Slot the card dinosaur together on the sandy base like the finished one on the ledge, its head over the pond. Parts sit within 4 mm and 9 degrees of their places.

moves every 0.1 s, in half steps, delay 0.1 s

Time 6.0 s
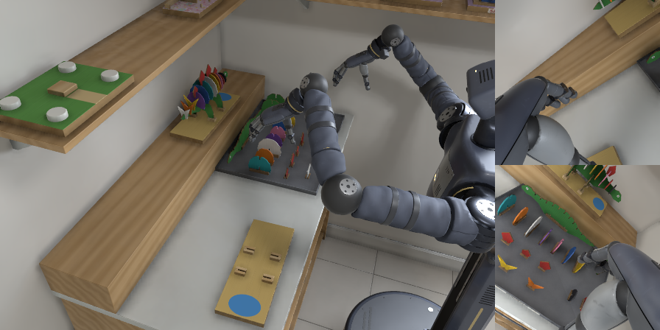C539 R597689604500600500404500528096t515488623i521606624m504606625r487607622l472604602e676695613 L520685513500600500596500473096t515512623i521394624m504394625r487393622l472396602e555668432

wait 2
Li501500500r500511501l500502501
Li502500500m501500500r500542494l502524507
Lm502500500r502564467l506554496
Li502500500r503553447l507562468
Lr502525453l504539454
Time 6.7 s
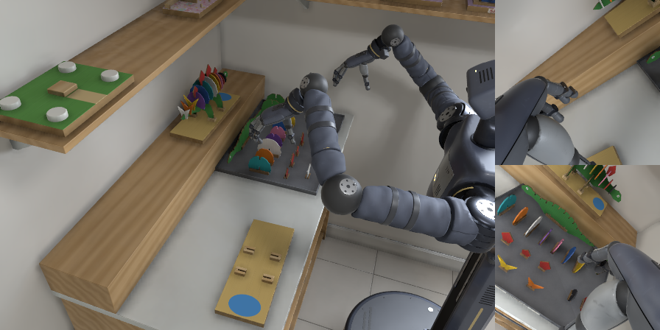C539 R597689604500600500404500528096t515488623i521606624m504606625r487607622l472604602e676695613 L520685513500600500596500473096t515512623i523395624m505394625r488435615l474421609e555668432

Ll502513465
Ll501500485
Lr500500498l501500497
Lr500500498l501500498
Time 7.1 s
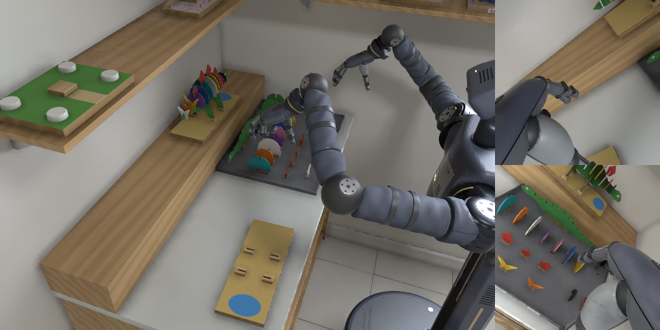C539 R597689604500600500404500528096t515488623i521606624m504606625r487607622l472604602e676695613 L520685513500600500596500473096t515512623i524395624m506394625r490460568l478461564e555668432

Ri501500500r500489501l500498501 Ll500500498
Ri502500500m501500500r500458494l502476507
Rm502500500r502436467l506446496 Ll500500498
Rm502500500r503448447l507438468
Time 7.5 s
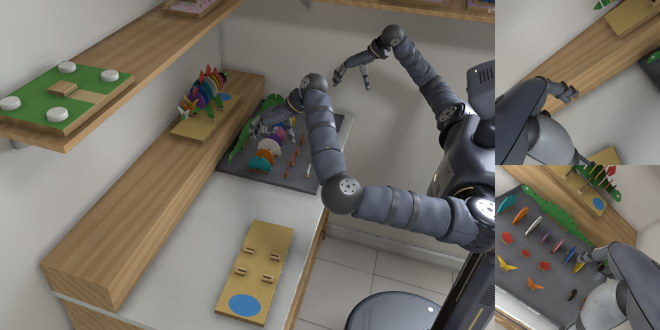C539 R597689604500600500404500528096t515488623i522605624m504606625r487579621l473591608e676695613 L520685513500600500596500473096t515512623i524395624m506394625r490460566l479461562e555668432

Ri501500500r502476454l504461454 Ll500500498
Rr501496475l502487462
Rr500500493l500501484
Rl501500495
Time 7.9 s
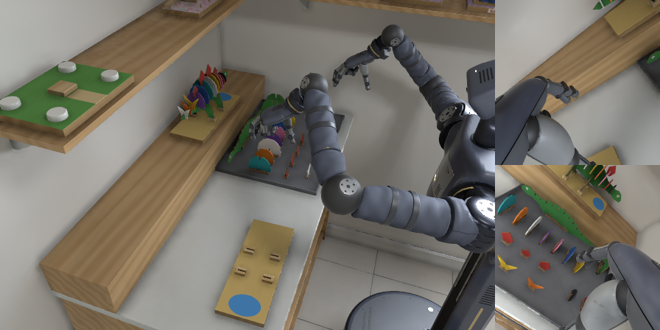C539 R597689604500600500404500528096t515488623i524605624m506606625r490540568l478539562e676695613 L520685513500600500596500473096t515512623i524395624m506394625r490460566l478461560e555668432

Rr500500498 B500500504
Rl500500498 B500500515
B500500531
R497500496l500500499 L498500495 B500500547
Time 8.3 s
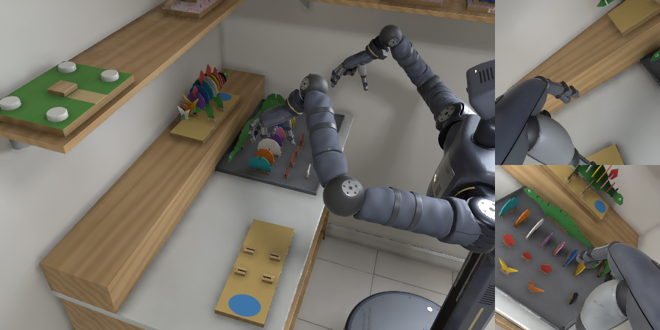C539 R593689602500600500403500525096t515488623i524605624m506606625r490540566l478539560e674695613 L519685509500600500597500475096t515512623i524395624m506394625r490460566l478461560e556668430

B500500558
R497498494 B500500566
L500500496 B500500571
B500500572
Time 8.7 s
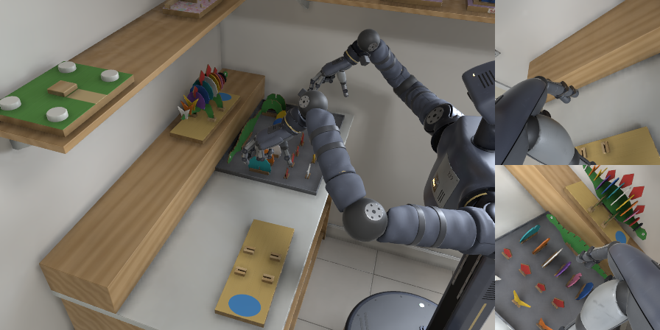C539 R571689586500600500400500507096t515488623i524605624m506606625r490540566l478539560e651695612 L515685481500600500600500493096t515512623i524395624m506394625r490460566l478461559e564668412

R500500500 B500500570
B500500565
B500500556
B500500544
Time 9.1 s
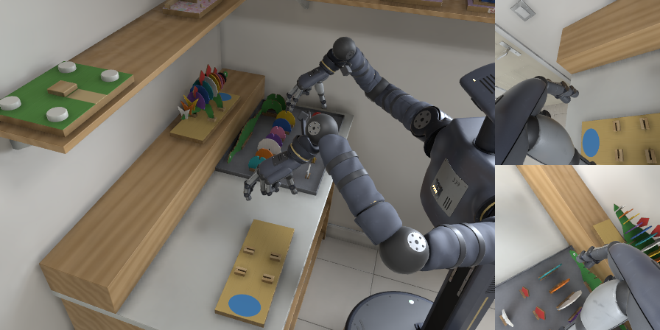C539 R550689564500600500401500487096t515488623i524605624m506606625r490540566l478539560e622694606 L516685449500600500599500514096t515512623i524395624m506394625r490460566l478461559e579668391

R503500504 L500498504 B500500530
B500500515
R503500504 L501500507 B505500503
B515500499
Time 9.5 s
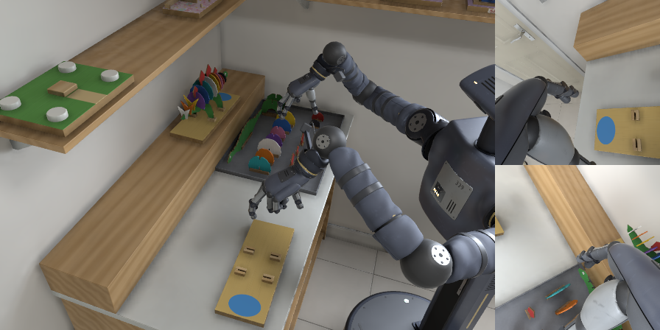C539 R543689554500600501402500479096t515488623i524605624m506606625r490540566l478539560e609695601 L519685438500600501598500521096t515512623i524395624m506394625r490460566l478461560e588668383

B529500499
R490504497 B542500499
L488506494 B552500500
B559500500
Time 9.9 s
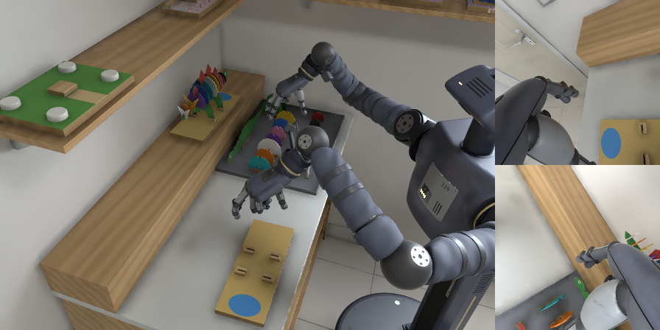C539 R530689552499600500402500480096t515488623i524605624m506606625r490540566l478539560e599695598 L505685436500600500598500521096t515512623i524395624m506394625r490460566l478461559e577668381

B561500500
B560500500
B556500501
B548500501
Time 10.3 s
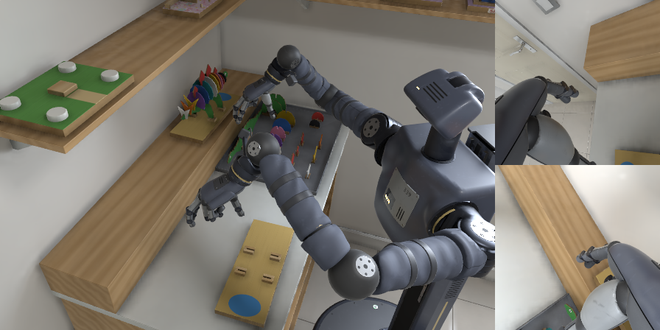C539 R504689547500600500402500479096t515488623i524605624m506606625r490540566l478539560e573695593 L479685430500600500598500521096t515512623i524395624m506394625r490460566l478461559e551668376

B537500500
B525500500
hold
B502500494
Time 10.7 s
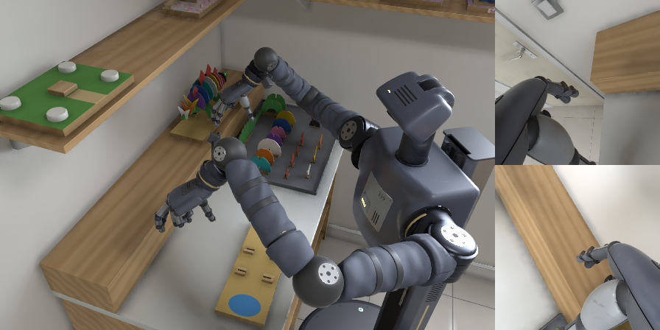C539 R489689544500600500402500479096t515488623i524605624m506606625r490540566l478539560e557695589 L464686427501600500598499521096t515512623i524395624m506394625r490460566l478461559e535668372

B499500483
B500500469
R498502504 L495502504 B500500457
B500500446
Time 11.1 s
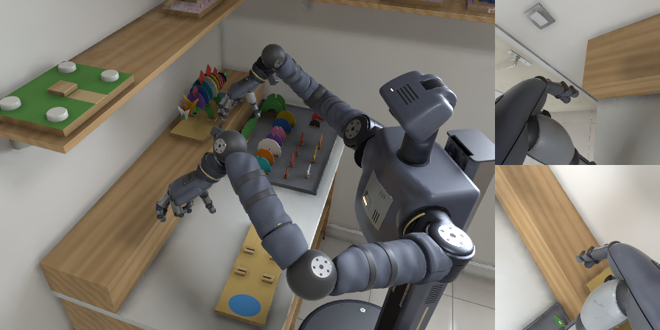C539 R496689551500600500401500486096t515488623i524605624m506606625r490540566l478539560e562695592 L464685436500600500599500515096t515512623i524395624m506394625r490460566l478461559e530668376

L500500504 B500500437
R505498503 L505498503 B500500430
B500500426
B500500424
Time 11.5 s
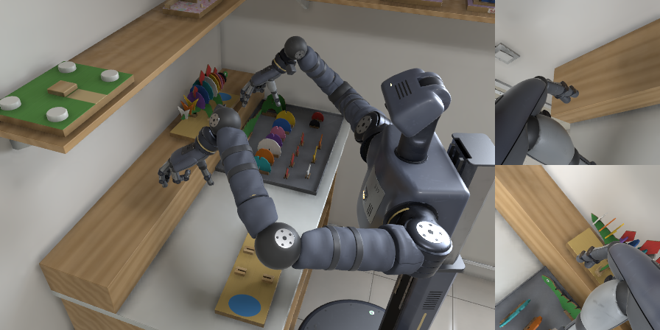C539 R519689576500600500400500508096t515488623i524605624m506606625r490540566l478539560e595695601 L462685471500600500600500493096t515512623i524395624m506394625r490460566l478461559e512668399

R500500500 B500500424
L500500500 B500500426
B500500431
B500500438
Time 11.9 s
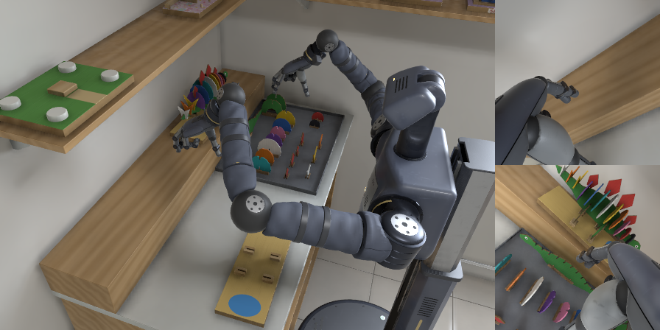C539 R543689593500600500404500527096t515488623i524605624m506606625r490540566l478539560e619696602 L467685501500600500596500473096t515512623i524395624m506394625r490460566l478461559e503668417

B500500447
R497500496 B500500458
L497500496 B500500470
B500500482
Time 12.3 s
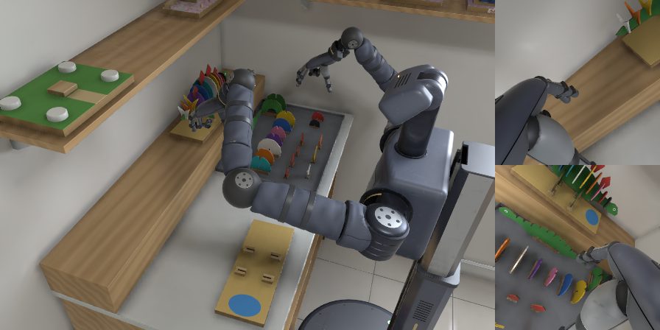C539 R563689602500600500409500541096t515488623i524605624m506606625r490540566l478539560e641696600 L474685523500600500591500459096t515512623i524395624m506394625r490460566l478461559e497668436

R496498498 L498500495
L498500495
hold
hold
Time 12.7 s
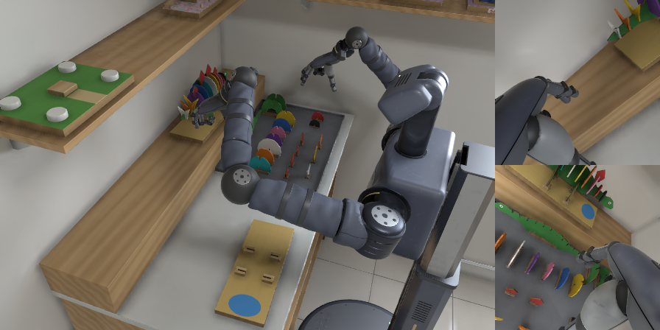C539 R566689603500600500410500543096t515488623i524605624m506606625r490540566l478539560e646695599 L475685525500600500590500457096t515512623i524395624m506394625r490460566l478461559e497668440

hold
hold
R500492500e500492500 L500492500e500492500
R500476500e500478500 L498478499e500478500
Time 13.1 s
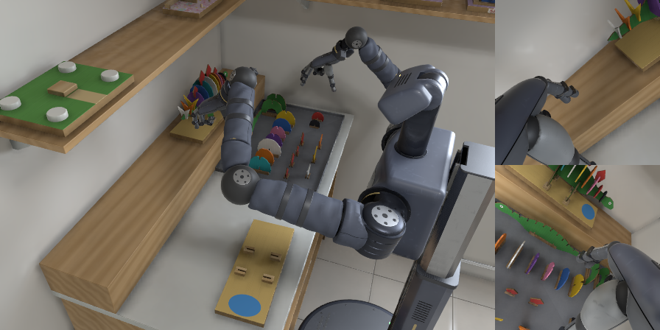C539 R566689603500600500410500543096t515488623i524605624m506606625r490540566l478539560e646695599 L475685525500600500590500457096t515512623i524395624m506394625r490460566l478461559e497668440

R501460498e500460500 L501460498e500462500
R501450498e502450501 L503450499e502454501
R501450498e504446500 L503448499e501454503
R500454500e503450499 L500454500e502456501
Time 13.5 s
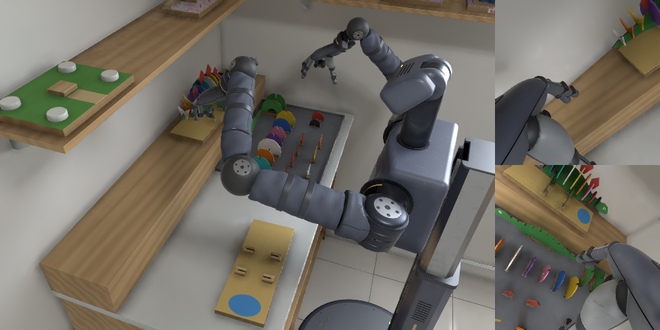C539 R566680603500600500410500543096t515488623i524605624m506606625r490540566l478539560e646687599 L475676525500600500590500457096t515512623i524395624m506394625r490460566l478461559e497661440

R498462499e500462500 L498462499e500460500
R498476499e494482499 L498476499e497470496
hold
hold
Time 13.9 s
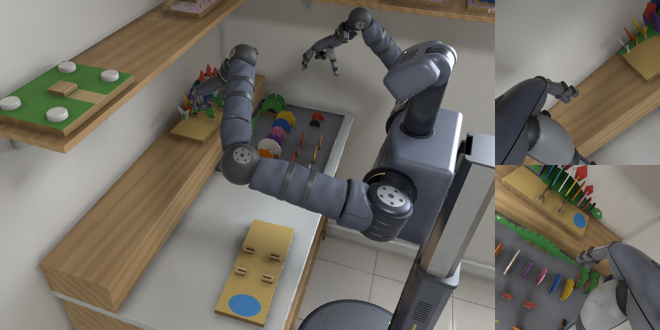C539 R566673603500600500410500543096t515488623i524605624m506606625r490540566l478539560e646679599 L475669525500600500590500457096t515512623i524395624m506394625r490460566l478461559e497653440

hold
hold
hold
R502508505500506500500t500507501i500490501m500493500 L503512508505500498500t500493501i500511501m500508500
R504520513503514499500t500512501i500485501m500488500 L505530521511498497500t500488501i500515501m500512500
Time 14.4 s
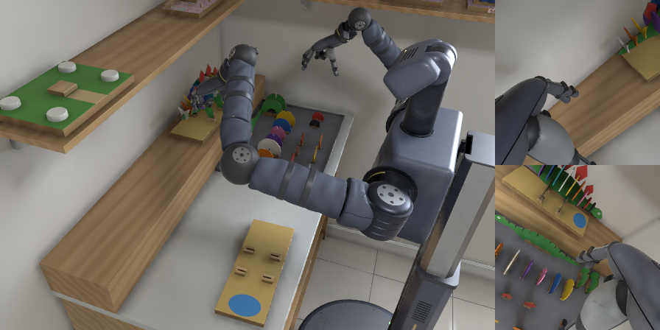C539 R566673603500600500410500544096t515488623i524605624m506606625r490540566l478539560e646680599 L475670525500600501590500457096t515512623i524395624m506394625r490460566l478461559e496653440

R506536523503524499500t500512501i500486501m500488500e513522493 L505550534517496493500t500488501i500514500m500512500
R507546531504530500500t500513500i500489500m500488500e519526490 L506562546523496490500t500487500i500511500m500512500
R508554533505534498500t500512500i500489500m500488500e507534490 L509574552528496490500t500487500i500512500m500512500
R508556533506536497500t500513500i500490500m500488500e512528490 L512580556530494491500t500487500i500513500m500512500
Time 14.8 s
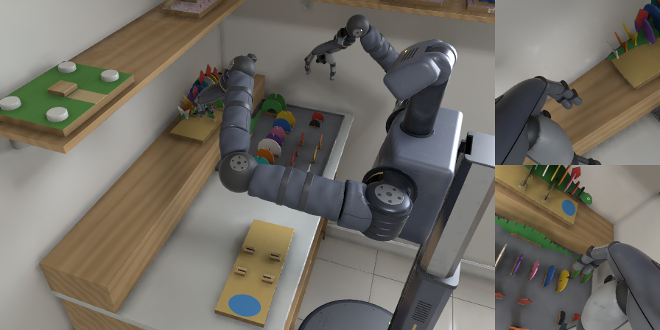C539 R567680608500600502418499557075t515501624i524589626m506593625r490540566l478539560e648684597 L476679532505599512591500459074t515499624i524411625m506407625r490460566l478461559e496660440

R508558536506538497500t500513500i500489500m500488500e516512490 L511584557532494490500t500487500i500512500m500512500
R508558536506538497500t500511500i500488500m500488500e518510491 L510582559532496490500t500489500i500512500m500512500
R508558536505538498500t500510500i500488500m500488500 L513584558532496490500t500490500i500512500m500512500
R508556536506538497500t500509500i500487500m500488500 L513584558532496490500t500491500i500512500m500512500
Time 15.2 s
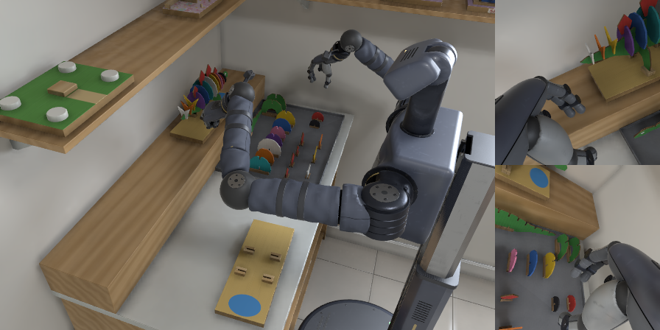C539 R569693615504600506437498577045t515517624i524575626m506578625r490540566l478539560e650689595 L479697546512593535593502463043t515483624i524427625m506423625r490460566l478461559e496676442

R506558537505538496500t500509500i500494500m500488500 L511586557531496492500t500491500i500506500m500512500
R506556537505538496500t500510500i500494500m500495500 L511584557531494492500t500490500i500504500m500505500e525574513
R507556535505538496500t500503500m500495500 L511586557533494492500t500496500m500504500e530572516
R508556536505538496500t500504500 L511584557533496492500t500496500
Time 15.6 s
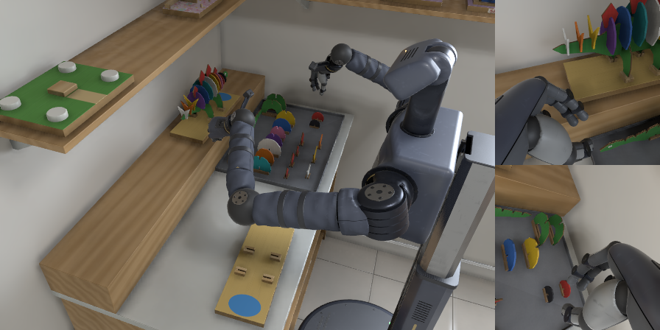C539 R570705623508599507461496592022t515527624i524564626m506564626r490540566l478539560e651690595 L482715559517581556594504467020t515472624i524437626m506436626r490460566l478461559e500692445

R508558536505536496500t500502499i500497499m500497499 L509580552529496492500t500496499i499503499m500504499
R506558537503536495500t501509498i499495498m500495498r500501498l501500498 L507572544523496494500t500498500i500500499m500501500
R506558537503538495500t500502500i500500499m501500500r500501500l501500500 L506556528517498498500i500499500
R506558537503538495500m500501501 L502540513
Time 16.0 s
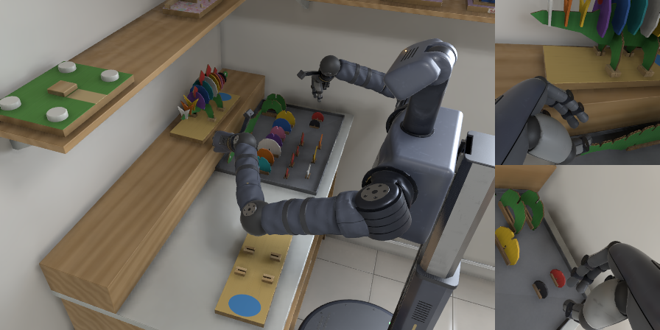C539 R572718632513599507488495599013t515532624i523560625m506561625r490540566l479539559e647693595 L484731571519567572595505470013t515468624i523440625m506439625r490460566l478461559e509706449

R507558535504538493500i501503501r500500501l500500501 L498520504503498499500
R507556535504538493500m500501500 L499506502
R508558533501534494500t500499500 Li500501500
R507558531500530496500
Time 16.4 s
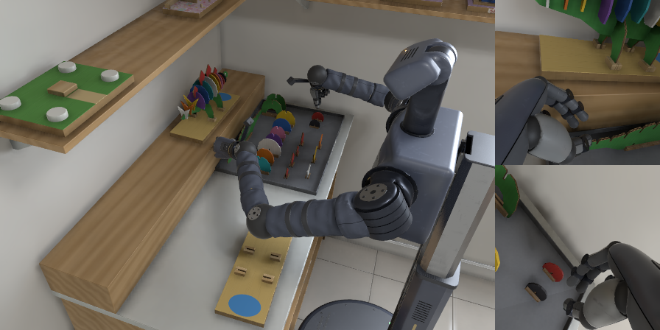C539 R574730640520598504517493598014t515532624i524562625m506562625r490540566l479539560e637701594 L484737573519564574596505471015t515468624i524438625m506438625r490460566l478461559e512710451

R504550522502522496500
R502538513501514498500
R503522504
hold
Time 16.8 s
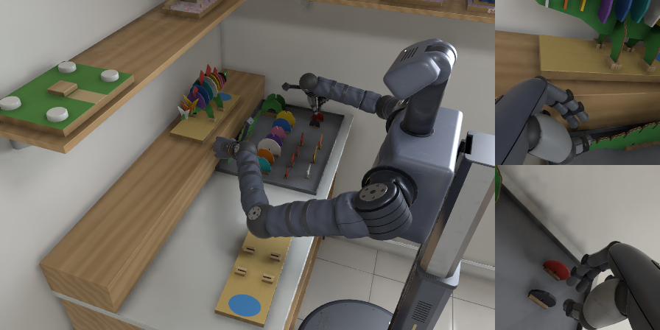C539 R575741645522597500533492594015t515532624i524562625m506562625r490540566l479539560e631706593 L484737574519564574596505471015t515468624i524438625m506438625r490460566l478461559e512710451

hold
hold
R495512502 L496512498
R491526504 L495526497
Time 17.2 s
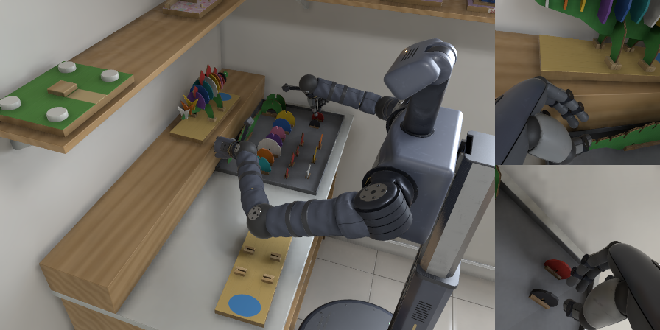C539 R575742645522597500534492594015t515532624i524562625m506562625r490540566l479539560e631707592 L484737573519564574596505471015t515468624i524438625m506438625r490460566l478461559e512710451

R491536504503498499500 L495536497502498501500e507510499
R495538502 L496540498e508512502
R497536501 L498542499500500500500
R500530500 L500540500
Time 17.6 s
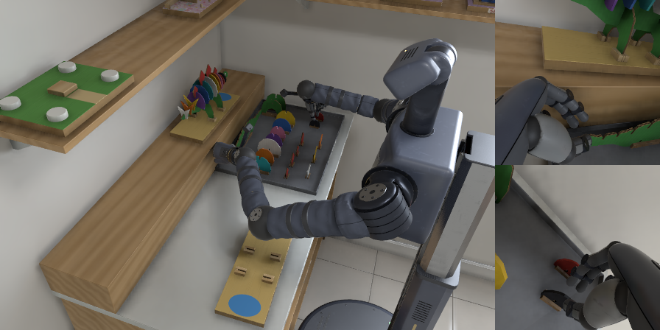C539 R574749646523597502533491594015t515532624i524562625m506562625r490540566l479539560e630710591 L483744573518564575596506472015t515468624i524438625m506438625r490460566l478461559e513712451

R500516500 L500534500
L501528498
L501516498
hold
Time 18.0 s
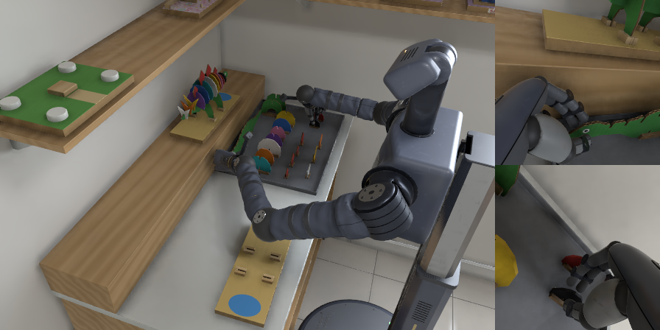C539 R574753646523597502533491594015t515532624i524562625m506562625r490540566l479539560e629711590 L483751573518564575596506472015t515468624i524438625m506438625r490460566l478461559e516715452

hold
Rt500504500i500496500m500496500 Lt500496500i500504500m500504500
Rt500505500i500495500m500495500 Lt500495500i500505500m500505500
Ri500495500 Lt500495500i500505500m500505500
Rt500504500i500495500m500495500 Lt500495500i500505500m500505500
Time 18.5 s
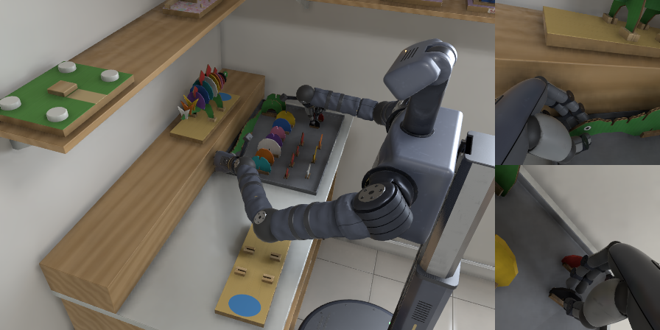C539 R574753646523597502533491594009t515534624i524559625m506559625r490540566l479539560e629711590 L483752573518564575596506472009t515466625i524441626m506441626r490460566l478461559e516715452

Rt500504500i500495500m500495500 Lt500495500i500505500m500505500
Rt500504500i500495500m500495500 Lt500495500i500506500m500505500
Rt500501500i499499500m500499500 Lt500497499i499502499m500502499
Rt501507497i498497498m500498498r500500499l500500499 Lt501490496i498504498m500504497r500499498l501499498
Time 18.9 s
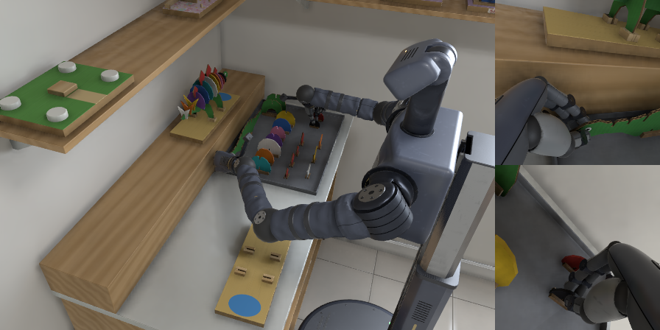C539 R574753646523597502533491594001t515537625i525554626m507554626r490540566l479539560e629711590 L483752573518564575596506472001t515462625i524446626m506446626r490460566l478461559e516715452

Rt501514495i498494497m499495497r500500497l500500497 Lt502484493i498506496m500507495r500500497
Rt502517493i498492496m499493496l501500497 Lt502482493i498508497l501499497
Rr500500497 Lm499508496r500500497
Ri498492497m499492496r500500497l501501497 Li498509497r500500497l501500498
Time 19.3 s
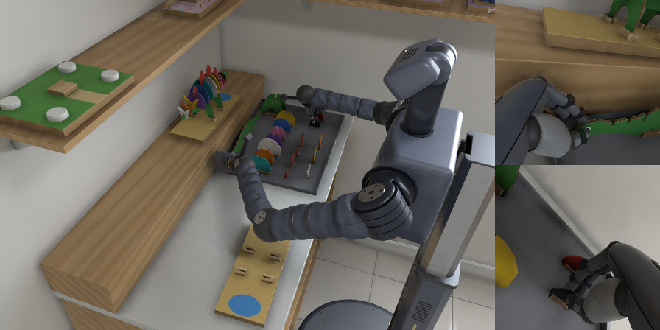C539 R574753646523597502533491594000t515540624i524554625m506554625r490540563l479539557e629711590 L483752573518564575596506472000t515460624i523446625m507446625r490460563l479460557e516715452

Ll500500498
Rr500500497 Lr500500497l500500498
Rr500500497l500500498
R501496498 Lr500499497l500499498
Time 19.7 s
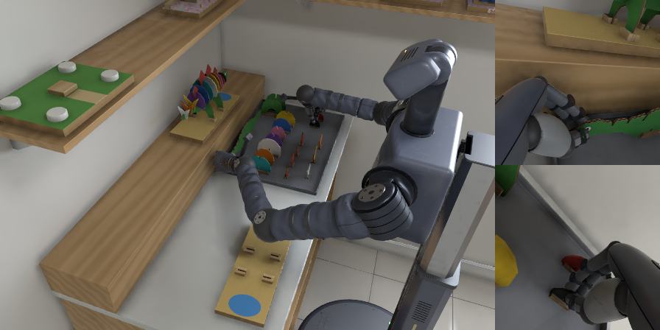C539 R574753646523597502533491594000t515540624i523554625m505554625r490540561l479540555e629711590 L483752573518564575596506472000t515460624i523446626m506446625r490460561l479460555e516715452

R500482500r500501497l500500498
R496466498500496500500
R482454486500482500500 Lr500499498l500499498
R466454474500464500500t501515495r499501499l500501499
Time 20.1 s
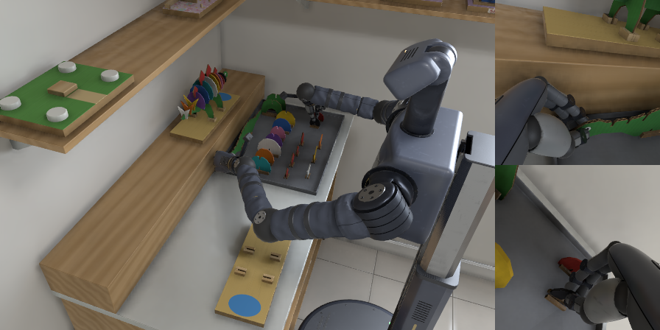C539 R573749646523597502532491594000t515540624i523554625m505553625r490541557l479540552e630710591 L483752573518564575596506472000t515460624i523446626m506446625r490459558l478459553e516715452

R456462464500450500500e520478510
R449470460500444500500e522478509 Lr500499499
R447472459499442502500t501515494r500501499l500501499
R447474459499442502500
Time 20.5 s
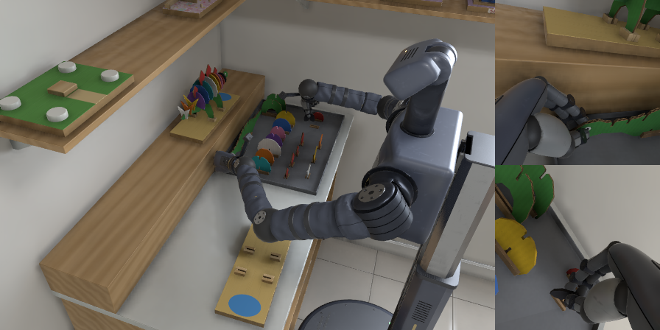C539 R563740638521597511493490599000t515539624i523554625m505553625r490542557l478541551e634705593 L483752573518564575596506472000t515460624i523446626m506446625r490458556l478458551e516715452

R448474457500442500500
R448474457500442500500
R447472459499442502500
R448474462499442502500
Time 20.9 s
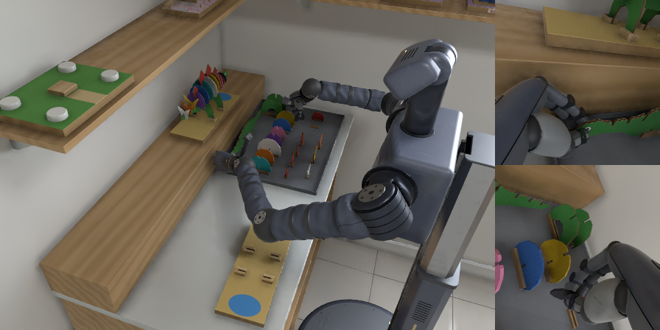C539 R553735630515597518457491590000t515540624i523554625m505553625r490542556l478542551e636703594 L483752573518564575596506472000t515460624i523446626m506446625r490458556l478458551e516715452

R449474460499442502500
R447474459499442502500
R447474459499442502500
R449478460499442502500
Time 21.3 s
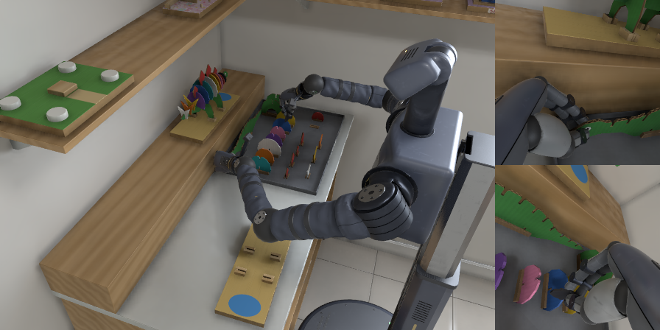C539 R539729620505597522419491558000t515540624i523554625m505553625r490542556l478542551e636700595 L483752573518564575596506472000t515460624i523446626m506446625r490458556l478458551e516715452

R448484462499442502500
R448488462499442502500
R448490462501442503500 Lt501484494r499499500
R449494460501442503500
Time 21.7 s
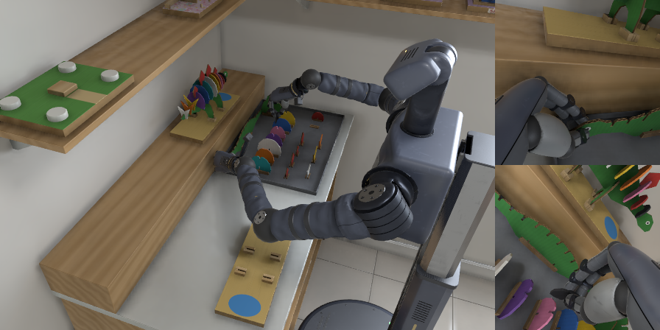C539 R529726613496597522403491524000t515540624i523554625m505553625r490542556l478542551e632699596 L483752573518564575596506472000t515460624i523446626m506446625r490458556l478458551e516715452

R448496462499442502500
R448498462500442500500
R448498462500442500500
R448500462500440500500
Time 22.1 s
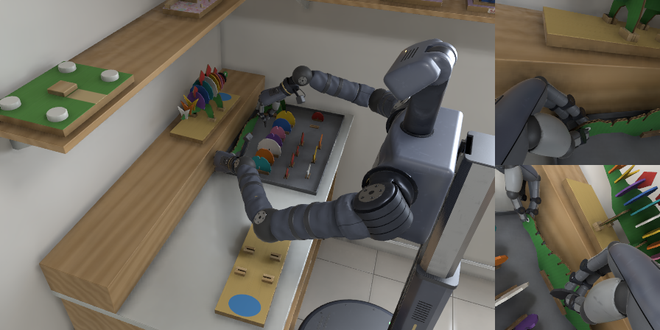C539 R517725605486597519402490481000t515540624i523554625m505553625r490542556l478542551e623701596 L483752573518564575596506472000t515460624i523446626m506446625r489457556l478458551e516715452

R446500461499440502500
R446500461501442503500
R448500462501442503500
R448500462500442500500
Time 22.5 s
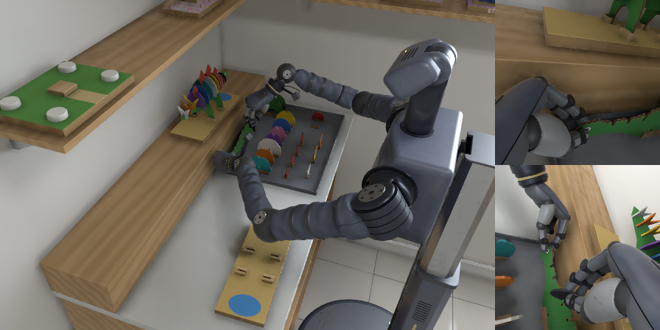C539 R504725595479597510423489437000t515540624i523554625m505553625r490542556l478542551e602703592 L483752573518564575596506472000t515460624i523446626m506446625r489457556l478458551e516715452

R449508464500444500500
R450516465502446501500
R456534468502452501500
R464548474500462500500
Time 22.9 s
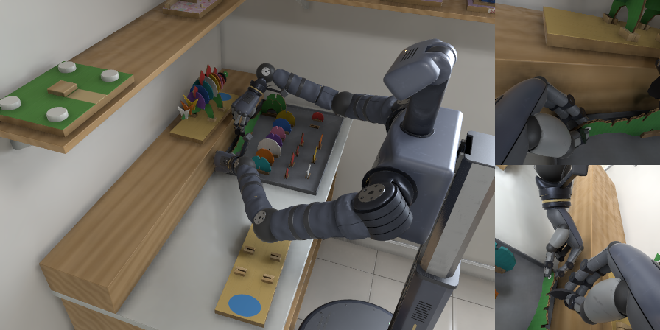C539 R493728587476597500455489412000t515540624i523554625m505553625r490542556l478542551e582699585 L483752573518564575596506472000t515460624i523446626m506446625r489457556l478458551e516715452

R481550485500478500500
R494538495501492503500
R502524501
R502508501500500500500
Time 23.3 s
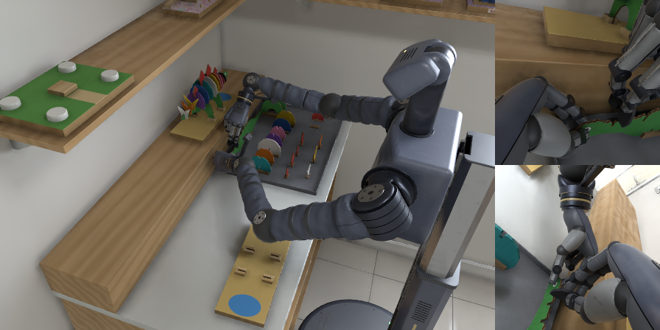C539 R489737584476597497468489406000t515540624i523554625m505553625r490542556l478542551e577699581 L483752573518564575596506472000t515460624i523446626m506446625r489457556l478458551e516715452

hold
hold
hold
R502500501503500499500
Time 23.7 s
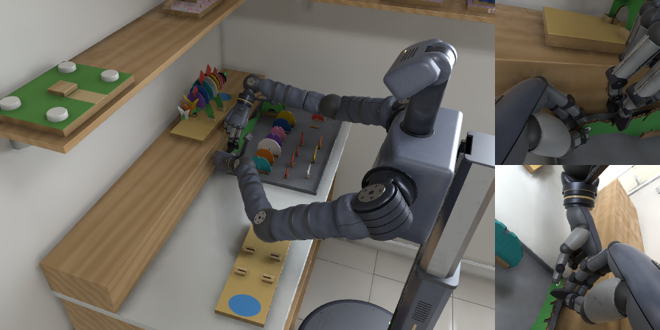C539 R489738584477597497468489406000t515540624i523554625m505553625r490542556l478542551e576699581 L483752573518564575596506472000t515460624i523446626m505446625r489457556l478458551e516715452

R502502501
R500504500504500500500
R500506500504500500500
R502504501504500500500
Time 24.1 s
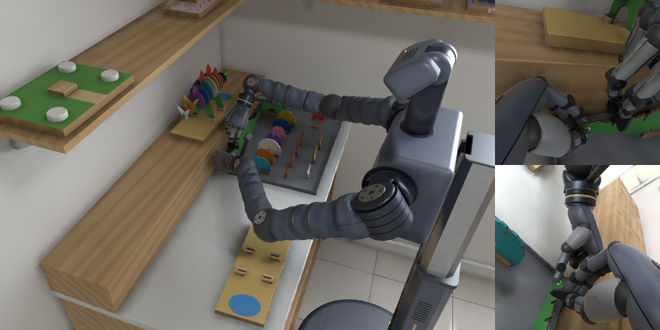C539 R489738584477597498468491406000t515540624i523554625m505553625r490542556l478542551e577699581 L483752573518564575596506472000t515460624i523446626m505446625r489457556l478458551e516715452

R502504501503500499500t500515495m500493497r500501500
R502506501503500499500
R501510498
R501512498
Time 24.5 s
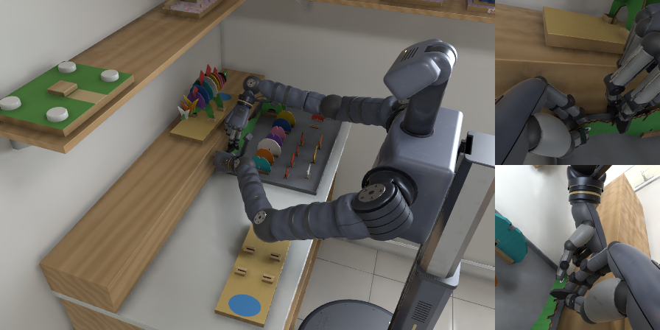C539 R489739585477597501468493406000t514540624i523553625m506554625r490543556l478542551e577700581 L483752573518564575596506472000t515460624i523446626m505446625r489457556l478458551e516715452

R500512500
R500510500
R500510500
R500512500
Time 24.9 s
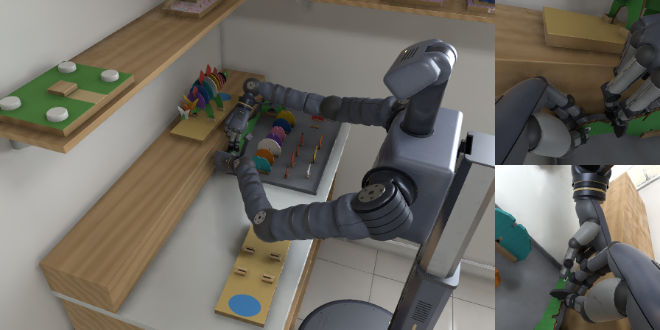C539 R489742585477597501468494406000t514540624i523553625m506554625r490543556l478542551e577700580 L483752573518564575596506472000t515460624i523446626m505446625r489457556l478458551e516715452

R500514500
R500516500
R500516500
R502514501
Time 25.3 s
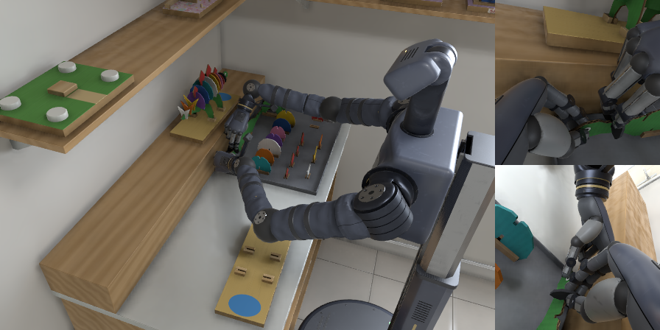C539 R489744584477597501468493406000t514540624i523553625m506554625r490543556l478542551e577701580 L483752573518564575596506472000t514460624i523446626m505446625r489457556l478458551e516716452

R502514501
hold
hold
hold
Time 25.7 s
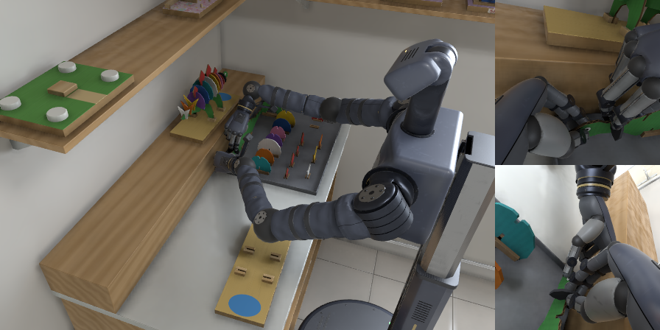C539 R489745584477597501468493406000t514540624i523553625m506554625r490543556l478542551e577701580 L483752573518564575596506472000t514460624i523446626m505446625r489457556l478458551e517716452

hold
R503514504
R503516504
R502518501
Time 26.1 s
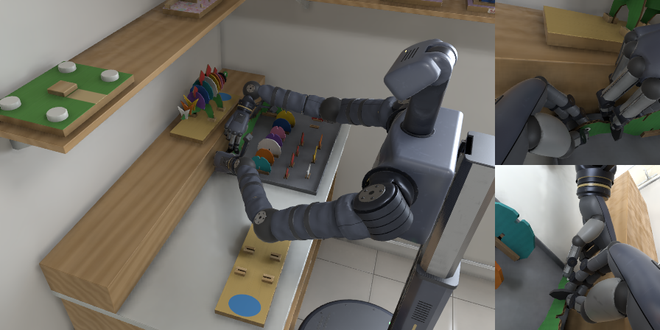C539 R489745584477597501468493406000t514540624i523553625m506554625r490543556l478542551e577701580 L483752573518564575596506472000t514460624i523446626m505446625r489457556l478458551e517716452

R500512500
Li498510496m500507497
hold
hold
R500504500t501507498i499496499m500496498
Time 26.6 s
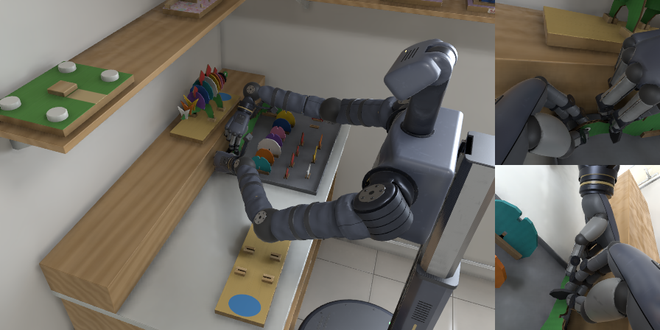C539 R489746584477597501468494406000t514540624i523553625m506554625r490543556l478542551e577702579 L483752573518564575596506472000t514460624i523446626m506446625r489457556l478458551e516715452

R500500500t500499500i500499500m500499500
Rt500499500i500501500m500502500
Rt500498500i500503500m500503500
R500502500t500497500i500504500m500504500
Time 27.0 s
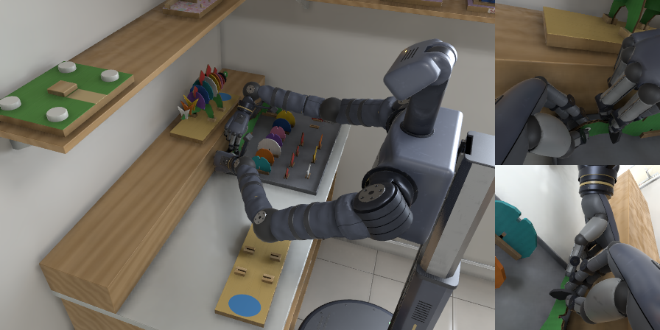C539 R489746584477597501468494406001t514538624i523554626m506554626r490543556l478542551e577702579 L483752573518564575596506472000t514460624i523446626m506446625r489457556l478458551e516715452

R500498500
R500480500t499496500m500502500
R501462503
R505470512t500499500i500501500m500501500r500499502l500499501
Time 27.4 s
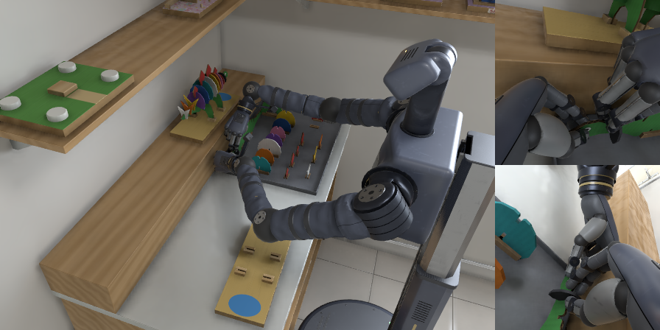C539 R489744584477597501468494406008t514535624i523558626m506558626r490543556l478542551e577701580 L483752573518564575596506472000t515460624i523447625m506446625r489457556l478458551e516715452

R510492521r500497503l500498504
R508510515t501500500r500497505l500499503 Lt503484494
R502518505t501500500r500499506l501499506
R500522500r500500505l501500503
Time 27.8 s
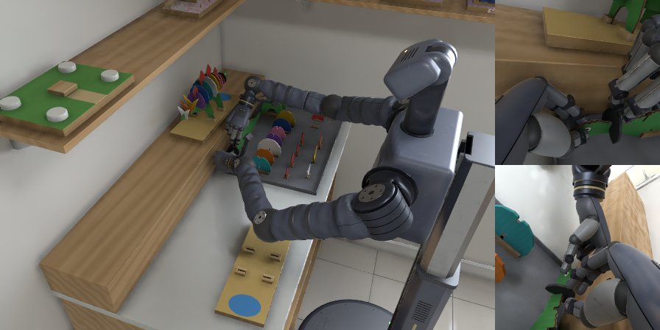C539 R491741588477597501468494406010t514534624i523559626m506559626r490541559l478540554e577700581 L483752573518564575596506472000t515460624i523447625m506446625r489457556l478458551e516715452

R500520500r500499503l500500503
R500518500r500500502l500500502
R502512501r500500502
R501502503i501501500
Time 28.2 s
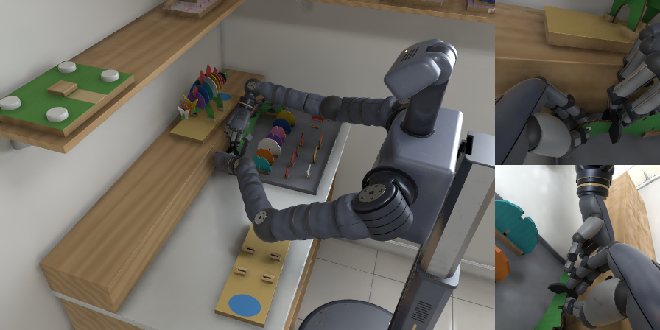C539 R490744587477597501468493406009t515534624i523559625m506559625r490540564l478540557e577700580 L483753573518564575596506472000t515460624i523446626m506446626r489457556l478458551e517716452

R501490503m501500500
R500484500l501499501
R500480500
R500486500
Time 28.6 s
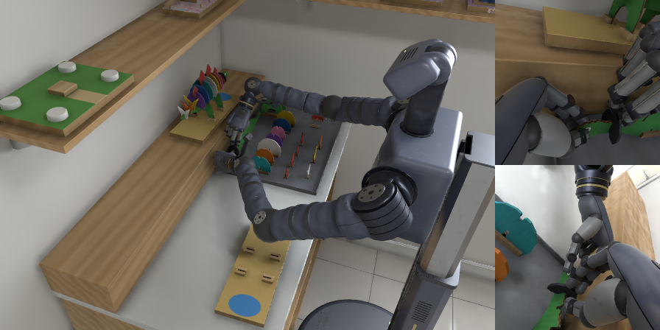C539 R491742588477597501468494406010t515534624i524559625m506559625r490540565l478540559e577700581 L483752573518564575596506472000t515460624i523447626m506446626r489457556l478458551e516715452

Ri499500500
hold
hold
R504486502502504501500e514496512
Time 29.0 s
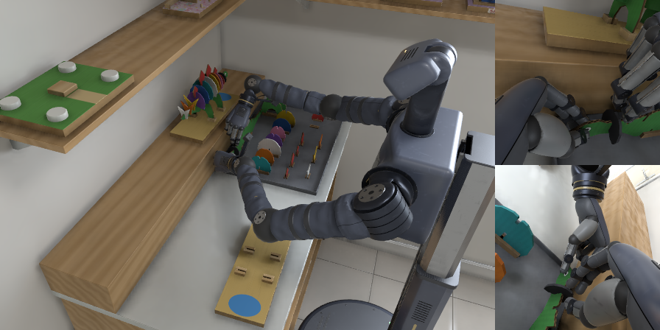C539 R491740588477597501468494406010t515534624i523560625m507559625r490540566l479539559e577699581 L483752573518564575596506472000t515460624i523447626m506446626r489457556l478458551e516715452

R512474508502512501500
R529480522499528502500
R545494535499544502500
R555500542499554502500
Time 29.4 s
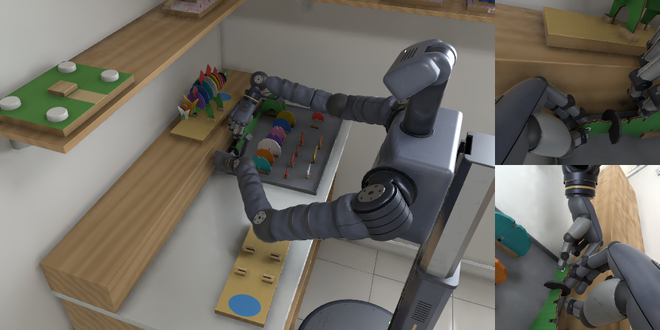C539 R495737591477597505454494411010t515534624i523560625m507559625r490540566l479539559e584700585 L483752573518564575596506472000t515460624i523447626m506446626r489457556l478458551e516715452

R558500544499558502500
R558500544501560503500
R557500546502560501500
R557500546500560500500
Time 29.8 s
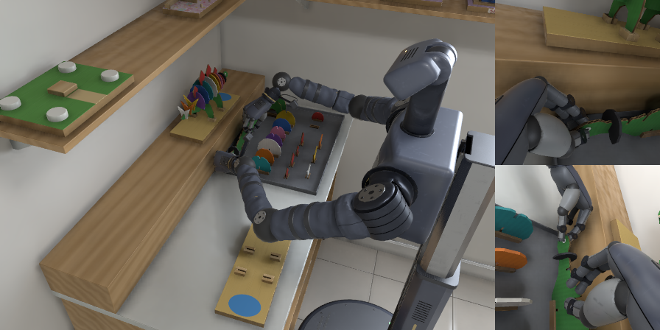C539 R507737601480597515421493439010t515534624i523560625m507559625r490540566l479539559e606705592 L483752573518564575596506472000t515460624i523447626m506446626r489457556l478458551e516715452

R557502546500560500500
R556502545501560503500
R556502545502560501500
R555500546502560501500
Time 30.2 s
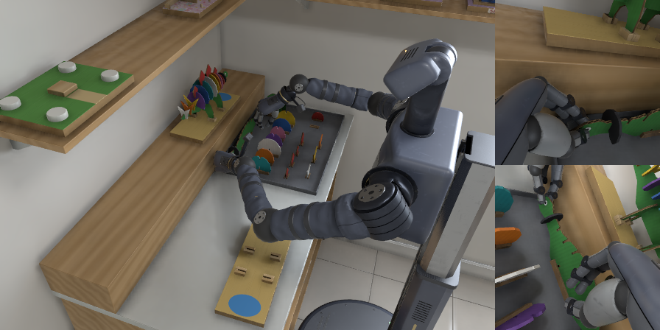C539 R520737611488596523402492479010t515534624i523560625m507559625r490540566l479539559e624704594 L483752573518564575596506472000t515460624i523447626m506446626r489457556l478458551e516715452

R555500546500560500500
R557500547500562500500
R557502547501562498500
R555502546503560499500 Lt502485494
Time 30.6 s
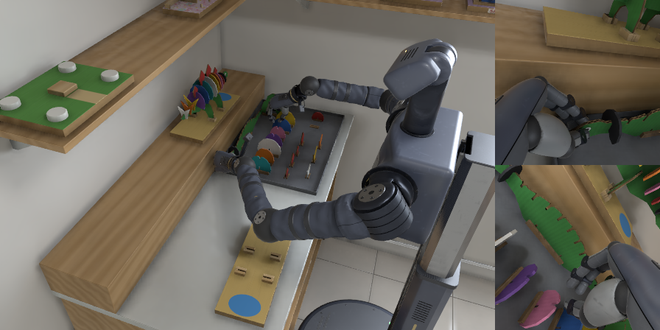C539 R532737622499596527403492524010t515534624i523560625m507559625r490540566l479539559e635701595 L483752573518564575596506472000t515460624i523447626m506446626r489457556l478458551e516715452

R555500546503560499500
R557502547501560498500
R557502547501560498500
R557502547501560498500
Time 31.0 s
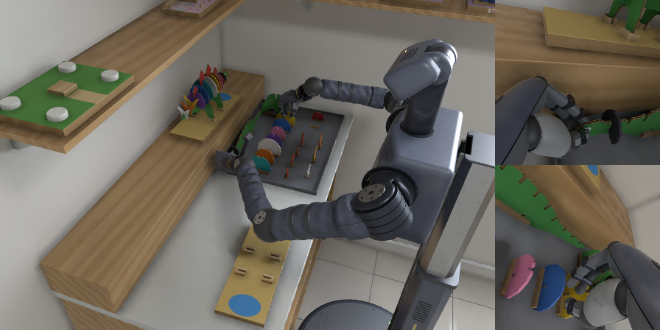C539 R545737632511596526423492563010t515534624i523560625m507559625r490540566l479539559e638700595 L483752573518564575596506472000t515460624i523447625m506446625r489457556l478458551e516715452

R555502546501562498500
R556502549501562498500e482506500
R556502549502560496500e479506501
R556502549500560496500e475506501
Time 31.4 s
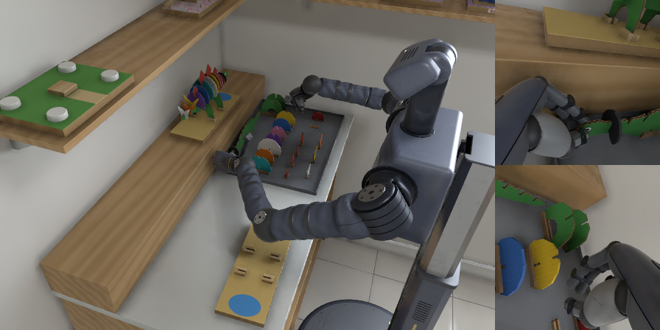C539 R558737643522596519459491591010t515534624i523560625m507559625r490540566l479539559e637702594 L483752573518564575596506472000t515460624i523447625m506446625r489457556l478458551e516715452

R555502546499560497500
R556500549501560498500
R557504547502558496500
R551514545500554496500
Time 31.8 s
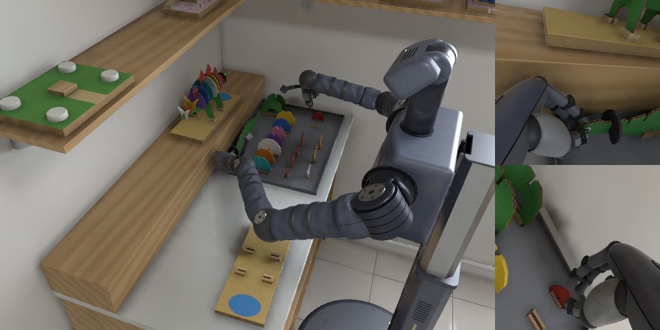C539 R570738653529595507502492600010t515534624i523560625m507559625r490540566l479539559e631703594 L483752573518564575596506472000t515460624i523447625m506446625r489457556l478458551e516715452

R543526538499546497500
R529534526501530498500
R516534513501516498500
R505522503
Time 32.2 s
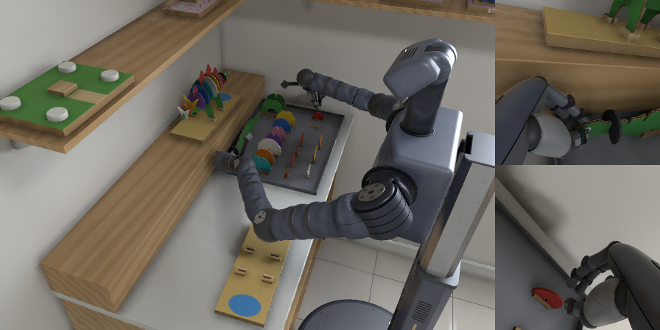C539 R579745660532595497532492594010t515534624i523560625m507559625r490540566l479539559e624705593 L483752573518564575596506472000t515460624i523447625m506446625r489457556l478458551e516715452

hold
hold
hold
R500514500t500497500i500502500m500503500
R500528500
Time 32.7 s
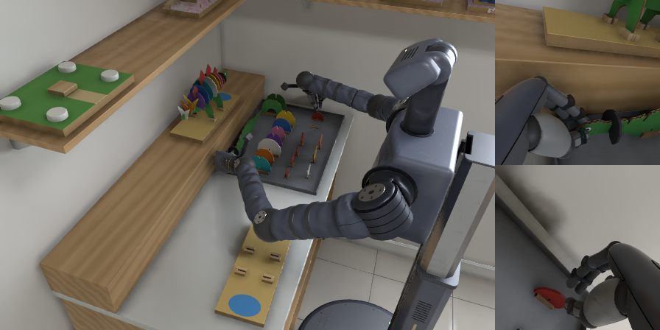C539 R579745660532595498532492594010t515534624i523560625m507559625r490540566l479539559e623706593 L483752573518564575596506472000t515460624i523447625m506446625r489457556l478458551e516715452

R500534500
R500530500
R499518497
hold
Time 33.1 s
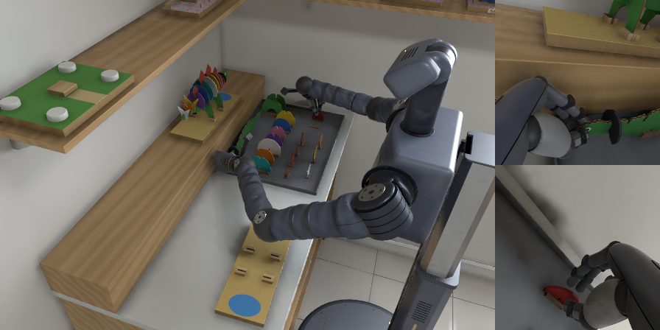C539 R579752660532595498532492594015t514531624i523561625m507562625r490540566l479539559e623708592 L483752573518564575596506472000t515460624i523447625m506446625r489457556l478458551e516715452

hold
hold
hold
Rt501504500i500496500m500495500
Rt501505500i500495500
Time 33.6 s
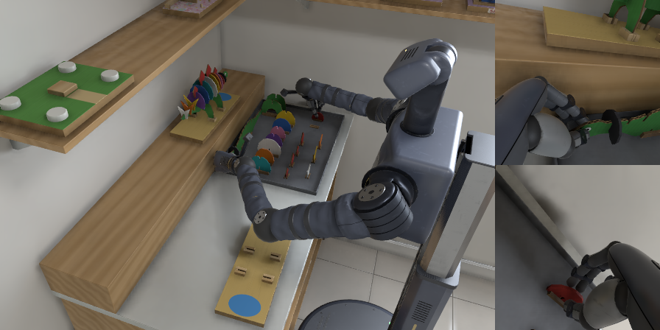C539 R579753660532595498532492594015t514531624i523561625m507562625r490540566l479539559e623708592 L483752573518564575596506472000t515460624i523447625m506446625r489457556l478458551e516715452

Ri500495500m500494500
Rt500504500i500494500m500494500
R500500500t500504500i500495500m500494500
Rt500504500i500494500m500495500
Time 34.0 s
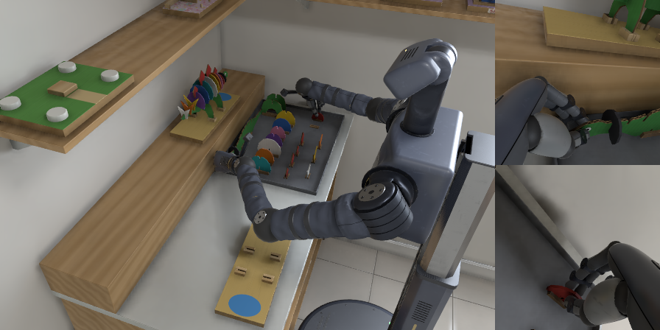C539 R579753660532595498532492594003t515537624i524555626m507555626r490540566l479539559e623708592 L483752573518564575596506472000t515460624i523447625m506446625r489457556l478458551e516715452

Rt500502499i500498499m499498499
Rt501509497i499496498m499496497r500500499l500501499
Rt502515494i498493496m499493495r500500497l500500497
Rt502517494l501500497
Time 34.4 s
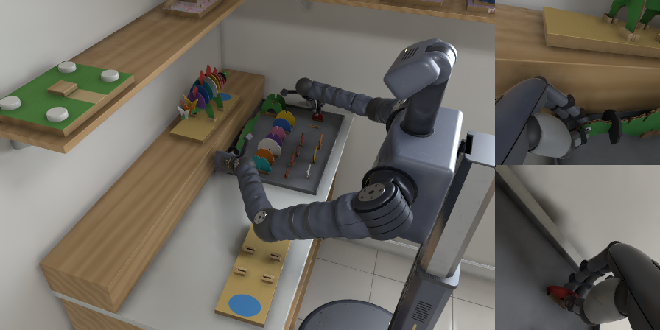C539 R579753660532595498532492594000t515538624i524553626m506553625r490540565l479539559e623708592 L483752573518564575596506472000t515460624i523447625m506446625r489457556l478458551e516715452

Ri498492497m499492496r500500497l501500497
Rr500500497l501501498
Rl500500498
Rr500500497l500500498 Lt501485495i498509496m500508496
hold
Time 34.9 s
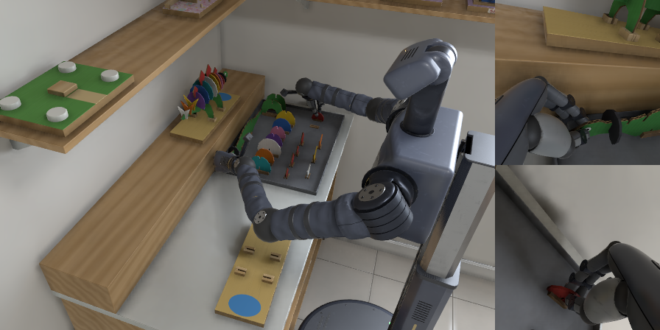C539 R579753660532595498532492594000t515539624i523553625m506553625r490540561l479540555e623708592 L483752573518564575596506472000t515460624i523447625m506446625r489457556l478458551e516715452

R500496500r500501497l500501498
R501480498
R499460497500498500500
R489442487502486501500i498491496r499501498l500501498
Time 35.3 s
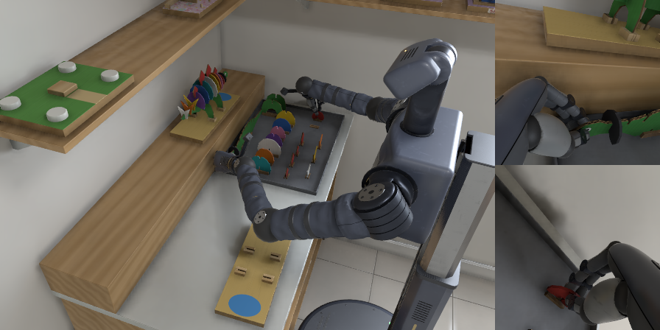C539 R579749660532595498531491595000t515539624i523553625m506552625r490541558l479540553e623707593 L483752573518564575596506472000t515461624i523447625m507446625r489457556l478458551e516715452

R472434476502470501500
R459442463500456500500e533478510
R449458455500446500500t501516494r500502499
R446470452500442500500
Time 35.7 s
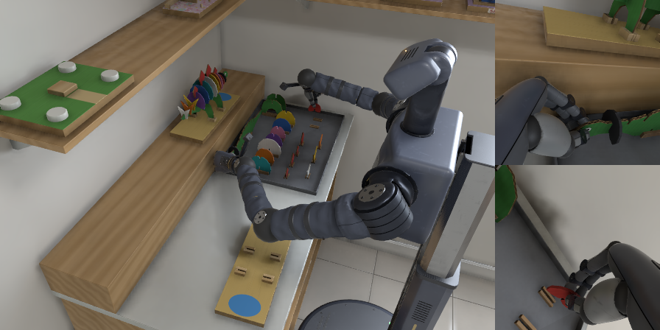C539 R572738654531595507507491599000t515539624i523553625m506552625r490541556l478541551e628704594 L483752573518564575596506472000t515461624i523447625m507446625r489457556l478458551e516715452

R444474451500442500500
R445476454499442502500
R445476454499442502500
R445476454500442500500
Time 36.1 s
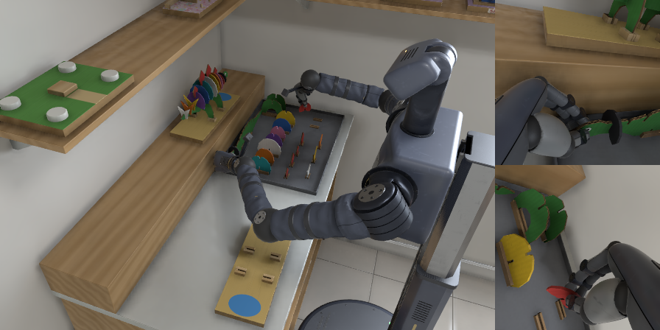C539 R560732644526595520464490593000t515539624i523553625m506552625r490543556l478541551e634701595 L483752573518564575596506472000t515461624i523447625m507446625r489457556l478458551e516715452

R445476454500440500500 Lt502484494i499508497
R447476454499440502500
R447476454499442502500
R445478454499442502500
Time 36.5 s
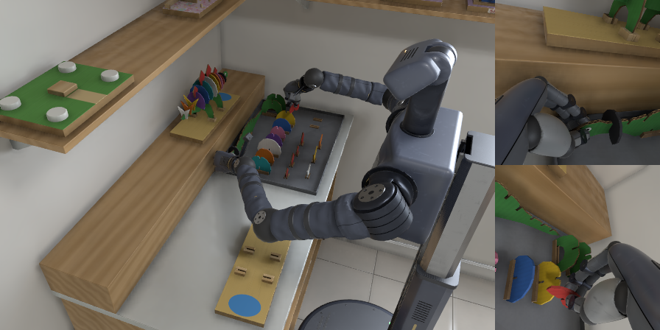C539 R547727634515595529427491568000t515539624i523553625m506552625r490543556l478541551e637698596 L483752573518564575596506472000t515461624i524447625m507446625r489457556l478458551e516715452

R445480454499440502500
R447484454500440500500
R447488454500442500500
R446494456499442502500
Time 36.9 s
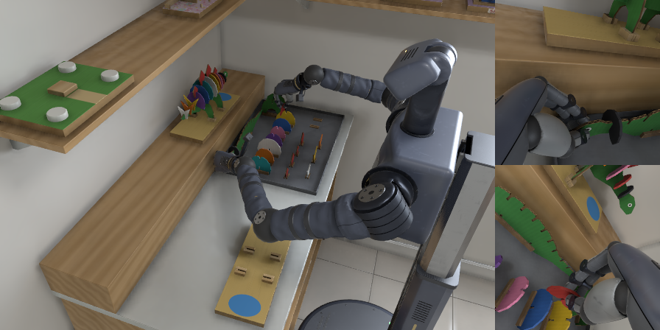C539 R535723625502594533405491530000t515539624i523553625m506552625r490543556l478541551e636697596 L483752573518564575596506472000t515461624i525447625m507446625r489457556l478458551e516715452

R446496456499440502500
R446498456499440502500
R446502456499440502500
R446502456500442500500
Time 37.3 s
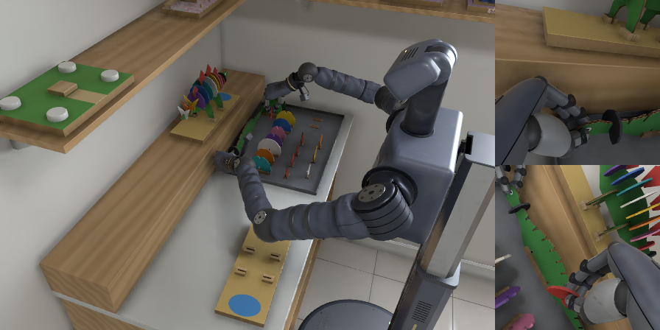C539 R523723615487595530401491487000t515539624i523553625m506552625r490543556l478541551e630698597 L483752573518564575596506472000t515461624i525447625m507446625r489457556l478458551e516715452

R446502456500442500500
R446502456499440502500
R446504456499440502500
R446502456502440501500
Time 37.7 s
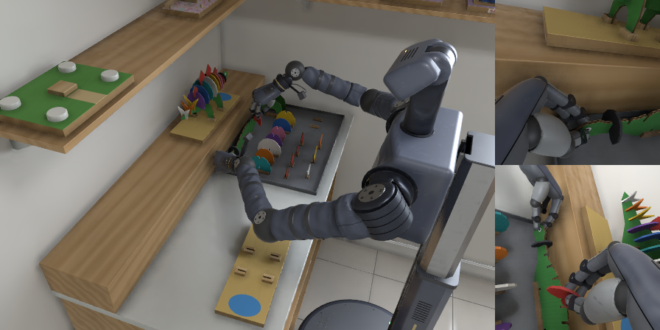C539 R511723605475595521416490446000t515539624i523553625m506552625r490543556l478541551e617701595 L483752573518564575596506472000t515461624i525447625m507446625r489457556l478458551e516715452

R444504455502440501500
R445510458500442500500
R449520460500446500500
R455534465502452501500
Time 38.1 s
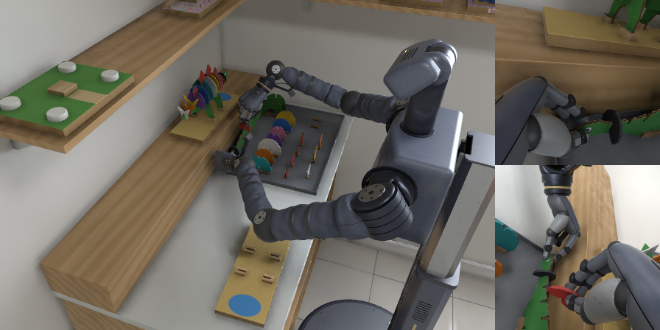C539 R498725596469595508447490416000t515539624i523553625m506552625r490543556l478541551e598701591 L483752573518564575596506472000t515461624i525447625m507446625r489457556l478458551e516715452

R465550473502462501500
R479550484500478500500
R492540494500490500500
R500522500
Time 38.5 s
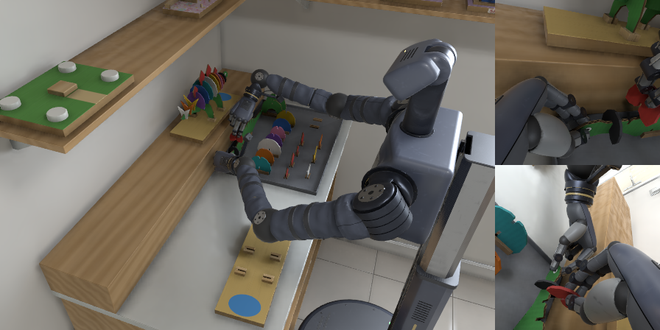C539 R492735590468595501468490406000t515539624i523553625m506552625r490543556l478541551e583700585 L483752573518564575596506472000t515461624i525447625m507446625r489457556l478458551e516715452

R502508501 Lt503484494i498507497
hold
hold
hold
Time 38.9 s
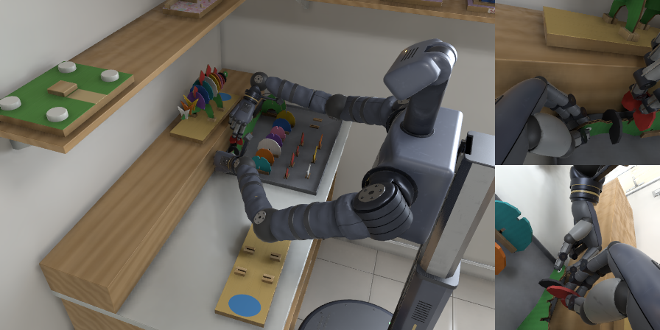C539 R492737590467595501469490405000t515539624i523553625m506552625r490543556l478541551e583701584 L483752573518564575596506472000t516461624i525447625m507446625r489457556l478458551e516715452

R503502499502502501500
R503502499504502502500
R502502501504500500500
R500502500504500500500
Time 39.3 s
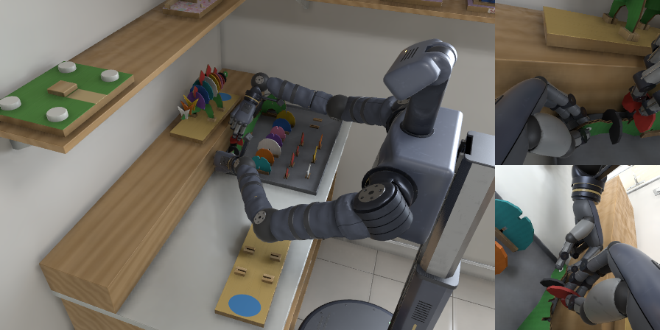C539 R492737590467594503468492406000t515539624i523553625m506552625r490543556l478541551e584702584 L483752573518564575596506472000t516461624i525447625m507446625r489457556l478458551e516715452

hold
R501502498504502502500m500493497l500501500
R501502498
R503504499504500500500
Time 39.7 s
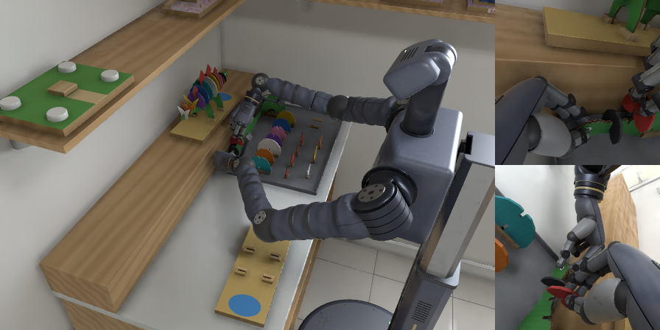C539 R492738590466594506468494406000t515539624i523553625m506553625r490543556l478542551e585702585 L483752573518564575596506472000t516461624i525447625m507446625r489457556l478458551e516715452

R501502498504500500500
R501502498504500500500
hold
R502504501504502502500
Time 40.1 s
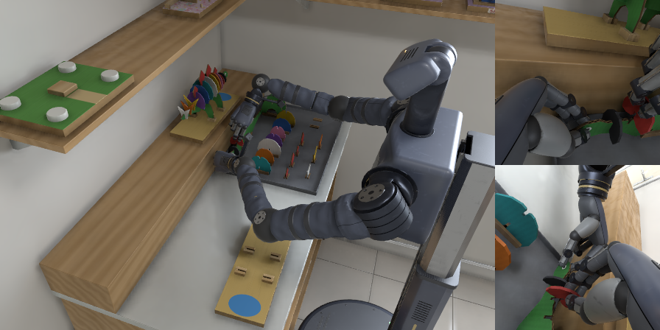C539 R492738590466594508468497405000t515539624i523553625m506553626r490543556l478542551e586703585 L483752573518564575596506472000t516461624i525447625m507446625r489457556l478458551e516715452

R500508500
R500510500503500499500
R500510500
R500510500
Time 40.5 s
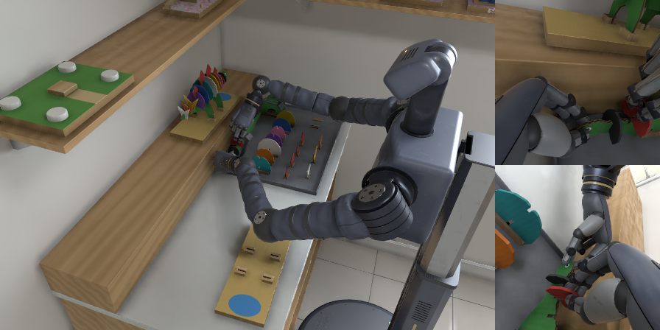C539 R492740591466594510467499406000t515539624i523553625m506553626r490543556l478542551e586704585 L483752573518564575596506472000t516461624i525447625m507446625r489457556l478458551e516715452

R501512498
R501512498
R500512500
R500514500
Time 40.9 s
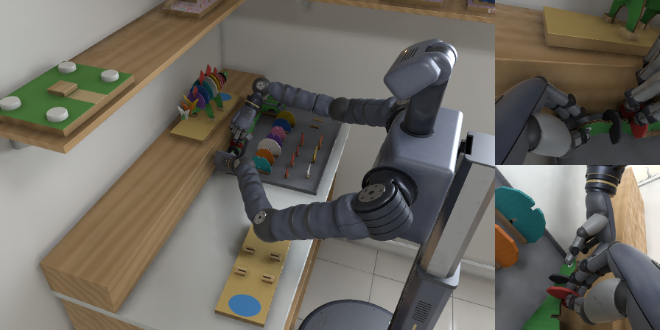C539 R492742590466593510467499406000t514539624i523553625m506553625r490543556l478542551e586704584 L483752573518564575596506472000t516461624i525447625m507446625r489457556l478458551e516715452

R500516500
R500516500
R500514500500500500500
hold
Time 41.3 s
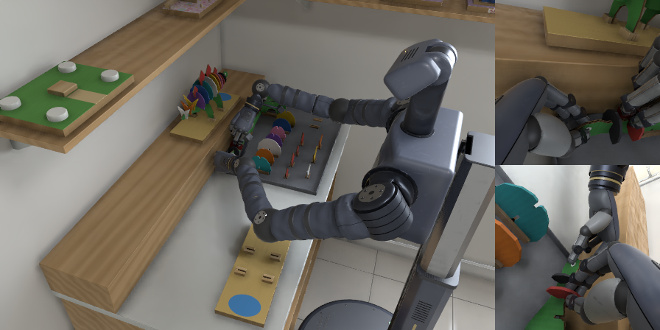C539 R492745590466593510467499406000t514539624i523553625m506553625r490543556l478542551e586705584 L483752573518564575596506472000t516461624i525447625m507446625r489457556l478458551e516715452

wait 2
Rt501509497i499495498m500496498
R500500500t500501500i500499500m500499500
Rt500499500i500501500m500501500
Rt500497500i500503500m500503500
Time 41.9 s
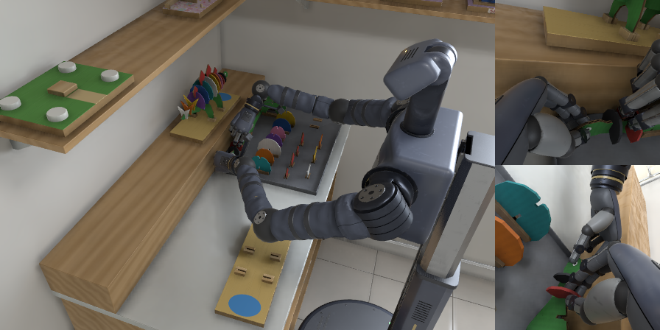C539 R492745591466593510467499406001t514537624i524553625m506554626r490543556l478542551e586705584 L483752573518564575596506472000t516461624i525447625m507446625r489457556l478458551e516715452

Rt500497500i500504500m500504500
R501498498i500503500m500503500
R501486498i500503500m500504500r500499502l500499501
R500472500i500502500l501497503
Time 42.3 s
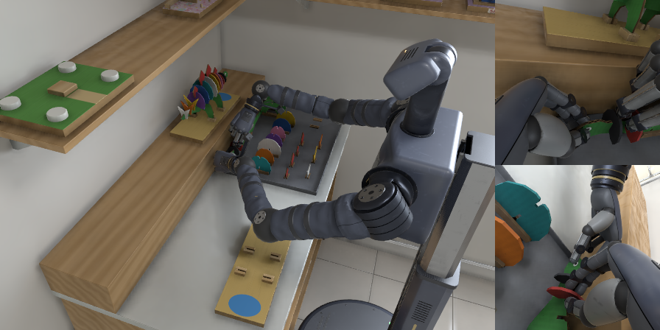C539 R492745590466594510467499406007t514535624i523557625m506557626r490543556l478542551e586705584 L483752573518564575596506472000t516461624i525447625m507446625r489457556l478458551e516715452

R500466500i500502500r500498506l501497506
R499468502t501500500r500499504l501499504
R493482517r500497504l500500502
R489496530r500498503l500500502
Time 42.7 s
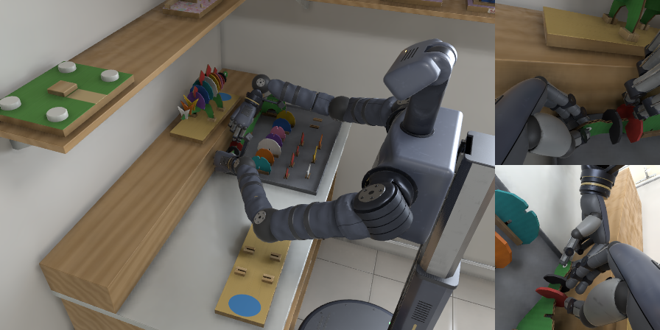C539 R492738591466593510467499406010t515535624i523559625m506560626r490541561l479539556e586703585 L483752573518564575596506472000t516461624i525447625m507446625r489457556l478458551e516715452

R491510522r500499503
R496518507r500500502
R500522500r500500502l501500502
R501522498r500500502
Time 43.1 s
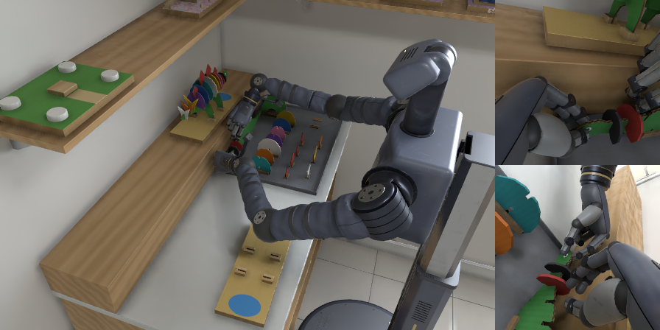C539 R490740595466593510467498406009t515535624i523558625m506560626r490539564l478539557e583701584 L483752573518564575596506472000t516461624i525447625m507446625r489457556l478458551e516715452

R500518500
R502514501i501502501r500501501l500500501
R501504503i501503501
R501492503i501504502
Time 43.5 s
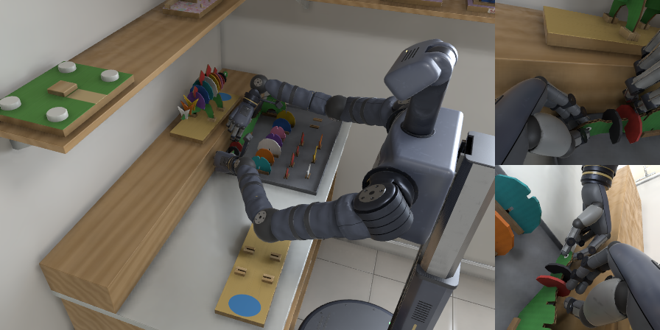C539 R490741594465593510467498406008t515535624i523557624m506560626r490540566l479539559e582702583 L483752573518564575596506472000t516460624i525446625m507446626r489457556l478458551e517715452

R501484503
R500480500
Ri500499499
hold
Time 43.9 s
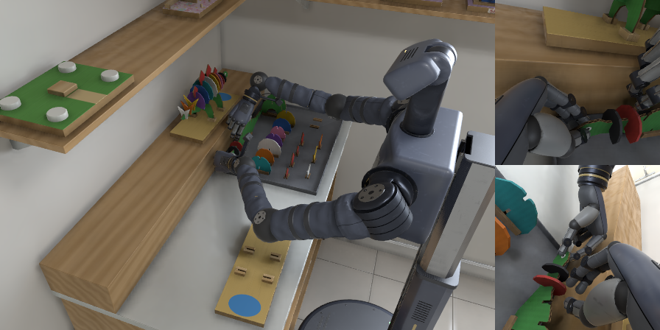C539 R490738595466593510467499406010t515535624i524561626m506560626r490540566l479539559e582701584 L483752573518564575596506472000t516460624i525446625m507446625r489457556l478458551e516715452

hold
hold
R505484503e510492507
R514470507e517488515
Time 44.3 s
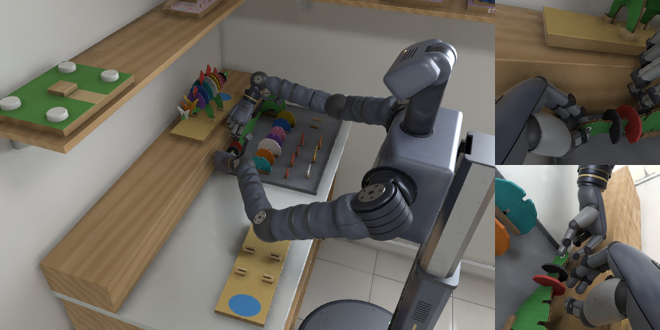C539 R490738595466593510467499406010t515535624i524559625m506560626r490540566l479539559e582700584 L483752573518564575596506472000t516460624i525446625m507446625r489457556l478458551e516715452

R535464520499500502500e533490524
R559466533498500504500
R575468546496500503500
R584474550
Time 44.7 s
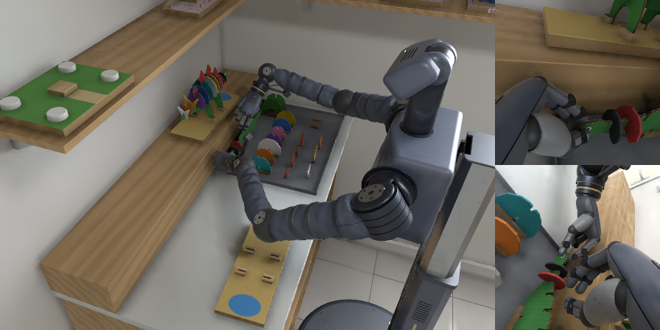C539 R502730602465593510467497406010t515535624i524559625m506560626r490540566l479539559e593699591 L483752573518564575596506472000t516460624i525446625m507446625r489457556l478458551e516715452

R586486551496498503500
R587500550496498503500
R587516550496500503500
R582530550496500503500
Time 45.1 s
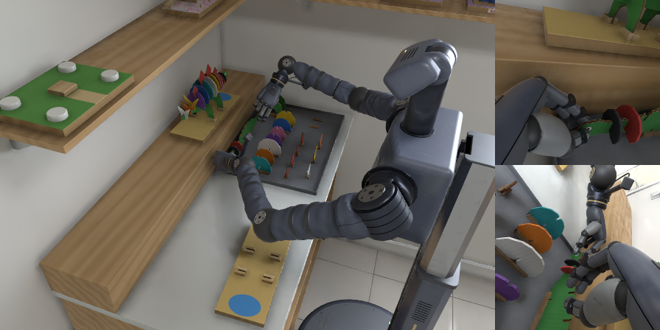C539 R518728611463593507468495405010t515535624i524559625m506560626r490540566l479539559e605699594 L483752573518564575596506472000t516460624i525446625m507446625r489457556l478458551e516715452

R574538543
R562540537497500501500
R542536524
R520532513
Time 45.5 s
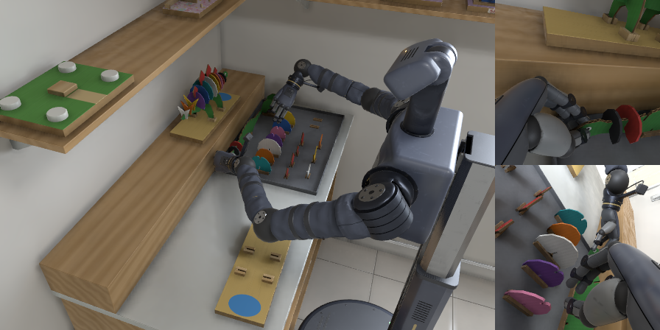C539 R533736620461592505468492406010t515535624i524559625m506560626r490540566l479539559e617700596 L483752573518564575596506472000t516460624i525446625m507446625r489457556l478458551e516715452

R507518504
R502506501
hold
hold
R500514500500498500500t500497500i500502500m500502499
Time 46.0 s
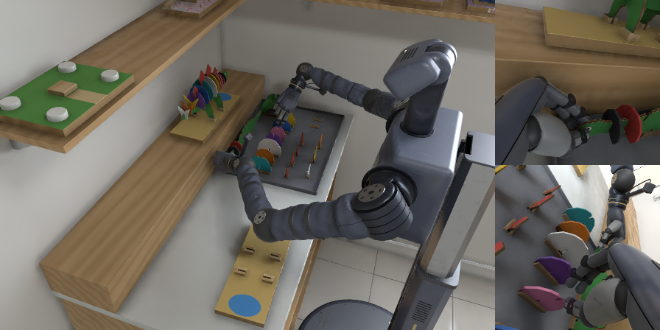C539 R535740621461592505468492406010t515535624i524559625m506560626r490540566l479539559e619701595 L483752573518564575596506472000t516460624i525446625m507446625r489457556l478458551e516715452

R499530502498498499500
R499538502m500502500
R498534499
R501522498
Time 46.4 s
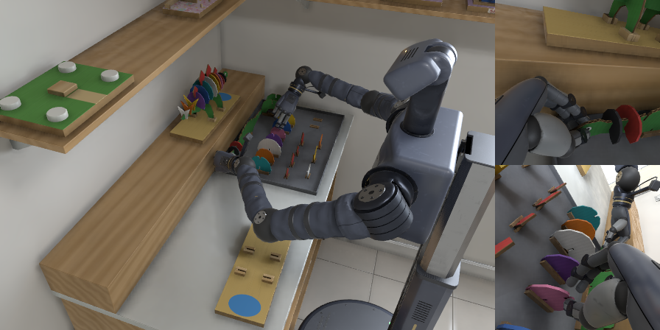C539 R535746621462592504469491405014t515532624i524561625m506562625r490540566l479539559e617704594 L483752573518564575596506472000t516460624i525446625m507446625r489457556l478458551e516715452

hold
hold
hold
hold
Rt500504500i500497500m500495500
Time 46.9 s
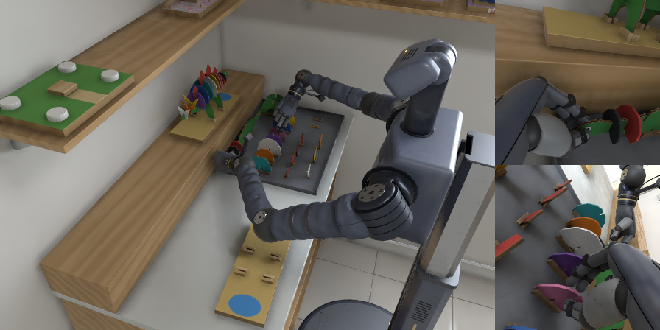C539 R535748621462592504469491405015t515532624i524561625m506562625r490540566l479539559e617704594 L483752573518564575596506472000t516460624i525446625m507446625r489457556l478458551e516715452

Rt500505500i500496500
Ri500496500m500494500
Rt500504500i500496500m500494500
Rt500504500i500496500m500494500
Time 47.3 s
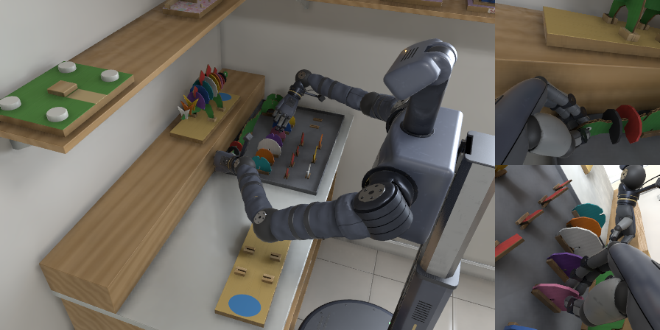C539 R535747621462592504469491405006t515536624i524558625m506557626r490540566l479539559e617704594 L483752573518564575596506472000t516460624i525446625m507446625r489457556l478458551e516715452

Rt500504500i500496500m500495499
Rt500499500i500495500m500499499
Rt500503499i499499500m500497499
Rt501510496i499497498m499494497r500500498l500500499
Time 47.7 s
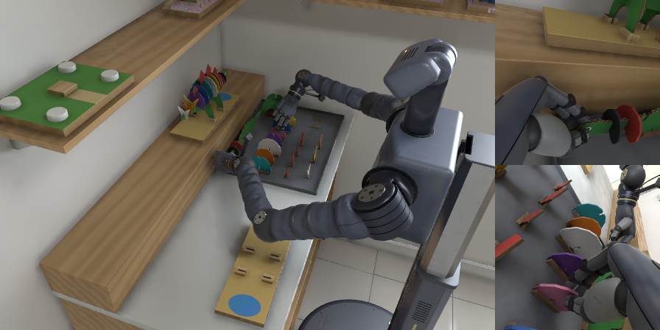C539 R535747621462592504469491405002t515536625i524553626m507553626r490540566l479539559e617704594 L483752573518564575596506472000t516460624i525446625m507446625r489457556l478458551e516715452

Rt502518493i498495497m499492496r500500497l501500497
Rt502519493i498494497m499491496
Rt502517494r500500497
Rr500500497l501500497
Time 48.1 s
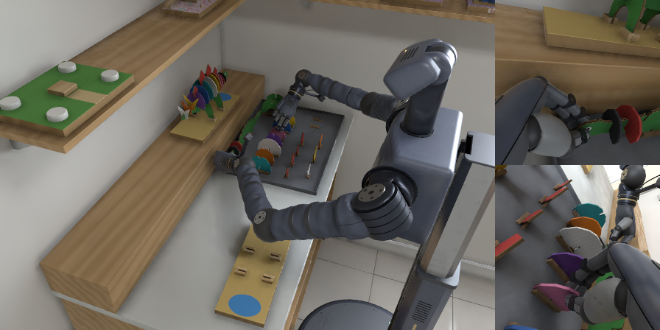C539 R535747621462592504469491405000t515539624i523554625m507553626r490540563l479539557e617704594 L483752573518564575596506472000t516460624i525446625m507446625r489457556l478458551e516715452

Rm499490495
Rr500500497
R500496500r500500497l500500498
R500482500
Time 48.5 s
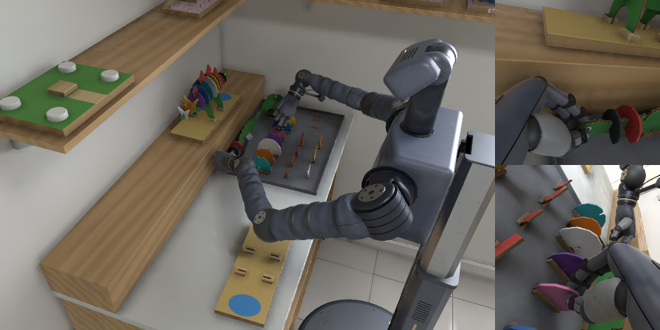C539 R535747621462592504469491405000t515539624i523554625m508553626r491540560l479539554e617704594 L483752573518564575596506472000t516460624i525446625m507446625r489457556l478458551e516715452

R498466499
R485448490r499501498l500501499e497480510
R468436479
R450428470
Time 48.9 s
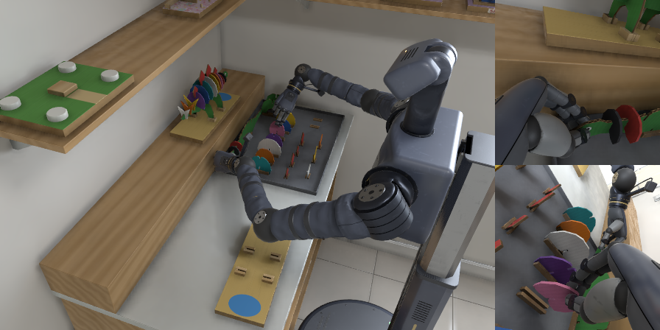C539 R533739620462592504469492405000t516539624i523554625m507552626r490540558l479540553e617702595 L483752573518564575596506472000t516460624i525446625m507446625r489457556l478458551e516715452

R439430462498498499500t501516494r500501499l500501499 Lt504484494i497508497
R434432459
R430438457
R425448454499500502500r500502499l500501499
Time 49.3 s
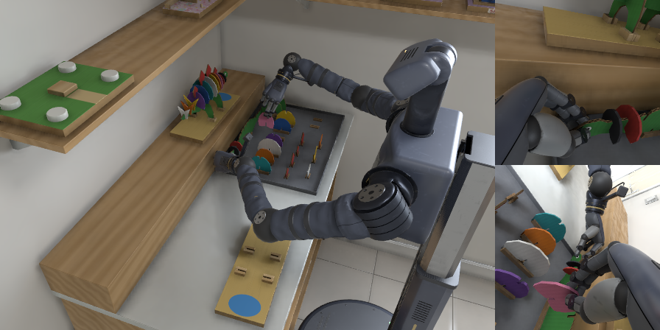C539 R518723611462593503469491405000t515539624i523554625m507552626r490541557l478541551e605697595 L483752573518564575596506472000t516460624i524446625m507446625r489457556l478458551e516715452

R419462451
R416482450499500502500
R419502451497500501500
R437528461
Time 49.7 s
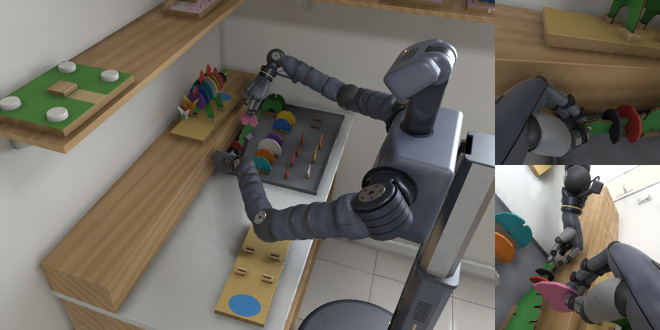C539 R500718600462592502470489405000t515539624i523554625m507552626r490543556l478542551e590695590 L483752573518564575596506472000t516460624i524446625m507446625r489457556l478458551e516715452

R457548473
R480550487
R493538496
R500522500 Lt502485494
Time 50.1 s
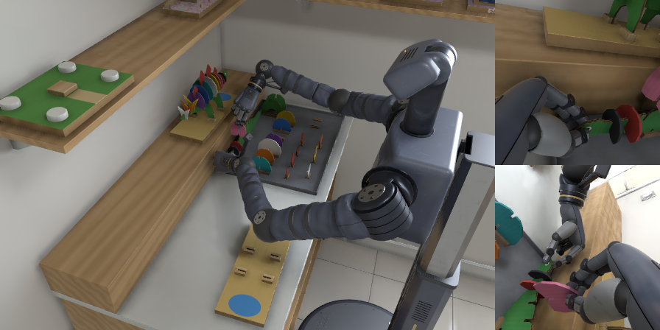C539 R494728597462592502469489405000t515539624i523554625m507552626r490543556l478542551e585698587 L483752573518564575596506472000t516460624i524446625m507446625r489457556l478458551e516715452

hold
hold
hold
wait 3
R500500500502498501500t500516494i500494498m498491495
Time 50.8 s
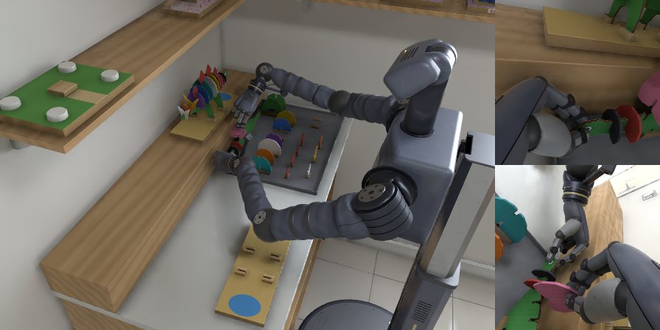C539 R494729597461592502470489405000t515539624i523554625m507552626r490543556l478542551e585699587 L483752573518564575596506472000t516460624i524446625m507446625r489457556l478458551e516715452

R500500500502496501500
R500500500503496499500
R500500500503496499500
R500502500
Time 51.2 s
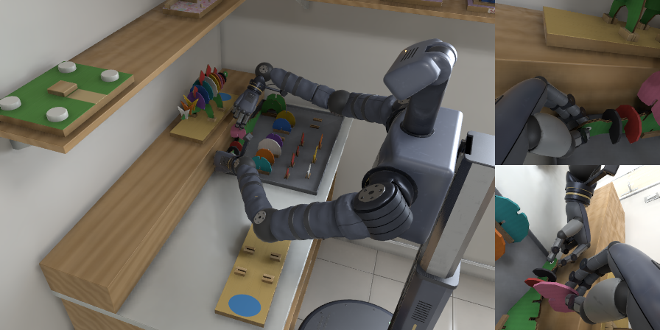C539 R494729597461592502472491404000t515539624i524554625m507552626r490543556l478542551e585698587 L483752573518564575596506472000t516460624i524446625m507446625r489457556l478458551e516715452

R500502500500498500500
R500502500502496501500
R500500500503496499500
R500502500503496499500
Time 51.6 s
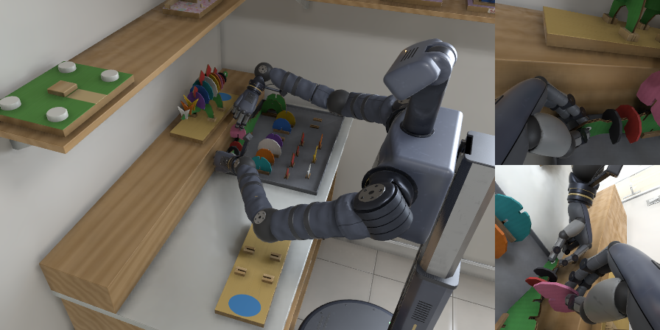C539 R494729597461592502474492404000t515539624i524554625m507552626r490543556l478542551e584698586 L483752573518564575596506472000t516460624i524446625m507446625r489457556l478458551e516715452

hold
R501502503503498499500
R501500503503496499500
R500500500
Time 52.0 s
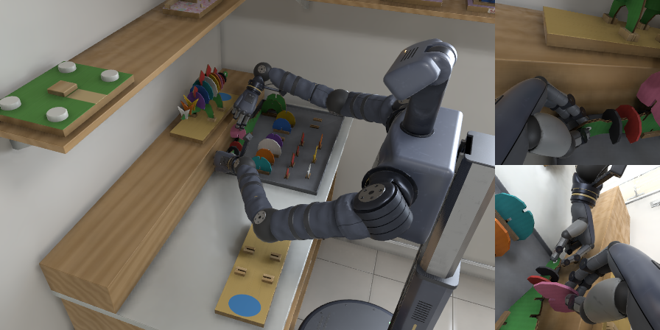C539 R494730597462592503476493403000t515539624i524554625m507552626r490543556l478542551e583697586 L483752573518564575596506472000t516460624i524446625m507446625r489457556l478458551e516715452

R500502500502498501500
R500504500502496501500
R500506500
R500508500
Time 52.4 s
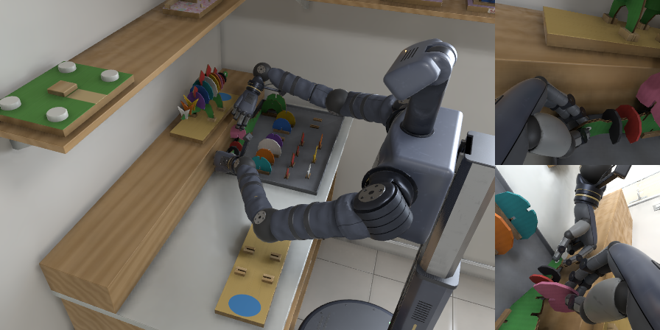C539 R494730598461592503479494402000t515539624i524554625m507552626r490543556l478542551e583697586 L483752573518564575596506472000t516460624i524446625m507446625r489457556l478458551e516715452

R500512500
R500512500
R501510498
R501510498
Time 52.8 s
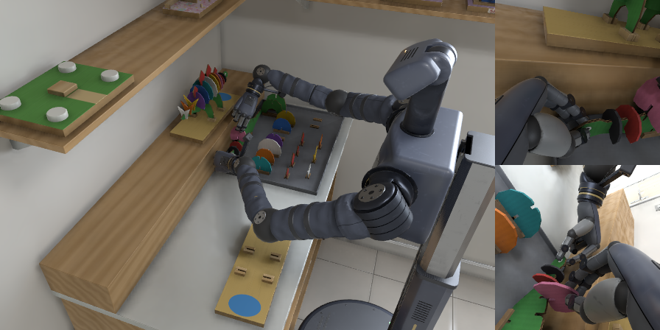C539 R494733597461592503479494402000t515539624i524554625m507552626r490543556l478542551e583698585 L483752573518564575596506472000t516460624i524446625m507446625r489457556l478458551e516715452

R500510500
R500512500
R501516498
R501518498
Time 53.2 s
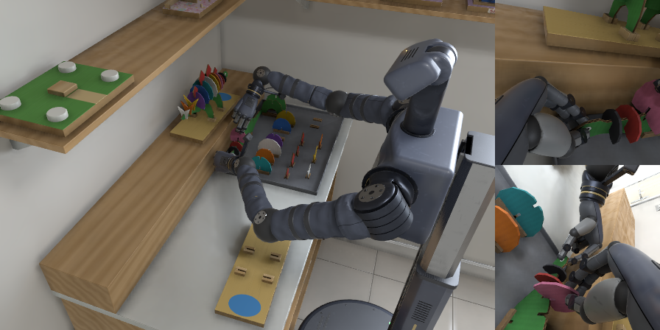C539 R494734597461592503479494402000t515539624i524554625m507552625r490543556l478542551e583698585 L483752573518564575596506472000t516460624i524446625m507446625r489457556l478458551e516715452

R500516500
R502516501
R502518501
R502518501
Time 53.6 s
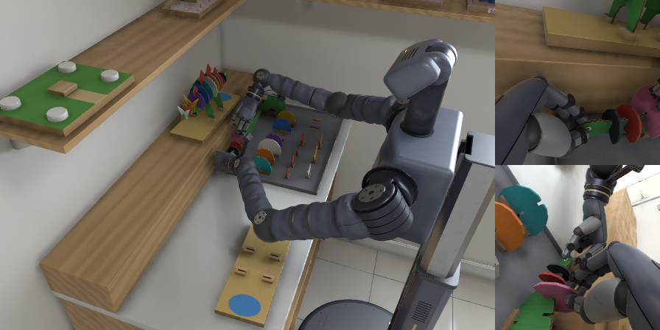C539 R494737597461592503479494402000t515539624i524554625m506552625r490543556l478542551e583699585 L483752573518564575596506472000t516460624i524446625m507446625r489457556l478458551e516715452

R500520500501500498500
R500522500
R500520500
R502518501 Lt501485495
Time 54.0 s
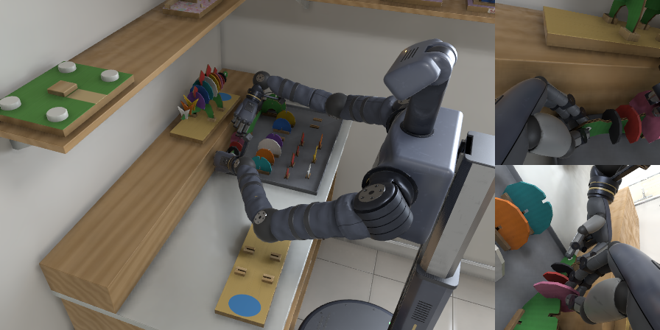C539 R494739597461592503479495402000t515539624i524554625m506552625r490543556l478542551e582700584 L483752573518564575596506472000t516460624i524446625m507446625r489457556l478458551e516715452

R502514501
hold
R500506500
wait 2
R500502500t500510497i499496499m499495498
R500500500t500502500i500499500m500499500e504494505
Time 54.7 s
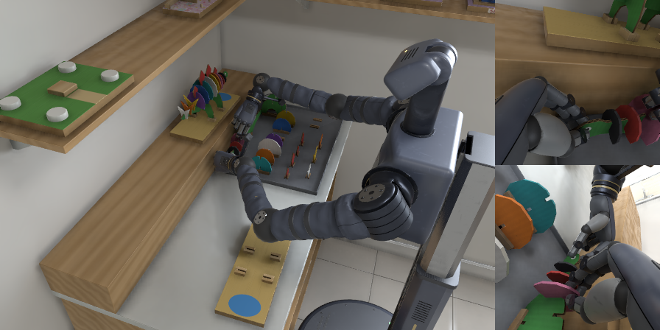C539 R494741598461592503479495402000t515539624i524554625m506552625r490543556l478542551e582700584 L483752573518564575596506472000t515460624i524446625m507446625r489457556l478458551e516715452

Rt500499500i500501500m500501500
R500500500t500498500i500503500m500502500
Rt500497499i500504499m500503499
R501498498i500503500
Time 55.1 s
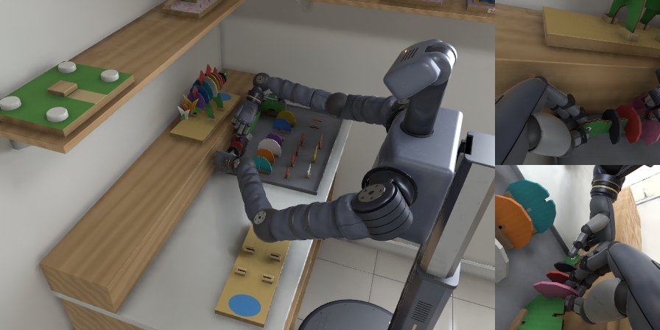C539 R494741598461592503479495402002t515537624i524556625m506554626r490543556l478542551e583700585 L483752573518564575596506472000t515460624i524446625m507446625r489457556l478458551e516715452

R504486497m500502500
R510474494t500499500
R532476478499504502500m500503500r500498502l500499501
R557486464497508501500r500497503l501497503
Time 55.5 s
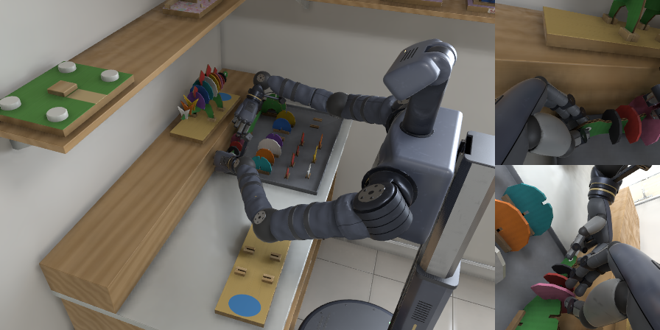C539 R495738597461592503479495402007t515535624i524559625m506556625r490543556l478542551e584700586 L483752573518564575596506472000t515460624i524446625m507446625r489457556l478458551e516715452

R573490455496508500500r500498506l501498505
R579490448496508500500l500499503
R574496448498508499500r500500503l500500502
R563502456498508499500r500500502l500500503
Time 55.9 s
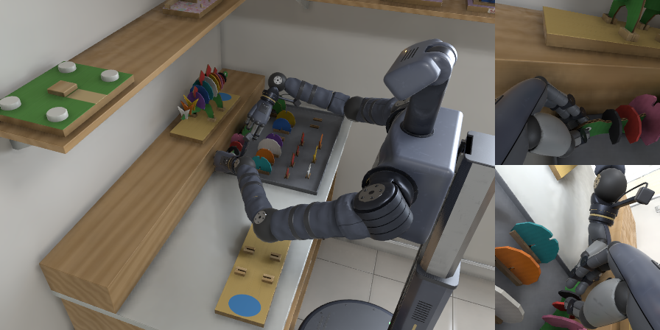C539 R509736588461592504473493404009t515535624i524559625m506559625r490540561l478540555e604707590 L483752573518564575596506472000t515460624i524446625m507446625r489457556l478458551e516715452

R542512470r500500502
R522518484497502501500r500500502
R508514493r500500502l500500502
Rr500500502
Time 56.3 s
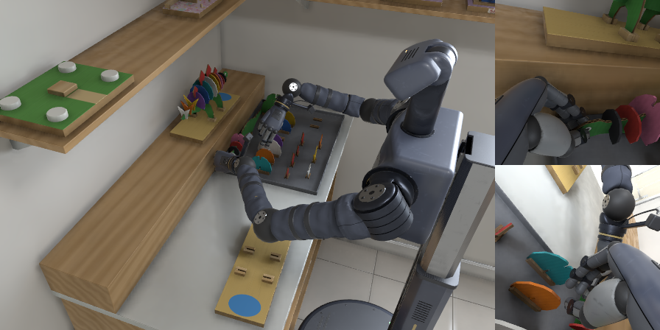C539 R519738581461592505469492405009t515535624i524559625m506559625r490540564l478539558e617709591 L483752573518564575596506472000t515460624i524446625m507446625r489457556l478458551e516715452

Rr500500502
Rl501500501
R500502500t500497501i499503500m500503500
R499516502499500497500
R500532504499502497500
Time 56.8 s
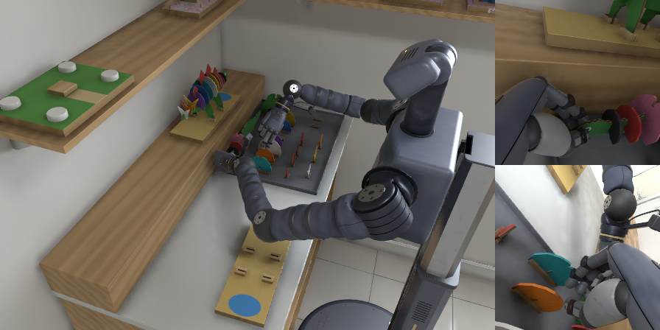C539 R519738581461592504469492405010t515534624i524559625m506559625r490540566l479539559e618709591 L483752573518564575596506472000t515460624i524446625m507446625r489457556l478458551e516715452

R499540502i500501500e505506496
R500536500
R502520501
R500508500
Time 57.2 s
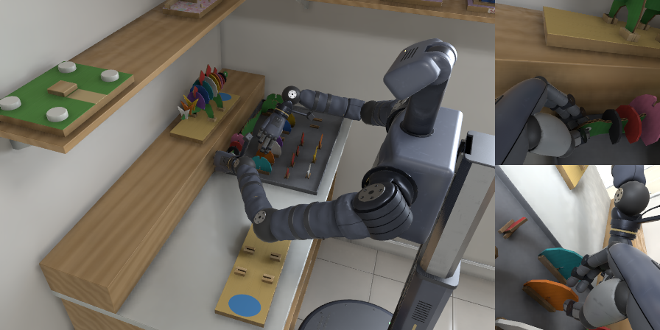C539 R519746581462593504468492405015t515532625i523561625m506562625r490540566l479539560e618711590 L483752573518564575596506472000t515460624i524446625m507446625r489457556l478458551e516715452

hold
hold
Rt500506500i500496500m500496500
Rt500507500i500495500m500495500
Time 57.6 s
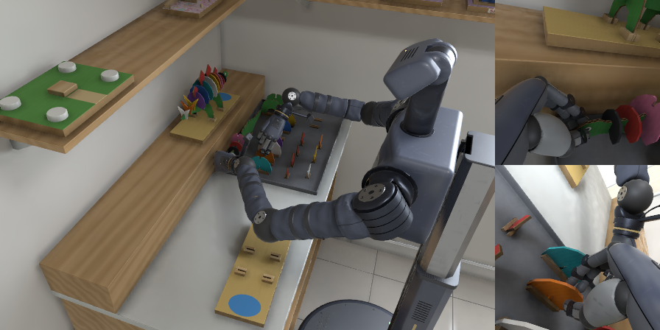C539 R519747581462593504468492405015t515532625i523561625m506562625r490540566l479539560e618711590 L483752573518564575596506472000t515460624i524446625m507446625r489457556l478458551e516715452

Ri500495500m500495500
Rt500506500i500495500m500495500
Rt500506500i500495500m500495500
Rt500502500i500494500m500495500
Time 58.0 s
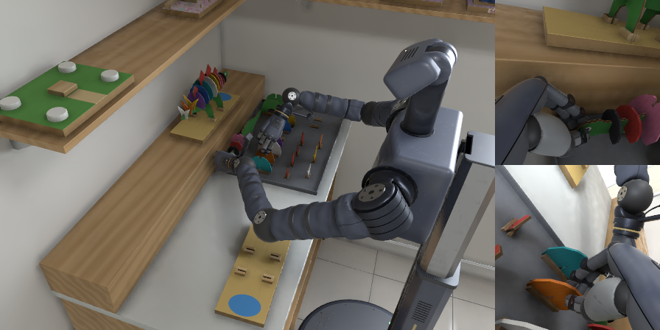C539 R519747581462593504468492405002t515539625i524556626m506556626r490540566l479539560e618711590 L483752573518564575596506472000t515460624i524446625m507446625r489457556l478458551e516715452

Rt501507498i500498499m500498499
Rt502514495i499496498m499496497r500500498l500500498
Rt502521492i498494497m499494496r500500497
Rt502520492i498492496m499492495l501500497
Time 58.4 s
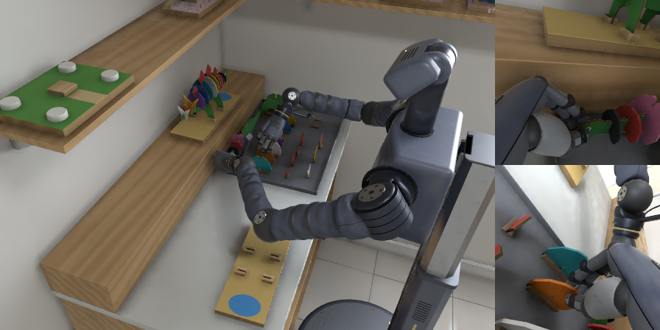C539 R519747581462593505468492405000t515540625i524555626m506555626r490540565l479539559e618711590 L483752573518564575596506472000t515460624i524446625m507446625r489457556l478458551e516715452

Ri498490496m499491496r500500497
Rr500500497l501500498
Rr500500497l500500498
Ri497490496r500500497l500500498 Lt502485494i499507497
hold
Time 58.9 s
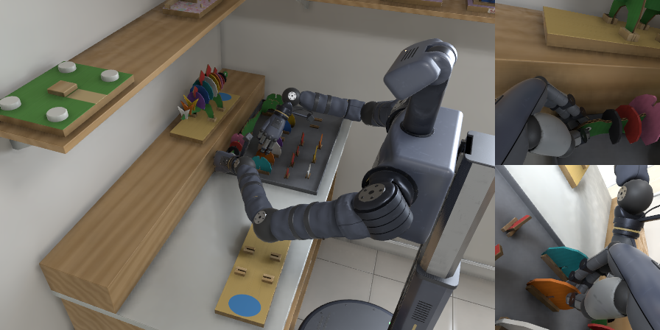C539 R519747581462593504468492405000t515541625i525555626m505555626r490540561l479539555e618711590 L483752573518564575596506472000t515460624i524446625m507446625r489457556l478458551e516715452

R501496498m500491495r500501497l500501498
R501482498
R500464500
R499440502r499501498l500501498
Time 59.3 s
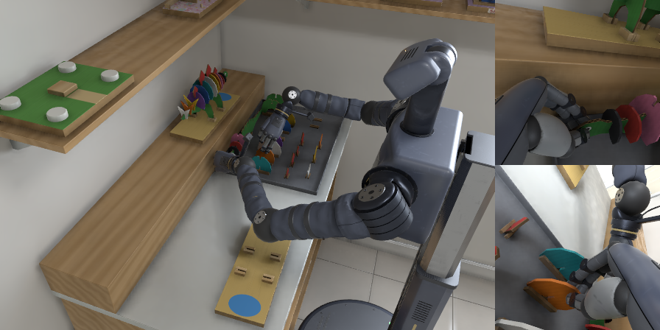C539 R519744581462593504468492405000t515541625i524555626m506555625r491541558l479540553e618711590 L483752573518564575596506472000t516460624i525446625m507446625r489457556l478458551e516715452

R495420504
R487410511
R478410520r500502499l500501499
R461420536
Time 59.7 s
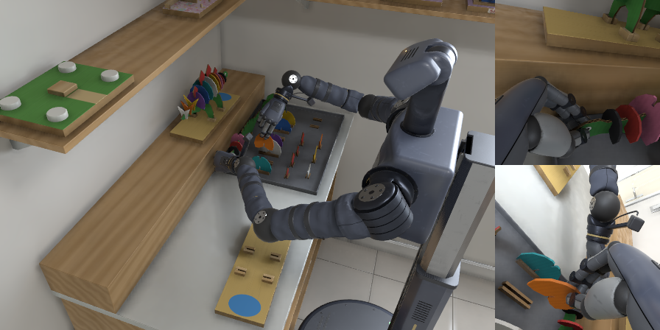C539 R517727583462592505468492406000t515541625i524555626m506555625r490541556l478541551e615706593 L483752573518564575596506472000t516460624i525446625m507446625r489457556l478458551e516715452

R447436549498498499500
R436466562497498501500
R429498567
R437526560500500500500
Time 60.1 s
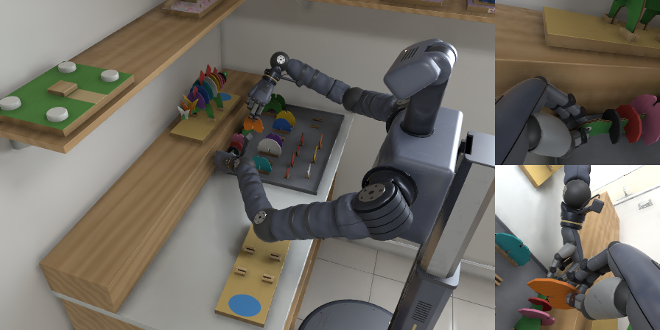C539 R505716594462592502469490405000t515541625i524555626m506555625r490543556l478542551e599698593 L483752573518564575596506472000t516460624i525446625m507446625r489457556l478458551e516715452

R447540549500500500500
R467542533
R485534517
R496520507502500501500
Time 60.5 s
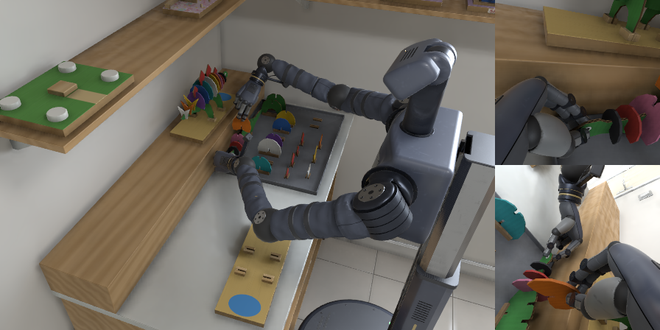C539 R496724603462593501470489405000t515541625i524555626m506555625r490543556l478542551e584693588 L483752573518564575596506472000t516460624i525446625m507446625r489457556l478458551e516715452

R499508502
hold
hold
hold
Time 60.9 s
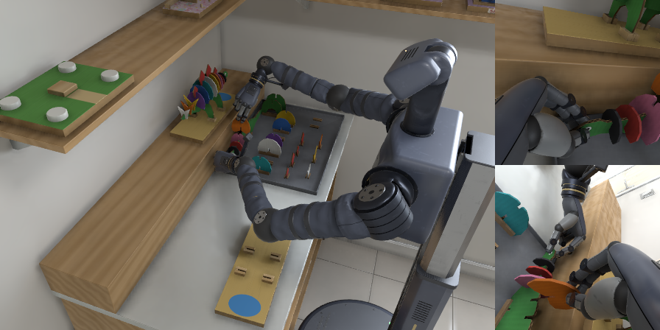C539 R495725604462592502470489405000t515541625i524555626m506555625r490543556l478542551e583693588 L483752573518564575596506472000t516460624i525446625m507446625r489457556l478458551e516715452

R502502501
R501504503503502499500
R499506502
R499508502503502499500
R499508502504502497500
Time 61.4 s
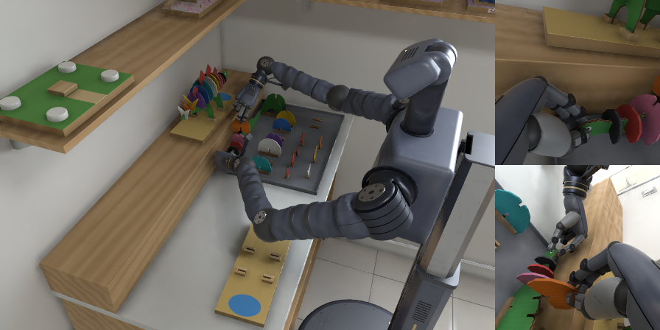C539 R495726605462593503469491405000t515541625i524555626m506555625r490543556l478542551e583694588 L483752573518564575596506472000t516460624i525446625m507446625r489457556l478458551e516715452

R501508503
R500508500
R501512498
R500512500
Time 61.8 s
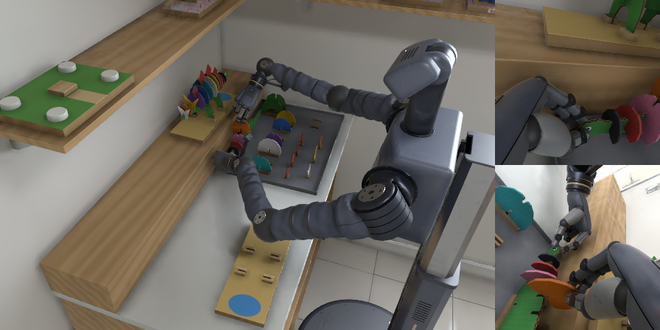C539 R495729605463593505468493406000t515541625i524555626m506555625r490543556l478542551e583694587 L483752573518564575596506472000t516460624i525446625m507446625r489457556l478458551e516715452

R500510500
R500510500
R501512498
R501512498
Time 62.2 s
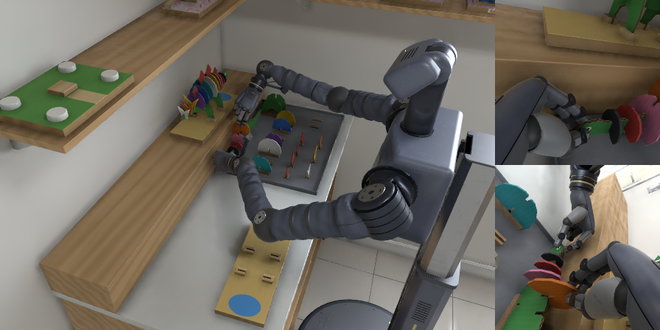C539 R495731605463593505468493406000t515541625i524555625m506555625r490543556l478542551e583695587 L483752573518564575596506472000t516460624i525446625m507446625r489457556l478458551e516715452

R502516501
R502518501
R500518500
R500518500
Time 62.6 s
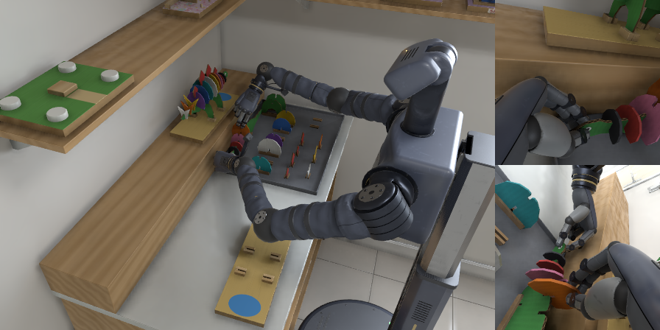C539 R495733605463593505468492406000t514541625i524555625m506555625r490543556l478542551e583696587 L483752573518564575596506472000t516460624i524446625m507446625r489457556l478458551e517715452

R502518501
R502518501
R502520501
R500520500
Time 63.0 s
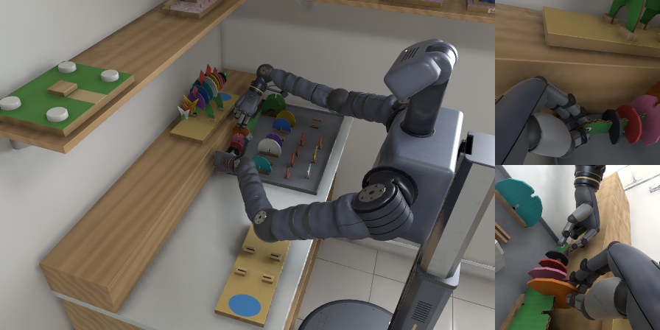C539 R495735605463593505468492406000t514541625i523554625m506555625r490543556l478542551e583697586 L484752573518564575596506472000t516460624i524446625m507446625r489457556l478458551e517715452

R500518500
R502518501 Lt503485495
R502516501
hold
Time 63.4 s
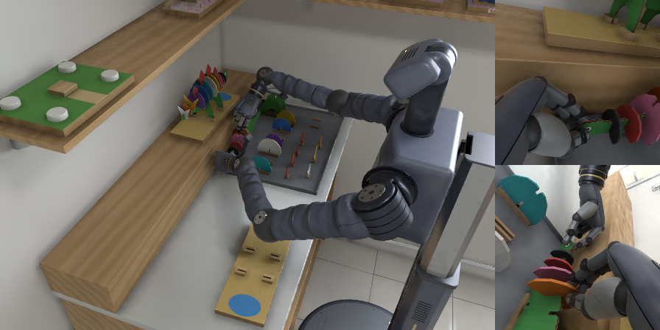C539 R495738605463593505468493406000t514541625i523554625m506555625r490543556l478542551e583697586 L483752573518564575596506472000t516460624i525446625m507446625r489457556l478458551e516715452

hold
hold
Re507492508
Re511482514
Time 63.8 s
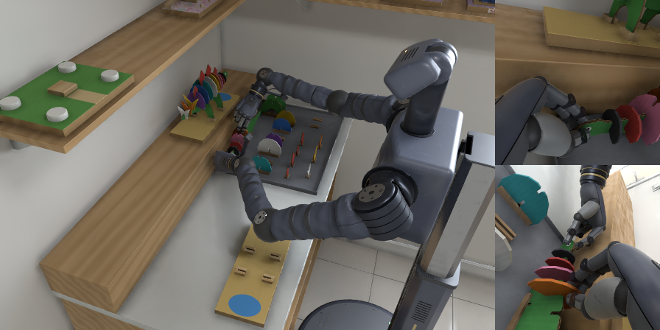C539 R495738605463593505468492406000t514541625i523554625m506555625r490543556l478542551e583698586 L483752573518564575596506472000t516460624i525446625m507446625r489457556l478458551e517715452

Re510476516
Re509476514
Re507476513
Re505474512
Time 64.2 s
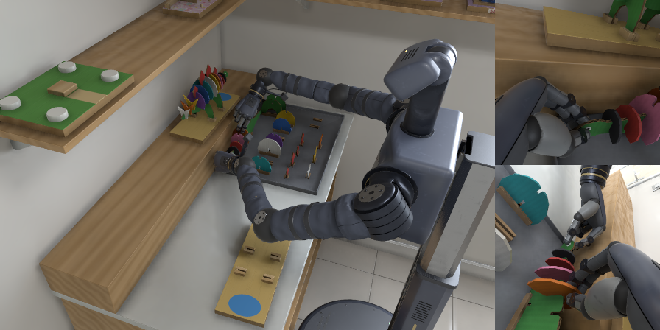C539 R495738605463593505468493406000t514541625i523554625m506555625r490543556l478542551e585693589 L483752573518564575596506472000t516460624i525446625m507446625r489457556l478458551e516716452

Re503474511
R500506500e503474508
Re501474507
Re499474506
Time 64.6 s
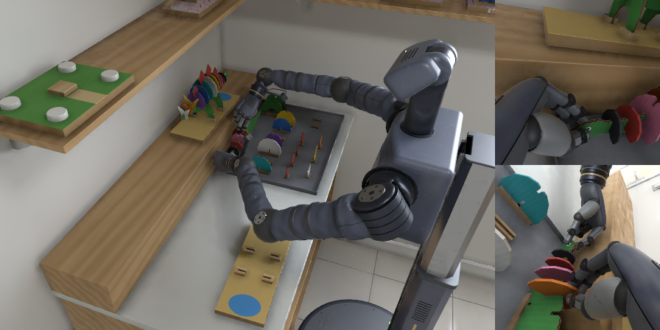C539 R495738605463593505468493406000t514541625i523554625m506555625r490543556l478542551e586687591 L483752573518564575596506472000t516460624i525446625m507446625r489457556l478458551e516716452

Re495476504
Re494474503
Re496472503
Re495474502
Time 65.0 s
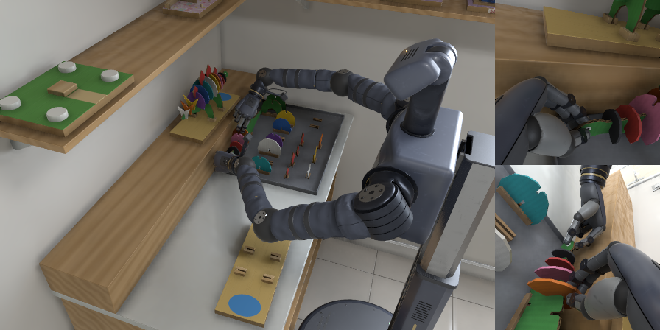C539 R495738605463593505468492406000t514541625i523554625m506555625r490543556l478542551e586679593 L483752573518564575596506472000t516460624i525446625m507446625r489457556l478458551e516715452

Re496478500
Re492476498
Re490476497
hold
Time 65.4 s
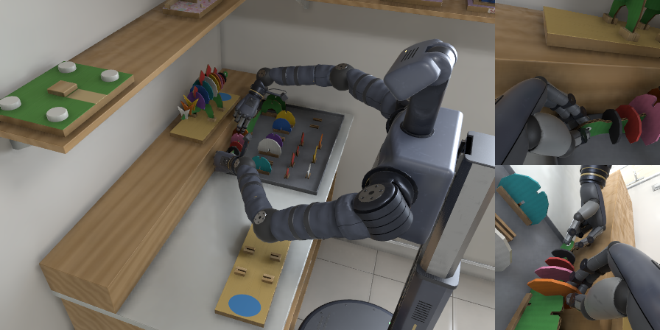C539 R495738605463593505468492406000t514541625i523554625m506555625r490543556l478542551e585675593 L483752573518564575596506472000t516460624i525446625m507446625r489457556l478458551e516716452

hold
R500500500500500500500
hold
hold
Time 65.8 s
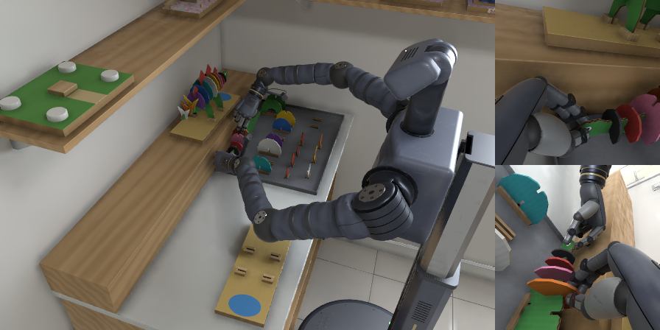C539 R495738605463593505468492406000t514541625i523554625m506555625r490543556l478542551e584673593 L483752573518564575596506472000t516460624i525446625m507446625r489457556l478458551e517715452

hold
hold
R500500500
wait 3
Rt502512496i499493498m500495498
Rt500503499i500498499m500499499
Rt500499500i500501500m500501500
Rt500498500i500503500m500502500
Rt500497500i500504500m500503500
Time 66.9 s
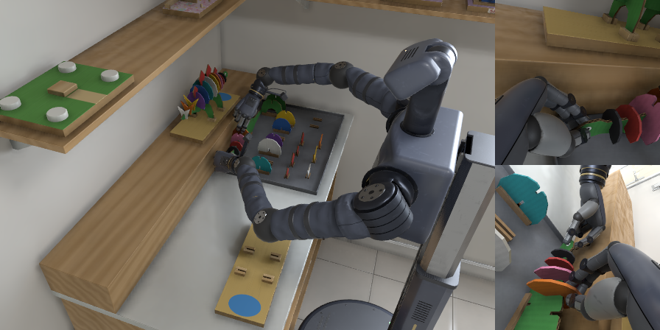C539 R495738605463593505468492406001t514540625i524555625m506556625r490543556l478542551e584673593 L483752573518564575596506472000t516460624i525446625m507446625r489457556l478458551e516715452

Rt500497500i500504500m500504500
Ri500502500m500502500
Rt500497500m500499500r500498504l500498503 Lt502484494i498506498
Rt501498500m500499500r500499504l500499503
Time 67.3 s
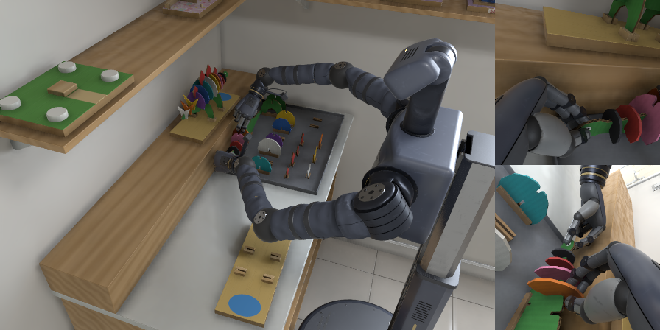C539 R495738605463593505468492406008t514536625i524559626m506560625r490543556l478542551e584673593 L483752573518564575596506472000t516460624i525446625m507446625r489457556l478458551e516715452

Rr500498507l501498506
Rl500499503
Rr500499505l500500503
R501496498t501500499r500500502l500500502
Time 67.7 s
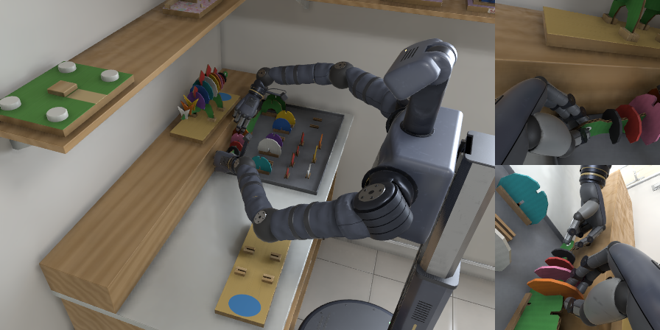C539 R495738605463593505468492406009t514535625i524559626m506559625r490541563l478540556e584673593 L483752573518564575596506472000t516460624i524446626m507446625r489457556l478458551e516715452

R507486495499504497500
R517478489498512495500e541490521
R538478475497526489500r500500501l501500501e572484535
R554478461492540485500e595470538
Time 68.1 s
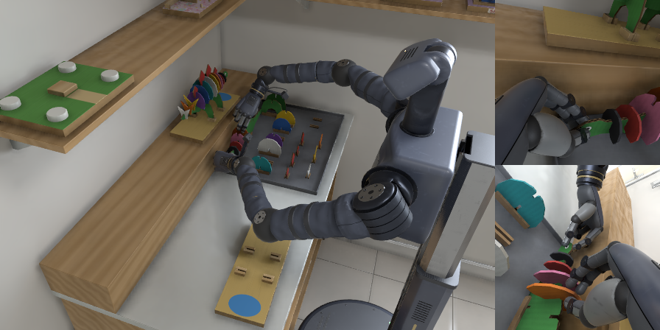C539 R498735603466594507462493408009t515535624i524559626m506559625r490541564l478540558e593671597 L483752573518564575596506472000t516460624i524446626m507446625r489457556l478458551e516715452

R565478453489548483500e597462530
R570482448487550482500r500500501l500499501e593460521
R571482446484552483500e586454513
R571484446481552484500
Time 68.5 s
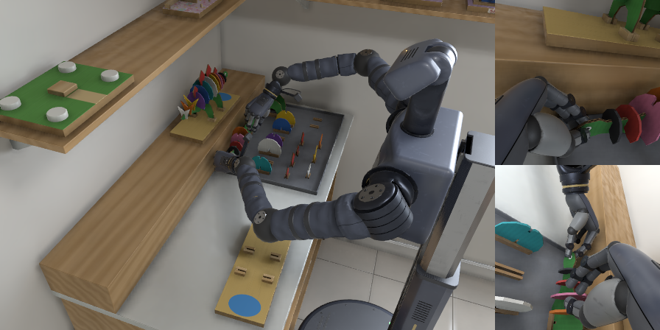C539 R511732595479597509435493425009t515535624i524559626m506559625r490541565l479540559e608664601 L483752573518564575596506472000t516460624i524446626m507446625r489457556l478458551e516715452

R572490447481552485500e581482504
R572498447480552487500e582506502
R573506450478552491500e584520499
R573514450477552492500e584524494
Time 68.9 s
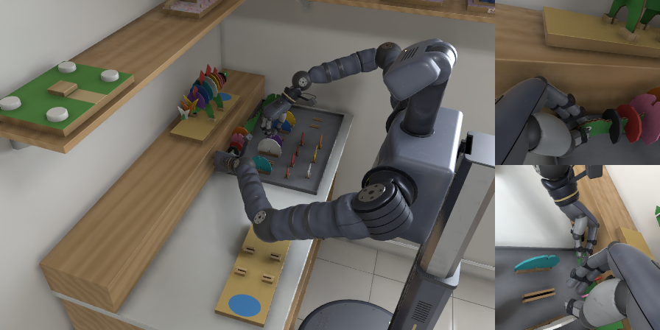C539 R526730583491600501410493456009t515535624i524559626m506559625r490540566l479539559e626660602 L483752573518564575596506472000t516460624i524446626m507446625r489457556l478458551e516715452

R573524450476552494500e580528490
R572528452477554497500
R572530452476554499500
R572532452478552500500
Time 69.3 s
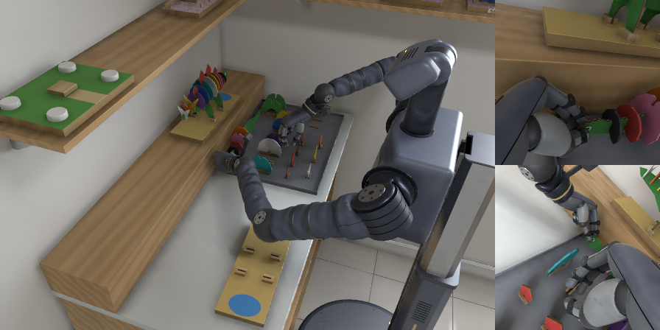C539 R542734572492599487400491495009t515535624i524559626m506559625r490540566l479539559e644666600 L483752573518564575596506472000t516460624i524446626m507446625r489457556l478458551e516715452

R569532455478548502500
R558532462482540504500
R538532475489526503500
R518528487495514502500
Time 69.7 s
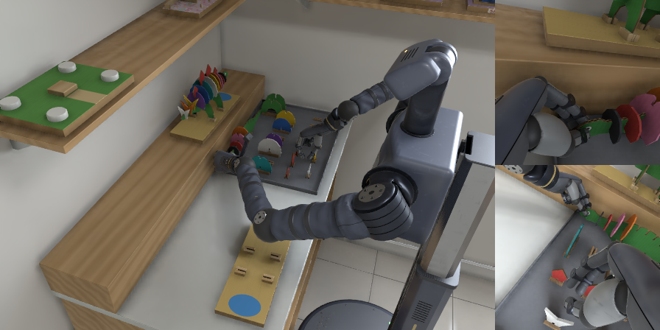C539 R557741562484596475405492531009t515535624i524559626m506559625r490540566l479539559e658671595 L483752573518564575596506472000t516460624i524446626m507446625r489457556l478458551e516715452

R505516496
Li498508497
R500500500500500500500
hold
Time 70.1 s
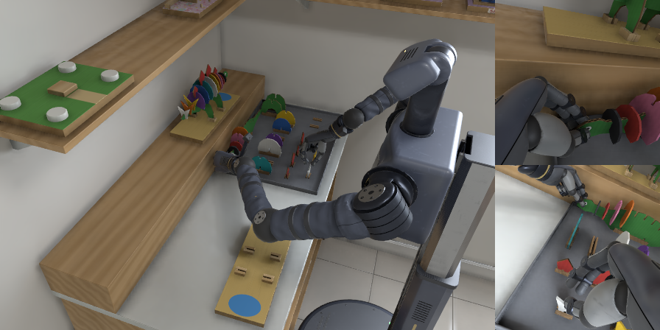C539 R559745560481595474407492537009t515535624i524559626m506559625r490540566l479539559e659671595 L483752573518564575596506472000t516460624i524446626m507446625r489457556l478458551e516715452

hold
R500512500t500497501i500503500m500503500
R502524501500498500500
R503532499i500502500
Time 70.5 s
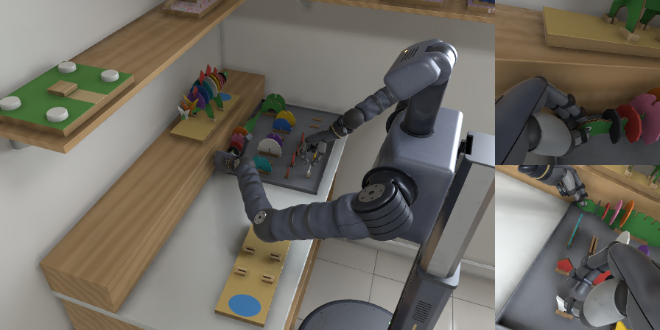C539 R559745560481595474407492537010t515534624i524560625m506559625r490540566l479539559e658671595 L483752573518564575596506472000t516460624i524446626m507446625r489457556l478458551e516715452

R501536498t500499500
R501532498
R500526500
R500514500
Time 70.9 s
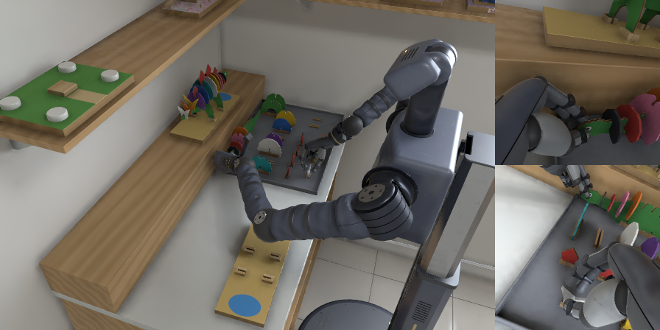C539 R559753560482595474407492536014t515532625i524562625m506562625r490540566l479539559e654671597 L483752573518564575596506472000t516460624i524446626m507446625r489457556l478458551e516715452

hold
hold
hold
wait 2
R499498502
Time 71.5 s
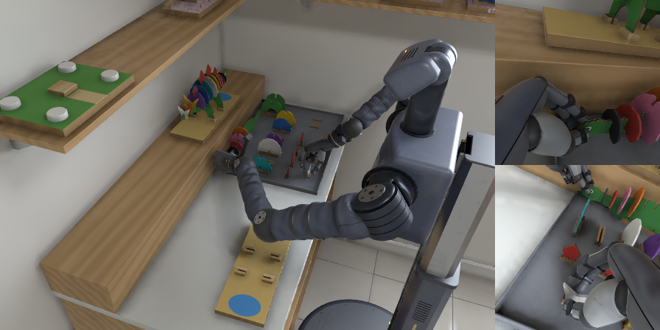C539 R559754560482595474407492536014t515532625i524562625m506562625r490540566l479539559e652671597 L483752573518564575596506472000t516460624i524446626m507446625r489457556l478458551e516715452

hold
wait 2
Rt500506500i500495500m500495500
hold
Ri500494500m500495500
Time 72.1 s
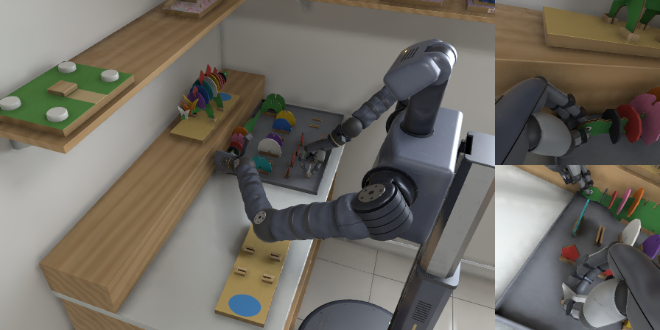C539 R559754560482595474407492536013t515533625i524561626m506561625r490540566l479539559e653671597 L483752573518564575596506472000t516460624i524446626m507446625r489457556l478458551e516715452

Rt500505500i500494500m500495500 Lt501485494
Rt500505500i500494500m500495500
Rt500502500i500495500m500495500
Rt500505498i499497499m500498499
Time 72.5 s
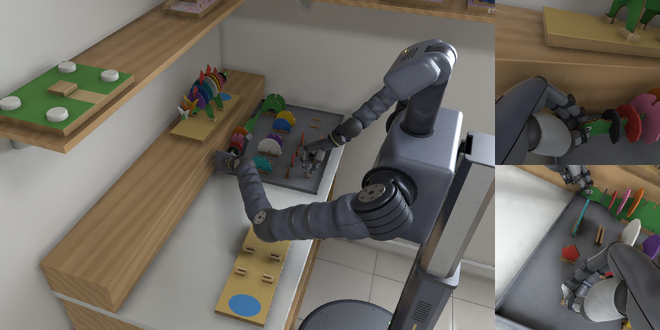C539 R559754560482595474407492536001t515538625i524554626m506555626r490540566l479539559e653671597 L483752573518564575596506472000t516460624i524446626m507446625r489457556l478458551e516715452

Rt501512495i498495497m500496497r500500498l500501498
Rt502519492i497493496m499494495r500500497l501500497
Ri498492496m499493496l501501497
Ri498491496m499492496r500500497l501501498
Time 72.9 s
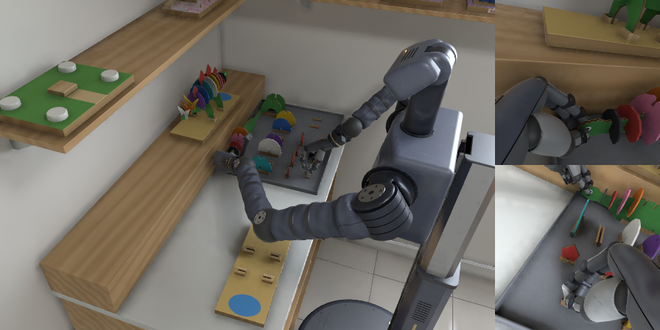C539 R559754560482595474407492536000t515540624i524554626m506554625r490540564l479539557e653671597 L483752573518564575596506472000t516460624i524446626m507446625r489457556l478458551e516715452

Rt502516494i498490496r500500497l500500498
Rl500500498
Rr500500497l500500498
hold
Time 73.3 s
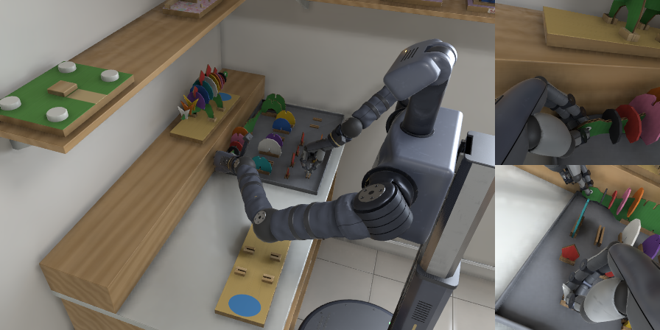C539 R559754560482595474407492536000t515540624i524554625m506554625r490540560l479540554e653671597 L483752573518564575596506472000t516460624i524446626m507446625r489457556l478458551e516715452

Rr500501497l500501498
hold
R501500498
Rr499501498l500501498
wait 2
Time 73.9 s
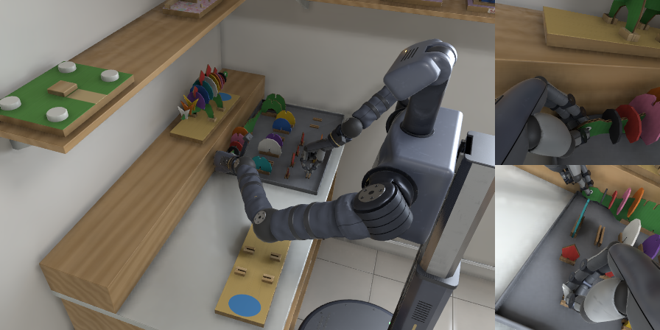C539 R559754560482595474407492536000t515540624i524554625m506554625r490542557l478542551e653671597 L483752573518564575596506472000t516460624i524446626m507446625r489457556l478458551e516715452

R500482500
R499462502r500501499
R494440512500506500500
R488428528500514500500
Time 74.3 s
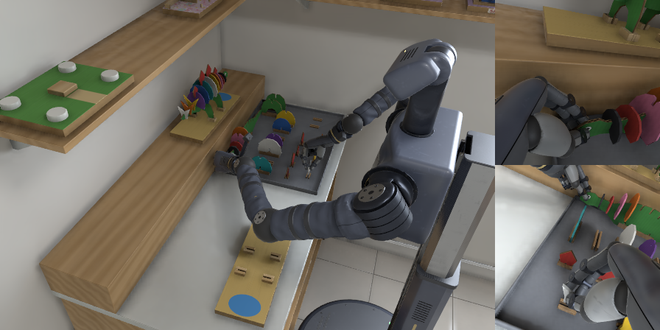C539 R559749561482595474407492536000t515540624i524554625m506554625r490542556l478542551e656671596 L483752573518564575596506472000t516460624i524446626m507446625r489457556l478458551e516715452

R478432547500524500500
R470444566500530500500
R465460576501534498500
R464470578503538499500
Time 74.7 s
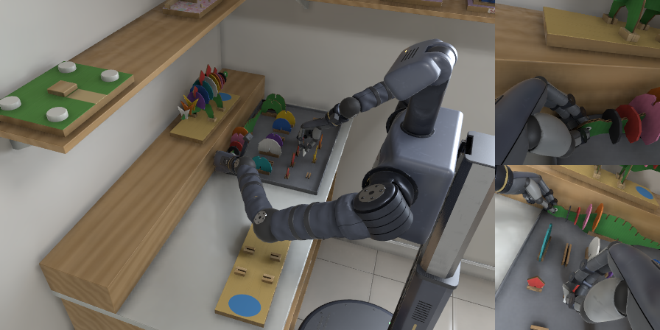C539 R554735572477595478416492553000t515540624i524554625m506554625r490543556l478542551e660671594 L483752573518564575596506472000t516460624i524446626m507446625r489457556l478458551e516715452

R462476577502538501500
R462480577502538501500
R464484578503536499500
R462484577503536499500
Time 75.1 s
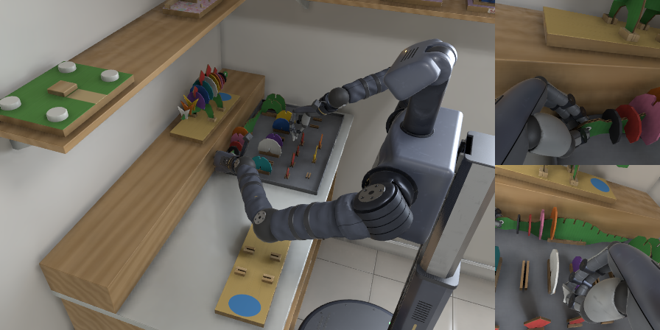C539 R546731590472595486434492574000t515540624i524554625m506554625r490543556l478542551e653669597 L483752573518564575596506472000t516460624i524446626m507446625r489457556l478458551e516715452

R463488575500538500500
R463490575502538501500
R465496576503536499500
R462500577503536499500
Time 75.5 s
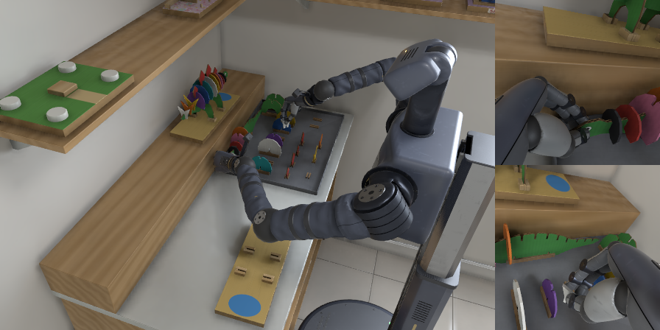C539 R538728607470595495456491590000t515540624i524554625m506554625r490543556l478542551e642667600 L483752573518564575596506472000t516460624i524446626m507446625r489457556l478458551e516715452

R462504577501538498500
R463506575501538498500
R463510575503536499500
R463514575503536499500
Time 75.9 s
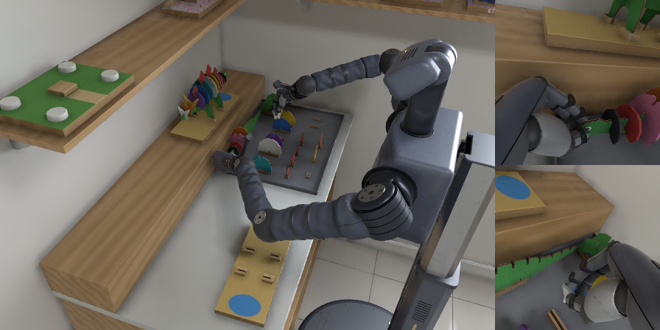C539 R530729624471596503482491598000t515540624i524554625m506554625r490543556l478542551e628666603 L483752573518564575596506472000t516460624i524446626m507446625r489457556l478458551e516715452

R462514577503538499500
R463514575501538498500
R463514575501536498500
R463516575501536498500
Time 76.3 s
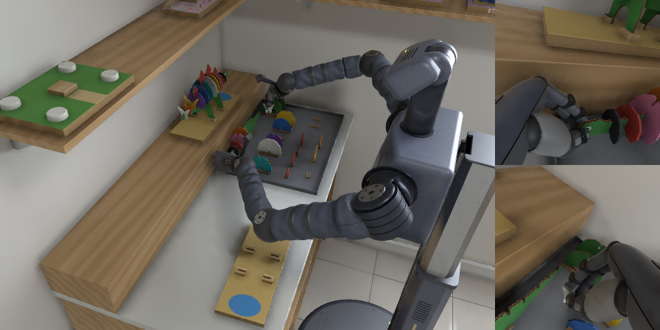C539 R521733643474596512513491599000t515540624i524554625m506554625r490543556l478542551e607668601 L483752573518564575596506472000t516460624i524446626m507446625r489457556l478458551e516715452

R465518572503534499500
R468520562503530499500
R477524544502522501500
R487526525500512500500
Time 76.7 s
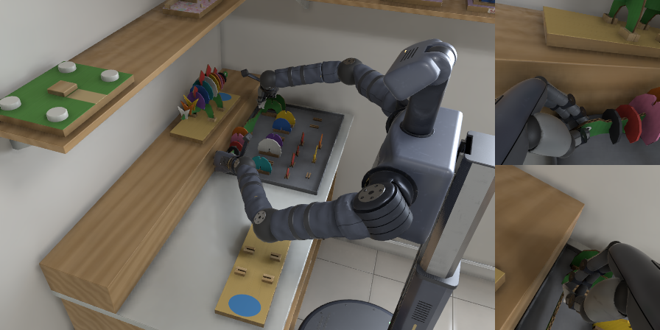C539 R515737656478596518533490594000t515540624i524554625m506554625r490543556l478542551e592672596 L483752573518564575596506472000t516460624i524446626m507446625r489457556l478458551e516715452

R496516512500506500500
R500504504502502501500
hold
hold
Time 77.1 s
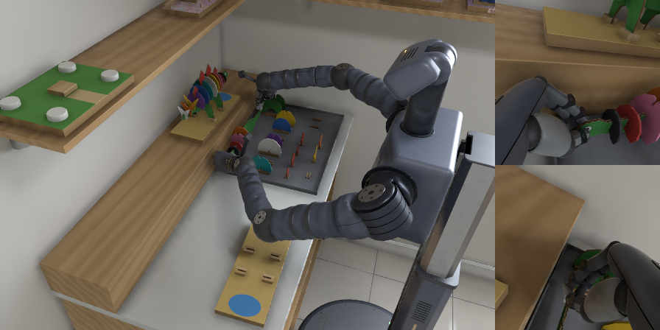C539 R514740659478596519537490592000t515540624i524554625m506554625r490543556l478542551e586675593 L483752573518564575596506472000t516460624i524446626m507446625r489457556l478458551e516715452

R500500500
R499502502498500499500
R501504503497500501500
R501506503496500503500
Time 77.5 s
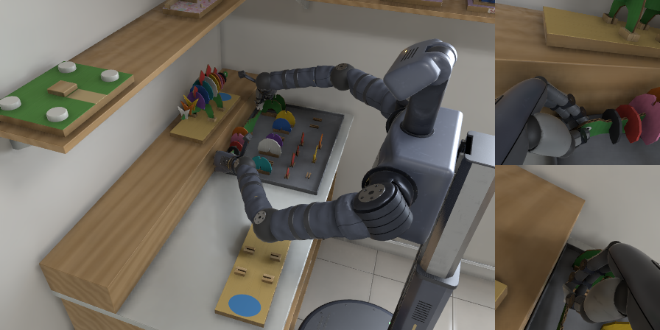C539 R514740659479596518537491592000t515540624i524554625m506554625r490543556l478542551e585675593 L483752573518564575596506472000t516460624i524446626m507446625r489457556l478458551e516715452

R501506503
R499508502
R500510500
R501512498500502500500
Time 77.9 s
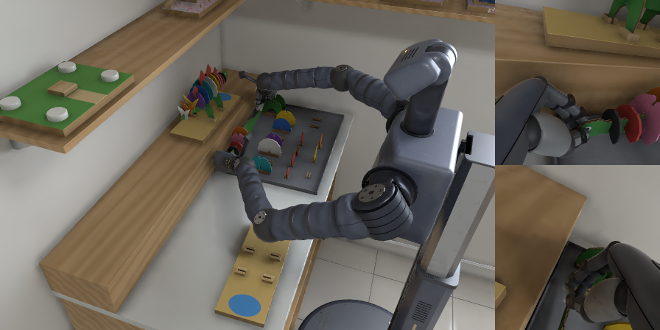C539 R514742659478596517537492593000t515540624i524554625m506554625r490543556l478542551e585676593 L483752573518564575596506472000t516460624i524446626m507446625r489457556l478458551e516715452

R501512498
R500514500
R500516500
R500516500
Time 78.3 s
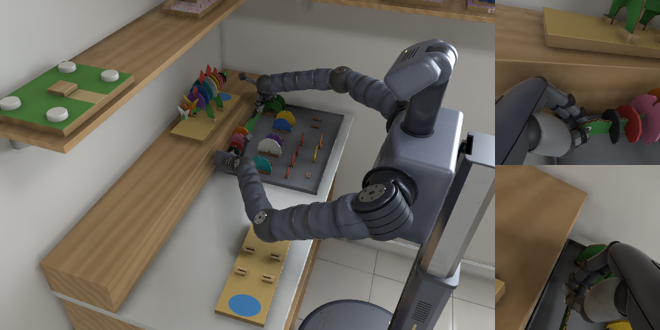C539 R514744659478596517538492592000t515540624i524554625m506554625r490543556l478542551e584678592 L484752573518564575596506472000t516460624i524446626m507446625r489457556l478458551e516715452

R500514500
hold
hold
hold
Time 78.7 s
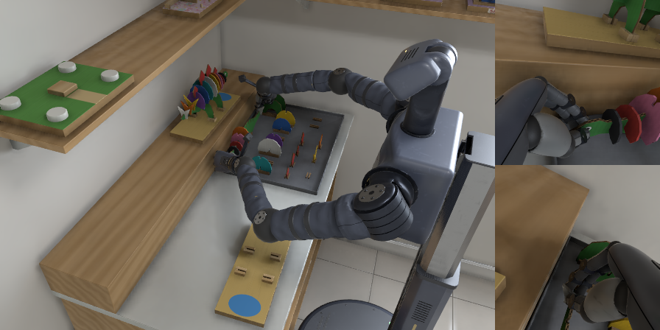C539 R514746659478596517538492592000t515540624i524554625m506554625r490543556l478542551e584679592 L483752573518564575596506472000t516460624i524446626m507446625r489457556l478458551e516715452

hold
R500500500t501511497i498494498m500495498
Rt500503499i500499499m500499499
Rt500499500i500501500m500501500
R500500500t500498500i500502500m500502500
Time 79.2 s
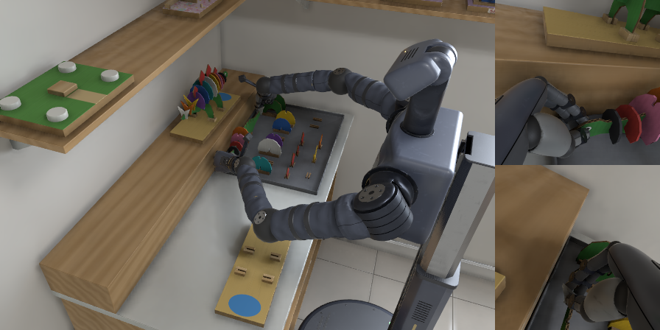C539 R514746659478596517538492592000t515539624i524554625m506555625r490543556l478542551e584679592 L483752573518564575596506472000t516460624i524446626m507446625r489457556l478458551e516715452

Rt500497500i500503500m500504500
R500498500t500497500i500503500
R500488500
R500476500502500501500i500502500r500500503l500499503
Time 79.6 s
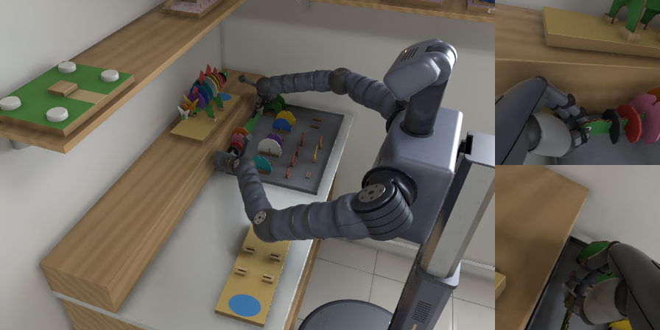C539 R514746659478596517538492592007t515536624i524558625m506558625r490543556l478542551e584679592 L483752573518564575596506472000t516460624i524446626m507446625r489457556l478458551e516715452

R500472500r500499503e506478505
R499474497r500498507l501498506
R496484487t500499500r500499504l500499504
R494498477r500499503l500500503
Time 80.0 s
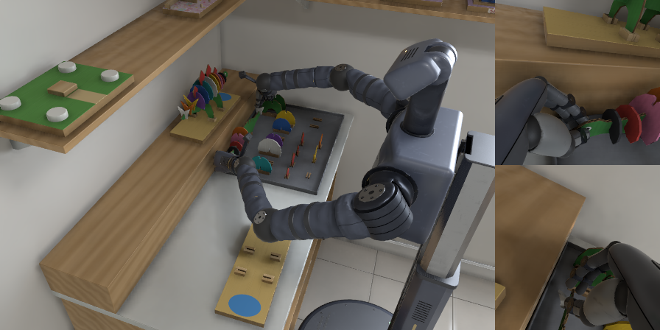C539 R514741659477596518538492592009t515535624i524559625m506559625r490541559l478540554e585675593 L483752573518564575596506472000t516460624i524446626m507446625r489457556l478458551e516715452

R496510482r500500502l500500502
R499520493r500500502
R500524500r500500502
R500522500r500500502l501500501
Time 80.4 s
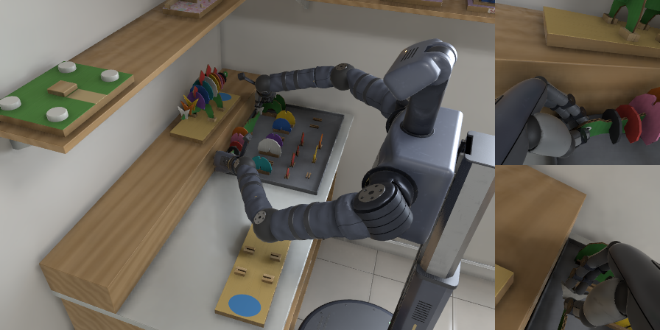C539 R513742656477596518538492592010t515534624i524559625m506559625r490541563l478540558e585676593 L483752573518564575596506472000t516460624i524446626m507446625r489457556l478458551e516715452

Rm500501501r500500502
Rm500502501
R500500500l500499501
R500488500
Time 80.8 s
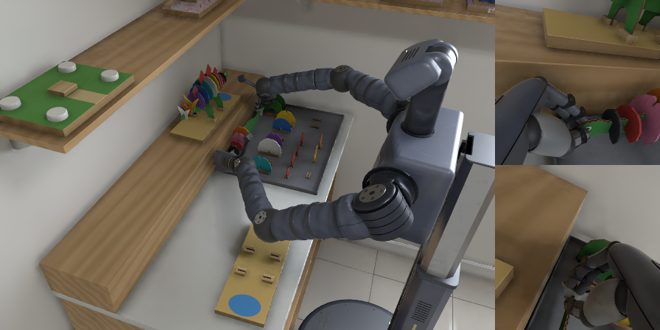C539 R513744656477596518538491592009t515534624i524559625m506558624r490541566l479540559e585677593 L484751573518564575596506472000t516460624i524446626m507446625r489457556l478458551e516715452

R499480502i499501500m500502501
R500478500
R501486498
Rm500499500
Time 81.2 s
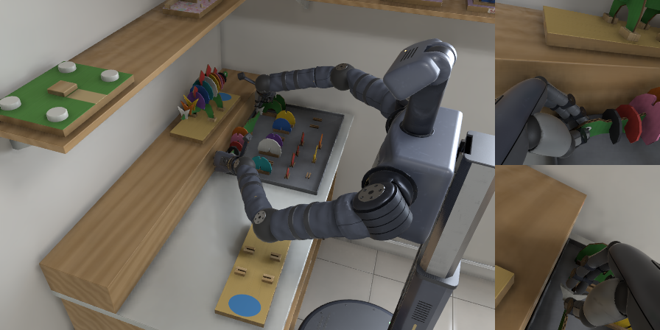C539 R513740656477596518538492592010t515534624i523560625m506560625r490541566l478539560e586675593 L483752573518564575596506472000t516460624i524446626m507446625r489457556l478458551e516715452

Ri501500500
hold
R500496500
R505484496500496500500
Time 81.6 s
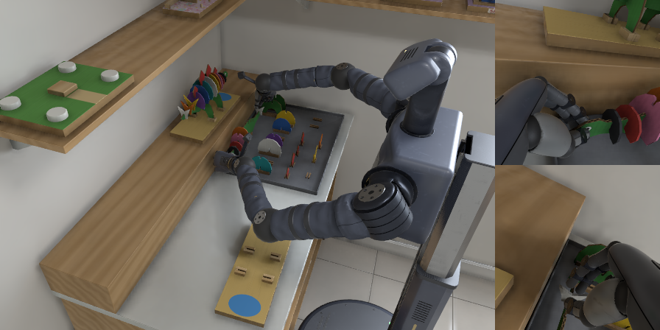C539 R513740656477596518538492592010t515534624i524560625m506559625r490541566l478539560e586675593 L483752573518564575596506472000t516460624i524446626m507446625r489457556l478458551e516715452

R511474492500492500500
R527480483500482500500
R542490472500472500500e586478533
R551498466500464500500e603478531 Lt500486495
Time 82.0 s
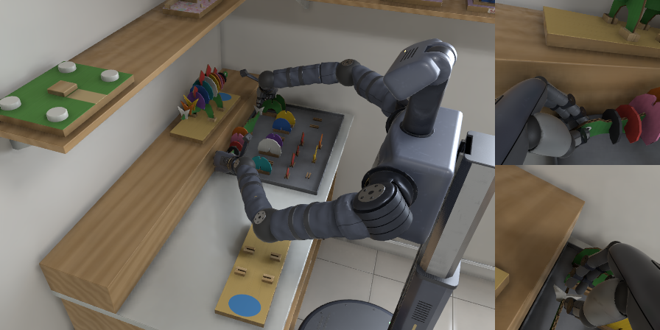C539 R515737654477596516531492595010t515534624i524560625m506559625r490541566l478539560e593672597 L483752573518564575596506472000t516460624i524446626m507446625r489457556l478458551e516715452

R553498462499462502500e604482525
R554498461499462502500
R555500459500462500500
R554500461500460500500
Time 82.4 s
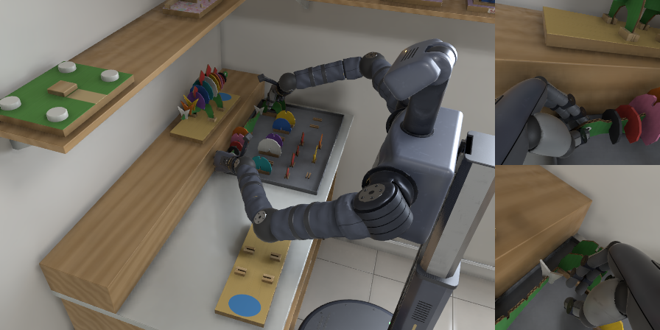C539 R527736646472596509505492600010t515534624i524560625m506559625r490541566l478539560e615669602 L483752573518564575596506472000t515460624i524446625m507446625r489457556l478458551e516715452

R553500462499460502500
R553500462497462501500
R554500461497462501500
R552498460499462502500
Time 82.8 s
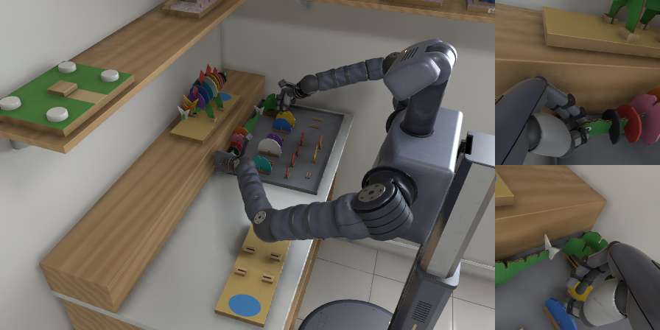C539 R538736637470596501476492597010t515534624i524560625m506559625r490541566l478539560e635669602 L483752573518564575596506472000t515460624i524446625m507446625r489457556l478458551e516715452

R552498461500462500500
R553500462498462499500
R553500462497462501500
R553500462497462501500
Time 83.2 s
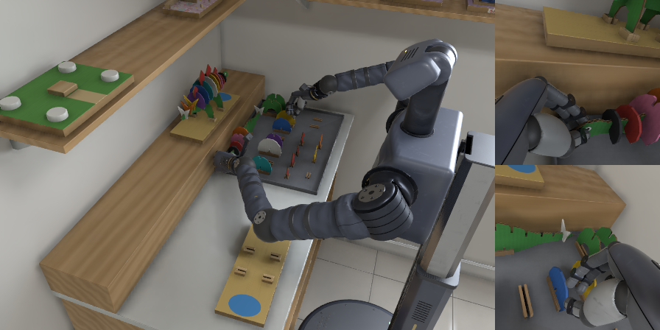C539 R550736628471595492450492586010t515534624i524560625m506559625r490541566l478539560e652669598 L483752573518564575596506472000t515460624i524446625m507446625r489457556l478458551e516715452

R552500461499460502500
R552500460500460500500
R554502461498462499500e553502467
R552502461498462499500e548508469
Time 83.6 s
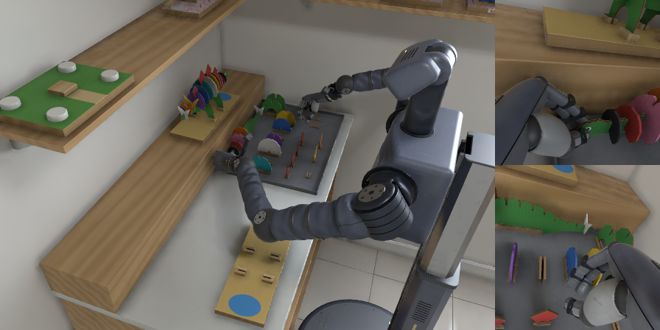C539 R561736619474595483427492568010t515534624i524560625m506559625r490541566l478539560e666669591 L483752573518564575596506472000t515460624i524446625m507446625r489457556l478458551e516715452

R549504462499462502500
R545512465499462502500
R542522468500466500500
R527530478498478499500
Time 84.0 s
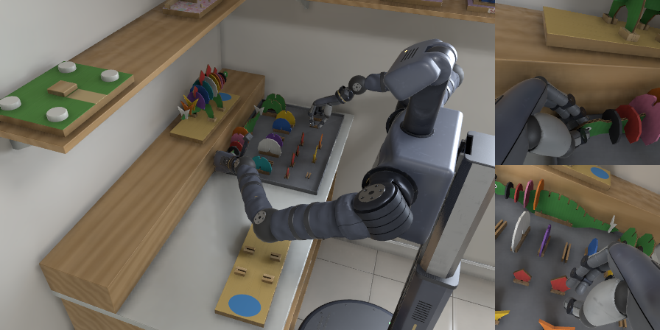C539 R572737611479595476412492546010t515534624i524560625m506559625r490541566l478539560e675670585 L483752573518564575596506472000t515460624i524446625m507446625r489457556l478458551e516715452

R515534488498488499500
R505522496
R501508498
hold
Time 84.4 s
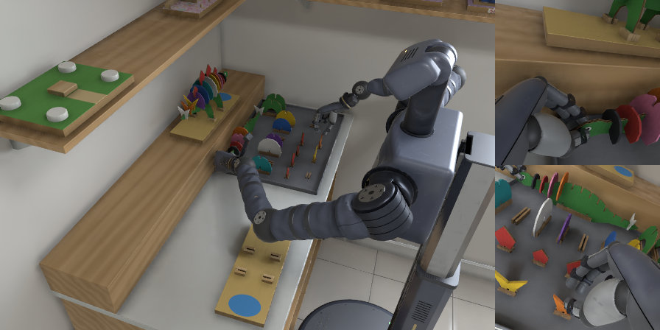C539 R576743608482595474407492536010t515534624i524560625m506559625r490541566l478539560e675671584 L483752573518564575596506472000t515460624i524446625m507446625r489457556l478458551e516715452

hold
R501514498t500497500i500502500m500503500
R502528496502502501500 Lt501485494
R502538496t500498500
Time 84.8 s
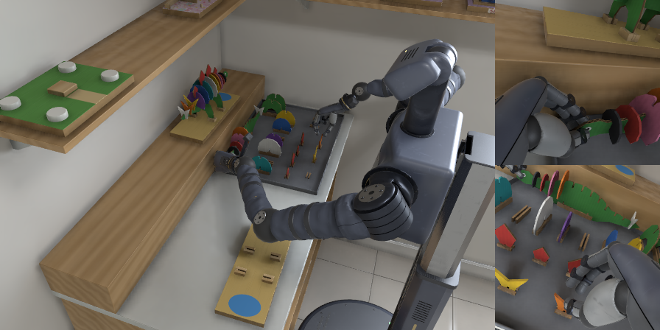C539 R576746607482595474407492536012t515533624i524560625m506560625r490541566l478539560e675671584 L483752573518564575596506472000t515460624i524446625m507446625r489457556l478458551e516715452

R501540498
R500536500
R500528500
R500516500
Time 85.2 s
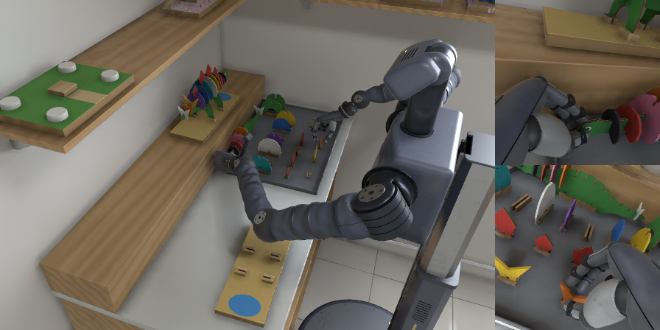C539 R577754607481595474407492537015t515532624i524562625m506562625r490541566l478539560e673672586 L483752573518564575596506472000t516460624i524446625m507446625r489457556l478458551e516715452

hold
hold
hold
Rt500506500i500495500m500495500
hold
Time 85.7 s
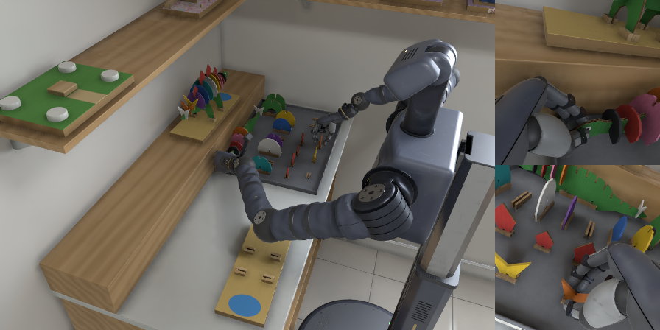C539 R577755607481595475407492537015t515532624i524562625m506562625r490541566l478539560e672672587 L483752573518564575596506472000t516460624i524446625m507446625r489457556l478458551e516715452

Ri500495500m500495500
Rt500505500i500495500m500494500
Rt500505500i500495500m500495500
Rt500505500i500494500m500494500
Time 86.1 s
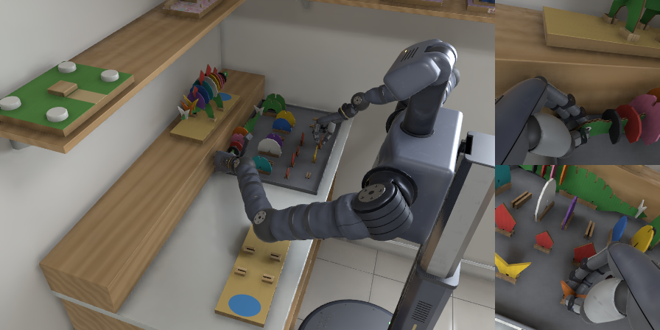C539 R577755607481595474407492537002t515538625i524555626m506555626r490541566l478539560e672672587 L483752573518564575596506472000t516460624i524446625m507446625r489457556l478458551e516715452

Rt501506498i499498499m500497498
Rt501513495i498495497m499495496r500500497l501501498
Rt502518492i497493496m499493495
Rr500500497l501501497
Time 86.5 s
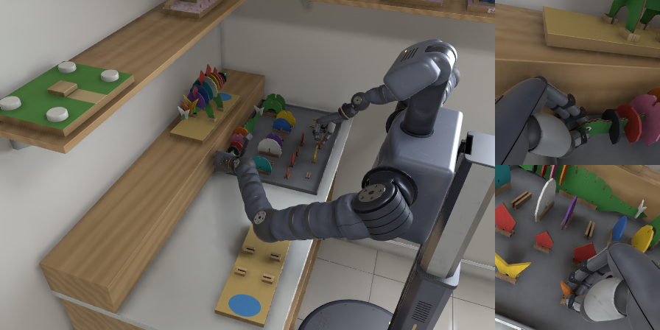C539 R577755607481595474407492537000t515540625i524554625m506554625r490541564l479539559e672672587 L483752573518564575596506472000t516460624i524446625m507446625r489457556l478458551e516715452

Rt502517493i498491497m499491496r500500497l501500497
hold
Rr500500497l500500498
hold
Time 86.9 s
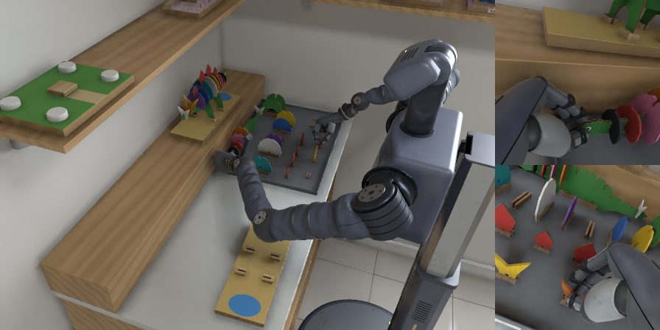C539 R577755607481595474407492537000t515540624i524554626m505554625r490541560l479540555e672672587 L483752573518564575596506472000t516460624i524446625m507446625r489457556l478458551e516715452

Rr500501497l500500498
R500490500
R500472500r500501497l500501498
R496452503500502500500
R487432507500508500500e515498488
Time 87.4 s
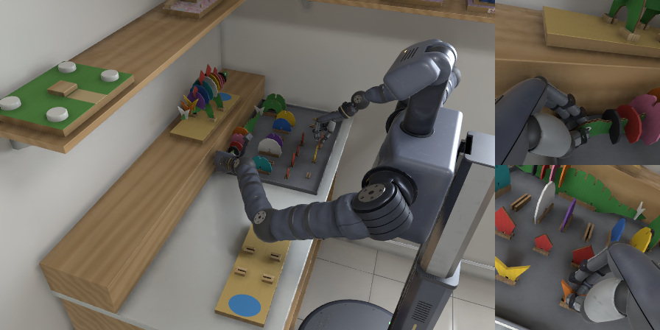C539 R576751607481595474407492537000t515540624i524554626m505554625r490541557l479540553e674671585 L483752573518564575596506472000t516460624i524446625m507446625r489457556l478458551e516715452

R474426516500518500500m500491496r499501499l500501499e506490497
R459434526500528500500e491486509
R450452531500534500500e477490518
R447466533500536500500 Lt502485495
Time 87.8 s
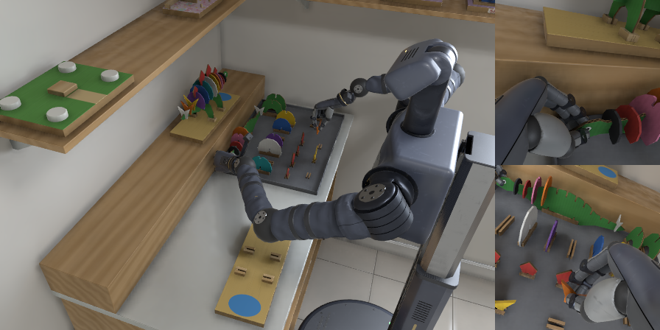C539 R570737612478595478414492551000t515540624i524554626m506554626r490542556l478542551e672669586 L483752573518564575596506472000t516460624i524446625m507446625r489457556l478458551e516715452

R449474534500538500500
R449480534500538500500
R449480534502538501500
R447480533502538501500
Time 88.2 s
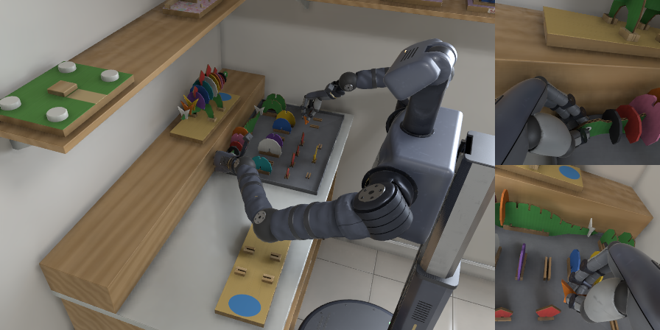C539 R560732618473595484429492570000t515540624i524554626m506554626r490542556l478542551e666669591 L483752573518564575596506472000t516460624i524446625m507446625r489457556l478458551e516715452

R447484533502538501500
R447488533502538501500
R449490534502538501500
R447494533500538500500
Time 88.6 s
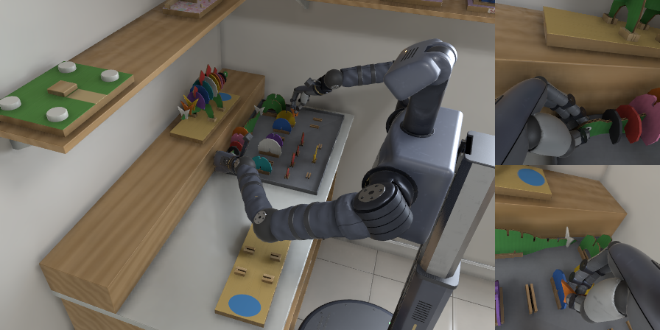C539 R548729626470595493450491586000t515540624i524554626m506554626r490542556l478542551e654669597 L483752573518564575596506472000t516460624i524446625m507446625r489457556l478458551e516715452

R447500533500536500500
R448506531500536500500
R448510531500538500500e413496516
R448512531503538499500e408496508
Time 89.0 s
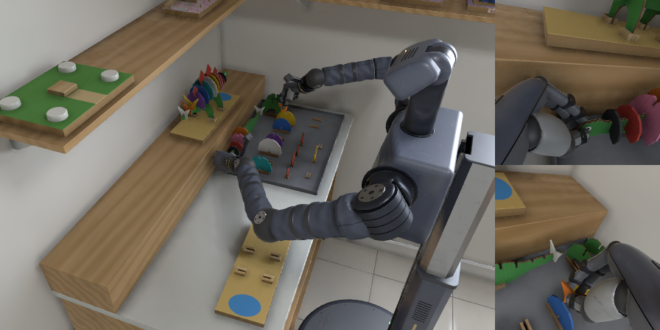C539 R537728634469595501476491597000t515540624i524554626m506554626r490542556l478542551e637669602 L483752573518564575596506472000t516460624i524446625m507446625r489457556l478458551e516715452

R447512533503536499500e406502503
R448516531501536498500e404504498
R445516532500536500500
R445514532500536500500
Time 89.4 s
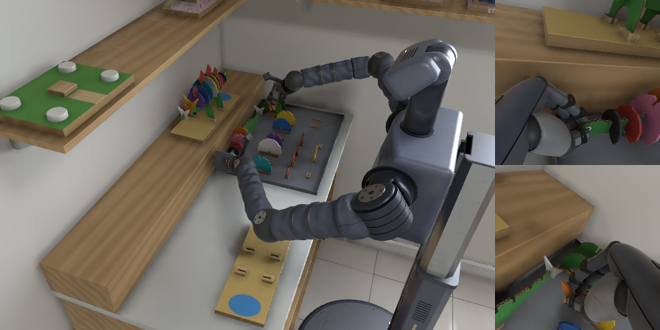C539 R526731642471595510503491600000t515540624i524554626m506554626r490542556l478542551e617669602 L483752573518564575596506472000t516460624i524446625m507446625r489457556l478458551e516716452

R448516531501536498500
R453518530503534499500
R464522522503526499500t501516494i498491496r500501499
R477524513500516500500
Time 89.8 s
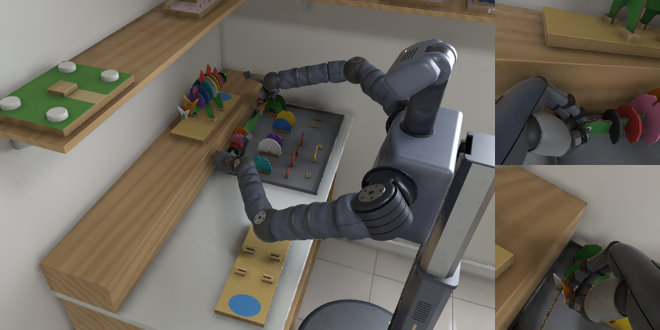C539 R513736650475595518531490594000t515540624i524554626m506554626r490542556l478542551e591673596 L483752573518564575596506472000t516460624i524446625m507446625r489457556l478458551e516716452

R489520508500508500500
R496510503
hold
hold
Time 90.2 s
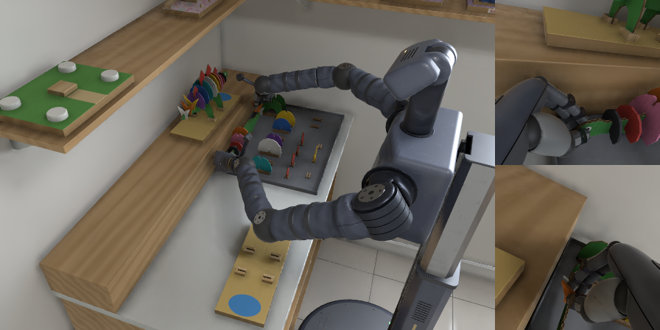C539 R511739651477595519536490593000t514540624i524553625m506554626r490543556l478542551e587676594 L483752573518564575596506472000t516460624i524446625m507446625r489457556l478458551e516716452

hold
R501502503500502500500
R502504505498504499500
R500506504498504499500
R500506504498504499500
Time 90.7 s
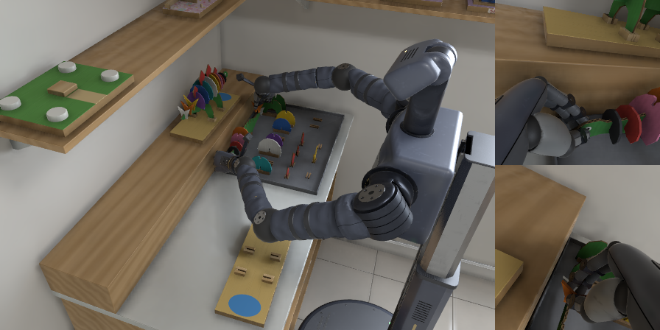C539 R511740652477595519538490592000t514540624i524553625m506554626r490543556l478542551e587676594 L483752573518564575596506472000t516460624i524446625m507446625r489457556l478458551e516716452

R501506503
R501508503500502500500
R500510500
R500512500
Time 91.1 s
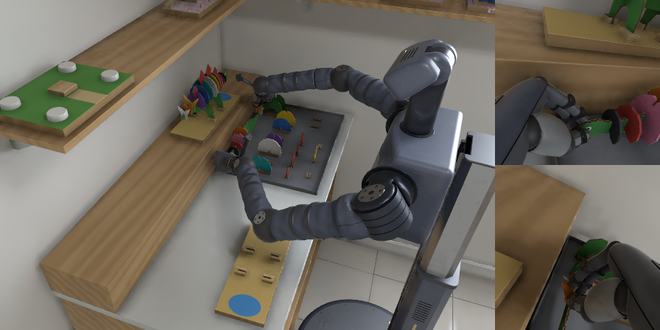C539 R511741653478596519540491591000t514540624i524553625m506554626r490543556l478542551e585677593 L483752573518564575596506472000t516460624i524446625m507446625r489457556l478458551e516715452

R500512500
R500510500
R501514498
R500516500
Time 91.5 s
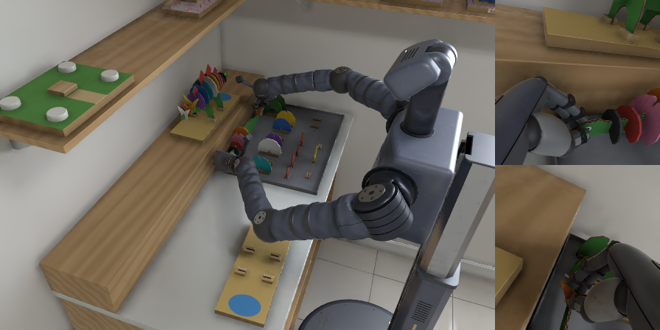C539 R511743653478596519540491591000t514540624i524553625m506554625r490543556l478542551e585678592 L484752573518564575596506472000t516460624i524446625m507446625r489457556l478458551e516715452

R500518500
hold
hold
hold
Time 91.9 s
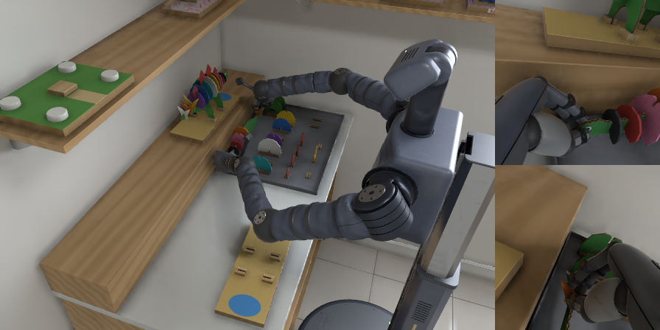C539 R511745653478596519540491591000t514540624i524553625m506554625r490543556l478542551e584679592 L483752573518564575596506472000t516460624i524446626m507446625r489457556l478458551e516715452

R500508500
R500510500
R500514500
hold
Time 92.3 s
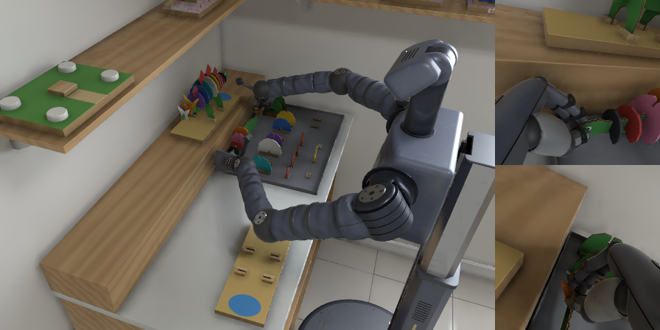C539 R511745652478596519540491591000t514540624i524553625m506554625r490543556l478542551e584680592 L484752573518564575596506472000t516460624i524446626m507446625r489457556l478458551e516715452

hold
hold
R500504500t501513496i498494498m500493497
R500500500500500500500t500504499i499498499m500498499
Rt500499500i500501500m500501500
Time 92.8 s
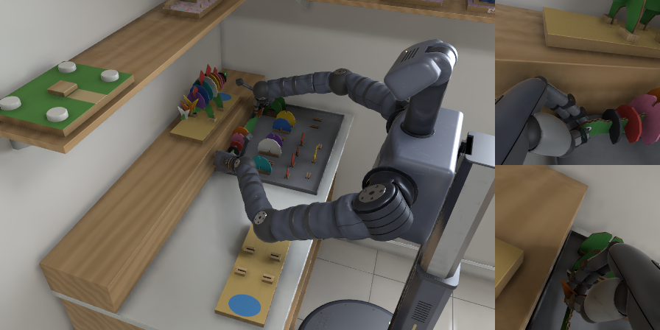C539 R511745652478596519540491591000t514539624i524554625m506554625r490543556l478542551e584680592 L483752573518564575596506472000t516460624i524446626m507446625r489457556l478458551e516716452

R500500500t500498500i500502500m499502500
Rt500497500i500503500m500503500
R500498500t500497500i500503500m500504500
R500488500e499486502
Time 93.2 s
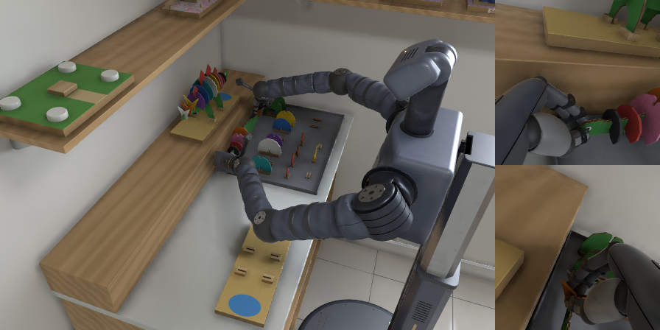C539 R511745653478596519540491591006t514536625i524557625m506557625r490543556l478542551e584680592 L483752573518564575596506472000t516460624i524446625m507446625r489457556l478458551e516716452

R500474500
R500468500i500501500r500499502l500499503
R501470498i500501500r500498506
R498482487r500499505l501497504
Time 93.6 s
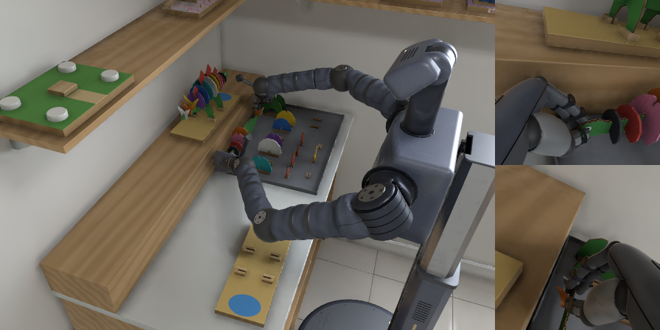C539 R511740653478596519540491591009t514535625i524558625m506559625r490542557l478541553e585676593 L483752573518564575596506472000t516460624i524446626m507446625r489457556l478458551e516715452

R494496477r500497505l501499505
R496508482r500498504l500500503
R499514493t501499500l500501503
R501516498r500500502l500500502
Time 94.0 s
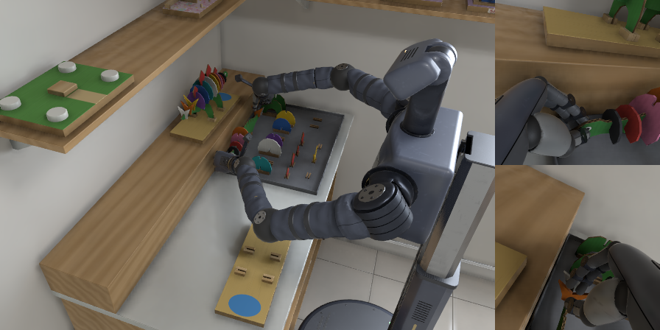C539 R511740649478596519540491591009t514535625i524559625m506559625r490539563l478540557e586676593 L483752573518564575596506472000t516460624i524446626m507446625r489457556l478458551e516715452

R500516500
R500518500m500501500r500501501
R500520500500500500500i500501500r500501501
R500516500
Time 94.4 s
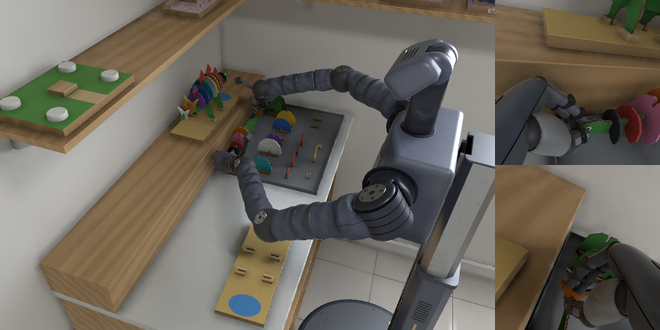C539 R511743649477595520540490591009t515534625i524559625m506558625r490540565l478539559e585677593 L484751573518564575596506472000t516460624i524446625m507446625r489457556l478458551e516715452

R501510498l501500500
R501500498
R500488500m500502501
R499482502
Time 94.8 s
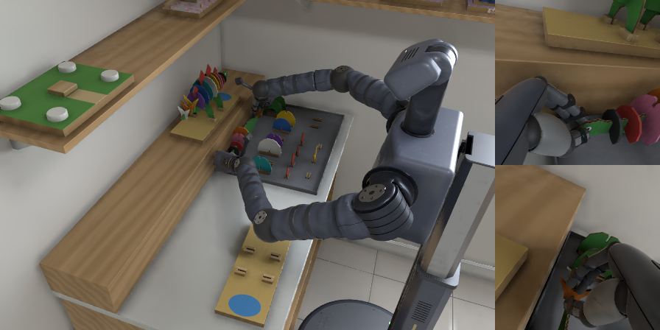C539 R511742649477595520540490591010t515534625i524560625m506559625r490540566l479540559e585677593 L483752573518564575596506472000t516460624i524446625m507446625r489457556l478458551e516715452

R500480500
R501486498m500499500
Rm500499500
hold
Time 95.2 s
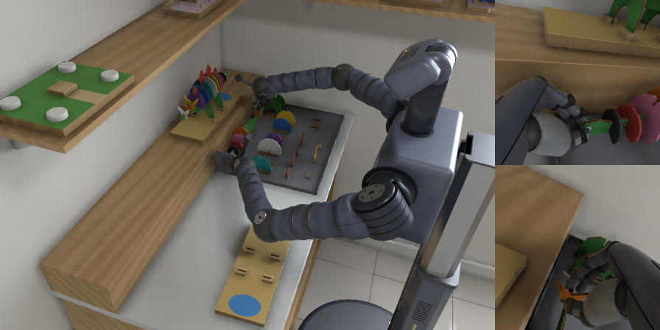C539 R511739649478595520540490591011t515534625i524560625m506560625r490540566l479540559e586676593 L483752573518564575596506472000t516460624i524446626m507446625r489457556l478458551e516715452

R500500500
R501498498
R505486496500498500500
R510476489500492500500
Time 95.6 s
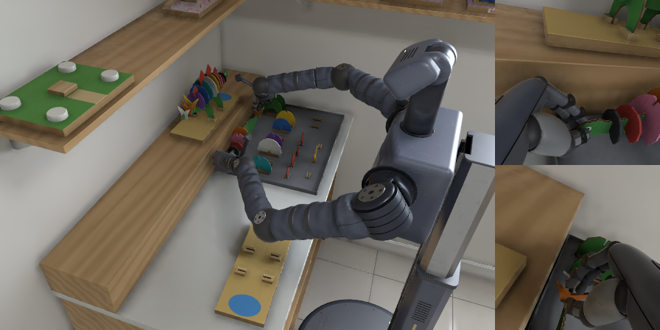C539 R511738649478595520539491591010t515534625i524560625m506559625r490540566l479540559e587675594 L483752573518564575596506472000t516460624i524446625m507446625r489457556l478458551e516715452

R524480476500482500500e557476525
R538494461500472500500e578478532
R546500454499466502500e590484531
R549504449499462502500
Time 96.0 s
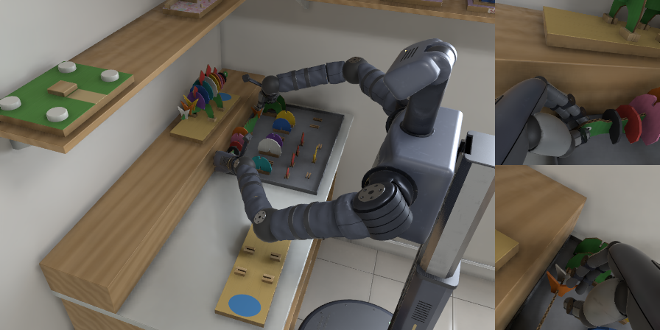C539 R516736643475595516525490596010t515534625i524560625m506559625r490540566l479540559e597672598 L483752573518564575596506472000t516460624i524446625m507446625r489457556l478458551e516715452

R547502448500460500500
R546504445500460500500
R548504446499462502500 Lt500485494
R550506447497462501500
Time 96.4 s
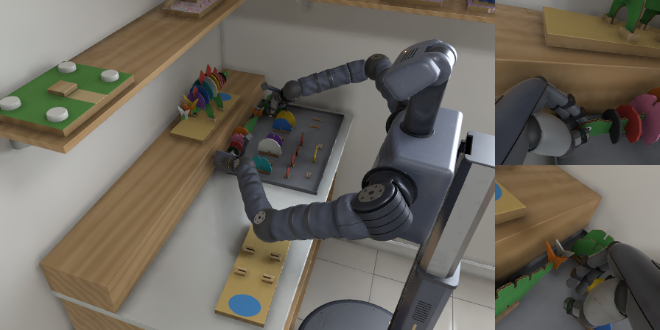C539 R526737631470595508496490599010t515534625i524560625m506559625r490540566l479540559e617670602 L483752573518564575596506472000t516460624i524446625m507446625r489457556l478458551e516716452

R547504448498462499500
R547504448500462500500
R547504448500462500500
R547504448497462501500
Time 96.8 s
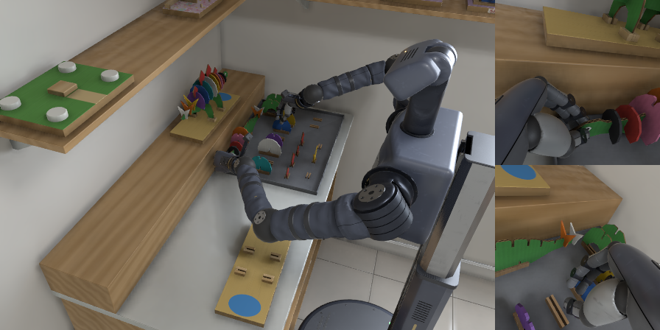C539 R538738618469595498465490593010t515534625i524560625m506559625r490540566l479540559e639670601 L483752573518564575596506472000t515460624i524446625m507446625r489457556l478458551e516716452

R546504450497462501500
R546504450500462500500
R547504448500460500500
R546504447497460501500
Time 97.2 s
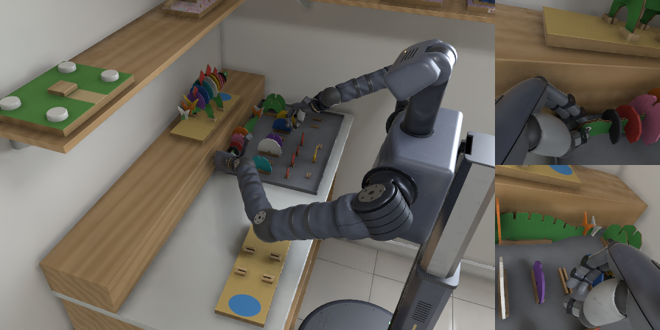C539 R547738608471595490443491582010t515534625i524560625m506559625r490540566l479540559e650670598 L483752573518564575596506472000t515460624i524446625m507446625r489457556l478458551e516716452

R546504447497462501500
R547504448498462499500
R547504448498462499500
R545504449498462499500e545494474
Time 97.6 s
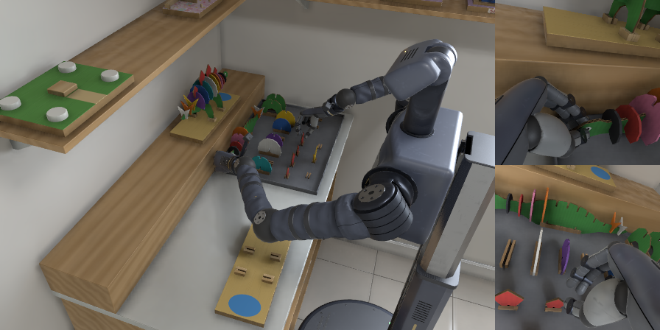C539 R559739594475595480420492559010t515534625i524560625m506559625r490540566l479540559e665668591 L483752573518564575596506472000t515460624i524446625m507446625r489457556l478458551e516716452

R541506451500464500500e537494476
R536512456499466502500
R528520467500476500500
R516524481500486500500
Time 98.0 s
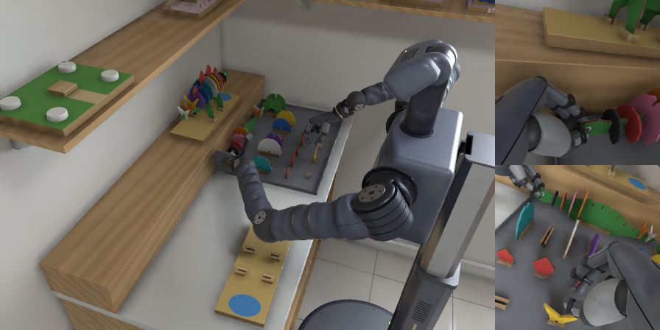C539 R566741586480595475409491541010t515534625i524560625m506559625r490540566l479540559e671667588 L483752573518564575596506472000t515460624i524446625m507446625r489457556l478458551e516716452

R507516490498492499500
hold
hold
hold
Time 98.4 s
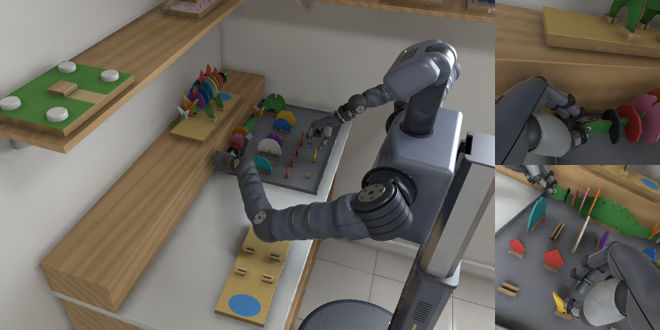C539 R567744584481595474407492536010t515534625i524560625m506559625r490540566l479540559e671666588 L483752573518564575596506472000t515460624i524446625m507446625r489457556l478458551e516716452

R501512498t500498500i500502500m500503500
R503526499
R501536498m500502500
R501538498
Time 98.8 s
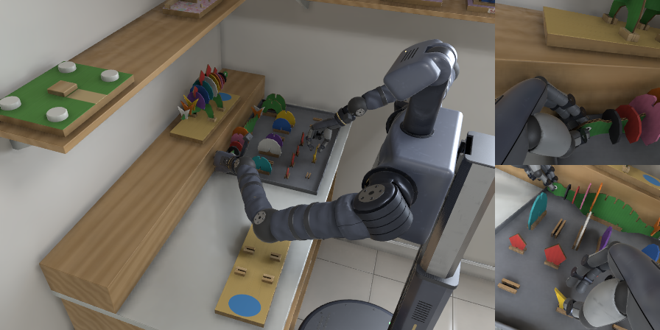C539 R568749584481595474407492536014t515532625i524561625m506562625r490540566l479540559e669667589 L483752573518564575596506472000t515460624i524446625m507446625r489457556l478458551e516716452

R500534500 Lt502485494
R500528500
R500516500
hold
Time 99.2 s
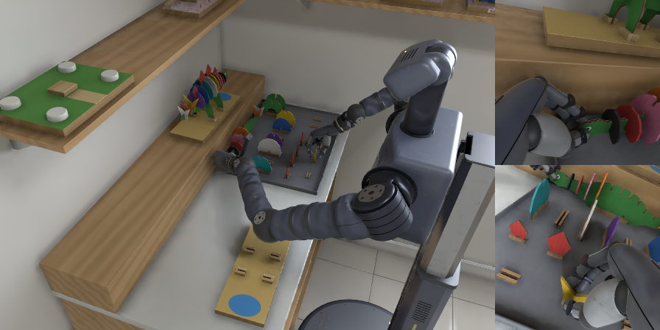C539 R568755584481595474407492536014t515532625i524562625m506562625r490540566l479540559e667668590 L483752573518564575596506472000t516460624i524446625m507446625r489457556l478458551e516716452

hold
hold
Rt500506500i500495500m500495500
hold
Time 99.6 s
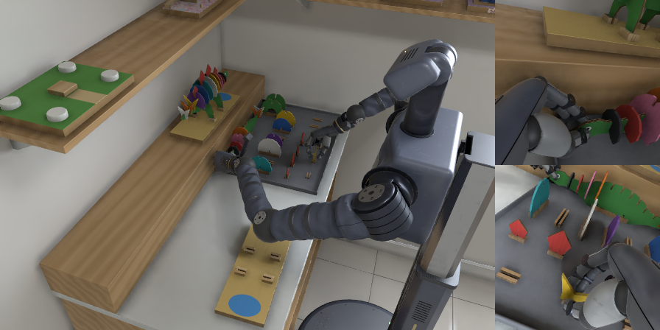C539 R568755584481595474407492536014t515532625i524561625m506562625r490540566l479540559e666668591 L483752573518564575596506472000t516460624i524446625m507446625r489457556l478458551e516716452

Ri500495500m500495500
Rt500505500i500495500m500494500
Rt500505500i500495500m500495500
Rt500503500i500495500m500494500
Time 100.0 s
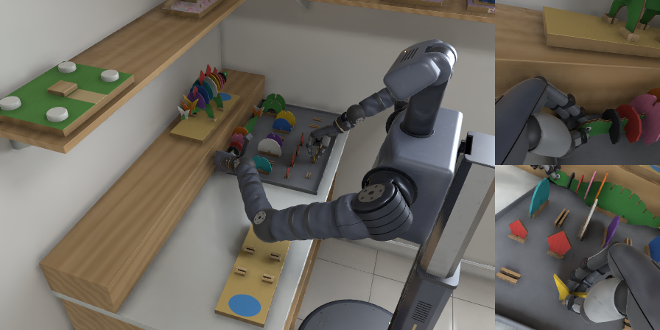C539 R568755584481595474407492536001t515538625i524555626m506555626r490540566l479540559e666668591 L483752573518564575596506472000t516460624i524446625m507446625r489457556l478458551e516716452

Rt500505498i499498499m500498498
Rt501512495i498496497m500495496r500500498l500500498
Rt502519492i498494496m499493495r500500497
Ri498493497l501500497
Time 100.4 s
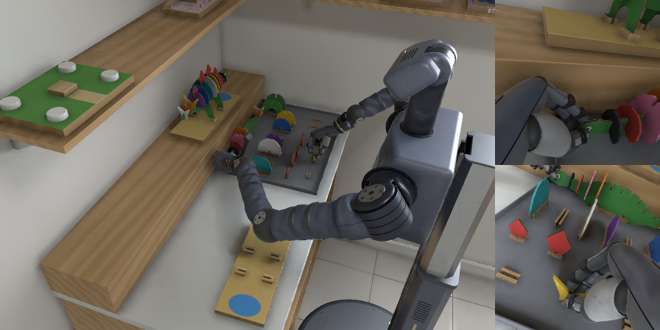C539 R568755584481595474407492536000t515540624i523555625m507554625r490540564l479540558e666668591 L483752573518564575596506472000t516460624i524446625m507446625r489457556l478458551e516716452

Ri498492497m499492496r500500497
Rr500500497l501501498
Rt501516494l500500498
Ri499491497r500500497l500500498
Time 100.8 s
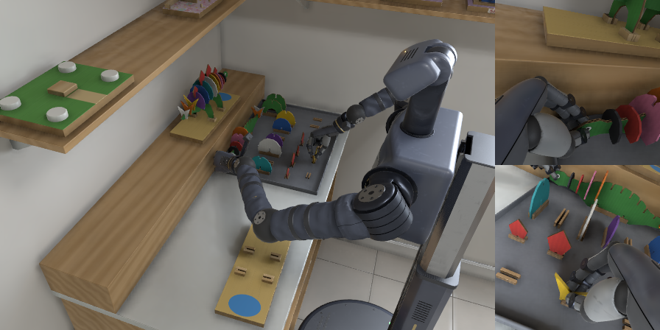C539 R568755584481595474407492536000t515541624i523555625m506554625r490540561l479540555e666668591 L483752573518564575596506472000t516460624i524446625m507446625r489457556l478458551e516716452

hold
R500490500r500501497l500501498
R500474500
R495456506500506500500
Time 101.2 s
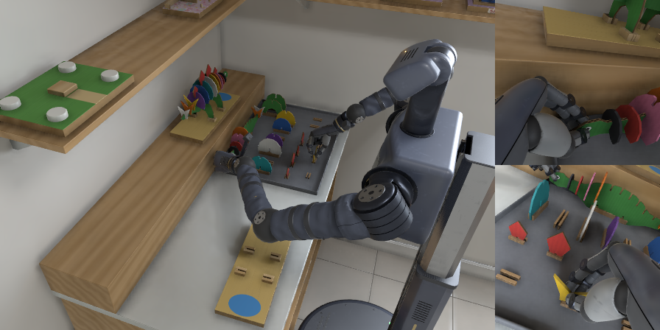C539 R568752584481595474407492536000t515540624i524554625m506554625r490541558l478541553e667668590 L483752573518564575596506472000t516460624i524446625m507446625r489457556l478458551e516716452

R485440517501514498500i498492497r500501499l500501498
R472438528502522501500
R462450539502530501500
R455464547500534500500t502516494r499501499
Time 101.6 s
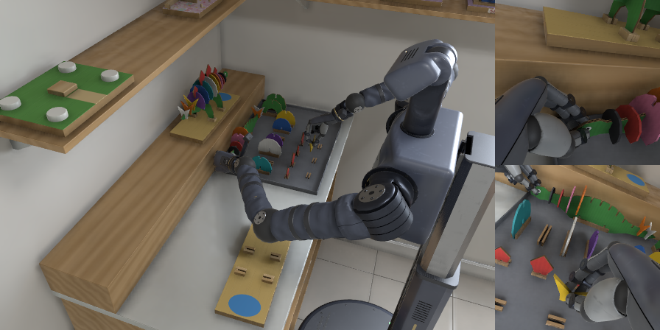C539 R562740589477595478414491550000t515540624i524554625m506554625r490541557l478542551e669668589 L483752573518564575596506472000t516460624i524446625m507446625r489457556l478458551e516716452

R452472549500536500500
R453476548502536501500
R454476546502536501500
R454476546502536501500
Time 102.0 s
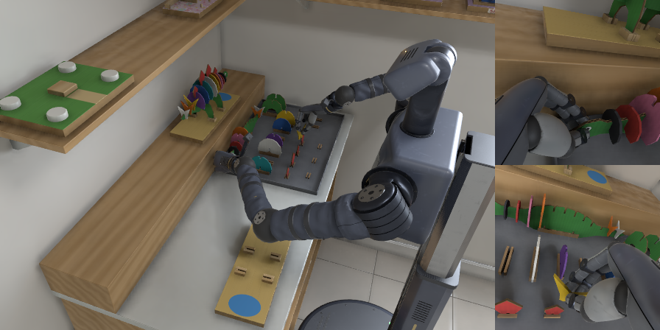C539 R552735600472595484430491571000t515540624i524554625m506554625r490542556l478542551e660669594 L483752573518564575596506472000t516460624i524446625m507446625r489457556l478458551e516716452

R454478546502538501500
R454482546500538500500
R454484546500536500500e433496524
R454490546502536501500e430494522
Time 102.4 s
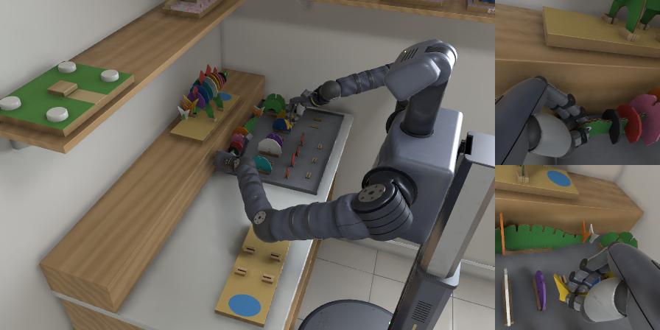C539 R543731610469595492450491586000t515540624i524554625m506554625r490542556l478542551e651670598 L483752573518564575596506472000t516460624i524446625m507446625r489457556l478458551e516716452

R454494546502536501500e428492521
R454498546500536500500
R454500546501536498500
R452504545503536499500
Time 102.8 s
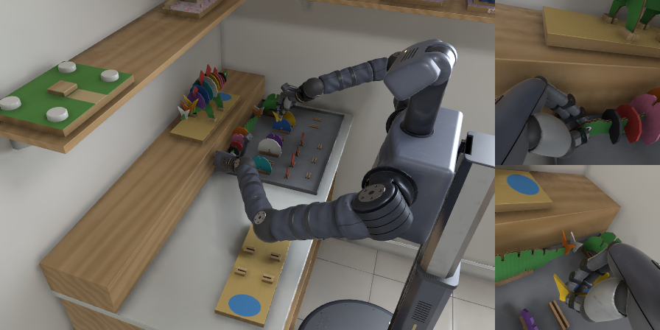C539 R533730620468595500474491596000t515540624i524554625m506554625r490542556l478542551e635668602 L483752573518564575596506472000t516460624i524446625m507446625r489457556l478458551e516716452

R452508545502536501500
R455510544500536500500
R454508546500536500500
R452510545503536499500e412504488
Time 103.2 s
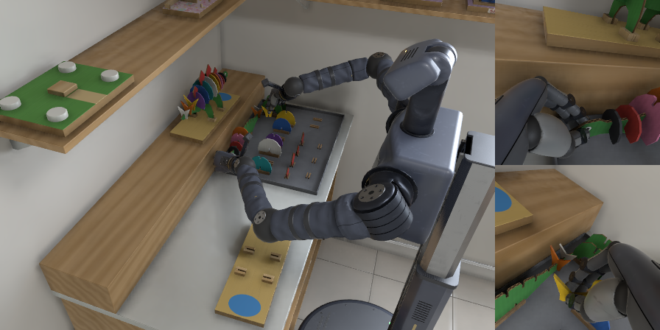C539 R523732631469595509501491600000t515540624i524554625m506554625r490542556l478542551e618669603 L483752573518564575596506472000t516460624i524446625m507446625r489457556l478458551e516715452

R452510545503536499500e408502482
R455510544502534501500
R459514540500532500500
R468520531500526500500
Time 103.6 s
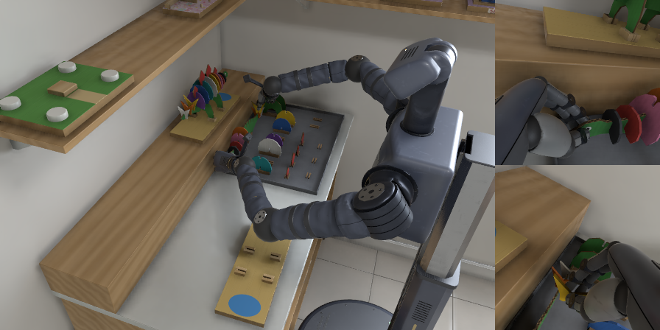C539 R513734641473595517527490596000t515540624i524554625m506554625r490542556l478542551e599670599 L483752573518564575596506472000t516460624i524446625m507446625r489457556l478458551e517715452

R478522520502516501500
R489520512503508499500
R497508505
hold
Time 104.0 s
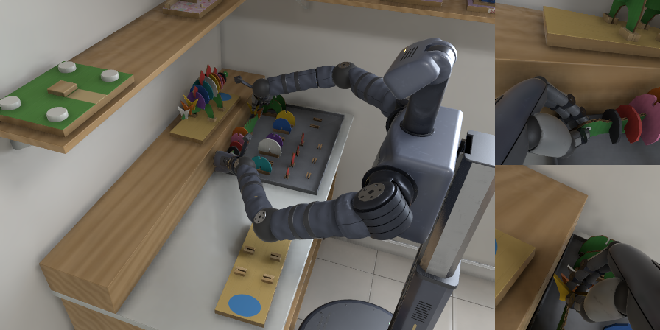C539 R509738645476595521537489592000t515540624i524554625m506554625r490542556l478542551e587675594 L483752573518564575596506472000t516460624i524446625m507446625r489457556l478458551e517715452

hold
hold
R500500500499500502500
R503502499
R505502498499498502500
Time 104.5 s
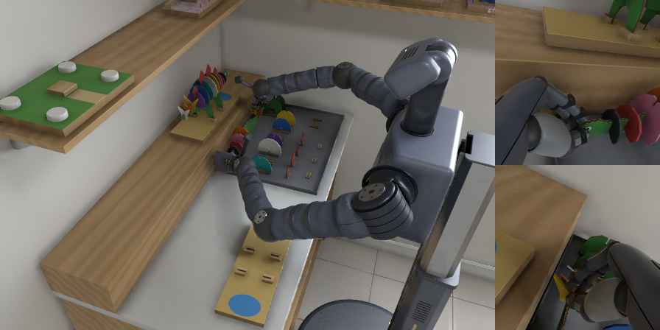C539 R509738645475595521537489592000t515540624i524554625m506554625r490542556l478542551e587675594 L483752573518564575596506472000t516460624i524446625m507446625r489457556l478458551e517715452

R504500500499496502500
R504500500498496504500
Lt501486495
R504502497499498502500
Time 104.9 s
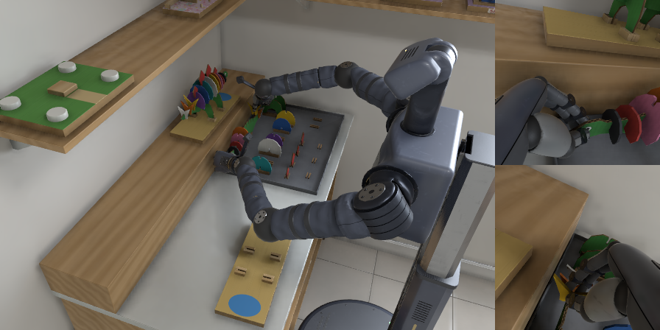C539 R510739645473594519535491593000t515540624i524554625m506554625r490542556l478542551e590675595 L483752573518564575596506472000t516460624i524446625m507446625r489457556l478458551e517715452

R505500498499498502500
R504502500499496502500
R503504499
R503506499499498502500
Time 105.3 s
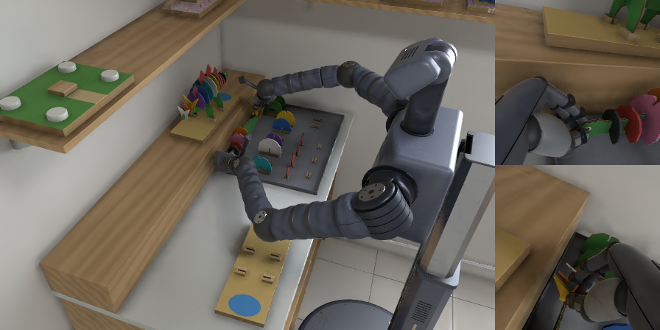C539 R510739645472594518533492594000t515540624i524554625m506554625r490542556l478542551e592675596 L483752573518564575596506472000t516460624i524446625m507446625r489457556l478458551e517715452

R501508498
R500510500
R500512500
R500512500
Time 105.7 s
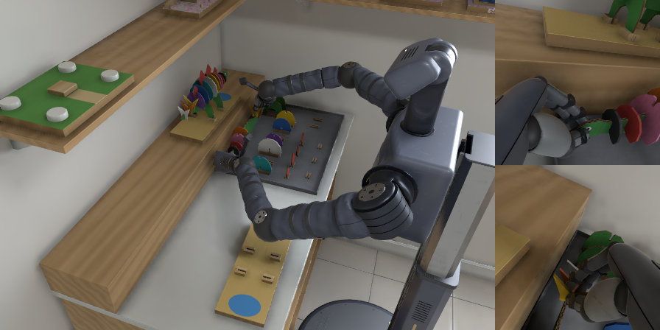C539 R511741644471594517533493594000t515540624i524554625m506554625r490542556l478542551e592675596 L483752573518564575596506472000t516460624i524446625m507446625r489457556l478458551e517715452

R501512498
R501514498
R500516500500500500500
R498518499
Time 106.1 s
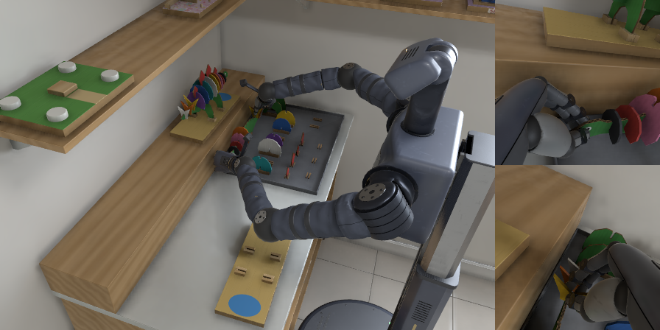C539 R511743645470594518533492594000t515540624i524554625m506554625r490542556l478542551e592677596 L484752573518564575596506472000t516460624i524446625m507446625r489457556l478458551e517715452

R498516499
hold
hold
Ri498491496m499493497r500501499
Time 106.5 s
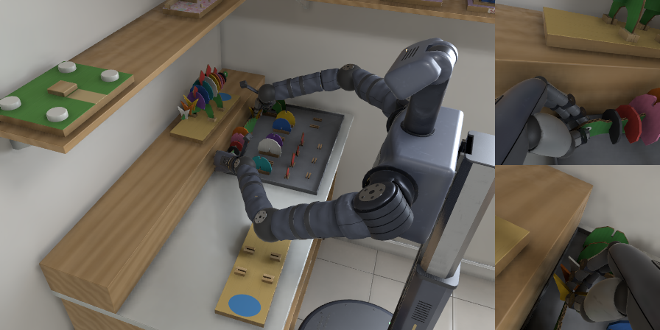C539 R511744645470594518533492594000t515540624i524554625m506554625r490542556l478542551e592677596 L484752573518564575596506472000t516460624i524446625m507446625r489457556l478458551e517715452

R499512497
R499514497
R499518497
hold
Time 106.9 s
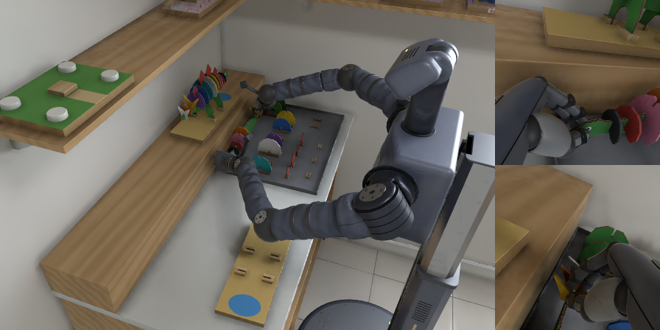C539 R511744645470594518533492594000t515540624i524554625m505554625r490543556l478542551e592677596 L484752573518564575596506472000t516460624i524446625m507446625r489457556l478458551e517715452

R499518497
hold
hold
hold
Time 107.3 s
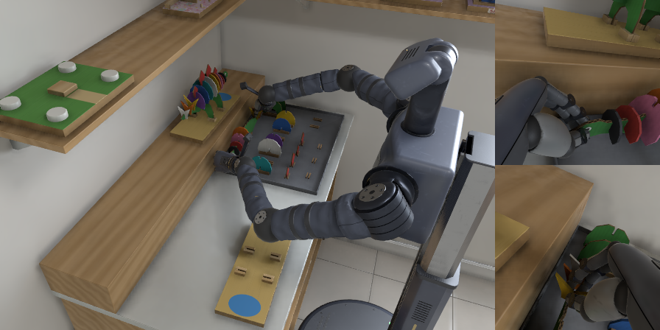C539 R511745644470594518533492594000t516541624i524554625m505554625r490543556l478542551e592678596 L484752573518564575596506472000t516460624i524446625m507446625r489457556l478458551e517715452

R498514499
R498518499
R500520500
R500522500
hold
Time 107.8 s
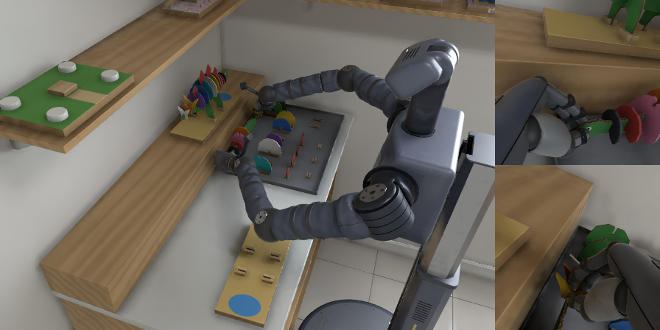C539 R511745644470594518533492594000t516541624i524555625m505555625r490543556l478542551e591678596 L484751573518564575596506472000t516460624i524446625m507446625r489457556l478458551e517715452

hold
R500512500t500510497i498494498m500495498
R500502500500500500500t500502499i500498499m500499499e501492503
R500500500t500499500i500501500m500501500
Rt500498500i500502500m500503500
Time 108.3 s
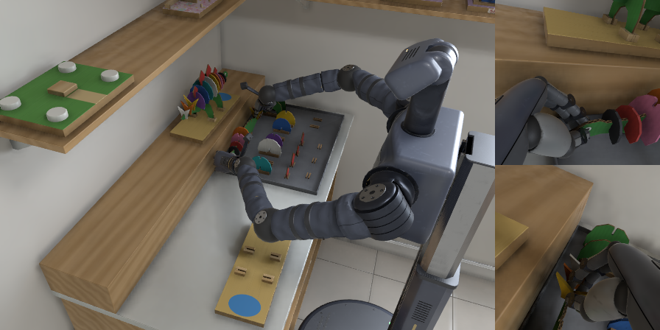C539 R511745644470593518533492594000t516540624i524555625m506555625r490543556l478542551e592677596 L484752573518564575596506472000t516460624i524446625m507446625r489457556l478458551e516715452

Rt500497500i500503500m500504500
R500500500t500497500i500503500
R500486500t500497500m500504500
R500472500t500497500
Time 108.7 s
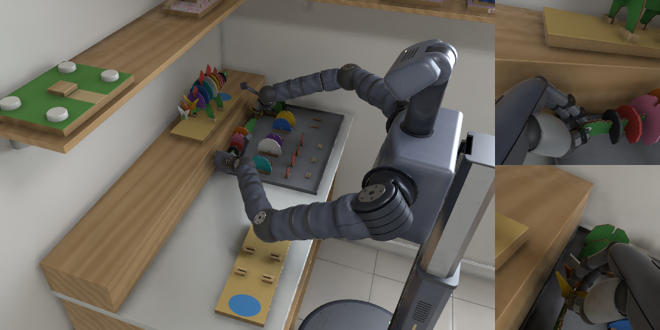C539 R511745644470594518533492594004t516538624i525558625m506557625r490543556l478542551e592677596 L483752573518564575596506472000t516461624i524446625m507446625r489457556l478458551e516715452

R500464500t500499500i500499500
R498464499t500499500i500499500r500498504l500498504
R490478493i499500500r500499504l500499503
R482496486t499499500r500498507l501498506
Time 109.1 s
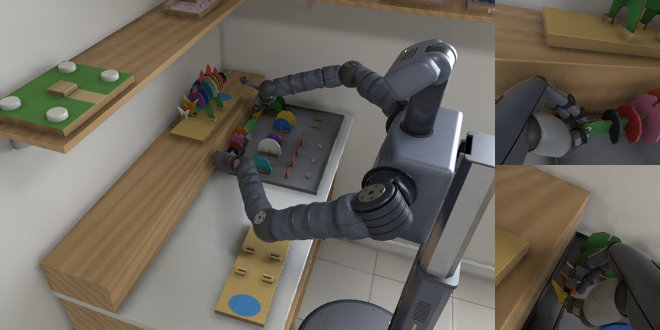C539 R511739644470593518533492594008t516536624i525559625m506560625r490542556l478541551e593674597 L483752573518564575596506472000t516461624i524446625m507446625r489457556l478458551e516715452

R484510487m501499500
R494514495r500500504l500500503
R500516500r500500502l500500502
R502518501r500500502
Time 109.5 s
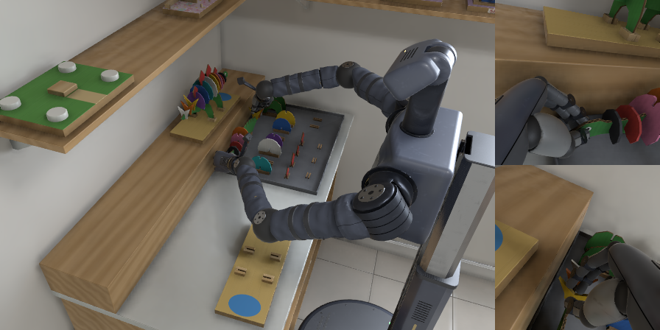C539 R508740642470594518533492594009t515535624i524559625m506559625r490541563l478540557e591675596 L483752573518564575596506472000t516461624i524446625m507447625r489457556l478458551e516715452

R501520498
R501522498r500500502l501500501
R500520500m499501500
R502514501m499501501
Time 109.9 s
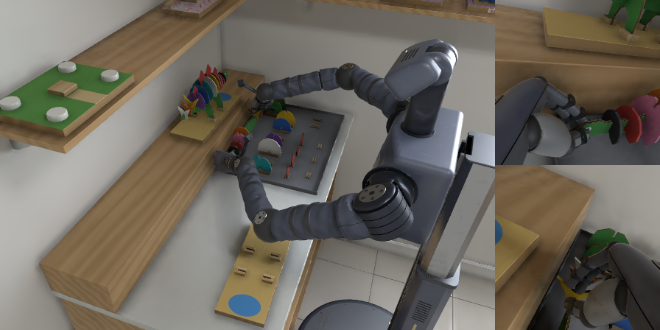C539 R508742642469593519533492594009t515535624i523559625m507559625r490541566l479539559e590676595 L483752573518564575596506472000t516461624i524446625m507446625r489457556l478458551e516715452

R504504500i501501500
R504492500e505488503
R502486501m499501501e504482502
R502482501e501490503
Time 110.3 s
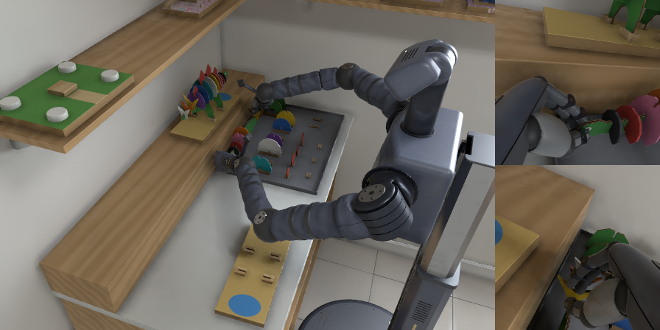C539 R508741642469593519533492594009t515535624i524559625m506559625r490541566l479539559e591676596 L483752573518564575596506472000t516461624i524446625m507446625r489457556l478458551e516715452

R501486498e499496502
Ri499500500m501500499
hold
hold
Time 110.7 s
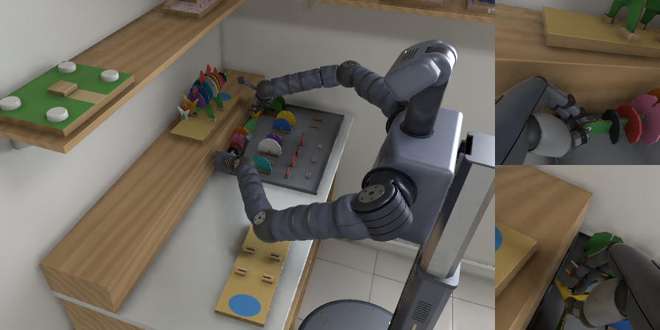C539 R508738642470594518533492594010t515535624i524560625m506560625r490541566l479539559e591674596 L483752573518564575596506472000t516461624i524446625m507446625r489457556l478458551e516716452

R496504500
R494508499
R496512500
R500514500
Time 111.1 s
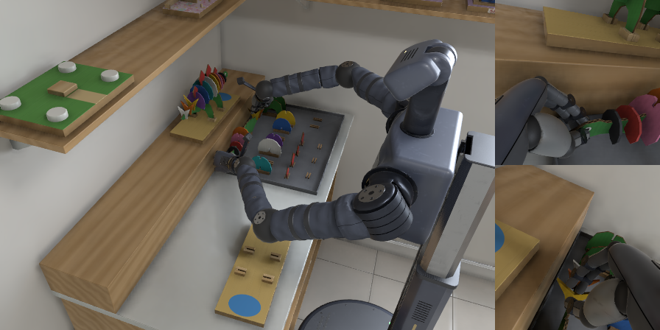C539 R507740642470594518533492594010t515535624i523560625m507560625r490541566l479539559e590675595 L483752573518564575596506472000t516461624i524446625m507446625r489457556l478458551e516716452

R502516501
R500516500
R501518498
R501522498
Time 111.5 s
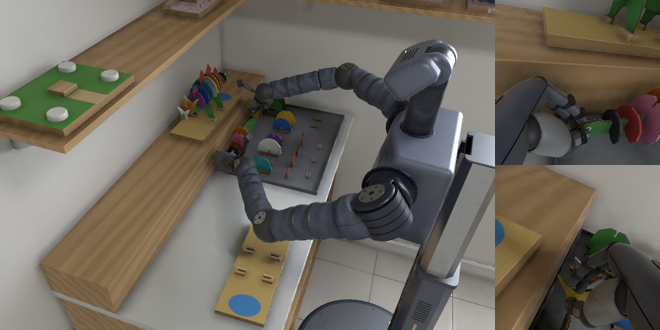C539 R507742642469593519533492594009t515535624i523559625m507559624r490541566l479539559e589676595 L484752573518564575596506472000t516461624i524446625m507446625r489457556l478458551e516716452

Ri501501501m499500502
Rm499501502
R503496504
R503480504i501503501
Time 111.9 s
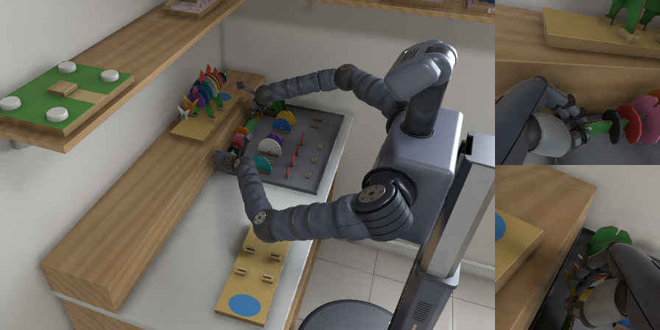C539 R507743642469593519533492594008t515535624i524557625m506558625r490541566l479539559e589677595 L484752573518564575596506472000t516461624i524447625m507446625r489457556l478458551e516716452

R501474503m500502501
R501476498m500501500
R501486498
Ri499499499m500500499
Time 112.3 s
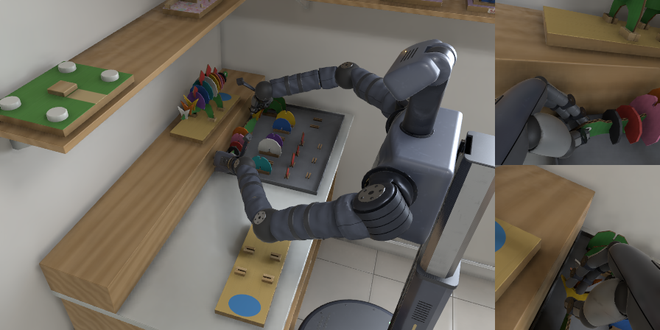C539 R507739642470594518533492594010t515535624i524560626m506560626r490541566l479539559e590675595 L483752573518564575596506472000t516461624i524446625m507446625r489457556l478458551e516716452

hold
hold
R500484500
R502464496
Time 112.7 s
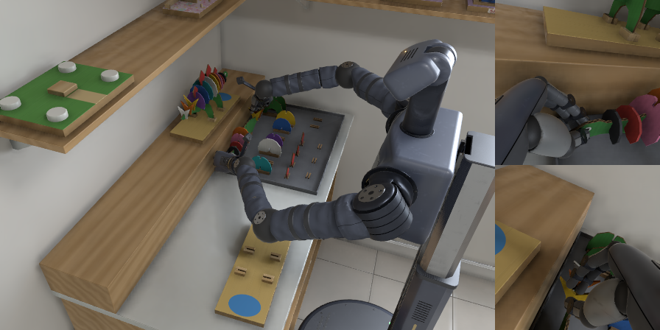C539 R507739642470594518533492594009t515535624i523559625m506560625r490541566l479539559e590674596 L483752573518564575596506472000t516461624i524446625m507446625r489457556l478458551e516716452

R510444485e518466509
R519434472499502502500
R533442450501502503500
R545462431502502501500
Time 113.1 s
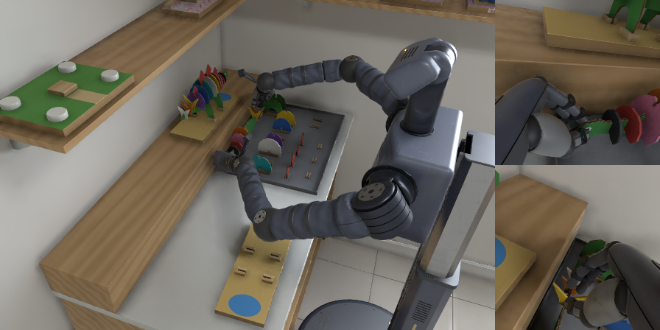C539 R509728639469593518533492594009t515535624i523559625m506560625r490541566l479539559e594669597 L483752573518564575596506472000t516461624i524446625m507447625r489457556l478458551e517715452

R552486421502504501500
R552508417
R550532420499502502500e529508508
R547548427499502502500e516510504
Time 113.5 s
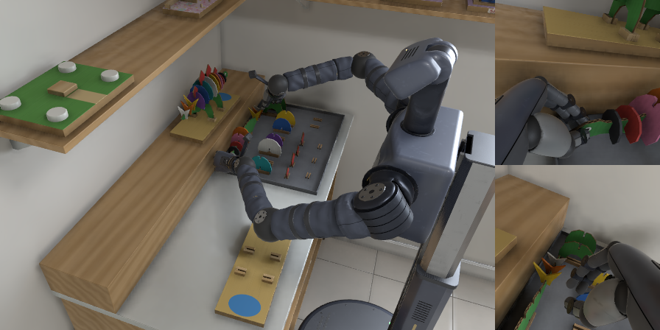C539 R520724623468593520536492593009t515535624i523559625m506560625r490541566l479539559e604668600 L483752573518564575596506472000t516461624i524446625m507447625r489457556l478458551e517715452

R541554438
R532552447500502500500
R522546466
R509536482
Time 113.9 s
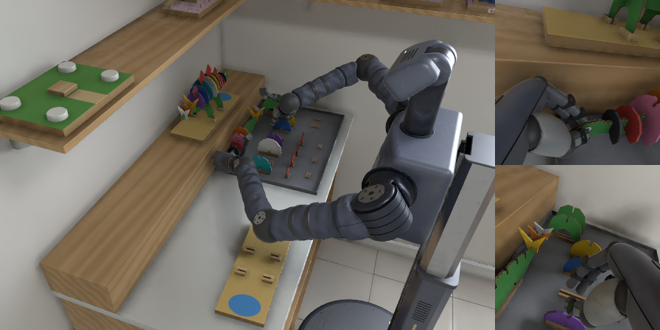C539 R529734609468592521537492593009t515535624i523559625m506560625r490541566l479539559e607671601 L483752573518564575596506472000t516461624i524446625m507447625r489457556l478458551e516716452

R503520495
hold
R500500500
hold
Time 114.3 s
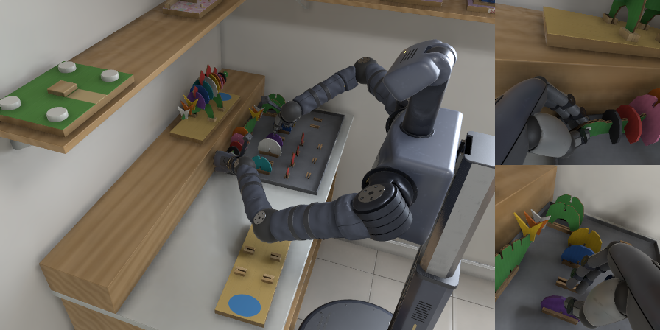C539 R530739607468592521537492592009t515535624i523559625m506560625r490541566l479539559e606673601 L483752573518564575596506472000t516461624i524446625m507447625r489457556l478458551e516716452

R501502498t500497500i500503500m500502500
R501516498
R500532500
R500538500
R501534498
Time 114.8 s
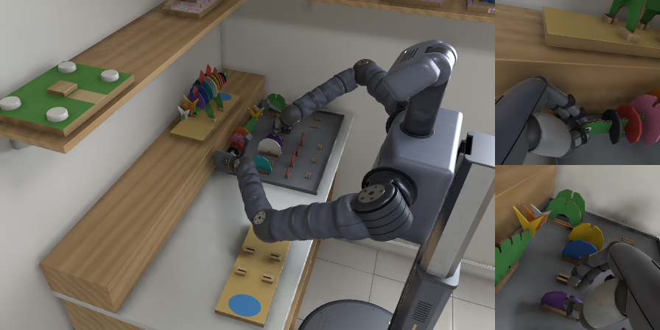C539 R530744607468592521537492593014t515532624i523562625m506562625r490541566l479539559e606675601 L483752573518564575596506472000t516461624i524446625m507447625r489457556l478458551e516716452

R500520500
hold
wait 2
Rt500504500i500497500m500495500
hold
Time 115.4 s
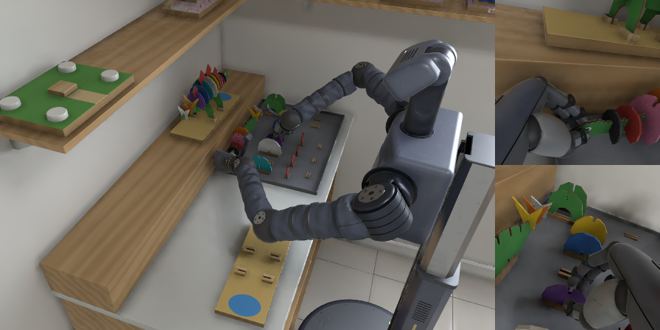C539 R530748607468592521537492592014t515532624i523562625m506562625r490541566l479539559e605677600 L483752573518564575596506472000t516461624i524446625m507447625r489457556l478458551e516716452

Ri500497500
Rt500503500i500496500m500495500
Rt500503500m500495500
Ri500496500
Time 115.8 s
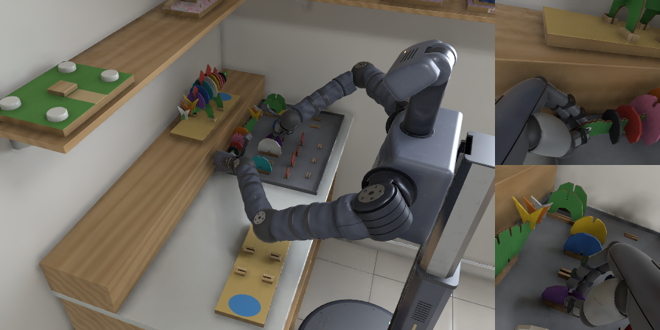C539 R530748607468592521537492592006t515536624i523558625m506556625r490541566l479539559e605677600 L483752573518564575596506472000t516461624i524446625m507447625r489457556l478458551e516716452

Rt500503500i500496500m500500499
Rt500499500i500496500m500501499
Ri500496500
Rt500504498i500499499m500497499
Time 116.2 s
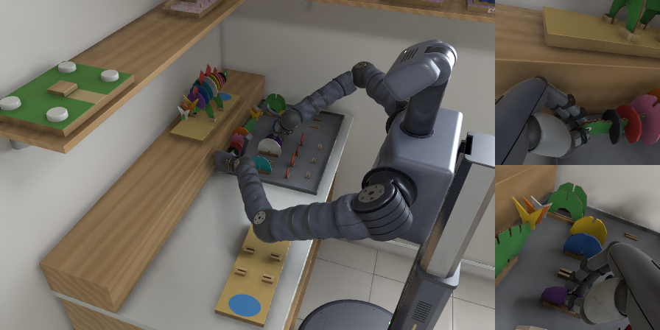C539 R530748607468592521537492592002t515537624i524554625m506555625r490541566l479539559e605677600 L483752573518564575596506472000t516461624i524446625m507447625r489457556l478458551e516716452

Rt501511497i499497498m500494498r500500497l500500498
Rt502517494i498494497m500491497
Rt502516494i498493497r500500497l501500497
Rm499492496r500500497
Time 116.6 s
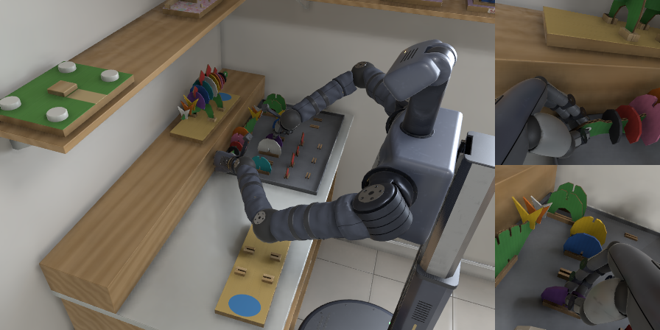C539 R530748607468592521537492592000t515539624i524554625m506554625r490541564l479539558e605677600 L483752573518564575596506472000t516461624i524446625m507447625r489457556l478458551e516716452

Rl501501498
Rr500500497l500500498
Rr500500497l500500498
R501492498
R500478500r500501497l500501498e504488502
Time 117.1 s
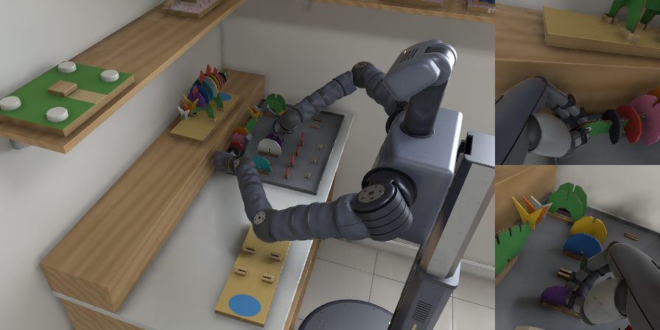C539 R530748607468592521537492593000t515539623i523553625m506553625r490540560l479540554e605677600 L483752573518564575596506472000t516461624i524446625m507447625r489457556l478458551e516716452

R496460507500502500500e505480503
R489444517e505476503
R478434529m500492496r500501498l500501498e499470502
R469430542
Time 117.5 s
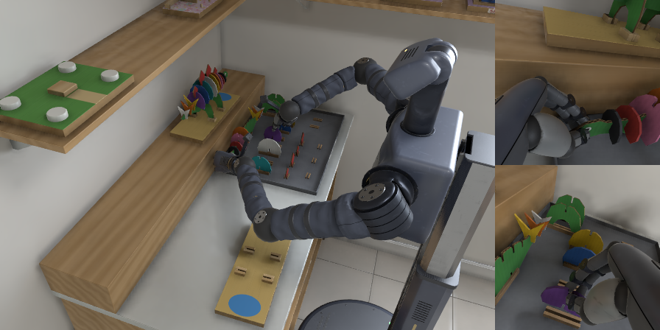C539 R528738610468592521538492592000t515539623i523553625m506553625r490541558l478541552e606673601 L483752573518564575596506472000t516461624i524446625m507446625r489457556l478458551e517715452

R460430551
R456436558
R452450563503500499500
R446470569
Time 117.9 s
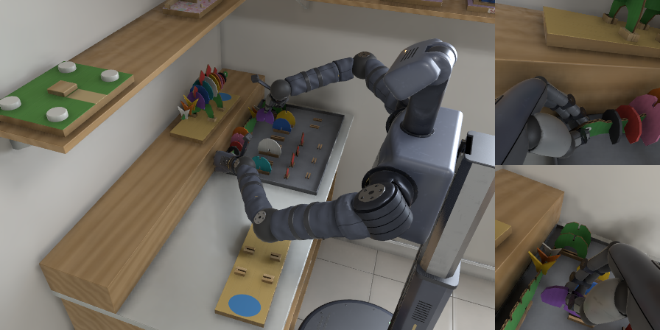C539 R520724621468592521538492592000t515539624i523553625m507553625r490542556l478541551e604668600 L483752573518564575596506472000t516461624i524446625m507447625r489457556l478458551e516715452

R447496567e460496486
R457522557
R471534539
R486536518
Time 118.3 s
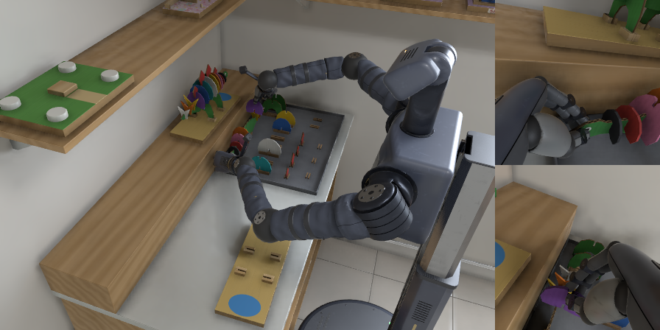C539 R509725635469593522538491592000t515539623i523553625m507553625r490542556l478541551e593668597 L483752573518564575596506472000t516461624i524446625m507446625r489457556l478458551e516716452

R497526505
R500512500
Rt501514495i499494498m499491495r499501500
hold
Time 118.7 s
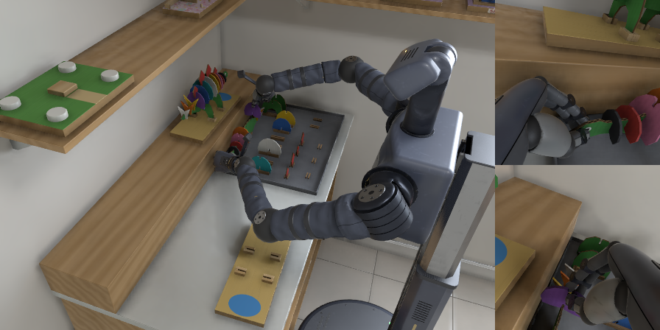C539 R508729636469592522538491592000t515539624i523553625m507553625r490542556l478541551e592670597 L483752573518564575596506472000t516461624i524446625m507447625r489457556l478458551e516715452

hold
R502502501
R502504501498498499500
R502504501
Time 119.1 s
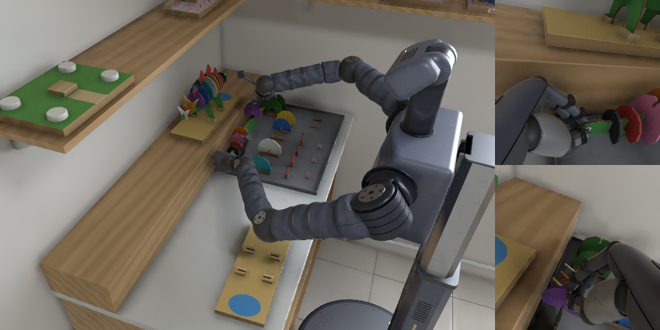C539 R508729636469592522538491592000t515539624i524554625m507553624r489543556l478541551e592670597 L483752573518564575596506472000t516461624i524446625m507447625r489457556l478458551e516715452

R502504501499498497500
R501504503499496497500
hold
R502504501498498499500
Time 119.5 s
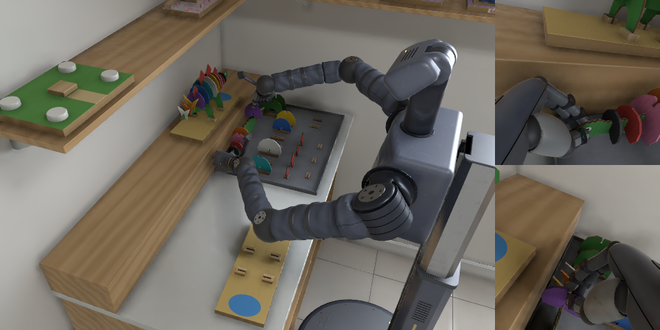C539 R509730637470593520535491593000t515539624i524554625m507553624r489543556l478541551e593670597 L483752573518564575596506472000t516461624i524446625m507447625r489457556l478458551e516715452

R500508500
R500510500500498500500
R500510500
R502510501
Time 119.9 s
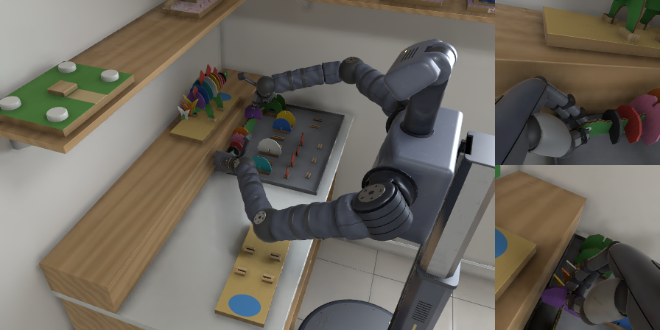C539 R509732637470593519534492594000t515539624i524554625m507553624r489543556l478541551e593671597 L483752573518564575596506472000t516461624i524446625m507447625r489457556l478458551e516715452

R500510500
R499512497
R501512498
R500514500
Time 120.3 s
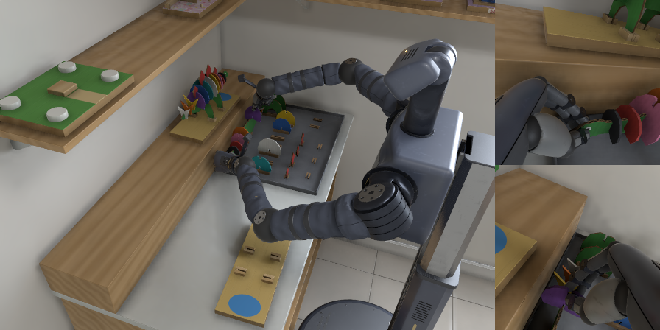C539 R509734637469593520534491594000t516539624i524554625m507553624r489543556l478541551e593672597 L483752573518564575596506472000t516461624i524446625m507446625r489457556l478458551e516715452

R500516500
R500518500
R500518500
R500516500
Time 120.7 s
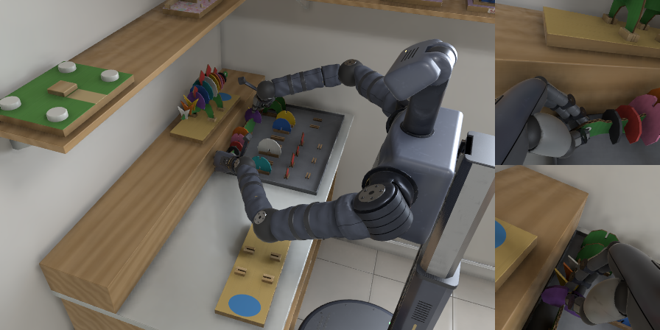C539 R509736637469593520534492594000t516539624i524554625m507552624r489543556l478541551e593673597 L483752573518564575596506472000t516461624i524446625m507446625r489457556l478458551e516715452

R500516500
R500518500
R500520500498500499500
R500518500e496500498
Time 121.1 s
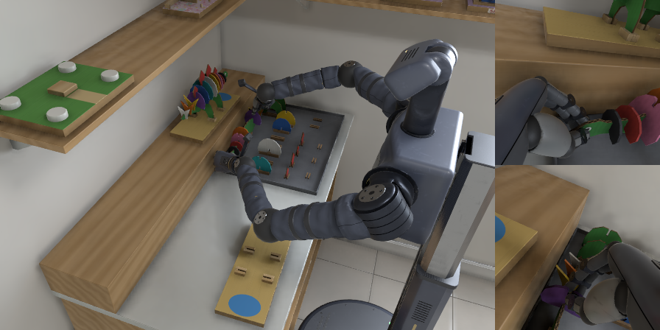C539 R509739637469593519534492594000t516539624i524554625m507552624r489543556l478541551e592675596 L483752573518564575596506472000t516461624i524446625m507446625r489457556l478458551e516715452

R500516500
R500516500
R500516500
R500512500t500514495i499495498m498491495
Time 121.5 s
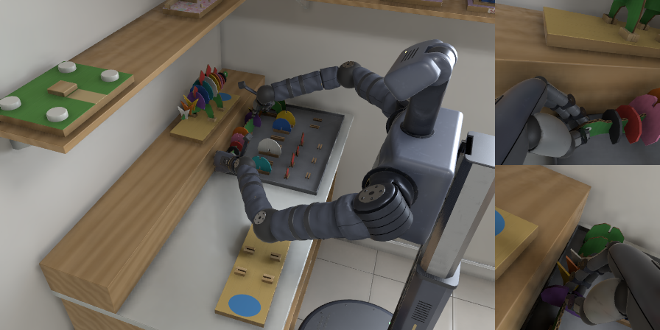C539 R509741637469593519534492594000t516539624i524554625m507552624r489543556l478541551e591675596 L483752573518564575596506472000t516461624i524446625m507446625r489457556l478458551e516716452

hold
hold
R500506500t500507498i499497499m500495498
R501502498t501500500i500499500m501500500
Rt500498500i500501500m501502500
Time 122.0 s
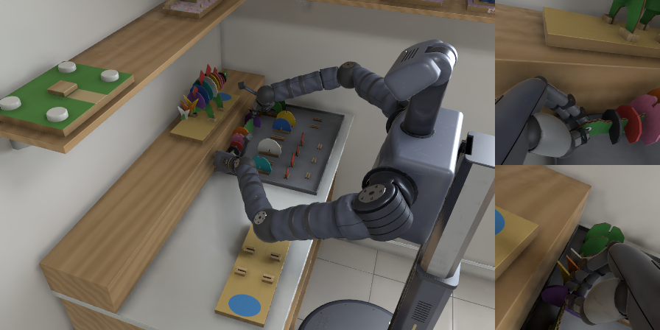C539 R509741637469593519534492594000t515539624i524554625m506553624r489543556l478541551e591675596 L483752573518564575596506472000t516461624i524446625m507446625r489457556l478458551e516716452

R500502500500500500500t500497500i500503500m501503500
hold
R500498500m500501500
R500482500t500501500i500502500m500502500r500499502l500499502
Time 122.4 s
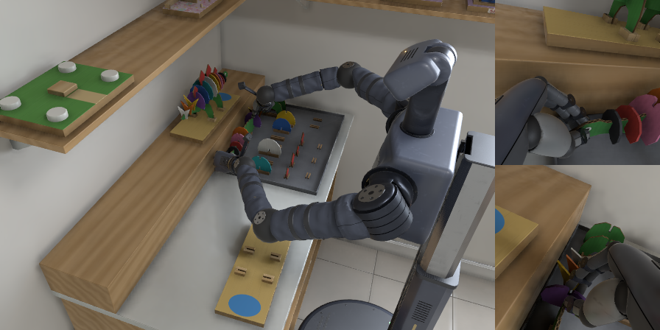C539 R509741637469593519534492594005t516536624i524557625m507556625r489543556l478541551e592675596 L483752573518564575596506472000t516461624i524446625m507447625r489457556l478458551e516716452

R503464499t499500500m499503500r501497504l500499503
R514442498r500498506l501498506
R529430497r500499504
R556436495502502501500t500499500r500500503l501500502e560466522 Lt502485495
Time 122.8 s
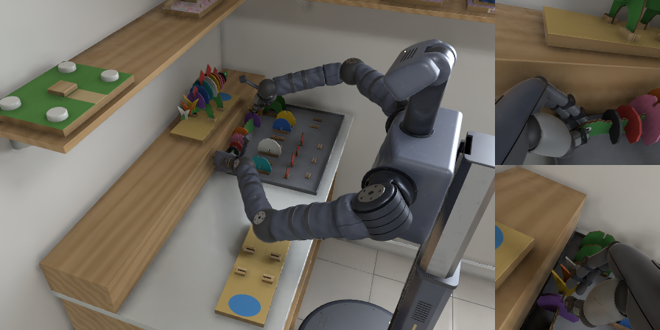C539 R511732637469593519534492594007t515536624i524558625m506558625r490540561l478540555e594672597 L483752573518564575596506472000t516461624i524446625m507446625r489457556l478458551e516716452

R579454496r500500502l500500502e581472522
R590492495499504502500r500500502e587490518
R589528494499504502500r500500502
R575550494r500500502l500500502
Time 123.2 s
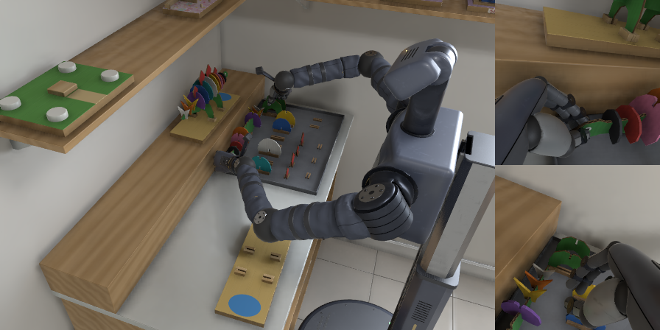C539 R528726635468593520536492593008t515535624i524558625m506559625r490540564l478539558e610667602 L483752573518564575596506472000t516460624i524446625m507446625r489457556l478458551e516715452

R558556496500502500500r500500502
R538550497m500500501l501500501
R519536498
R505518498
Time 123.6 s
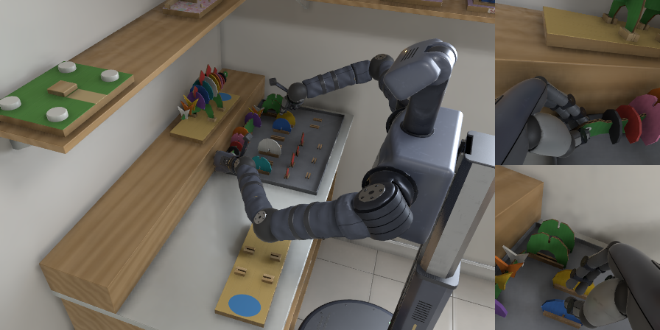C539 R539738635468593521537492592008t515535624i524558625m506559625r490540566l479539559e621671603 L483752573518564575596506472000t516461624i524446625m507446625r489457556l478458551e516715452

R501506498
hold
hold
R500516500501500503500t500497500i500503500m500503499
R500532500m500503499
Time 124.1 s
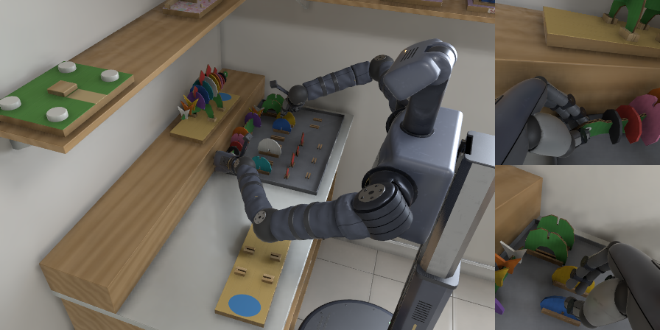C539 R539738635469593521537492592008t515535624i524558625m506559626r490540566l479539559e621672603 L483752573518564575596506472000t516461624i524446625m507446625r489457556l478458551e516715452

R500540500i500503500m500503500
R500534500
R500520500e491500500
hold
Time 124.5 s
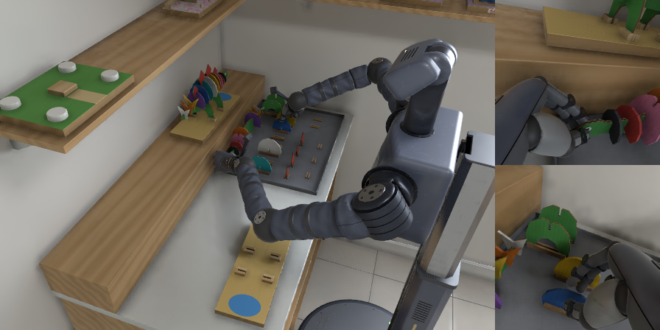C539 R539746635468592521538492592014t515532624i524561625m506562625r490540566l479539559e619674602 L483752573518564575596506472000t516461624i524446625m507446625r489457556l478458551e516715452

hold
hold
Rt500503500i500497500m500496500
Ri500496500m500495500
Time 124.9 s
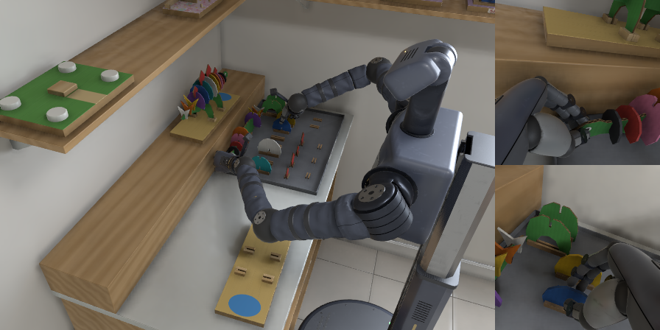C539 R539747635467592521537492592014t515533624i524561625m506561625r490540566l479539559e619674602 L483752573518564575596506472000t516461624i524446625m507446625r489457556l478458551e516716452

Rt500504500i500496500m500495500
Ri500495500m500495500
Rt500503500i500496500m500495500
Rt500503501i500495500m500495500
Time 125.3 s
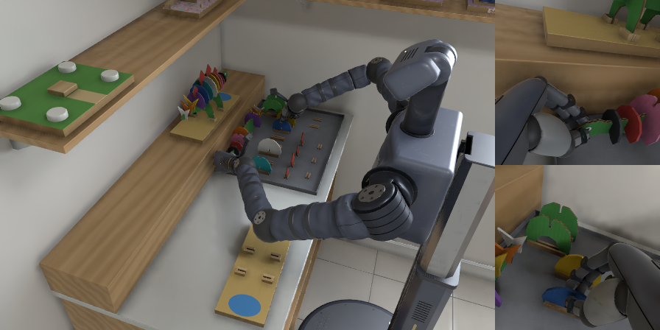C539 R539747635467592521537492592005t515536624i524556625m506556625r490540566l479539559e619674602 L483752573518564575596506472000t516461624i524446625m507446625r489457556l478458551e516716452

Ri500495500m500495500
R500500500t500502499i500499499m500498498
Rt501509496i499497498m499496497r500500498l500500499
Rt502516493i498495497m499493495r500500497l500500497
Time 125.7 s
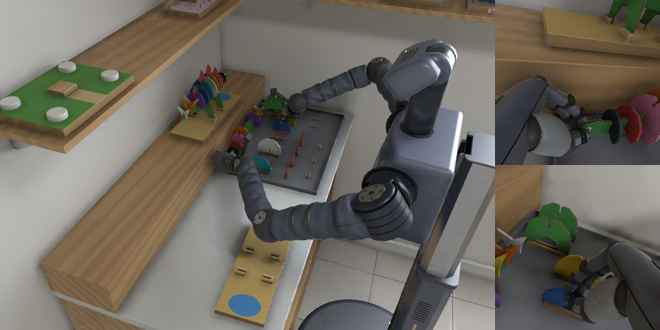C539 R539746635467592521537492592001t515537625i524553625m507553626r490540566l479539559e619674602 L483752573518564575596506472000t516461624i524446625m507446625r489457556l478458551e516716452

Ri498494497
Ri498493497m499492496r500500497
Rr500500497l501501498
Ri499493498l501501498
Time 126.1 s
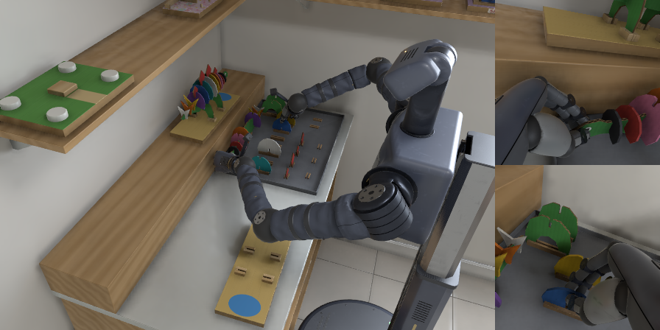C539 R539747635467592521537492592000t515539623i523553624m506553625r490540562l479540556e619674602 L483752573518564575596506472000t516461624i524446625m507446625r489457556l478458551e516716452

Rr500500497l501501498
R500496500l500500498
R501482498r500501497l500500498
R499462497
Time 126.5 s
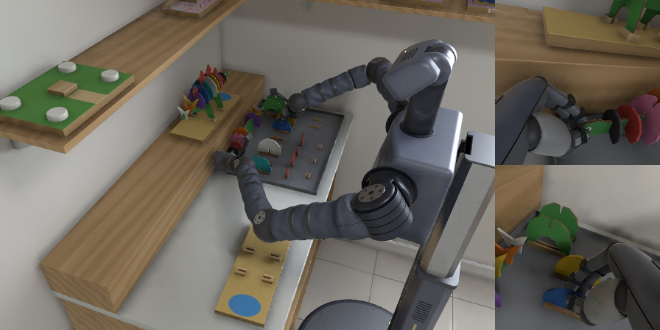C539 R539745635467592521537492592000t515539623i524553625m505553625r490540559l479540553e619673602 L483752573518564575596506472000t516461624i524446625m507446625r489457556l478458551e516716452

R496440498r500501498l500501498
R494420499
R483410498
R467408494t501514495i498493497r500501499l500501499e482470500 Le500498500
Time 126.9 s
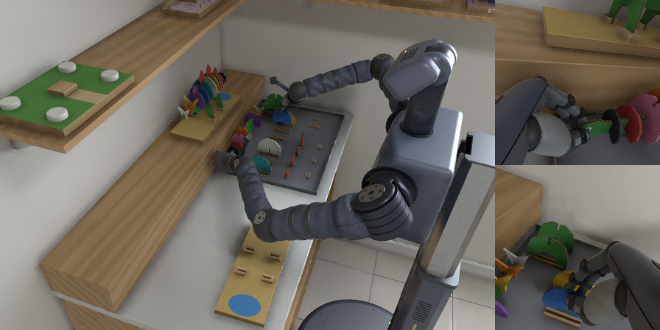C539 R537729634467592521538492592000t515539623i524553625m505553625r490541557l478541552e621669603 L483752573518564575596506472000t516461624i524446625m507446625r489457556l478458551e516716452

R442420490501500498500e450470497
R421438488
R406470485r499501499
R405500484503500499500
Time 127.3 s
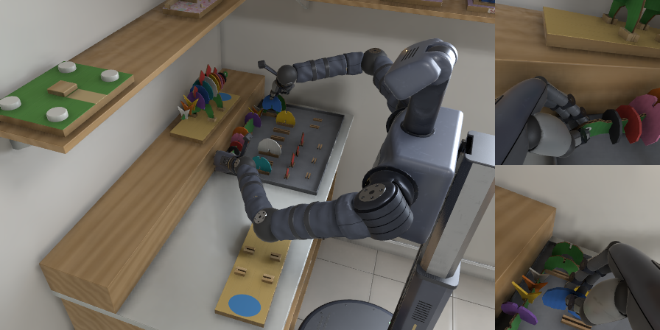C539 R522716632468592521537492592000t515539623i524553625m505553625r490542556l478542551e607665601 L483752573518564575596506472000t516461624i524446625m507446625r489457556l478458551e516715452

R413526486503500499500
R427540489e422514473
R452540493
R476532494
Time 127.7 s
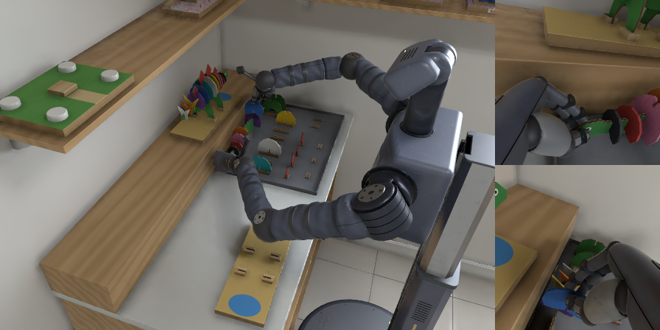C539 R506723630469592522537490592000t515539623i524553625m505553625r490543556l478542551e590668596 L483752573518564575596506472000t516461624i524446625m507446625r489457556l478458551e516716452

R492518498
hold
hold
hold
R502502501t500514495m500493497r500501500
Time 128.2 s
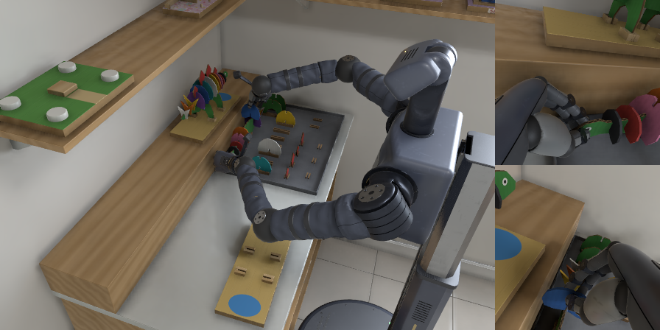C539 R505726630469592523537490592000t515539623i524553625m505553625r490543556l478542551e589669595 L483752573518564575596506472000t516461624i524446625m507446625r489457556l478458551e516715452

R503504504500498500500
R503506504
R503506504501498503500
R503506504501496503500
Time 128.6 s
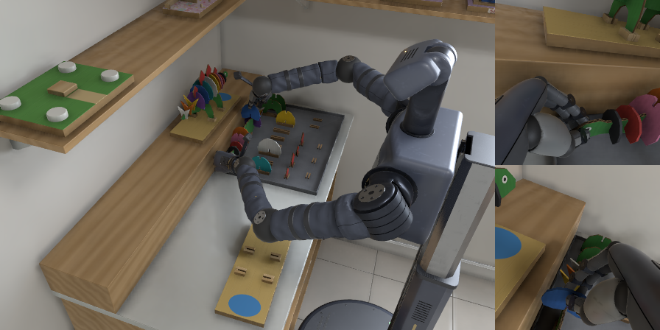C539 R505727630468592522536490593000t515539624i524553625m505553625r490543556l478542551e590669596 L483752573518564575596506472000t516461624i524446625m507446625r489457556l478458551e516715452

R503508504
R502510501
R500510500
R500510500
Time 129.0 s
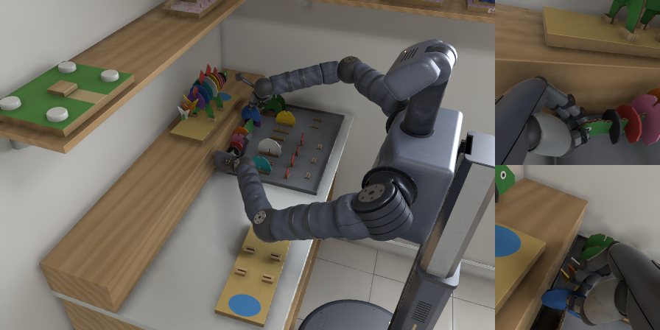C539 R505729631467592522535490593000t515539624i524553625m505553625r490543556l478542551e591670596 L483752573518564575596506472000t516461624i524446625m507446625r489457556l478458551e516715452

R500510500
R500512500
R500512500
R501514498
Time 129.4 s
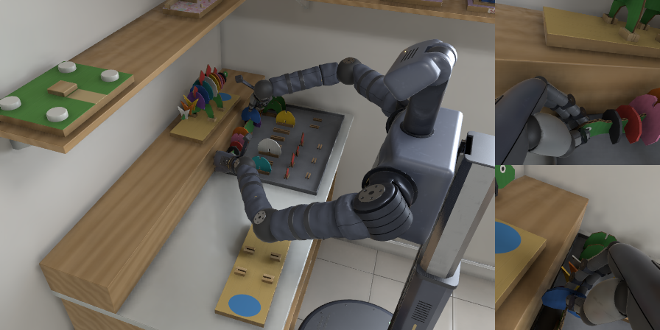C539 R505731631467592522535490593000t515539624i524553625m505553625r490543556l478542551e591672596 L483752573518564575596506472000t516461624i524446625m507446625r489457556l478458551e516715452

R500514500
R500514500
R500514500
R500516500
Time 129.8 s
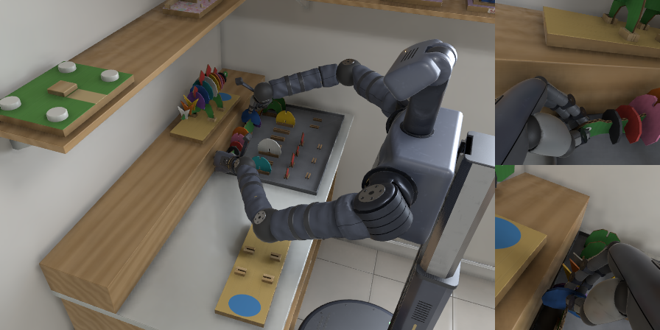C539 R505733631467592522535490593000t515539624i524553625m505553625r490543556l478542551e590672596 L483752573518564575596506472000t516461624i524446625m507446625r489457556l478458551e516715452

R500516500
R501516498
R503516499
R502516501
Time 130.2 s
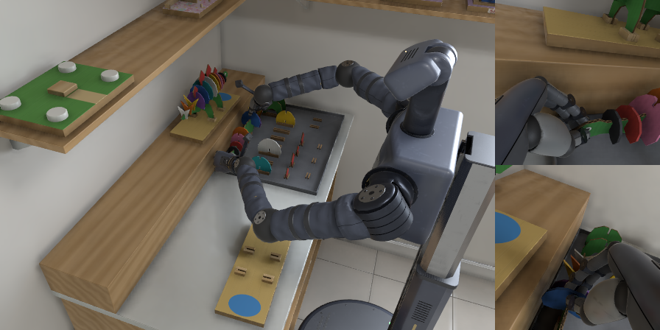C539 R505735631467592522535490593000t515539624i524553625m505553625r490543556l478542551e590674595 L483752573518564575596506472000t516461624i524446625m507446625r489457556l478458551e516715452

R500516500
R500516500
R500514500
Re498498499
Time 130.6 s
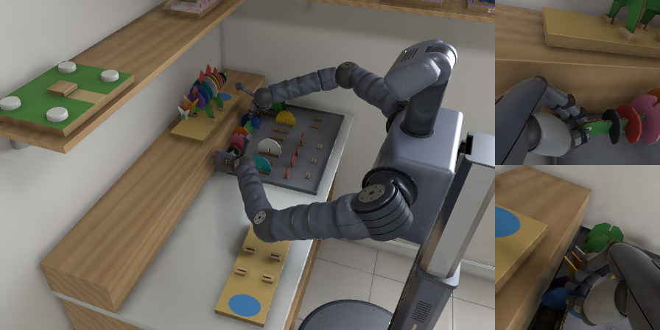C539 R505738631467592522535490593000t515539624i524553625m505553625r490543556l478542551e590675595 L483752573518564575596506472000t516461624i524446625m507446625r489457556l478458551e516715452

hold
hold
hold
R500504500t500510497i499495498m500495498
R501500498t500503499i500499499m500499499
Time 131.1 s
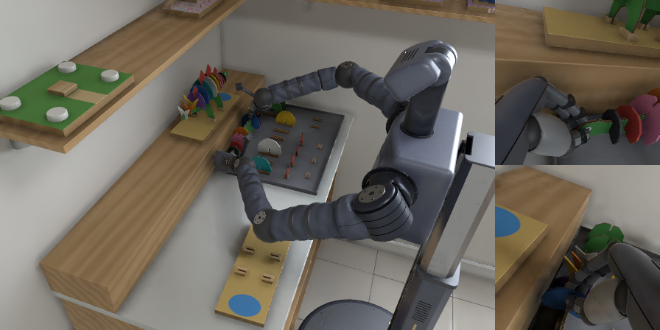C539 R505738631467592522535490593000t515539624i524553625m505553625r490543556l478542551e589674595 L483752573518564575596506472000t516460624i524446625m507446625r489457556l478458551e516716452

Rt500499500i500501500m500501500
Rt500498500i500502500m500502500
Rt500497500i500502500m500502500
R500498500t500498500
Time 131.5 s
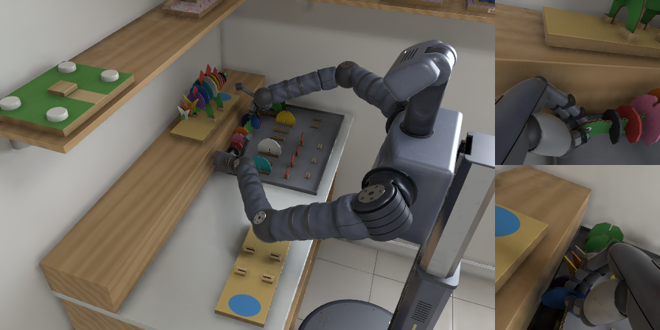C539 R505738631467592522535490593003t515537624i524555625m506555625r490543556l478542551e590674595 L483752573518564575596506472000t516460624i524446625m507446625r489457556l478458551e516716452

R500484500t500499500
R501468503t500501500i500502500m500503500r500498503l501498502
R503448508t500500501i500503500r500499503l500499503
R505440521499502497500r500498507l501498506
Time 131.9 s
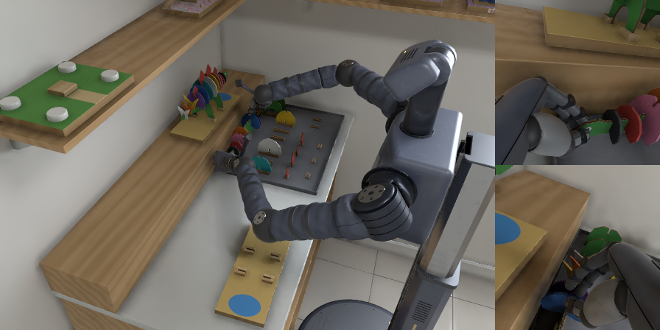C539 R505733631467592522535490593006t515536624i524557625m506557625r490542557l478541552e590673596 L483752573518564575596506472000t516460624i524446625m507446625r489457556l478458551e516716452

R509450539497502494500m501501500r500500504l500499503e501472503
R510474550495504493500
R508512549497504494500r500500502l501499503
R506544537498502495500l501499503
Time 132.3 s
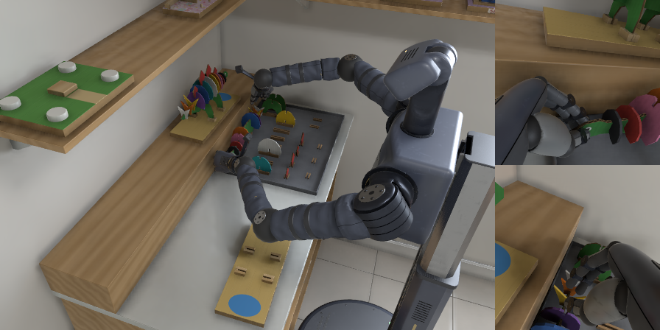C539 R507725640471594520537491593008t515535625i524559625m506558625r490541562l478540556e591668596 L483752573518564575596506472000t516460624i524446625m507446625r489457556l478458551e516715452

R505548521r500500502
R503534508r500500502l500500502
R502516501500500500500
Rr500499501
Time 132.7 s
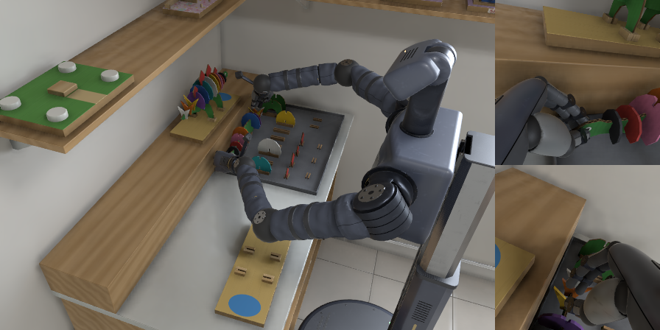C539 R508734644473594520537491592008t515535625i524559625m507558625r490541565l479539559e589673595 L483752573518564575596506472000t516460624i524446625m507446625r489457556l478458551e516715452

R500500500r500499501
hold
Rt500506499i500497500m500496500
R499504502i500496500m500495500
R500508504t500506500m500495500
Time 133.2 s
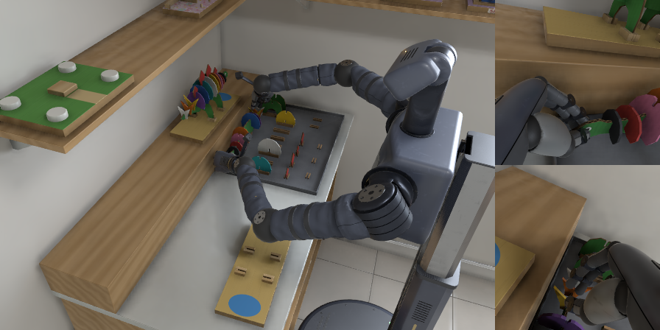C539 R508734644473594520537491592004t515538624i524558625m507557625r490540566l479539560e589673595 L483752573518564575596506472000t516460624i524446625m507446625r489457556l478458551e516715452

R502510505t500504500i500496500m500495500
R501510503i500496500
R500510500i500496500
R501510498t500503499i499500500m499498499
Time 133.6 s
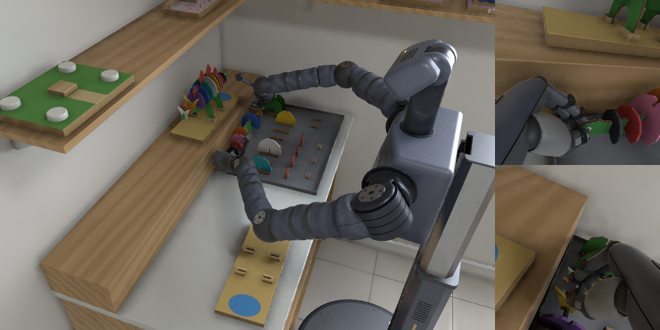C539 R508737645473594520537491593000t515542625i524552625m507552626r490540566l479539560e588674595 L483752573518564575596506472000t516460624i524446625m507446625r489457556l478458551e516715452

R501510498t501509497i499498499m499495498r500500498l500500498
R500510500t501506498i499500499m500497498r500500497l501500497
R500512500
R500510500r500500497l501501497
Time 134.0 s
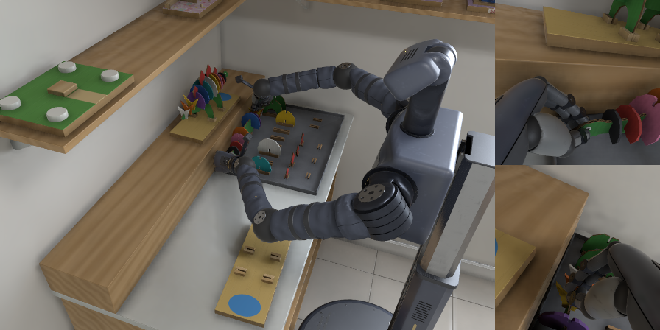C539 R508739645473594520537491593000t515543624i524553625m506551625r490540564l479539558e588675594 L483752573518564575596506472000t516460624i524446625m507446625r489457556l478458551e516715452

R500510500t500504499i500499500r500501498
R500508500m499497499r500501498
R501508498
R501508498l500500499
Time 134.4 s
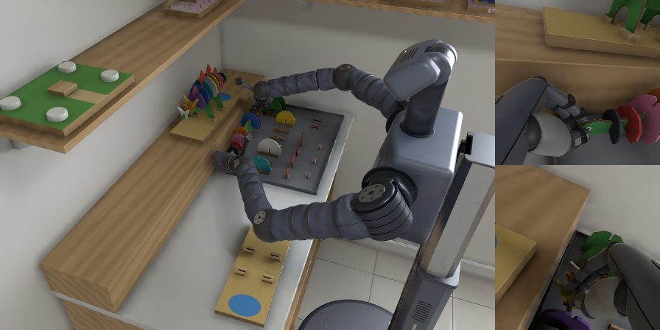C539 R508741645473594520537491592000t515543624i524553625m507552625r490541561l479540555e588676594 L483752573518564575596506472000t516460624i524446625m507446625r489457556l478458551e516715452

R501510498
R500512500
R500514500
R500516500498500499500
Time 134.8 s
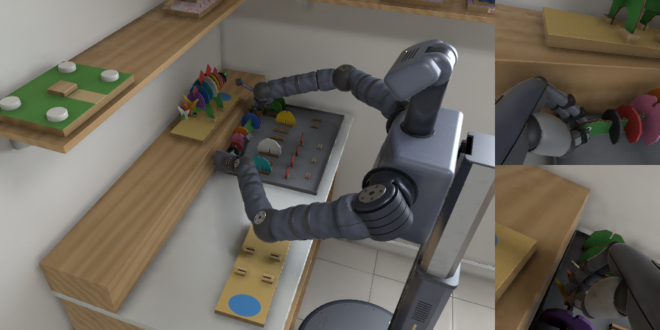C539 R508742645472594520537491592000t515543624i524553625m506551625r490541561l479540555e587677594 L483752573518564575596506472000t516460624i524446625m507446625r489457556l478458551e516715452

hold
R503518499
R503516499
R499502502500500500500 L499502502
R499502502498500499500
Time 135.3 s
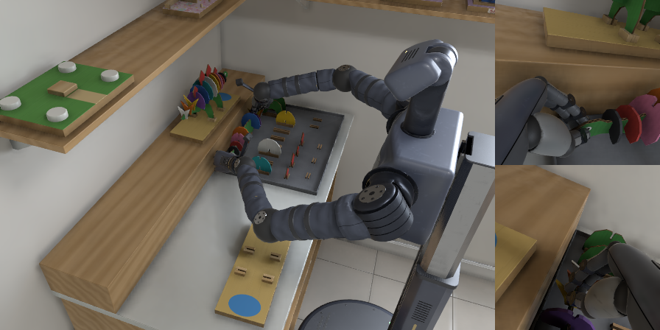C539 R508742645472594520537491592000t515543624i524552625m506551625r490541561l479540555e588677594 L484752573518564575596506472000t516460624i524446625m507446625r489457556l478458551e516715452

hold
hold
Lt501485494i499507497
hold
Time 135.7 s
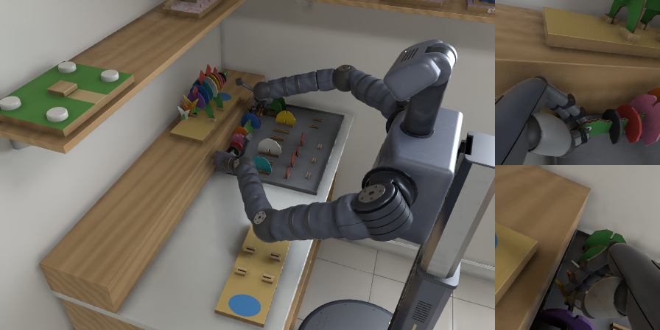C539 R508742645472594520537492592000t515543624i524553625m506551625r490541561l479540555e588677594 L483752573518564575596506472000t516460624i524446625m507446625r489457556l478458551e516715452

R503502499
R503492499
R503480499 Li498506498
R500466500
R500462500
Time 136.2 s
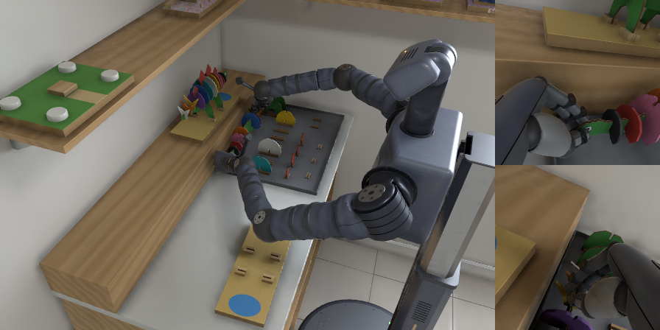C539 R508740645472594519537492592000t515543624i524553625m506551625r490541561l479540555e588676595 L483752573518564575596506472000t516460624i525446625m507446625r489457556l478458551e516715452

R498474499
hold
R500500500
R500500500
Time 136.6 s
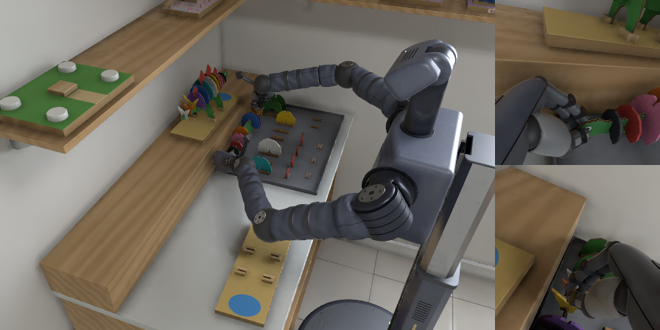C539 R508735645472594519537492592000t515543624i524553625m506551625r490541561l479540555e589674595 L483752573518564575596506472000t516460624i525446626m507446625r489457556l478458551e516715452

R501496498
R501484498t500501499i500501500m500500499r500500501l500500501
R503470495500498500500t500494500i500505500m500506500r500500502l500500502
R508464477499488497500t500489500i501508500m500510500
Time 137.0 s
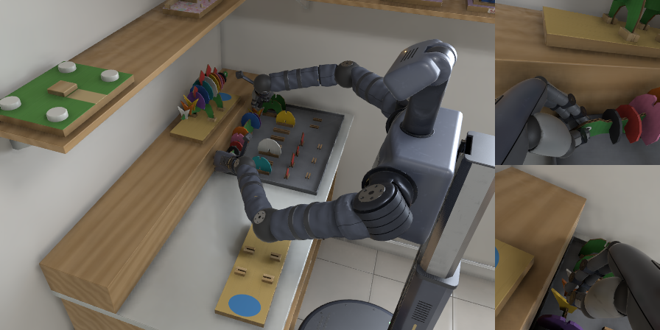C539 R508732644472594519537492593000t515543624i524554625m506552625r490541561l479540555e590673596 L483752573518564575596506472000t516460624i525446626m507446625r489457556l478458551e516715452

R516466456498476495500i500508500r500500502l500500502
R522476444499468493500r500500502l500500502e552478520
R524486440499466493500r500500502e553478519
R523494438497466492500r500500502l500500502
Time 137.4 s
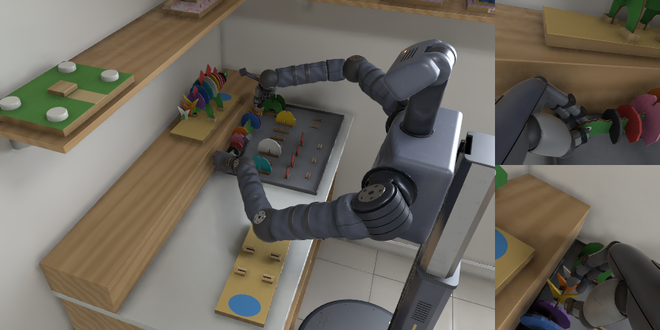C539 R511727636473595515522491597013t515533624i524561625m506561625r490541564l478540557e598669599 L483752573518564575596506472000t516460624i525446626m507446625r489457556l478458551e516715452

R522496435497466492500
R522494435499464493500r500499501
R523494438499464493500l501499501
R523496438501466494500
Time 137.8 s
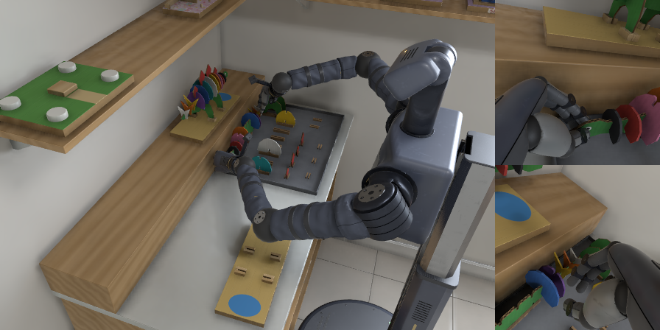C539 R517725620476597507493491599014t515532624i524562625m506561625r490540566l478540559e611667602 L483752573518564575596506472000t516460624i525446626m507446625r489457556l478458551e516715452

R522498435501466494500
R522502435502464492500
R522504437502464492500
R524508436502464492500
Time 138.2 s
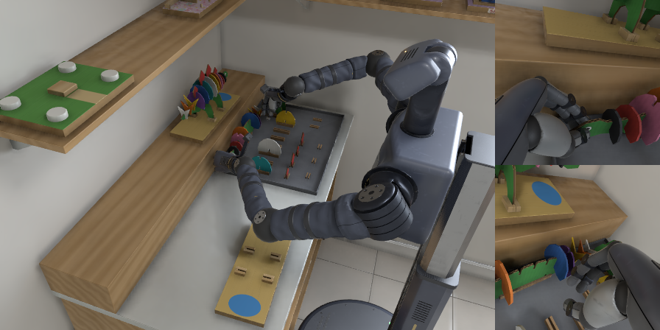C539 R521725608479598503470491595014t515532624i524562625m506561625r490540566l479539560e617667602 L483752573518564575596506472000t516460624i525446626m507446625r489457556l478458551e516715452

R524512436502466492500
R522516435504466493500e521500499
R522520435503466495500e517498498
R522524435503464495500
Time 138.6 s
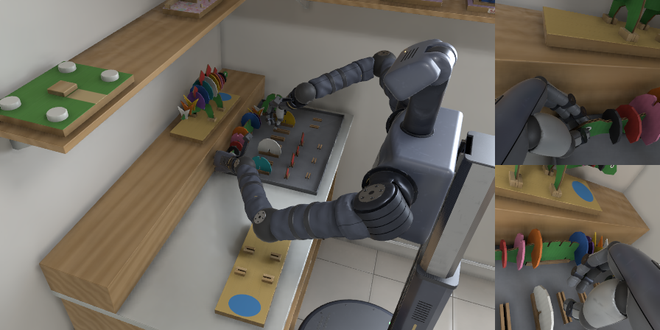C539 R527728594484599500446491584014t515532624i524562625m506561625r490540566l479539560e622667603 L483752573518564575596506472000t516460624i525446626m507446625r489457556l478458551e516715452

R522526435505464494500
R522526435505466494500
R522526435505466496500
R522526435505464496500
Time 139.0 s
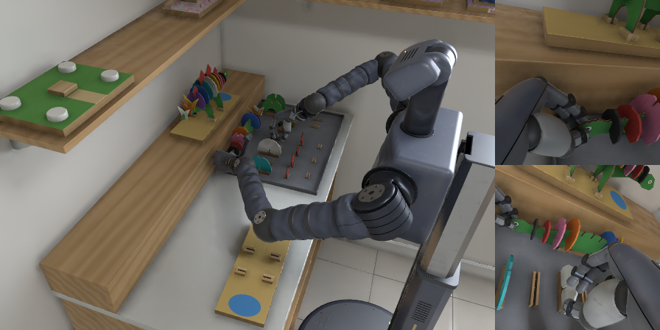C539 R532734578489599500424491564014t515532624i524562625m506561625r490540566l479539560e624669603 L483752573518564575596506472000t516460624i525446626m507446625r489457556l478458551e516715452

R525526434505464496500
R523528438506468497500
R520528445505472498500
R512530459503478499500e489508499
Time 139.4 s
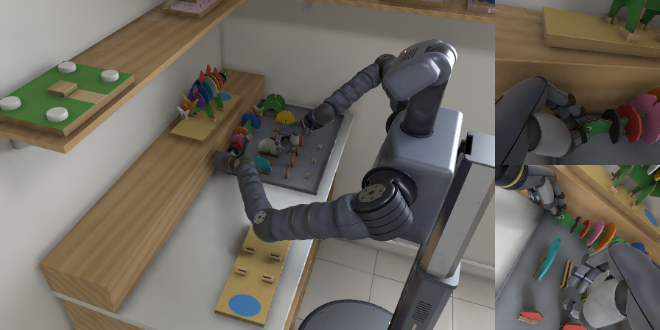C539 R537739566491600502411491545014t515532624i524562625m506561625r490540566l479539560e624671603 L483752573518564575596506472000t516460624i525446626m507446625r489457556l478458551e516715452

R508530477501488498500e488502501
R503520490500494500500e494506499
R502508496500498500500e500506500
hold
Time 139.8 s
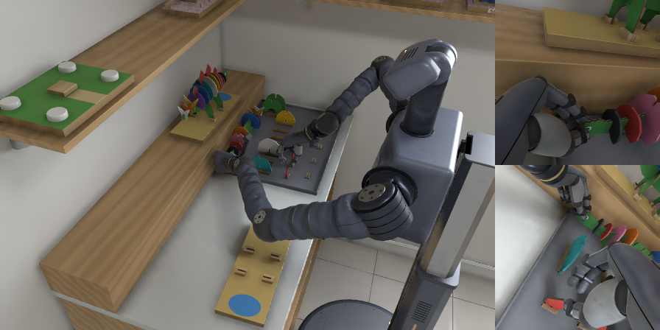C539 R539745560492600503406491534014t515532624i524562625m506561625r490540566l479539560e622673603 L483752573518564575596506472000t516460624i525446626m507446625r489457556l478458551e516715452

hold
R502510501
R502522501
R502532501
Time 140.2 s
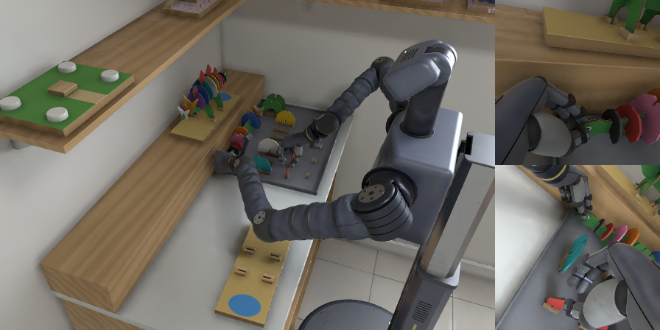C539 R539746560492600503406491534014t515532624i524562625m506561625r490540566l479539560e622674602 L483752573518564575596506472000t516460624i525446626m507446625r489457556l478458551e516716452

R500536500
R501534498
R500526500
R500514500
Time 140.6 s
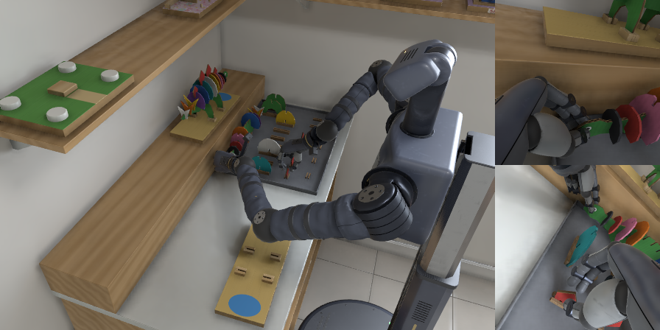C539 R539753560492600503406491534014t515532624i524562625m506561625r490540566l479539560e621677602 L483752573518564575596506472000t516460624i525446626m507446625r489457556l478458551e516716452

hold
hold
hold
Rt500505500i500496500m500495500
hold
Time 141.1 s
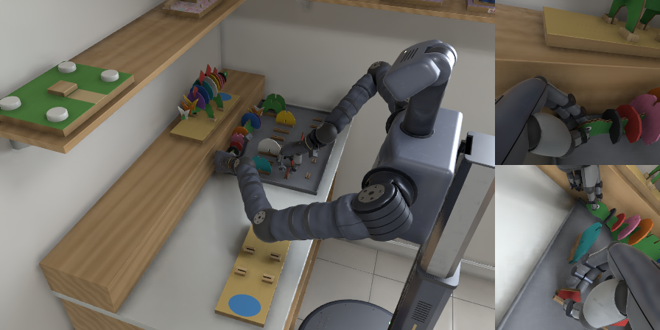C539 R539754560492600503406491534014t515532624i524562625m506561625r490540566l479539560e620677602 L483752573518564575596506472000t516460624i525446626m507446625r489457556l478458551e516716452

Ri500496500m500494500
Rt500504500i500496500m500494500
Rt500504500i500496500m500494500 Li498507497
Rt500504500i500496500
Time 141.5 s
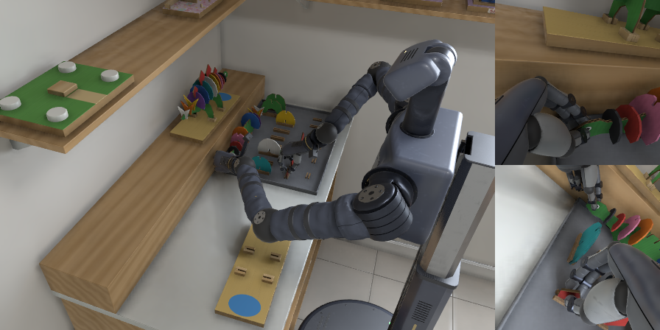C539 R539754560492600503406491534002t515538625i524556625m506554626r490540566l479539560e620677602 L483752573518564575596506472000t516460624i525446625m507446625r489457556l478458551e516716452

Rt500499500i500495500m500500499
Ri500495500
Rt500508497i499498499m500495497l500500499
Rt501517495i498497498m499491497r500500497l500500497
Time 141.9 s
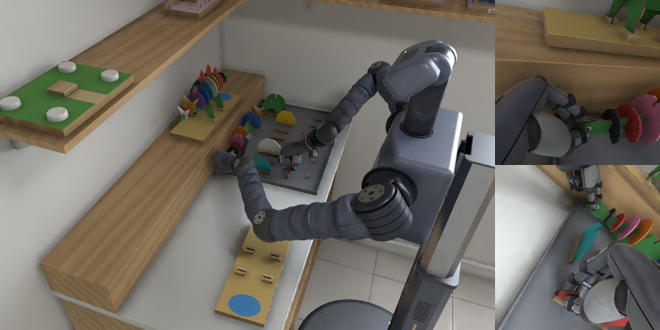C539 R539754560492600503406491534001t515537625i524553626m506553625r490540566l479539560e620677602 L483752573518564575596506472000t516460624i525446625m507446625r489457556l478458551e516716452

Rt502522492i498495497m499490496l501500497
Rt502519493i498493497r500500497
Rm500489495r500500497l501501497
Rr500500497
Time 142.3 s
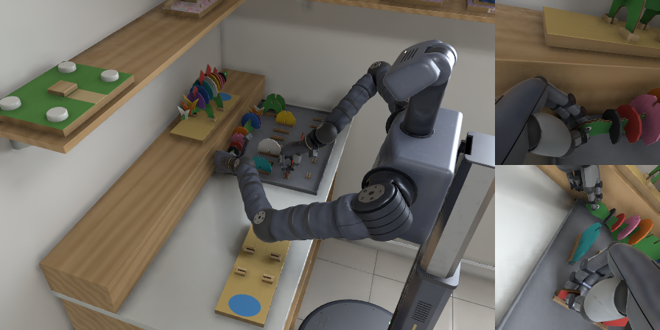C539 R539754560492600503406491534000t515540624i523554625m506553626r490540563l479539557e620677602 L483752573518564575596506472000t516460624i525446625m507446625r489457556l478458551e516716452

Rr500500497
Rr500500497l500500498
hold
R501490498m497489494r500501497l500500498
R501474498
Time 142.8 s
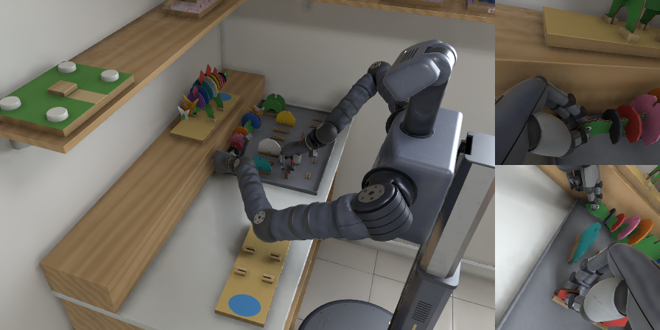C539 R539754560492600503406491534000t516540624i523554625m508553626r491540559l479540553e621677602 L483752573518564575596506472000t516460624i525446625m507446625r489457556l478458551e516716452

R489456508e505474503
R472442524r499501499l500501499e501462503
R453436539e495462502
R438434549
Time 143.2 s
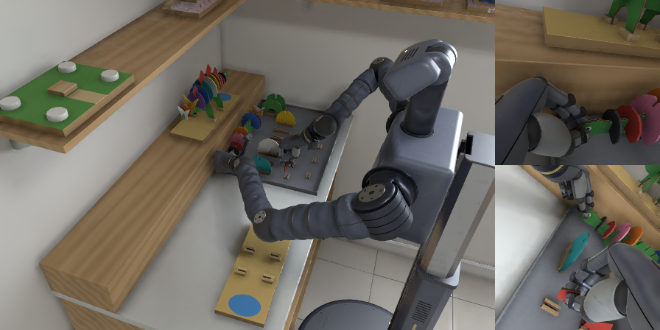C539 R536746562492600503406491534000t515540624i523554625m506552626r491541557l479540552e621672603 L483752573518564575596506472000t516460624i525446625m507446625r489457556l478458551e516715452

R431436554t501517494r500502499l500501499
R429440555
R428448557
R424458560
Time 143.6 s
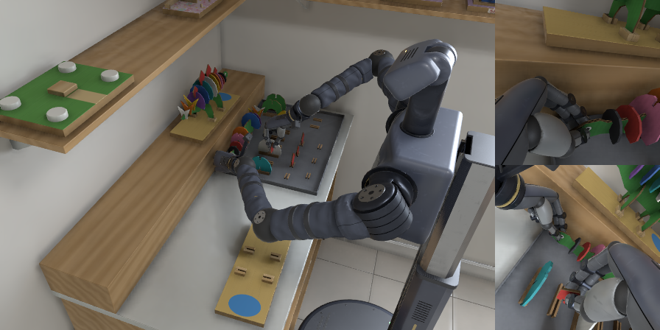C539 R522732574492600503406492534000t515539625i523554625m506552626r490542556l478541551e618666603 L483752573518564575596506472000t516460624i525446625m507446625r489457556l478458551e516715452

R420470562e450478492
R419482566499500502500
R419492564
R427500559
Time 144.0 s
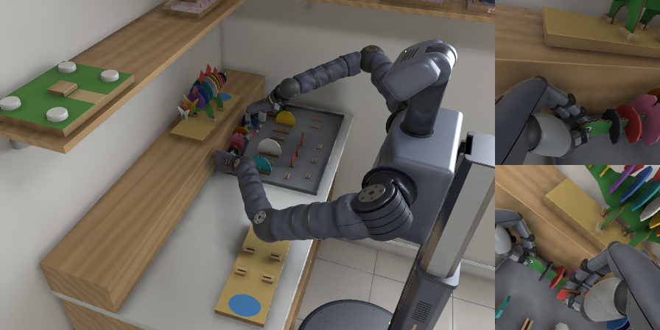C539 R505725588492600502406491534000t515539625i523554625m506552626r490543556l478542551e608662601 L483752573518564575596506472000t516460624i525446625m507446625r489457556l478458551e516716452

R445508546
R467518528
R487520511
R496512503
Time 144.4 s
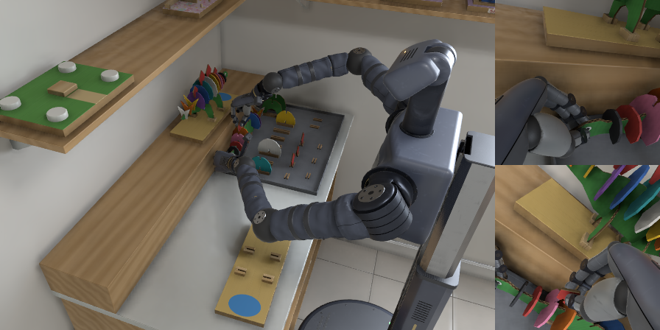C539 R493727598492600502406491534000t515539625i523554625m506552626r490543556l478542551e598663599 L483752573518564575596506472000t516460624i525446625m507446625r489457556l478458551e516715452

hold
hold
hold
Rt500517493i499493497
R500500500500498500500
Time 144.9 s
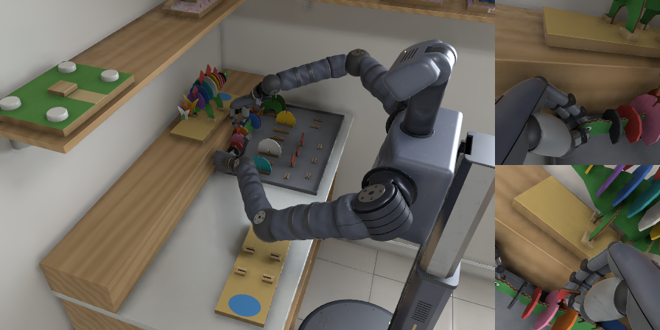C539 R492729598491600502406491534000t515539625i523554625m506552626r490543556l478542551e597664598 L483752573518564575596506472000t516460624i525446625m507446625r489457556l478458551e516715452

R500500500501496498500
R500500500501496498500
R501502498
R501502498498496499500
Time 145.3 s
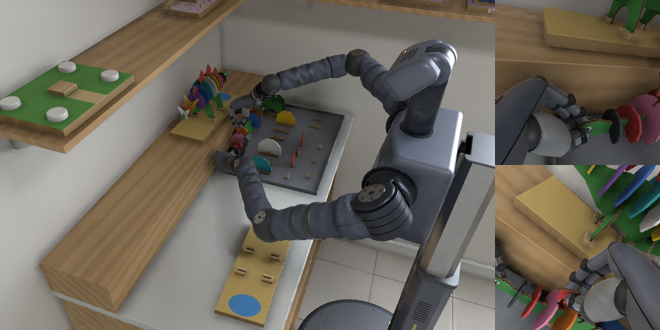C539 R492729598492600503406492532000t515539624i523554625m506552626r490543556l478542551e597664598 L483752573518564575596506472000t516460624i525446625m507446625r489457556l478458551e516715452

R500502500499496497500
R499500502501496498500
R500500500
R500500500500496500500
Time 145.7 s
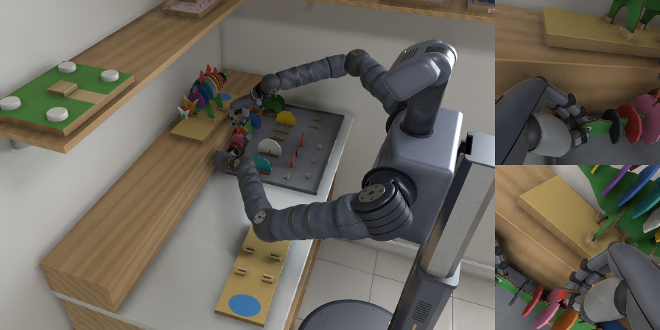C539 R492729598493600502405493530000t515539624i523554625m506552626r490543556l478542551e597664598 L483752573518564575596506472000t516460624i525446625m507446625r489457556l478458551e516715452

R501502498501496498500
R500502500501496498500
R500500500500496500500e498492499
R500500500500496500500
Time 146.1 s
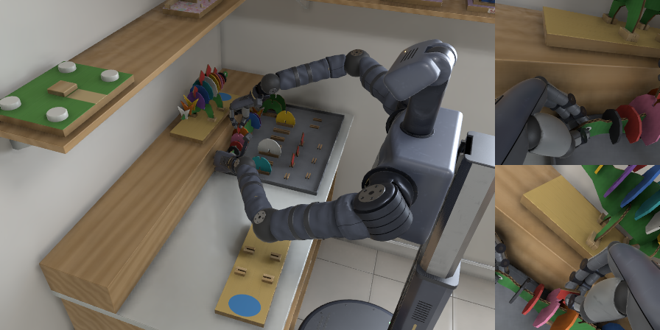C539 R492729598494600502404493527000t515539624i523554625m506552626r490543556l478542551e597665598 L483752573518564575596506472000t516460624i525446625m507446625r489457556l478458551e516715452

R501502498501496498500
R501504498t499516494m499489494
R500506500500498500500
R500510500
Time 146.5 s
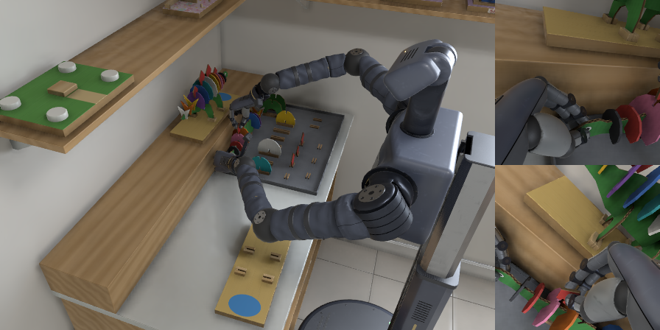C539 R492730598494600503403494524000t515539624i523554625m506552626r490543556l478542551e596664598 L483752573518564575596506472000t516460624i525446625m507446625r489457556l478458551e516715452

R500512500
R500512500
R500510500
R501510498
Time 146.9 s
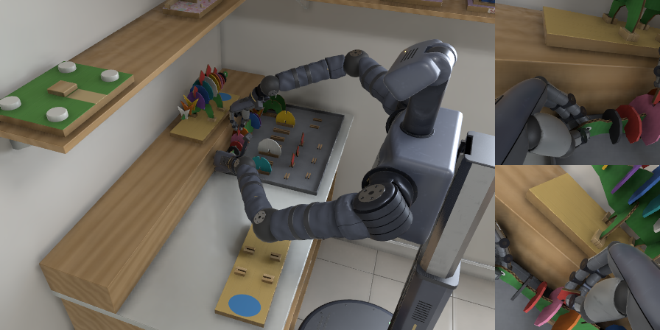C539 R492732598494600502403494524000t514539624i523554625m504552625r490543556l478542551e596665598 L483752573518564575596506472000t516460624i525446625m507446625r489457556l478458551e516715452

R501514498
R500514500
R500514500 Lt503485494
R502514501
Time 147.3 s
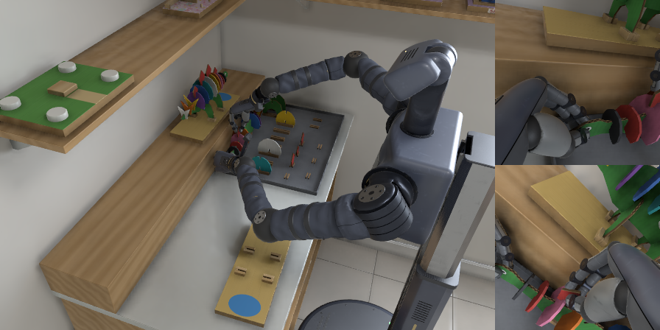C539 R492734598494600502403493524000t514539624i523554625m504552625r490543556l478542551e596666598 L483752573518564575596506472000t516460624i525446625m507446625r489457556l478458551e516715452

R503510499
hold
R500502500
hold
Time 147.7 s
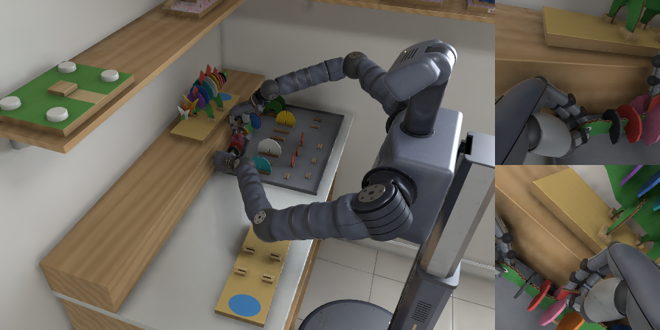C539 R493736598494600502403494524000t514539624i523554625m504552625r490543556l478542551e595667598 L483752573518564575596506472000t516460624i525446625m507446625r489457556l478458551e516715452

Rt500512496i499496498m501492495
R501500498t500503499i500499500m500498499
Rt500499500i500501500m500501500
R501498498t500498500i500502500m499502500
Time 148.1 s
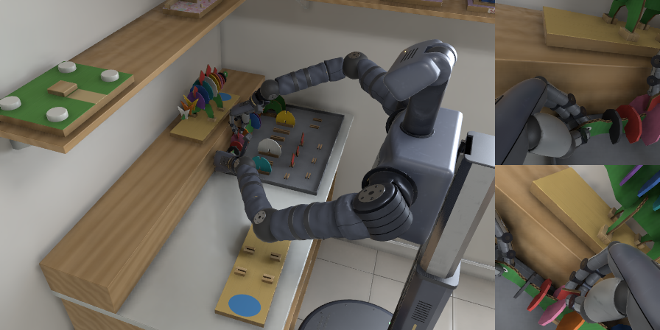C539 R493736598494600502403494524000t515538625i523555625m505552625r490543556l478542551e595667598 L483752573518564575596506472000t516460624i525446625m507446625r489457556l478458551e516715452

Rt500497500i500503500m499503500
Rt500496500i500505500m499505500
R500496500m501506500r500497503l500499501
R500482500i500502500r500498506l500498505
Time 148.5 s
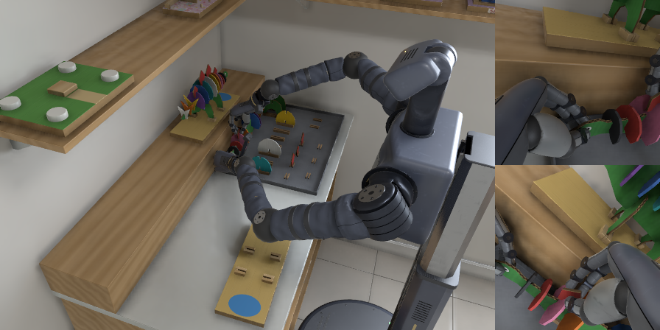C539 R493736598494600502403494524006t514535625i523558625m504556625r490543556l478542551e596667598 L483752573518564575596506472000t516460624i525446625m507446625r489457556l478458551e516715452

R500468500r500499505l500498504
R500462500t501500500m501501500r500500503
R502466496r500500502l501499503
R511480488m501500500r500500502l501499503
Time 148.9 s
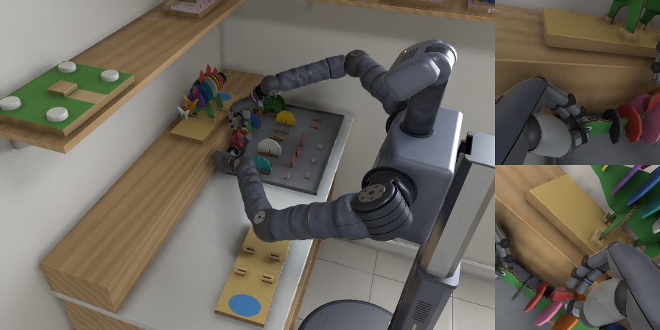C539 R493731598494600502403494524012t514533625i523560625m505560625r490541561l478539555e597665598 L483752573518564575596506472000t516460624i525446625m507446625r489457556l478458551e516715452

R518496482r500500502
R513510489r500500502l500500502
R505518496r500500502
R501522498r500500502e498502499
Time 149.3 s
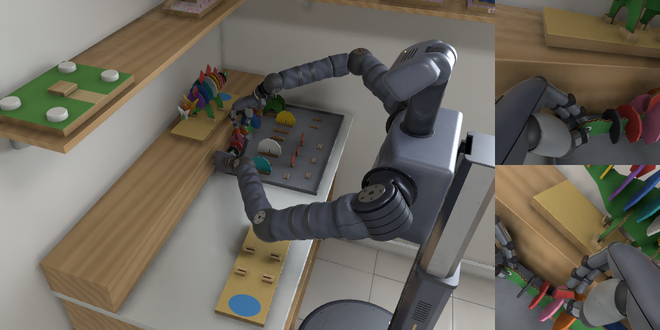C539 R495729595494600502403493524012t515533625i523560625m506560625r490541564l479539558e599664599 L483752573518564575596506472000t516460624i525446625m507446625r489457556l478458551e516715452

R500520500l500500501e492500498
R501512498
R501504498 Lt501485494
R500490500m500502501
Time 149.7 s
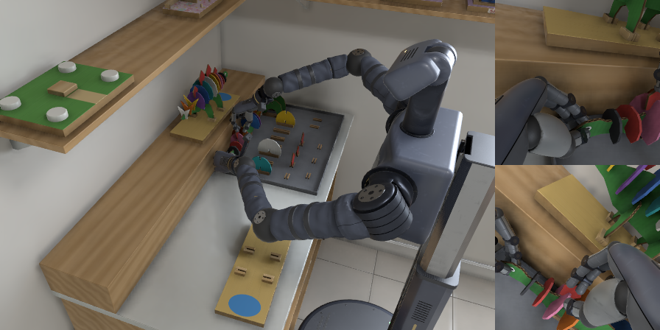C539 R495732595494600502403494524011t515533625i523560625m506559625r490541565l478539559e598664599 L483752573518564575596506472000t516460624i525446625m507446625r489457556l478458551e516715452

R500478500
R500474500
R500480500
R500488500
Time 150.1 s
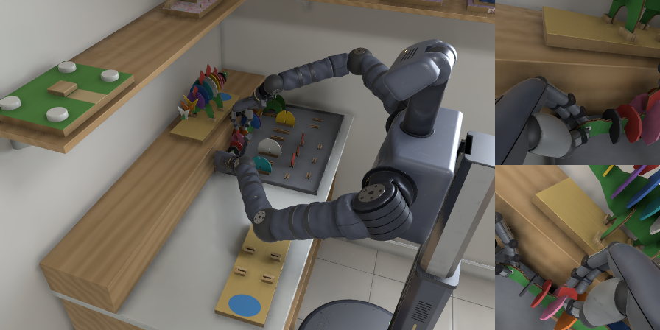C539 R495728595494600502403494524012t515533625i523560625m506561626r490541566l478539559e599663599 L483752573518564575596506472000t516460624i525446625m507446625r489457556l478458551e516715452

hold
hold
R500498500
R507488499
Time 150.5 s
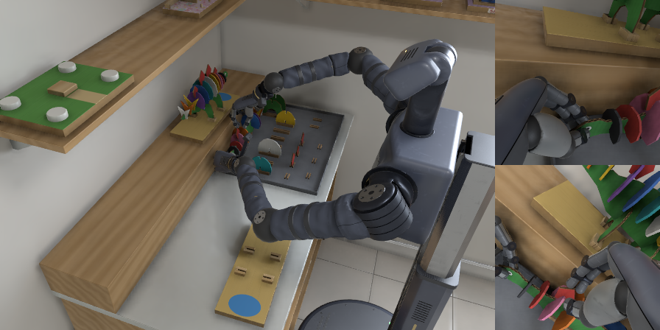C539 R495728595494600502403494524012t515533625i523560625m506561626r490541566l478539559e599663599 L483752573518564575596506472000t516460624i525446625m507446625r489457556l478458551e516715452

R521482499
R549494501500504500500
R577512499
R597526501499504502500
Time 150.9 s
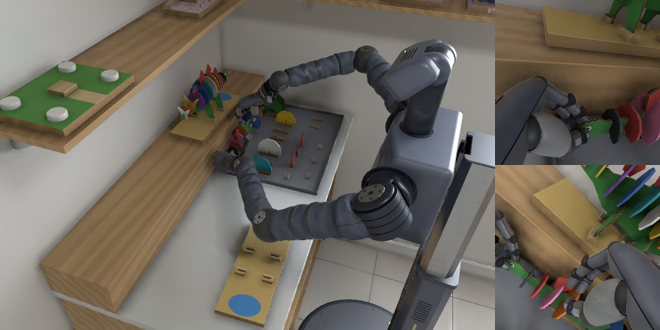C539 R502726595494600503404494526012t515533625i523560625m506561626r490541566l478539559e604662600 L483752573518564575596506472000t516460624i525446625m507446625r489457556l478458551e516715452

R603530502499506502500
R606532501499506502500e597510503
R604532500500506500500e598514499
R604530500500506500500e599518491
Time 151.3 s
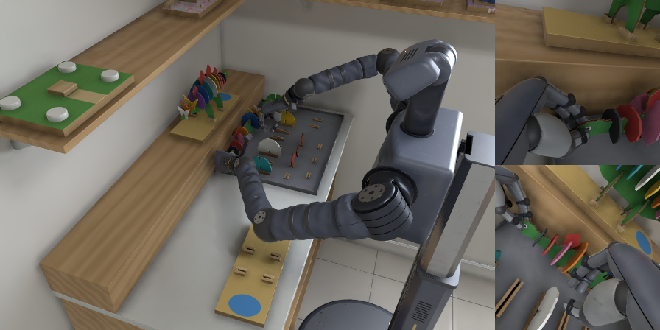C539 R525733595492600503405492529012t515533625i523560625m506561626r490541566l478539559e625665603 L483752573518564575596506472000t516460624i525446625m507446625r489457556l478458551e516715452

R602532499500506500500
R595534500500504500500
R581534499500504500500
R556532500
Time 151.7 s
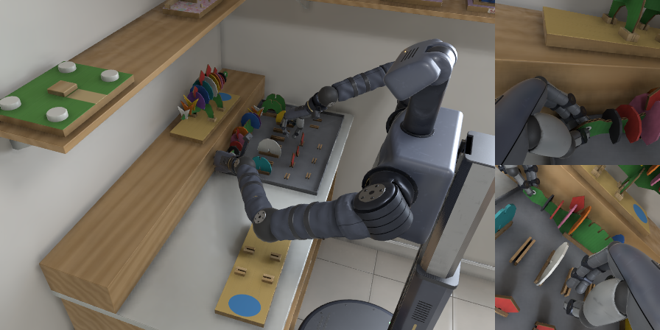C539 R548740595492600503406491534012t515533625i523560625m506561626r490541566l478539559e650669598 L483752573518564575596506472000t516460624i525446625m507446625r489457556l478458551e516715452

R531530500
R512518499
R503506499
hold
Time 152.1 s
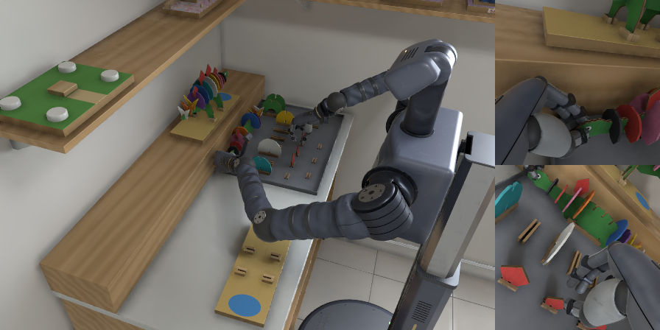C539 R552744595492600503406491534012t515533625i523560625m506561626r490541566l478539559e653670597 L483752573518564575596506472000t516460624i525446625m507446625r489457556l478458551e516715452

hold
R500510500499500502500t500498500i500502500m500501500
R500524500
R501534498
R500536500
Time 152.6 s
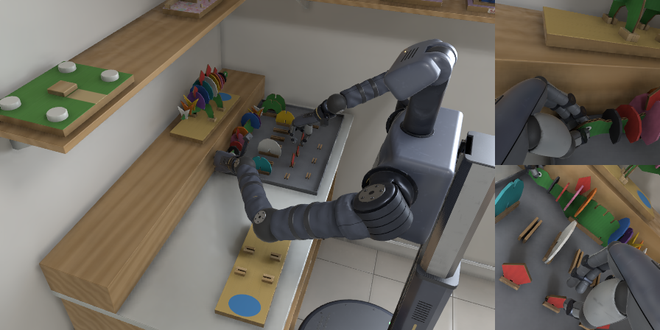C539 R552748595491600503406491534014t515532625i523561625m506561626r490541566l478539559e652670598 L483752573518564575596506472000t516460624i525446625m507446625r489457556l478458551e516715452

R500534500
R501526498500502500500
R501514498
hold
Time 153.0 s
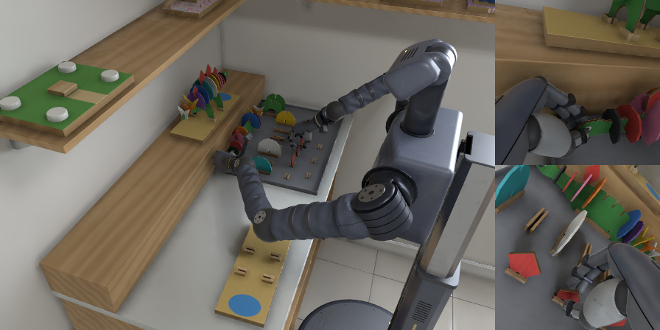C539 R552754595491600503407491534015t515531625i523562625m506561626r490541566l478539559e649671599 L483752573518564575596506472000t516460624i525446625m507446625r489457556l478458551e516715452

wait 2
Rt500506500i500496500m500494500
hold
Rt500506500i500495500m500494500
Rt500506500i500495500m500494500
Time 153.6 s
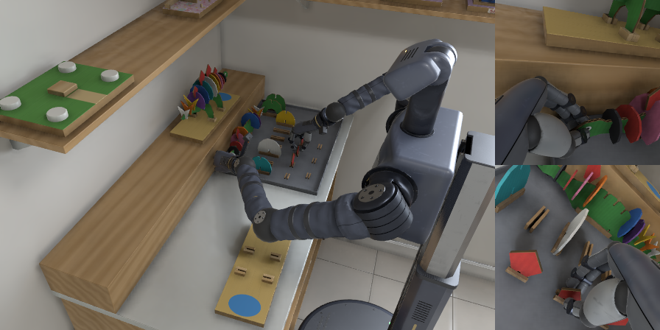C539 R552754595491600503407491535008t515535625i523559625m506557626r490541566l478539559e649671599 L483752573518564575596506472000t516460624i525446625m507446625r489457556l478458551e516715452

Rt500505500i500495500m500494500
Rt500501499i500495500m500499499
Rt500504499i500499500m500497499
Rt501511496i499497498m499495497r500500499l501501499 Lt501486495
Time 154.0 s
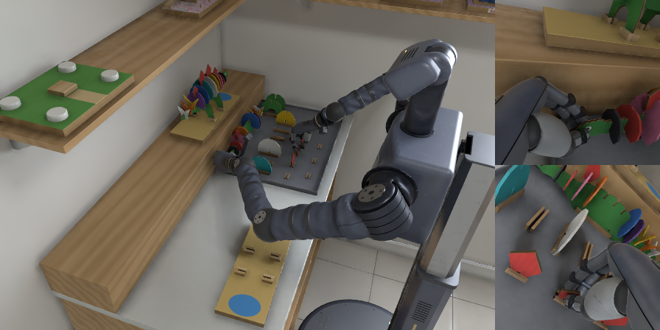C539 R552754595491600503407491535001t515538625i524554626m507554627r490541566l478539559e649671599 L483752573518564575596506472000t516460624i525446625m507446625r489457556l478458551e516715452

Rt502518494i499495497m499491496r500500497l501501497
Rt502521493i498493497m499490495
Rt502519493r500500497
Ri498492497m499489495r500500497l500500498
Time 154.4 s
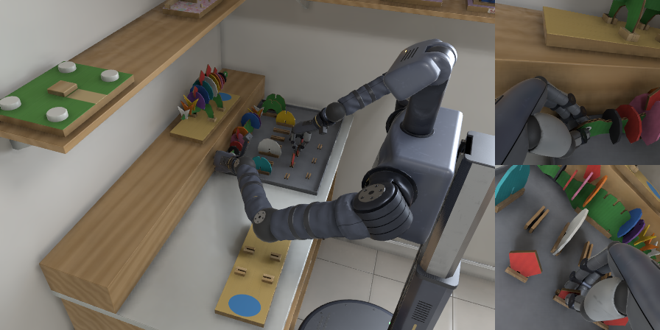C539 R552754595491600503407491535000t515540625i524554625m506554626r490541563l479539557e649671599 L483752573518564575596506472000t516460624i525446625m507446625r489457556l478458551e516715452

Rm499489494l500500498
Rr500500497l501501498
Rr500500497l501501498
R500490500
R500474500r500501497l500500498
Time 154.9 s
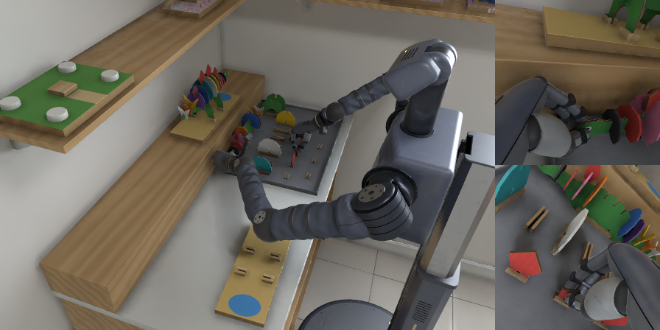C539 R552754595491600503407491534000t515540625i523555625m507554626r490541559l479540554e649671599 L483752573518564575596506472000t516460624i525446625m507446625r489457556l478458551e516715452

R488458510
R470446527
R453446543498500499500t501518493r499501499l500501499
R437448555
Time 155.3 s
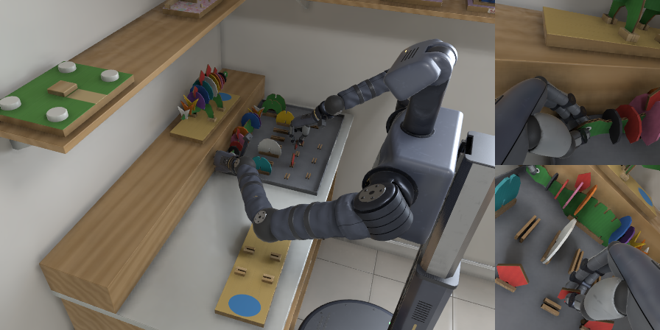C539 R549746598491600503407491535000t515540625i523555625m507553626r491541557l479540552e650670598 L484752573518564575596506472000t516460624i525446625m507446625r489457556l478458551e516715452

R430452561e444484516 Le499500502
R429452562e439480513
R431450563e438480511
R432452562500500500500
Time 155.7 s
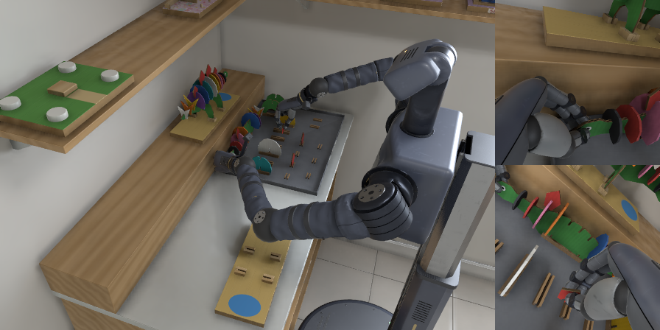C539 R535736611492600502407492535000t515540625i523555625m507553626r490542556l479541551e639667601 L483752573518564575596506472000t516460624i525446625m507446625r489457556l478458551e516715452

R429454562
R429456562
R432458562500500500500
R433464560
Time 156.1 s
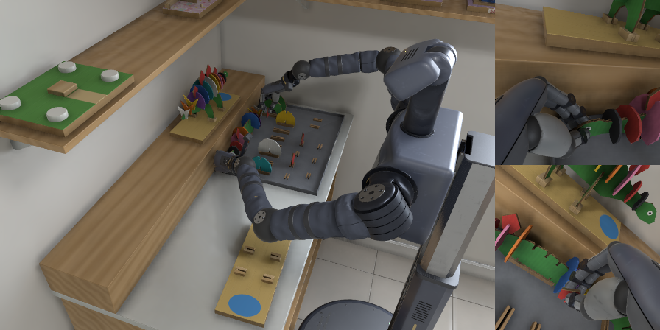C539 R520726624492600502406492534000t515540625i523555625m507553626r490542556l478541551e624664603 L483752573518564575596506472000t516460624i525446625m507446625r489457556l478458551e516715452

R441484553
R454514541e435506491
R472534528
R489538512
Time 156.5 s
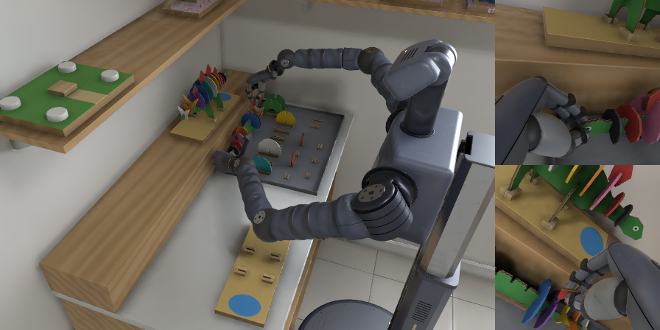C539 R507724636492600501406492534000t515540625i523555625m507553626r490542556l478541551e606665601 L483752573518564575596506472000t516460624i525446625m507446625r489457556l478458551e516715452

R501530503500500500500
hold
hold
hold
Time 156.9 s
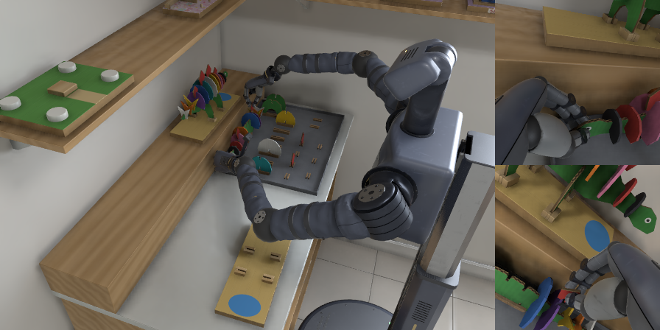C539 R506729637493600501406493534000t515540625i523555625m507553626r490542556l478541551e605667601 L483752573518564575596506472000t516460624i525446625m507446625r489457556l478458551e516715452

R500500500
R500502500501498498500
hold
R500502500499496497500
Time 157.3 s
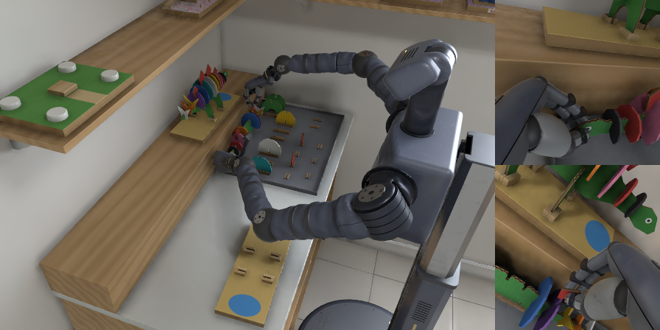C539 R506729637493600502406493533000t515540625i523555625m507553626r490542556l478541551e605667601 L483752573518564575596506472000t516460624i525446625m507446625r489457556l478458551e516715452

hold
R502502501499496497500
hold
R501502498499498497500
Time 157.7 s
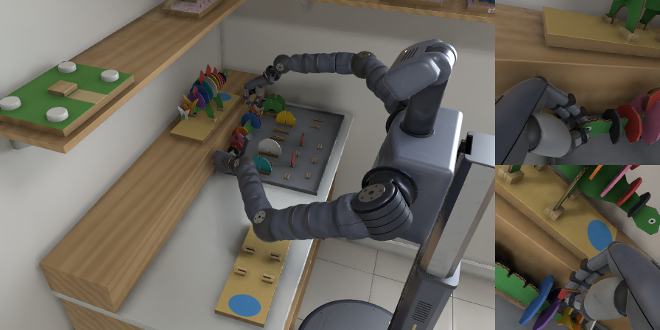C539 R506729638495600501405495531000t515540625i523555625m507553626r490542556l478541551e604667600 L483752573518564575596506472000t516460624i525446625m507446625r489457556l478458551e516715452

R501502498499496497500
R500504500
R500506500
R500510500
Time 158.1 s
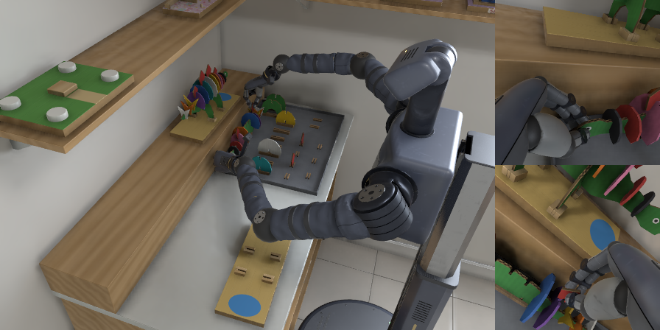C539 R507730638496600500404496529000t515540625i523555625m507553626r490542556l478541551e603668600 L483752573518564575596506472000t516460624i525446625m507446625r489457556l478458551e516715452

R500510500
R500510500
R501512498
R501512498
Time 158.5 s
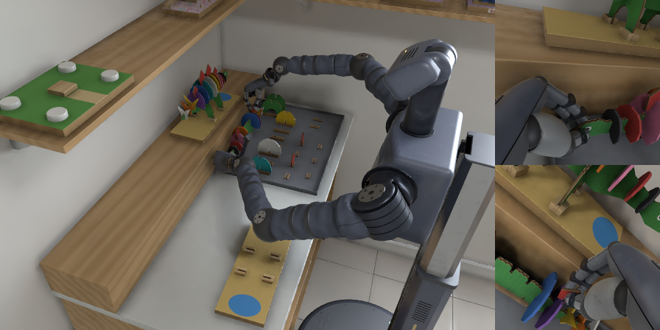C539 R506733638496600500404496529000t515540625i523555625m507553626r490542556l478541551e603669600 L483752573518564575596506472000t516460624i525446625m507446625r489457556l478458551e516715452

R503514499
R502516501
R500516500
R500514500
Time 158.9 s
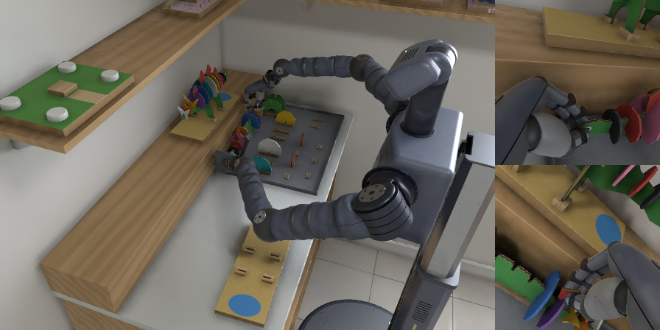C539 R507735638496600500404496529000t515540625i523555625m507553626r490542556l478541551e603670600 L483752573518564575596506472000t516460624i525446625m507446625r489457556l478458551e516715452

R502516501t500518493i499492497m499490496r500501499l500501499
R502514501
hold
hold
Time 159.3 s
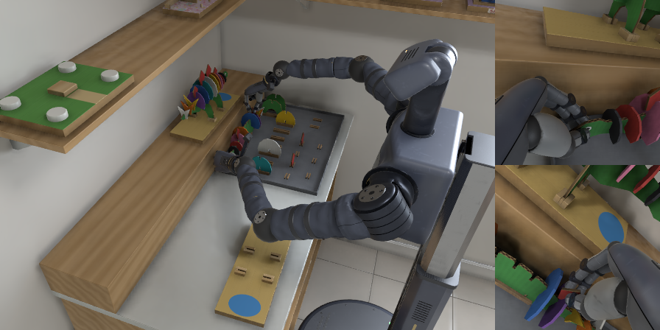C539 R507736638496600500404496529000t515540625i524555625m507553626r490543556l478542551e602671600 L483752573518564575596506472000t516460624i525446625m507446625r489457556l478458551e516715452

R500504500t500512496i499495498m499493497
R500500500t500503499i500499499m500498499
R500500500502500501500t500499500i500501500m500501500
Rt500498500i500502500m500503500
R500500500500500500500t500497500i500504500m500504500
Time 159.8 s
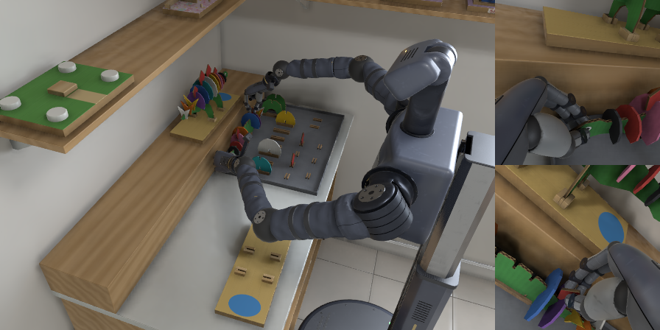C539 R507736638496600501404496529001t515539625i524555625m507554627r490543555l478542551e602671600 L483752573518564575596506472000t516460624i525446625m507446625r489457556l478458551e516715452

R500496500t500495499i500506500m500507499r500499501l500499501
R498482499t500495499r500498504l500500503
R500468500i500501500m499503499r500497505l500498503
R501460498t500499500r500499506l501498506
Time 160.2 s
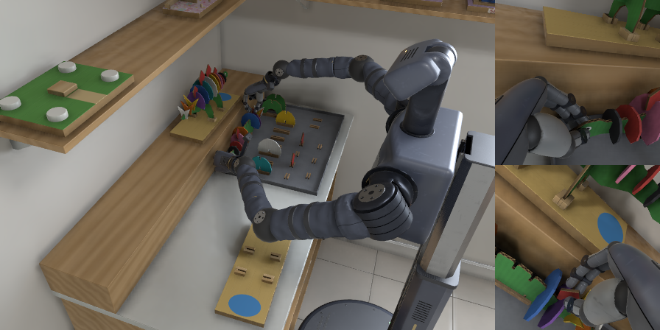C539 R506734638496600501404496529012t515534624i524561625m507561626r490541558l478542552e603670600 L483752573518564575596506472000t516460624i525446625m507446625r489457556l478458551e516715452

R502462496l500499503e506478501 Le499500502
R510478489m500499500r500500503
R516494481r500500502l500500502
R515508485r500500502
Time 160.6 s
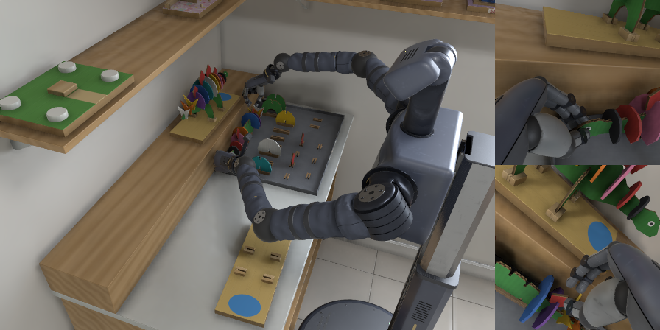C539 R507728637496600501404496529012t515533624i524560625m506561625r490540563l478540556e605666601 L483752573518564575596506472000t516460624i525446625m507446625r489457556l478458551e516715452

R505518494r500500502
R500522500r500500502l501500501
R498520499
R500514500
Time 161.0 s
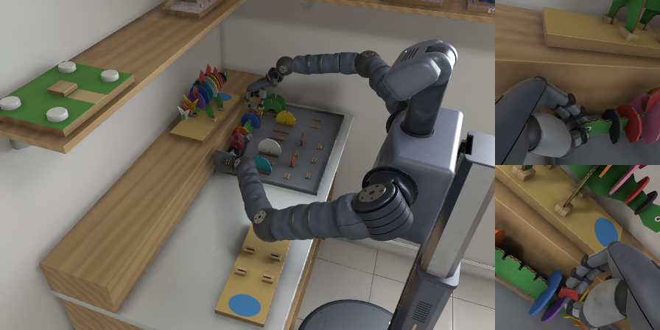C539 R509731635496600501404495529011t515533624i524560625m506559625r490540565l478540558e607667601 L483752573518564575596506472000t516460624i525446625m507446625r489457556l478458551e516715452

R503508499l500499501
R502498501m500504502
R502486501
R500480500m500503502
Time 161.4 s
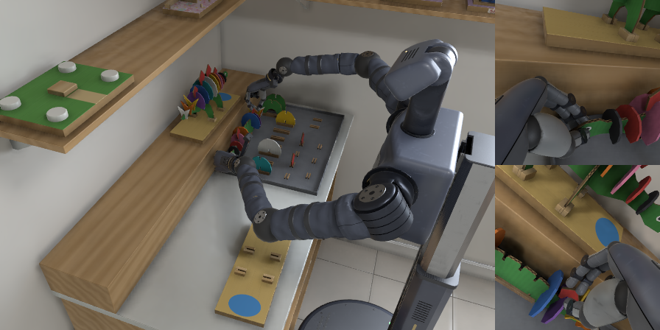C539 R509731635495600501404495529011t515533624i524560625m506559624r490540566l479539559e607667601 L484752573518564575596506472000t516460624i525446625m507446625r489457556l478458551e516715452

R501478498m500501500
R501486498m500499500
hold
hold
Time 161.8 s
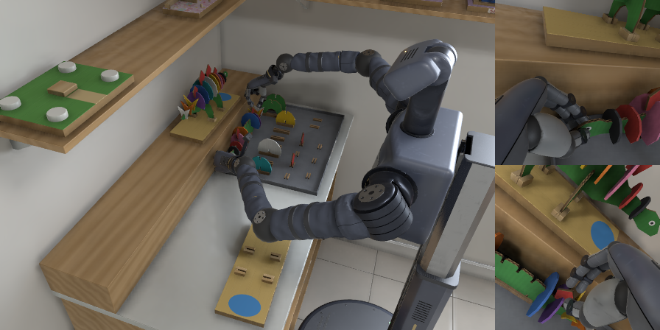C539 R509727635496600501404496529012t515533624i524560625m506561626r490540566l478539559e608666601 L483752573518564575596506472000t516460624i525446625m507446625r489457556l478458551e516715452

hold
R502486501500502500500 Lt501489496i498506498m499506497
R503476504500506500500 Lt500496499i499502499m500502499
R508480511497516501500 Lt500501500i500499500m500499500
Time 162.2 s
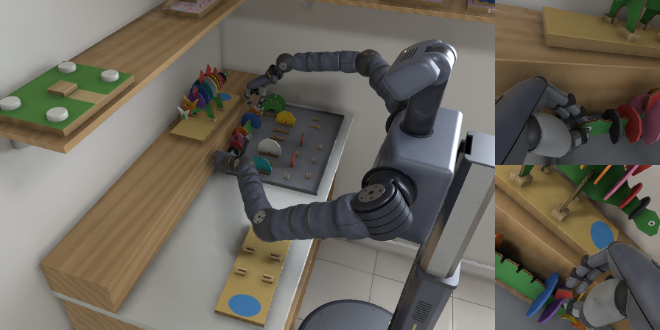C539 R509726635496600501405496530012t515533624i524560625m506561626r490540566l478539559e608665601 L483752573518564575596506472000t516460624i524446625m506446625r489457556l478458551e516715452

R511494517496526503500e506484501 Lt500502500i500498500m500498500
R515504523496532503500 Lt500503500i500497500m500497500
R514504525495536504500 L498496499t500504500i500496500m500496500
R514504525495536504500 L498480499t500505500i500495500m500494500r500501502l501502502
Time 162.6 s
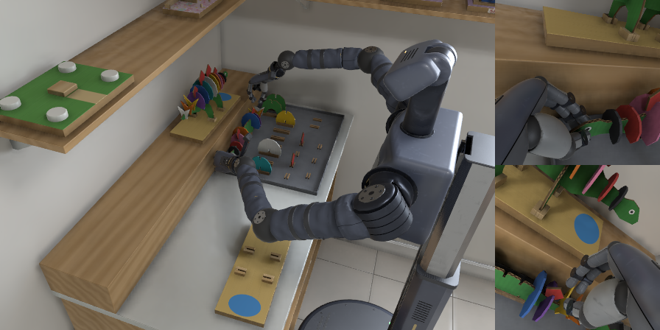C539 R511725638494600499411495546012t515533624i524560625m506561626r490540566l478539559e609663601 L483752573518564575596506472004t516463624i524444625m507444625r489457556l478458551e516715452

R517504524496536503500 L501460498i500496500r500502506l501503503
R517504524496536503500 L501434494t499503500r500501504l501502506
R517506524497536505500 L498416486499502502500r500501503l500501503
R515504523497536505500 L495406475496502503500i499499500r500500502l500500502e460458473
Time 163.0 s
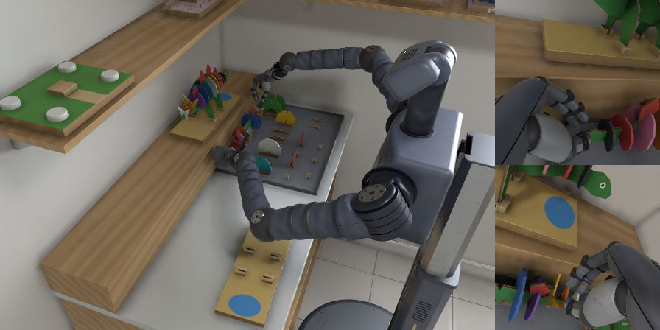C539 R515726644491600498429495570012t515533624i524560625m506561626r490540566l478539559e611662602 L483741572518564575596506472014t515468624i524439625m507438625r490459561l479461555e512712449

R515504523497536505500 L493408461493500501500l500500502e458452464
R515504523497536505500 L492414446492500503500r500500502l501500502e457454453
R517506524497536505500 L490422432489502503500r500500502
R515504523500536504500 L488432419487502504500r500500502l501500502
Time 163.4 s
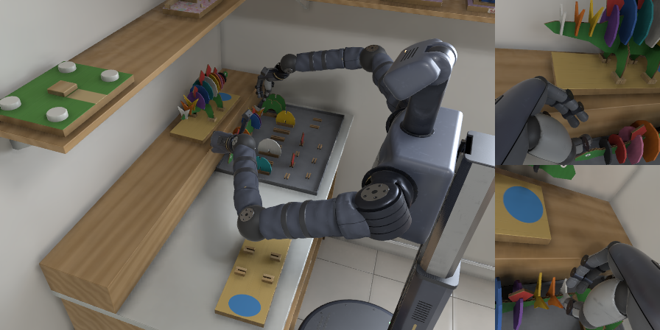C539 R518727649487599499448494585012t515533624i524560625m506561626r490540566l478539559e611662602 L482724565517567572596506471015t515468624i523438625m507438626r490459563l478461557e505704443

R516504522500536504500 L485442411487504504500r500500502
R516506522499536506500 L482454405485504503500
R515506523499536506500e488498498 L482462400484502505500e477460418
R515506523500534504500e484496496 L482470396484502505500r500501501e483460415
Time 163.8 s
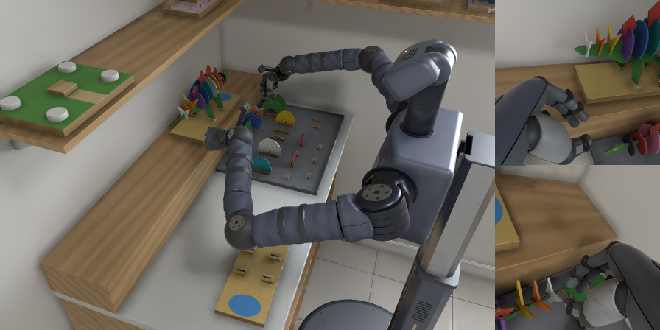C539 R521728654482598502473493596012t515533624i524560625m506561626r490540566l478539559e610663601 L479711546516575565595507469015t515468624i523438625m507438626r490459565l479461559e498696428

R515504523502534505500 L481476393484502505500e491466414
R516506522502536505500 L482482391483502507500e498470413
R516506522502536505500 L482486391483502507500e503468411
R515506523502536505500 L481486393483502507500
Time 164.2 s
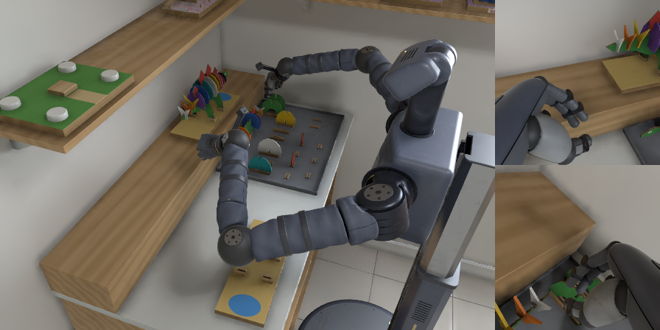C539 R525729660479597508503492600012t515533624i524560625m506561626r490540566l478539559e605663601 L475706520512583554594508467015t515468624i523438625m507438626r490460566l479461559e496687404

R515506523502536505500 L481488393482502504500
R514508521502532505500 L481488393482502504500
R511514517501528503500 L481486393483502507500
R510520512501522503500 L483486394483504507500
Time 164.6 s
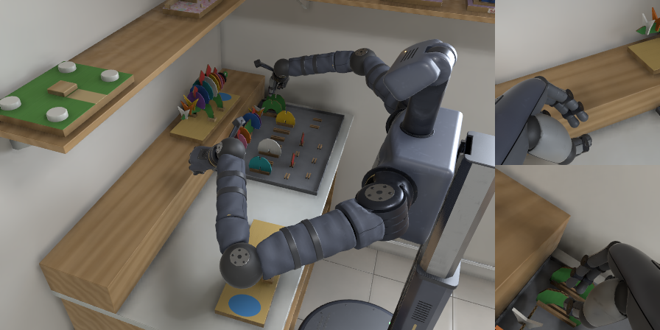C539 R528731666478597515528492596012t515533624i524560625m506561626r490540566l478539559e600665599 L470703496509590543594507465015t515468624i523438625m507438626r490460566l479461559e500682386

R505522507501512503500 L483486394483502507500
R504514505502506501500 L483488394483502507500
L483488394483502507500e543472430
L483488394484502505500e548470430
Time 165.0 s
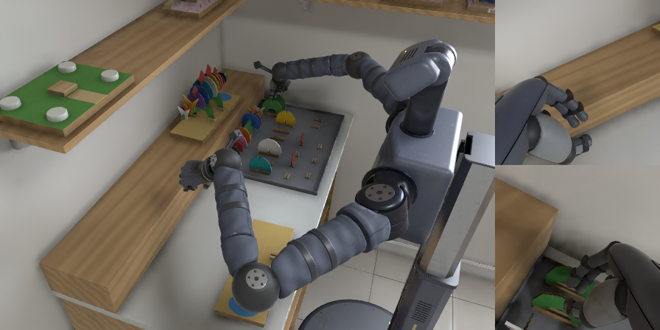C539 R529735667478596517536492593012t515533624i524560625m506561626r490540566l478539559e599667599 L467701475505594533593508463015t515468624i523438625m507438626r490460566l479461559e506678374

L483488394484502505500
L483488394485502508500
L483486394485500508500
L483488394483500507500
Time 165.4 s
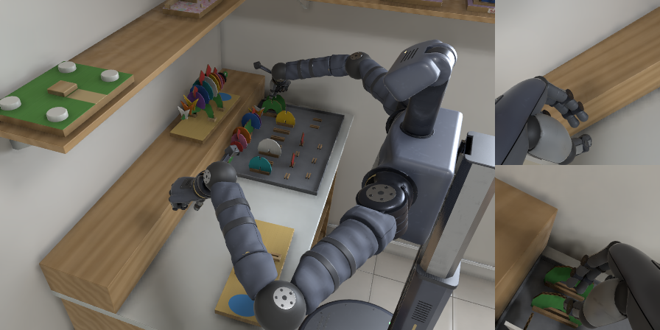C539 R529735667479596517536491593012t515533624i524560625m506561626r490540566l478539559e599667599 L463699452500598521592509461015t515468624i523438625m507438626r490460566l479461559e517672360

L483488394483502507500
L484488401485502508500
L485490411487500507500
L489494431489500503500
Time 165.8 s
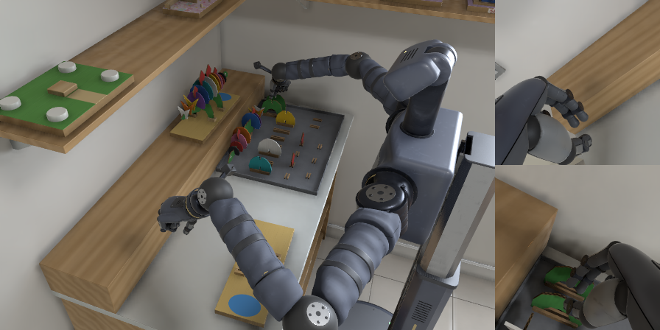C539 R529734667479596517536491593012t515533624i524560625m506561626r490540566l478539559e599667599 L459696427494599509591509459015t515468624i523438625m507438626r490460566l479461559e531668348

L493496453492500503500
L496496478
L498498495
hold
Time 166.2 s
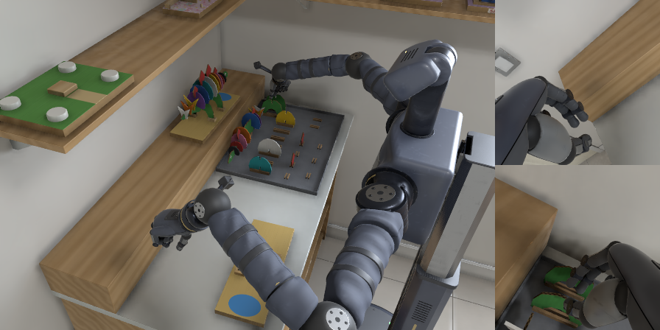C539 R529734667479596517536491593012t515533624i524560625m506561626r490540566l478539559e599667599 L457695418492600504591509458015t515468624i523438625m507438626r490460566l479461559e535667346

hold
R502516501t500498500i500502500m500501499
R504532502
R502544501m500501500e488518496
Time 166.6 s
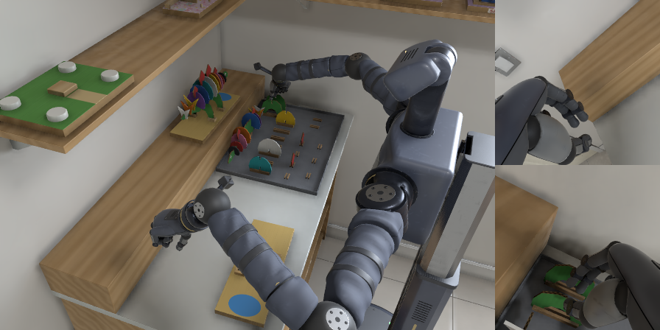C539 R529737667479596517536491593013t515533624i524561625m506561625r490540566l478539559e598668599 L457695418492600504591509459015t515468624i523438625m507438626r490460566l479461559e534667346

R500548500e485518494
R500546500e485522494
R500538500e488516494
R500520500e490510497
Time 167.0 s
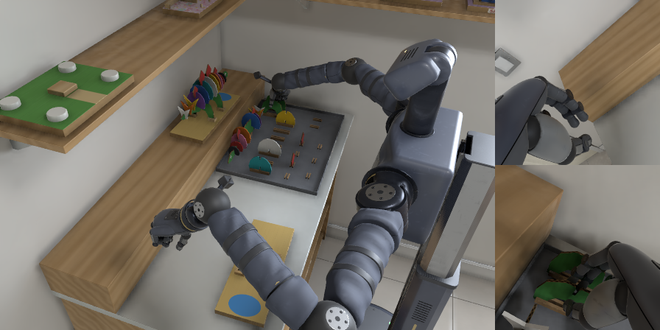C539 R529747667479596517536491593015t515531624i524562625m506562626r490540566l478539559e596672598 L457695418492600504591509459015t515468624i523438625m507438626r490460566l479461559e534667346

hold
hold
hold
Rt500505500i500496500m500495500
hold
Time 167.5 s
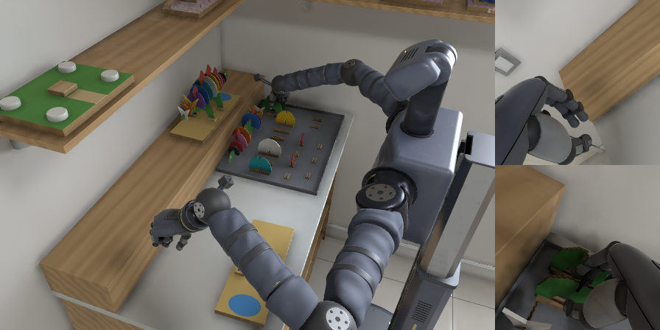C539 R529748667479596517536491593015t515531624i524562625m506562626r490540566l478539559e595673597 L457695418492600504591509459015t515468624i523438625m507438626r490460566l479461559e534667346

Rt500505500i500496500m500494500
Rt500505500i500495500m500494500
Rt500504500m500494500
Rt500505500i500495500
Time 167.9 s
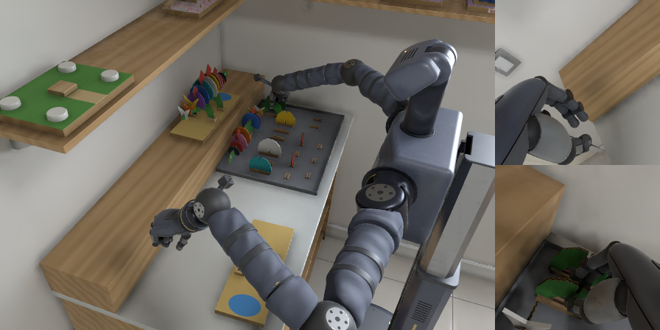C539 R529748667479596517536491593002t515537625i524555625m506554626r490540566l478539559e595673597 L457695418492600504591509459015t515468624i523438625m507438626r490460566l479461559e534667346

Rt500499500i500495500m500499499
Rt500507497i499498499m500496497
Rt501514495i498496498m499493496r500500497l501500498
Rt502519492i498494496m499491495
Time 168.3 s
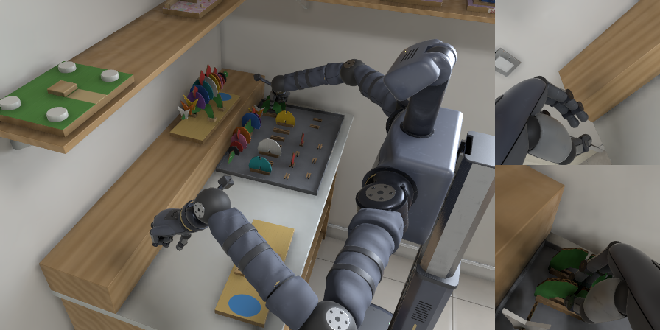C539 R529748667479596517536491593001t515538625i524553626m507553626r490540566l478539559e595673597 L457695418492600504591509459015t515468624i523438625m507438626r490460566l479461559e534667346

R501500498r500500497l501501497
Rt502517494i498493497m499490496r500500497l501500497
Rt502516494r500500497
Rr500500497l500500498
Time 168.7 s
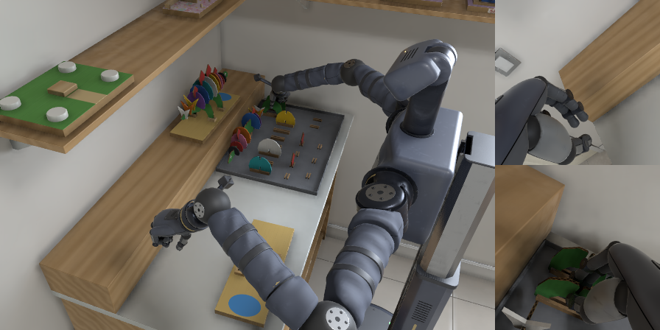C539 R529748667479596517536491593000t515540624i524554625m506553626r490540562l479539556e595673597 L457695418492600504591509459015t515468624i523438625m507438626r490460566l479461559e534667346

hold
R500492500m500490495r500501497l500500498
R499474502
R499448502t502516494l500501498
R500424500r499501498
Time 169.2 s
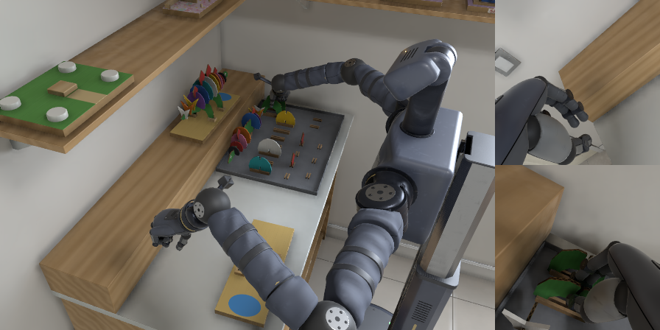C539 R529746667479596517536491593000t515539624i523554625m505553626r490541558l479539553e595672598 L457695418492600504591509459015t515468624i523438625m507438626r490460566l479461559e534667346

R500410487498496499500
R499410468497486501500e548448511
R496426446497476501500t501516494m500491495r500501499l500501499
R496448430497468501500
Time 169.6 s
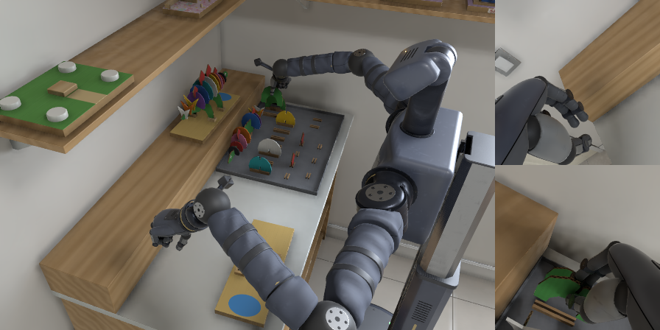C539 R529728664478596515532492595000t515539624i523554625m506553626r490541557l478541552e603663600 L457695418492600504591509459015t515468624i523438625m507438626r490460566l479461559e534667346

R496468421497464501500
R495482419496462500500
R493490418496462500500 L500500500
R493494418496462500500e539498502
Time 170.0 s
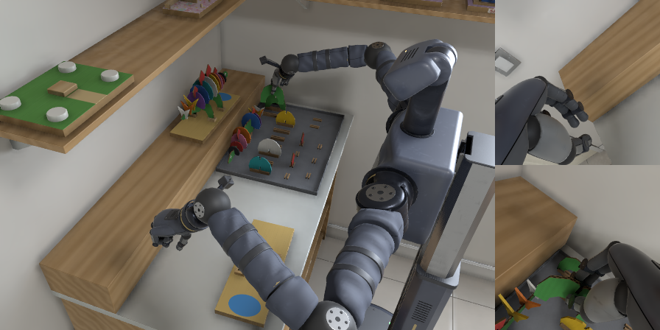C539 R528720647474596507507494600000t515539624i523554625m506552626r490542556l478541551e616659602 L457695418492600504591509459015t515468624i523438625m507438626r490460566l479461559e534667346

R492496419496462500500e536494501
R492498419496462500500
R493496418496462500500
R493496418496462498500
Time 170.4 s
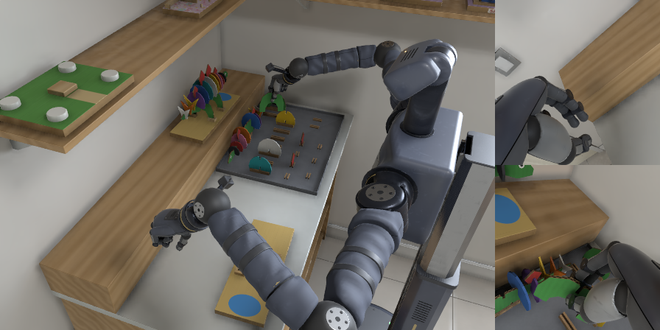C539 R526719627474597496475497597000t515539624i523554625m506552626r490542556l478541551e625659602 L457695418492600504591509459015t515468624i523438625m507438626r490460566l479461559e535667346

R493496418496462498500
R493496418496462498500
R492496419496464500500e505492498
R492496419496464498500e503492499
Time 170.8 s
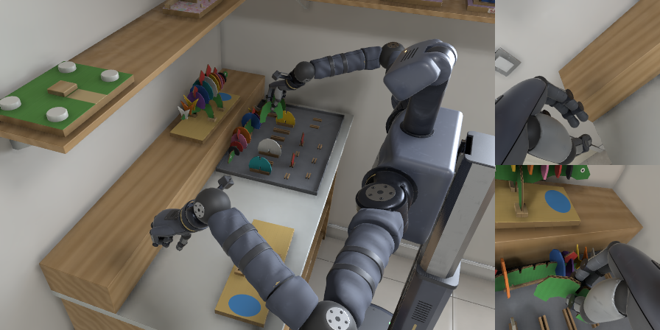C539 R525718611477597489452499588000t515539624i523554625m506552626r490542556l478541551e627659602 L457695418492600504591509459015t515468624i523438625m507438626r490460566l479461559e535667346

R491496417498462499500e500496500
R491498417496462498500
R493498418496462498500
R493500418496462498500
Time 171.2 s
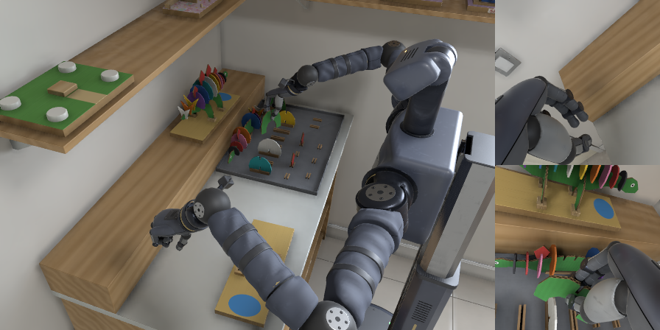C539 R523717593482597481430501571000t515539624i523554625m506552626r490542556l478541551e627658602 L457695418492600504591509459015t515468624i523438625m507438626r490460566l479461559e534667346

R491500417496462498500
R491502417497462496500e471490499
R491502417499464497500e470486498
R491502417499464497500e463486497
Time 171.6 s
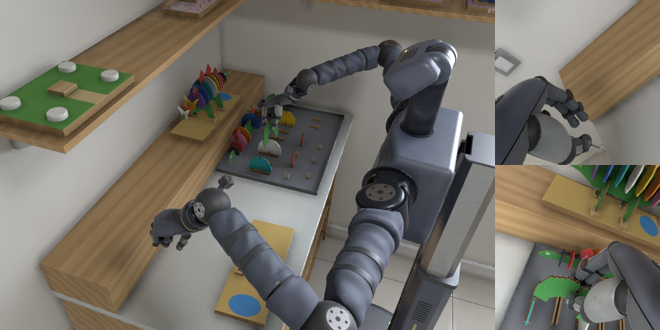C539 R521717574490596475412504548000t515539624i523554625m506552626r490542556l478541551e623657602 L457695418492600504591509459015t515468624i523438625m507438626r490460566l479461559e535667346

R491504417499462497500e457492496
R491506417497462496500e454490494
R491506417497462496500e450490492
R490506416499464497500e446492490
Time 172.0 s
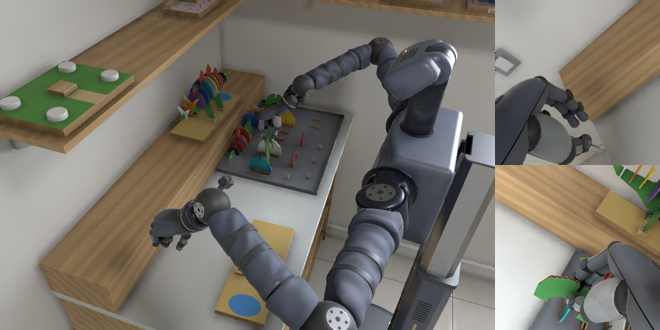C539 R520718556500596473403506522000t515539624i523554625m506552626r490542556l478541551e614654601 L457695418492600504591509459015t515468624i523438625m507438626r490460566l479461559e535667346

R491508414499464497500e443494488
R492510415499462497500e440496485
R491510417499462497500e438496481
R491510417499464497500e435500478
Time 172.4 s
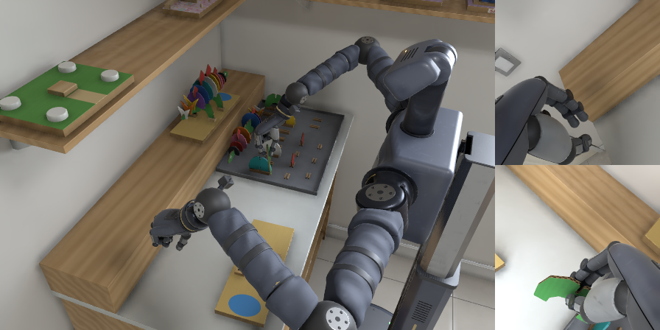C539 R518720538510596475401508494000t515539624i523554625m506552626r490542556l478541551e601653598 L457695418492600504591509459015t515468624i523438625m507438626r490460566l479461559e534667346

R491510414499464497500e432502474
R493512413501462498500e429504468
R492512415501462498500e429506463
R492512415499464497500e429512459
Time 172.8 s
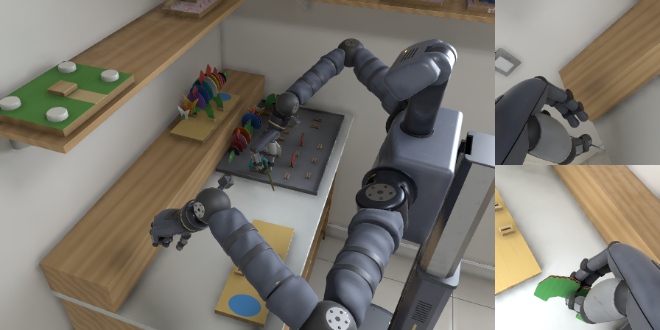C539 R517722519518596479406510467000t515539624i523554625m506552626r490542556l478541551e586653592 L457695418492600504591509459015t515468624i523438625m507438626r490460566l479461559e534667346

R492512415501464498500e429516454
R492512415501462498500e431518451
R493512413501462498500
R493512413501464498500t500516494i499494498r500501500
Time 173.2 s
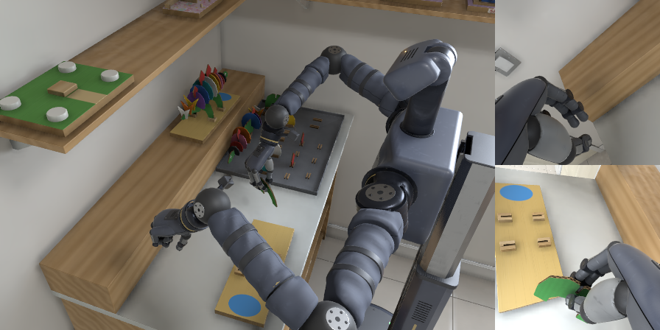C539 R515725501525596486420513442000t515539624i523554625m506552626r490542556l478541551e571656583 L457695418492600504591509459015t515468624i523438625m507438626r490460566l479461559e534667346

R493512413501464498500
R492512415501464498500
R494512416503464499500e443524423
R494514416502464501500e448520419
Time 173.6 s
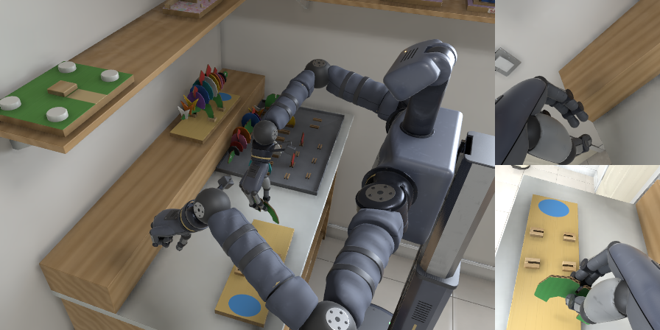C539 R513728483530595495439515422000t515539624i523554625m506552626r490543556l478541551e557662569 L457695418492600504591509459015t515468624i523438625m507438626r490460566l479461559e534667346

R493520418502464501500
R494530425503468499500
R497536444501476498500e474552437
R498538470500486500500e492556469
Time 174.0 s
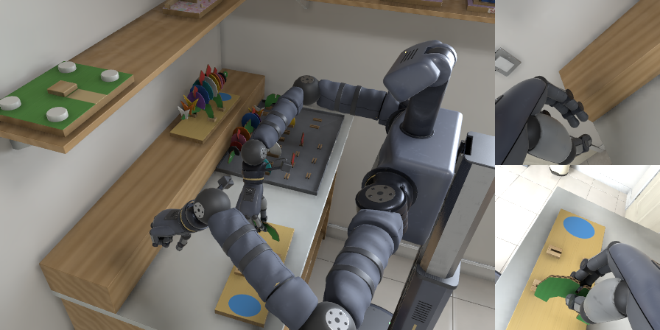C539 R512733465530595505461517409000t515539624i523554625m506552626r490543556l478541551e547668551 L457695418492600504591509459015t515468624i523438625m507438626r490460566l479461559e534667346

R499528488e498544486
R501514498
R502502501499500502500
hold
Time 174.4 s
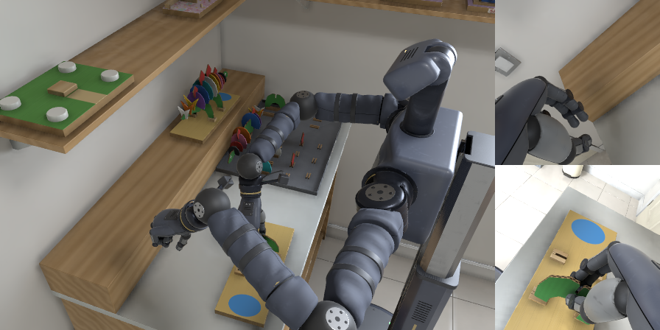C539 R512738461530595507467517407000t515539624i523554625m506552626r490543556l478541551e546677546 L457695418492600504591509459015t515468624i523438625m507438626r490460566l479461559e535667346

hold
R498504499500498500500
R498506499500496500500e502520496
R501508498500494500500e504528497
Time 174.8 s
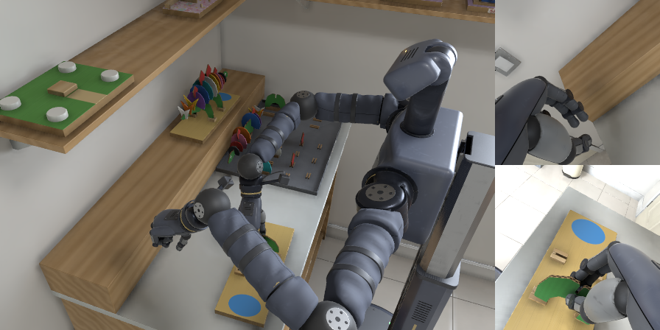C539 R512739461530595507469517407000t515539624i523554625m506552626r490543556l478541551e546679546 L457695418492600504591509459015t515468624i523438625m507438626r490460566l479461559e535667346

R501508498500494500500e501522494
R499508497500494500500e502522492
R499508497498494499500e502524492
R500508496498494499500e502522492
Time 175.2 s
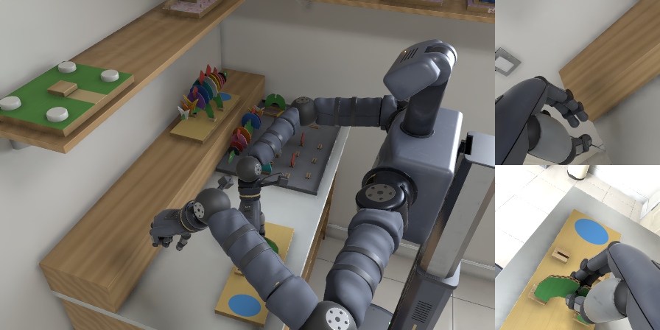C539 R511741461529595508472517405000t515539624i523554625m506552626r490543556l478541551e546683545 L457695418492600504591509459015t515468624i523438625m507438626r490460566l479461559e534667346

R498508495500496500500e501518489
R497504492e499512488
R497504492e498506490
R497504492
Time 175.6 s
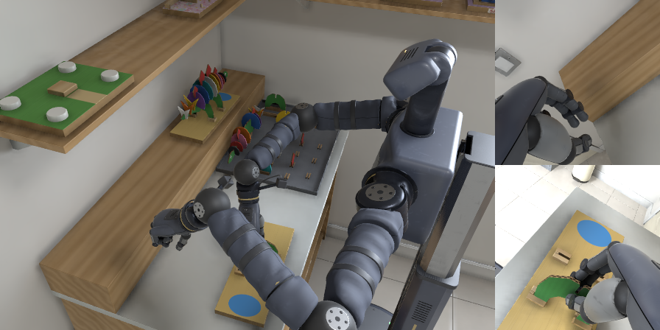C539 R511742459529595509475516405000t515539624i523554625m506552626r490543556l478541551e546687543 L457695418492600504591509459015t515468624i523438625m507438626r490460566l479461559e535667346

R498502490
hold
hold
hold
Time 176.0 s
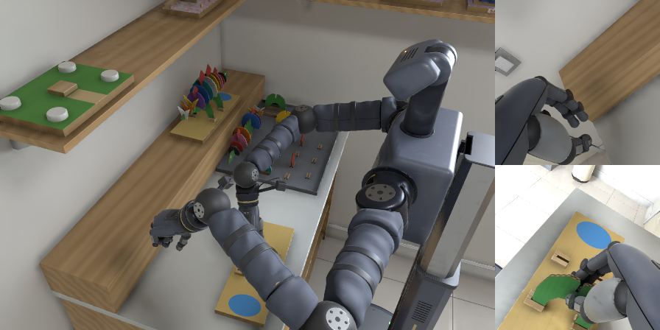C539 R511743458529595509475516405000t515539624i523555625m506552626r490543556l478541551e546687541 L457695418492600504591509459015t515468624i523438625m507438626r490460566l479461559e535667346

R499502502
R501504503
R502504505495500502500t499515495i499492497
R503502511489500503500
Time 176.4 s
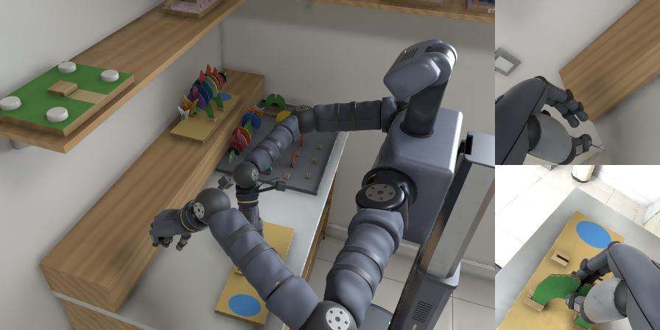C539 R511743458529595508475516404000t515540624i523555625m506552626r490543556l478541551e546688542 L457695418492600504591509459015t515468624i523438625m507438626r490460566l479461559e534667346

R506500514484500505500
R505502516481500506500
R505504516481500506500
R506504514484498505500
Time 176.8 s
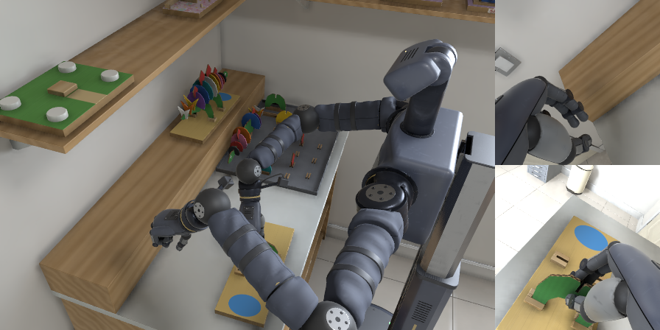C539 R511743460526597498474505403000t515539624i524554625m506552626r490543556l478541551e549691548 L457695418492600504591509459015t515468624i523438625m507438626r490460566l479461559e535667346

R504504513484498505500
R504506513484500505500
R504508513487500504500
R502512510492500503500
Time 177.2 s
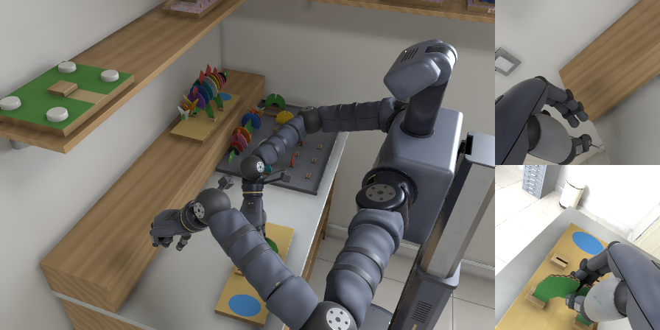C539 R512743462522597487475492403000t515539624i524554625m506552626r490543556l478541551e554696554 L457695418492600504591509459015t515468624i523438625m507438626r490460566l479461559e535667346

R500514504
R500516500
R499514502
R499510502
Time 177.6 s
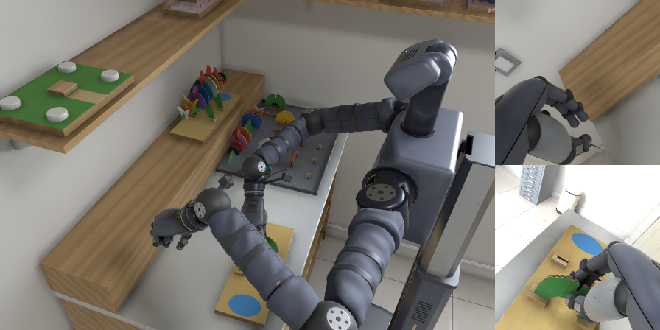C539 R512745463520596483475488404000t515539624i524554625m506552625r490543556l478541551e556699556 L457695418492600504591509459015t515468624i523438625m507438626r490460566l479461559e535667346

hold
hold
hold
R500504500t500510497i499496499m499495498
R500500500t500502500i500499500m500499500
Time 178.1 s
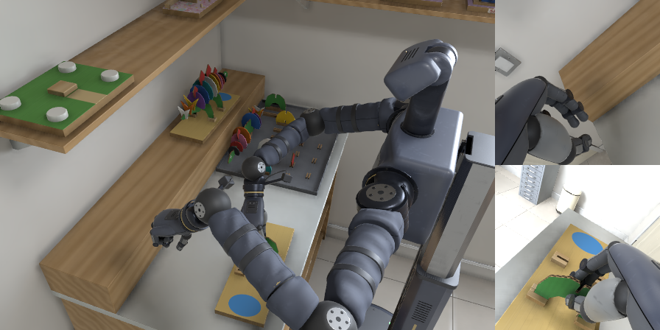C539 R512745463521596483475488404000t515539624i524554625m506552625r490543556l478541551e556699556 L457695418492600504591509459015t515468624i523438625m507438626r490460566l479461559e535667346

Rt500499500i500501500m500501500
Rt500498500i500503500m500502500
Rt500497499i500504499m500504499
R500496500t500494500i500506500m500508500r500499501l500499501
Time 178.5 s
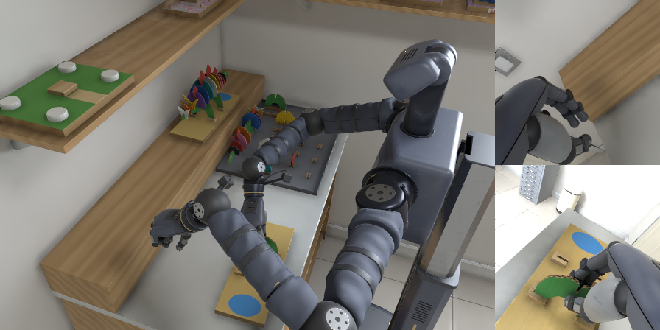C539 R512745463521596483475489404003t515537625i524556626m506554626r490543556l478541551e555699556 L457695418492600504591509459015t515468624i523438625m507438626r490460566l479461559e534667346

R500480500t500494500m500507500r500498504l500499504e495484504
R500458500t500496500m500505500r500499503l500499503e494474508
R502434501t500499500r500499507l501499506e492462512
R501416507500502500500r500499505l501499504e492454516
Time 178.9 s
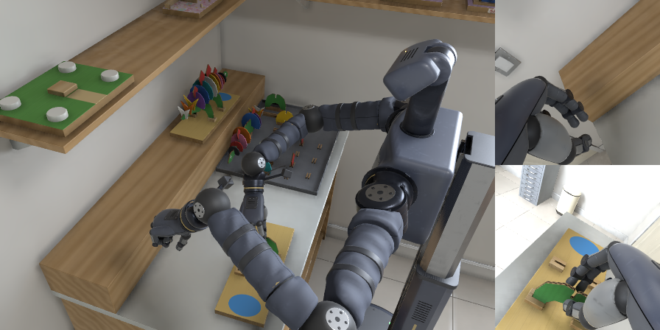C539 R512737463521596483475489404015t515531625i524561626m506562625r490541560l478540555e554694557 L457695418492600504591509459015t515468624i523438625m507438626r490460566l479461559e534667346

R503412529500512500500r500499505l501499504e504452536
R506422553500522500500e523456559
R507446573499530497500r500500502e541466573
R510470584497534496500l500500501e553474577
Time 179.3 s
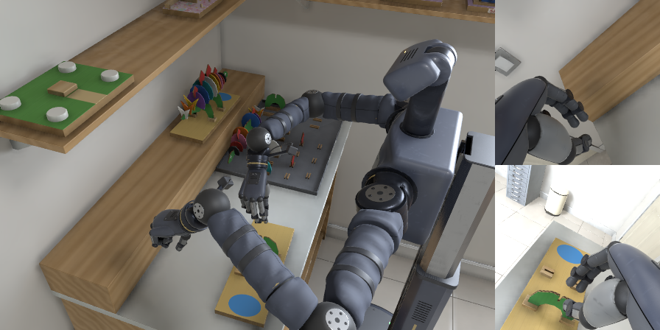C539 R513721473518596480461489409015t515532625i524561626m506562625r490540565l479539559e558684569 L457695418492600504591509459015t515468624i523438625m507438626r490460566l479461559e535667346

R510488589497536496500e565486579
R510498589499538497500
R509502588499538497500
R509506588499538497500
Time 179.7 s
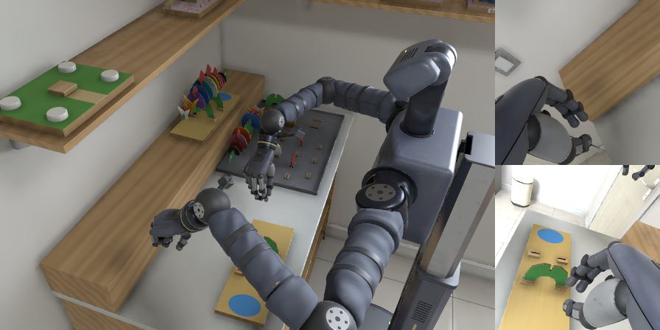C539 R515719490514596475440488421015t515532625i524561626m506562625r490540566l479539560e569682581 L457695418492600504591509459015t515468624i523438625m507438626r490460566l479461559e535667346

R510506589499538497500
R510506589499536497500
R510506589499536497500
R510506589499538497500e576488535
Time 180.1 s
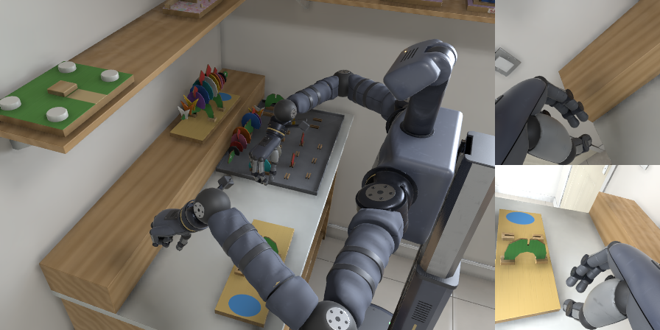C539 R517720509508595471420489441015t515532625i524561626m506562625r490540566l479539560e586681593 L457695418492600504591509459015t515468624i523438625m507438626r490460566l479461559e535667346

R509506588499538497500e575488530
R509506588498536499500e575488525
R511506587496536498500
R510506589496538498500
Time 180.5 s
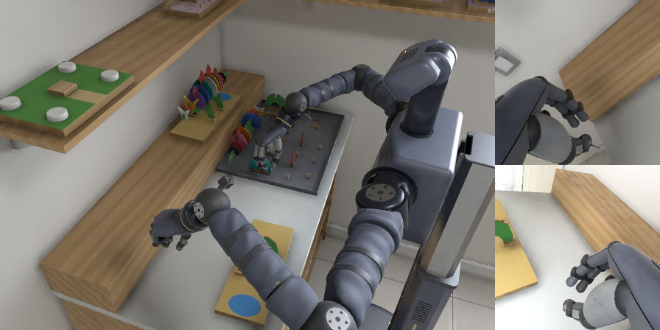C539 R519721530500595467405489469015t515532625i524561626m506562625r490540566l479539560e607679600 L457695418492600504591509459015t515468624i523438625m507438626r490460566l479461559e534667346

R510506589498538499500
R510506589498538499500
R509506586498538499500
R509504586498538499500
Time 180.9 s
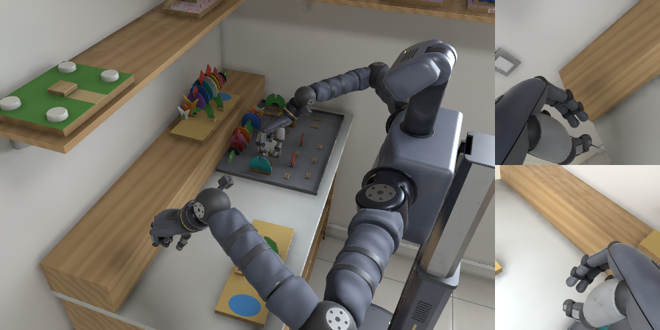C539 R521723547492594467401489494015t515532625i524561626m506562625r490540566l479539560e618678602 L457695418492600504591509459015t515468624i523438625m507438626r490460566l479461559e534667346

R509504586498538499500
R511506587498538499500
R510506589498536499500
R510506589497536501500
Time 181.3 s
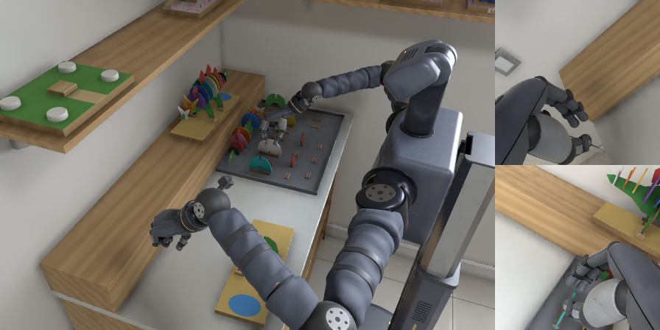C539 R523724566483593469403490523015t515532625i524561626m506562625r490540566l479539560e629677602 L457695418492600504591509459015t515468624i523438625m507438626r490460566l479461559e534667346

R509506586497538501500
R509506586497538501500
R510506584497538501500e522488498
R509506586499538502500
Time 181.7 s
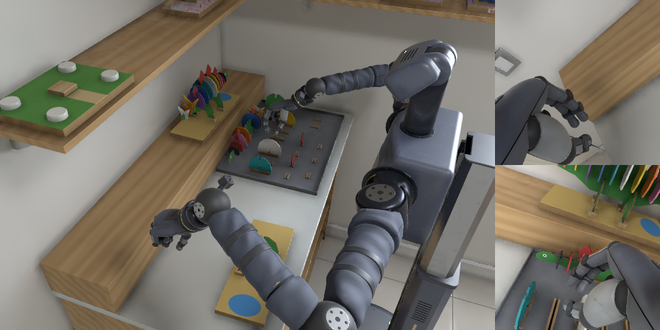C539 R524725585474593472413490549015t515532625i524561626m506562625r490540566l479539560e636676601 L457695418492600504591509459015t515468624i523438625m507438626r490460566l479461559e534667346

R509504586499538502500
R511506587498538499500
R511506587497538501500
R509506586499538502500
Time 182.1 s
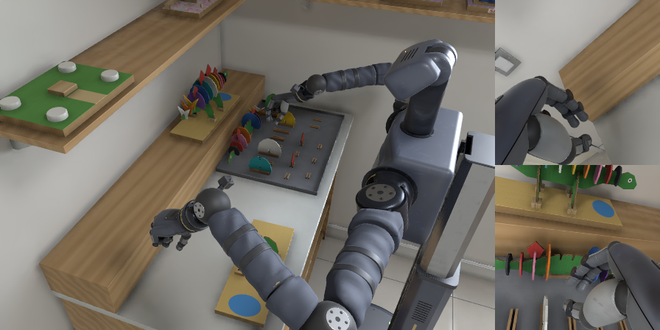C539 R526726604467592479431491571015t515532625i524561626m506562625r490540566l479539560e639674601 L457695418492600504591509459015t515468624i523438625m507438626r490460566l479461559e534667346

R509506583499538502500
R509504583499538502500
R509504586499538502500
R509506586499538502500
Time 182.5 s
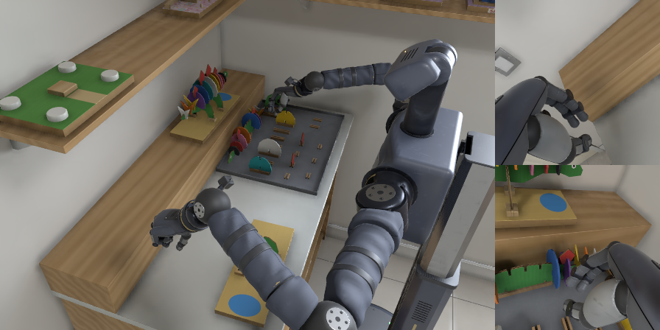C539 R528727623460591488454491588015t515532625i524561626m506562625r490540566l479539560e639675601 L457695418492600504591509459015t515468624i523438625m507438626r490460566l479461559e535667346

R509506583499538502500
R509506583499538502500
R508504585501538503500e471506503
R508506585501538503500e467504503
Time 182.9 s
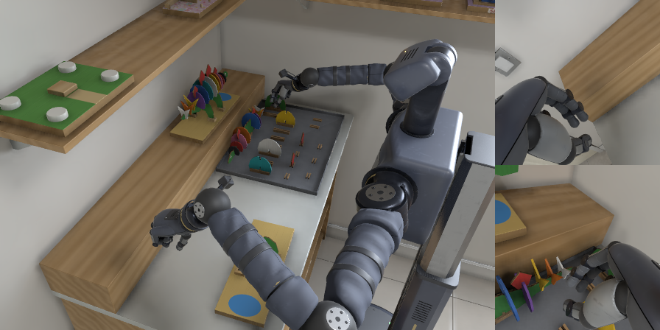C539 R530728642457590499480492598015t515532625i524561626m506562625r490540566l479539560e635677601 L457695418492600504591509459015t515468624i523438625m507438626r490460566l479461559e535667346

R509504583501538503500e462506503
R509506583499538502500
R508506585501538503500
R507506582501538503500
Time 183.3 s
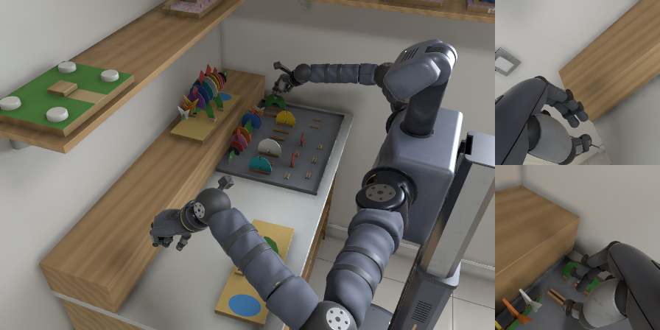C539 R532729661457590511509492599015t515532625i524561626m506562625r490540566l479539560e627678602 L457695418492600504591509459015t515468624i523438625m507438626r490460566l479461559e535667346

R507510578501536503500
R506512571501532503500
R505518552502524501500
R502522530502514501500
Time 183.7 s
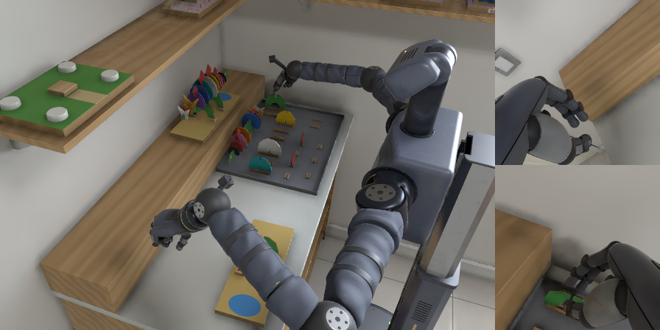C539 R534732678460589522535492593015t515532625i524561626m506562625r490540566l479539560e612682601 L457695418492600504591509459015t515468624i523438625m507438626r490460566l479461559e535667346

R501516512500506500500
R501506503
hold
hold
R503516499502502501500
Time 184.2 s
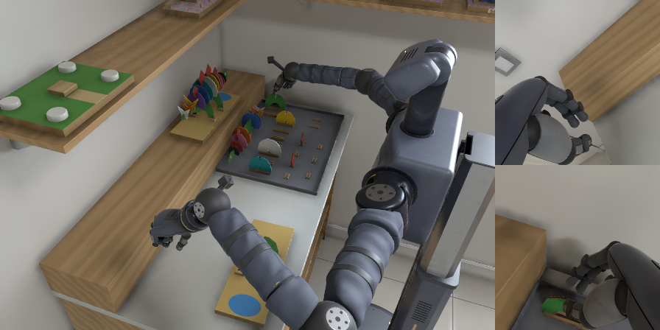C539 R534734680460589523537493592015t515532625i524561626m506562625r490540566l479539560e610683600 L457695418492600504591509459015t515468624i523438625m507438626r490460566l479461559e534667346

R507532499
R504544500
R502548501e486510497
R500546500e484510496
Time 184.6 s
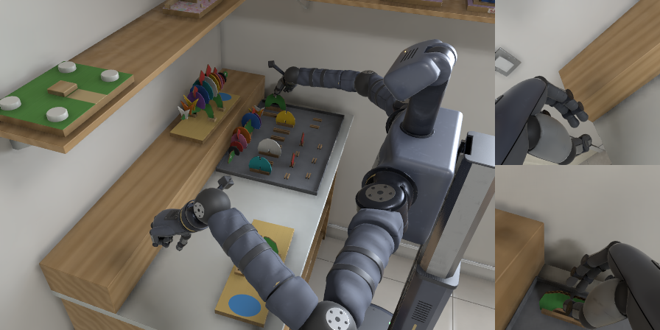C539 R535740680460588524538492592015t515532625i524561626m506562625r490540566l479539560e609686600 L457695418492600504591509459015t515468624i523438625m507438626r490460566l479461559e534667346

R500534500501500498500e488514494
R501520498
hold
R500500500
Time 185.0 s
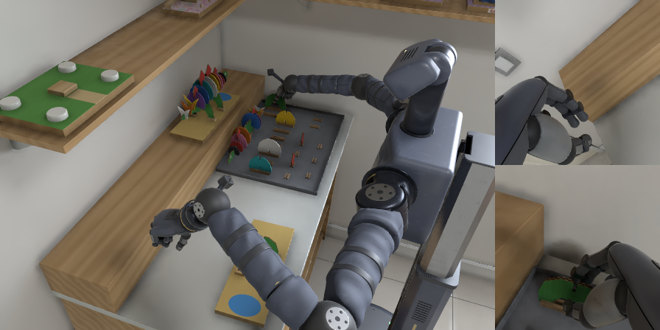C539 R535748680461589524538491592015t515532625i524561626m506562625r490540566l479539560e607688598 L457695418492600504591509459015t515468624i523438625m507438626r490460566l479461559e535667346

hold
Rt500505500i499495500m500496500
Rt500506500m500495500
Rt500506500i500494500m500495500
Rt500506500i500494500m500495500
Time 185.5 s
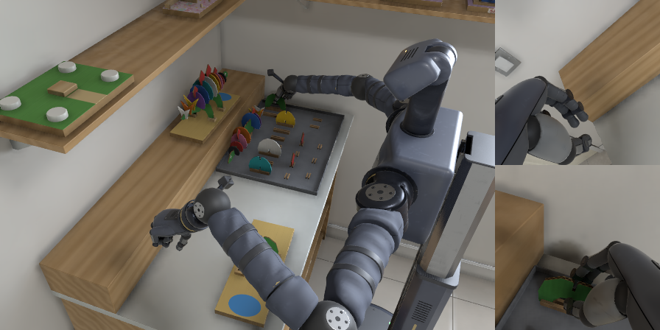C539 R535748680461589524538491592009t515535625i524558626m506559625r490540566l479539560e607688598 L457695418492600504591509459015t515468624i523438625m507438626r490460566l479461559e535667346

Rt500505500i500494500m500495500
Ri500496500m500495500
Rt500506498i499497499m500498499
Rt501513495i498494497m500497497r500500498l500500498
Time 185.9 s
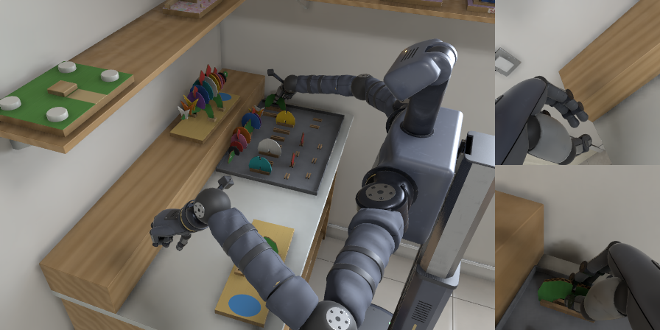C539 R535748680461589525538491592001t515538626i524554626m507554626r490540566l479539560e607688598 L457695418492600504591509459015t515468624i523438625m507438626r490460566l479461559e535667346

Rt502519493i498492496m499494496r500500497l501500497
Rt502520492i498490496m499492496
Rt502518493r500500497l501501497
Rr500500497
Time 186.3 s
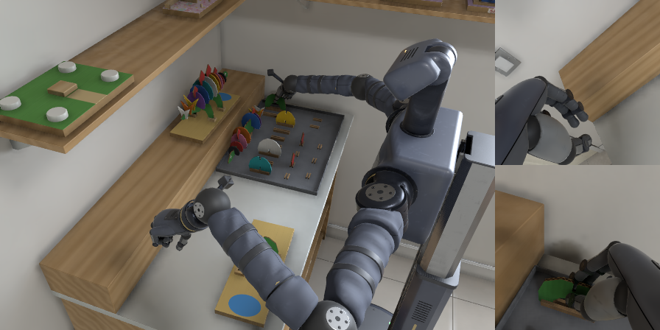C539 R535748680461589524538491592000t515540625i524554626m506554625r490540563l479539557e607688598 L457695418492600504591509459015t515468624i523438625m507438626r490460566l479461559e535667346

Rl500500498
Rr500500497l500500498
hold
R500496500r500501497l500501498
R500480500
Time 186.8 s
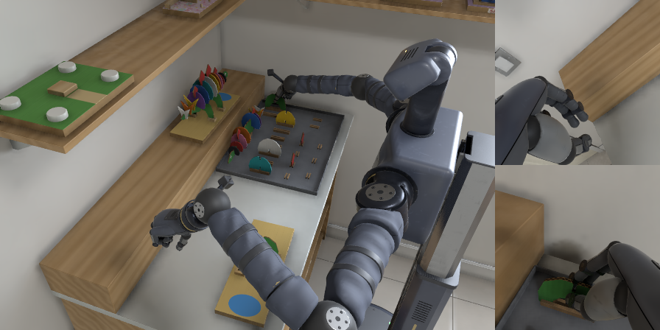C539 R534748680461589524538491592000t515540625i525554626m506554625r490540559l479540553e607688598 L457695418492600504591509459015t515468624i523438625m507438626r490460566l479461559e535667346

R501460498
R502438492500498500500r499501498l500501498
R500420482500492500500
R496418460502484501500
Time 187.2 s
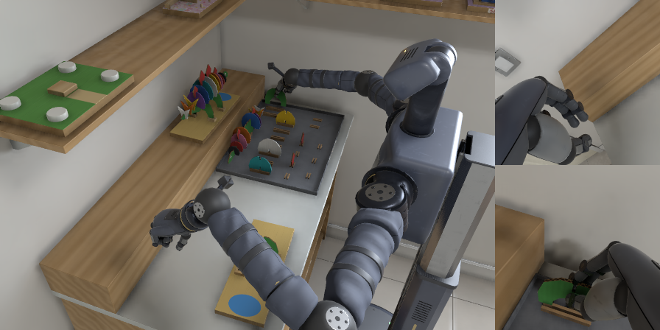C539 R534738679460589524537491593000t515540625i525553626m506554625r490541557l478541552e610685600 L457695418492600504591509459015t515468624i523438625m507438626r490460566l479461559e535667346

R494426438502476501500i497490496r500502499
R493444422503468499500
R491460414503464499500e563474504
R491474410503462499500
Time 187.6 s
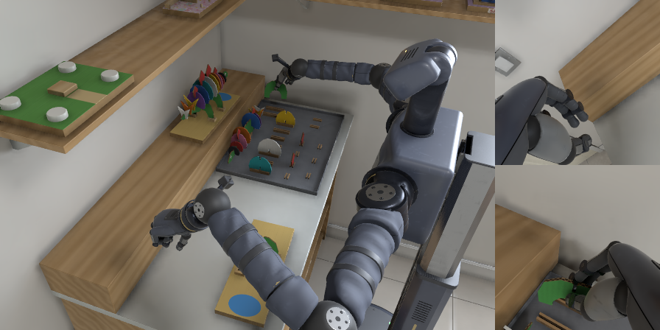C539 R533724665457588518519489598000t515540625i524554626m506554625r490543556l478541551e623679602 L457695418492600504591509459015t515468624i523438625m507438626r490460566l479461559e535667346

R490482407503462499500
R488490406502462501500
R488494406502462501500
R488496406502462501500
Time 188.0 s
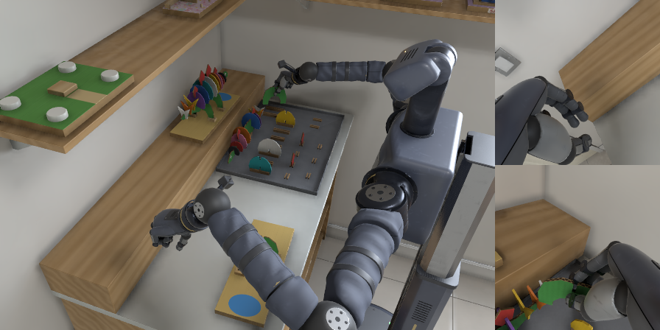C539 R530720642453588506488486598000t515540625i524554626m506554625r490543556l478541551e636675601 L457695418492600504591509459015t515468624i523438625m507438626r490460566l479461559e534667346

R490500407502462501500
R489500409504462502500
R489498409504462502500
R490500407502462501500
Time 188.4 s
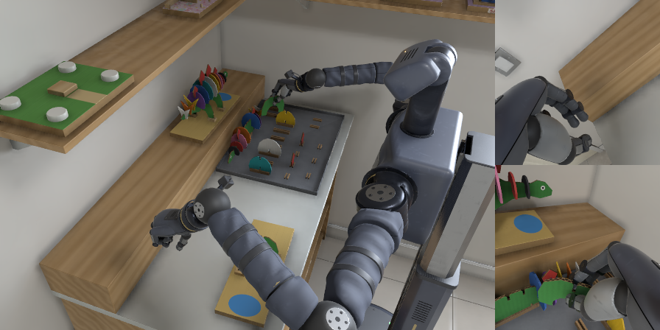C539 R528719624452588497464484592000t515540625i524554626m506554625r490543556l478541551e640674601 L457695418492600504591509459015t515468624i523438625m507438626r490460566l479461559e534667346

R490500407502462501500
R489498409501464503500
R487498408501464503500
R487498408503462504500e495494502
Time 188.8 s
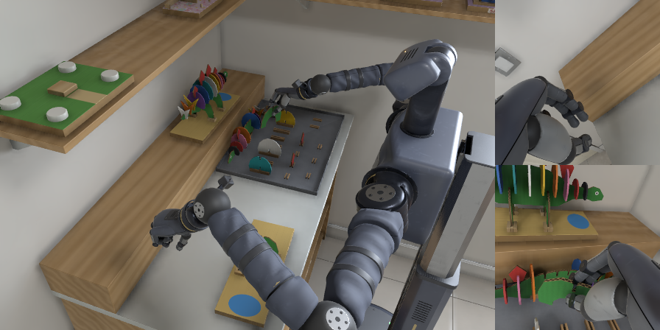C539 R525719600454587484438482576000t515540625i524553626m506554625r490543556l478541551e642674600 L457695418492600504591509459015t515468624i523438625m507438626r490460566l479461559e534667346

R487498408503462504500
R489498409501462503500
R488500406501462503500
R488498406501464503500
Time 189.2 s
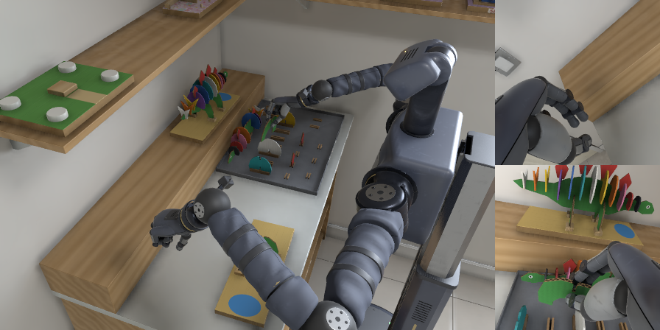C539 R523719580458587473420479556000t515540625i524553626m506554625r490543556l478541551e640674601 L457695418492600504591509459015t515468624i523438625m507438626r490460566l479461559e535667346

R487498408501464503500
R487498408501462503500
R488498406501462503500
R488498406501462503500
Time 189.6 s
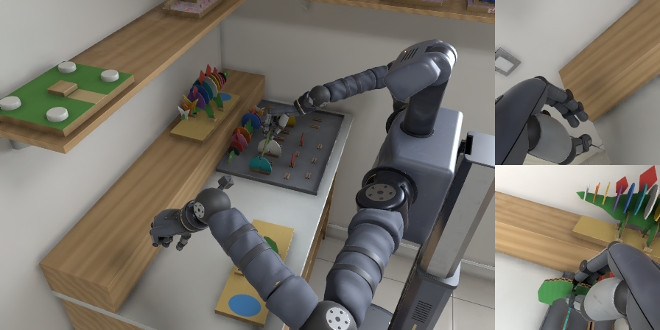C539 R520718562464586464409477534000t515540625i524553626m506554625r490543556l478541551e635676601 L457695418492600504591509459015t515468624i523438625m507438626r490460566l479461559e535667346

R487500408500464504500e451504504
R487500408500464504500e447506502
R487498408500462504500e440508498
R487498408501462503500e434504497
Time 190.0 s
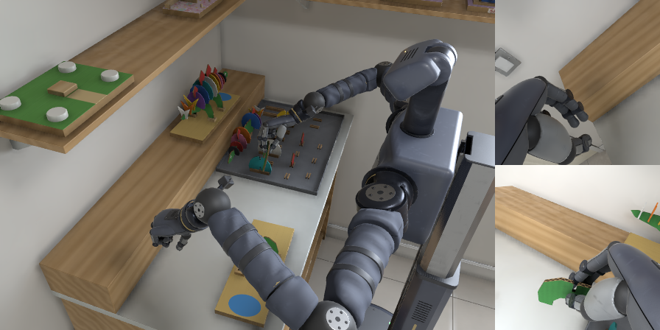C539 R518718541473586456404474508000t515540625i524553626m506554625r490543556l478541551e624678602 L457695418492600504591509459015t515468624i523438625m507438626r490460566l479461559e534667346

R485498407500464504500e429500494
R486498405498464504500e426500491
R486498405498462504500e421504484
R487498408498462504500e422500482
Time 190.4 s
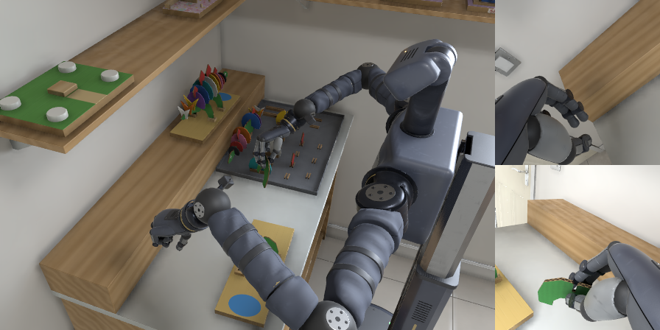C539 R515718520484585449406472481000t515540625i524553626m506554625r490543556l478541551e609678601 L457695418492600504591509459015t515468624i523438625m507438626r490460566l479461559e535667346

R488498406498464504500
R486498405498464504500
R486498405499464502500
R486498405498464504500
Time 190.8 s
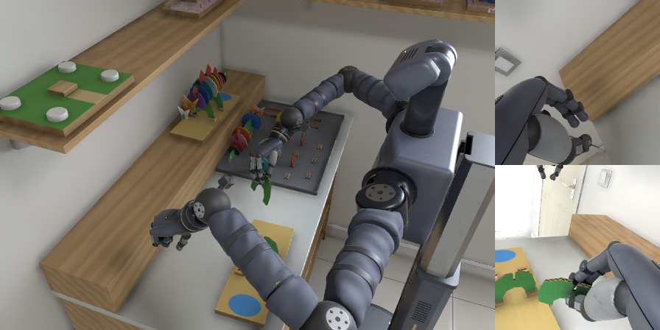C539 R513718500497584446415469457000t515540625i524553626m506554625r490543556l478541551e591679595 L457695418492600504591509459015t515468624i523438625m507438626r490460566l479461559e534667346

R488498406498462504500
R488500406498462504500
R485500407496464503500
R487504408496466503500e432536427
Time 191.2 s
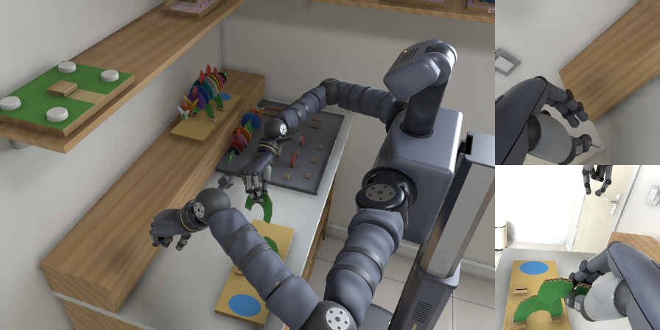C539 R510718479511584446431467435000t515540625i524553626m506554625r490543556l478541551e574685584 L457695418492600504591509459015t515468624i523438625m507438626r490460566l479461559e534667346

R488510410496466503500e436532419
R487518412498466504500
R488524415496468503500
R490536420496470503500
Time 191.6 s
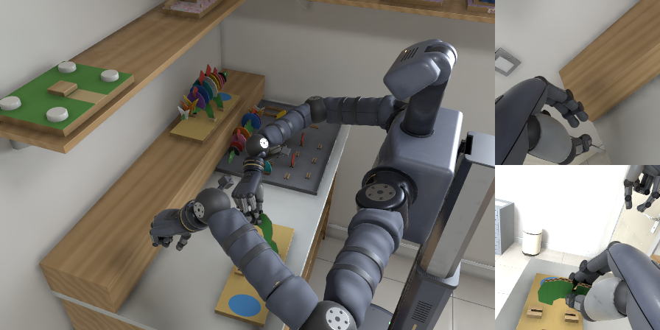C539 R508720460523583449451465420000t515540625i524553626m506554625r490543556l478541551e560693566 L457695418492600504591509459015t515468624i523438625m507438626r490460566l479461559e534667346

R491548430497474501500
R493560449499480502500
R495564466499488502500e490520450
R498556486e494508477
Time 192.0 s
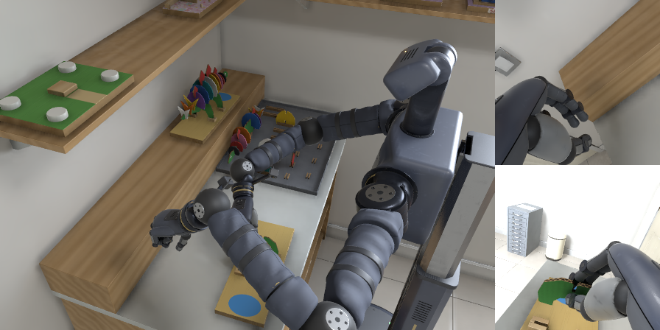C539 R506732446532582452466463413000t515540625i524553626m506554625r490543556l478541551e553702547 L457695418492600504591509459015t515468624i523438625m507438626r490460566l479461559e535667346

R499542497e498506490
R501524503500500500500
hold
R500500500
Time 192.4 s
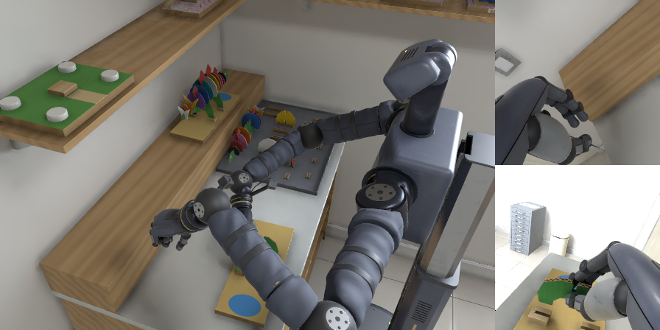C539 R506739445532582452467463413000t515540625i524553626m506554625r490543556l478541551e553704543 L457695418492600504591509459015t515468624i523438625m507438626r490460566l479461559e535667346

hold
hold
R501502503502500501500
R501506503504502500500
R501508503505504498500
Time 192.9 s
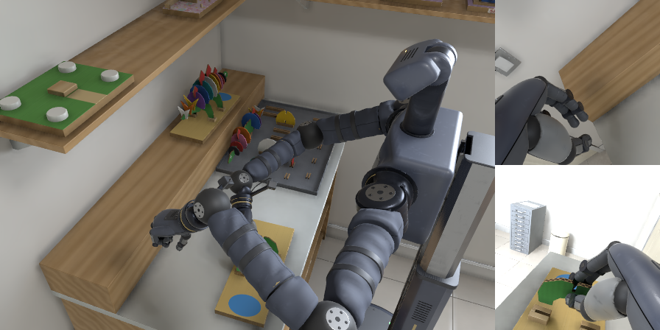C539 R506740445532582453467464413000t515540625i524553626m506554625r490543556l478541551e553704543 L457695418492600504591509459015t515468624i523438625m507438626r490460566l479461559e535667346

R501508503
R500506504504502497500
R502508505505502498500
R501506507
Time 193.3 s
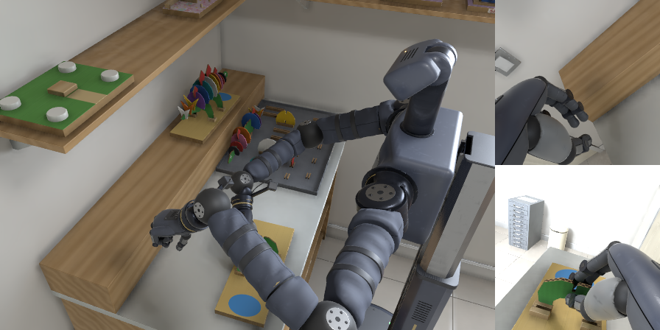C539 R506741446533583455464467413000t515540625i524553626m506554625r490543556l478541551e552703544 L457695418492600504591509459015t515468624i523438625m507438626r490460566l479461559e535667346

R503506508
R504504509501502498500
R504504509
R503502508500500500500
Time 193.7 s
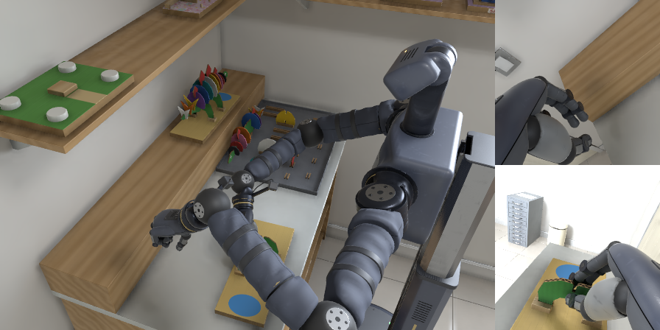C539 R507743448532584456463468412000t515540625i524553626m506555625r490543556l478541551e553703545 L457695418492600504591509459015t515468624i523438625m507438626r490460566l479461559e535667346

R503502508
hold
hold
hold
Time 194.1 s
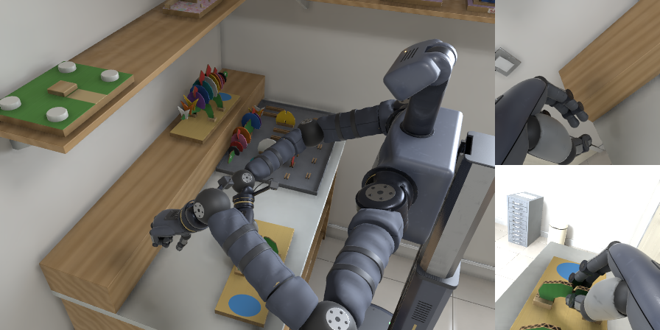C539 R507743449532584456464468412000t515540625i524553626m506555625r490543556l478541551e554703547 L457695418492600504591509459015t515468624i523438625m507438626r490460566l479461559e535667346

hold
R501502498
R500504496505500498500
R497502492511500497500t504518493
R495502488516500495500
R496502487519500494500
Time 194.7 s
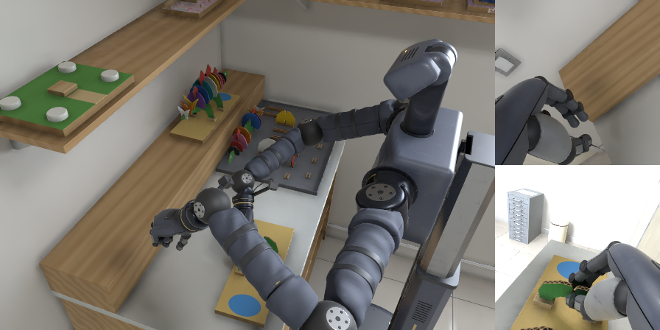C539 R507743448534585460463473411000t515540625i524553626m506555625r490543556l478541551e551700544 L457695418492600504591509459015t515468624i523438625m507438626r490460566l479461559e535667346

R496504487519500494500
R497504485518500496500
R496506487518500496500
R496506487518500496500
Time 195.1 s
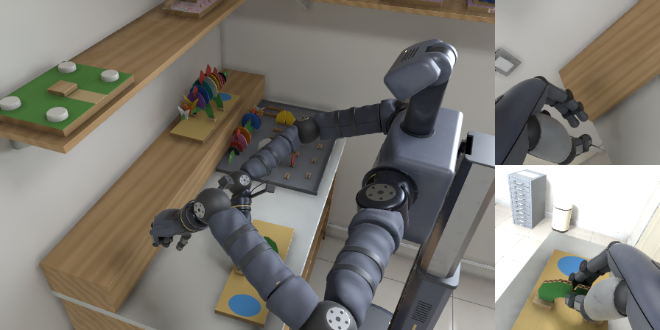C539 R506743446537588470462485409000t515540625i524553626m506554625r490543556l478541551e548695540 L457695418492600504591509459015t515468624i523438625m507438626r490460566l479461559e535667346

R498506487513500496500
R497510492508500497500e497502480
R499514497e503514490
R500516500
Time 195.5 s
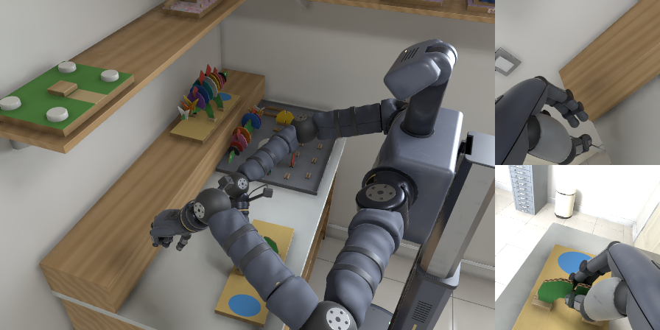C539 R505744444540589479462495408000t516540625i524553626m506554625r490543556l478541551e546693534 L457695418492600504591509459015t515468624i523438625m507438626r490460566l479461559e535667346

R502514501
hold
R500500500
hold
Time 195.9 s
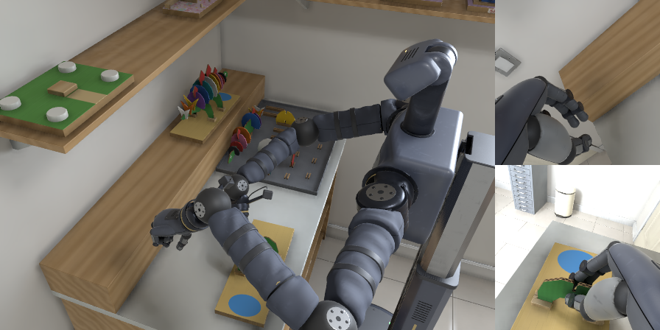C539 R505745444540589479462495408000t516540625i524553626m506554625r490543556l478541551e546694534 L457695418492600504591509459015t515468624i523438625m507438626r490460566l479461559e535667346

hold
hold
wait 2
Rt502517494
Rt501508497i499495498m500496498
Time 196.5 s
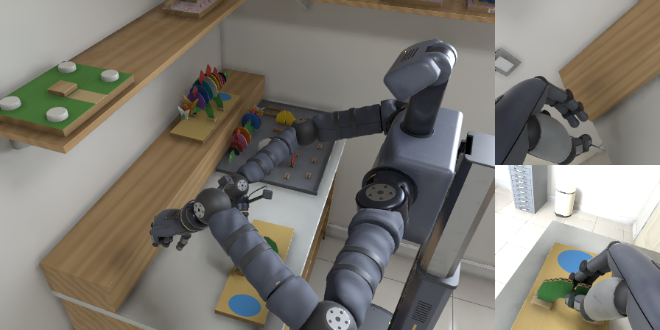C539 R505745444540589479462495408000t516540625i524553626m506554625r490543556l478541551e546694534 L457695418492600504591509459015t515468624i523438625m507438626r490460566l479461559e535667346

Rt500499500i500501500m500501500
Rt500498500i500502500m500502500
Rt500498500i500503500m500503500
Rt500497500i500504500m500504500
Rt500493500i500507500m500506500r500498502l500499501
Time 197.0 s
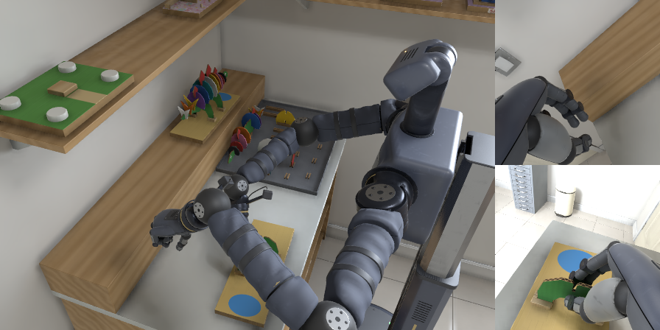C539 R505745444540589479462495408004t515537625i524556626m506557625r490543556l478541551e546694534 L457695418492600504591509459015t515468624i523438625m507438626r490460566l479461559e535667346

Rt500495500m500504500r500499504l500499503
Rr500498507l501497504
Rl501499506
Rr500500504l500500504
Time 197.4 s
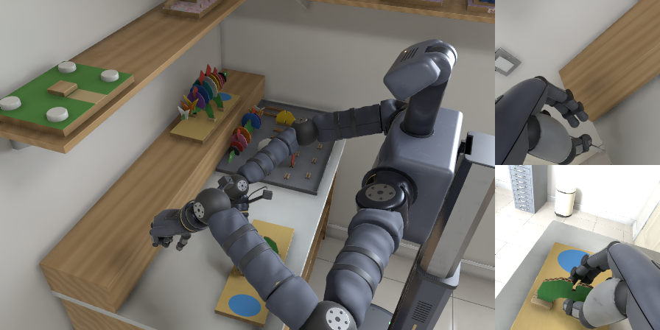C539 R505745444540589479462495408015t515532625i524562626m506561625r490541561l478539554e546694534 L457695418492600504591509459015t515468624i523438625m507438626r490460566l479461559e535667346

Rr500500502l500500503
Rr500500502l500500502
hold
Rr500500502l501500502
R502488501r500499501
R503470499501500503500r500499501
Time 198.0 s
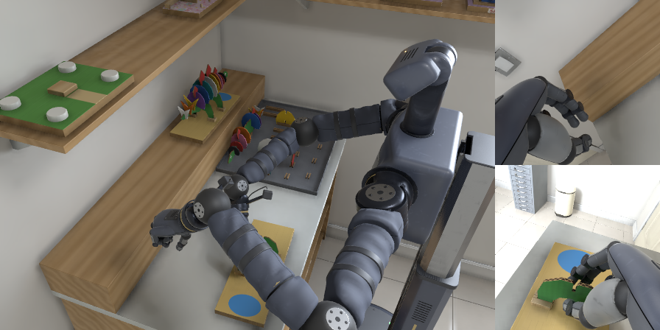C539 R505745444540589479462495408015t515532625i524562626m506561625r490541565l478539559e546694534 L457695418492600504591509459015t515468624i523438625m507438626r490460566l479461559e535667346

R503450499503500508500
R503436499502500510500
R503430499502500510500
R503428499503498508500e492450512
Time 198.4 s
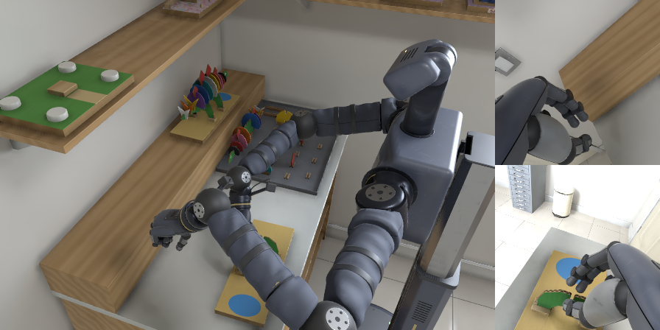C539 R505736443535591480462494408015t515532625i524562626m506561625r490540566l479539560e545688537 L457695418492600504591509459015t515468624i523438625m507438626r490460566l479461559e535667346

R501428498503498508500e493444510
R501428498503500508500
R504428497502500510500
R504428497502498510500
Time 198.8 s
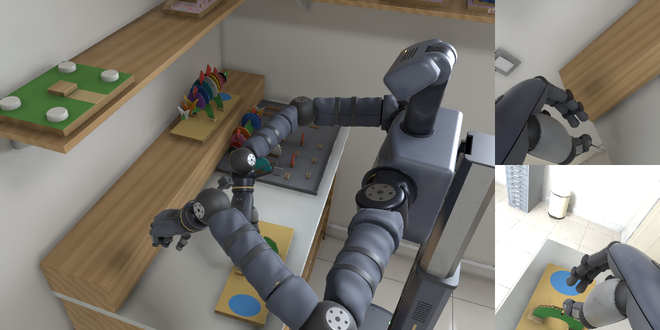C539 R505720443529594482463494407015t515532625i524562626m506561625r490540566l479539560e543677539 L457695418492600504591509459015t515468624i523438625m507438626r490460566l479461559e535667346

R503428499503498508500
R503428499503500508500e499448502 Le499500502
R503438499503500508500e500444500
R503450499501500507500e504446505
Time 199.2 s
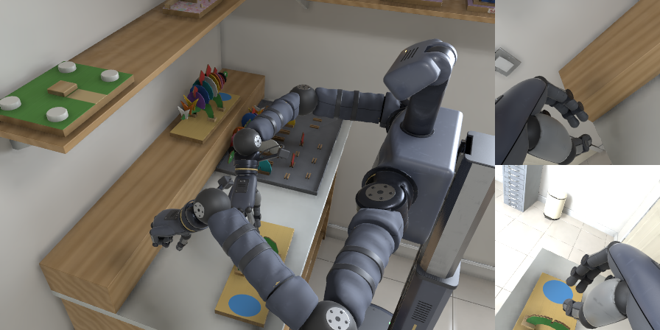C539 R506704443523596484464493407015t515532625i524562626m506561625r490540566l479539560e543667540 L457695418492600504591509459015t515468624i523438625m507438626r490460566l479461559e535667346

R503470499500500504500e504462502
R500488500
R500498500
hold
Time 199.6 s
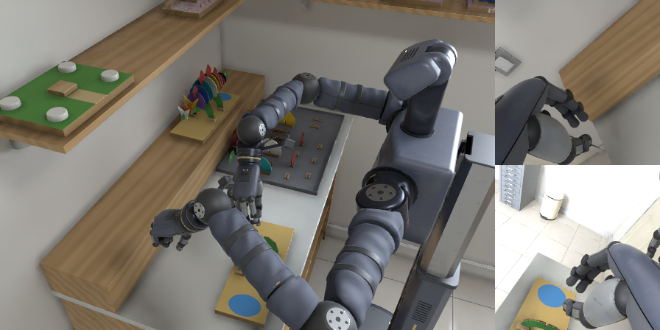C539 R506697443519597485465492407015t515532625i524562626m506561625r490540566l479539560e544659541 L457695418492600504591509459015t515468624i523438625m507438626r490460566l479461559e535667346

hold
B500500506
B500500521
R501500498 L501500498 B500500538
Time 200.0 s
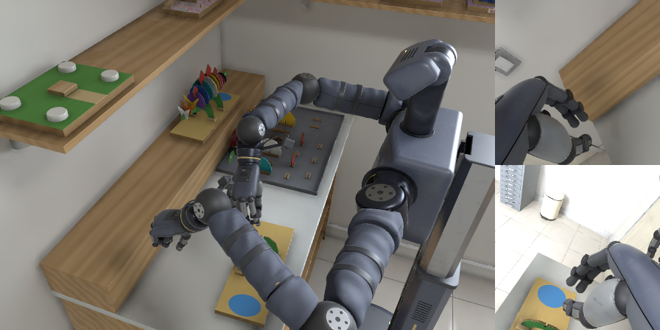C539 R506697442519597484465492407015t515532625i524562626m506561625r490540566l479539560e543659540 L457695417492600504591509459015t515468624i523438625m507438626r490460566l479461559e535667346

L501500494 B500500546
B500500541
B500500525
hold
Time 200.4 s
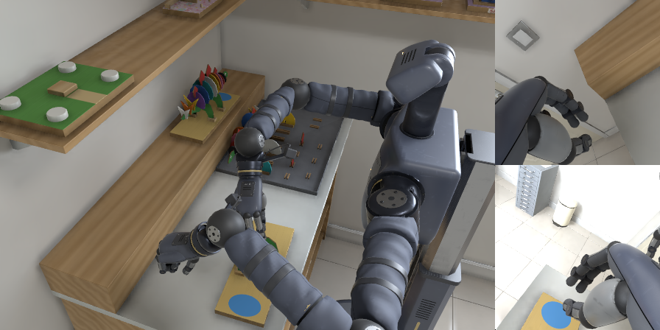C539 R510697427521597487478492403015t515532625i524562626m506561625r490540566l479539560e533659530 L464695396492600503595509471015t515468624i523438625m507438626r490460566l479461559e552667336

L499498511
R498500508
hold
hold
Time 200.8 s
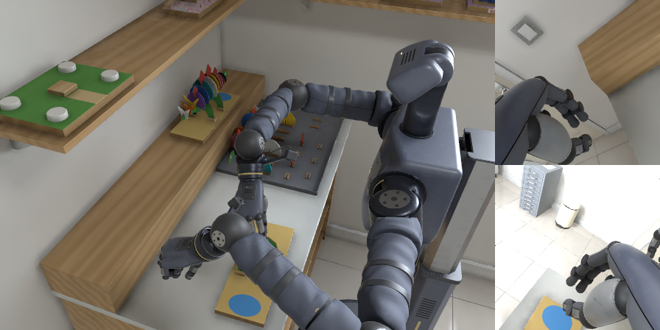C539 R509697428521597487478492403015t515532625i524562626m506561625r490540566l479539560e534659530 L464695397492600503595509471015t515468624i523438625m507438626r490460566l479461559e551667337

hold
hold
hold
hold
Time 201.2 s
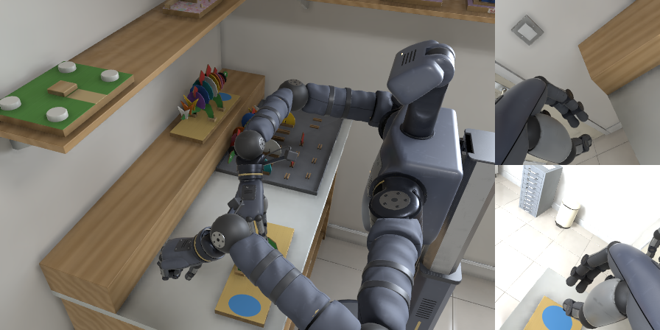C539 R510697428521597487478492403015t515532625i524562626m506561625r490540566l479539560e534659530 L465695397492600503595509471015t515468624i523438625m507438626r490460566l479461559e551667337

hold
R500502518500504500500
R499506540499510502500
R496510568501518503500
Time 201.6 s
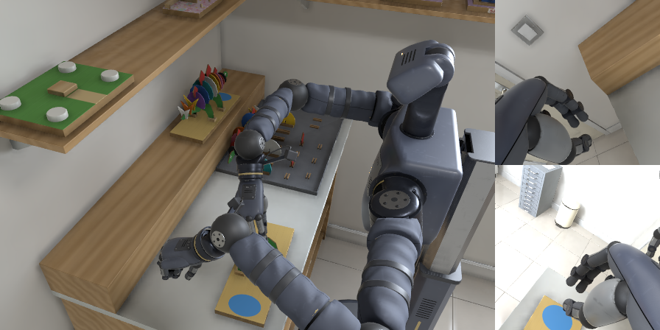C539 R509698429521597487477492403015t515532625i524562626m506561625r490540566l479539560e534659532 L464695396492600503595509471015t515468624i523438625m507438626r490460566l479461559e551667337

R497512589501522503500e523486586
R496514599501524503500e533478596
R498516605503528504500e541482598
R496516608503528504500e548486595
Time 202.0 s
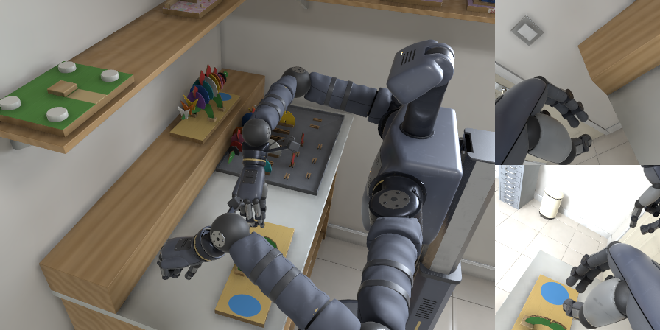C539 R508701449516597484460492409015t515532625i524562626m506561625r490540566l479539560e541655555 L464695397492600503595509471015t515468624i523438625m507438626r490460566l479461559e551667337

R496516608503528504500
R496516608503528504500
R496516608503528504500
R497516606504526502500e562496571
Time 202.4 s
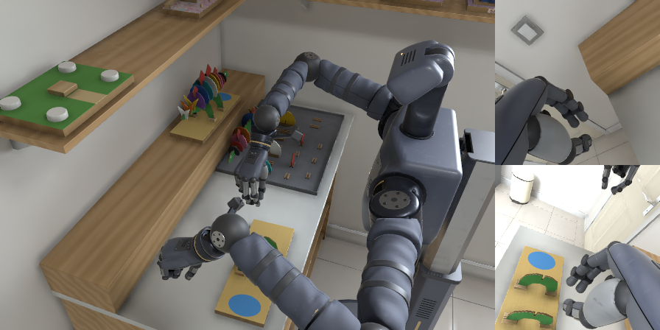C539 R507704473509598483441491419015t515532625i524562626m506561625r490540566l479539560e554654574 L464695397492600503595509471015t515468624i523438625m507438626r490460566l479461559e551667337

R495516605504526502500e565496565
R495516605504528502500e566502559
R494516607504528502500e570504557
R496516608504528502500e571506550
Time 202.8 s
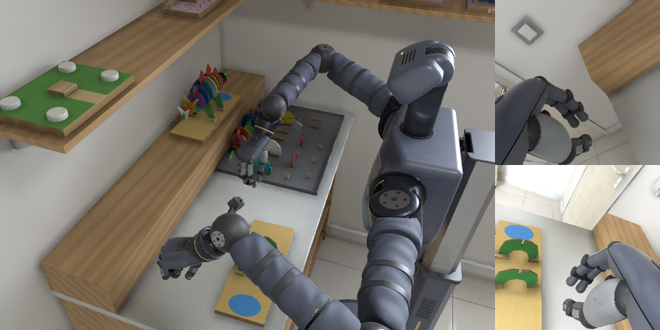C539 R506708496504598483426492433015t515532625i524562626m506561625r490540566l479539560e569654587 L464695397492600503595509471015t515468624i523438625m507438626r490460566l479461559e551667336

R497516606504528502500e568508542
R495516605504528502500e567510537
R495516605505528503500
R495516605505528503500
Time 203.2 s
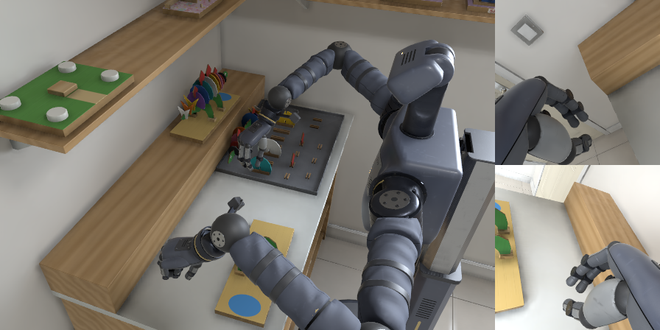C539 R505711516500599484415491448015t515532625i524562626m506561625r490540566l479539560e580656594 L465695397492600503595509471015t515468624i523438625m507438626r490460566l479461559e551667336

R497518606504526502500
R496518608504528500500
R494516607504528500500e551508515
R493516605504528502500e546502511
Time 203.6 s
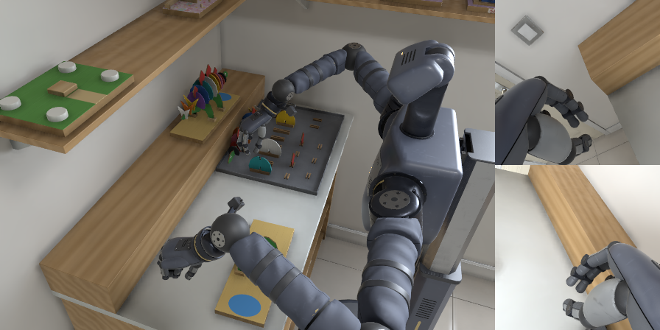C539 R504715539496599488406492466015t515532625i524562626m506561625r490540566l479539560e594659600 L465695397492600503595509471015t515468624i523438625m507438626r490460566l479461559e551667336

R495516605505528503500
R495516605506528501500
R495516605504528500500
R495516605504528500500
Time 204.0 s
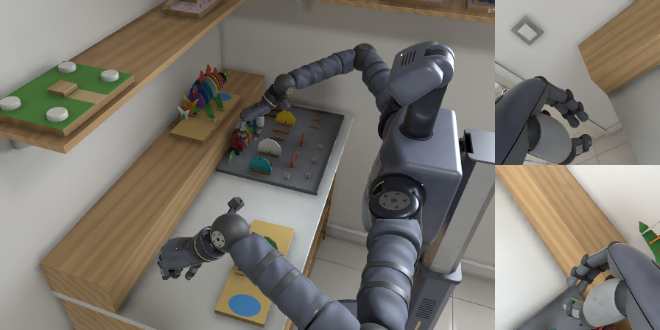C539 R503719565492599493401491489015t515532625i524562626m506561625r490540566l479539560e604662602 L465695397492600503595509471015t515468624i523438625m507438626r490460566l479461559e551667337

R495516605504528500500
R495516605504528500500e512504502
R495516605504528500500e506502501
R495516605504528500500
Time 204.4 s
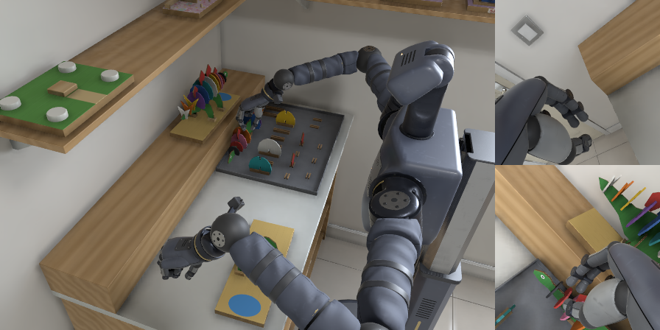C539 R502722589491600497401491510015t515532625i524562626m506561625r490540566l479539560e608663603 L464695397492600503595509471015t515468624i523438625m507438626r490460566l479461559e551667336

R493518605504528500500
R492518597504526500500
R494522585504522500500
R497524557503516499500e488500498
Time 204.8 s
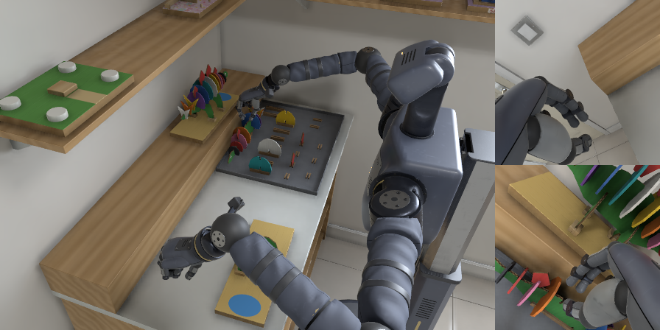C539 R501726611491600501405491529015t515532625i524562626m506561625r490540566l479539560e606665603 L465695397492600503595509471015t515468624i523438625m507438626r490460566l479461559e551667336

R499524533503510499500
R500514513
R501506503
hold
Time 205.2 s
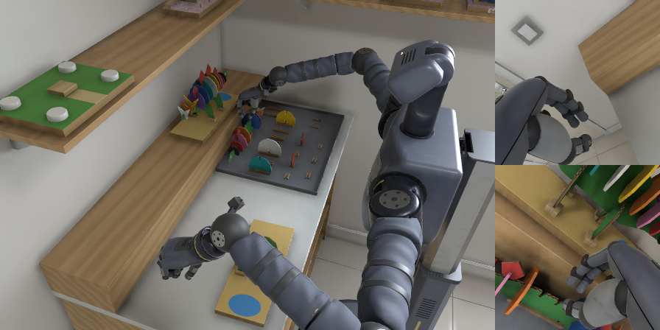C539 R500730617492600503407491534015t515532625i524562626m506561625r490540566l479539560e604665603 L464695397492600503595509471015t515468624i523438625m507438626r490460566l479461559e551667336

hold
R500516500
R502532501
R502544501
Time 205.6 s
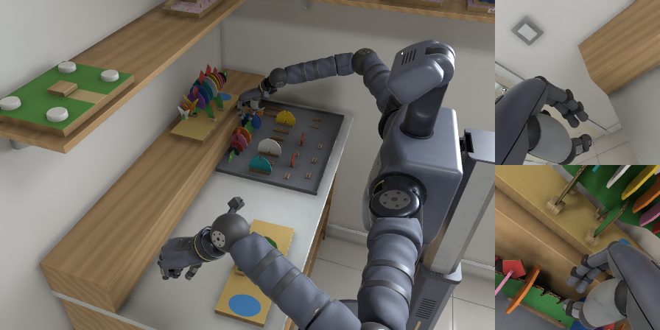C539 R500733617492600503407491534015t515532625i524562626m506561625r490540566l479539560e604665603 L465695397492600503595509471015t515468624i523438625m507438626r490460566l479461559e551667336

R500546500
R500544500
R500536500
R500520500
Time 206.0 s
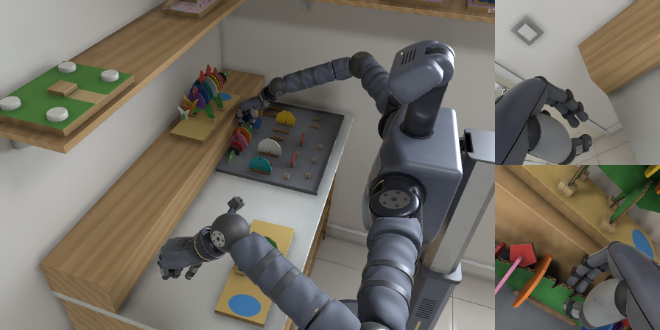C539 R500742617492600503406491534015t515532625i524562626m506561625r490540566l479539560e602668602 L464695397492600503595509471015t515468624i523438625m507438626r490460566l479461559e551667336

hold
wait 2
Rt500506500i499493500m500495500
hold
Rt500506499i500493499m500495500
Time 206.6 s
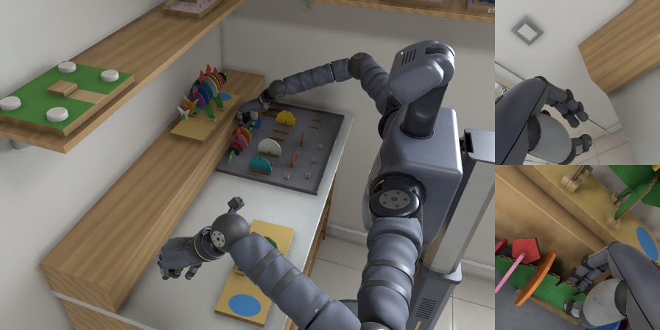C539 R500744617492600503406491534010t515534625i524559626m506559625r490540566l479539560e602669602 L465695397492600503595509471015t515468624i523438625m507438626r490460566l479461559e551667336

Rt500506499i500493499m500495500
Rt500505500m500495500
Rt500499500i500499500m500495500
Rt500506497i499497498m500498498r500500499l500500499
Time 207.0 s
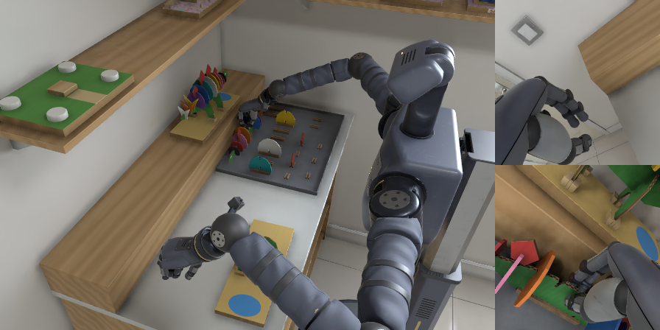C539 R500744617492600503407491534001t515538625i524554626m507554626r490540566l479539560e602669602 L465695397492600503595509471015t515468624i523438625m507438626r490460566l479461559e551667336

Rt501513494i498495497m499496496r500500497l500500497
Rt502519493i498493497m499495496
Rt502517494m499494497r500500497
Ri498492497r500500497l501501497
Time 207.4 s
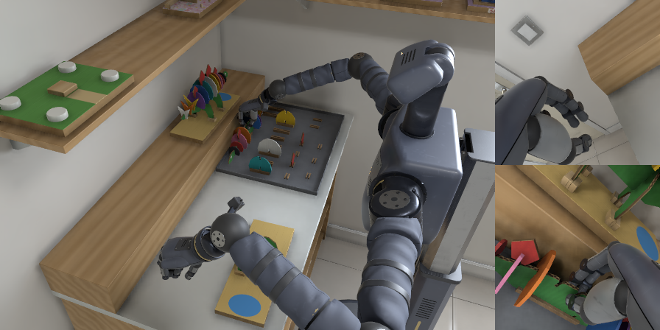C539 R500744617492600503406491534000t515540624i524554625m506554625r490540563l479539557e602669602 L464695397492600503595509471015t515468624i523438625m507438626r490460566l479461559e551667336

Rt502515495
Rm500493496r500500497
Rr500500497l500500498
hold
R500490500r500501497l500500498
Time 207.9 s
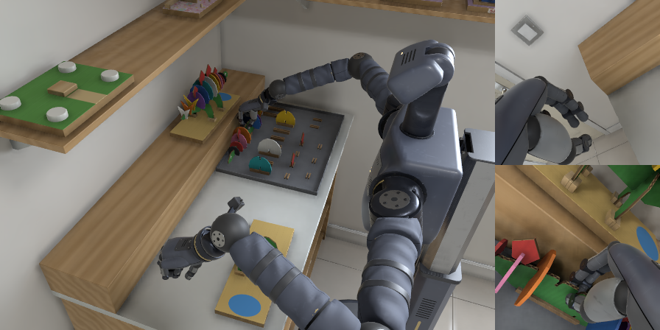C539 R500744617492600503406491534000t515540624i523554625m507554625r490540560l479540554e602669602 L465695397492600503595509471015t515468624i523438625m507438626r490460566l479461559e551667336

R500474500
R501458485
R502452456t501515494m499493497r499501499l500501499e515482501
R504456428e515480501
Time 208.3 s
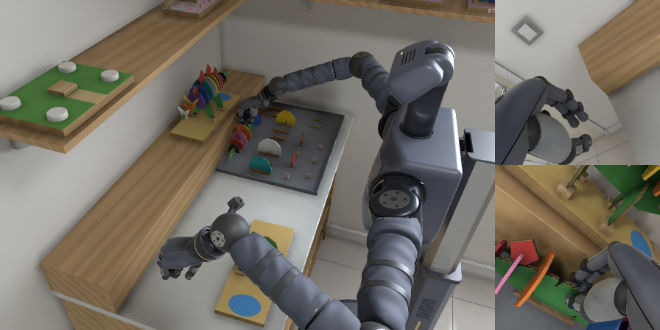C539 R500739616492600503406491534000t515540624i523554625m507554625r490541557l479540552e603668602 L464695397492600503595509471015t515468624i523438625m507438626r490460566l479461559e551667337

R507462409500498500500
R507468400r500502499l500501499
R506470397
R506472397
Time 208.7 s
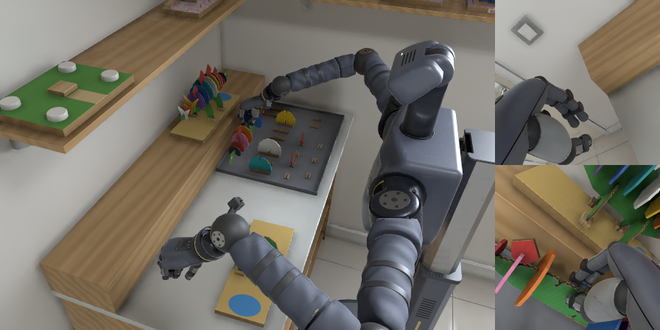C539 R502730598492600503406491534000t515540624i523554625m507554625r490542556l478541552e605665603 L465695397492600503595509471015t515468624i523438625m507438626r490460566l479461559e551667337

R506470397e481484497
R506470397499498502500
R506470397
R506472397
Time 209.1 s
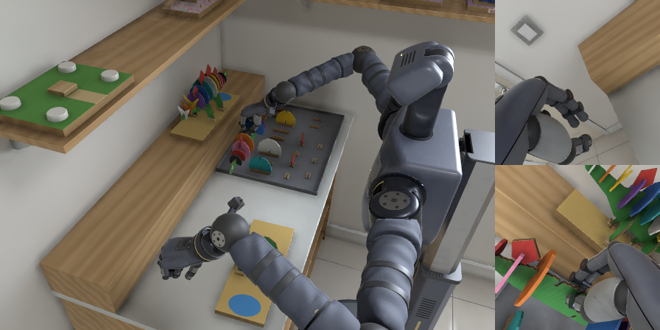C539 R503723573490599503406490533000t515540624i523554625m507554625r490543556l478542551e599662602 L464695397492600503595509471015t515468624i523438625m507438626r490460566l479461559e551668337

R506474397
R506476397
R507476395500498500500e433478477
R508478394e424474468
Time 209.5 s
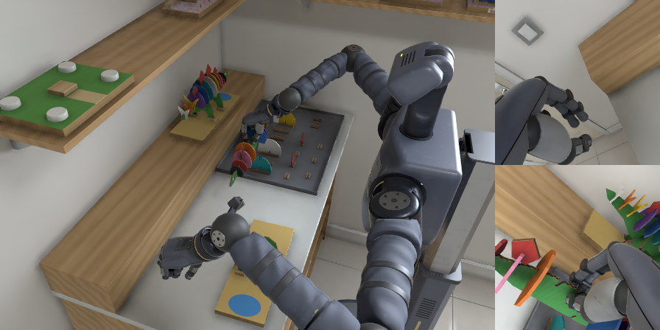C539 R504718554490599503406490533000t515540624i523554625m507554625r490543556l478542551e590661599 L465695397492600503595509471015t515468624i523438625m507438626r490460566l479461559e551668337

R507480395e421474461
R507484395
R505484395
R508486394500498500500
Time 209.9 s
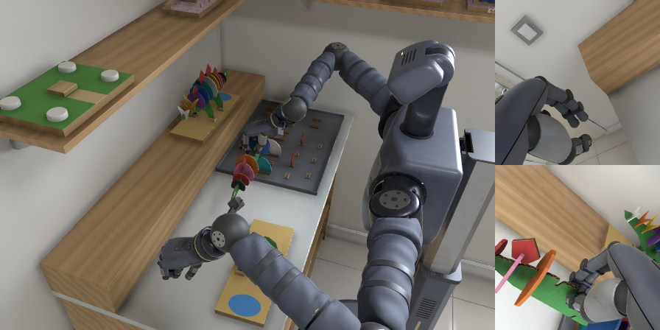C539 R506714528490599503406490532000t515540624i523554625m507554625r490543556l478542551e569655588 L465695397492600503595509471015t515468624i523438625m507438626r490460566l479461559e551667337

R508486394e418482428
R508488394e422482421
R508490394e425488414
R508492394e432494410
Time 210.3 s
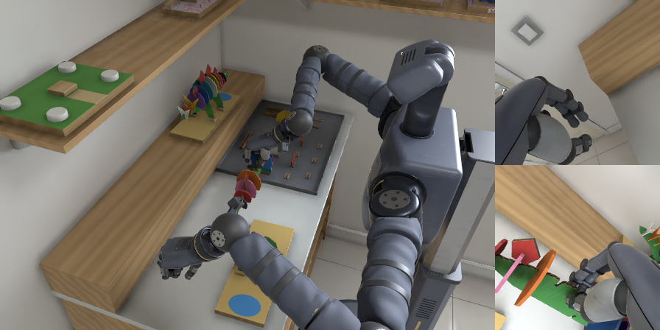C539 R507711508490599503406489532000t515540624i523554625m507554625r490543556l478542551e555652576 L464695397492600503595509471015t515468624i523438625m507438626r490460566l479461559e551667337

R506494393500498500500e439492405
R506496393e446496400
R507494395e455498400
R509496396e463500397
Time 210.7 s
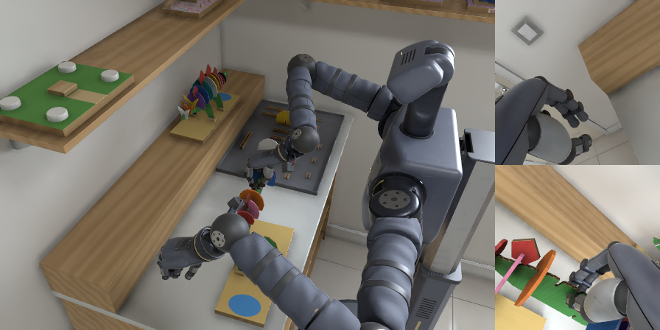C539 R508710485490599504405489531000t515540624i523554625m507554625r490543556l478542551e542651554 L464695397492600503595509471015t515468624i523438625m507438626r490460566l479461559e551667337

R507498395e470502397
R508506403500498500500e478506403
R507516413e485512416
R505524435e489524438
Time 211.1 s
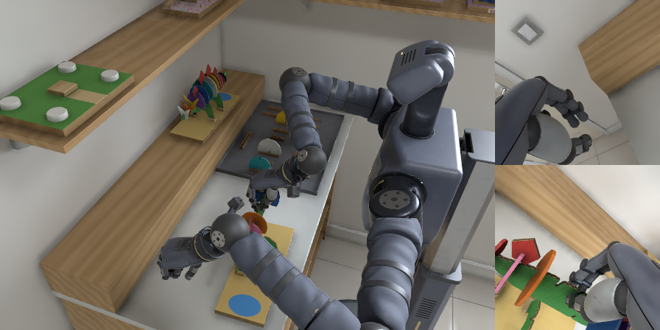C539 R510710460490599504405490530000t515540624i523554625m507554625r490543556l478542551e534652528 L464695397492600503595509471015t515468624i523438625m507438626r490460566l479461559e551667337

R502528465e492542464
R500524487e494540490
R501512498e497522496
hold
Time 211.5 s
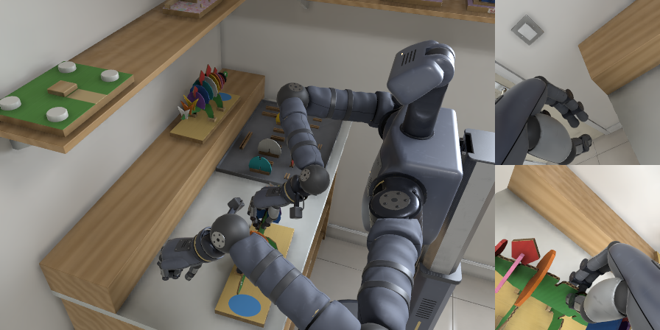C539 R510715453490599504405490530000t515540624i523554625m507554625r490543556l478542551e533658523 L464695397492600503595509471015t515468624i523438625m507438626r490460566l479461559e551667337

hold
R500500500
R497502501
R496506503498500499500
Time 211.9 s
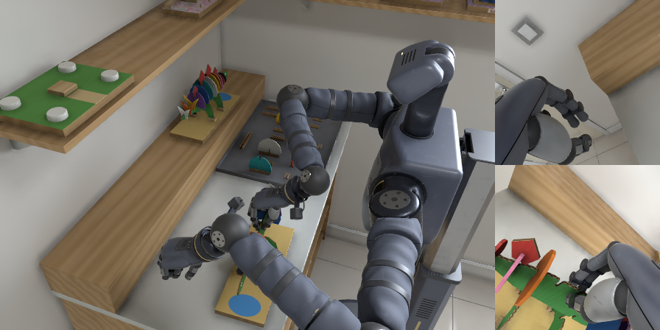C539 R510716453490599504405489530000t515540624i523554625m507554625r490543556l478542551e533659523 L465695397492600503595509471015t515468624i523438625m507438626r490460566l479461559e551667337

R496508503496500498500
R497508501497500496500
R497508501497500496500
R497508501497500496500
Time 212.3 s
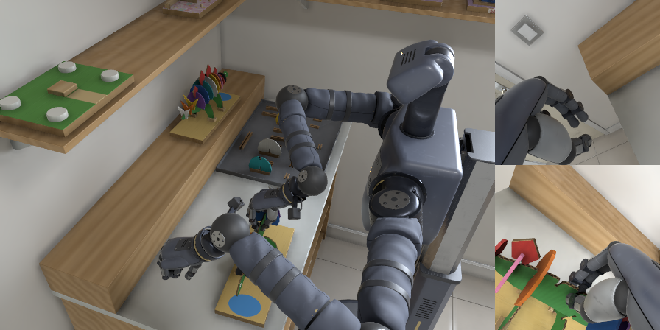C539 R509717453491600502405491530000t515540624i523554625m507554625r490543556l478542551e533660524 L464695397492600503595509471015t515468624i523438625m507438626r490460566l479461559e551667336

R499508502
R499510502e499516502
R500510500e498528504
R500510500e499530502
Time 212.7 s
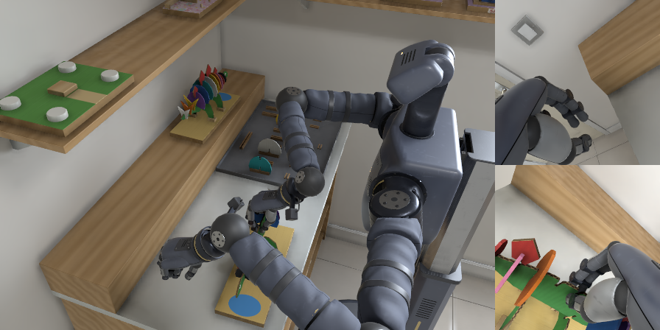C539 R509719453493600501405493530000t515540624i523554625m507554625r490543556l478542551e533663525 L464695397492600503595509471015t515468624i523438625m507438626r490460566l479461559e551667336

R500510500
R500510500
R500510500
R502512501
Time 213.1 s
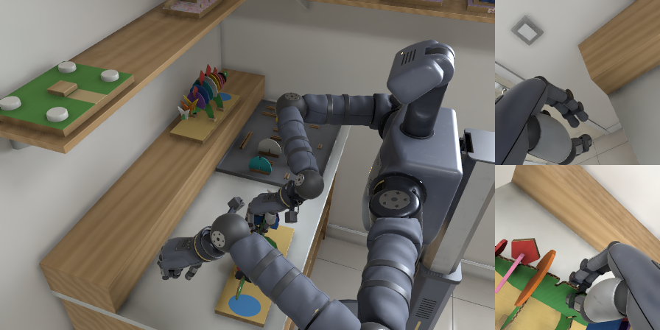C539 R509721453493600501405493530000t515540624i523554625m507554625r490543556l478542551e533667525 L465695397492600503595509471015t515468624i523438625m507438626r490460566l479461559e551667336

R502512501
R500512500e500518500
R500512500e502528501 Le500500500
R500512500e501526503
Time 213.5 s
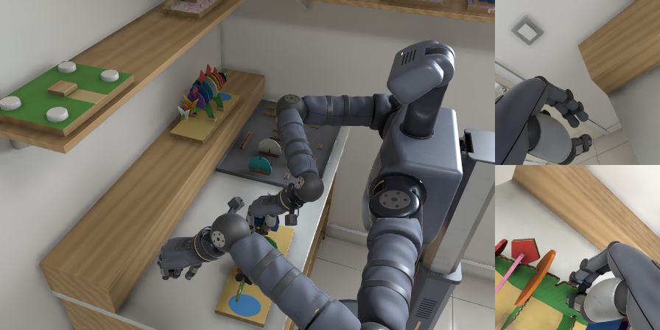C539 R509724453493600501405493530000t515540624i523554625m507554625r490543556l478542551e533669525 L465695397492600503595509471015t515468624i523438625m507438626r490460566l479461559e551667337

R500512500e501518503
R502514501e501516503
R500512500
R500512500
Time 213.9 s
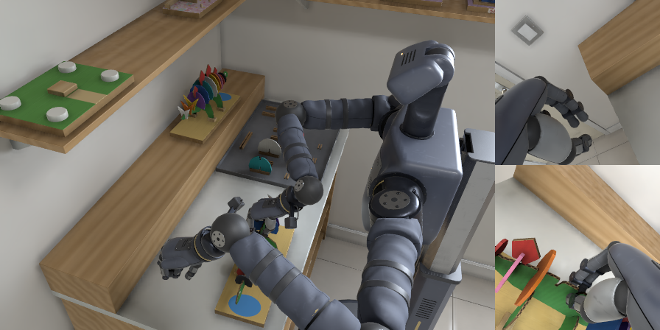C539 R509726453493600501405493530000t515540624i523554625m507554625r490543556l478542551e533674525 L465695397492600503595509471015t515468624i523438625m507438626r490460566l479461559e551667337

R500512500e502518501
R500512500t503514495e503524499
R500512500e503524504
R500512500e503522504
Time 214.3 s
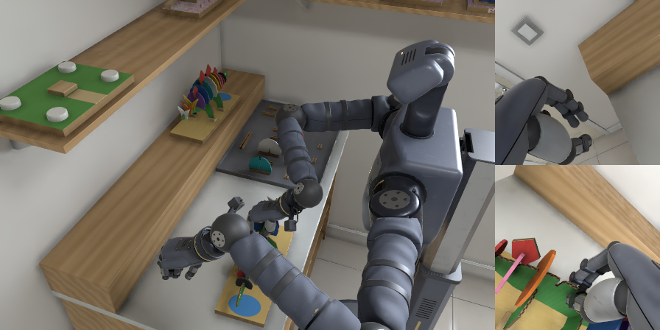C539 R509729453493600501405493530000t515540624i523554625m507554625r490543556l478542551e533678525 L465695397492600503595509471015t515468624i523438625m507438626r490460566l479461559e551667336

hold
hold
R500510500
hold
R500508500t501511496i499494498m499495498
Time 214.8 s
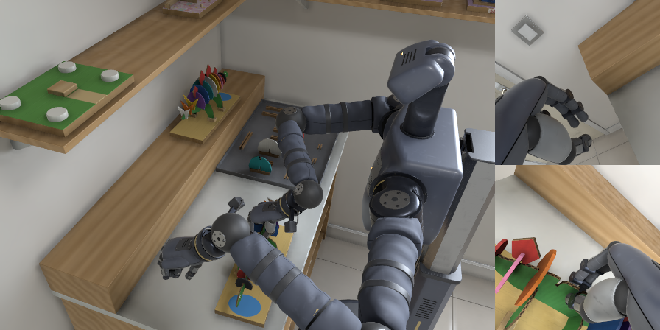C539 R509729453492600501405493530000t516540624i523554625m507554625r490543556l478542551e534679525 L465695397492600503595509471015t515468624i523438625m507438626r490460566l479461559e551667336

R500504500t500504498i500498499m500498499
R500500500500500500500t500499500i500501500m500501500
Rt500498500i500502500m500502500
Rt500497500i500503500m500503500
Rt500496500i500504500m500504500
R500496500t500495500i500506500m500505500r500498504l500498504
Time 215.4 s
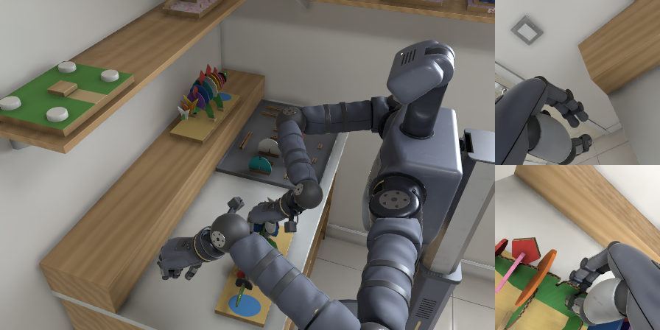C539 R509730453493600501405493530004t515537624i524556625m506556625r490543556l478542551e534680525 L464695397492600503595509471015t515468624i523438625m507438626r490460566l479461559e551667337

R500480500r500499503l500499503
R500462504r500498507l501498506
R503440515497502501500r500500504l501500503e498468512
R507426531497506501500t500499500m500501500r500500504l500500503e498432526 Le500500500
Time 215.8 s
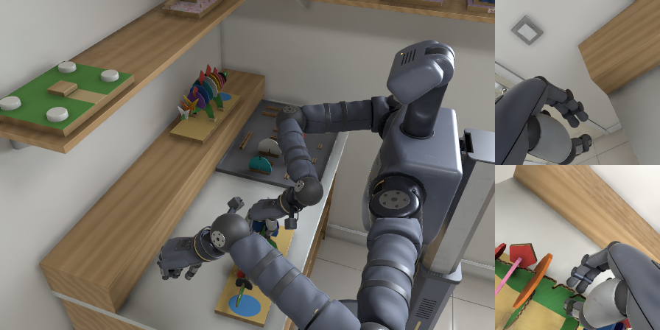C539 R509725453492600501405493530013t515533624i524562625m506561625r490542560l478540554e533678525 L464695397492600503595509471015t515468624i523438625m507438626r490460566l479461559e551667337

R510430555497512501500r500500502l500500502e503402542
R513442574497518501500r500500502e512400560
R516460591497522501500e520418574
R517476601495524502500r500500502l501500501e530424576
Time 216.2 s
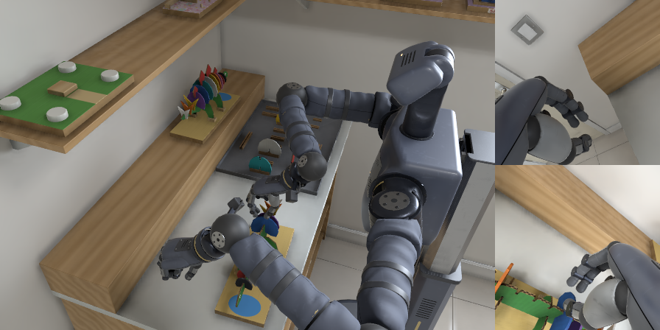C539 R511711464491600499408492538015t515532624i524562625m506562625r490541564l478540558e534660535 L464695397492600503595509471015t515468624i523438625m507438626r490460566l479461559e551667337

R519492607495524502500r500499501e540424579
R521498608496526503500r500499501e544438577
R521506608496526503500l500499501e543474578
R519512607496526503500e543500583
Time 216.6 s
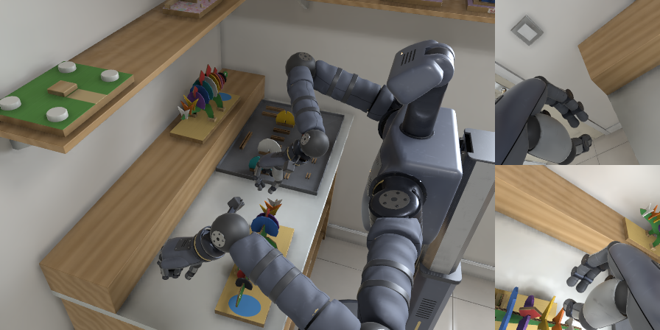C539 R515708486489599497417492555015t515532624i524562625m506562625r490541566l479540559e542645552 L465695397492600503595509471015t515468624i523438625m507438626r490460566l479461559e551667337

R517516606496526503500
R517516606496524503500
R519518607496524503500
R520518605498526504500e564518576
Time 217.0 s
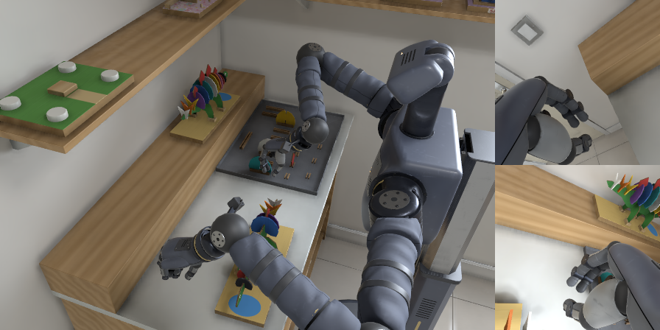C539 R519712512485599495430493571015t515532624i524562625m506562625r490540566l479539560e556648575 L464695397492600503595509471015t515468624i523438625m507438626r490460566l479461559e551667336

R520518605498526504500e573512572
R520516605497526505500e581516569
R520516605497524505500e587524563
R520518605498524504500e591524559
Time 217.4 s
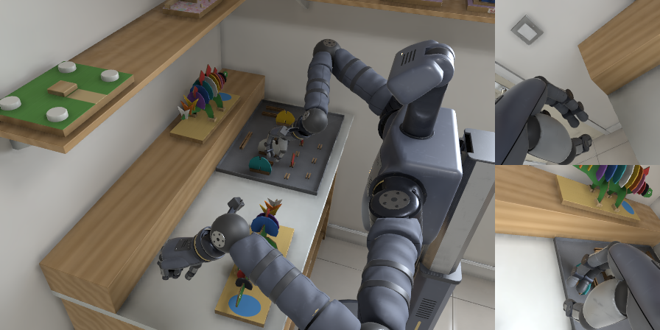C539 R524715534481598496446493584015t515532624i524562625m506562625r490540566l479539560e574652590 L464695397492600503595509471015t515468624i523438625m507438626r490460566l479461559e551667336

R520518605498526504500e591522547
R520516605499526506500e594524540
R518516604499526506500e598532537
R518518604499526506500
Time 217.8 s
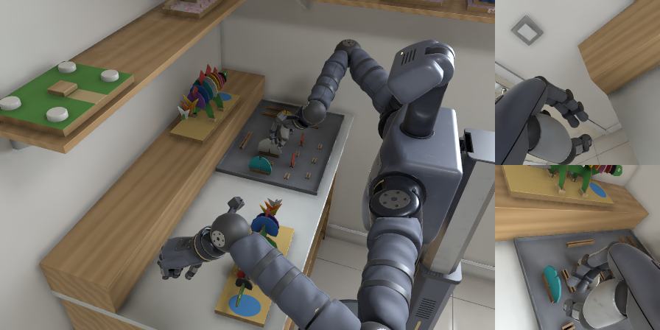C539 R528719557477597498462493592015t515532624i524562625m506562625r490540566l479539560e595658600 L465695397492600503595509471015t515468624i523438625m507438626r490460566l479461559e551667337

R520518605500524504500
R521518603500524504500
R521516603499526506500
R518516604499526506500
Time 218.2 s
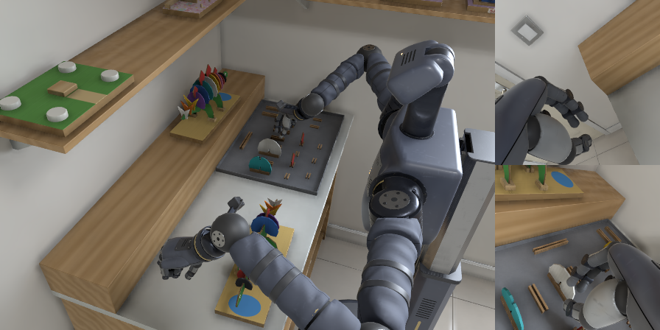C539 R531723577474597501478493597015t515532624i524562625m506562625r490540566l479539560e609663603 L465695397492600503595509471015t515468624i523438625m507438626r490460566l479461559e551667337

R518516604502526505500
R519518602502526505500
R519518602501524507500
R520518605499524506500
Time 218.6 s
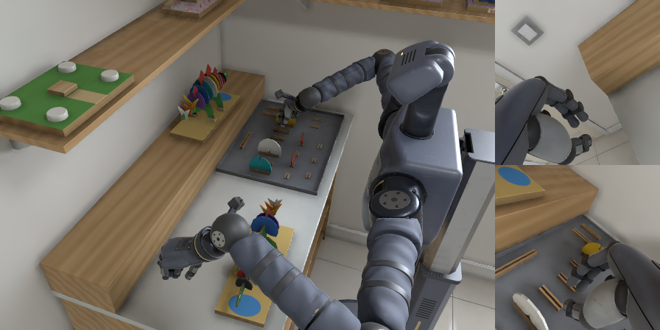C539 R535726600471595507498492600015t515532624i524562625m506562625r490540566l479539560e622667603 L465695397492600503595509471015t515468624i523438625m507438626r490460566l479461559e551667337

R520516605502526505500
R519516602502526505500
R517516601502526505500e506498501
R517518601502524505500e499496502
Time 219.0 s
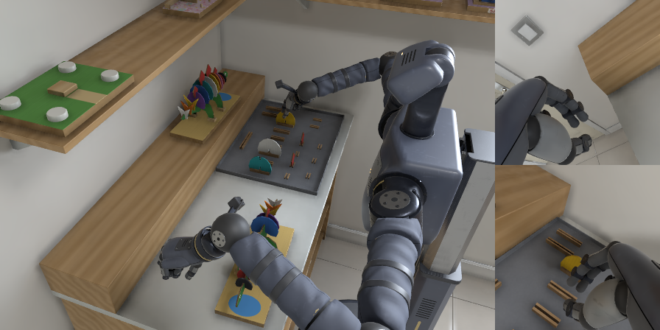C539 R540730623468594512516493598015t515532624i524562625m506562625r490540566l479539560e628668602 L465695397492600503595509471015t515468624i523438625m507438626r490460566l479461559e551667337

R516520594503522506500e492498503
R516522583503520504500e487502502
R511524557503514504500e485502503
R504524531501508503500e487502502
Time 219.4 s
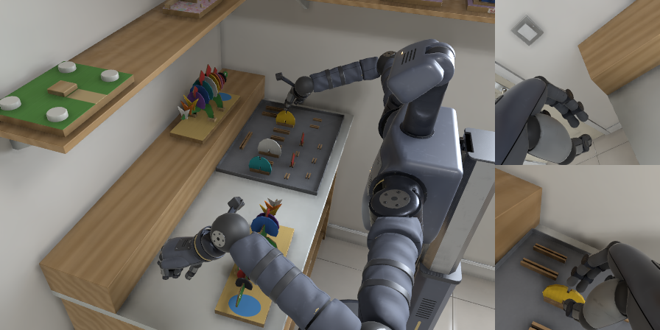C539 R544735645468593519534493594015t515532624i524562625m506562625r490540566l479539560e626668603 L465695397492600503595509471015t515468624i523438625m507438626r490460566l479461559e551666336

R502516513502504501500e492500503
Re496500503
hold
hold
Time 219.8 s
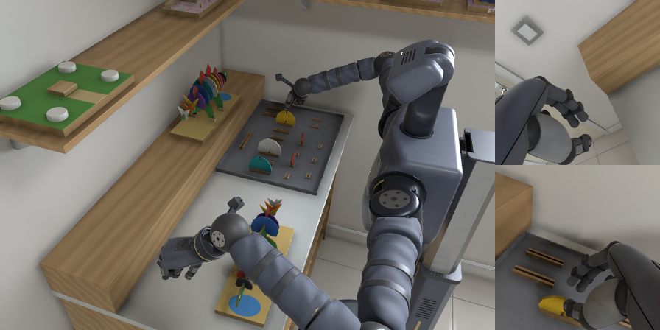C539 R544738648468592521537492593015t515532624i524562625m506562625r490540566l479539560e625668603 L464695397492600503595509471015t515468624i523438625m507438626r490460566l479461559e551667336

R502514496500502500500
R505530496
R504536497
R503534499
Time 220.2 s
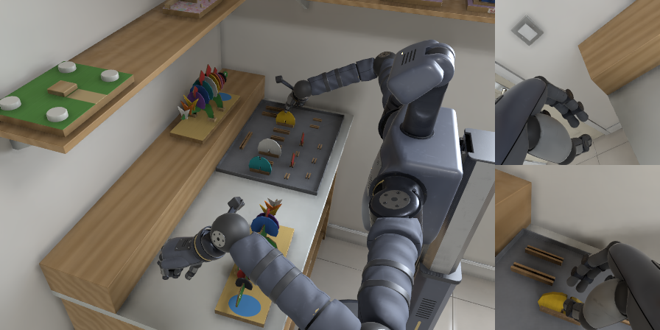C539 R545742647468592521537492592015t515532624i524562625m506562625r490540566l479539560e624669603 L465695397492600503595509471015t515468624i523438625m507438626r490460566l479461559e551667336

R501520498
hold
R500500500
hold
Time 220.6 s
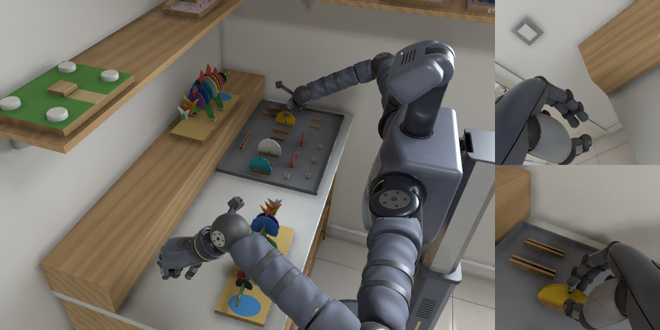C539 R545746647468592521537492592015t515532624i524562625m506562625r490540566l479539560e623669603 L465695397492600503595509471015t515468624i523438625m507438626r490460566l479461559e551667336

Rt500503500i500496500m500497500
Rt500504500i500495500m500496500
hold
Rt500504500i500495500m500496500
Rt500503500i500495500m500496500
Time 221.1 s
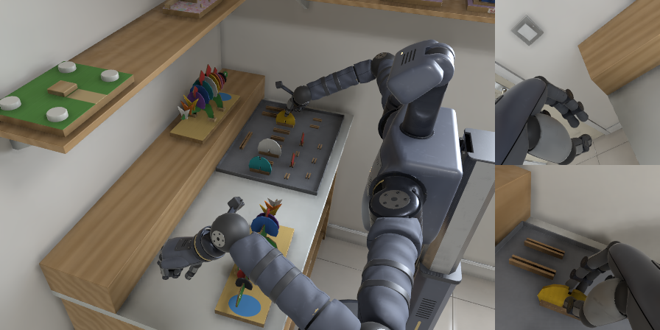C539 R545746647468592521537492592007t515535624i524557625m506558625r490540566l479539560e623669603 L465695397492600503595509471015t515468624i523438625m507438626r490460566l479461559e551667336

Rt500503500i500495500m500496500
Rt500504500i500495500m500496500
Rt500499500i500499499m500496500
Rt500504499i499497499m500499500
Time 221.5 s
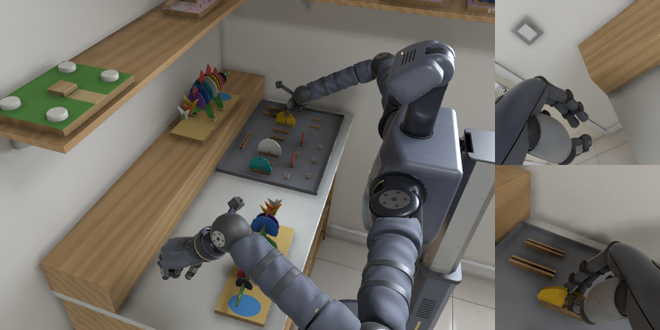C539 R545746647468592521537492592001t515537625i524553626m507554625r490540566l479539560e623669603 L465695397492600503595509471015t515468624i523438625m507438626r490460566l479461559e551667337

Rt501511496i498494497m499497497r500500498l501501498
Rt502517494i498491497m499494496r500500497
Rt502517493l501500497
Rm500493497r500500497l501500497
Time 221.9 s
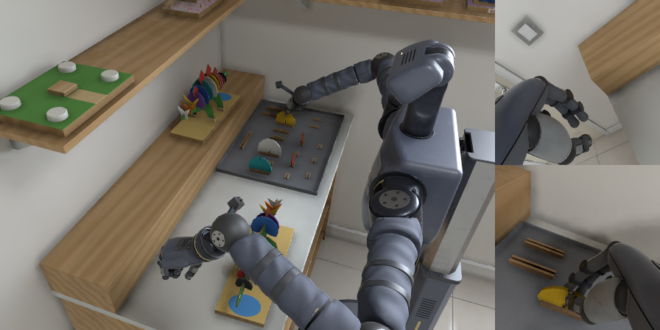C539 R545746647468592521537492592000t515539624i524553626m506554624r490540564l479540558e623669603 L464695397492600503595509471015t515468624i523438625m507438626r490460566l479461559e551667337

Rt501516494i497491496r500500497
Rm499493497l500500498
Rr500500497l500500498
hold
R500496500t502516494r500501497l500501498
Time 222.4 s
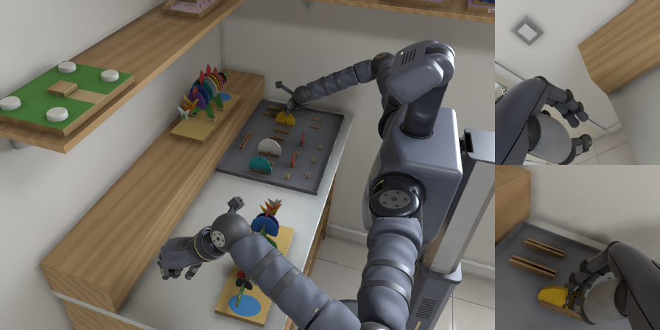C539 R545746647468592521537492592000t515539624i523553625m506553625r490540560l479539554e623669603 L465695397492600503595509471015t515468624i523438625m507438626r490460566l479461559e551667336

R501480498
R500460496500498500500
R497444480500490500500r499501498l500501498
R494434463500482500500
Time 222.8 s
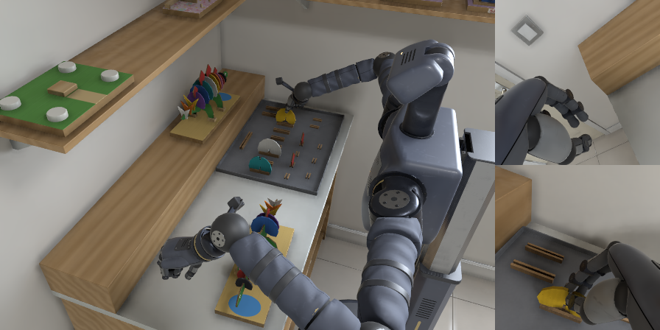C539 R545738646467592520535492594000t515539624i523553625m506553625r490541557l479541552e626669603 L464695397492600503595509471015t515468624i523438625m507438626r490460566l479461559e551667336

R491442444500474500500
R488456428500468500500r500502499l500501499
R486468423500464500500
R484472422500462500500
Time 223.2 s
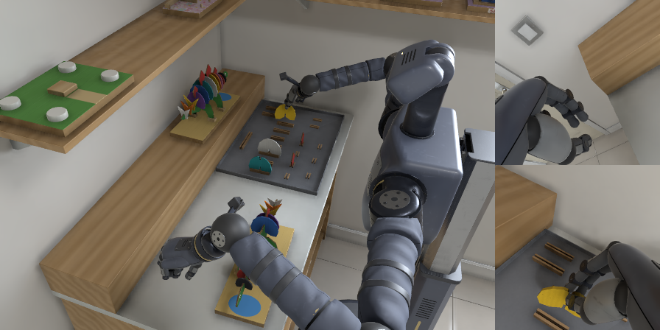C539 R542729633464592514516492598000t515539624i523553625m506553625r490542556l478542551e633669601 L465695397492600503595509471015t515468624i523438625m507438626r490460566l479461559e551667336

R485476420500462500500
R485476420500462500500
R486476423498464499500
R486476423497464501500
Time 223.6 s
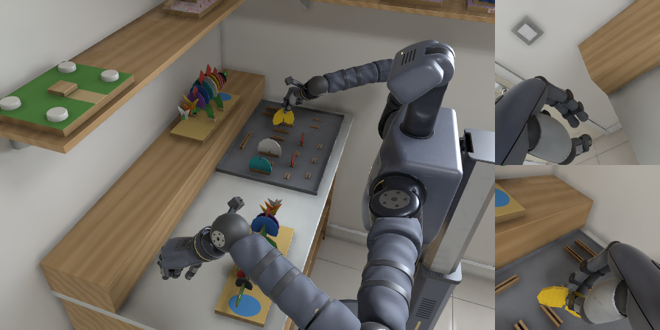C539 R539722613462592502485492598000t515539624i523553625m506553625r490543556l478542551e640669600 L465695397492600503595509471015t515468624i523438625m507438626r490460566l479461559e551667336

R484476422499462502500
R485476420500462500500e509506496
R484474422500462500500e504506497
R484474422500464500500e498502499
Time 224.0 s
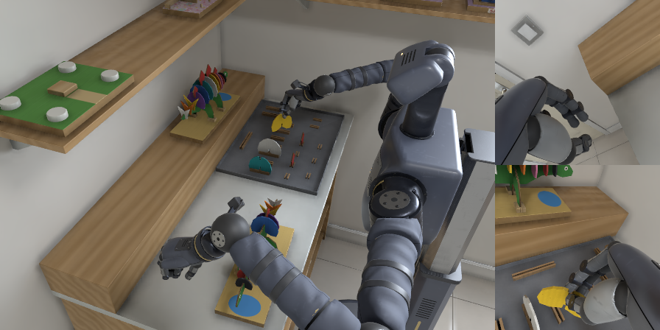C539 R536718598462592493461491592000t515539624i523553625m506553625r490543556l478542551e642670599 L465695397492600503595509471015t515468624i523438625m507438626r490460566l479461559e551667337

R484476422500464500500
R484476422498462499500
R484476422498462499500
R482476421499462502500
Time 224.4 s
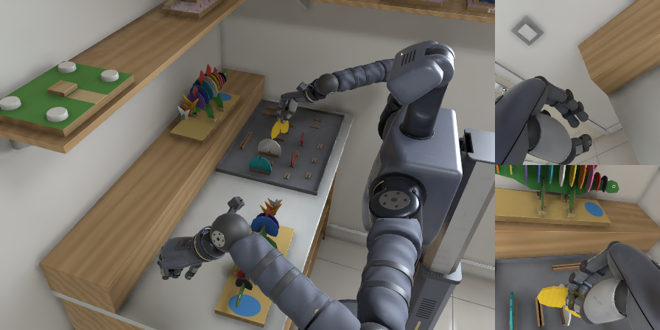C539 R532712578467592481435492575000t515539624i523553625m506553625r490543556l478542551e639669600 L465695397492600503595509471015t515468624i523438625m507438626r490460566l479461559e551667337

R482478421499464502500
R483478419500464500500
R484480422500464500500
R482480421498462499500e461482507
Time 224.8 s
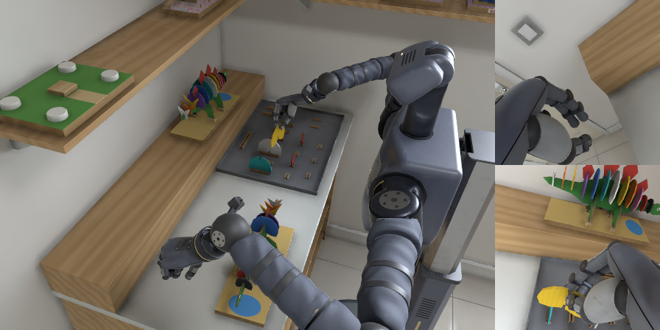C539 R529708563472592474419491558000t515539624i523553625m506553625r490543556l478542551e634668601 L465695397492600503595509471015t515468624i523438625m507438626r490460566l479461559e551667337

R482482421498462499500e454476506
R482482421499462502500e450476506
R483482419499464502500e446474504
R483484419500464500500e440474503
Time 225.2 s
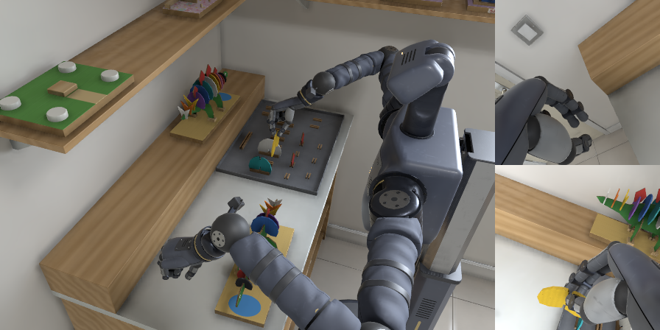C539 R525704546480592467406491533000t515539624i523553625m506553625r490543556l478542551e624663603 L465695397492600503595509471015t515468624i523438625m507438626r490460566l479461559e551667336

R482484421500464500500e434474497
R482486421498462499500
R482488421498462499500
R483488419499464502500
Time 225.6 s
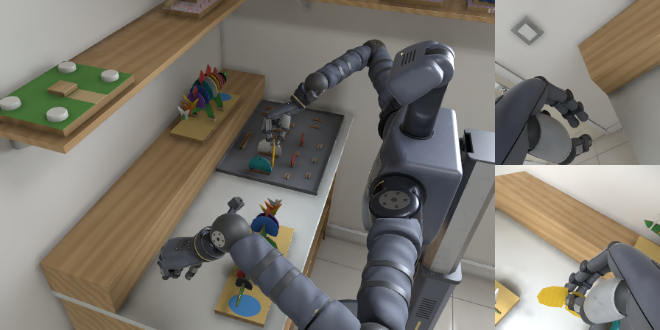C539 R522700528490592463401492506000t515539624i523553625m506553625r490543556l478542551e610657602 L465695397492600503595509471015t515468624i523438625m507438626r490460566l479461559e551667337

R483488419499464502500
R483490419500462500500
R483490419500462500500t501515494e422476473
R483490419497464501500e423478467
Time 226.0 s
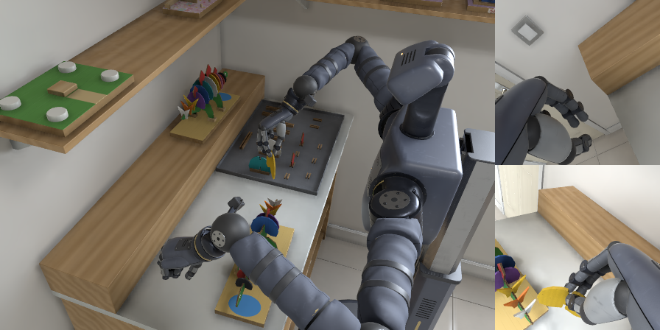C539 R519698510501592462403491478000t515539624i523553625m506553625r490543556l478542551e593653599 L465695397492600503595509471015t515468624i523438625m507438626r490460566l479461559e551667337

R483492419497464501500e425484466
R483492419500464500500
R483490419500464500500
R483490419499464502500
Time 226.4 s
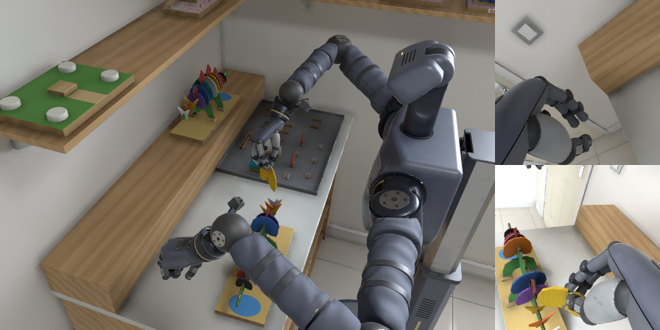C539 R515696491513592463414492449000t515539624i523552625m506553625r490543556l478542551e572649589 L465695397492600503595509471015t515468624i523438625m507438626r490460566l479461559e551667337

R483492419497464501500
R483492419498464499500
R483492419500464500500e428516435
R483494419499464502500e432518431
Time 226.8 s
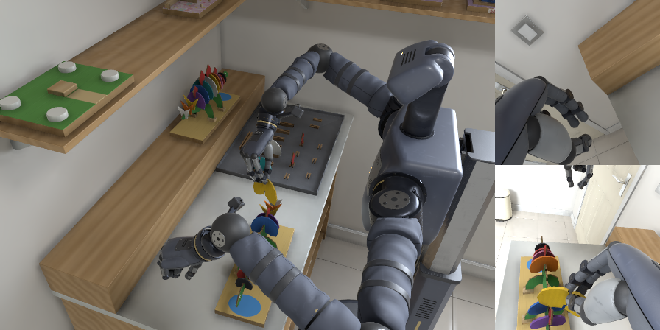C539 R511694473522592468431492428000t515539624i523552625m506553625r490543556l478542551e556653576 L464695397492600503595509471015t515468624i523438625m507438626r490460566l479461559e551667337

R485500420499464502500e438526429
R486506423500466500500e442530425
R484514426500468500500e447534420
R486524432499470502500e455536422
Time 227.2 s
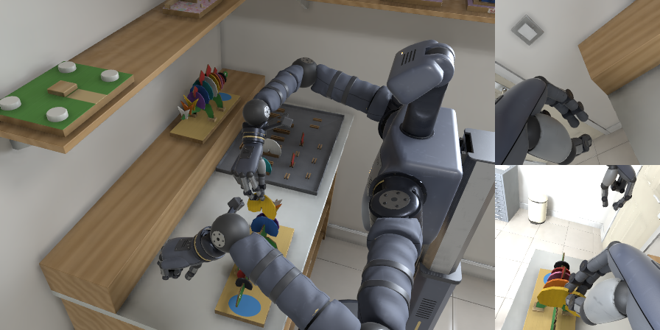C539 R508695458529592474450491414000t515539624i523552625m506553625r490543556l478542551e546657564 L465695397492600503595509471015t515468624i523438625m507438626r490460566l479461559e551667336

R489542443497474501500e466544435
R492554455497480501500e476542447
R496554478500488500500e486536470
R499542493
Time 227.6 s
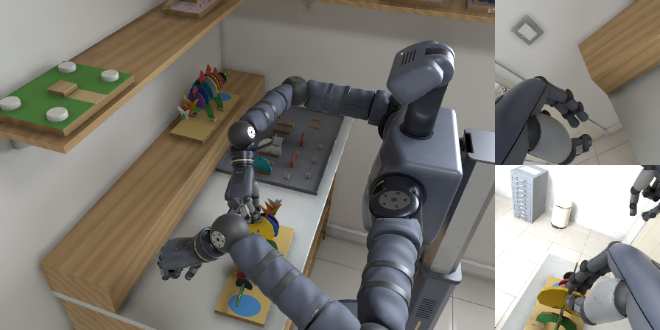C539 R506706447533592479466491406000t515539624i523552625m506553625r490543556l478542551e537667548 L464695397492600503595509471015t515468624i523438625m507438626r490460566l479461559e551667337

R500522500
hold
hold
hold
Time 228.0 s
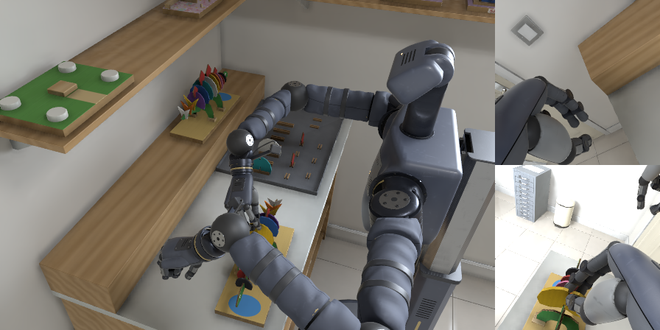C539 R506709447533592479466491406000t515539624i523552625m506553625r490543556l478542551e537669547 L465695397492600503595509471015t515468624i523438625m507438626r490460566l479461559e551667337

hold
R499502502502502501500
R499504502
R500504500503502499500
R498504499503502499500
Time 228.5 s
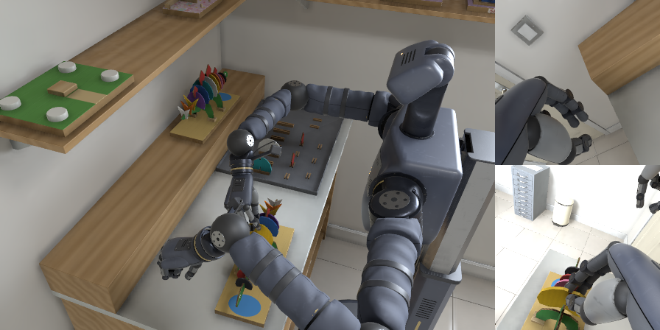C539 R506709447533592480466491406000t515539624i523552625m506553625r490543556l478542551e537669548 L464695397492600503595509471015t515468624i523438625m507438626r490460566l479461559e551667337

R498504499503502499500
R497504501503502499500
R497506501503502499500
R499506502503502499500
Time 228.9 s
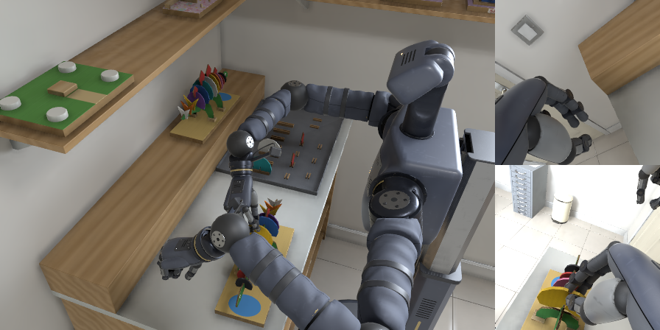C539 R506710447533592481464494407000t515539624i523552625m506553625r490543556l478542551e537669547 L464695397492600503595509471015t515468624i523438625m507438626r490460566l479461559e551667337

R500508500
R500510500
R500512500
R502512501
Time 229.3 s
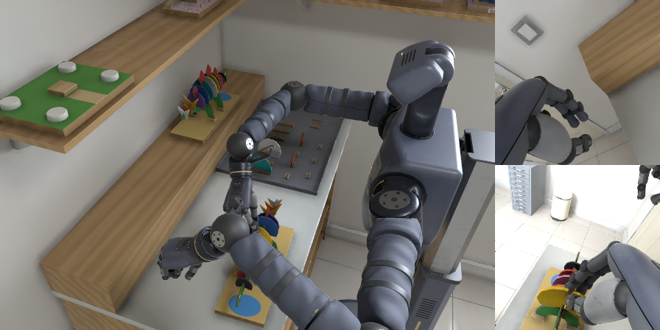C539 R505712447533592482463495407000t515539624i523552625m506553625r490543556l478542551e537669547 L465695397492600503595509471015t515468624i523438625m507438626r490460566l479461559e551667337

R502512501
R500512500
R500512500m500492496
R502514501
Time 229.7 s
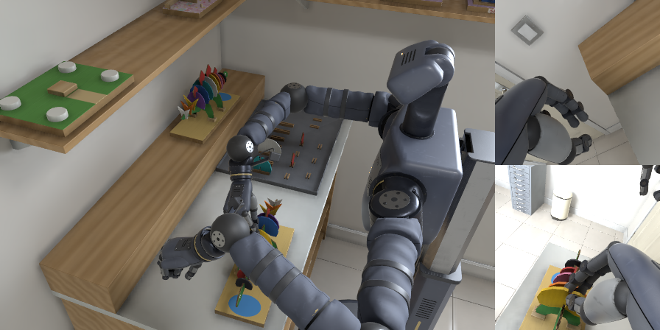C539 R505714447533592482463495407000t515539624i523552625m506553625r490543556l478542551e537670547 L465695397492600503595509471015t515468624i523438625m507438626r490460566l479461559e551667337

R502514501501500503500
R500514500
R500512500
R500512500
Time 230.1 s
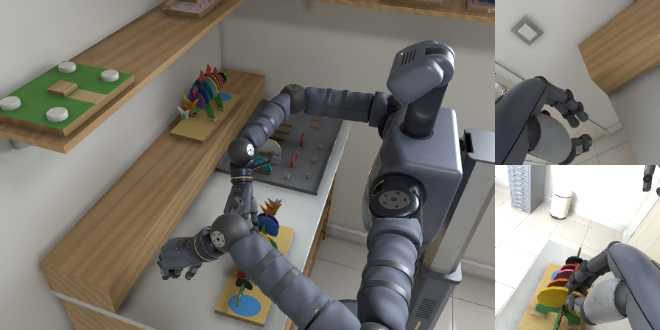C539 R505717447532593482463495407000t515539624i523552625m507553625r490543556l478542551e537672547 L465695397492600503595509471015t515468624i523438625m507438626r490460566l479461559e551667337

R500514500
R500516500
R500514500
R502514501e500500500
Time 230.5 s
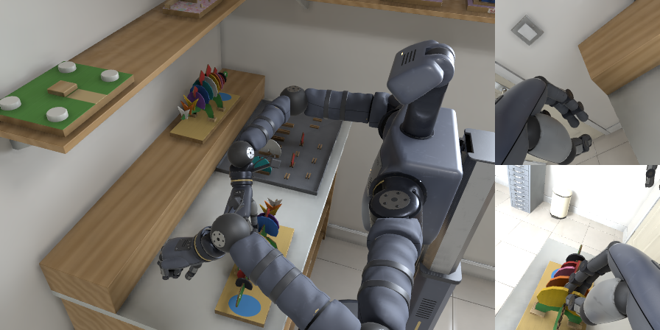C539 R505719447532593482463495407000t515539624i523552625m507553625r490543556l478542551e537673546 L465695397492600503595509471015t515468624i523438625m507438626r490460566l479461559e551667337

R502514501
R500510500
hold
hold
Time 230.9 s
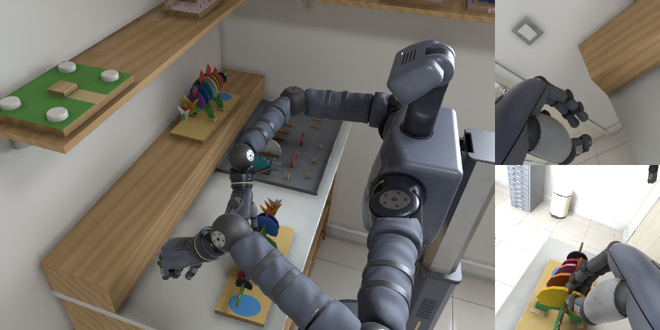C539 R505721447532593482463495407000t515539624i523552625m507553624r490543556l478542551e537673546 L465695397492600503595509471015t515468624i523438625m507438626r490460566l479461559e551667336

R500504500t501511496i499494498m499494497
R500500500t500504499i500498499m500498499
Rt500499500i500501500m500501500
Rt500498500i500502500m500502500
Rt500497500i500503500m500503500
R500498500i500502500
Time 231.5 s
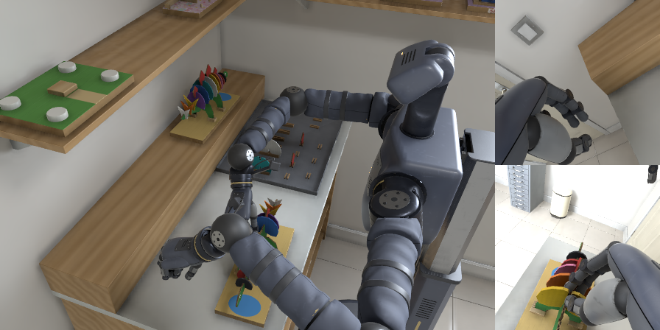C539 R505721447532593482463495407002t515537624i524554625m507554625r490543556l478542551e537673546 L465695397492600503595509471015t515468624i523438625m507438626r490460566l479461559e551667336

R500482500
R502462501499500502500t500501500
R502442510t500501500i500503500m500502500r500498504l500498503
R503430524501500503500
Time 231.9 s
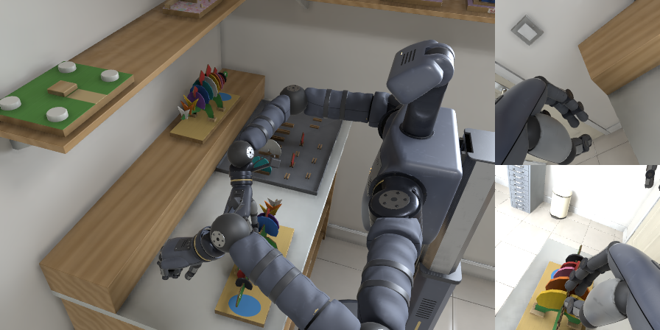C539 R505717447532593482463495407006t515535624i524556625m507557625r490543556l478542551e537672547 L464695397492600503595509471015t515468624i523438625m507438626r490460566l479461559e551667337

R505440555502500505500t500499500r500498507l501498506e517460545
R509460583501500507500r500500504l501500504e531468570
R510482602503500508500r500500504l501500502
R510496607503500508500r500500502l500500502
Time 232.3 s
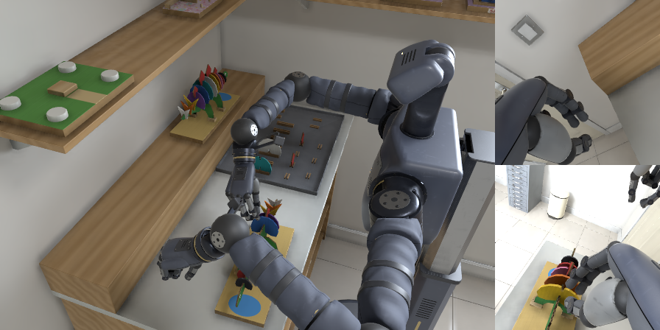C539 R506705458528594483463494407008t515535624i524559625m507558625r490541562l478540556e541664557 L464695396492600503595509471015t515468624i523438625m507438626r490460566l479461559e551667336

R508502606503500508500r500500502
R508506606503500508500r500500502e556508574
R509510604503500508500l500500502e559502569
R509512604504498509500r500499501
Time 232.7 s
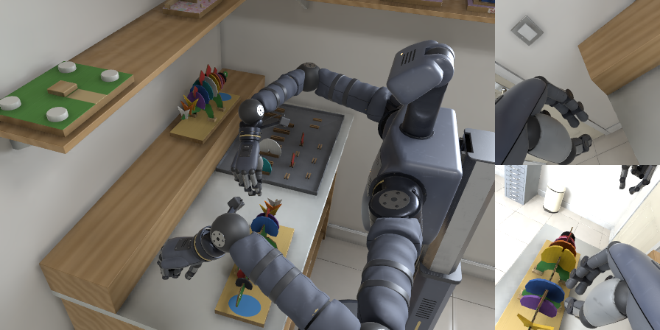C539 R508705481522596484463493407009t515535624i524559625m507558625r490541565l478540558e552665574 L464695397492600503595509471015t515468624i523438625m507438626r490460566l479461559e551667337

R509514604504498509500r500499501
R509518604503500508500l501499501
R509520604503500508500
R510524602503500506500e566510543
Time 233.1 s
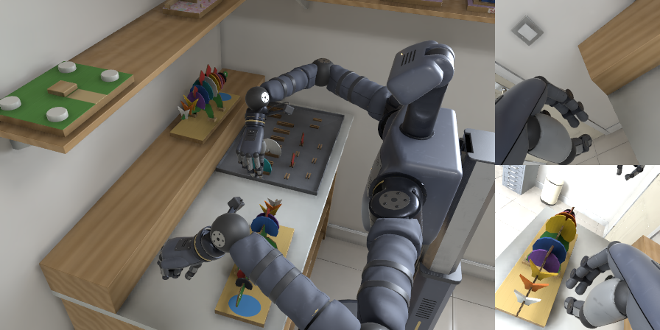C539 R510708503515598486464492407009t515535624i524559625m507558625r490540566l478539560e566668587 L465695397492600503595509471015t515468624i523438625m507438626r490460566l479461559e551667337

R509526599503500506500e564506538
R507530599503500508500
R509534599504500509500
R509534599504500509500
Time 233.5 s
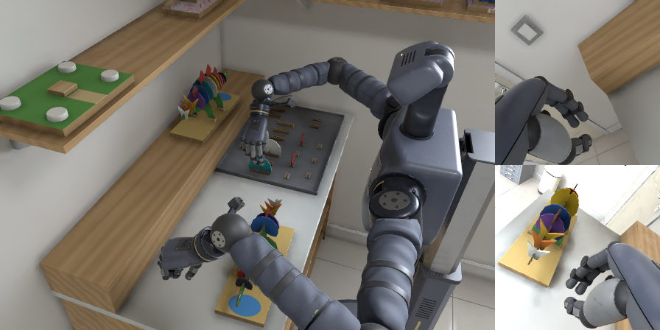C539 R512715528508599488465492407009t515535624i524559625m507558625r490540566l479539560e583672597 L465695397492600503595509471015t515468624i523438625m507438626r490460566l479461559e551667337

R507538599503500508500
R508538597503500508500e545506514
R508540594503500508500
R508542590503500508500
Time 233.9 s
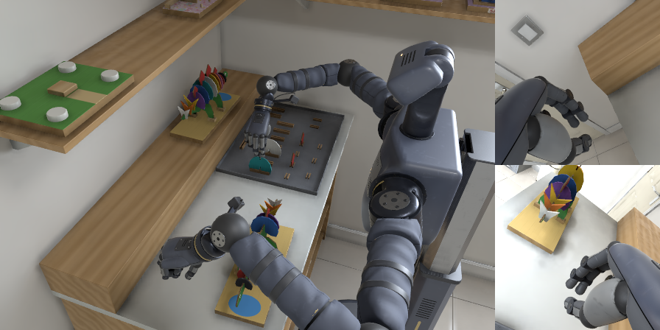C539 R513722547502599490465491407009t515535624i524559625m507558625r490540566l479539560e592674600 L465695397492600503595509471015t515468624i523438625m507438626r490460566l479461559e551667337

R508548576502500505500
R505550564502500505500
R502546539
R500536518
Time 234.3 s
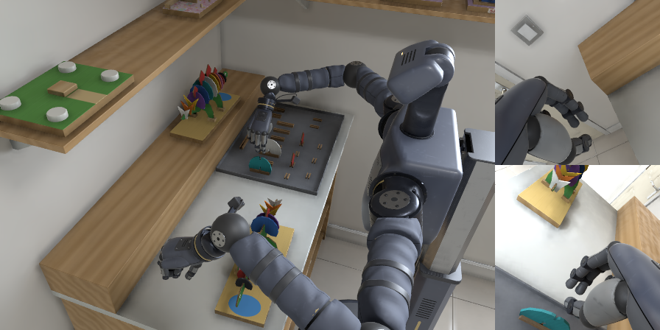C539 R515734565497600491465491407009t515535624i524559625m507558625r490540566l479539560e598678601 L465695397492600503595509471015t515468624i523438625m507438626r490460566l479461559e551667337

R500520504
R500506500502500501500
hold
hold
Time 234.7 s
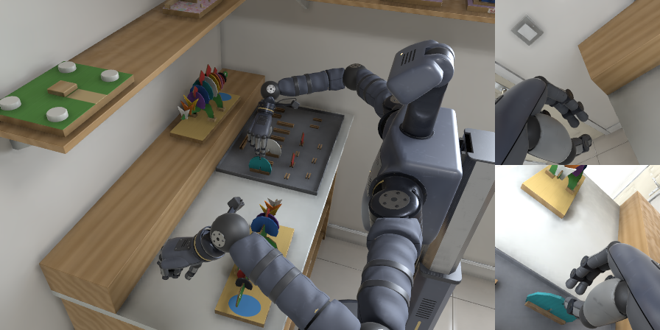C539 R515737566497600492466491407009t515535624i524559625m507558625r490540566l479539560e598679601 L464695397492600503595509471015t515468624i523438625m507438626r490460566l479461559e551667337

R501516503t500497500i500503500m500503500
R500532504
R498538504
R499532502
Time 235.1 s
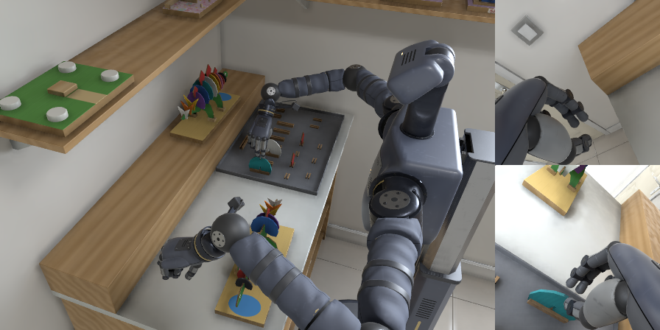C539 R515741567497600492466491407013t515533624i524561625m507560625r490540566l479539560e598680600 L465695397492600503595509471015t515468624i523438625m507438626r490460566l479461559e551667337

R500520500e494500499
hold
R500498500500500500500
hold
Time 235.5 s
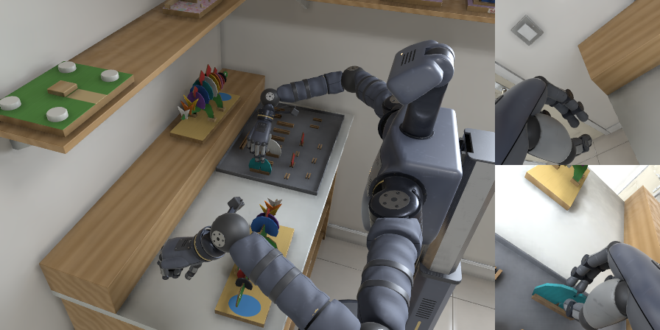C539 R515745567497600492466491407014t515532624i524561625m507561625r490540566l479539560e597681600 L465695397492600503595509471015t515468624i523438625m507438626r490460566l479461559e551667337

Rt500503501i500496500m500497501
Rt500504501i500495500m500496501
Rt500504500i500495500m500496500
Rt500506500i500494500m500494500
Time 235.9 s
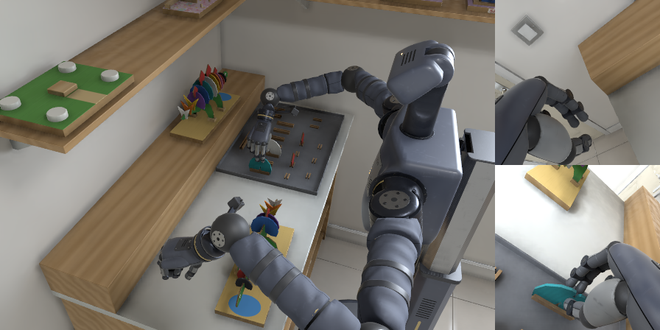C539 R515745567497600492466491406010t515534625i524559626m507559626r490540566l479539560e597681600 L465695397492600503595509471015t515468624i523438625m507438626r490460566l479461559e551667337

Rt500506500i500495500m500494500
Rt500505500i500494500m500495500
Rt500504499i499498499m499498499
Rt501510496i498495498m499496497r500500498l500501498
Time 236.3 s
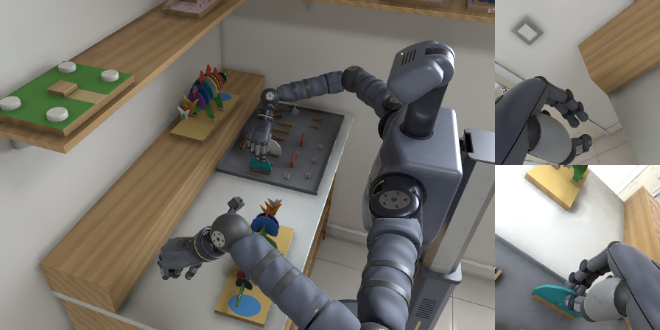C539 R515745567497600492466491406001t515538625i524554626m507554626r490540566l479539560e597681600 L465695397492600503595509471015t515468624i523438625m507438626r490460566l479461559e551667337

Rt502517493i498493496m499494496r500500497l501500497
Rt502518492i498492496m499493495
Rt502518493i498490496m499492496r500500497l501500497
Rr500500497
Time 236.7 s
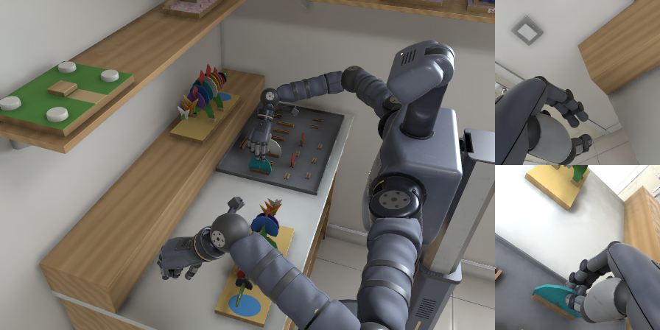C539 R515745567497600492466491406000t515540624i524554625m506554625r490540564l479539557e597681600 L464695397492600503595509471015t515468624i523438625m507438626r490460566l479461559e551667337

Rt502517494l500500497
Rr500500497l500500498
hold
R500498500r500501497l500501498
R500482500
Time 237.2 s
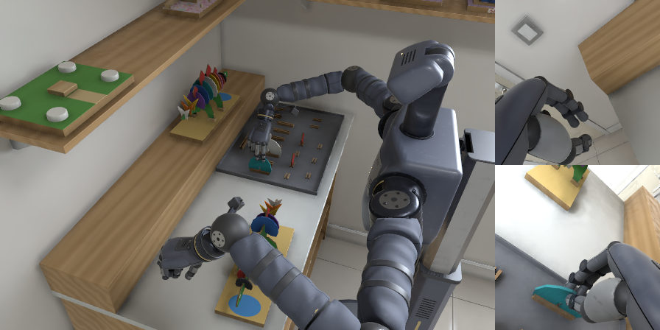C539 R515745567497600492466491407000t514539624i524553626m505553625r490540559l479539554e597681600 L465695397492600503595509471015t515468624i523438625m507438626r490460566l479461559e551667337

R500462496
R500446470r499501498l500501499
R500438444
R499438420500498500500
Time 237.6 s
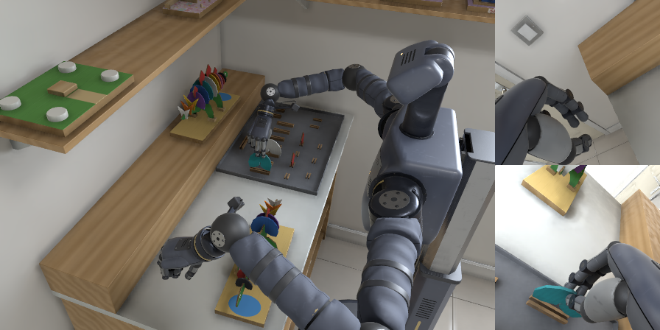C539 R515738565497600492466491407000t514539624i524553625m505554625r490541557l479540552e598679601 L465695397492600503595509471015t515468624i523438625m507438626r490460566l479461559e551667337

R498440409r500502499l500501499
R498440404498498499500e475476496
R500440405
R500442405
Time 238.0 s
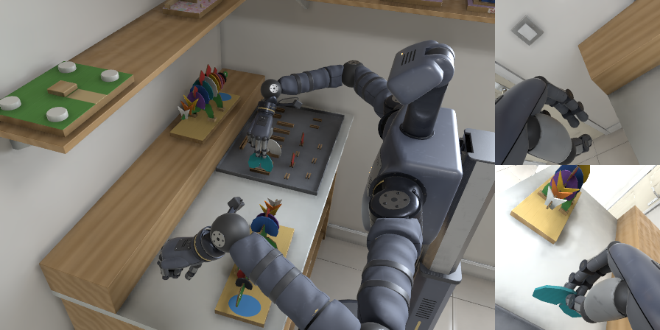C539 R514725546497600492467491406000t514539624i524553625m505554625r490542556l478542551e594675600 L464695397492600503595509471015t515468624i523438625m507438626r490460566l479461559e551667337

R499444402
R499446402
R498448400498498499500e445472480
R499452398
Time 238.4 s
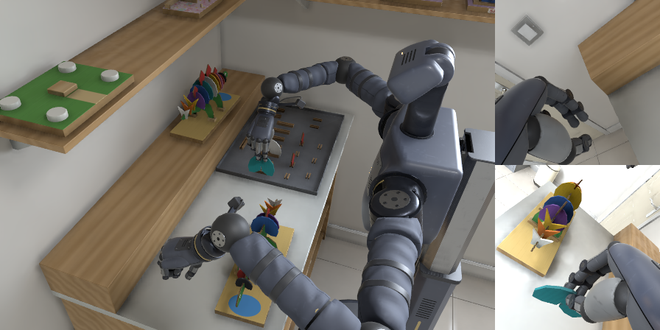C539 R514713525497600491467491406000t514539624i524553625m505554625r490543556l478542551e585671597 L465695397492600503595509471015t515468624i523438625m507438626r490460566l479461559e551667336

R499456398
R500458396499498502500
R499462394e432466453
R499468394e431466446
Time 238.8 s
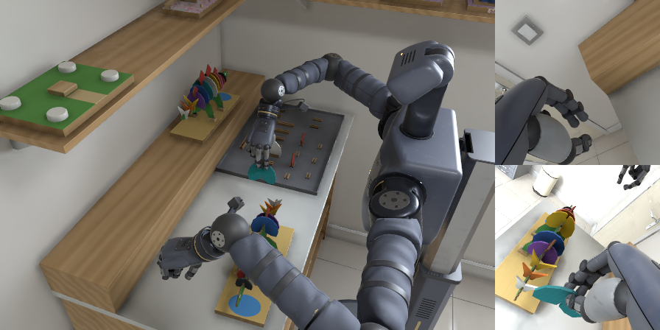C539 R513703503497600491468491406000t514539624i524553625m505554625r490543556l478542551e571665590 L464695397492600503595509471015t515468624i523438625m507438626r490460566l479461559e551667337

R499472394e434466441
R499476394497498501500e437470436
R498484395e439474430
R500496401e445480429
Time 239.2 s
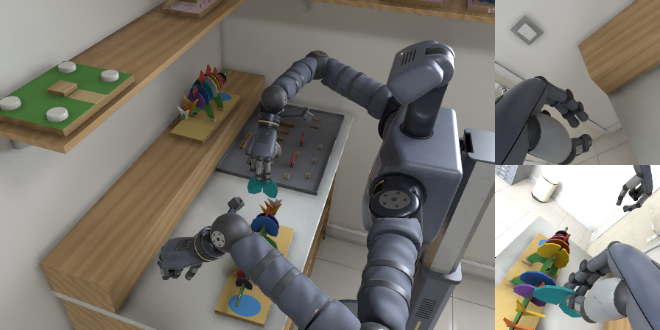C539 R513697479497600491469490405000t514539624i524553625m505554625r490543556l478542551e556657577 L465695397492600503595509471015t515468624i523438625m507438626r490460566l479461559e551667337

R499510411e454486433
R500536439
R500556469
R501556489
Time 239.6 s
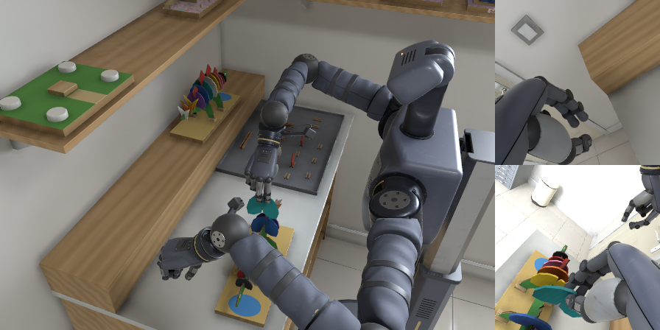C539 R513701460497600491470490405000t514539624i524553625m505554625r490543556l478542551e545656563 L464695396492600503595509471015t515468624i523438625m507438626r490460566l479461559e551667337

R502544501
R502524501
R502508501
hold
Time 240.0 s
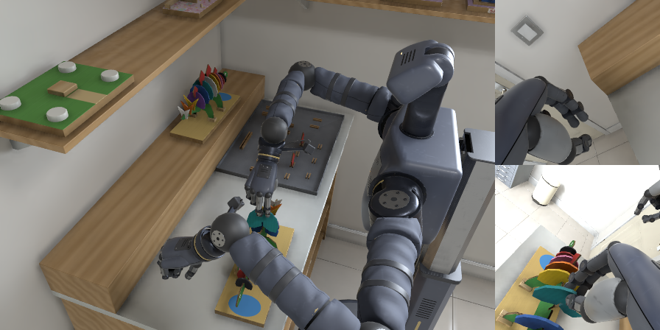C539 R513709459497599490470490405000t514539624i524553625m505554625r490543556l478542551e545660563 L464695397492600503595509471015t515468624i523438625m507438626r490460566l479461559e551667337

R500500500
hold
R499502502501500498500
hold
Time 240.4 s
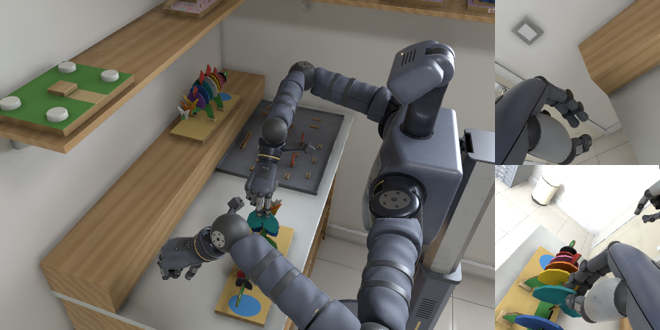C539 R513709459497599490470490405000t514539624i524553625m505554625r490543556l478542551e545660563 L464695397492600503595509471015t515468624i523438625m507438626r490460566l479461559e551667337

R500502500503502499500
R498504499503502499500
R498504499503502499500t502518493i497490496m500493497
R500502500504502497500
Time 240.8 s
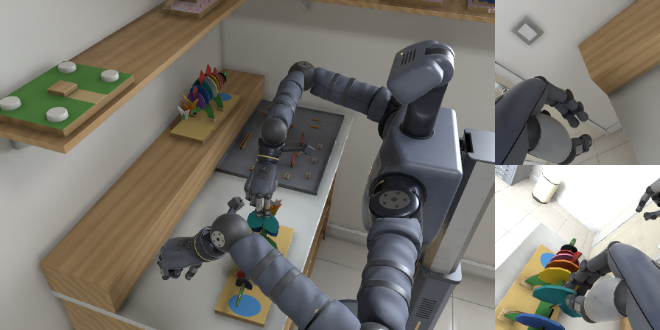C539 R512710459498600492469492405000t514539624i524553625m505554625r490543556l478542551e544659562 L465695397492600503595509471015t515468624i523438625m507438626r490460566l479461559e551667336

R500504500
R500506500503502499500
R500508500
R500510500
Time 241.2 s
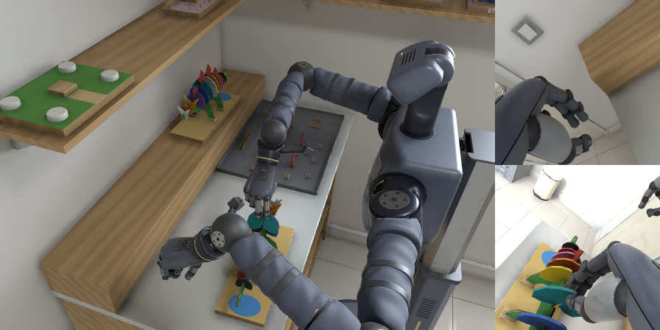C539 R512711459499600494467494406000t514540624i523553625m506554625r490543556l478542551e544659561 L464695397492600503595509471015t515468624i523438625m507438626r490460566l479461559e551667337

R500512500
R500512500
R500510500
R502510501
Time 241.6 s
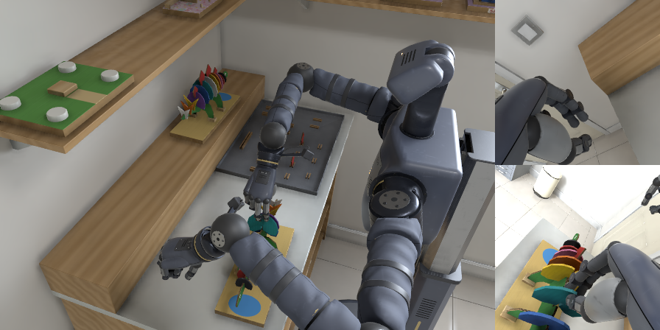C539 R512713459499600494467494406000t514540624i523553625m506554625r490543556l478542551e543660561 L464695397492600503595509471015t515468624i523438625m507438626r490460566l479461559e551667337

R502514501
R500516500
R499514502501500503500e500498500
R499514502
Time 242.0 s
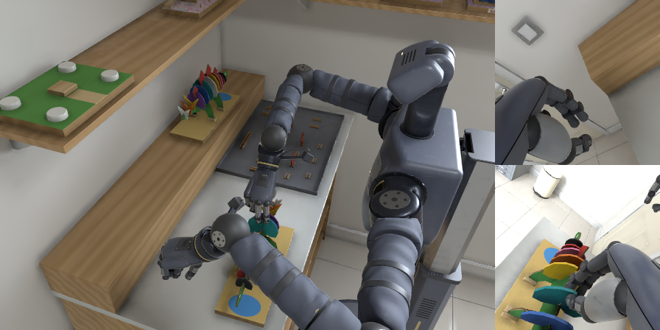C539 R513715459499600494467494406000t514540624i523553625m506554625r490543556l478542551e543661561 L465695397492600503595509471015t515468624i523438625m507438626r490460566l479461559e551667337

R502514501
R502514501
R502516501
R500516500
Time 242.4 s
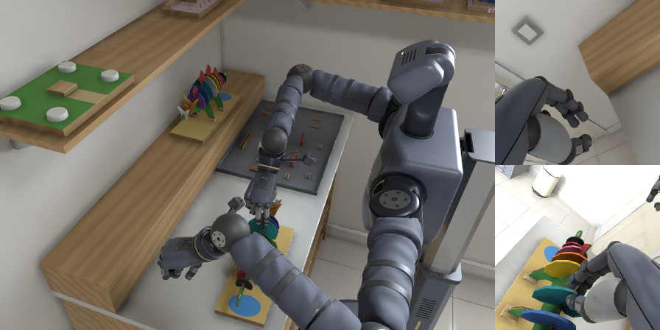C539 R513717459498600494467494406000t514540624i523553625m506554625r490543556l478542551e543661561 L465695397492600503595509471015t515468624i523438625m507438626r490460566l479461559e551667336

R500516500
R500514500
R502514501
R502512501
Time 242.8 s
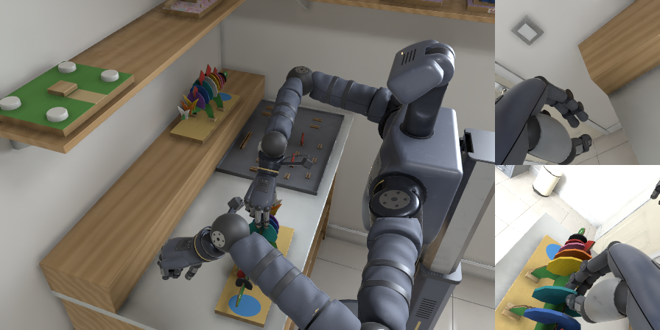C539 R513720459498600494467494406000t514540624i523553625m506554625r490543556l478542551e543663561 L465695397492600503595509471015t515468624i523438625m507438626r490460566l479461559e551667336

hold
hold
R499504502t501509497i499495498m500496498
R499500502t501500500i500499500m500499500
Rt500498500i500502500m500502500
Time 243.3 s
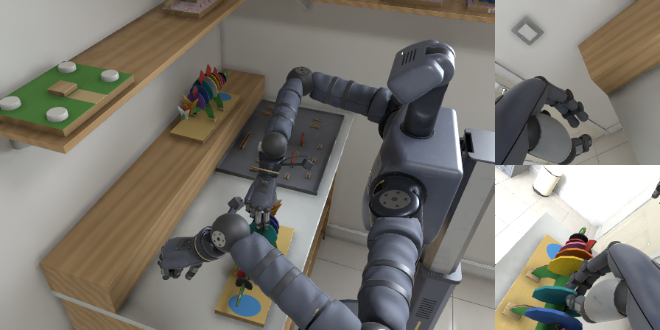C539 R513720459498600494467494406000t514539624i523553626m506554625r490543556l478542551e543663561 L465695397492600503595509471015t515468624i523438625m507438626r490460566l479461559e551667336

Rt500497500i500503500m500503500
Rt500497500i500504500m500504500
R500496500
R500480500i500503500r500499502l500499502
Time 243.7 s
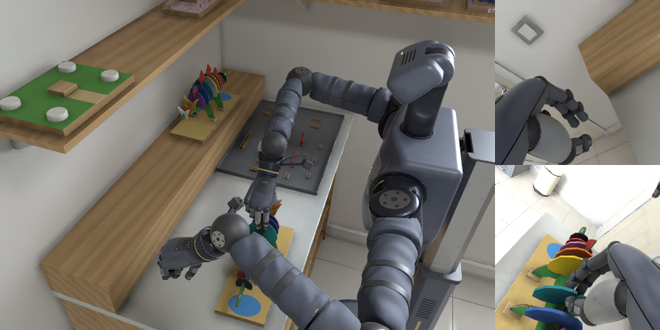C539 R513720459498600494467494406007t514535625i523557626m506558626r490543556l478542551e543663561 L465695397492600503595509471015t515468624i523438625m507438626r490460566l479461559e551667336

R501460503r500499504l501498503
R502440514t501500500r500497505l501498506
R503432533r500499506l500500504e523462530
R505454568l500500503
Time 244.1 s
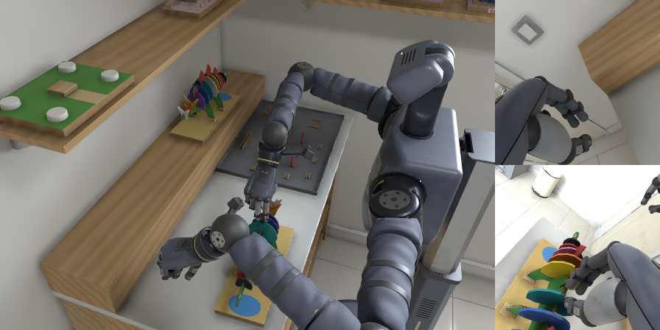C539 R513711461498600494467494406009t514535625i523559626m506559626r490541560l479540555e544660562 L464695397492600503595509471015t515468624i523438625m507438626r490460566l479461559e551667336

R507482599r500501503l500500502
R508506610498500499500r500500502
R507518612r500500502e569526576
R508524610m501500500l500500501e575526573
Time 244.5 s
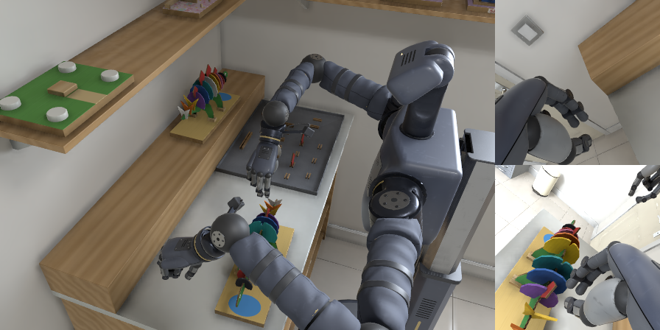C539 R514709485498600493467493406009t515535625i523559626m506559626r490541565l478540558e559661581 L464695397492600503595509471015t515468624i523438625m507438626r490460566l479461559e551667337

R509524608e579524566
R509524608e577528556
R509524608500500500500l501499501e577526547
R506524609e575520541
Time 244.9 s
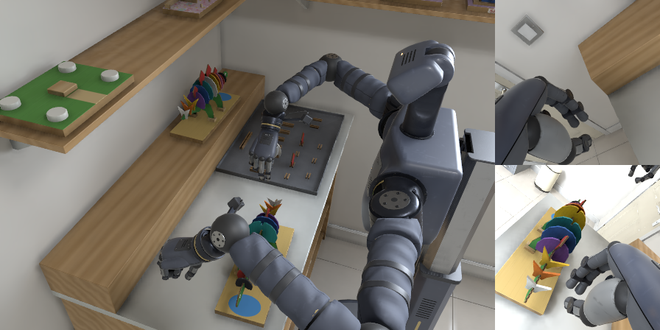C539 R516713505498600493467493406009t515535625i523559626m507559626r490541565l478540559e572665591 L464695397492600503595509471015t515468624i523438625m507438626r490460566l479461559e551667337

R508526610e575520534
R506522609e568518526
R507524607e563514522
R506524609500500500500e559512517
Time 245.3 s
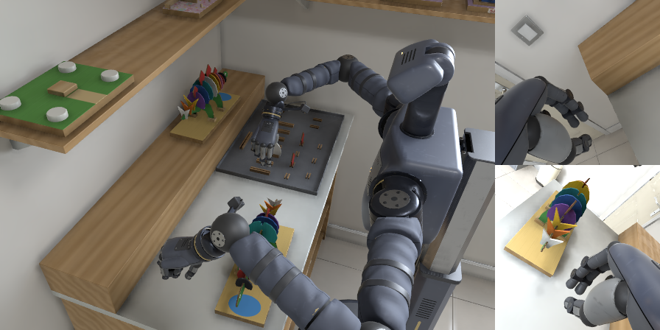C539 R518718529497600493467492406009t515535625i523559626m507559626r490541566l479539560e588670599 L464695397492600503595509471015t515468624i523438625m507438626r490460566l479461559e551666336

R508524610e552506513
R508522610
R507524607
R507524607
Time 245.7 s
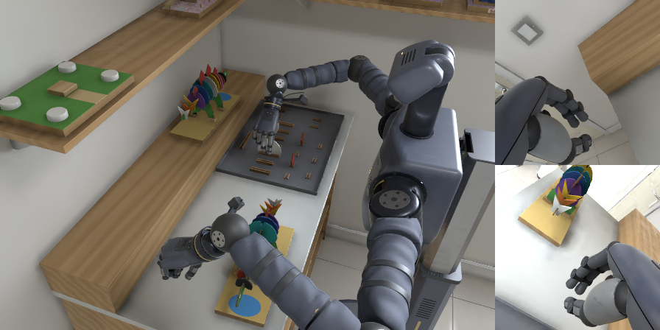C539 R520723553497600492467492406009t515535625i523559626m507559626r490541566l479539560e600672602 L465695397492600503595509471015t515468624i523438625m507438626r490460566l479461559e551667336

R506524609500500500500
R506524609
R507526607e504502500
R507526600e494502499
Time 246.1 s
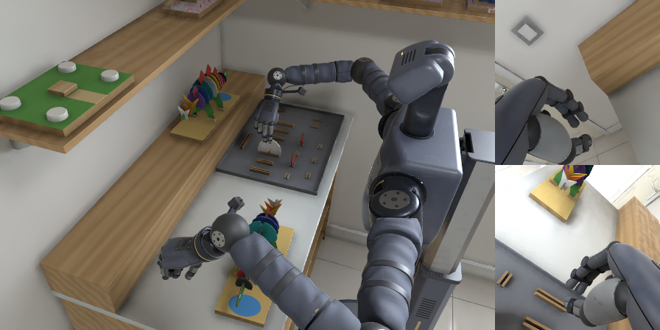C539 R521729577497600492467491406009t515535625i523559626m507559626r490541566l479539560e605674602 L465695397492600503595509471015t515468624i523438625m507438626r490460566l479461559e551667336

R506526589500500500500e488506498
R504530561
R502528535
R502518514
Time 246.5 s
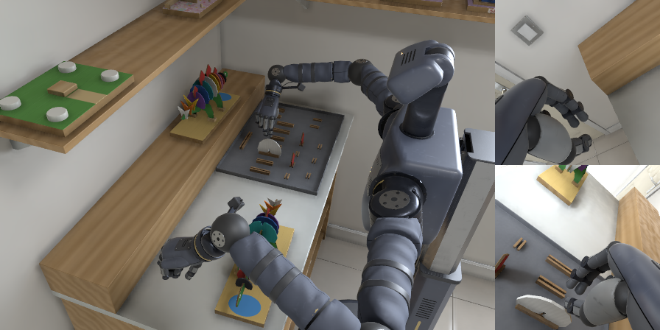C539 R523735594497600491467491406009t515535625i523559626m507559626r490541566l479539560e602676602 L465695397492600503595509471015t515468624i523438625m507438626r490460566l479461559e551667336

hold
hold
hold
R502514501501502498500t500497500i500503500m500503500
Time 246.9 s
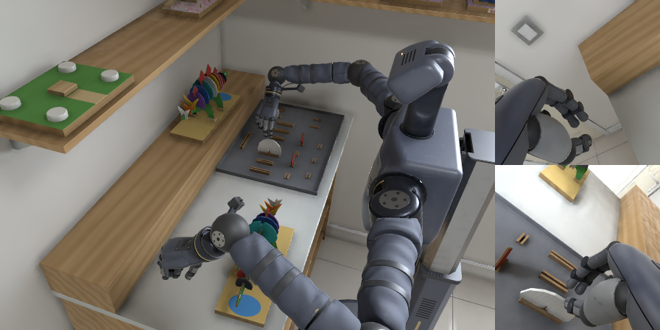C539 R523736594497600492467491406009t515535625i523559626m507559626r490541566l479539560e602676602 L465695397492600503595509471015t515468624i523438625m507438626r490460566l479461559e551667337

R504528500
R504534500500502500500
R502532501
R500520500
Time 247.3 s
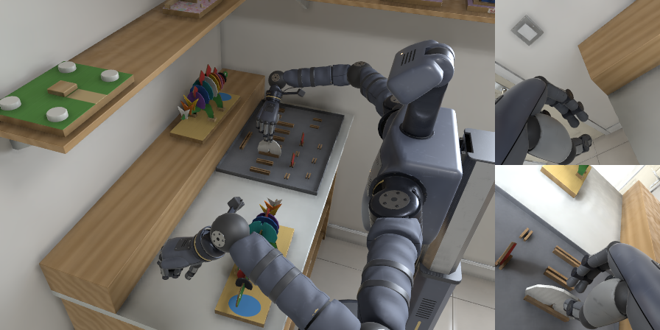C539 R524742594498600492465492407014t515532625i523562626m507561626r490541566l479539560e602678602 L464695397492600503595509471015t515468624i523438625m507438626r490460566l479461559e551667337

hold
hold
hold
Rt500506500i500494500m500494500
hold
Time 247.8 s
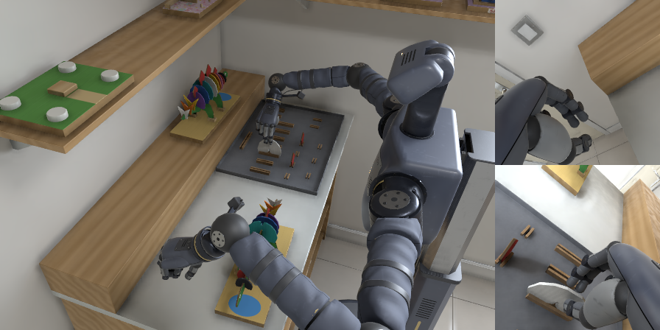C539 R523744594497600492465492407014t515532625i523562626m507562626r490541566l479539560e602679601 L465695397492600503595509471015t515468624i523438625m507438626r490460566l479461559e551667337

Rt500506500i500494500m500494500
Rt500505500i500494500m500494500
Rt500505500i500494500m500494500
Rt501503499i500498499m499498499
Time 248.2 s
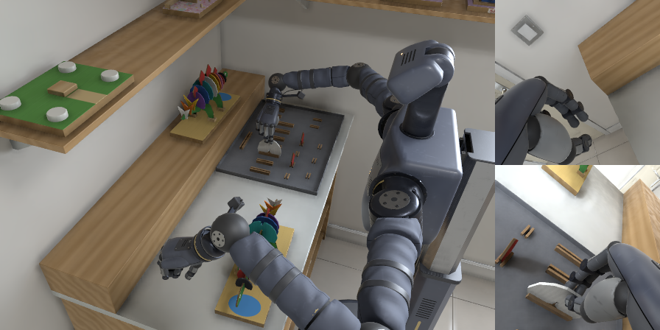C539 R523744594497600492465492407002t515538625i524555626m507554626r490541566l479539560e602679602 L465695397492600503595509471015t515468624i523438625m507438626r490460566l479461559e551667337

Rt501511496i499496498m499496497r500500499l500500498
Rt502517492i498494496m499494495r500500497
Rt502518492i498492496m499492495l501500497
Rt502517493i498491496m499491495r500500497
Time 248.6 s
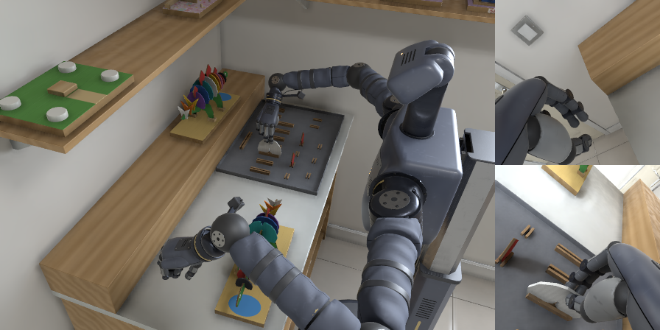C539 R523744594497600492465492407000t515540624i523554625m506554625r490541563l479539557e602679602 L464695397492600503595509471015t515468624i523438625m507438626r490460566l479461559e551667337

Rm499491496r500500497l501501497
hold
Rr500500497l500500498
R500490500t502517494r500500497l500500498
R500472500
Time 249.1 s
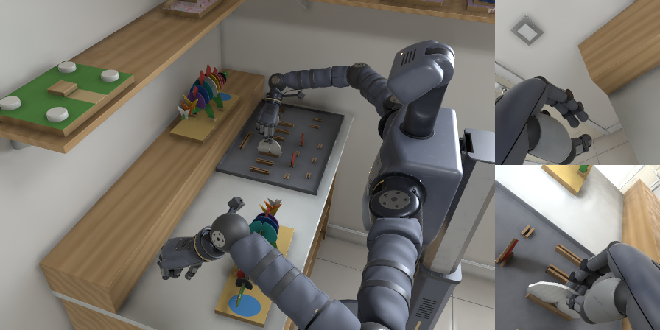C539 R524744594497600492465492407000t515540624i523554625m506554625r490541560l479540554e602678602 L465695397492600503595509471015t515468624i523438625m507438626r490460566l479461559e551667337

R498456483
R496450451r500501498l500501498
R493452422
R491456405e505482503
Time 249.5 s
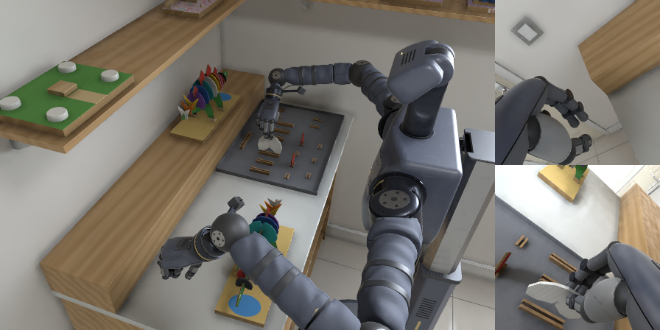C539 R523736590497600492466492407000t515540624i523554625m506554625r490541558l479540553e604676602 L465695397492600503595509471015t515468624i523438625m507438626r490460566l479461559e551667337

R490460398498498499500r499501499l500501499e497484501
R490460393e491486500
R490462393
R491462396
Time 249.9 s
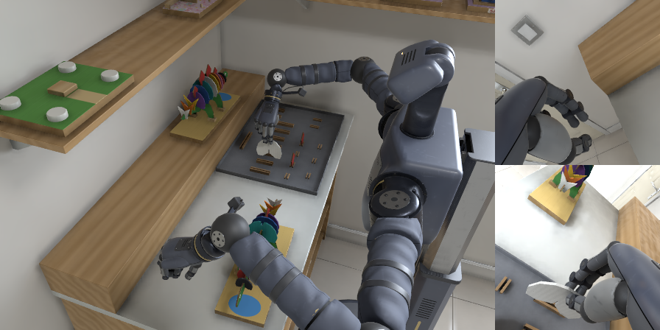C539 R521727568498600492466491406000t515540624i523554625m506554625r490542556l478541551e604673602 L465695397492600503595509471015t515468624i523438625m507438626r490460566l479461559e551667337

R491462396
R490462393499498502500
R489462395e457486491
R489462395e448482487
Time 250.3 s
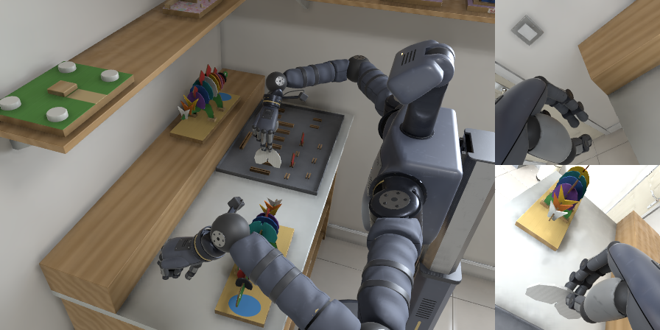C539 R518717542497600492467491406000t515540624i523554625m506554625r490542556l478541551e595670601 L465695397492600503595509471015t515468624i523438625m507438626r490460566l479461559e551667337

R491462396e441480483
R492462394e439480479
R492460394498498499500e432474471
R489460395
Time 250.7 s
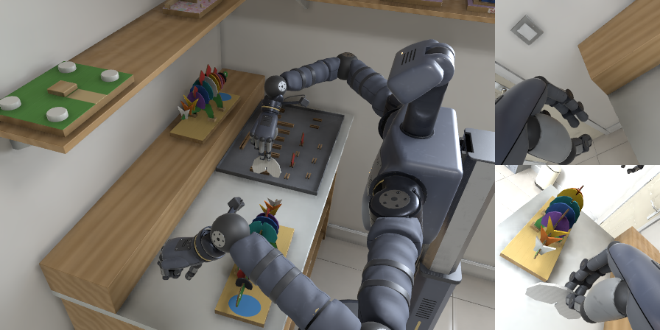C539 R516710523497600492467491406000t515540624i523554625m506554625r490542556l478541551e585667598 L465695397492600503595509471015t515468624i523438625m507438626r490460566l479461559e551666336

R489462395
R489462395
R492462394e428466447
R491462396e433460443
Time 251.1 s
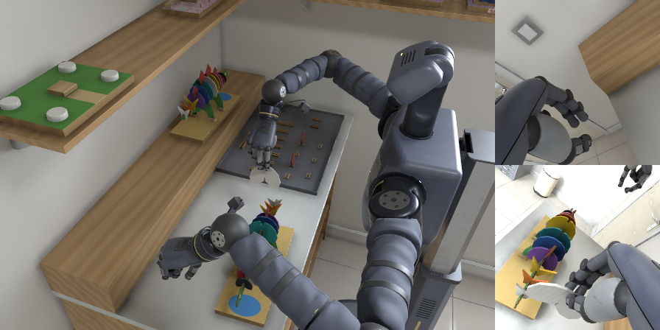C539 R514702500498600491468491406000t515540624i523554625m506554625r490542556l478541551e569661589 L464695397492600503595509471015t515468624i523438625m507438626r490460566l479461559e551667337

R491462396499498502500e435460435
R491466396e439462430
R490472398t501517494r500501499e442468425
R491480401497500501500e449472424
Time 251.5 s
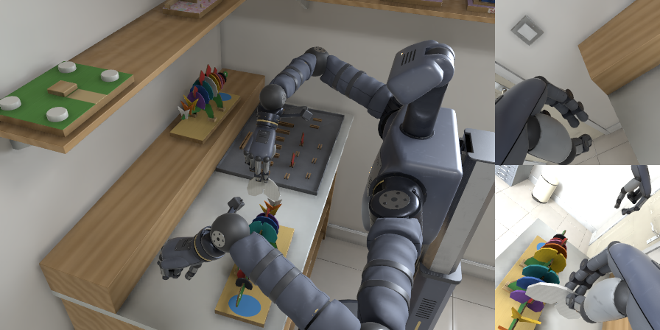C539 R512694477498600491469491405000t515540624i523554625m506554625r490542556l478541551e555652575 L465695397492600503595509471015t515468624i523438625m507438626r490460566l479461559e551667337

R492496406
R493518418
R496540442
R498560474
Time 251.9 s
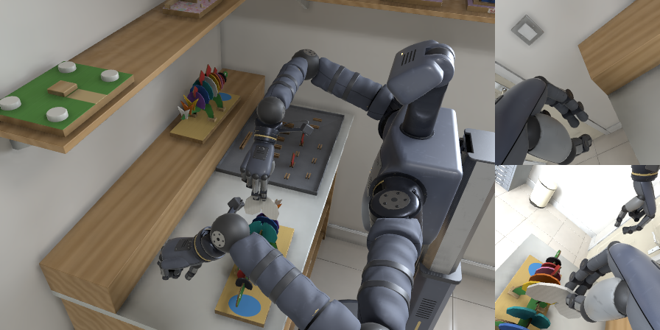C539 R510693456498600490469490405000t515540624i523554625m506554626r490543556l478541551e544649559 L465695397492600503595509471015t515468624i523438625m507438626r490460566l479461559e551667337

R500564496
R501552503e496520500
R501534503e498508499
Re498508499
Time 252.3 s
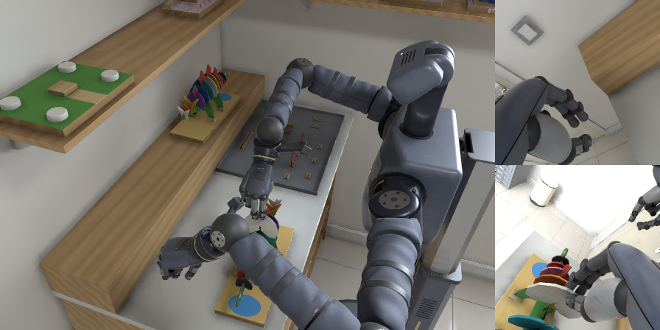C539 R509706453498599490469490405000t515540624i523554625m506554626r490543556l478541551e542654556 L464695397492600503595509471015t515468624i523438625m507438626r490460566l479461559e551667337

hold
R500500500
hold
R499502502500498500500
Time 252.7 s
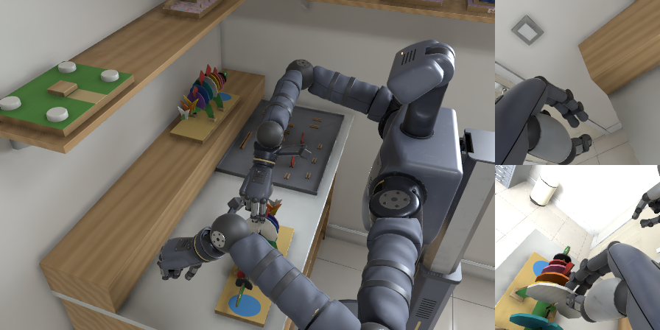C539 R509707453497599490469490405000t515540624i523554625m506554626r490543556l478541551e542655556 L464695397492600503595509471015t515468624i523438625m507438626r490460566l479461559e551667336

R499504502502498501500
R499506502504500500500
R500508500504500500500
R500510500
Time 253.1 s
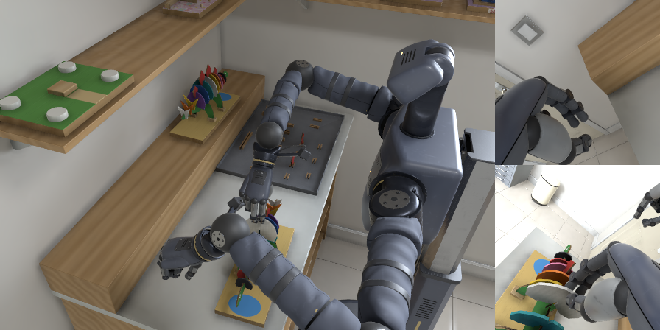C539 R509708453497600492470491405000t515540624i523554625m506554626r490543556l478541551e541655556 L464695397492600503595509471015t515468624i523438625m507438626r490460566l479461559e551667336

R500512500
R500510500
R500510500
R502510501
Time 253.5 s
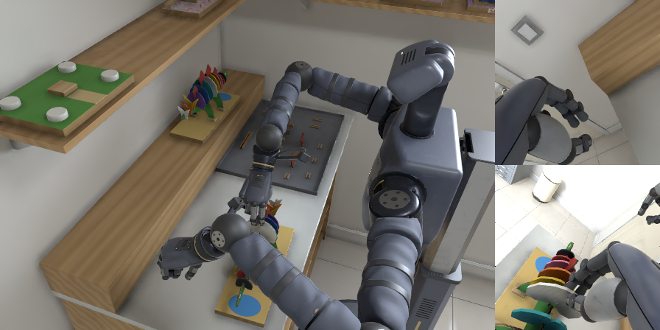C539 R509711453497600493470492405000t515540624i523554625m506554626r490543556l478541551e541656555 L464695397492600503595509471015t515468624i523438625m507438626r490460566l479461559e551667336

R502512501
R502514501e499500497
R500516500502500501500
R500518500
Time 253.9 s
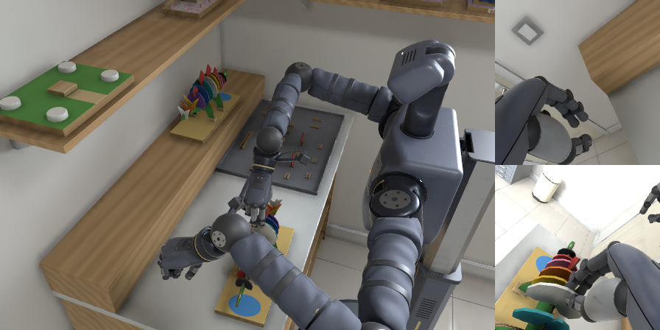C539 R509712453497600492470492405000t514540624i523554625m506554625r490543556l478541551e541657555 L465695397492600503595509471015t515468624i523438625m507438626r490460566l479461559e551667336

R499518502
R501518503
R501516503
R502516501500500500500
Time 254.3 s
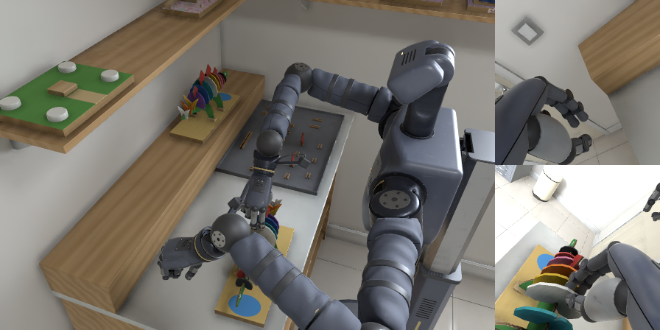C539 R509715453496600493470492405000t514540624i523554625m506554625r490543556l478541551e541657555 L465695397492600503595509471015t515468624i523438625m507438626r490460566l479461559e551667336

R500518500
R499518502
hold
hold
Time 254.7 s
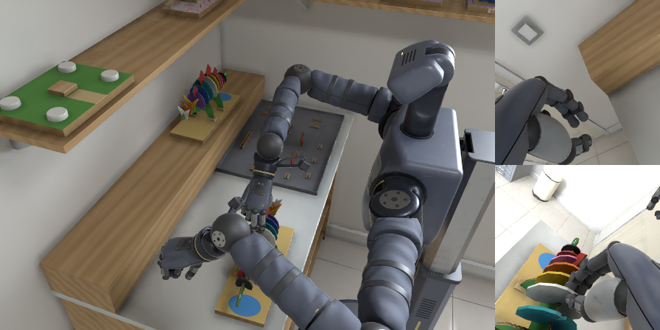C539 R509717453496600493470492405000t514540624i523554625m506554625r490543556l478541551e540658555 L465695397492600503595509471015t515468624i523438625m507438626r490460566l479461559e551667336

hold
R500502500500500500500t500510496i499495498m500494497
Rt500502500i500499500m500499500
Rt500499500i500501500m500501500
Rt500498500i500503500m500503500
Rt500497500i500504500m500504500
R499496502
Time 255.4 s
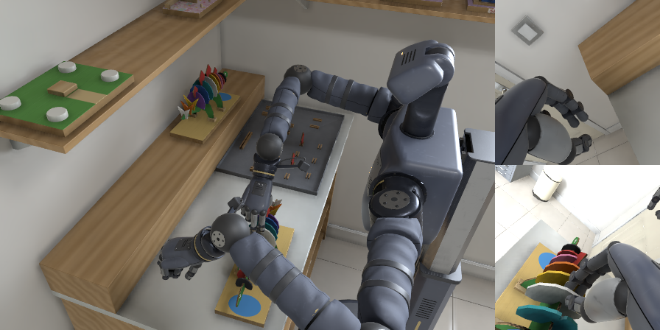C539 R509718453496600493470492405003t514537625i523556625m506556626r490543556l478541551e540659555 L465695397492600503595509471015t515468624i523438625m507438626r490460566l479461559e551667336

R499478502t500498500r500500501
R501464503m500501500r500499502l500499501
R505474512r500498506l500498505
R508494520t501499500r500499504l500499504
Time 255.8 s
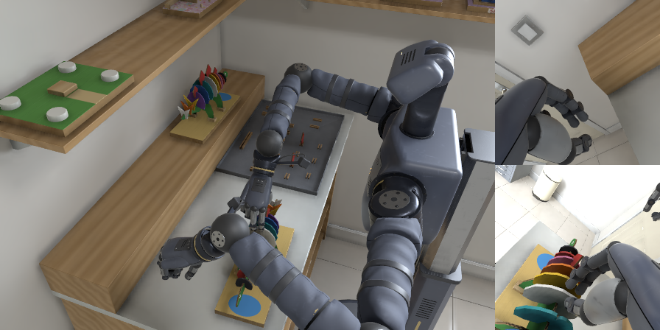C539 R509714453496600493470492405008t514535625i524558625m506558626r490542556l478541551e541657555 L464695397492600503595509471015t515468624i523438625m507438626r490460566l479461559e551667336

R504510518r500499507l501499506
R503518508e502504505
R502520501r500499505l501499504e500502500
R501520498r500500502l500500502
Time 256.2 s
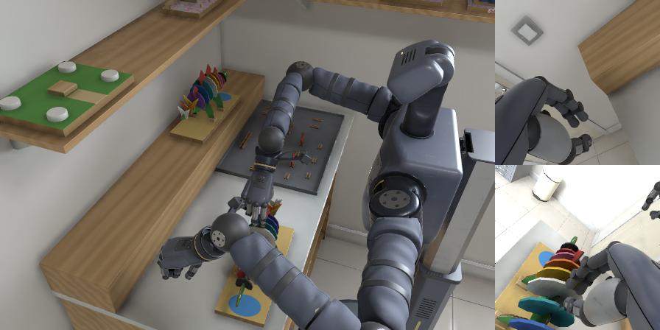C539 R510715457496600492470492405009t515534625i524558625m506559626r490540564l479539557e542657558 L465695397492600503595509471015t515468624i523438625m507438626r490460566l479461559e551667336

Ri500501500
hold
R499500502i500502501
R499492502m501501500
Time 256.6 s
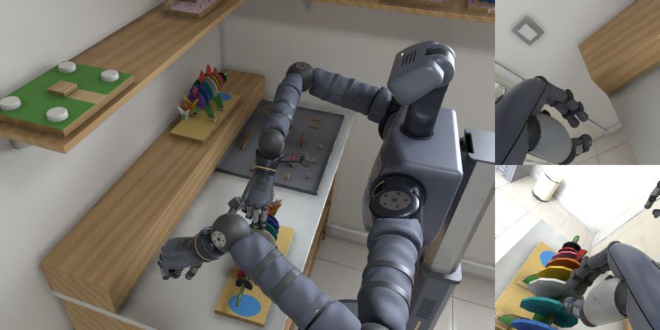C539 R510716456496600492470491405008t515535625i523558625m506558625r490540566l478539559e542658558 L465695397491600503595509471015t515468624i523438625m507438626r490460566l479461559e551667337

R498484499i501502501
R500480500i500500499
hold
Ri500499500m499500500
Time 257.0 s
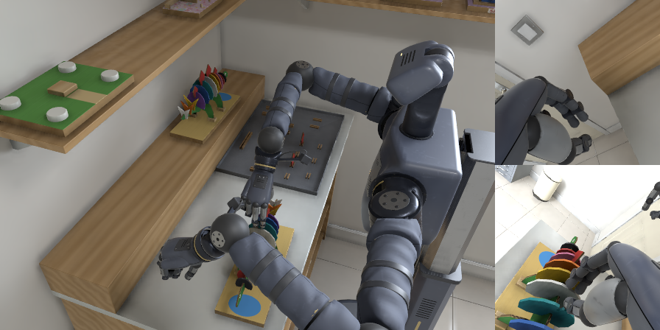C539 R510714456496600493470492405009t515535625i524560626m507559625r490540566l478539559e542657558 L464695397492600503595509471015t515468624i523438625m507438626r490460566l479461559e551667337

R500500500
hold
R498496499
R500482496
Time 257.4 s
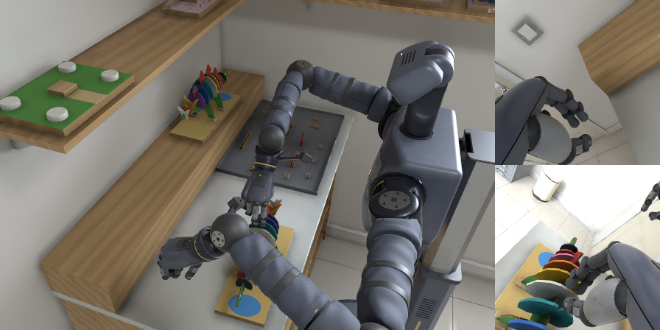C539 R510713456496600493470492405009t515535625i524559626m506559625r490540566l478539559e542656558 L464695397492600503595509471015t515468624i523438625m507438626r490460566l479461559e551667337

R500464491
R500448487499500497500
R498438483e498470486
R498446486498502499500e500468487
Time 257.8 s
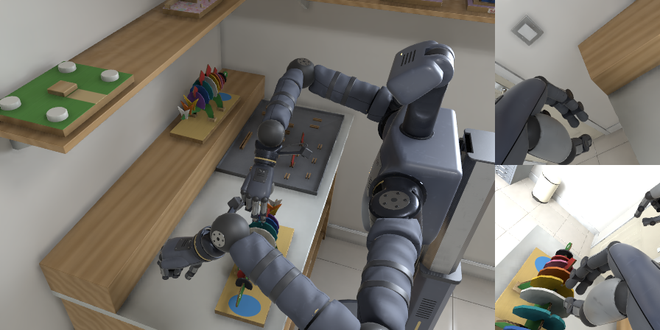C539 R510704454497600492470492405009t515535625i524559626m506559625r490540566l478539559e542652556 L465695397492600503595509471015t515468624i523438625m507438626r490460566l479461559e551667337

R498460490
R500478496
hold
hold
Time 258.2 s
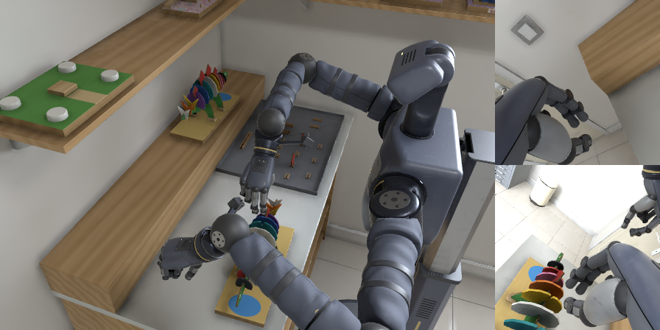C539 R510697452497600491469491405009t515535625i524559626m506559625r490540566l478539559e542649555 L465695397492600503595509471015t515468624i523438625m507438626r490460566l479461559e551667336

hold
B500500499
B500500490
B500500473
L500500504 B500500454
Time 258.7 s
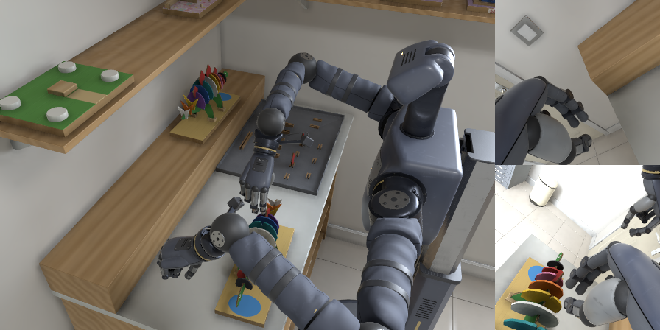C539 R509697453497600492469491406009t515535625i524559626m506559625r490540566l478539559e543649555 L464695398492600503595509471015t515468624i523438625m507438626r490460566l479461559e550667337

R501500507 L498500508 B500500443
L500498509 B500500439
B500500442
R501498498 B500500452
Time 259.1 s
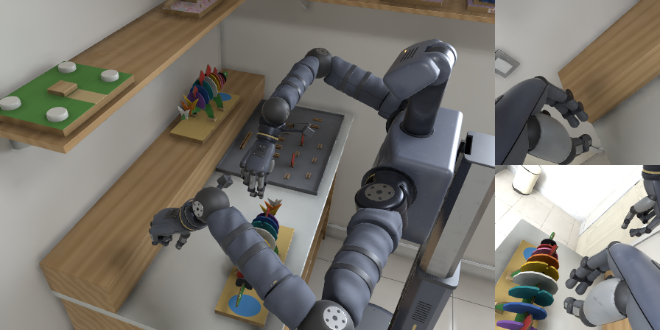C539 R509697470496600492454491412009t515535625i524559626m506559625r490540566l478539559e559649566 L456695423492600504589509456015t515468624i523438625m507438626r490460566l479461559e531667349

L500500496 B500500468
B500500486
R500500496 L501500494
L501500494
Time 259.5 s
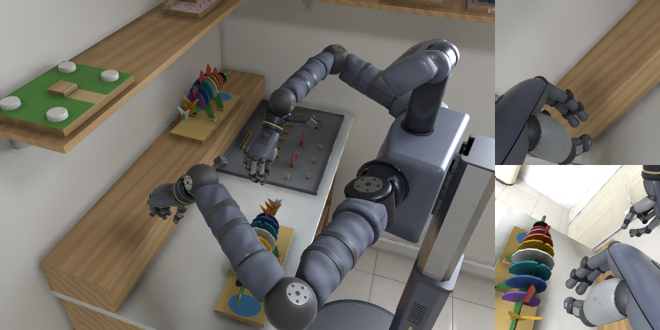C539 R511697481495600492445491417009t515535625i524559626m506559625r490540566l478539559e570649571 L453695440493600505584509447015t515468624i523438625m507438626r490460566l479461559e519667358

hold
hold
hold
R505506516498506499500
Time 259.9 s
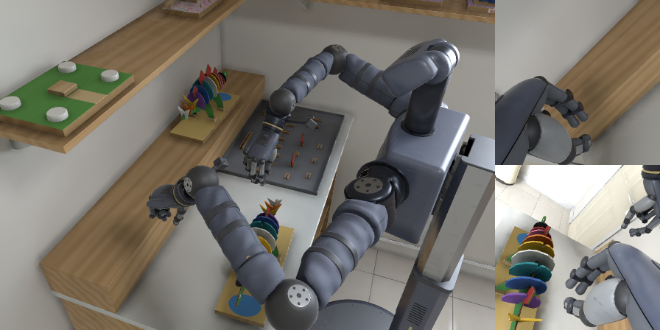C539 R511697480495600493445491417009t515535625i524559626m506559625r490540566l478539559e570649571 L453695439493600505584509447015t515468624i523438625m507438626r490460566l479461559e520667358

R510512532497512496500
R520520553497520494500
R526528572495528493500
R528532585493532492500e564502556
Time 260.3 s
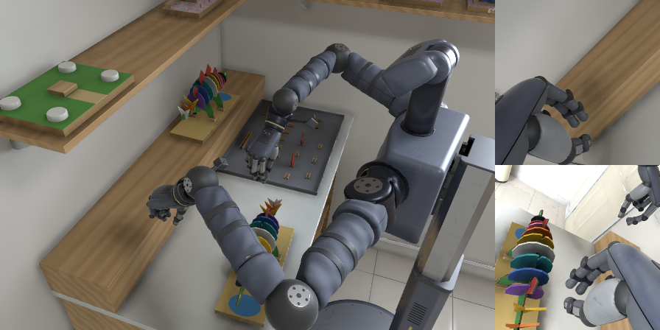C539 R513700487497600491438491422009t515535625i524559626m506559625r490540566l478539559e574649576 L453695439493600505584509447015t515468624i523438625m507438626r490460566l479461559e520667358

R531534588493532492500
R531534588492534494500
R531536588492534494500
R530536590490534493500
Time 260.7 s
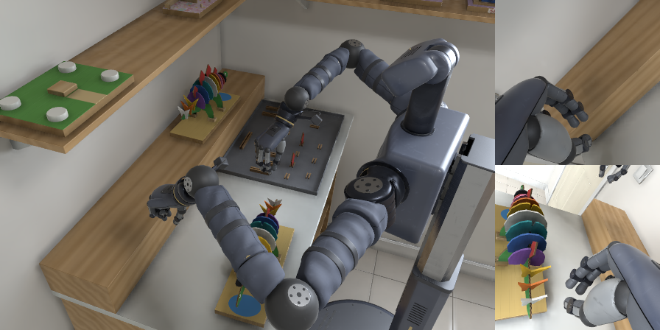C539 R520707505499599486420491440009t515535625i524559626m506559625r490540566l478539559e589651588 L453695439493600505584509447015t515468624i523438625m507438626r490460566l479461559e520667358

R530536590490534493500e584520542
R532536591490534493500e583518532
R531536588491534495500
R531536588491534495500
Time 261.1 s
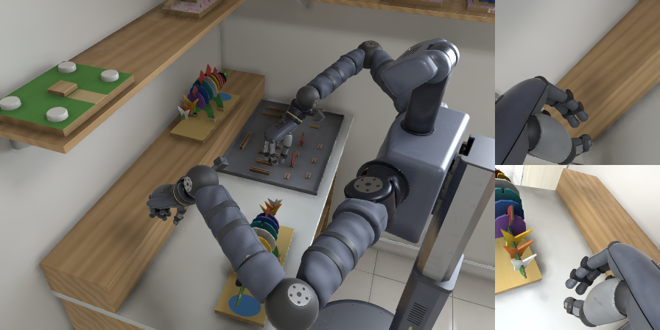C539 R527716527499597477406491466009t515535625i524559626m506559625r490540566l478539559e612658598 L453695439493600505584509447015t515468624i523438625m507438626r490460566l479461559e520667358

R533534589490534497500
R532536591490534497500
R533538589489534499500e581522504
R533536589489534499500
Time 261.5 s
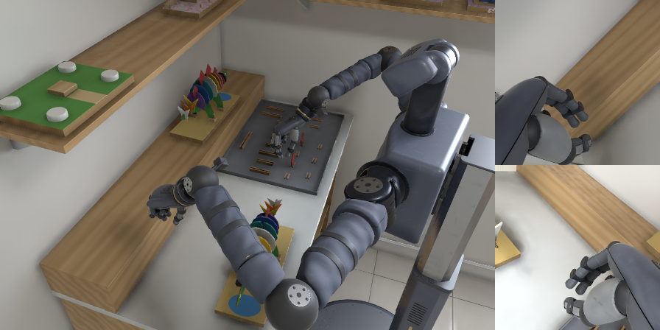C539 R534723546494595471401492492009t515535625i524559626m506559625r490540566l478539559e631664601 L453695439493600505584509447015t515468624i523438625m507438626r490460566l479461559e520667358

R533534589489534499500
R533536589488534501500
R532536586490534502500
R530538581490532502500
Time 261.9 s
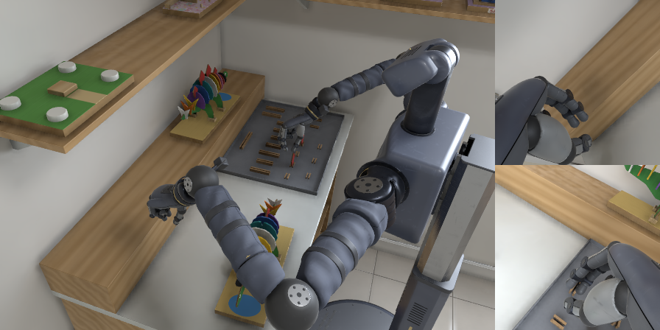C539 R541731565486592465402492518009t515535625i524559626m506559625r490540566l478539559e647669599 L453695439493600505584509447015t515468624i523438625m507438626r490460566l479461559e520667358

R528538573492528503500
R519536550495520502500
R510532528497512501500
R503520511
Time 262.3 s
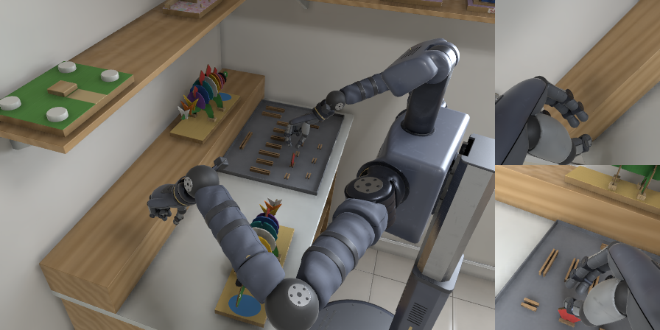C539 R545738577478590463407492535009t515535625i524559626m506559625r490540566l478539559e653671598 L453695439493600505584509447015t515468624i523438625m507438626r490460566l479461559e520667358

R501506503
hold
hold
R501512498t500497500i500503500m500503500
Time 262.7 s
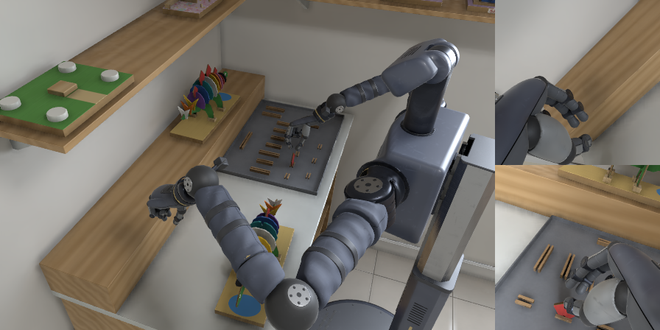C539 R546740579477590463408492537009t515535625i524559626m506559625r490540566l478539559e653671598 L453695439493600505584509447015t515468624i523438625m507438626r490460566l479461559e520667358

R501528498
R501540498
R500542500e482506504
R500538500
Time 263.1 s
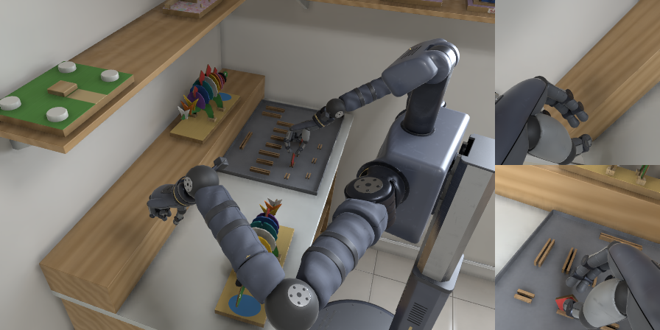C539 R546747578477590463408492537015t515532625i524561626m506562625r490540566l478539559e652673598 L453695439493600505584509447015t515468624i523438625m507438626r490460566l479461559e520667358

R500528500
R501518498
hold
hold
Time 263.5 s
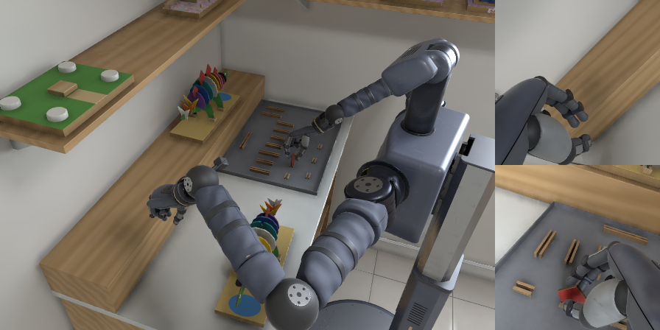C539 R546752578477590463407492537015t515532625i524562626m506562625r490540566l478539559e649674599 L453695439493600505584509447015t515468624i523438625m507438626r490460566l479461559e520667358

hold
Rt500507500i500493500m500495500
hold
Ri500493500m500495500
Rt500506500i500493500m500495500
Rt500506500m500495500
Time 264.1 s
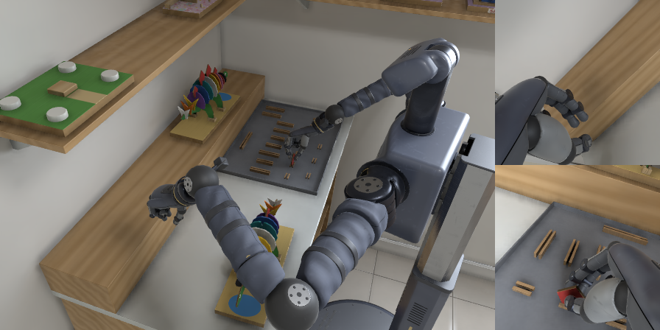C539 R546752578477590463408492537004t515538625i524555626m506557626r490540566l478539559e649675599 L453695439493600505584509447015t515468624i523438625m507438626r490460566l479461559e520667358

Rt500501500i499498499m500495500
Rt500507497i498495498m500498498
Rt501514495i498492497m500496497r500500498l501500498
Rt502521492i498490497m500494496r500500497
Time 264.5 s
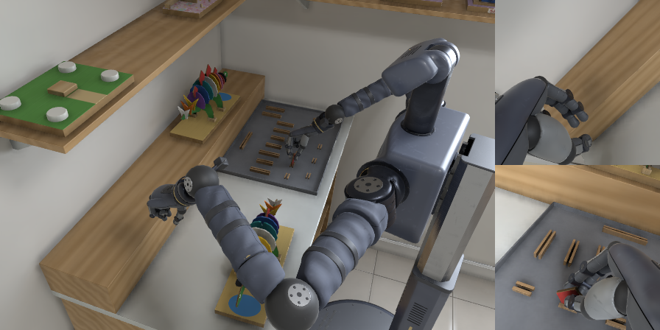C539 R546752578477590463408492537001t515538626i524553626m506554626r490540566l478539559e649674599 L453695439493600505584509447015t515468624i523438625m507438626r490460566l479461559e520667358

R500490500i497490496l501500497
R500472500i497489495m499493496r500500497
R494456486r500500497l501500498
R486446457i497490496m499492496l500500498
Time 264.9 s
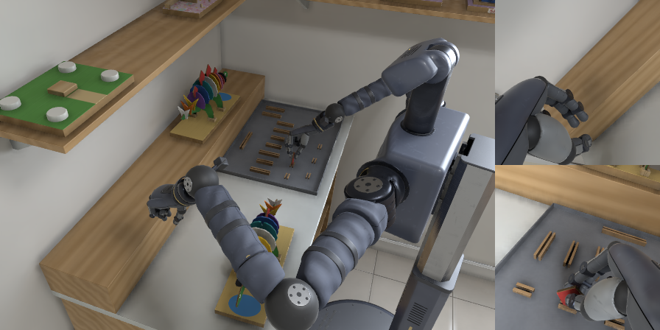C539 R546748578477590463408492537000t514540625i525552626m506555625r490540562l479539556e651673599 L453695439493600505584509447015t515468624i523438625m507438626r490460566l479461559e520667358

R481442432r500500497l500500498
R476446416
R473448409500498500500t504519493r500501497l500501498
R472450407e445500510
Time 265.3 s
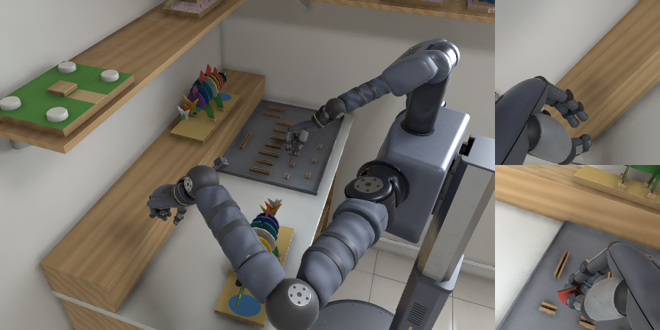C539 R541736563477590463407492537000t514540625i524553626m506555625r490540559l479539554e646674600 L453695439493600505584509447015t515468624i523438625m507438626r490460566l479461559e520667358

R473450405e432494510
R472448407r500501498l500501498
R472450407
R473452405
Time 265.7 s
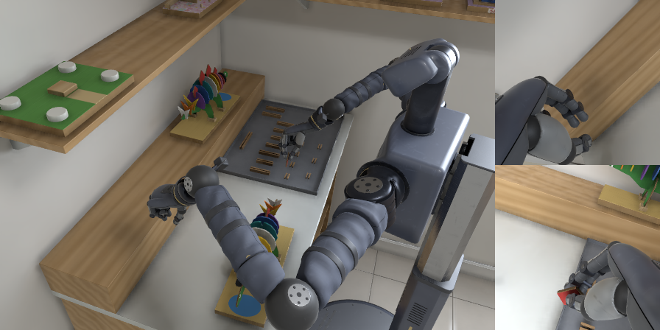C539 R536727545478590463407492536000t514540625i524553626m506555625r490541557l478541552e634673601 L453695439493600505584509447015t515468624i523438625m507438626r490460566l479461559e520667358

R473454405500498500500r499501499l500501500
R474456403e388488482
R472458402e379480469
R472458402e378480457
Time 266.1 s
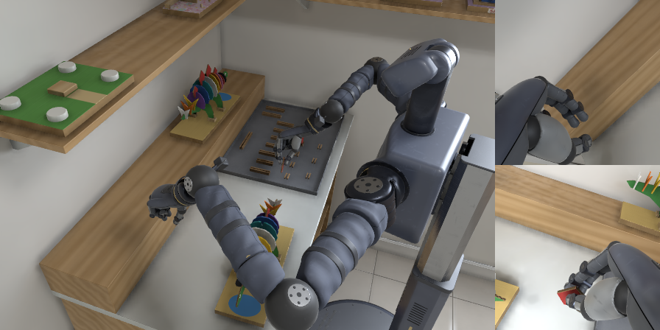C539 R530717525478590463407492536000t514540625i524553626m506555625r490542556l478542551e612672599 L453695439493600505584509447015t515468624i523438625m507438626r490460566l479461559e520667358

R470462401499498502500e383480448
R471466399e389480440
R473466400e392478426
R474468399e401476422
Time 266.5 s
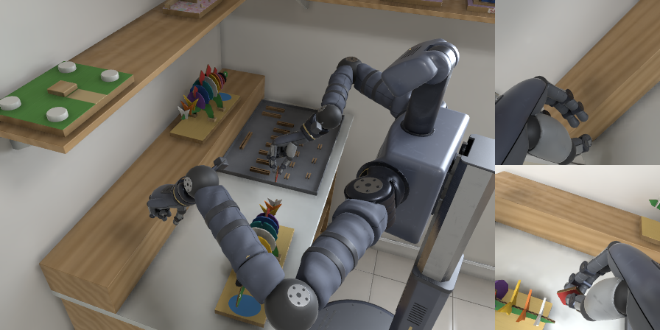C539 R524709503478590463407491535000t515540625i524553626m506555625r490542556l478542551e586667588 L453695439493600505584509447015t515468624i523438625m507438626r490460566l479461559e520667358

R472472398
R470474397
R469474398
R471478399e438482402
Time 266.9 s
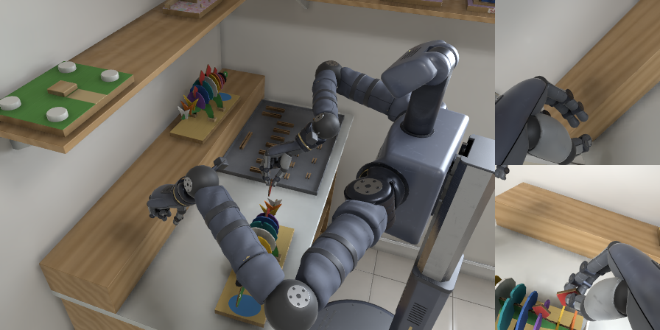C539 R517702481478590463407491535000t515540625i524553626m506555625r490542556l478542551e566663570 L453695439493600505584509447015t515468624i523438625m507438626r490460566l479461559e520668358

R475484401499498502500e449482404
R475492404e458490404
R476506411e466502410
R477520423e474508424
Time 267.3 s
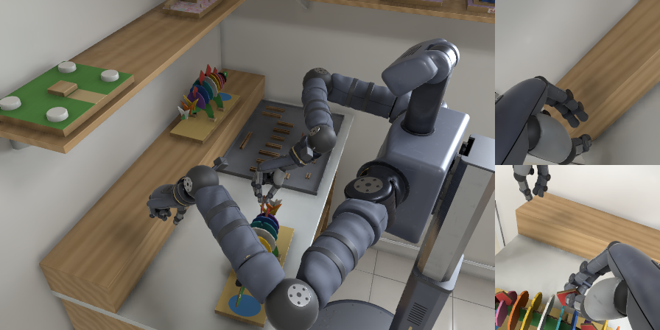C539 R510699457478590463406491534000t515540625i524553626m506555625r490542556l478542551e553660544 L453695439493600505584509447015t515468624i523438625m507438626r490460566l479461559e520667358

R484532444e483516442
R494536472
R499528493
R499514502500500500500
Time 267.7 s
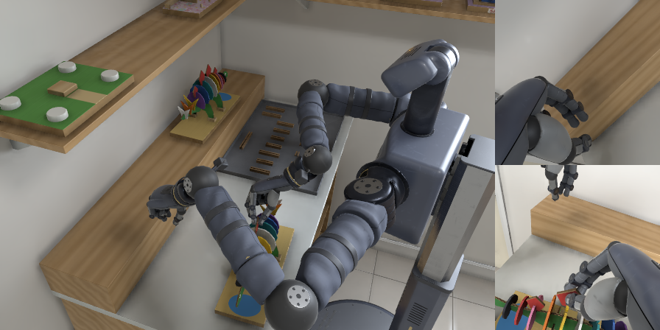C539 R507706447478590463406491534000t515540625i524553626m506555625r490542556l478542551e550663536 L453695439493600505584509447015t515468624i523438625m507438626r490460566l479461559e520667358

R501504503
hold
hold
hold
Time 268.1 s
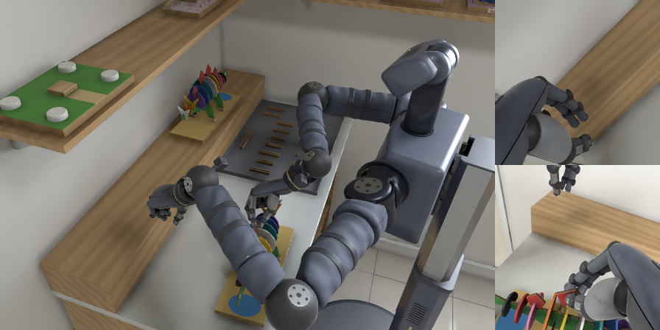C539 R507707447478590463406491534000t515540625i524553626m506555625r490542556l478542551e550664536 L453695439493600505584509447015t515468624i523438625m507438626r490460566l479461559e520667358

hold
R499500502501502498500
R500500500500504496500
hold
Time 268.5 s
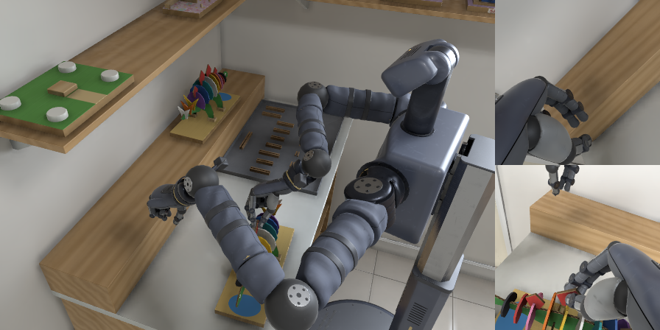C539 R507707447478590463407492535000t515540625i524553626m506555625r490542556l478542551e550664536 L453695439493600505584509447015t515468624i523438625m507438626r490460566l479461559e520667358

R500500500501502498500
R500498500501502498500
R500498500499502497500
R500500500500502496500t502519493i498491497r500501500
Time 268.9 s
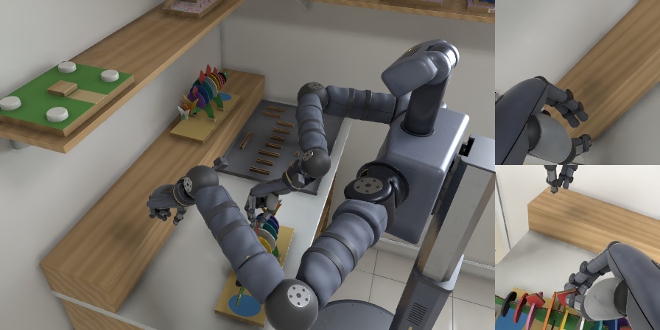C539 R507707447479591464407494537000t515540625i524553626m506555625r490542556l478542551e550664535 L453695439493600505584509447015t515468624i523438625m507438626r490460566l479461559e520667358

hold
R500500500501502498500
R500498500499504497500
R502498501499504497500
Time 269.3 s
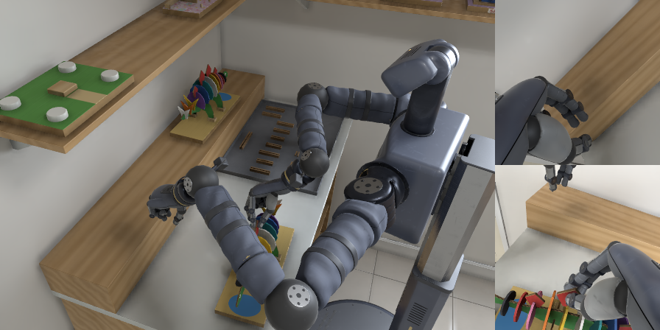C539 R507707447481591464408496538000t515540625i524553626m506555625r490543556l478542551e550664535 L453695439493600505584509447015t515468624i523438625m507438626r490460566l479461559e520667358

R502500501499502497500
R500504500501502498500
R500508500
R500510500
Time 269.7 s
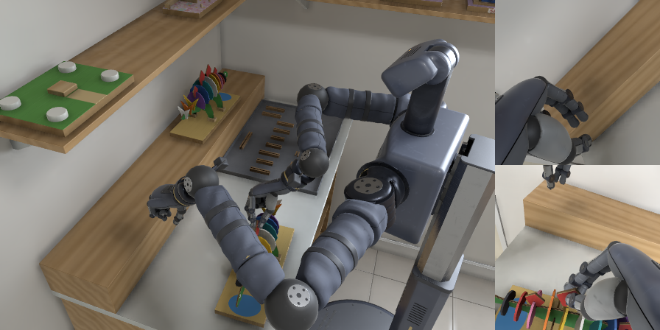C539 R507707447482592465408497540000t515540625i524553626m506555625r490543556l478542551e550664534 L453695439493600505584509447015t515468624i523438625m507438626r490460566l479461559e520667358

R499512502
R501512503
R501512503
R500512500
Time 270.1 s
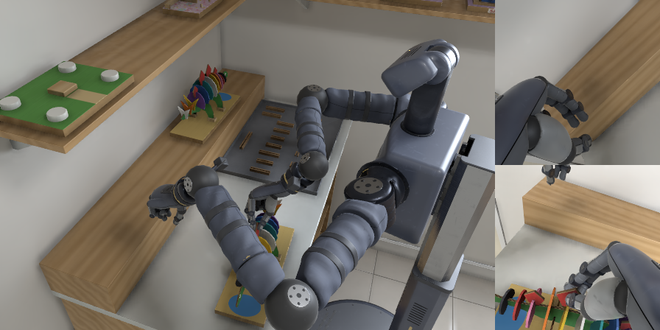C539 R507709447482592465408497540000t515540625i524553626m506555625r490543556l478542551e550665534 L453695439493600505584509447015t515468624i523438625m507438626r490460566l479461559e520667358

R500512500
R500512500
R500514500
R500514500
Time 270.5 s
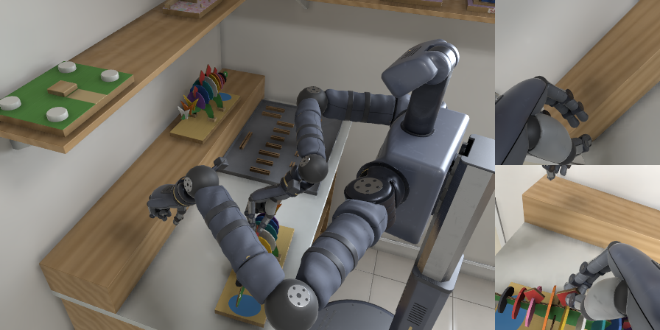C539 R507712447482592465408497540000t515540625i524553626m506555625r490543556l478542551e550667534 L453695439493600505584509447015t515468624i523438625m507438626r490460566l479461559e520667358

R500512500
hold
hold
hold
R500502500t501512496i499494498m500495498
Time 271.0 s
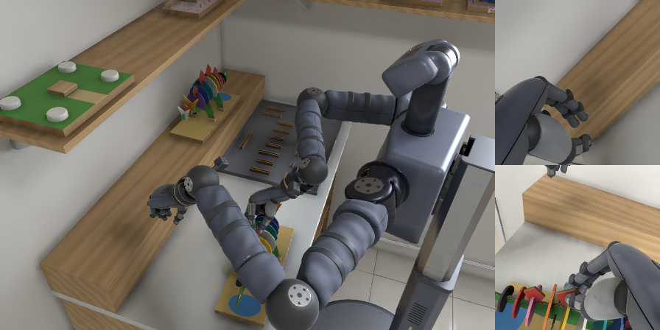C539 R507713447481592464408497540000t515540625i524553626m506555625r490543556l478542551e550667534 L453695439493600505584509447015t515468624i523438625m507438626r490460566l479461559e520667358

R500500500500500500500t500503499i500498499m500499499
R500500500t500499500i500501500m500501500
Rt500498500i500503500m500502500
Rt500497500i500504500m500503500
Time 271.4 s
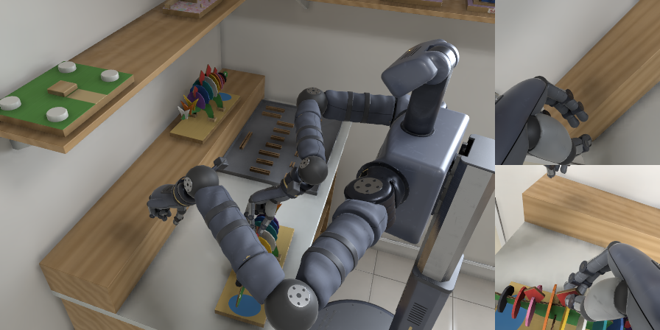C539 R507713447481592464408497540002t515538625i524555626m506556625r490543556l478542551e550667534 L453695439493600505584509447015t515468624i523438625m507438626r490460566l479461559e520667358

R502498501t500495500i500507500m500505500r500499501l500500501
R503486506t500495499i499506499m500505500r500498503l501498503
R506476519i499504499m500502500r500497504l501497504e504480518
R514482548i500501499r500499506l500499504e512482551
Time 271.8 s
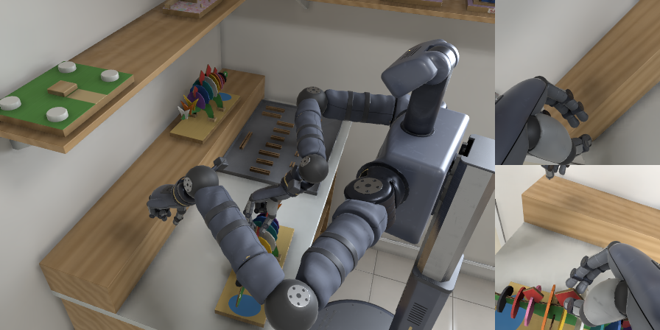C539 R508711448481592465409497540012t515534625i524561626m506561625r490541558l478541553e550667534 L453695439493600505584509447015t515468624i523438625m507438626r490460566l479461559e520667358

R523494577499498502500t501500500l500500502e522494579
R529502596i500499500r500500503l500500502e533500598
R532504604t500501500r500500502e542500601
R532504604502500501500r500500502l500500502
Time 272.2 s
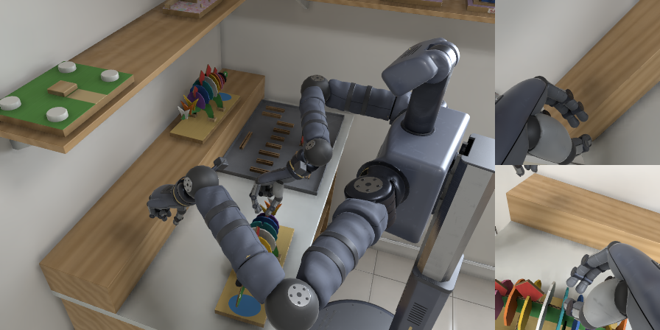C539 R514710468481591464408496540012t515533624i524561625m506561625r490540563l478540557e557665555 L453695439493600505584509447015t515468624i523438625m507438626r490460566l479461559e520666358

R532504604r500500502l501500502
R532504604r500500502e570504599
R532506604500498500500e580500593
R532506604l500500501e591500590 Le500502500
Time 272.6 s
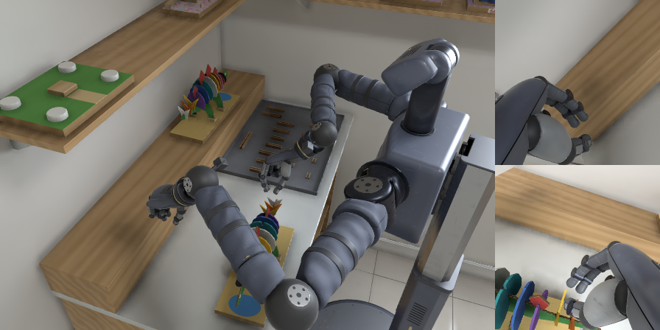C539 R520711487480591464408495539012t515533624i523560625m506560625r490541565l479540558e567666571 L453695439493600505584509447015t515468624i523438625m507438626r490460566l479461559e520667358

R532508604l500499501e602504586
R532508604500500500500e610504575
R530510603e618504568
R532512604501500503500e627508559
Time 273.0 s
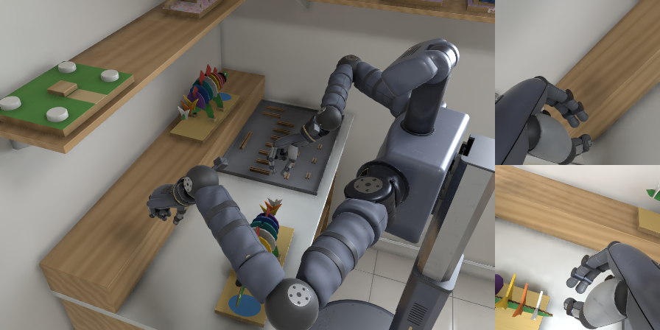C539 R526712510480591464408495539012t515533624i523560625m506560625r490541566l478539560e589666590 L453695439493600505584509447015t515468624i523438625m507438626r490460566l479461559e520667358

R532512604e628504544
R532516602e629502533
R532518604e628504522
R530518603e622504512
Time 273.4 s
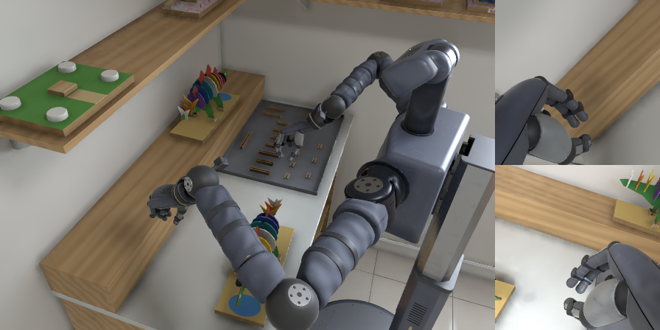C539 R533716532479591464408494539012t515533624i523560625m506560625r490541566l478539560e616667600 L453695439493600505584509447015t515468624i523438625m507438626r490460566l479461559e520667358

R530520603500498500500e614502503
R531522602e602502494
R531522602e592500492
R531524602e579502487
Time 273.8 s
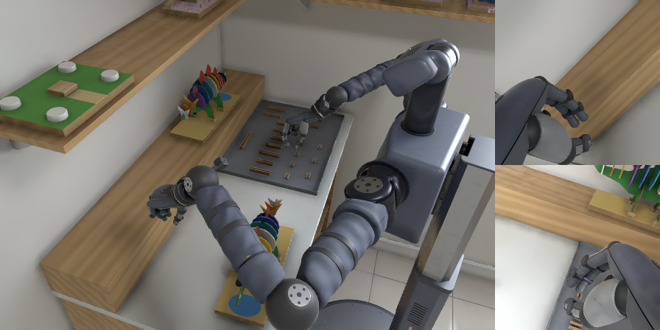C539 R540720554479591464408494538012t515533624i523560625m506560625r490541566l478539560e641668600 L453695439493600505584509447015t515468624i523438625m507438626r490460566l479461559e520667358

R531526602501500503500e568502486
R531528602
R529528601
R529530601500498500500
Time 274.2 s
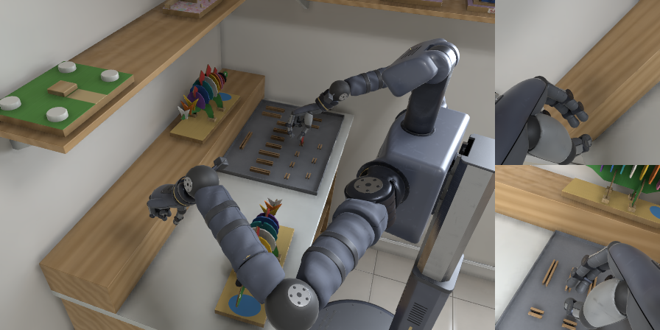C539 R547726576478590464408493538012t515533624i523560625m506560625r490541566l478539560e657668597 L453695439493600505584509447015t515468624i523438625m507438626r490460566l479461559e520667358

R530530599
R530528599
R530528599
R527530591
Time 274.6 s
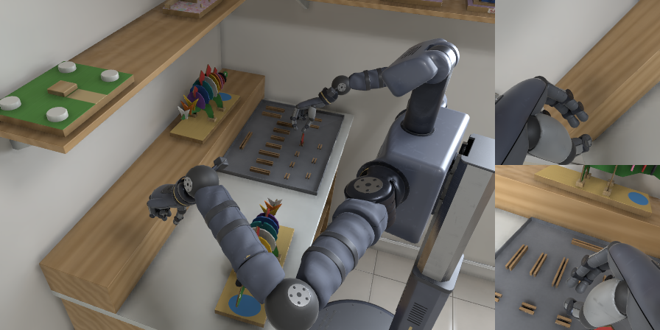C539 R553732598478590463408493538012t515533624i523560625m506560625r490541566l478539560e662669595 L453695439493600505584509447015t515468624i523438625m507438626r490460566l479461559e520667358

R525532578501498503500
R517532554
R509528530
R502516513
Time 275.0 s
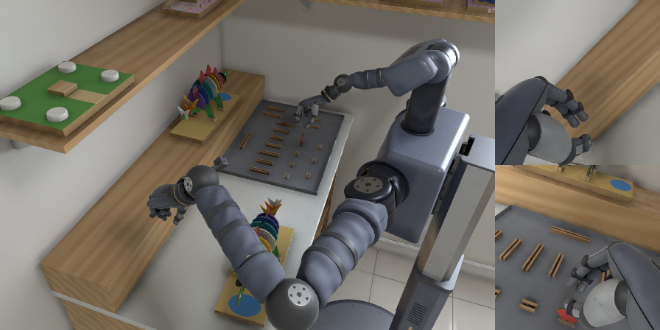C539 R558739613477590463407492537012t515533624i523560625m506560625r490541566l478539560e661671595 L453695439493600505584509447015t515468624i523438625m507438626r490460566l479461559e520667358

hold
hold
hold
R504514497t500498500i500501500m500501500
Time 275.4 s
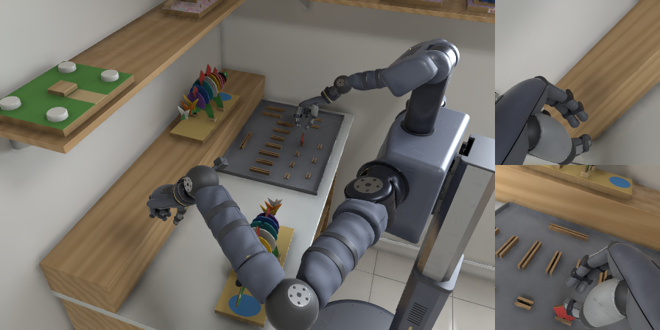C539 R558740614477590463407492537012t515533624i523560625m506560625r490541566l478539560e660672596 L453695439493600505584509447015t515468624i523438625m507438626r490460566l479461559e520667358

R506528497
R504540497498502499500
R501544498i500501500
R501540498
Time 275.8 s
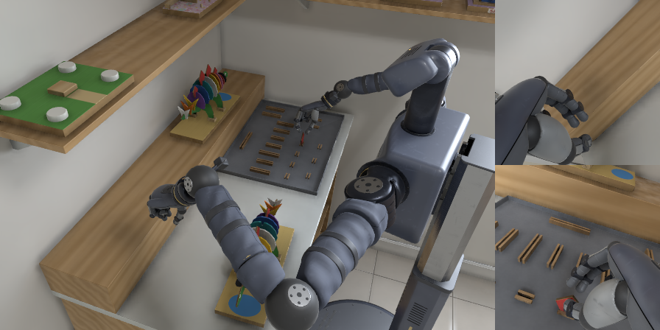C539 R559747613477590463408492538014t515532624i523561625m506561625r490541566l478539560e659673596 L453695439493600505584509447015t515468624i523438625m507438626r490460566l479461559e520667358

R500532500e489504503
R500518500
hold
hold
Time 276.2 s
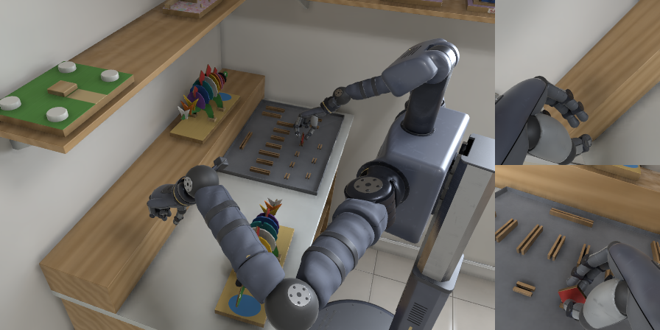C539 R559752613477590463408492538015t515532624i523562625m506561625r490541566l478539560e657675597 L453695439493600505584509447015t515468624i523438625m507438626r490460566l479461559e520667358

hold
Rt500504500i500495500m500495500
hold
Rt500504500i500495500m500495500
Rt500504500i500495500m500495500
Rt500504500i500495500m500495500
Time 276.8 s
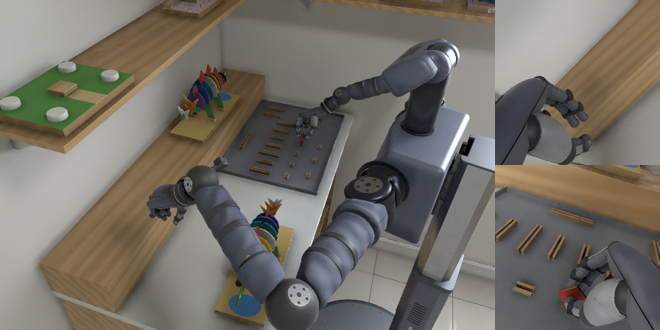C539 R559752613477590463408492538006t515536624i523557625m506556625r490541566l478539560e657675597 L453695439493600505584509447015t515468624i523438625m507438626r490460566l479461559e520667358

Rt500504500i500495500m500495500
Rt500501500i500499500m500499500
Rt501507498i499497499m499497498r500500499l501500499
Rt502514495i498495497m499494496r500500497l501500497
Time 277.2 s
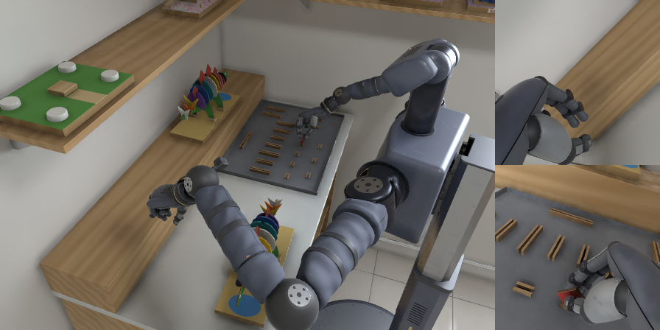C539 R559752613477590463408492538001t515537625i524553626m507553626r490541566l478539560e657675597 L453695439493600505584509447015t515468624i523438625m507438626r490460566l479461559e520667358

Rt502517493i498493496m499492495
Rr500500497
Rt502516494i499491497m500491496r500500497l501501497
hold
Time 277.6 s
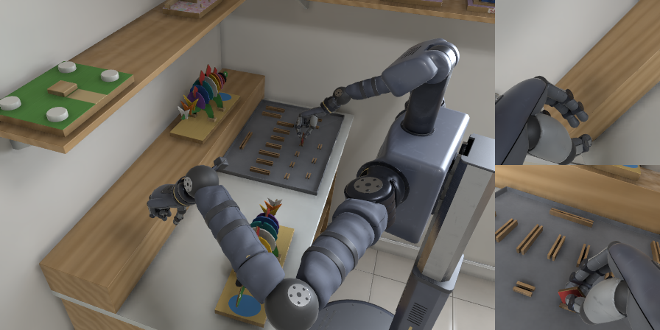C539 R559752613477590463408492538000t515539624i523553625m506553625r490540563l479539557e657675597 L453695439493600505584509447015t515468624i523438625m507438626r490460566l479461559e520667358

Rr500500497
Rt501516494i498492497r500500497l500500498
R500490500
R500474500
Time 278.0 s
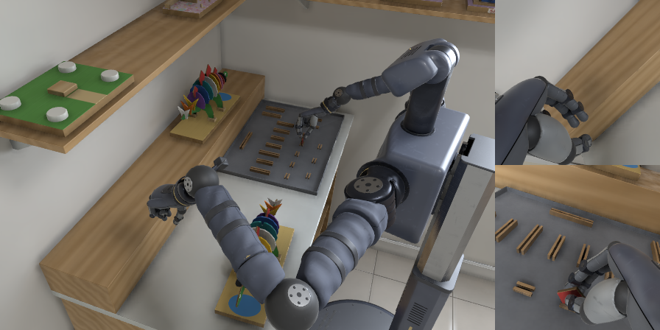C539 R559752613477590463408492538000t515539624i524552625m507553625r490540560l479540554e657675597 L453695439493600505584509447015t515468624i523438625m507438626r490460566l479461559e520667358

R497460485r500501498l500501498
R490450459
R480450434500498500500
R475454417
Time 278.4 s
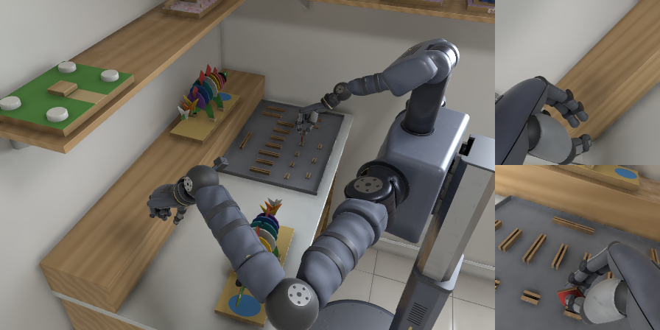C539 R558745609477590463408492538000t515539624i524552625m507553625r490541557l479540552e660672596 L453695439493600505584509447015t515468624i523438625m507438626r490460566l479461559e520667358

R471458408r499501499l500501499
R472460407
R472460407500500500500
R472460407t502517494r500502499
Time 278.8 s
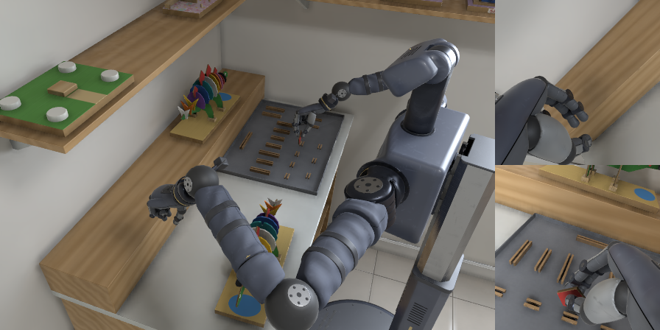C539 R552735590477590463407492537000t515539624i524552625m507553625r490542556l478541551e661670595 L453695439493600505584509447015t515468624i523438625m507438626r490460566l479461559e520667358

R472460407e472490510
R470460406e461490514
R470462406e454490515
R473464405500498500500
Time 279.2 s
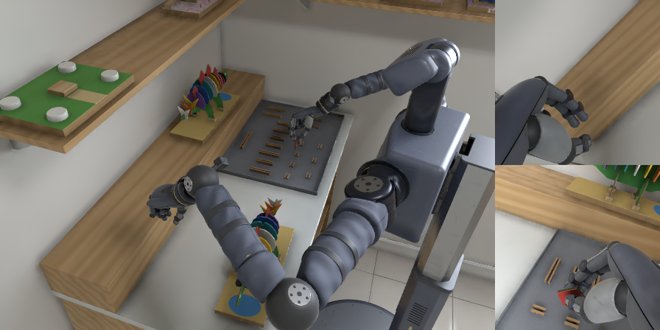C539 R546726570478590463407492536000t515539624i524552625m508553625r490543556l478542550e655668597 L453695439493600505584509447015t515468624i523438625m507438626r490460566l479461559e520666358

R471462404
R471466404
R471468404
R472470402499500502500e401488505
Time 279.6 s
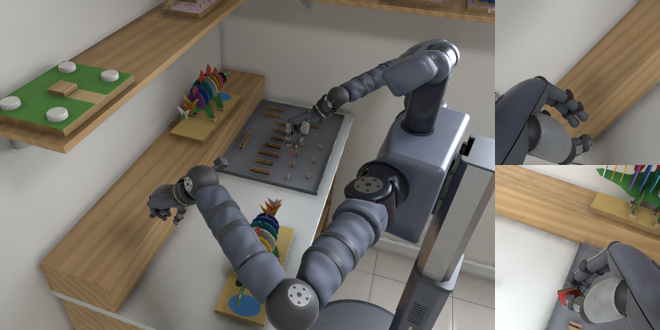C539 R539719549478590463407492535000t515539624i524552625m508553625r490543556l478542550e641667600 L453695439493600505584509447015t515468624i523438625m507438626r490460566l479461559e520667358

R470470401
R470472401
R471474399e376488478
R471476399e373484466
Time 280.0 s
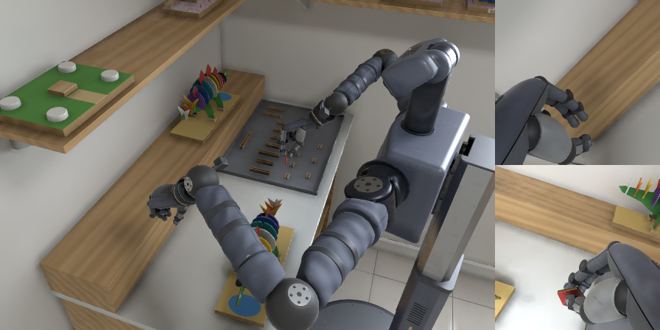C539 R533712528477590463407491536000t515539624i524552625m508553625r490543556l478542550e618665600 L453695439493600505584509447015t515468624i523438625m507438626r490460566l479461559e520666358

R470478401e375482453
R470480401500498500500e381486443
R471480399e387484435
R471482399e396486428
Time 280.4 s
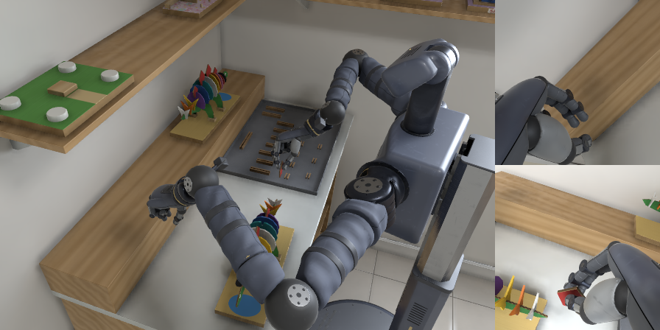C539 R526707504478590463407491535000t515539624i524552625m508553625r490543556l478542550e585661587 L453695439493600505584509447015t515468624i523438625m507438626r490460566l479461559e520667358

R471484399499500502500e403488418
R471482399e413486412
R471484399e423488410
R473488400e433490404
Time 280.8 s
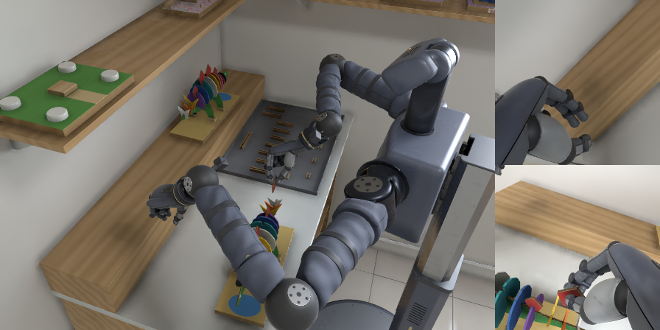C539 R520704485477590463407491535000t515539624i524552625m508553625r490543556l478542550e569658573 L453695439493600505584509447015t515468624i523438625m507438626r490460566l479461559e520666358

R474494407
R476504416500498500500
R481516436
R491526466
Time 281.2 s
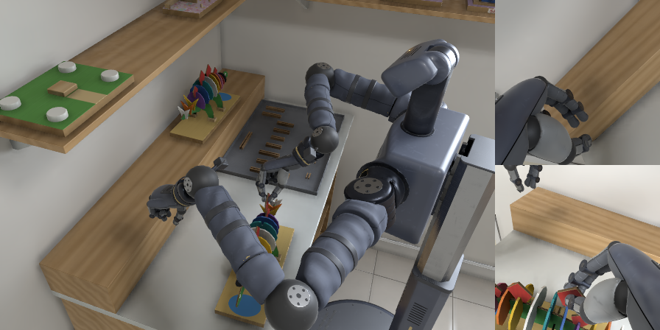C539 R514703464478590463407491534000t515539624i524552625m508553625r490543556l478542550e557658554 L453695439493600505584509447015t515468624i523438625m507438626r490460566l479461559e520667358

R498524487499500502500
R499512497
hold
hold
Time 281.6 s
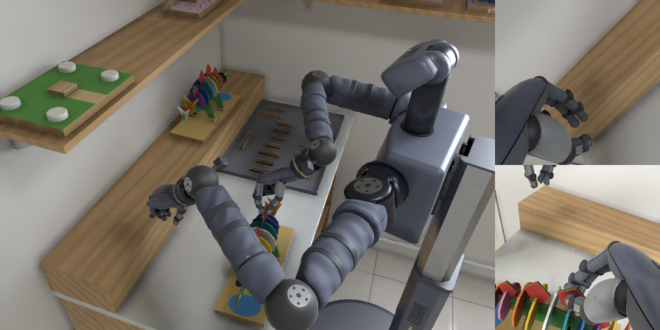C539 R512707459477590463406490534000t515539624i524552625m508553625r490543556l478542550e554661549 L453695439493600505584509447015t515468624i523438625m507438626r490460566l479461559e520667358

hold
hold
R501502503499500497500
R499502502500502496500t503517494i498494498m498491495
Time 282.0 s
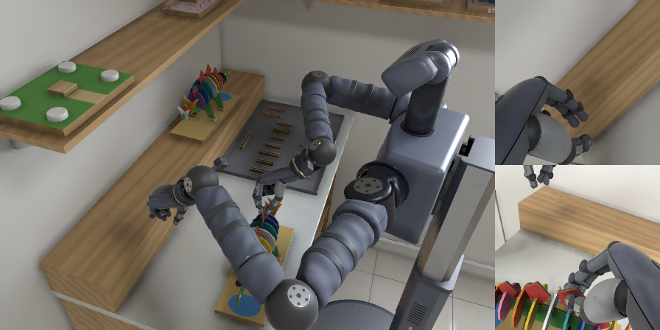C539 R512707459477590463406491534000t515539624i524552625m508553625r490543556l478542550e554661549 L453695439493600505584509447015t515468624i523438625m507438626r490460566l479461559e520667358

R496502503
R497502501499502497500e500494500
R496502503500502496500i498491496
R498502504
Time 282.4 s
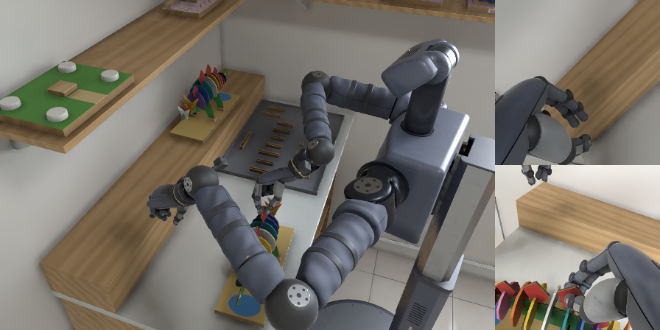C539 R512708460479590463407493535000t516539624i524554626m507553625r490543556l478542550e554661549 L453695439493600505584509447015t515468624i523438625m507438626r490460566l479461559e520667358

R499504502499500497500
R499508502499500497500
R499510502499500497500
R500510500
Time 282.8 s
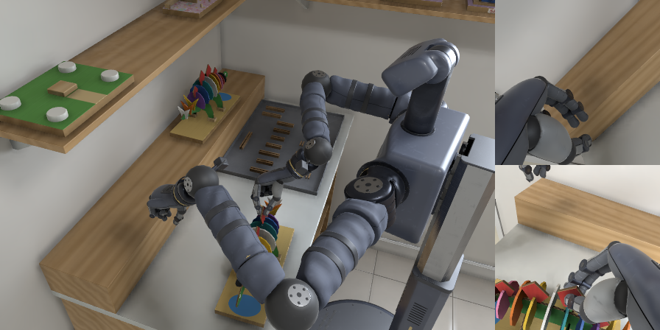C539 R511709460481591463407496536000t516539624i525553625m507553625r490543556l478542550e554661549 L453695439493600505584509447015t515468624i523438625m507438626r490460566l479461559e520667358

R500510500
R500510500e499524502
R500512500499500497500e499530502
R499514502t501516493i497492497e499528497
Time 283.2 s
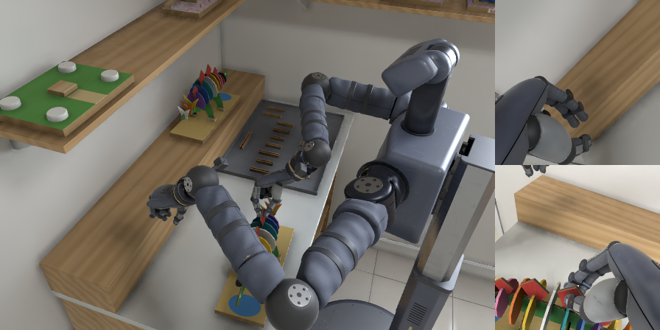C539 R511711460482591462407496535000t516539624i525553625m507553625r490543556l478542550e554664549 L453695439493600505584509447015t515468624i523438625m507438626r490460566l479461559e520667358

R499514502e498522499
R500514500
R502514501
R502514501501500498500e500516500
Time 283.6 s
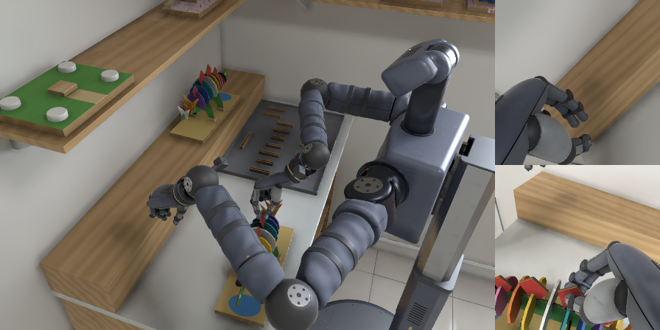C539 R511713460483591462407497536000t516539624i524553626m506552625r490543556l478542550e554668549 L453695439493600505584509447015t515468624i523438625m507438626r490460566l479461559e520667358

R500516500e500522500
Re500518500
hold
hold
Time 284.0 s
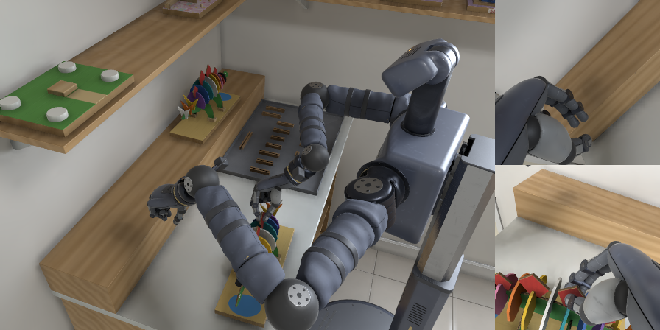C539 R511715460483591462407497536000t516539624i523553625m506552625r490543556l478542550e554671549 L453695439493600505584509447015t515468624i523438625m507438626r490460566l479461559e520667358

hold
R502504501t500508497i499496498m499496498
R500500500t501500500i500499500m500499500
R500500500500500500500t500499500i500502500m500502500
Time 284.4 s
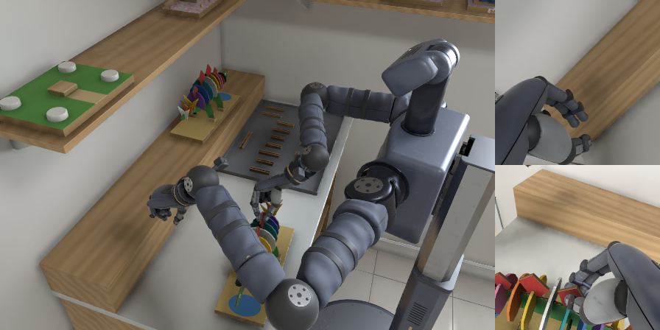C539 R511715460483591462407498536000t516538624i523553625m506553625r490543556l478542550e554671549 L453695439493600505584509447015t515468624i523438625m507438626r490460566l479461559e520667358

Rt500498500i500503500m500503500
Rt500497500i500504500m500504500
R502496501t500497500i500504500
R502480501i500504500m500504500r500499501l500499501
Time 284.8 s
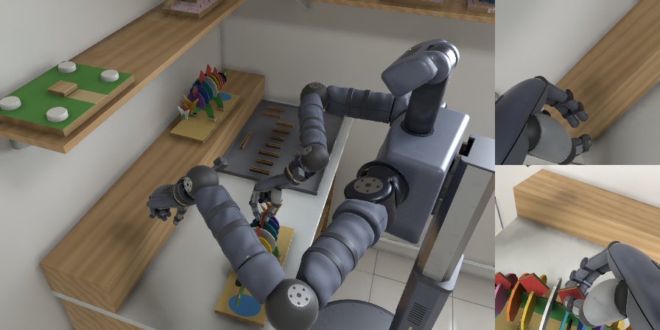C539 R511714460483591462407497536007t516535624i524557625m506556625r490543556l478542550e554671549 L453695439493600505584509447015t515468624i523438625m507438626r490460566l479461559e520667358

R500460500i500503500m500504500r500499502l500499503
R503434499t499500500r500498506l501498506e500458500
R509414500t499500500r500499504l500500505e504414500
R527404500r500498506l500499502e515376501
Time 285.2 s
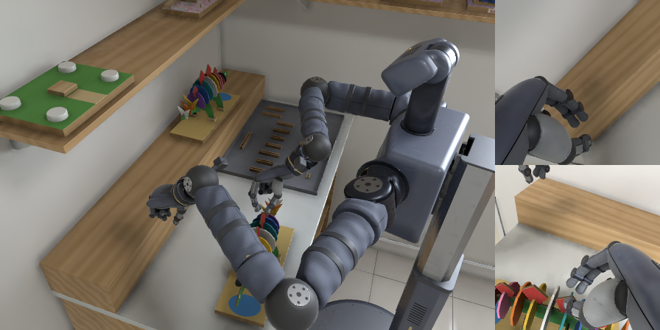C539 R512704460483591462407498536011t516534624i524560625m506560625r490542560l478540554e554667549 L453695439493600505584509447015t515468624i523438625m507438626r490460566l479461559e520666358

R543410500r500499505l500500502e529366501
R559444499e532386499
R569486502e531414496
R557512503r500500501l501500502e522444493
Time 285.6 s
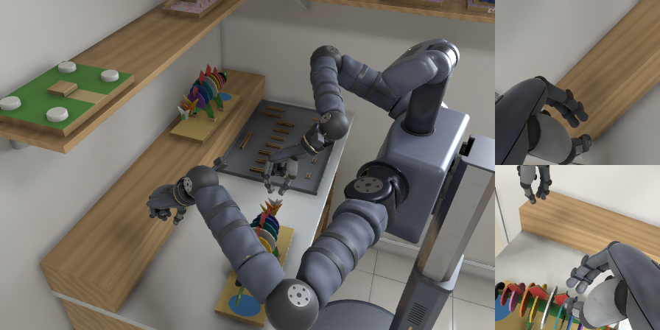C539 R522689460483591462407497536011t515534624i524560625m506560625r490540565l478540557e559641549 L453695439493600505584509447015t515468624i523438625m507438626r490460566l479461559e520667358

R537520503e510474494
R517516502
Rl500500501
hold
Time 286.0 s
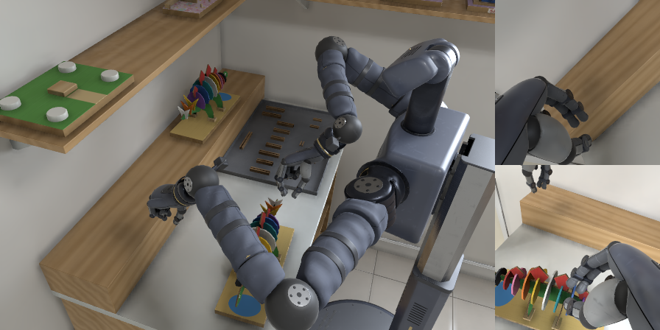C539 R529692461483591462407497536011t515534624i524560625m506560625r490540566l479540559e562633548 L453695439493600505584509447015t515468624i523438625m507438626r490460566l479461559e520667358

hold
hold
hold
hold
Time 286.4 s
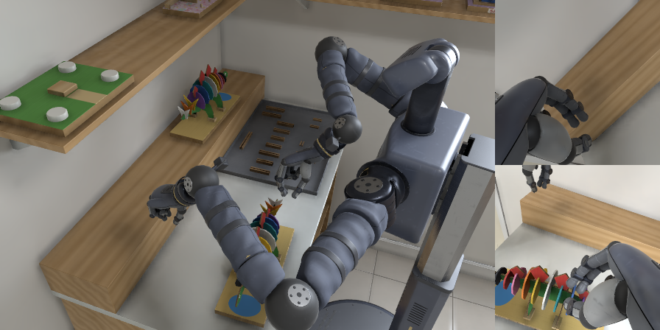C539 R529692461483591462407497536011t515534624i524560625m506560625r490540566l478540559e562633548 L453695439493600505584509447015t515468624i523438625m507438626r490460566l479461559e520667358

hold
hold
hold
hold
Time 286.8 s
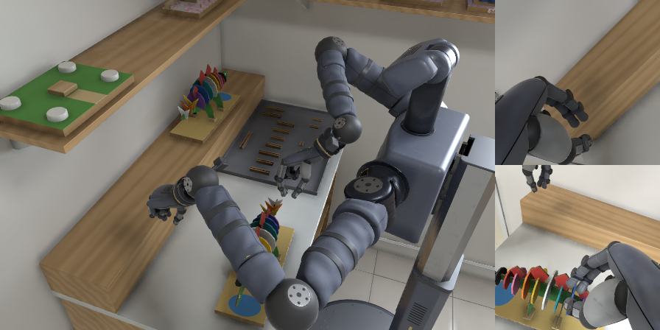C539 R529692461483591462407497536011t515534624i524560625m506560625r490540566l478540559e562633548 L453695439493600505584509447015t515468624i523438625m507438626r490460566l479461559e520667358

done
